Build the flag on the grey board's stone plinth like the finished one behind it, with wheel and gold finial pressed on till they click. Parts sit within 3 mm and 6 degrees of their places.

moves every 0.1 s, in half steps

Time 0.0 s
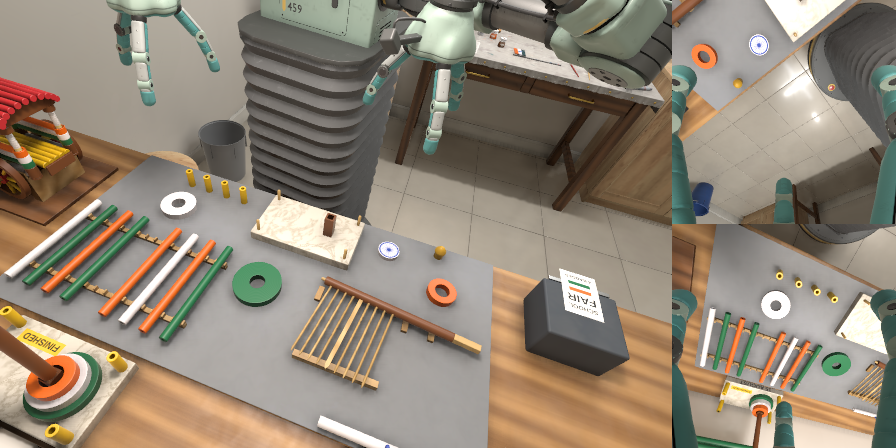C547 R441572393500600500589500455142t500418647i571541647m429541647e389528439 L542570376500600500411500545142t500582647i571459647m429459647e607537377

R499498504 L499498504
B502502506
B505507521
R500498500 L500498500 B510513539
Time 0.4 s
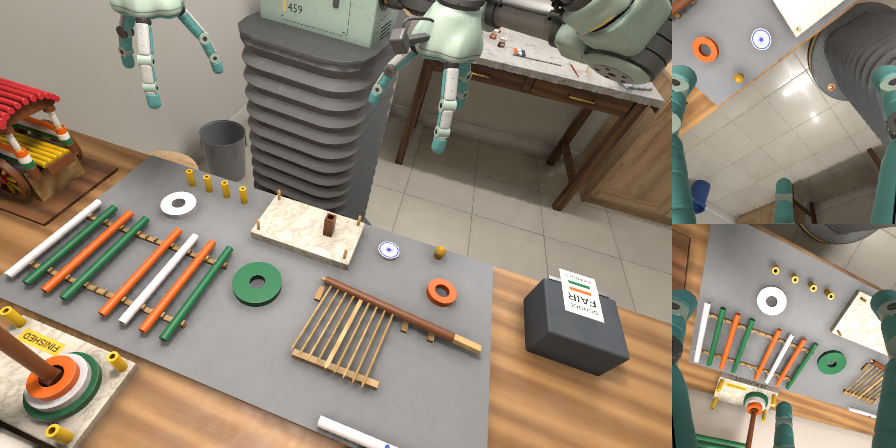C547 R444572390501600500591499458142t500418647i571541647m429541647e391528435 L547570376500600500409500541142t500582647i571459647m429459647e610538378

B513517553
B515519558
B514518555
B511514543
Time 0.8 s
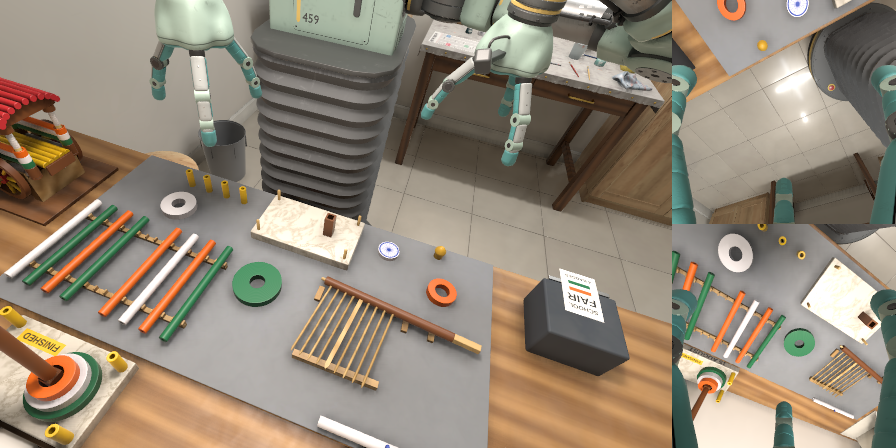C547 R466573370500600501596500473142t500418647i571541647m429541647e404528408 L569571373500600501404499526142t500582647i571459647m429459647e630538387

B506508524
hold
hold
hold
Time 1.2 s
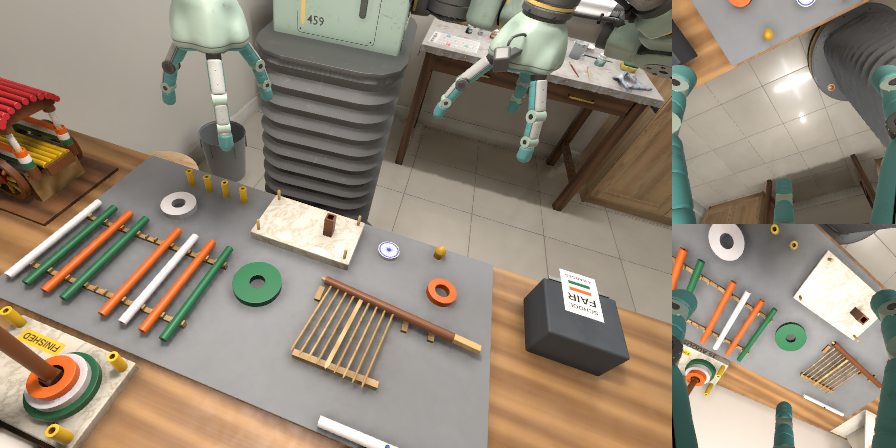C547 R468572370500600500597500476142t500418647i571541647m429541647e408528402 L572570375500600500403500524142t500582647i571459647m429459647e635537389

hold
hold
hold
hold
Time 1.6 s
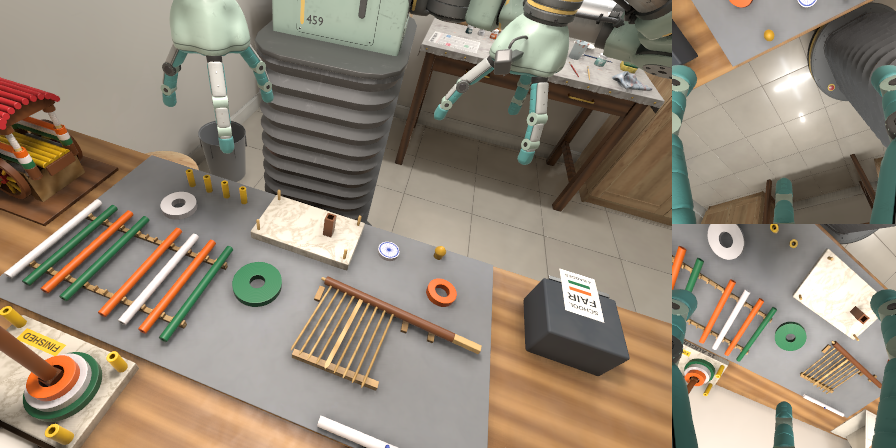C547 R469572369500600500597500476142t500418647i571541647m429541647e409528402 L572570374500600500403500524142t500582647i571459647m429459647e635538390

hold
hold
hold
hold
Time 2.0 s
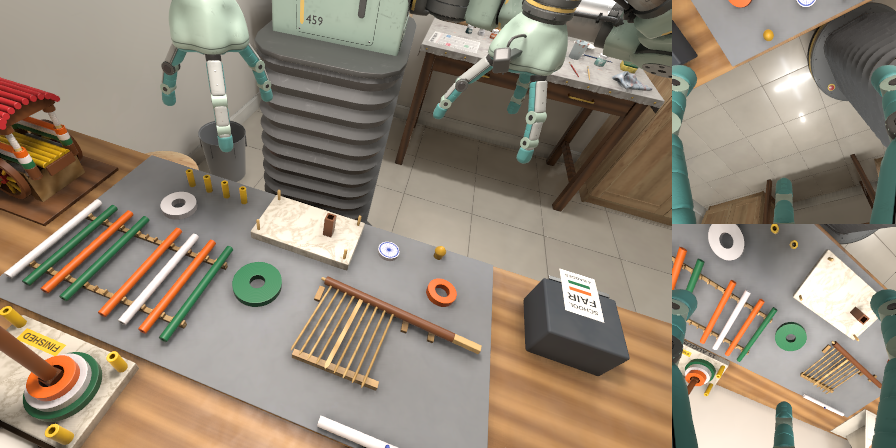C547 R469572369500600500597500476142t500418647i571541647m429541647e408528402 L572570374500600500403500524142t500582647i571459647m429459647e635537390

hold
R494506505t500505500i496498500m504498500 L490504498t500495500i495503500m505503500
R484518509500502500500t500512500i490494500m510494500 L473512493500498500500t500488500i489506500m511506500
R468542514500506500500i490494500m510494500 L445526481500496500500t500488500i490506500m510506500
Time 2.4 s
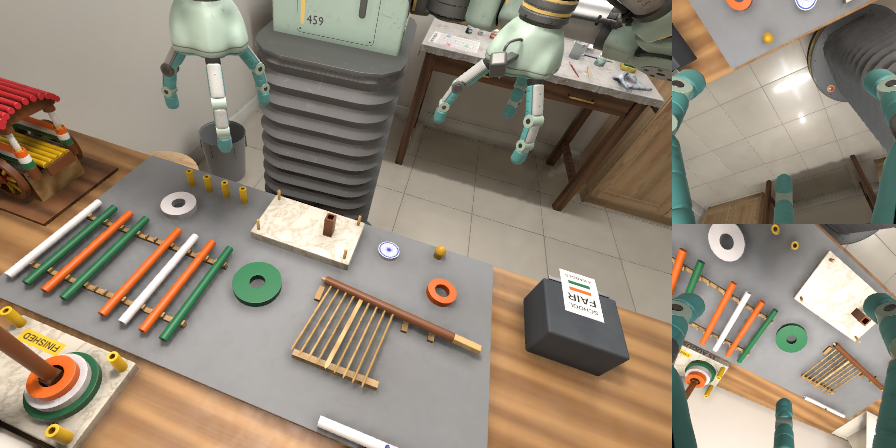C547 R468574370500600500597500475131t500427647i564537647m436537647e408529402 L570572373500600500403500523131t500574647i563463647m437463647e634538389

R451566517500510500500t500509499i491495499m509495499 L419540470500492500500t500490500i491505500m509505500
R438588523500512500500t500506500i491495500m509495500 L395554458500490500500t500494500i490506500m510506500
R428602526500514500500t500505500i490494500m510494500 L378564451500488500500t500495500i490506500m510506500
R423608529500516500500t500506500i490494500m510494500 L370570448498486499500t500495500i492505500m508505500
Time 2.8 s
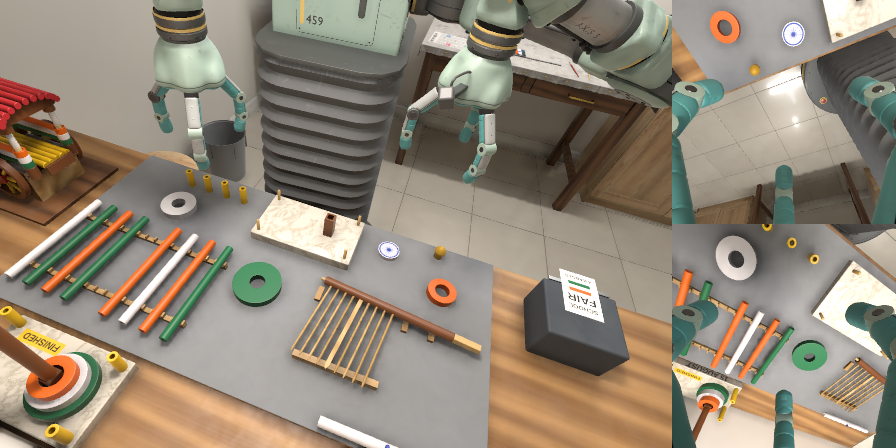C547 R459586372500600500595500470111t500434647i554531647m446531647e400538407 L556579367500600501402500519110t500565647i553469647m447469647e621543377

R422612531500516500500t500507500i490494500m510494500 L366572448498486499500t500494500i496502500m504502500
R424612532498514499500t500508500i491495500m509495500 L366572448497488500500t500493500i498501500m502501500
R425612531498514499500t500508500i496498500m504498500 L366572448499488502500t500501500i495503500m505503500
R429604528499514502500t500508500i496498500m504498500 L367574446499488502500t500492500i483510498m517510498
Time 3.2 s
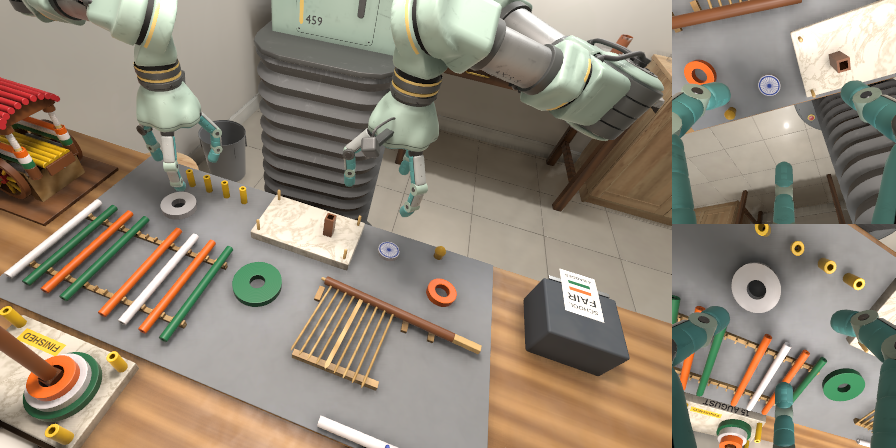C547 R445608377501600500592499461088t500444647i544525647m456525647e390551418 L531593357500600501401500510097t500560647i547473647m453473647e600551365

R438592525499512502500t500508500 L367574446499486502500t500497500i500500499m500500499
R455568520499510502500t500499500i494497499m506497499 L368574444497486500500i504497500m496497500
R468546514500506500500t500509499i484490497m516490497 L368572444497486500500e367532480
R484522509500504500500t500503500i497498500m503498500 L370572446497488500500i504498500m496498500e367524488
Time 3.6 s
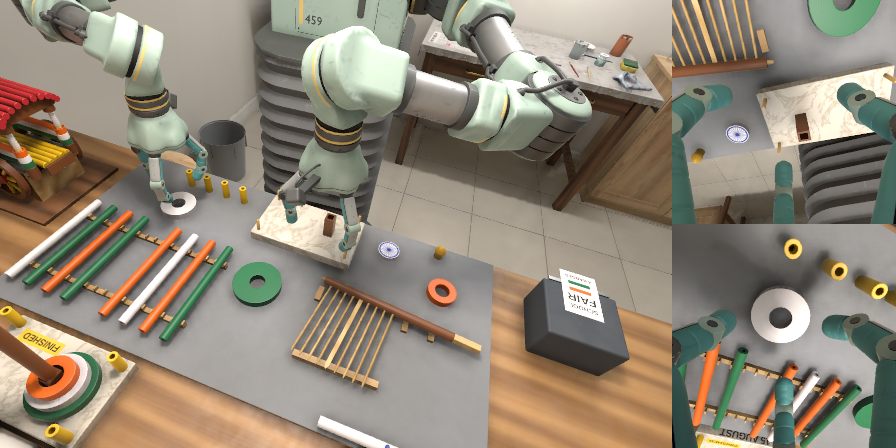C547 R437620380500600500590500456068t500451646i534520645m466520645e385558426 L508606348501600501400501502095t500556647i547472647m453472647e579558360

Ri504502501m496502501 L370570446499488502500
R500500503 L380566448499488502500i501500500m499500500
L394558456499490502500e378516510
L422544465497492500500e406508512
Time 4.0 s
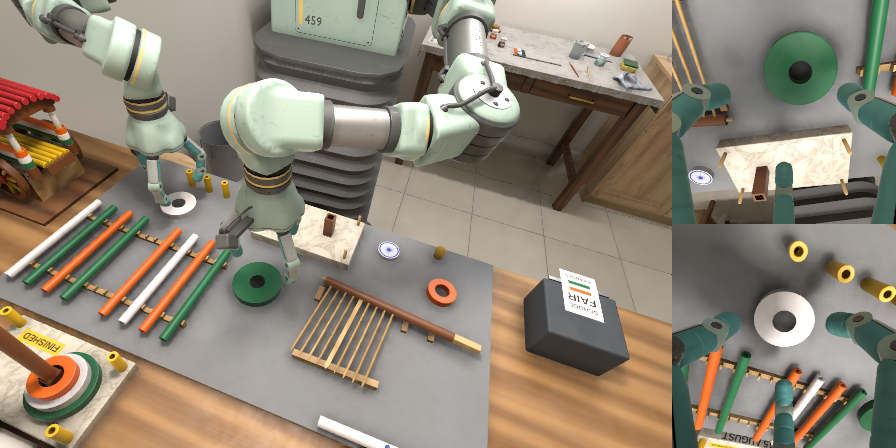C547 R437620381500600500589500455078t500452647i541523647m459523647e384559427 L488617339501600501400501496096t500556647i548472647m452472647e557561360

L448528476e436504511
L473512486e463504508
L491504496499498502500e482504505
Le493502503
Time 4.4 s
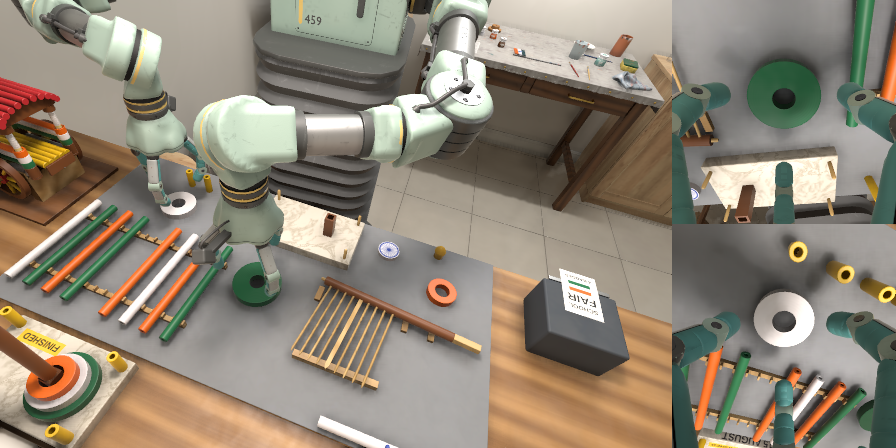C547 R437620381500600500589500455079t500452647i541523647m459523647e384559427 L483620337501600500400501494096t500556647i549472647m451472647e549561362

hold
hold
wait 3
R503494502 L505494503
hold
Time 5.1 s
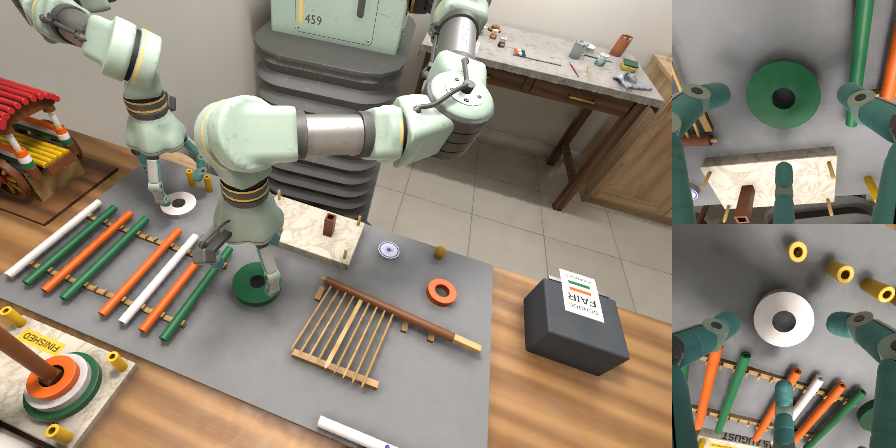C547 R437620381500600500589500455079t500452647i541523647m459523647e384559427 L483620337501600500400501494096t500556647i549472647m451472647e549562362

hold
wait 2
L502508501
L502520501
L503540502
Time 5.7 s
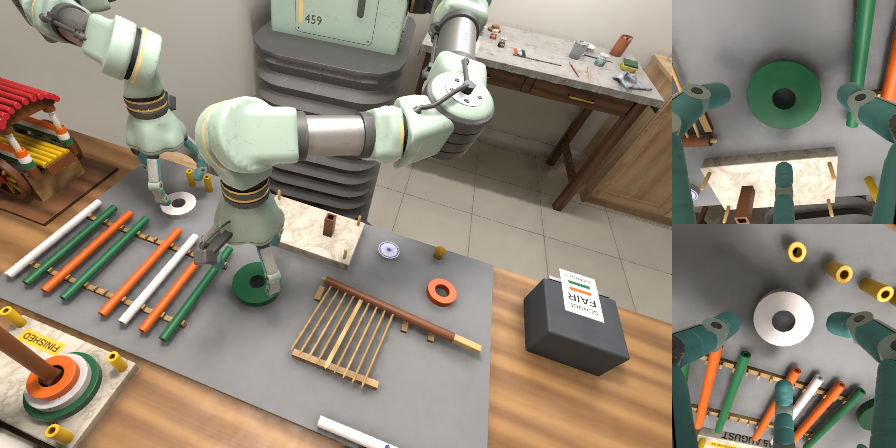C547 R437620381500600500589500455079t500452647i541523647m459523647e384559427 L483621337501600500400501494096t500556647i549472647m451472647e549562362

L503554502
L502558504
L502550504
L502536501499500502500
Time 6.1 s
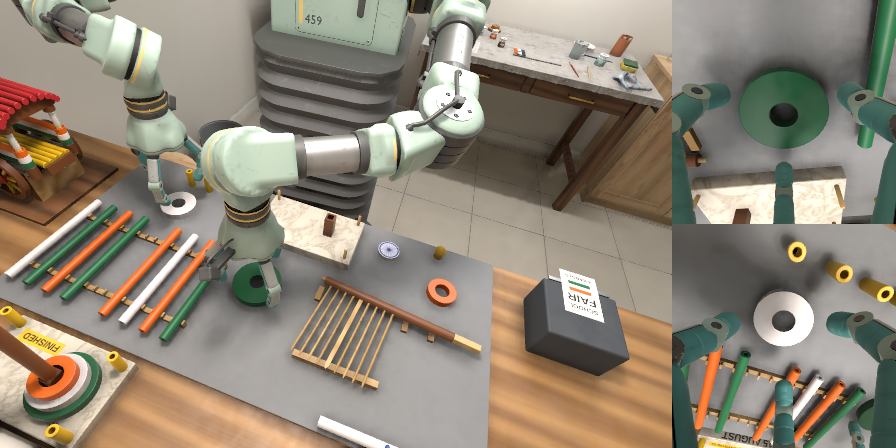C547 R437620381500600500589500455079t500452647i541523647m459523647e384559427 L483630337501600500400501494096t500556647i549472647m451472647e548568363

L502522501
L502510501
L503504502
hold
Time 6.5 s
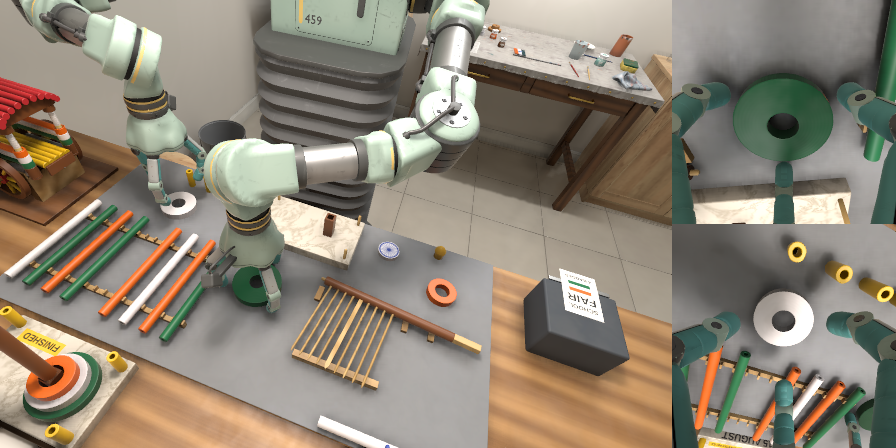C547 R437620381500600500589500455079t500452647i541523647m459523647e384559427 L483634337500600500400500494096t500556647i549472647m451472647e548570364

hold
hold
Lt500496500i496502500m504502500
hold
Lt500496500i496502500m504502500
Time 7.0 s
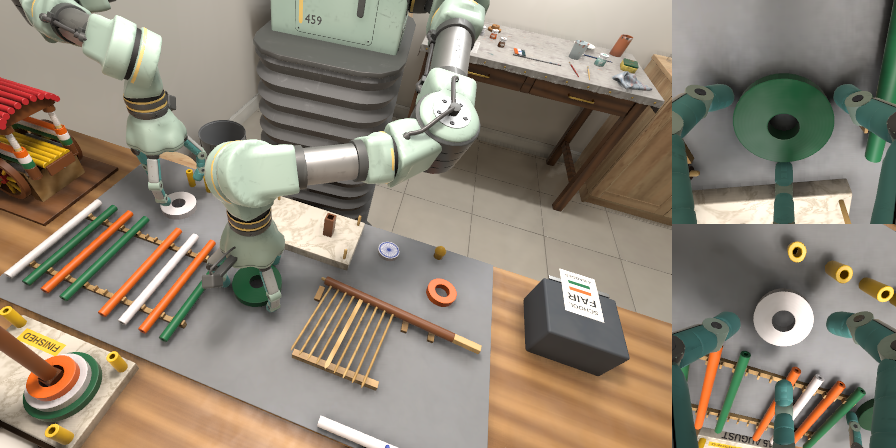C547 R437620381500600500589500455079t500452647i541523647m459523647e384559427 L483634337500600500400500494090t500553647i546474647m454474647e548570364

Lt500497500i496503500m504503500
Li496503500m504503500
Lt500496500i496503500m504503500
Lt500496500i496502500m504502500
Lt500496500i499500500m501500500
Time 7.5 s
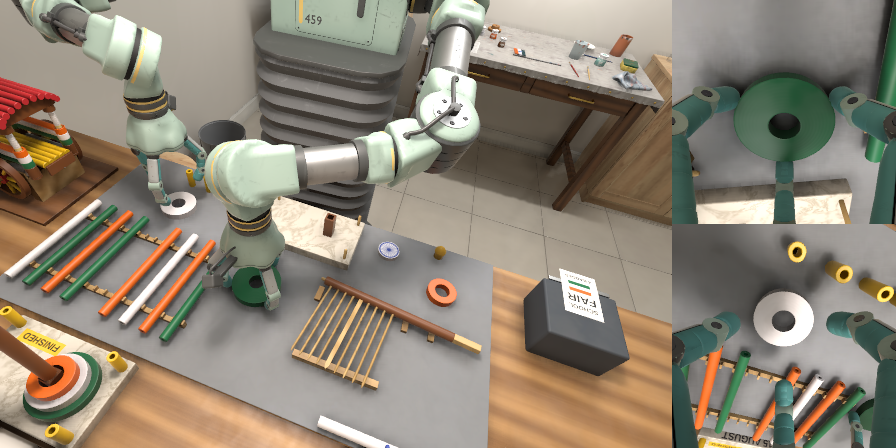C547 R437620381500600500589500455079t500452647i541523647m459523647e384559427 L483634337500600500400500494081t500549647i542476647m458476647e548570364

Lt500496499i495502499m505502499
Lt500489498i484509497m516509497
Lt500481496i475515493m525515493
Lt500480496i473516493m527516493
Li474515493
L503490502t500480496i474514493
L504484505m526514493
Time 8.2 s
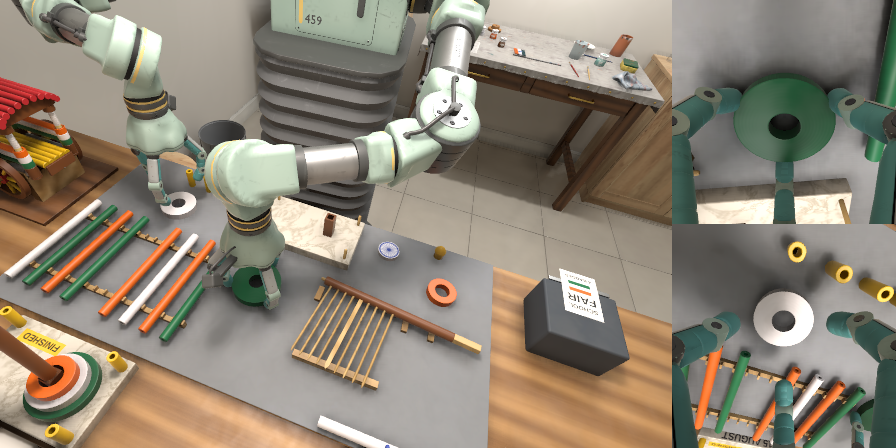C547 R437620381500600500589500455079t500452647i541523647m459523647e384559427 L483634337500600500400500494077t500547647i540478646m460477646e548570364

L514468512500498500500
L526454526500494500500
L548438546500488500500
L566428566500484500500
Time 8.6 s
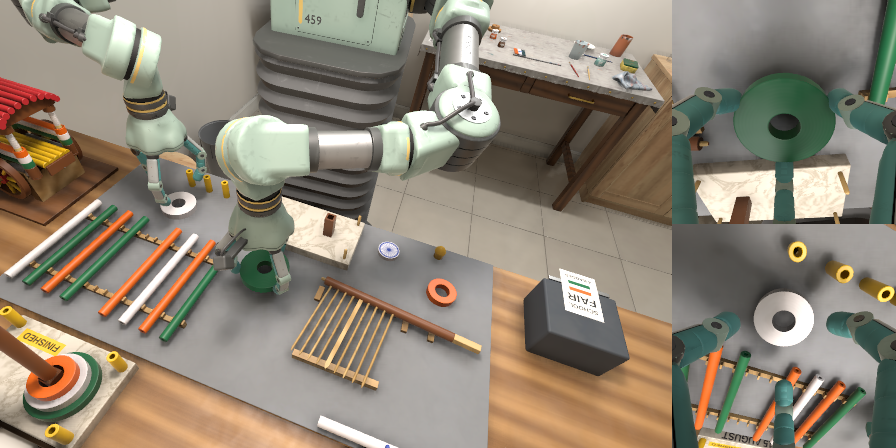C547 R437620381500600500589500455079t500452647i541523647m459523647e384559427 L486628340500600500400500491077t500547647i540477646m460477646e554567362

R503496502 L584422583500480500500e596482489
L592424591502480501500
L598436593502478501500
L597454592503478500500
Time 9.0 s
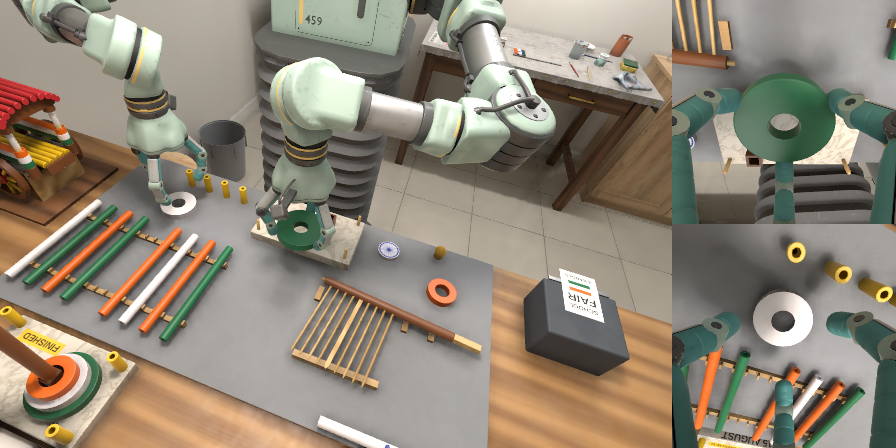C547 R437620381500600500589500455079t500452647i541523647m459523647e384559427 L502615356499600499402499478077t500547647i540477646m460477646e571564361

L585478581501478498500
L567498564501482498500
L543510540501488498500
L524512522
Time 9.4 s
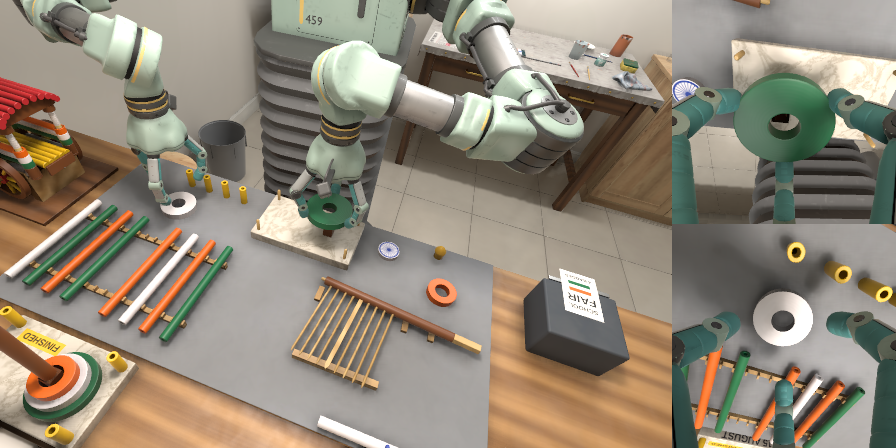C547 R437620381500600500589500455079t500452647i541523647m459523647e384559427 L513614366500600499405499469077t500547647i540477646m460477646e582565362

hold
L504502505
hold
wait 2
L500500503
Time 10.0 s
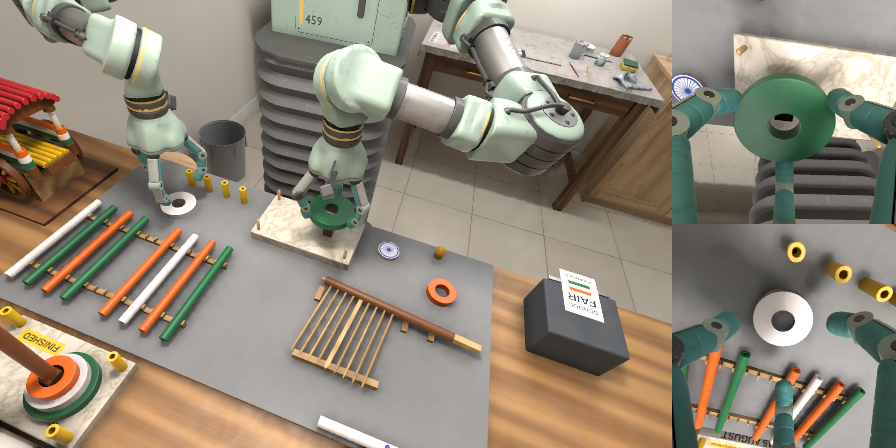C547 R437620381500600500589500455079t500452647i541523647m459523647e384559427 L514615366500600500405500469077t500547647i540477646m460477646e583566363

L500502503
L500504503
L503506502
L503510502
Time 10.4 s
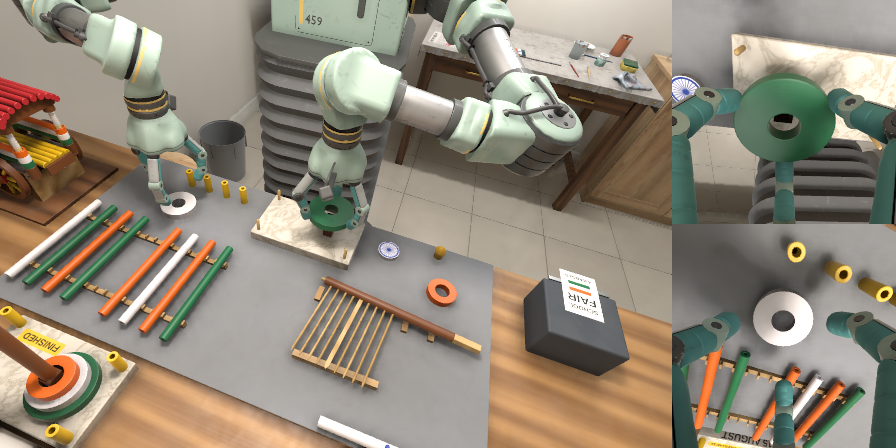C547 R437620381500600500589500455079t500452647i541523647m459523647e384559427 L513616366500600500405500469077t500547647i540477646m460477646e583566363

L503512502
L502512501
L502508501
L502504501
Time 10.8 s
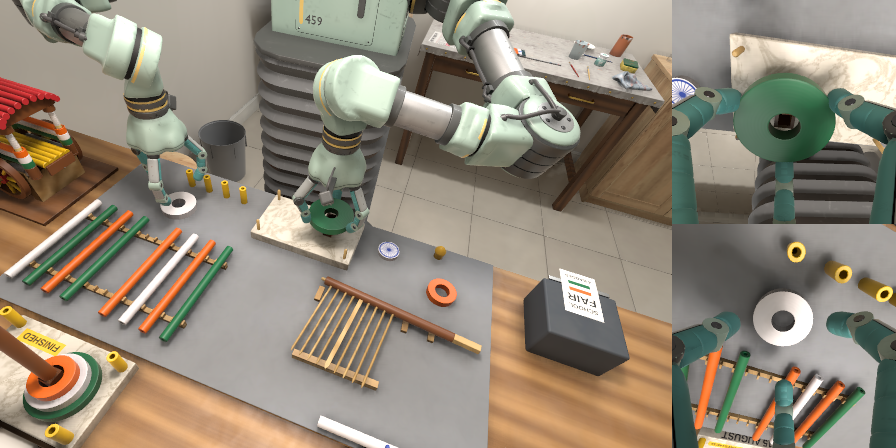C547 R437620381500600500589500455079t500452647i541523647m459523647e384559427 L514618366500600500405500469077t500547647i540477646m460477646e583568363

hold
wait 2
L500506503
L500516503
L500530503e502512504
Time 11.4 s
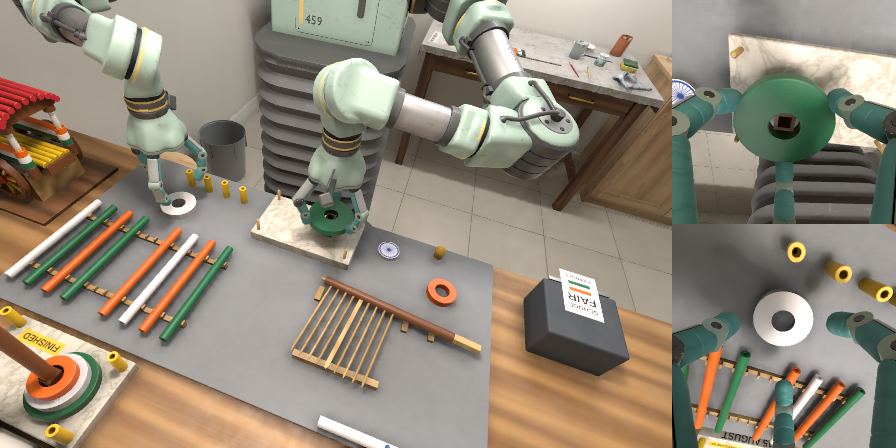C547 R437620381500600500589500455079t500452647i541523647m459523647e384559427 L514620366500600500405500469077t500547647i540477646m460477646e583569364

L502538501e501516506
L503542502e503518507
L502538501
L502528501
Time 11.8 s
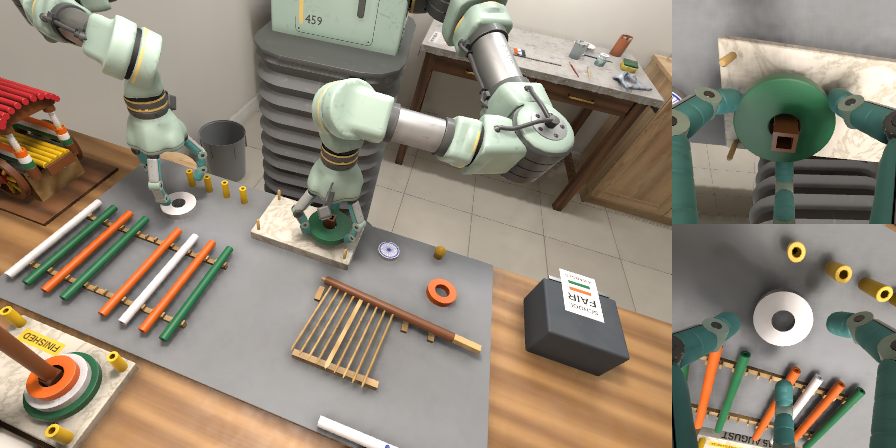C547 R437620381500600500589500455079t500452647i541523647m459523647e384559427 L514626366500600500405500469077t500547647i540477646m460477646e584572365

L500518503
hold
hold
L502498501
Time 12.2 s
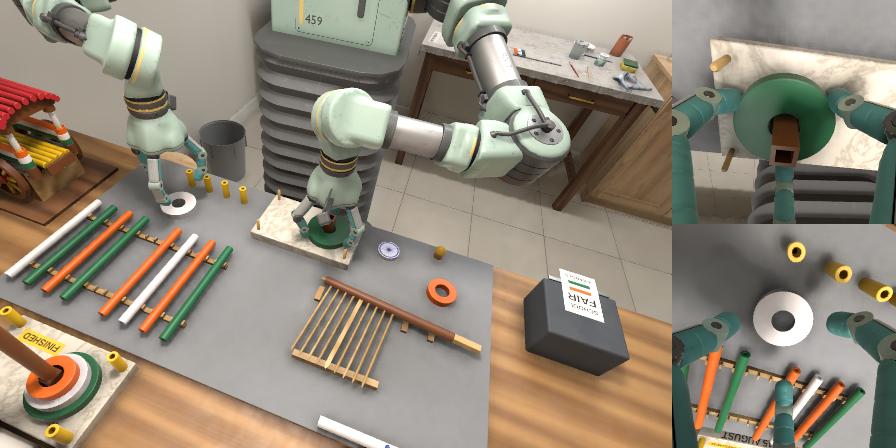C547 R437620381500600500589500455079t500452647i541523647m459523647e384559427 L513629367500600500405500469077t500547647i540477646m460477646e584573365

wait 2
R502502501500502500500 Lt500490499i486507498m513508498
R500510503 Lt500499500i500500501m500500501
R500524503500506500500 L502492501t500502500i501499500m499499500
R500538503500510500500 L502486501t500503500i502499500m498499500
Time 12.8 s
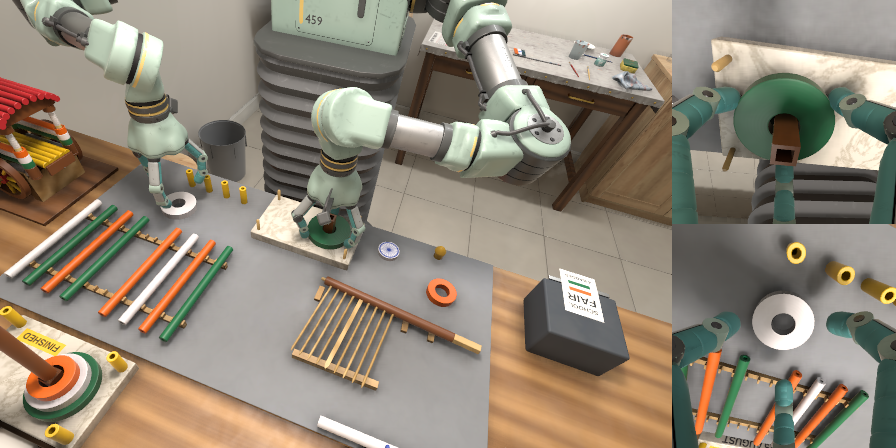C547 R437622381500600500588500453079t500452647i541523647m459523647e384560427 L514629366500600500405500469081t500549647i542476647m458476647e584573365

R500548503500512500500 L502470501t500504500i503499500m498499500
R501550506500512500500 L502454501t500507500i507496500m494496500
R501544506 L507440500500498500500i506496500
R500534503 L516434494500494500500
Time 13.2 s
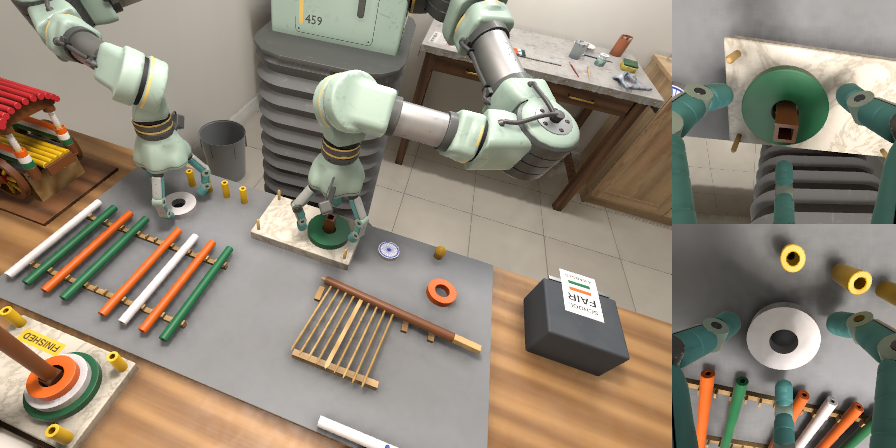C547 R437631381500600500586500448079t500452647i541523647m459523647e385565429 L514621366500600500405500468094t500556647i548473647m453473647e584569364

R500524503499502502500 L540444481500484500500
R502514501 L565460467500476500500
L594482453500464500500
L614498441500458500500e600502535
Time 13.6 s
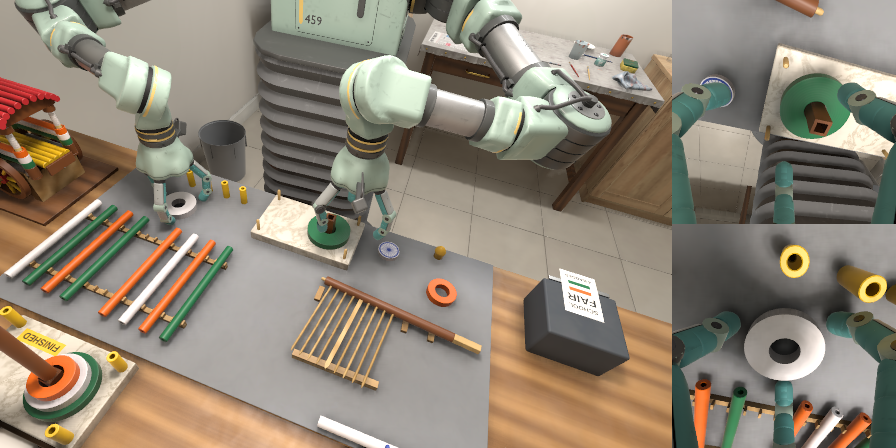C547 R437634381500600500585500448079t500452647i541523647m459523647e386567429 L522616362500600500410500457096t500556647i548472647m452472647e592564364

L626508434500452500500
L633512432500450500500
L633514432500450500500
L632514434500450500500
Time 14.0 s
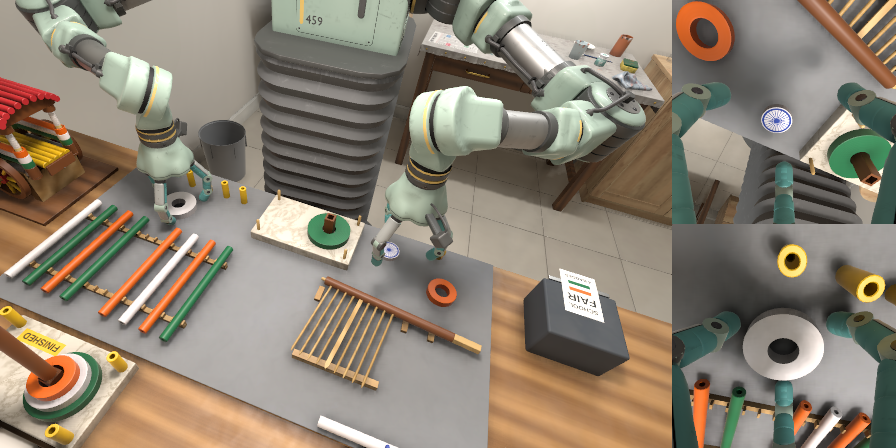C547 R437634381500600500585500448079t500452647i541523647m459523647e386567429 L546618348500600500427500431096t500556647i548472647m452472647e610564372

L622512437498454499500
L608510444498458499500
L580506458498468499500
L556504473498478499500
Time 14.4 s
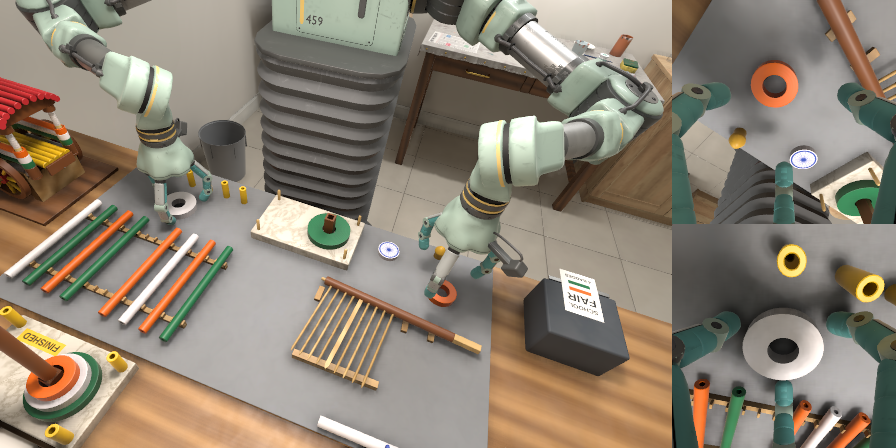C547 R437633381500600500585500448079t500452647i541523647m459523647e386567429 L562620340500600500444500417096t500556647i548472647m452472647e621563379

L529500486
L513500495500496500500
hold
hold
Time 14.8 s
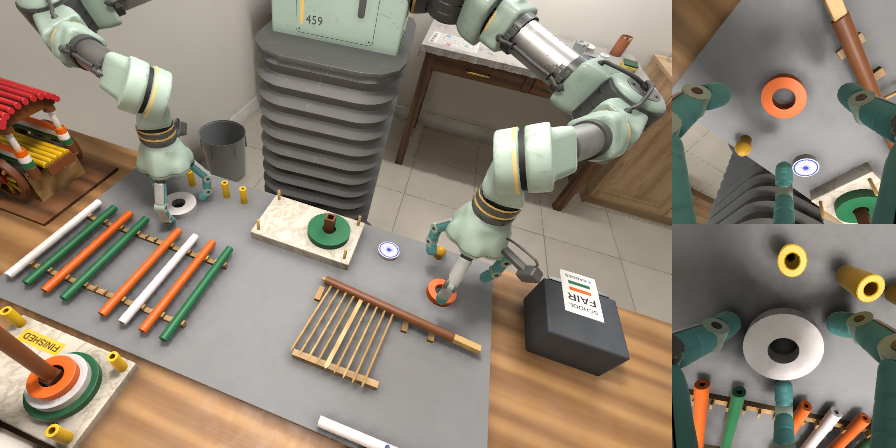C547 R437634381500600500585500448079t500452647i541523647m459523647e386567429 L566620338500600500448500415096t500556647i548472647m452472647e622563380

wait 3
L498496503
R498498503 L495496504
hold
hold
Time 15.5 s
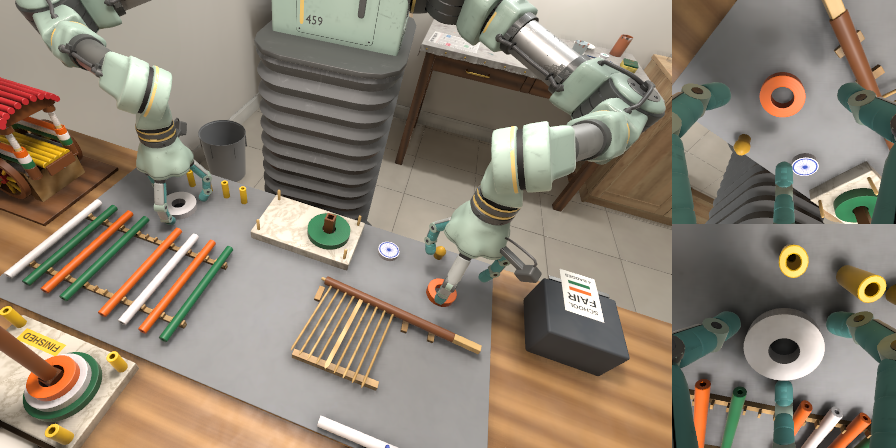C547 R437634381500600500585500448079t500452647i541523647m459523647e386567429 L565620338500600500447500415096t500556647i548472647m452472647e622563380

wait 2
Rt500505500i496498500m504498500
hold
Rt500505500i496498500m504498500
Rt500505500i495497500m505497500
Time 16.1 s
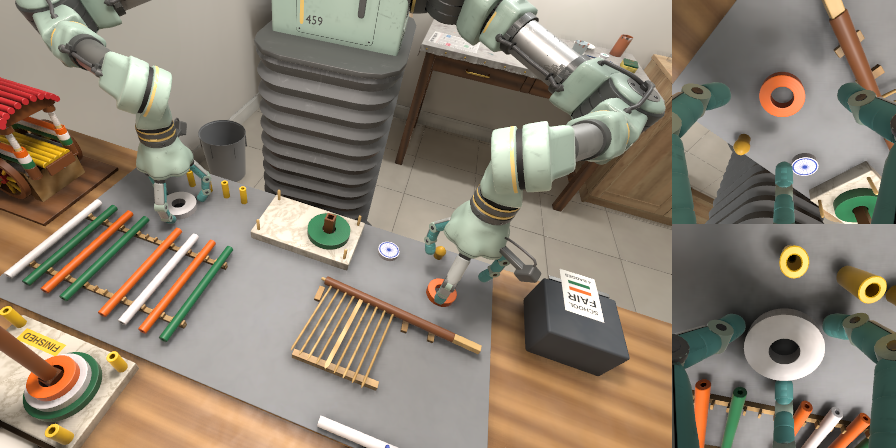C547 R437634381500600500585500448071t500457647i538522647m462522647e386567429 L565620338500600500447500415096t500556647i548472647m452472647e622563380

Rt500505500i495497500m505497500
Rt500505500i495497500m505497500
Rt500501500i499499500m501499500
Rt500508498i489494497m511494497
Rt500516495i480488493m520488493
Rt500521493i474485489m527485489
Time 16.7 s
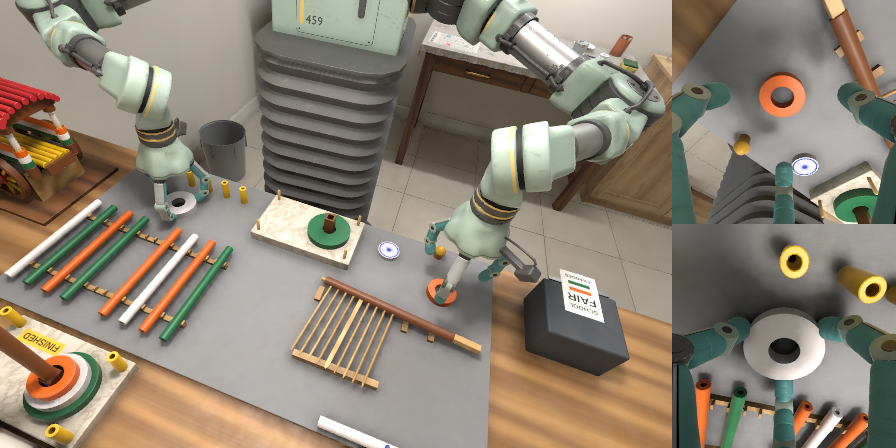C547 R437634381500600500585500448062t500461646i534519647m466520647e386567429 L565620338500600500447500415096t500556647i548472647m452472647e622563380

R500496503m526485490
R500492503i475486490
R507482500500498500500
R520470499500494500500
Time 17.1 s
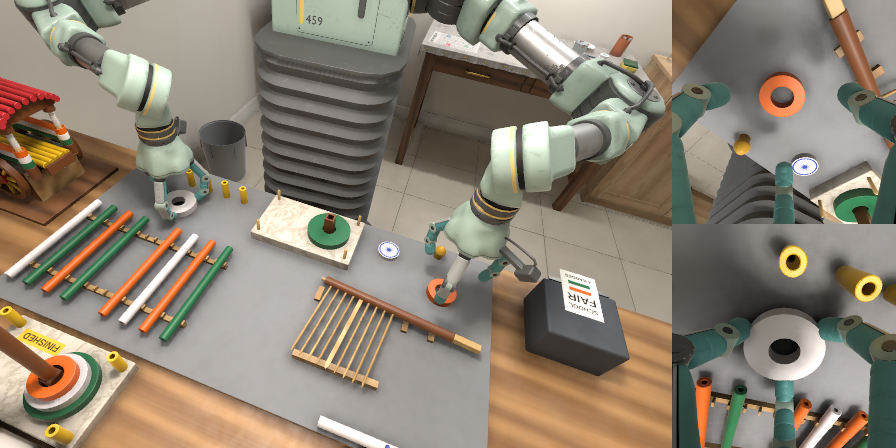C547 R437632381499600500585500448061t500462646i533519646m466520646e386567429 L565620338500600500447500415096t500556647i548472647m452472647e622563380

R545460495500488500500
R575454494500480500500
R603450489500472500500
R624452487500466500500
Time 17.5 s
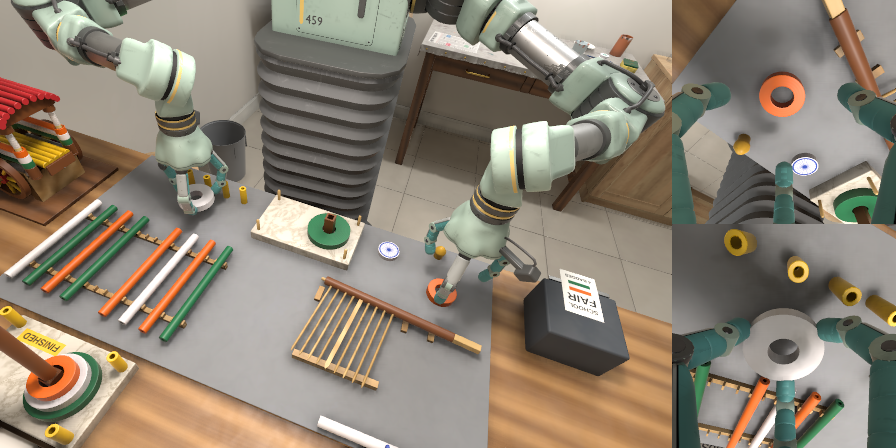C547 R449625379500600500591500459061t500462646i533519646m467521646e390564421 L565620338500600500447500415096t500556647i548472647m452472647e622563380

R636454483500464500500i476487491m524483490
R641456479501462498500
R641458476501462498500
R642460475501462498500
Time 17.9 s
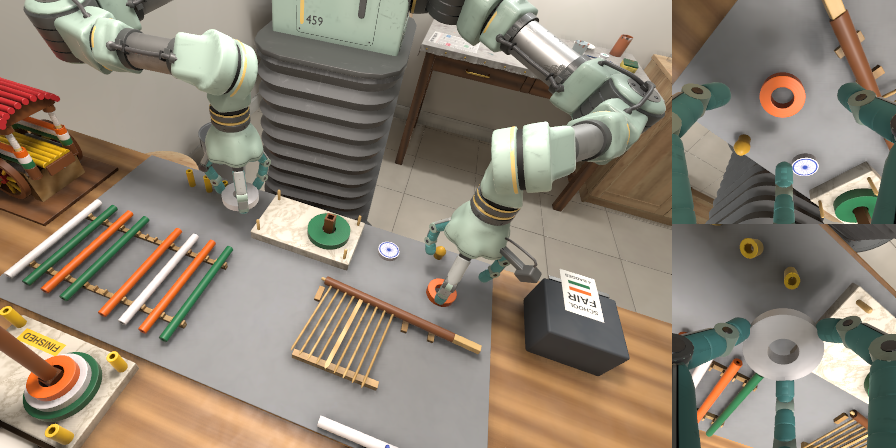C547 R473618375500600500598500479061t500462646i532519646m467521646e406561404 L565620338500600500447500415096t500556647i548472647m452472647e622563380

R642464475498462499500
R643470473498462499500
R639476472498464499500
R636484473498466499500m524482490
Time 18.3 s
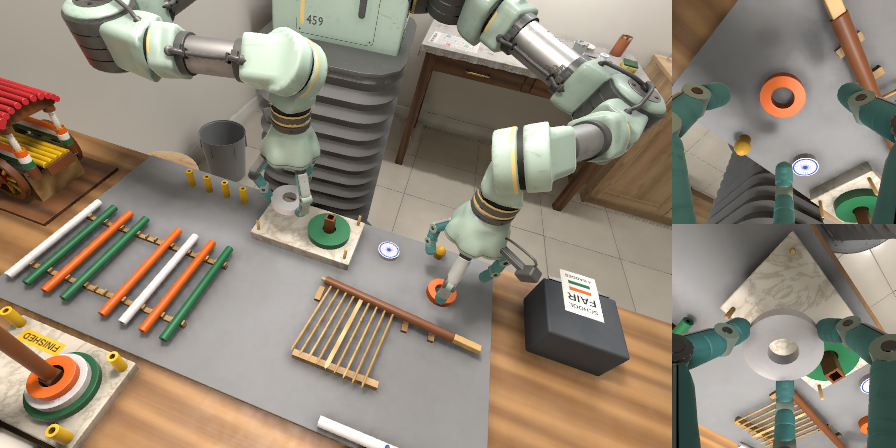C547 R494614371500600500600500498061t500462646i532519646m467520646e427557391 L565620338500600500447500415096t500556647i548472647m452472647e622563380

R619492476498470499500
R596500482498476499500
R565506487500484500500
R535508495
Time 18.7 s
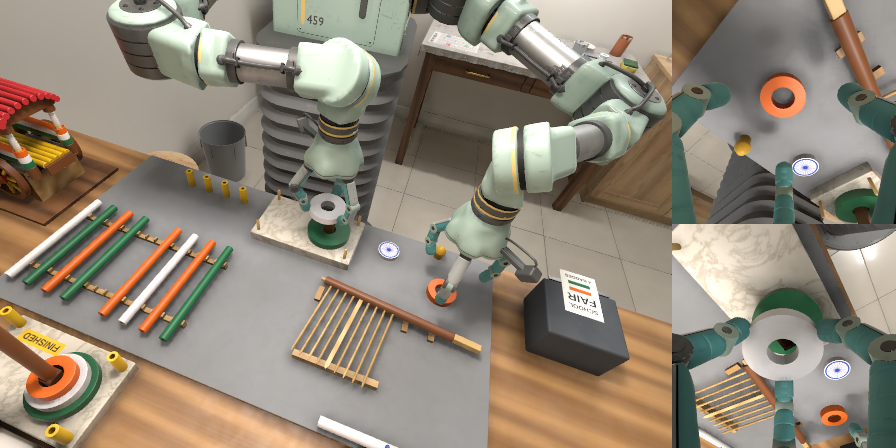C547 R511614367500600500599500513061t500461646i532519646m466520646e444556386 L566620338500600500447500415096t500556647i548472647m452472647e622563380

R516508499
hold
hold
R499498502498500499500
hold
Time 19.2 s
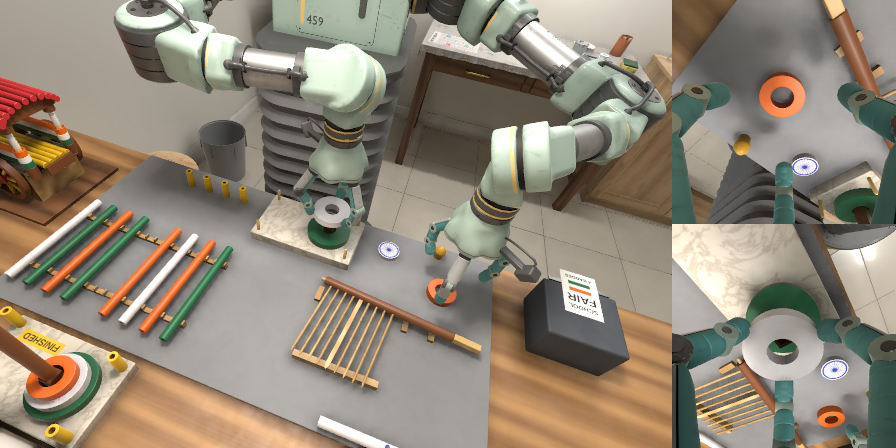C547 R513615366500600500599500514061t500461646i532519646m466520646e446556386 L565620338500600500447500415096t500556647i548472647m452472647e622563380

hold
hold
Ri477487492m524482490
R497498505
hold
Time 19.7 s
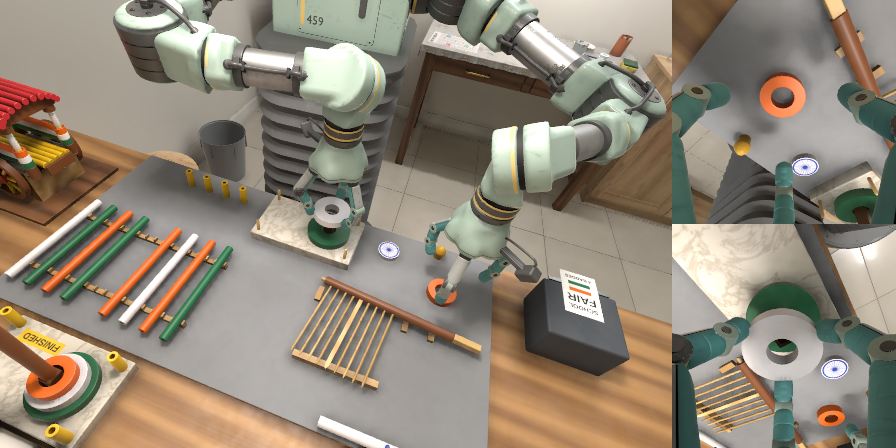C547 R514615366500600500599500514061t500461646i532519646m466519646e446556386 L565620338500600500447500415096t500556647i548472647m452472647e622563380

hold
R498496503
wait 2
R498498503 Lt500491500i493504500m507504500
R498500503 Lt500487500i490506500m510506500
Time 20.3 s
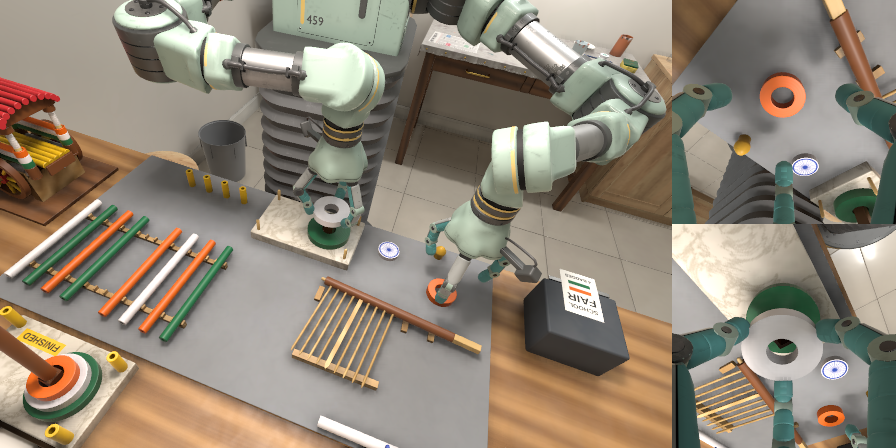C547 R513615366500600500599500514061t500461646i531519646m466519646e446556386 L565620338500600500447500415089t500552647i546474647m454474647e622563380

R498502503 Li490506500m510506500
R499504504 Lt500498500i498501500m502501500
R499508504 Lt500495499i492504499m508504499
R499510504 Lt500497500i497502500m503502500
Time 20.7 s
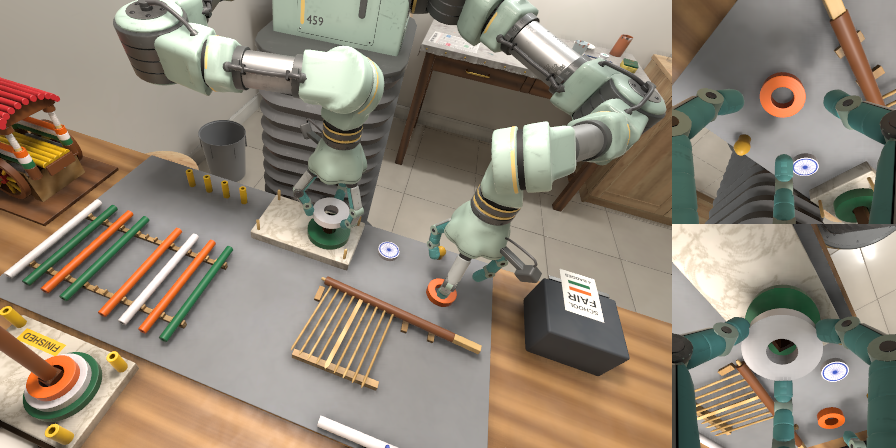C547 R513617367500600500599500514061t500461646i531519646m466519646e446557386 L565620338500600500447500415070t500543646i537479646m463478646e622563380

R499510502 Lt500495500i496502500m504502500
R499508502i479487492m524482490 Lt500493499i492505499m508505499
Lt500499500i499501500m501501500
L499498502
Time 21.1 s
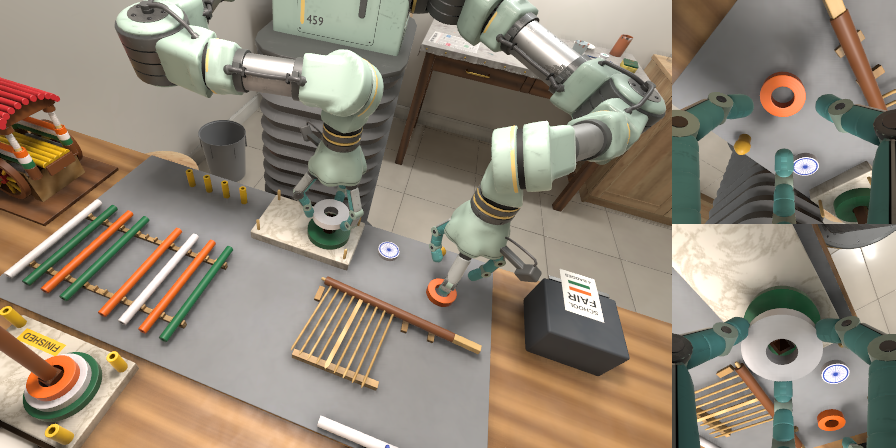C547 R513617367500600500599500514061t500461646i532518646m466519646e446558386 L565620338500600500447500415058t500538646i532482646m468482646e622563380

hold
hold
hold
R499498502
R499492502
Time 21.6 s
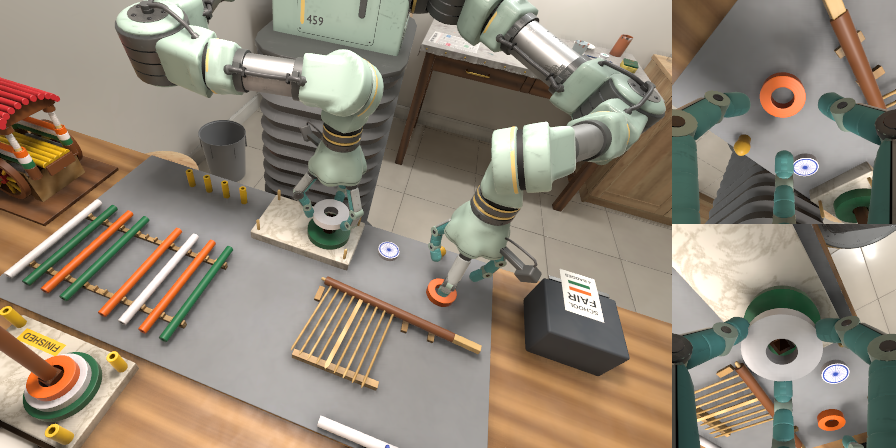C547 R513617367500600499599500514061t500461646i532518646m466519646e446558386 L565620338500600500447500415064t500540646i534480646m466480646e622563380

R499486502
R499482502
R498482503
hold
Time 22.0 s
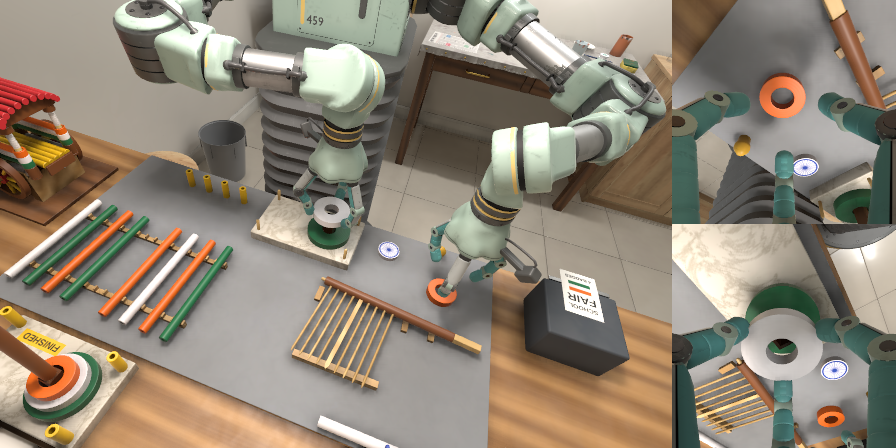C547 R513615367500600500599500514061t500461646i532518646m466519646e446557386 L565620338500600500447500415064t500540646i534480646m466480646e622563380

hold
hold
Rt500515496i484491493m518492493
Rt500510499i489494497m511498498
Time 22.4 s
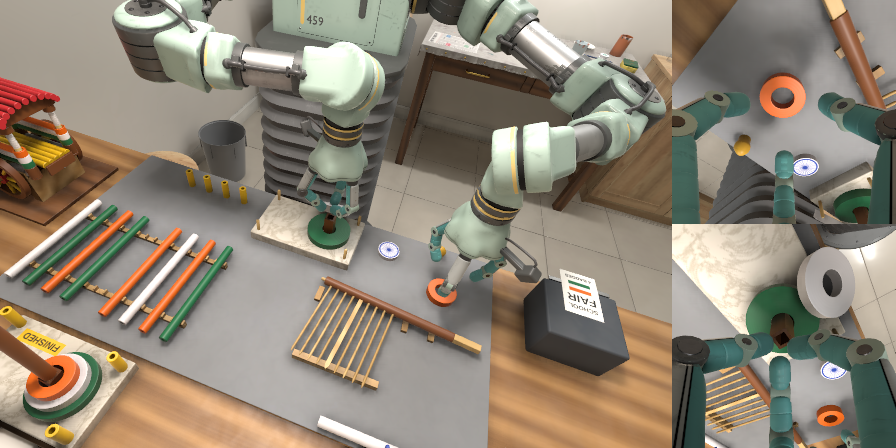C547 R513615367500600500599500514011t500482640i511506638m489502637e446556386 L565620338500600500447500415064t500540646i534480646m466480646e622563380

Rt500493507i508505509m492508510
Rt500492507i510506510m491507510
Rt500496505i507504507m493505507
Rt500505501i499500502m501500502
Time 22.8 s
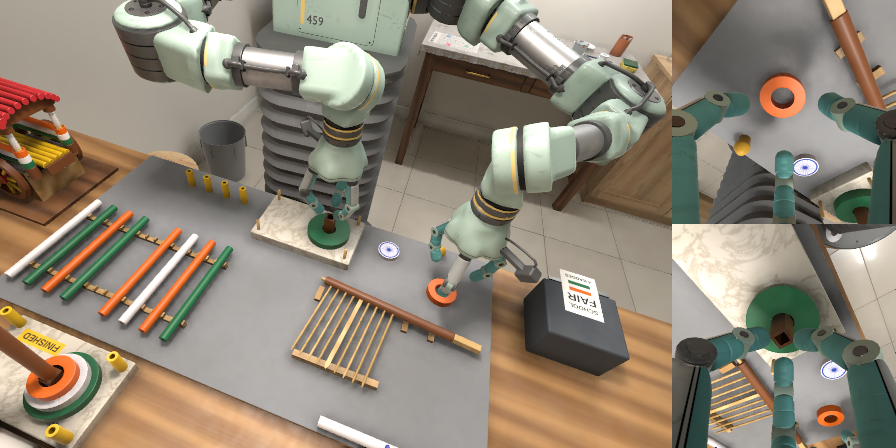C547 R513615367500600500599500514022t500478646i516509646m485509646e446556386 L565620338500600500447500415064t500540646i534480646m466480646e622563380

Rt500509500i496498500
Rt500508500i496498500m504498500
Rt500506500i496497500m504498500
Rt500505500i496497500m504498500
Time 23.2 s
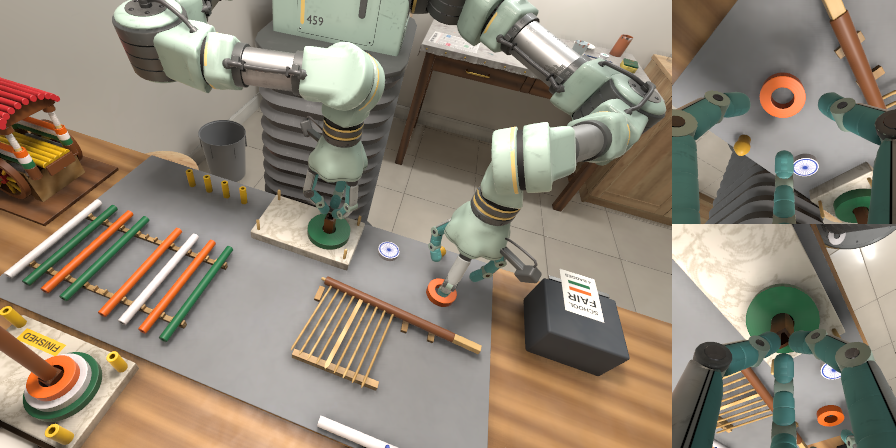C547 R513615367500600500599500514009t500488647i511506647m489506647e446556386 L565620338500600500447500415064t500540646i534480646m466480646e622563380

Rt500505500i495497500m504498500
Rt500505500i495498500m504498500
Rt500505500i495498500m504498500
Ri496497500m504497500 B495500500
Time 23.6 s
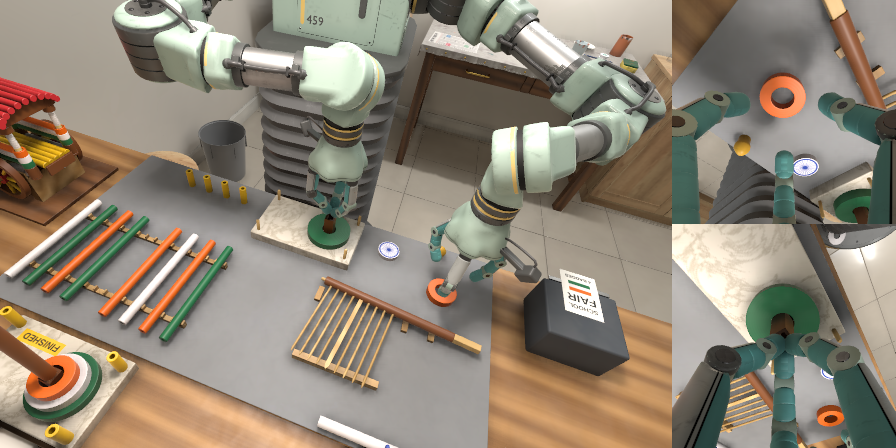C547 R513615367500600500599500514000t500493647i507505648m492505647e446556386 L565620338500600500447500415064t500540646i534480646m466480646e622563380

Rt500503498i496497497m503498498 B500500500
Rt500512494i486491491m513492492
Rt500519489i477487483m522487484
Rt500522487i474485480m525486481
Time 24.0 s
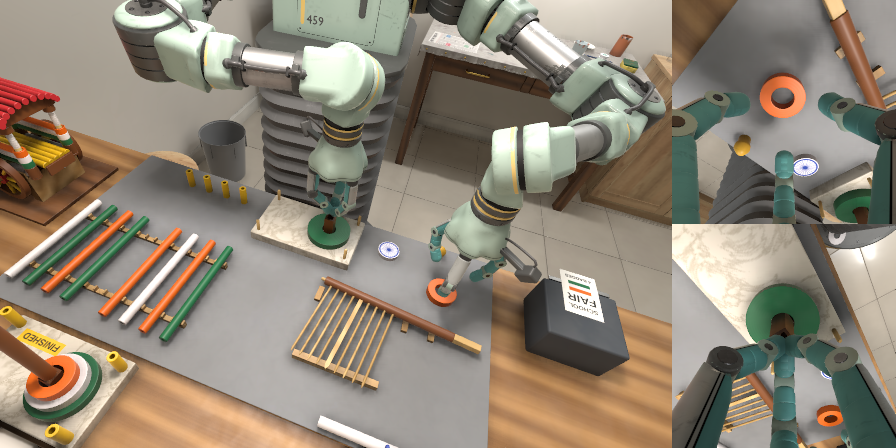C547 R513615366500600500599500514000t500495647i505504647m494504646e446556386 L565621337500600500448500415064t500540646i534480646m466480646e622563380

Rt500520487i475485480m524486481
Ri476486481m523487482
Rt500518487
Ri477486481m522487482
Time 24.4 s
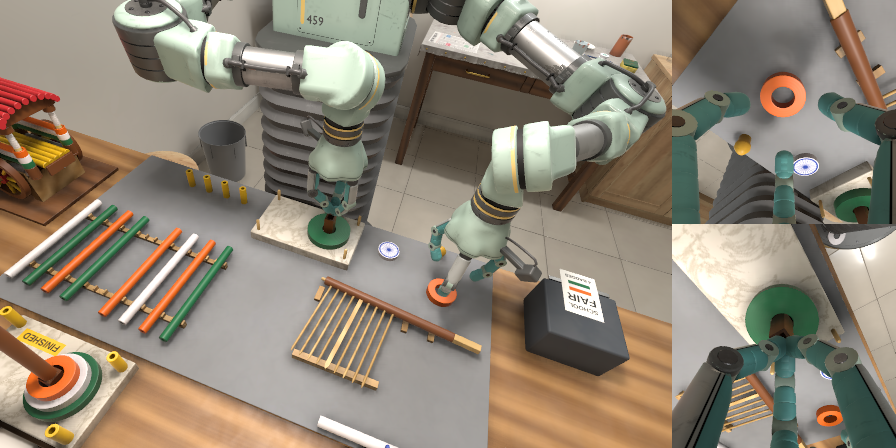C547 R513615367500600500599500514000t500495646i505505647m494504646e446556386 L565620338500600500447500415064t500540646i534480646m466480646e622563380

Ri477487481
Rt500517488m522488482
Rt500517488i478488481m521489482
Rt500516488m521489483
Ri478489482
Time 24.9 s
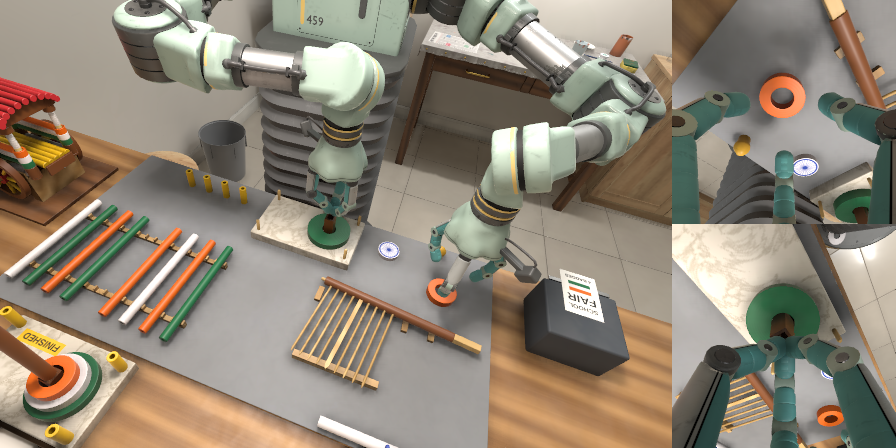C547 R513615367500600500599500514000t500495645i505504646m494504645e446556386 L565620338500600500447500415064t500540646i534480646m466480646e622563380

Rt500515489i479489483m520489484
Rt500515489m519489484
Rt500512492i483491487m515491488
R499504502t500505496i491496494m508496494e503508500 L499504502e497508498
R498516503t500495501i503503502m496502502e503520500 L499516502e497520498
R498532503t500494501i503503502m495502502e503536500 L499530504e497536498
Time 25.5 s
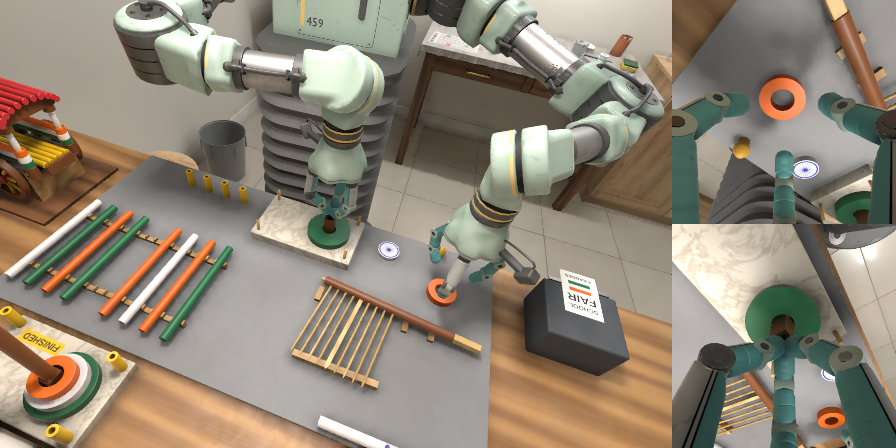C547 R513617367500600500599500514001t500492645i506505646m492505645e446557386 L565622338500600500448500415064t500540646i534480646m466480646e622564380

R498546503t500495501i503503502m496502502e503548500 L498544503e497550498
R499558502t500497501i501500501m498501501e502558501 L498556503e497558498
R498574503t500497502i500499501e503570502 L499562502e496562499
R498588503t500493502i503501501m494504502e503576502 L500558497e497556498
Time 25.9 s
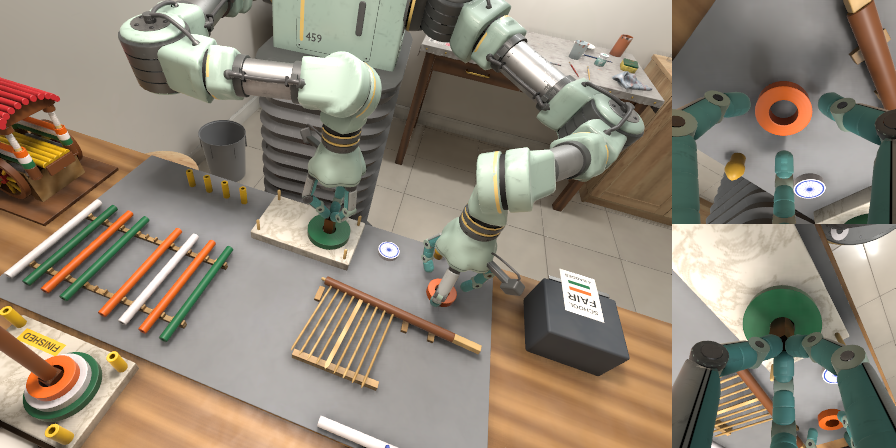C547 R514619367501600497599499514003t500490643i507506646m491505644e446562386 L565631339500600500447500415064t500540646i534480646m466480646e622573380

R501502496500500500500t500499500i495496497m502499499e501506498 L499494494e499506494
R499500494t500506497i486491491m511494493e500494500 L499476494e500480497
Rt500512495i480487486m518490489
Rt500512494i479488485m516491489
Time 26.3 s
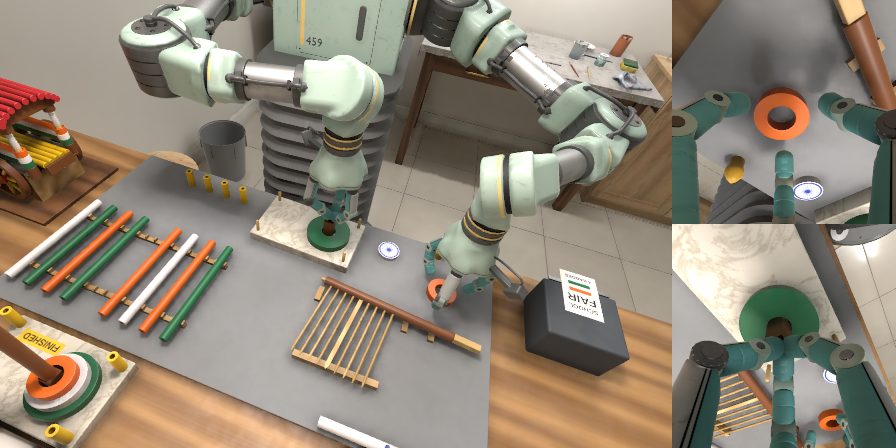C547 R514619366501600498599500514000t500492642i506503644m495502641e446562385 L566630337500600500448500415064t500540646i534480646m466480646e622573380

hold
Lt500504500i503498500m497498500
Rm515492490 L499506509t500511500i509494500m491494500
Rt500510495 L497520515502500501500t500510500
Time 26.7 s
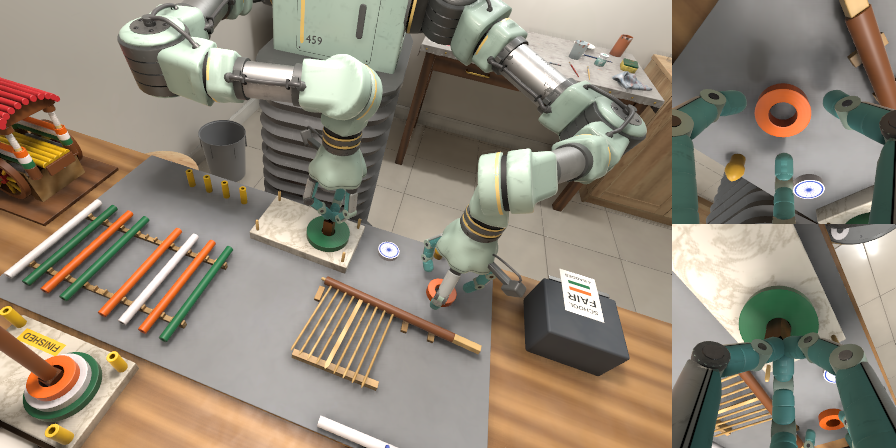C547 R514619366501600498599499514000t500493642i505503644m495502641e446562386 L565630338500600500447500415071t500544646i537479646m463479646e622573380

Ri481489486 L494546530
L490570542503500502500
L489598558505500503500
Rt500509496i482490488m514493492 L486628573509500504500
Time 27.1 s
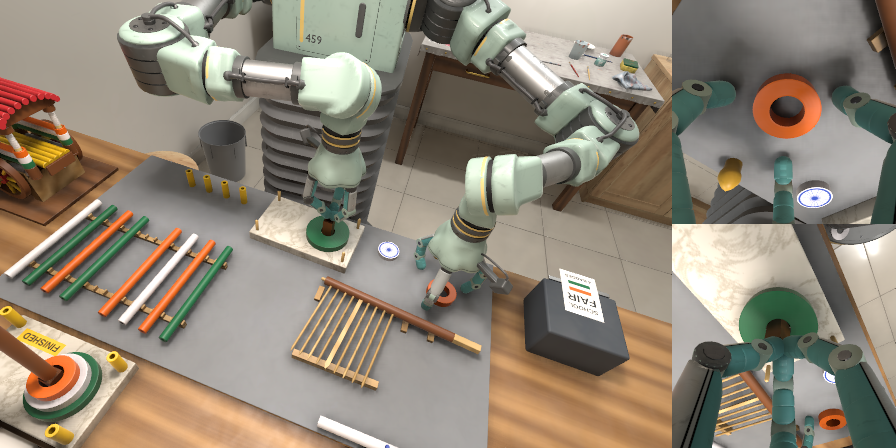C547 R513619366501600497599499514000t500492643i505502644m495502642e446562386 L564635343499600498448498415084t500552646i550479643m463478643e623576382

Rt500510495i481490487m515492491 L487670588514500505500i496498503m495498502
Rm515492490 L500502490499500502500t500495501i493497504m491494504
Rt500511494 L501502491t500495501i492498505m489494504
R501500498i481489485m516492489 Lt500495501i491498504m488494504
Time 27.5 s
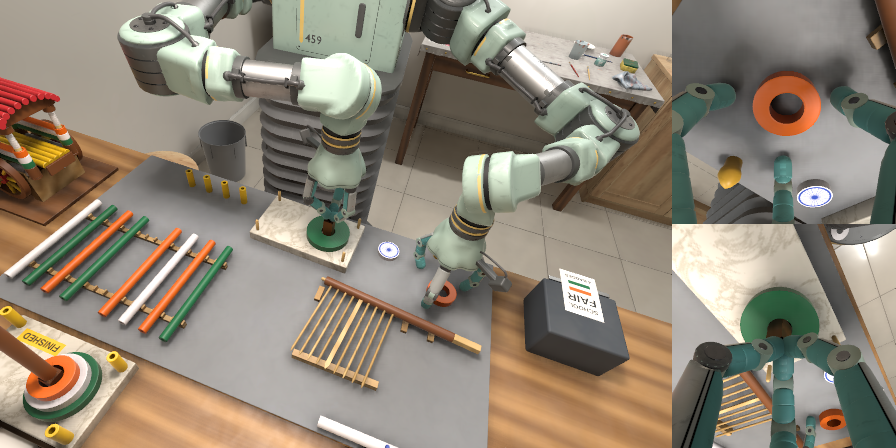C547 R513619366501600498599500514000t500493643i506502645m495502643e446562386 L564634342500600498448499415083t500549647i545474647m460475646e623576382

Lt500499500i492498503m490496503
L499510504500500503500t500501500m492497502
Rt500512493i479489484m516491488 L498510506i494500501m493498501
R499496502t500510494i481490486m515492490 L498504506
R499486502t500502499i492496494m505498497 L497492505i495501500
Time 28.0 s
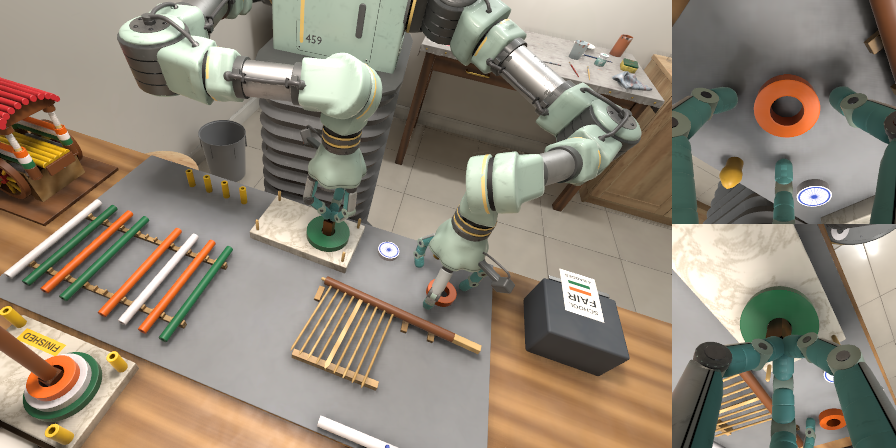C547 R514619366501600498599500514000t500492643i506502645m495502643e446562386 L564634342500600499448499415086t500550647i542474648m454474648e623575382

R498472503t500491502i506505500m493505502 L497470505m497499500
R495454504t500487504i512508502m487508504 L497442505502500501500i497501499m501501499
R494446505t500489503 L498424503i502501499m505502499
R495450507 L498428503i504501499m505502499
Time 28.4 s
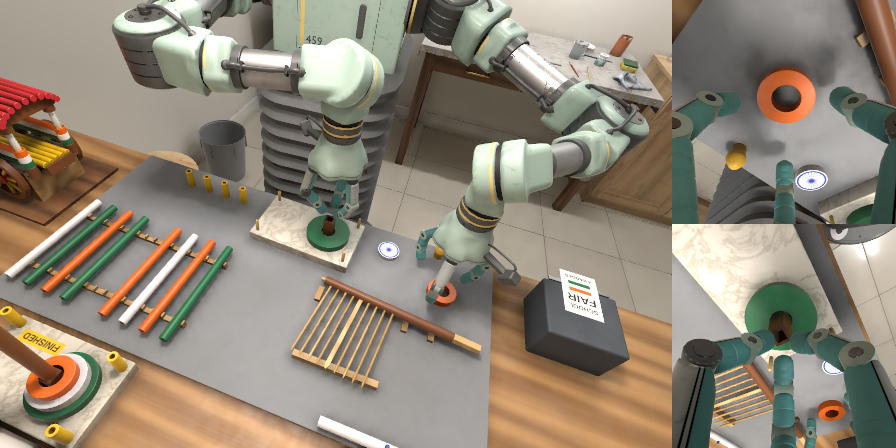C547 R513614366501600498599500514015t500483646i512507645m487507645e445558385 L564629342499600499448499415084t500550647i538475648m452473648e623572381

R497464505 L498446503i504500499
R498480503t500499500i502501500 L499468502
hold
hold
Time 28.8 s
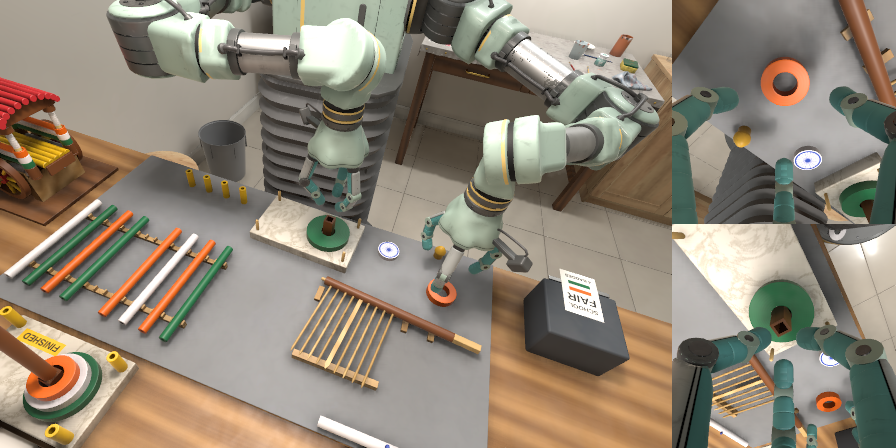C547 R513609366501600498599500514025t500479647i518510647m482510647e445555385 L564621342499600500448499415084t500550647i542475647m456475647e623568380

hold
hold
B495500500
B484500500
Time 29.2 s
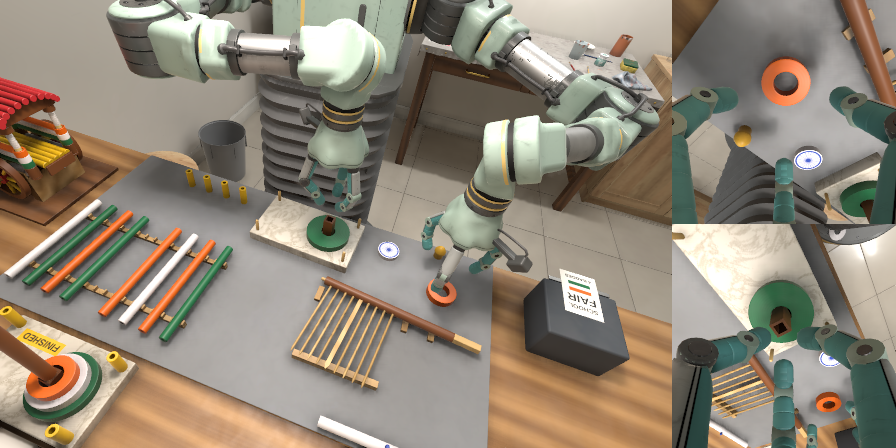C547 R513609367501600498599499514026t500479647i518511647m482510647e445555386 L564621343499600500448500415084t500550647i543475647m456475647e624568381

B471500500
B460500500
B450500500
B442500500
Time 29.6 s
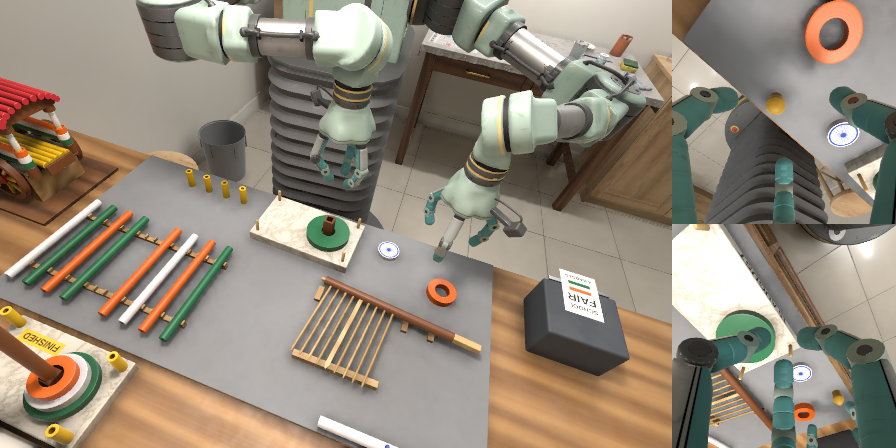C547 R518608385501600498599500514026t500479647i518511647m482510647e449555401 L569620361499600500448499415084t500550647i543475647m456475647e628568396

R499498502 B436500500
B434500500
B434500500
B436500500
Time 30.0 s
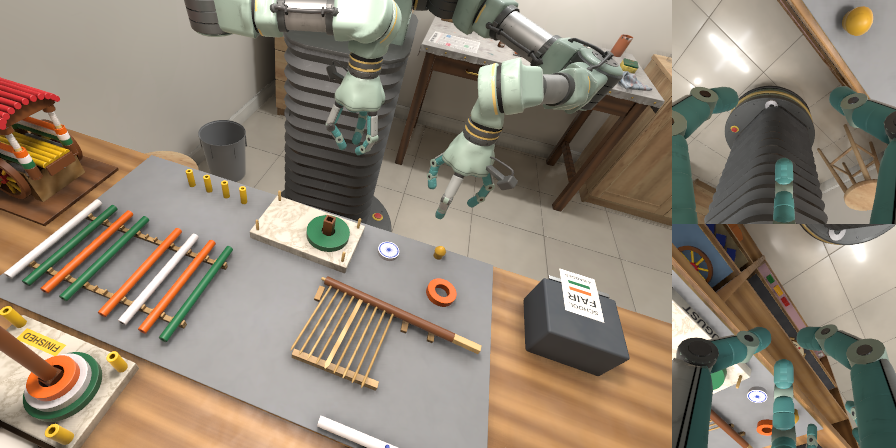C547 R524608412501600498599500514026t500479647i518511647m482510647e455555428 L575621388499600500448499415084t500550647i543475647m456475647e634568423

B441500500
B448500500
B457500500
B468500500
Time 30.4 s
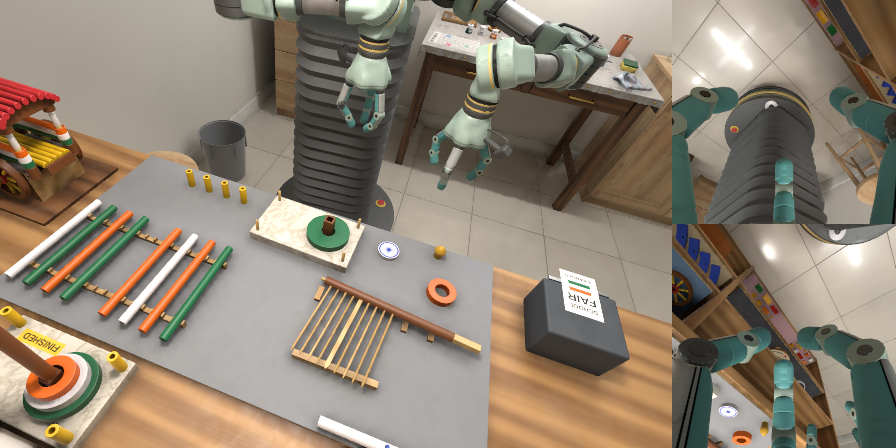C547 R529608431501600497599500514026t500479647i518511647m482510647e461555449 L580620407499600500448499415084t500550647i543475647m456475647e639568444

B480500500
hold
hold
hold
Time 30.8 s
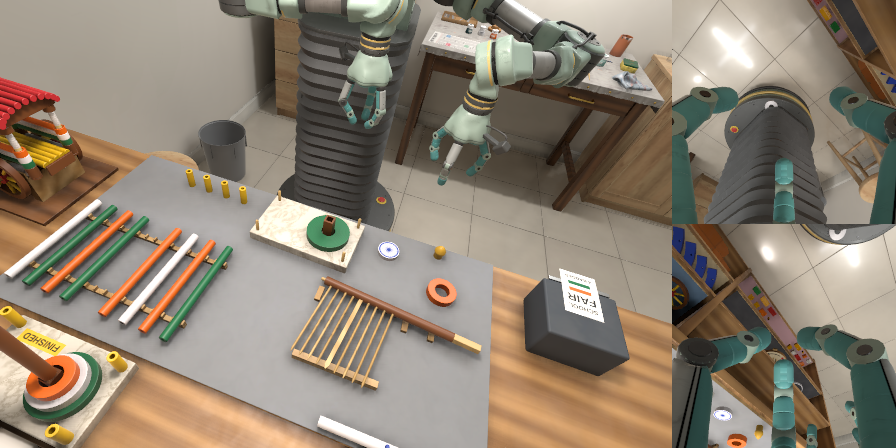C547 R530609435501600498599500514026t500479647i518511647m482510647e462555454 L581621411499600500448499415084t500550647i543475647m456475647e640568449

hold
hold
hold
hold
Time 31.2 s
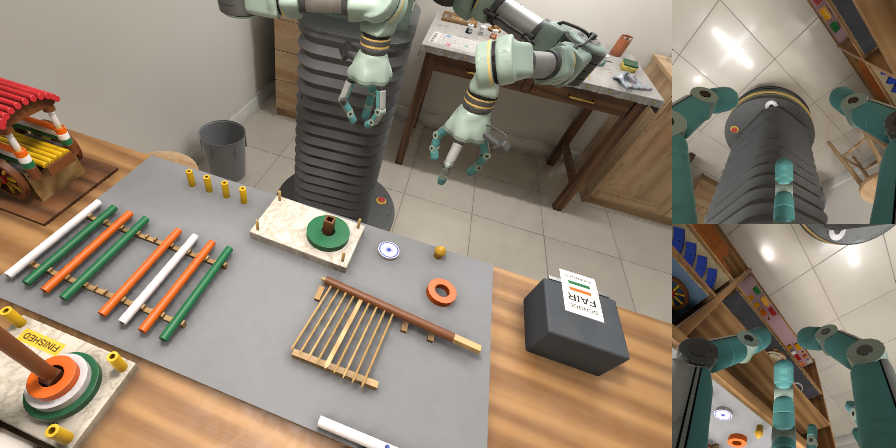C547 R530608436501600498599500514026t500479647i518511647m482510647e462555454 L581620411499600500448499415084t500550647i543475647m456475647e640568449

hold
hold
hold
hold
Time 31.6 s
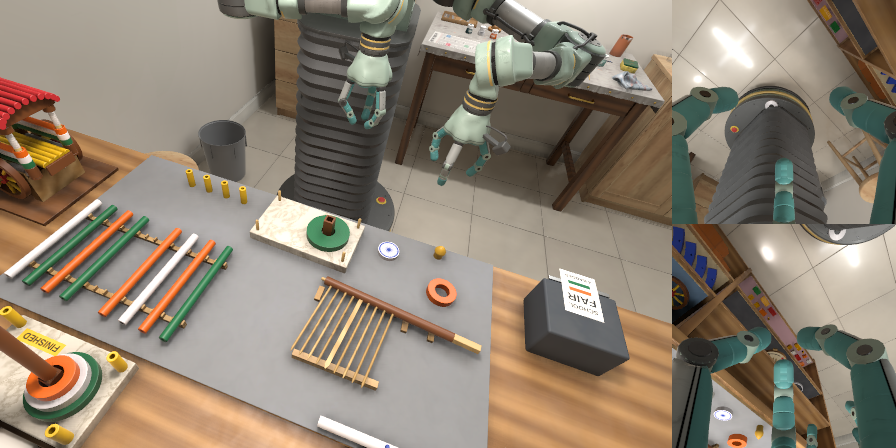C547 R530609435501600498599499514026t500479647i518511647m482510647e462555454 L581621411499600500448499415084t500550647i543475647m456475647e640568449

hold
R498498503
R499506502e503510500 L499506502e497510498
R499520502e503524500 L499520502e497524498
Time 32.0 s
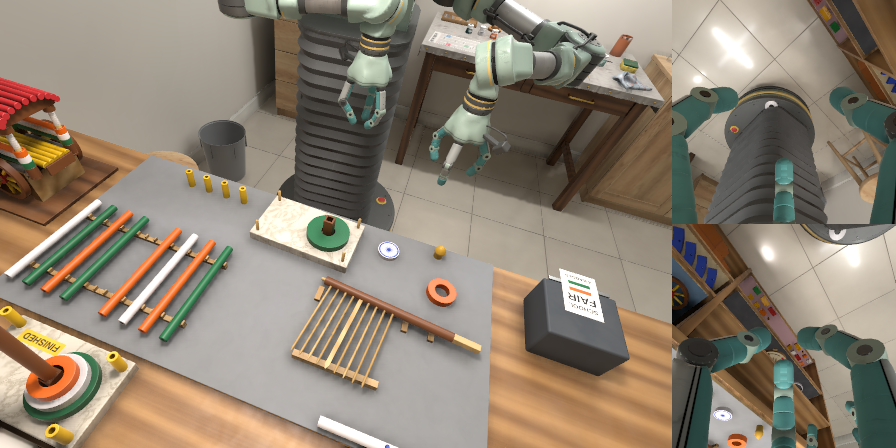C547 R530609435501600498599500514026t500479647i518511647m482510647e462555454 L581621411499600500448499415084t500550647i543475647m456475647e640568449

R499536502e503540500 L499536502e497540498
R498552503e502554501 L498552503e497552498
R498560503e500560500 L498560503e497560498
R498562503e500562500 L498562503e497562498
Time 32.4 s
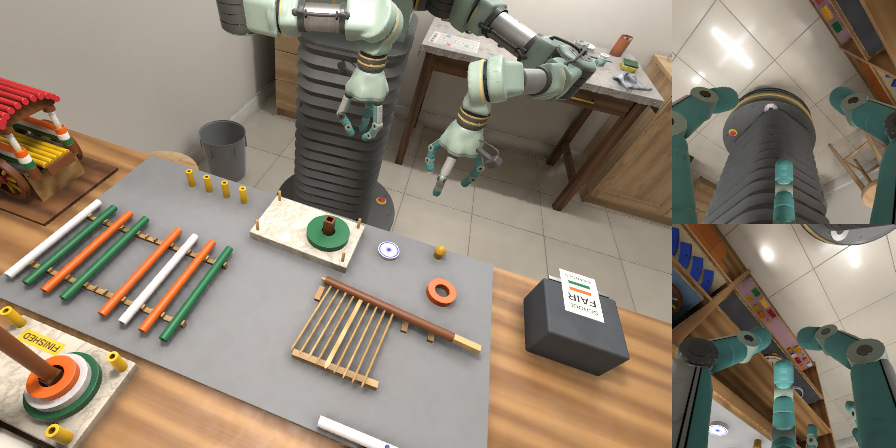C547 R530618435501600498599500514026t500479647i518511647m482510647e462563454 L581631411499600500448500415084t500550647i543475647m456475647e640576449

R499560502e502562501 L499558502e497562498
R499554502e503560500 L499554502e497558498
R499550502e503556500 L499550502e497556498
R498550503e503554500 L499550502e497556498
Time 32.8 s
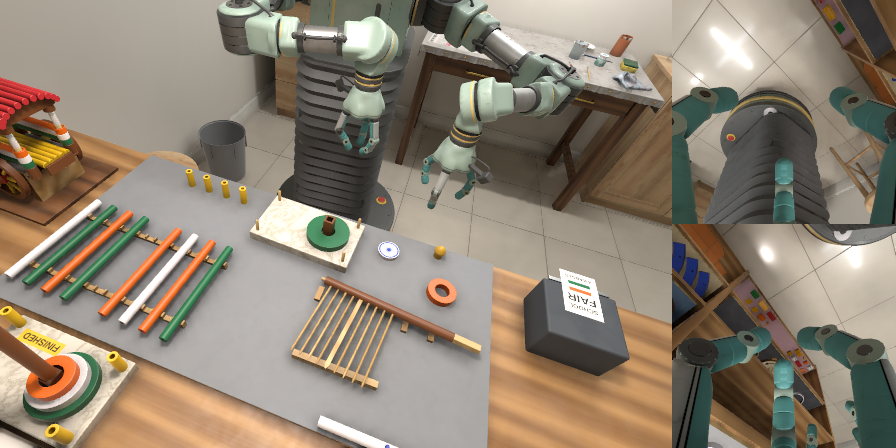C547 R530628435501600498599500514026t500479647i518511647m482510647e462573454 L581640411499600500448499415084t500550647i543475647m456475647e640585449

R498550503e503554500 L499550502e497556498
R498552503e503556500 L499550502e497556498
R499550502e503554500 L499548502e497554498
R499546502e503550500 L499544502e497552498
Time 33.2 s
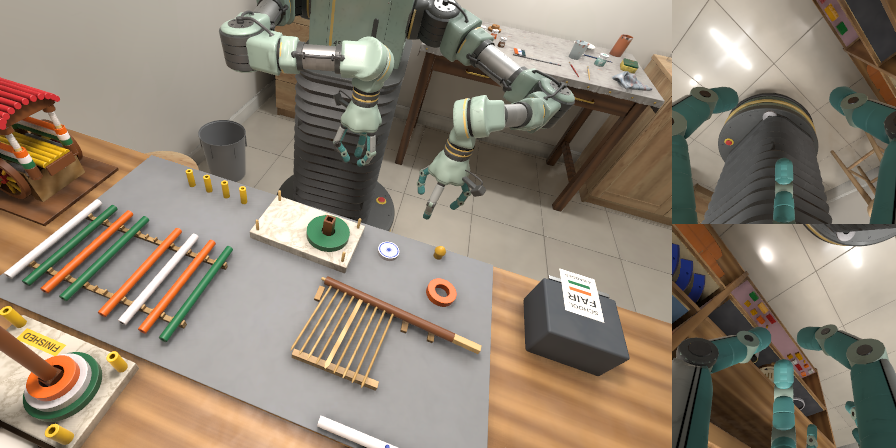C547 R530637435501600498599500514026t500479647i518511647m482510647e462582454 L581649411499600500448499415084t500550647i543475647m456475647e640595449

R499534502e503542500 L498534503e498544496
R500520503 L498520503e498528496
Le498512496
hold
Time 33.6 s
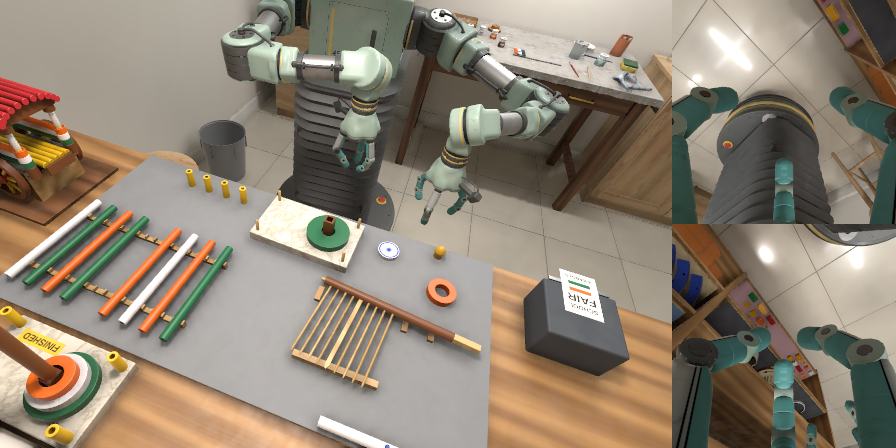C547 R530641435501600498599500514026t500479647i518511647m482510647e462587454 L581653411499600500448499415084t500550647i543475647m456475647e640600449

R498498503
hold
hold
L500510507502500501500t500504500i504498500m497498500
L498524513503500502500
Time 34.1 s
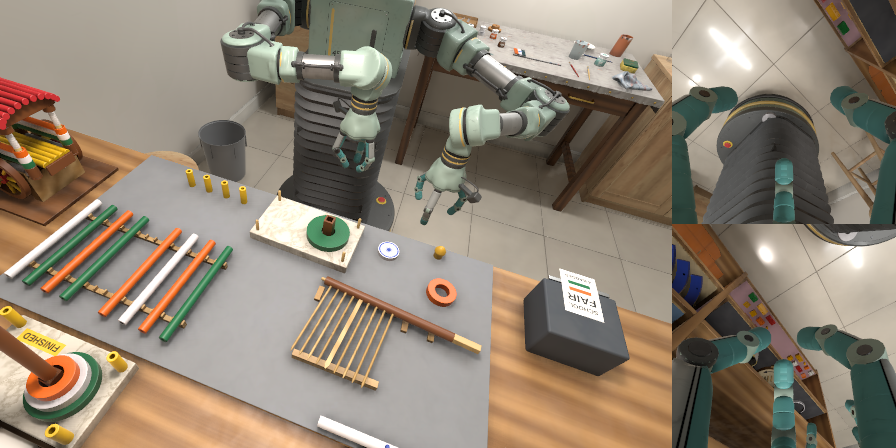C547 R530641435501600498599499514026t500479647i518511647m482510647e462587454 L581654412499600500448500415087t500551647i544474647m455474647e640600449

L498552528508500506500
L496578541513498506500
L494604554516498509500
L493622563519498511500
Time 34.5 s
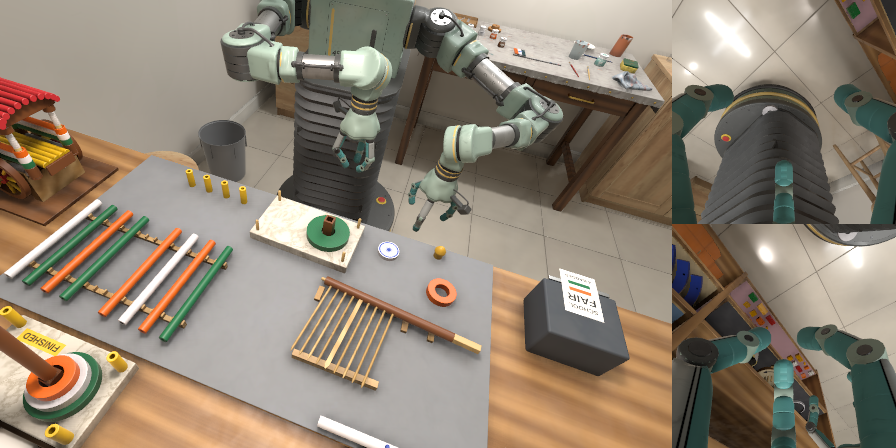C547 R530641435501600498599499514026t500479647i518511647m482510647e462587454 L580667418495600508448504415091t500553647i546473647m453473647e641606452

L492632568521498512500
L491636569521498512500
L491636569521498512500
L491636569521498512500e488580538
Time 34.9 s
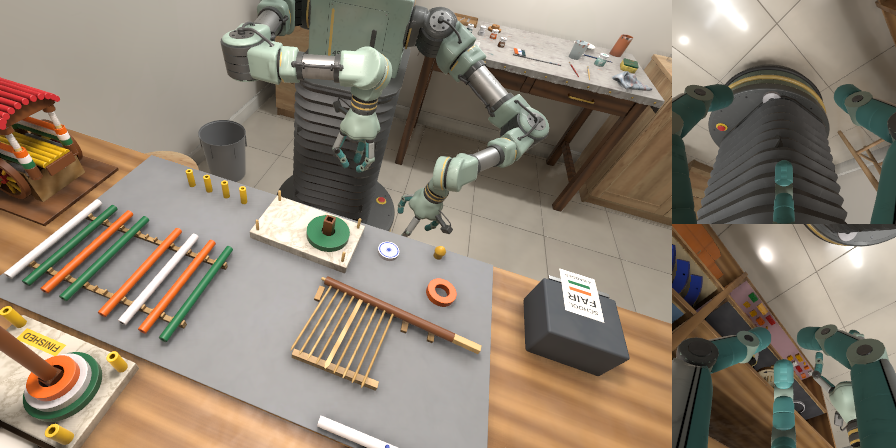C547 R530641435501600498599499514026t500479647i518511647m482510647e462587454 L579687428489598518449510415091t500553647i546473647m453473647e642618458

L492636570521498512500
L492638570521498512500
L494638569521498512500
L492638568521498512500
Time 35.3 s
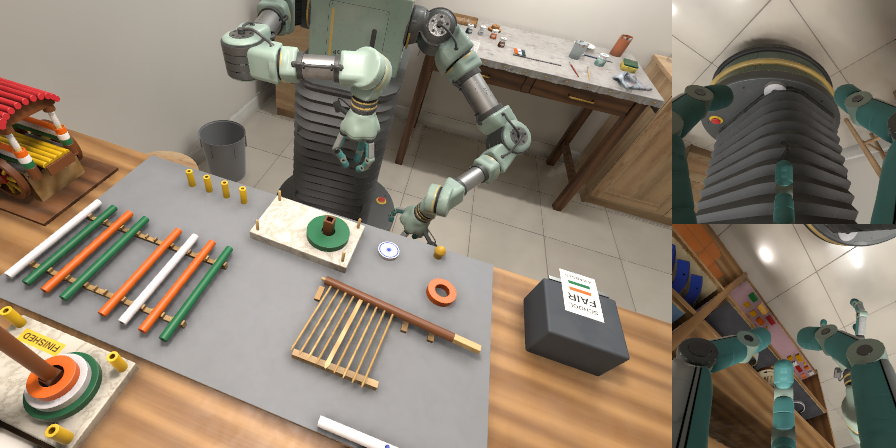C547 R530641435501600498599499514026t500479647i518511647m482510647e462587454 L578710440482593531449517416091t500553647i546473647m453473647e639631464

L491636569521498512500
L491634569521498512500
L489624568518498510500
L485610567514498508500
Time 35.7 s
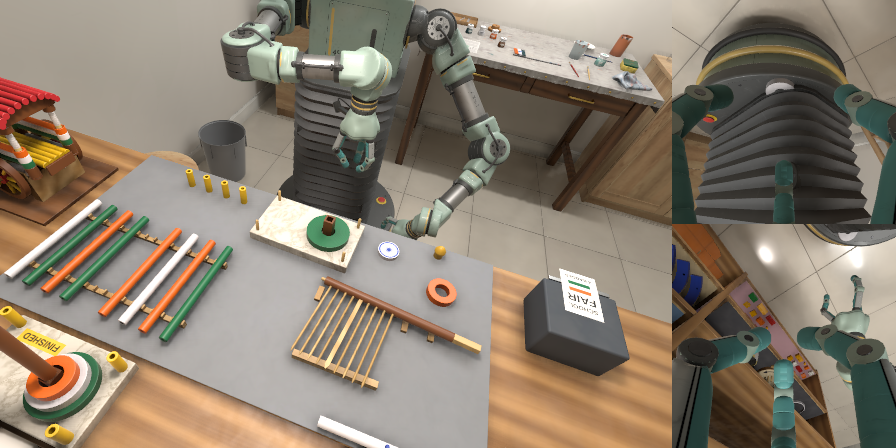C547 R530641435501600498599499514026t500479647i518511647m482510647e462587454 L576735453474587543448525418091t500553647i546473647m453473647e632644469

L477590564508500506500
L471574563505500503500
L468560560
L465554561
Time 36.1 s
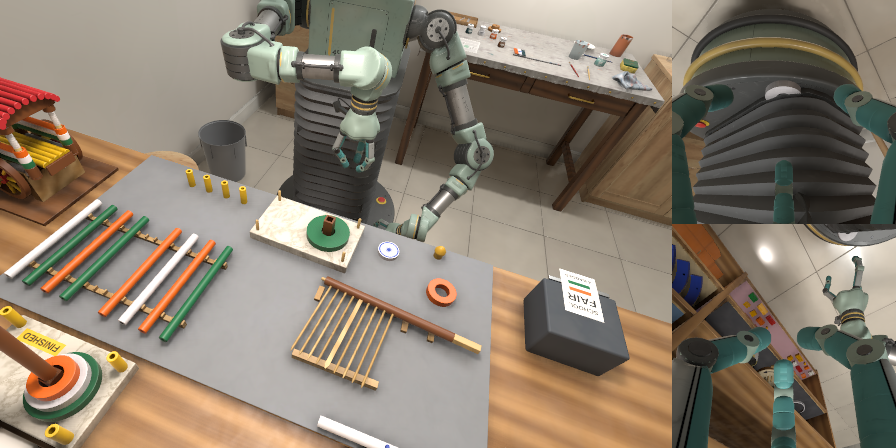C547 R530641435501600498599499514026t500479647i518511647m482510647e462587454 L572747462473585546447527419091t500553647i546473647m453473647e625652474

L465550561
L463550560
L463548560
L464548558
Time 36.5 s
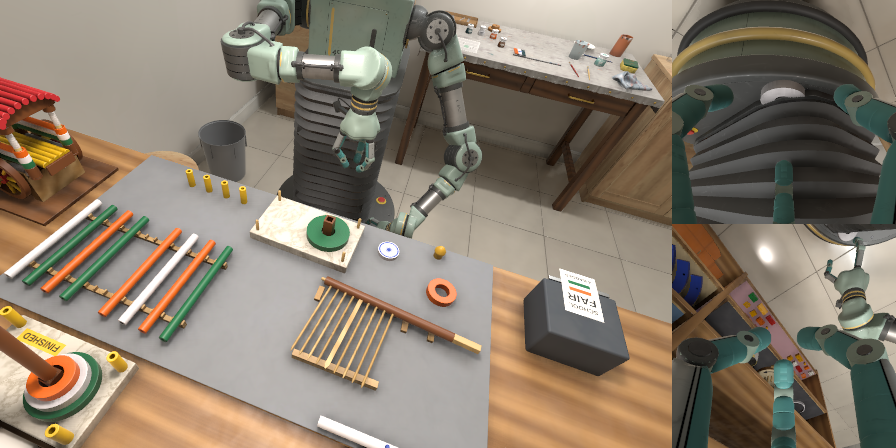C547 R530641435501600498599500514026t500479647i518511647m482510647e462587454 L565757473473585546448527419091t500553647i546473647m453473647e620658479

L467544555
L471540548
L476530537
L484520526
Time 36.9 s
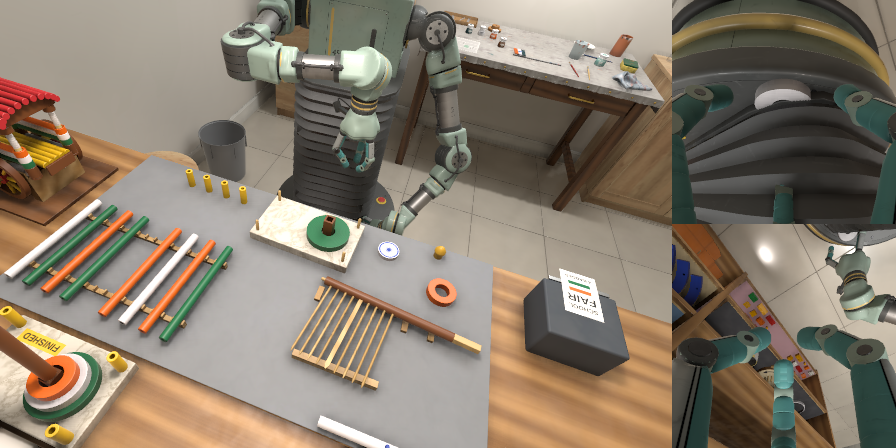C547 R530641435501600498599499514026t500479647i518511647m482510647e462587454 L560764480473585546447527419091t500553647i546473647m453473647e615662484

hold
L497502508
hold
hold
hold
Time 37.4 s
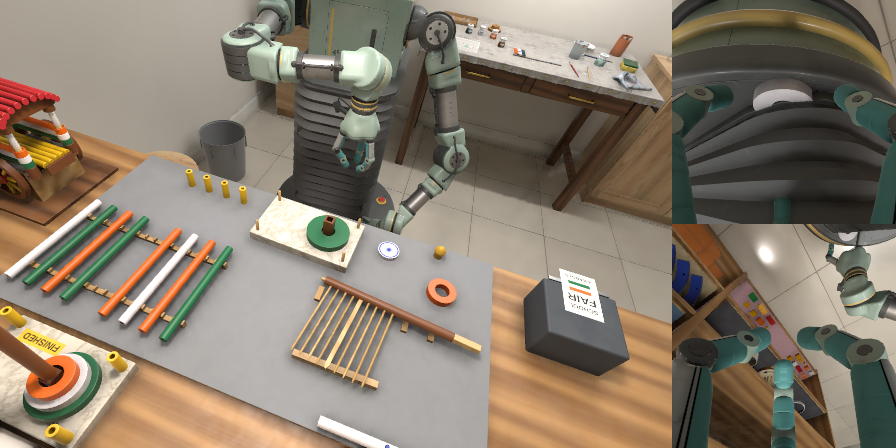C547 R530641435501600498599500514026t500479647i518511647m482510647e462587454 L560765482473585546448527419091t500553647i546473647m453473647e614663485

Lt500499500i499501500m509505500
Lm508505501
Lm508505501
Lm512507498
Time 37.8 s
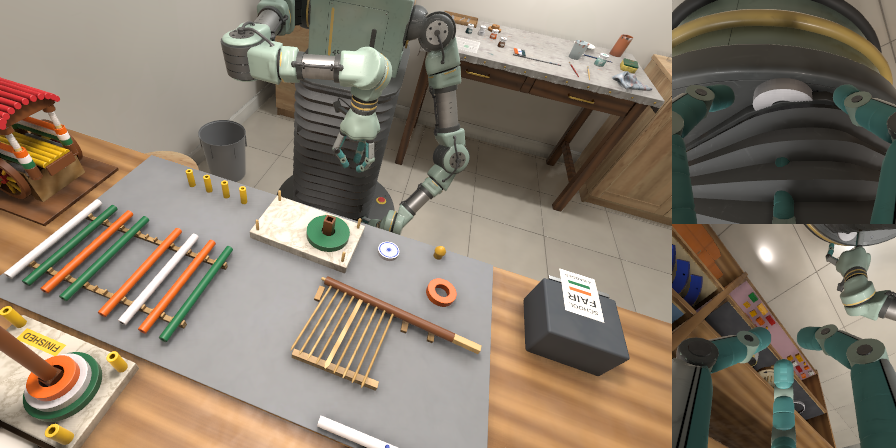C547 R530641435501600498599500514026t500479647i518511647m482510647e462587454 L560765482473585546448527419084t500553647i546474647m461478648e614663484

Lm512507498
Lm512507498
Lm511507497
Lm511506496
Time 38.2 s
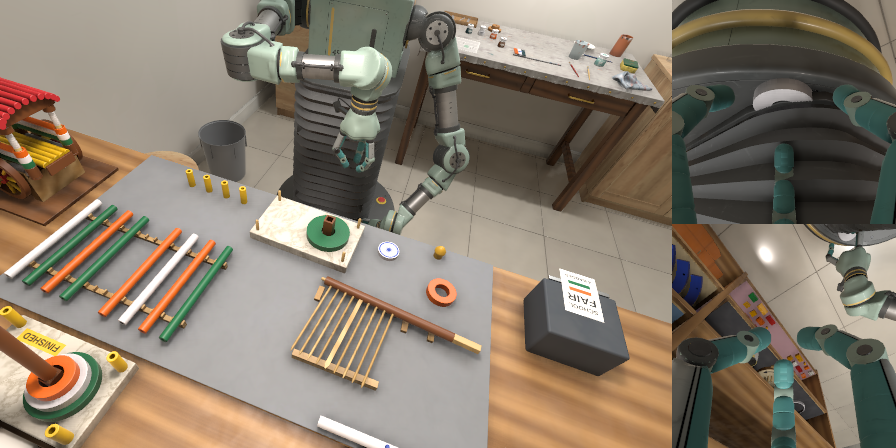C547 R530641435501600498599500514026t500479647i518511647m482510647e462587454 L560765482473585546448527419073t500553647i546474647m476486644e614663484

Lm511506496
Lm511506495
Lm510506495
Lm510506494
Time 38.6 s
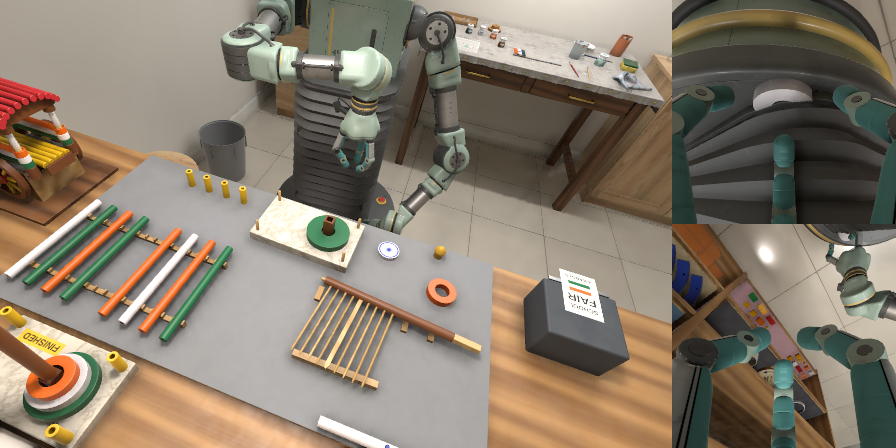C547 R530641435501600498599499514026t500479647i518511647m482510647e462587454 L560765482473585546448527419063t500553647i546474647m489493639e614663484

Lm510506494
Lm510505493
L499498502499502502500t500502500i502499500m464479511
L502500501498506503500t500510500i509495500m452472513
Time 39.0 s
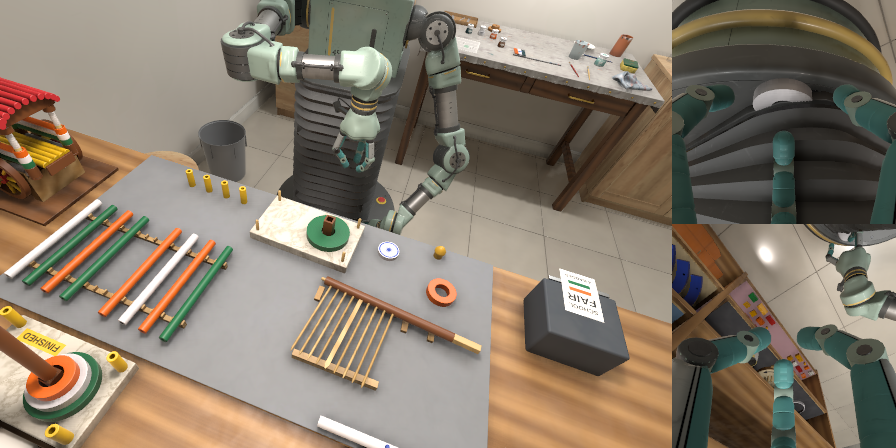C547 R530641435501600498599500514026t500479647i518511647m482510647e462587454 L560765482473585546447526419070t500554647i546473647m482489643e614663484

L504500498493514507500t500514500i512493500m457475510
L507502497488524514500m471484501
L509504494486530517500m486492499
L511504495483534520500
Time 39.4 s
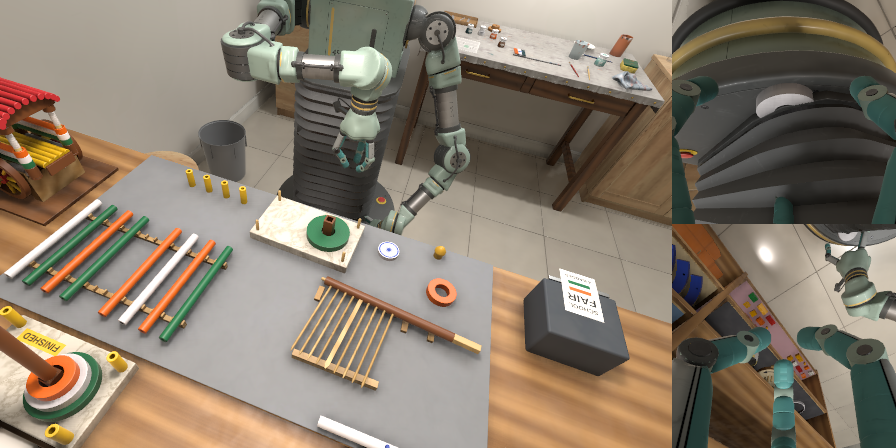C547 R530641435501600498599500514026t500479647i518511647m482510647e462587454 L561766481472585544435517426116t500566647i557467647m444468647e614663484

L512504494482534519500
L512504494482534519500
L511506495482534519500
L511506495483534520500
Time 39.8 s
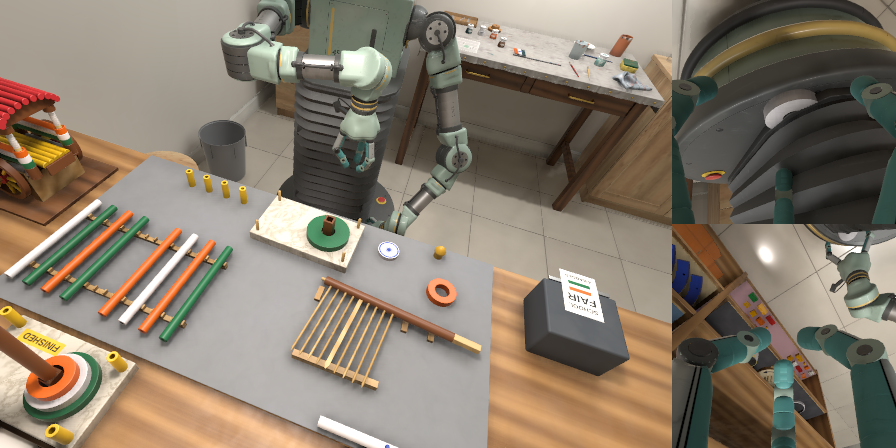C547 R530641435501600498599500514026t500479647i518511647m482510647e462587454 L563767480471586541421502439117t500567647i557467647m443467647e616662484

L512506494483536520500
L512504494483536520500
L510504492482536519500
L509504494482534519500
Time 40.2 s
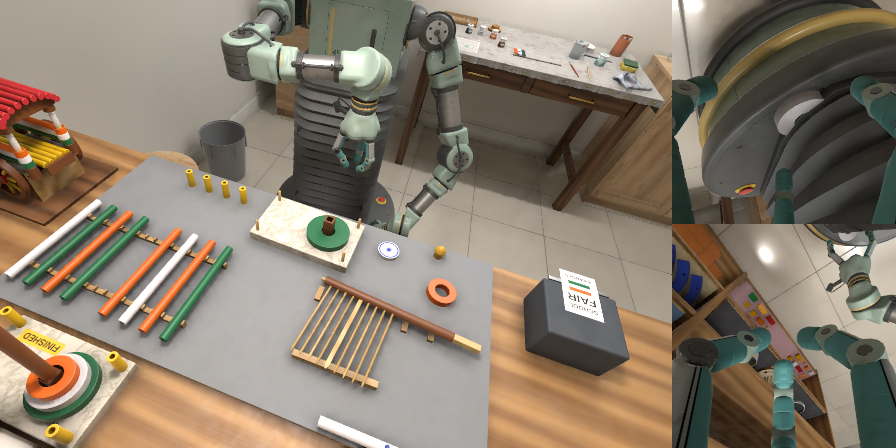C547 R530641435501600498599499514026t500479647i518511647m482510647e462587454 L565768478469587539410487458117t500567647i557467647m443467647e616662484

L509506494485532519500
L509510497486528517500
L507510497489520512500
L503510500
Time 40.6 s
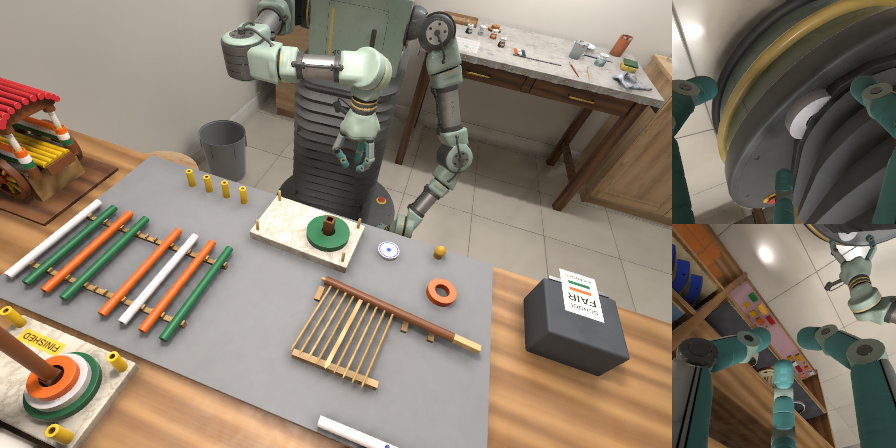C547 R530641435501600498599500514026t500479647i518511647m482510647e462587454 L566770478467587537407477472117t500567647i557467647m443467647e616662484

hold
L500502500499502502500
L500500500
hold
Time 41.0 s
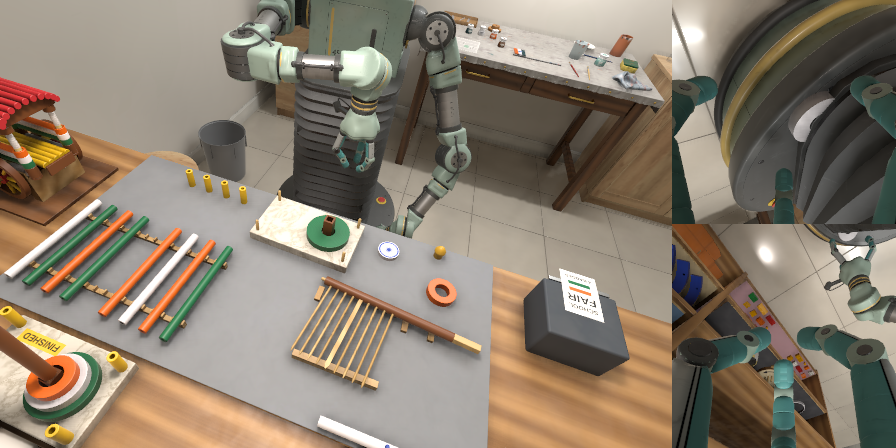C547 R530641435501600498599499514026t500479647i518511647m482510647e462587454 L566771477466587537407475474117t500567647i557467647m443467647e615663485

hold
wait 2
L495500507
L489506512
L482514522501500498500
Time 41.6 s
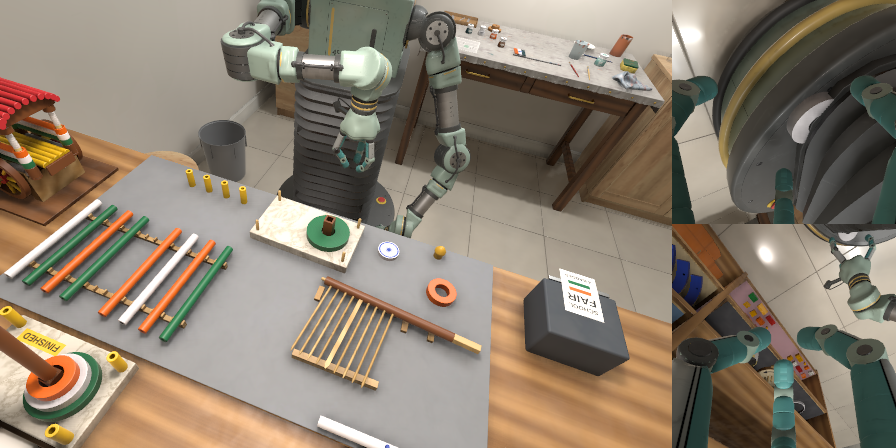C547 R530641435501600498599500514026t500479647i518511647m482510647e462587454 L565772478466587537407475474117t500567647i557467647m443467647e615663485

L477518526
L476520527
L476520527
L481520521
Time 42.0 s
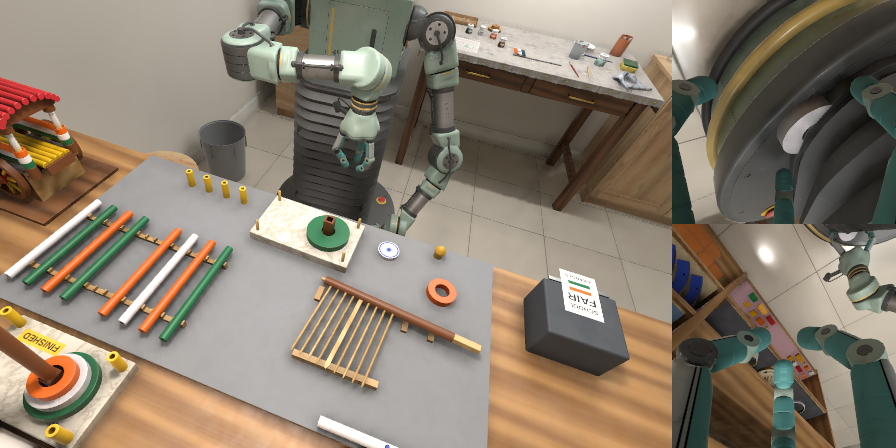C547 R530641435501600498599499514026t500479647i518511647m482510647e462587454 L562776483467587538407475474117t500567647i557467647m443467647e610666487

L486516517
L491510509
L495504507
hold
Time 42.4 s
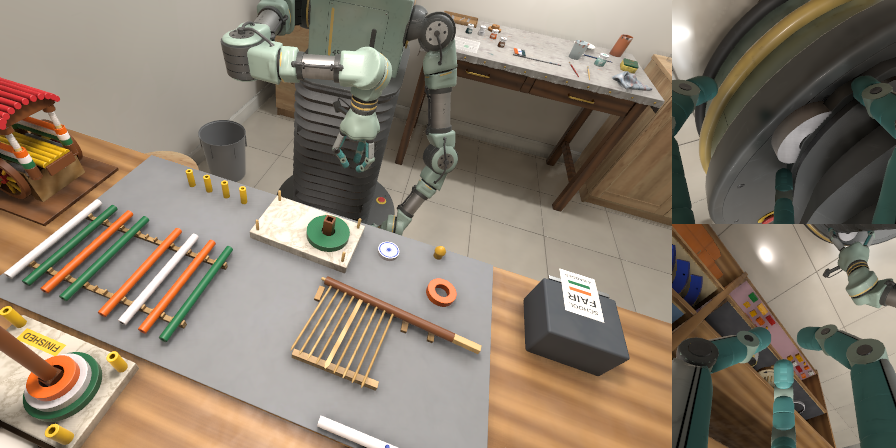C547 R530641435501600498599499514026t500479647i518511647m482510647e462587454 L560778484467587538407475474117t500567647i557467647m443467647e607667488

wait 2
Lt500493501m505503501
Lt500491501m507504501
Lt500491501m507504501
Lt500494500m506504500
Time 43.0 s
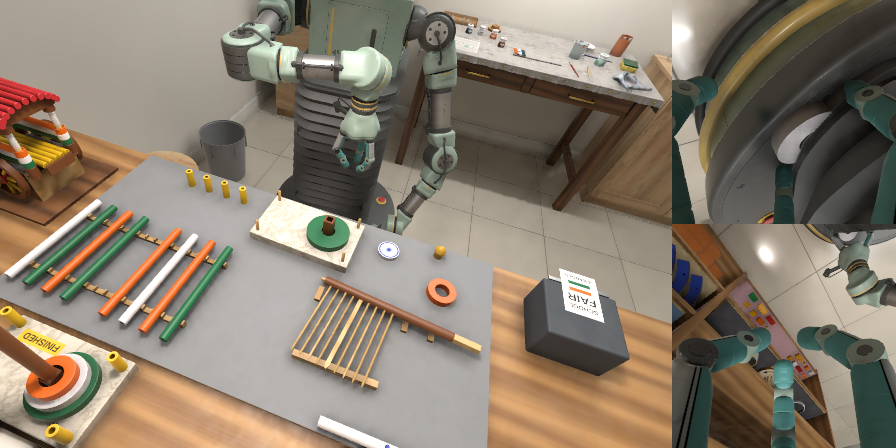C547 R530641435501600498599499514026t500479647i518511647m482510647e462587454 L560778484467587538407475474109t500560648i557467647m447469648e607667488

Lt500496500m505503500
Lt500497500
Lt500497500m503502500
Lt500497499m503501499
Lm502501499
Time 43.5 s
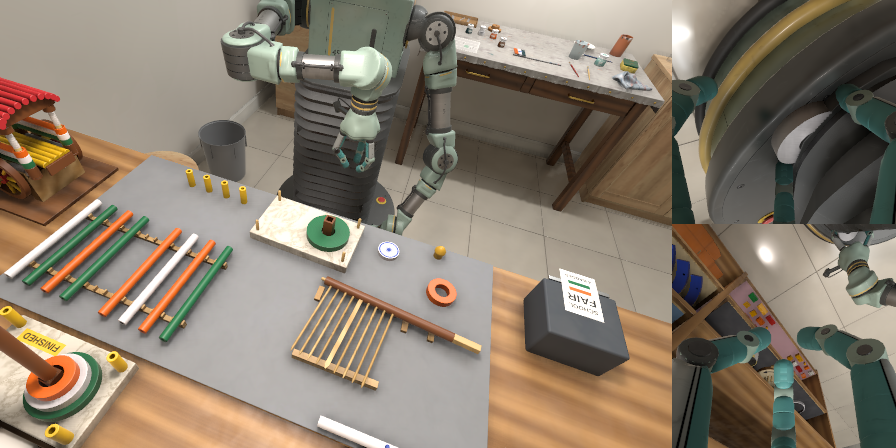C547 R530641435501600498599500514026t500479647i518511647m482510647e462587454 L560778484467587538407475474099t500552647i557467647m454474647e607667488

Lt500498499m502501499
Lm502501500
hold
hold
Lt500494500m506503500
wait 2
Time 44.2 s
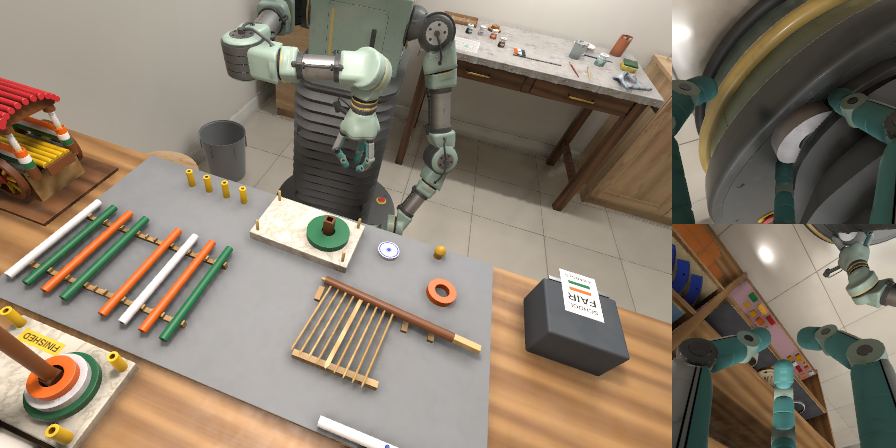C547 R530641435501600498599500514026t500479647i518511647m482510647e462587454 L560778484467586538407476474093t500547647i557467647m457475647e607667488

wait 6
Lt500493500m506503500
hold
Lm506503500
Lm506504500
Lm507504499
hold
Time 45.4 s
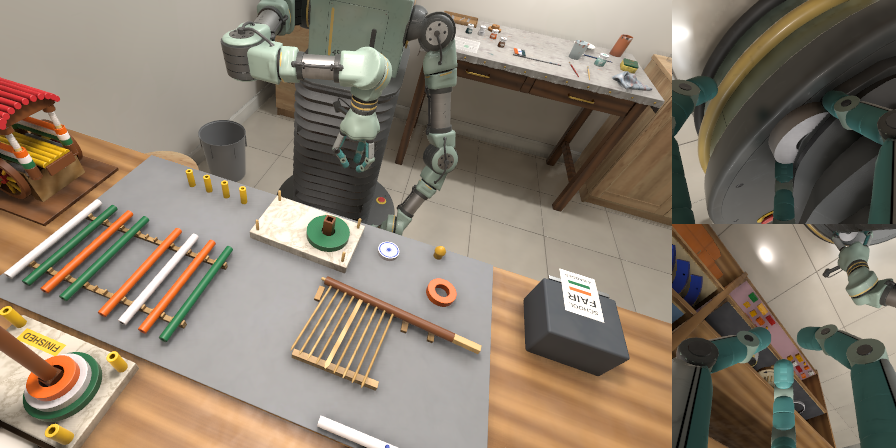C547 R530641435501600498599499514026t500479647i518511647m482510647e462587454 L560777484467586538407475474090t500544647i557467647m458476647e607667488

Lt500493499
Lt500490498
Lt500489498
hold
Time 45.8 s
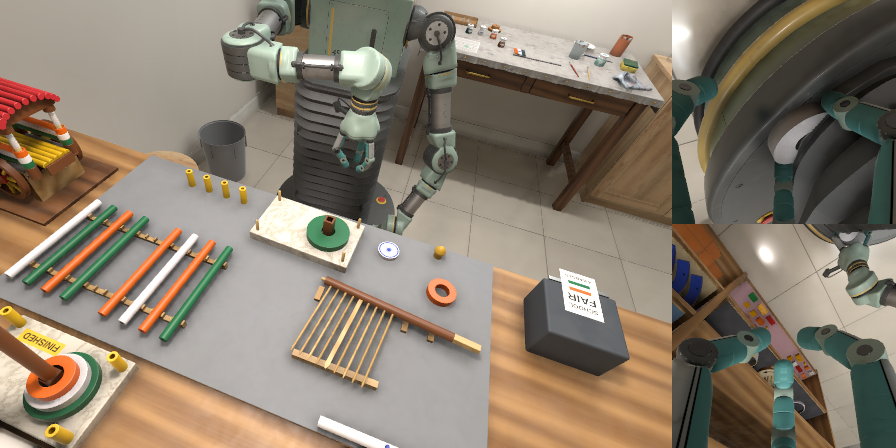C547 R530641435501600498599499514026t500479647i518511647m482510647e462587454 L560777484466586538407475474089t500542647i557467647m459476647e607667488

Lt500489498
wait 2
L503498502
L503496502
L506492499
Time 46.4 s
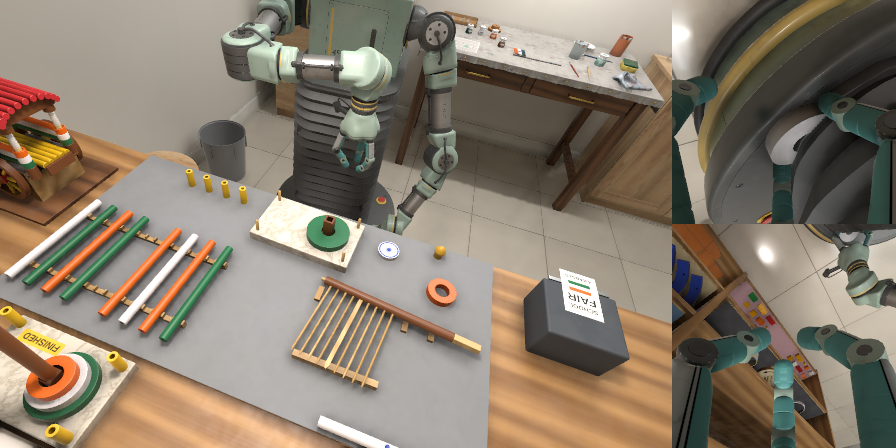C547 R530641435501600498599499514026t500479647i518511647m482510647e462587454 L560777484466586538407475474088t500540647i557467647m459474647e607667488

L507490493
L513490482
L516492474
L518494471
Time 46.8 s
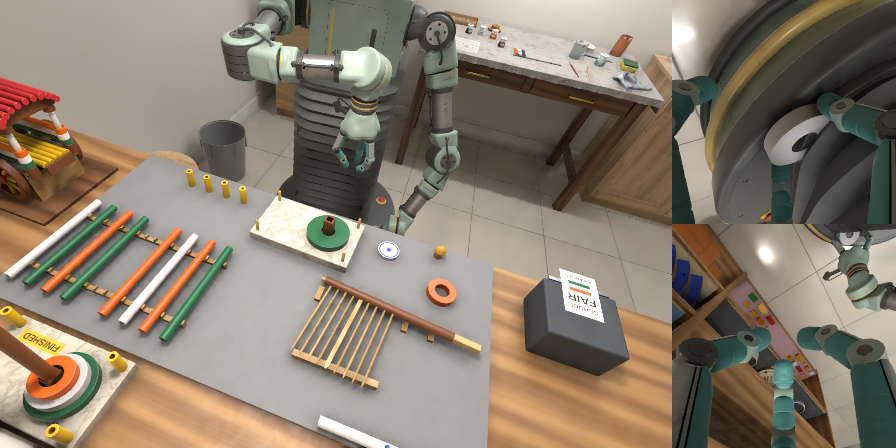C547 R530641435501600498599500514026t500479647i518511647m482510647e462587454 L562776482467587537407475474087t500539646i557467647m459472647e609666487

L519494469
L520490468
L522486469
L525478468
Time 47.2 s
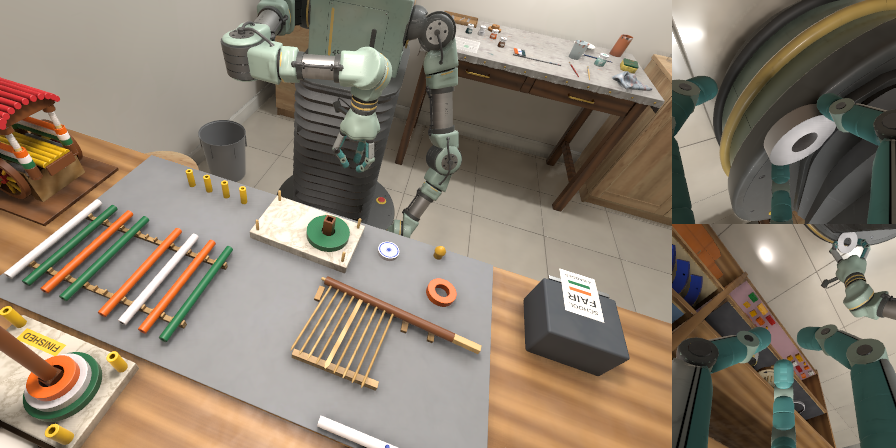C547 R530641435501600498599499514026t500479647i518511647m482510647e462587454 L565775476467587538407475474087t500539646i557467647m459472647e609665484

L522470469
L519470472
L515474479e520490492
L511482488
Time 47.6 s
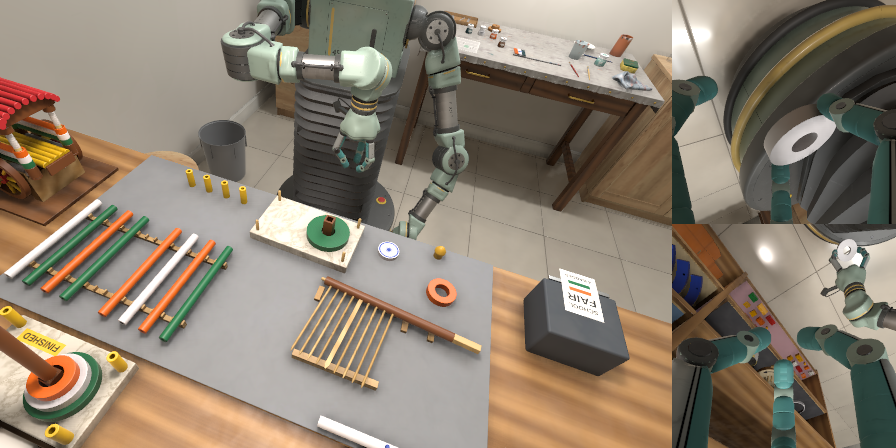C547 R530641435501600498599500514026t500479647i518511647m482510647e462587454 L569771472467587537407476474087t500539646i557467647m459472647e613662482

hold
hold
hold
hold
R492498504 L502490497
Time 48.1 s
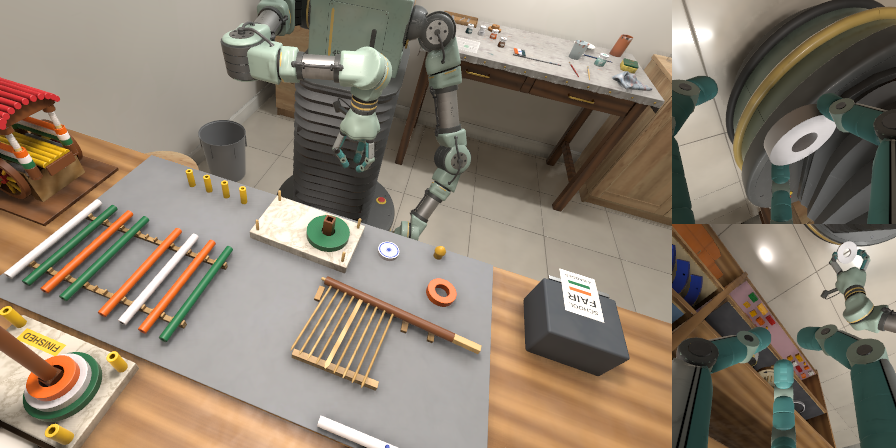C547 R530641435501600498599499514026t500479647i518511647m482510647e462587454 L569770471467587538407475474087t500539646i557467647m459472647e614662482

R484500506 L507482490498500496500
R468502512 L517464475496500495500
R453504518 L525450464493500493500
R437504524 L536432452491500491500
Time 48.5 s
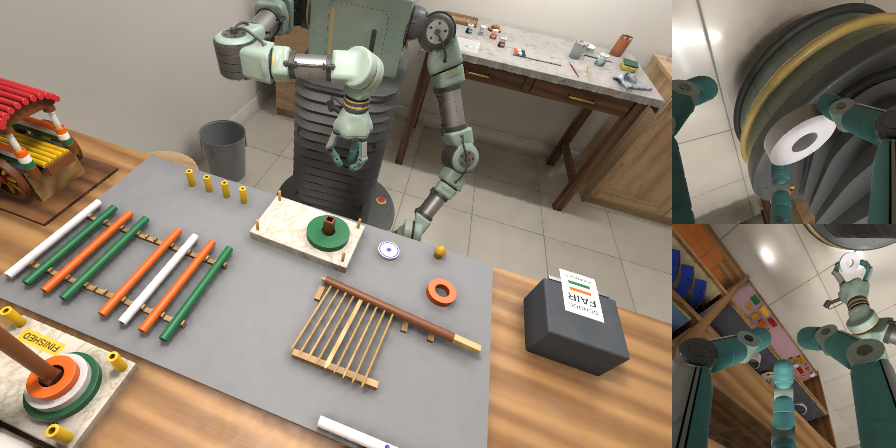C547 R526641437501600498599499514026t500479647i518511647m482510647e457588455 L572766467469588536406477475087t500539646i557467647m459472647e619659480

R426506526 L541422445490500490500
R420506527 L543416442490500490500
R419508529 L544414440490500490500
R418508530 L545412439490500490500
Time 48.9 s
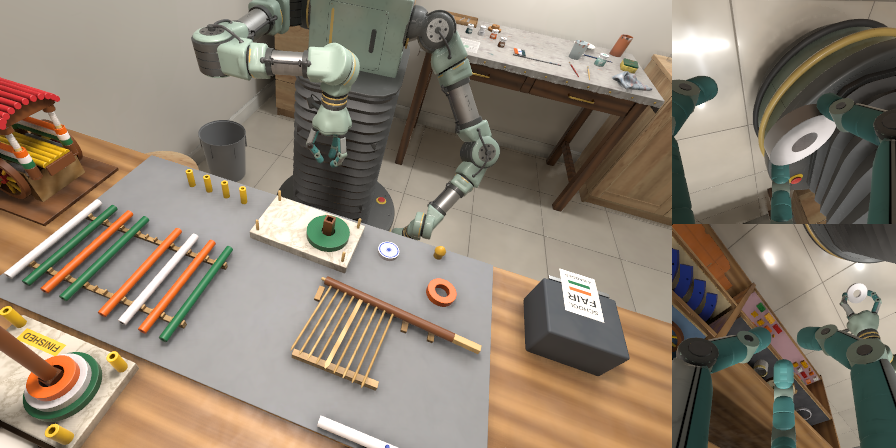C547 R513643441501600497599499514026t500479647i518511647m482510647e445589459 L579753458474592530405481476087t500539646i557467647m459472647e630650476

R418508530 L545412439488500489500
R418508530 L541412441488500489500
R419506529 L536408442488500489500
R419506529 L523400446490500490500
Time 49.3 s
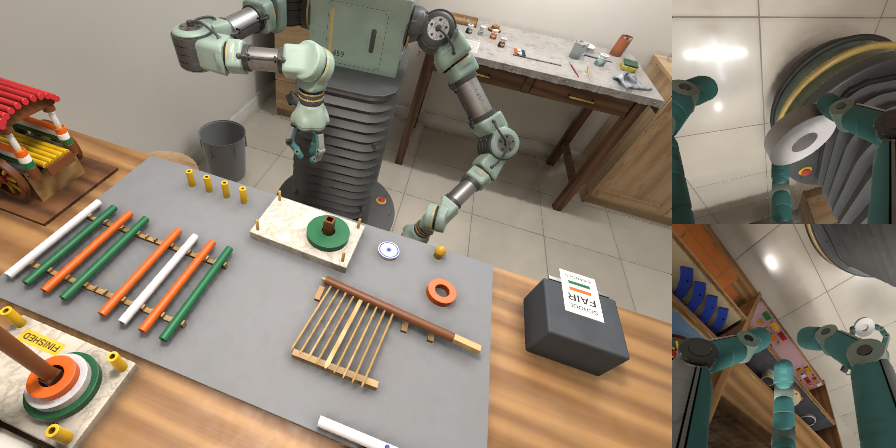C547 R498645446501600498599499514026t500479647i518511647m482510647e432590465 L587737446480595523404486477087t500539646i557467647m459472647e638640472

R419506529 L510390451490500490500
R424506528 L492380455490500490500
R434506525 L480372459491500491500
R450504519 L473366462491500491500
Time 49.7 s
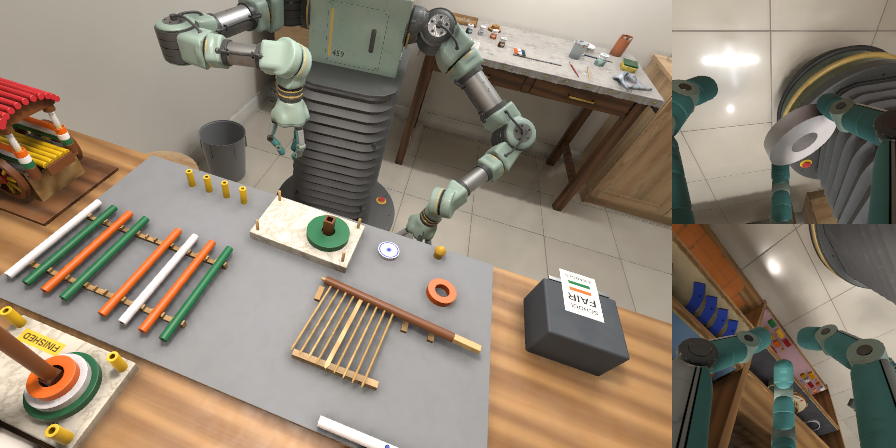C547 R486646450501600498599499514026t500479647i518511647m482510647e420591473 L586718438485597517403489478087t500539646i557467647m459472647e643630467

R465502512 L470364462491500491500
L470364462491500491500
L470364462491500491500
R498498503 L468364463491500491500
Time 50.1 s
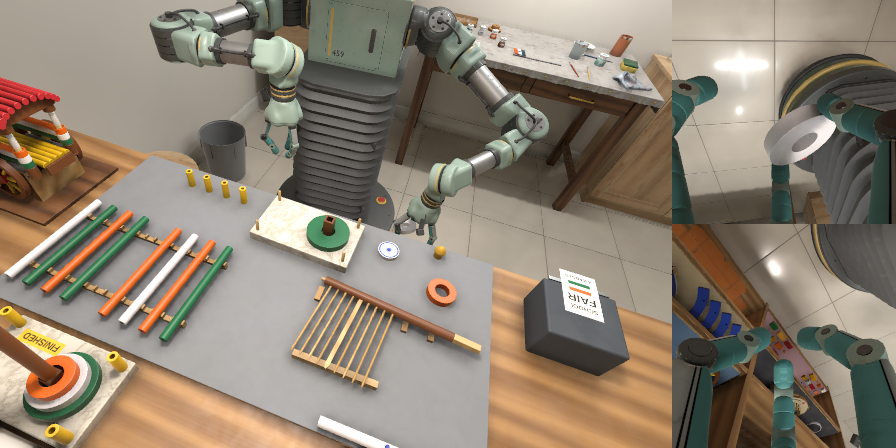C547 R483646451501600498599499514026t500479647i518511647m482510647e417591476 L581696431490599512403493478087t500539646i557467647m459472647e644620461

L468364463490500490500
L468364463490500490500e479448453
L468364463491500491500e474448453
L468362463491500491500e468446451
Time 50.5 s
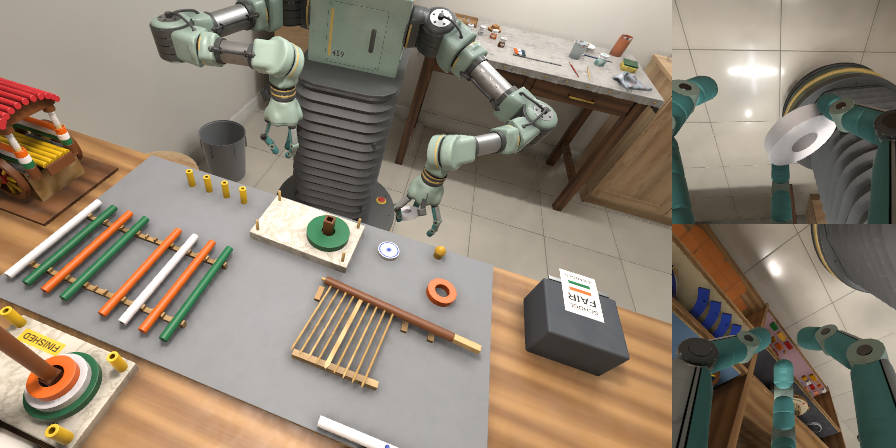C547 R483646451501600498599500514026t500479647i518511647m482510647e417591476 L576673424495600506402496478087t500539646i557467647m459472647e642611454

L469364464491500491500
L472374466491500491500
L475388470493502493500
L482414477495500494500
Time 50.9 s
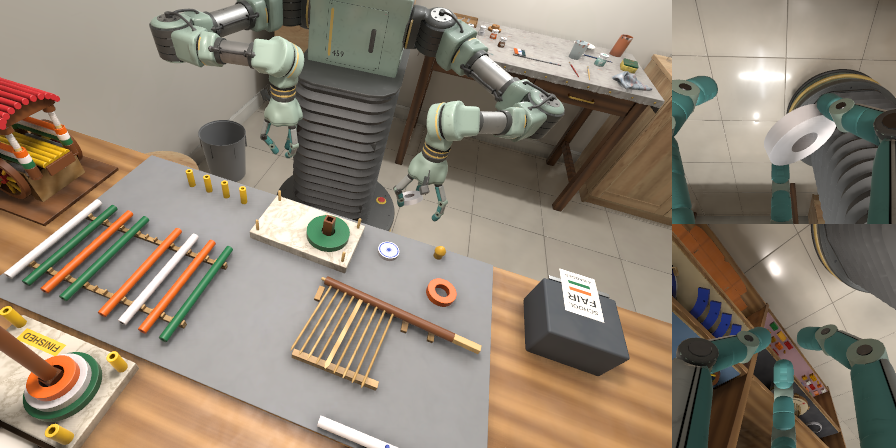C547 R483646451501600498599500514026t500479647i518511647m482510647e417591476 L571653418499600502402500479087t500539646i557467647m459472647e637601447

L486440485
L493468493
L497484498498500499500
hold
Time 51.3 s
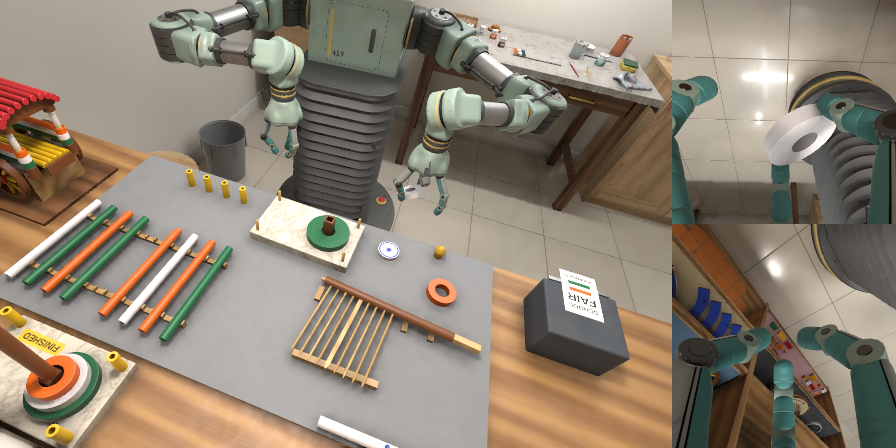C547 R483646451501600498599499514026t500479647i518511647m482510647e417591476 L570648417501600501402501478087t500539646i557467647m459472647e634596444

L499496502
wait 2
R499496502 L499494502
R499486502e500492500 L499486502e498490499
R499472502e500478500 L499472502e498478499
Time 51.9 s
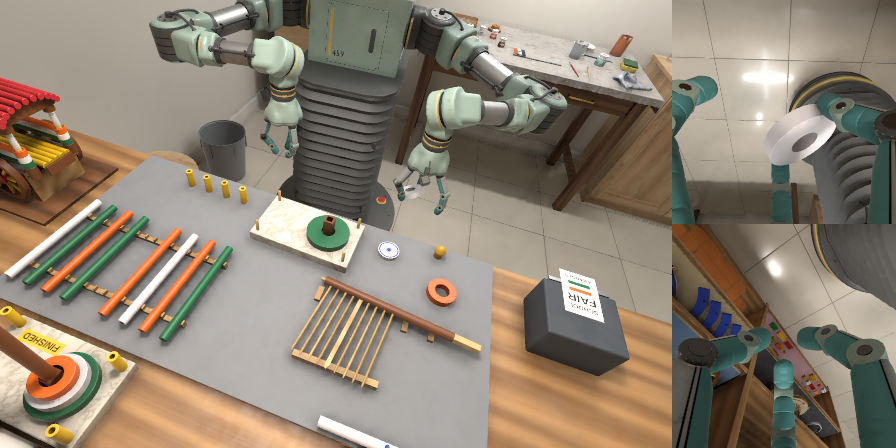C547 R483646451501600498599499514026t500479647i518511647m482510647e417590476 L570647417501600500402501479087t500539646i557467647m459472647e634596444

R499456502e500462500 L499456502e498462499
R500444503e500450500 L498444503e497450498
R500432503e501440498 L498432503e497440498
R500432503e501438498 L499430502e497438498
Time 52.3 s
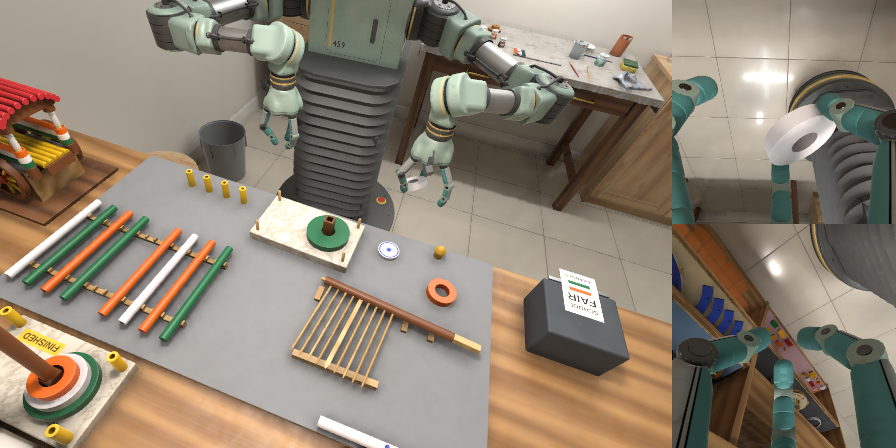C547 R483638451501600498599499514026t500479647i518511647m482510647e417583476 L570639417501600500402501479087t500539646i557467647m459472647e634588444

R499434502e500438500 L500432503e498438499
R499440502e500442500 L500438503e498442499
R499442502e500444500 L500442503e498444499
R499444502e500446500 L499444502e498446499
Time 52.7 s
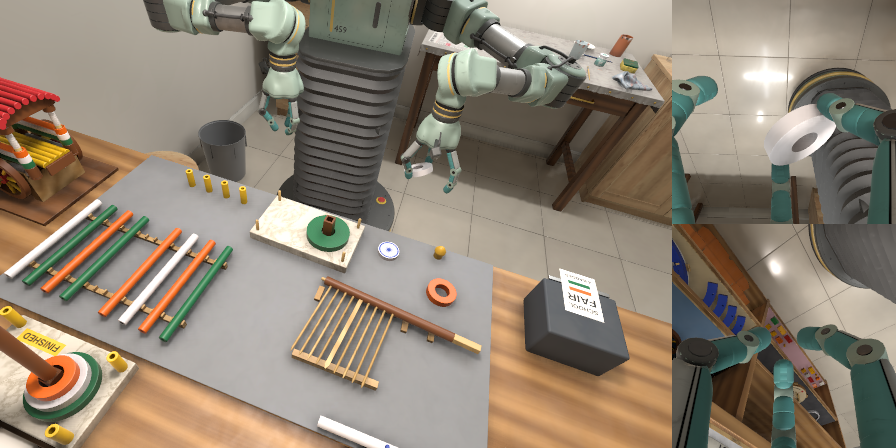C547 R483627451501600498599499514026t500479647i518511647m482510647e417572476 L570628417501600500402501479087t500539646i557467647m459472647e634578444

R499442502e500444500 L499442502e497444498
R499442502e500446500 L499442502e497444498
R500442503e500446500 L499440502e497446498
R500442503e500446500 L500442503e498446499
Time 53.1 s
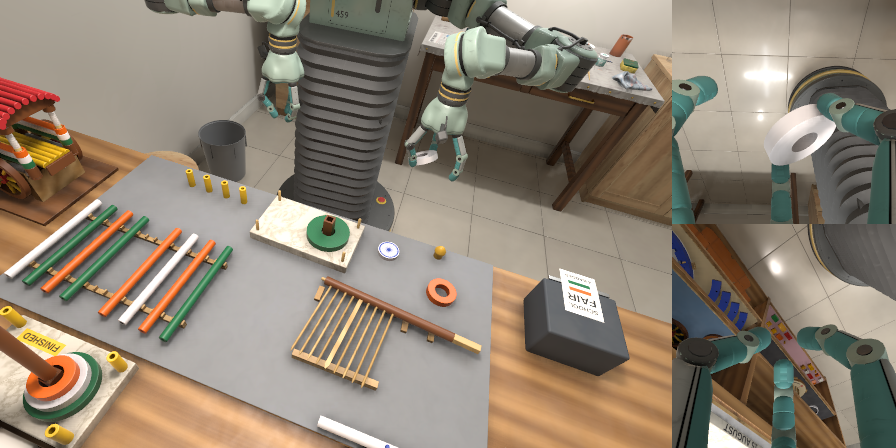C547 R483618451501600498599499514026t500479647i518511647m482510647e417563476 L570619417501600500402501479087t500539646i557467647m459472647e634568444

R500440503e501444498 L500440503e498444499
R499444502e500446500 L499444504e498446499
R499448502e500450500 L498448503e497450498
R499458502e500456500 L498456503e496456499
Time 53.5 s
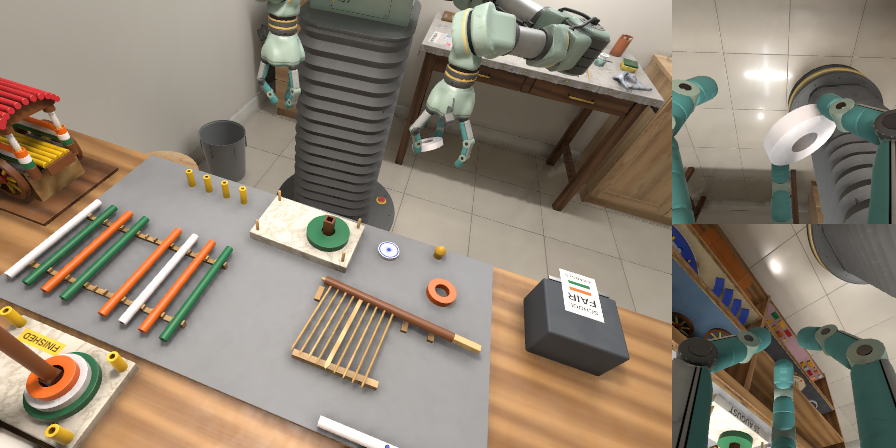C547 R483609451501600498599499514026t500479647i518511647m482510647e417554476 L570610417501600500402501478087t500539646i557467647m459472647e634559444

R499470502 L499468502e494470498
Le498482499
R499494504
hold
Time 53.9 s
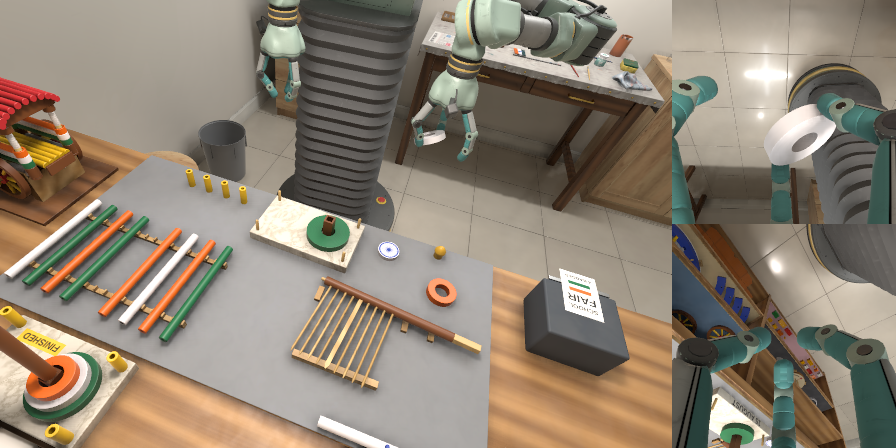C547 R483605451501600498599500514026t500479647i518511647m482510647e417550476 L570607417501600500402501479087t500539646i557467647m459472647e634555444

hold
hold
hold
B501500500
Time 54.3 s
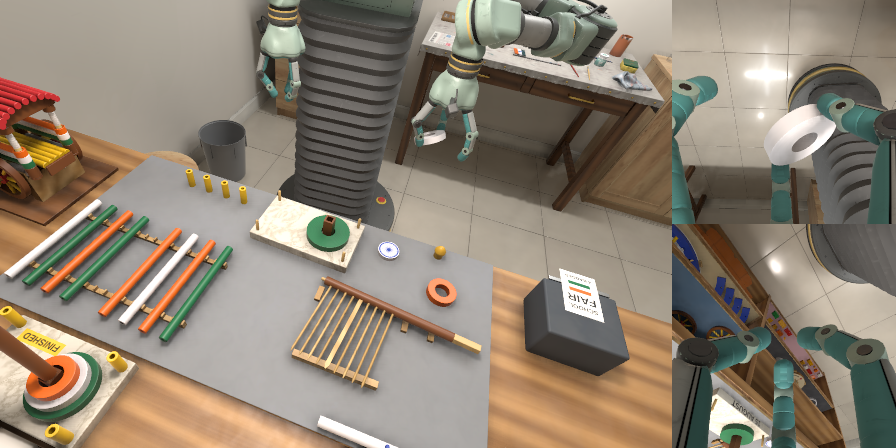C547 R483605451501600498599499514026t500479647i518511647m482510647e417550476 L570607417501600500402501479087t500539646i557467647m459472647e634555444

B506500500
B514500500
B522501500
B530501500
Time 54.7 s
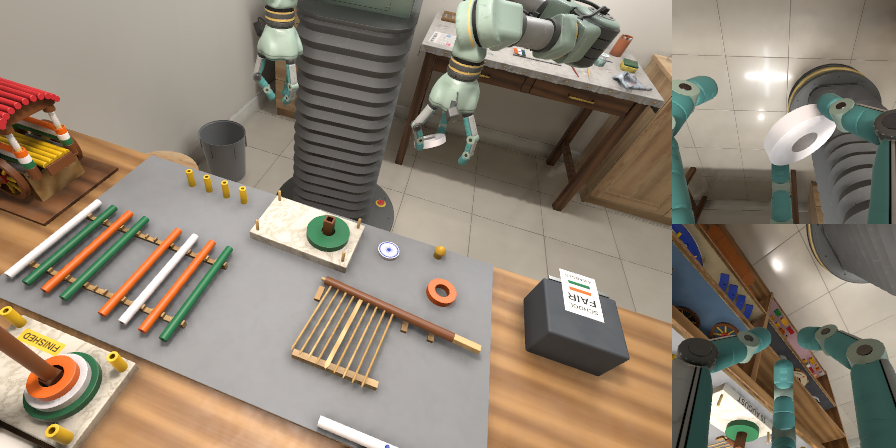C547 R481605445501600497599500514026t500479647i518511647m482510647e416550471 L569606411501600500402501479087t500539646i557467647m459472647e633555439

B537501500
B544501500
B548502500
B551502499
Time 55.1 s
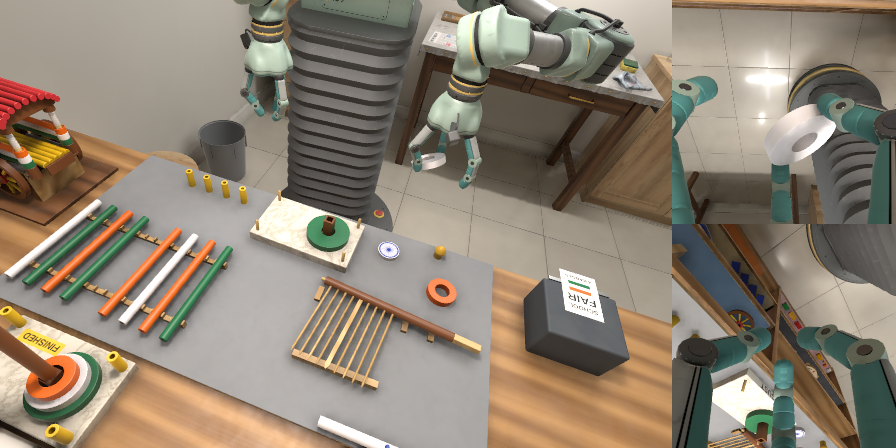C547 R478605429501600498599499514026t500479647i518511647m482510647e412550454 L565607394501600500402501479087t500539646i557467647m459472647e629555421

B553502499
B554501500
B553501500
B551502500
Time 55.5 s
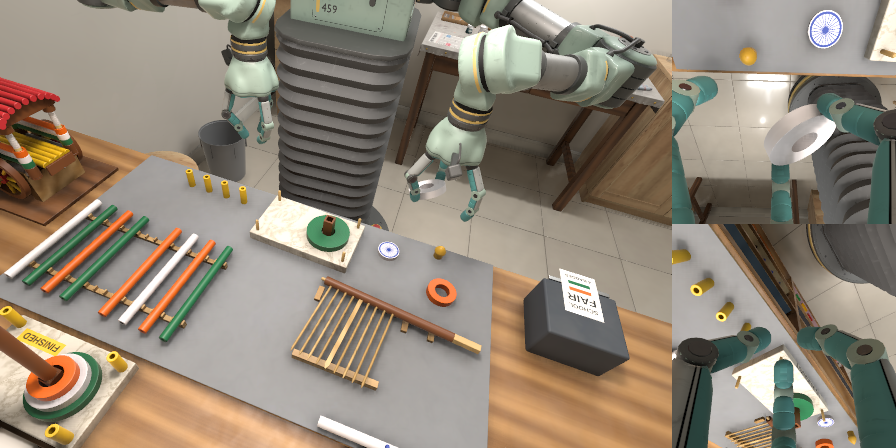C547 R473605407501600498599500514026t500479647i518511647m482510647e407550432 L561607372501600500402501479087t500539646i557467647m459472647e624555399

R499496504 B548502500
B544501500
B538501500
B531501500
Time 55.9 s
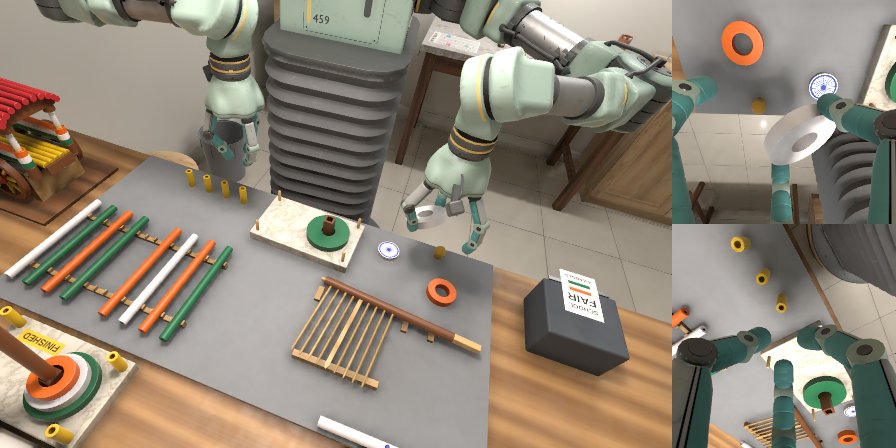C547 R469605388501600498599499514026t500479647i518511647m482510647e403550414 L557607354501600500402501479087t500539646i557467647m459472647e621555381

B523501500
B516501500
hold
hold
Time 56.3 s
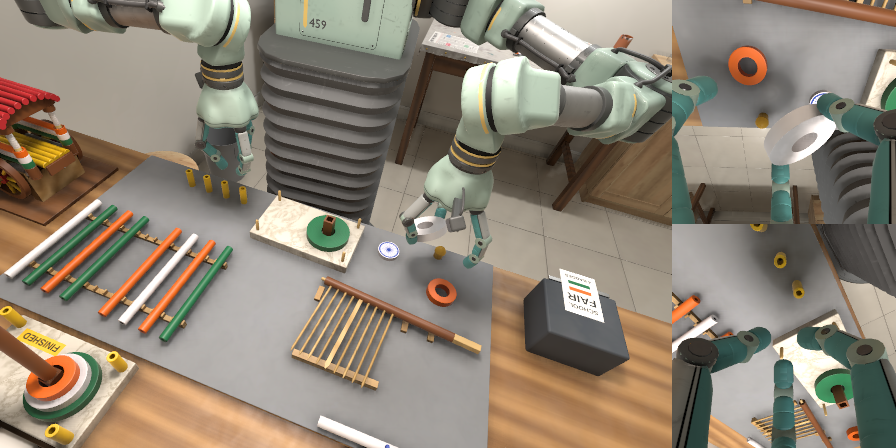C547 R468605381501600498599499514026t500479647i518511647m482510647e402550407 L555607347501600500402501479087t500539646i557467647m459472647e620555374

hold
hold
hold
hold
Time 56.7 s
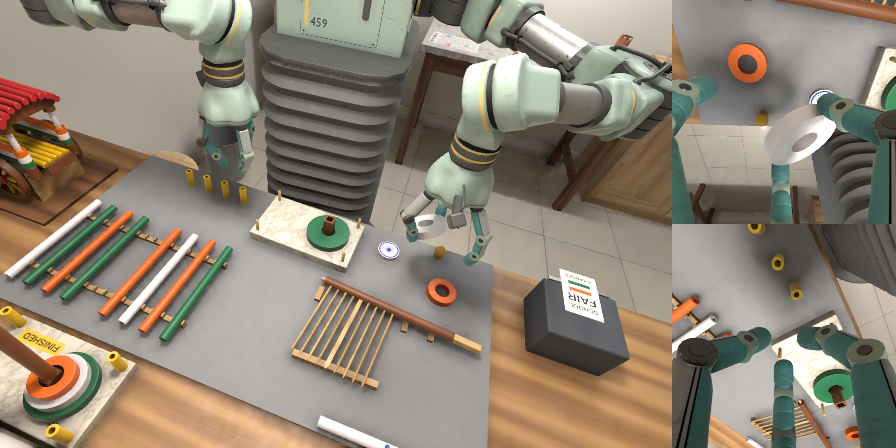C547 R468605382501600498599499514026t500479647i518511647m482510647e402550407 L555606347501600500402501479087t500539646i557467647m459472647e619555374

hold
hold
hold
R500508510500496500500 L487498501
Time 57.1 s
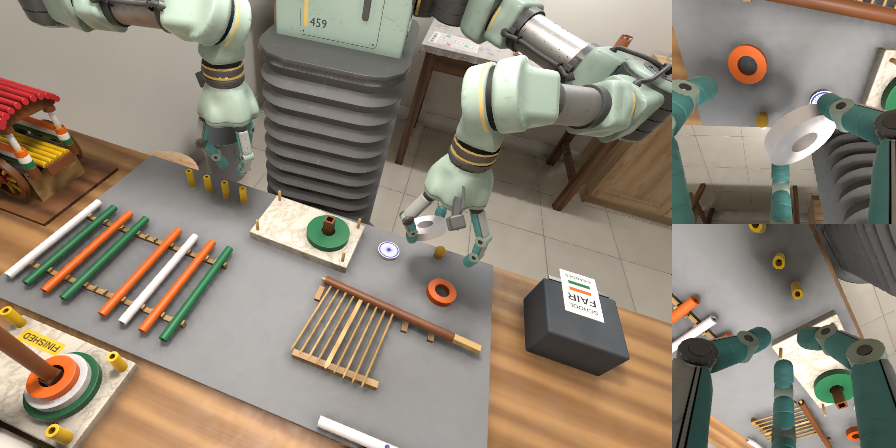C547 R468605382501600498599499514026t500479647i518511647m482510647e402550407 L555607347501600500402501479087t500539646i557467647m459472647e619555374

R499524516502490501500 L472504495
R498544528502480501500 L442510489
R498556535502476501500 L415518482
R498554535502476501500 L387522477
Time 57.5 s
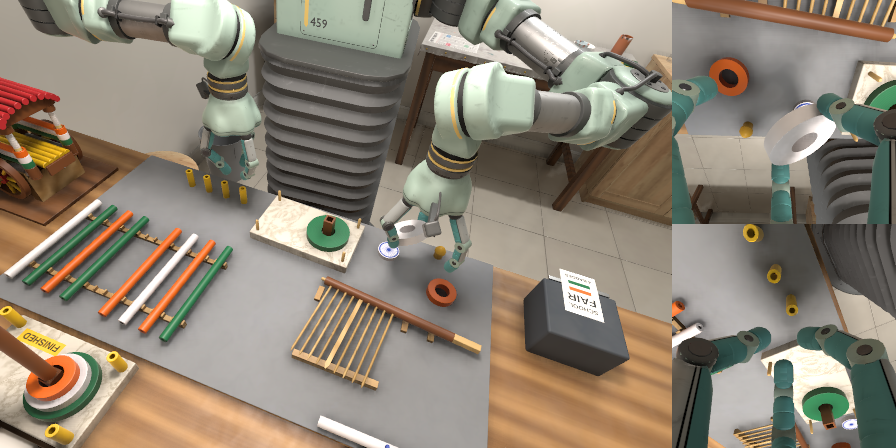C547 R468613386500600499597500524026t500479647i518511647m482510647e401553408 L546609345501600500402501479087t500539646i557467647m459472647e612556370

R498544528502480501500 L367526473
R499526519 L357528471499500502500
L353528470
L354530469e353526470
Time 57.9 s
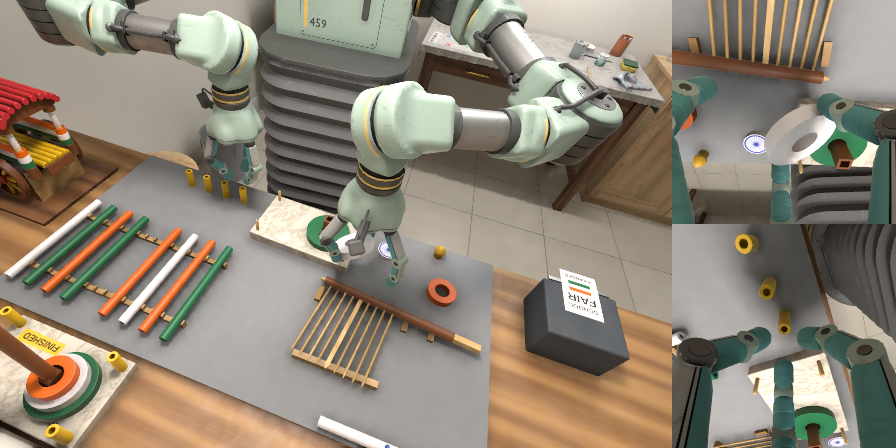C547 R468617388500600499595500531026t500479647i518511647m482510647e401557409 L525613340501600500402501479087t500539646i557467647m459472647e591560362

R500500503 L354530469e348524480
L355530470e346522490
L357530471
L372532474
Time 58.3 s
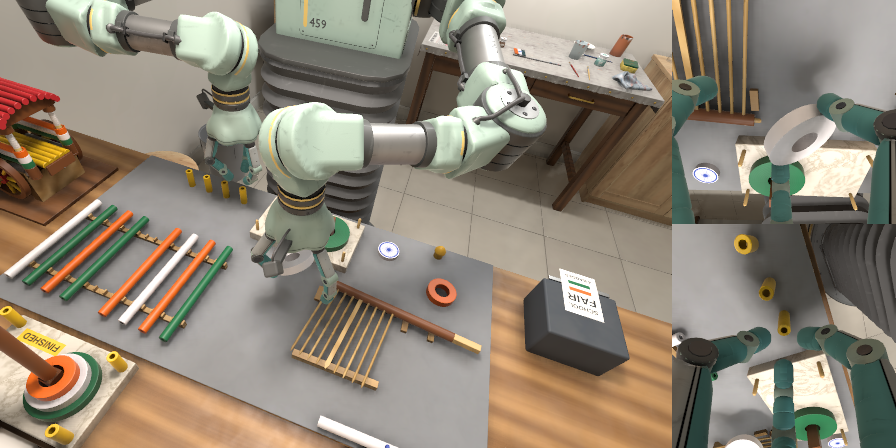C547 R468618389500600500595500531026t500479647i518511647m482510647e401557409 L498620334501600501402501479087t500539646i557467647m459472647e566563360

L393534479
L427536486e409506515
L455534491e444506514
L481528496
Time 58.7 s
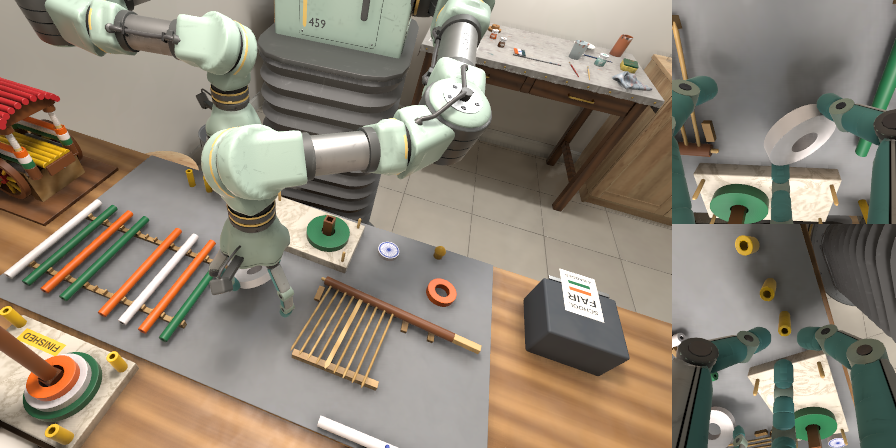C547 R468618389500600499595500531026t500479647i518511647m482510647e401557409 L485626332501600500402501479087t500539646i557467647m459472647e549564362

L494520498
L499510502499500502500
hold
hold
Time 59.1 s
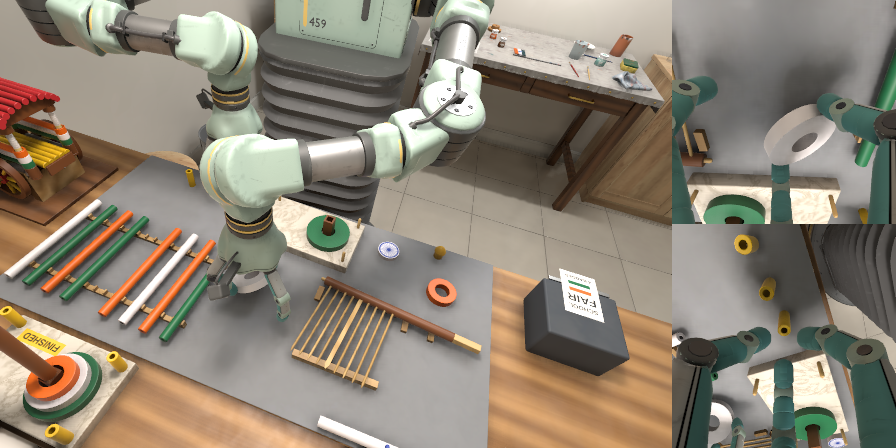C547 R468618389500600499595500531026t500479647i518511647m482510647e401557409 L484628331500600500402500479087t500539646i557467647m459472647e548565362

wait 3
R504496501 L505496503
L506496502
hold
hold
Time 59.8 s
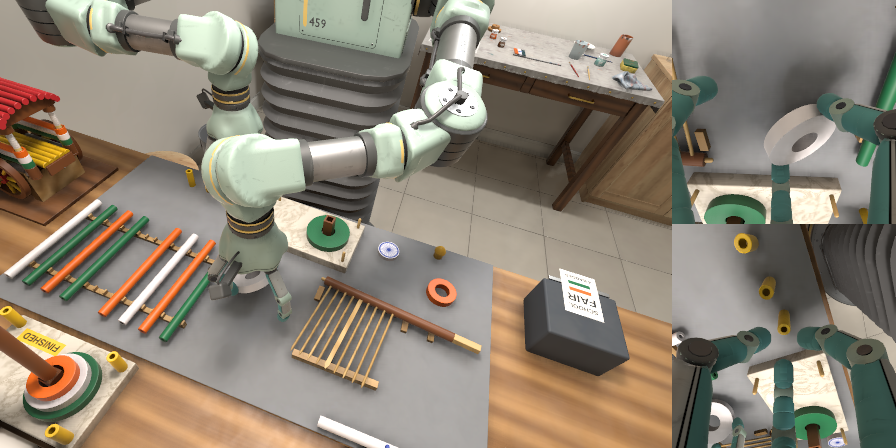C547 R468618388500600499595500531026t500479647i518511647m482510647e401557408 L485628331500600500402500479087t500539646i557467647m459472647e548565362

R503498502
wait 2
L502502504
L502506504
L502512504
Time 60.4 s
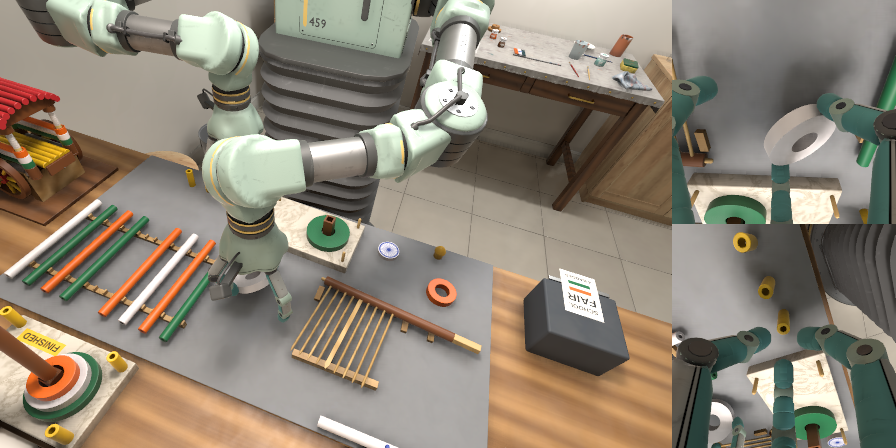C547 R468618388500600499595500531026t500479647i518511647m482510647e401557408 L485628331500600500402500479087t500539646i557467647m459472647e548565362

L503514502
L502516501
L502516501
L502516501
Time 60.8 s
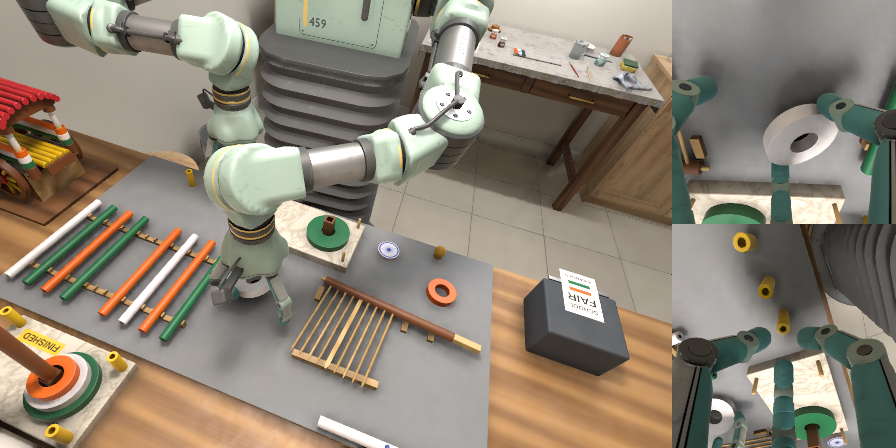C547 R468618388500600499595500531026t500479647i518511647m482510647e401557408 L485631331500600500402500479087t500539646i557467647m459472647e548567363

L503514502
L503508502
hold
hold
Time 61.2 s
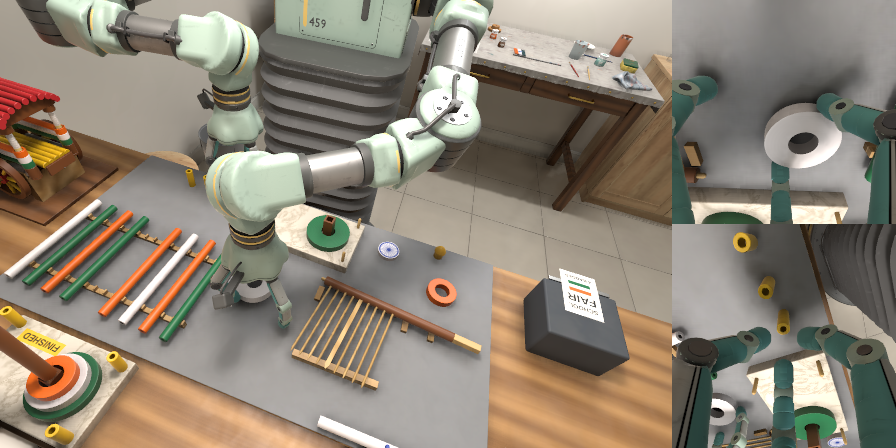C547 R468618388500600499595500531026t500479647i518511647m482510647e401557408 L485634331500600500402500479087t500539646i557467647m459472647e548568363

hold
Lt500501500m505506500
Lt500501500m502502500
Lm499500500
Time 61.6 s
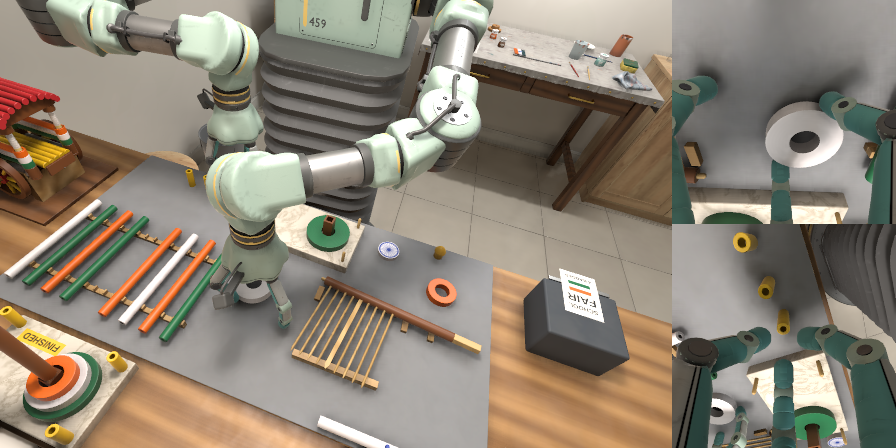C547 R468618388500600499595500531026t500479647i518511647m482510647e401557408 L485634331500600500402500479088t500541647i557467647m460473647e548568363

Lt500499500m498499500
Li498501500
Li497502500
L500498503i495503500
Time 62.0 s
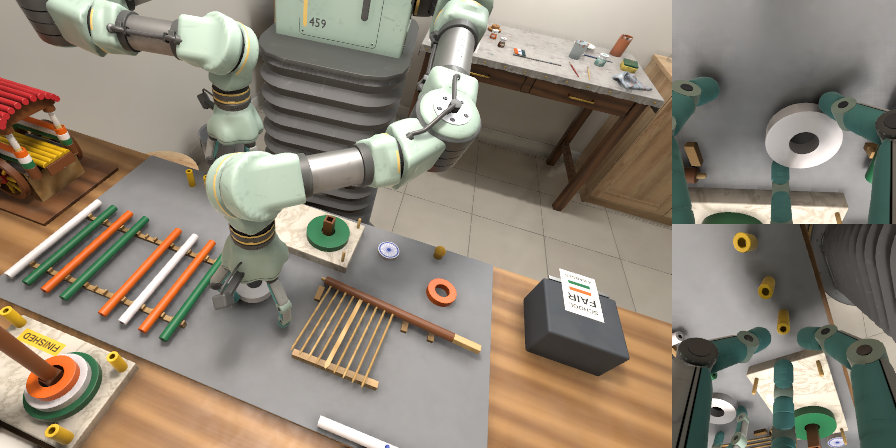C547 R468618388500600499595500531026t500479647i518511647m482510647e401557408 L485634331500600500402500479088t500541647i555468647m458471647e548568363

L499498509i494503500
L494498515i494504500
L491498523i494504500
L490498525t500499499i494504500
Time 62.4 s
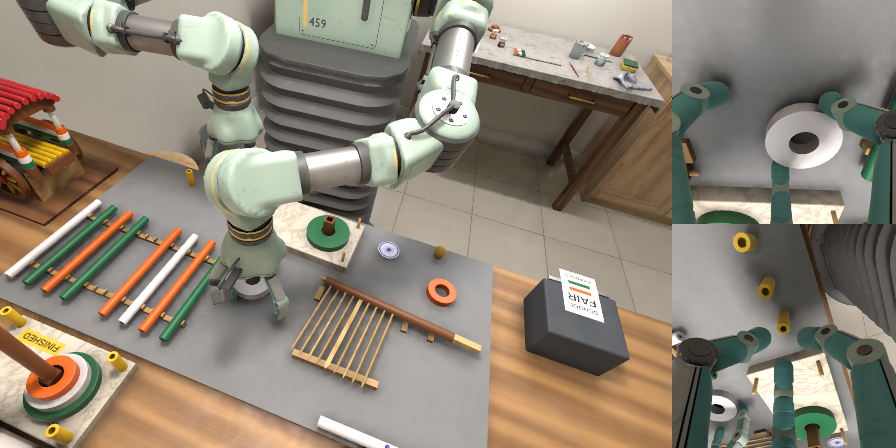C547 R468618388500600499595500531026t500479647i518511647m482510647e401557408 L484634333500600500402500479083t500541647i549472647m458471647e548569363

L491498523i494503500
L493496520m501500500
Lt500499500
hold
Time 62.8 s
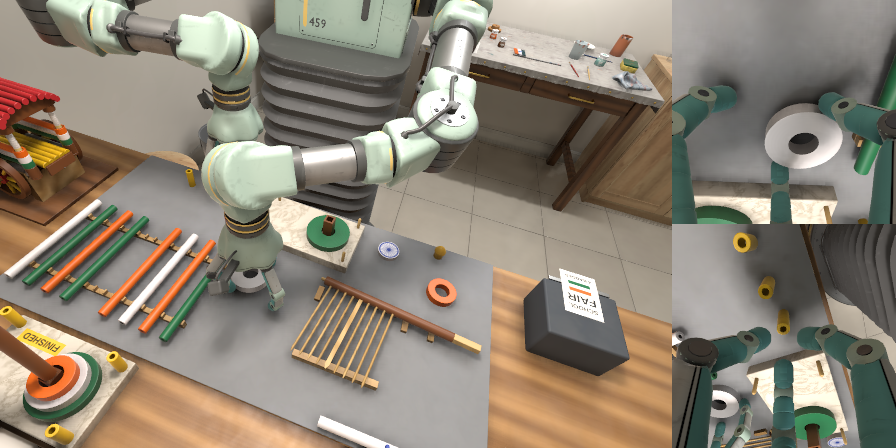C547 R468618389500600499595500531026t500479647i518511647m482510647e401557408 L482634336500600500402500479079t500540646i544475647m458471647e547569364

Lm501501500
hold
hold
hold
Lm501502500
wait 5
Lt500509500i498501500m500506499
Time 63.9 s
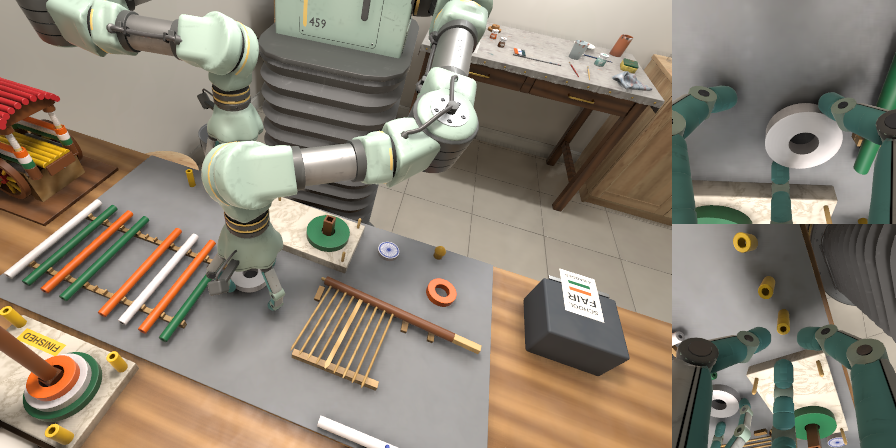C547 R468618388500600499595500531026t500479647i518511647m482510647e401557408 L482634336500600500402500479079t500540646i544475647m458471647e547569364

Lm501507499
Lt500510500m502507499
Lt500504500m501502500
Lt500500501m500499501
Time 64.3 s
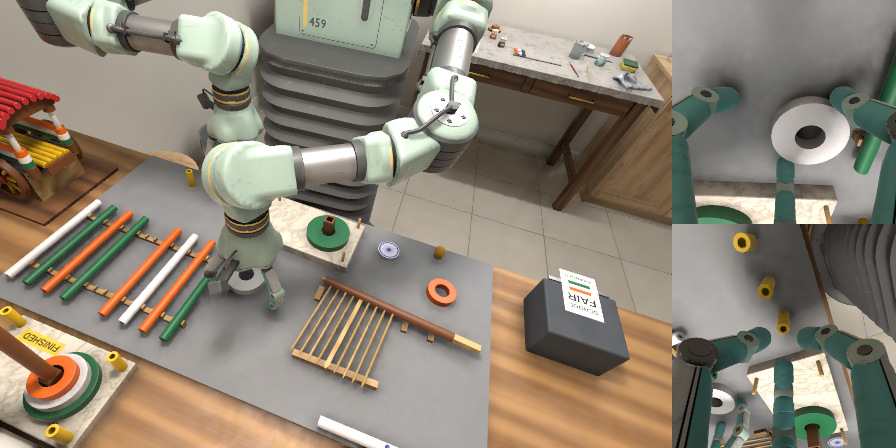C547 R468618388500600499595500531026t500479647i518511647m482510647e401557408 L482634336500600500402500479082t500550646i542476647m459478646e547569364

Lt500498500
Lm499498500
hold
hold
L499498504500492500500
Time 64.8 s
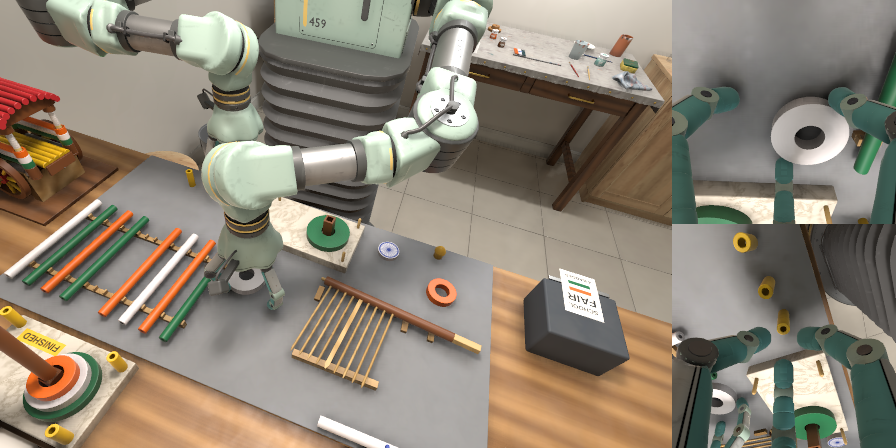C547 R468618388500600499595500531026t500479647i518511647m482510647e401557408 L482634336500600500402500479082t500549646i542476647m458476646e547569364

L497498508500484500500
L493498510500472500500
L491498513500464500500e488500504
L490498515500458500500e488500504
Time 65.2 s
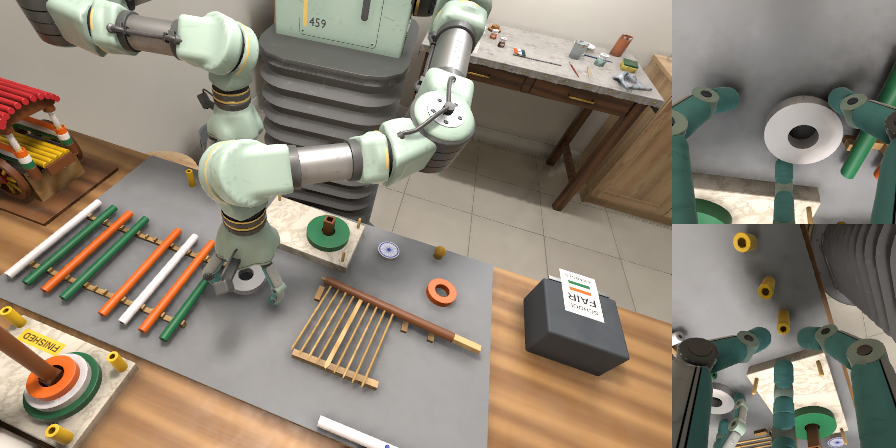C547 R468618388500600499595500531026t500479647i518511647m482510647e401557408 L481634337500600500407500463082t500548646i542476647m458476646e546570364

L489496516500456500500
L489496516499454502500
L487496515499456502500
L491498513500462500500e489500505
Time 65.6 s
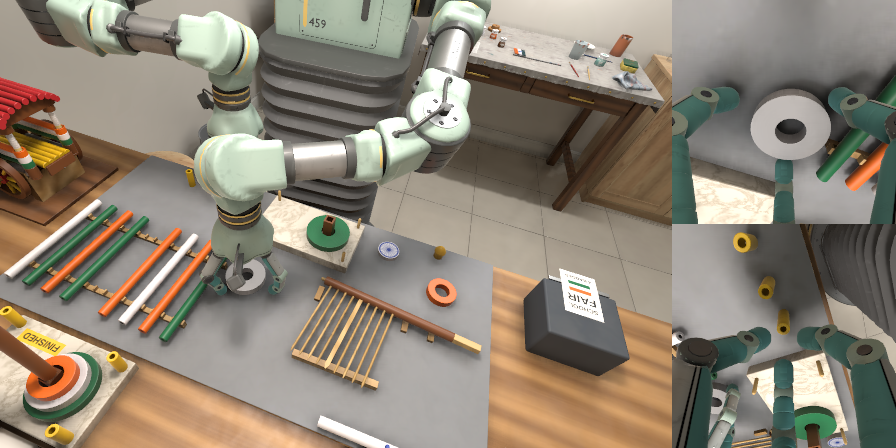C547 R468618388500600499595500531026t500479647i518511647m482510647e401557408 L479634340500600500419500441082t500548646i542476647m458476646e545570364

L493498510500470500500e484494501
hold
hold
hold
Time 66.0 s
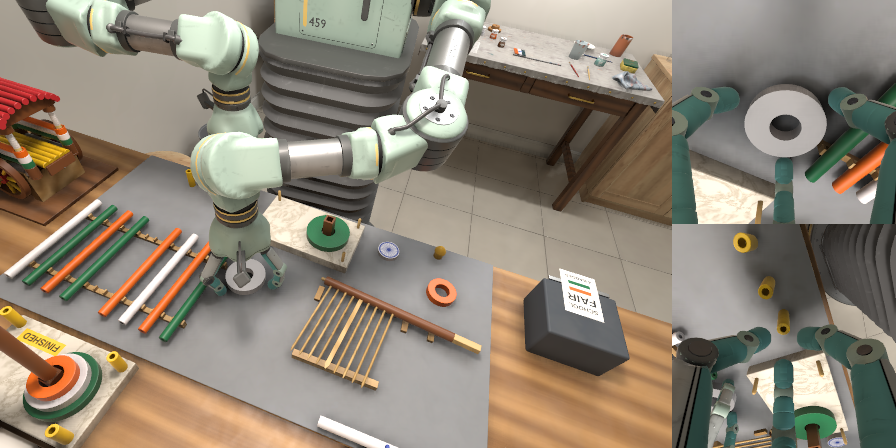C547 R468618388500600499595500531026t500479647i518511647m482510647e401557408 L478634340500600500426500433082t500548646i542476647m458476646e544569365

hold
Lt500496500i496502500m504502500
Lt500495500i496503500
Lt500495500i496503500m504502500
Lt500495500i496503500m504502500
Lt500495500i496502500m504502500
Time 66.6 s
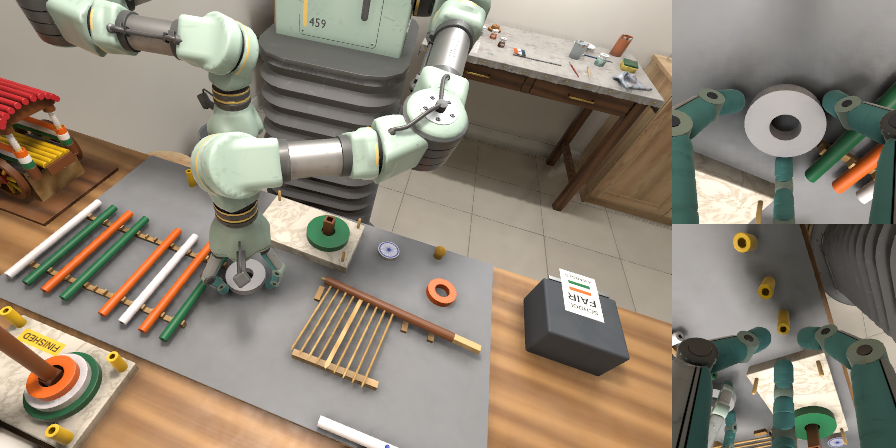C547 R468618389500600499595500531026t500479647i518511647m482510647e401557408 L478634340500600500426500433071t500543646i538478647m462478646e544569364

Lt500495500i495502500m504503500
Lt500495500i495502500m504503500
Lt500501500i496503500m499500500
Lt500497499i496503499m504503499
Lt500489497i487508496m515509496
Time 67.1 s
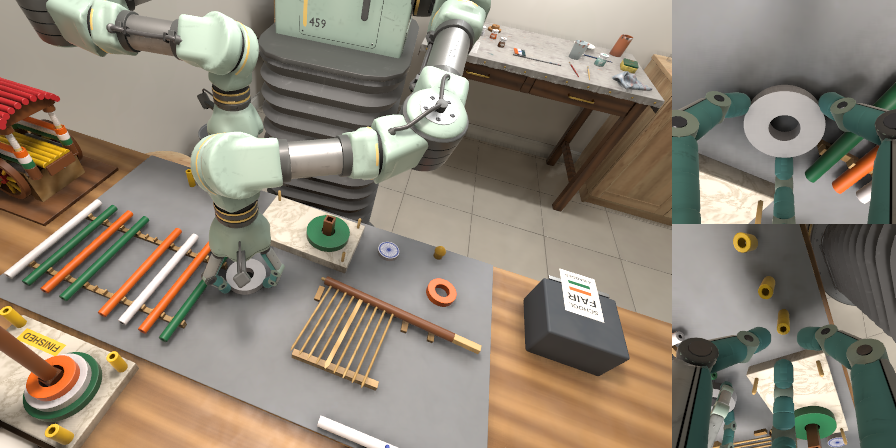C547 R468618389500600499595500531026t500479647i518511647m482510647e401557408 L478634340500600500426500433065t500540646i534481647m463479646e544569364

Lt500480495i478512492m524514492
Lt500479494i476514491m526515491
hold
Li476514491
hold
L502496504
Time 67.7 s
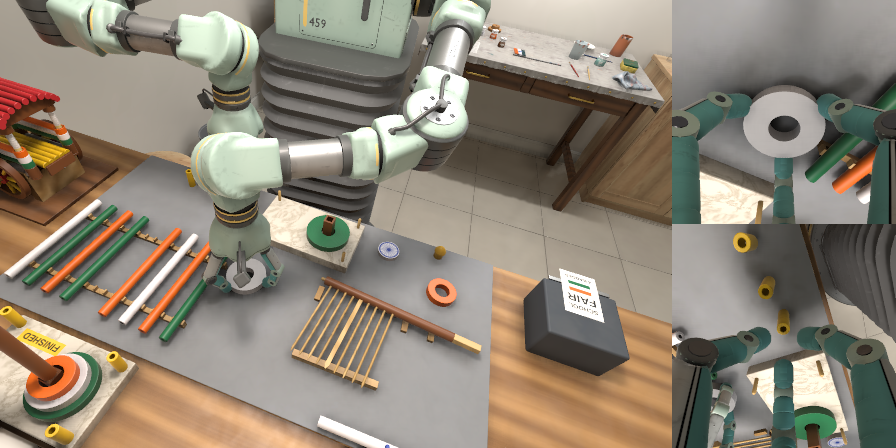C547 R468618388500600499595500531026t500479647i518511647m482510647e401557408 L478634340500600500426500433061t500538646i532481646m466480646e544569364

L502494504
L504486505
L510476507500502500500
L523460519500510500500
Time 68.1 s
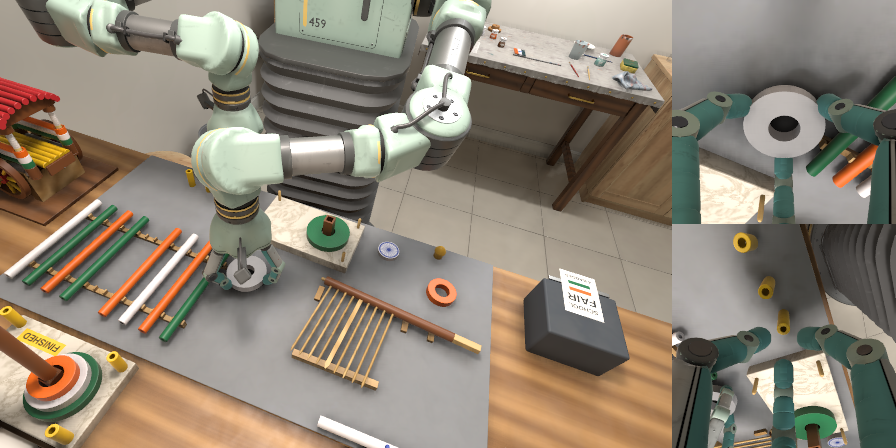C547 R468618388500600499595500531026t500479647i518511647m482510647e401557408 L478632341500600500425500433061t500538646i532481646m466480646e545569364

L540448533500520500500
L562438551500532500500
L582432564502540501500
L597430575502546501500
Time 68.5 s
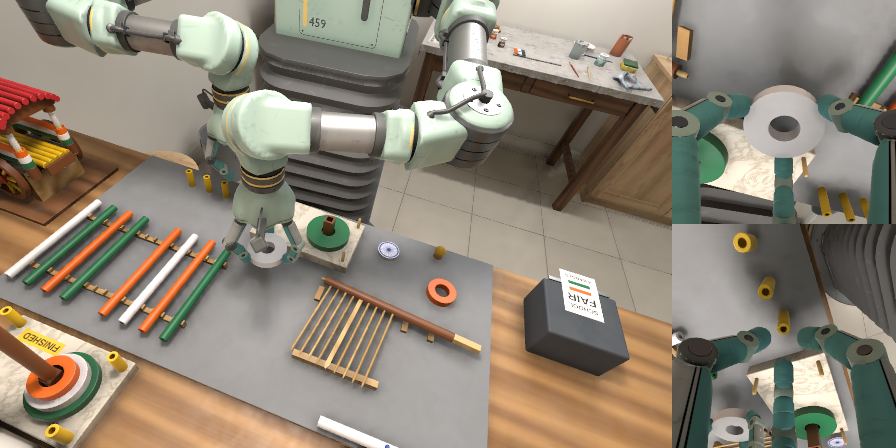C547 R468618388500600499595500531026t500479647i518511647m482510647e401557408 L488622349500600499415499448061t500538646i532481646m466480646e556563360

L604432578503546500500
L605446576501548498500
L603460569501546498500
L589482557501542498500i476513491m524516491
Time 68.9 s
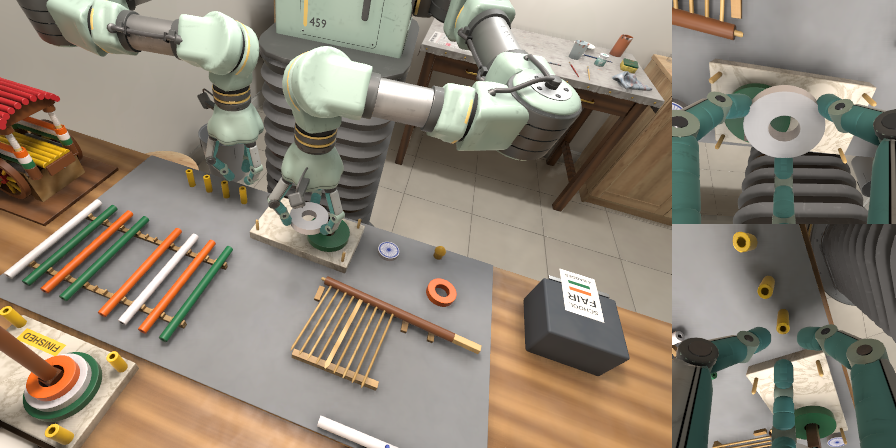C547 R468618389500600499595500531026t500479647i518511647m482510647e401557408 L505614361499600499404499472061t500538646i532481646m466480646e574557359

L571498542501534498500
L545510526501522498500
L524512514
hold
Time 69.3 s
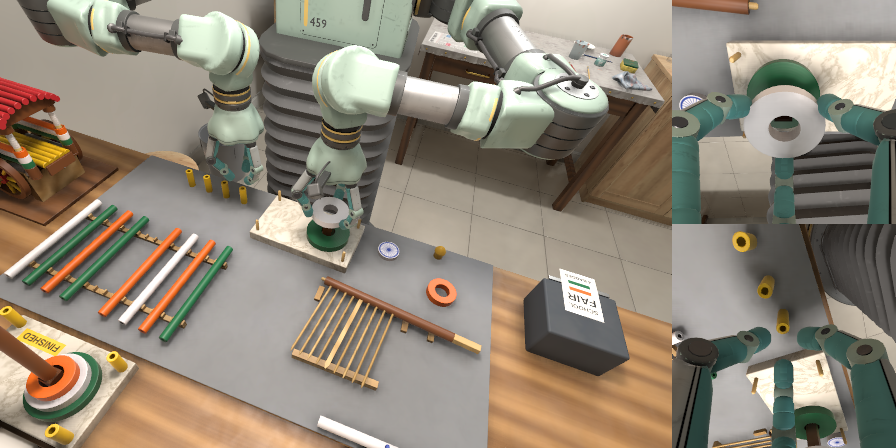C547 R468618388500600500595500531026t500479647i518511647m482510647e401557408 L513615365500600500401500484061t500538646i532481646m465480646e583556360

hold
hold
R500496503500498500500
hold
hold
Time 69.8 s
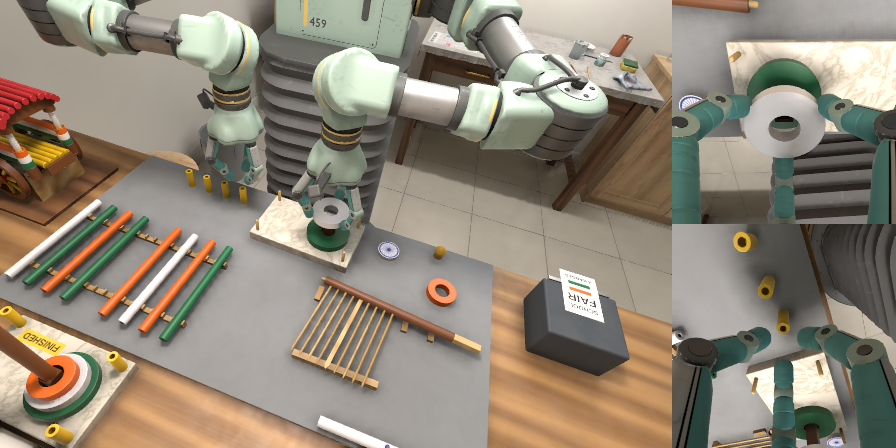C547 R468617388500600500595500532026t500479647i518511647m482510647e401557408 L513615365500600500401500485061t500538646i532481646m465480646e583557360

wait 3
L499498502
R502498501
hold
hold
L500500503i477514491e502510501
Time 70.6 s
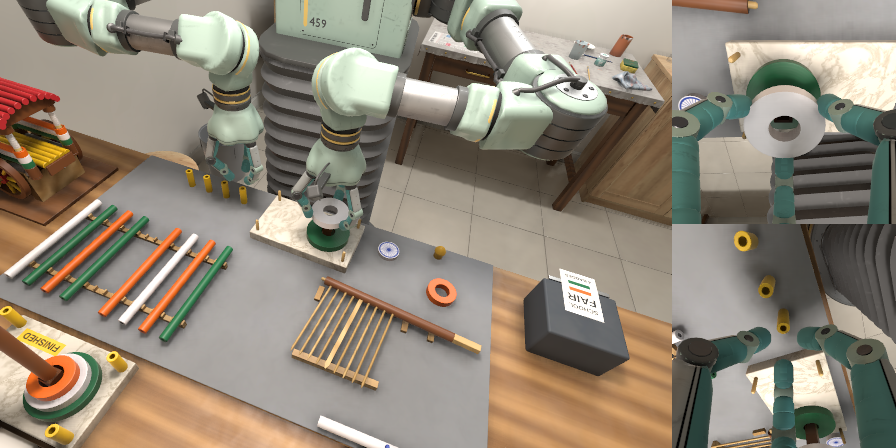C547 R468617388500600500595500532026t500479647i518511647m482510647e401557408 L513615365500600500401500485061t500538646i532481646m465480646e583557360

L500502503
L502504501
L502504501
L502504501
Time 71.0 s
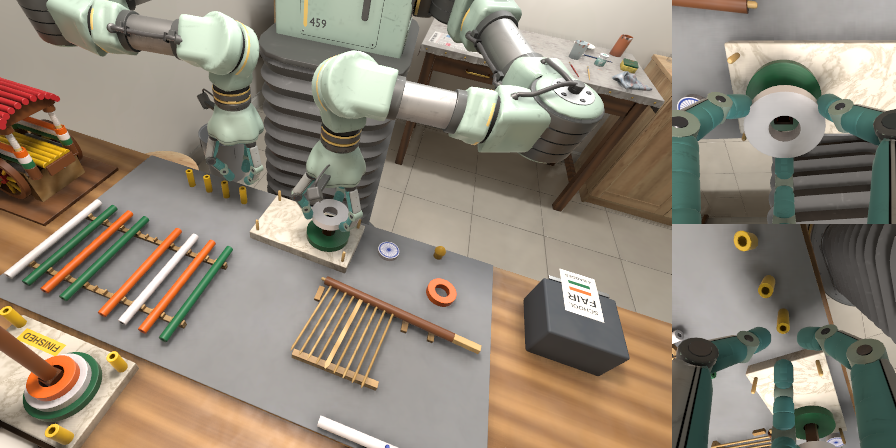C547 R468617388500600500595500532026t500479647i518511647m482510647e402557408 L513616365500600500401500485061t500538646i532481646m465480646e583558360

hold
L502500501
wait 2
L502500501
hold
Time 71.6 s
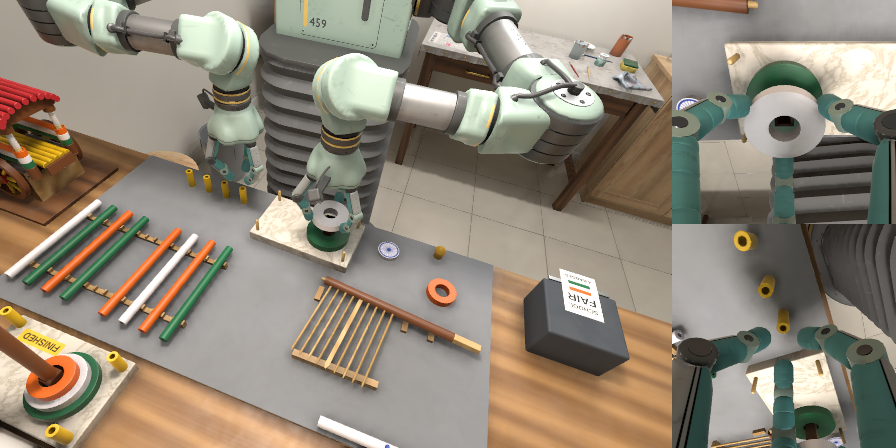C547 R468617388500600500595500532026t500479647i518511647m482510647e402557408 L513617365500600500401500485061t500538646i532481646m465480646e583558360

L502502501
L502504501
L500506503
L500506503
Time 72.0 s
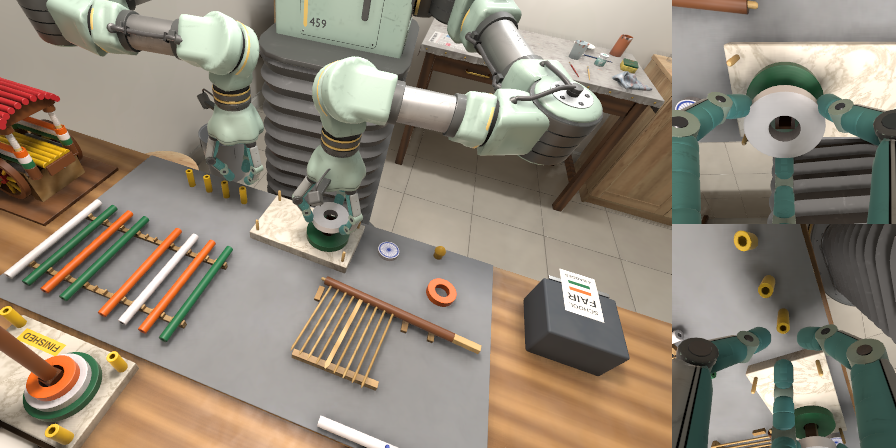C547 R468617388500600500595500532026t500479647i518511647m482510647e402557408 L513618365500600500401500485061t500538646i532481646m465480646e583559360

hold
hold
hold
L502506501
L502518501
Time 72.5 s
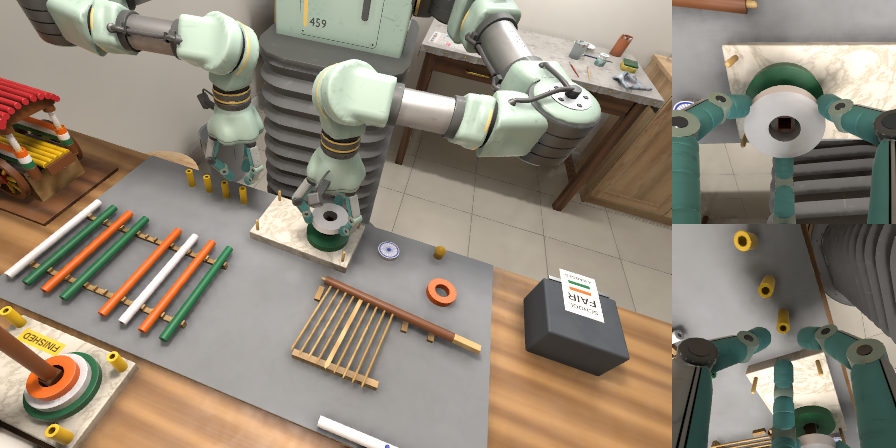C547 R468617388500600500595500532026t500479647i518511647m482510647e402557408 L513619365500600500401500485061t500538646i532481646m465480646e583560360

L502530501
L502536501
L500530503
L500520503
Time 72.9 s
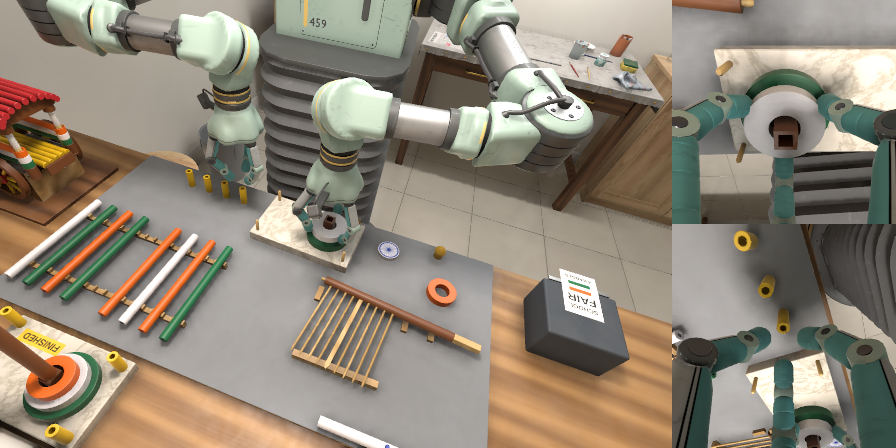C547 R468618388500600500595500532026t500479647i518511647m482510647e402557408 L513625365500600500401500485061t500538646i532481646m465480646e583563361

L499508502
R500498503
hold
L500500503500502500500
hold
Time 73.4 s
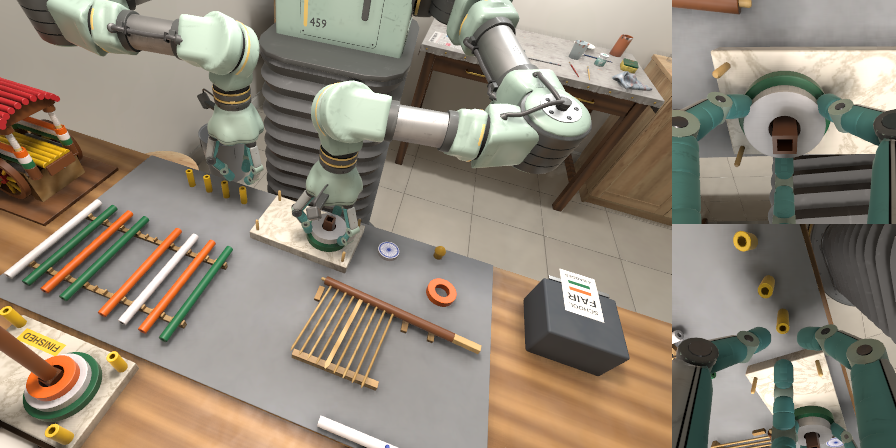C547 R468618388500600500595500532026t500479647i518511647m482510647e401557408 L513626364500600500401500485061t500538646i532481646m465480646e583564361

hold
L500500503500500500500
Lt500490498i488508497m513509497
Lt500501500i499500500m501500500
Lt500502500i501499500m499499500
Lt500502500i502499500m498499500
Lt500503500i503498500m497498500
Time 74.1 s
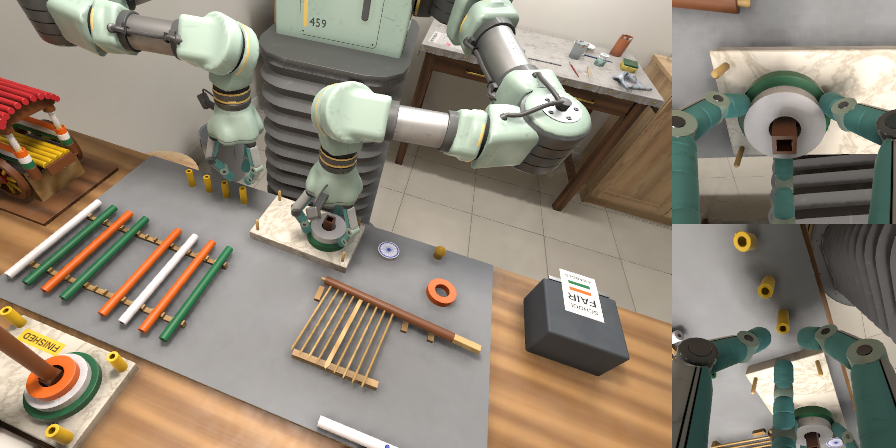C547 R468618388500600500595500532026t500479647i518511647m482510647e401557408 L513626365500600500401500485066t500541646i534480646m463479646e583564361

Lt500507500i508496500m494497500
Lt500507500i509495500m494497500
Li510495500m497498500
L502498501i503498500
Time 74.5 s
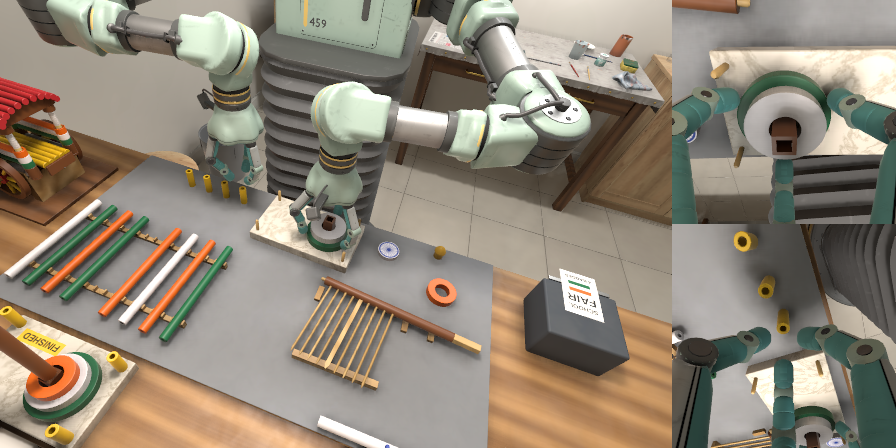C547 R468618388500600500595500532026t500479647i518511647m482510647e401557408 L513626365500600500401500485081t500548646i543475646m458476646e583564361

hold
L502494501i498501500
L500488503
L502476501
L504460501
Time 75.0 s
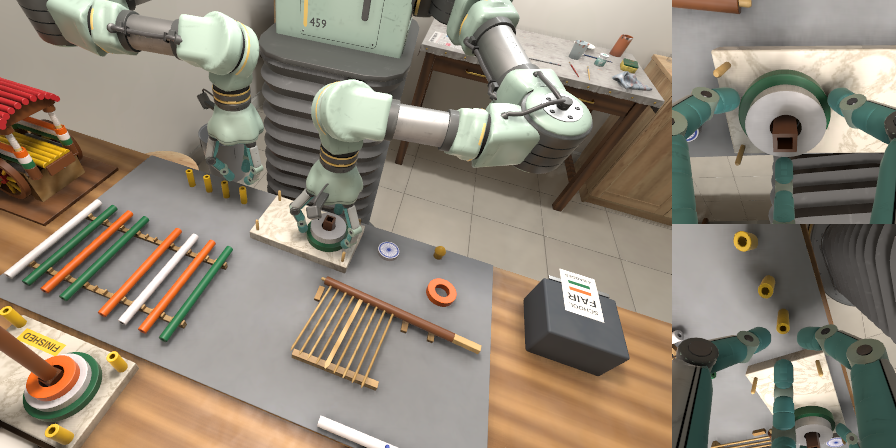C547 R468618388500600500595500532026t500479647i518511647m482510647e401557408 L513625365500600500401500485081t500548646i542476646m458476646e583563361

L516448494500494500500
L536446484500486500500
L565460470500474500500
L595478454500464500500
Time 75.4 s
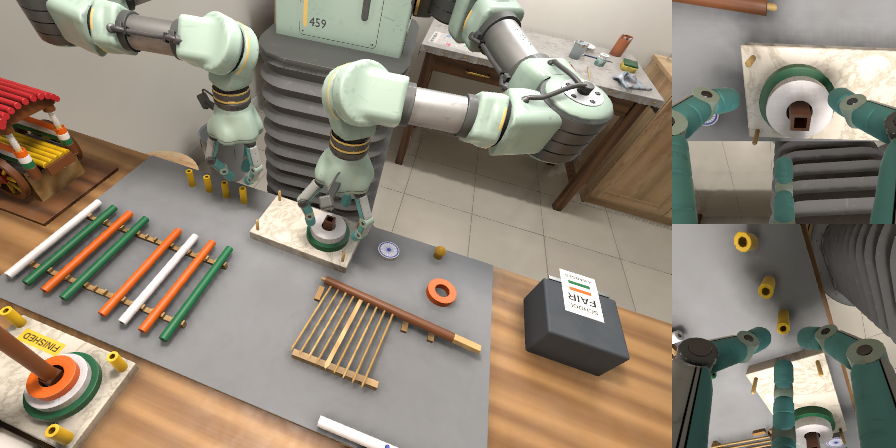C547 R468618388500600500595500532026t500479647i518511647m482510647e401557408 L518617362500600500402500479081t500548646i542476646m458476646e588558361

L621496443500456500500
L635506436500450500500e619508546
L642512433500448500500
L643514432500446500500
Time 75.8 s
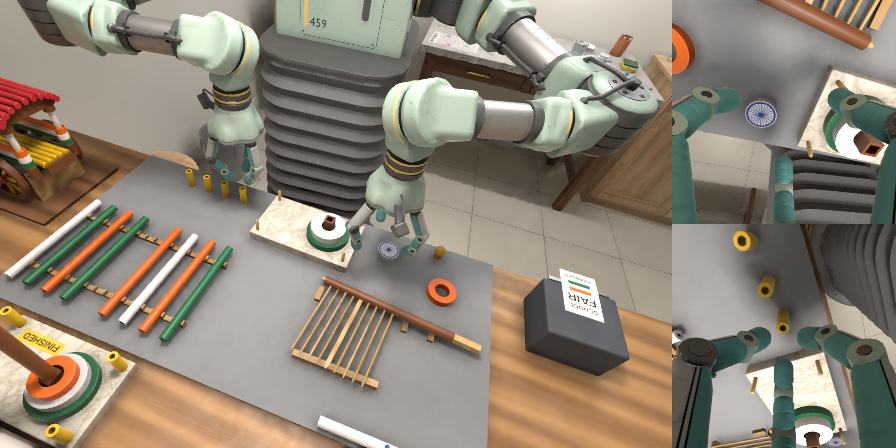C547 R468618388500600500595500532026t500479647i518511647m482510647e401557408 L539617351499600500411500453081t500548646i542476646m458476646e607558368

L638514435500448500500
L626512439500452500500
L602508452498460499500
L574506464498472499500
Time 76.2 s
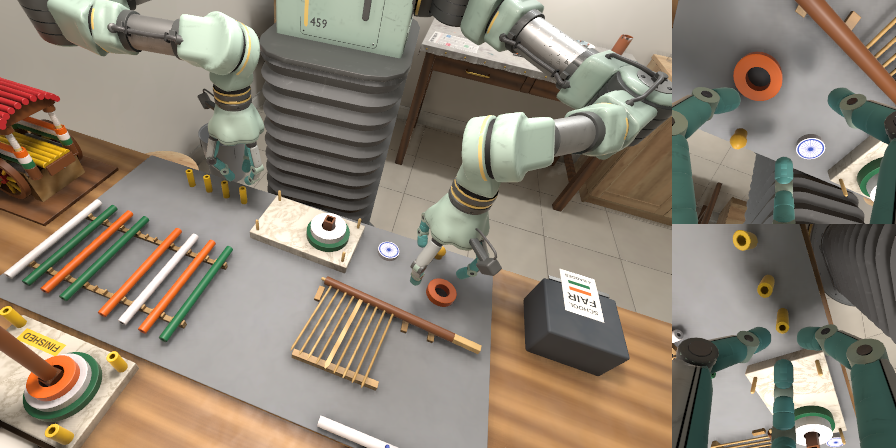C547 R469618388500600500595500532026t500479647i518511647m482510647e401557408 L558620342499600501426500433081t500548646i542476646m458476646e621558376

L545502480498482499500
L521500490
hold
hold
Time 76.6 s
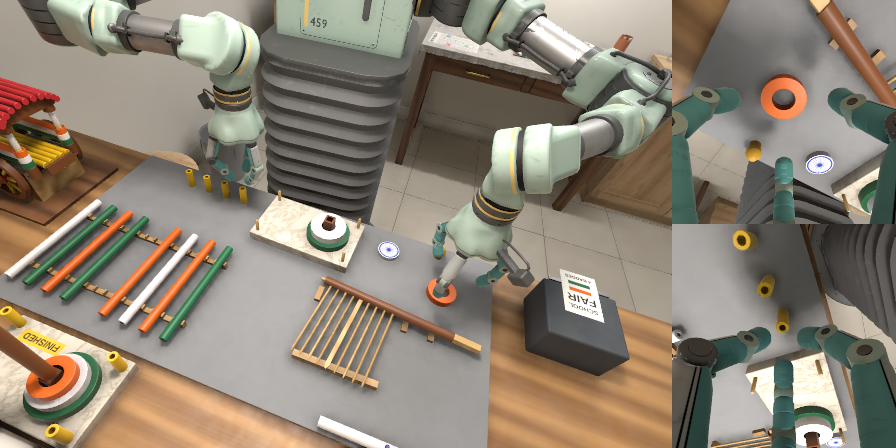C547 R469618388500600500595500532026t500479647i518511647m482510647e401557408 L566621338499600500434499425081t500548646i542476646m458476646e624558378

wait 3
R498498503 L498496503
hold
R496498502
L498496503
hold
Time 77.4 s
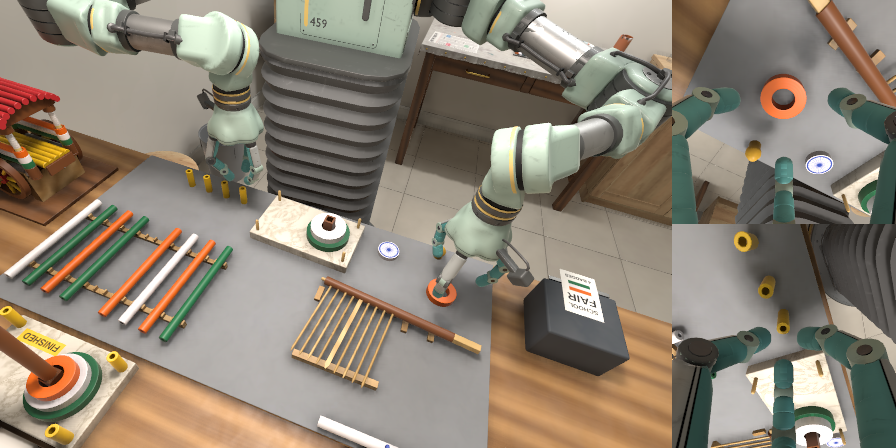C547 R468618388500600500595500532026t500479647i518511647m482510647e401557409 L566620338500600500434500425081t500548646i542476646m458476646e624558378

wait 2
Lt500495500i496503500m504503500
hold
Lt500495500i496502500m504502500
Lt500495500i496502500m504502500
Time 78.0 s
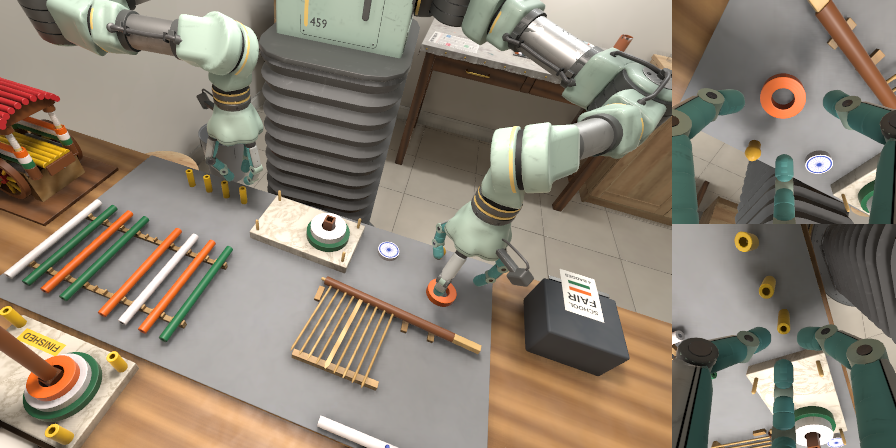C547 R468618388500600500595500532026t500479647i518511647m482510647e401557409 L566620338499600500434499425073t500544646i539478646m461478646e624558378

Lt500498500
Lt500492499i489506498m511506498
Lt500497500i496502500m504502500
Lt500490498i489506497m511506497
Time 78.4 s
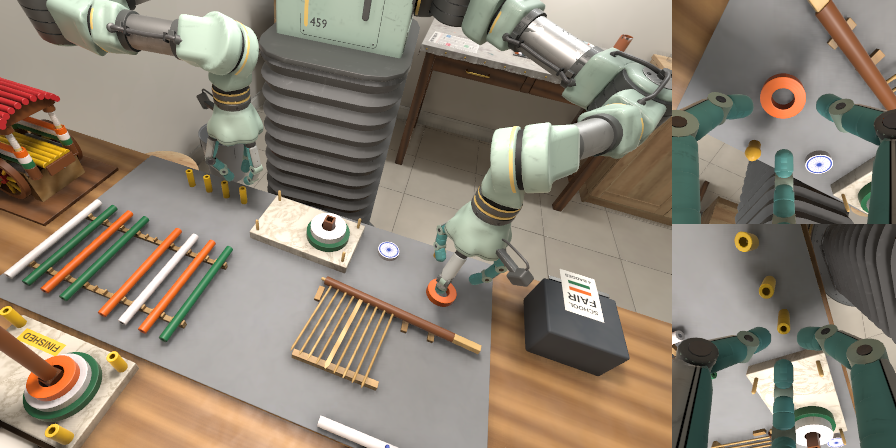C547 R468618388500600500595500532026t500479647i518511647m482510647e401557409 L566620338499600500434499425057t500537646i531482645m469482645e624558378

Lt500503501i504498501m496498501
hold
hold
Lt500502500
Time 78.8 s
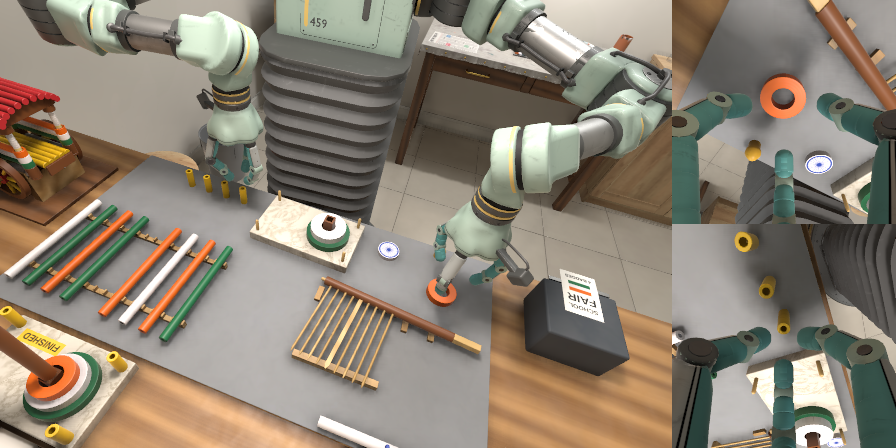C547 R468618388500600500595500532026t500479647i518511647m482510647e401557409 L566620338499600500434499425061t500539647i533481646m467481646e624558378

hold
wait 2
L498508503
L498520503
L500540503501500498500
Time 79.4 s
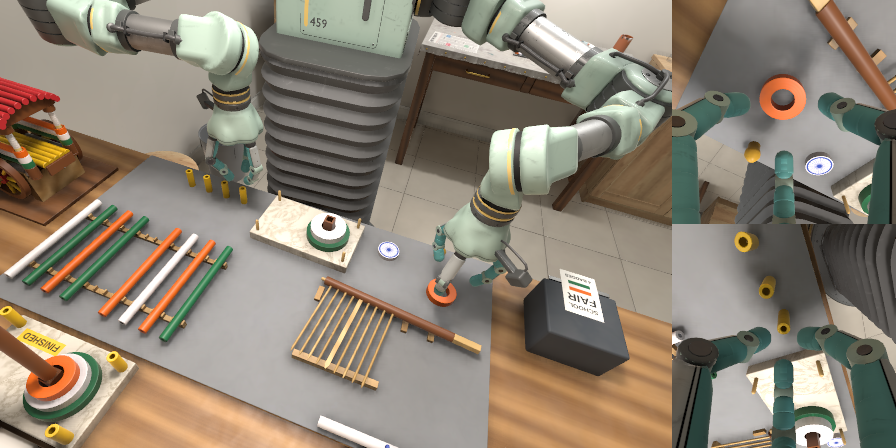C547 R468618388500600500595500532026t500479647i518511647m482510647e401557409 L566621338499600500434499425064t500540647i534480646m465480646e624558378

L500552503
L502556501
L499550502
L499534502
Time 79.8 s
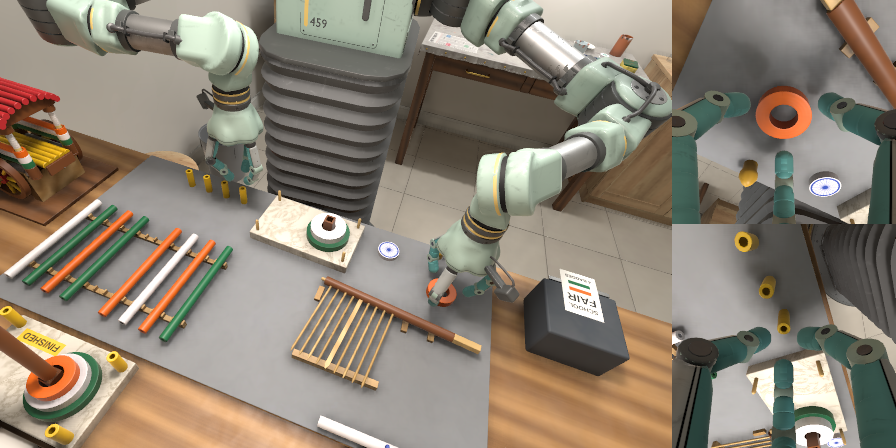C547 R468618388500600500595500532026t500479647i518511647m482510647e401557409 L566631338500600500434500425064t500540647i534480646m465480646e623563378

L499522502
hold
hold
hold
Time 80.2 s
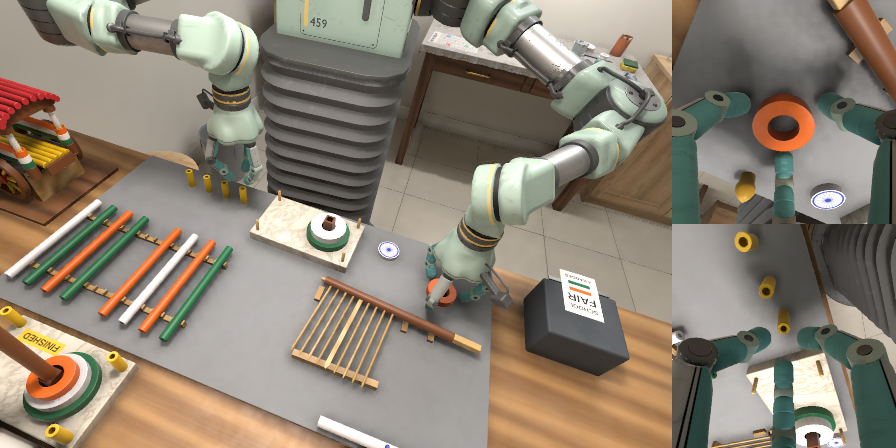C547 R468618388500600500595500532026t500479647i518511647m482510647e401557409 L566634338500600500434500425064t500540647i534480646m465480646e622565378

hold
Lt500495500i496502500m504502500
hold
Lt500495500i496502500m504502500
Lt500495500i496502500m504502500
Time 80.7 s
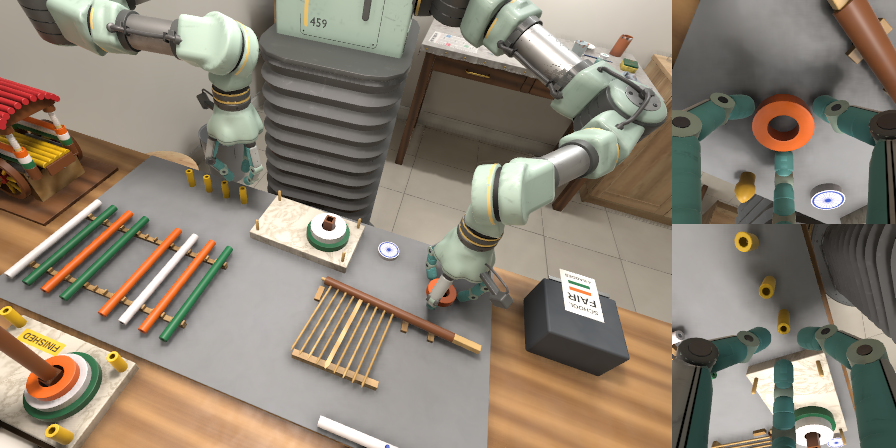C547 R468618388500600500595500532026t500479647i518511647m482510647e401557409 L566634338500600500434500425055t500535647i531482646m469482646e622565378

Lt500495500i496502500m504502500
Lt500495500i496502500m504502500
Lt500498500i496502500m504502500
Lt500496498i495503498m505503498
Lt500488496i486509494m515509494
Lt500481492i477513489m523514489
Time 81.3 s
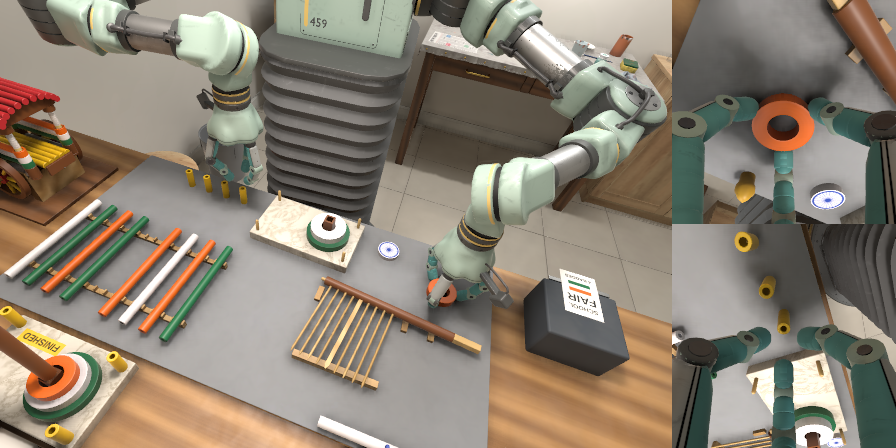C547 R468618388500600500595500532026t500479647i518511647m482510647e401557409 L566634338500600500434500425048t500531646i528484646m472483646e622565378

L499494504t500480493i476514489m524514489
L498490503
L490480508500506500500
L475468514500512500500
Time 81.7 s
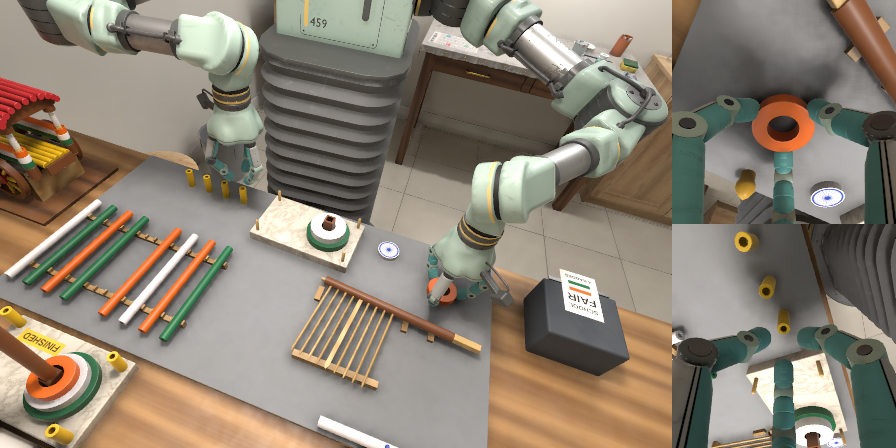C547 R468618388500600500595500532026t500479647i518511647m482510647e401557409 L565633338500600500433500426045t500530646i526485646m473484646e622564378

L449456531500526500500
L420450544500540500500
L396446559500554500500
L378446566500564500500
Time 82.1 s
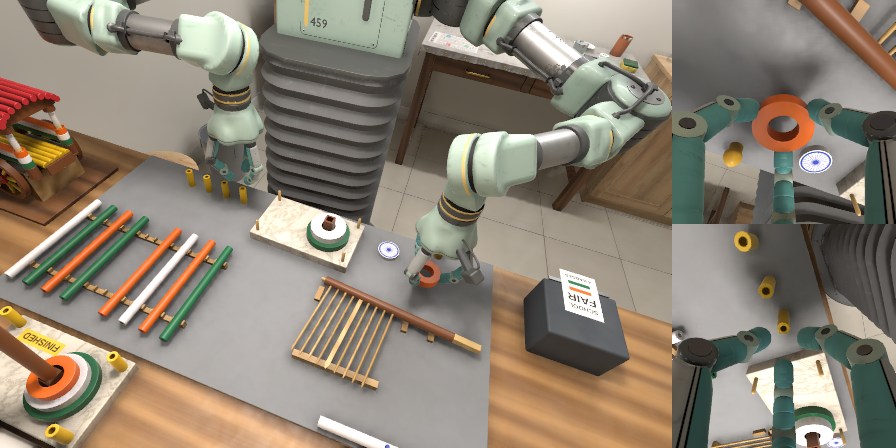C547 R468618388500600500595500532026t500479647i518511647m482510647e401557409 L555626344500600500420500440045t500530646i526485646m473484646e618561374

L369446572500572500500
L365446571500578500500
L365452571500580500500
L367460568500580500500
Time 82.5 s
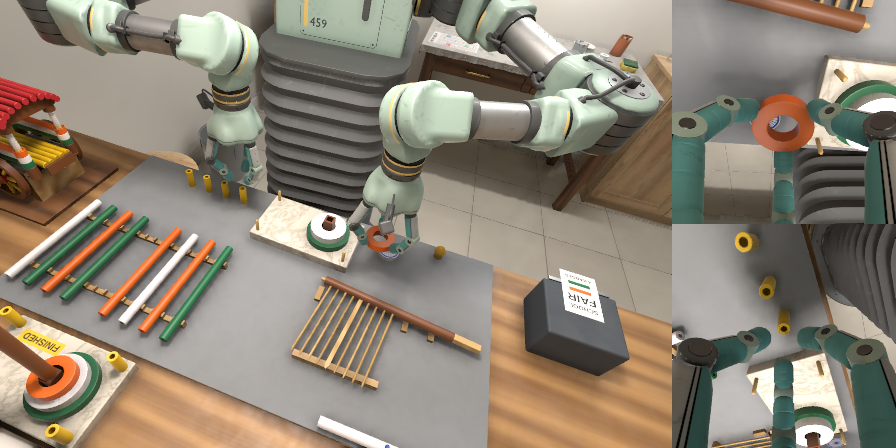C547 R468618388500600500595500532026t500479647i518511647m482510647e401557409 L533617355500600500402500479045t500529646i526485646m473484646e602556365

L382474561500572500500
L402488549500558500500
L433498533502540501500
L462504520502524501500m523515489
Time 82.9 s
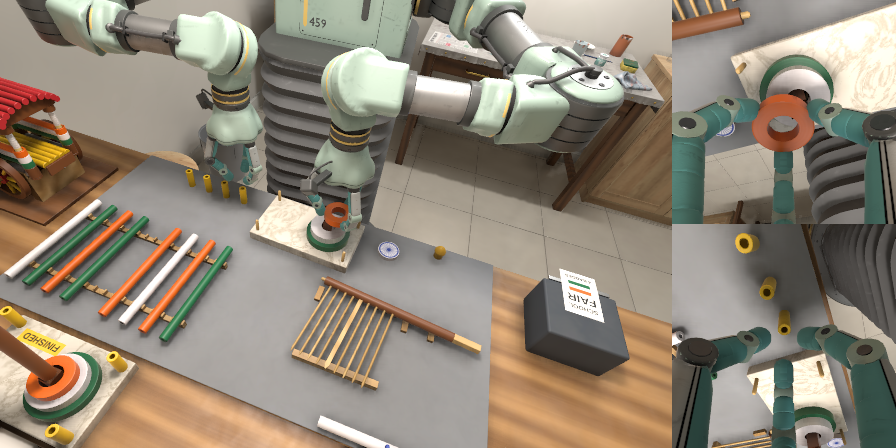C547 R468618388500600500595500532026t500479647i518511647m482510647e401557408 L516615363501600500401501513045t500529646i526485646m473484646e585553360

L483506510
hold
hold
hold
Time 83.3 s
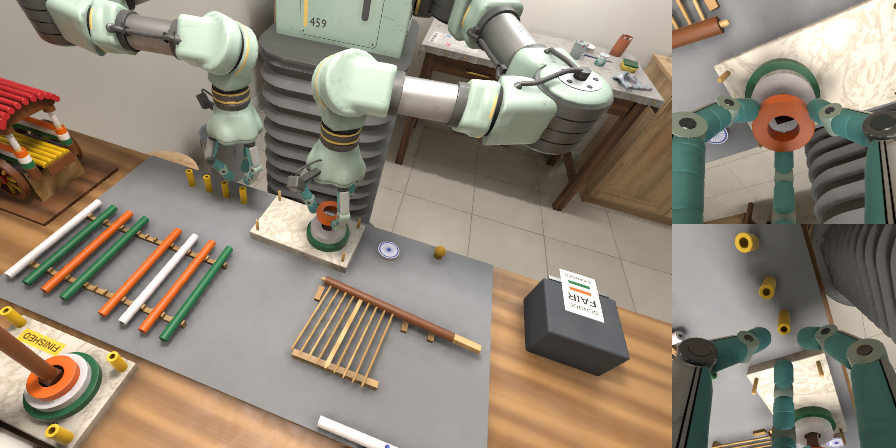C547 R468618388500600500595500532026t500479647i518511647m482510647e401557409 L513616365500600500402500520045t500530646i526485646m472484646e582554359

R500498503
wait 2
L502498501
L503498500
L504498501
L504498501
hold
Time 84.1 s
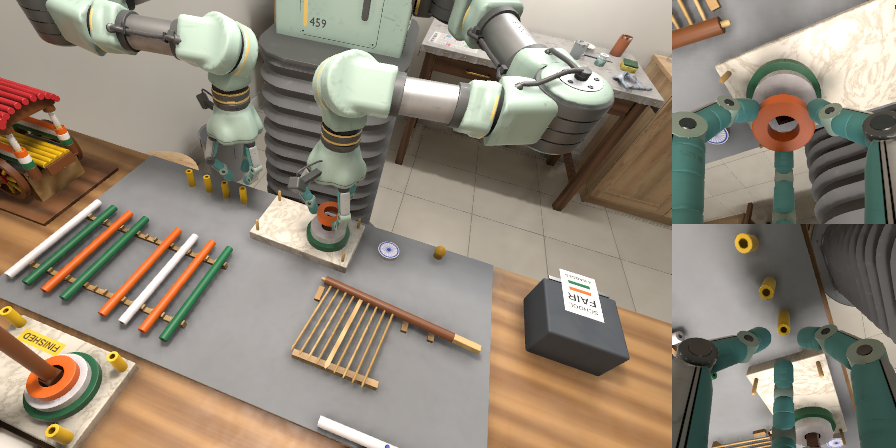C547 R468618389500600500595500532026t500479647i518511647m482510647e401557409 L513616365500600500402500520045t500530646i526485646m472484646e583554359

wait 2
L500500503
hold
L499504502
L499504502t500481492i478513490
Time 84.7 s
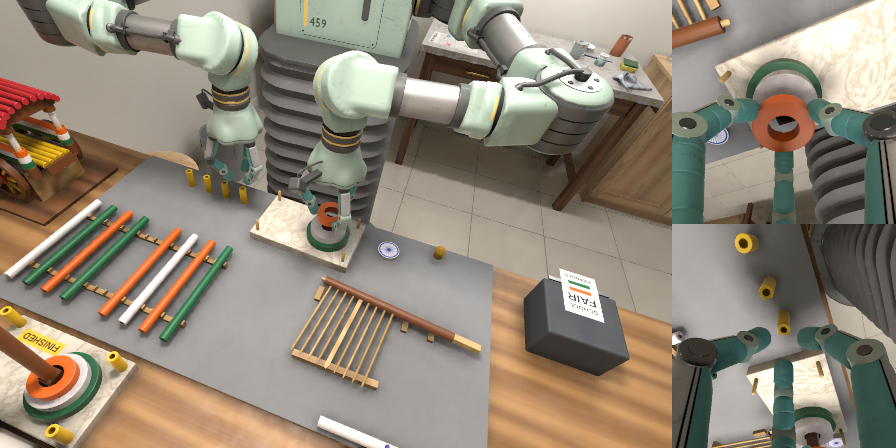C547 R468618389500600500595500532026t500479647i518511647m482510647e401557409 L513616365500600500402500520045t500530646i526485646m472484646e583554359

L499504502
hold
L500500503
hold
hold
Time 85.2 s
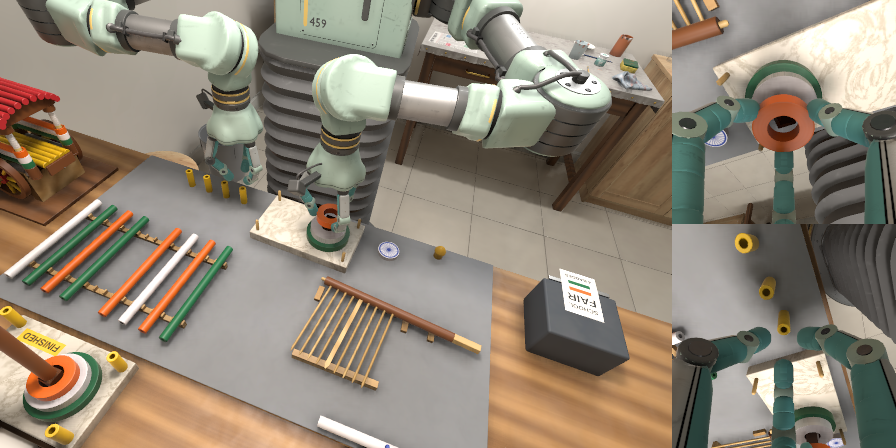C547 R468618389500600500595500532026t500479647i518511647m482510647e401557409 L513617365500600500402500520045t500530646i526484646m472484646e583555359

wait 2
L500498500
L500500500
L499504502
L500506503e499514502
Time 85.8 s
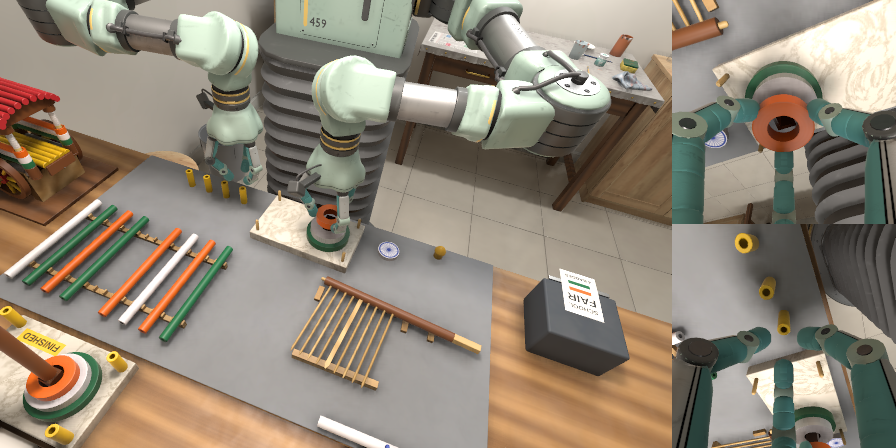C547 R468618388500600500595500532026t500479647i518511647m482510647e401557409 L513618365500600500402500520045t500530646i526484646m472484646e583555359

L500506503
hold
hold
hold
hold
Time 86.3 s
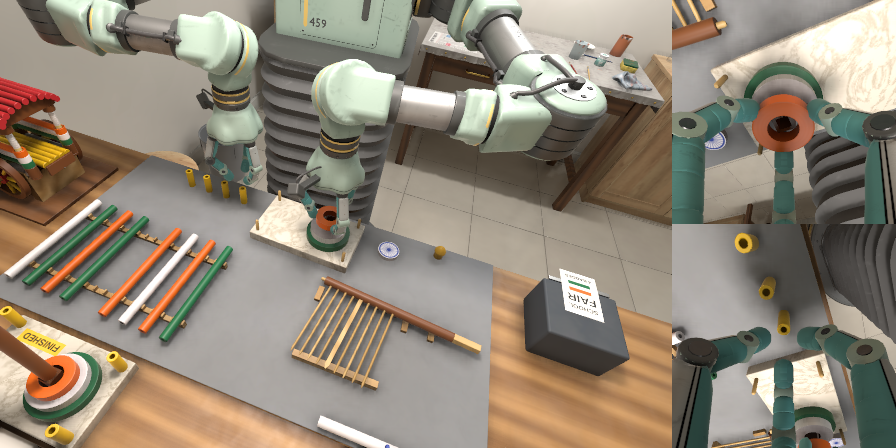C547 R468618389500600500595500532026t500479647i518511647m482510647e401557409 L513619365500600500402500520045t500530646i526484646m472484646e583557360

L500508503
L500516503
L500520503
L502516501
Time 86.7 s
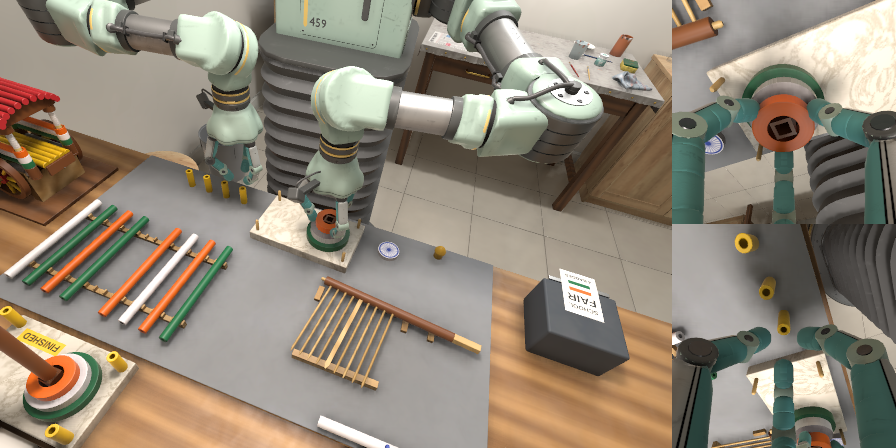C547 R468618388500600500595500532026t500479647i518511647m482510647e401557409 L513621365500600500402500520045t500530646i526484646m472484646e583558360

L500510503
L500504503
hold
hold
R500506503 Lt500490497i489507496m512508496
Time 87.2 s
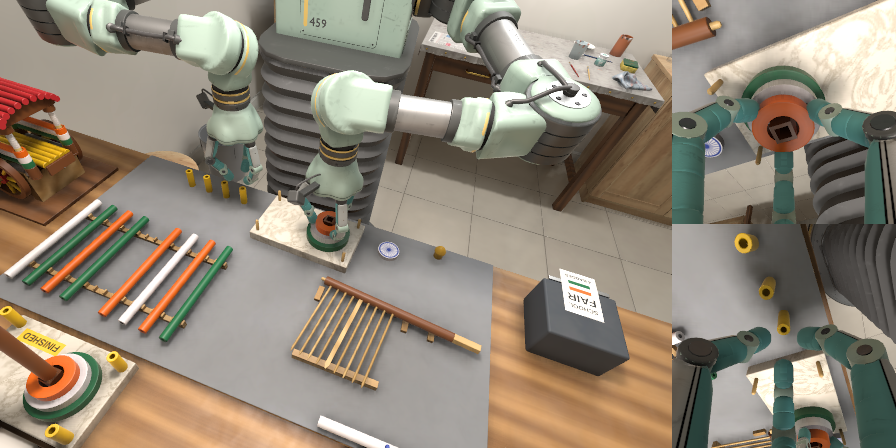C547 R468618389500600500595500532026t500479647i518511647m482510647e401557409 L513622365500600500402500520045t500529646i526484646m472484646e583559360

R500514503 Lt500501500i499500500m501500500
R500530503 L500494503t500502500i501499500m499499500
R500540500 L502490501t500503500i502499500m498499500
R502546501 L506476502t500503500i503498500m497499500
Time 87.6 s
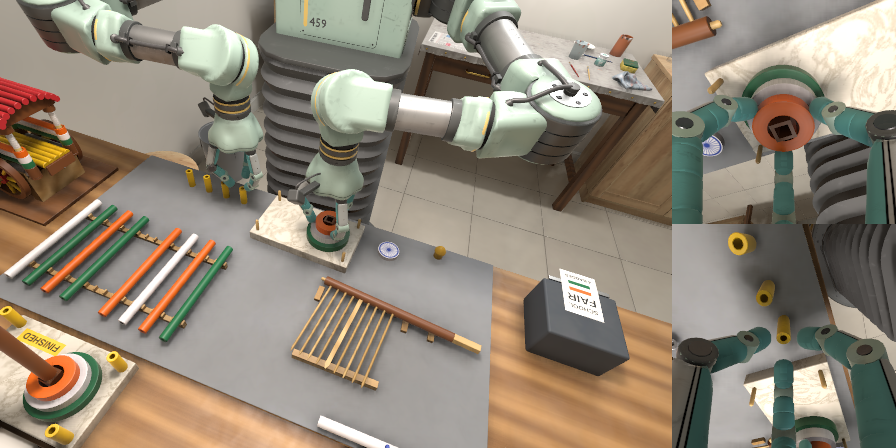C547 R468622389500600500595500532026t500479647i518511647m482510647e401559409 L513622365500600500402500520050t500532646i528483646m470483646e583559360

R502544501 L515466503499498502500t500507500i506497500m494497500
R500534503 L539462507499494502500m495497500
R500522503500500500500 L565466511498490499500m497498500
L596484516498484499500t500502500
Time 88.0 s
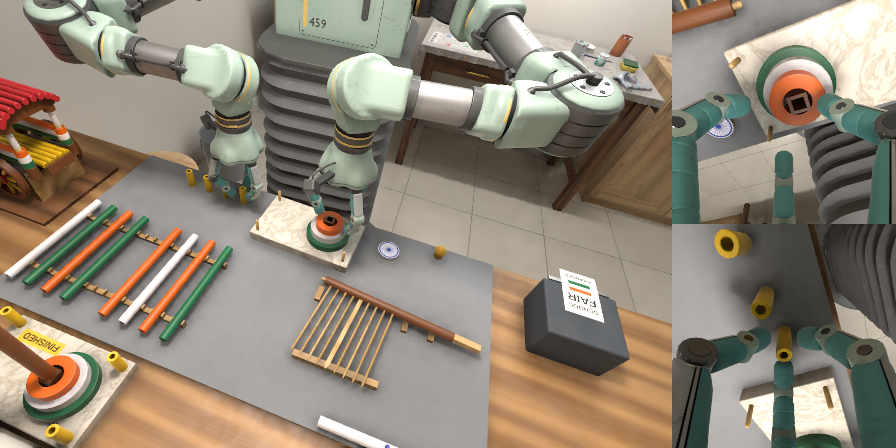C547 R468629388500600500595500532026t500479647i518511647m482510647e402564410 L520616366500600500401500517063t500539646i534480646m465480646e588555360

L618502519500480500500
L633520522500476500500
L638530523500476500500
L630530520501476498500
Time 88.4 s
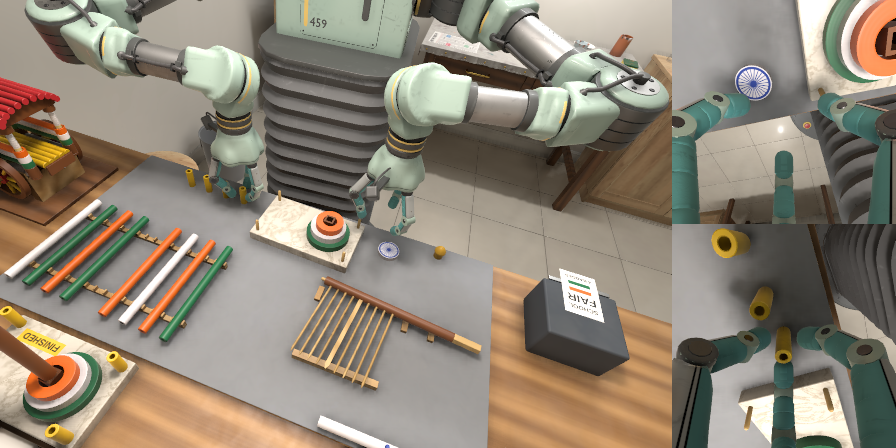C547 R468629388500600500595500532026t500479647i518511647m482510647e402564410 L541620369500600499400500504063t500540646i534480646m465480646e609556368

L616526515501480498500
L588518510500484500500
L560512508500490500500
L531506505
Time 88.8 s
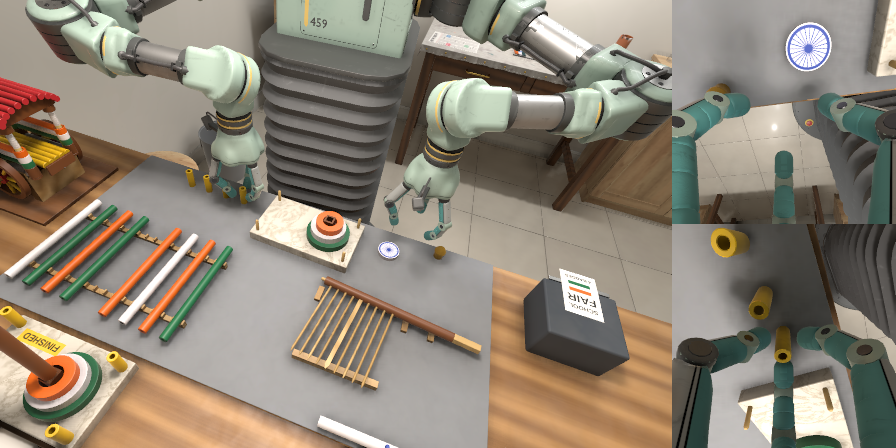C547 R468629389500600500595500532026t500479647i518511647m482510647e402564410 L556623370499600500400499495063t500540646i534480646m465480646e624557378

hold
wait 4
L498496503
hold
hold
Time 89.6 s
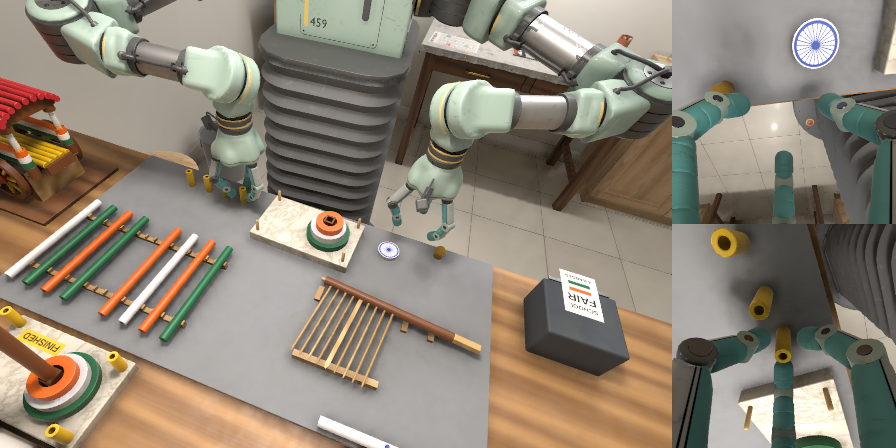C547 R468629388500600500595500532026t500479647i518511647m482510647e402564410 L557623370500600500400500494063t500540646i534480646m465480646e626557379

Rt500505500i496497500m505498500
hold
Rt500505500i496498500m505498500
Rt500505500i495498500m505497500
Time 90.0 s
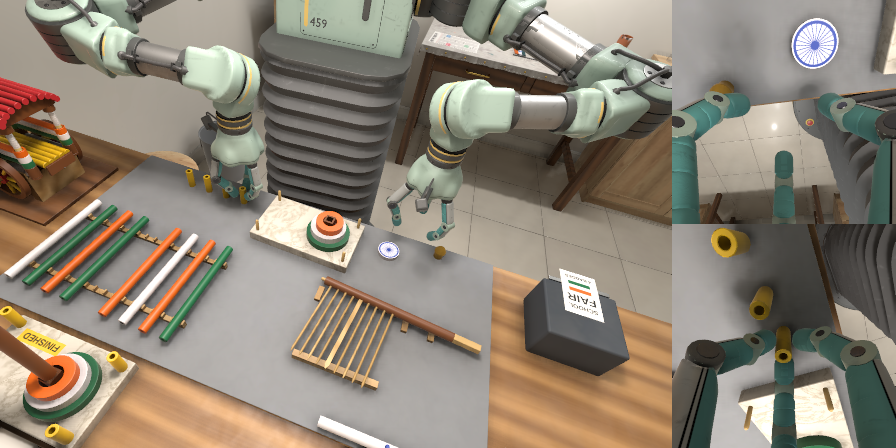C547 R468629388500600500595500532016t500484647i515508647m487508647e402564410 L556623370500600500400500494063t500540646i534480646m465480646e626557379

Rt500505500i495498500m505497500
Rt500505500i495497500m505497500
Rt500501499i499499499m501499499
Rt500504497i494496496m506496496
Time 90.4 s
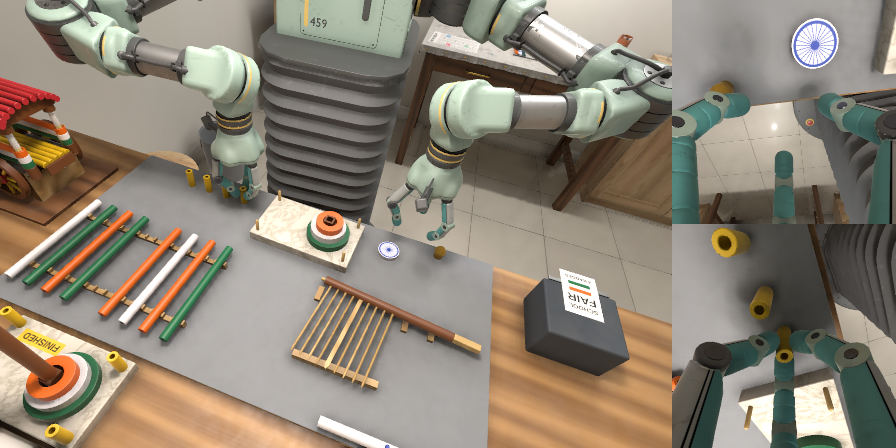C547 R468629388500600500595500532011t500487647i512507647m489507647e402564410 L556623370500600500400500494063t500540646i534480646m465480646e626557379

Rt500508495i489494493m512493492
Rt500511494i486492492m515491491
R500496503m514492492
R500490503t500510495i487493493
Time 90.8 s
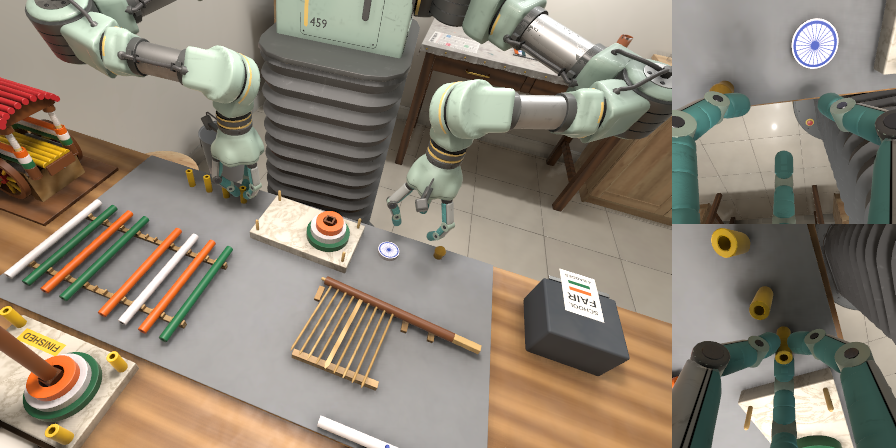C547 R468629389500600500595500532008t500488646i511506646m490506646e402564410 L556623370500600500400500494063t500540646i534480646m465480646e626557379

R503480500
R508466496500502500500
R521454483
R543448467500504500500
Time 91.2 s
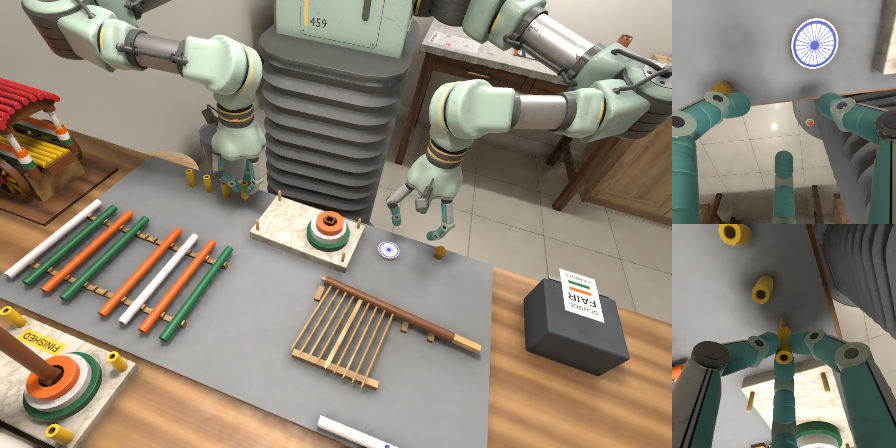C547 R469625388500600500595500531008t500488646i511506646m490506646e403562408 L556623370500600500400500494063t500540646i534480646m465480646e626557379

R567448447500506500500 L499498502
R589454428500510500500
R606460415500512500500
R615462409500512500500
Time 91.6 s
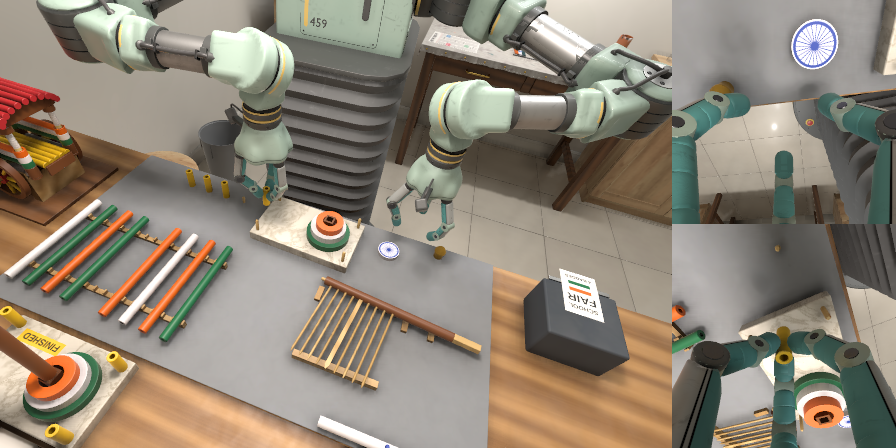C547 R485617374500600501597500526008t500488646i511506646m490506646e416557398 L556623370500600500400500494063t500540646i534480646m465480646e626557379

R617466409498512499500
R618470412498512499500
R619480417498512499500
R620490423498510499500
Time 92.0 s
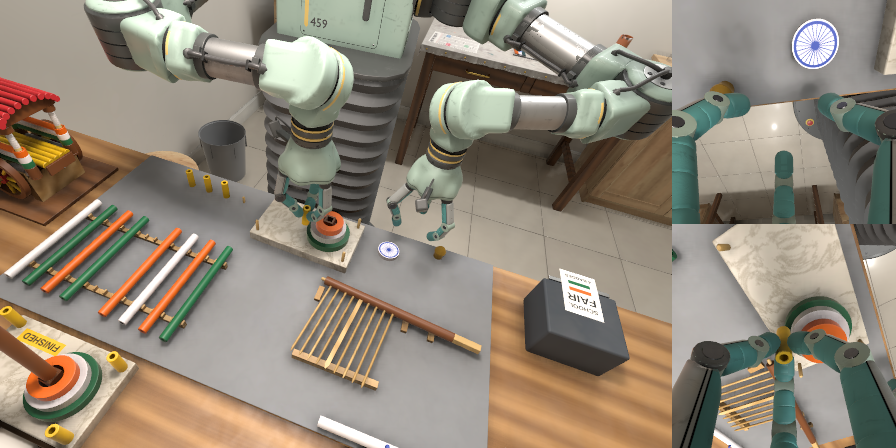C547 R502613361500600501598500520008t500488646i511506646m490506646e437554388 L556623370500600500400500494063t500540646i534480646m465480646e626557379

R609502435498510499500i487494493m513491492
R589510450498508499500
R562514467
R533514484
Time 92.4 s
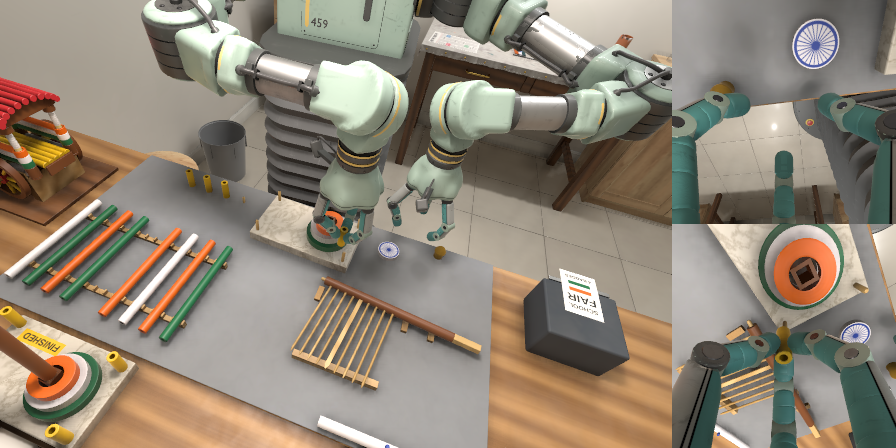C547 R519614351500600501599500515008t500488646i510506646m490506646e456554384 L557623370500600500400500494063t500540646i534480646m465480646e625557379

R513510495
R503506500
hold
hold
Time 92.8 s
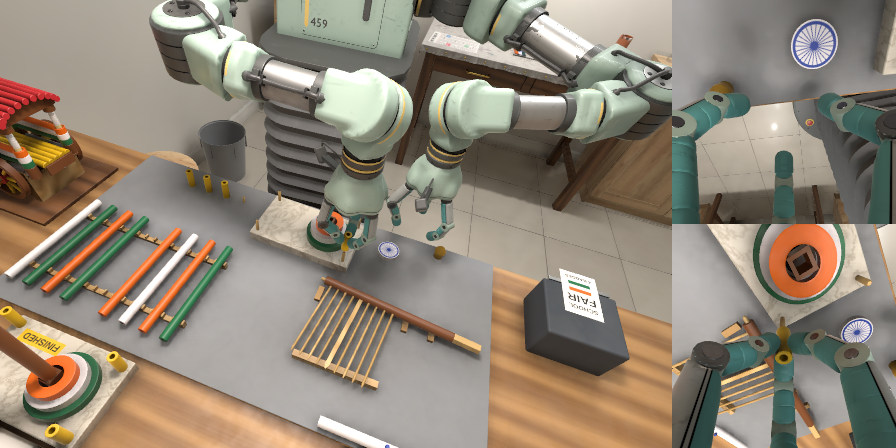C547 R520616350500600500599500515008t500488646i510506646m490506646e459555384 L556623370500600500400500494063t500540646i534480646m465480646e625557379

hold
Lt500496500i497502500m503502500
R498500503 Lm504502500
R498502503 Lt500500501i500501500m501500500
R497504500 Lt500495499i493504499m507504499
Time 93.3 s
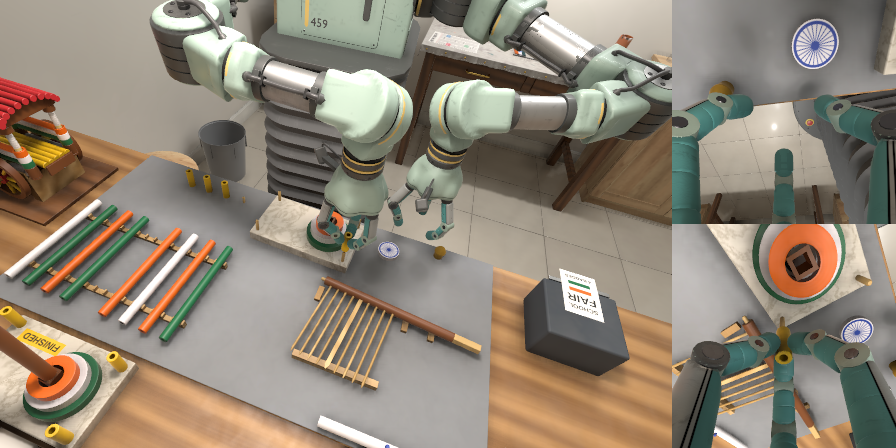C547 R520616350500600500599500515008t500488646i510506646m490506646e459555384 L556623370500600500400500494058t500537646i532482646m468481646e625557379

Lt500498500i498501500m502501500
R499502502 Lt500494499i493504499m507504499
Lt500501501i501499501m499499501
Li502499501
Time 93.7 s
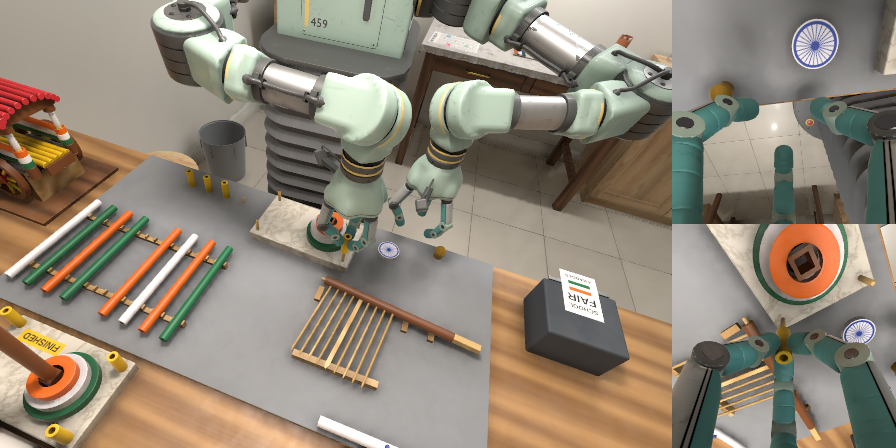C547 R520617350500600500599500515008t500488646i510506646m490506646e459556384 L556623370500600500400500494048t500533646i527484646m473484646e625557379

hold
Lt500501500
Lm499500500
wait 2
R499498502
R499500502
R499502502
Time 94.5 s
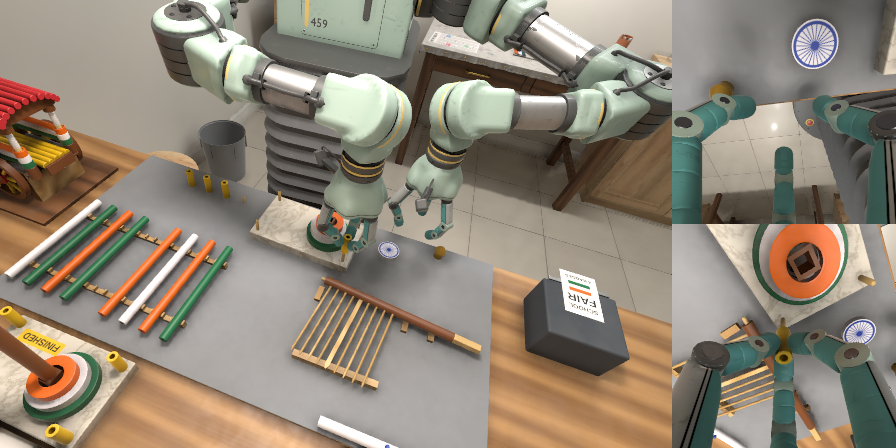C547 R520617350500600500599500515008t500488646i510506646m490506646e459556384 L556623370500600500400500494054t500535647i530483647m470483647e625557379

R498508503
R498512503
R498520503
R498528503
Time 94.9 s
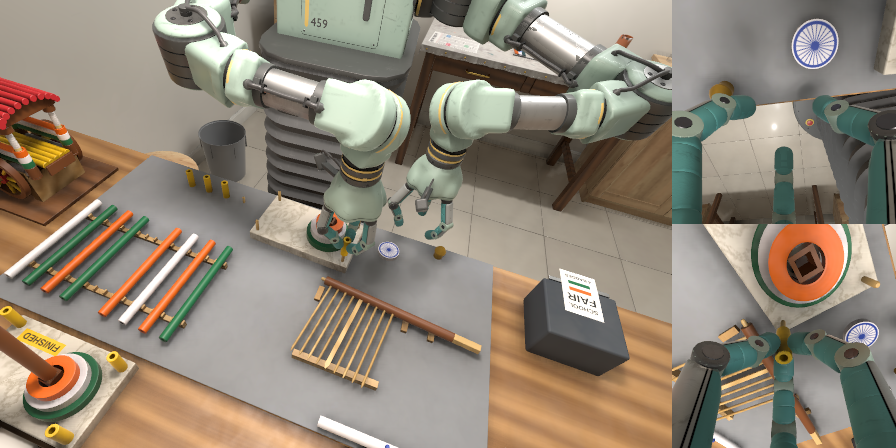C547 R520619350500600500599500515008t500488646i510506646m490506646e459557384 L556623370500600500400500494054t500535647i530483647m470483647e625557379

R498530503
R498524503
R499514502
hold
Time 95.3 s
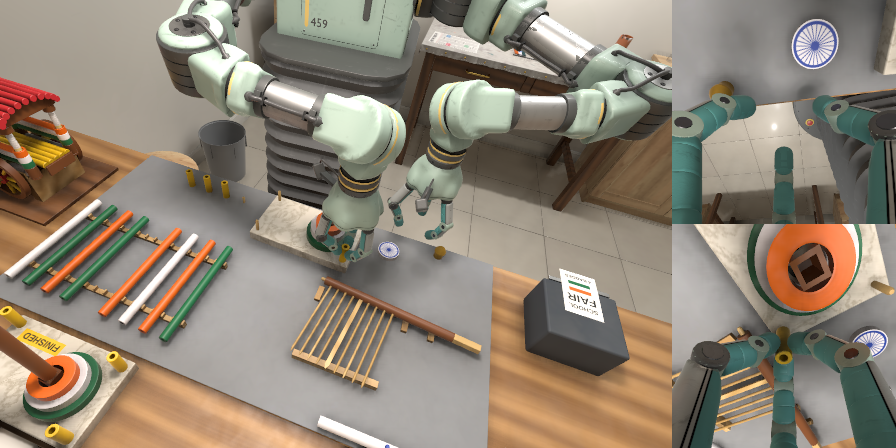C547 R520623350500600500599500515008t500488646i510506646m490506646e459560385 L556623370500600500400500494054t500535647i530483647m470483647e625557379

R499502502i488494493m514491491
hold
hold
hold
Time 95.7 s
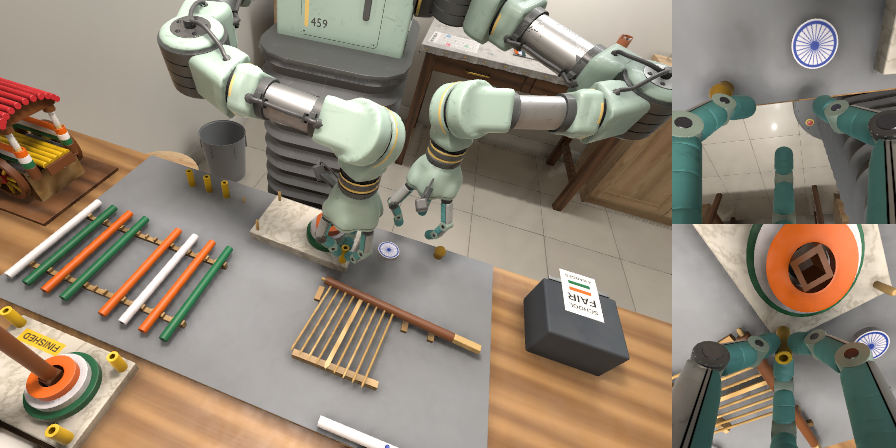C547 R520624350500600500599500515008t500488646i511506646m490506646e459561385 L556623370500600500400500494054t500535647i530483647m470483647e625557379

Rt500505498i494497497m507495496 L506496495
Rt500501500i499500500m500500501 L517496483
R498492503t500498500i501501500m499501500 L538496463
R498486503t500497500i502501500m498501500 L555496446
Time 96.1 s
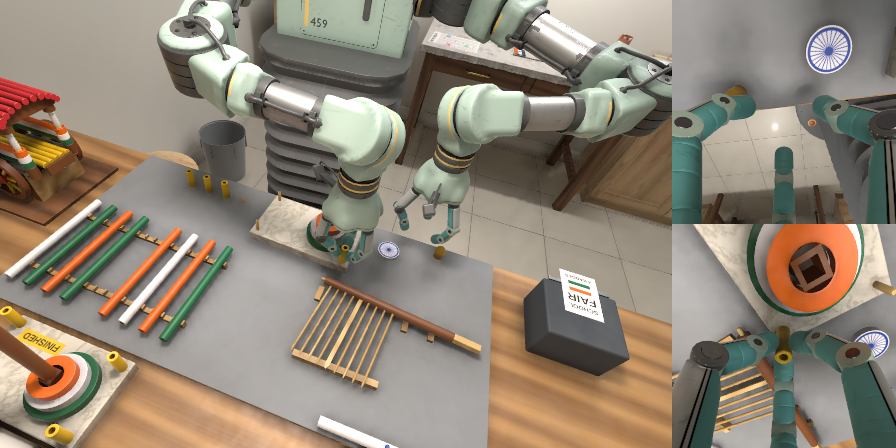C547 R520624350500600500599500515012t500486646i512507646m488507647e459560385 L560623366500600500400500494054t500535647i530483647m470483647e627556380

R491472509t500496499i503502499m497502499 L567498432
R482460515t500494500i505503500m494504500 L568496430
R459452530i505503500 L557496442
R434450546500498500500i504502501m496502500 L542496461
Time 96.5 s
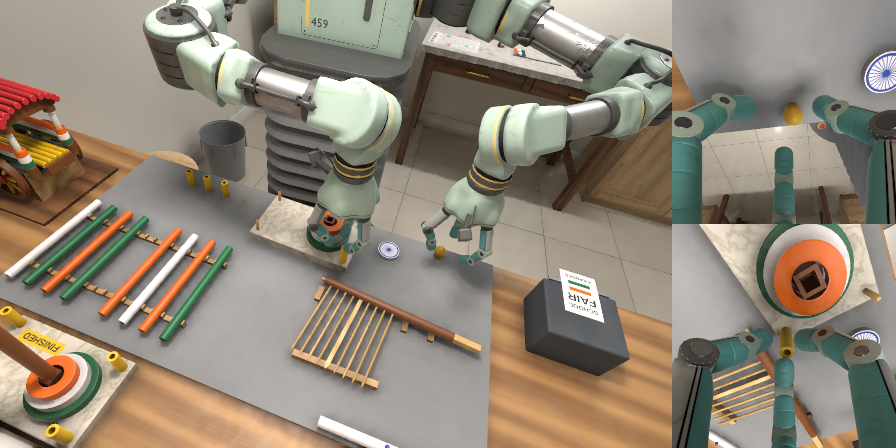C547 R517618352500600500599500515023t500480646i517510646m483510647e455557385 L571623355500600500400500494054t500535647i530483647m470483647e633554385

R405460566500496500500 L521496480498500499500
R387470577500496500500
R376486587500496500500
R374498590502496501500
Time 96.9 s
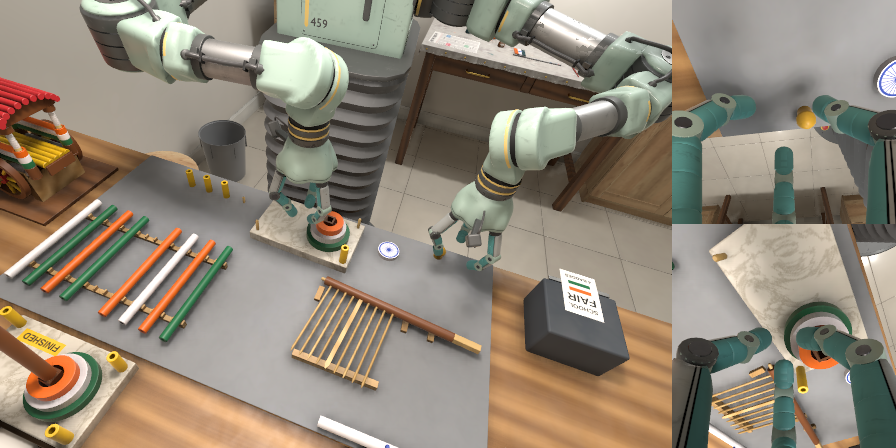C547 R498614364500600499599500517025t500480646i518510647m482510646e435555388 L573623353500600500400500494054t500535647i530483647m470483647e634553386

R373508592502494501500
R371512590
R370512588502494501500
R372512586 L499498502
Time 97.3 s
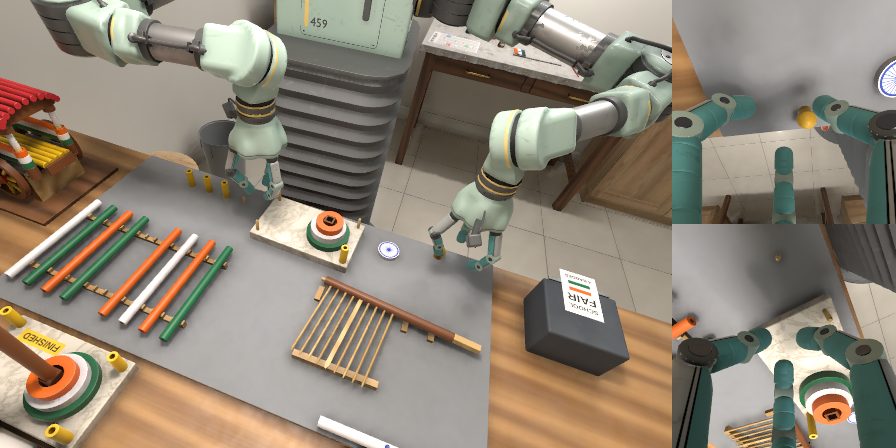C547 R477616379500600500598500520025t500480646i518510647m482510646e413556399 L573623353500600500400500494054t500535647i530483647m470483647e634553386

R381510580500494500500
R394508572
R419504556
R444502539502498501500
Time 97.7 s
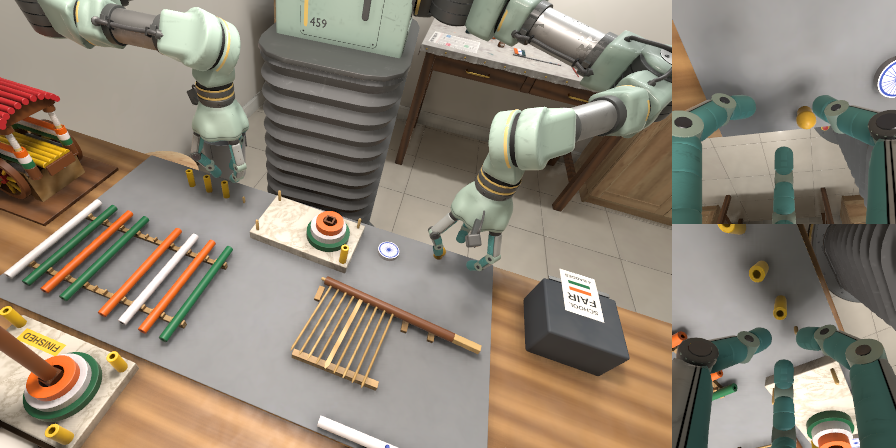C547 R461617390500600499597500522025t500480646i518510647m482510646e396556414 L573623353500600500400500494054t500535647i530483647m470483647e634553386

R471500521
hold
hold
R499498502
hold
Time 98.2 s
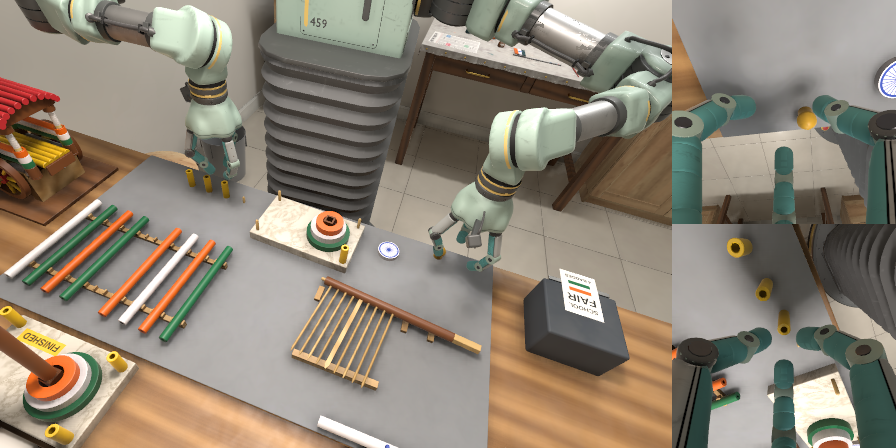C547 R458618392500600500597500523025t500480646i518510647m482510646e393556417 L573623353500600500400500494054t500535647i530483647m470483647e634553386

hold
R499508502
R499518502
R499534502
R500542503
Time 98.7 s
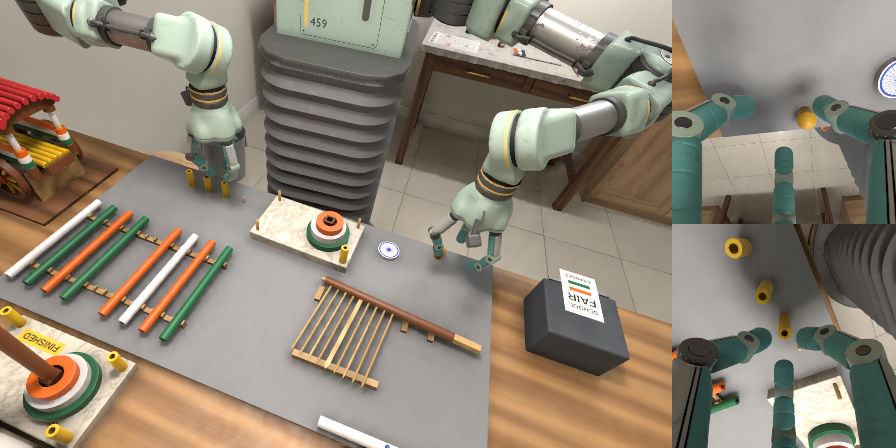C547 R458620392500600500597500523025t500480646i518510647m482510646e393558417 L573623353500600500400500494054t500535647i530483647m470483647e634553386

R499544504
R499538504
R499528502
R499520502
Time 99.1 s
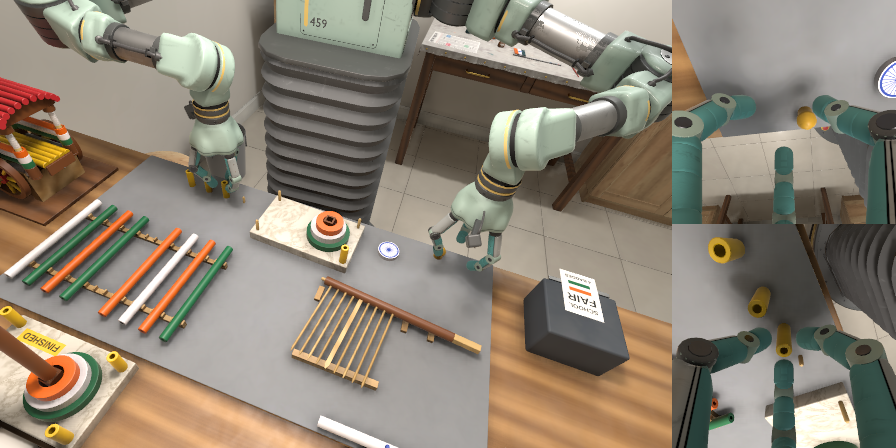C547 R458627392500600500597500523025t500480646i518510647m482510646e393562418 L573623353500600500400500494054t500535647i530483647m470483647e634553386

hold
hold
hold
hold
Rt500504500i496498500m504498500
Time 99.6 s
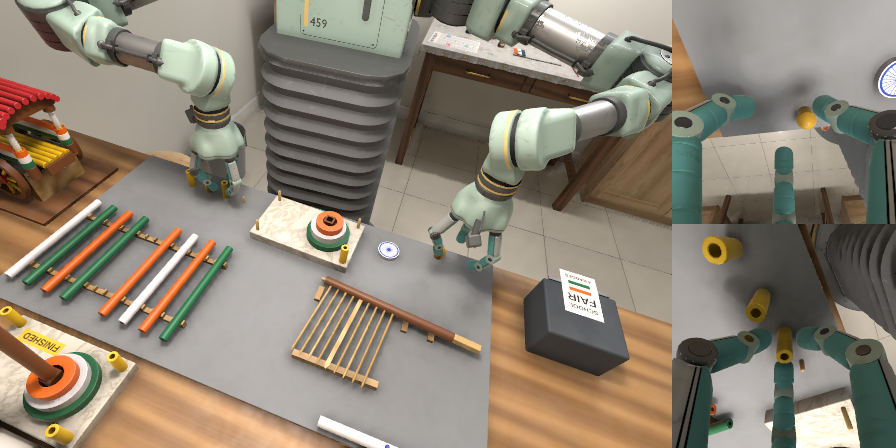C547 R458629392500600500597500523025t500480646i518510647m482510646e394563418 L573623353500600500400500494054t500535647i530483647m470483647e634553386

hold
Rt500504500i495498500m504498500
Rt500504500i495497500m504498500
Rt500504500i495497500m504498500
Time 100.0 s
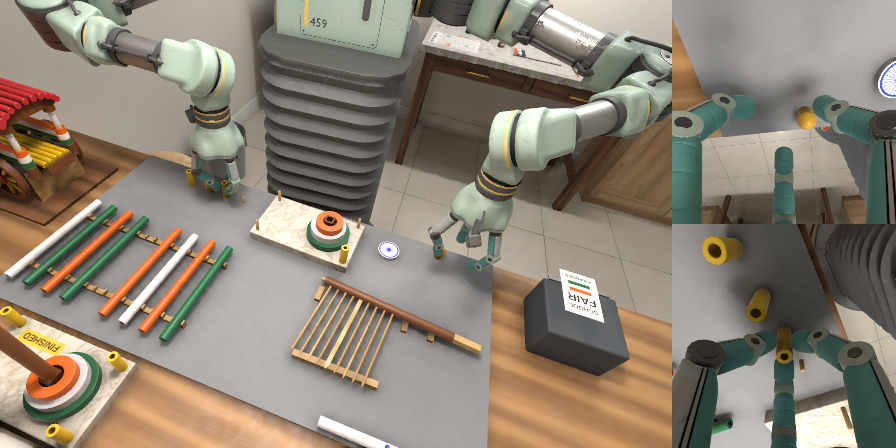C547 R458629392500600500597500523014t500485646i512507647m487508647e394563418 L573623353500600500400500494054t500535647i530483647m470483647e634553386

Rt500504500i495497500m504497500
Rt500504501i495497500m504497500
Rt500502499i496498498m504498498
Rt500506497i491495494m509495495
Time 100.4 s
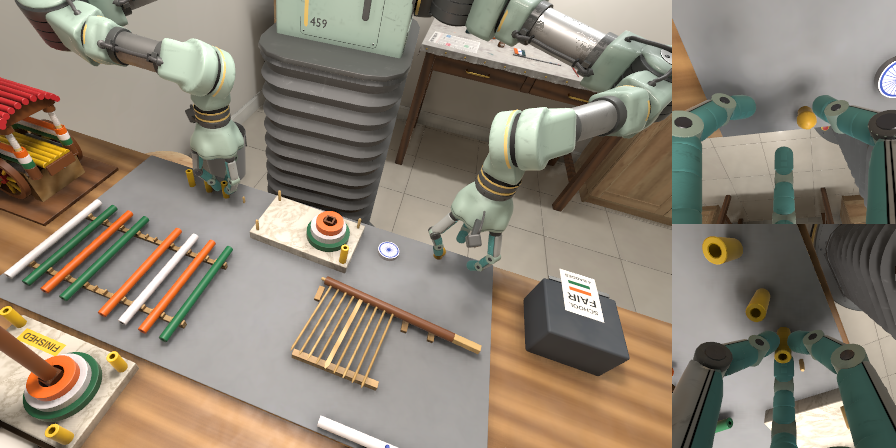C547 R458629392500600500597500523010t500487647i510506648m488507647e394563418 L573623353500600500400500494054t500535647i530483647m470483647e634553386

Rt500510494i486492490m514492491
R499496502t500510494
R499492502
R502482501
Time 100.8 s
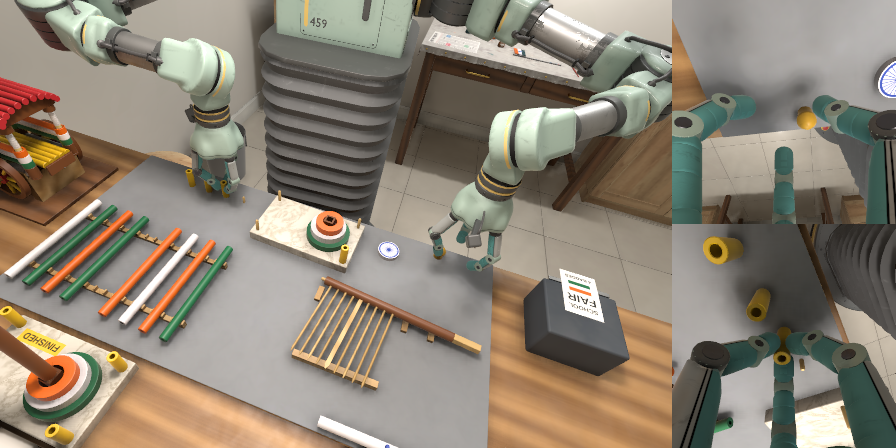C547 R458628392500600500597500523008t500488646i509505646m489506647e394563418 L573623353500600500400500494054t500535647i530483647m470483647e634553386

R507468500500498500500i488494493
R522456496500494500500
R544448489500490500500
R574448478500484500500
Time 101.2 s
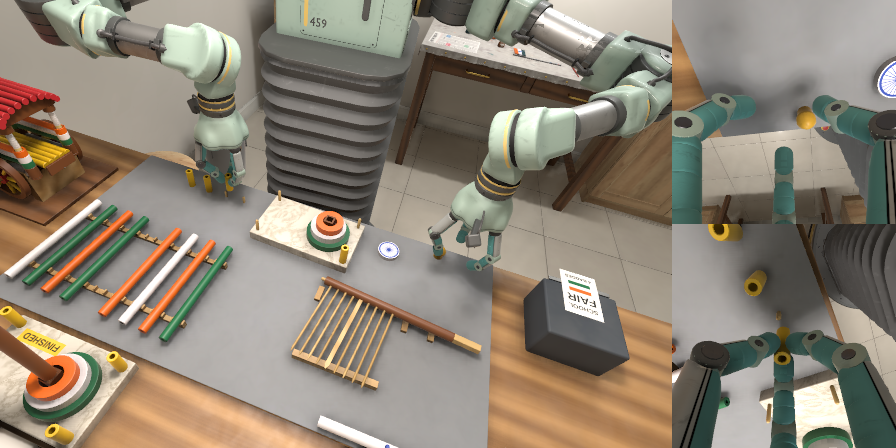C547 R462622391500600500596500526008t500488646i509505646m489506647e396560415 L573623353500600500400500494054t500535647i530483647m470483647e634553386

R601454471500478500500
R623462467500472500500
R636468466500468500500
R639472468498466499500
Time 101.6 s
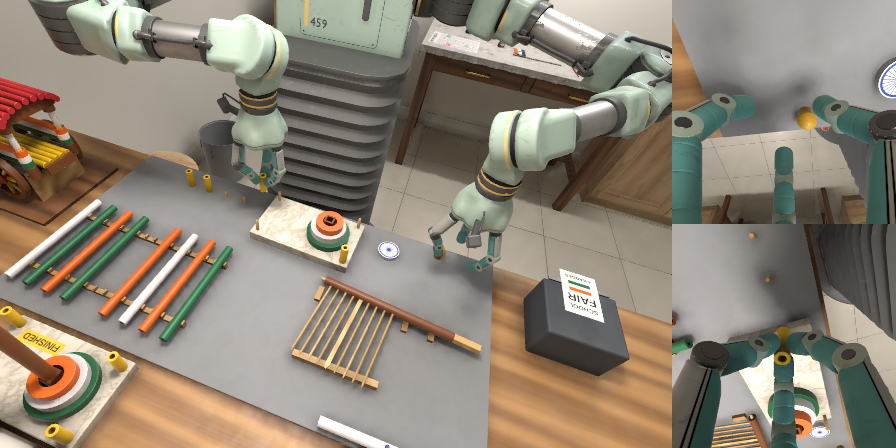C547 R479616385500600500592500539008t500488646i509505646m489506647e411556400 L573623353500600500400500494054t500535647i530483647m470483647e634553386

R643476470498466499500
R642480472498466499500
R641484469500464497500
R639490465501462498500
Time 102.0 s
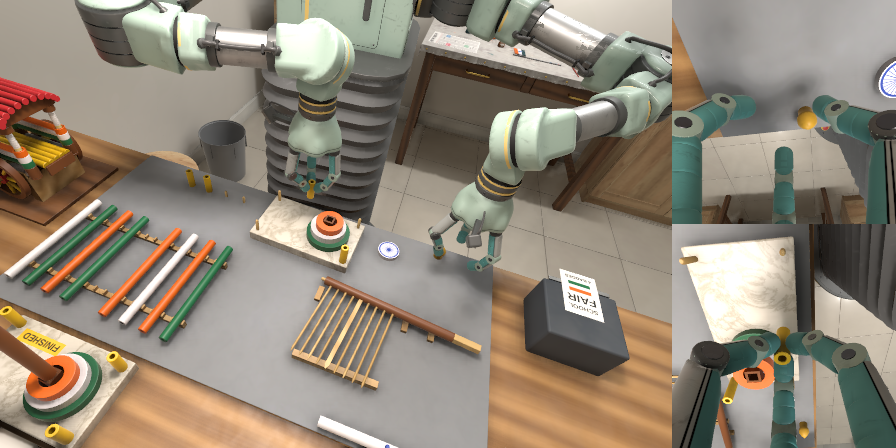C547 R506613379500600500581500559008t500488646i509505646m489506647e434553389 L573623353500600500400500494054t500535647i530483647m470483647e634553386

R632494461498462499500
R616502464498468499500
R592508469498474499500
R561512479498482499500
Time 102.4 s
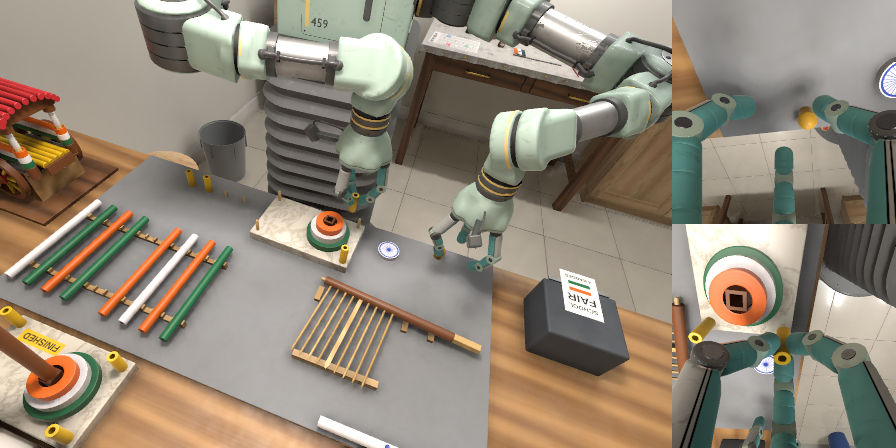C547 R525614372500600500569500573008t500488646i509505646m489506647e454551384 L573623353500600500400500494054t500535647i530483647m470483647e634553386

R534512490
R514508498
Ri488495493m514492491
R499500502
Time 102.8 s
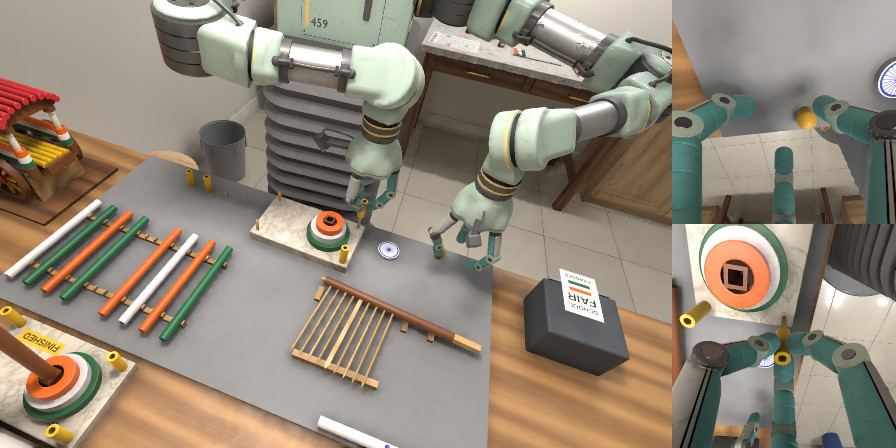C547 R528615371500600500567500575008t500488646i509505646m489506646e459552384 L573623353500600500400500494054t500535647i530483647m470483647e634553386

hold
hold
R498500503
hold
R498504503
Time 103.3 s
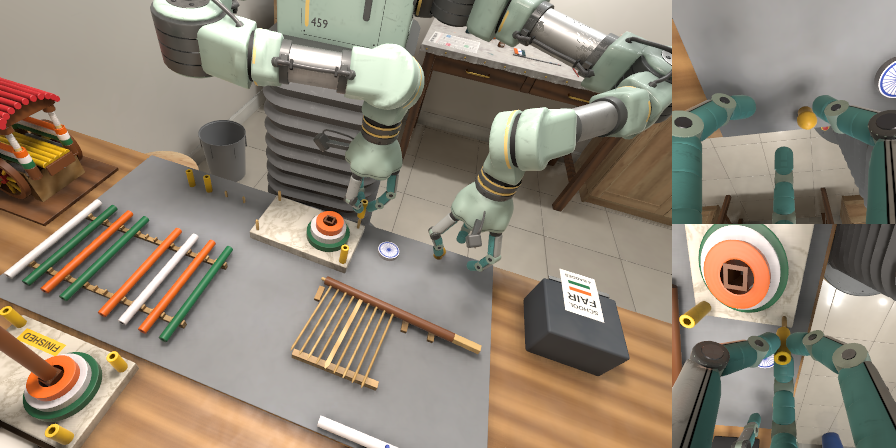C547 R528616371500600500567500574008t500488646i509505646m489506646e459552384 L573623353500600500400500494054t500535647i530483647m470483647e634553386

R499504504
R499504504
R499502504
hold
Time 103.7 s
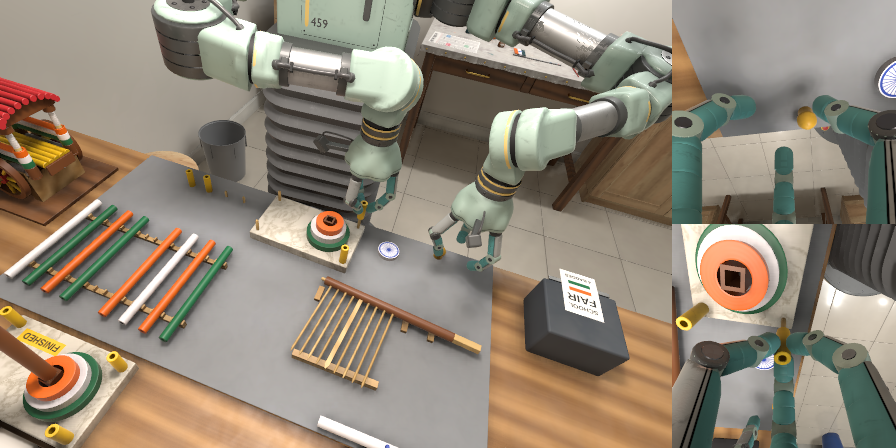C547 R528616371500600500567500574008t500488646i509505646m489506646e459553384 L573623353500600500400500494054t500535647i530483647m470483647e634553386

R499500502
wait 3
R498498503
hold
R498500503
R498504503
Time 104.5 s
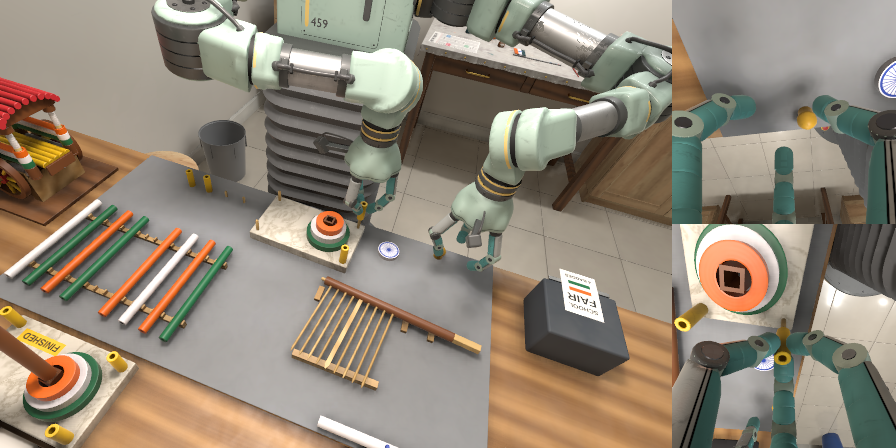C547 R528617371500600500567500574008t500488646i509505646m489506646e459553384 L573623353500600500400500494054t500535647i530483647m470483647e634553386

R498510503
R498516503
R498524503
R499530502
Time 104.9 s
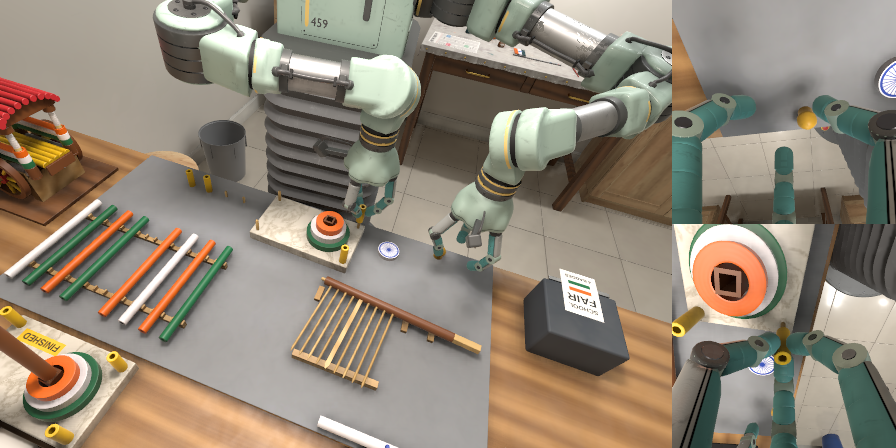C547 R528620371500600500567500574008t500488646i509505646m489506646e459555384 L573623353500600500400500494054t500535647i530483647m470483647e634553386

R499528502
R499520502
R498510503
R499504504
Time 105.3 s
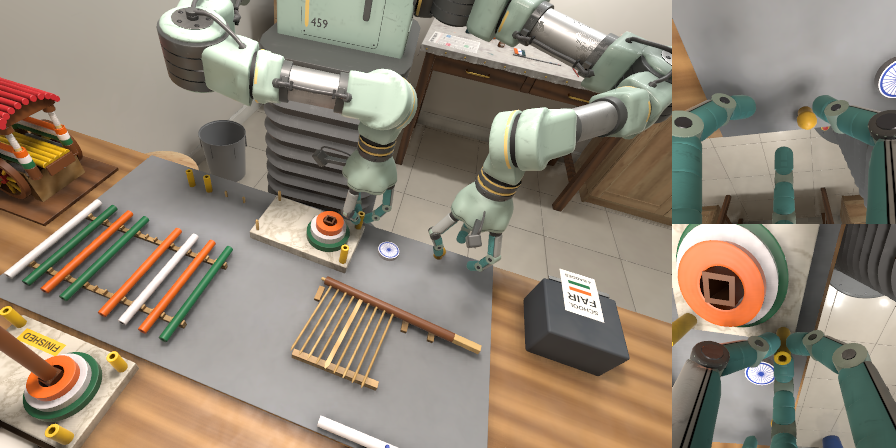C547 R528624371500600500567500574008t500488646i509505646m489506646e459558385 L573623353500600500400500494054t500535647i530483647m470483647e634553386

hold
hold
Rt500507497i491496495m511494494
Rt500502499i497499499m504498498
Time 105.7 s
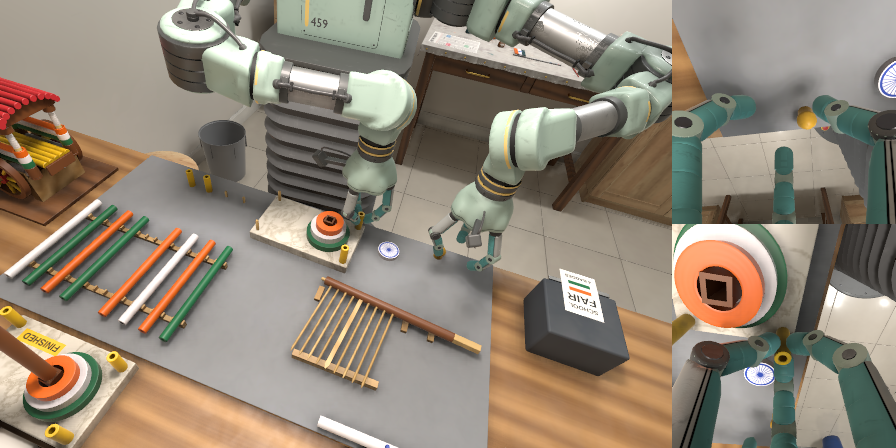C547 R528624371500600500567500574008t500488646i510505646m489506646e459558385 L573623353500600500400500494054t500535647i530483647m470483647e634553386

Rt500499500i501500500m499500500
Rt500498500i502501500m498501500
Rt500497500i503502500m497502500
Rt500496500i503502500m497502500
Rt500494500i506504500m495503500
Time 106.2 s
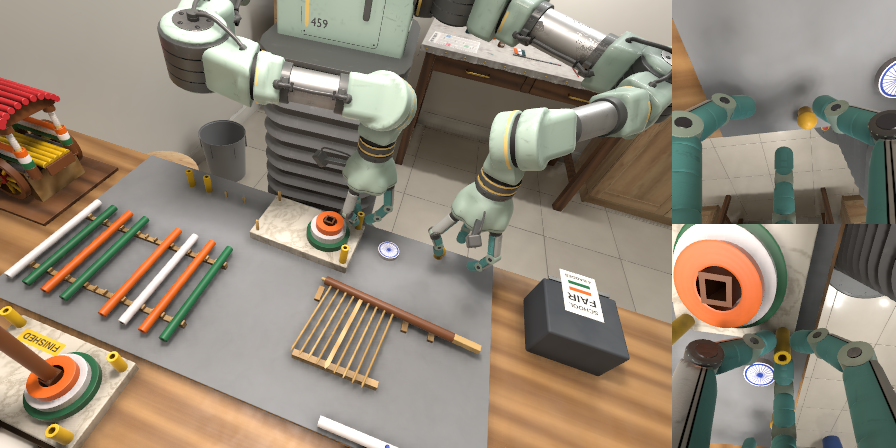C547 R528624371500600500567500574015t500484646i513507646m486508646e459558385 L573623353500600500400500494054t500535647i530483647m470483647e634553386

hold
hold
Ri502501500
Rt500500501
R499492502t500500501 L492496504
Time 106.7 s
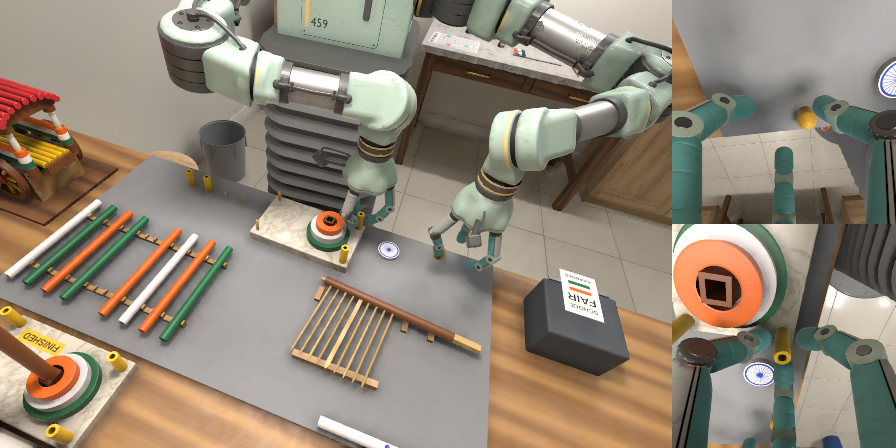C547 R528624371500600500567500574025t500479646i518510646m482510646e459558385 L573623353500600500400500494054t500535647i530483647m470483647e634553386

R496486502 L484496506
R492472504 L463496511500502500500
R483462507500502500500 L440496516500506500500
R458452515500506500500 L411498523500508500500
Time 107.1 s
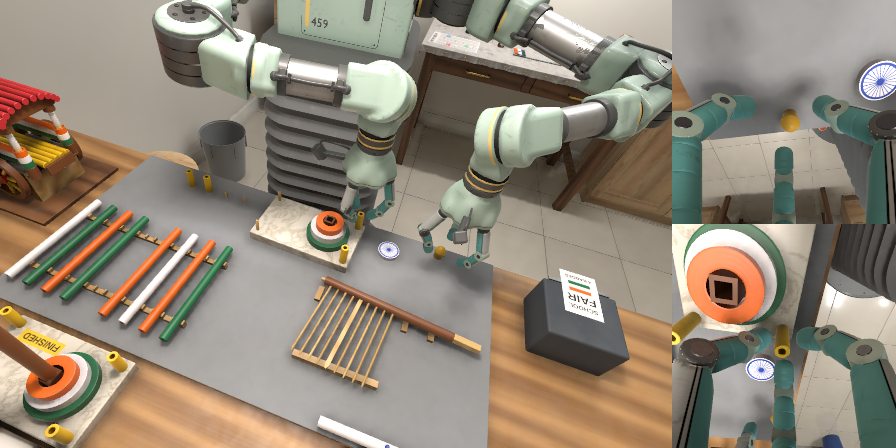C547 R527620372500600500567500574025t500479647i518510646m482510646e458556384 L566623355500600500400500496054t500535647i530483647m470483647e631554383

R432448524500510500500 L392498529500510500500
R401454533500514500500 L387498529500510500500
R378464542500516500500 L395496529500508500500
R365478547500518500500 L421496523500506500500
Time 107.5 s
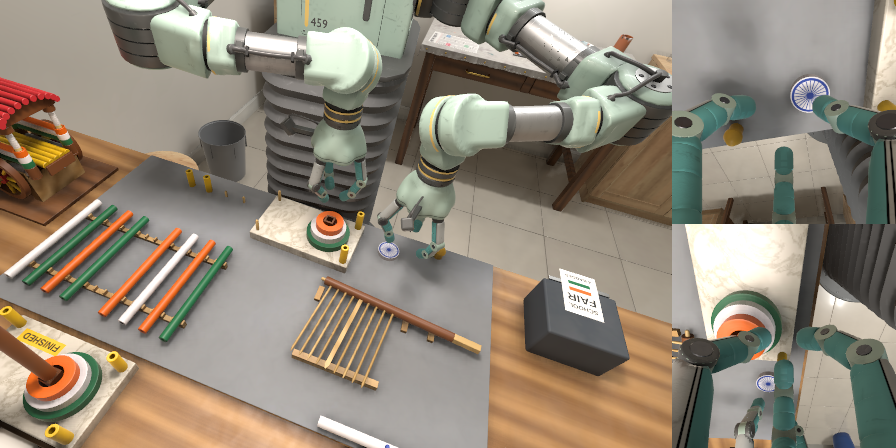C547 R513614376500600499572500569025t500479647i518510646m482510646e444552386 L551623359500600500400500501054t500535647i530483647m470483647e618556374

R362490547500516500500 L445496515
R359502548502516501500 L472496509
R360510546502514501500 L488498506500502500500
R358516547502514501500
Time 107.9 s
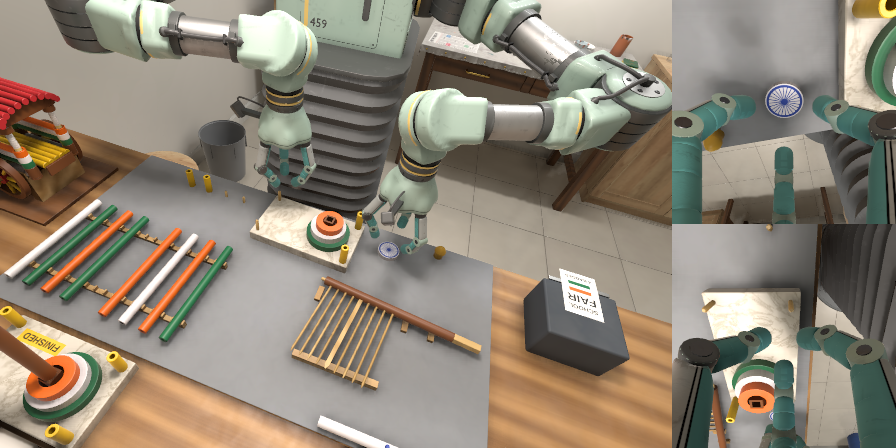C547 R488614385500600499579500562025t500479647i518510646m482510646e421552394 L544623360500600500400500503054t500535647i530483647m470483647e613557370

R357516544502516501500
R355514543502516501500
R356512538500518500500
R366508535500516500500 L499496502
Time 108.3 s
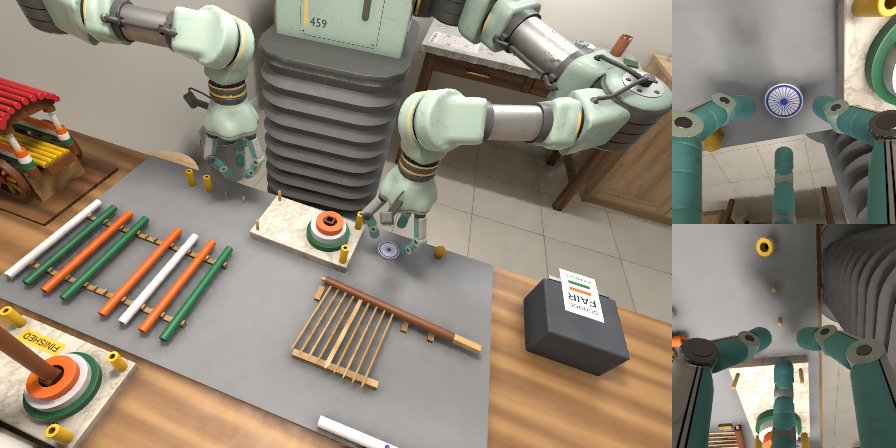C547 R464617391500600500584500554025t500479647i518510646m482510646e399553410 L544623361500600500400500503054t500535647i530483647m470483647e613557370

R382506532500516500500
R411504526500512500500
R439502518
R467500509502504501500
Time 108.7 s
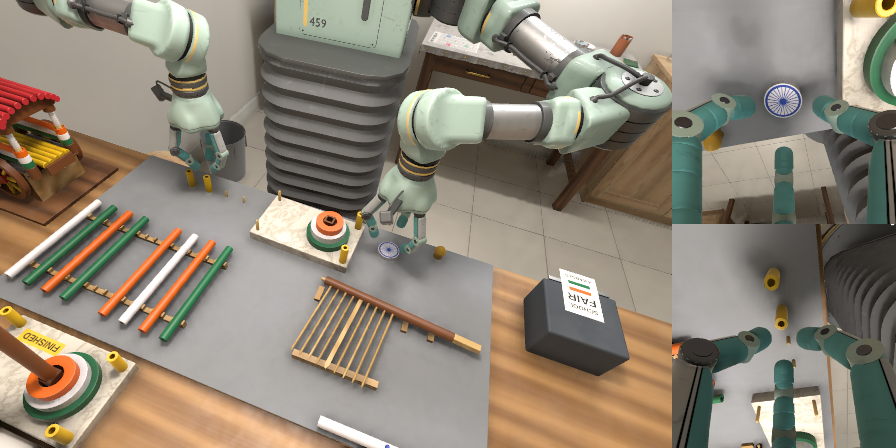C547 R449618395501600500587499548025t500479647i518510646m482510646e386552425 L543623361500600500400500503054t500535647i530483647m470483647e613557370

hold
hold
R500498503
hold
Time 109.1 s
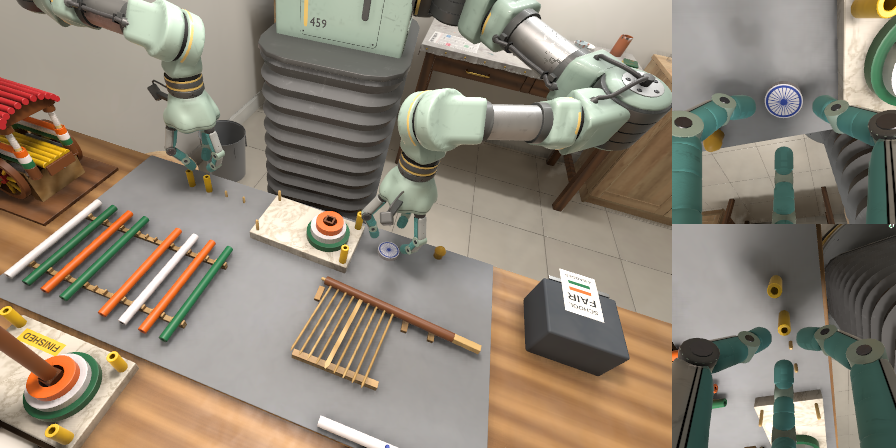C547 R448618395500600500588499548025t500479647i518510646m482510646e385552427 L544623360500600500400500503054t500535647i530483647m470483647e613557370

hold
R500508503
R502518501
R502534501
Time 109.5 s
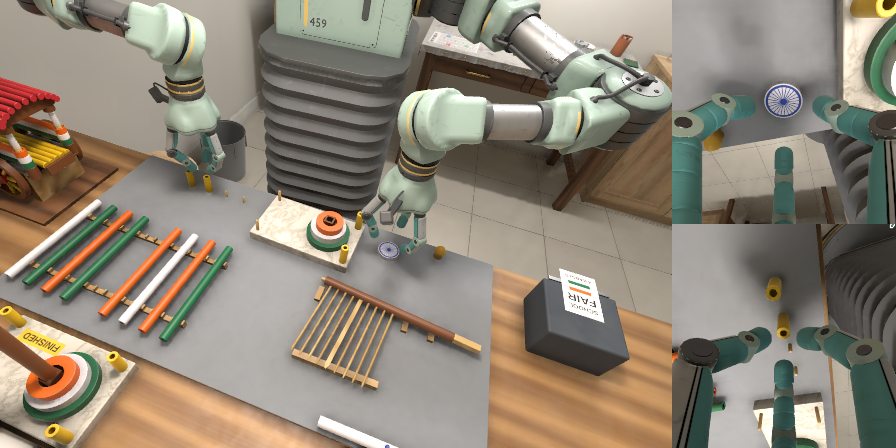C547 R448620395500600501588499548025t500479647i518510646m482510646e386553427 L543623360500600500400500503054t500535647i530483647m470483647e613557370

R502542501
R500544503
R500538503
R500528503
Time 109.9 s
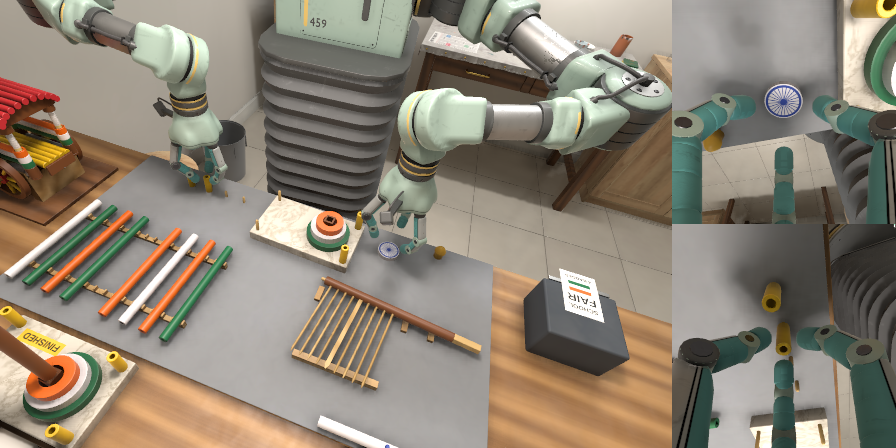C547 R448627395500600501588499548025t500479647i518510646m482510646e386557427 L543623360500600500400500503054t500535647i530483647m470483647e613557370

R502518501497500500500
R502510501
hold
hold
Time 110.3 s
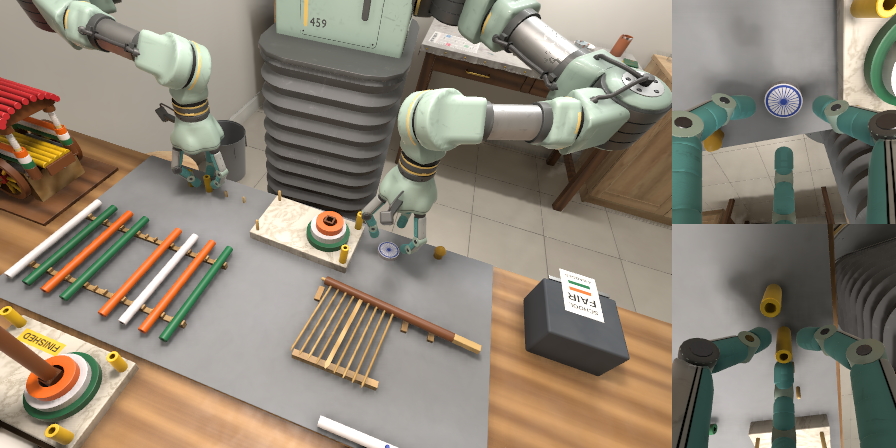C547 R448629395500600500588500548025t500479647i518510646m482510646e386559427 L543623360500600500400500503054t500535647i530483647m470483647e613557370

hold
Rt500505500i497498500m503498500
Rt500506500i496498500m504498500
Rt500506500i496498500m504498500
Rt500506500i496498500m504498500
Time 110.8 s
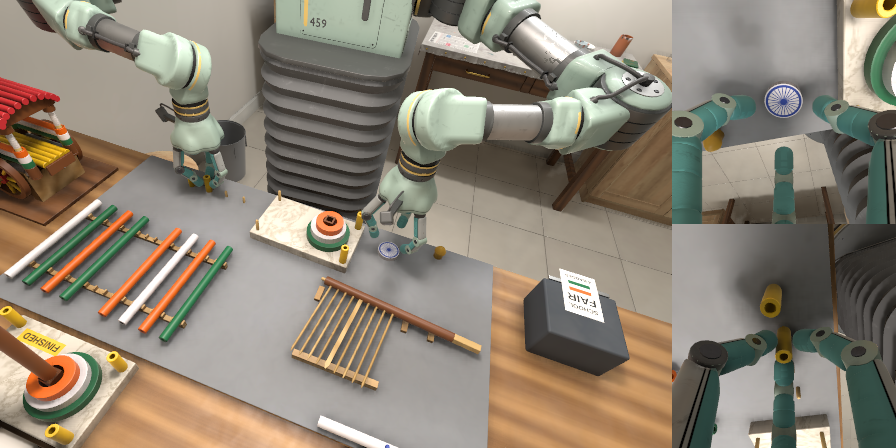C547 R448629395500600500588500548016t500485647i514508646m485508647e386559427 L543623360500600500400500503054t500535647i530483647m470483647e613557370

Rt500506500i496498500m504498500
Rt500506500i496498500m504497500
Rt500502500i496497500m504497500
Rt500504498i496497498m504498498
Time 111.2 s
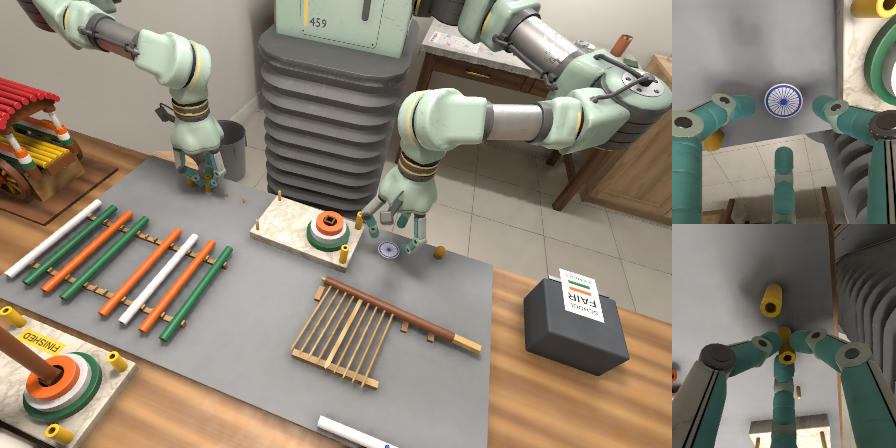C547 R448629395500600500588500548010t500489648i512507647m487507647e386559427 L543623360500600500400500503054t500535647i530483647m470483647e613557370

R500498503t500508495i491495494m509495494
Rt500512493i486492491m514493491
hold
R500492503
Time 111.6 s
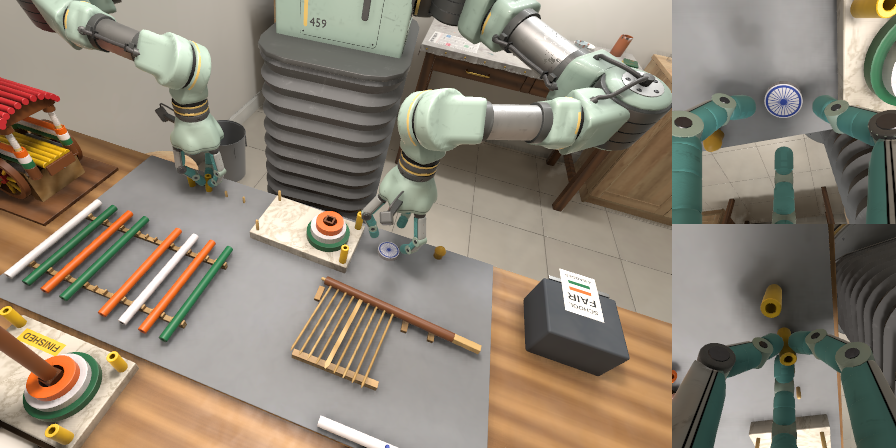C547 R448629395500600500588500548008t500491646i511507646m489507646e386559427 L543623360500600500400500503054t500535647i530483647m470483647e613557370

R502484501m513492492
R508468496
R516456487
R537450468
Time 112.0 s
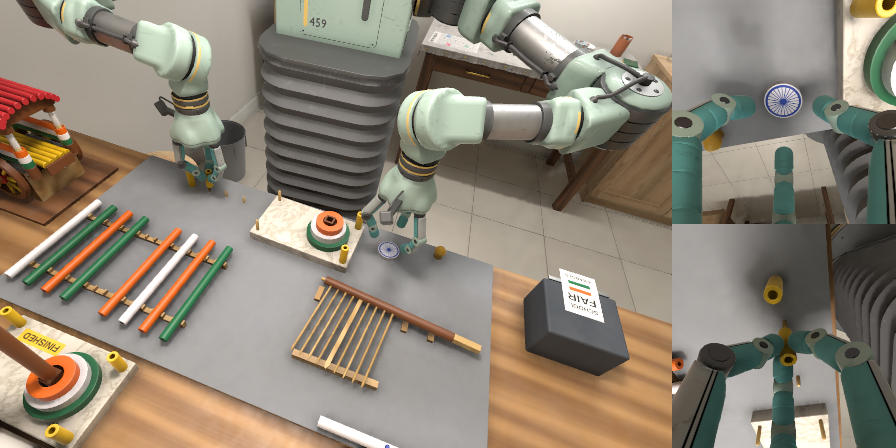C547 R449624394500600499588500548007t500491646i512506646m488506646e387557426 L543623361500600500400500503054t500535647i530483647m470483647e613557370

R558448445
R583454424
R600458406t500509495i486494492m514495492
R609466400
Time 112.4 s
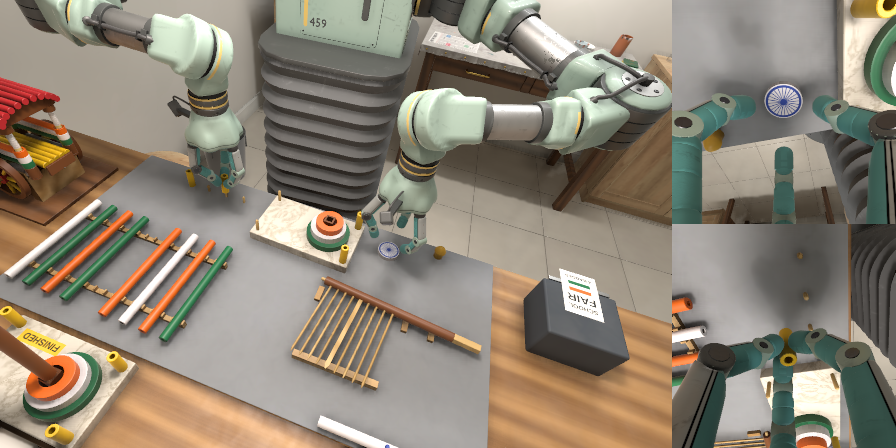C547 R460618383500600500588500548007t500491646i512506646m488506646e397554412 L543623360500600500400500503054t500535647i530483647m470483647e613557370

R608470402500500500500
R591482419
R568490438
R541500463
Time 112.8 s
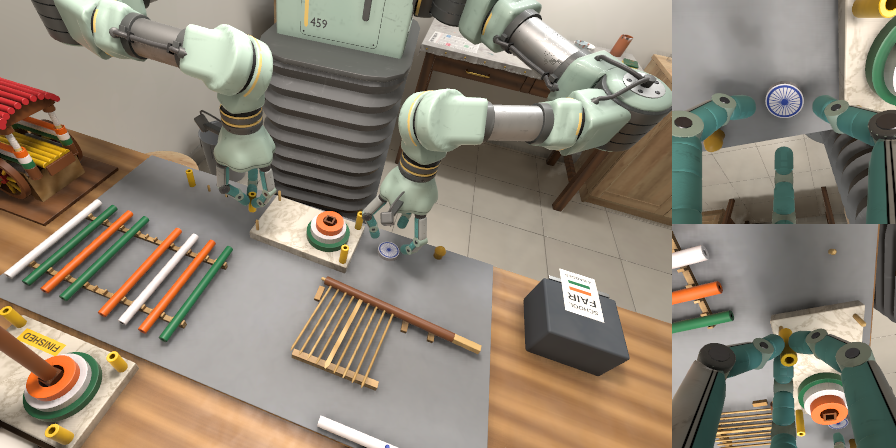C547 R477614367500600500588500548007t500492646i512507646m488506646e413552399 L544623360500600500400500503054t500535647i530483647m470483647e613557370

R521504480
hold
R502502501
hold
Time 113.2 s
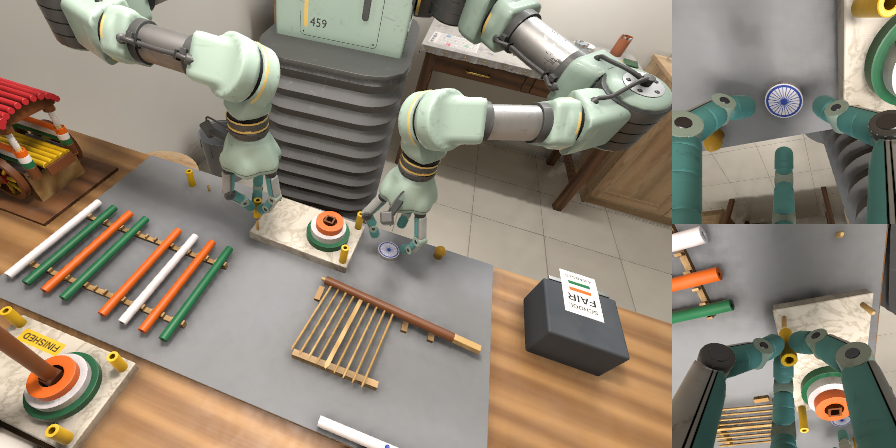C547 R479615365500600500588500548007t500492646i512507646m488506646e416552397 L544623360500600500400500503054t500535647i530483647m470483647e613557370

Rt500508496i485494491m515495492
R499498502
hold
hold
R498500503
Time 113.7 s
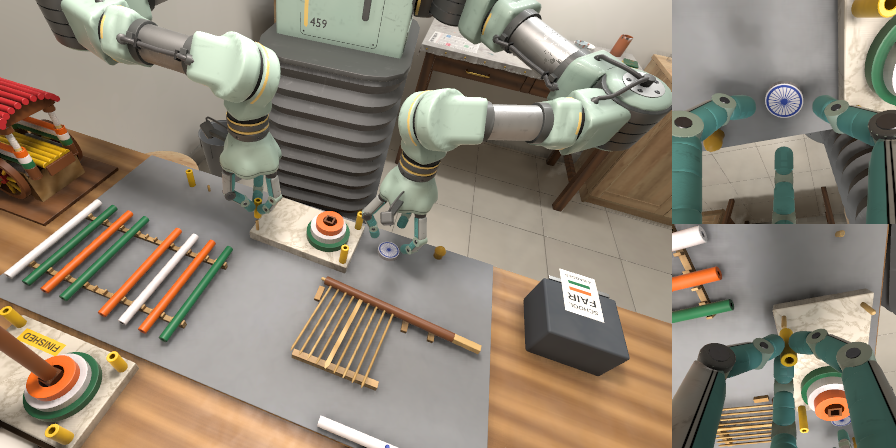C547 R479615365500600500588500548007t500492646i512507646m488507646e416553397 L544623360500600500400500503054t500535647i530483647m470483647e613557370

R496504502
R496506502
R497506500
R497504500
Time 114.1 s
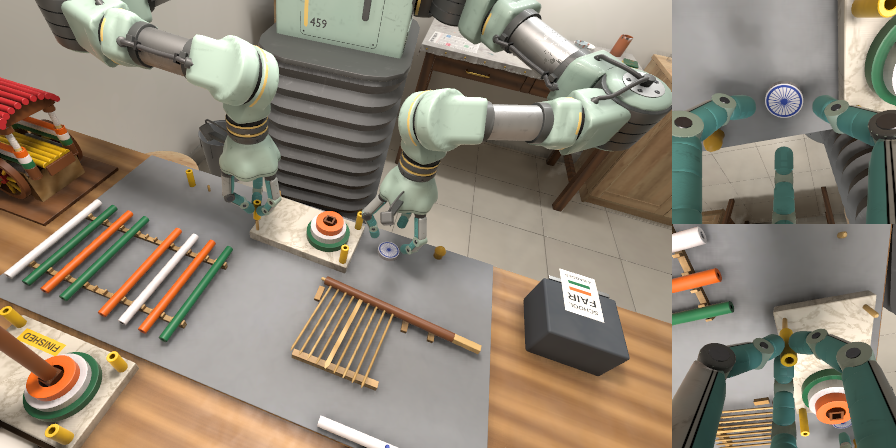C547 R479617365500600500588500548007t500492646i512507646m488507646e416553397 L544623360500600500400500503054t500535647i530483647m470483647e613557370

Rt500507497m515496493
R498500503
hold
Rm516495491
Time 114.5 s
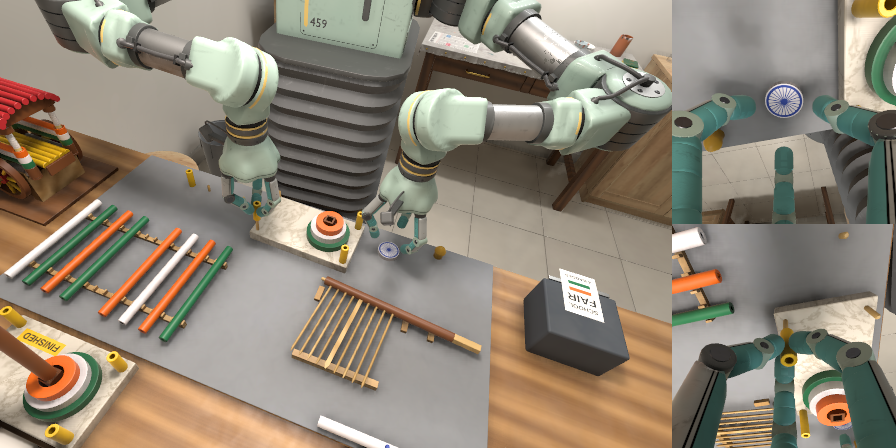C547 R478617365500600500588500548008t500492646i512507646m488507646e416554397 L544623360500600500400500503054t500535647i530483647m470483647e613557370

hold
hold
R499500502
hold
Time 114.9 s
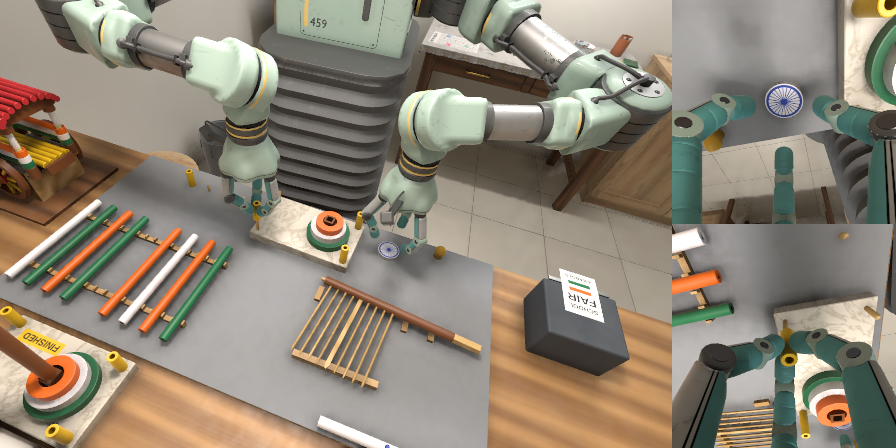C547 R478617365500600500588500548007t500492646i512507646m489507646e416554397 L544623360500600500400500503054t500535647i530483647m470483647e613557370

R498502499
R498506499
R499510502
R499516502
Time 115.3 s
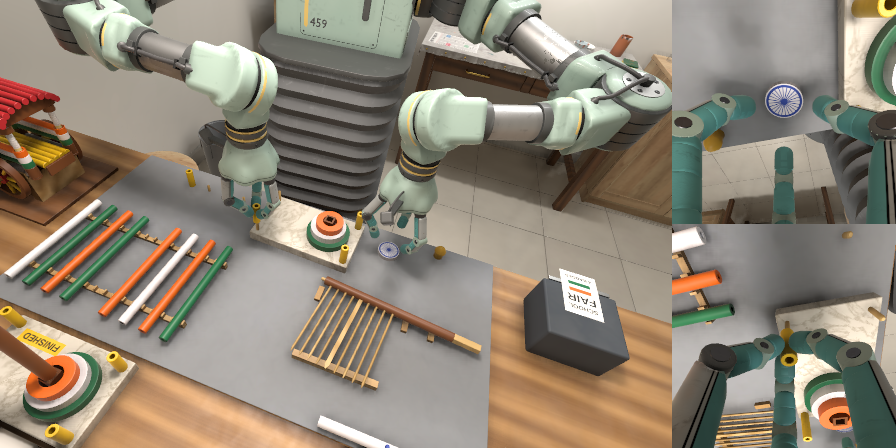C547 R478619365500600500588500548007t500492646i512507646m489507646e416554397 L544623360500600500400500503054t500535647i530483647m470483647e613557370

R500524503
R500532503t500506497i484495491m515495492
R500528503
R499522502
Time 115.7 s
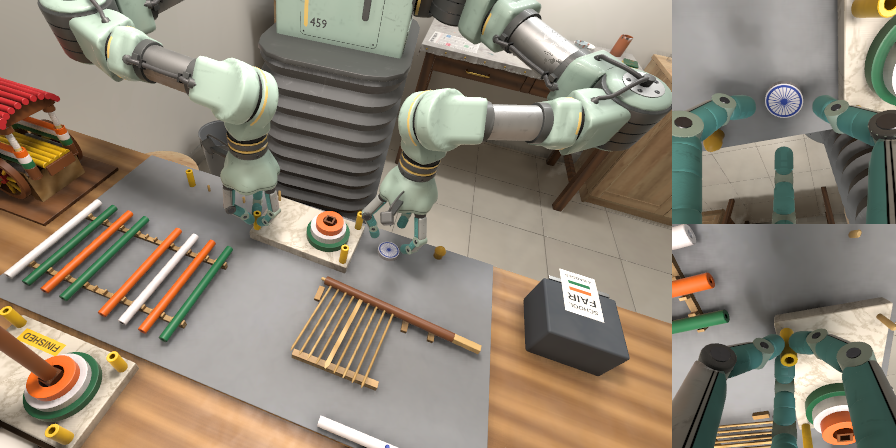C547 R478623365500600500588500548007t500492646i512507646m489507646e416558397 L544623360500600500400500503054t500535647i530483647m470483647e613557370

hold
hold
hold
Rt500505498i487496494m512496494
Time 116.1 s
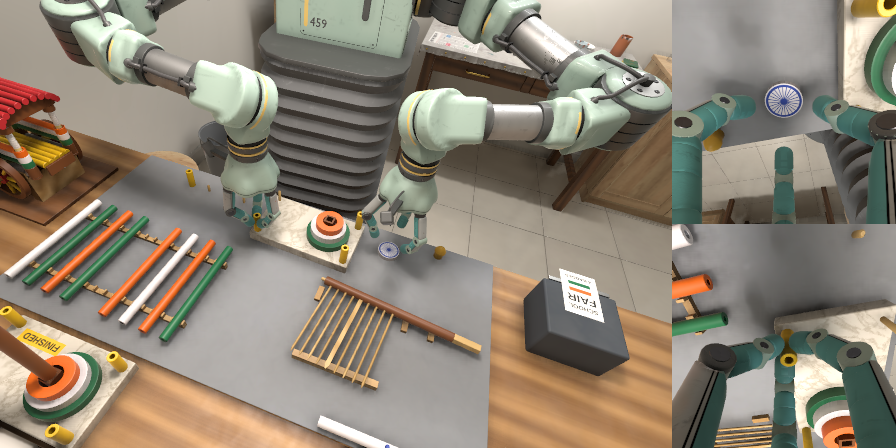C547 R478624365500600500588500548007t500492646i512507646m489507646e416558397 L544623360500600500400500503054t500535647i530483647m470483647e613557370

Rt500502499i496499498m504499498
Rt500499500i501500500m499500500
Rt500498500i502501500m498501500
Rt500497500i502502500m497502500
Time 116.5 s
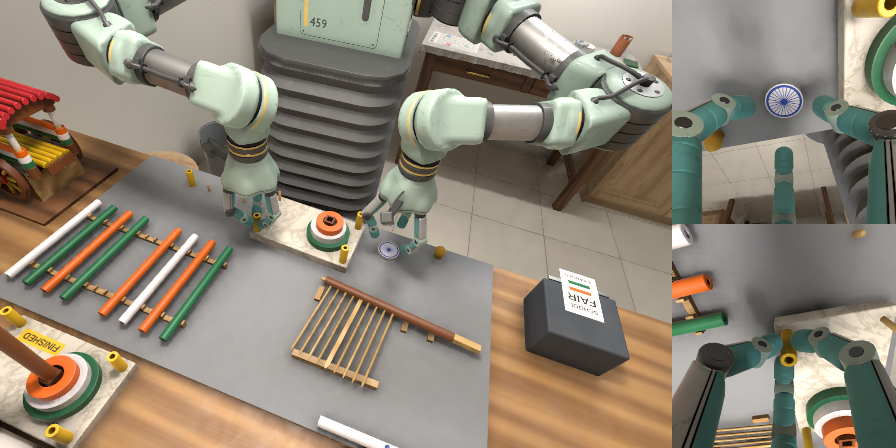C547 R478625365500600500588500548012t500490646i514508646m487508646e416559397 L544623360500600500400500503054t500535647i530483647m470483647e613557370

Rt500496500i503502500m497502500
Rt500490500i506504500m494503500
Ri504502500m497502500
Ri502501500m498501500
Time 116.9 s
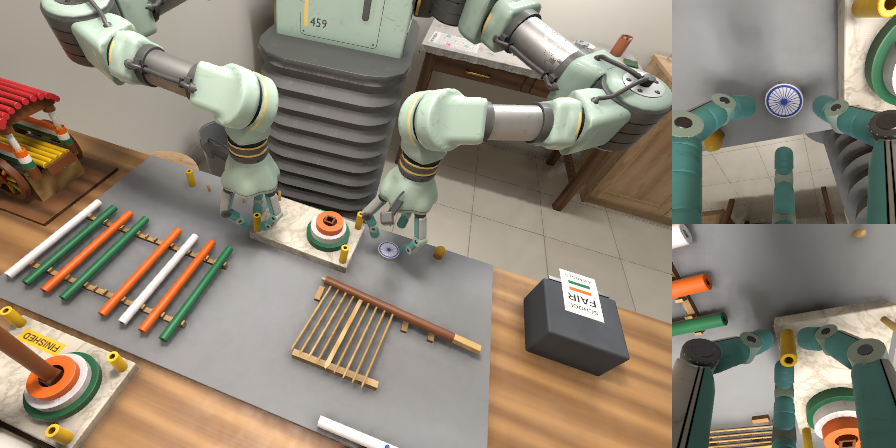C547 R478625365500600500588500548024t500481646i518510646m483510646e416559397 L544623360500600500400500503054t500535647i530483647m470483647e613557370

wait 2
R498494503
R498488503
R495476507
R492464511
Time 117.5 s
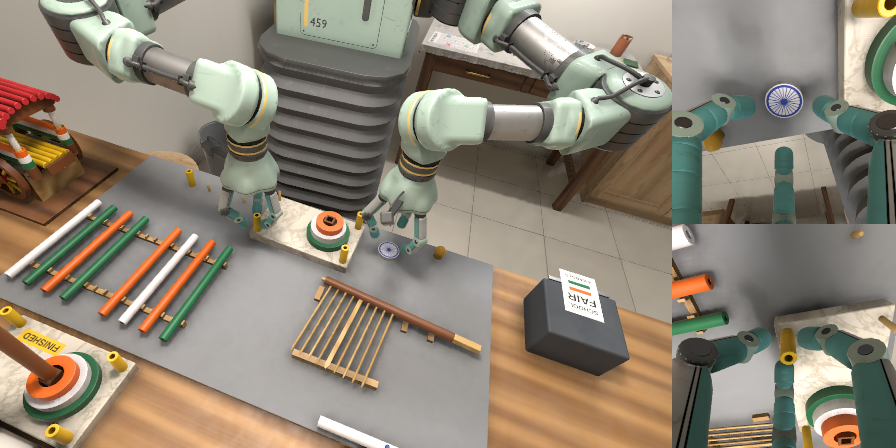C547 R478624365500600500588500548025t500479646i518511646m482510646e416558398 L544623360500600500400500503054t500535647i530483647m470483647e613557370

R479454530500502500500
R464450548
R440458568500504500500
R422470580500504500500
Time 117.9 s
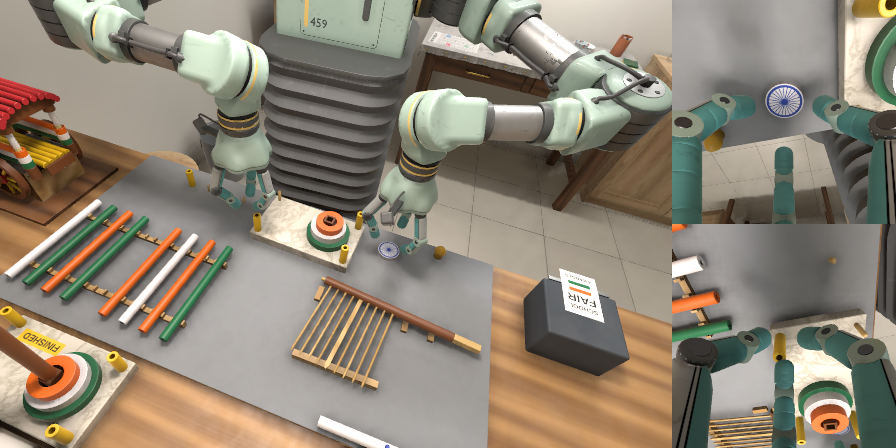C547 R473616371500600500588500547025t500479646i518511646m482510646e410553401 L544623360500600500400500503054t500535647i530483647m470483647e613557370

R404486582500506500500
R392498578500508500500
R386508576502508501500
R386512576502508501500
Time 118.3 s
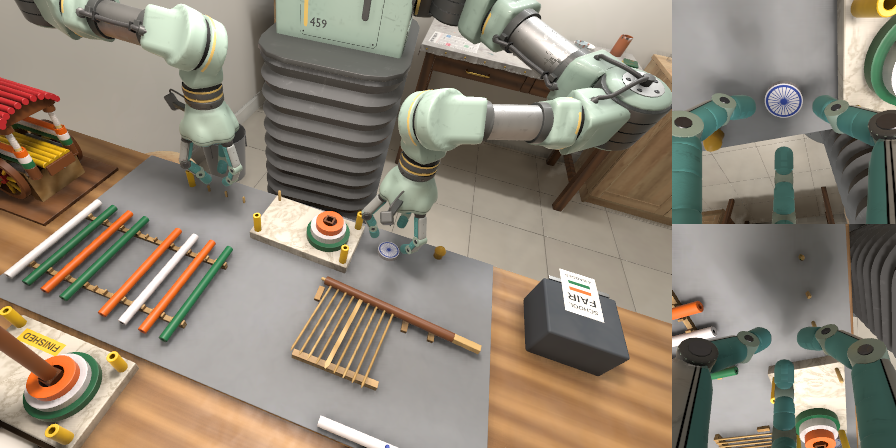C547 R459615383500600499590500544025t500479646i518511646m482510646e394552416 L544623360500600500400500503054t500535647i530483647m470483647e613557370

R398512575502506501500
R412510573500506500500
R436508560e454492580
R457504543
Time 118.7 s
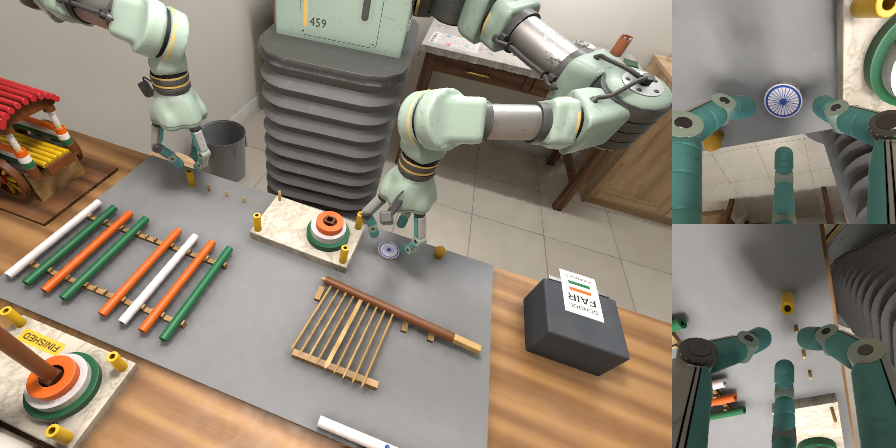C547 R441617396500600499592500540025t500479646i518511646m482510646e382552433 L543623361500600500400500503054t500535647i530483647m470483647e613557370

R478502524
hold
hold
hold
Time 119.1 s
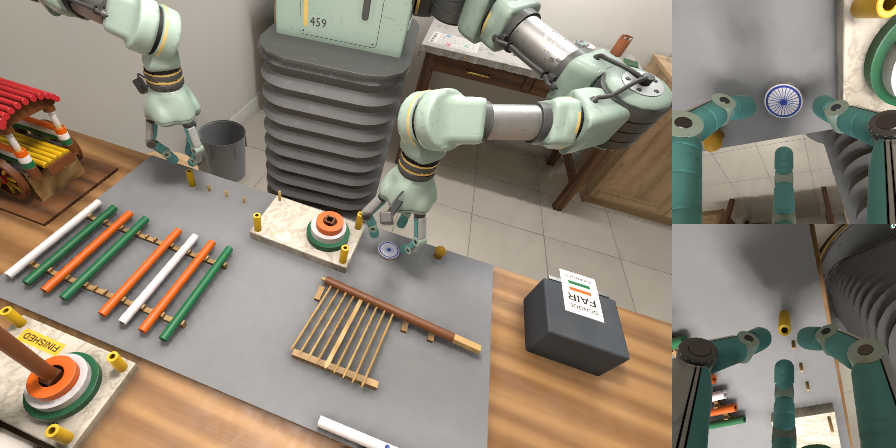C547 R438618399500600500592500540025t500479646i518511646m482510646e380551437 L543623360500600500400500503054t500535647i530483647m470483647e613557370

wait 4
L502498501
hold
hold
R500506503
R500518503
R500532503
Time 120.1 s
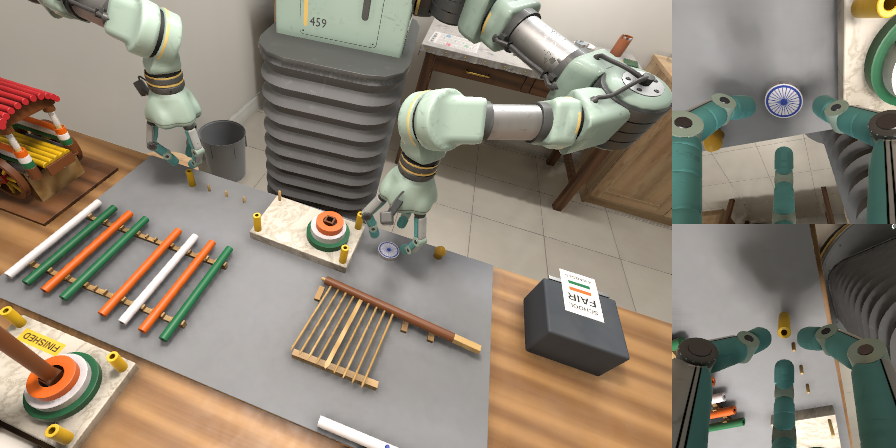C547 R438619399500600500592500540025t500479646i518511646m482510646e380552437 L544623360500600500400500503054t500535647i530483647m470483647e613557370

R502542501
R502544501
R502538501500500500500
R500528503
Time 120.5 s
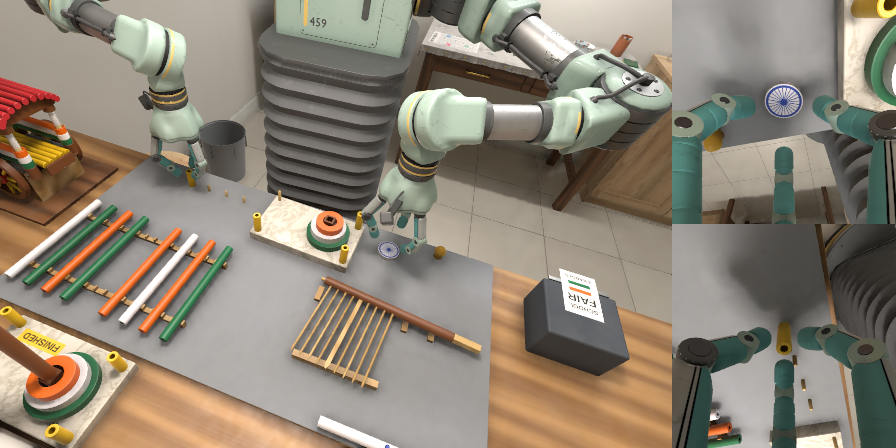C547 R438627399500600500592500540025t500479646i518511646m482510646e380556437 L544623360500600500400500503054t500535647i530483647m470483647e613557370

R500518503
R500510503
hold
hold
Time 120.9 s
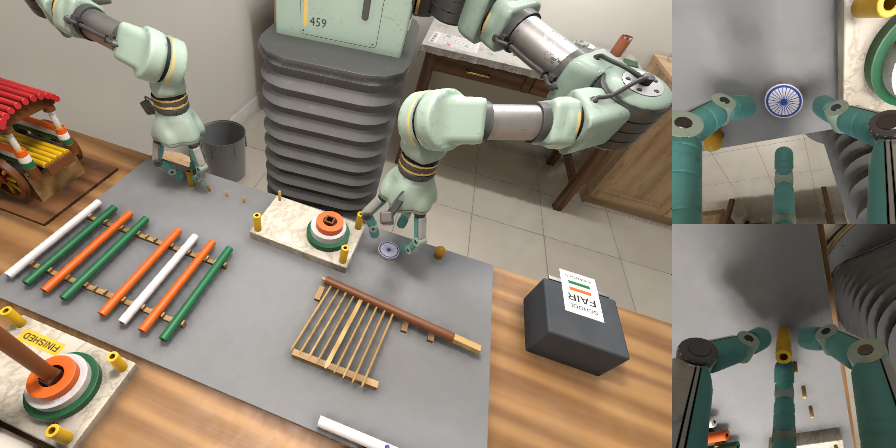C547 R438629399500600500592500540025t500479646i518511646m482510646e381558437 L544623360500600500400500503054t500535647i530483647m470483647e613557370

hold
Rt500504500i497498500m502498500
Rm503498500
Rt500504500i496498500
Rt500504500i496498500m503498500
Rt500504500i496498500m503498500
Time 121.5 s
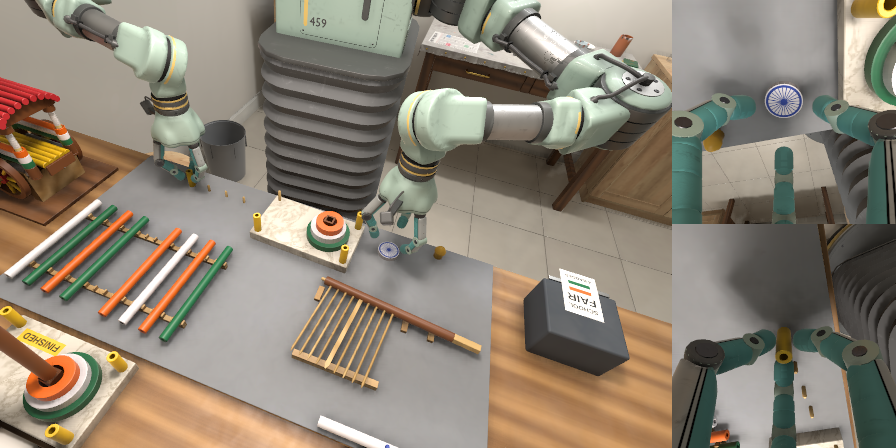C547 R438629399500600500592500540017t500484646i515508646m485508646e381558437 L544623360500600500400500503054t500535647i530483647m470483647e613557370

Rt500504500i496498500m503498500
Rt500504500i496498500m504498500
Rt500505500i496498500
Rt500502499i498499499m502499499
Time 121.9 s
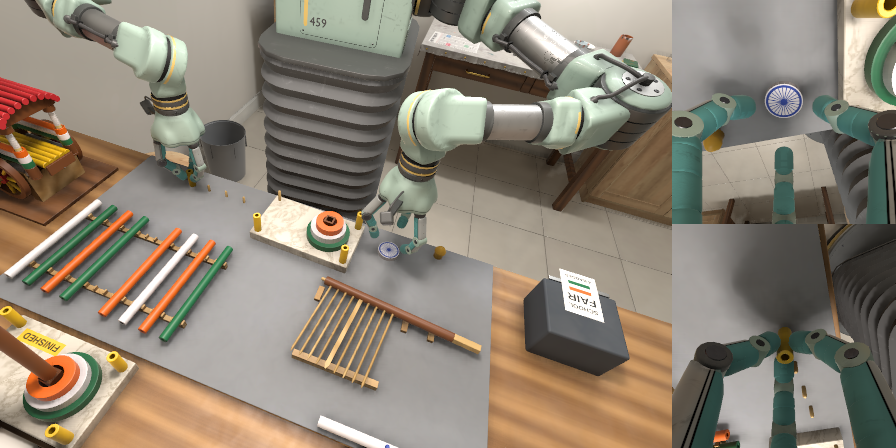C547 R438629399500600500592500540010t500488647i511507647m488507647e381558437 L544623360500600500400500503054t500535647i530483647m470483647e613557370

Rt500505497i493496496m507496496
Rt500509494i488493492m512493492
Rt500510495i487492492m513492492
Rt500509495
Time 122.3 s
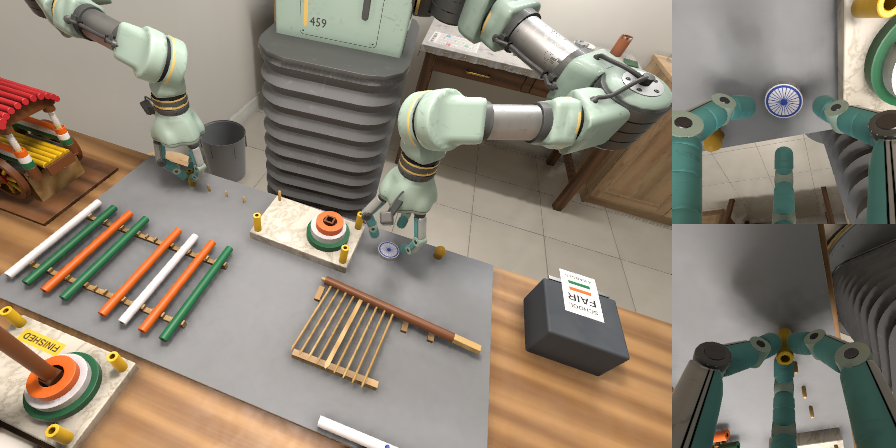C547 R438629399500600500592500540008t500489646i511506646m489506646e381558437 L544623360500600500400500503054t500535647i530483647m470483647e613557370

R502494501i488494493
R502486501
R506474499
R514462498500496500500
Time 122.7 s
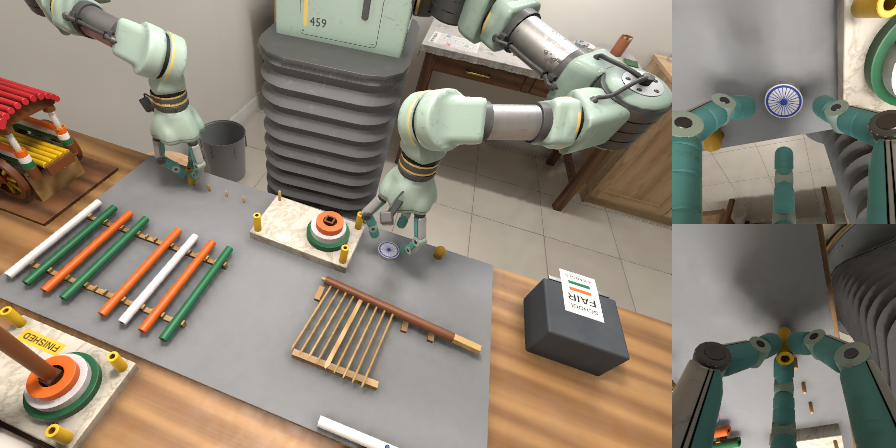C547 R438627399500600500592500540008t500489646i510506646m489506646e381557437 L544623360500600500400500503054t500535647i530483647m470483647e613557370

R539454493500488500500
R565450487500480500500
R597454480500470500500
R620462474500464500500
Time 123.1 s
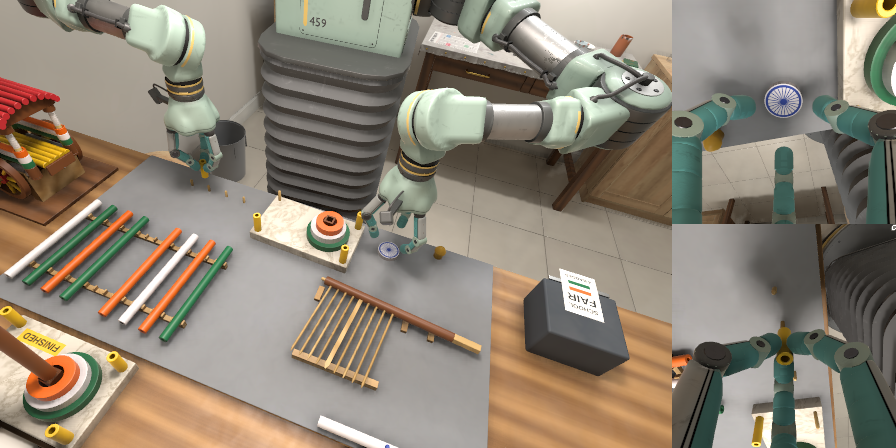C547 R449619396500600500586500551008t500489646i510505646m489506646e385554428 L543623360500600500400500503054t500535647i530483647m470483647e613557370

R638468470500458500500
R644472469500456500500e614486372
R641474469500458500500e617484384
R633480473500460500500e619484400
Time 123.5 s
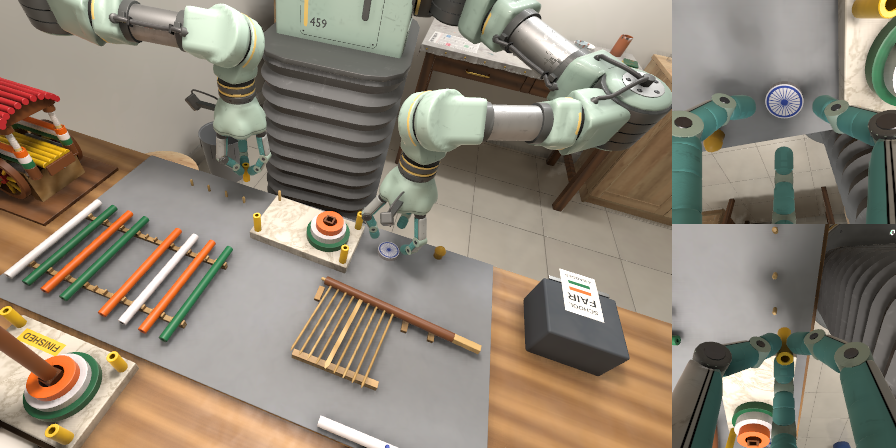C547 R473615390500600500571500570008t500489646i510505646m489506646e402552407 L544623360500600500400500503054t500535647i530483647m470483647e613557370

R611488477500466500500
R584496485501474498500
R550502491500484497500
R525506496i487495493
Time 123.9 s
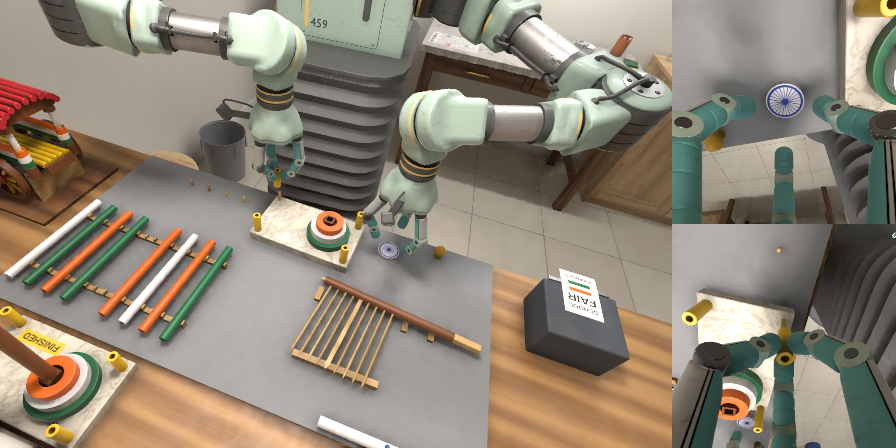C547 R487615387500600500560500580008t500489646i510506646m489506646e417551396 L544623360500600500400500503054t500535647i530483647m470483647e613557370

R509506501498496499500
hold
R499500502
R499498502 L500498503
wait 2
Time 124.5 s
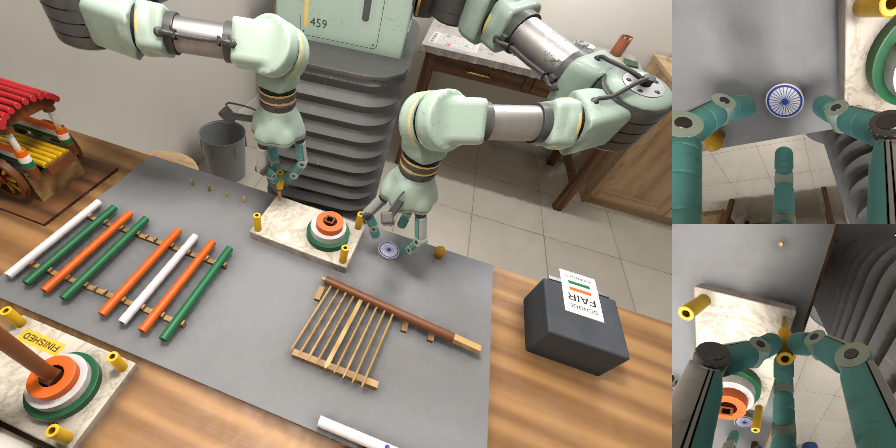C547 R487615387500600500559500580008t500489646i510506646m488506646e418552396 L544623360500600500400500503054t500535647i530483647m470483647e613557370

hold
R499500502
R499504502
R499506502
R498504503
R498502503
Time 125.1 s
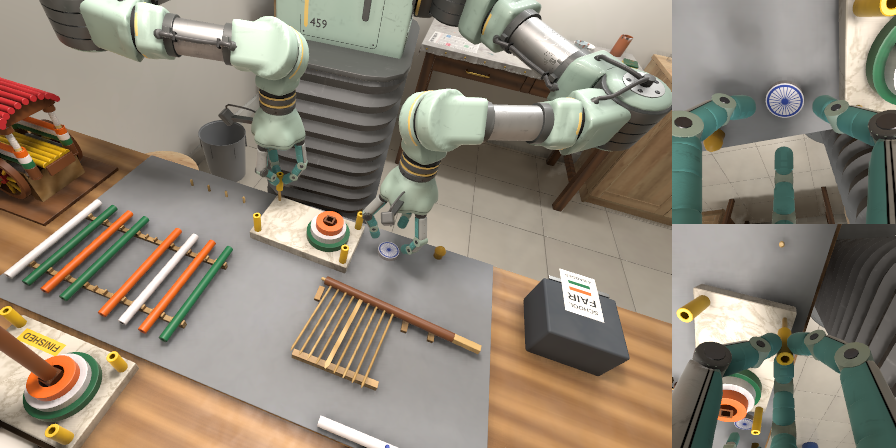C547 R487616387500600500560500580008t500489646i510506646m488506646e418552396 L544623360500600500400500503054t500535647i530483647m470483647e613557370

hold
hold
hold
R499500502
R499502502
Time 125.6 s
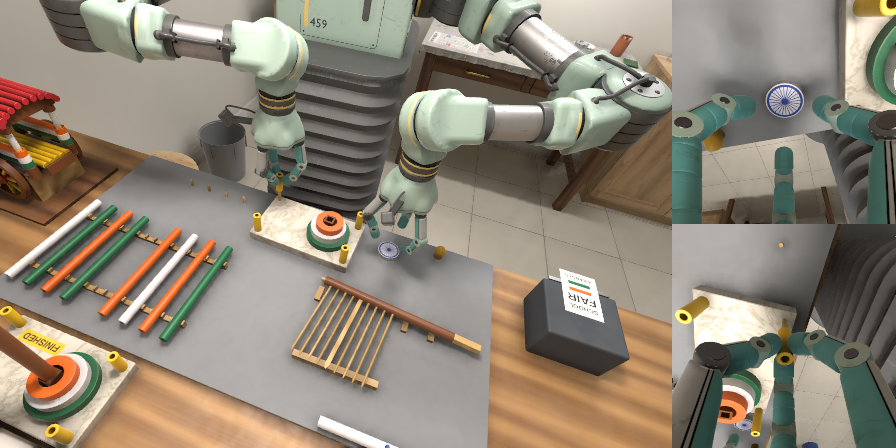C547 R487617387500600500560500580008t500489646i510506646m488506646e418552396 L544623360500600500400500503054t500535647i530483647m470483647e613557370

R498504503
R498506503
R498510503
R499516502
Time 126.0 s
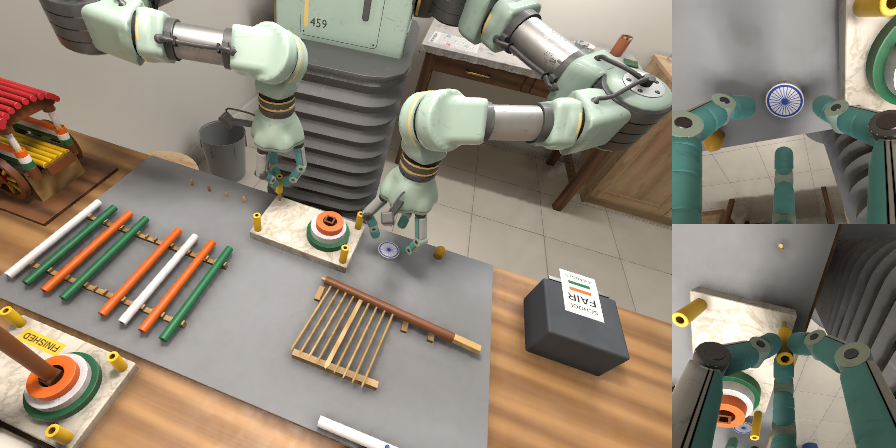C547 R487618387500600500560500580008t500489646i510506646m488506646e418553396 L544623360500600500400500503054t500535647i530483647m470483647e613557370

R499524502
R500532503
R500528503
R499522504
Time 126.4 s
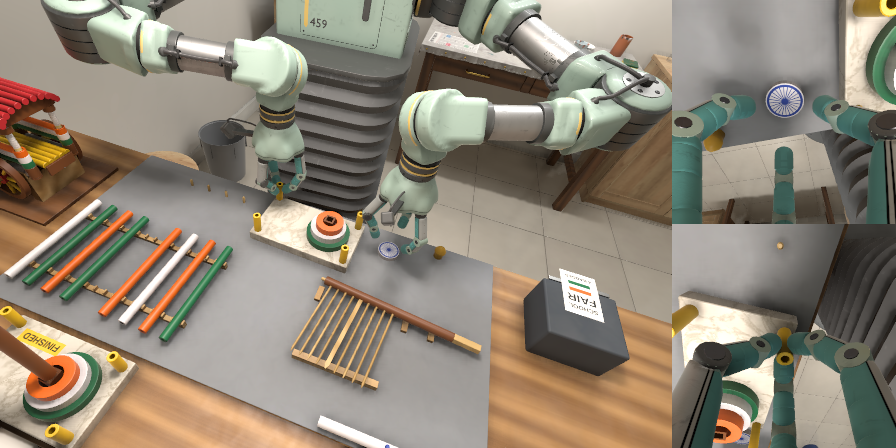C547 R487623387500600500560500580008t500489646i510506646m488506646e418557396 L544623360500600500400500503054t500535647i530483647m470483647e613557370

hold
hold
hold
R499500502t500506497i491497495m510494494 L499504502500496500500
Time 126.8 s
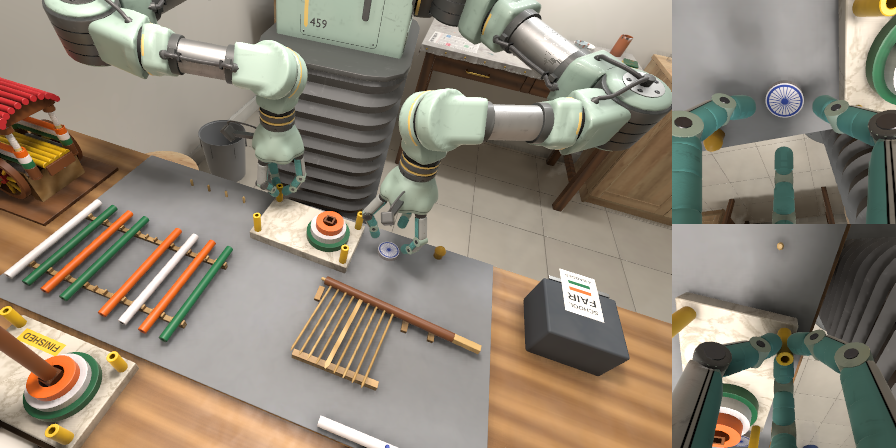C547 R487624387500600500560500580008t500489646i510506646m488506646e418558396 L544623360500600500400500503054t500535647i530483647m470483647e613557370

Rt500502499i497499498m504498498 L499514502500494500500
R499494502t500499500i501500500m499500500 L499528502500490500500
R500484503t500498500i502501500m498501500 L498540503500488500500
R500470503t500497500i502502500m497502500 L498546503500488500500
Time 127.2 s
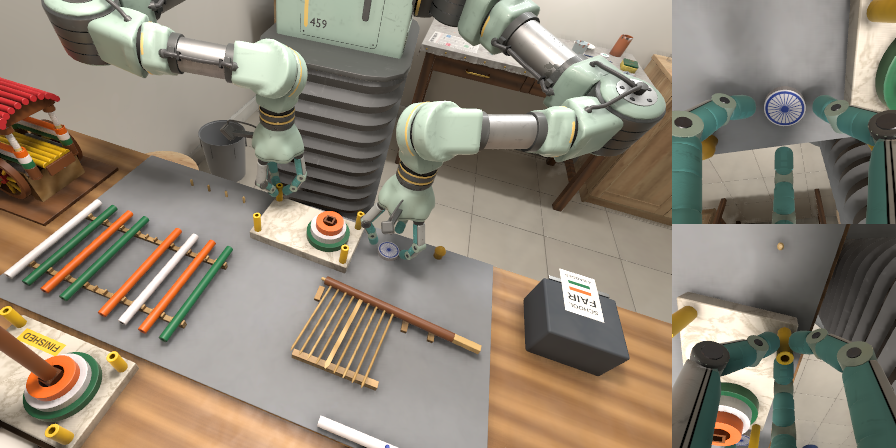C547 R487624387500600500560500580011t500487646i512507646m487507646e418557396 L544627360500600500400500498054t500535647i530483647m470483647e613560371

R499460502t500496500i503502500m497502500 L499544504500490500500
R499460502t500494500i505503500m495503500 L500532503
R498468503t500494501i505502501m497502501 L500520503
R498480503i504502501 L499508502
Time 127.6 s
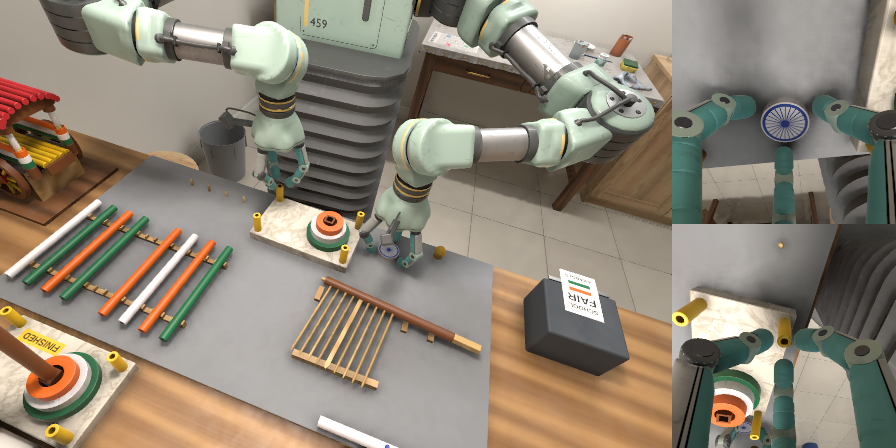C547 R487618387500600500559500580023t500480646i517510646m482510646e418553396 L544634360500600500400500494054t500535647i530483647m470483647e612564372

R499488502
Rt500499500
hold
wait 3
L498498503
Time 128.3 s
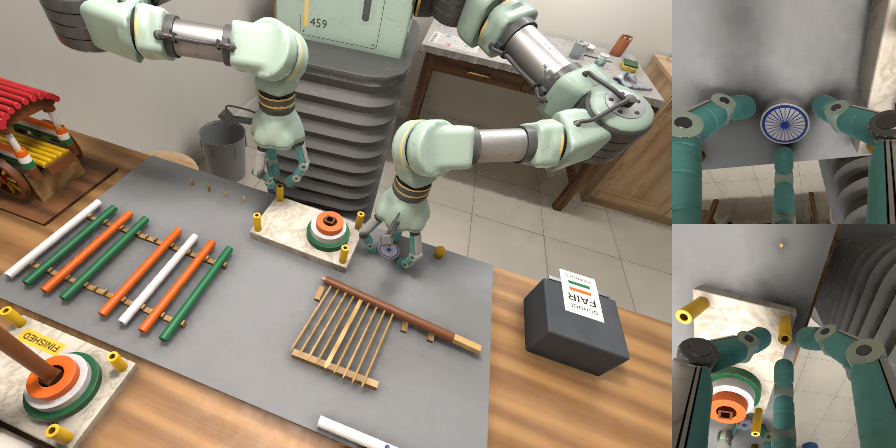C547 R487617387500600500560500580025t500479647i518510647m482510647e418553396 L544634360500600500400500494054t500535647i530482647m470483647e612564372

hold
hold
R498488503 Lt500495500i496503500m505503500
R498478503
R499460502 Lt500495500i496503500
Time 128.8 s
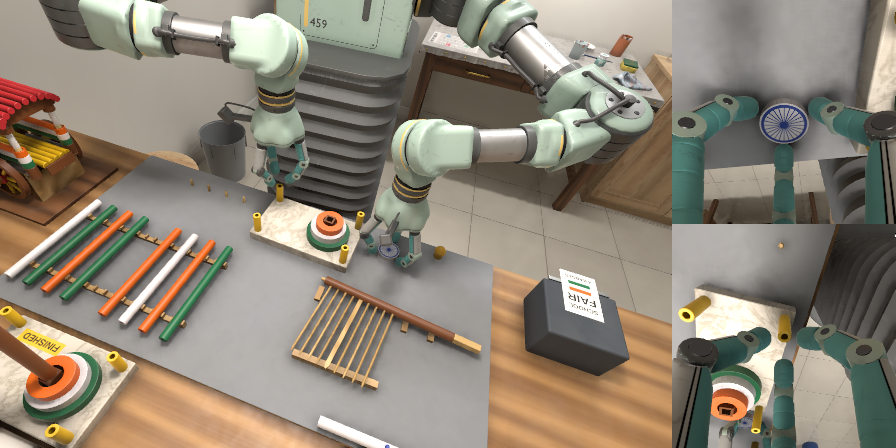C547 R487615387500600500560500580025t500479647i518510647m482510647e418552396 L544634361500600500400500494046t500531647i527484647m474485647e612564372

R499450502 L499492502t500495500i495502500m505503500
R499450502 L499478502t500495500i495502500m505503500
R499460504 L499458502t500495500i495502500m505503500
R499474504 L499432502t500499499i499501499m502501499
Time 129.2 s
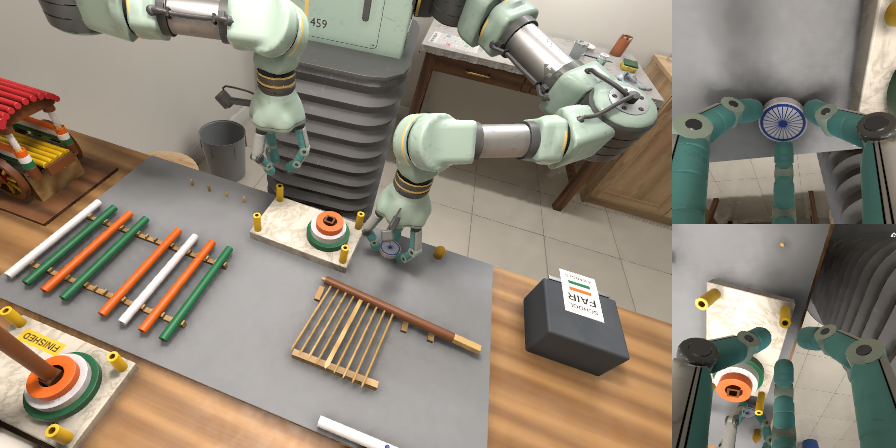C547 R487608387500600500560500580025t500479647i518510647m482510647e418547395 L544631361500600500400500494039t500527647i524486647m477486647e612563371

L499410502t500496498i495504497m506503497
L499398502t500493497i491506496m510506496
L498398503t500492497i490506496m510506496
R499498502 L498418503
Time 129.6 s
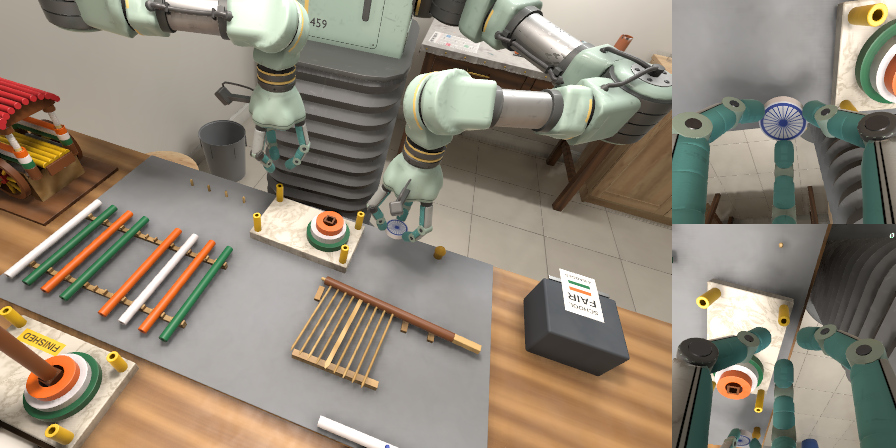C547 R487607387500600500560500580025t500479647i518510647m482510647e418546395 L544615360500600500400500494029t500523645i520489645m482490645e613554370

L498442503t500494498i492504497m507504497
L500468503t500497500i496502499m504502499
Lt500503502i503498503m497498503
Lt500500502i502499503m498499503
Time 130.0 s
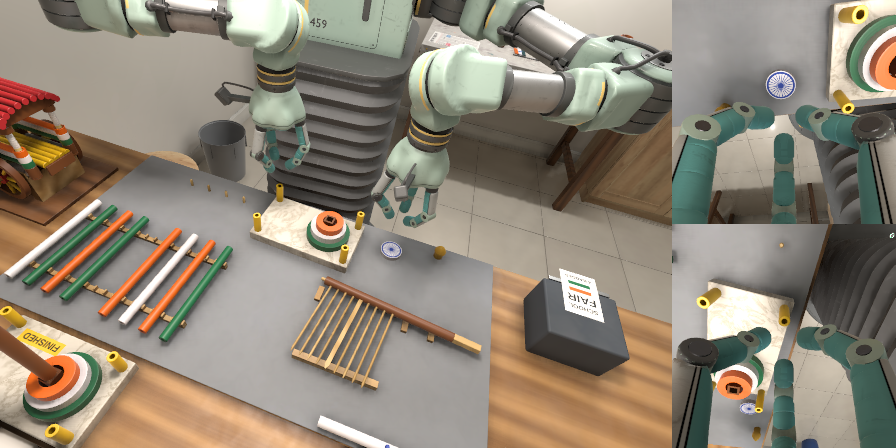C547 R487607387500600500560500580025t500479647i518510647m482510647e418546395 L544610361500600500400500494022t500521645i516491644m485491645e613550370

L499496502t500499502i501499503m499500503
Li498501501m502501501
Lt500496501i497502501m504502501
Lt500495500i496502500m505502500
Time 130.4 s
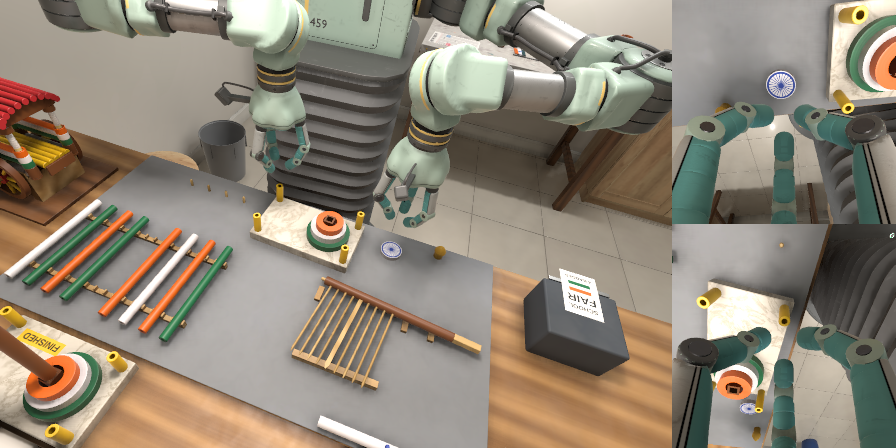C547 R487607387500600500560500580025t500479647i518510647m482510647e418546395 L544609361500600500400500494018t500518647i516491647m486492647e613550370

Lt500495500i496502500m505503500
Lt500494500i495503500m505503500
Lt500495500m505503500
Lt500495500i496503500m505503500
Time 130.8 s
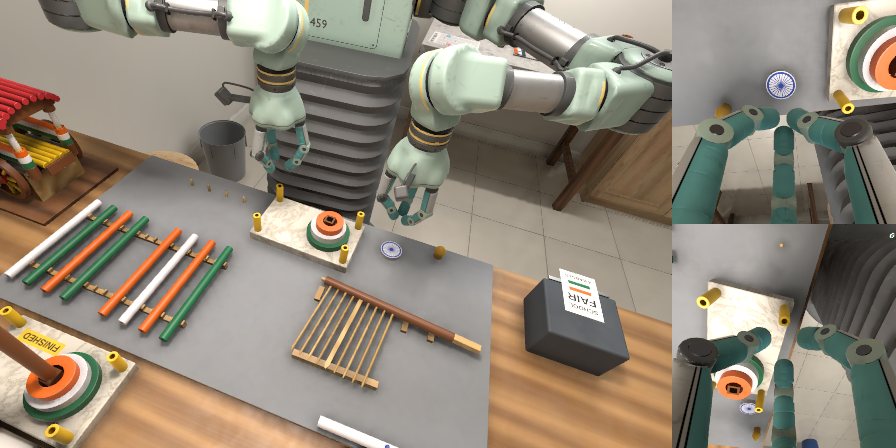C547 R487607387500600500560500580025t500479647i518510647m482510647e418546395 L544609360500600500400500494006t500511647i511494647m492495647e613550370

Lt500495500i495503500m505503500
L499498504t500503500i501499500m496498500
L499504504t500513500i510494500m488493499
L500514503t500522500i517490499m481489499
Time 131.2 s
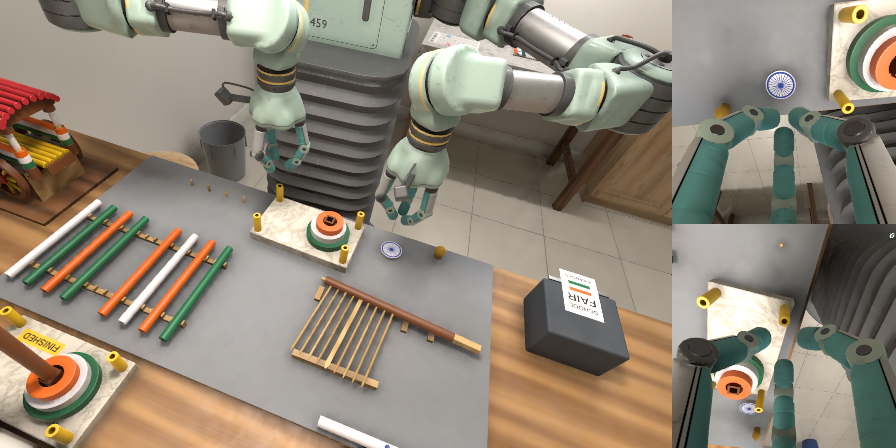C547 R487607387500600500560500580025t500479647i518510647m482510647e418546395 L544610361500600500400500494015t500517647i513492647m488493647e613550370

L500526503t500520500i518490500m481489500
L502536501
L502542504
L502544504
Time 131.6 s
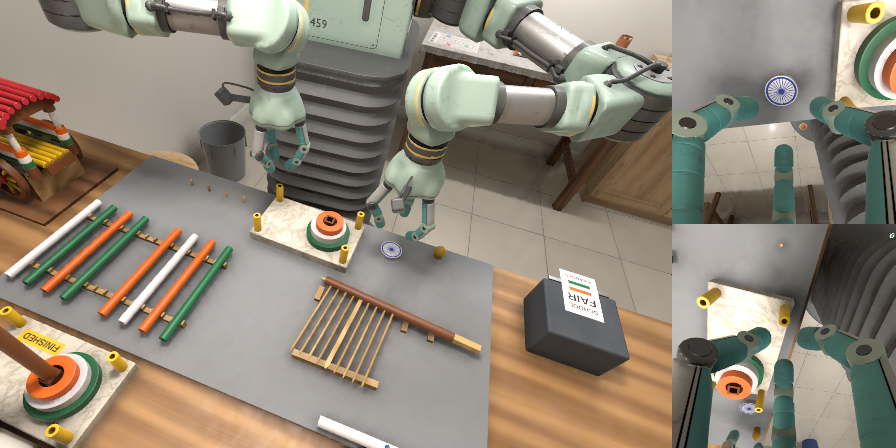C547 R487607387500600500560500580025t500479647i518510647m482510647e418546395 L544616361500600500400500494049t500533647i528484647m472484647e613553370

L502544504
L503546502
L502546504
L502546504
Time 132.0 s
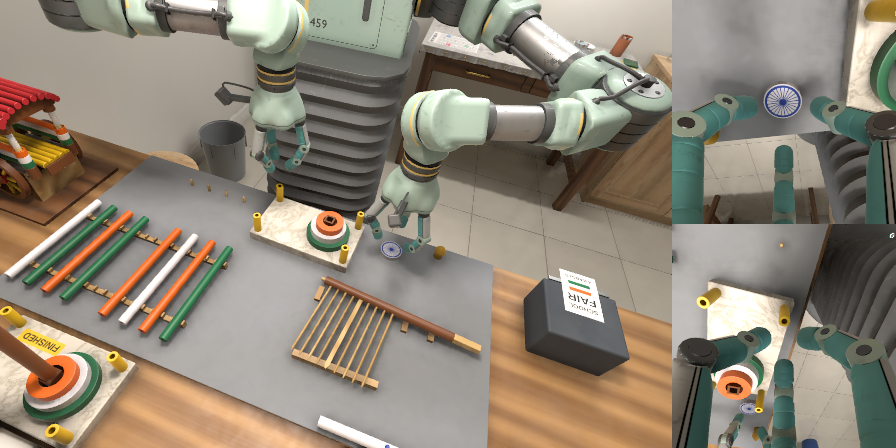C547 R487607387500600500560500580025t500479647i518510647m482510647e418546395 L545623361500600500400500494050t500533647i529484647m471483647e614558371

L500542503
L500540503
L499534502
L500530503
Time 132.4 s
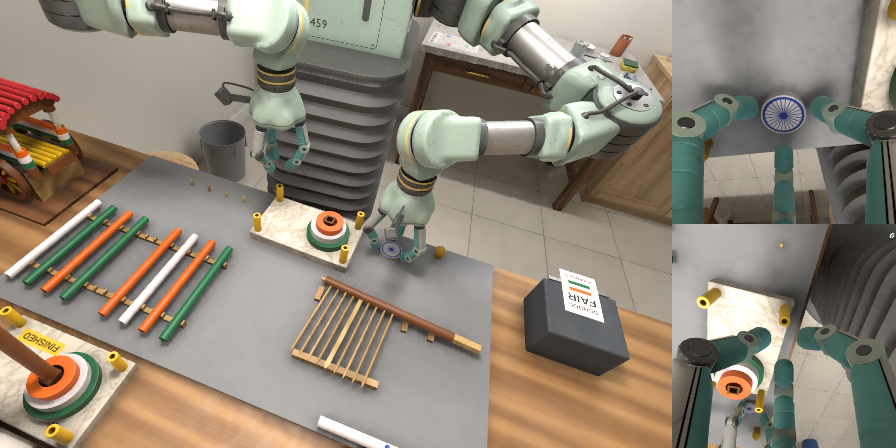C547 R487607387500600500560500580025t500479647i518510647m482510647e418546395 L545631361500600501400500494050t500533647i529484647m471483647e613562372

L499524502
L500518503
L499510502
hold
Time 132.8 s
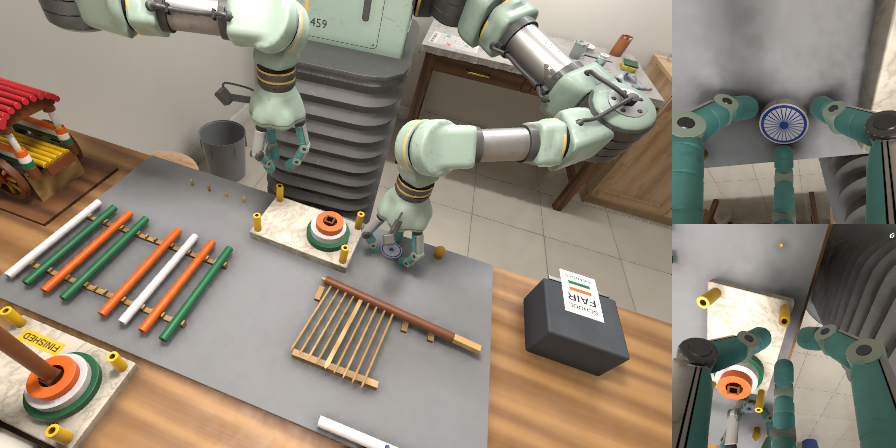C547 R487607387500600500560500580025t500479647i518510647m482510647e418546395 L545634361500600500400500494050t500533647i529484647m471483647e613564372

hold
Lt500496500i497502500m504502500
Lt500494500i495502500m505503500
hold
Lt500494500i495503500m505503500
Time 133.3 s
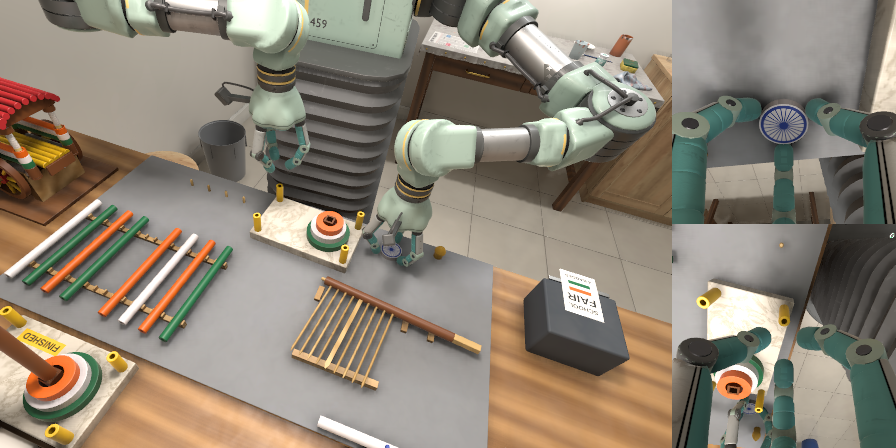C547 R487607387500600500560500580025t500479647i518510647m482510647e418546395 L545634361500600500400500494042t500528647i525485647m475485647e613564372

Lt500494500i496503500m505503500
Lt500499500i498501500m502501500
Lt500496498i495503498m505503498
Lt500493497i491506496m509506496
Lt500490496i488507495m512507495
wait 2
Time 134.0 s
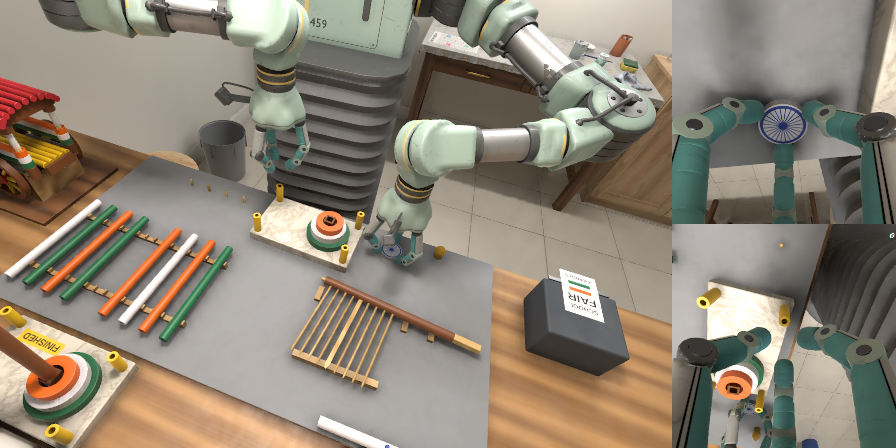C547 R487607387500600500560500580025t500479647i518510647m482510647e417546395 L545634361500600500400500494037t500525647i523486646m477487646e613564372

hold
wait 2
L499496504
L499490504
L499478504
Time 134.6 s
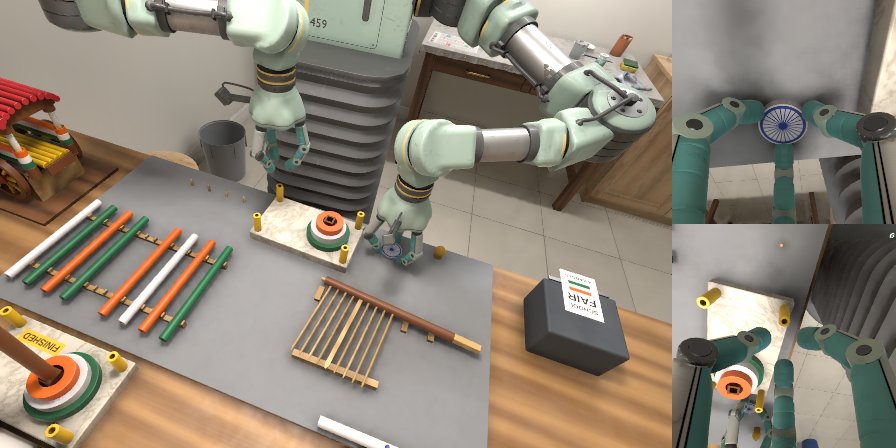C547 R487607387500600500560500580025t500479647i518510647m482510647e417546395 L545634361500600500400500494037t500525646i523486646m477487646e613564372

L499462502
L499438502
L499416502
L499400502
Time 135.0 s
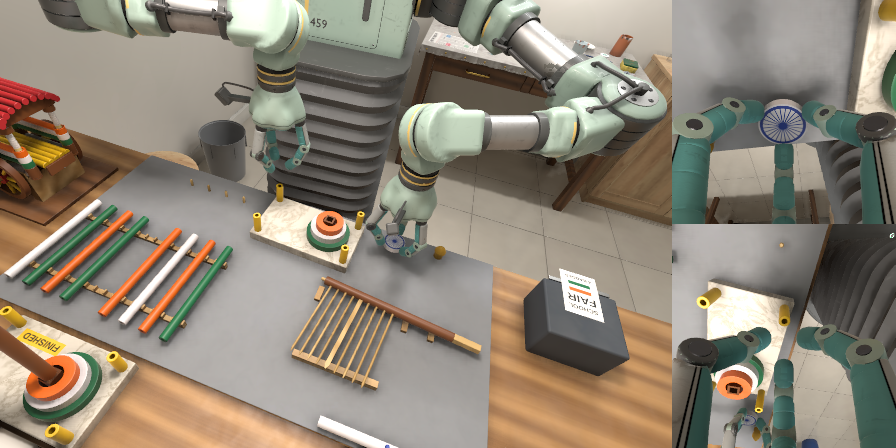C547 R487607387500600500560500580025t500479647i518510647m482510647e418546395 L545626361500600500400500494037t500525646i523486646m477487646e614559371

L499396502
L499414504
L499436504
L499464504
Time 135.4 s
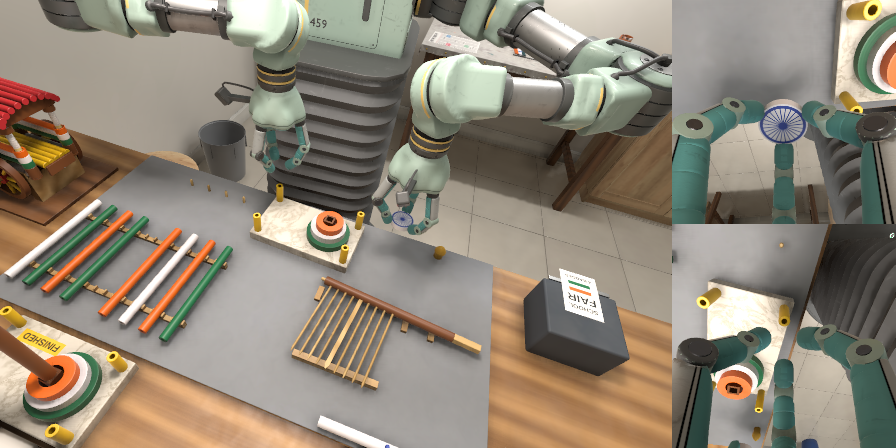C547 R487607387500600500560500580025t500479647i518510647m482510647e418546395 L545611361500600500400500494037t500525646i523486646m477487646e614551370

hold
hold
hold
hold
B501501496
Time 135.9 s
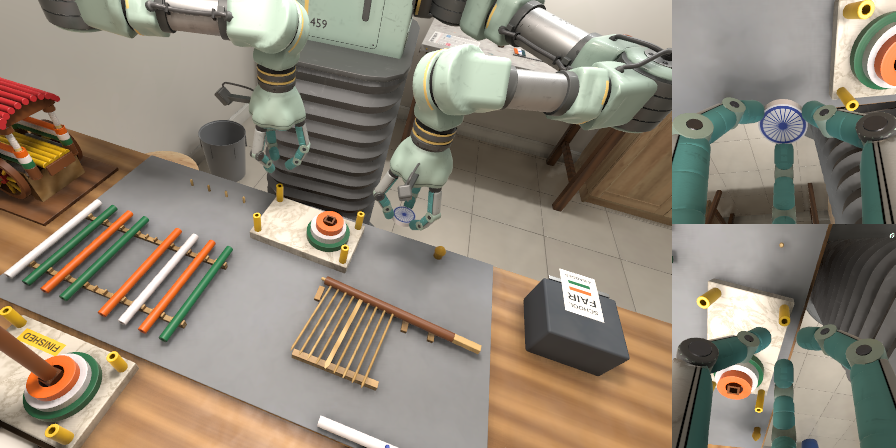C547 R487607387500600500560500580025t500479647i518510647m482510647e418546395 L545610361500600500400500494037t500525646i523486646m477487646e614549370

Lm512505495 B502502484
B504504466
L497498500 B507506450
B509507439
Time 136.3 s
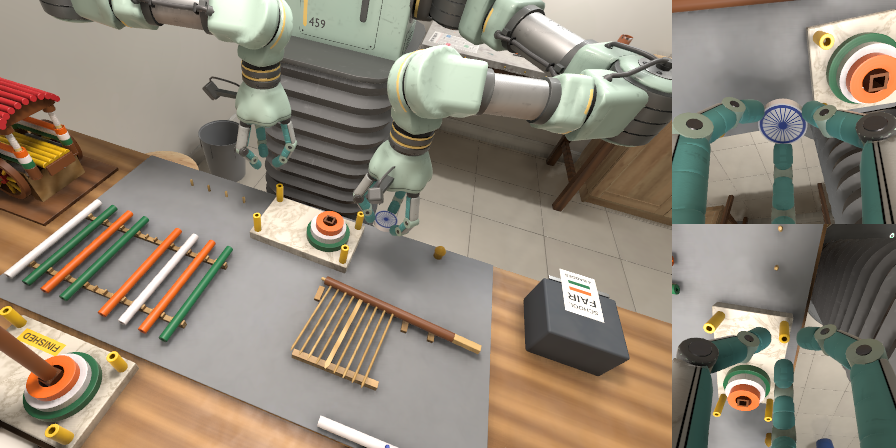C547 R479607388500600500568500573025t500479647i518510647m482510647e412546402 L534609356500600500400500505037t500525646i523487646m477486646e606550360

B509508433
B509508433
B508507439
Li488506495m510506496 B507505450
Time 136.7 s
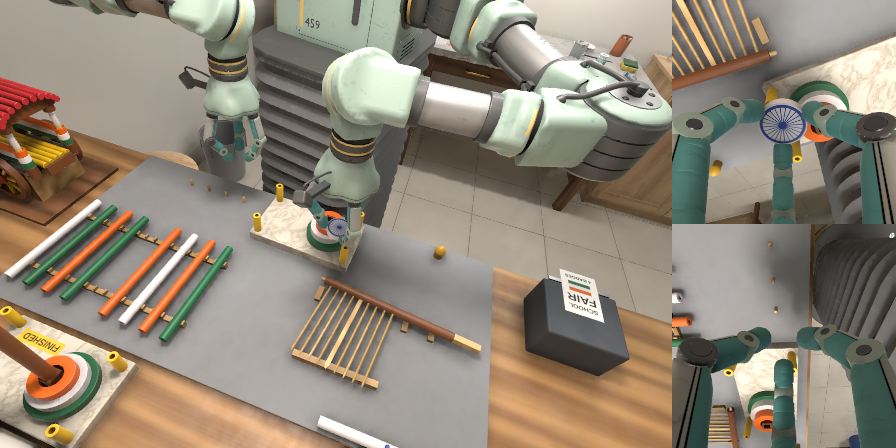C547 R466607392500600500580500559025t500479647i518510647m482510647e403546419 L514610351500600500403500523037t500525646i523487646m478486646e585549341

B504504465
B502502483
hold
L502496504499500502500
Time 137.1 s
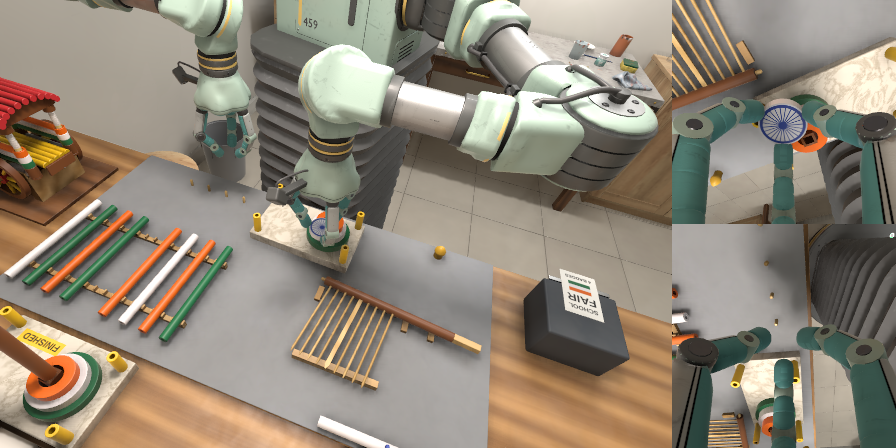C547 R463607394500600500583500556025t500479647i518510647m482510647e401546426 L509609350500600500404500528037t500525646i523486646m477486646e577549335

hold
L499498502
hold
hold
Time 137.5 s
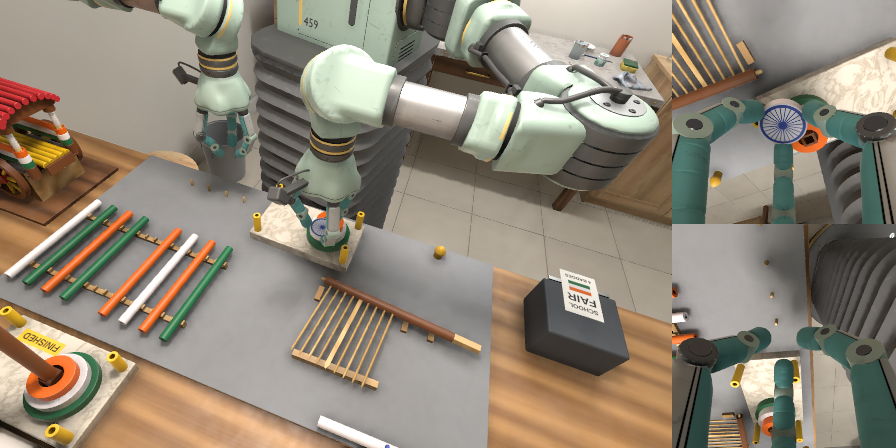C547 R463607394500600500583500556025t500479647i518510647m482510647e401546425 L509609350500600500404500528037t500525646i523486646m477486646e578550336

hold
hold
L503500492500494500500
L509502477500484500500
L517510448500466500500
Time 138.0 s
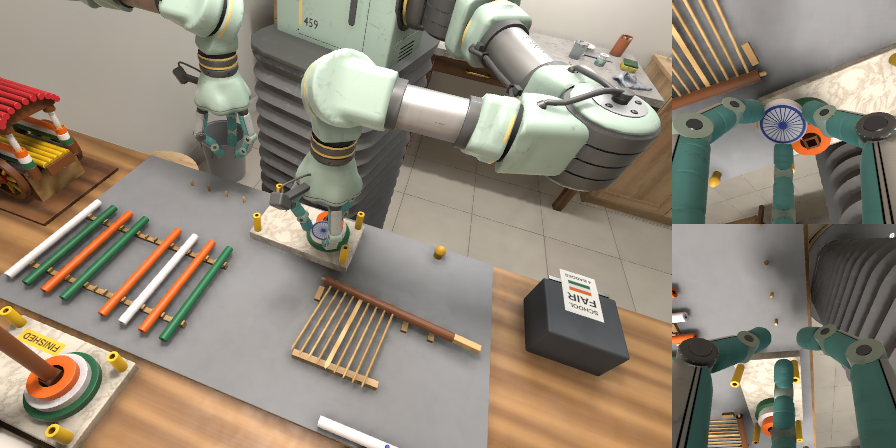C547 R463607394500600500583500556025t500479647i518510647m482510647e401546425 L509610349500600500403500525037t500525646i523486646m477486646e579550336

L526516421500450500500
L534522392500432500500
L541524375498422499500
L542526366498416499500
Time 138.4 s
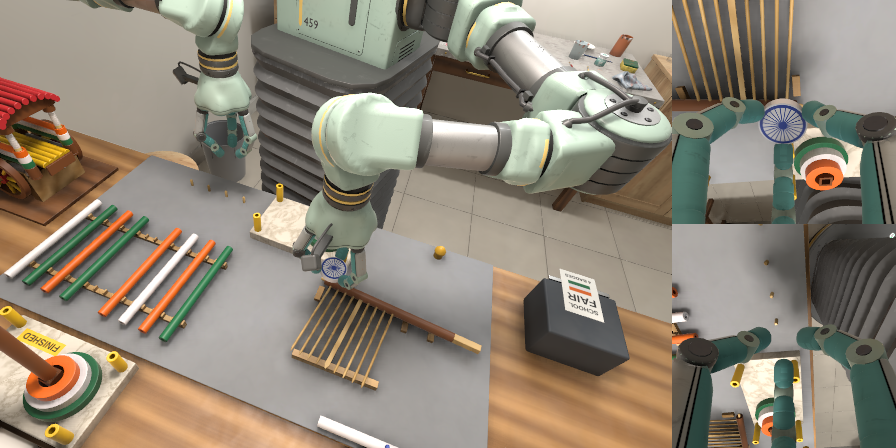C547 R463607394500600500583500556025t500479647i518510647m482510647e401546425 L515614330500600501401500485037t500525646i523486646m477486646e584552337

L545528363498414499500
L545528363498412499500
L545528363497412500500i487505495
L545528363497412500500
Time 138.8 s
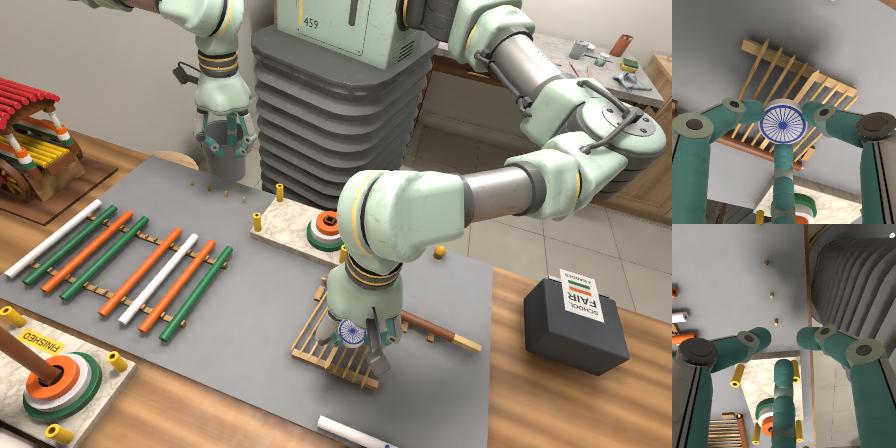C547 R463607394500600500583500556025t500479647i518510647m482510647e401546425 L522619306500600501421500439037t500525646i523486646m477486646e586555338

L543528364497414500500
L541526375498420499500
L535522390498430499500
L527514416498446499500
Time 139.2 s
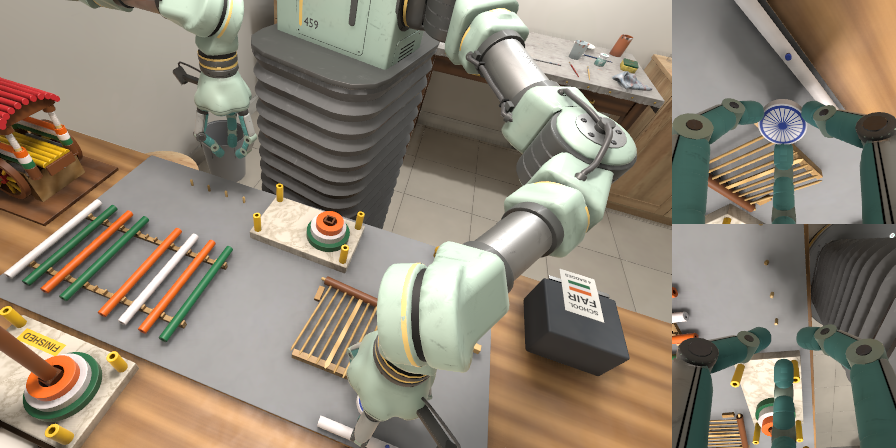C547 R463607394500600500583500556025t500479647i518510647m482510647e401546425 L529624285500600501456501410037t500525646i523486646m477486646e579557337

L517508444498462499500
L508502471
Lt500492497i488507495
L500496500497498500500
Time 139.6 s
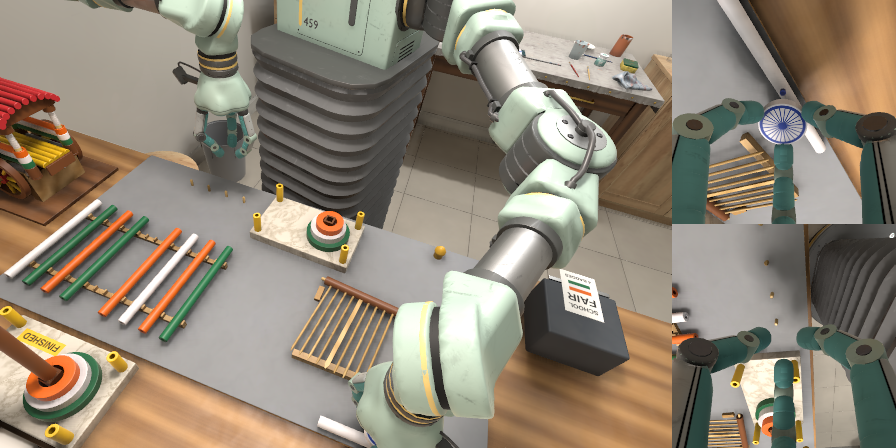C547 R463607394500600500583500556025t500479647i518510647m482510647e401546426 L531625280500600501467501406037t500525646i523486646m477486646e573558336

hold
hold
hold
L505500496
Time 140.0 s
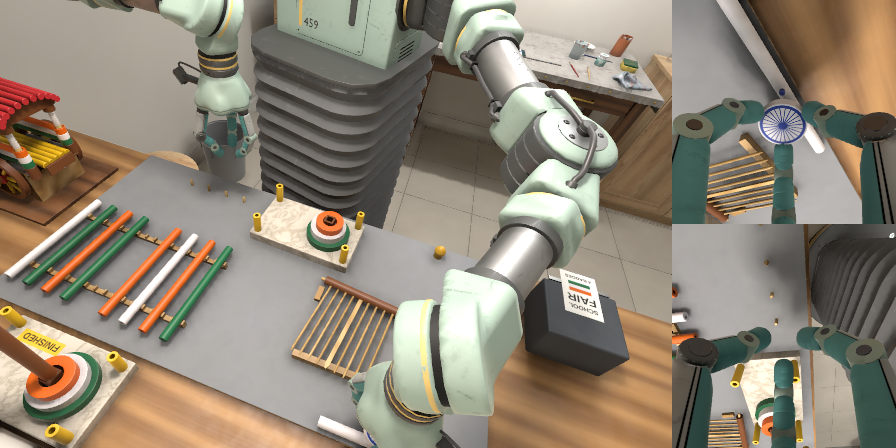C547 R463607394500600500583500556025t500479647i518510647m482510647e401546425 L531625279500600500467500406037t500525646i523486646m477486646e574558336

L511502491
L518508485
L520510485
L514510490
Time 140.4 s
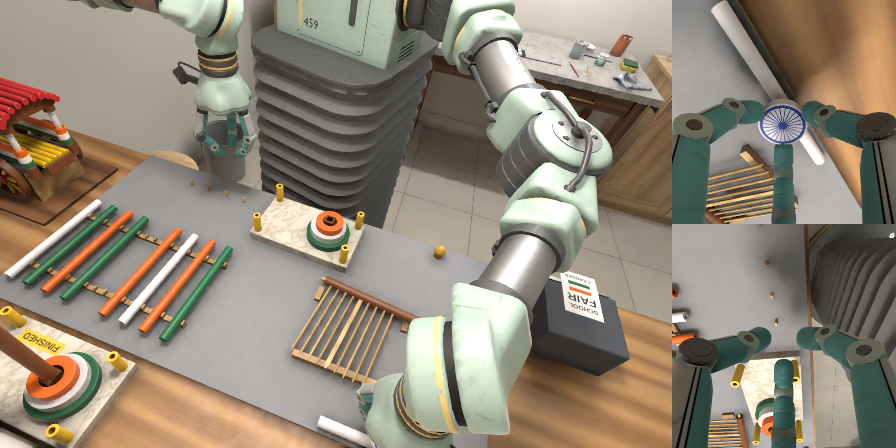C547 R463607394500600500583500556025t500479647i518510647m482510647e401546425 L534627277500600500467500406037t500525646i523486646m477486646e572559336

L508510496
L502510501
L500510503
L499510504
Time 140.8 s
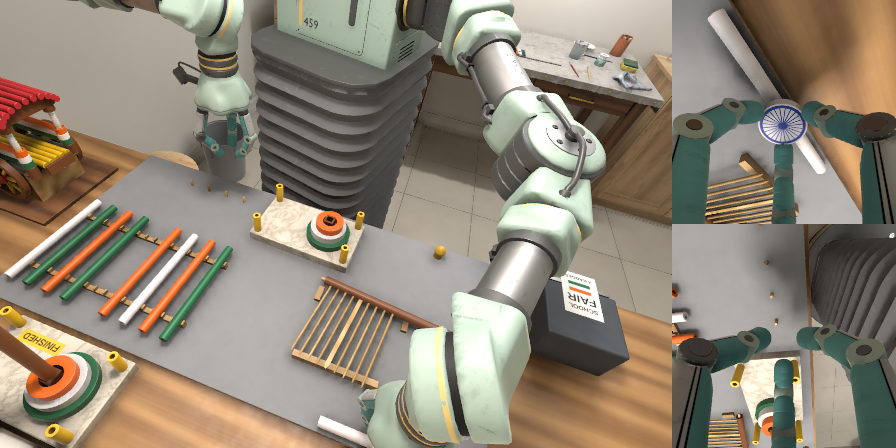C547 R463607394500600500583500556025t500479647i518510647m482510647e401546425 L534629276500600500467500406037t500525646i523486646m477486646e571560336

L500508503
hold
hold
hold
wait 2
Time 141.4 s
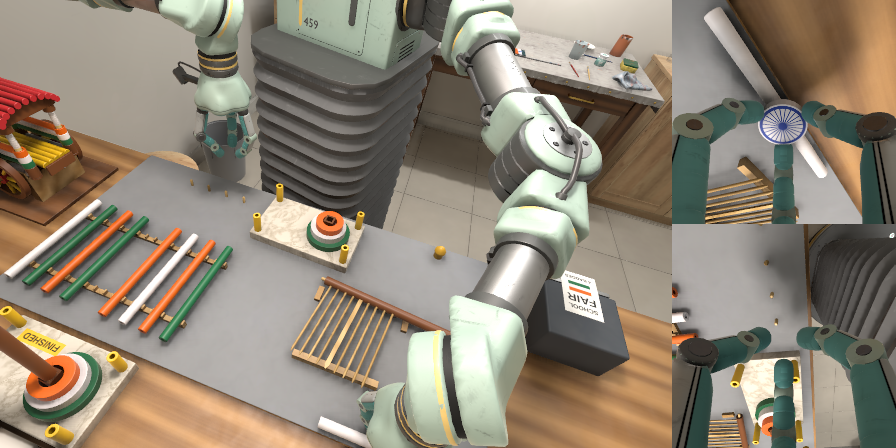C547 R463607394500600500583500556025t500479647i518510647m482510647e401546425 L534631276500600500467500406037t500525646i523486646m477486646e571561336

L501496506
hold
hold
hold
L499498504t500490496i485509493m514507495
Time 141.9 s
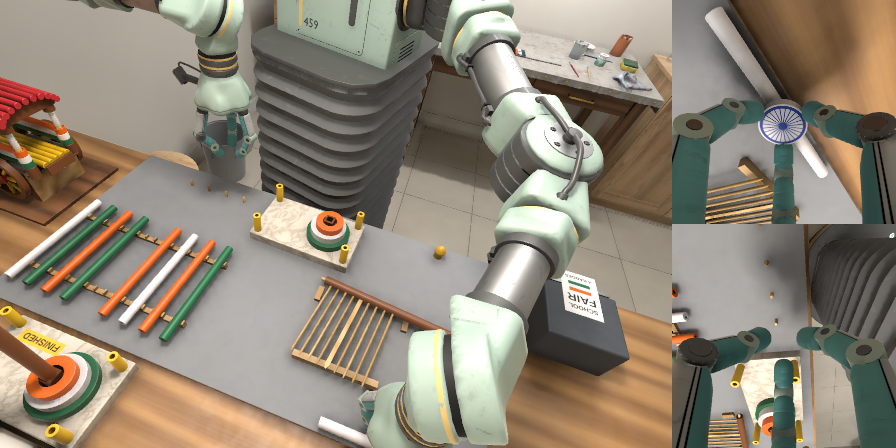C547 R463607394500600500583500556025t500479647i518510647m482510647e401546425 L534631276500600500467500406037t500525646i523486646m477486646e571561336

L499502504t500482492i476515486m523512489
L499508504t500476488i470518480m529516483
L499510504m530516483
L499512504
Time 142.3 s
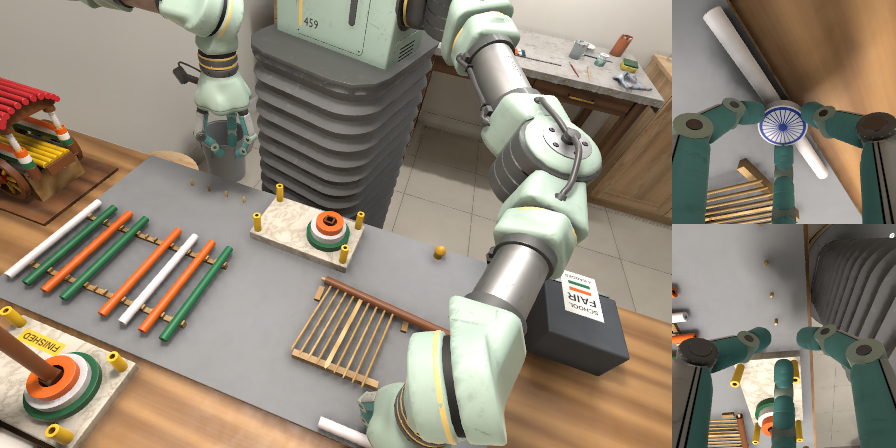C547 R463607394500600500583500556025t500479647i518510647m482510647e401546425 L534631276500600500467500406035t500524646i522487645m477487646e571561336

L499514504
hold
hold
hold
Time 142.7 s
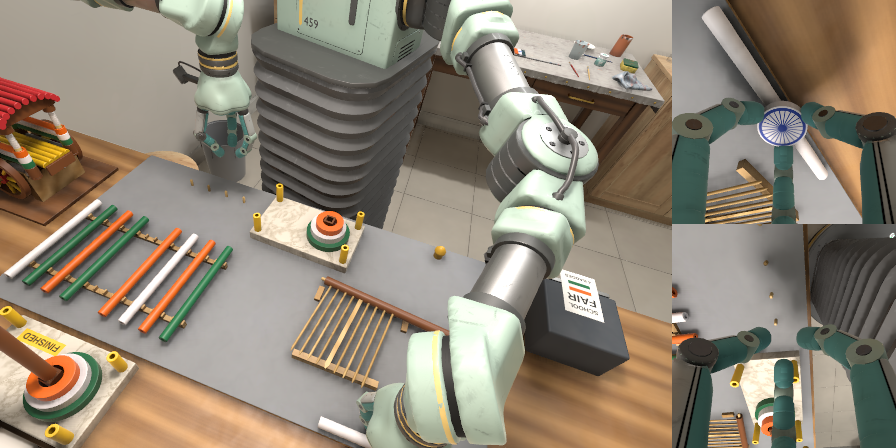C547 R463607394500600500583500556025t500479647i518510647m482510647e401546425 L534631276500600500467499406035t500524646i522486645m477486646e570561336

L501516506
L501520506
hold
hold
Li471517484m529517483
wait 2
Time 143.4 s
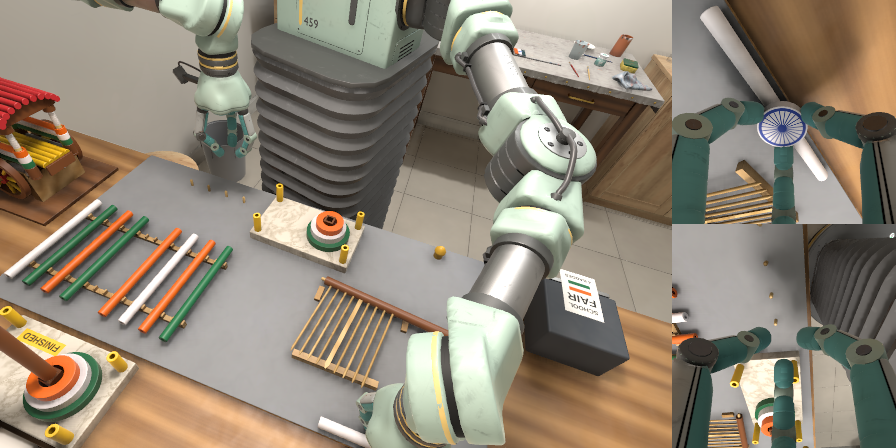C547 R463607394500600500583500556025t500479647i518510647m482510647e401546425 L534632276500600499467499406035t500524646i523486645m478487646e570562336

L501516506t500480491i475516487m526515486
L501514506t500482492i477514488m523513488
L501512506t500484493i479513490m521512490
L501510506t500485494i480512491m519512491
Lt500486495i481511492m518511492
Li482511492
Lt500486495i483511493m517510493
Lt500486495i483510493
Lt500487495m516509493
hold
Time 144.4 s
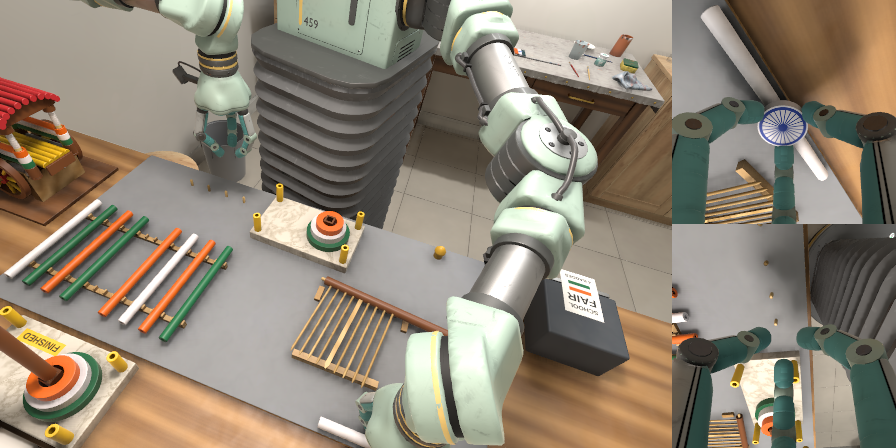C547 R463607394500600500583500556025t500479647i518510647m482510647e401546425 L534632276500600500467500406036t500525646i523487645m477487646e570562336

Rt500497499i498499500m502499500 Li484509493
hold
Rt500496499m502499500
Rt500495500i498499500m502499500
Rt500494501i498499500m502499500
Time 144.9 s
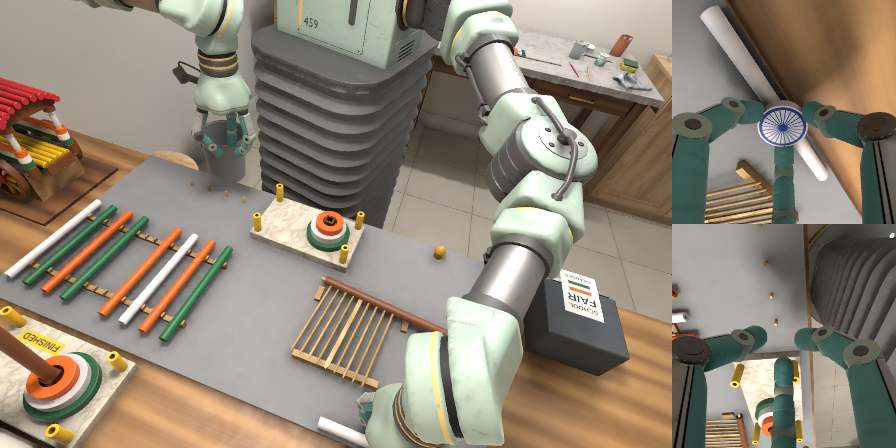C547 R463607394500600500583500556025t500475646i516509647m484509647e401546425 L534632276500600500467500406036t500525646i523486645m477487646e570562336

Ri498499500m503499500
Ri498499500m503499500
Ri498499500m503498499
Ri497499500m502499500
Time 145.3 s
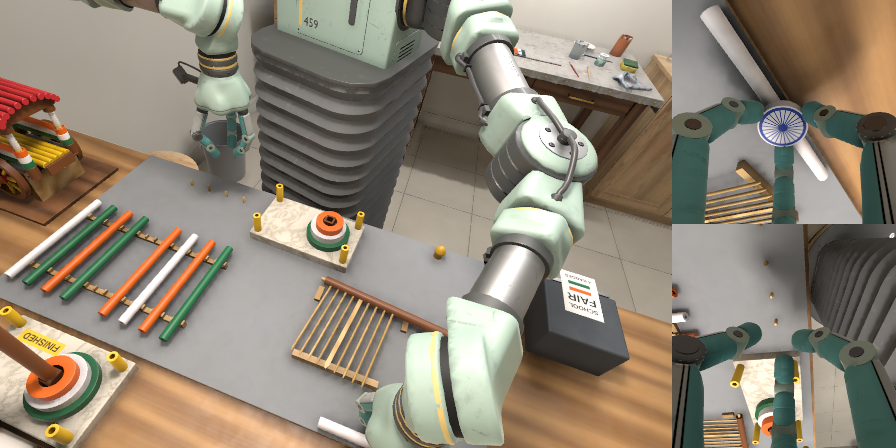C547 R463607394500600500583500556024t500470647i514508647m487508647e401546425 L534632276500600500467499406036t500525646i523486645m477487646e570562336

Ri498499500m501499500
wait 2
R504496491502504494500 L501504506
R508496479504508488500 L501494506
R518492454507516476500 L496478512499504502500
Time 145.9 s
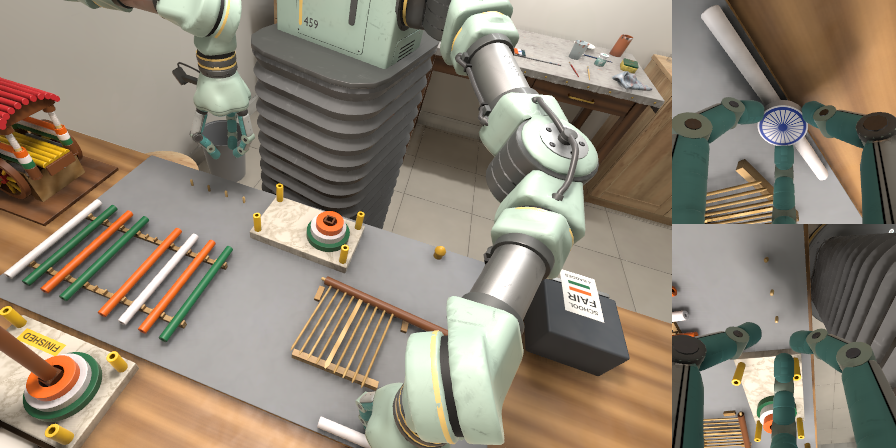C547 R463607393502600500584499555022t500470647i512507647m488507647e401547425 L534632276500600500467500406036t500525646i523486645m477487646e570561336

R526490431512522465500 L487460522497512505500
R535486408517530451500 L472444544492526511500
R542486395518534442500 L456436567485540519500
R543484386519538438500 L439440591479556527500
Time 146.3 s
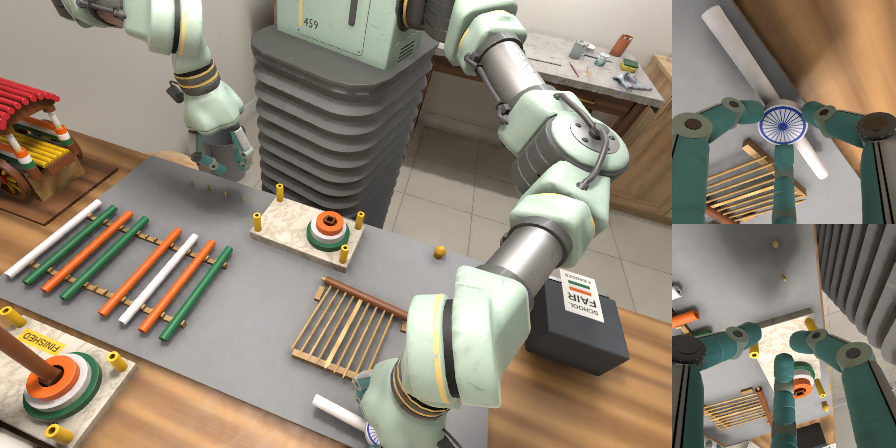C547 R470605379527596507587472540022t500470647i512507647m488507647e403554423 L530625281495600496456494410036t500525646i523486646m477487646e580559337

R545486383519540435500 L426446609475566532500
R546486381520540436500 L419448619473574535500
R545488383520540436500 L414450623472576537500
R542488391520538441500 L414450623474578538500
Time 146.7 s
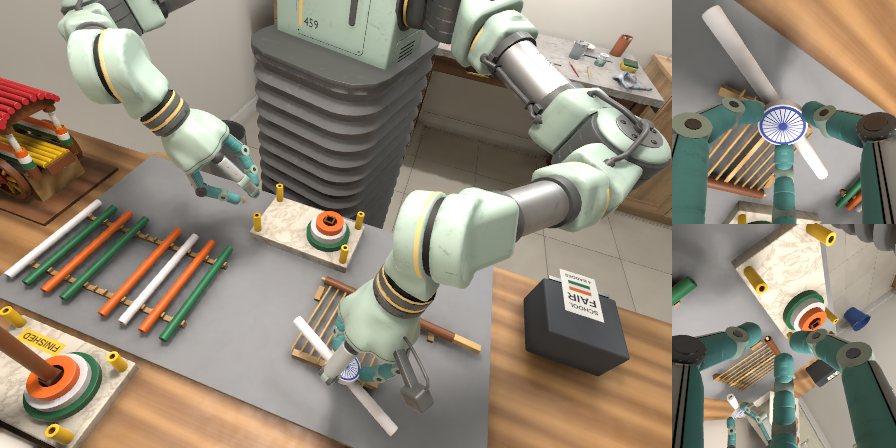C547 R478602359561578508577438516022t500470647i512507647m488507647e412565418 L517616299473595487428471436036t500525646i523486646m477487646e594559342

R538490404515534447500 L414452620474578538500
R528492429511526459500 L419456612476572534500
R519494452507518473500 L430462600478564531500
R510496475503510485500 L446470577483548525500
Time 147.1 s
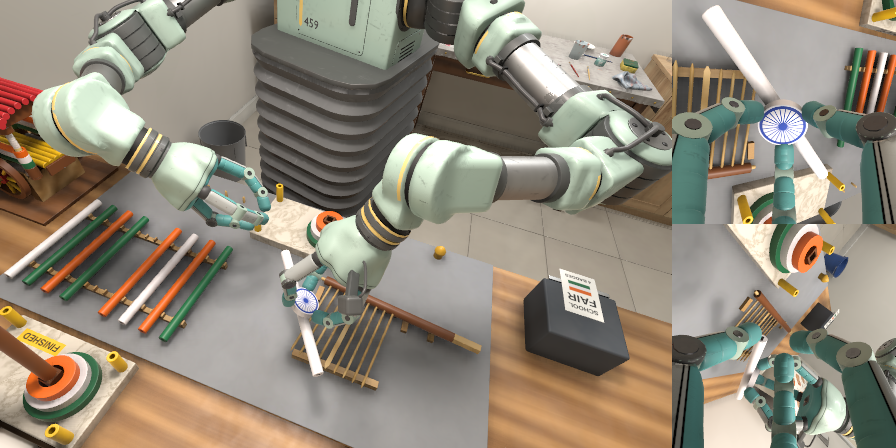C547 R484601345580559502559420499022t500470647i512507647m488507647e421571413 L503609317450586490418449475036t500525646i523486646m477487646e600561344

R506496492 L463478552489534516500
L479486530493518510500
hold
hold
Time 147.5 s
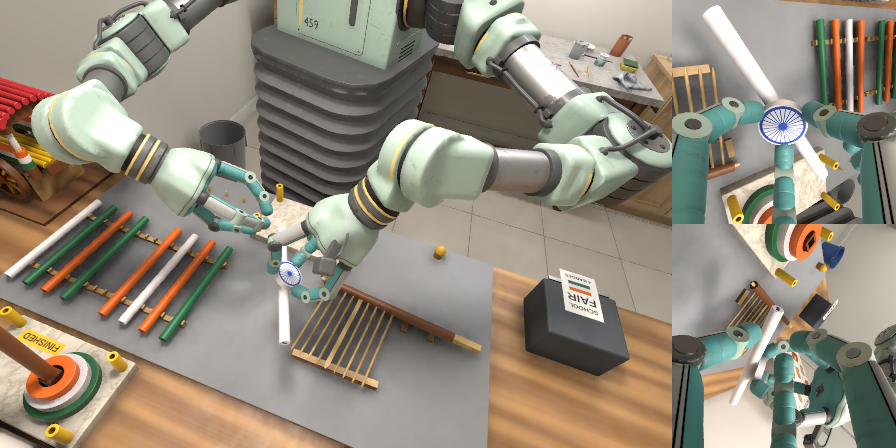C547 R485601343582557501557418497022t500470647i512507647m488507647e423572412 L498606324442582494419442490036t500525646i523486646m477487646e600562345

hold
hold
Li485510493m515509493
hold
R499496504 L499498502
hold
hold
R499496504
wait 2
R507502505
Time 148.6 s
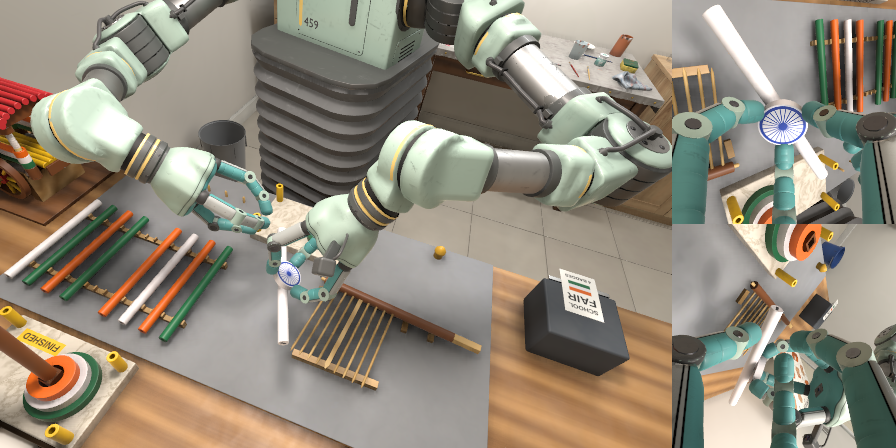C547 R484600343582557501557418497022t500470647i512507647m488507647e422572412 L498607324442581494419442490036t500525646i523487646m477487646e600562345

R515508503
R528520505500502500500
R537526504
R539528503
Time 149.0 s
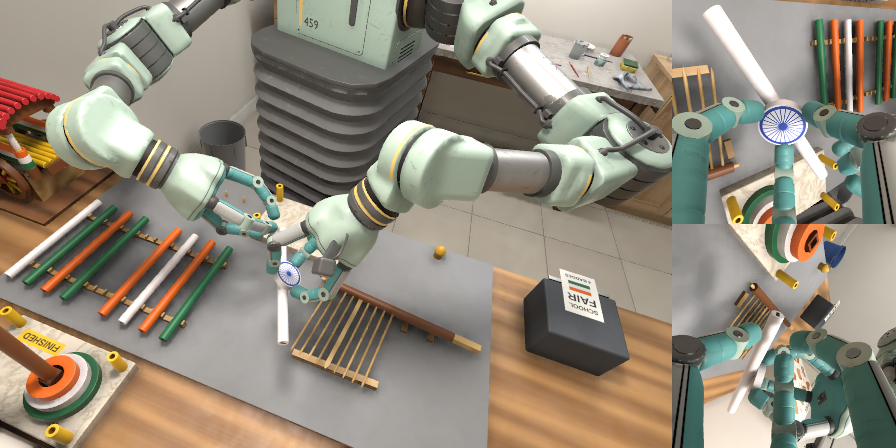C547 R488603343582557500557418497022t500470647i512507647m488507647e424574412 L498606324442581494419442490036t500525646i523487646m477487646e600562345

R537524504
R525516503
R517510504
hold
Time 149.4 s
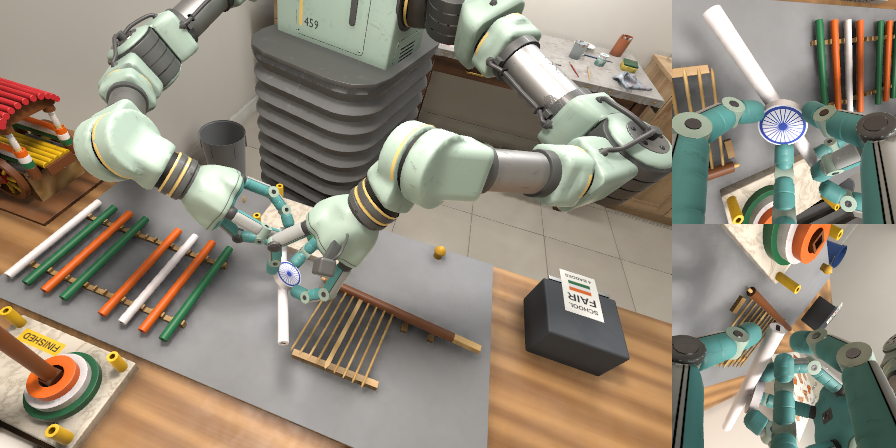C547 R493607343582557500557418497022t500470647i512507647m488507647e427577412 L498607324442581494419442490036t500525646i523487646m477487646e600562345

hold
hold
hold
Rt500505500i496497500m505497500
hold
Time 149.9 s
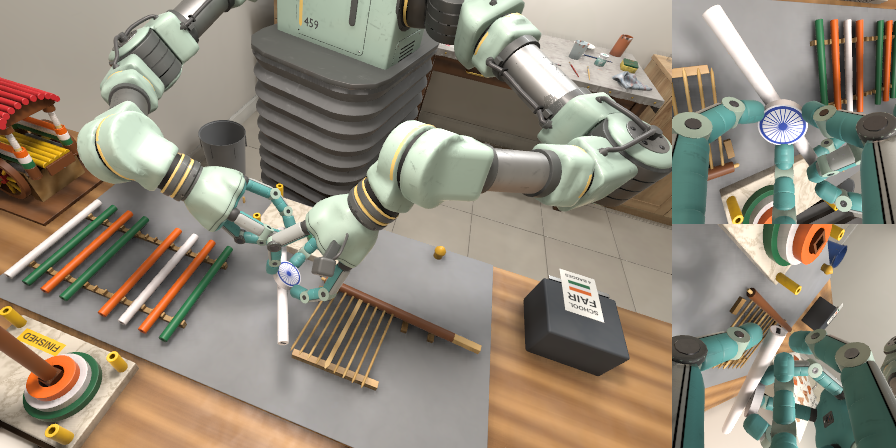C547 R493607343582557500557418496021t500471647i512507647m489506647e427577412 L498606324442581494419442490036t500525646i523487646m477487646e600562345

Rt500505500i495497500m505497500
Rt500505500i495497500m505497500
Rt500501500i495497500
Rt500504499i495497497m506497497
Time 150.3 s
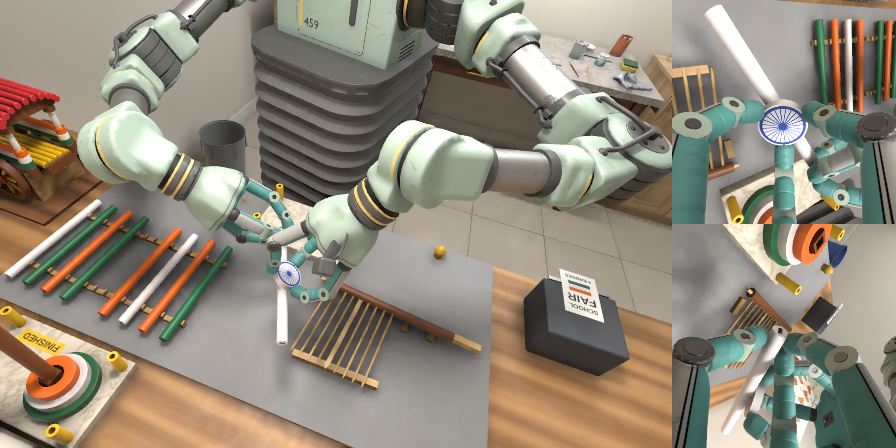C547 R493607343582557500557418497011t500475647i507503648m493504648e427577412 L498606324442581494419442490036t500525646i523487646m477487646e600562345

Rt500510495i488494491m513493490
Rt500516492i482490485m520489484
Rt500516493i481490486
Rm520489485
hold
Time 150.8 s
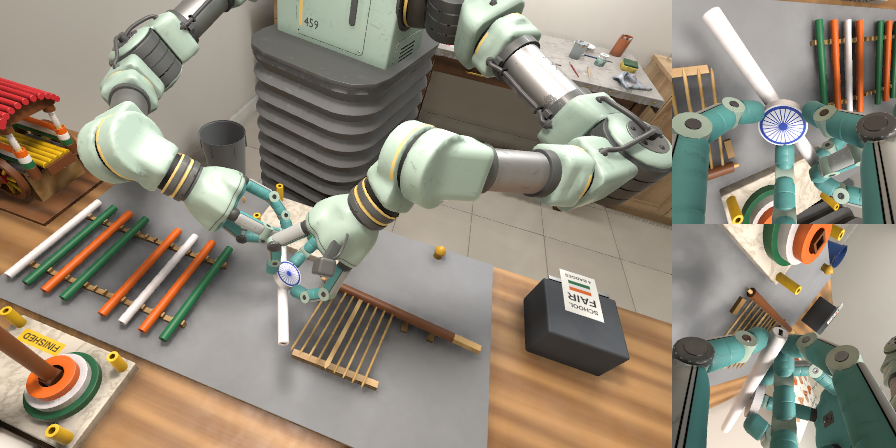C547 R493607343582557500557418497007t500478646i506502645m495503646e427577412 L498606324442581494419442490036t500525646i523487646m477488646e600562345

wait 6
Lt500486494i484509494m515508494
hold
hold
Lt500493497i492505497m508504497
Lt500501500i500501500m500501500
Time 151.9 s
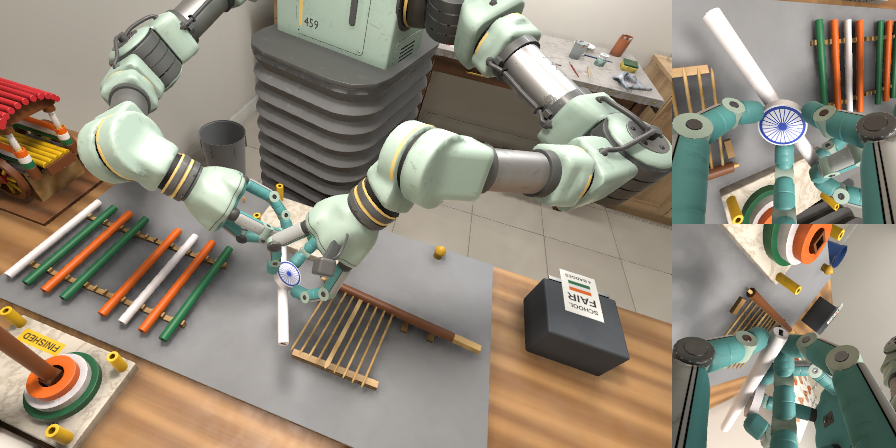C547 R493607343582557500557418496006t500478646i506502645m495503646e427577412 L498606324442581494419442490037t500525646i523486646m477487646e600562345

Lt500502500i501500500m499500500
Lt500503500i502499500m498499500
Lt500503500i503498500m497498500
Lt500507500i506497500m494496500
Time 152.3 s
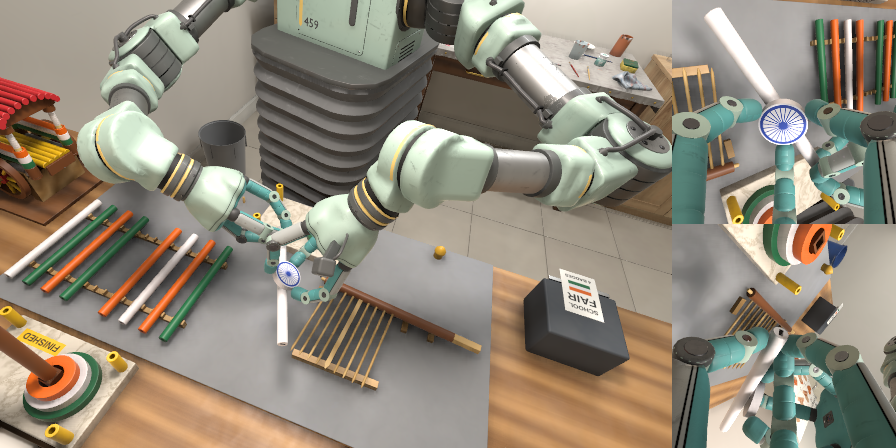C547 R493607343582557500557418496006t500478646i505502645m495503646e427577412 L498606324442581494419442490042t500529646i525485647m475486646e600562345

Lm495497500
Li503498500
Lm499499500
hold
L502494504
L505490503
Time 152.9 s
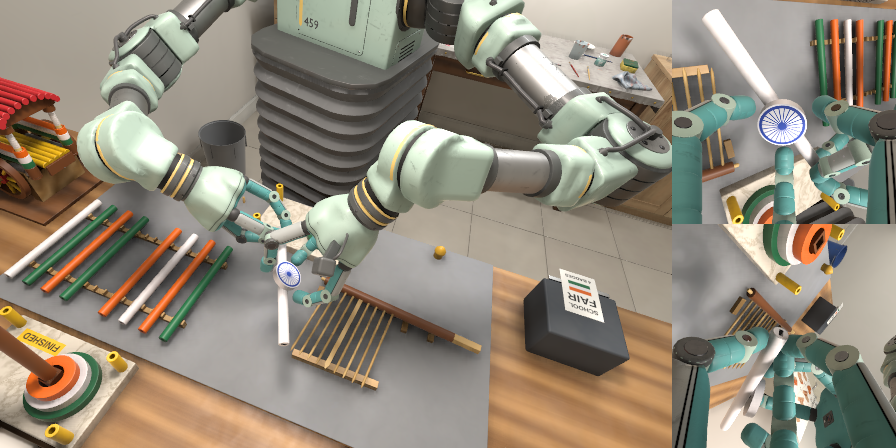C547 R493607343582557500557418496006t500478646i505502645m495503646e427577412 L498606324442581494419442490054t500535646i530482647m470483646e600562345

L517482504500498497500
L531476505499492494500
R493492507499498504500 L553480505501480488500
R480482511498494513500 L574490505500466478500
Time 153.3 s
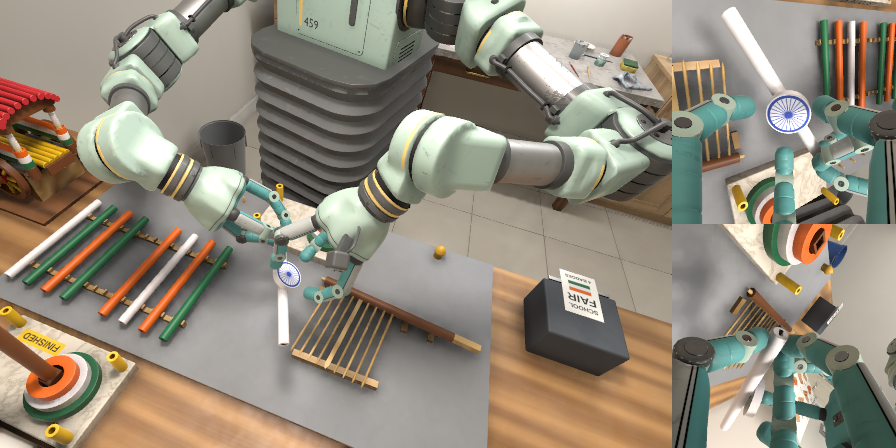C547 R493607343582557500557418497006t500478646i505502645m495503646e427577412 L503604324445583491418444487054t500535646i530482647m470483646e603560346

R458468515495490528500 L593508506501452467500
R437452520493484544500 L606524506503440458500
R416440526490478559500 L614536504502430452500
R403432530491474569500 L619542500501426450500
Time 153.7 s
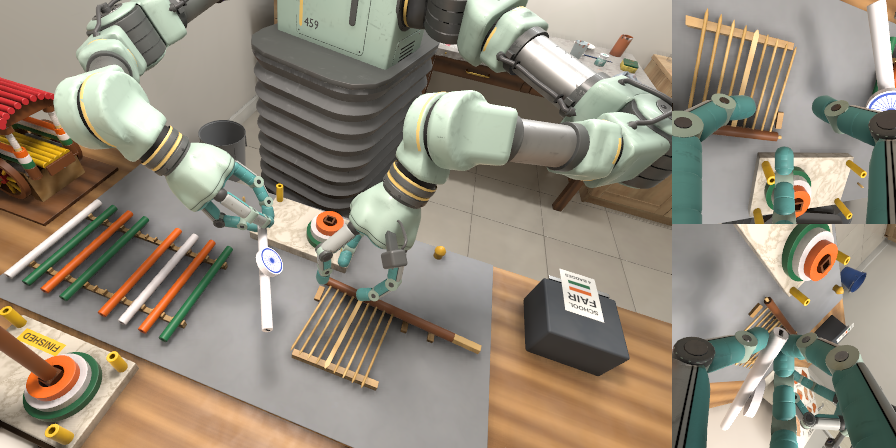C547 R484602346568574504573432504006t500478646i505502645m495503646e422565410 L520607324468592479416462460054t500535646i530482647m470483646e608556348

R402430532491472572500 L619544500501424450500
R408434531492474568500 L619546500501424450500
R423444527493478556500 L615544500500428451500
R445460520494484540500 L605542500500434454500
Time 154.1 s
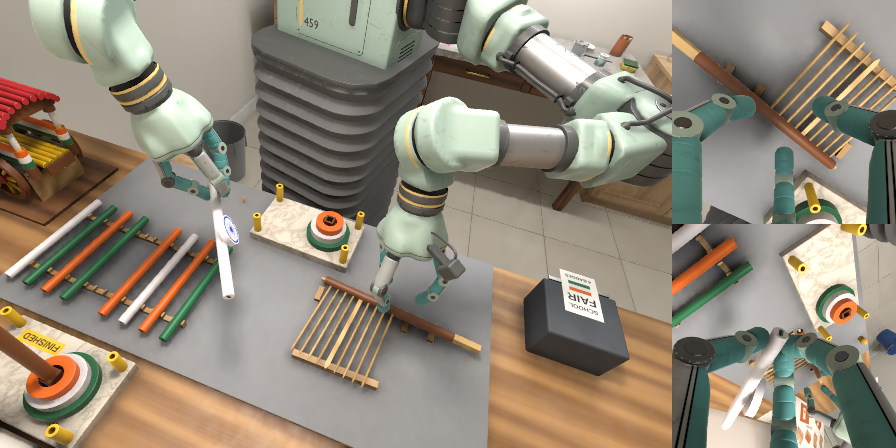C547 R468592350534594507592465519006t500478646i505502645m495503646e418543410 L541616323506596474434484427054t500535646i530482647m470483646e607555348

R464474514497490525500 L585532501500446461500
L562524502501460471500
L538514502501476481500
L519506501500488490500
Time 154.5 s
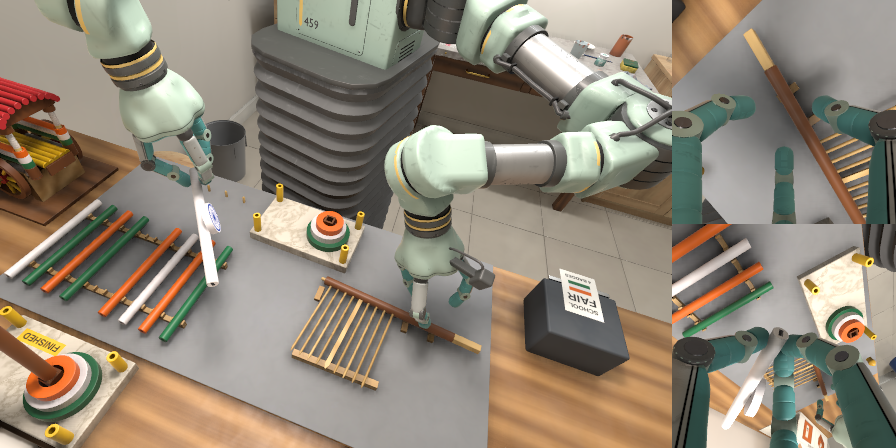C547 R463589352523597508594475523006t500478646i505502645m495503646e418537410 L554621323530593479453495412054t500535646i530482647m470483646e605556346

hold
hold
hold
Lt500497501i496503501m504502501
Lt500497500i497502501
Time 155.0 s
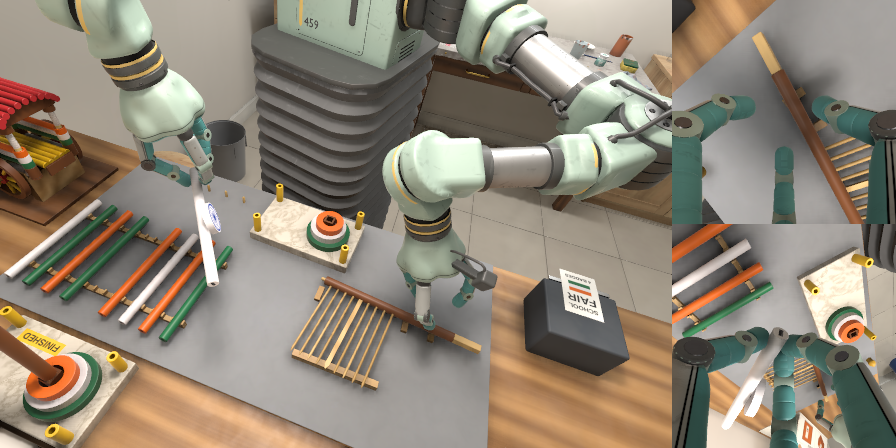C547 R463589352523597508594476524006t500478646i505502645m495503646e418537410 L555621323532593479455495411053t500534647i530483647m470483647e605556346

Lt500498500i497502501
Li497502501m504502501
L499496504i497502501
Li497502501m504502501
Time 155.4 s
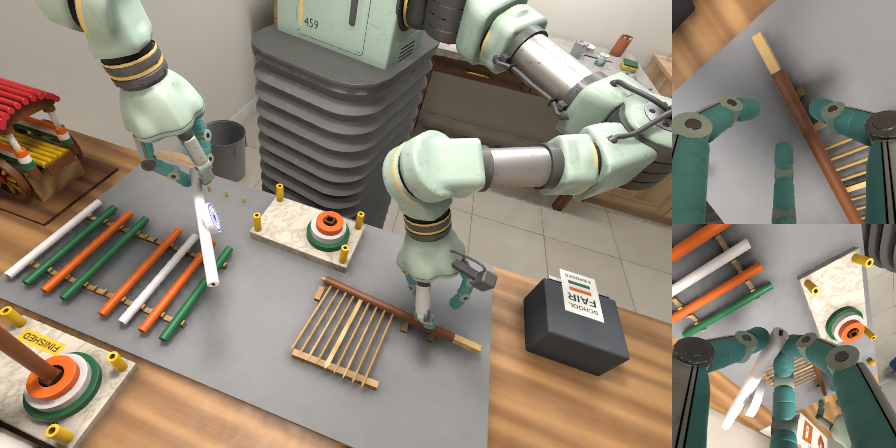C547 R463589352523597508594476523006t500478646i505502645m495503646e418537410 L555621323532593479455495411046t500532647i526485648m474485648e605556346

Li496502501m504502501
Li495503500m504502500
Li495503500m505503500
Li494504499m506503499
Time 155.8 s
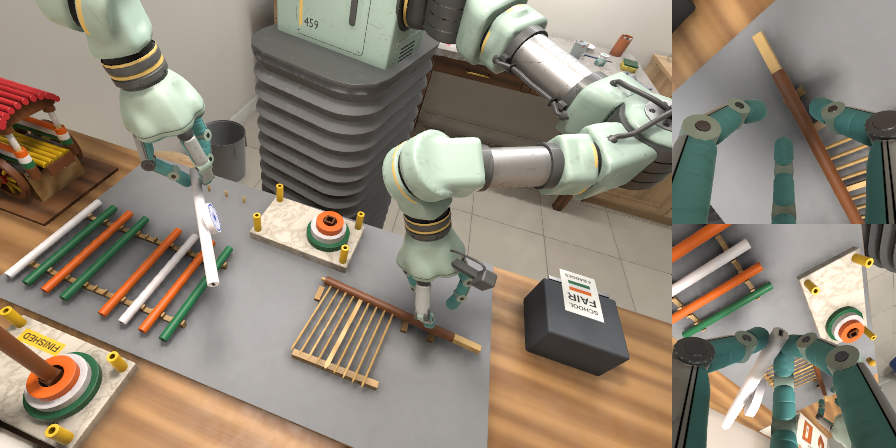C547 R463589352523597508594475524006t500478646i505502645m495503646e418537410 L555621323532593479455495411039t500532647i522487649m479487649e605556346

Li494504499m506503499
Li494504498m506504498
Li494503498m505503498
hold
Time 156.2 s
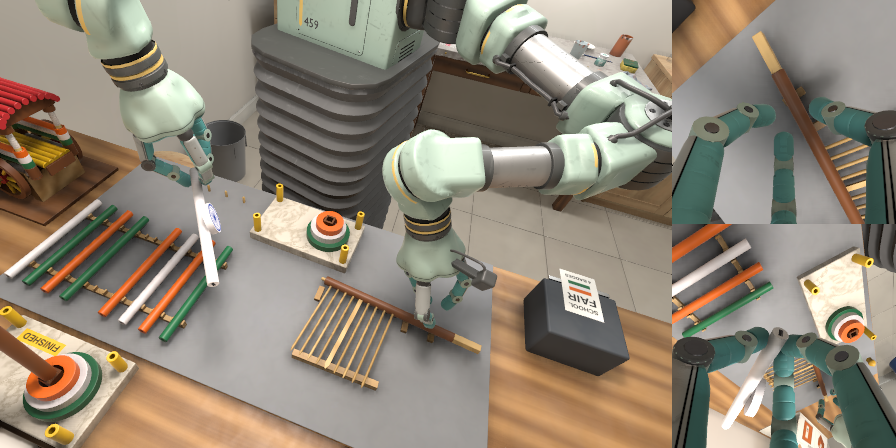C547 R463589352523597508594475523006t500478646i505502645m495503646e418537410 L555621323532593479455495411028t500532647i515492648m485491647e605556346

L500502503
L500510503m501501500
L500524503
L502538504
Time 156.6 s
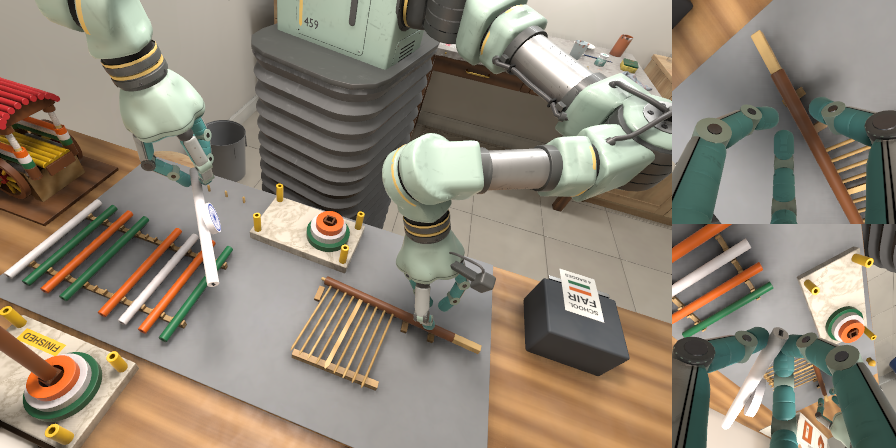C547 R463589352523597508594476523006t500478646i505502645m495503646e418537410 L555623323532593479455495411024t500532647i512493647m488493646e605557346

L501546506
L501542506
L499532504
L500522503
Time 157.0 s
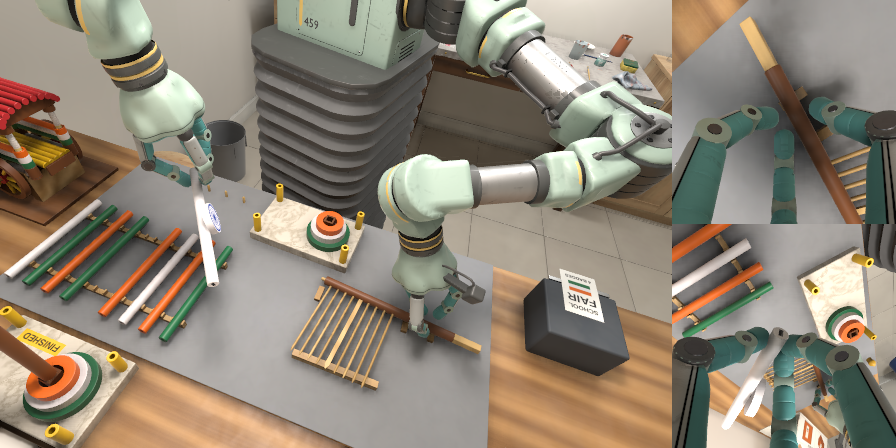C547 R463589352523597508594476523006t500478646i505502645m495503646e418537410 L555629323532593479455496411024t500532647i512493647m488493646e604560347

L499512502
hold
hold
hold
Lt500496500i497502500m503502500
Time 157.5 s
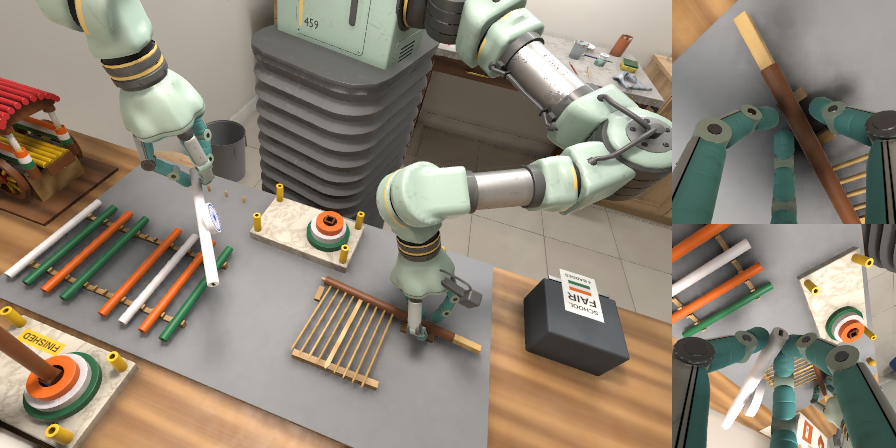C547 R463589352523597508594475523006t500478646i505502645m495503646e418537410 L555632323532593479455495411024t500532647i512493647m488493646e604561347

Lt500495500i496502500m504502500
Lt500495500i496502500m504502500
Lt500495500i496503500m504502500
Lt500495500i496503500m504502500
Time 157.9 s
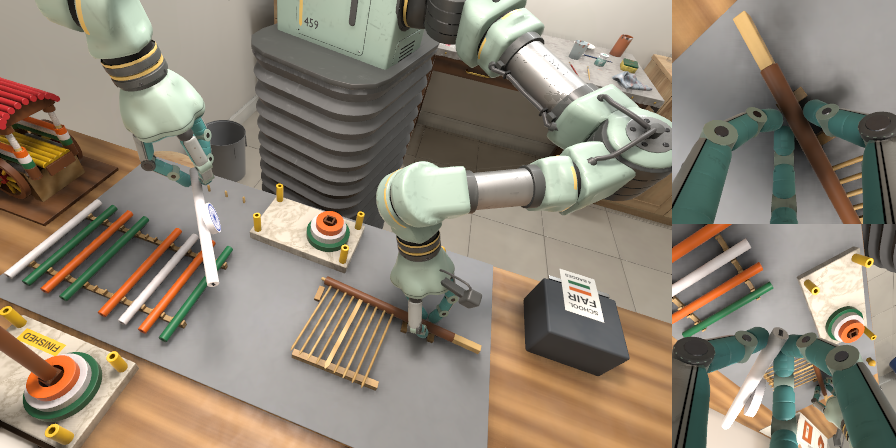C547 R463589352523597508594475523006t500478646i505502645m495503646e418537410 L555632323532593479455495411014t500526647i508495647m492495647e604561347

Lt500495500i496503500m504503500
Lt500496498i494503496m506504496
Lt500487494i483509487m517510487
Lt500478489i474515477m526515477
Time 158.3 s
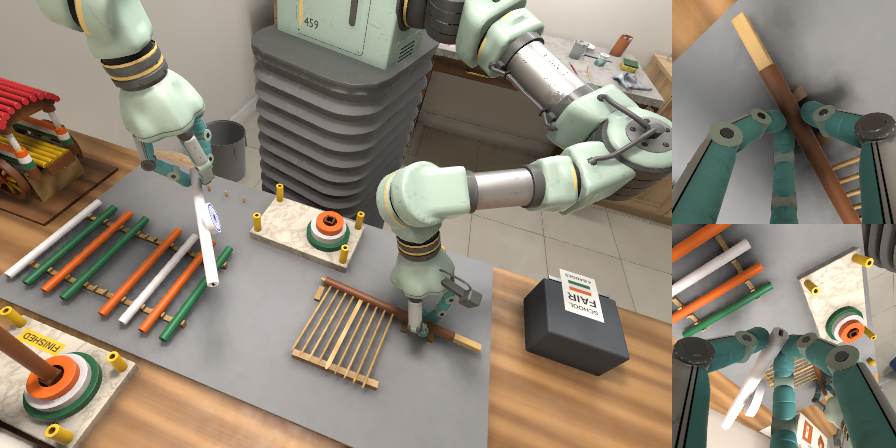C547 R463589352523597508594475523006t500478646i505502645m495503646e418537410 L555632323532593479455495411009t500524646i505497646m494497646e604561347

Lt500476488i473515476m528516475
hold
Li473515477
hold
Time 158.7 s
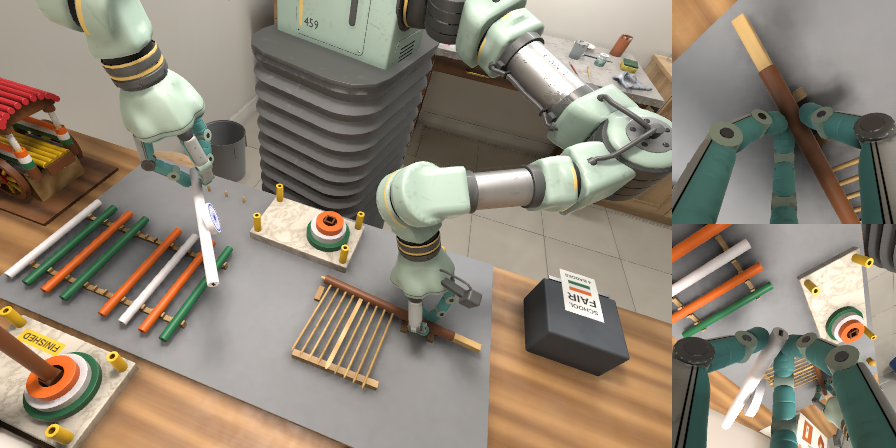C547 R463589352523597508594476524006t500478646i505502645m495503646e418537410 L555632323532593479455495411007t500522646i505498645m495497646e604561347

hold
L500496503
L500490503
L500482503
L497468505503502502500
L494458508508504503500
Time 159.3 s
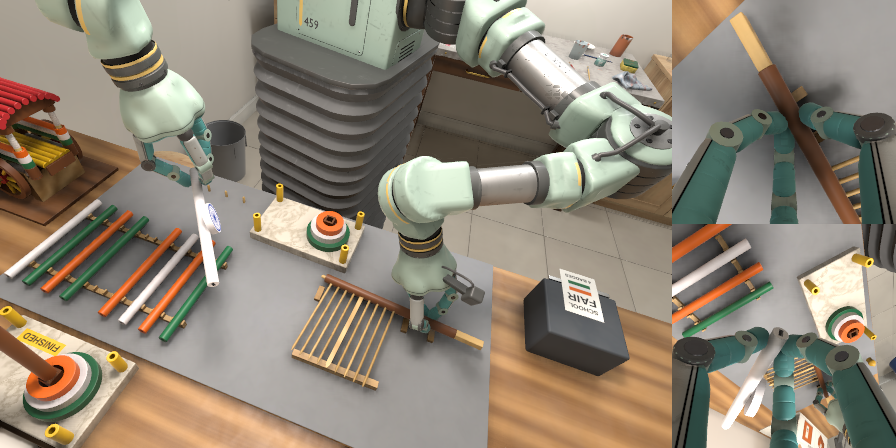C547 R463589352523597508594475523006t500478646i505502645m495503646e418537410 L555629323531593480454496411007t500523646i505498645m495497646e604560347

L483448517515510506500
L473444528526518508500
L463444540539528510500
L454446548549536514500
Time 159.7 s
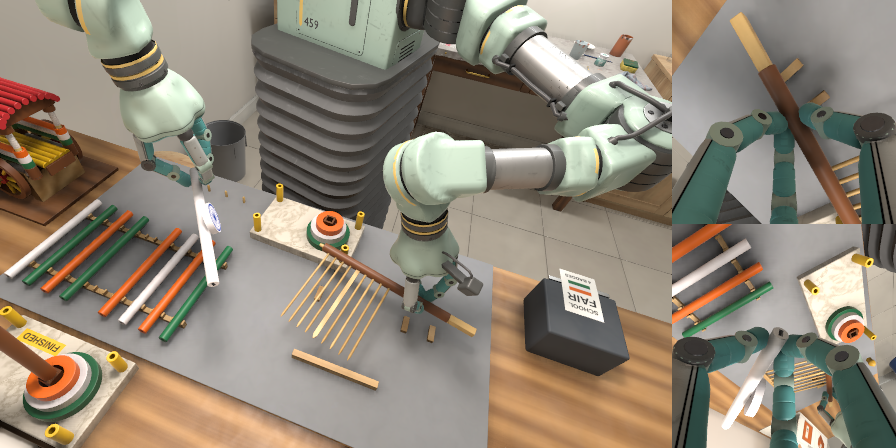C547 R463589352523597508594476524006t500478646i505502645m495503646e418537410 L551621328525596492445508417007t500523646i505498645m495497646e605556346

L446448553555542516500
L444448556556542517500
L441450556557542516500
L441450556559542517500
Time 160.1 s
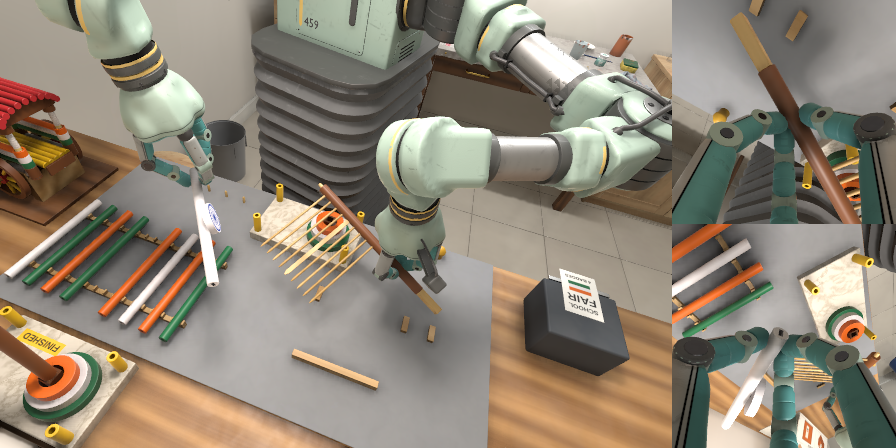C547 R463589352523597508594476523006t500478646i505502645m495503646e418537410 L541613338518597518425525439007t500523646i505498645m495497646e600554343

L441450556559544517500
L443450558558542518500
L443452558556542517500
L443452558556542517500
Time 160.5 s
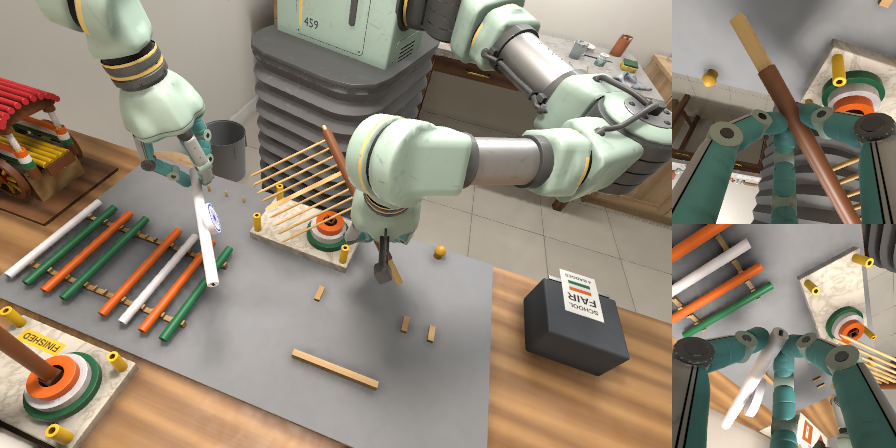C547 R463589352523597508594476523006t500478646i505502645m495503646e418537410 L532605347517588545411533469007t500523646i505498645m495497646e591553340

L440452558557542516500
L440452558559542517500
L440454558559542517500
L440454558557542516500
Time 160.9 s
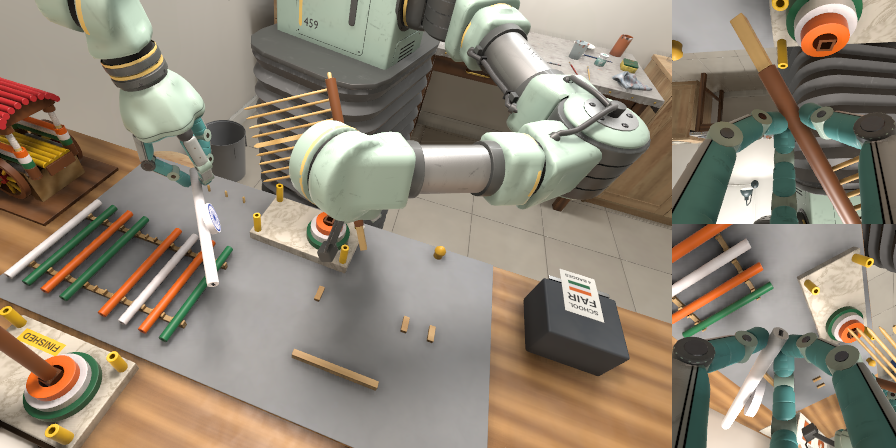C547 R463589352523597508594476523006t500478646i505502645m495503646e418537410 L522597357524570567404529503007t500523646i505498645m495497646e578553336

L444462556553540515500
L450470551549536514500
L463486540538526512500
L474498531526518508500
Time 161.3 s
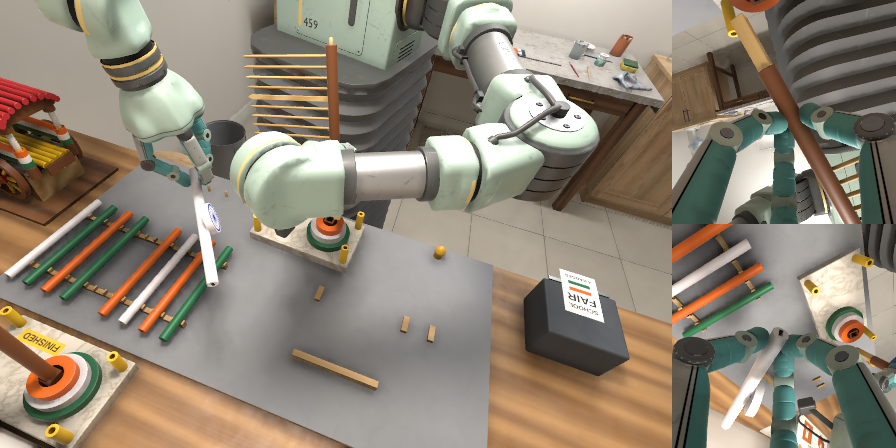C547 R463589352523597508594475523006t500478646i505502645m495503646e418537410 L515593364533554577406519527007t500523646i505498645m495497646e564553334

L487508518514510505500
L495510511
L498508506
hold
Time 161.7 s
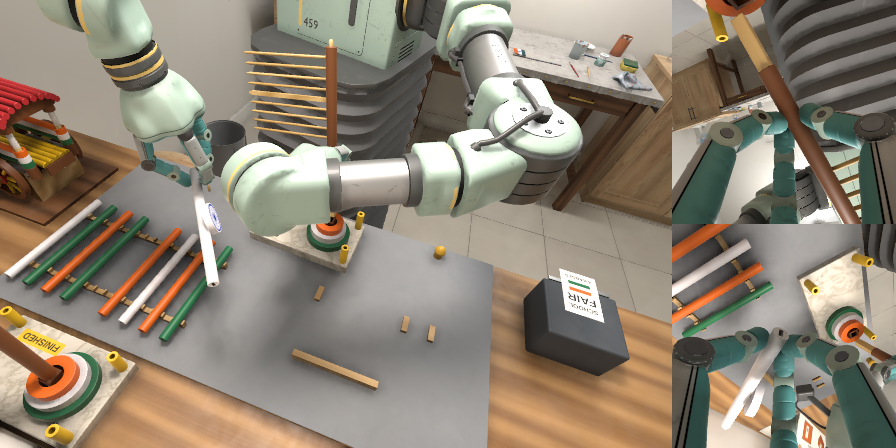C547 R463589352523597508594476524006t500478646i505502645m495503646e418537410 L513594366535550579406515532007t500523646i505498645m495497646e561555334

hold
hold
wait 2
L499502502503500500500
L497508500506498502500
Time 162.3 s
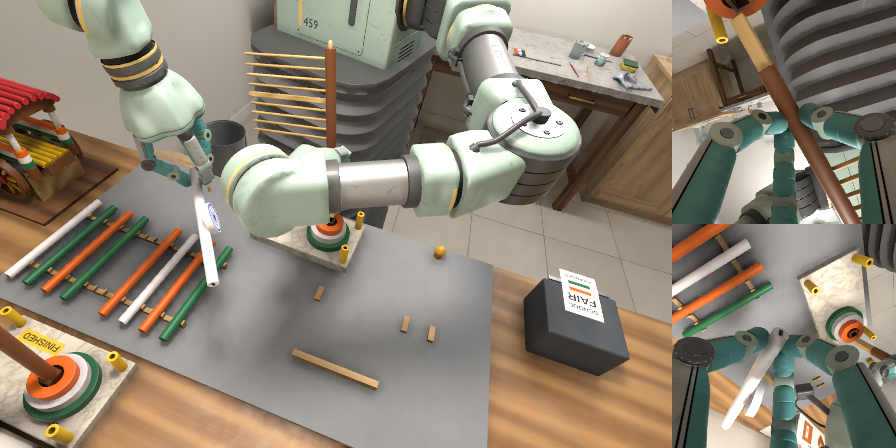C547 R463589352523597508594476523006t500478646i505502645m495503646e418537410 L513595366535550579406515532007t500523646i505498645m495497646e561555335

L497514500
L498514503
L498512506502500501500
L497508508
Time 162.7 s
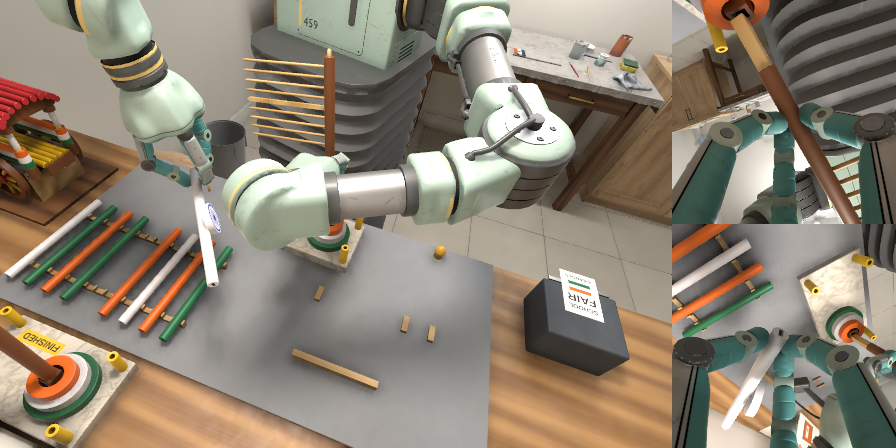C547 R463589352523597508594475523006t500478646i505502645m495503646e418537410 L513598366534548581406514532007t500523646i505498645m495497646e561557335

L496504512
L495502514
L499500509504500501500
L500502500509500504500
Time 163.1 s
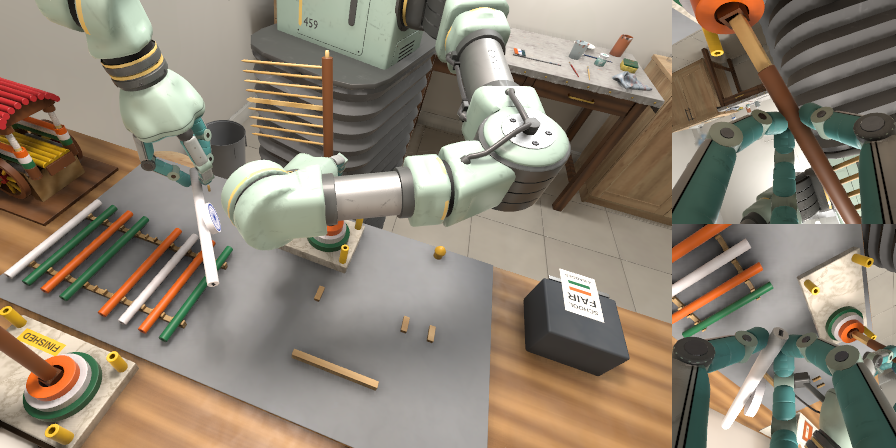C547 R463589352523597508594475524006t500478646i505502645m495503646e418537410 L512598367534547581406513532007t500523646i504498645m494497646e560559335

L504504491515500506500
L508506486519500508500
L509508484520500509500
L510510482519500511500
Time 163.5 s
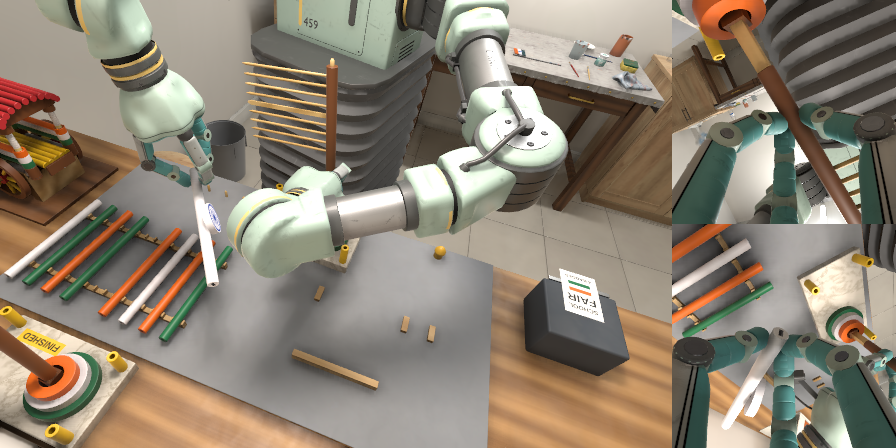C547 R463589352523597508594476523006t500478646i505502645m495503646e418537410 L513599365532540585406506533007t500523646i504498645m494497646e560559335

L508510486519500511500
L508508489516500509500
hold
L503500500
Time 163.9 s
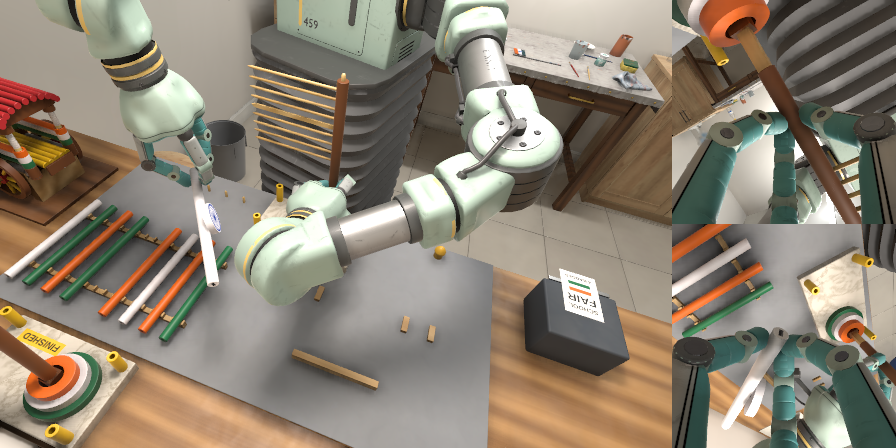C547 R463589352523597508594476524006t500478646i505502645m495503646e418537410 L515601362530533589406498533007t500523646i504498645m494497646e559559335

hold
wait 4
L500498507
hold
hold
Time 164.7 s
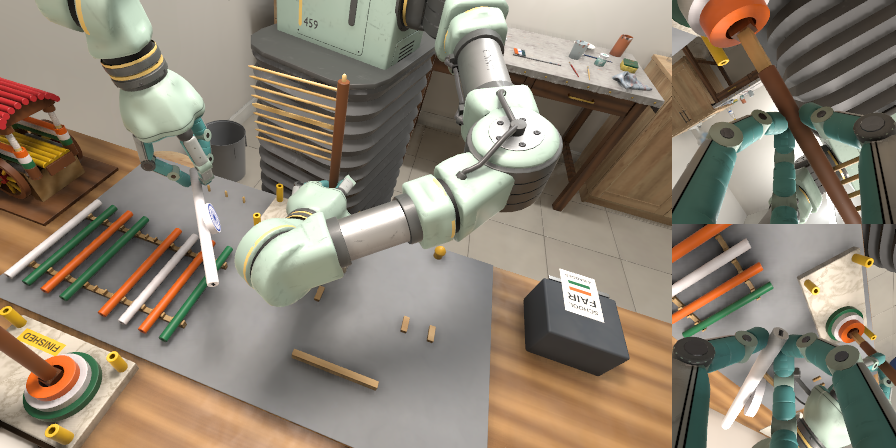C547 R463589352523597508594475523006t500478646i505502645m495503646e418537410 L515601362531533589406498533007t500523646i504498645m494497646e559559335

hold
L499504504
L499512504
L499522504
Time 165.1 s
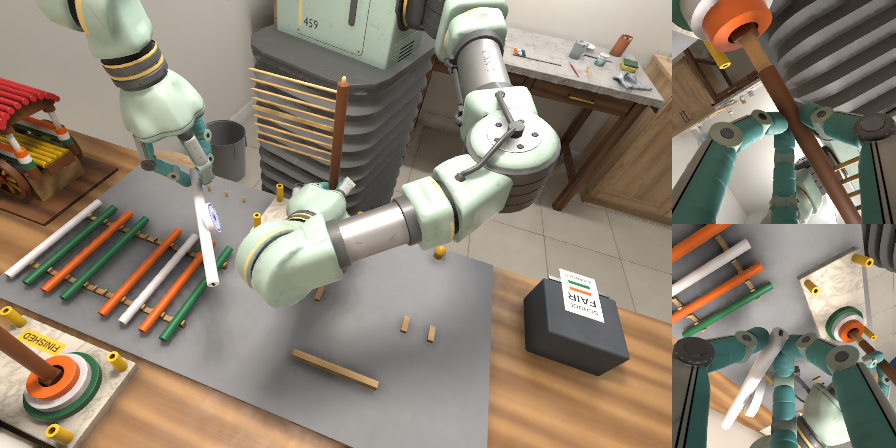C547 R463589352523597508594476523006t500478646i505502645m495503646e418537410 L515603362530533589406498533007t500523646i504498645m494497646e559560335

L499528504
L499530504500500500500
L499530504500500500500
L499528504
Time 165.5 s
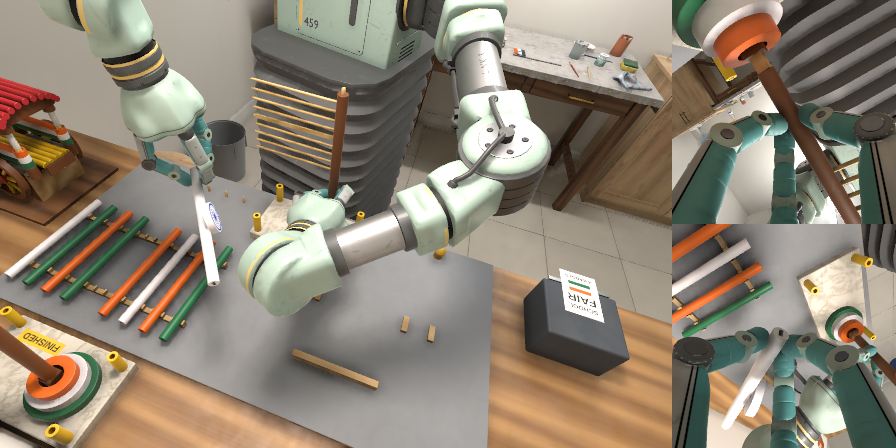C547 R463589352523597508594476524006t500478646i505502645m495503646e418537410 L515606362530533590406498533007t500522645i504497645m494497646e558562336

L499520504
hold
L499508504
hold
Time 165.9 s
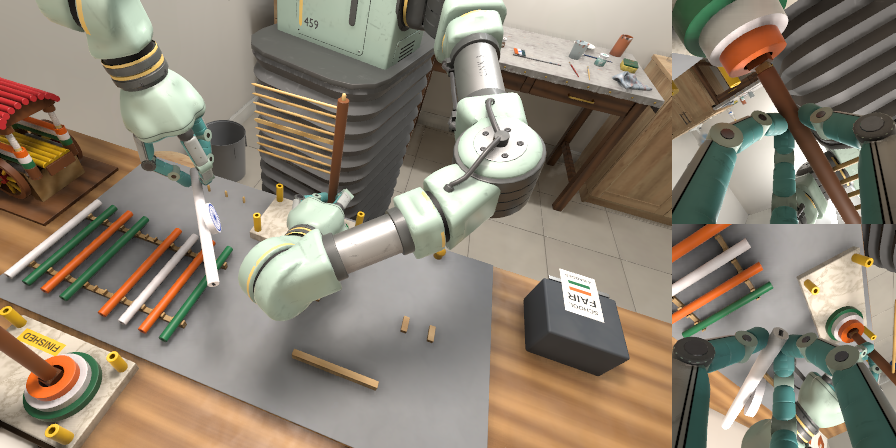C547 R463589352523597508594476524006t500478646i505502645m495503646e418537410 L515608362530532590406497533007t500522645i504497645m494497646e557563336

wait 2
Lt500497497i491506492m512507491
Lt500512500i508496502m495497501
Lt500511499m495497501
Lt500512499
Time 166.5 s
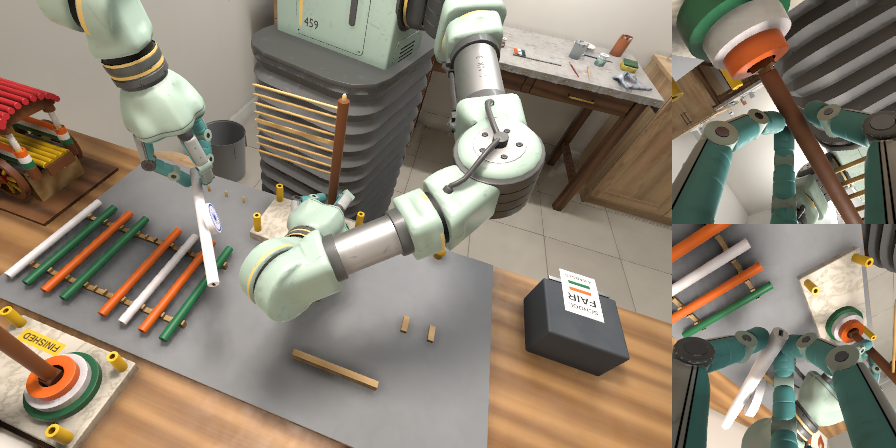C547 R463589352523597508594476523006t500478646i505502645m495503646e418537410 L515609362530533590406498533018t500530645i508495646m491495646e557563336

Lt500505500i504498501m495497501
Lt500500501m495497500
Lt500497501m497498500
Lt500497501m500501500
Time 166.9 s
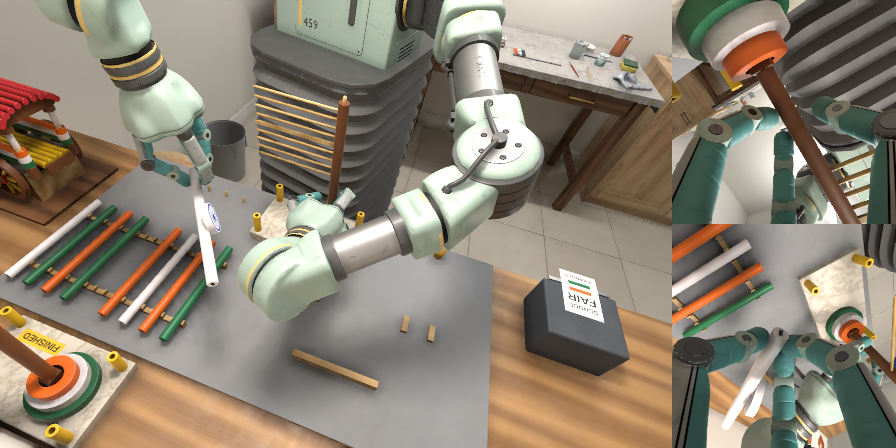C547 R463589352523597508594475523006t500478646i505502645m495503646e418537410 L514609362530533589406498533027t500534645i512493647m486492647e557563336

Lt500499501m502502500
Lt500501501
hold
Lm501500500
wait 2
R492494514497494500500 L498494499t500492500i510495500m491495500
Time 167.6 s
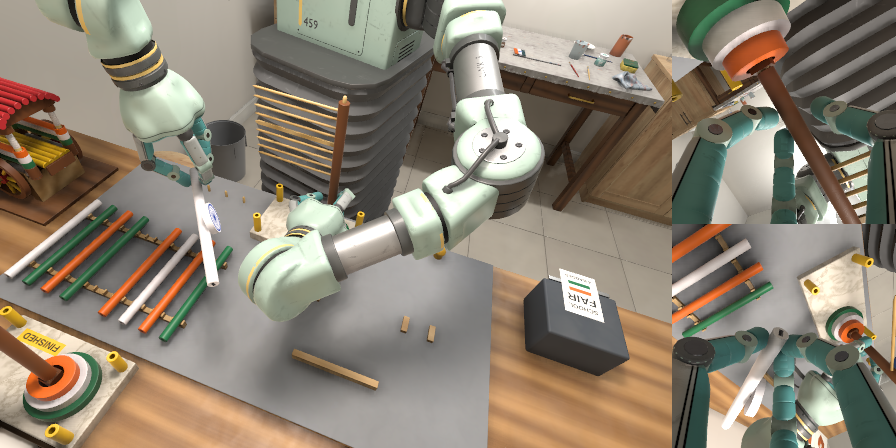C547 R463589352523597508594476524006t500478646i505502645m495503646e418537410 L514609362530533589406498533025t500533646i512493647m488493647e557563336

R483492525494486501500 L497492491
R464484548491472503500e456494535 L496488478496502502500t500493500
R446480570485456504500e436490553 L499488470490506508500
R427472591481442506500e417482576 L510490465480514518500m498499500e486450492
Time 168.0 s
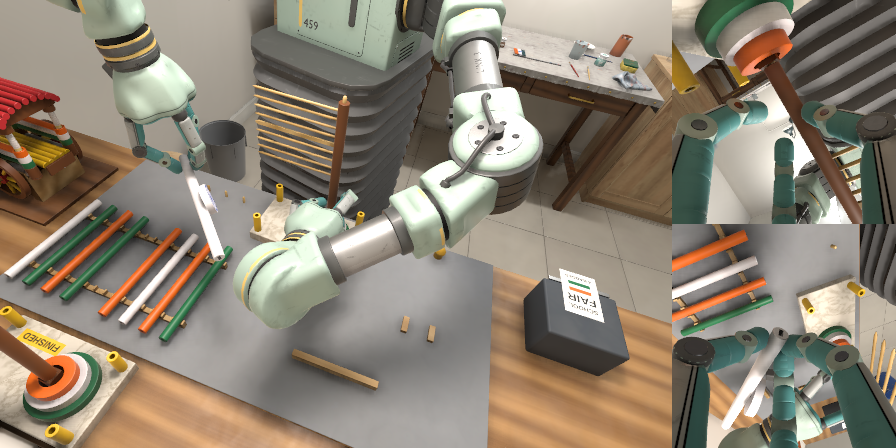C547 R458587358521598506590478537006t500478646i505502645m495503646e411536415 L514608359531535589406497534033t500525646i521488647m479488647e555560335

R417468605478432507500 L527494465469522527500
R410466615475428507500 L545500470458530536500
R410466618475426507500 L559508475451536542500
R418468611478430507500 L565510477446540545500
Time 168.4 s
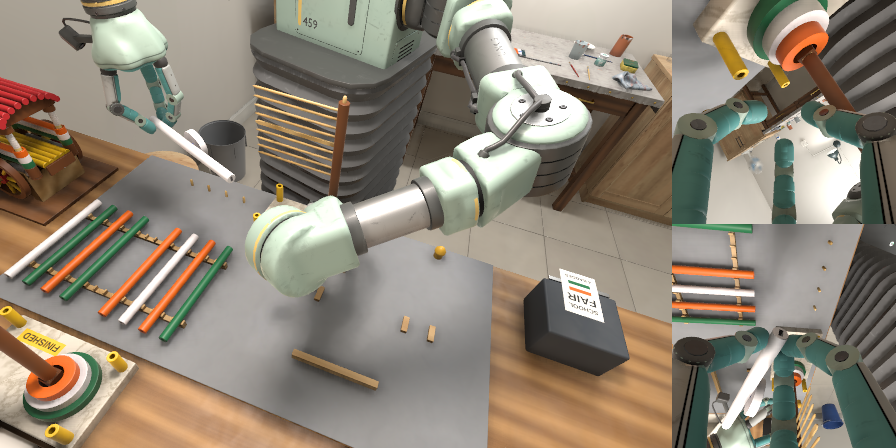C547 R442582377515599498565491575006t500478646i505502645m495503646e396531433 L522609352535561571415488552034t500525646i522488647m479488647e562552334

R427472598481438506500 L566512478444540549500
R444480573487452505500 L568514476444540549500e619482518
R461484549491466503500 L569514478444540549500e627494528
R481490528 L570516476444542549500
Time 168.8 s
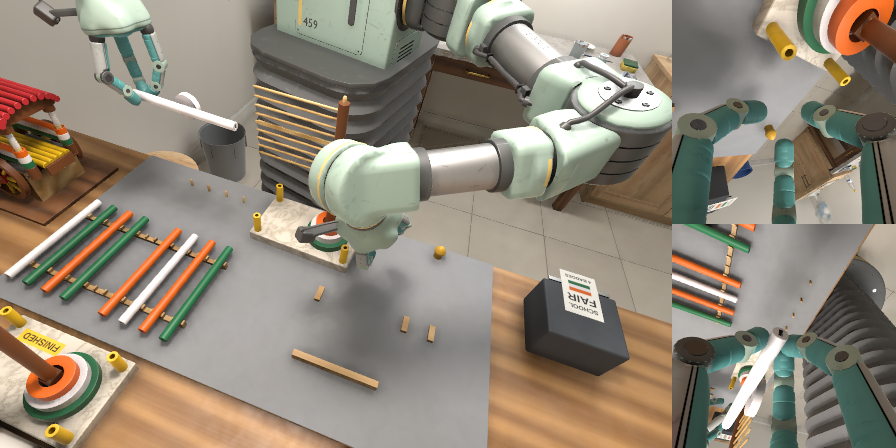C547 R433579389513599494543500590006t500478646i506502645m495503646e387528450 L533613347526588539434487574034t500525646i522488647m479488647e582548337

L570516476446540550500
L565514480449538545500
R500498503 L557512484455534540500
L544508489465526529500
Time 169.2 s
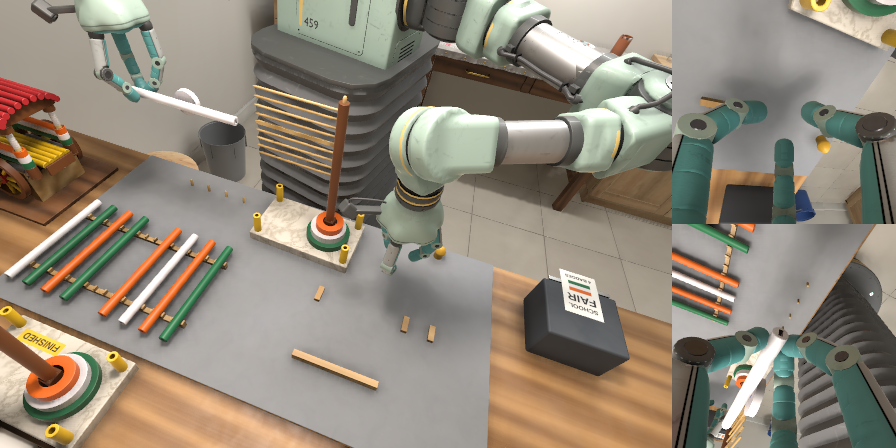C547 R433578390513599494541500591006t500478646i506502645m495503646e386528452 L543616342507599508454496589034t500525646i522488647m478488647e605548346

L529504493476518520500
L516500499
L507498500494504505500
L502498501
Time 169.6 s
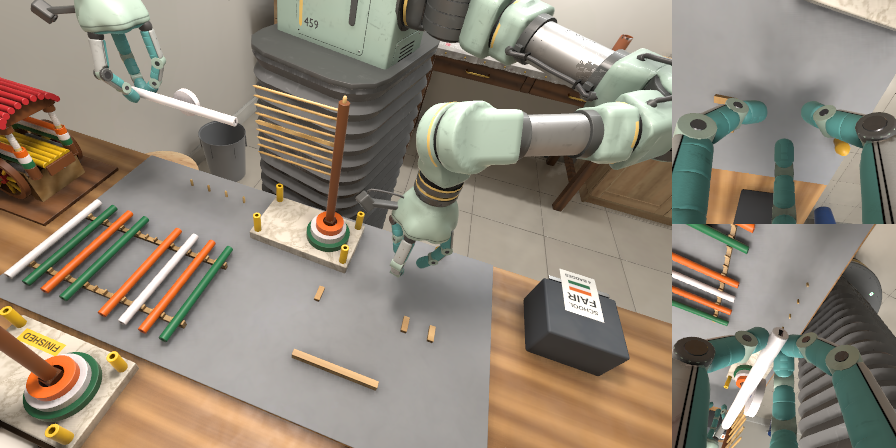C547 R432578390513599494541500591006t500478646i506502645m495503646e386528452 L545617341500600500459500591034t500525646i522488647m478488647e614548351

hold
hold
R509500516
R517504529
R521508539500502500500
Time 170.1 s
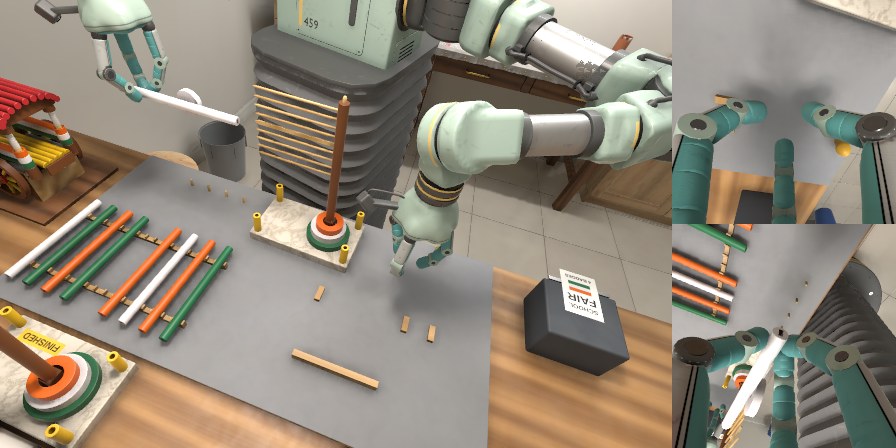C547 R433579391513599494541500591006t500478646i506502645m495503646e386528452 L545617341500600500459500591034t500525646i522488647m478488647e614548351

R523508540
R520504531
R515502518
R513498506
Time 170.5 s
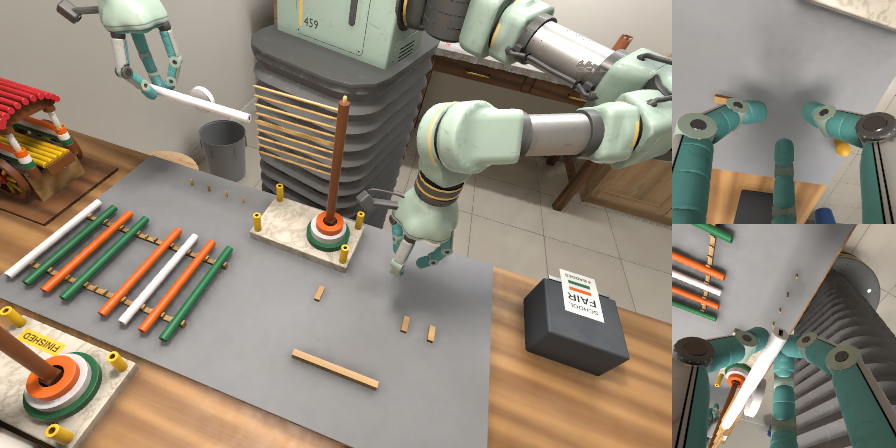C547 R437580396513599494542500591006t500478646i506502645m495503646e385529454 L545617341500600500459500591034t500525646i522488647m478488647e614548351

R514498500
R519498497
R523498494
R518498495
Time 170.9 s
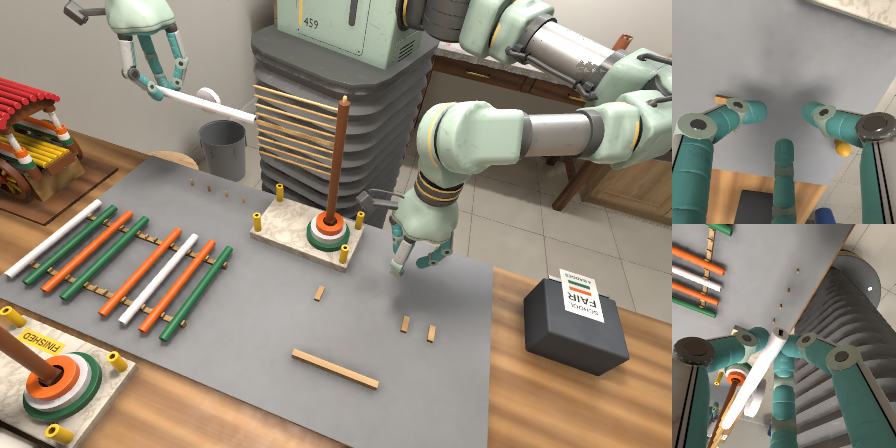C547 R439580396513599494542500591006t500478646i506502645m495503646e386530452 L545617341500600500459500591034t500525646i522488647m478488647e614548351

R511498498
hold
hold
hold
R511498498
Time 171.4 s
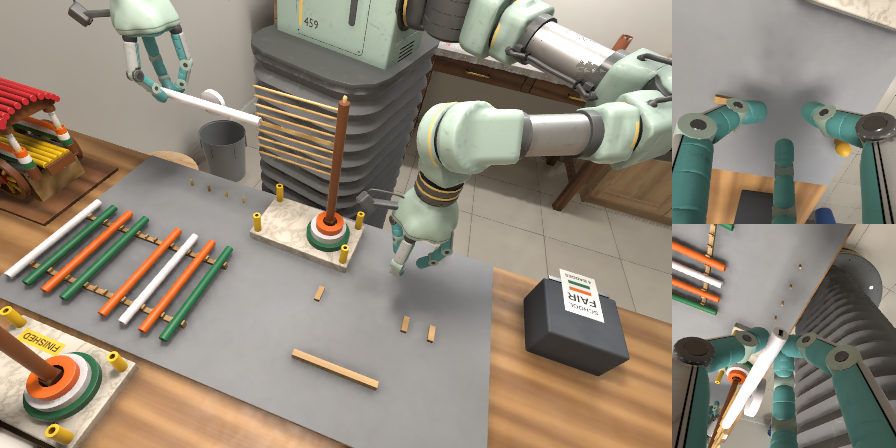C547 R441580395513599494542500591006t500478646i506502645m495503646e387530450 L545617341500600500459500591034t500525646i522488647m478488647e614548351

R527498492
R554496482
R580496473
R596498467
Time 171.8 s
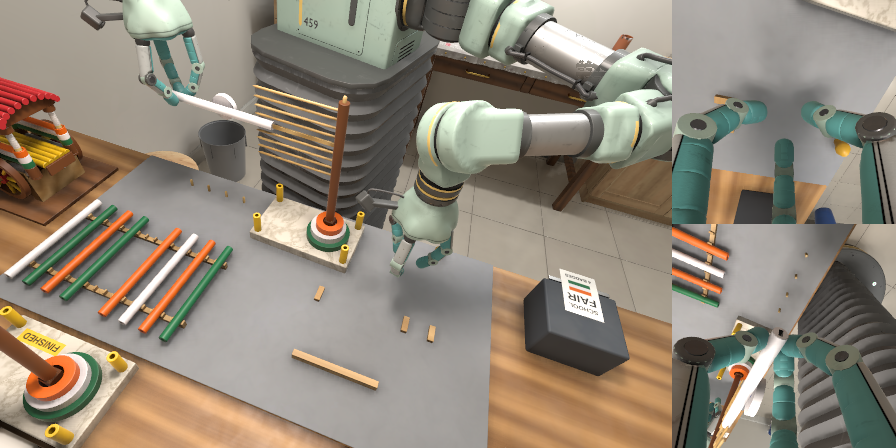C547 R446580393513599494542500591006t500478646i505502645m495503646e390529443 L545617341500600500459500591034t500525646i522488647m478488647e614548351

R603498464
R602498466
R592498469
R572498477
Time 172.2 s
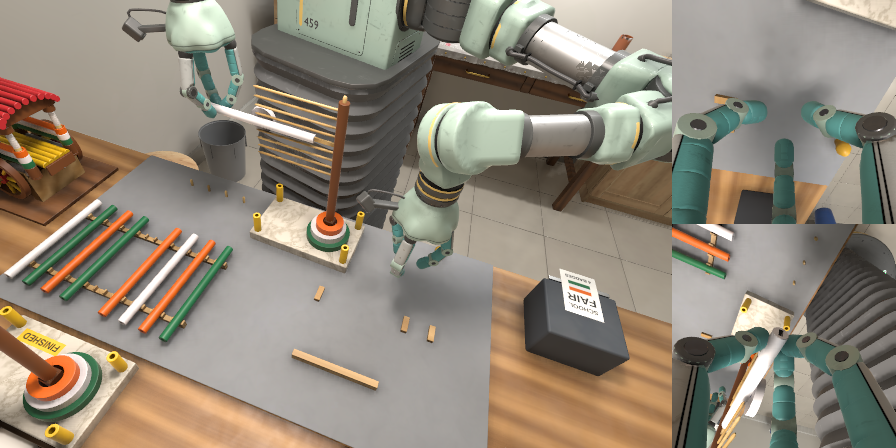C547 R465580386513599495542499591006t500478646i505502645m495503646e400529428 L545617341500600500459500591034t500525646i522488647m478488647e614548351

R549498486
R527496492
hold
R503498502
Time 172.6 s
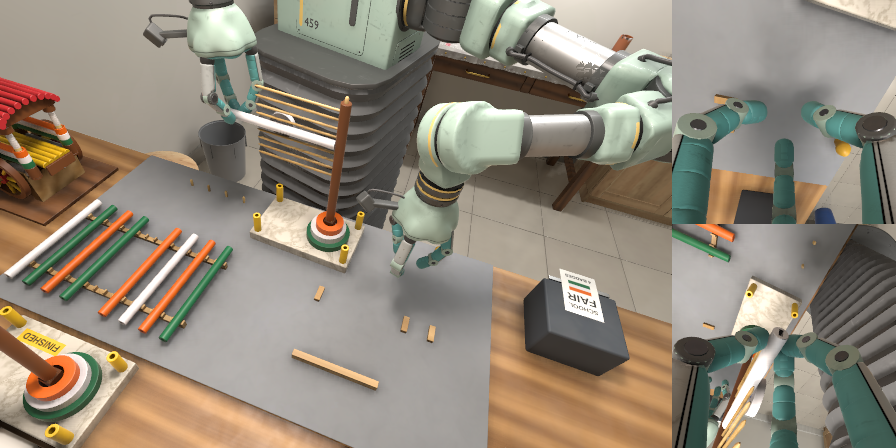C547 R471580383513599495542499591006t500478646i506502645m495503646e404529423 L545617341500600500459500591034t500525646i522488647m478488647e614548351

hold
hold
hold
Rt500491500i504504501m496502500
Rt500493499
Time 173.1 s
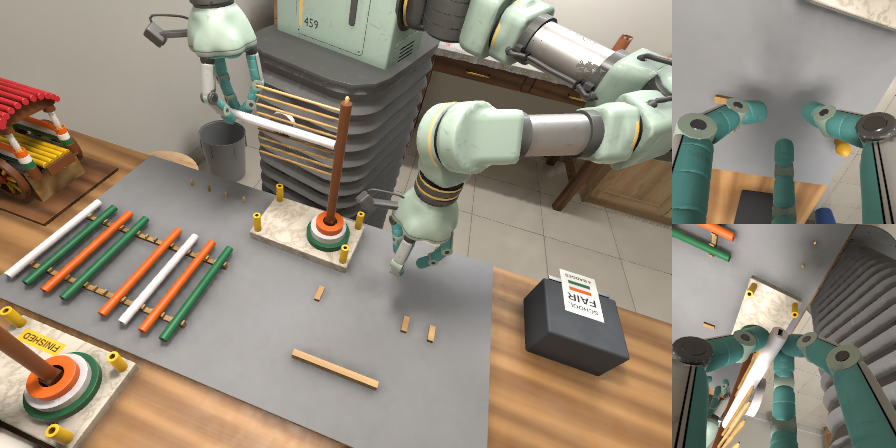C547 R472580383513599494542500591011t500475646i507503646m494503646e404529423 L545617341500600500459500591034t500525646i522488647m478488647e614548351

Rt500493499i505504501m496503500
Rt500495500i504503501m495503501
Rt500499501
hold
Rt500501501
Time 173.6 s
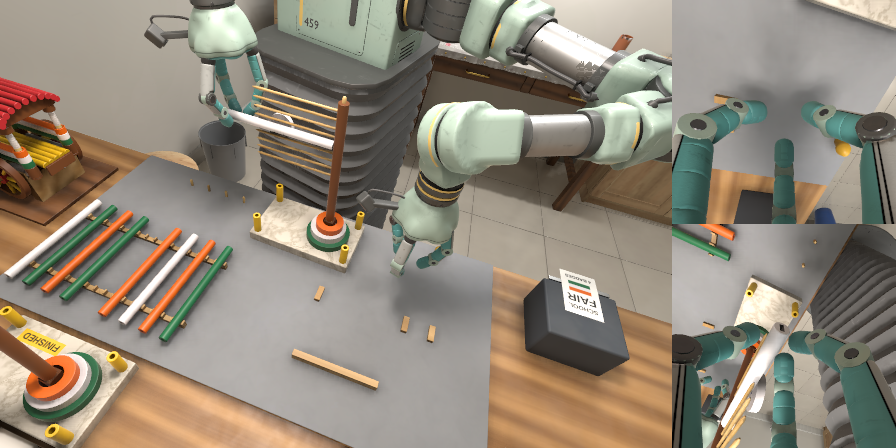C547 R472580383513599494542500591022t500470646i512507647m488507647e404529423 L545617341500600500459500591034t500525646i522488647m478488647e614548351

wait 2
R491496506
R480498511500502500500
R460498519500508500500
R444500527502516501500
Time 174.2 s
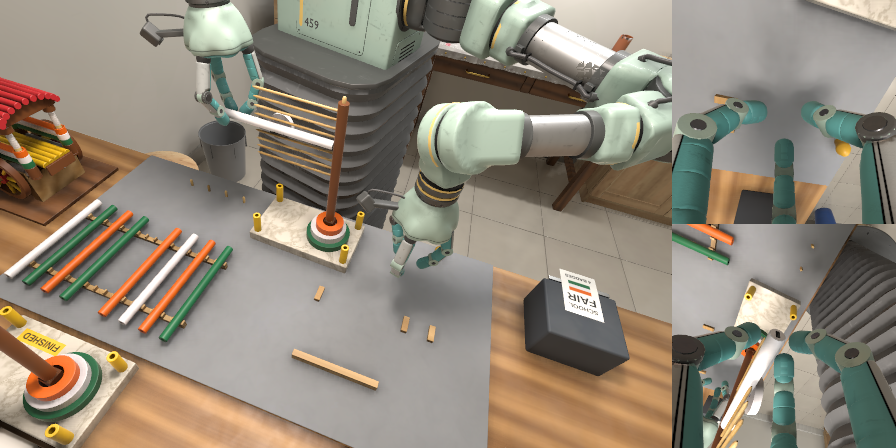C547 R469580384513599494543499590022t500470646i512507647m488507647e402529425 L545617341500600500459500591034t500525646i522488647m478488647e614548351

R434500535502534501500
R435502537502550501500
R441508529502568501500
R448518515504580501500
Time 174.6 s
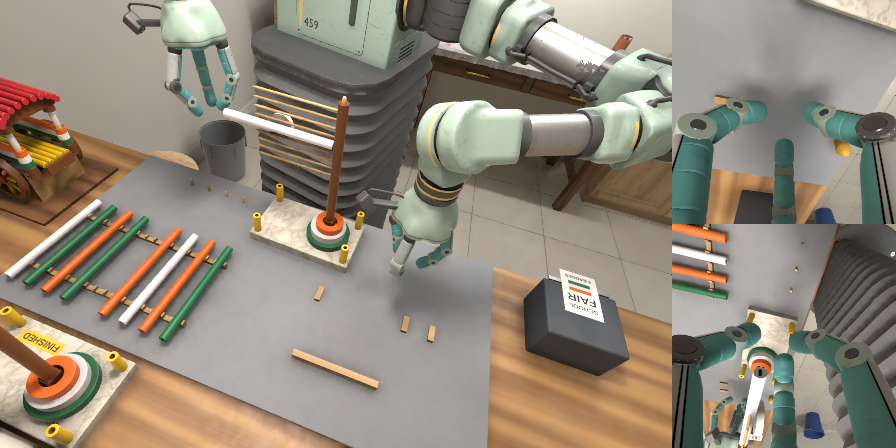C547 R460581389511599493560499580022t500470646i512507647m488507647e395531434 L545617341500600500459500591034t500525646i522488647m478488647e614548351

R454534485504588501500
R459550457504590501500
R464566429504590501500
R467576414503590502500
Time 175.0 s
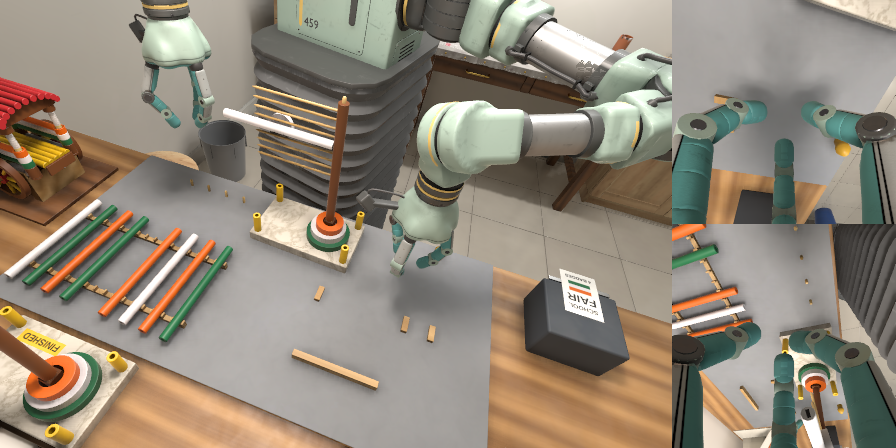C547 R452587386507599491591497542022t500470646i512507647m488507647e394537435 L545617341500600500459500591034t500525646i522488647m478488647e614548351

R470582406503590502500
R473584406503590502500
R479590412503590502500
R486594419503588502500
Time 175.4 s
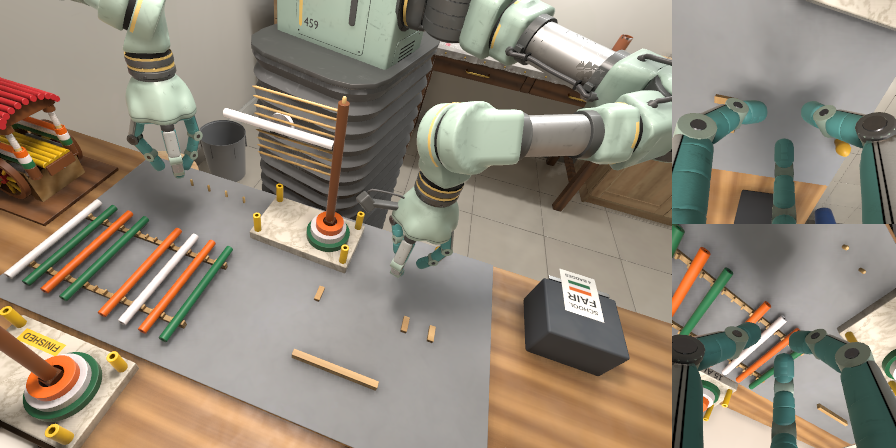C547 R446603368501600492599498484022t500470646i512507647m488507647e400547426 L545617341500600500459500591034t500525646i522488647m478488647e614548351

R491594433502582501500
R497588444502572501500
R500568461499556502500
R502546477499538502500
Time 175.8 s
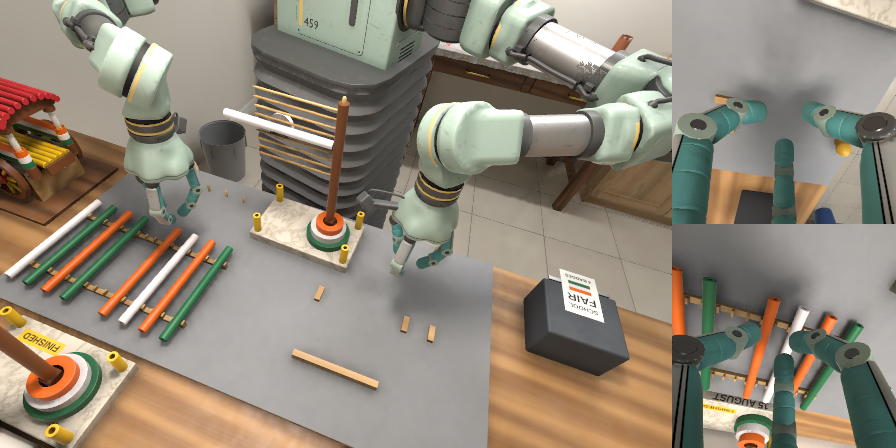C547 R445618357497600494583499444022t500470646i512507647m488507647e408558420 L545617341500600500459500591034t500525646i522488647m478488647e614548351

R500522490499522502500
R500508497
hold
hold
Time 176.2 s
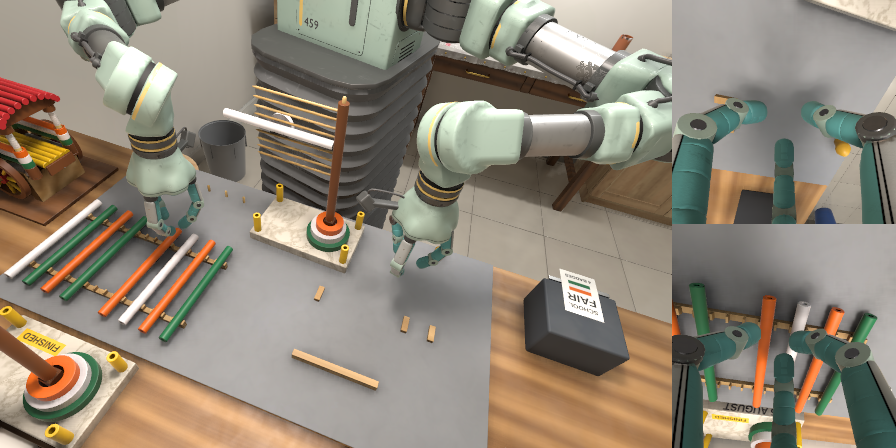C547 R445621356496600494577500437022t500470646i512507647m488507647e409560418 L545617341500600500459500591034t500525646i522488647m478488647e614548351

hold
B500500501
B498497510
B495492527
B493488546
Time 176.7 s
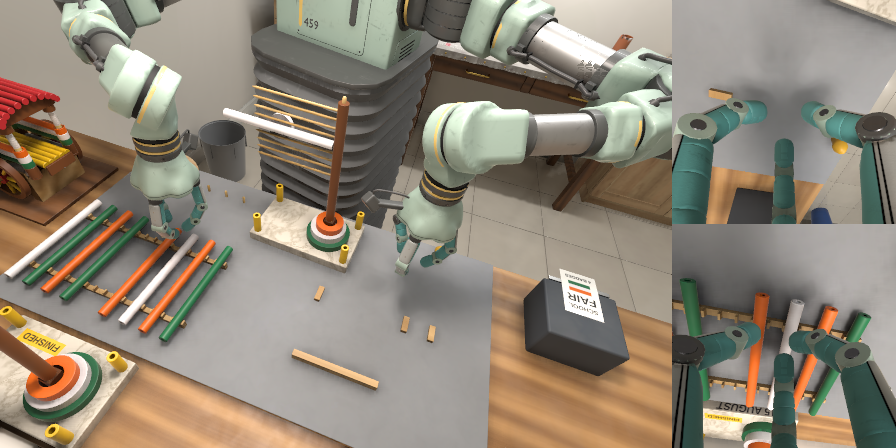C547 R448621354496600494580500439022t500470646i512507647m488507647e410560416 L549617343500600500456500590034t500525646i522488647m478488647e617548356

B491485558
L501496506500500500500 B490483561
B491484556
B493488544
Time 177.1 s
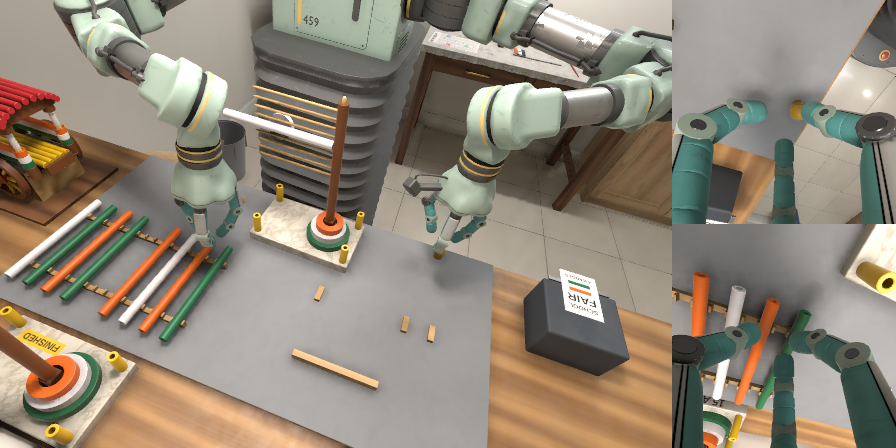C547 R464621351497600493589500454022t500470646i512507647m488507647e416560405 L565617357500600500442500581034t500525646i522488647m478488647e631548381

B496493527
hold
hold
hold
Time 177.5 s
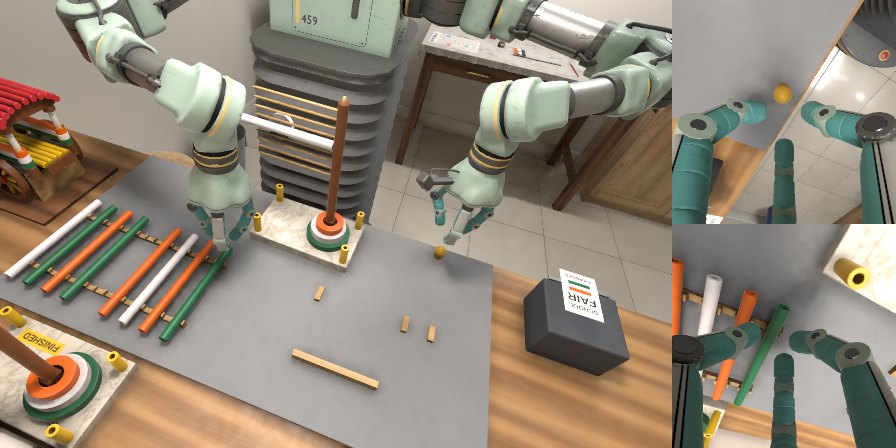C547 R468621350497600493591500458022t500470646i512507647m488507647e419560402 L569617360500600500438500578034t500525646i522488647m478488647e633548388

hold
hold
hold
hold
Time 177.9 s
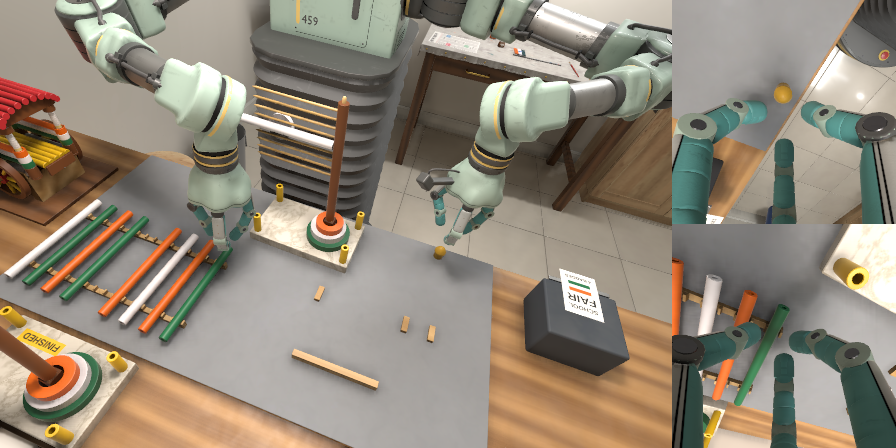C547 R468621350497600493591500458022t500470646i512507647m488507647e418560402 L569617361500600500438500578034t500525646i522488647m478488647e633548388

hold
hold
hold
hold
L498506503
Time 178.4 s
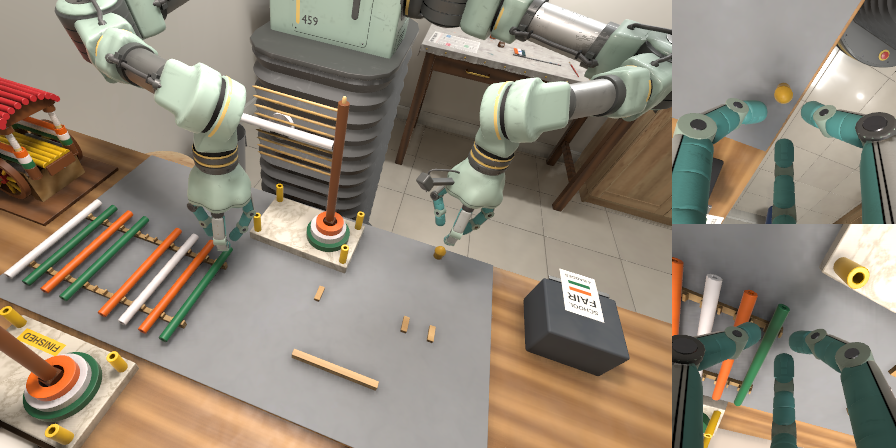C547 R468621350497600493591500458022t500470646i512507647m488507647e418560402 L569617360500600500438500578034t500525646i522488647m478488647e633548388

L498520503
L499542502
L499556502
L499558502
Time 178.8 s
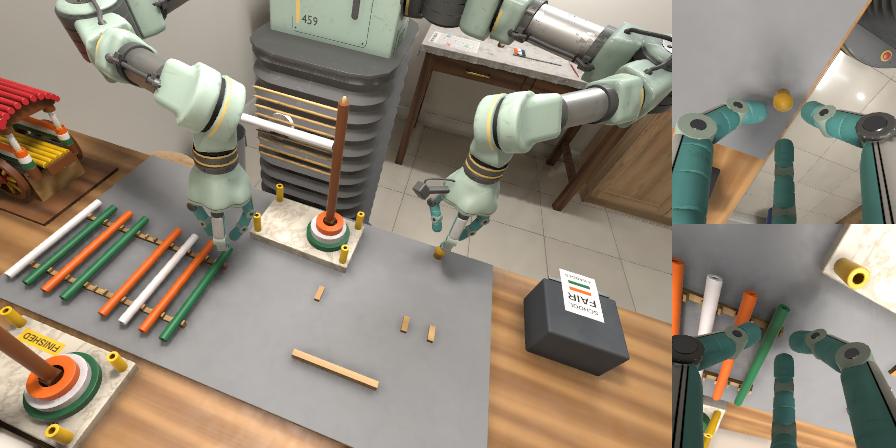C547 R468621350497600493591500458022t500470646i512507647m488507647e418560402 L569623360500600500438500578034t500525646i522488647m478488647e633550387

L499550502
L498536503
L498524503
hold
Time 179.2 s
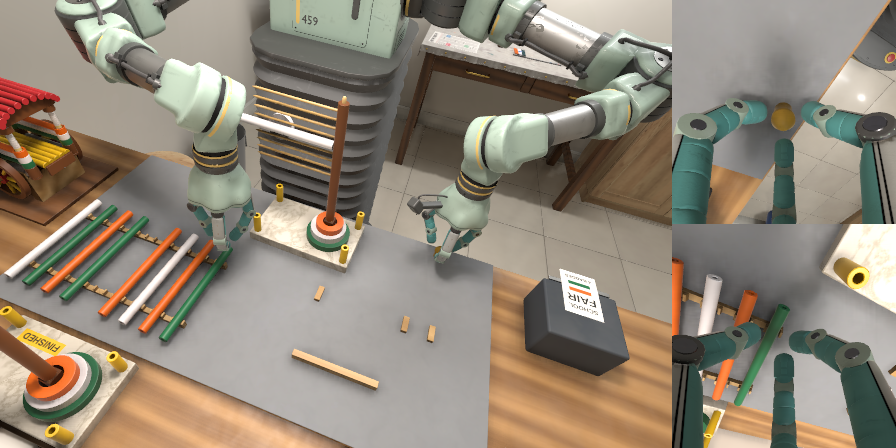C547 R468621350497600493591500458022t500470646i512507647m488507647e418560402 L569630360500600500438500578034t500525646i522488647m478488647e632553386

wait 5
L499496502
L500496500
hold
hold
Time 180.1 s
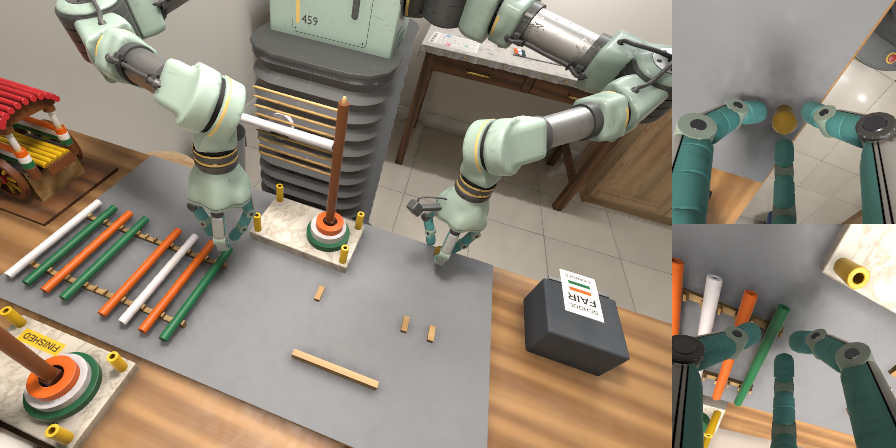C547 R468621350497600493591500458022t500470646i512507647m488507647e418560402 L569631360500600500438500578034t500525646i522488647m478488647e632553386

hold
Lt500496500i496502500m504502500
L498498503i495502500m505503500
Lt500496500i495502500
Lt500496501i495503500m505503500
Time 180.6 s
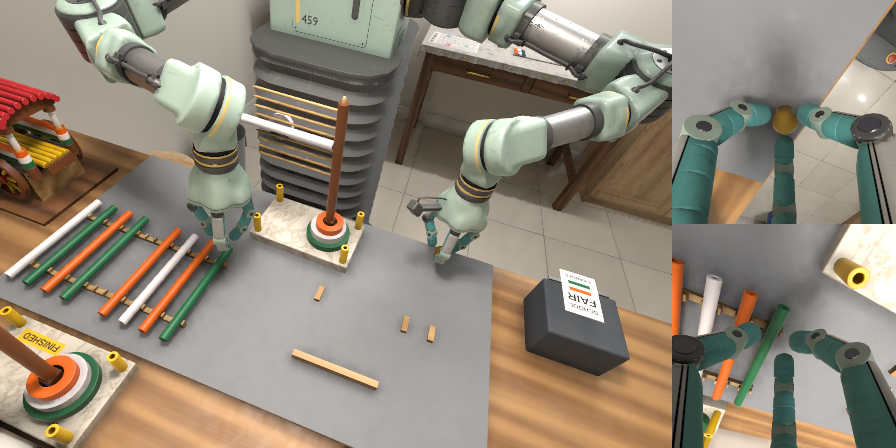C547 R468621350497600493591500458022t500470646i512507647m488507647e418560402 L569631360500600500438500578027t500521646i518489647m482490647e632553386

Lt500496501i495503500m505503500
Lt500495500i495503500m505503500
Lt500494500i495503500m505503500
Lt500496498i495503497m505503497
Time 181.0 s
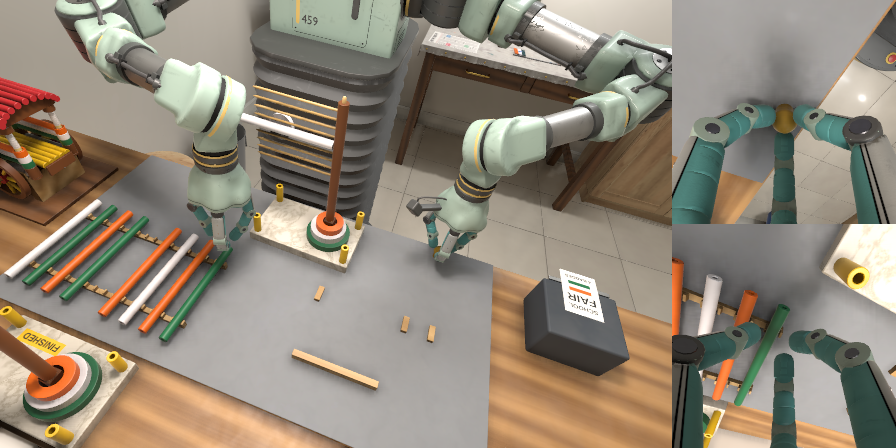C547 R468621350497600493591500458022t500470646i512507647m488507647e418560402 L569631360500600500438500578018t500517648i514492648m486492648e632553386

Lt500492496i490506494m510506494
Lt500489493i486509490m515508490
hold
Lt500492497i491506495m510505495
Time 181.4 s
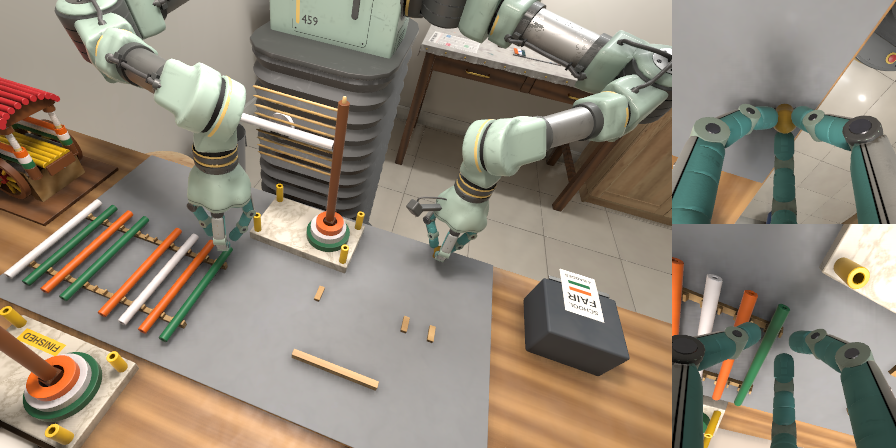C547 R468621350497600493591500458022t500470646i512507647m488507647e418560402 L569631360500600500438500578010t500514645i511494645m489494645e632553386

Lt500497499i496501499m504502499
hold
L499498504
L497484505500496500500
L489464505500492500500
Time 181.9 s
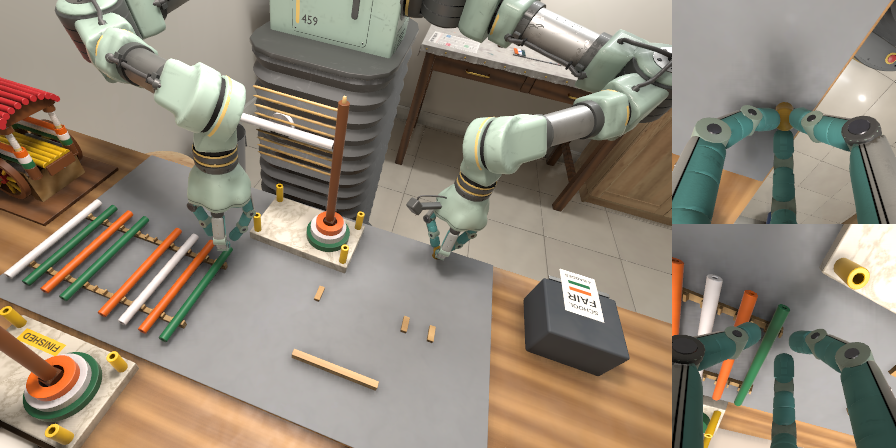C547 R468621350497600493591500458022t500470646i512507647m488507647e418560402 L569630360500600500438500578010t500514645i511494645m490494645e632553386

L475432504498482499500i496502498m504503498
L458404505498472499500t500498499i497502498m503502498
L441380508500460500500t500497499i496503498m503502498
L433370509500452500500t500500503i501500503m500500503
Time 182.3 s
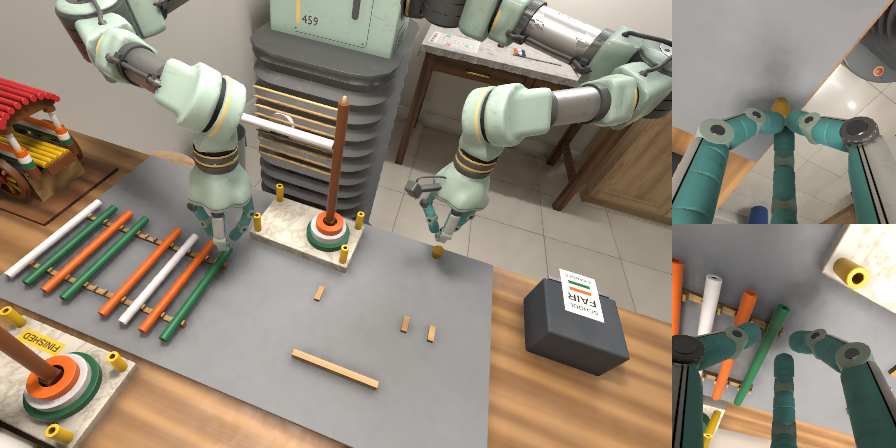C547 R468621350497600493591500458022t500470646i512507647m488507647e418560402 L563617361500600500427500569002t500510644i507496643m493496643e629549383

L445402508500462500500m499499503
L469444505t500499502i500500502m500500502
Lt500495501i497501501m503502501
Lt500494500i496502500m504502500
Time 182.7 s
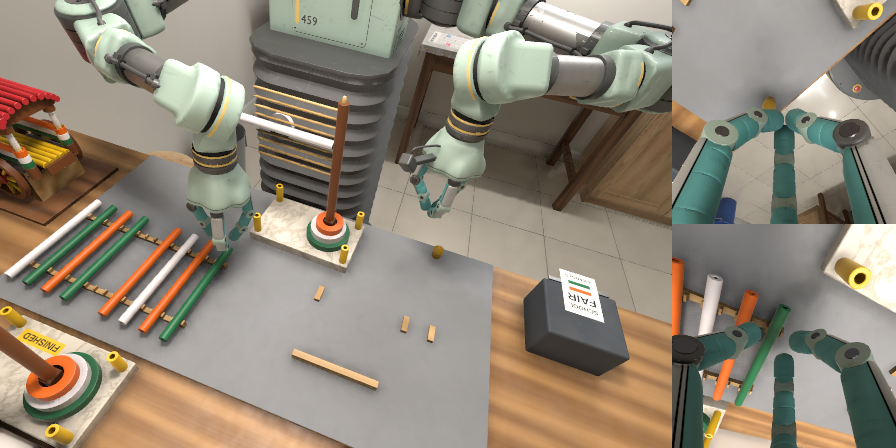C547 R468621350497600493591500458022t500470646i512507647m488507647e418560402 L557605361500600500417500556002t500509647i508496647m493496647e625546379

Lt500495500i496502500
L500500503t500499498i499501498m502501498
L508510503500498500500t500505499i503498499m497498499
L518524503500494500500t500513499i510494499m489494499
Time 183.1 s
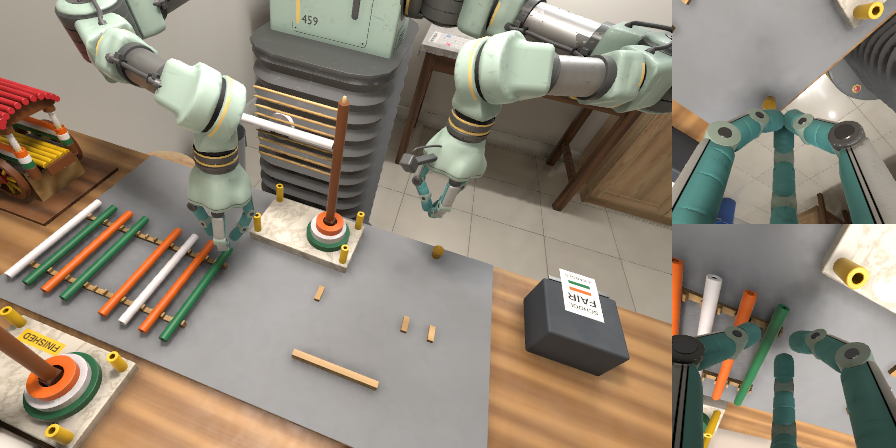C547 R468621350497600493591500458022t500470646i512507647m488507647e418560402 L557605361500600500417500556002t500509647i508496647m493496647e625546379

L532540500500490500500t500513499i514492500m486492500
L539550500500486500500t500512500
L540552499500486500500m493496500
L534544500500490500500
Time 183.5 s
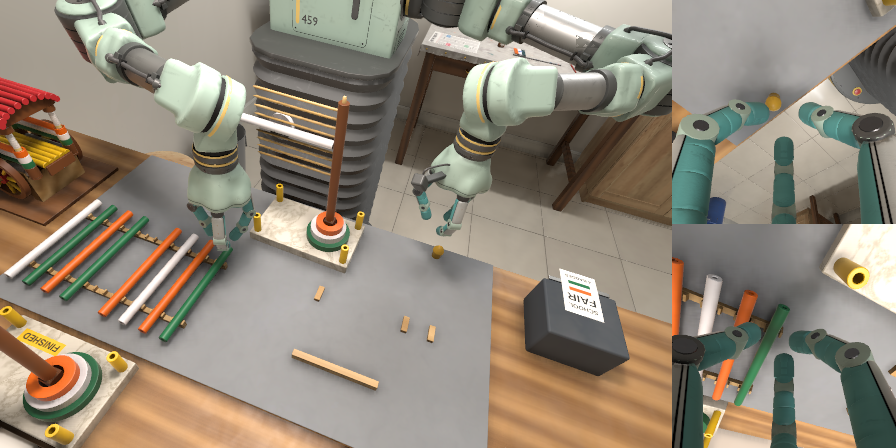C547 R468621350497600493591500458022t500470646i512507647m488507647e418560402 L562612361500600500414500551029t500523647i520489647m481489647e629549383

L524532500500492500500
L516522501
L512516501498496499500
L510512502498496499500
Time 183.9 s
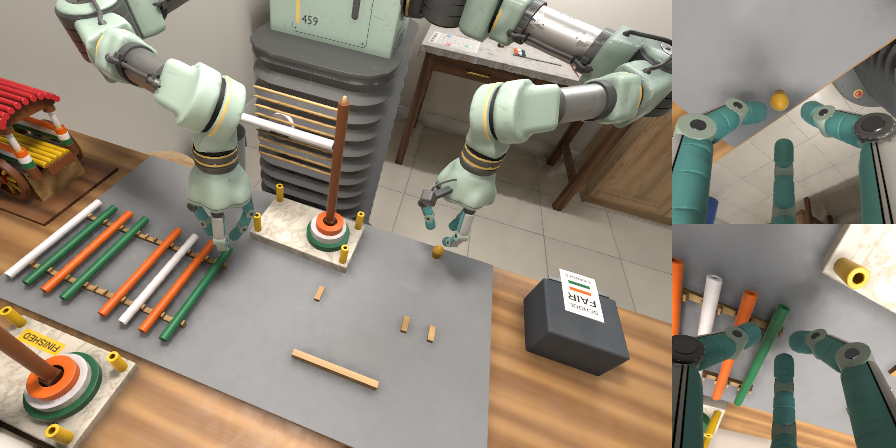C547 R468621350497600493591500458022t500470646i512507647m488507647e418560402 L566618361500600500412500547033t500525647i521488647m479488647e632551386

L509510501
L508508503500496500500
L506506502
L503504502
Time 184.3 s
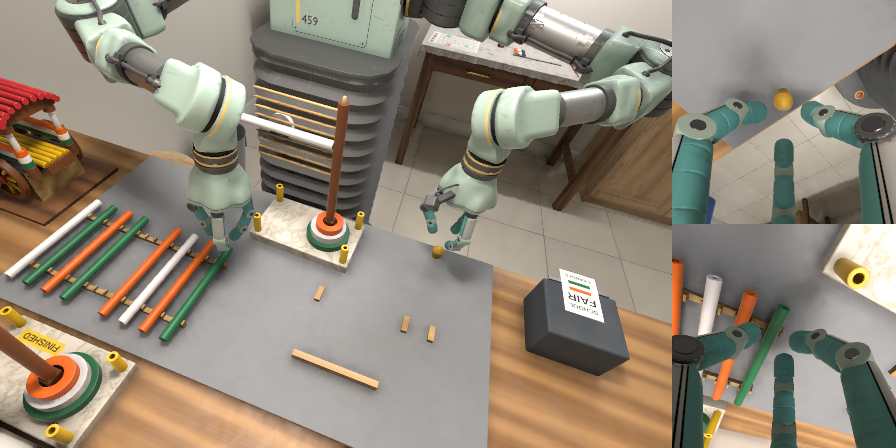C547 R468621350497600493591500458022t500470646i512507647m488507647e418560402 L568620360500600500411500545033t500525647i522488647m479488647e632551387

hold
hold
hold
L499506504
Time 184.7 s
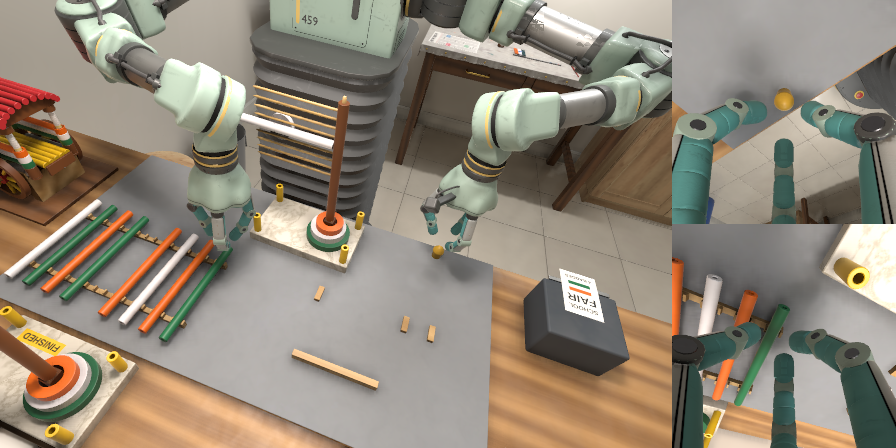C547 R468621350497600493591500458022t500470646i512507647m488507647e418560402 L568621360500600500410500545033t500525647i522488647m479488647e633551387

L499516504
L499532504
L499542502
L499546502
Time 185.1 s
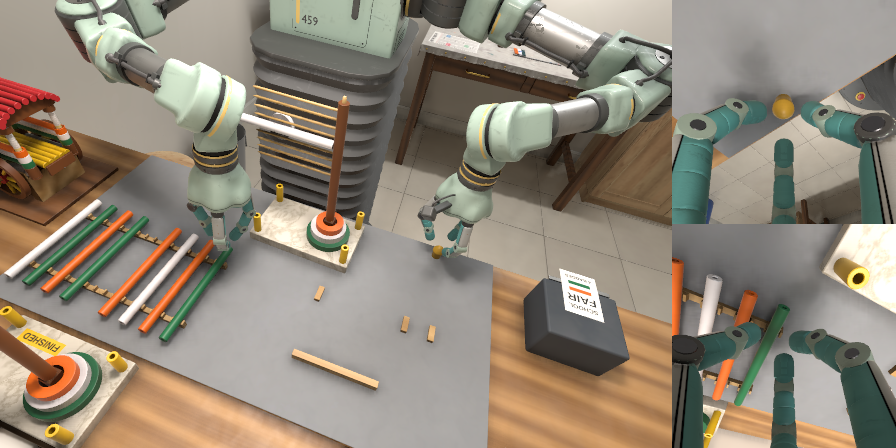C547 R468621350497600493591500458022t500470646i512507647m488507647e418560402 L568626361500600500410500545033t500525647i522488647m479488647e632553387

L499540502
L498528503
L498518503
L499508502
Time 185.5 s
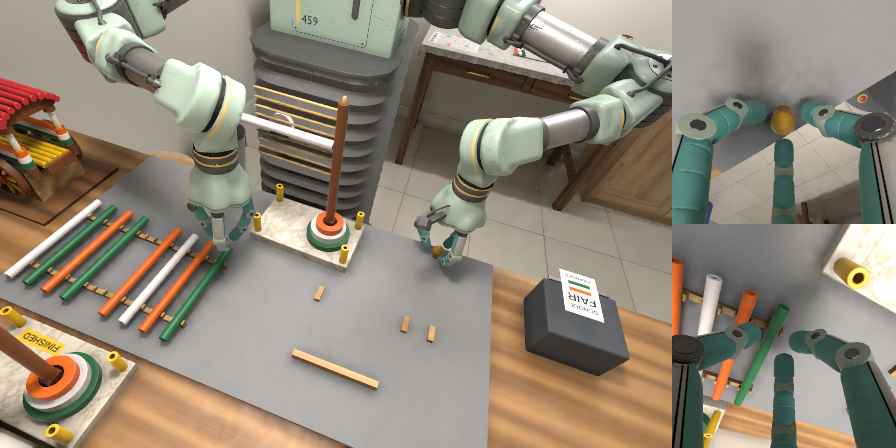C547 R468621350497600493591500458022t500470646i512507647m488507647e418560402 L568632361500600500410500545033t500525647i522488647m479488647e631555386

hold
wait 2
Lt500494500i495503500m504502500
hold
Lt500494500m504502500
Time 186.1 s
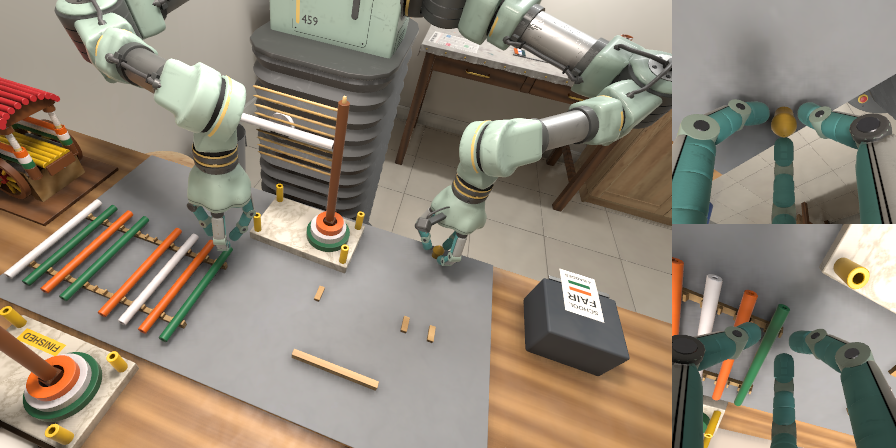C547 R468621350497600493591500458022t500470646i512507647m488507647e418560402 L568632360500600500410500545029t500522647i520489647m480488647e631556386

Lt500494500i495503500m504503500
Lt500494500i495503500m504503500
Lt500494500i495503500m504503500
Lt500497498i496502498m503502498
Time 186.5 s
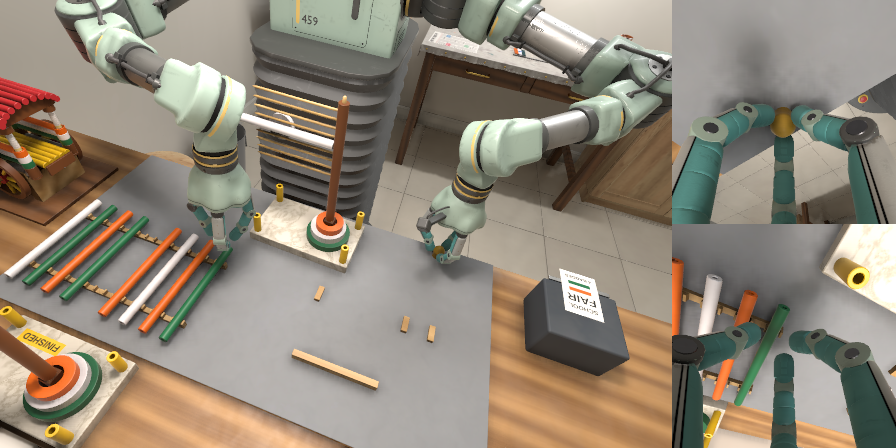C547 R468621350497600493591500458022t500470646i512507647m488507647e418560402 L568632360500600500410500545019t500515648i515491648m484491647e631556386

Lt500492495i490506494m510505494
Lt500488493i484509490m515509491
Lt500487493i483510490m516509491
hold
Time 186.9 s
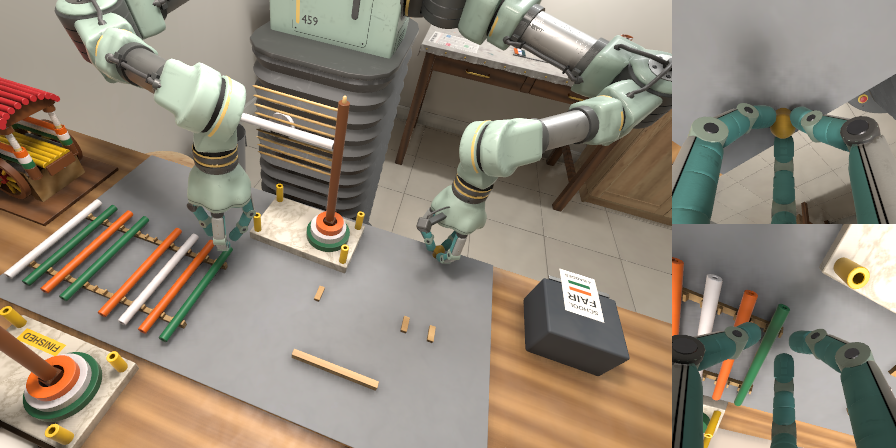C547 R468621350497600493591500458022t500470646i512507647m488507647e418560402 L568632360500600500410500545016t500514646i514492646m485491646e631556386

hold
L498490503
L498480503
L489456505500496500500
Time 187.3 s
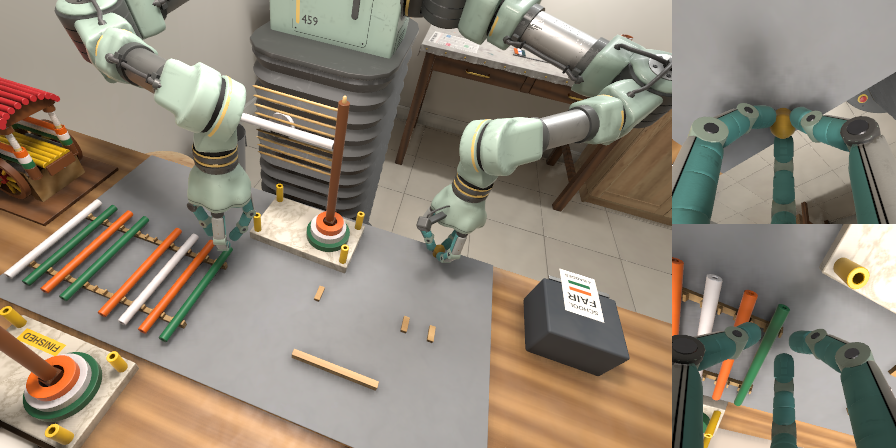C547 R468621350497600493591500458022t500470646i512507647m488507647e418560402 L568631361500600500410500545016t500514646i514492646m485491646e631555386

L478434507500492500500
L460408509500484500500
L448388512500478500500
L436374514500472500500
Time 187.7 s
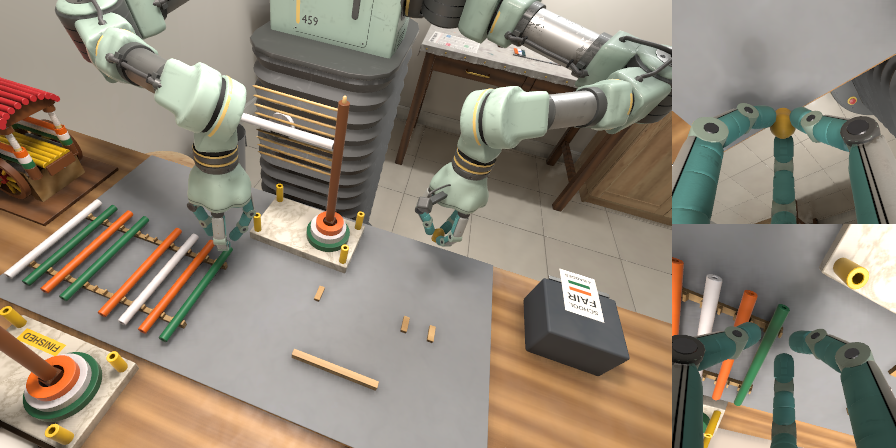C547 R468621350497600493591500458022t500470646i512507647m488507647e418560402 L563618361500600500407500538016t500514646i514492646m485491646e629552384

L431368515500470500500
L429366518500468500500
L430364520500466500500
L432362521500466500500
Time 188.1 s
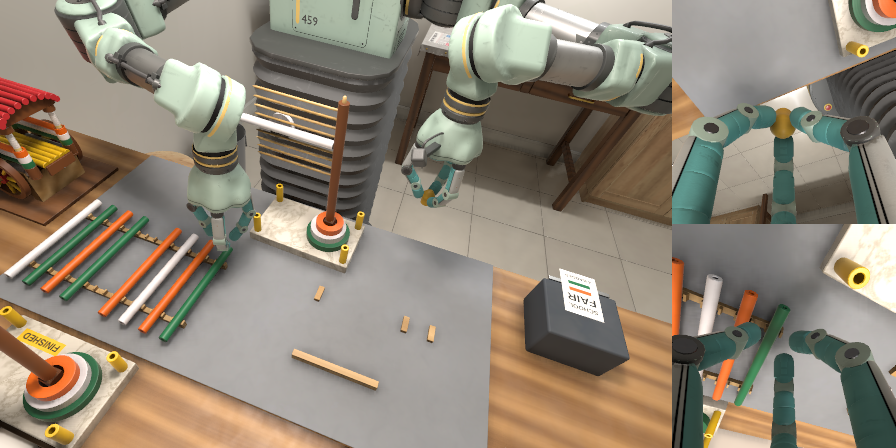C547 R468621350497600493591500458022t500470646i512507647m488507647e418560402 L552596364500600500402500520016t500514646i514492646m485491646e621544375

L433362519500466500500
L433362519501466498500
L430364520501464498500
L424370518500462500500
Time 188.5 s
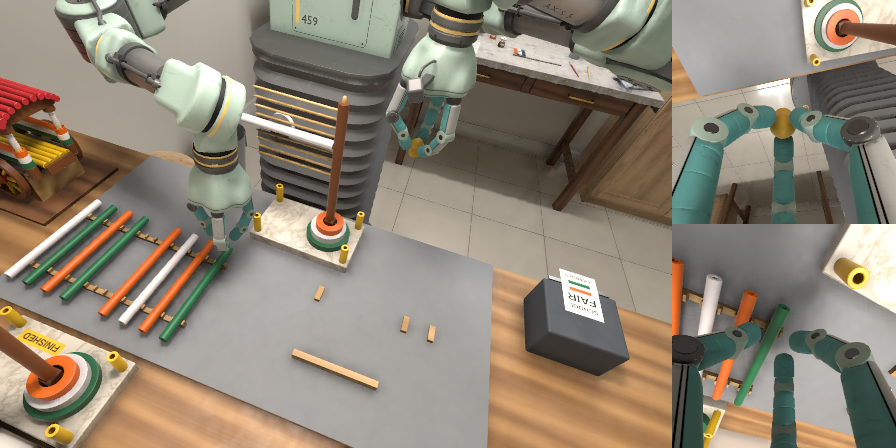C547 R468621350497600493591500458022t500470646i512507647m488507647e418560402 L541574366500600500400500500016t500514646i514492646m485491646e608533367

L414382515500460500500
L400400511500458500500
L391418507500456500500
L396440503500460500500
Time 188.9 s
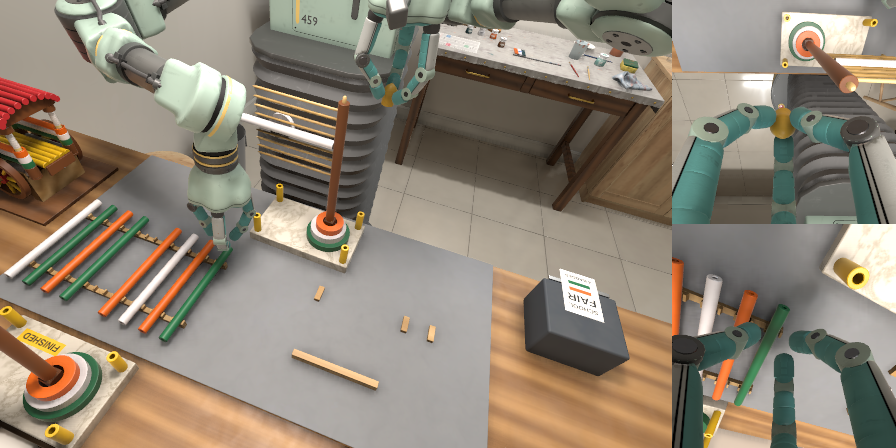C547 R468621350497600493591500458022t500470646i512507647m488507647e418560402 L528558368500600500402500480016t500514646i514492646m485491646e591521362

L411460501500466500500
L438480501500476500500
L466492500
L486498502499494502500
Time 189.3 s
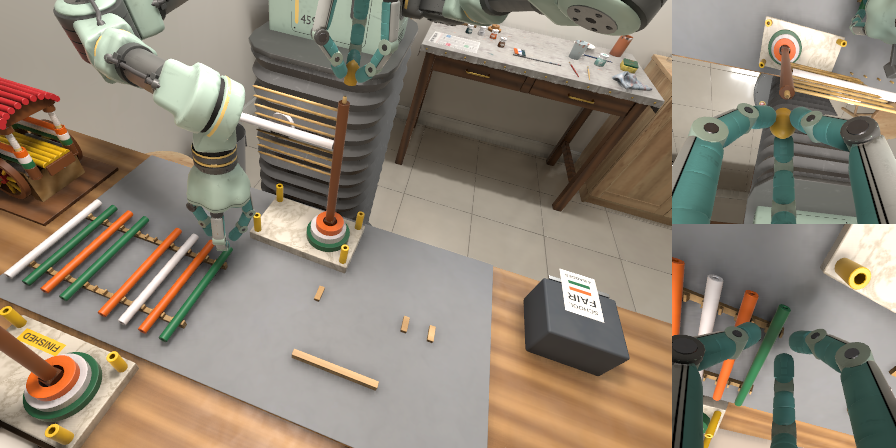C547 R468621350497600493591500458022t500470646i512507647m488507647e418560402 L513552368501600500408501461016t500514646i514492646m485491646e578517360

hold
hold
hold
hold
L498500496
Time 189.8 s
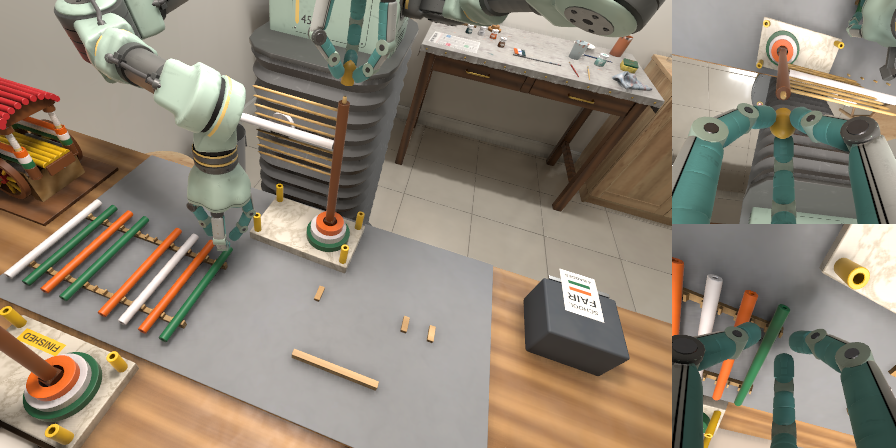C547 R468621350497600493591500458022t500470646i512507647m488507647e418560402 L513552368500600500408500460016t500514646i514492646m485491646e578517360

L498502489
L499504484
L499506484
L497508491
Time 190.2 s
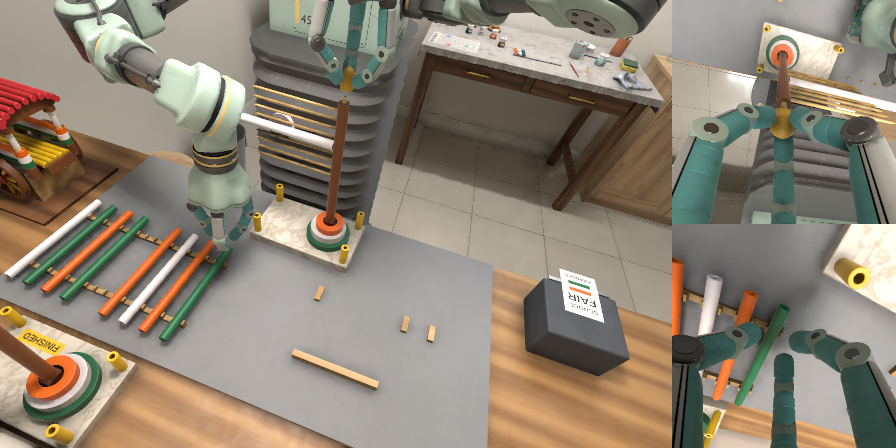C547 R468621350497600493591500458022t500470646i512507647m488507647e418560402 L513553365500600500408500461016t500514646i514492646m485491646e578518360

L498508496
L499512502
L499514504
L499514504
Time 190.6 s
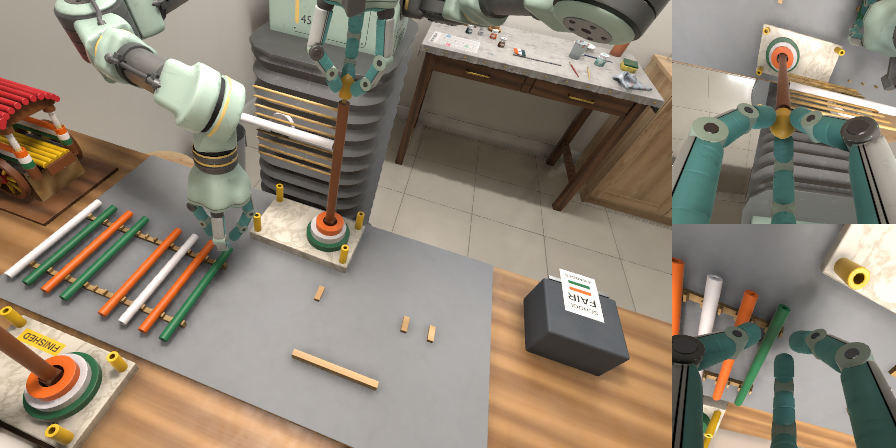C547 R468621350497600493591500458022t500470646i512507647m488507647e418560402 L512555365500600500408500461016t500514646i514492646m485491646e578519359

L499510504
hold
hold
L499498502
hold
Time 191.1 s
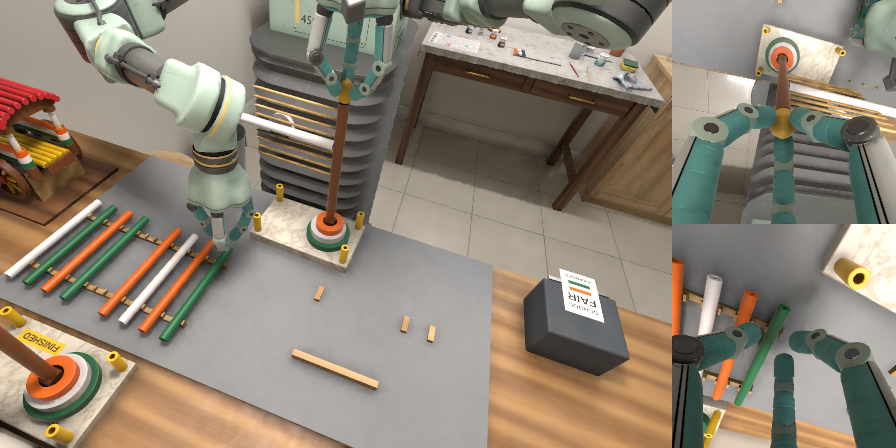C547 R468621350497600493591500458022t500470646i512507647m488507647e418560402 L512557365500600500408500461016t500514646i514492646m485491646e578520359

hold
hold
L499502504t500483491i476513483m523514485
L499506504t500478488i471516478m527517480
L499510504t500478487m528517479
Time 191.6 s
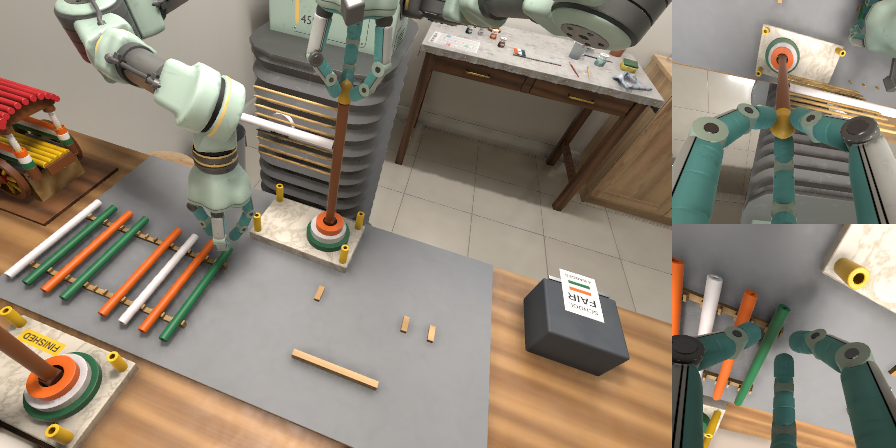C547 R468621350497600493591500458022t500470646i512507647m488507647e418560402 L512557365500600500408500461015t500514646i513492646m485492646e578521359

L500510503
L500514503
L499516502
L499516502
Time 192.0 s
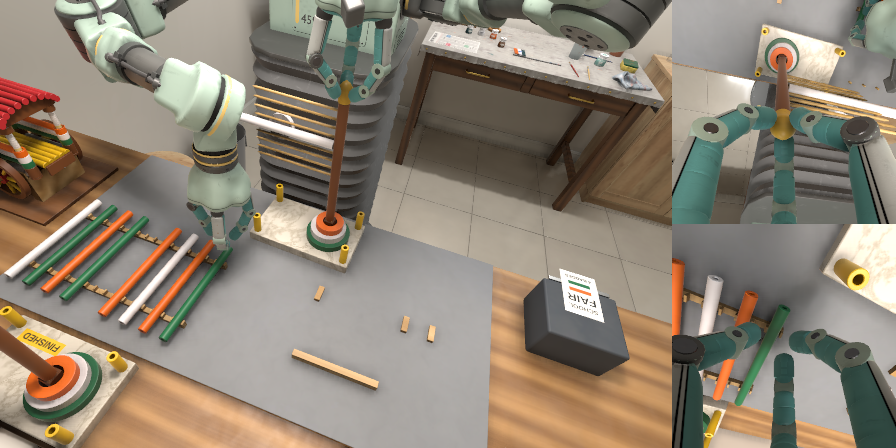C547 R468621350497600493591500458022t500470646i512507647m488507647e418560402 L512557365499600499408499461015t500514646i513492645m485492645e578521359

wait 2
L502510501t500481489i474514482m525515483
L502504501t500481490i477514485m523513486
L502500501t500483491i479513486m522512487
L500496503i479512487m521512488
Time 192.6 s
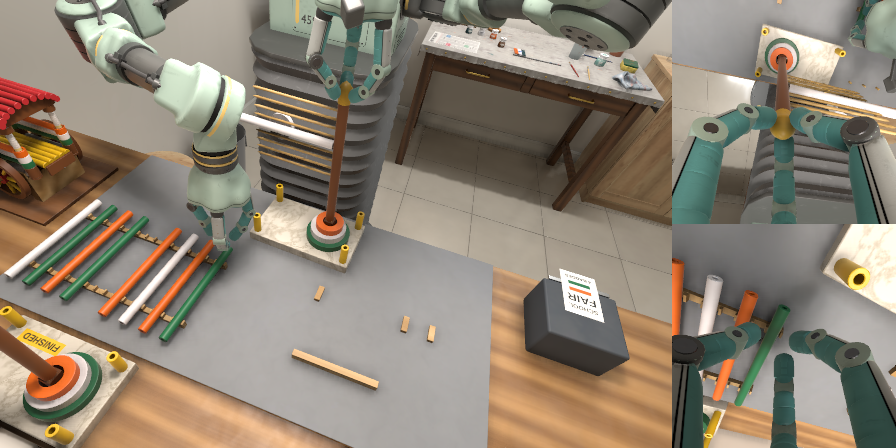C547 R468621350497600493591500458022t500470646i512507647m488507647e418560402 L512558365499600500408499461015t500514646i513492646m485492646e578521359

Lt500484492i480512488m520511488
Li481511488m519511488
Lt500485492
Li481511488m519511489
hold
Lm518511489
L499498502
R499500502
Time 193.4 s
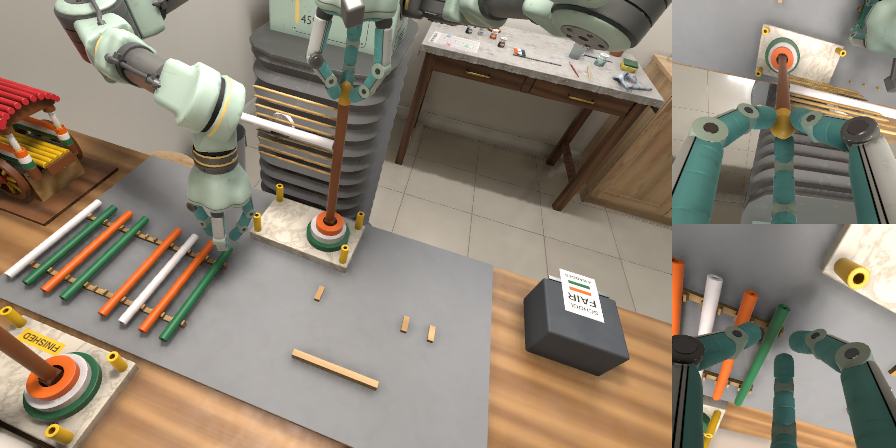C547 R468621350497600493591500458022t500470646i512507647m488507647e418560402 L512557365500600500408500461016t500514646i514492646m485492646e578521359

R500510503
R503526502
R503546502
R503556502498498499500 Lt500486493i482510489
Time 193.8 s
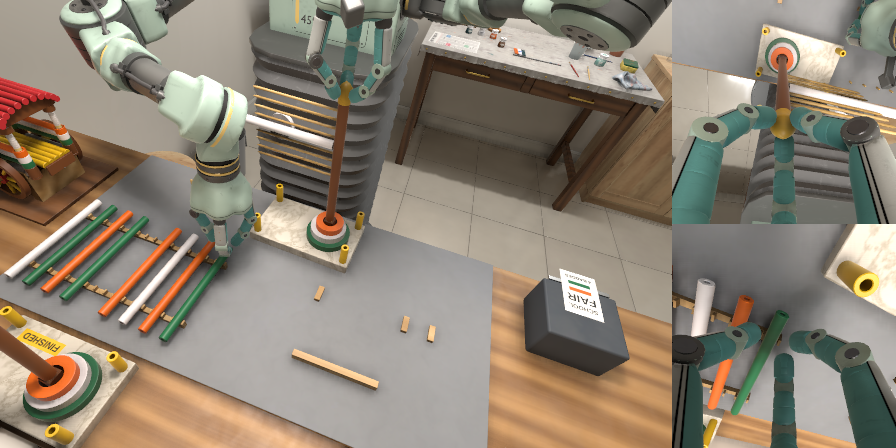C547 R469625350497600494591500458022t500470646i512507647m488507647e419563402 L512557364500600500408500461016t500514646i514492646m485492646e578521359

R503552502
R503538502
R502520501
R500506503500500500500
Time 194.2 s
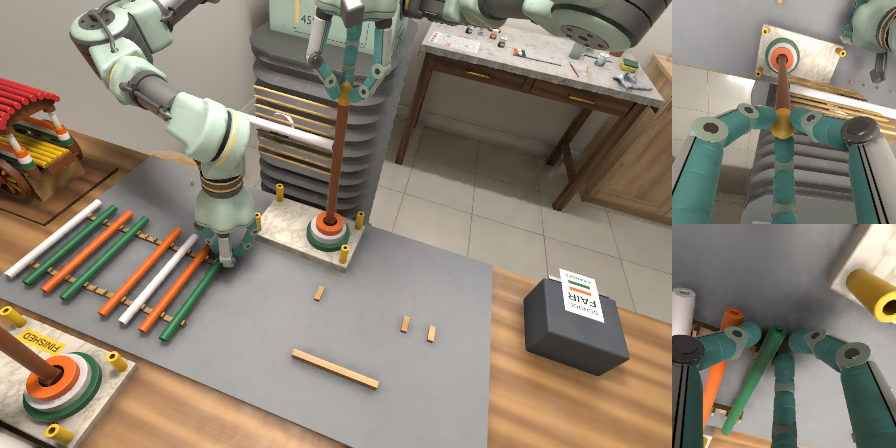C547 R469632350498600493591499459022t500470646i512507647m489507647e420568403 L512557364500600500408500461016t500514646i514492646m485492646e578521359

hold
Rm499499500
Rm499498500
Rm498498500
Rt500504500i495497500m504497500
hold
Rt500504500
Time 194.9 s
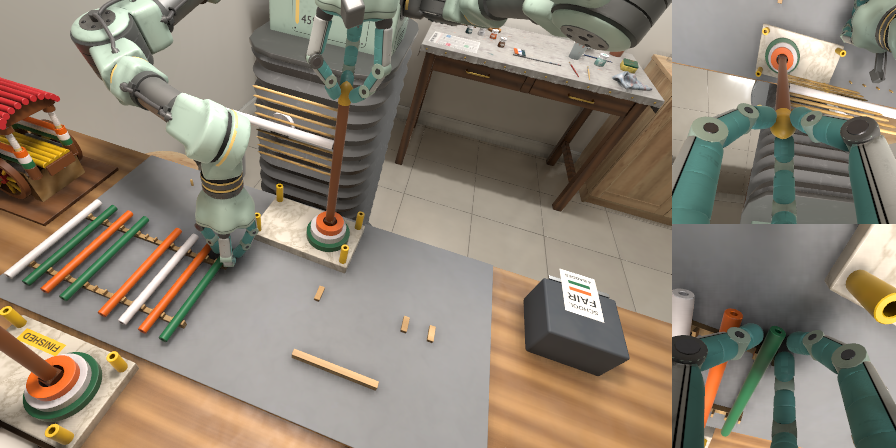C547 R469633350498600493591499459018t500472646i510506647m490506647e420568403 L512557364500600500408500461016t500514646i514492646m485492646e578521359

Rt500504501i495497500m504497500
R499498502t500504501m504497500
Rt500505500i496498499m504497500
Rt500503499i495497497m504498498
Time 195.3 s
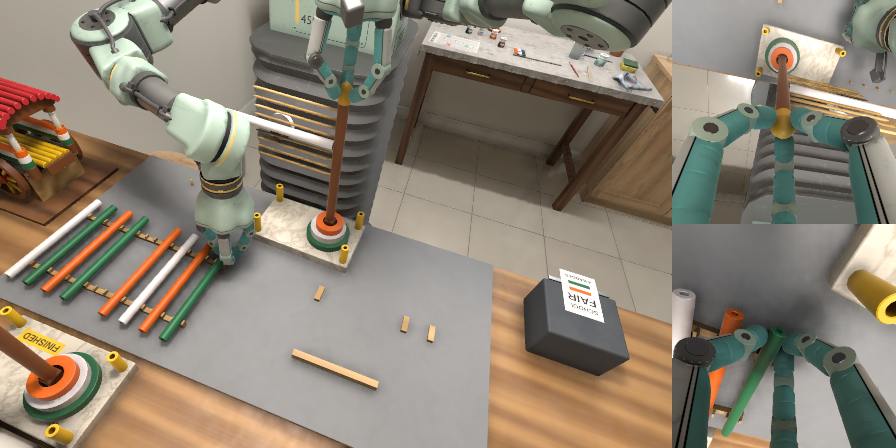C547 R469633350498600493591499459010t500476647i506503648m493504648e420568403 L512557364500600500408500461016t500514646i514492646m485492646e578521359

Rt500508496i488494492m511494493
Rt500513494i482490488m517490488
R500494503t500512495i483491489m515491489
R500486503
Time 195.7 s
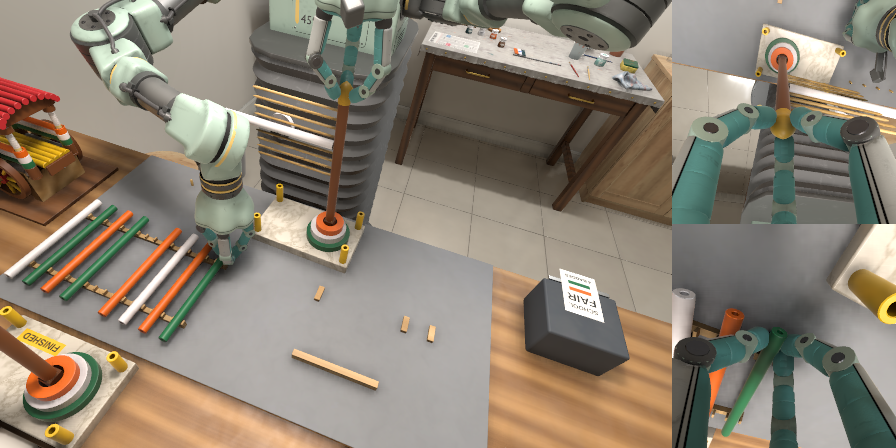C547 R469633350498600493591499459006t500478646i505502647m494503647e420568403 L512557364500600500408500461016t500514646i514492646m485492646e578521359

R499472504m515492490
R493456510500492500500
R483442520500482500500
R469434534498464499500
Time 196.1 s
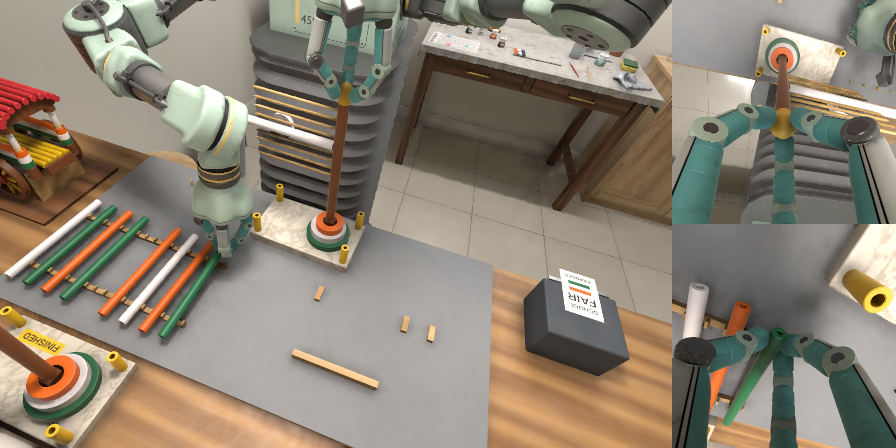C547 R469628350498600493592499461006t500478646i505502647m494503647e418564403 L512557364500600500408500461016t500514646i514492646m485492646e578521359

R455432551498448499500
R443434565498432499500
R435438572498422499500
R430440576497416498500
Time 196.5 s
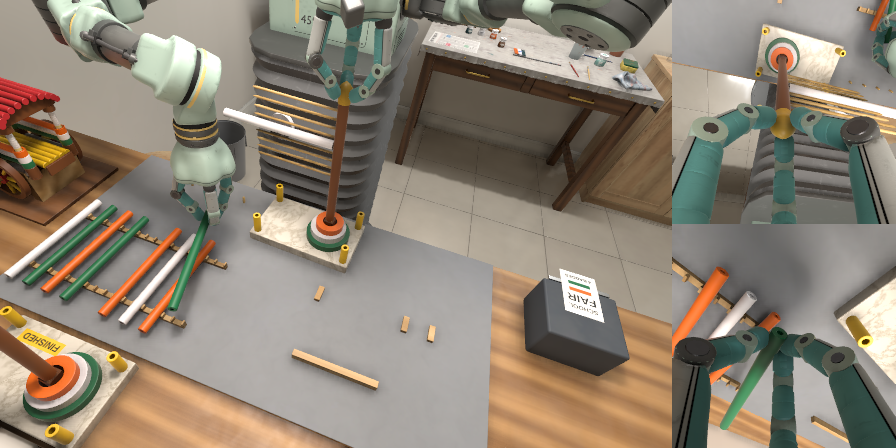C547 R460616360501600491600498496006t500478646i505502647m494502647e405556410 L512557364500600500408500461016t500514646i514492646m485492646e578521359

R431440578497416498500t500513495i482491488m517491489
R429440580497414500500t500515494i480490486m519490487
R431440578497414500500t500516493i479489484m521489485
R431440578497414500500
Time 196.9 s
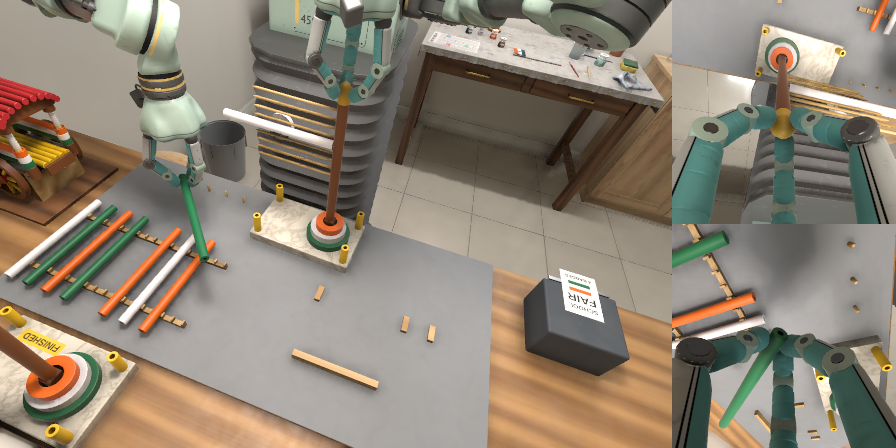C547 R448607373506599491590499543006t500479646i505502647m494503647e391547422 L512557365500600500408500461016t500514646i514492646m485492646e578521359

R431440578498414499500
R433442575498418499500
R439448570498424499500
R451456556498438499500
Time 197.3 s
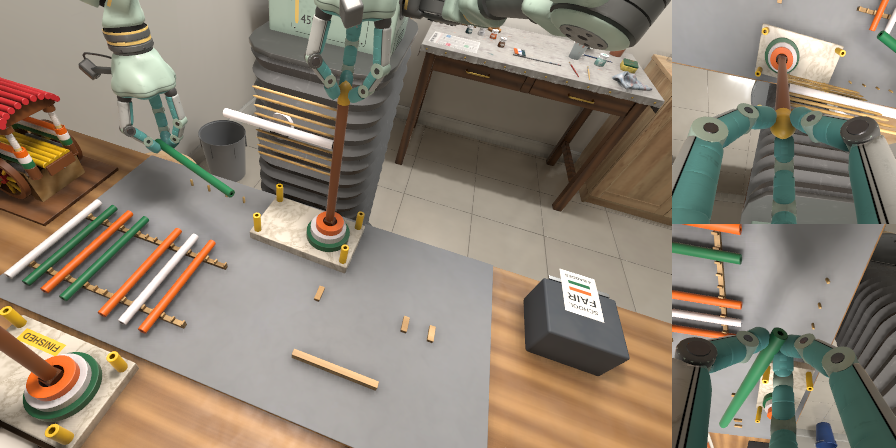C547 R437597385510599493560499580006t500479646i505502646m494503647e381539437 L512557365500600500408500461016t500514646i514492646m485492646e578521359

R464468541498454499500t500511495i485492490m515492490
R480478525500472500500
R491490513500486500500
hold
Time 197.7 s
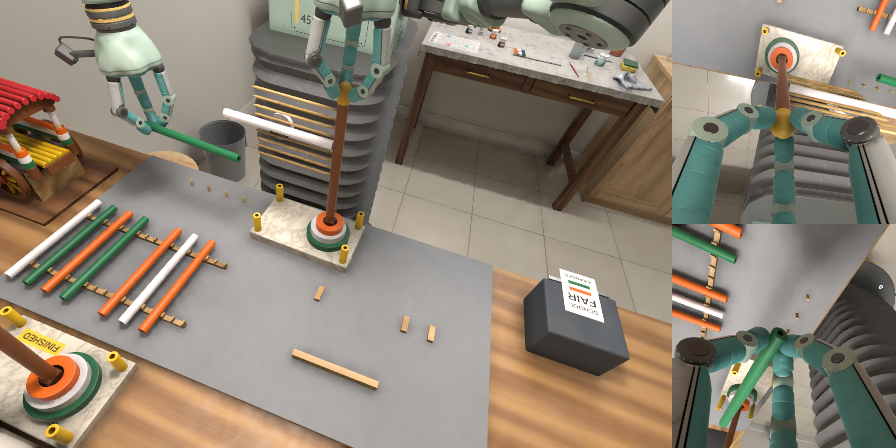C547 R433593390512599495542499591006t500478646i505502647m494503647e377536444 L512557365500600500408500461016t500514646i514492646m485492646e578521359

hold
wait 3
R503496500
R504498501
hold
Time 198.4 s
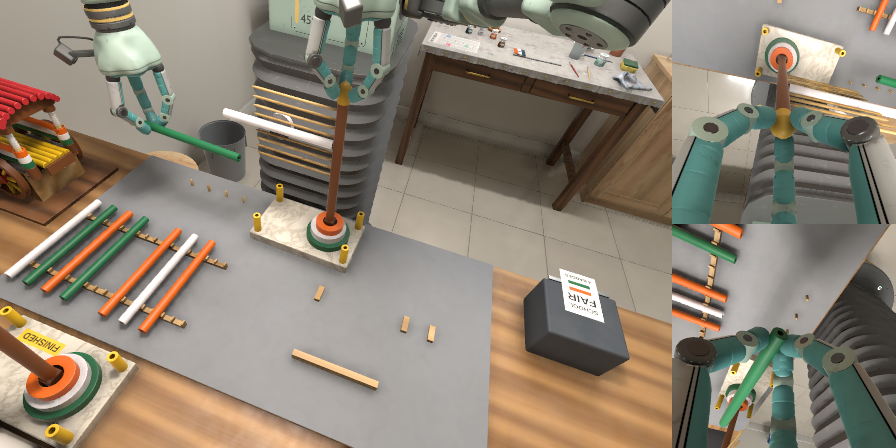C547 R432593390512599495542499591006t500478646i505502647m494503647e377536444 L512557365500600500408500461016t500514646i514492646m485492646e578521359

hold
R502498501
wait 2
R508500513
R516502526498498499500
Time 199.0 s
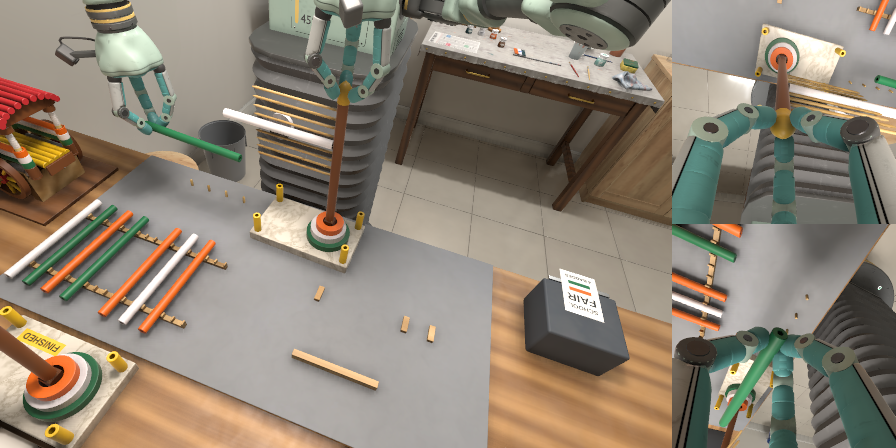C547 R433594391512599495542499591006t500478646i505502647m494503647e377537444 L512557365500600500408500461016t500514646i514492646m485492646e578521359

R521504537497498498500
R522506538498498496500
R519504528
R516502516
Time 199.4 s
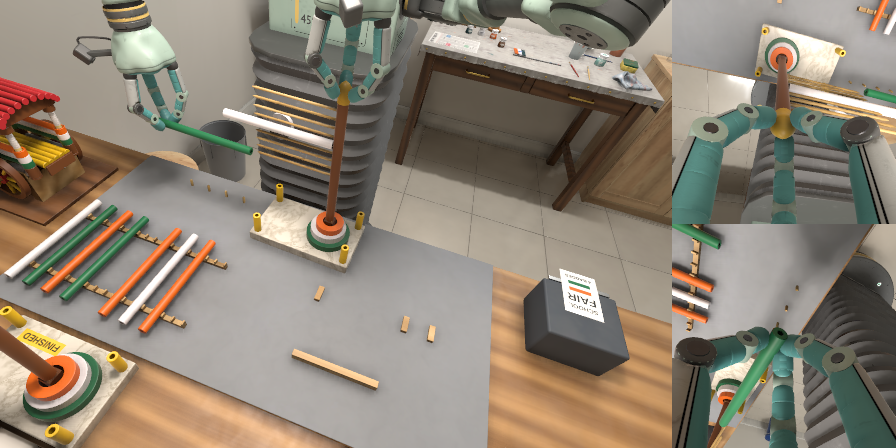C547 R437595396514599494541500591006t500478646i505502647m494503647e376538446 L512557365500600500408500461016t500514646i514492646m485492646e578521359

R514498505
R514498498
R518498495
R521498495
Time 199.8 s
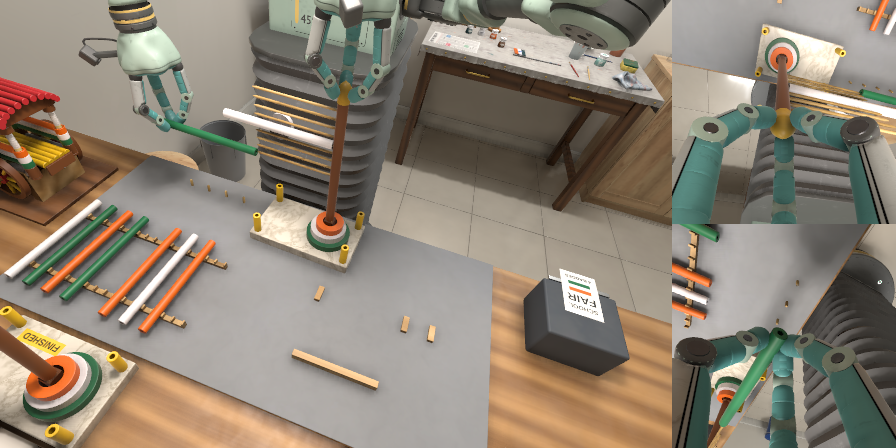C547 R439595396514599494541499591006t500478646i505502647m494503647e377538445 L512557365500600500408500461016t500514646i514492646m485492646e578521359

R517496497
hold
R504496501
hold
R502498501
hold
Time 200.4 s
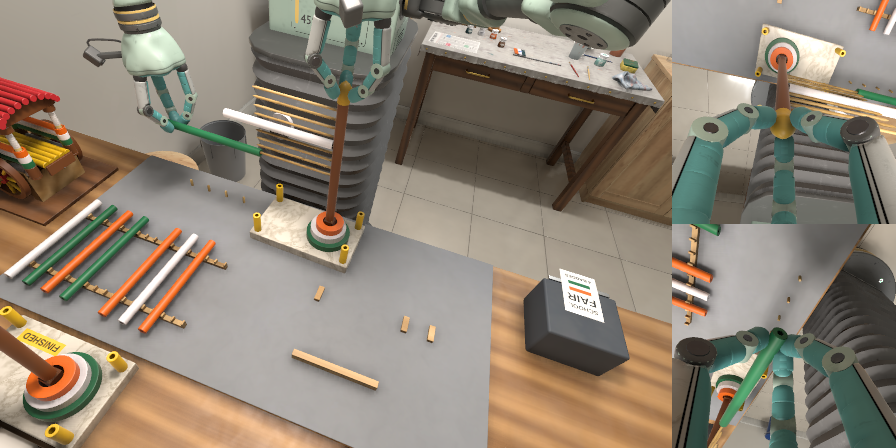C547 R440595395514599494541499591006t500478646i505502647m494503647e378538443 L512557365500600500408500461016t500514646i514492646m485492646e578521359

hold
R517498497
R534498490
R561496479
R582496470
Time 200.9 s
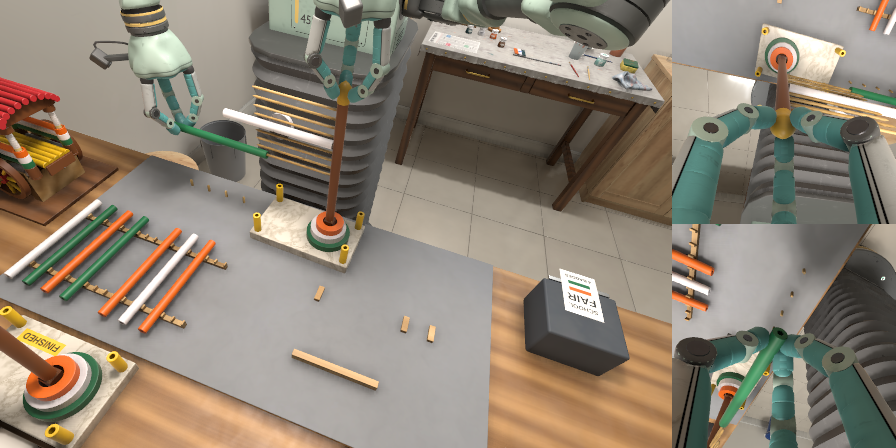C547 R445595394514599494541500591006t500478646i505502647m494503647e380538438 L512557365500600500408500461016t500514646i514492646m485492646e578521359

R598496464
R606498464
R602498466
R591498471
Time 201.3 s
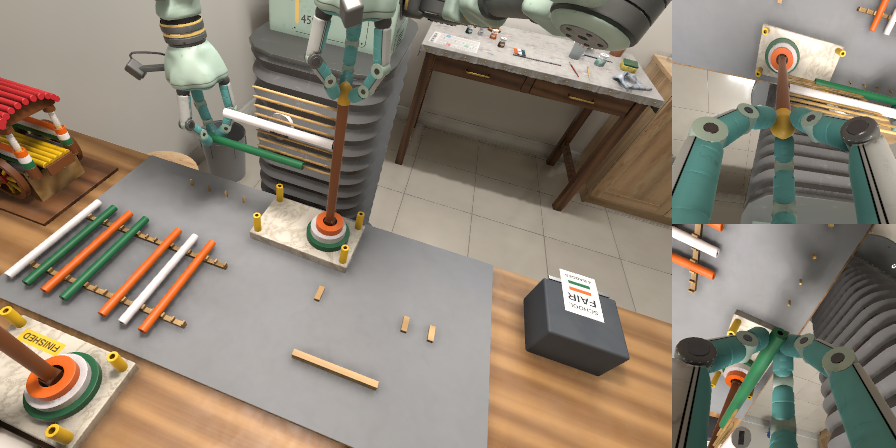C547 R461595387514599495541499591006t500478646i505502647m494503647e391539422 L512557364500600500408500461016t500514646i514492646m485492646e578521359

R569496478
R549496486498498499500
R527498492
R514498498
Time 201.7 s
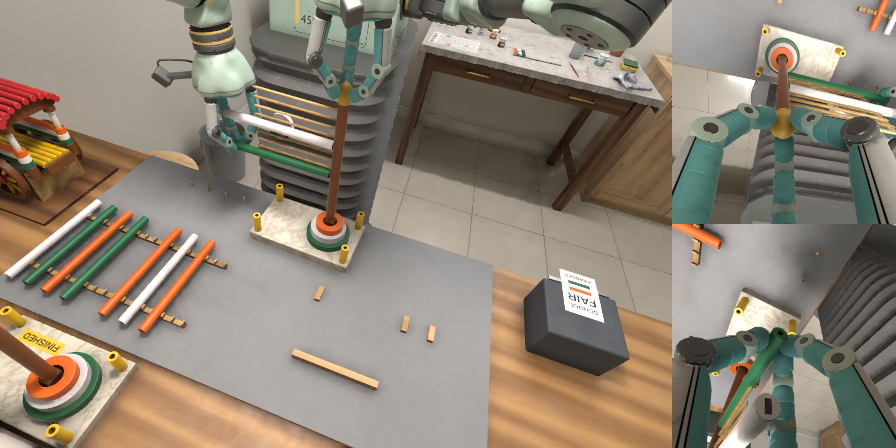C547 R470595384514599494541500591006t500478646i505502647m494503647e398539415 L512557364500600500408500461016t500514646i514492646m485492646e578521359

hold
Rt500513495i482491488m517491489
Rt500514494i480490486m519490487
Rt500516493i478489484m520489485
Rt500492499i504503500m496503500
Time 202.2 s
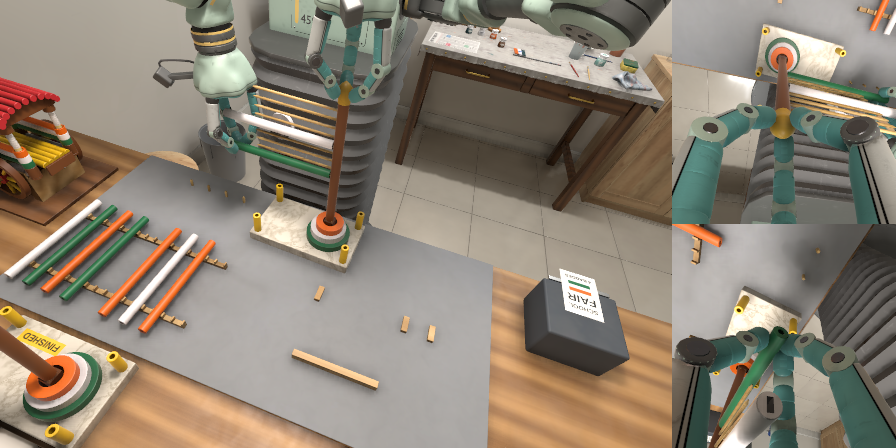C547 R471595384514599494541500591006t500478646i505502647m495502646e399539414 L512557365500600500408500461016t500514646i514492646m485491646e578521359

Rt500494498 L500498503
Ri504504500m496503500
Rt500493500i504504500m496503501
Rt500496501
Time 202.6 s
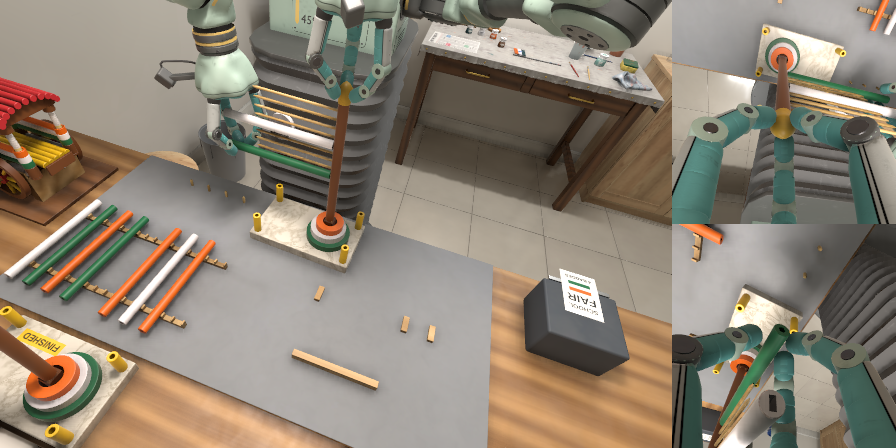C547 R471595383514599494540500592019t500470645i510506646m490506647e399539414 L512557364500600500408500461016t500514646i514492646m485492646e578521359

Rt500498502
Rm499501500
Rt500501501
hold
hold
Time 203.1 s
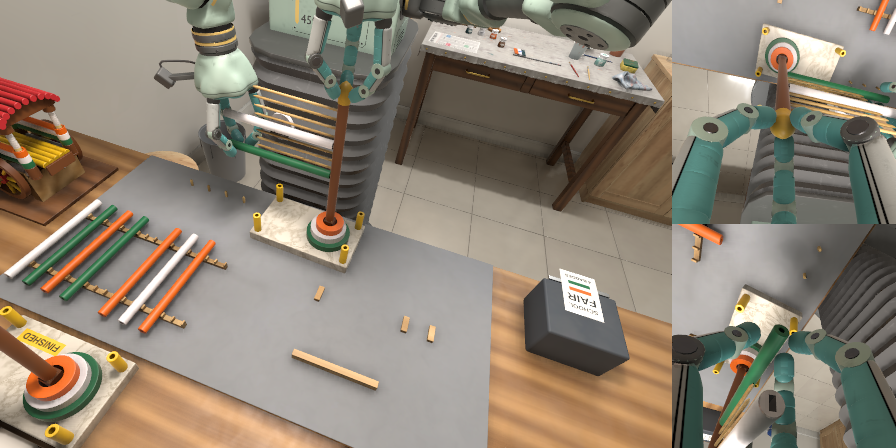C547 R471595383514599494540500592022t500470647i511507646m489507647e399539414 L512557365500600500408500461016t500514646i514492646m485492646e578521359

R491498506
R479498510500502500500
R459500520500508500500
R443502529502518501500
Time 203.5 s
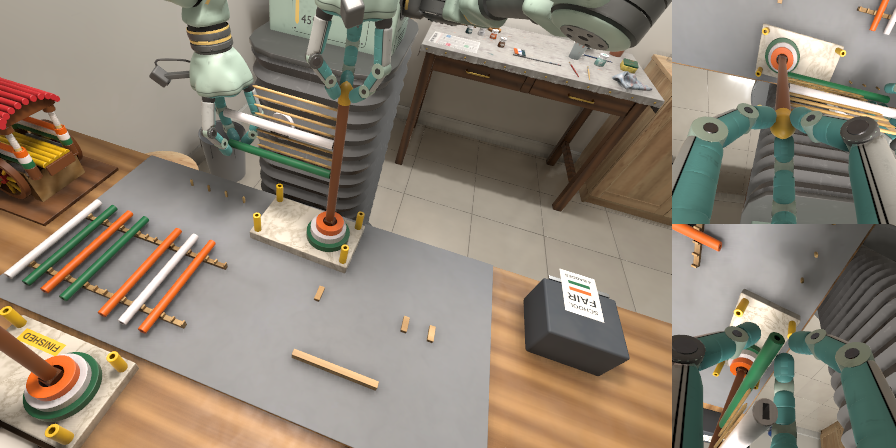C547 R468595384514599494541500591022t500470647i511507646m489507647e396539417 L512557364500600500408500461016t500514646i514492646m485492646e578521359

R429508538502536501500
R424514539503552502500
R424524525503570502500e452520559
R426534502504580501500e464524548
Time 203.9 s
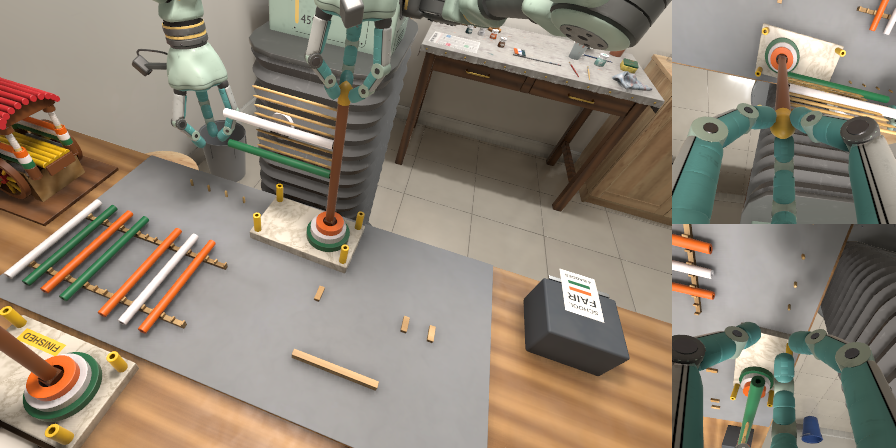C547 R456597390511599492563499577022t500470647i511507646m489507647e387541427 L512557365500600500408500461016t500514646i514492646m485492646e578521359

R426546470506588502500
R425556440506590502500
R425562423505592503500
R426564417505592503500
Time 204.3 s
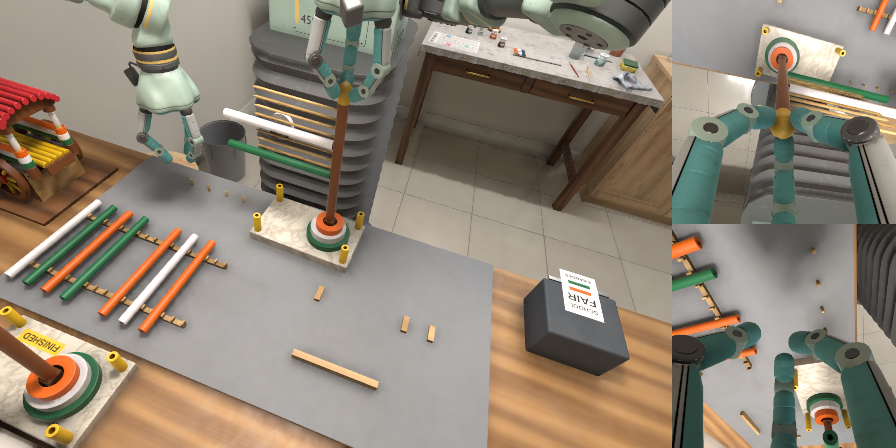C547 R445605384507599491590497543022t500470647i511507646m489507647e384547431 L512557365500600500408500461016t500514646i514492646m485492646e578521359

R430562422503592502500
R436558428503590502500
R445552439503584502500
R452544450503574502500
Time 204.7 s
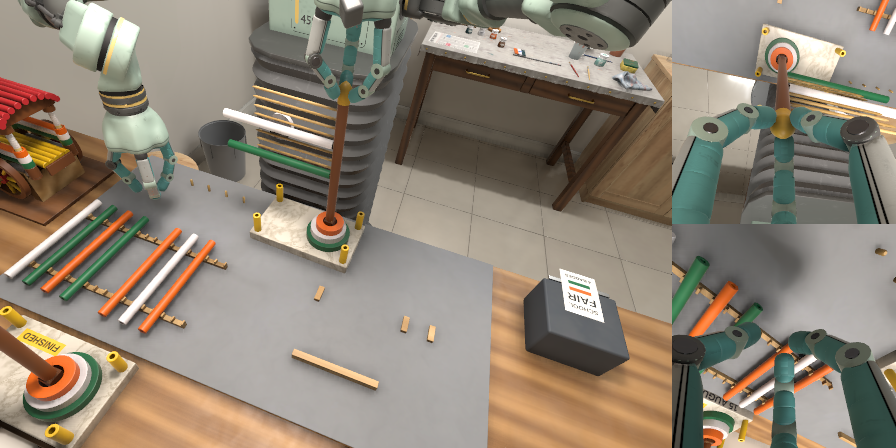C547 R433615371501600492600498491022t500470647i511507646m489507647e387554429 L512557365500600500408500461016t500514646i514492646m485492646e578521359

R465532466502556501500
R476522478502538501500
R488510489499520502500
hold
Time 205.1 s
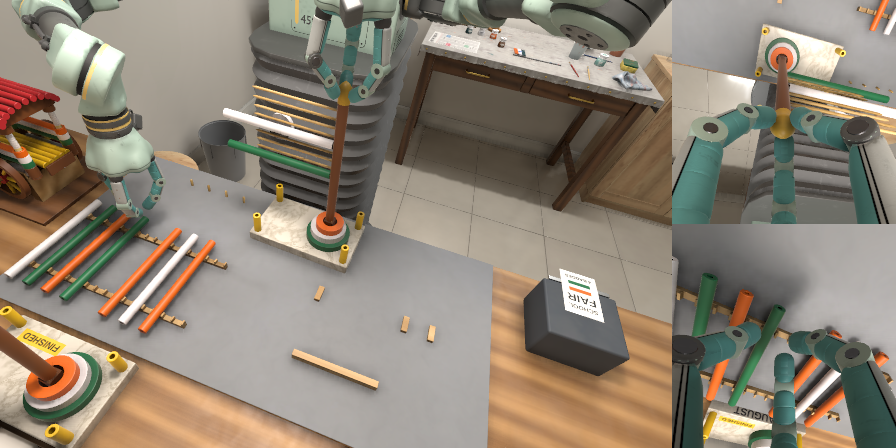C547 R427621365498600494591499459022t500470647i511507646m489507647e388558427 L512557365500600500408500461016t500514646i514492646m485492646e578521359

hold
R502498501500500500500
hold
hold
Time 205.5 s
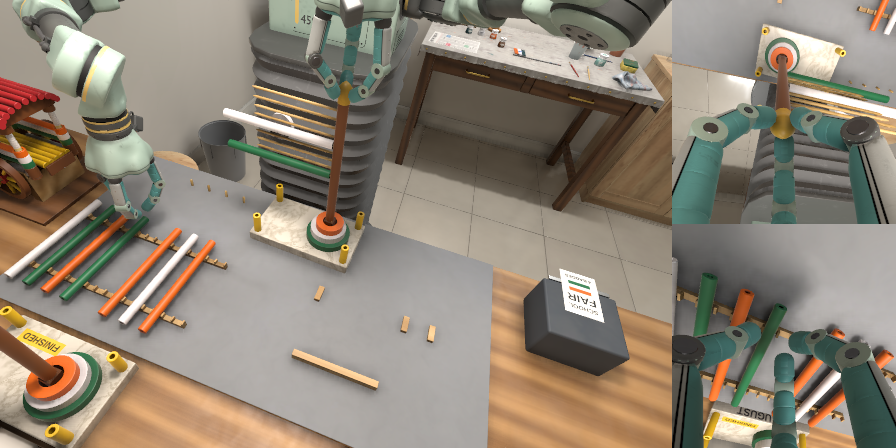C547 R427622364498600493591499458022t500470647i511507646m489507647e389558427 L512557365500600500408500461016t500514646i514492646m485492646e578521359

hold
R500508503
R500522503
R500544503
R503554502
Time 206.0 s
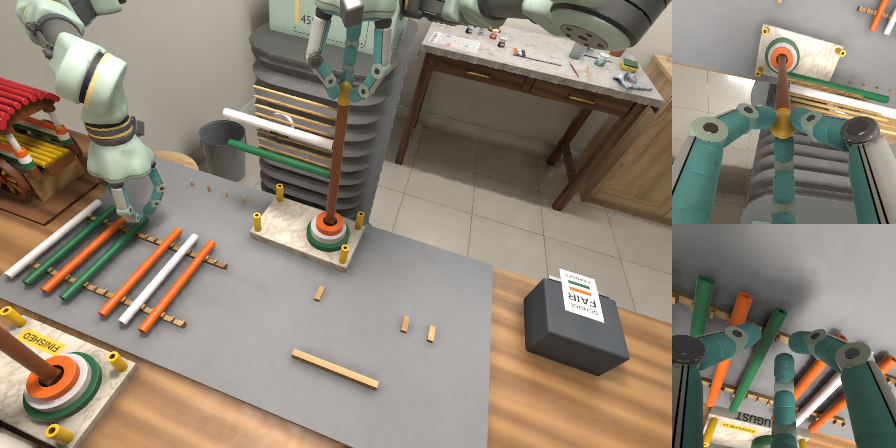C547 R427624364498600494591499458022t500470647i511507646m489507647e389560427 L512557365500600500408500461016t500514646i514492646m485492646e578521359

R503550502 L500500503
R502536501
hold
R500506503
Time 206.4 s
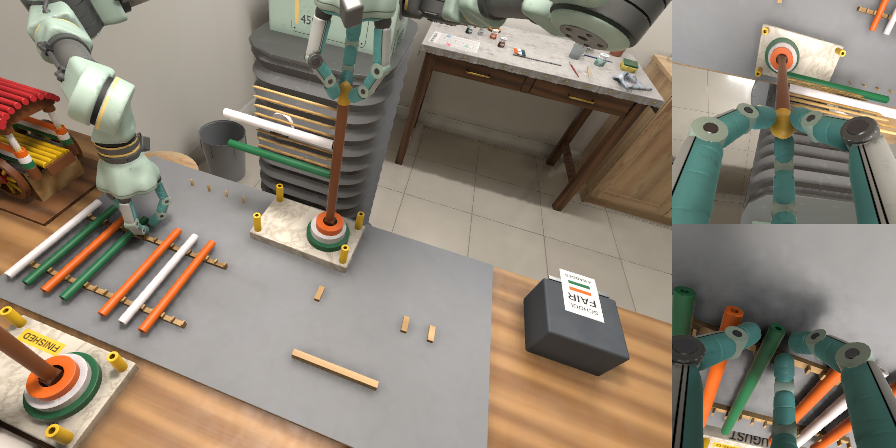C547 R427632364498600494591499458022t500470647i511507646m489507647e390565427 L512557365500600500408500461016t500514646i514492646m485492646e578521359

R500500503
Rm499499500
hold
Rm498499500
Rt500505500i496498500m504497500 Li481510488
hold
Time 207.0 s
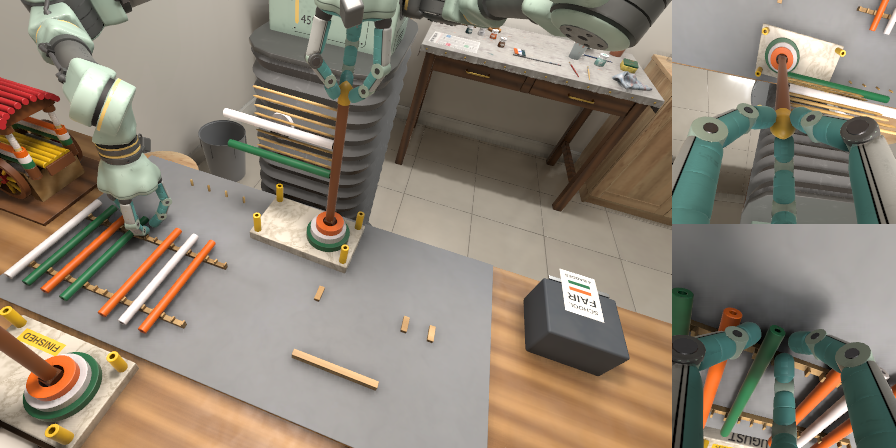C547 R427633365498600494591499459022t500470647i511507646m489507647e390565427 L512557365500600500408500461016t500514646i514492646m485492646e578521359

Rt500505500i496497500
Rt500505500i496497500m505497500
Rt500505500i496497500m505497500
Rt500505500i496498500
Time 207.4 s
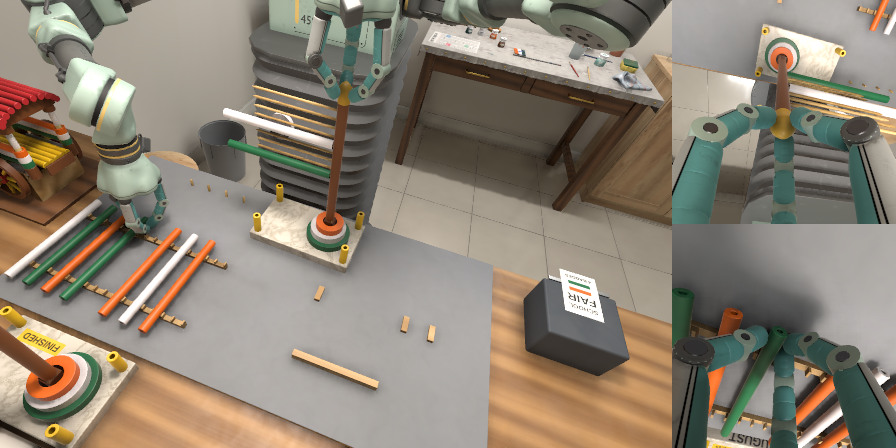C547 R427633365498600494591499458010t500477647i507504647m493504648e390565427 L512557365500600500408500461016t500514646i514492646m485492646e578521359

Rt500505498i492496495m507496495
Rt500511495i485492489m515491489
Rt500516492i479489484m520488484
R502496501
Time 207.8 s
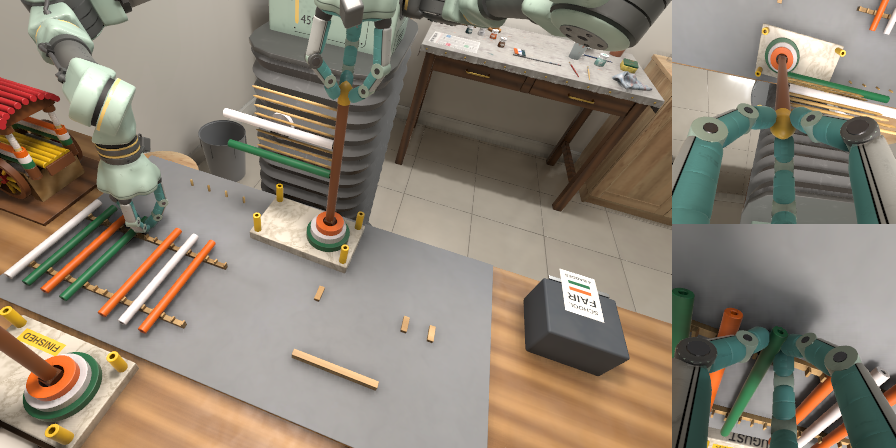C547 R427633365498600494591499458007t500478646i506502646m494503647e390565427 L512557365500600500408500461016t500514646i514492646m485492646e578521359

R502486501t500516493i480489486m521488485
R500472503
R501456506500492500500
R502440514499480502500i480489485
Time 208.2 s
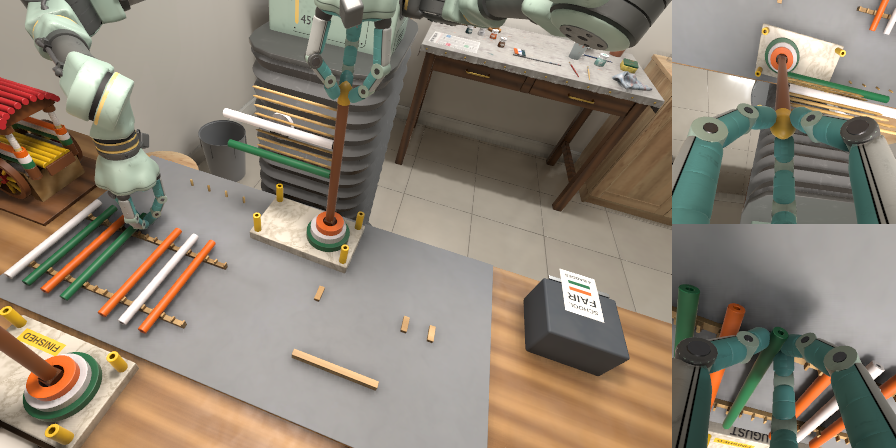C547 R427629365498600493591499459006t500479646i505502646m495503647e389563427 L512557365500600500408500461016t500514646i514492646m485492646e578521359

R504430522497464500500
R509428533497446500500
R509430540497432498500
R511432547498422499500
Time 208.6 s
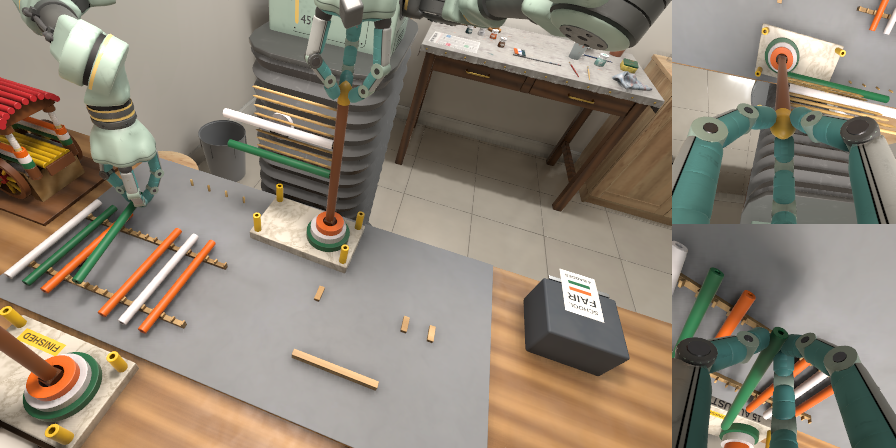C547 R428618369500600492599499485006t500479646i505502646m495503647e386555430 L512557365500600500408500461016t500514646i514492646m485492646e578521359

R510432548497418498500
R512434550496416499500
R511434551496414499500
R511434551497414500500
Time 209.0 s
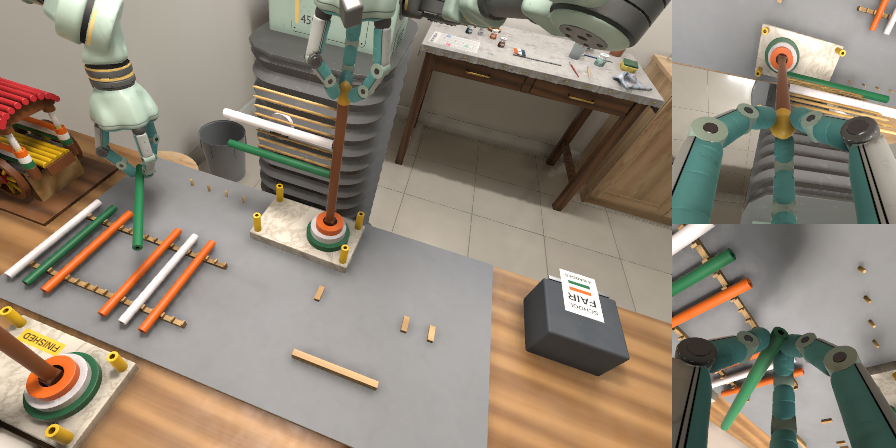C547 R429609376504599490597498526006t500479646i505502646m495503647e381548436 L512557365500600500408500461016t500514646i514492646m485492646e578521359

R512432550498414499500
R512434550498414499500
R511436547497418498500
R511442544497424498500
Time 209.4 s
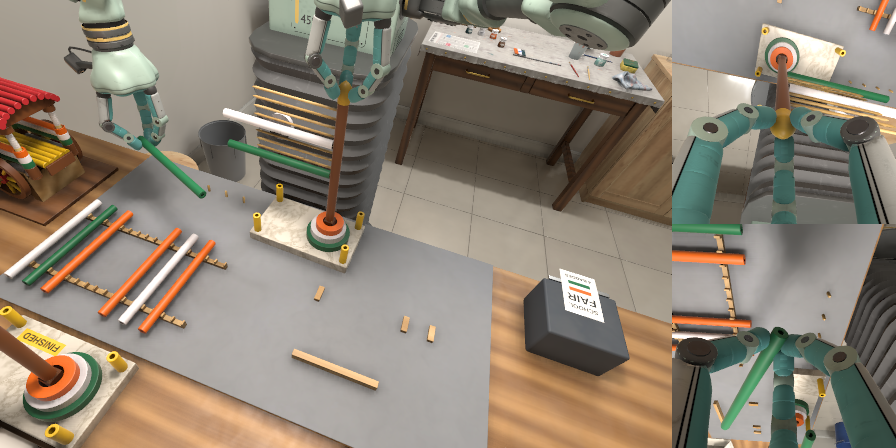C547 R431598384509599492573499569006t500479646i505502646m495503647e378540441 L512557365500600500408500461016t500514646i514492646m485492646e578521359

R509452536498438499500
R506464526500454500500
R505476518500472500500
hold
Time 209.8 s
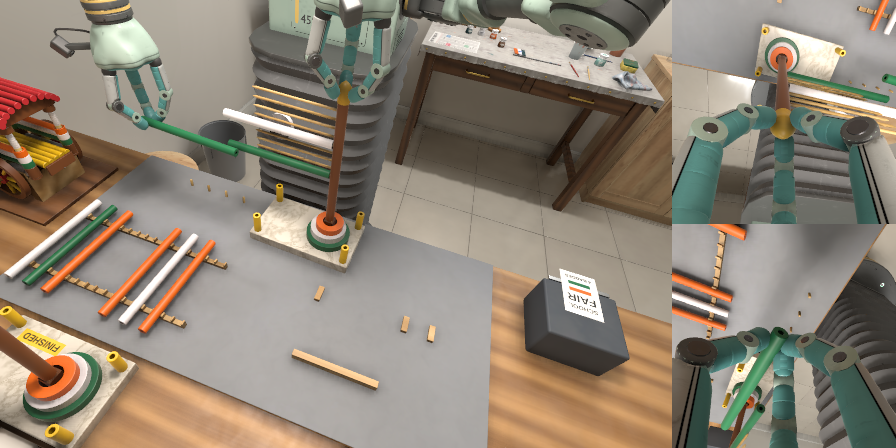C547 R432590390512599495544500590006t500479646i505502646m495503647e378536444 L512557365500600500408500461016t500514646i514492646m485492646e578521359

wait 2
R502498501
hold
R503498502
R508500513
R516504526e497500505
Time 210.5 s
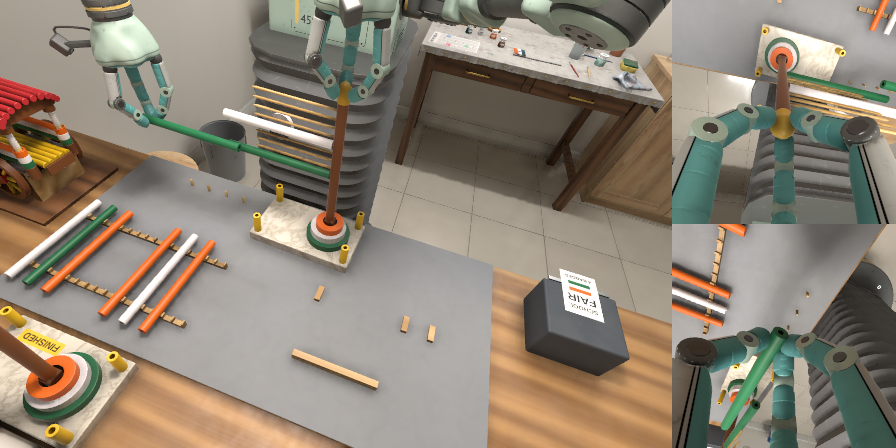C547 R433590390512599495542500591006t500479646i505502646m495503647e377535444 L512557365500600500408500461016t500514646i514492646m485492646e578521359

R519506535e498498506
R522506538e494502508
R519504528
R517500514
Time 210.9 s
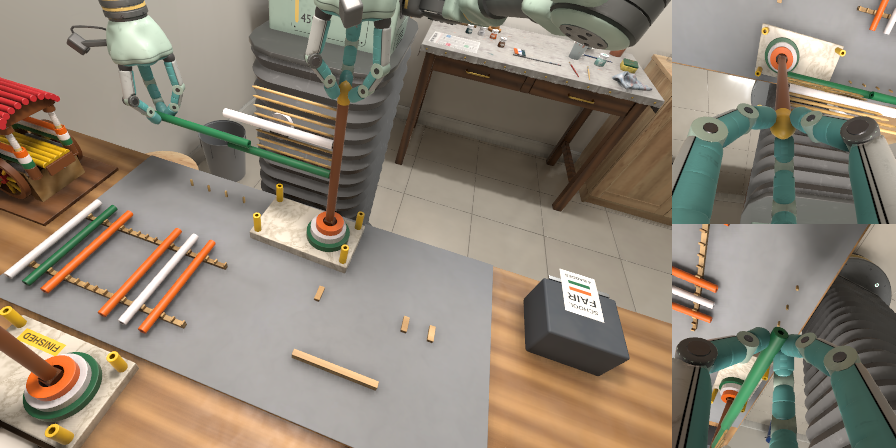C547 R436591396512599495542500591006t500479646i505502646m495503647e377535446 L512557365500600500408500461016t500514646i514492646m485492646e578521359

R514500505
R516498499
R517498497
R522496493
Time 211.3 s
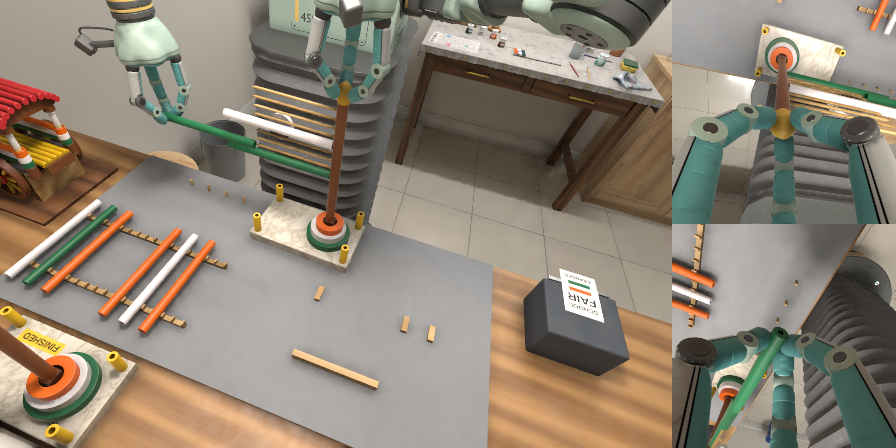C547 R438592396512599495542500591006t500479646i505502646m495503647e377536444 L512557365500600500408500461016t500514646i513492646m485492646e578521359

R531496490
R544496487
R564496479
R584496471
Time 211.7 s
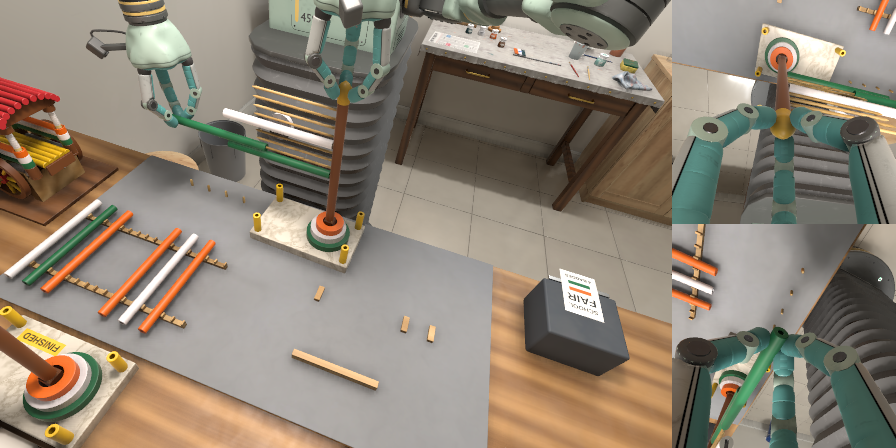C547 R444591394512599495542500591006t500479646i505502646m495503647e381536437 L512557365500600500408500461016t500514646i514492646m485492646e578521359

R598498464
R604498463
R599498467
R588496471
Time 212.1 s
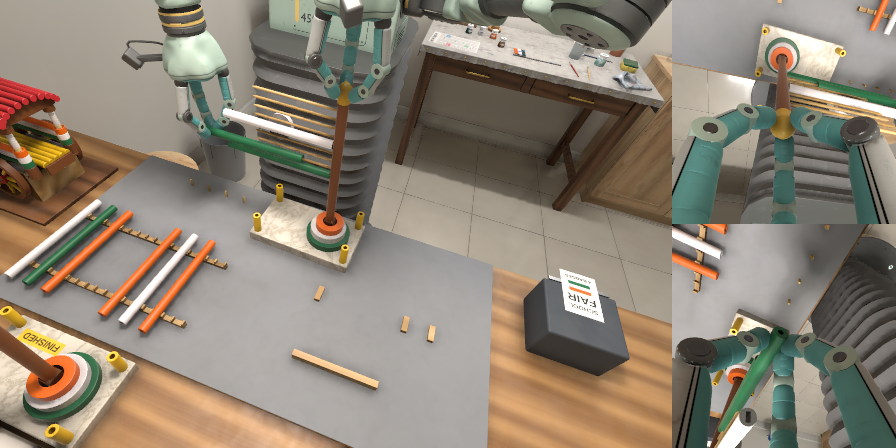C547 R461591387512599495542500591006t500479646i505502646m495503647e392536422 L512557365500600500408500461016t500514646i513492646m485492646e578521359

R569496478
R549496486
R527498492498500499500
hold
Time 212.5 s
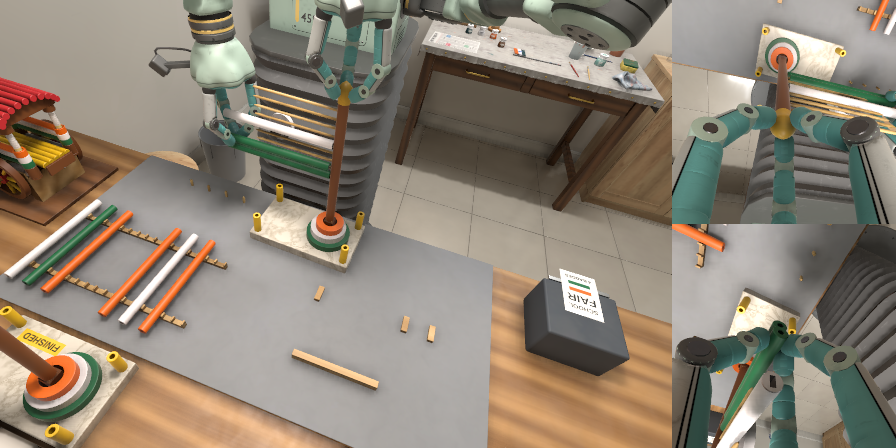C547 R470591384512599495542500591006t500479646i505502646m495503647e399536414 L512557365500600500408500461016t500514646i513492646m485492646e578521359

R504498501
hold
hold
Rt500497499i496499497m503499497
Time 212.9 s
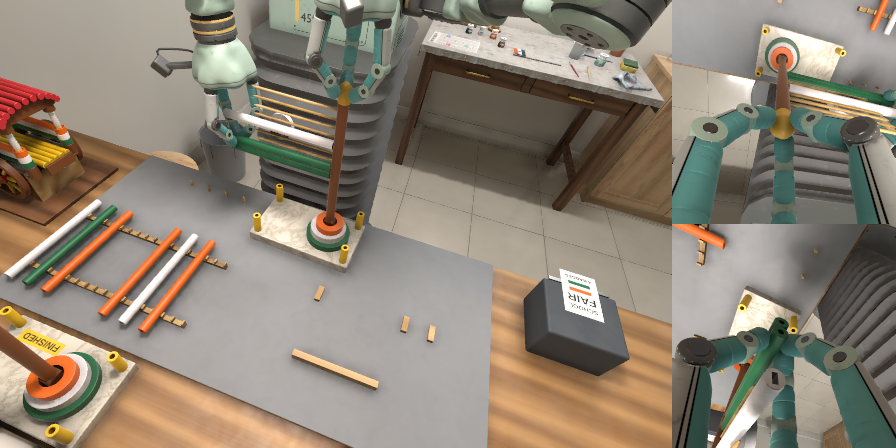C547 R471591384512599494542500591006t500479646i506502646m495503646e399536414 L512557365500600500408500461016t500514646i514492646m485492646e578521359

Rt500493499i504504500m496503500
Rt500495498m496503500
Rt500494498i504504500m496503500
Rt500495501i504503501m496502501
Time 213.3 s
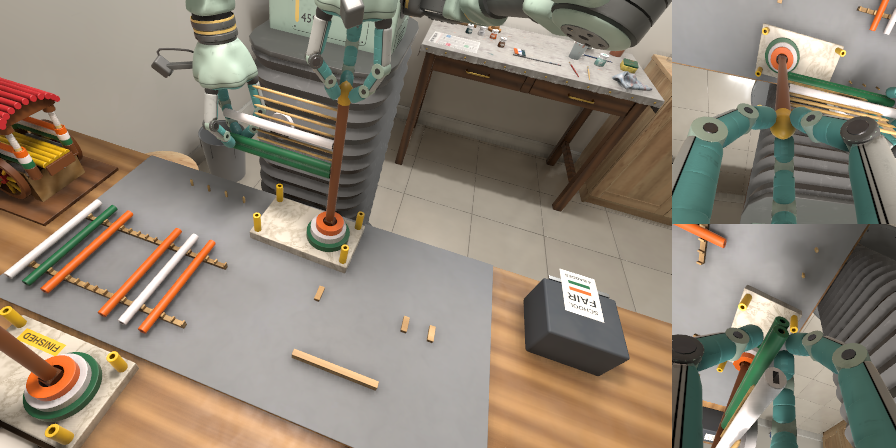C547 R471591383512599494542500591017t500471644i510506646m491505646e399536414 L512557365500600500408500461016t500514646i513492646m485492646e578521359

Rt500497502
Rm498501500
Rt500501501
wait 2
R491498506
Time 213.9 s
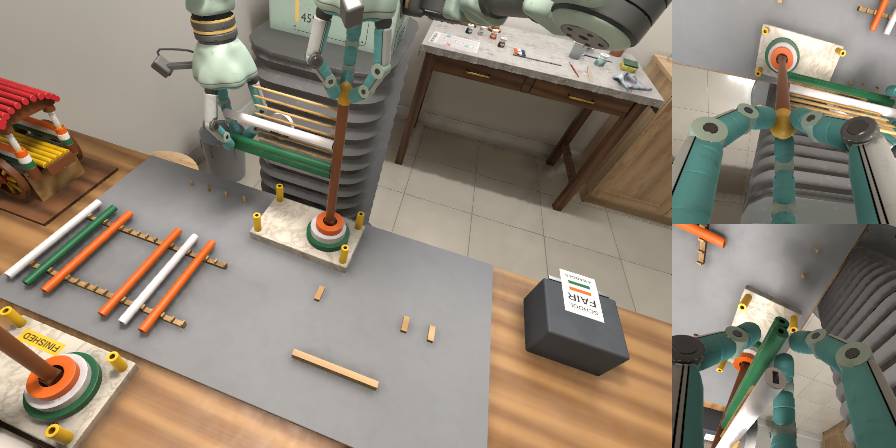C547 R471591383512599494542500591022t500470647i512507647m488507646e399536414 L512557365500600500408500461016t500514646i513492646m485492646e578521359

R479498510
R456502521500508500500
R435506530502516501500
R412514539502534501500
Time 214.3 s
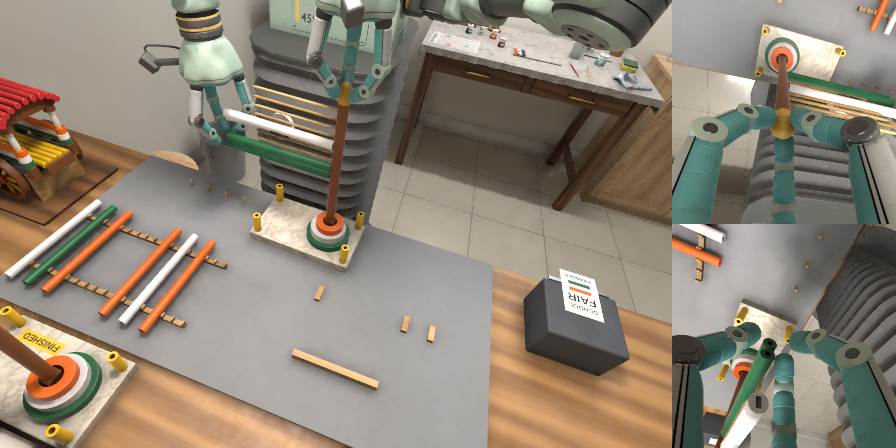C547 R463592387512599494547500589022t500470647i512507647m488507646e395536418 L512557365500600500408500461016t500514646i513492646m485492646e578521359

R398522541502552501500
R390534528502570501500
R389542508503582502500
R390550479504588501500
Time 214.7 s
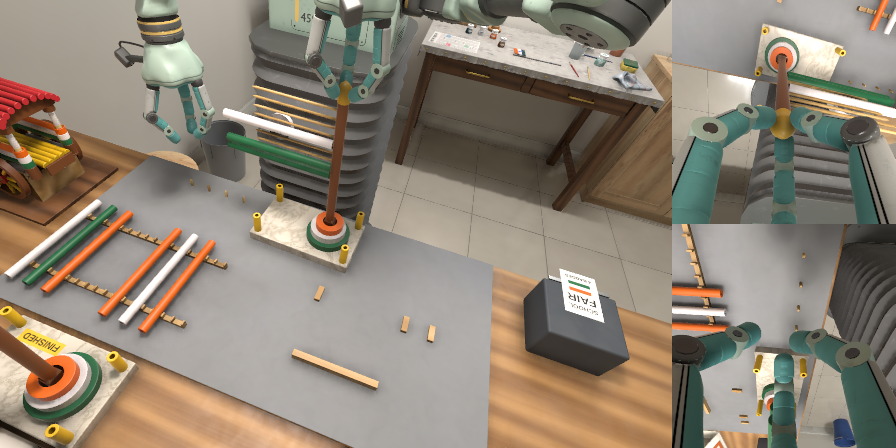C547 R445598390508599492577499564022t500470647i512507647m488507646e383541433 L512557365500600500408500461016t500514646i514492646m485492646e578521358

R392556456504590501500
R394560443504590501500
R397562438505590503500
R403564440505590503500e500536503
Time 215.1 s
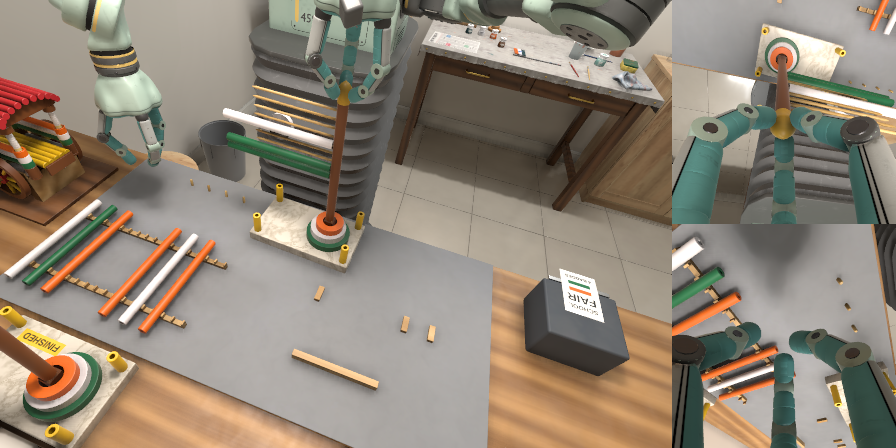C547 R427608381504600492599498517022t500470647i512507647m488507646e379548439 L512557365500600500408500461016t500514646i514492646m485492646e578521359

R408564443503588502500e505536496
R419562448502582504500
R430554456502574504500
R449542469500556503500
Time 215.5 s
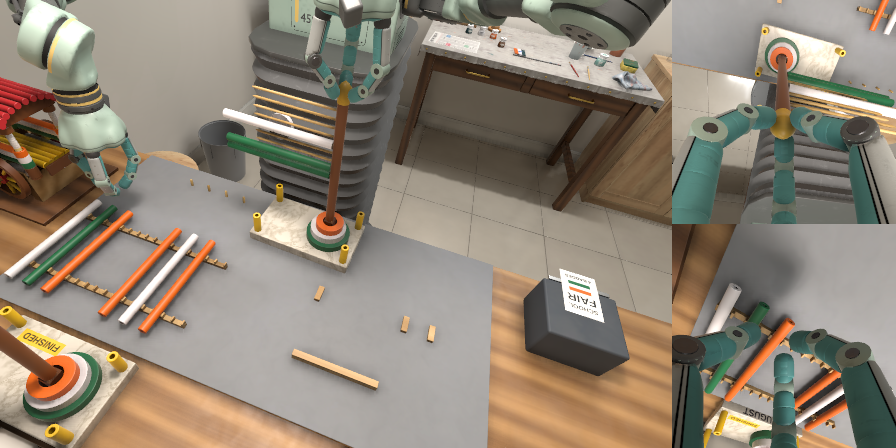C547 R413619373499600493596499470022t500470647i512507647m488507646e380554439 L512557365500600500408500461016t500514646i514492646m485492646e578521359

R466528479500538500500
R481514489500520500500
hold
hold
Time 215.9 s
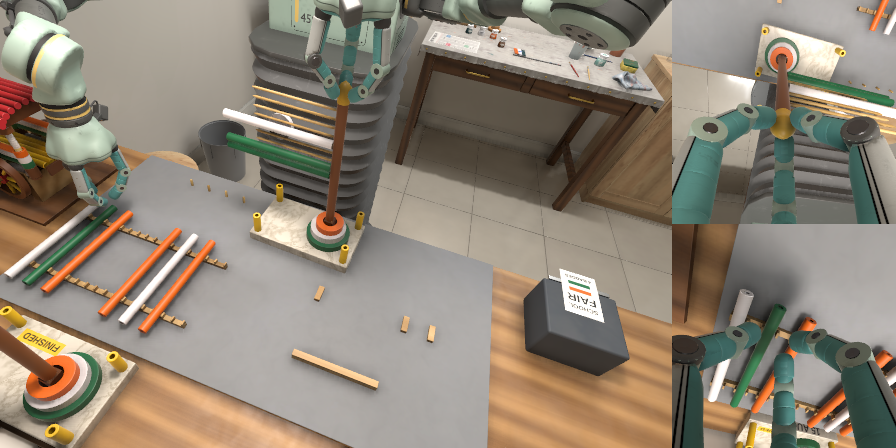C547 R410622370498600494591499458022t500470647i512507647m488507646e381556438 L512557365500600500408500461016t500514646i514492646m485492646e578521359

Li482511489m518512488
R502496501499500502500
hold
hold
hold
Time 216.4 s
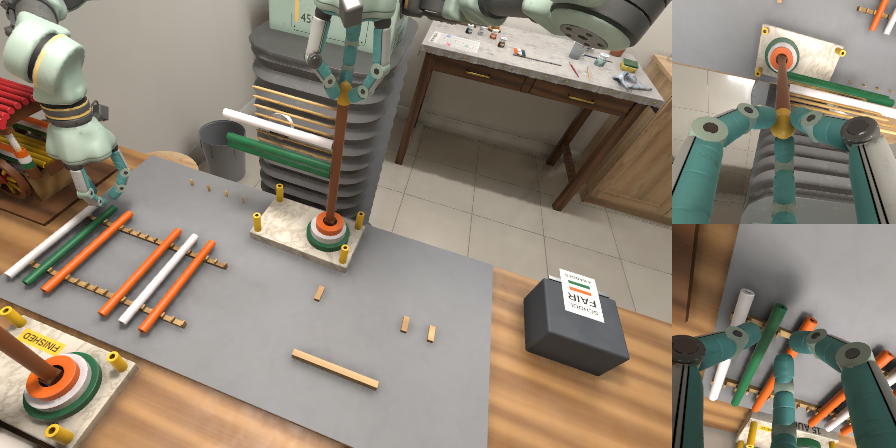C547 R410621370497600493591500458022t500470647i512507647m488507646e381556438 L512557365500600500408500461016t500514646i514492646m485492646e578521359

R503510502
R503524502
R502544504
R500556503
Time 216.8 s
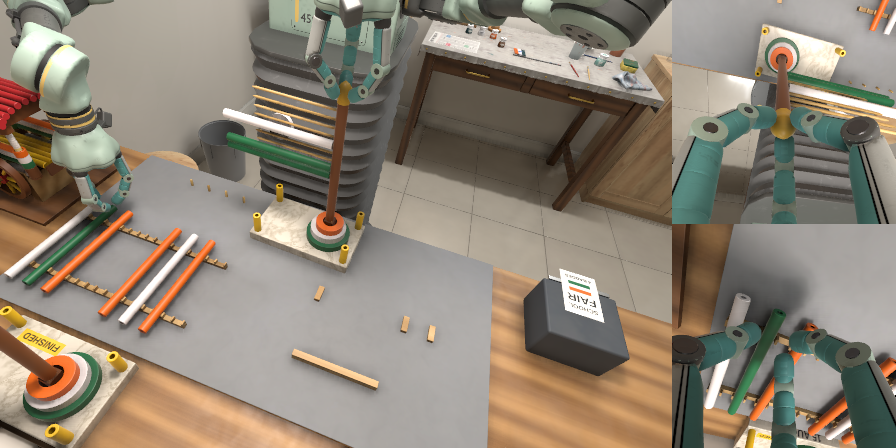C547 R410626370497600494591500459022t500470647i512507647m488507646e382558438 L512557365500600500408500461016t500514646i514492646m485492646e578521359

R500550503
R500536503
R502518501
hold
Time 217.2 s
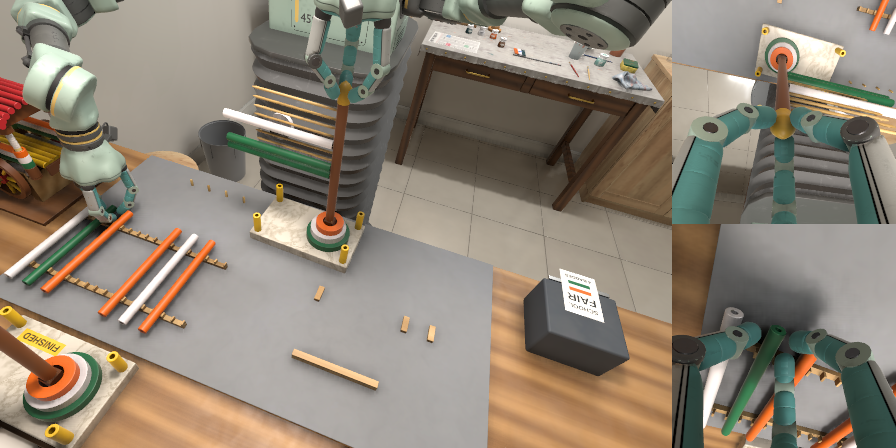C547 R410632371498600494591500458022t500470647i512507647m489507646e382562438 L512557365500600500408500461016t500514646i514492646m485492646e578521359

Rm499500501
Rm498499501
hold
Rm497499501
Rt500505500i495497500m504497500
hold
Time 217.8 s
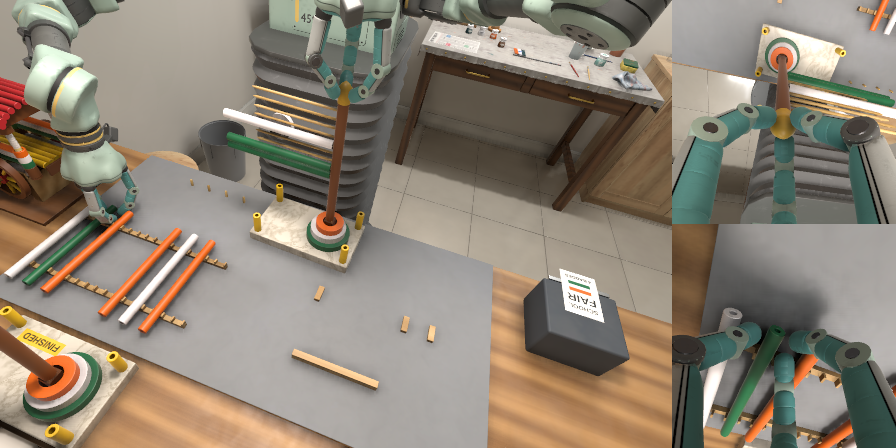C547 R410633370497600493591500459021t500471647i511507647m489507647e382563438 L512557365500600500408500461016t500514646i514492646m485492646e578521359

Rt500505500m505497500
Rt500505500i495497500m505497500
Rt500505500m504497500
Rt500505500i496498499
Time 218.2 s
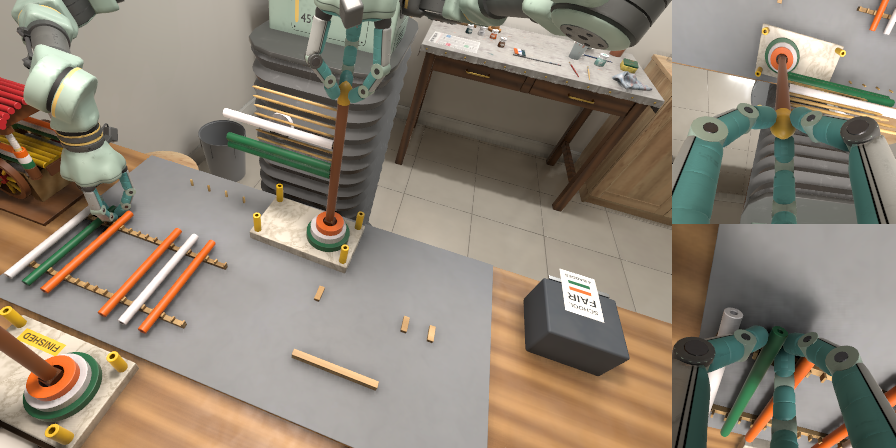C547 R410633370497600493591500459010t500476647i507504648m493504648e382563438 L512557365500600500408500461016t500514646i514492646m485492646e578521359

Rt500504498i494497496m506496496
Rt500509495i486492490m514492490
Rt500515492i480489484m520488484
R500494503t500516492i479489484m521488484
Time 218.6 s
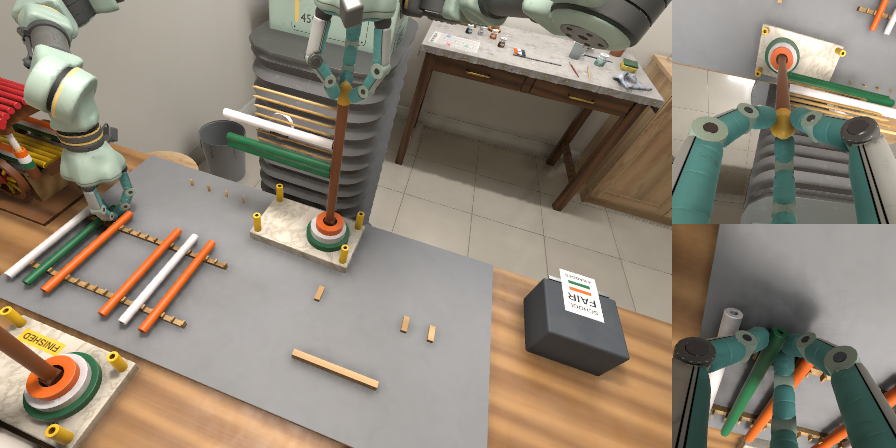C547 R410633370497600493591500459007t500478646i506502647m495503647e382563438 L512557365500600500408500461016t500514646i514492646m485492646e578521359

R500486503t500515493
R500472503
R505454503500492500500
R510438510498480499500
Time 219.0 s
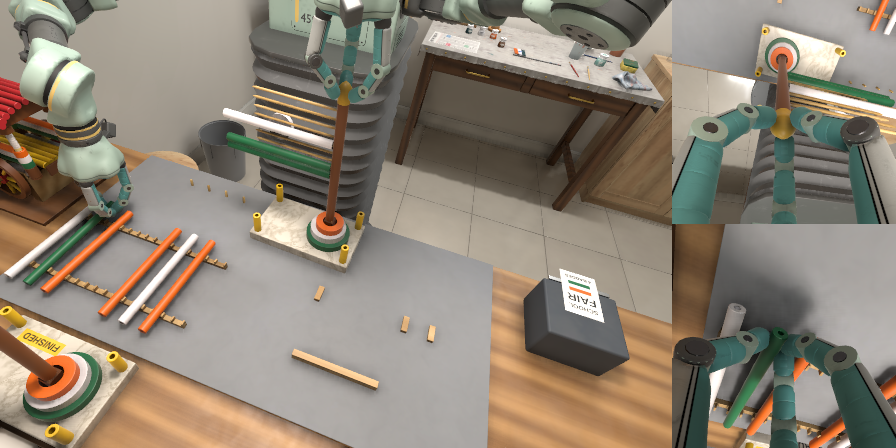C547 R410629371498600493591500459006t500479646i505502646m495503646e382561438 L512557365500600500408500461016t500514646i514492646m485492646e578521359

R519428518498464499500
R528424527498446499500
R536424532498432499500
R539424535496422499500
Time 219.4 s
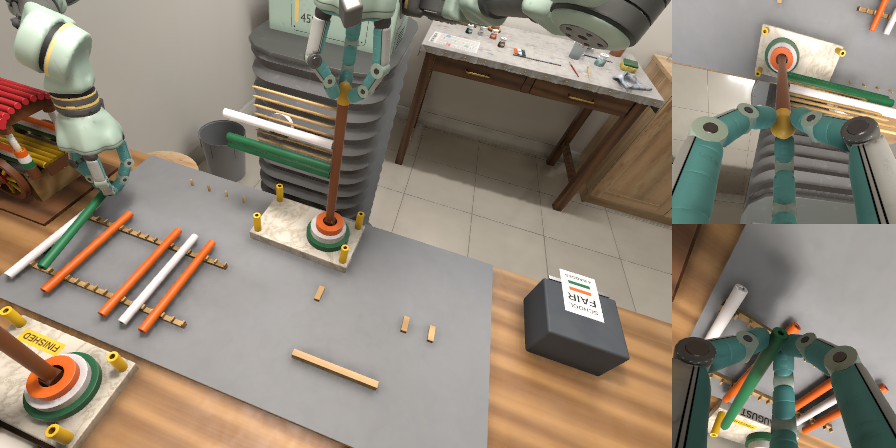C547 R414618374500600492599499485006t500479646i505502646m495503646e380554440 L512557365500600500408500461016t500514646i514492646m485492646e578521359

R541426539496418499500
R543426540496416499500
R543428540498414499500
R543428540498414499500
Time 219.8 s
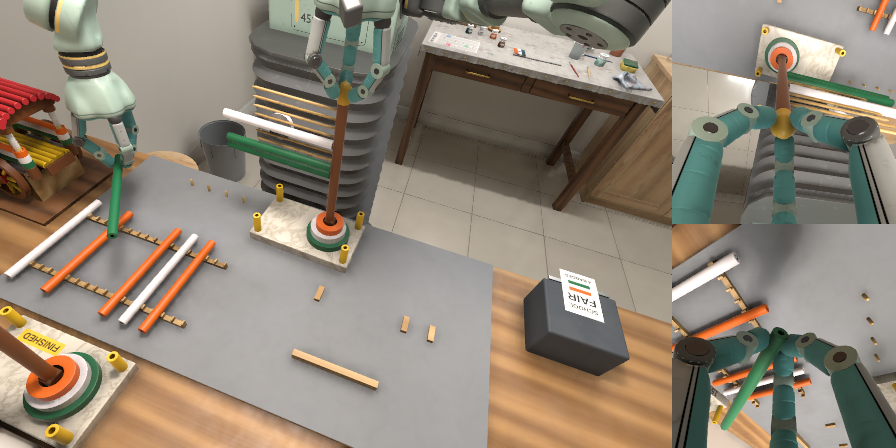C547 R420607379504599490597499526006t500479646i505502646m495503646e378546443 L512557365500600500408500461016t500514646i514492646m485492646e578521359

R544428538498414499500
R544426538497414498500
R541430536497418498500
R538436534497424498500
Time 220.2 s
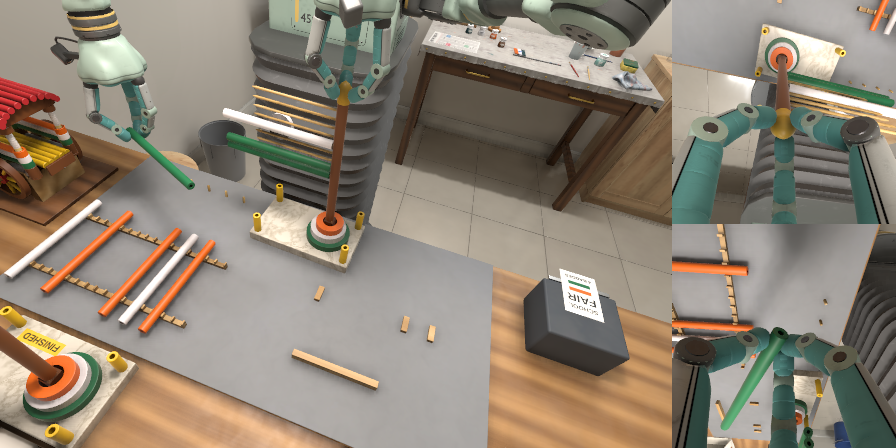C547 R427595385509599492572499569006t500479646i505502646m495503646e377539444 L512557365500600500408500461016t500514646i514492646m485492646e578521359

R531446529497438500500
R524460522498454499500
R515474513498472499500
hold
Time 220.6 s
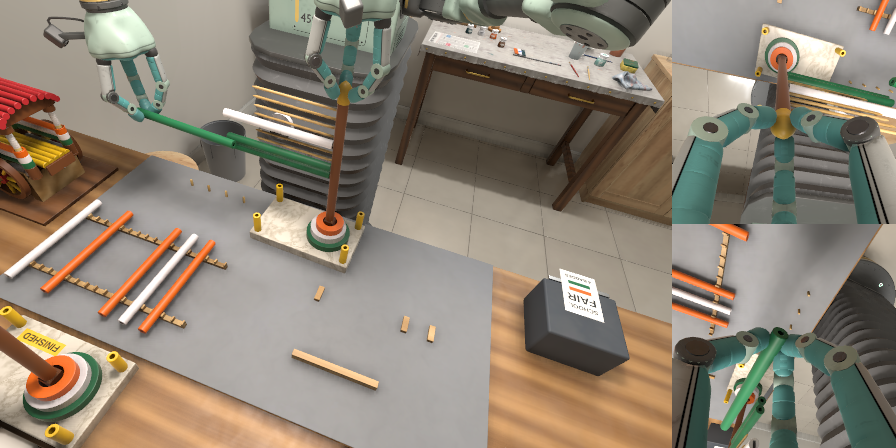C547 R432587390512599495543500590006t500479646i505502646m495503646e377534444 L512557365500600500408500461016t500514646i514492646m485492646e578521359

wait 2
R500498503500500500500
hold
R504498505e500496500
R510500514e503492500
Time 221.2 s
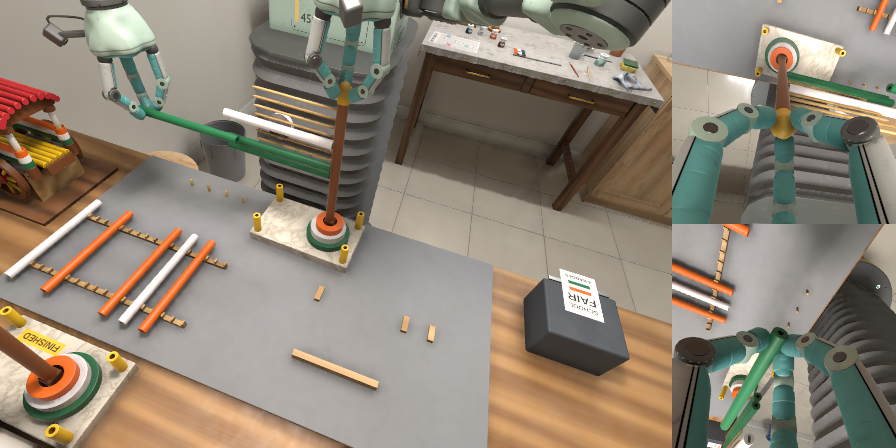C547 R432587390512599495541500591006t500479646i505502646m495503646e377534445 L512557365500600500408500461016t500514646i514492646m485492646e578521359

R516502526e499496504
R521504537e498502506
R522504538e497510505
R521504529e501506498
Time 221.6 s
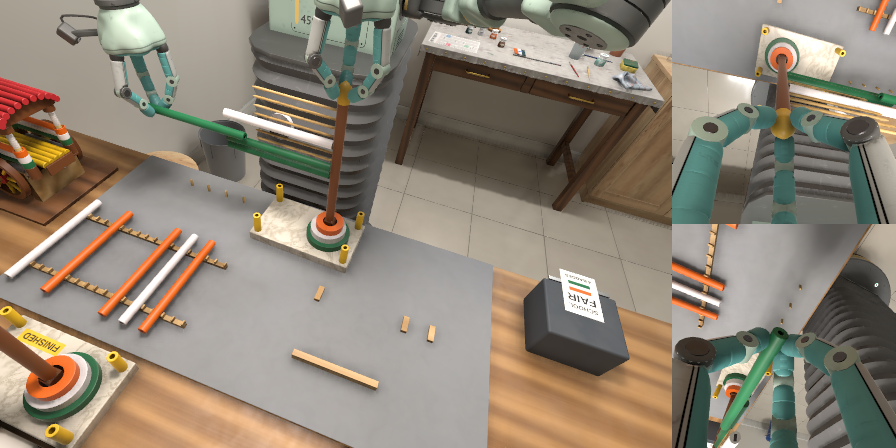C547 R435587395512599494541500591006t500479646i505502646m495503646e377533446 L512557365500600500408500461016t500514646i514492646m485492646e578521359

R519502515e503504492
R515500506e506502487
R516498499
R517498497
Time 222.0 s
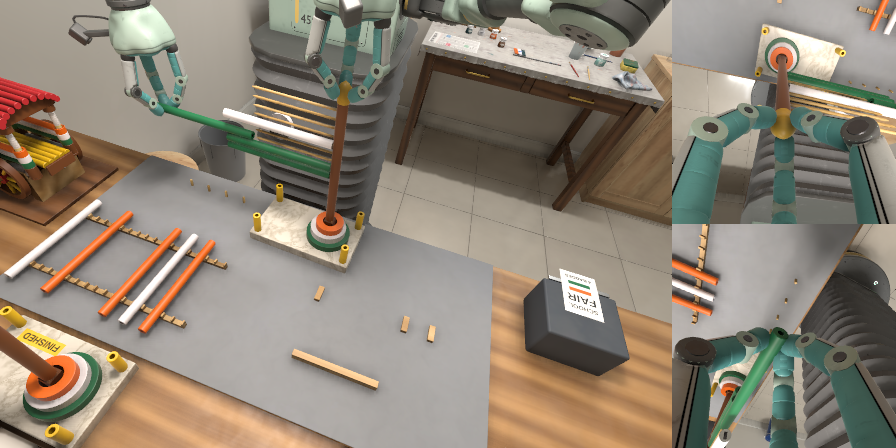C547 R438588396512599495541500591006t500479646i505502646m495503646e377534445 L512557365500600500408500461016t500514646i514492646m485492646e578521359

R521496495
R531496490
R542496485
R565498477
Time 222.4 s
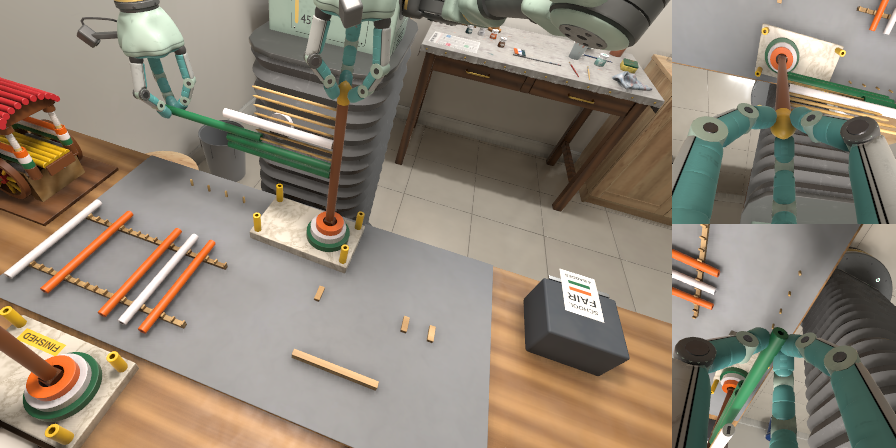C547 R442588395512599495541500591006t500479646i505502646m495503646e379534440 L512557365500600500408500461016t500514646i514492646m485492646e578521359

R584498471
R600496465
R604496463
R599496467
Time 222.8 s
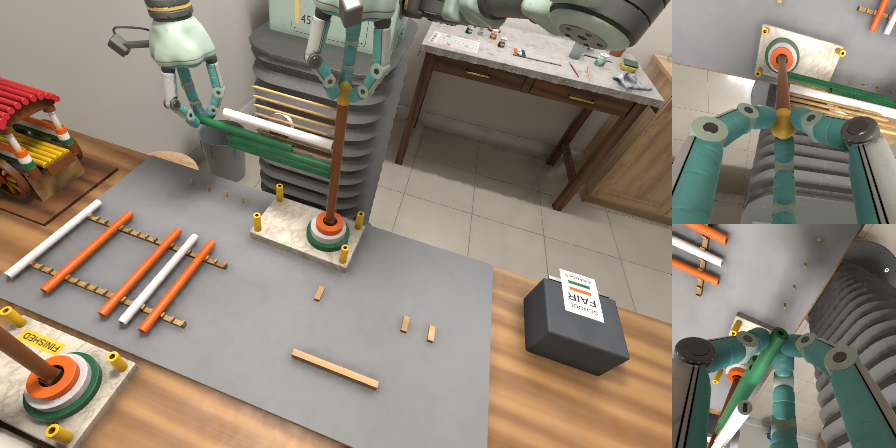C547 R454588390512599495541500591006t500479646i505502646m495503646e389533426 L512557365500600500408500461016t500514646i514492646m485492646e578521359

R588498471
R569496478
R549496486 Lt501486493i481510489m518511489
R527496492
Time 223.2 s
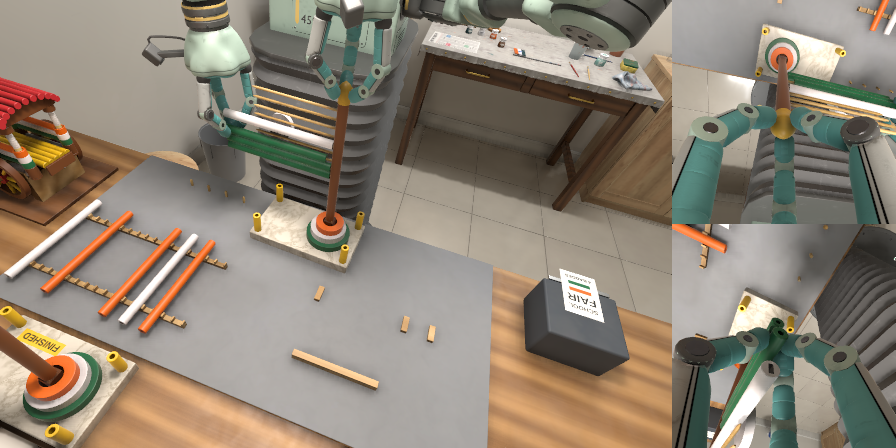C547 R468587385512599495541500591006t500479646i505502646m495503646e398533415 L512557365500600500408500461016t500514646i514492646m485492646e578521359

hold
hold
hold
hold
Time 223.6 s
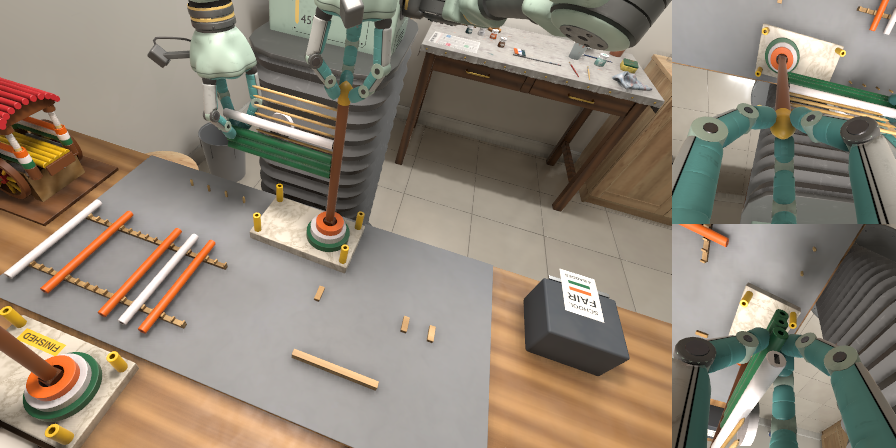C547 R471587384512599495541500591006t500479646i505502646m495503646e399533414 L512557365500600500408500461016t500514646i514492646m485492646e578521359

hold
Rt500497499i497499497m503499497
Rt500493499i504503500m496503500
Rt500494498i504504500m496503500
Rt500493499i505504501m495503501
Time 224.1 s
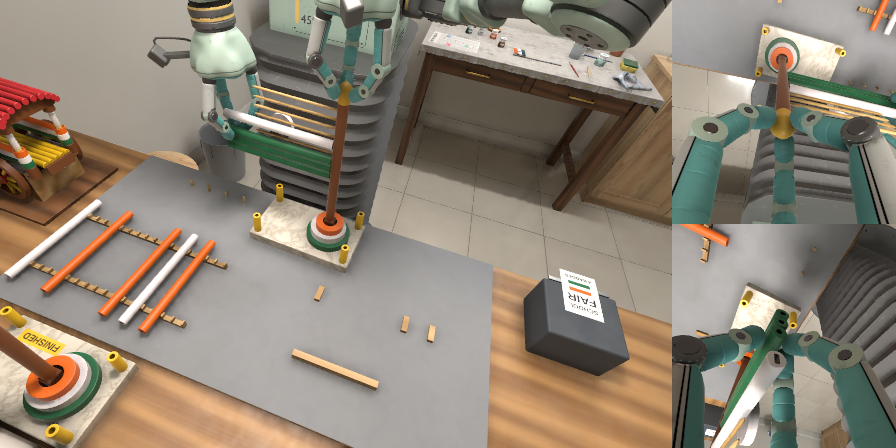C547 R471587384512599495541500591014t500473645i508504646m492504646e399533414 L512557365500600500408500461016t500514646i514492646m485492646e578521359

Rt500496501i504503501m496502501
Rt500498502
hold
Rt500501501
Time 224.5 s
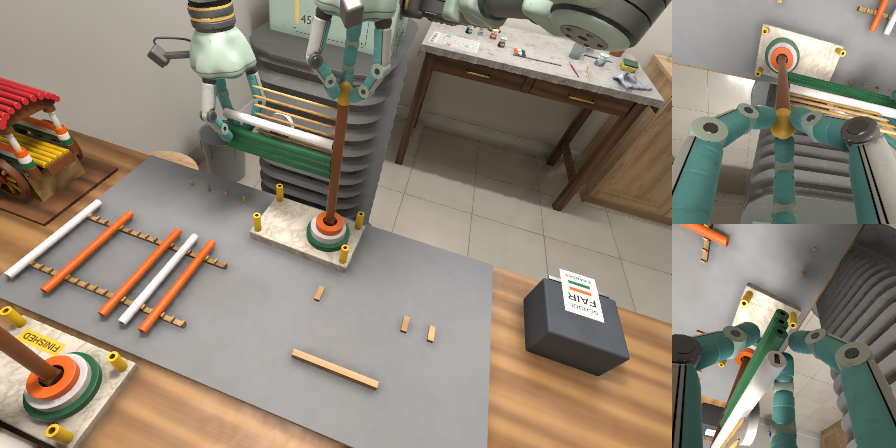C547 R471587384512599495541500591022t500469646i512506647m489506647e399533414 L512557365500600500408500461016t500514646i514492646m485492646e578521359

hold
hold
hold
hold
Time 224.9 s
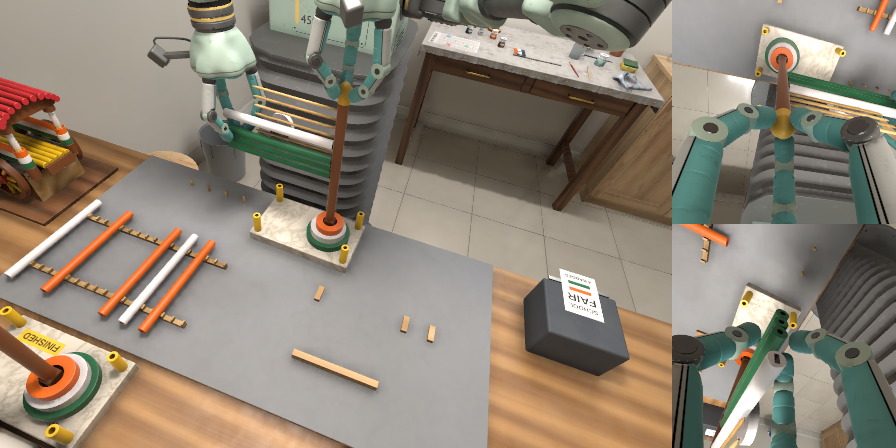C547 R471587384512599495541500591022t500470646i512507647m488506647e399533414 L512557365500600500408500461016t500514646i514492646m485492646e578521359

hold
R491498506
R480500511500502500500
R461502521500508500500
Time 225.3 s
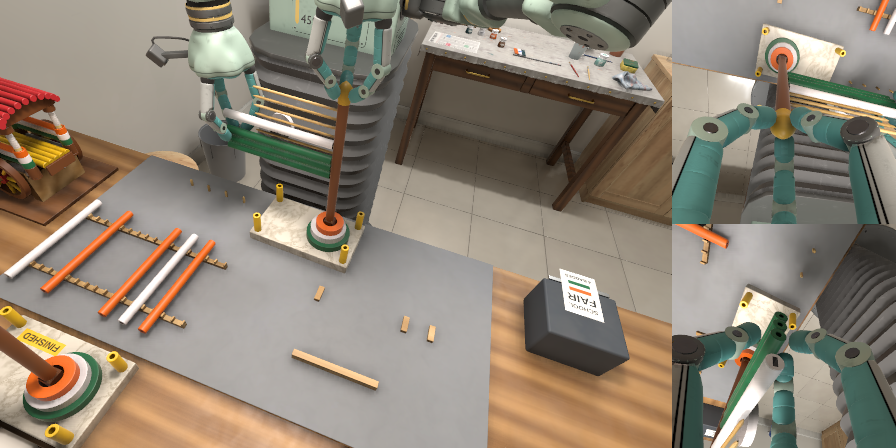C547 R469587384512599495542500591022t500470646i512507647m488506647e398533415 L512557365500600500408500461016t500514646i514492646m485492646e578521359

R445504530502518501500
R433510541502534501500
R430516544502552501500
R436530529503568502500
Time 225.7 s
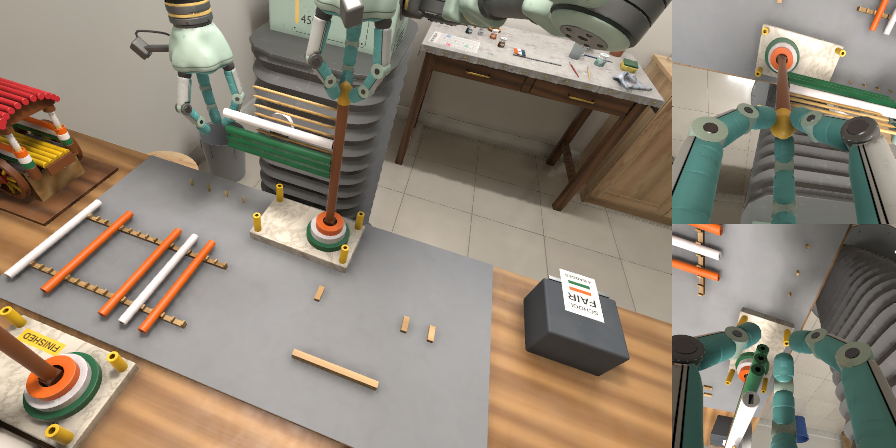C547 R459589390511599493556499583022t500470646i512507647m488506647e390535424 L512557365500600500408500461016t500514646i514492646m485492646e578521359

R446542501503580502500
R457558457504588501500
R466570420504590501500
R471578395504590501500
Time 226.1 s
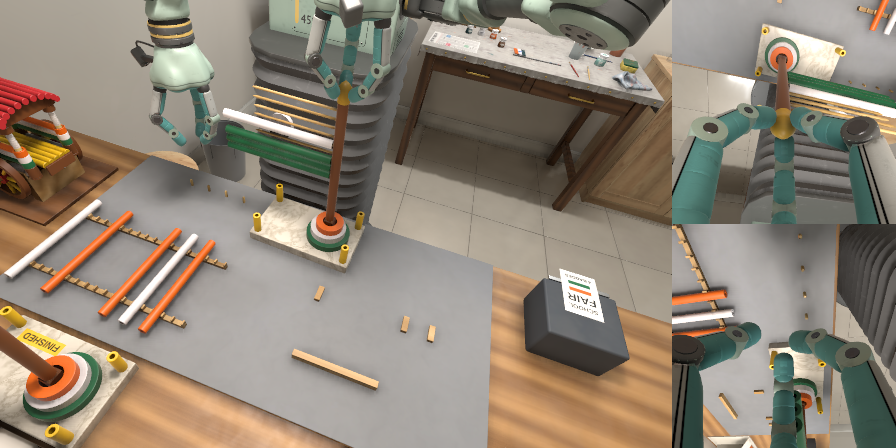C547 R451598385507599491588498548022t500470646i512507647m488506647e387543427 L512557365500600500408500461016t500514646i514492646m485492646e578521359

R478582385503590502500
R489582387503590502500
R502578396503590502500
R517570412503584502500
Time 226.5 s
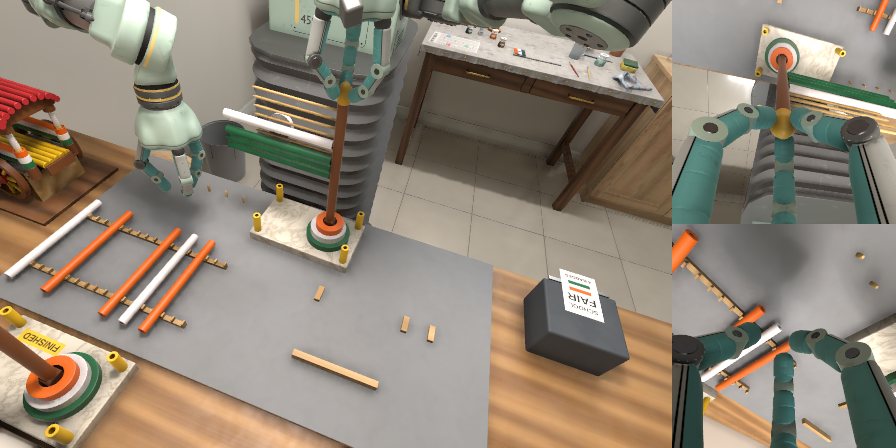C547 R448612366502600492600498498022t500470646i512507647m488506647e395552418 L512557365500600500408500461016t500514646i514492646m485492646e578521359

R526560431500574503500
R529544452500556503500
R522528472499538502500
R515512486500522500500
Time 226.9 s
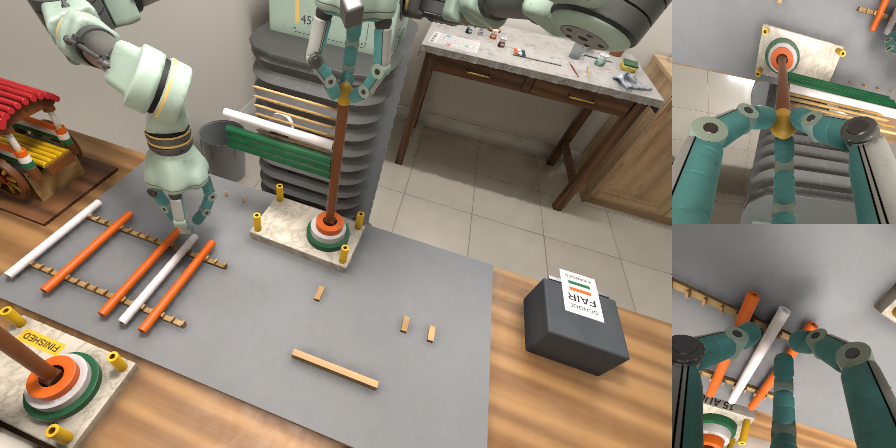C547 R452621356498600494593500462022t500470646i512507647m488506647e404559411 L512557364500600500408500461016t500514646i514492646m485492646e578521359

hold
hold
hold
R499498502
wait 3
R499496502
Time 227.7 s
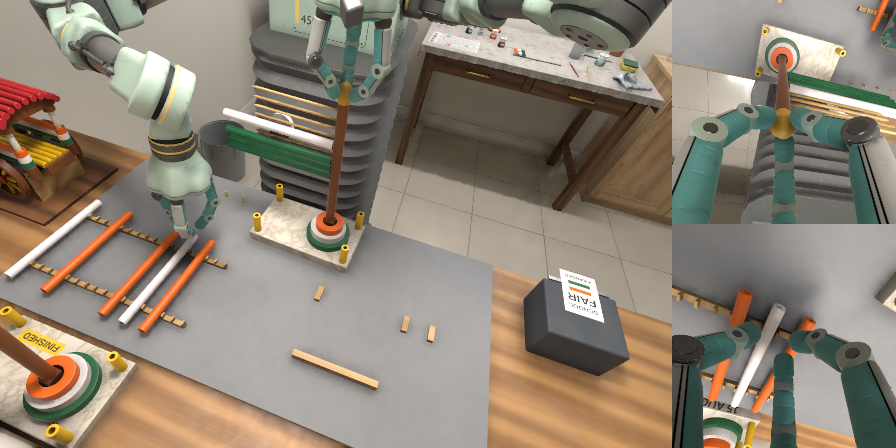C547 R452621356498600494591499458022t500470646i512507647m488506647e405560410 L512557365500600500408500461016t500514646i514492646m485492646e578521359

hold
hold
R499510502
R498526503
R498546503
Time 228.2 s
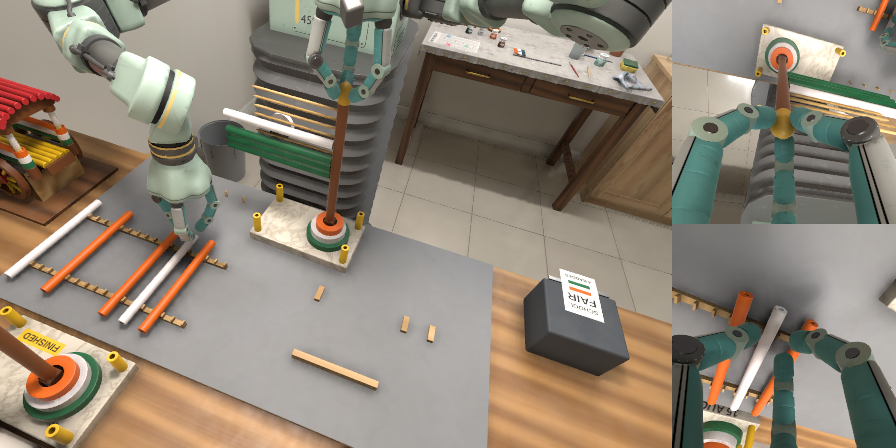C547 R452624356498600494591499458022t500470646i512507647m488506647e405561411 L512557365500600500408500461016t500514646i514492646m485492646e578521359

R499556504
R500550503
R500536503
hold
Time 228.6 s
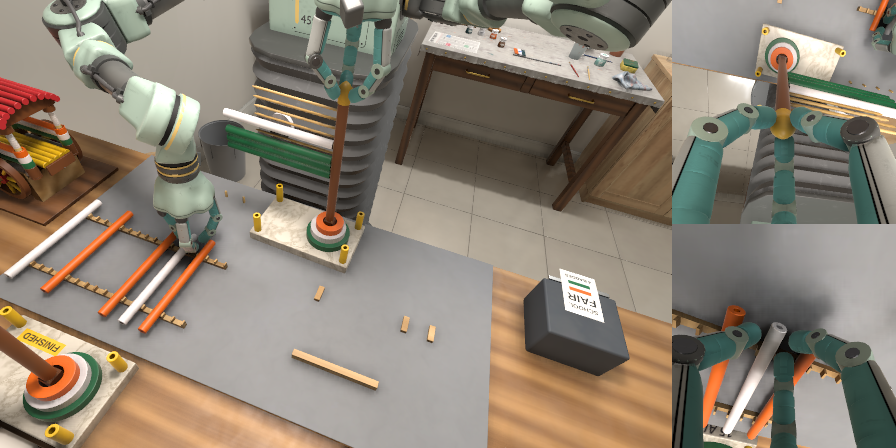C547 R452632356498600494591499458021t500470646i512507647m489506646e406566411 L512557365500600500408500461016t500514646i514492646m485492646e578521359

Rm499501500
R499502502m497501500
Rm496501501
Rm494501501
Rm492500503
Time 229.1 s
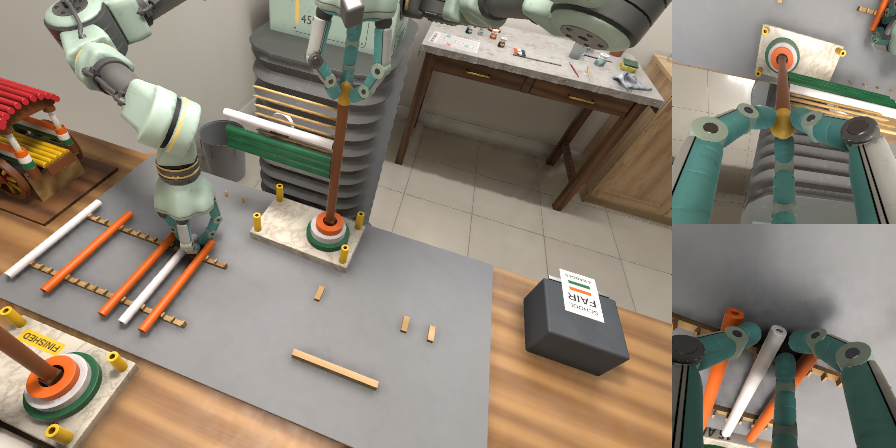C547 R452633356498600494591499458022t500470646i512507647m490507645e406567412 L512557365500600500408500461016t500514646i514492646m485492646e578521359

Rt500504500i495498500m502498501
Rm502498501
Rt500504500i495497499m503497500
Rt500504500i495497499m504496500
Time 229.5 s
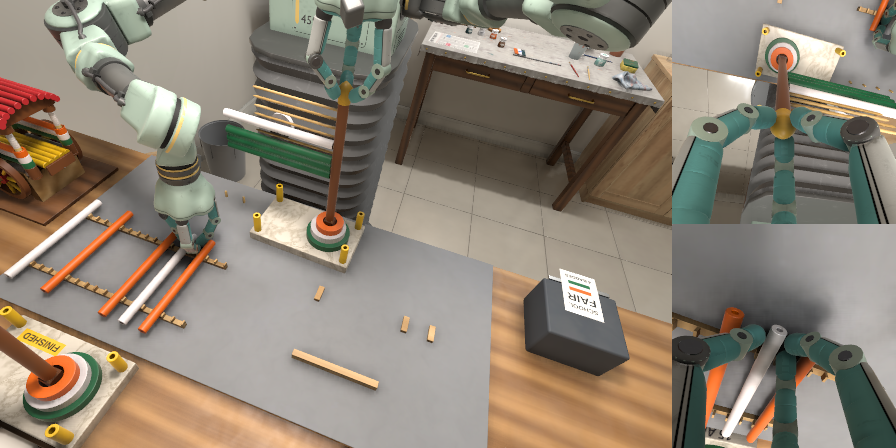C547 R452633356498600494591499458014t500474646i507504647m492507646e406567411 L512557365500600500408500461016t500514646i514492646m485492646e578521359

Rt500504500i496497500m503496500
Rt500504500m503496500
Rt500502500m503497499
Rt500505498i491496495m508494495
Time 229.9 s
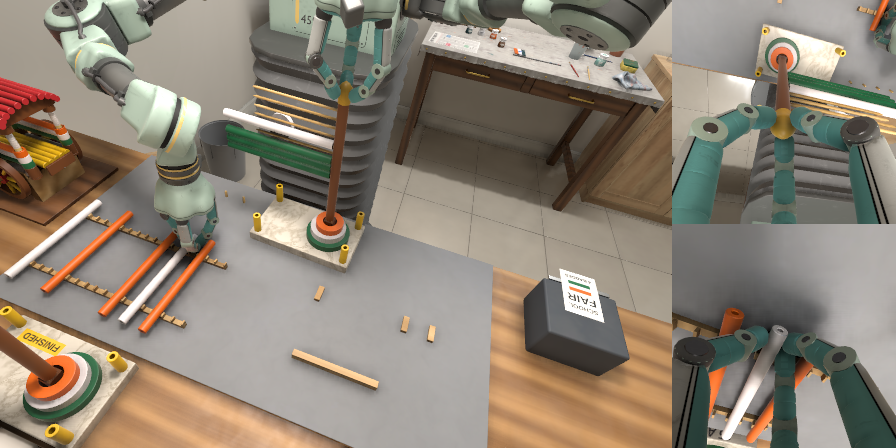C547 R452633356498600494591499458010t500477647i507503648m493505648e406567412 L512557365500600500408500461016t500514646i514492646m485492646e578521359

Rt500511495i485492489m514491489
R500494503i484492489m515491489
R500486503499498502500t500511495m515491490
R500472503t500511496
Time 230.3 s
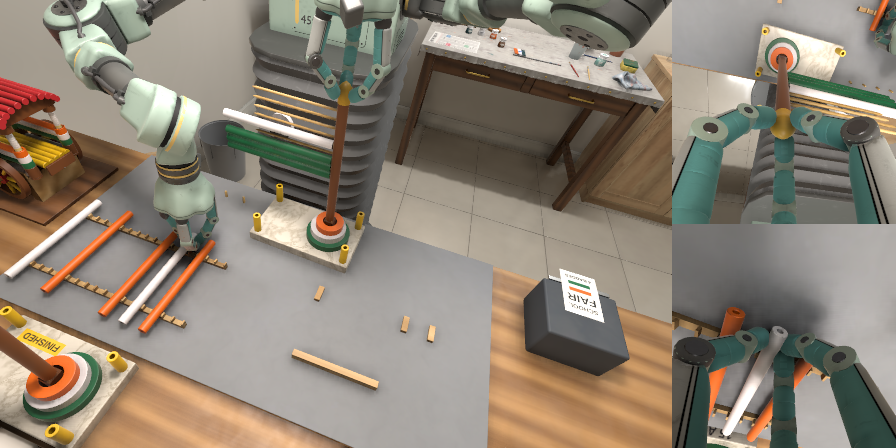C547 R452632356498600494591500458006t500478646i505502646m494503646e406567411 L512557365500600500408500461016t500514646i514492646m485492646e578521359

R497454508497492500500
R491436516498482499500
R484424530498464499500i485492490
R475420543498446499500
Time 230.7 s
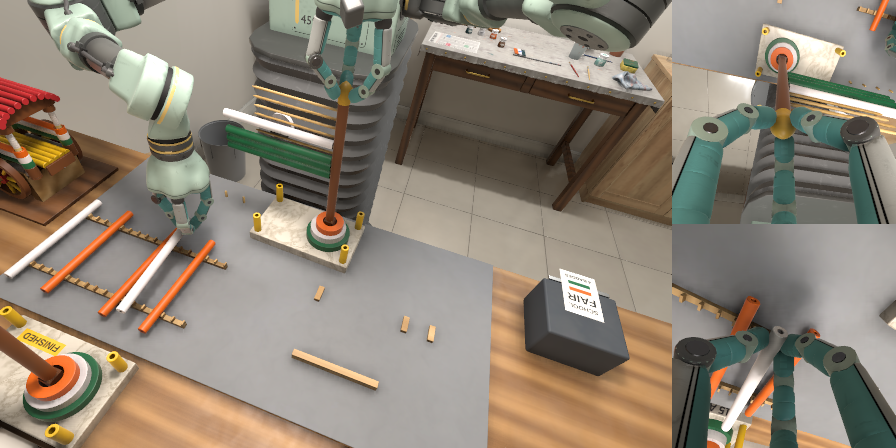C547 R450622358499600492595499470006t500478646i505502646m494503646e403561413 L512557365500600500408500461016t500514646i514492646m485492646e578521359

R468420556498432499500
R464420562498422499500
R463420564496416499500
R463420567496414499500t500512495i484492489m516491490
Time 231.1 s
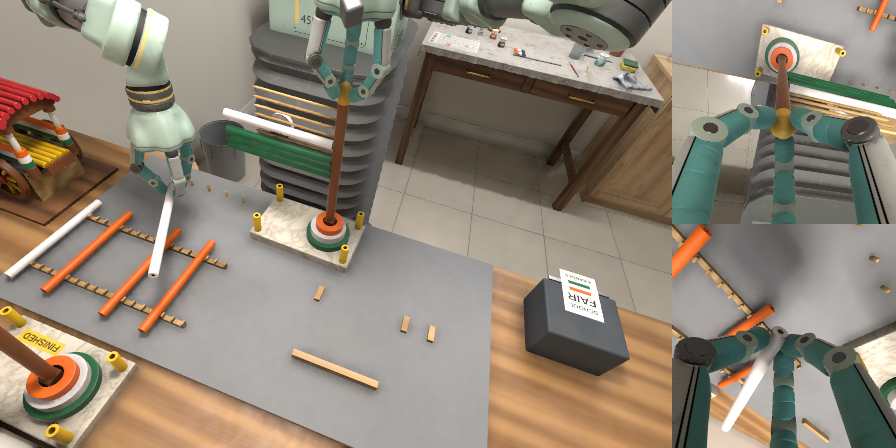C547 R445609368503600491599499514006t500478646i505502646m494503646e393551420 L512557365500600500408500461016t500514646i514492646m485492646e578521359

R463420567497414498500t500513494i482491488m518490488
R463420567498414499500t500515493i480490486m520489486
R461420566498414499500t500516493i479489485m520489485
R461420566496414499500t500513495i482491488m517490488
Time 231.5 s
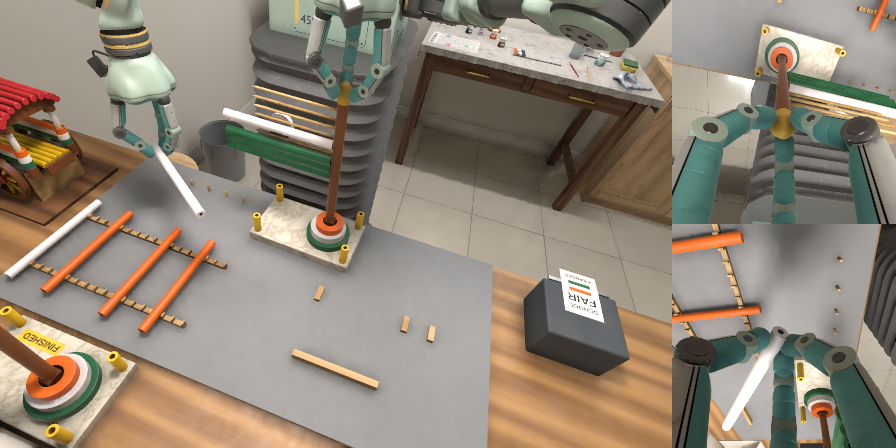C547 R439597378507599491584499555006t500479646i505502646m495503646e384541431 L512557365500600500408500461016t500514646i514492646m485492646e578521359

R464424562496418499500t500514494i480490486m519489486
R467430558496424499500t500513495i482491488m517490488
R474442548498438499500t500511495i484492489m515491489
R482458536500454500500i485492490m515492490
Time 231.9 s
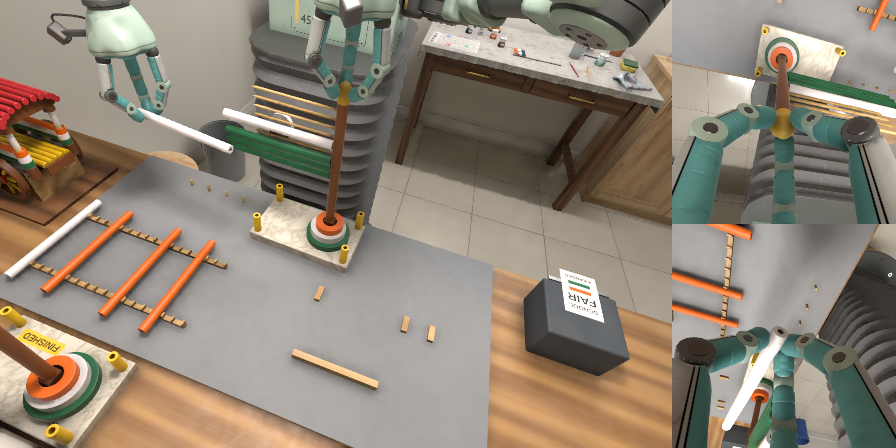C547 R433586387511599493553500585006t500478646i505502646m495503646e379533442 L512557365500600500408500461016t500514646i514492646m485492646e578521359

R491474523500472500500
R496486512
R498492506500494500500
R500496503
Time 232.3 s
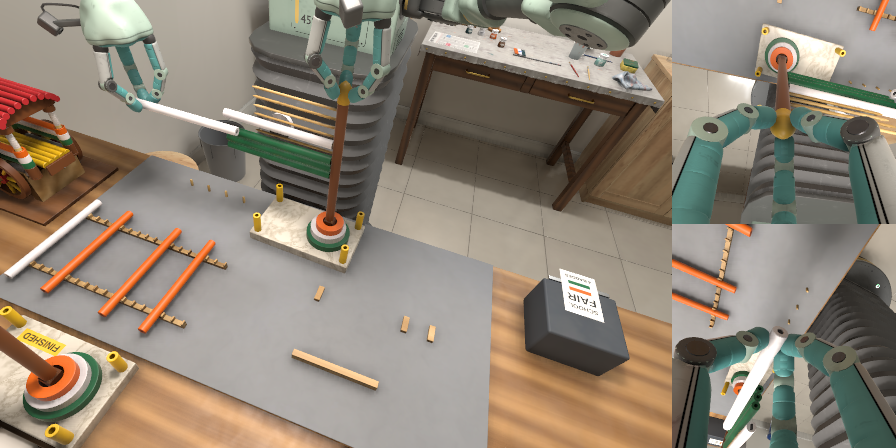C547 R432583390512599494541500591006t500478646i505502646m495503646e378531445 L512557365500600500408500461016t500514646i514492646m485492646e578521359

hold
hold
L502500501
hold
R504498501
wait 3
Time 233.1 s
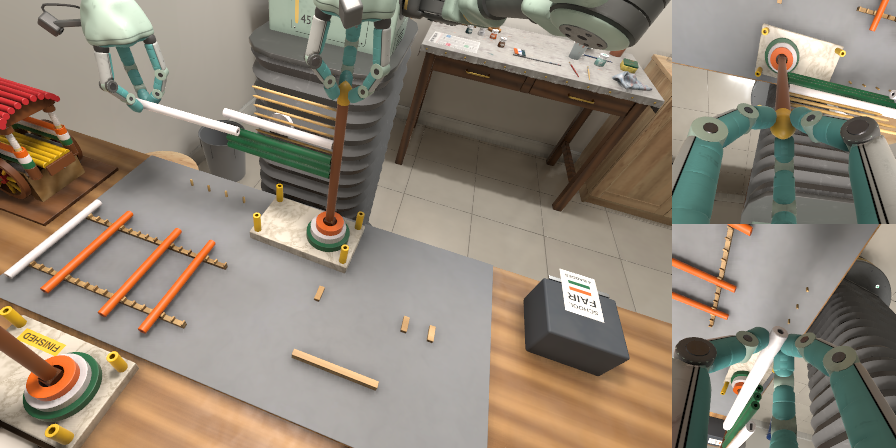C547 R432583390512599494541500591006t500478646i505502646m495503646e378531445 L512557365500600500408500461016t500514646i514492646m485492646e578521359

hold
R508502510500502500500
R513506519500504500500
R518506527500506500500
R520504531
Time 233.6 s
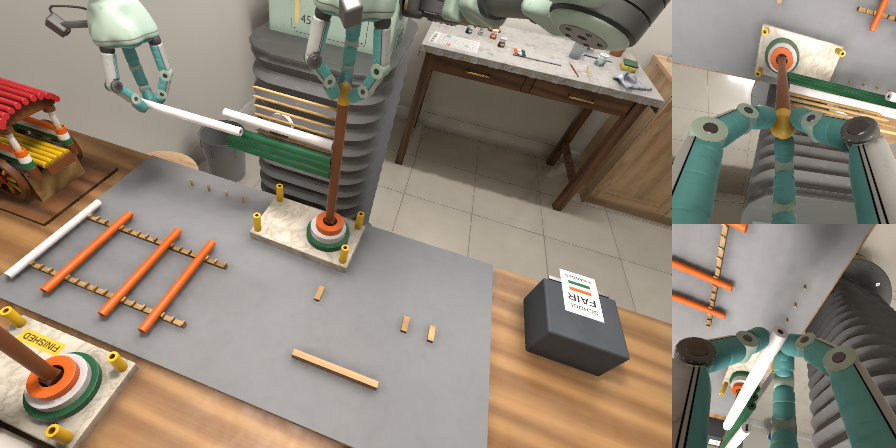C547 R434584392512599494543500590006t500478646i505502646m495503646e377532445 L512557364500600500408500461016t500514646i514492646m485492646e578521359

R517500529
R516498523
R514496515
R513496506
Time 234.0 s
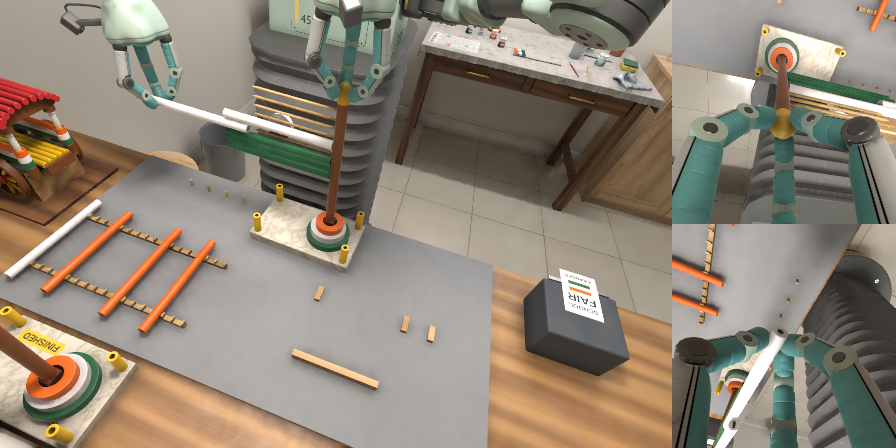C547 R436584396512599494544500590006t500478646i505502646m495503646e377533446 L512557365500600500408500461016t500514646i514492646m485492646e578521359

R513496502e504494491
R516498499e506492487
R517498497
R521498495
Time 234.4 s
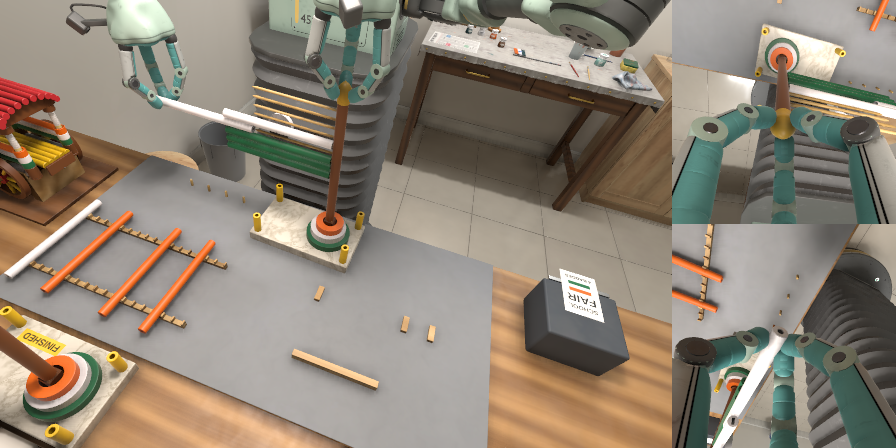C547 R438584396512599494544500590006t500478646i505502646m495503646e378531444 L512557364500600500408500461016t500514646i514492646m485492646e578521359

R525498493
R531496490
R532498488
R534498490
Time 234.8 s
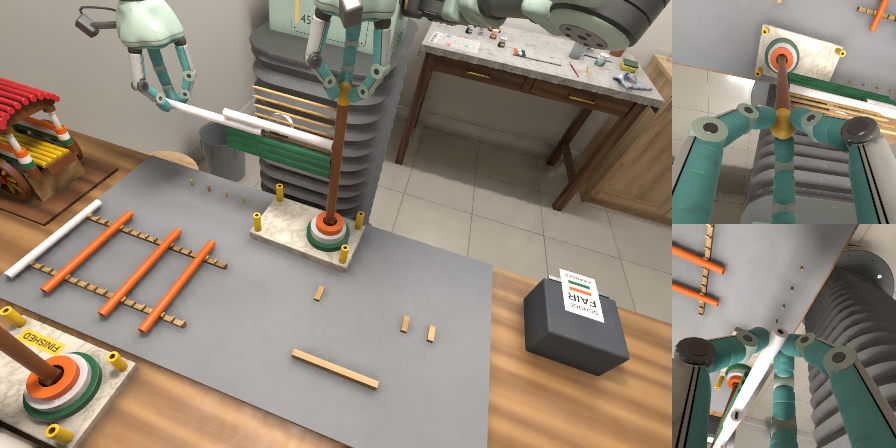C547 R443584394512599494544500590006t500478646i505502646m495503646e380531440 L512557364500600500408500461016t500514646i514492646m485492646e578521359

R534498490
R537496489
R553496483t500511496
R569496478
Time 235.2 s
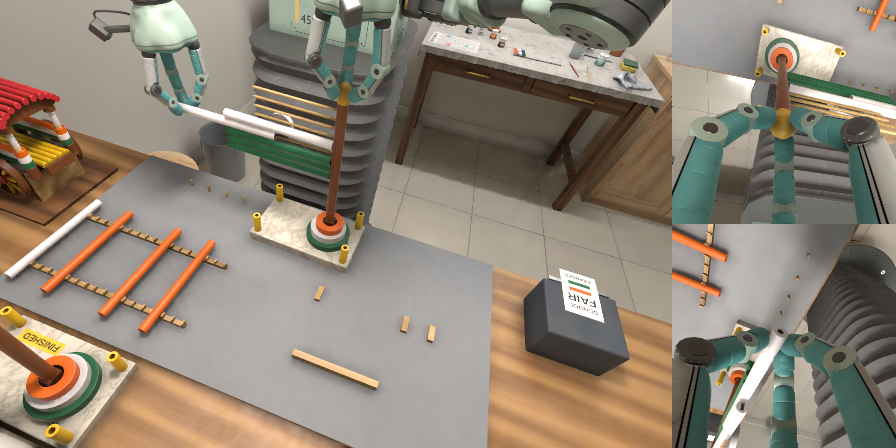C547 R448584392512599494544500590006t500478646i505502647m495503646e384531434 L512557364500600500408500461016t500514646i514492646m485492646e578521359

R583496472
R588496471
R584498474t500511495
R575498477
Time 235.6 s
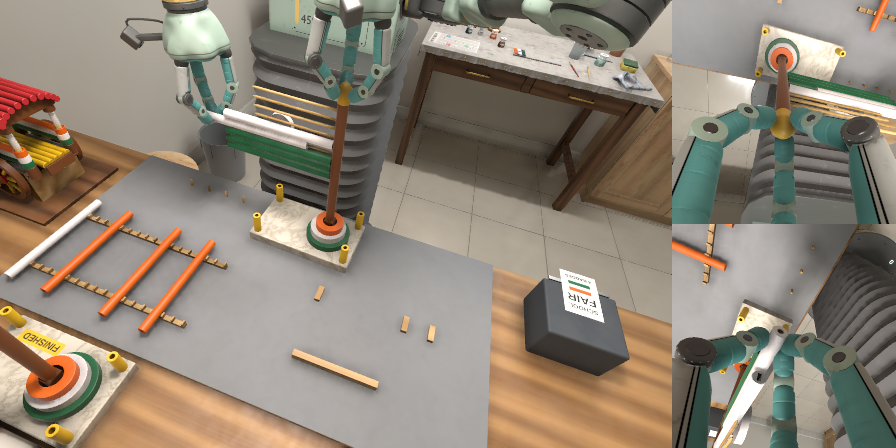C547 R462584387512599494544500590006t500478646i505502647m495503646e393530421 L512557364500600500408500461016t500514646i514492646m485492646e578521359

R559498482
R544496487
R525498493
hold
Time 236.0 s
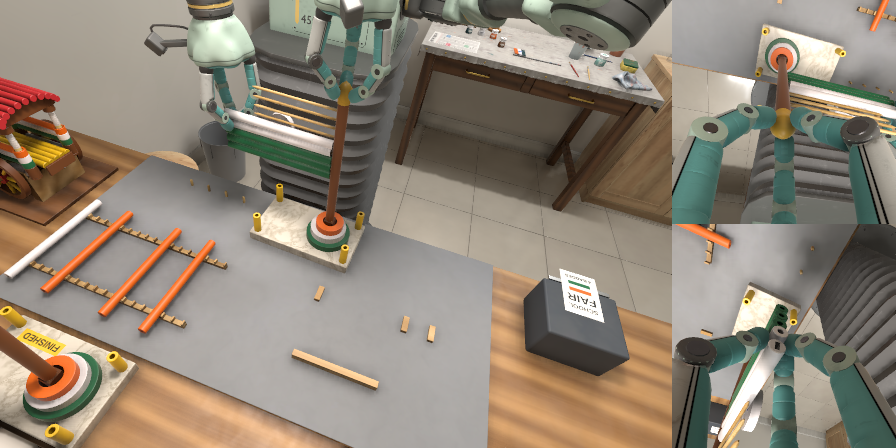C547 R470584384512599494544500590006t500478646i505502647m495503646e400530415 L512557364500600500408500461016t500514646i514492646m485492646e578521359

hold
Rt500512495i483492489
Rt500513494i481491487m517490488
Rt500515493i480490485m519489486
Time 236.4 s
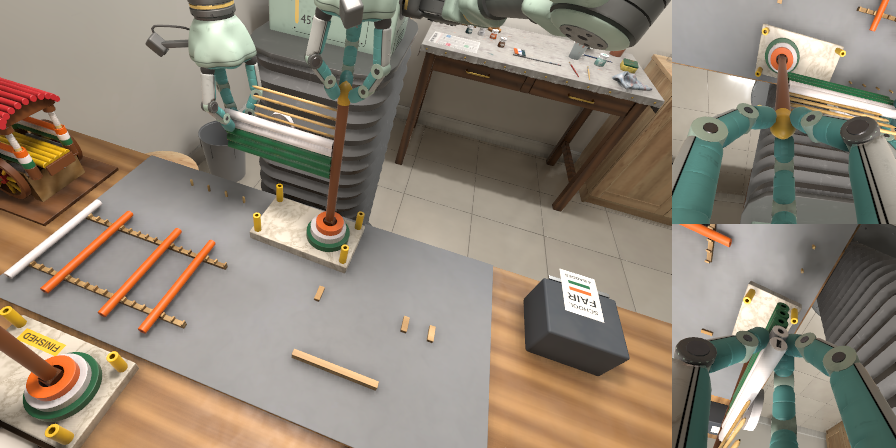C547 R471584384512599494544500590006t500479646i505502646m495503646e400530414 L512557364500600500408500461016t500514646i514492646m485492646e578521359

Ri479489485m520489485
Rt500515493
Rt500492499i504504500m496503500
Rt500494498
Rt500494498m496503500
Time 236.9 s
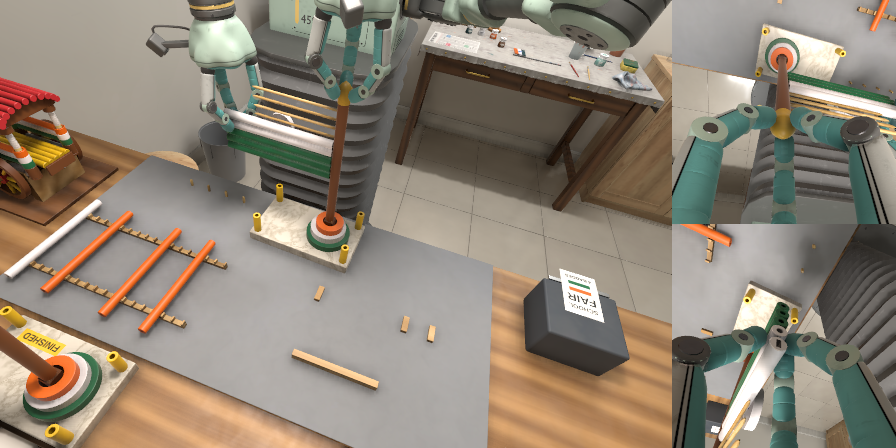C547 R471584384512599494544500590012t500474645i507503646m493504646e400530414 L512557364500600500408500461016t500514646i514492646m485492646e578521359

Rt500493500i504504500m496502500
Rt500496502m497502501
Rt500499502
hold
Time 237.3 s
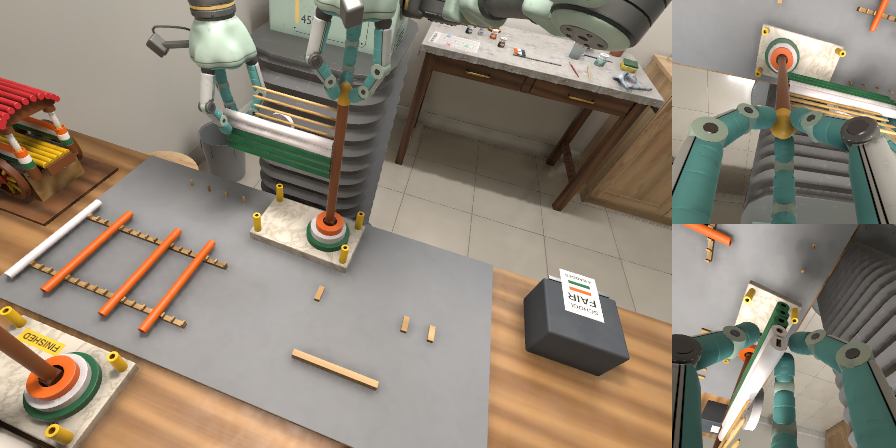C547 R471584384512599494543500590022t500469646i511507646m489507647e400530414 L512557364500600500408500461016t500514646i514492646m485492646e578521359

Rt500501501m499500500
hold
Lt501486493i482511489m518510490
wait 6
R491498506
R478498511500502500500
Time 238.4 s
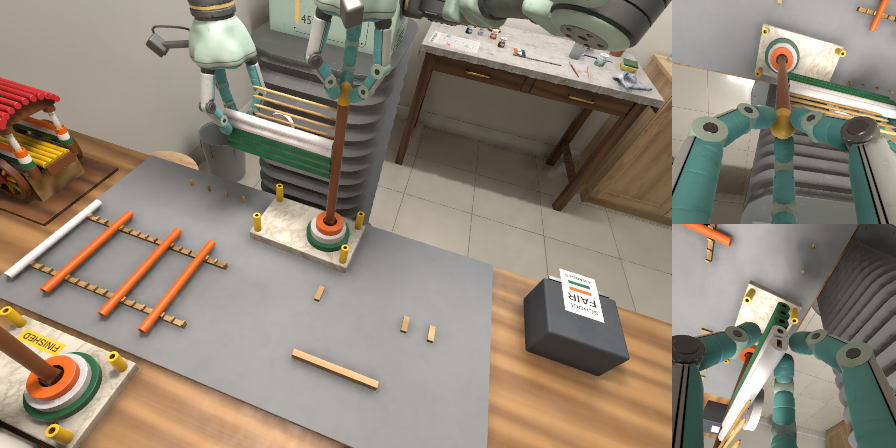C547 R471584384512599494544500590022t500470647i511507646m488507647e399530415 L512557364500600500408500461016t500514646i514492646m485492646e578521359

R455504522500508500500
R434510535500516500500
R412526549500532500500
R397540557500548500500
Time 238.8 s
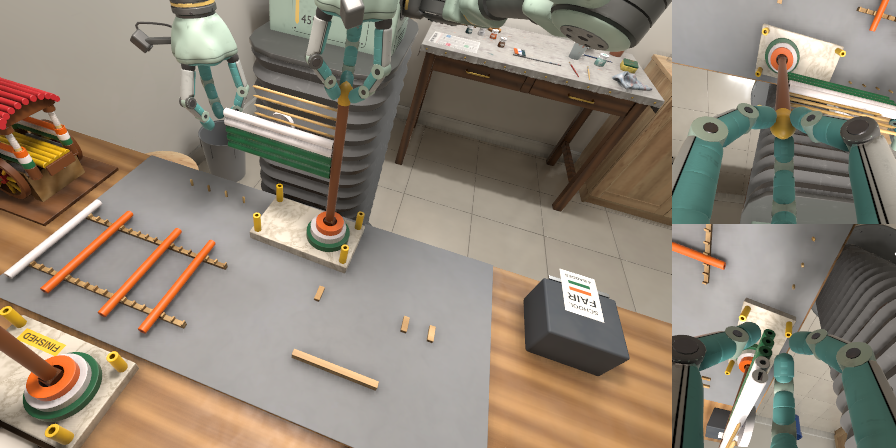C547 R463585387512599493548500587022t500470647i511507646m488507647e391532423 L512557364500600500408500461016t500514646i514492646m485492646e578521359

R387554546500566500500
R385564525501578498500
R385570490501586498500
R385574461500588500500
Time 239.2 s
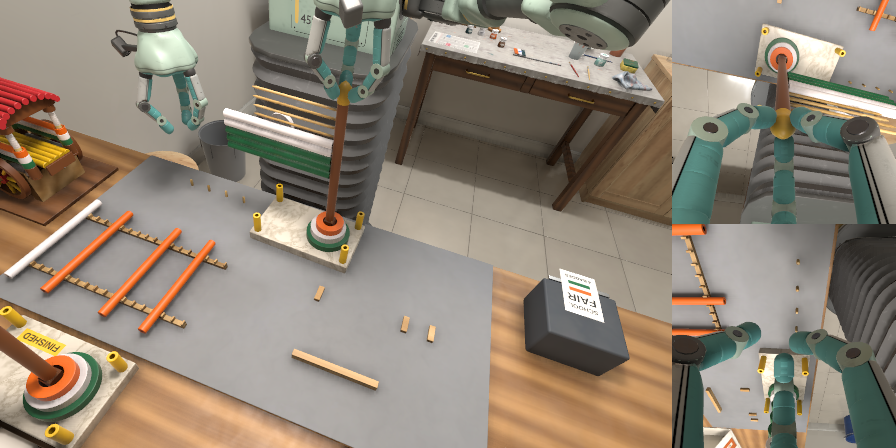C547 R442596393509599489581499559022t500470647i511507646m488507647e379541439 L512557365500600500408500461016t500514646i514492646m485492646e578521359

R385576441500590500500
R383576433500590500500
R380574434500590500500
R381572439499590502500
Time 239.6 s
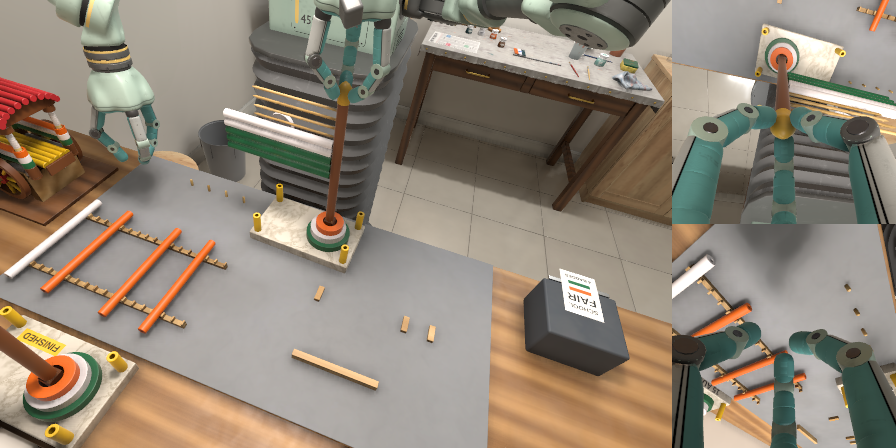C547 R422609383503599487599498511022t500470647i511507646m488507647e377549445 L512557364500600500408500461016t500514646i514492646m485492646e578521359

R389566449499584502500
R402558458499574502500
R426544470500556500500
R449528479499538502500
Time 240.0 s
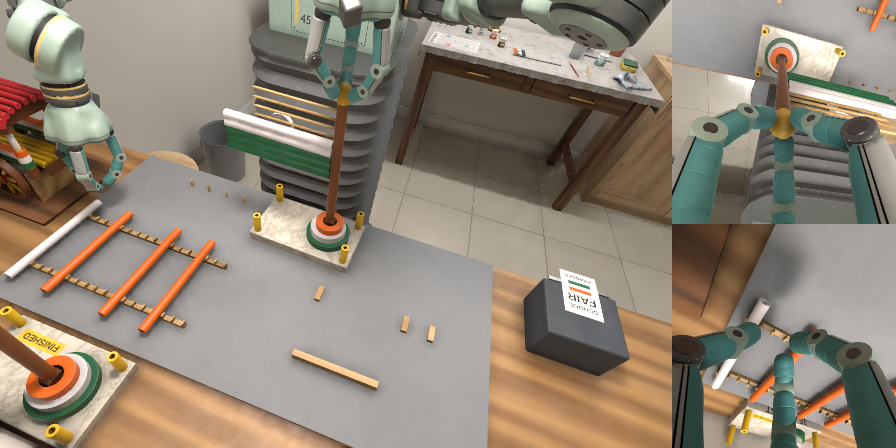C547 R405619375497599487594498467022t500470647i511507646m488507647e377556447 L512557364500600500408500461016t500514646i514492646m485492646e578521359

R474514489499520502500
Re503498492
hold
hold
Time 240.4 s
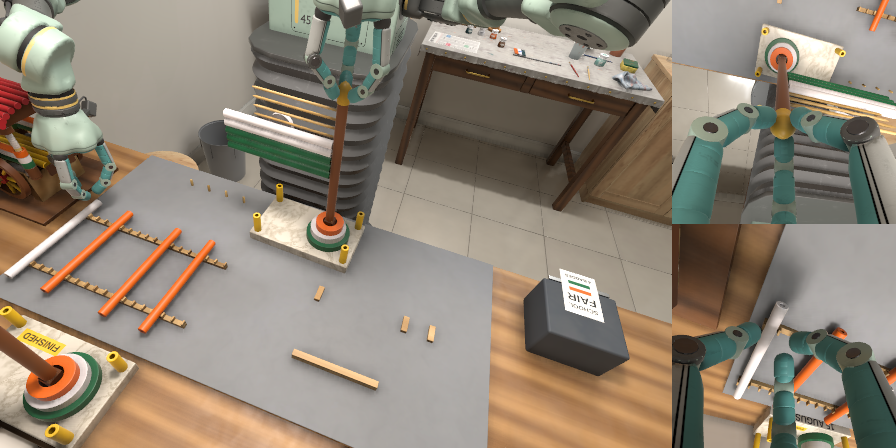C547 R401622373495599487591499459022t500470647i511507646m488507647e377556446 L512557365500600500408500461016t500514646i514492646m485492646e578521359

R502496501500500500500
hold
R502504501
R503516502
R502534504
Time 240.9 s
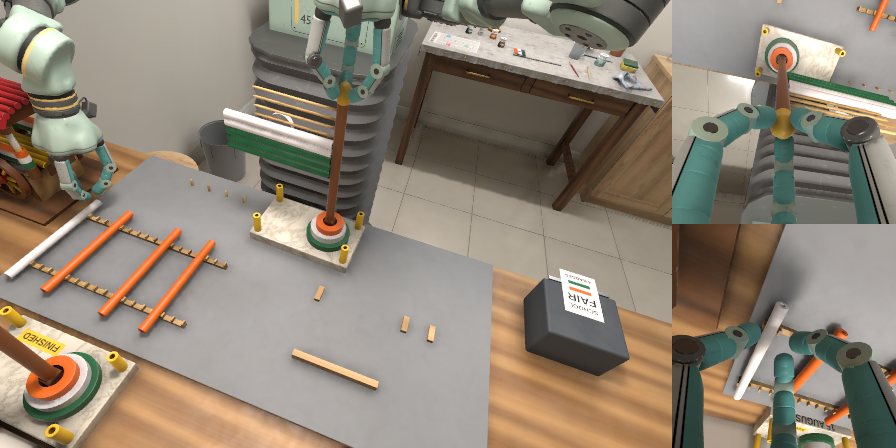C547 R401622373496599487591499459022t500470647i511507646m488507647e377556446 L512557365500600500408500461016t500514646i514492646m485492646e578521359

R500550503
R500554503
R502544501
R502526501
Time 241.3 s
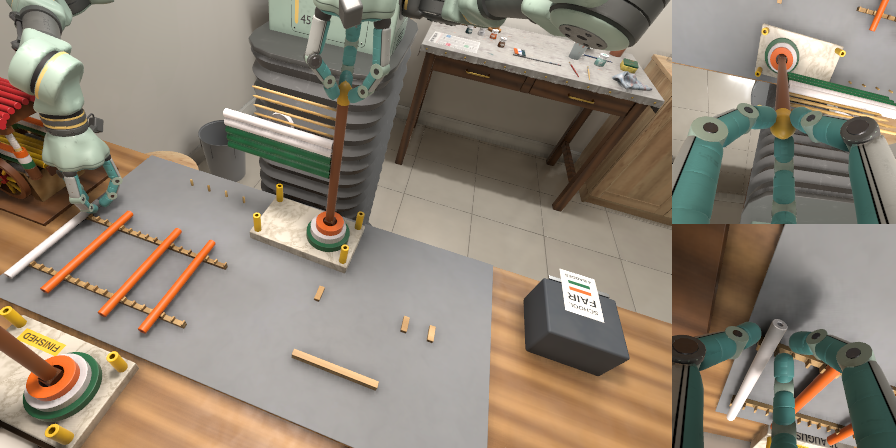C547 R401630374496599487591499459022t500470647i511507646m488507647e378561446 L512557365500600500408500461016t500514646i514492646m485492646e578521359

hold
R500502503
R500500503
Rm498499501
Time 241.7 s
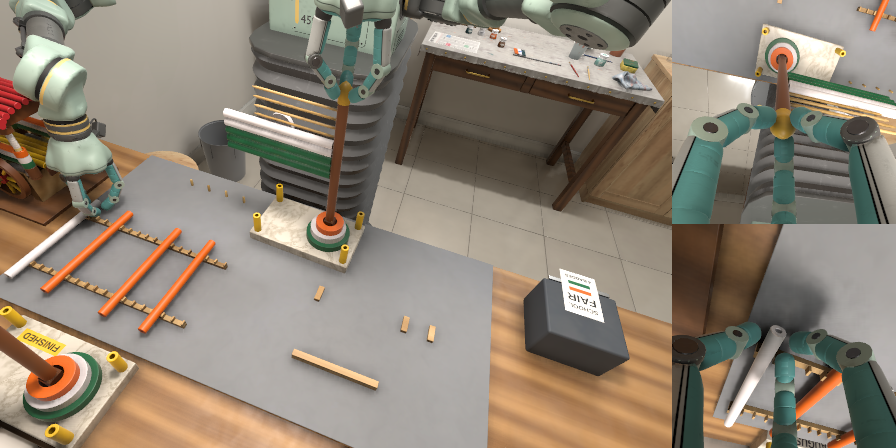C547 R401633374496599487591499459022t500470647i511507646m489507646e378562446 L512557365500600500408500461016t500514646i514492646m485492646e578521359

Rm497499501
Rt500505500i497498500m503497500
Rm504497500
Rt500505500i497498500
Rt500505500i496498500m504497500
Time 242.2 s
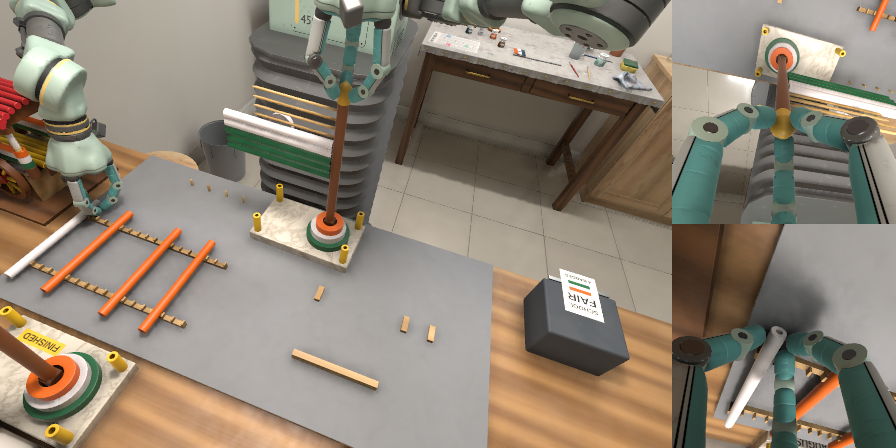C547 R401633374495599487591499459015t500474647i509506646m492505647e378562446 L512557364500600500408500461016t500514646i514492646m485492646e578521359

Rt500505500i496498500m504497500
Rt500505500i496497500 Lt501486493i481510489m518511489
Rt500502499i499499499m502498498
Rt500507497i492495495m509494494 Lt501486493
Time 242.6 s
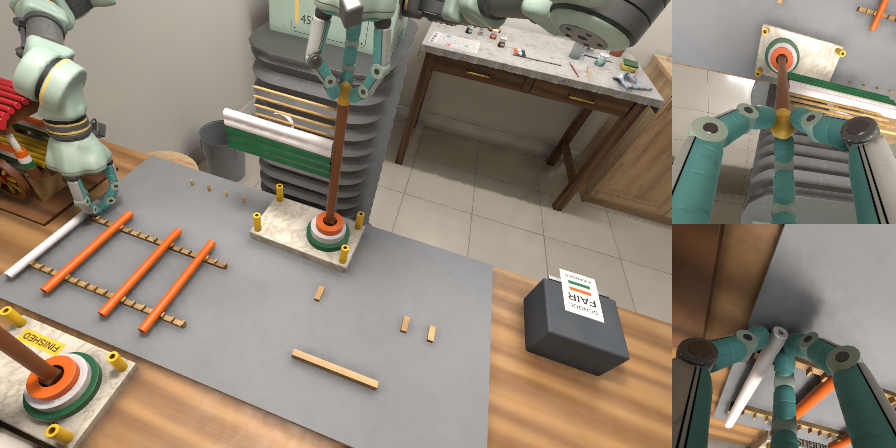C547 R401633374495599487591499459009t500478647i507504647m493504648e378562446 L512557364500600500408500461016t500514646i514492646m485492646e578521359

Rt500513494i485491489m516490488 Lt501486493
R502496501t500517492i480489486m520488485 Lt501486493
R502490501i481490486 Lt501486493
R502478501m520488486 Lt501486493
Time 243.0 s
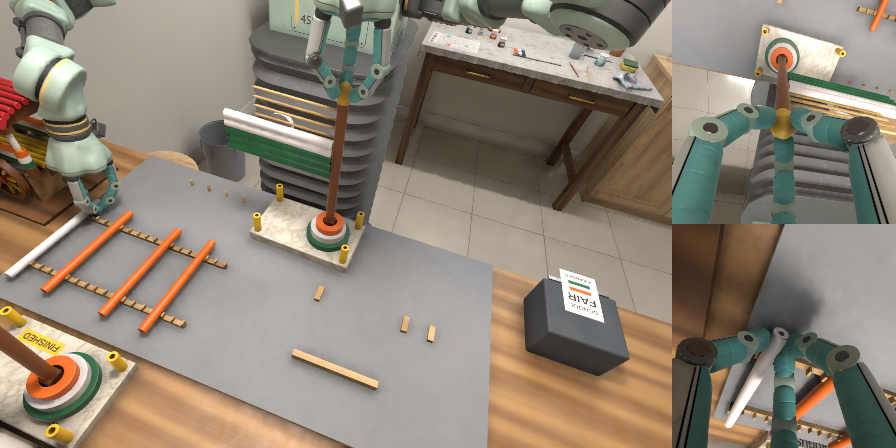C547 R401633374495599487591499459006t500479646i506503646m495503646e378562446 L512557364500600500408500461016t500514646i514492646m485492646e578521359

R503462502500496500500 Lt501486493
R510444507500486500500 Lt501486493
R519428511498474499500 Lt501486493
R533414518497456500500 Lt501486493
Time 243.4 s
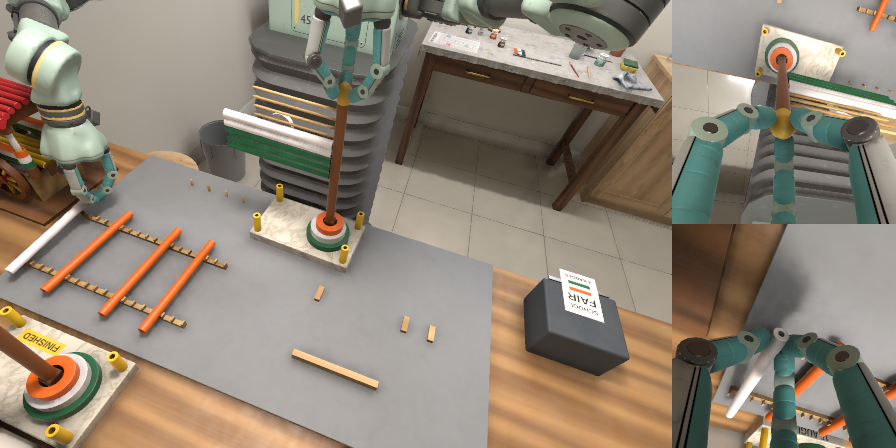C547 R402625374497599486593498465006t500479646i506503645m495503646e377558447 L512557364500600500408500461016t500514646i514492646m485492646e578521359

R543408525497440500500 Lt501486493
R551406531497426500500 Lt501486493
R556406532497418498500 Lt501486493
R558406533497416498500 Lt501486493
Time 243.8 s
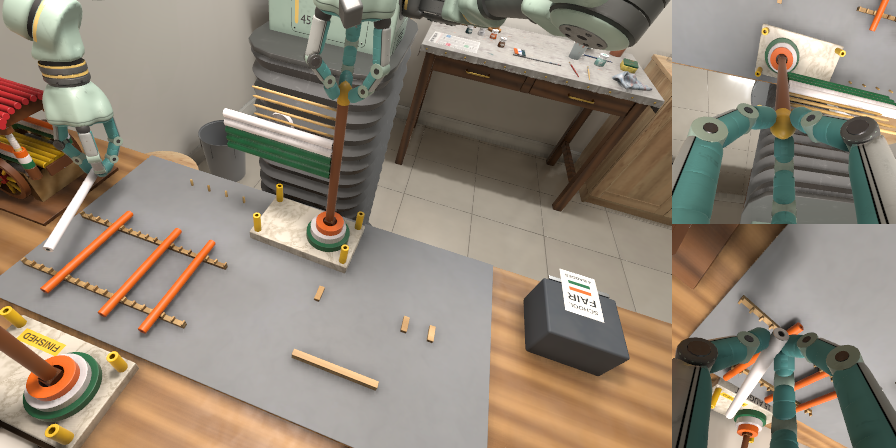C547 R410610378502599484600498502006t500479646i506503645m495503646e375550450 L512557365500600500408500461016t500514646i514492646m485492646e578521359

R558406533496414499500 Lt501486493
R558406533496414499500 Lt501486493
R560406532497414500500 Lt501486493
R560406532497414500500 Lt501486493
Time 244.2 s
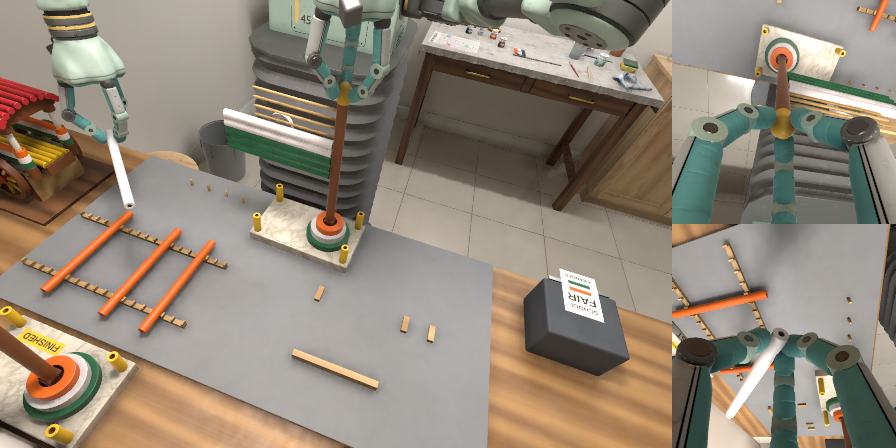C547 R419595384510598485587498549006t500479646i506503645m495503646e374542451 L512557365500600500408500461016t500514646i514492646m485492646e578521359

R559408531498414499500e508440489 Lt501486493
R555414529497420498500e510448485 Lt501486493
R548424526497430498500e512450486 Lt501486493
R537440521498446499500e510466485 Lt501486493
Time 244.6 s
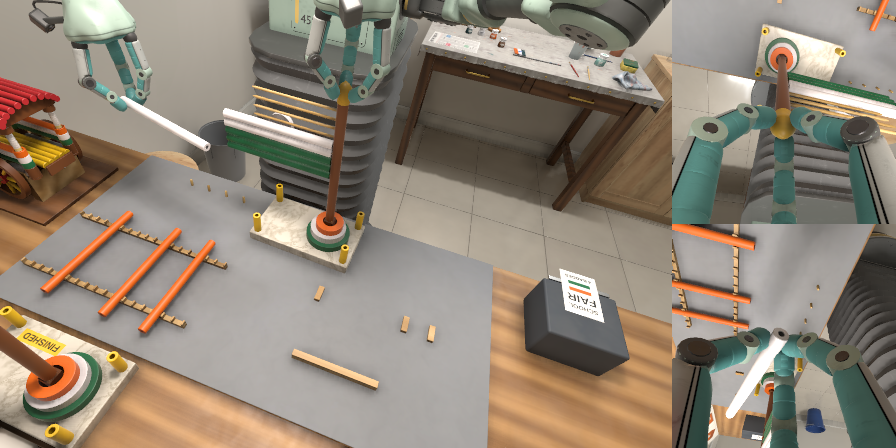C547 R429581388517598489556499583006t500479646i506503645m495503646e376533449 L512557365500600500408500461016t500514646i514492646m485492646e578521359

R526458516498464499500 Lt501486493
R516476509500480500500 Lt501486493
Lt501486493
Lt501486493
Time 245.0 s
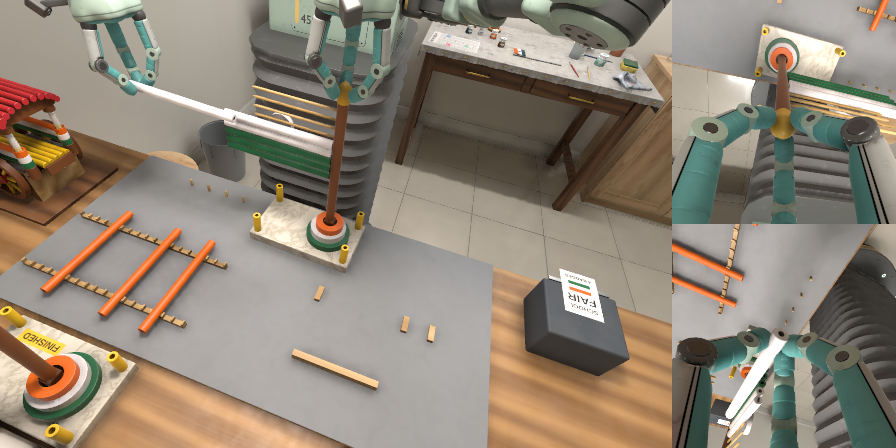C547 R432575390518598492541500591006t500479646i506503645m495503646e377529448 L512557365500600500408500461016t500514646i514492646m485492646e578521359

Lt501486493
Lt501486493
Lt501486493
Lt501486493
Lt501486493
Lt501486493
Lt501486493
Lt501486493
Lt501486493
Lt501486493
Lt501486493
Lt501486493
R507498507498500499500 Lt501486493
R513502519 Lt501486493
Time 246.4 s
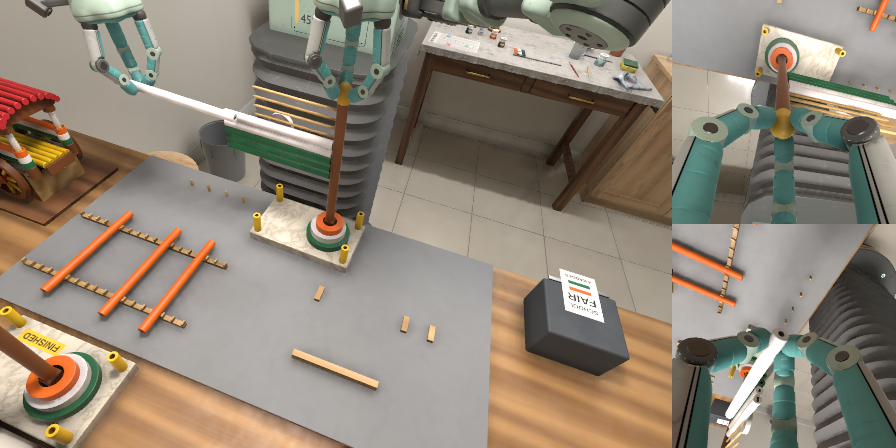C547 R432576390518598492541500591006t500479646i506503645m495503646e377529448 L512557364500600500408500461016t500514646i514492646m485492646e578521359

R520504531498502496500 Lt501486493
R524506539498502496500 Lt501486493
R523504533 Lt501486493
R520502521 Lt501486493
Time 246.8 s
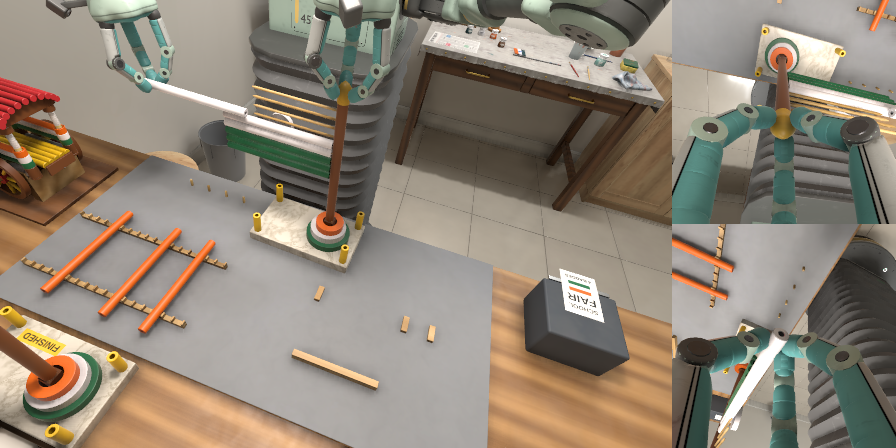C547 R436577396520597490542500591006t500479646i506503645m495503646e375531450 L512557365500600500408500461016t500514646i514492646m485492646e578521359

R516498509 Lt501486493
R514498500 Lt501486493
R517498497 Lt501486493
R518498495 Lt501486493
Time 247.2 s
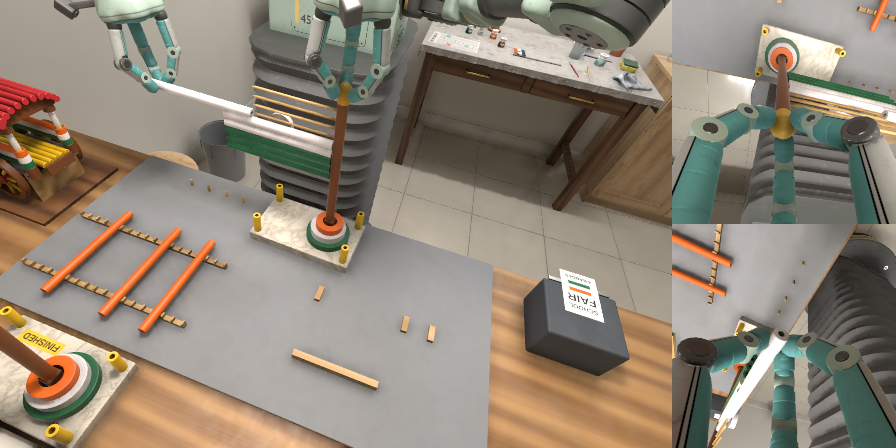C547 R438577396520597491542500591006t500479646i506503645m495503646e376531449 L512557365500600500408500461016t500514646i514492646m485492646e578521359

R525498493 Lt501486493
R535496488 Lt501486493
R554496482 Lt501486493
R576496475 Lt501486493
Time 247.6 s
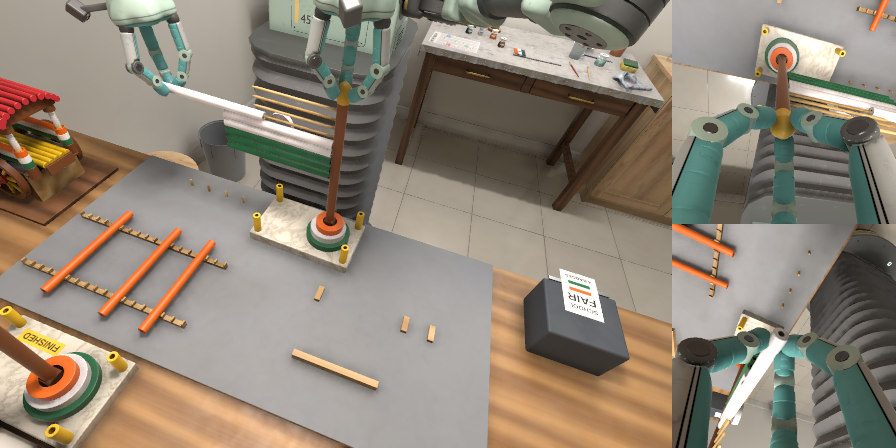C547 R443577394520597491542500591006t500479646i506503645m495503646e378531444 L512557365500600500408500461016t500514646i514492646m485492646e578521359

R593498468 Lt501486493
R604496463 Lt501486493
R604496463 Lt501486493
R596496467 Lt501486493
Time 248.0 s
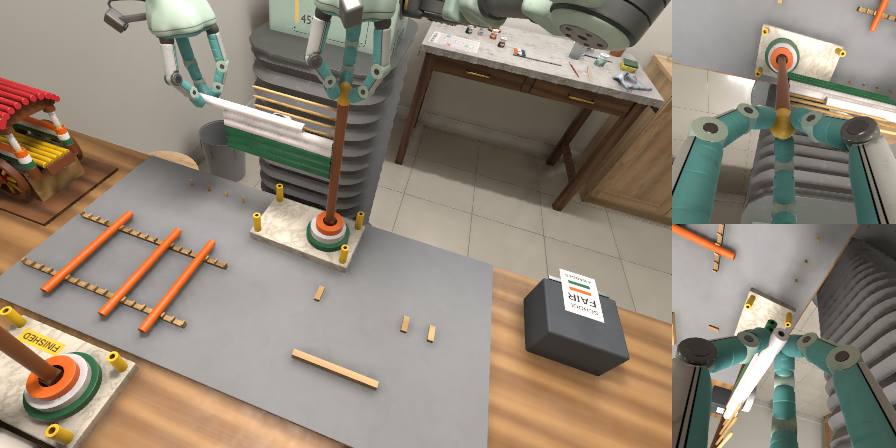C547 R461577387520598491542500591006t500479646i506502645m495503646e387530428 L512557364500600500408500461016t500514646i514492646m485492646e578521359

R579498475 Lt501486493
R559498482 Lt501486493
R537498489 Lt501486493
Lt501486493
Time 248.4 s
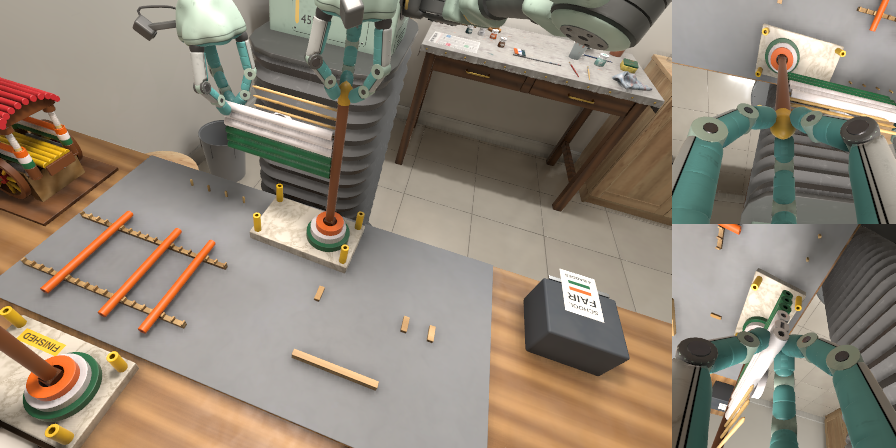C547 R470577383520598491542500591006t500479646i506503645m495503646e395529419 L512557364500600500408500461016t500514646i514492646m485492646e578521359

R507498500 Lt501486493
Lt501486493
Lt501486493
Lt501486493
Rt500498499i499500498m502498497 Lt501486493
Rt500493499i505504501m496502500 Lt501486493m518512489
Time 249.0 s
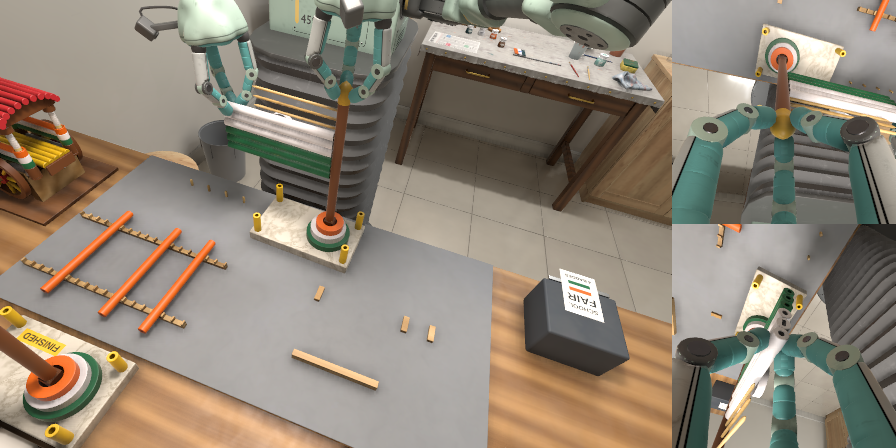C547 R470577383520597491542500591007t500478646i506502646m495503646e396529418 L512557364500600500408500461016t500514646i514492646m485492646e578521359

Rt500495498m496502500 Lt501486493
Rt500494498i504504501m495503500 Lt501486493
Rt500495501m495503501 Lt501486493m518511489
Rt500497502 Lt501486493
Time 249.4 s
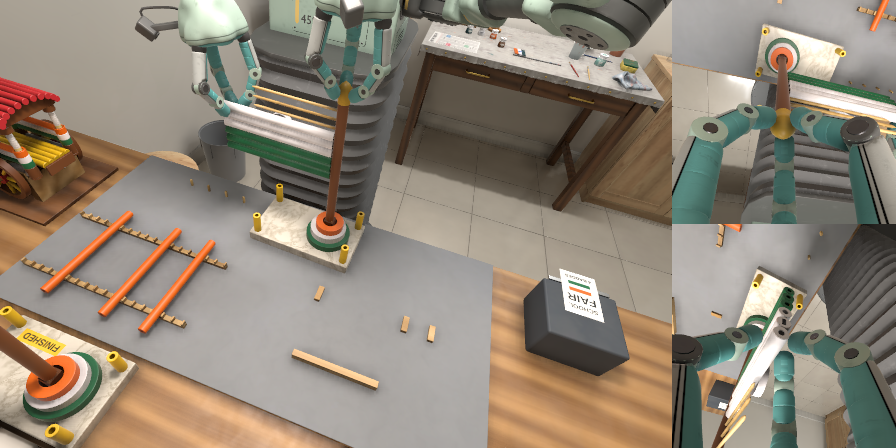C547 R471577383520597491542500591019t500471644i511507646m490506646e396529418 L512557364500600500408500461016t500514646i514492646m485492646e578521359

Lt501486493
Lt501486493
Lt501486493i482511489
Lt501486493
Lt501486493
Lt501486493
Lt501486493
Lt501486493
Lt501486493
R495498504 Lt501486493
R488498506 Lt501486493
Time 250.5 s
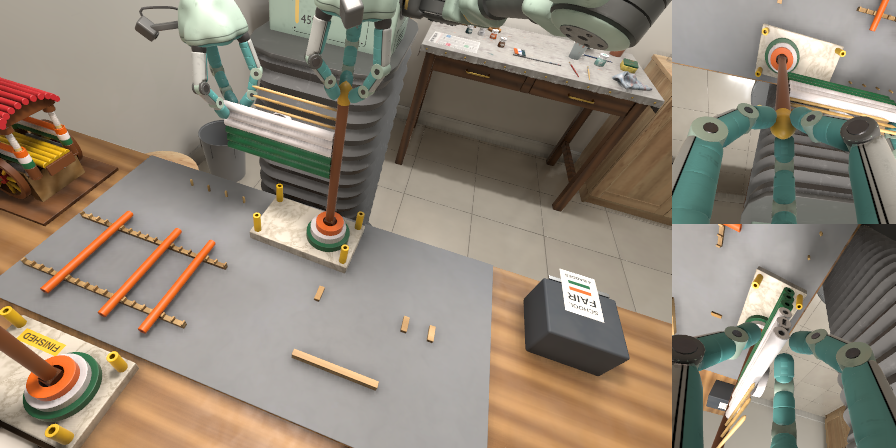C547 R470577383520597491542500591022t500470646i512507646m488507647e396529418 L512557364500600500408500461016t500514646i514492646m485492646e578521359

R469496513500504500500 Lt501486493
R449494518503512500500 Lt501486493
R431496518504526501500 Lt501486493
R423502509508542503500 Lt501486493
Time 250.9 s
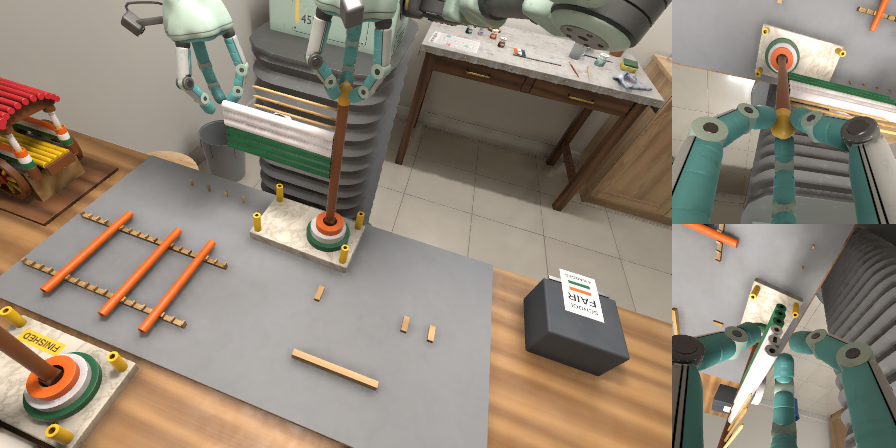C547 R463576385520598491547499588022t500470646i512507646m488507647e391530424 L512557364500600500408500461016t500514646i514492646m485492646e578521359

R434518490511560505500 Lt501486493
R453542462515576506500 Lt501486493
R480568437517584507500 Lt501486493
R502592413519588508500 Lt501486493
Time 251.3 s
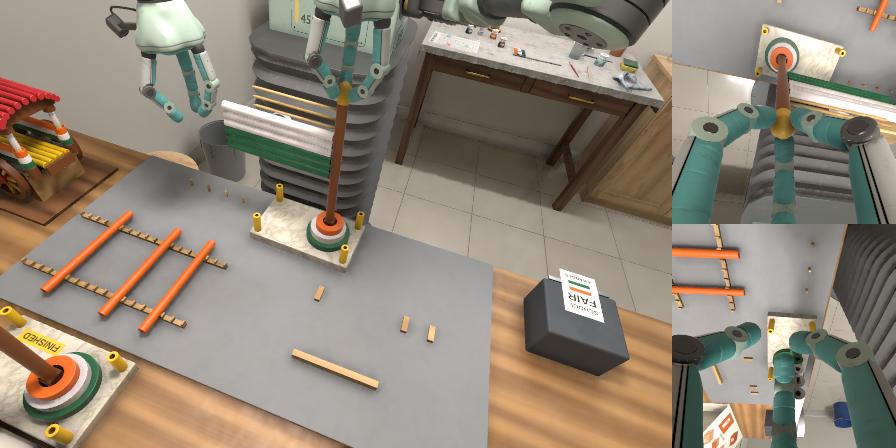C547 R454582381514599492577495563022t500470646i512507646m488507647e389533425 L512557365500600500408500461016t500514646i514492646m485492646e578521359

R515606401518588510500 Lt501486493
R521614400518590510500 Lt501486493
R524614407516590509500 Lt501486493
R526612418514590508500 Lt501486493
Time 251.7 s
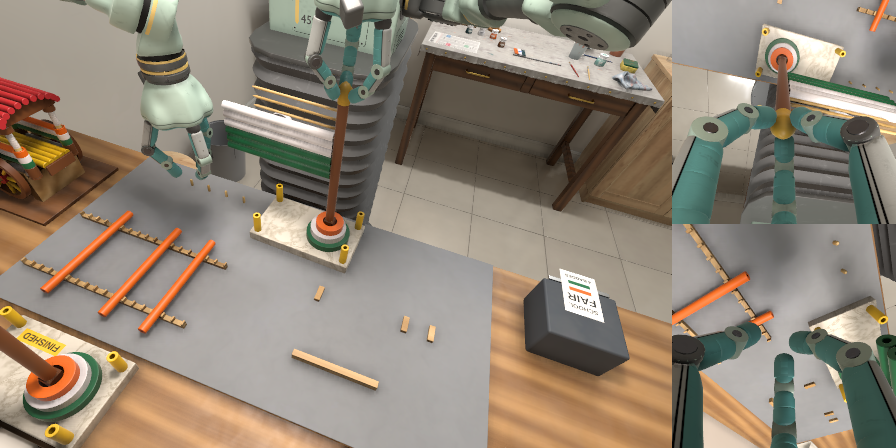C547 R456601365506600498599494516022t500470646i512507646m488507647e400543413 L512557364500600500408500461016t500514646i514492646m485492646e578521359

R526604431514586508500 Lt501486493
R525594444513578506500 Lt501486493
R520576460511564505500 Lt501486493
R516554474507546505500 Lt501486493
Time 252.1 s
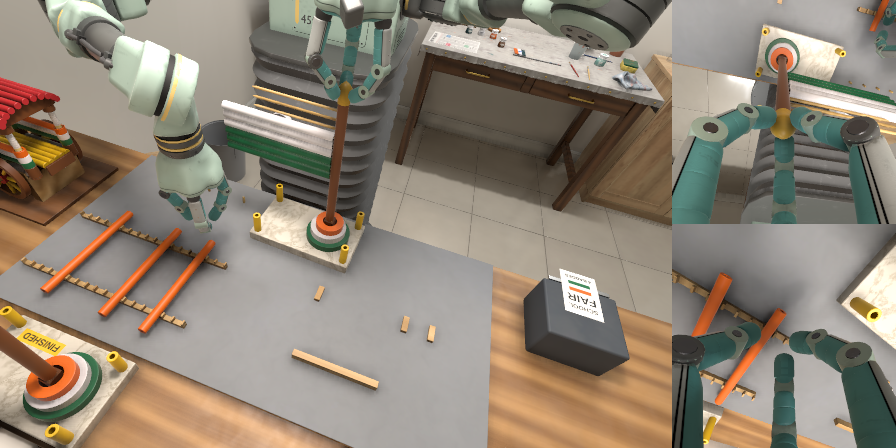C547 R460617354503600505596499470022t500470646i512507646m488507647e412554405 L512557364500600500408500461016t500514646i514492646m485492646e578521359

R509530487505530503500 Lt501486493
R505514493 Lt501486493
Lt501486493
Lt501486493
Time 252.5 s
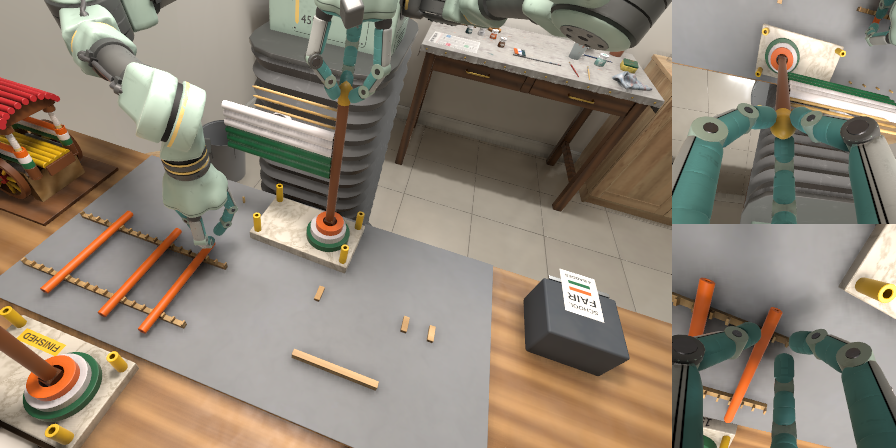C547 R461622352502600507591501458022t500470646i512507646m488507647e416557403 L512557364500600500408500461016t500514646i514492646m485492646e578521359

Lt501486493
R500496503 Lt501486493
Lt501486493i481510489
Lt501486493
R498496503 Lt501486493
R498496503 Lt501486493
Lt501486493
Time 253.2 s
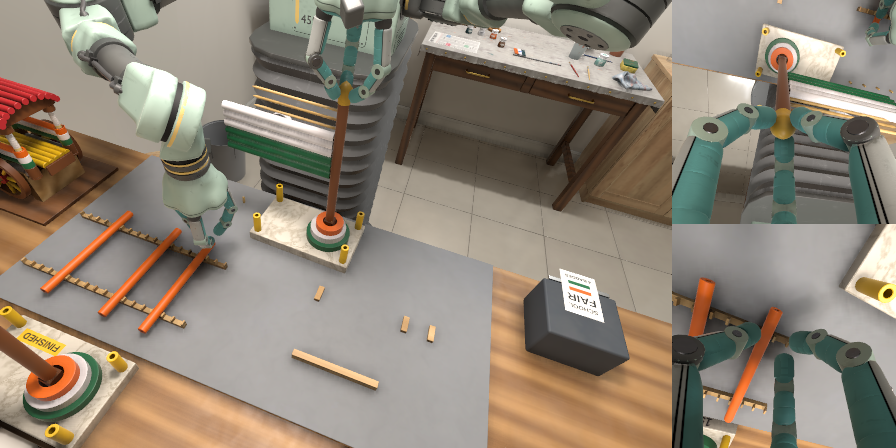C547 R461621352502600507591501458022t500470646i512507646m488507647e416557403 L512557364500600500408500461016t500514646i514492646m485492646e578521359

Lt501486493
Lt501486493
Lt501486493
Lt501486493
Lt501486493
R499510504 Lt501486493
R498524503 Lt501486493
R497544505 Lt501486493
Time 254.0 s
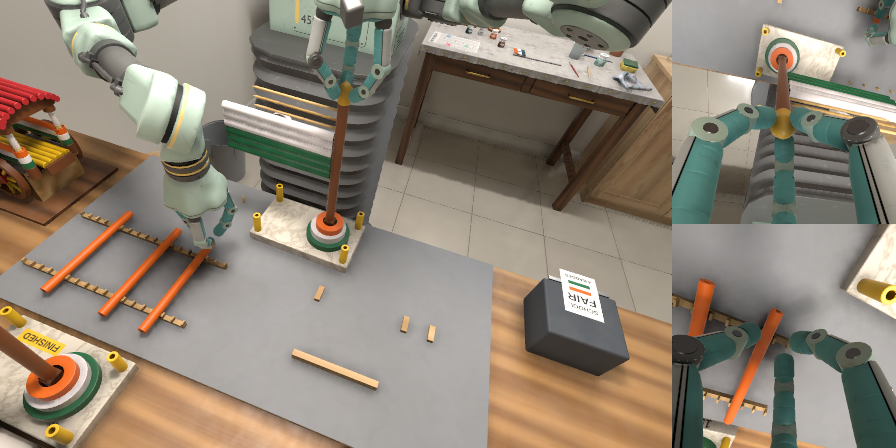C547 R461623352502600507591501458022t500470646i512507646m488507647e416558403 L512557364500600500408500461016t500514646i514492646m485492646e578521359

R498556503 Lt501486493
R499550504498498499500 Lt501486493
R499536504 Lt501486493
R500518503 Lt501486493
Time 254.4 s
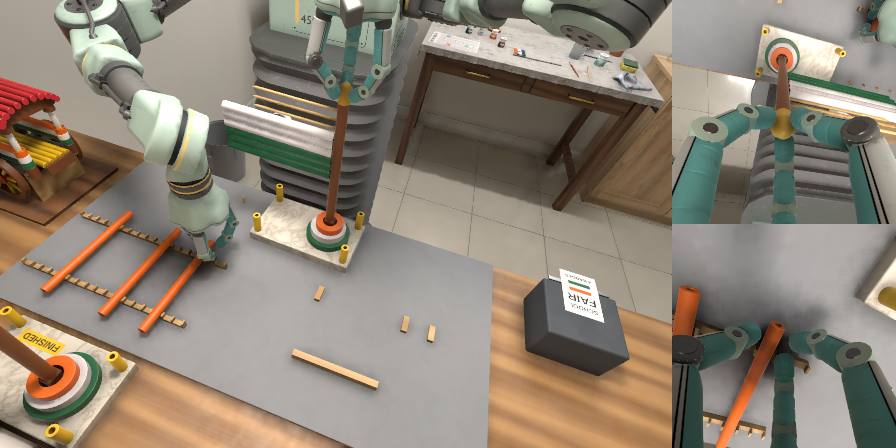C547 R461631353502600507591501459022t500470646i512507646m488507647e416563404 L512557364500600500408500461016t500514646i514492646m485492646e578521359

Lt501486493
Rm500499500 Lt501486493
R499498502m500498499 Lt501486493
Lt501486493
Rm499497500 Lt501486493
Rm498497500 Lt501486493
Rm497497501 Lt501486493
R497498500 Lt501486493
Rm497498501 Lt501486493
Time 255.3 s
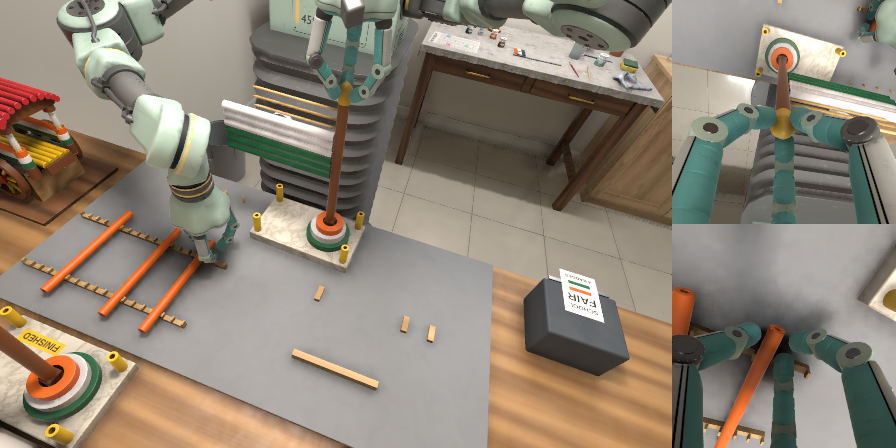C547 R461632353502600506591500459022t500470646i512507646m488506647e416564404 L512557364500600500408500461016t500514646i514492646m485492646e578521359

Rm497498501 Lt501486493
Lt501486493
Rm496499501 Lt501486493
Lt501486493
Lt501486493
Rt500504500i496497500m505497500 Lt501486493
Lt501486493i482511489
Rt500504500 Lt501486493
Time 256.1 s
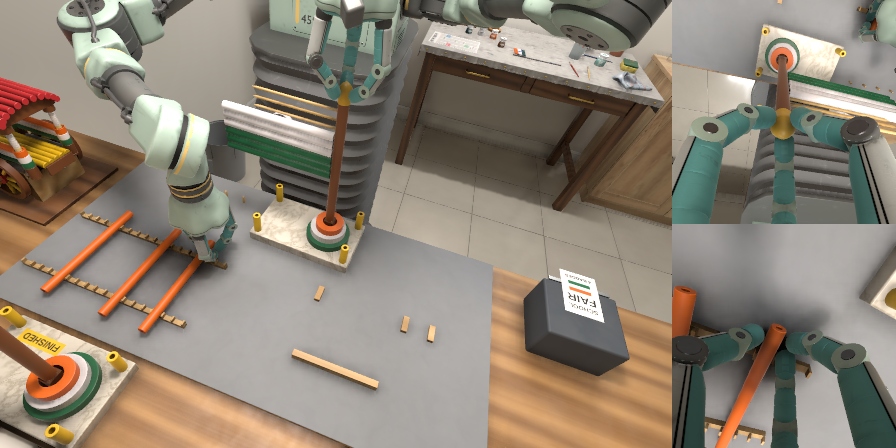C547 R460632352502600506591500459015t500473646i509505647m492506647e416564404 L512557364500600500408500461016t500514646i514492646m485492646e578521359

Rt500504500i496498500m505496499 Lt501486493
R499498504t500504500i496498500 Lt501486493
Rt500504501i495498500 Lt501486493
Rt500504500 Lt501486493
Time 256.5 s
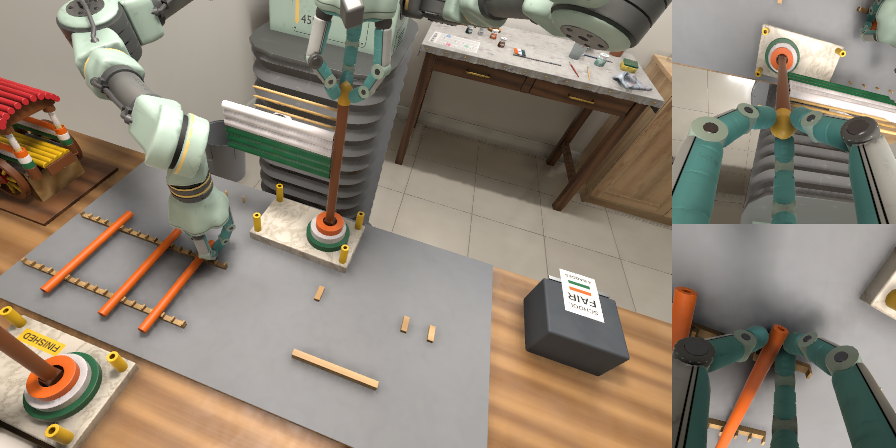C547 R460632352502600506591500459010t500477647i507504648m494505647e416564404 L512557364500600500408500461016t500514646i514492646m485492646e578521359

Rt500503498i494497496m506495496 Lt501486493
Rt500509496i486493491m514491491 Lt501486493
R499496502t500513494i481490486m519488486 Lt501486493
R499486502t500510496i485492490m515491490 Lt501486493
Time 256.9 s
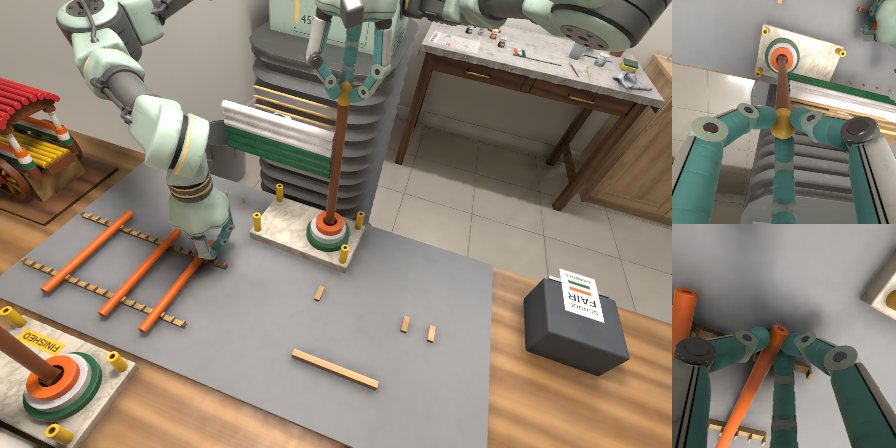C547 R460632353502600506591500459006t500478646i506502647m495503647e416564404 L512557364500600500408500461016t500514646i514492646m485492646e578521359

R499472504t500511496i484492490m515491490 Lt501486493
R496452509498492499500 Lt501486493
R489432519498482499500 Lt501486493
R477416533496464499500 Lt501486493
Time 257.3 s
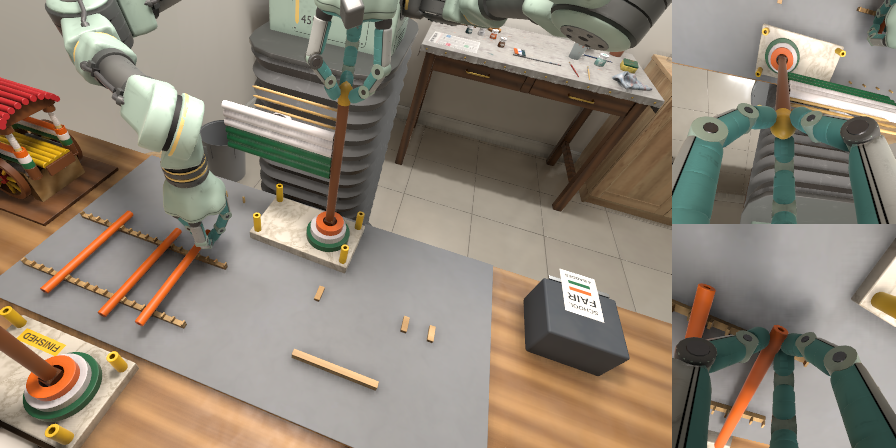C547 R459625354502600506593500464006t500478646i506502647m495503647e414560405 L512557364500600500408500461016t500514646i514492646m485492646e578521359

R467406548492446497500 Lt501486493
R455402561491432496500 Lt501486493
R449400569491422496500 Lt501486493
R445400571491418496500t500512494i482491488m517490488 Lt501486493
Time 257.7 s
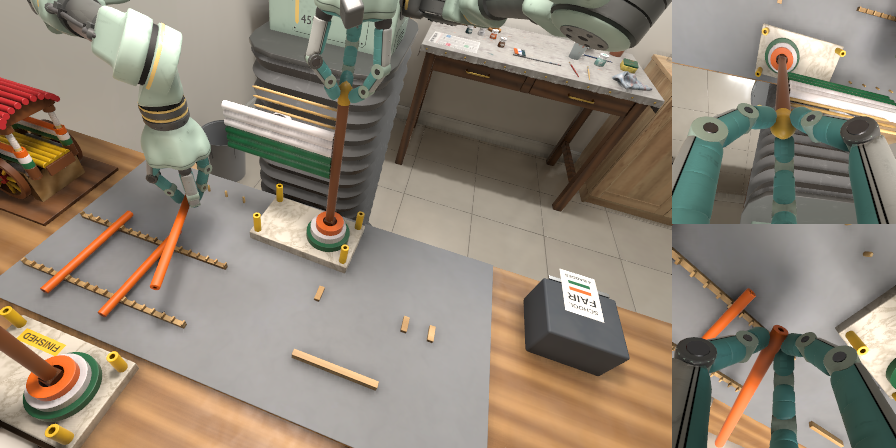C547 R452609363503600501600497502006t500478646i506502647m495503647e402549411 L512557364500600500408500461016t500514646i514492646m485492646e578521359

R447400573491416496500t500514493i481490486m519489486 Lt501486493
R447400573491414496500t500515493i479489485m521488485 Lt501486493
R447400573489414495500 Lt501486493
R446400574489414495500 Lt501486493
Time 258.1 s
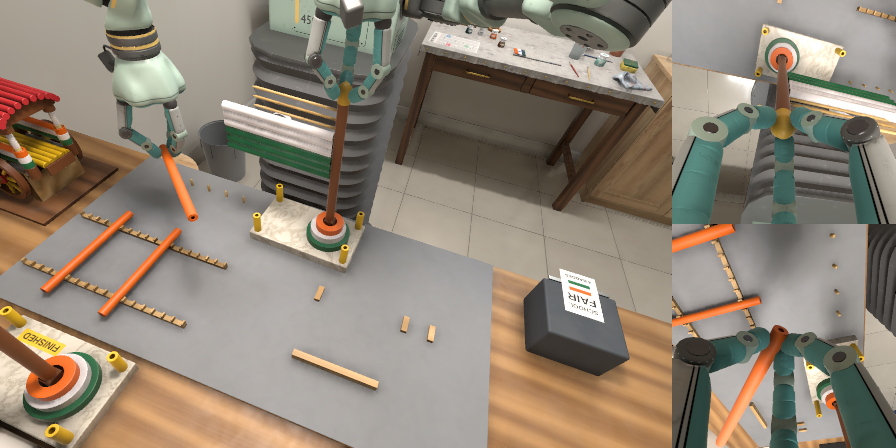C547 R443592375506600497587496549006t500479646i506502647m495503647e390537423 L512557364500600500408500461016t500514646i514492646m485492646e578521359

R446400574489416495500 Lt501486493
R448404571491418496500 Lt502486493i481510489
R454412563492424497500 Lt502486493
R463428552492438497500t500513494i482491487m518490487 Lt502486493
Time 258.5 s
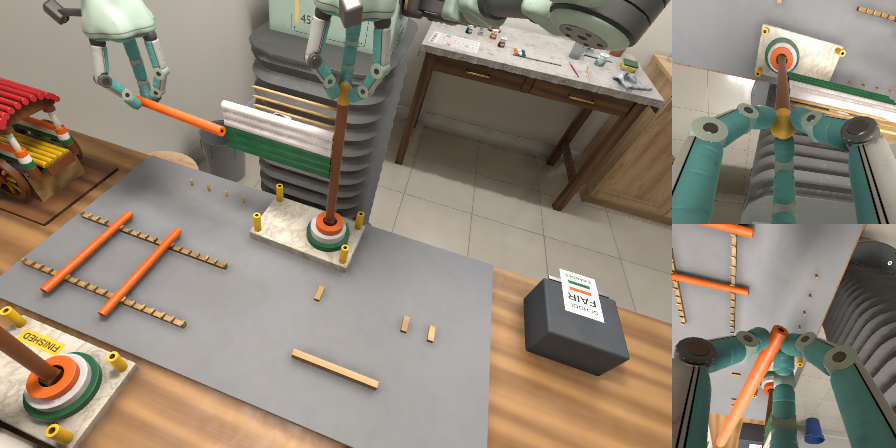C547 R435577386510599494556499583006t500479646i506502647m495503647e381527439 L512557365500600500408500461016t500514646i514492646m485492646e578521359

R474446538494454498500t500510496i484493490m515491490 Lt502486493
R484466523497472498500 Lt502486493
R494482513 Lt502486493
Lt502486493
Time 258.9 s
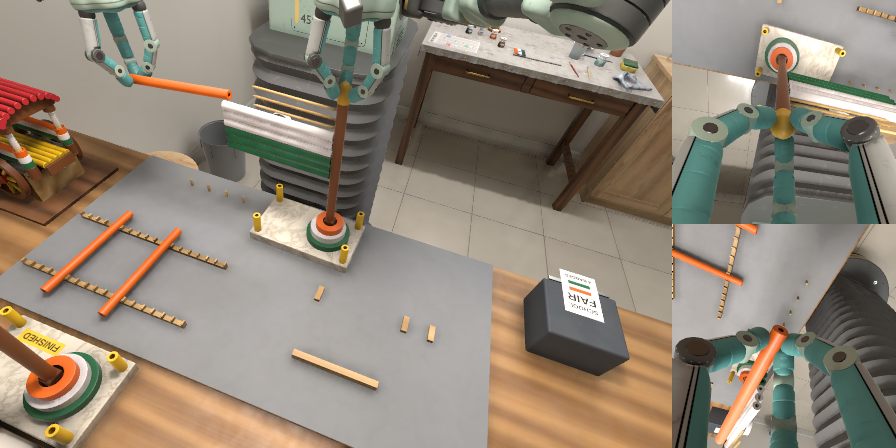C547 R432572390513599494542500591006t500478646i506502647m495503647e379524445 L512557365500600500408500461016t500514646i514492646m485492646e578521359

Lt502486493
Lt502486493
L502498504t501486493
Lt501486493
Lt501486493
Lt501486493
R504498501 Lt501486493
Lt501486493
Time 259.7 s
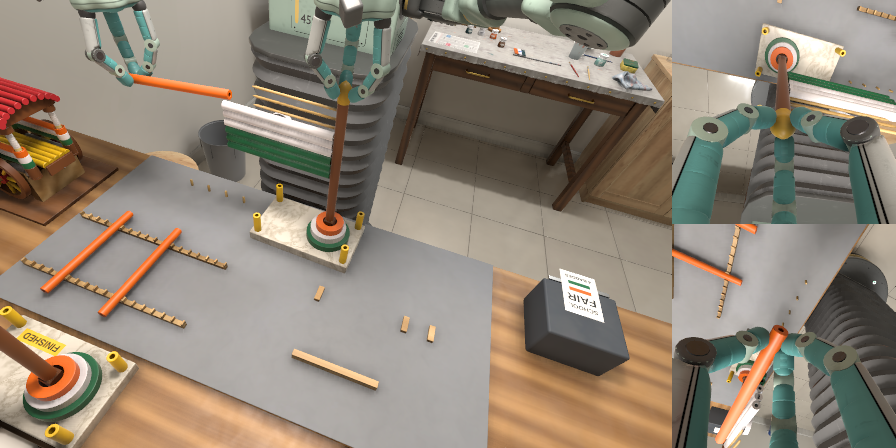C547 R432572390513599494542500591006t500478646i506502647m495503647e379524446 L512557365500600500408500461016t500514646i514492646m485492646e578521359

Lt501486493
Lt501486493
Lt501486493
Lt501486493
R502498504500500503500 Lt501486493
R510500514503500507500 Lt501486493
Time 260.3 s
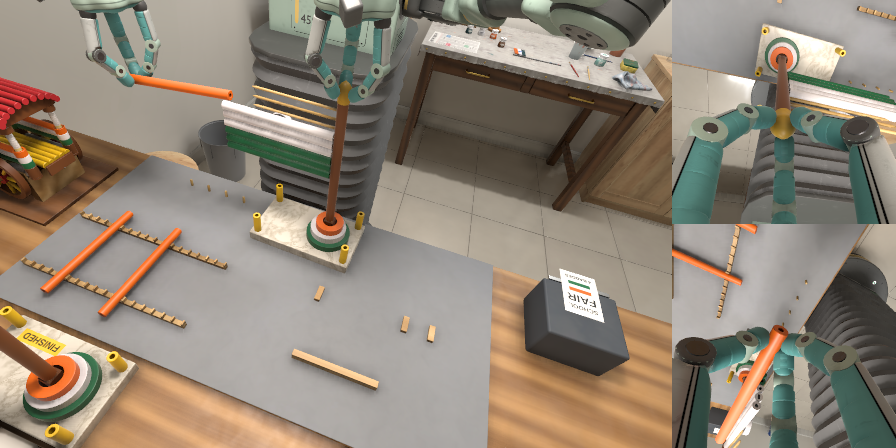C547 R432572390512599495542500591006t500478646i506502647m495503647e379524445 L512557365500600500408500461016t500514646i514492646m485492646e578521359

R519502525505500511500 Lt501486493
R526504536507500515500 Lt501486493
R528504537506500516500 Lt501486493
R525502527 Lt501486493
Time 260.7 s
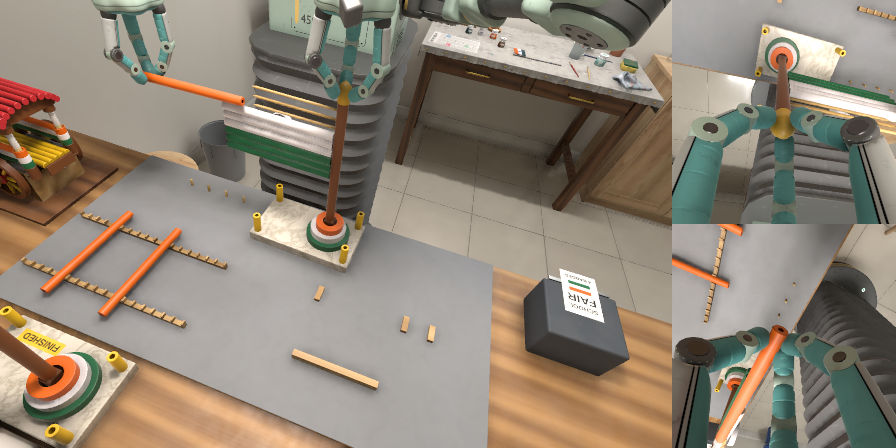C547 R436573395504600498542500591006t500478646i506502647m495503647e381522443 L512557365500600500408500461016t500514646i514492646m485492646e578521359

R520500514503500507500 Lt501486493
R515498506 Lt501486493
R514498500 Lt501486493
R517498497 Lt501486493
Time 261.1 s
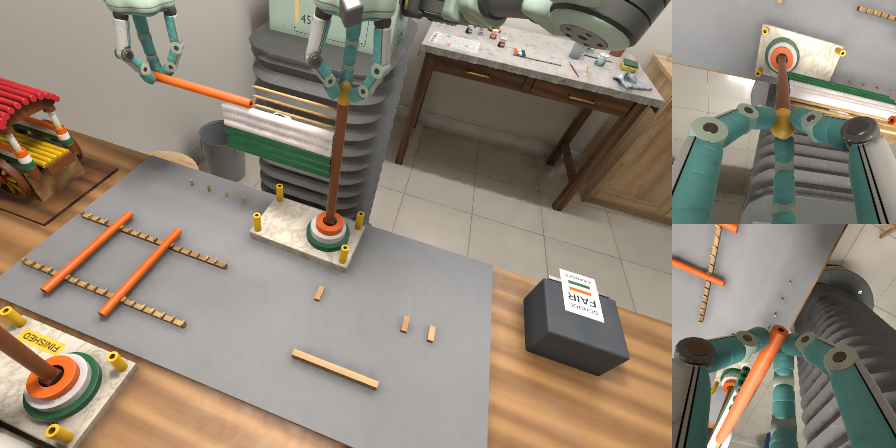C547 R438573396502600499542500591006t500478646i506502647m495503647e382521440 L512557365500600500408500461016t500514646i514492646m485492646e578521359

R521498495 Lt501486493
R531498490 Lt501486493
R544496487 Lt501486493
R564496479 Lt501486493
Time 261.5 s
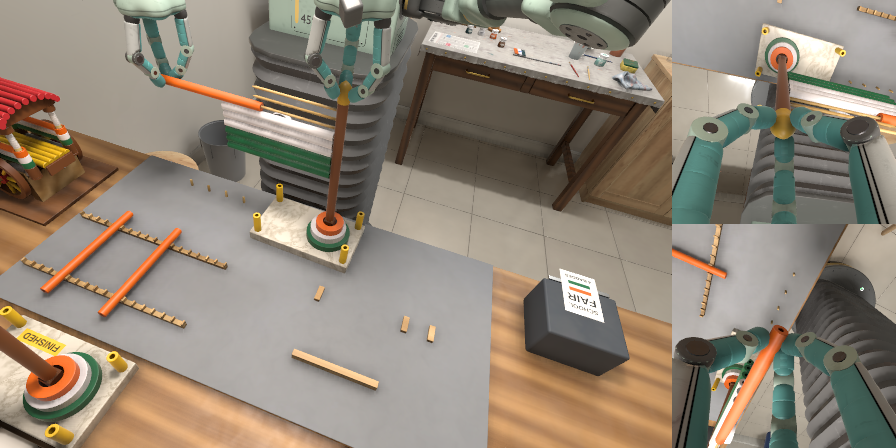C547 R443573394502600499542500591006t500478646i506502647m495503647e385521436 L512557365500600500408500461016t500514646i514492646m485492646e578521359

R584496471 Lt501486493
R599498467 Lt501486493
R606498464 Lt501486493m518510489
R600496465 Lt501486493
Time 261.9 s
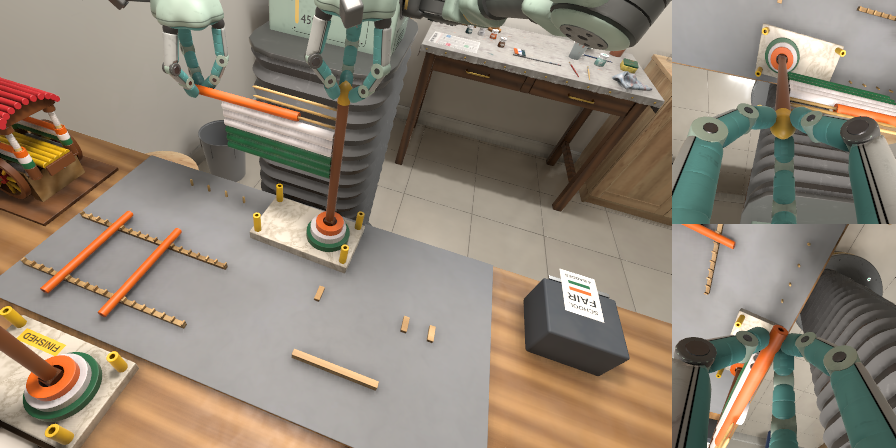C547 R457573389502600499542500591006t500478646i506502647m495503647e395520423 L512557365500600500408500461016t500514646i514492646m485492646e578521359

R589496470 Lt501486493
R569498478t500511495i483492489m516491489 Lt501486493i481511489
R549498486i484493490 Lt501486493
R527498492 Lt501486493m518511489
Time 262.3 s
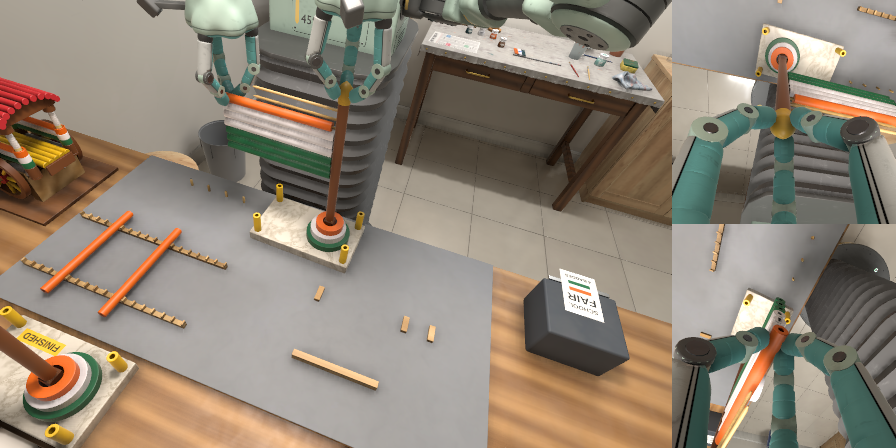C547 R470573384502600499542500591006t500478646i506502647m495503647e405519413 L512557365500600500408500461016t500514646i514492646m485492646e578521359

Lt501486493
Rt500510496 Lt502486493
Rt500511496i483492489 Lt502486493
Rt500513494i481491487m518489487 Lt502486493
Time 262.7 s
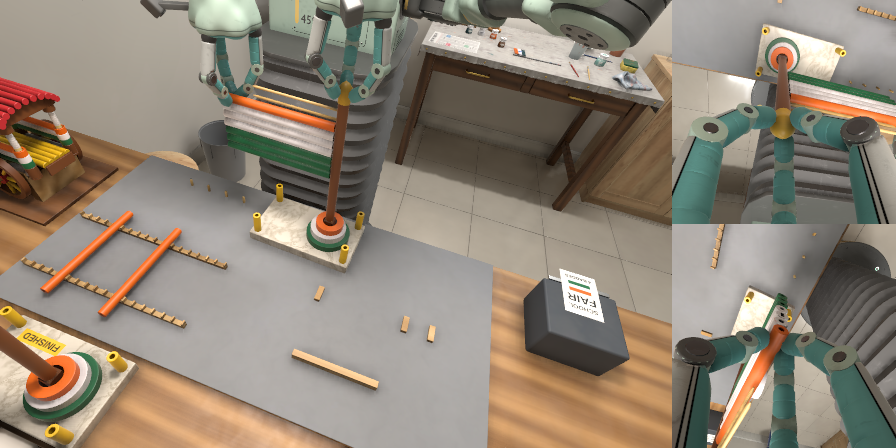C547 R471573384502600499542500591006t500478646i506502647m495503647e406519412 L512557365500600500408500461016t500514646i514492646m485492646e578521359

Rt500515493i479490485m520488485 Lt502486493i481511488
Rt500492499i504504500m496503500 Lt502486493
Rt500494498 Lt502486493
Rt500494498 Lt502486493
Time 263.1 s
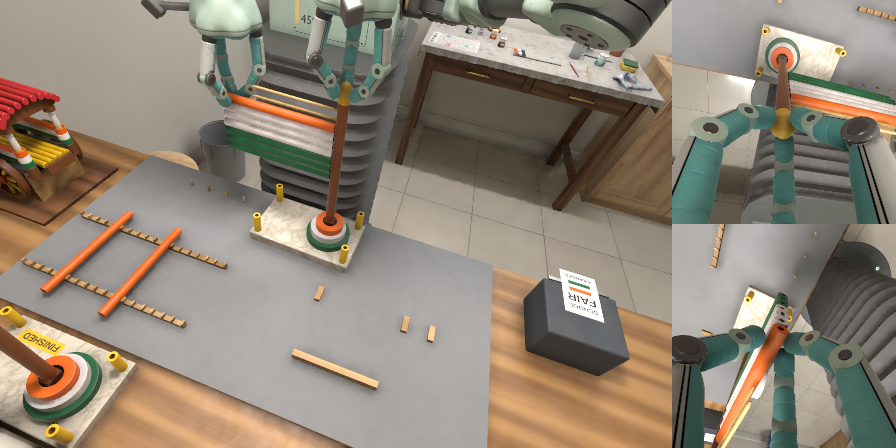C547 R471573383502600499542500591012t500474645i508503646m494504646e406519412 L512557365500600500408500461016t500514646i514492646m485492646e578521359

Rt500493500i503503500m495502500 Lt502486493
Rt500496502m496502500 Lt502486493
Rt500499502 Lt502486493
Rt500501502 L500500503t502486493
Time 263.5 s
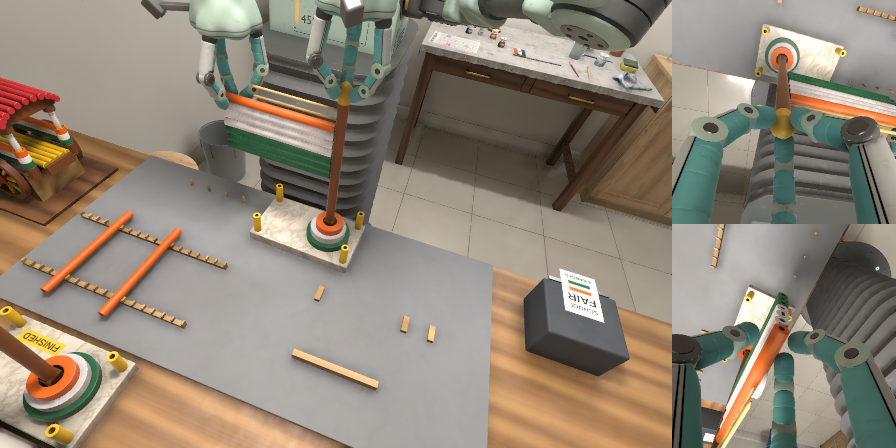C547 R471573383502600499542500591022t500469646i511506646m489506646e406519412 L512557365500600500408500461016t500514646i514492646m485492646e578521359

Lt502486493
Lt502486493
Lt502486493
Lt502486493
Lt502486493
Lt502486493
Lt502486493
R500498503 Lt502486493
Lt502486493
Lt502486493
R499498504 Lt502486493
Lt502486493
Lt502486493
R499498502 Lt502486493
Lt502486493
Lt502486493
Lt502486493
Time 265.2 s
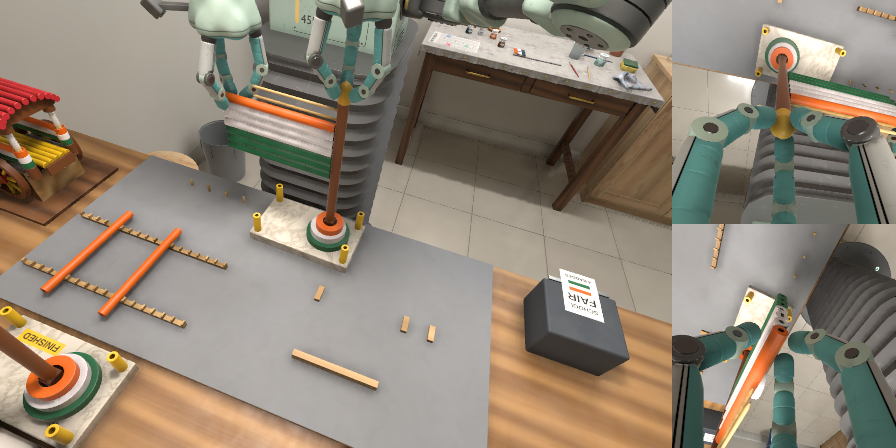C547 R471573384502600499542500591022t500470647i511506646m488507647e406519412 L512557365500600500408500461016t500514646i514492646m485492646e578521359

R491498506 Lt502486493
R480498511 Lt502486493
R457502523500508500500 Lt502486493
R434510535500516500500 Lt502486493
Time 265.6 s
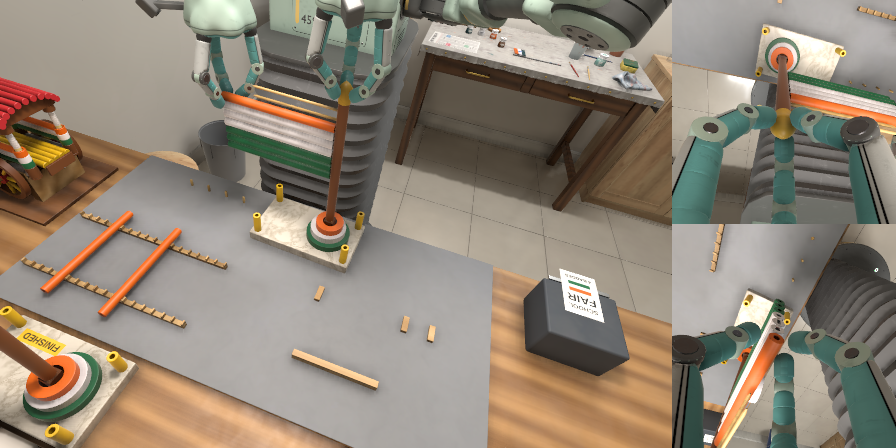C547 R469573384502600499542500591022t500470647i511506646m488507647e403519415 L512557365500600500408500461016t500514646i514492646m485492646e578521359

R415524545498534499500 Lt502486493
R406538544498552499500 Lt502486493
R415558524498570499500 Lt502486493
R433574495498580499500 Lt502486493
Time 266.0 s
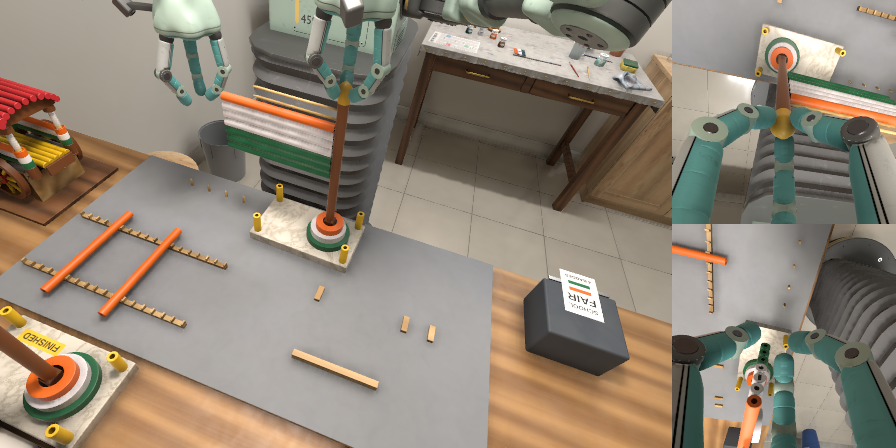C547 R454579391503600497564500577022t500470647i511506646m488507647e391525425 L512557365500600500408500461016t500514646i514492646m485492646e578521359

R458592456498586499500 Lt502486493
R476602427498590499500 Lt502486493
R486606408497590500500 Lt502486493
R490608403497590500500e531576456 Lt502486493
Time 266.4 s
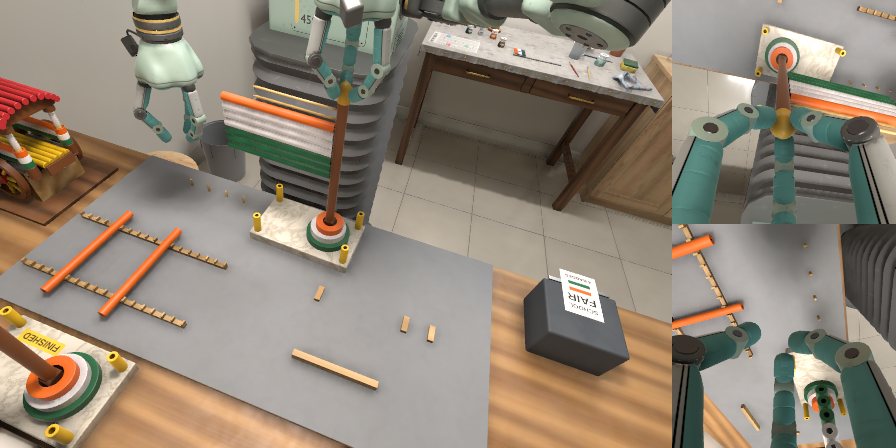C547 R448595381502600496593500536022t500470647i511506646m488507647e389538424 L512557365500600500408500461016t500514646i514492646m485492646e578521359

R489606404497590500500 Lt502486493
R489602412496590499500 Lt502486493
R488594423496584499500 Lt502486493
R489580436496574499500 Lt502486493
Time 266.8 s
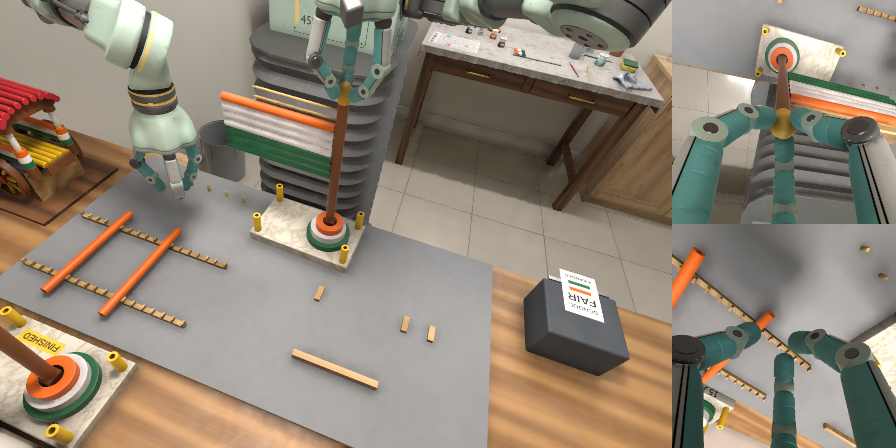C547 R445613366499600494599500486022t500470647i511506646m488507647e395550418 L512557365500600500408500461016t500514646i514492646m485492646e578521359

R490560454497556500500 Lt502486493
R495540469497538500500 Lt502486493
R497520483498522499500 Lt502486493
Lt502486493
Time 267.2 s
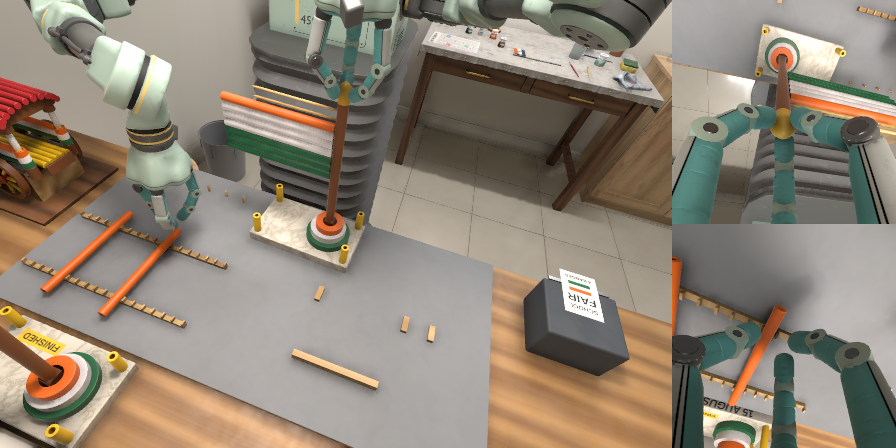C547 R444621359498600494592500460022t500470647i511506646m488507647e399557415 L512557365500600500408500461016t500514646i514492646m485492646e578521359

Lt502486493
Lt502486493
Lt502486493
Lt502486493
R500504503 Lt502486493
R500516503 Lt502486493
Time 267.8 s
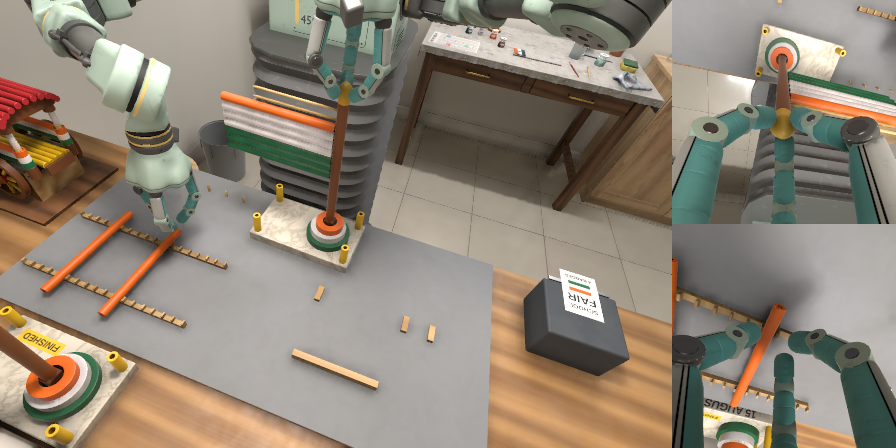C547 R444622359498600494591499458022t500470647i511506646m488507647e399558415 L512557365500600500408500461016t500514646i514492646m485492646e578521359

R500534503 Lt502486493
R500550503499500502500 Lt502486493
R499554504 Lt502486493
R500544503 Lt502486493
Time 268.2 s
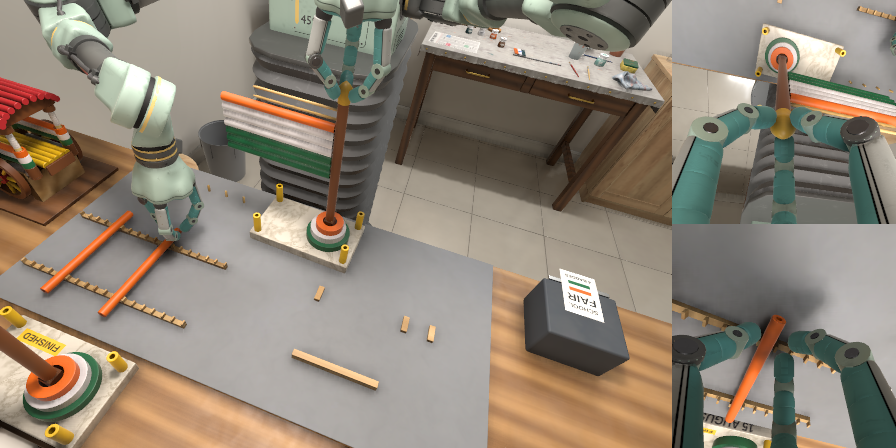C547 R444629359498600493591499459022t500470647i511506646m488507647e400562416 L512557365500600500408500461016t500514646i514492646m485492646e578521359

R500528503 Lt502486493
Lt502486493
Lt502486493
Rm499499500 Lt502486493
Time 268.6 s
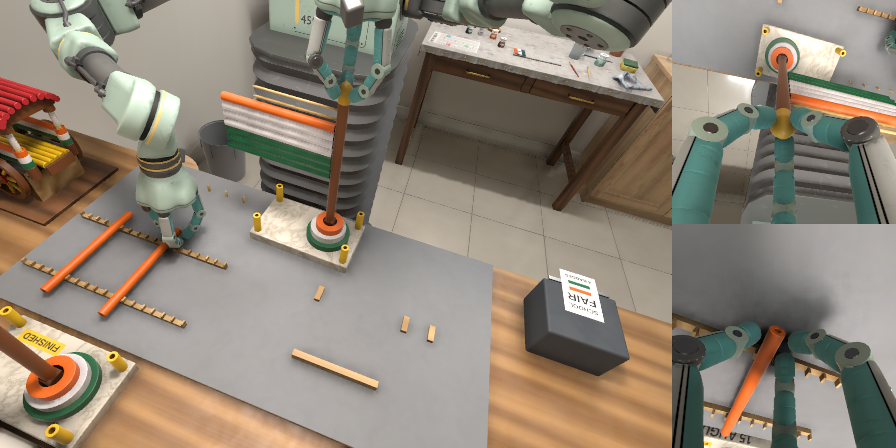C547 R444633359497600493591499459021t500470647i511506646m489507646e400565416 L512557365500600500408500461016t500514646i514492646m485492646e578521359

R499498502m498499501 Lt502486493
Rm497499501 Lt502486493
Lt502486493
Rm496498501 Lt502486493
Rt500506500i496498500m504497500 Lt502486493
Lt502486493
Rt500506500i496498500m505497500 Lt502486493
Rt500506500i496498500m505497500 Lt502486493
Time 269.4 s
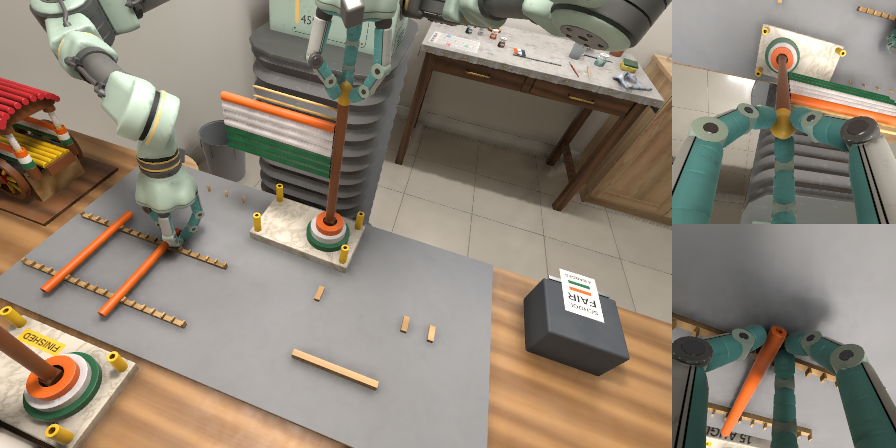C547 R444633359497600493591499459013t500475647i508505647m492505647e400565416 L512557365500600500408500461016t500514646i514492646m485492646e578521359

Rt500505500i496498500m504497500 Lt502486493
Rt500501499i499499499m501498499 Lt502486493
Rt500506497i492495494m509494494 Lt502486493
Rt500513494i484491489m516490488 Lt502486493
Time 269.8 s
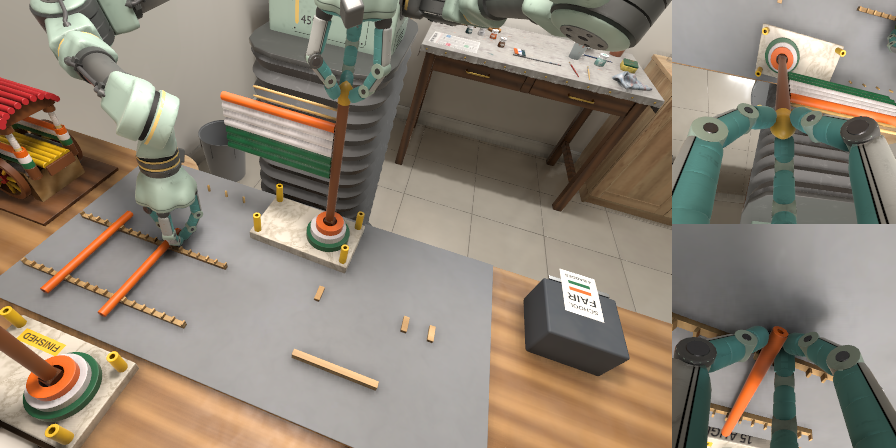C547 R443633359497600493591500458009t500477647i507503646m494504647e400565416 L512557365500600500408500461016t500514646i514492646m485492646e578521359

Rt500517492i480489485m520488484 Lt502486493
R500494503i481490486 Lt502486493
R500486503 Lt502486493
R500472503500498500500i481490487m519489486 Lt502486493
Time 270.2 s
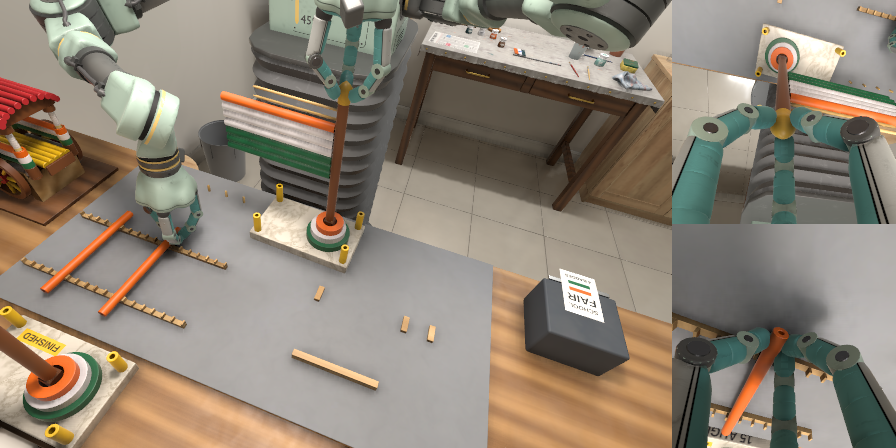C547 R443632359497600493591500459006t500479646i506502645m495503646e400564416 L512557365500600500408500461016t500514646i514492646m485492646e578521359

R498452506500492500500 Lt502486493
R495430514500480500500 Lt502486493
R491412528498464499500 Lt502486493
R487402540498446499500 Lt502486493
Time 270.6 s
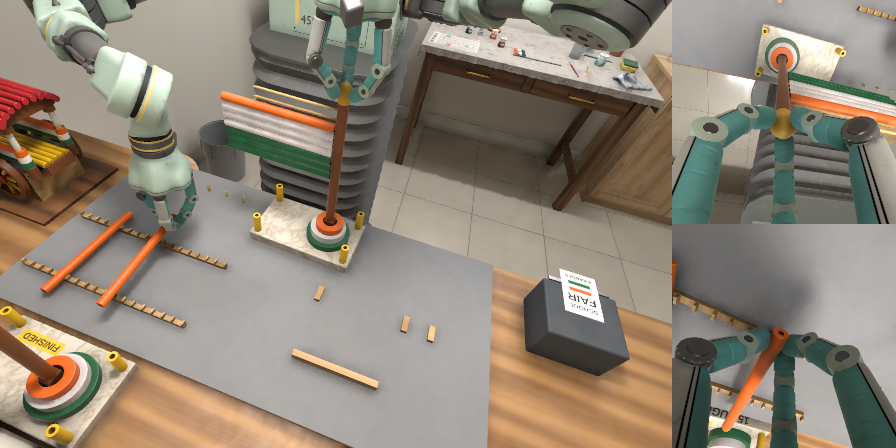C547 R443623360498600493595499467006t500479646i506502645m495503646e397558417 L512557365500600500408500461016t500514646i514492646m485492646e578521359

R482396551498432499500 Lt502486493
R480394557498422499500 Lt502486493
R478394560496418499500 Lt502486493
R478394563496416499500 Lt502486493
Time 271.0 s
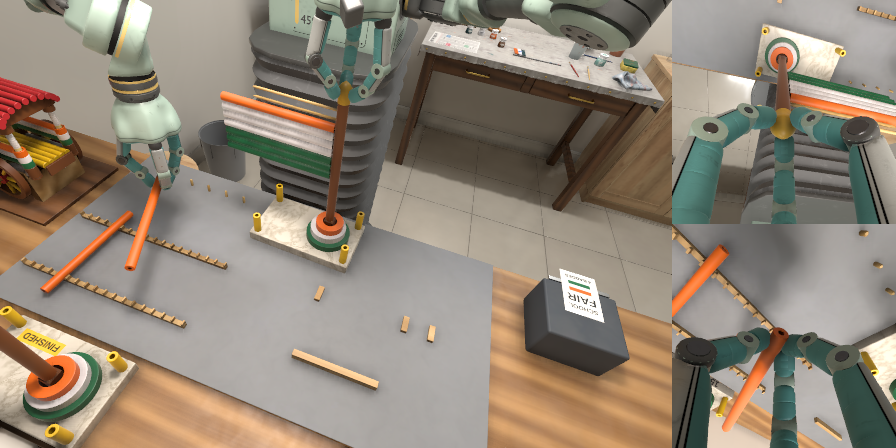C547 R440608368502600491600499502006t500479646i506502645m495503646e389546424 L512557365500600500408500461016t500514646i514492646m485492646e578521359

R478392563496414499500 Lt502486493
R479392561498414499500 Lt502486493
R478392560498414499500 Lt502486493
R478392560498414499500 Lt502486493
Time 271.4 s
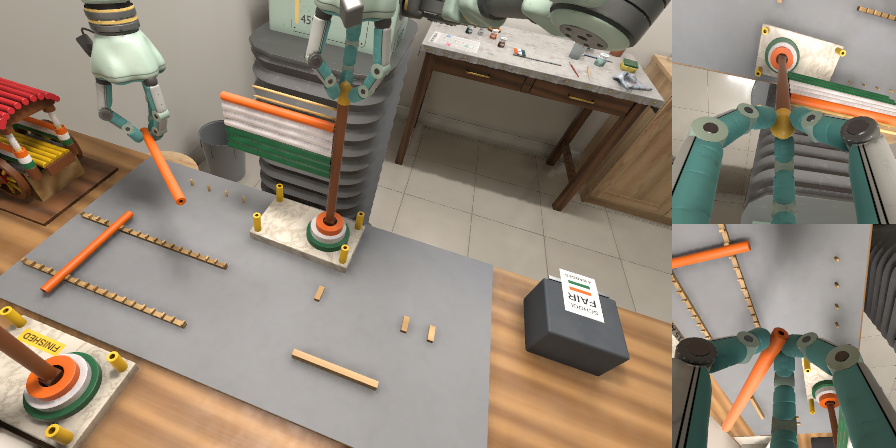C547 R436588379507599491584499554006t500479646i506502645m495503646e383534434 L512557365500600500408500461016t500514646i514492646m485492646e578521359

R480398557497416498500 Lt502486493
R482406553498424499500 Lt502486493
R486422544498436499500 Lt502486493
R490442532498454499500 Lt502486493
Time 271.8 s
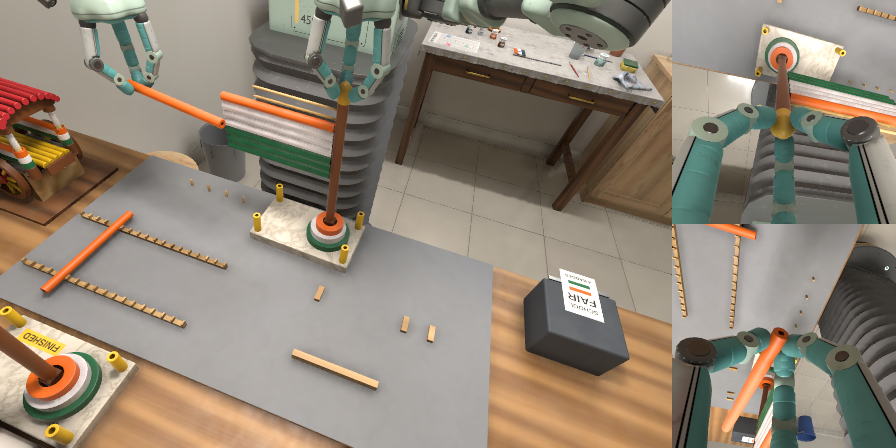C547 R433573388511599494552500585006t500479646i506502645m495503646e380524443 L512557365500600500408500461016t500514646i514492646m485492646e578521359

R496464519498472499500 Lt502486493
R498482510500486500500 Lt502486493
Lt502486493
R500496503 Lt502486493
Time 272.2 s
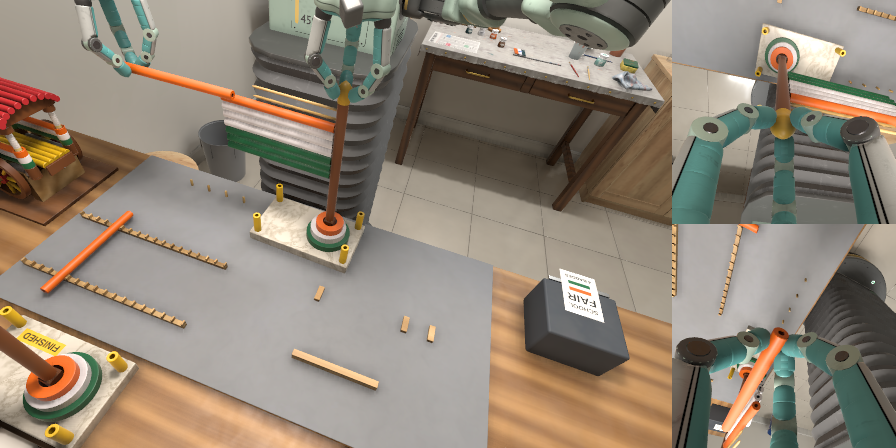C547 R432568390512599495541500591006t500479646i506502645m495503646e379522445 L512557365500600500408500461016t500514646i514492646m485492646e578521359

Lt502486493
Lt502486493
Lt502486493
Lt502486493
Lt502486493
R504498501 Lt502486493
Lt502486493
Lt502486493
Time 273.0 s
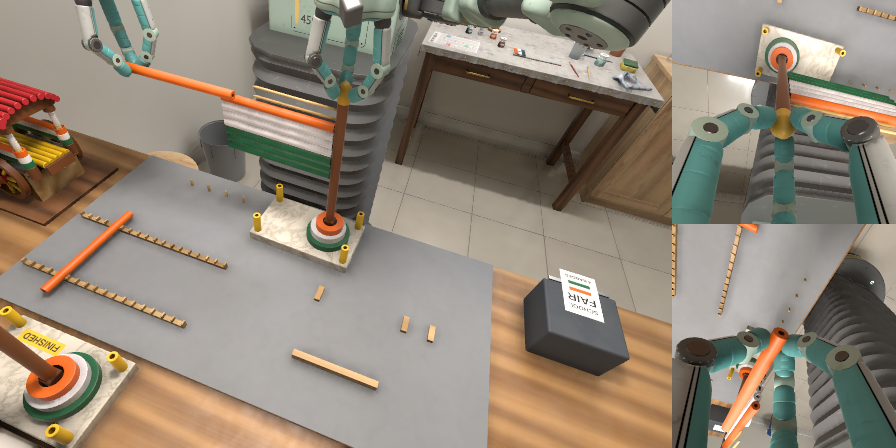C547 R432568390512599495541500591006t500479646i506502645m495503646e380522445 L512557365500600500408500461016t500514646i514492646m485492646e578521359

Lt502486493
Lt502486493
Lt502486493
R502498504 Lt502486493
R508500513 Lt502486493
R516502526499502502500 Lt502486493
R522504535 Lt502486493
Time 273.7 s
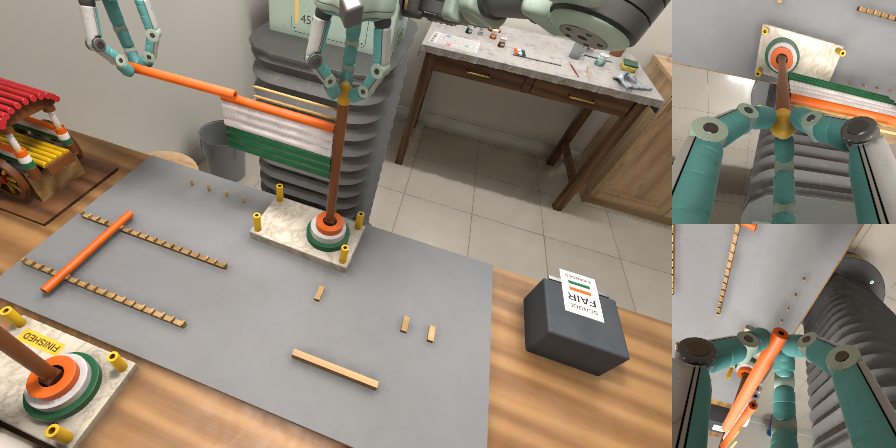C547 R433569392512599495541500591006t500479646i506502645m495503646e379522445 L512557365500600500408500461016t500514646i514492646m485492646e578521359

R524506536 Lt502486493
R522504528502502501500 Lt502486493
R519500515 Lt502486493
R517498504 Lt502486493
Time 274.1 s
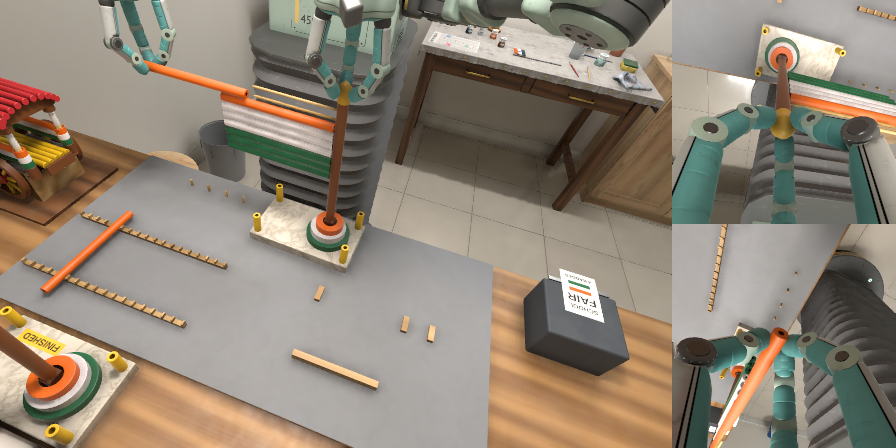C547 R436570396511599495542500591006t500479646i506502645m495503646e379523446 L512557365500600500408500461016t500514646i514492646m485492646e578521359

R516498499 Lt502486493
R517498497 Lt502486493
R521498495 Lt502486493
R530496492 Lt502486493
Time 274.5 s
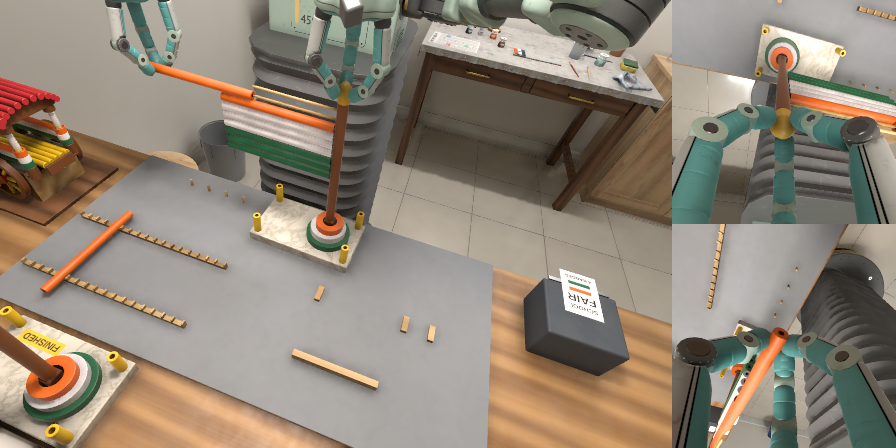C547 R439570396511599495543500590006t500479646i506502645m495503646e380522444 L512557365500600500408500461016t500514646i514492646m485492646e578521359

R544496487 Lt502486493
R565496477 Lt502486493
R584498471 Lt502486493
R598498464 Lt502486493
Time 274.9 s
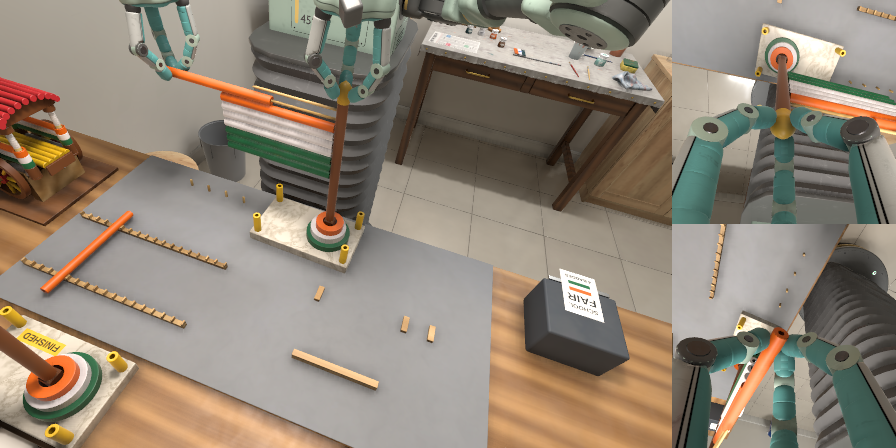C547 R446569393511599495542500591006t500479646i506502645m495503646e385521435 L512557365500600500408500461016t500514646i514492646m485492646e578521359

R604496463e568486413 Lt502486493
R599496467498500499500 Lt502486493
R588496471 Lt502486493
R568498479 Lt502486493
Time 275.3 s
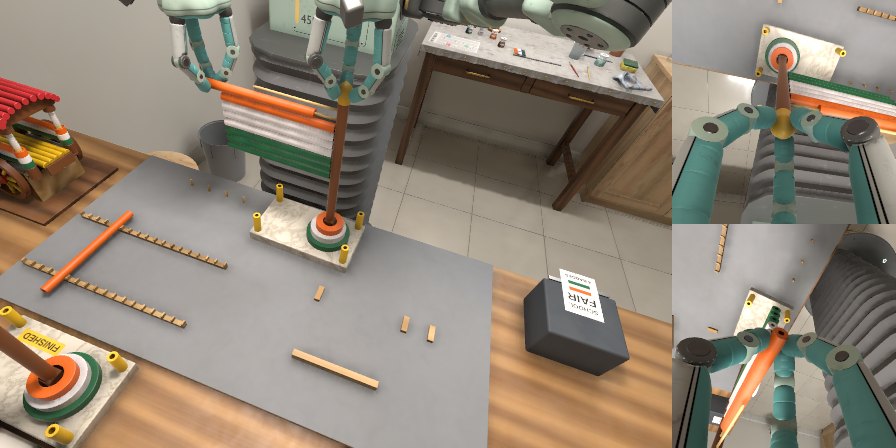C547 R464569386511599495542500591006t500479646i506502645m495503646e396519421 L512557365500600500408500461016t500514646i514492646m485492646e578521359

R549498486 Lt502486493
R527498492 Lt502486493
Lt502486493
Lt502486493
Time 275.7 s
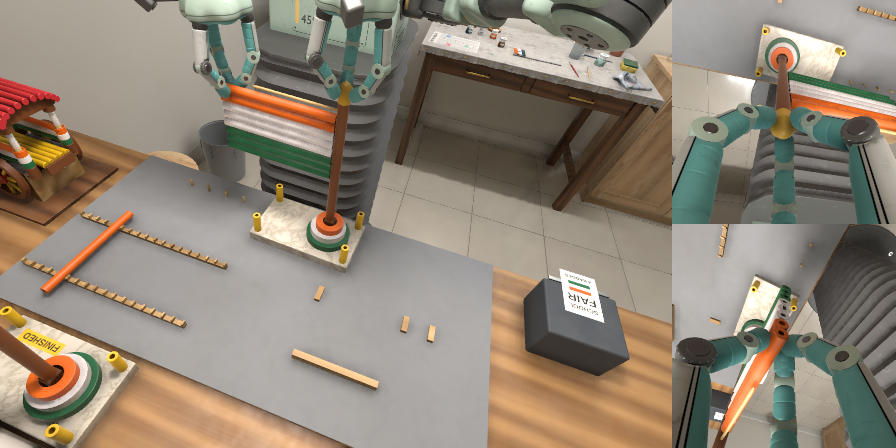C547 R470569383511599495542500591006t500479646i506502646m495503646e401519417 L512557365500600500408500461016t500514646i514492646m485492646e578521359

Lt502486493i481510489
Lt502486493
Lt502486493
Rt500492499i504504500m496502500 Lt502486493
Rt500494498 Lt502486493
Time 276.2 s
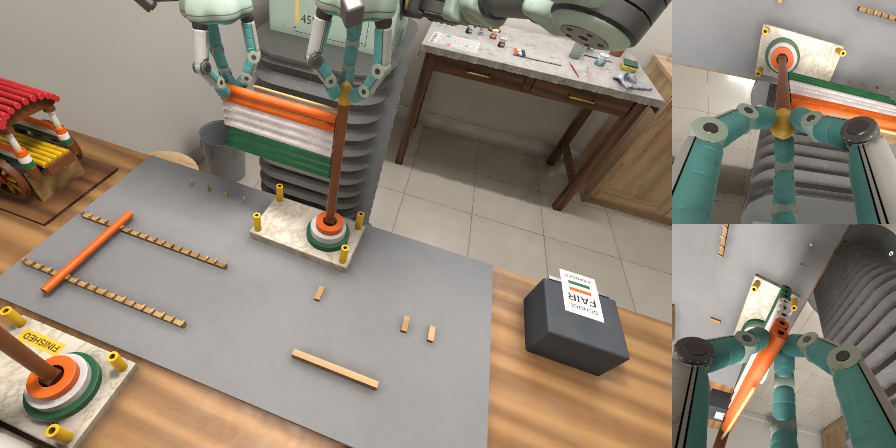C547 R470569383511599495542500591007t500478646i506502646m495503646e401519417 L512557365500600500408500461016t500514646i514492646m485492646e578521359

Rt500495498i505504501m495502500 Lt502486493
Rt500493500m495503501 Lt502486493
Rt500496502 Lt502486493
Lt502486493i481511488
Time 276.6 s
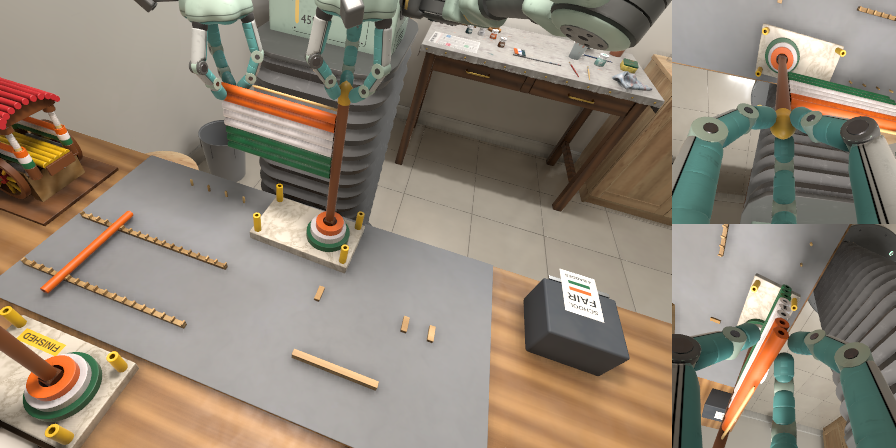C547 R470569383511599495542500591021t500470645i511506646m489506646e401519417 L512557365500600500408500461016t500514646i514492646m485492646e578521359

Rt500500502 Lt502486493
Lt502486493
Lt502486493
Lt502486493
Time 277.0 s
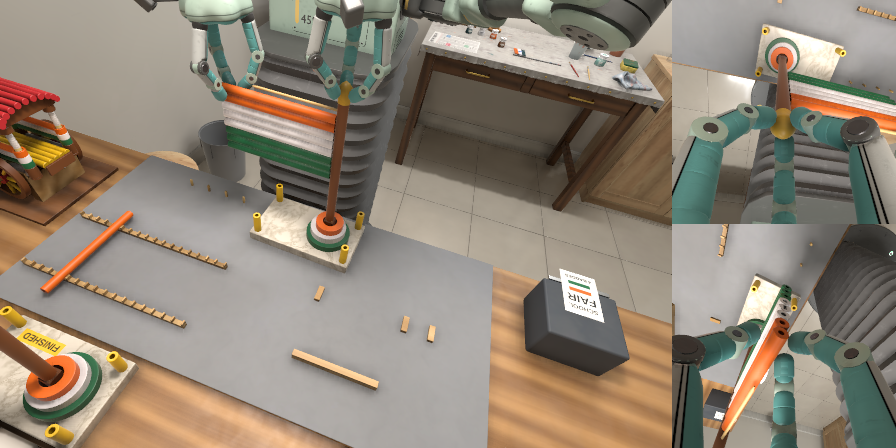C547 R470569383511599495542500591022t500470647i511506646m488507647e401519417 L512557365500600500408500461016t500514646i514492646m485492646e578521359

Lt502486493
Lt502486493
Lt502486493
Lt502486493
Lt502486493
Lt502486493
Lt502486493
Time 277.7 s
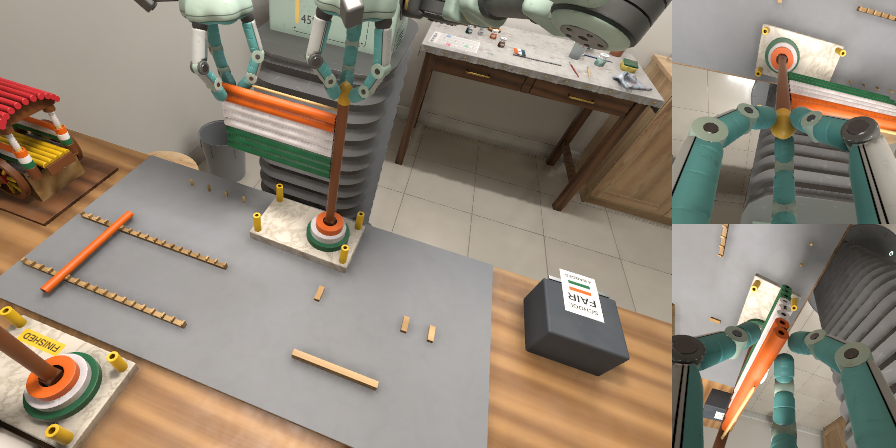C547 R470569383511599495542500591022t500470647i511506646m488507647e401519417 L512557365500600500408500461016t500514646i514492646m485492646e578521359

Lt502486493
Lt502486493
R498498503 Lt502486493
Lt502486493
Lt502486493
R500498503 Lt502486493
R500498503 Lt502486493
R494498505 Lt502486493
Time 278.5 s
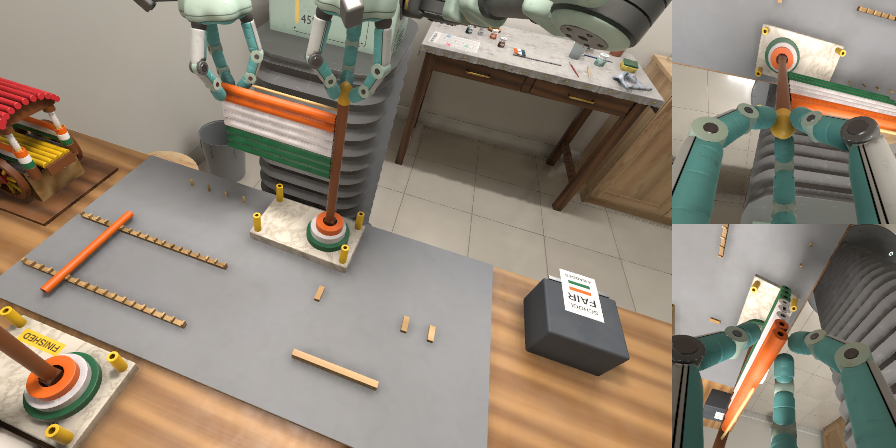C547 R470569384511599495542500591022t500470647i511506646m488507647e401519417 L512557365500600500408500461016t500514646i514492646m485492646e578521359

R480498511500502500500 Lt502486493
R456500521500508500500 Lt502486493
R432506531502516501500 Lt502486493
R409520539502534501500 Lt502486493
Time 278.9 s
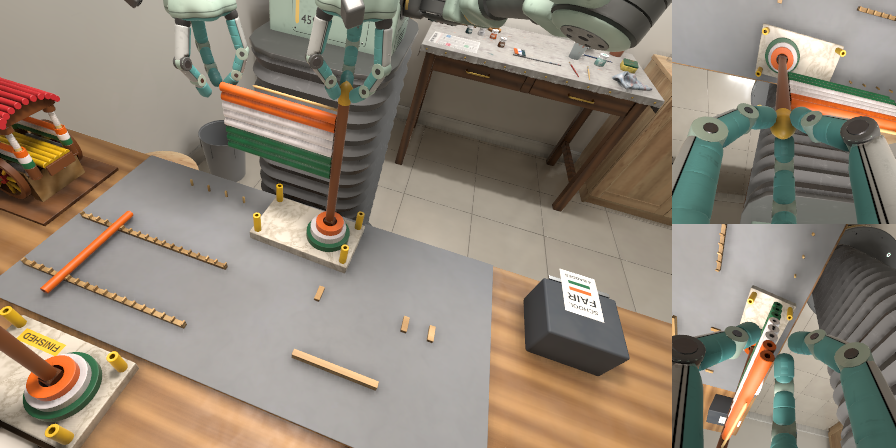C547 R463570387511599494547500588022t500470647i511506646m488507647e396519421 L512557365500600500408500461016t500514646i514492646m485492646e578521359

R398536538502550501500 Lt502486493
R396560523502568501500 Lt502486493
R403580503504580501500 Lt502486493
R414600476504588501500 Lt502486493
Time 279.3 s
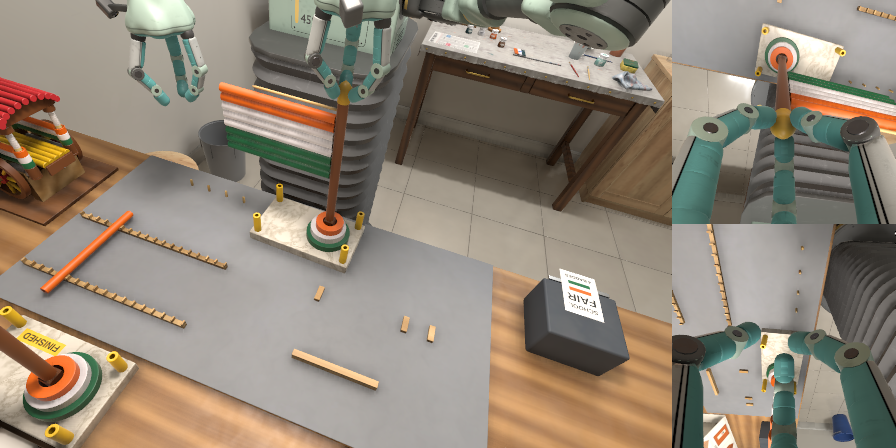C547 R446580390508599492577499564022t500470647i511506646m488507647e385527433 L512557365500600500408500461016t500514646i514492646m485492646e578521359

R422614455504590501500 Lt502486493i481510489
R425622443503590502500 Lt502486493
R426622438503590502500 Lt502486493
R427616437502590504500 Lt502486493
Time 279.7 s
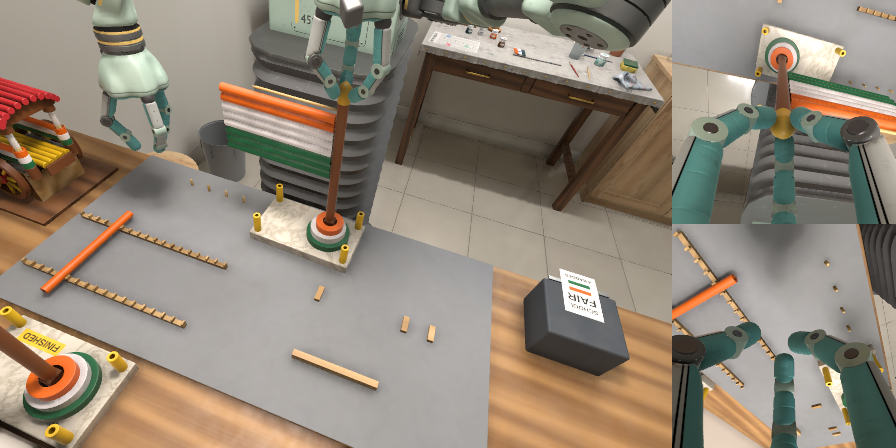C547 R432601380504600492599498517022t500470647i511506646m488507647e382540436 L512557365500600500408500461016t500514646i514492646m485492646e578521359

R427610434502590504500 Lt502486493
R431598437503582502500 Lt502486493
R440586443502574501500 Lt502486493
R454562458502556501500 Lt502486493
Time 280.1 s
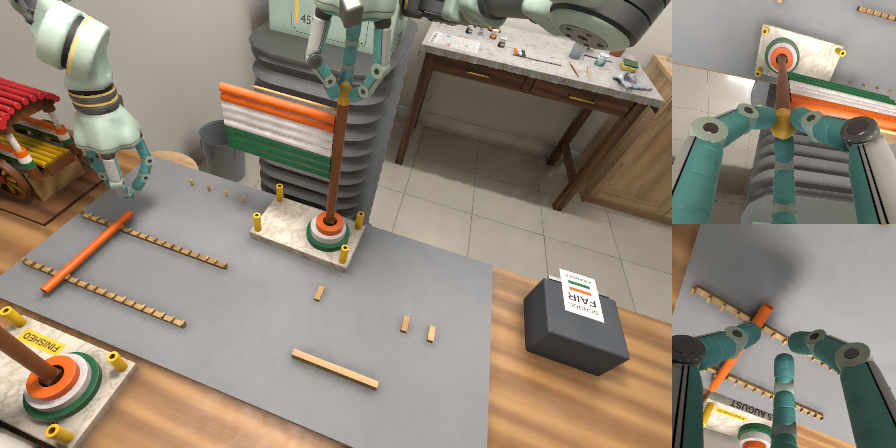C547 R421617370499600494595499470022t500470647i511506646m488507647e383551433 L512557365500600500408500461016t500514646i514492646m485492646e578521359

R468542473499538502500 Lt502486493
R483520486499520502500 Lt502486493
Lt502486493
Lt502486493
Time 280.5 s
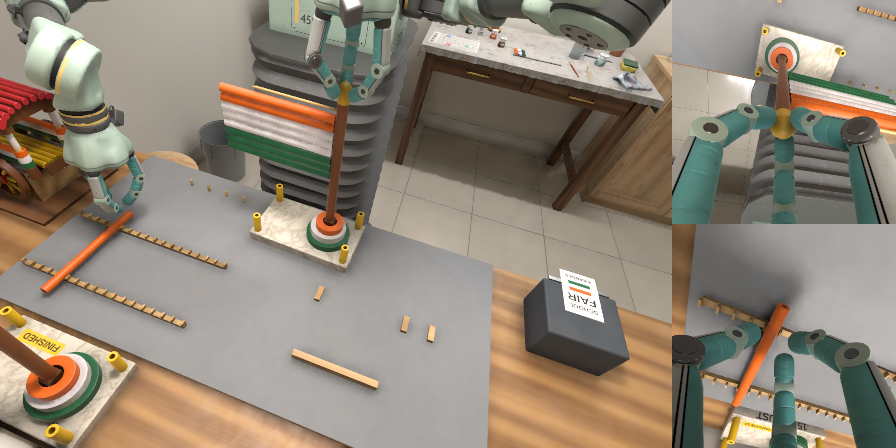C547 R417621367498600494591499458022t500470647i511506646m488507647e384555432 L512557365500600500408500461016t500514646i514492646m485492646e578521359

Lt502486493
R503498502 Lt502486493
Lt502486493
R503504502 Lt502486493
R503516502 Lt502486493
R503534502 Lt502486493
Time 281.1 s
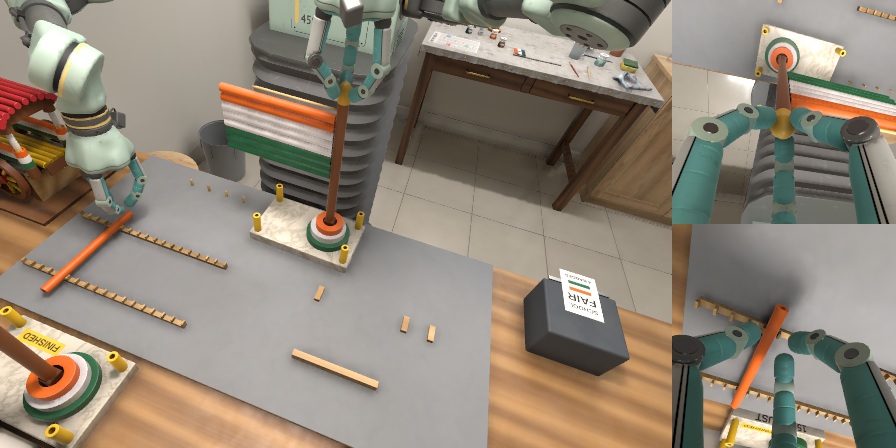C547 R418623367498600493591499458022t500470647i511506646m488507647e385556432 L512557365500600500408500461016t500514646i514492646m485492646e578521359

R504550505 Lt502486493
R502552504 Lt502486493
R502544504 Lt502486493
R502526501 Lt502486493
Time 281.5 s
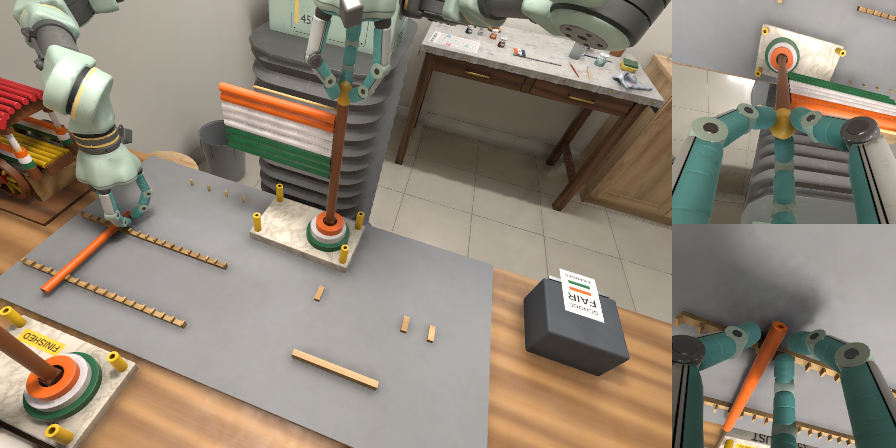C547 R418632368498600494591499458022t500470647i511506646m488507647e385561432 L512557365500600500408500461016t500514646i514492646m485492646e578521359

R502512501 Lt502486493
Rm500499500 Lt502486493
Rm499498500 Lt502486493
Rm498498500 Lt502486493
Rm497497501 Lt502486493
Rt500504500i497498500m503497500 Lt502486493
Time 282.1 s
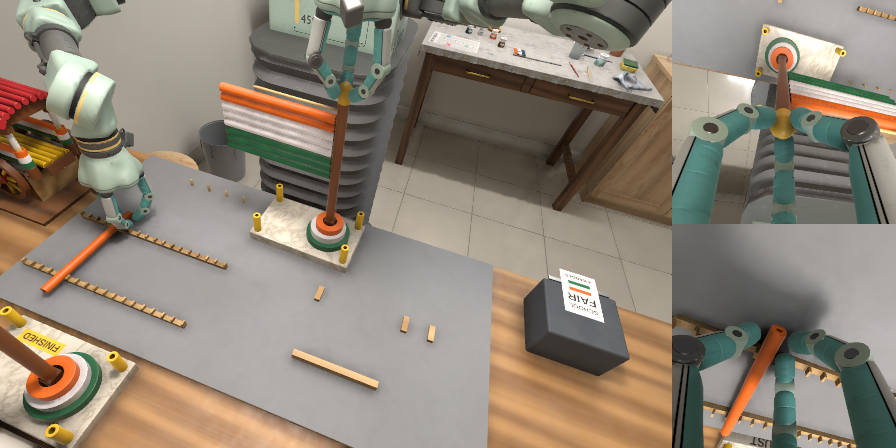C547 R418633367498600493591499459021t500470647i511506646m489507646e386562432 L512557365500600500408500461016t500514646i514492646m485492646e578521359

Rt500505500i496498500 Lt502486493
Rt500505500i496498500m504497500 Lt502486493
Rt500505500i496497500m504497500 Lt502486493
Rt500505500i496497500m504497500 Lt502486493
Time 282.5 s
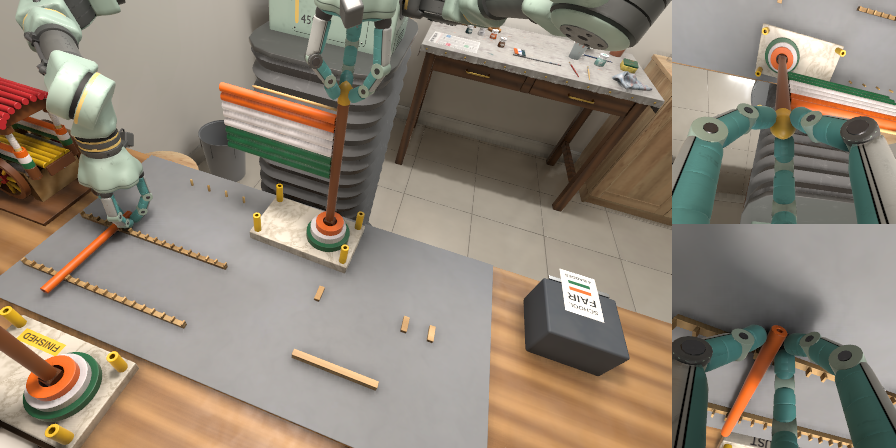C547 R418633367498600493591499459012t500475647i507504647m493505647e386562432 L512557365500600500408500461016t500514646i514492646m485492646e578521359

Rt500505500i496498500m504497500 Lt502486493
Rt500503499i496498498m503497498 Lt502486493
Rt500507497i489494493m510494493 Lt502486493
Rt500512494i483491488m516490488 Lt502486493
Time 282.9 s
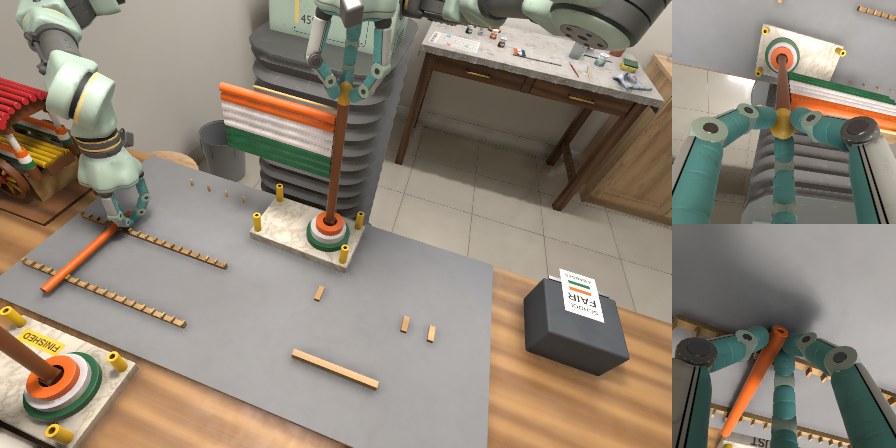C547 R418633368498600493591499458009t500477647i507503648m494504648e386562432 L512557365500600500408500461016t500514646i514492646m485492646e578521359

R502496501t500511495i485492490m515491490 Lt502486493
R503492502t500512495i484492490m515491490 Lt502486493
R503478502 Lt502486493
R502462504500498500500 Lt502486493
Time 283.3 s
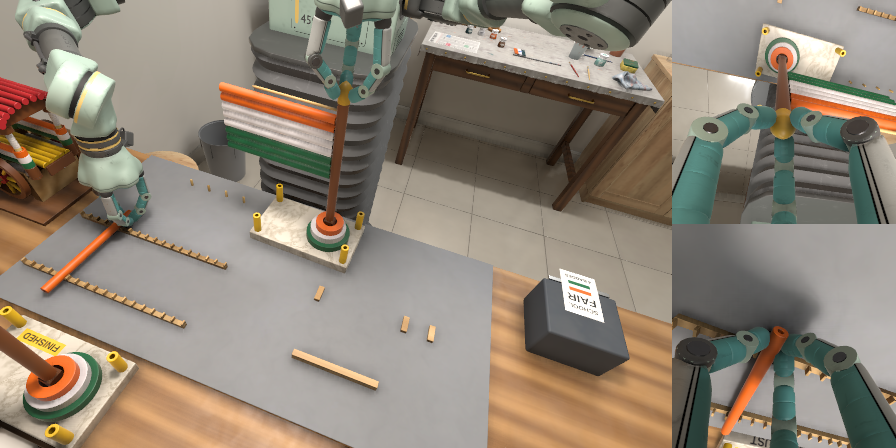C547 R418632368498600494591499459006t500479646i505502647m494503646e386561432 L512557365500600500408500461016t500514646i514492646m485492646e578521359

R504438508500488500500i485492490 Lt502486493i481511488
R509420516498474499500 Lt502486493
R514404525498454499500 Lt502486493
R519394533497438500500 Lt502486493
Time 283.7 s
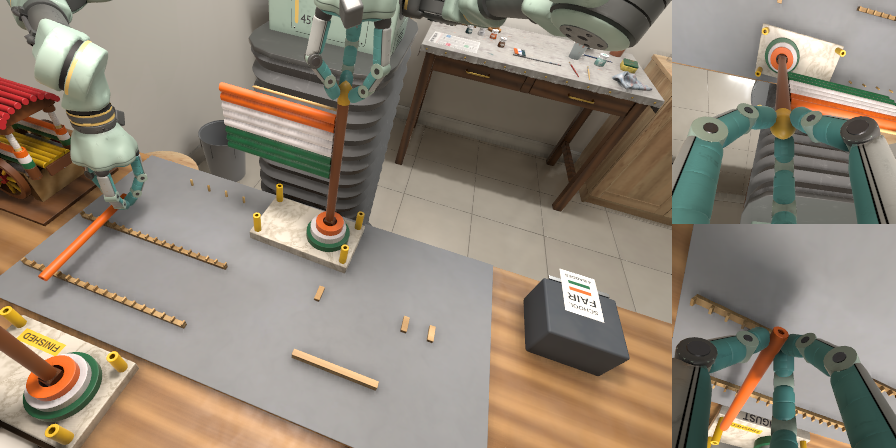C547 R419620369499600493595499470006t500479646i505502647m494503646e383554434 L512557365500600500408500461016t500514646i514492646m485492646e578521359

R524388539497426500500e482422519 Lt502486493
R525386544496418499500 Lt502486493
R527386546497416498500 Lt502486493
R527386546497414498500 Lt502486493
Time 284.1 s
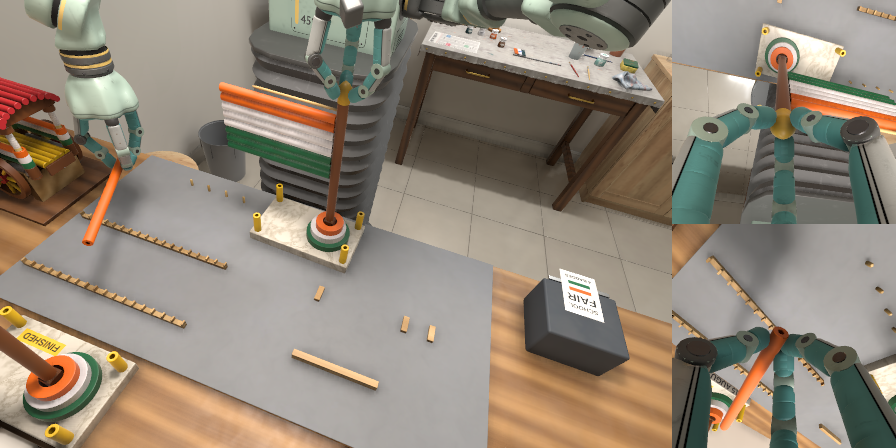C547 R423602376503600491599499514006t500479646i505502647m494503646e380542438 L512557365500600500408500461016t500514646i514492646m485492646e578521359

R528386544498414499500 Lt502486493
R528386544498414499500 Lt502486493
R528386544497414500500 Lt502486493
R525388544496414499500 Lt502486493
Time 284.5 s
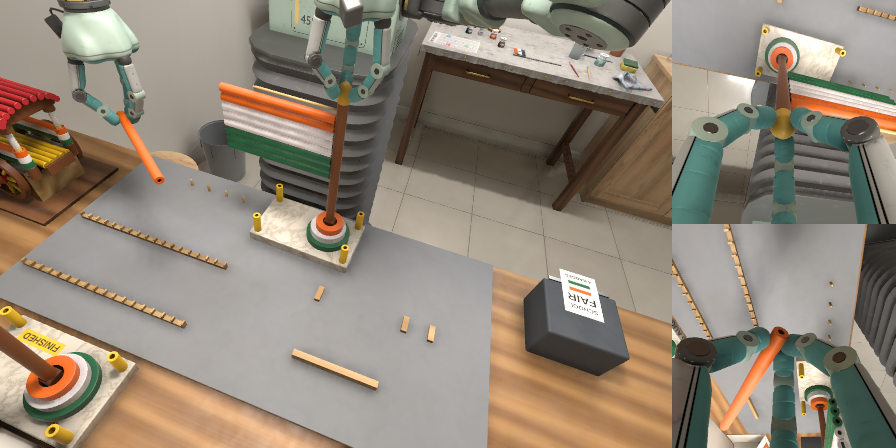C547 R428584383508599492580499559006t500479646i505502647m494503646e379530442 L512557365500600500408500461016t500514646i514492646m485492646e578521359

R525394542497420498500 Lt502486493
R522406538498430499500 Lt502486493
R518428527498446499500 Lt502486493
R513450519500462500500 Lt502486493
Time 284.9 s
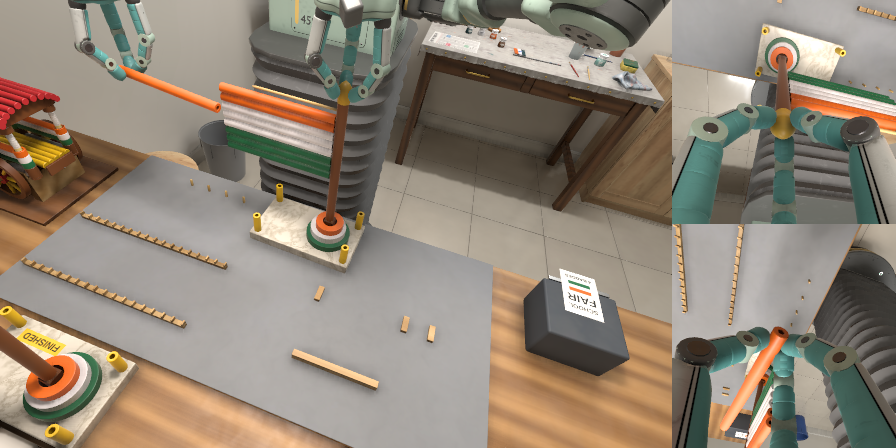C547 R431568389511599494549500587006t500479646i505502647m494503646e380521445 L512557365500600500408500461016t500514646i514492646m485492646e578521359

R508472510 Lt502486493
Lt502486493
Lt502486493
Lt502486493
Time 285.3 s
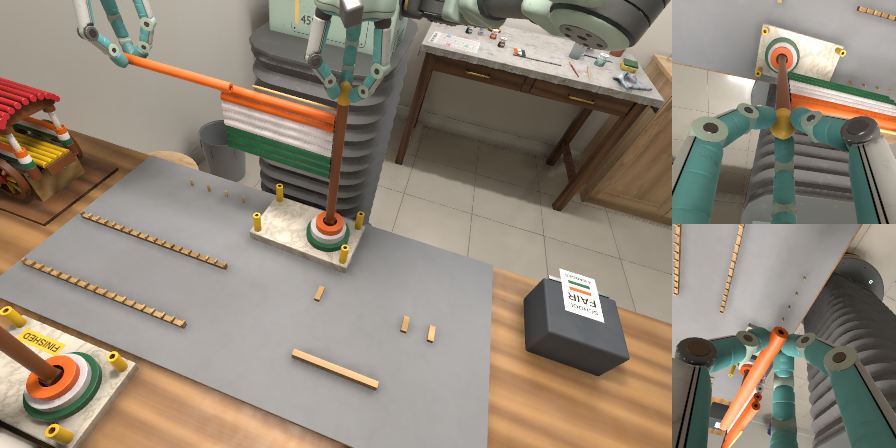C547 R432564390512599495541500591006t500479646i505502647m494503646e380519445 L512557365500600500408500461016t500514646i514492646m485492646e578521359

Lt502486493
Lt502486493
Lt502486493
Lt502486493
R503498502 Lt502486493
Lt502486493
Lt502486493
Lt502486493
Lt502486493
Lt502486493
Lt502486493
R507498507 Lt502486493
R513502519 Lt502486493
R520504531 Lt502486493
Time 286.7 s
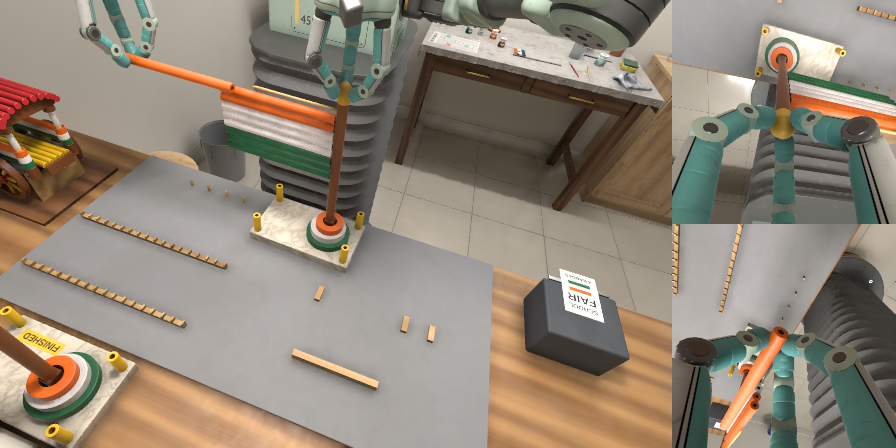C547 R433565391512599495542500591006t500479646i505502647m494503646e380519445 L512557365500600500408500461016t500514646i514492646m485492646e578521359

R522506538 Lt502486493
R521504532 Lt502486493
R520502521 Lt502486493
R516500509500498500500 Lt502486493
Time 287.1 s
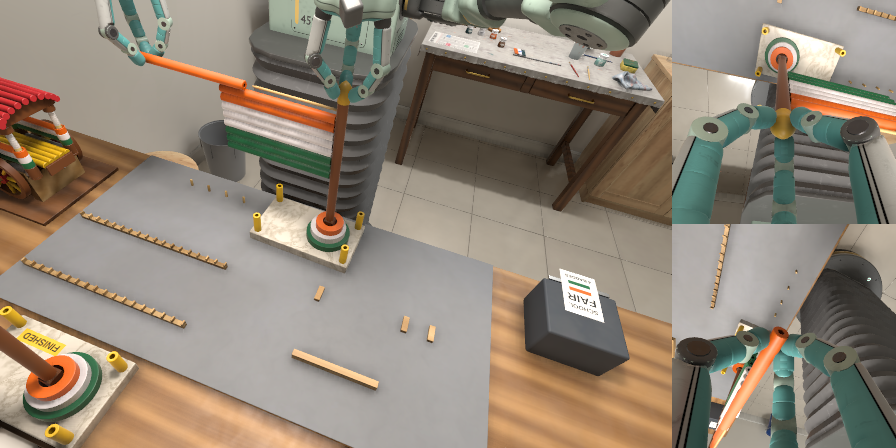C547 R436566396512599495542500591006t500479646i505502647m494503646e379520447 L512557365500600500408500461016t500514646i514492646m485492646e578521359

R516498501 Lt502486493
R517498497 Lt502486493i481510489
R519496497 Lt502486493
R526496494 Lt502486493
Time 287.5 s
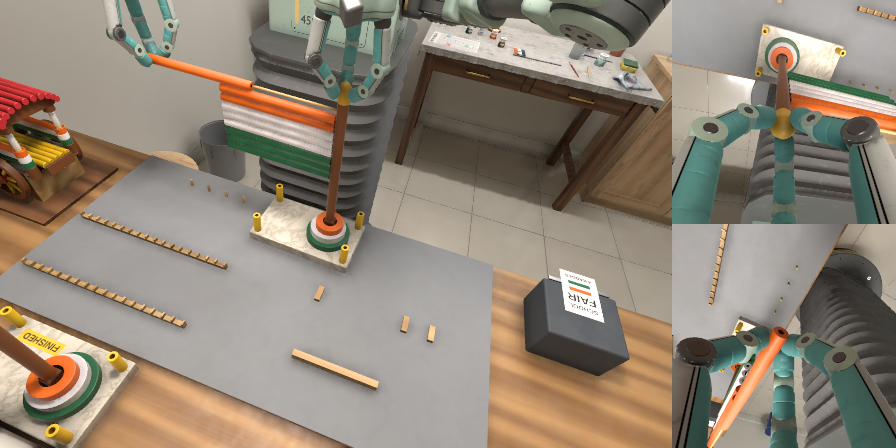C547 R438566396512599495541500591006t500479646i505502647m494503646e380520445 L512557365500600500408500461016t500514646i514492646m485492646e578521359

R537496489 Lt502486493
R554498482 Lt502486493
R574498474 Lt502486493
R592496469 Lt502486493
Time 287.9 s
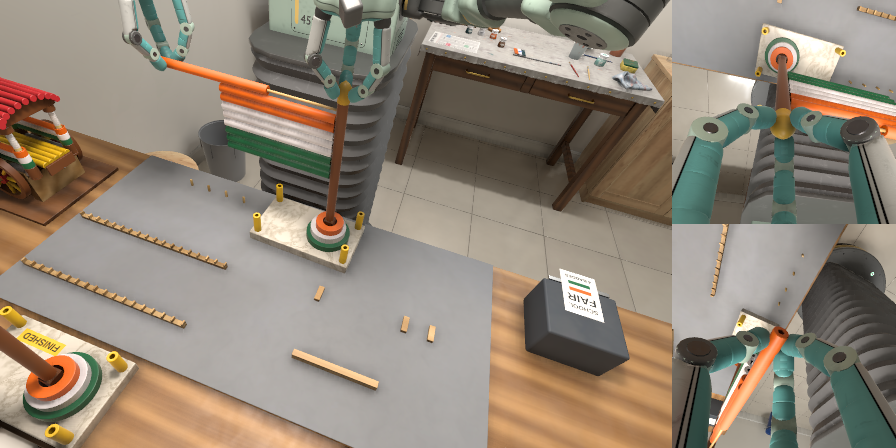C547 R446566393512599495541500591006t500479646i505502647m494503646e385519437 L512557365500600500408500461016t500514646i514492646m485492646e578521359

R603496464 Lt502486493
R603496464 Lt502486493
R596498467 Lt502486493
R580498473 Lt502486493i481511488
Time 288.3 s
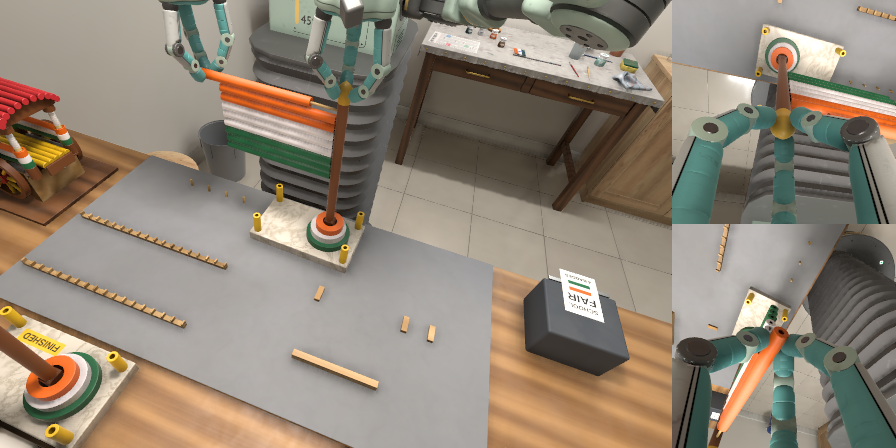C547 R461566387511599495541500591006t500479646i505502647m494503646e396517423 L512557365500600500408500461016t500514646i514492646m485492646e578521359

R559498482 Lt502486493
R537498489 Lt502486493
R519498497 Lt502486493
Lt502486493
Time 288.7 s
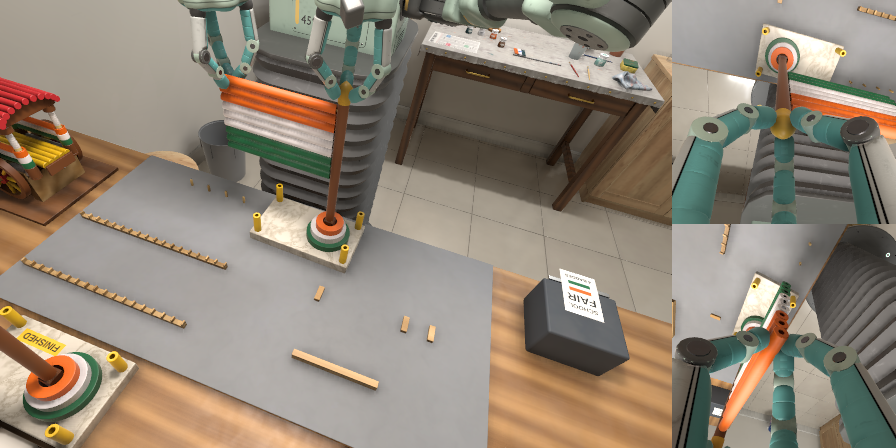C547 R471566384512599495541500591006t500479646i505502647m494503646e402516417 L512558365500600500408500461016t500514646i514492646m485492646e578521359

Lt502486493i482510489
Rt500513494i483491488m517491488 Lt502486493
Rt500515494i481490487m519489487 Lt502486493
Rt500497499i497499497m502499497 Lt502487494
Rt500493499i504503500m496503500 Lt502487494
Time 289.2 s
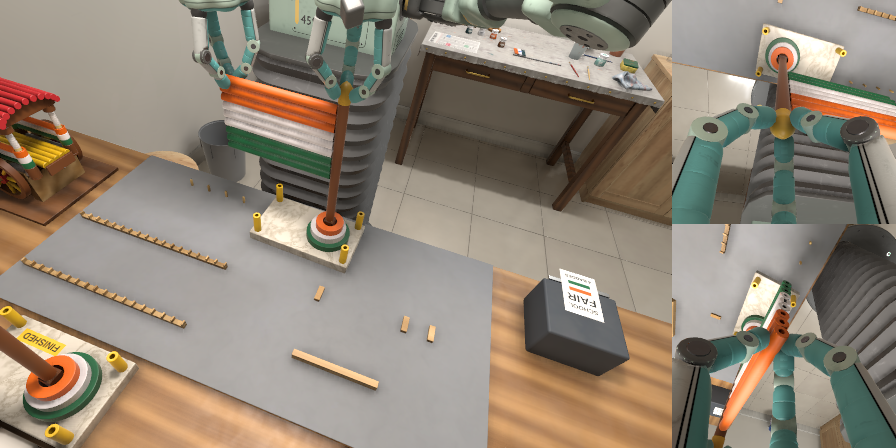C547 R471566384512599495541500591006t500479646i506502647m495503646e402516417 L512558365500600500408500461016t500514646i514492646m485492646e578521359

Rt500495498 Lt502486493
Rt500493499i504504500m495503501 Lt502486493i481511488
Rt500495501i504503501 Lt502486493m517511490
Rt500497501i503502500 Lt502486493
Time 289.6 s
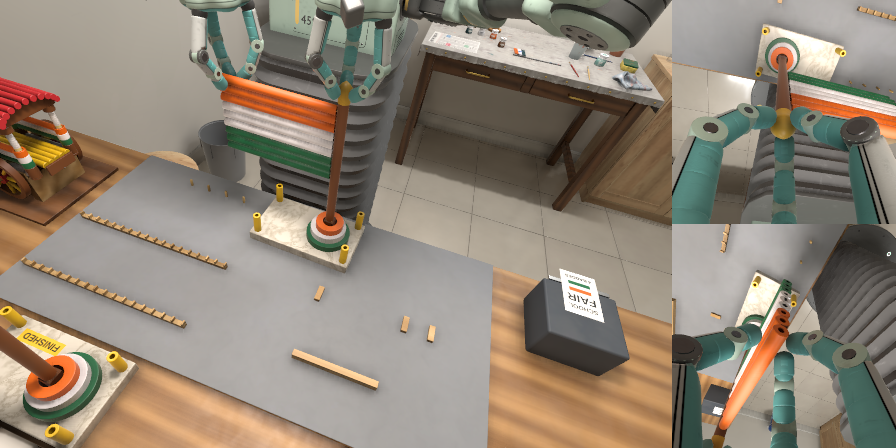C547 R471566384512599495541500591018t500471645i510505646m490506646e402516417 L512557365500600500408500461016t500515646i514492646m485492646e578521359

Rt500500501 Lt502486493
Rt500501501 Lt502486493
Lt502486493
Lt502486493
Lt502486493
Lt502486493
Lt502486493
Lt502486493
Lt502486493
Lt502486493
Lt502486493
R499498502 Lt502486493
Lt502486493
Lt502486493m518510490
Lt502486493
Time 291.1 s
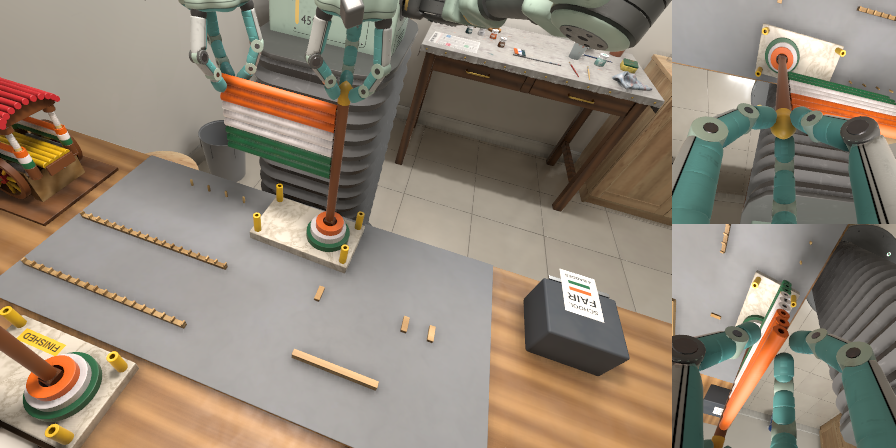C547 R471566383512599495541500591022t500470647i512507646m489506647e402517417 L512557365500600500408500461016t500515646i514492646m485492646e578521359

Lt502486493
Lt502486493
Lt502486493
R497498505 Lt501493497i490506495m509505496
R487498508 Lt500501500i499500500m501500500
R469496513 L500498503t500502500i501499500m499499500
R449494518 Lt500503500i502499500m498499500
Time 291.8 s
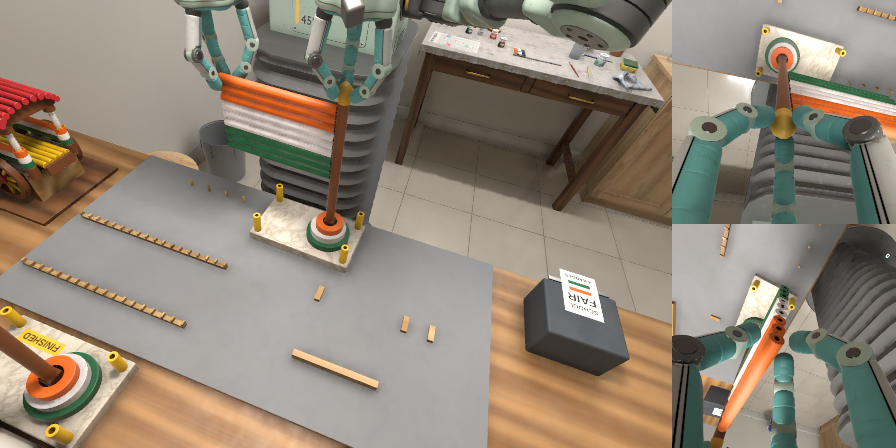C547 R468566384512599495541500591022t500470647i512507646m489506647e400517419 L512557365500600500408500461020t500517647i515491646m484491646e578521359

R424490518 L500490503t500503500i503498500m497498500
R406484515 L500476503t500509500i507496500m493496500
R398480509 L507460497t500515500i513493500m488492500
R401476506 L518450488i511494500m491494500
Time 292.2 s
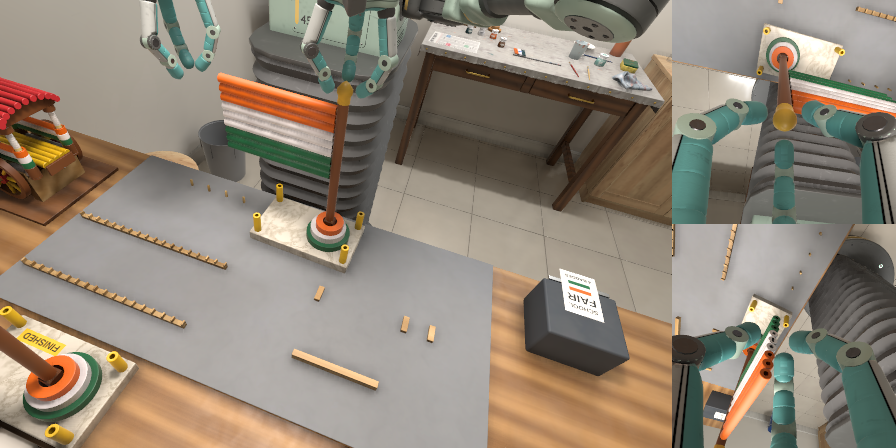C547 R455564386512599495541500591022t500470647i512507646m489506647e391517429 L513555364500600500408500461035t500525647i521488646m478487646e578519359

R417478503 L537450472
R441482500 L558454455m498499500
R464488499 L576464443
L581474440
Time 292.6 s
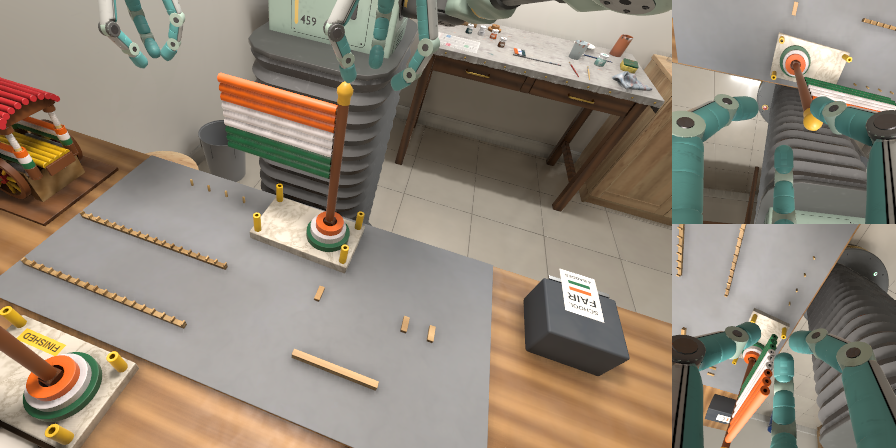C547 R442561386512599495541500591022t500470647i512507646m489506647e386516437 L522547357500600500408500461050t500533647i528484646m472484646e586513363

L571482447
L554486462
L532490479
L516494491
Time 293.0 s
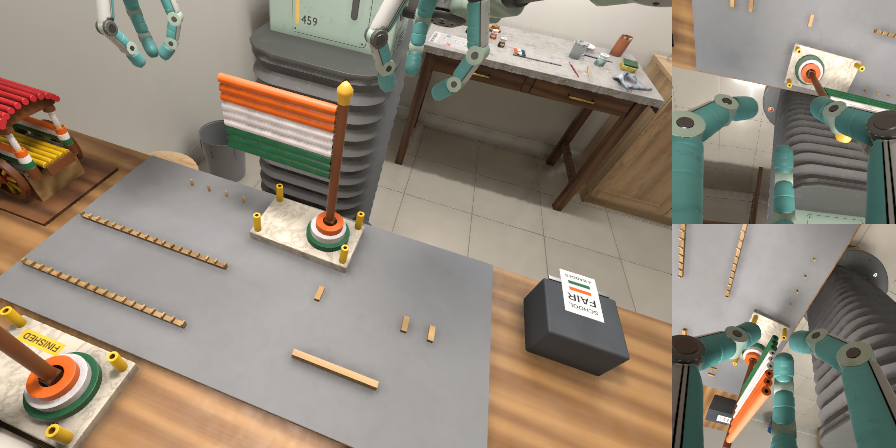C547 R442561386512599495541500591022t500470647i512507646m489506647e386516437 L530545350500600500408500461050t500533647i528484646m472484646e594511367

hold
hold
hold
hold
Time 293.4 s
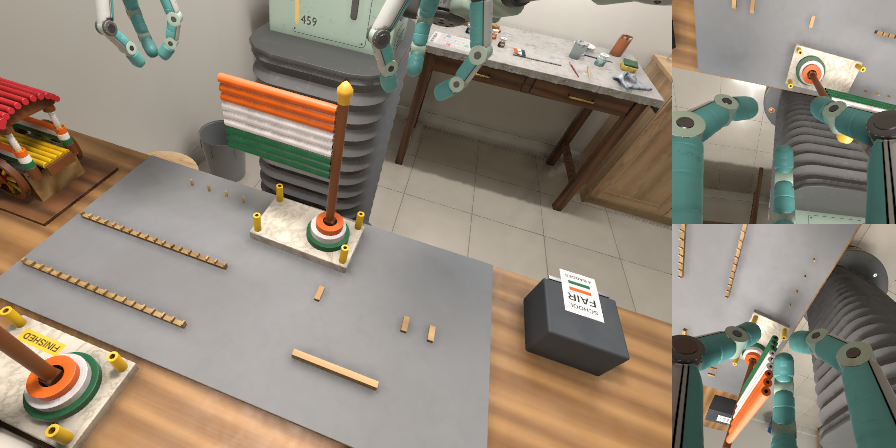C547 R442561386512599495541500591022t500470647i512507646m489506647e386516437 L531545350500600500408500461050t500533647i528484646m472484646e594511367

hold
L500498503
hold
hold
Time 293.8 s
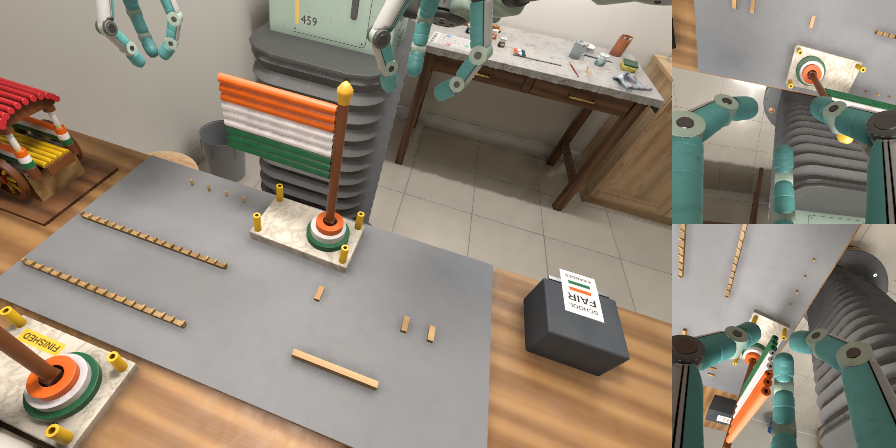C547 R442561386512599495541500591022t500470647i512507646m489506647e386516437 L531545350500600500408500461050t500533647i528484646m472484646e594511367

done
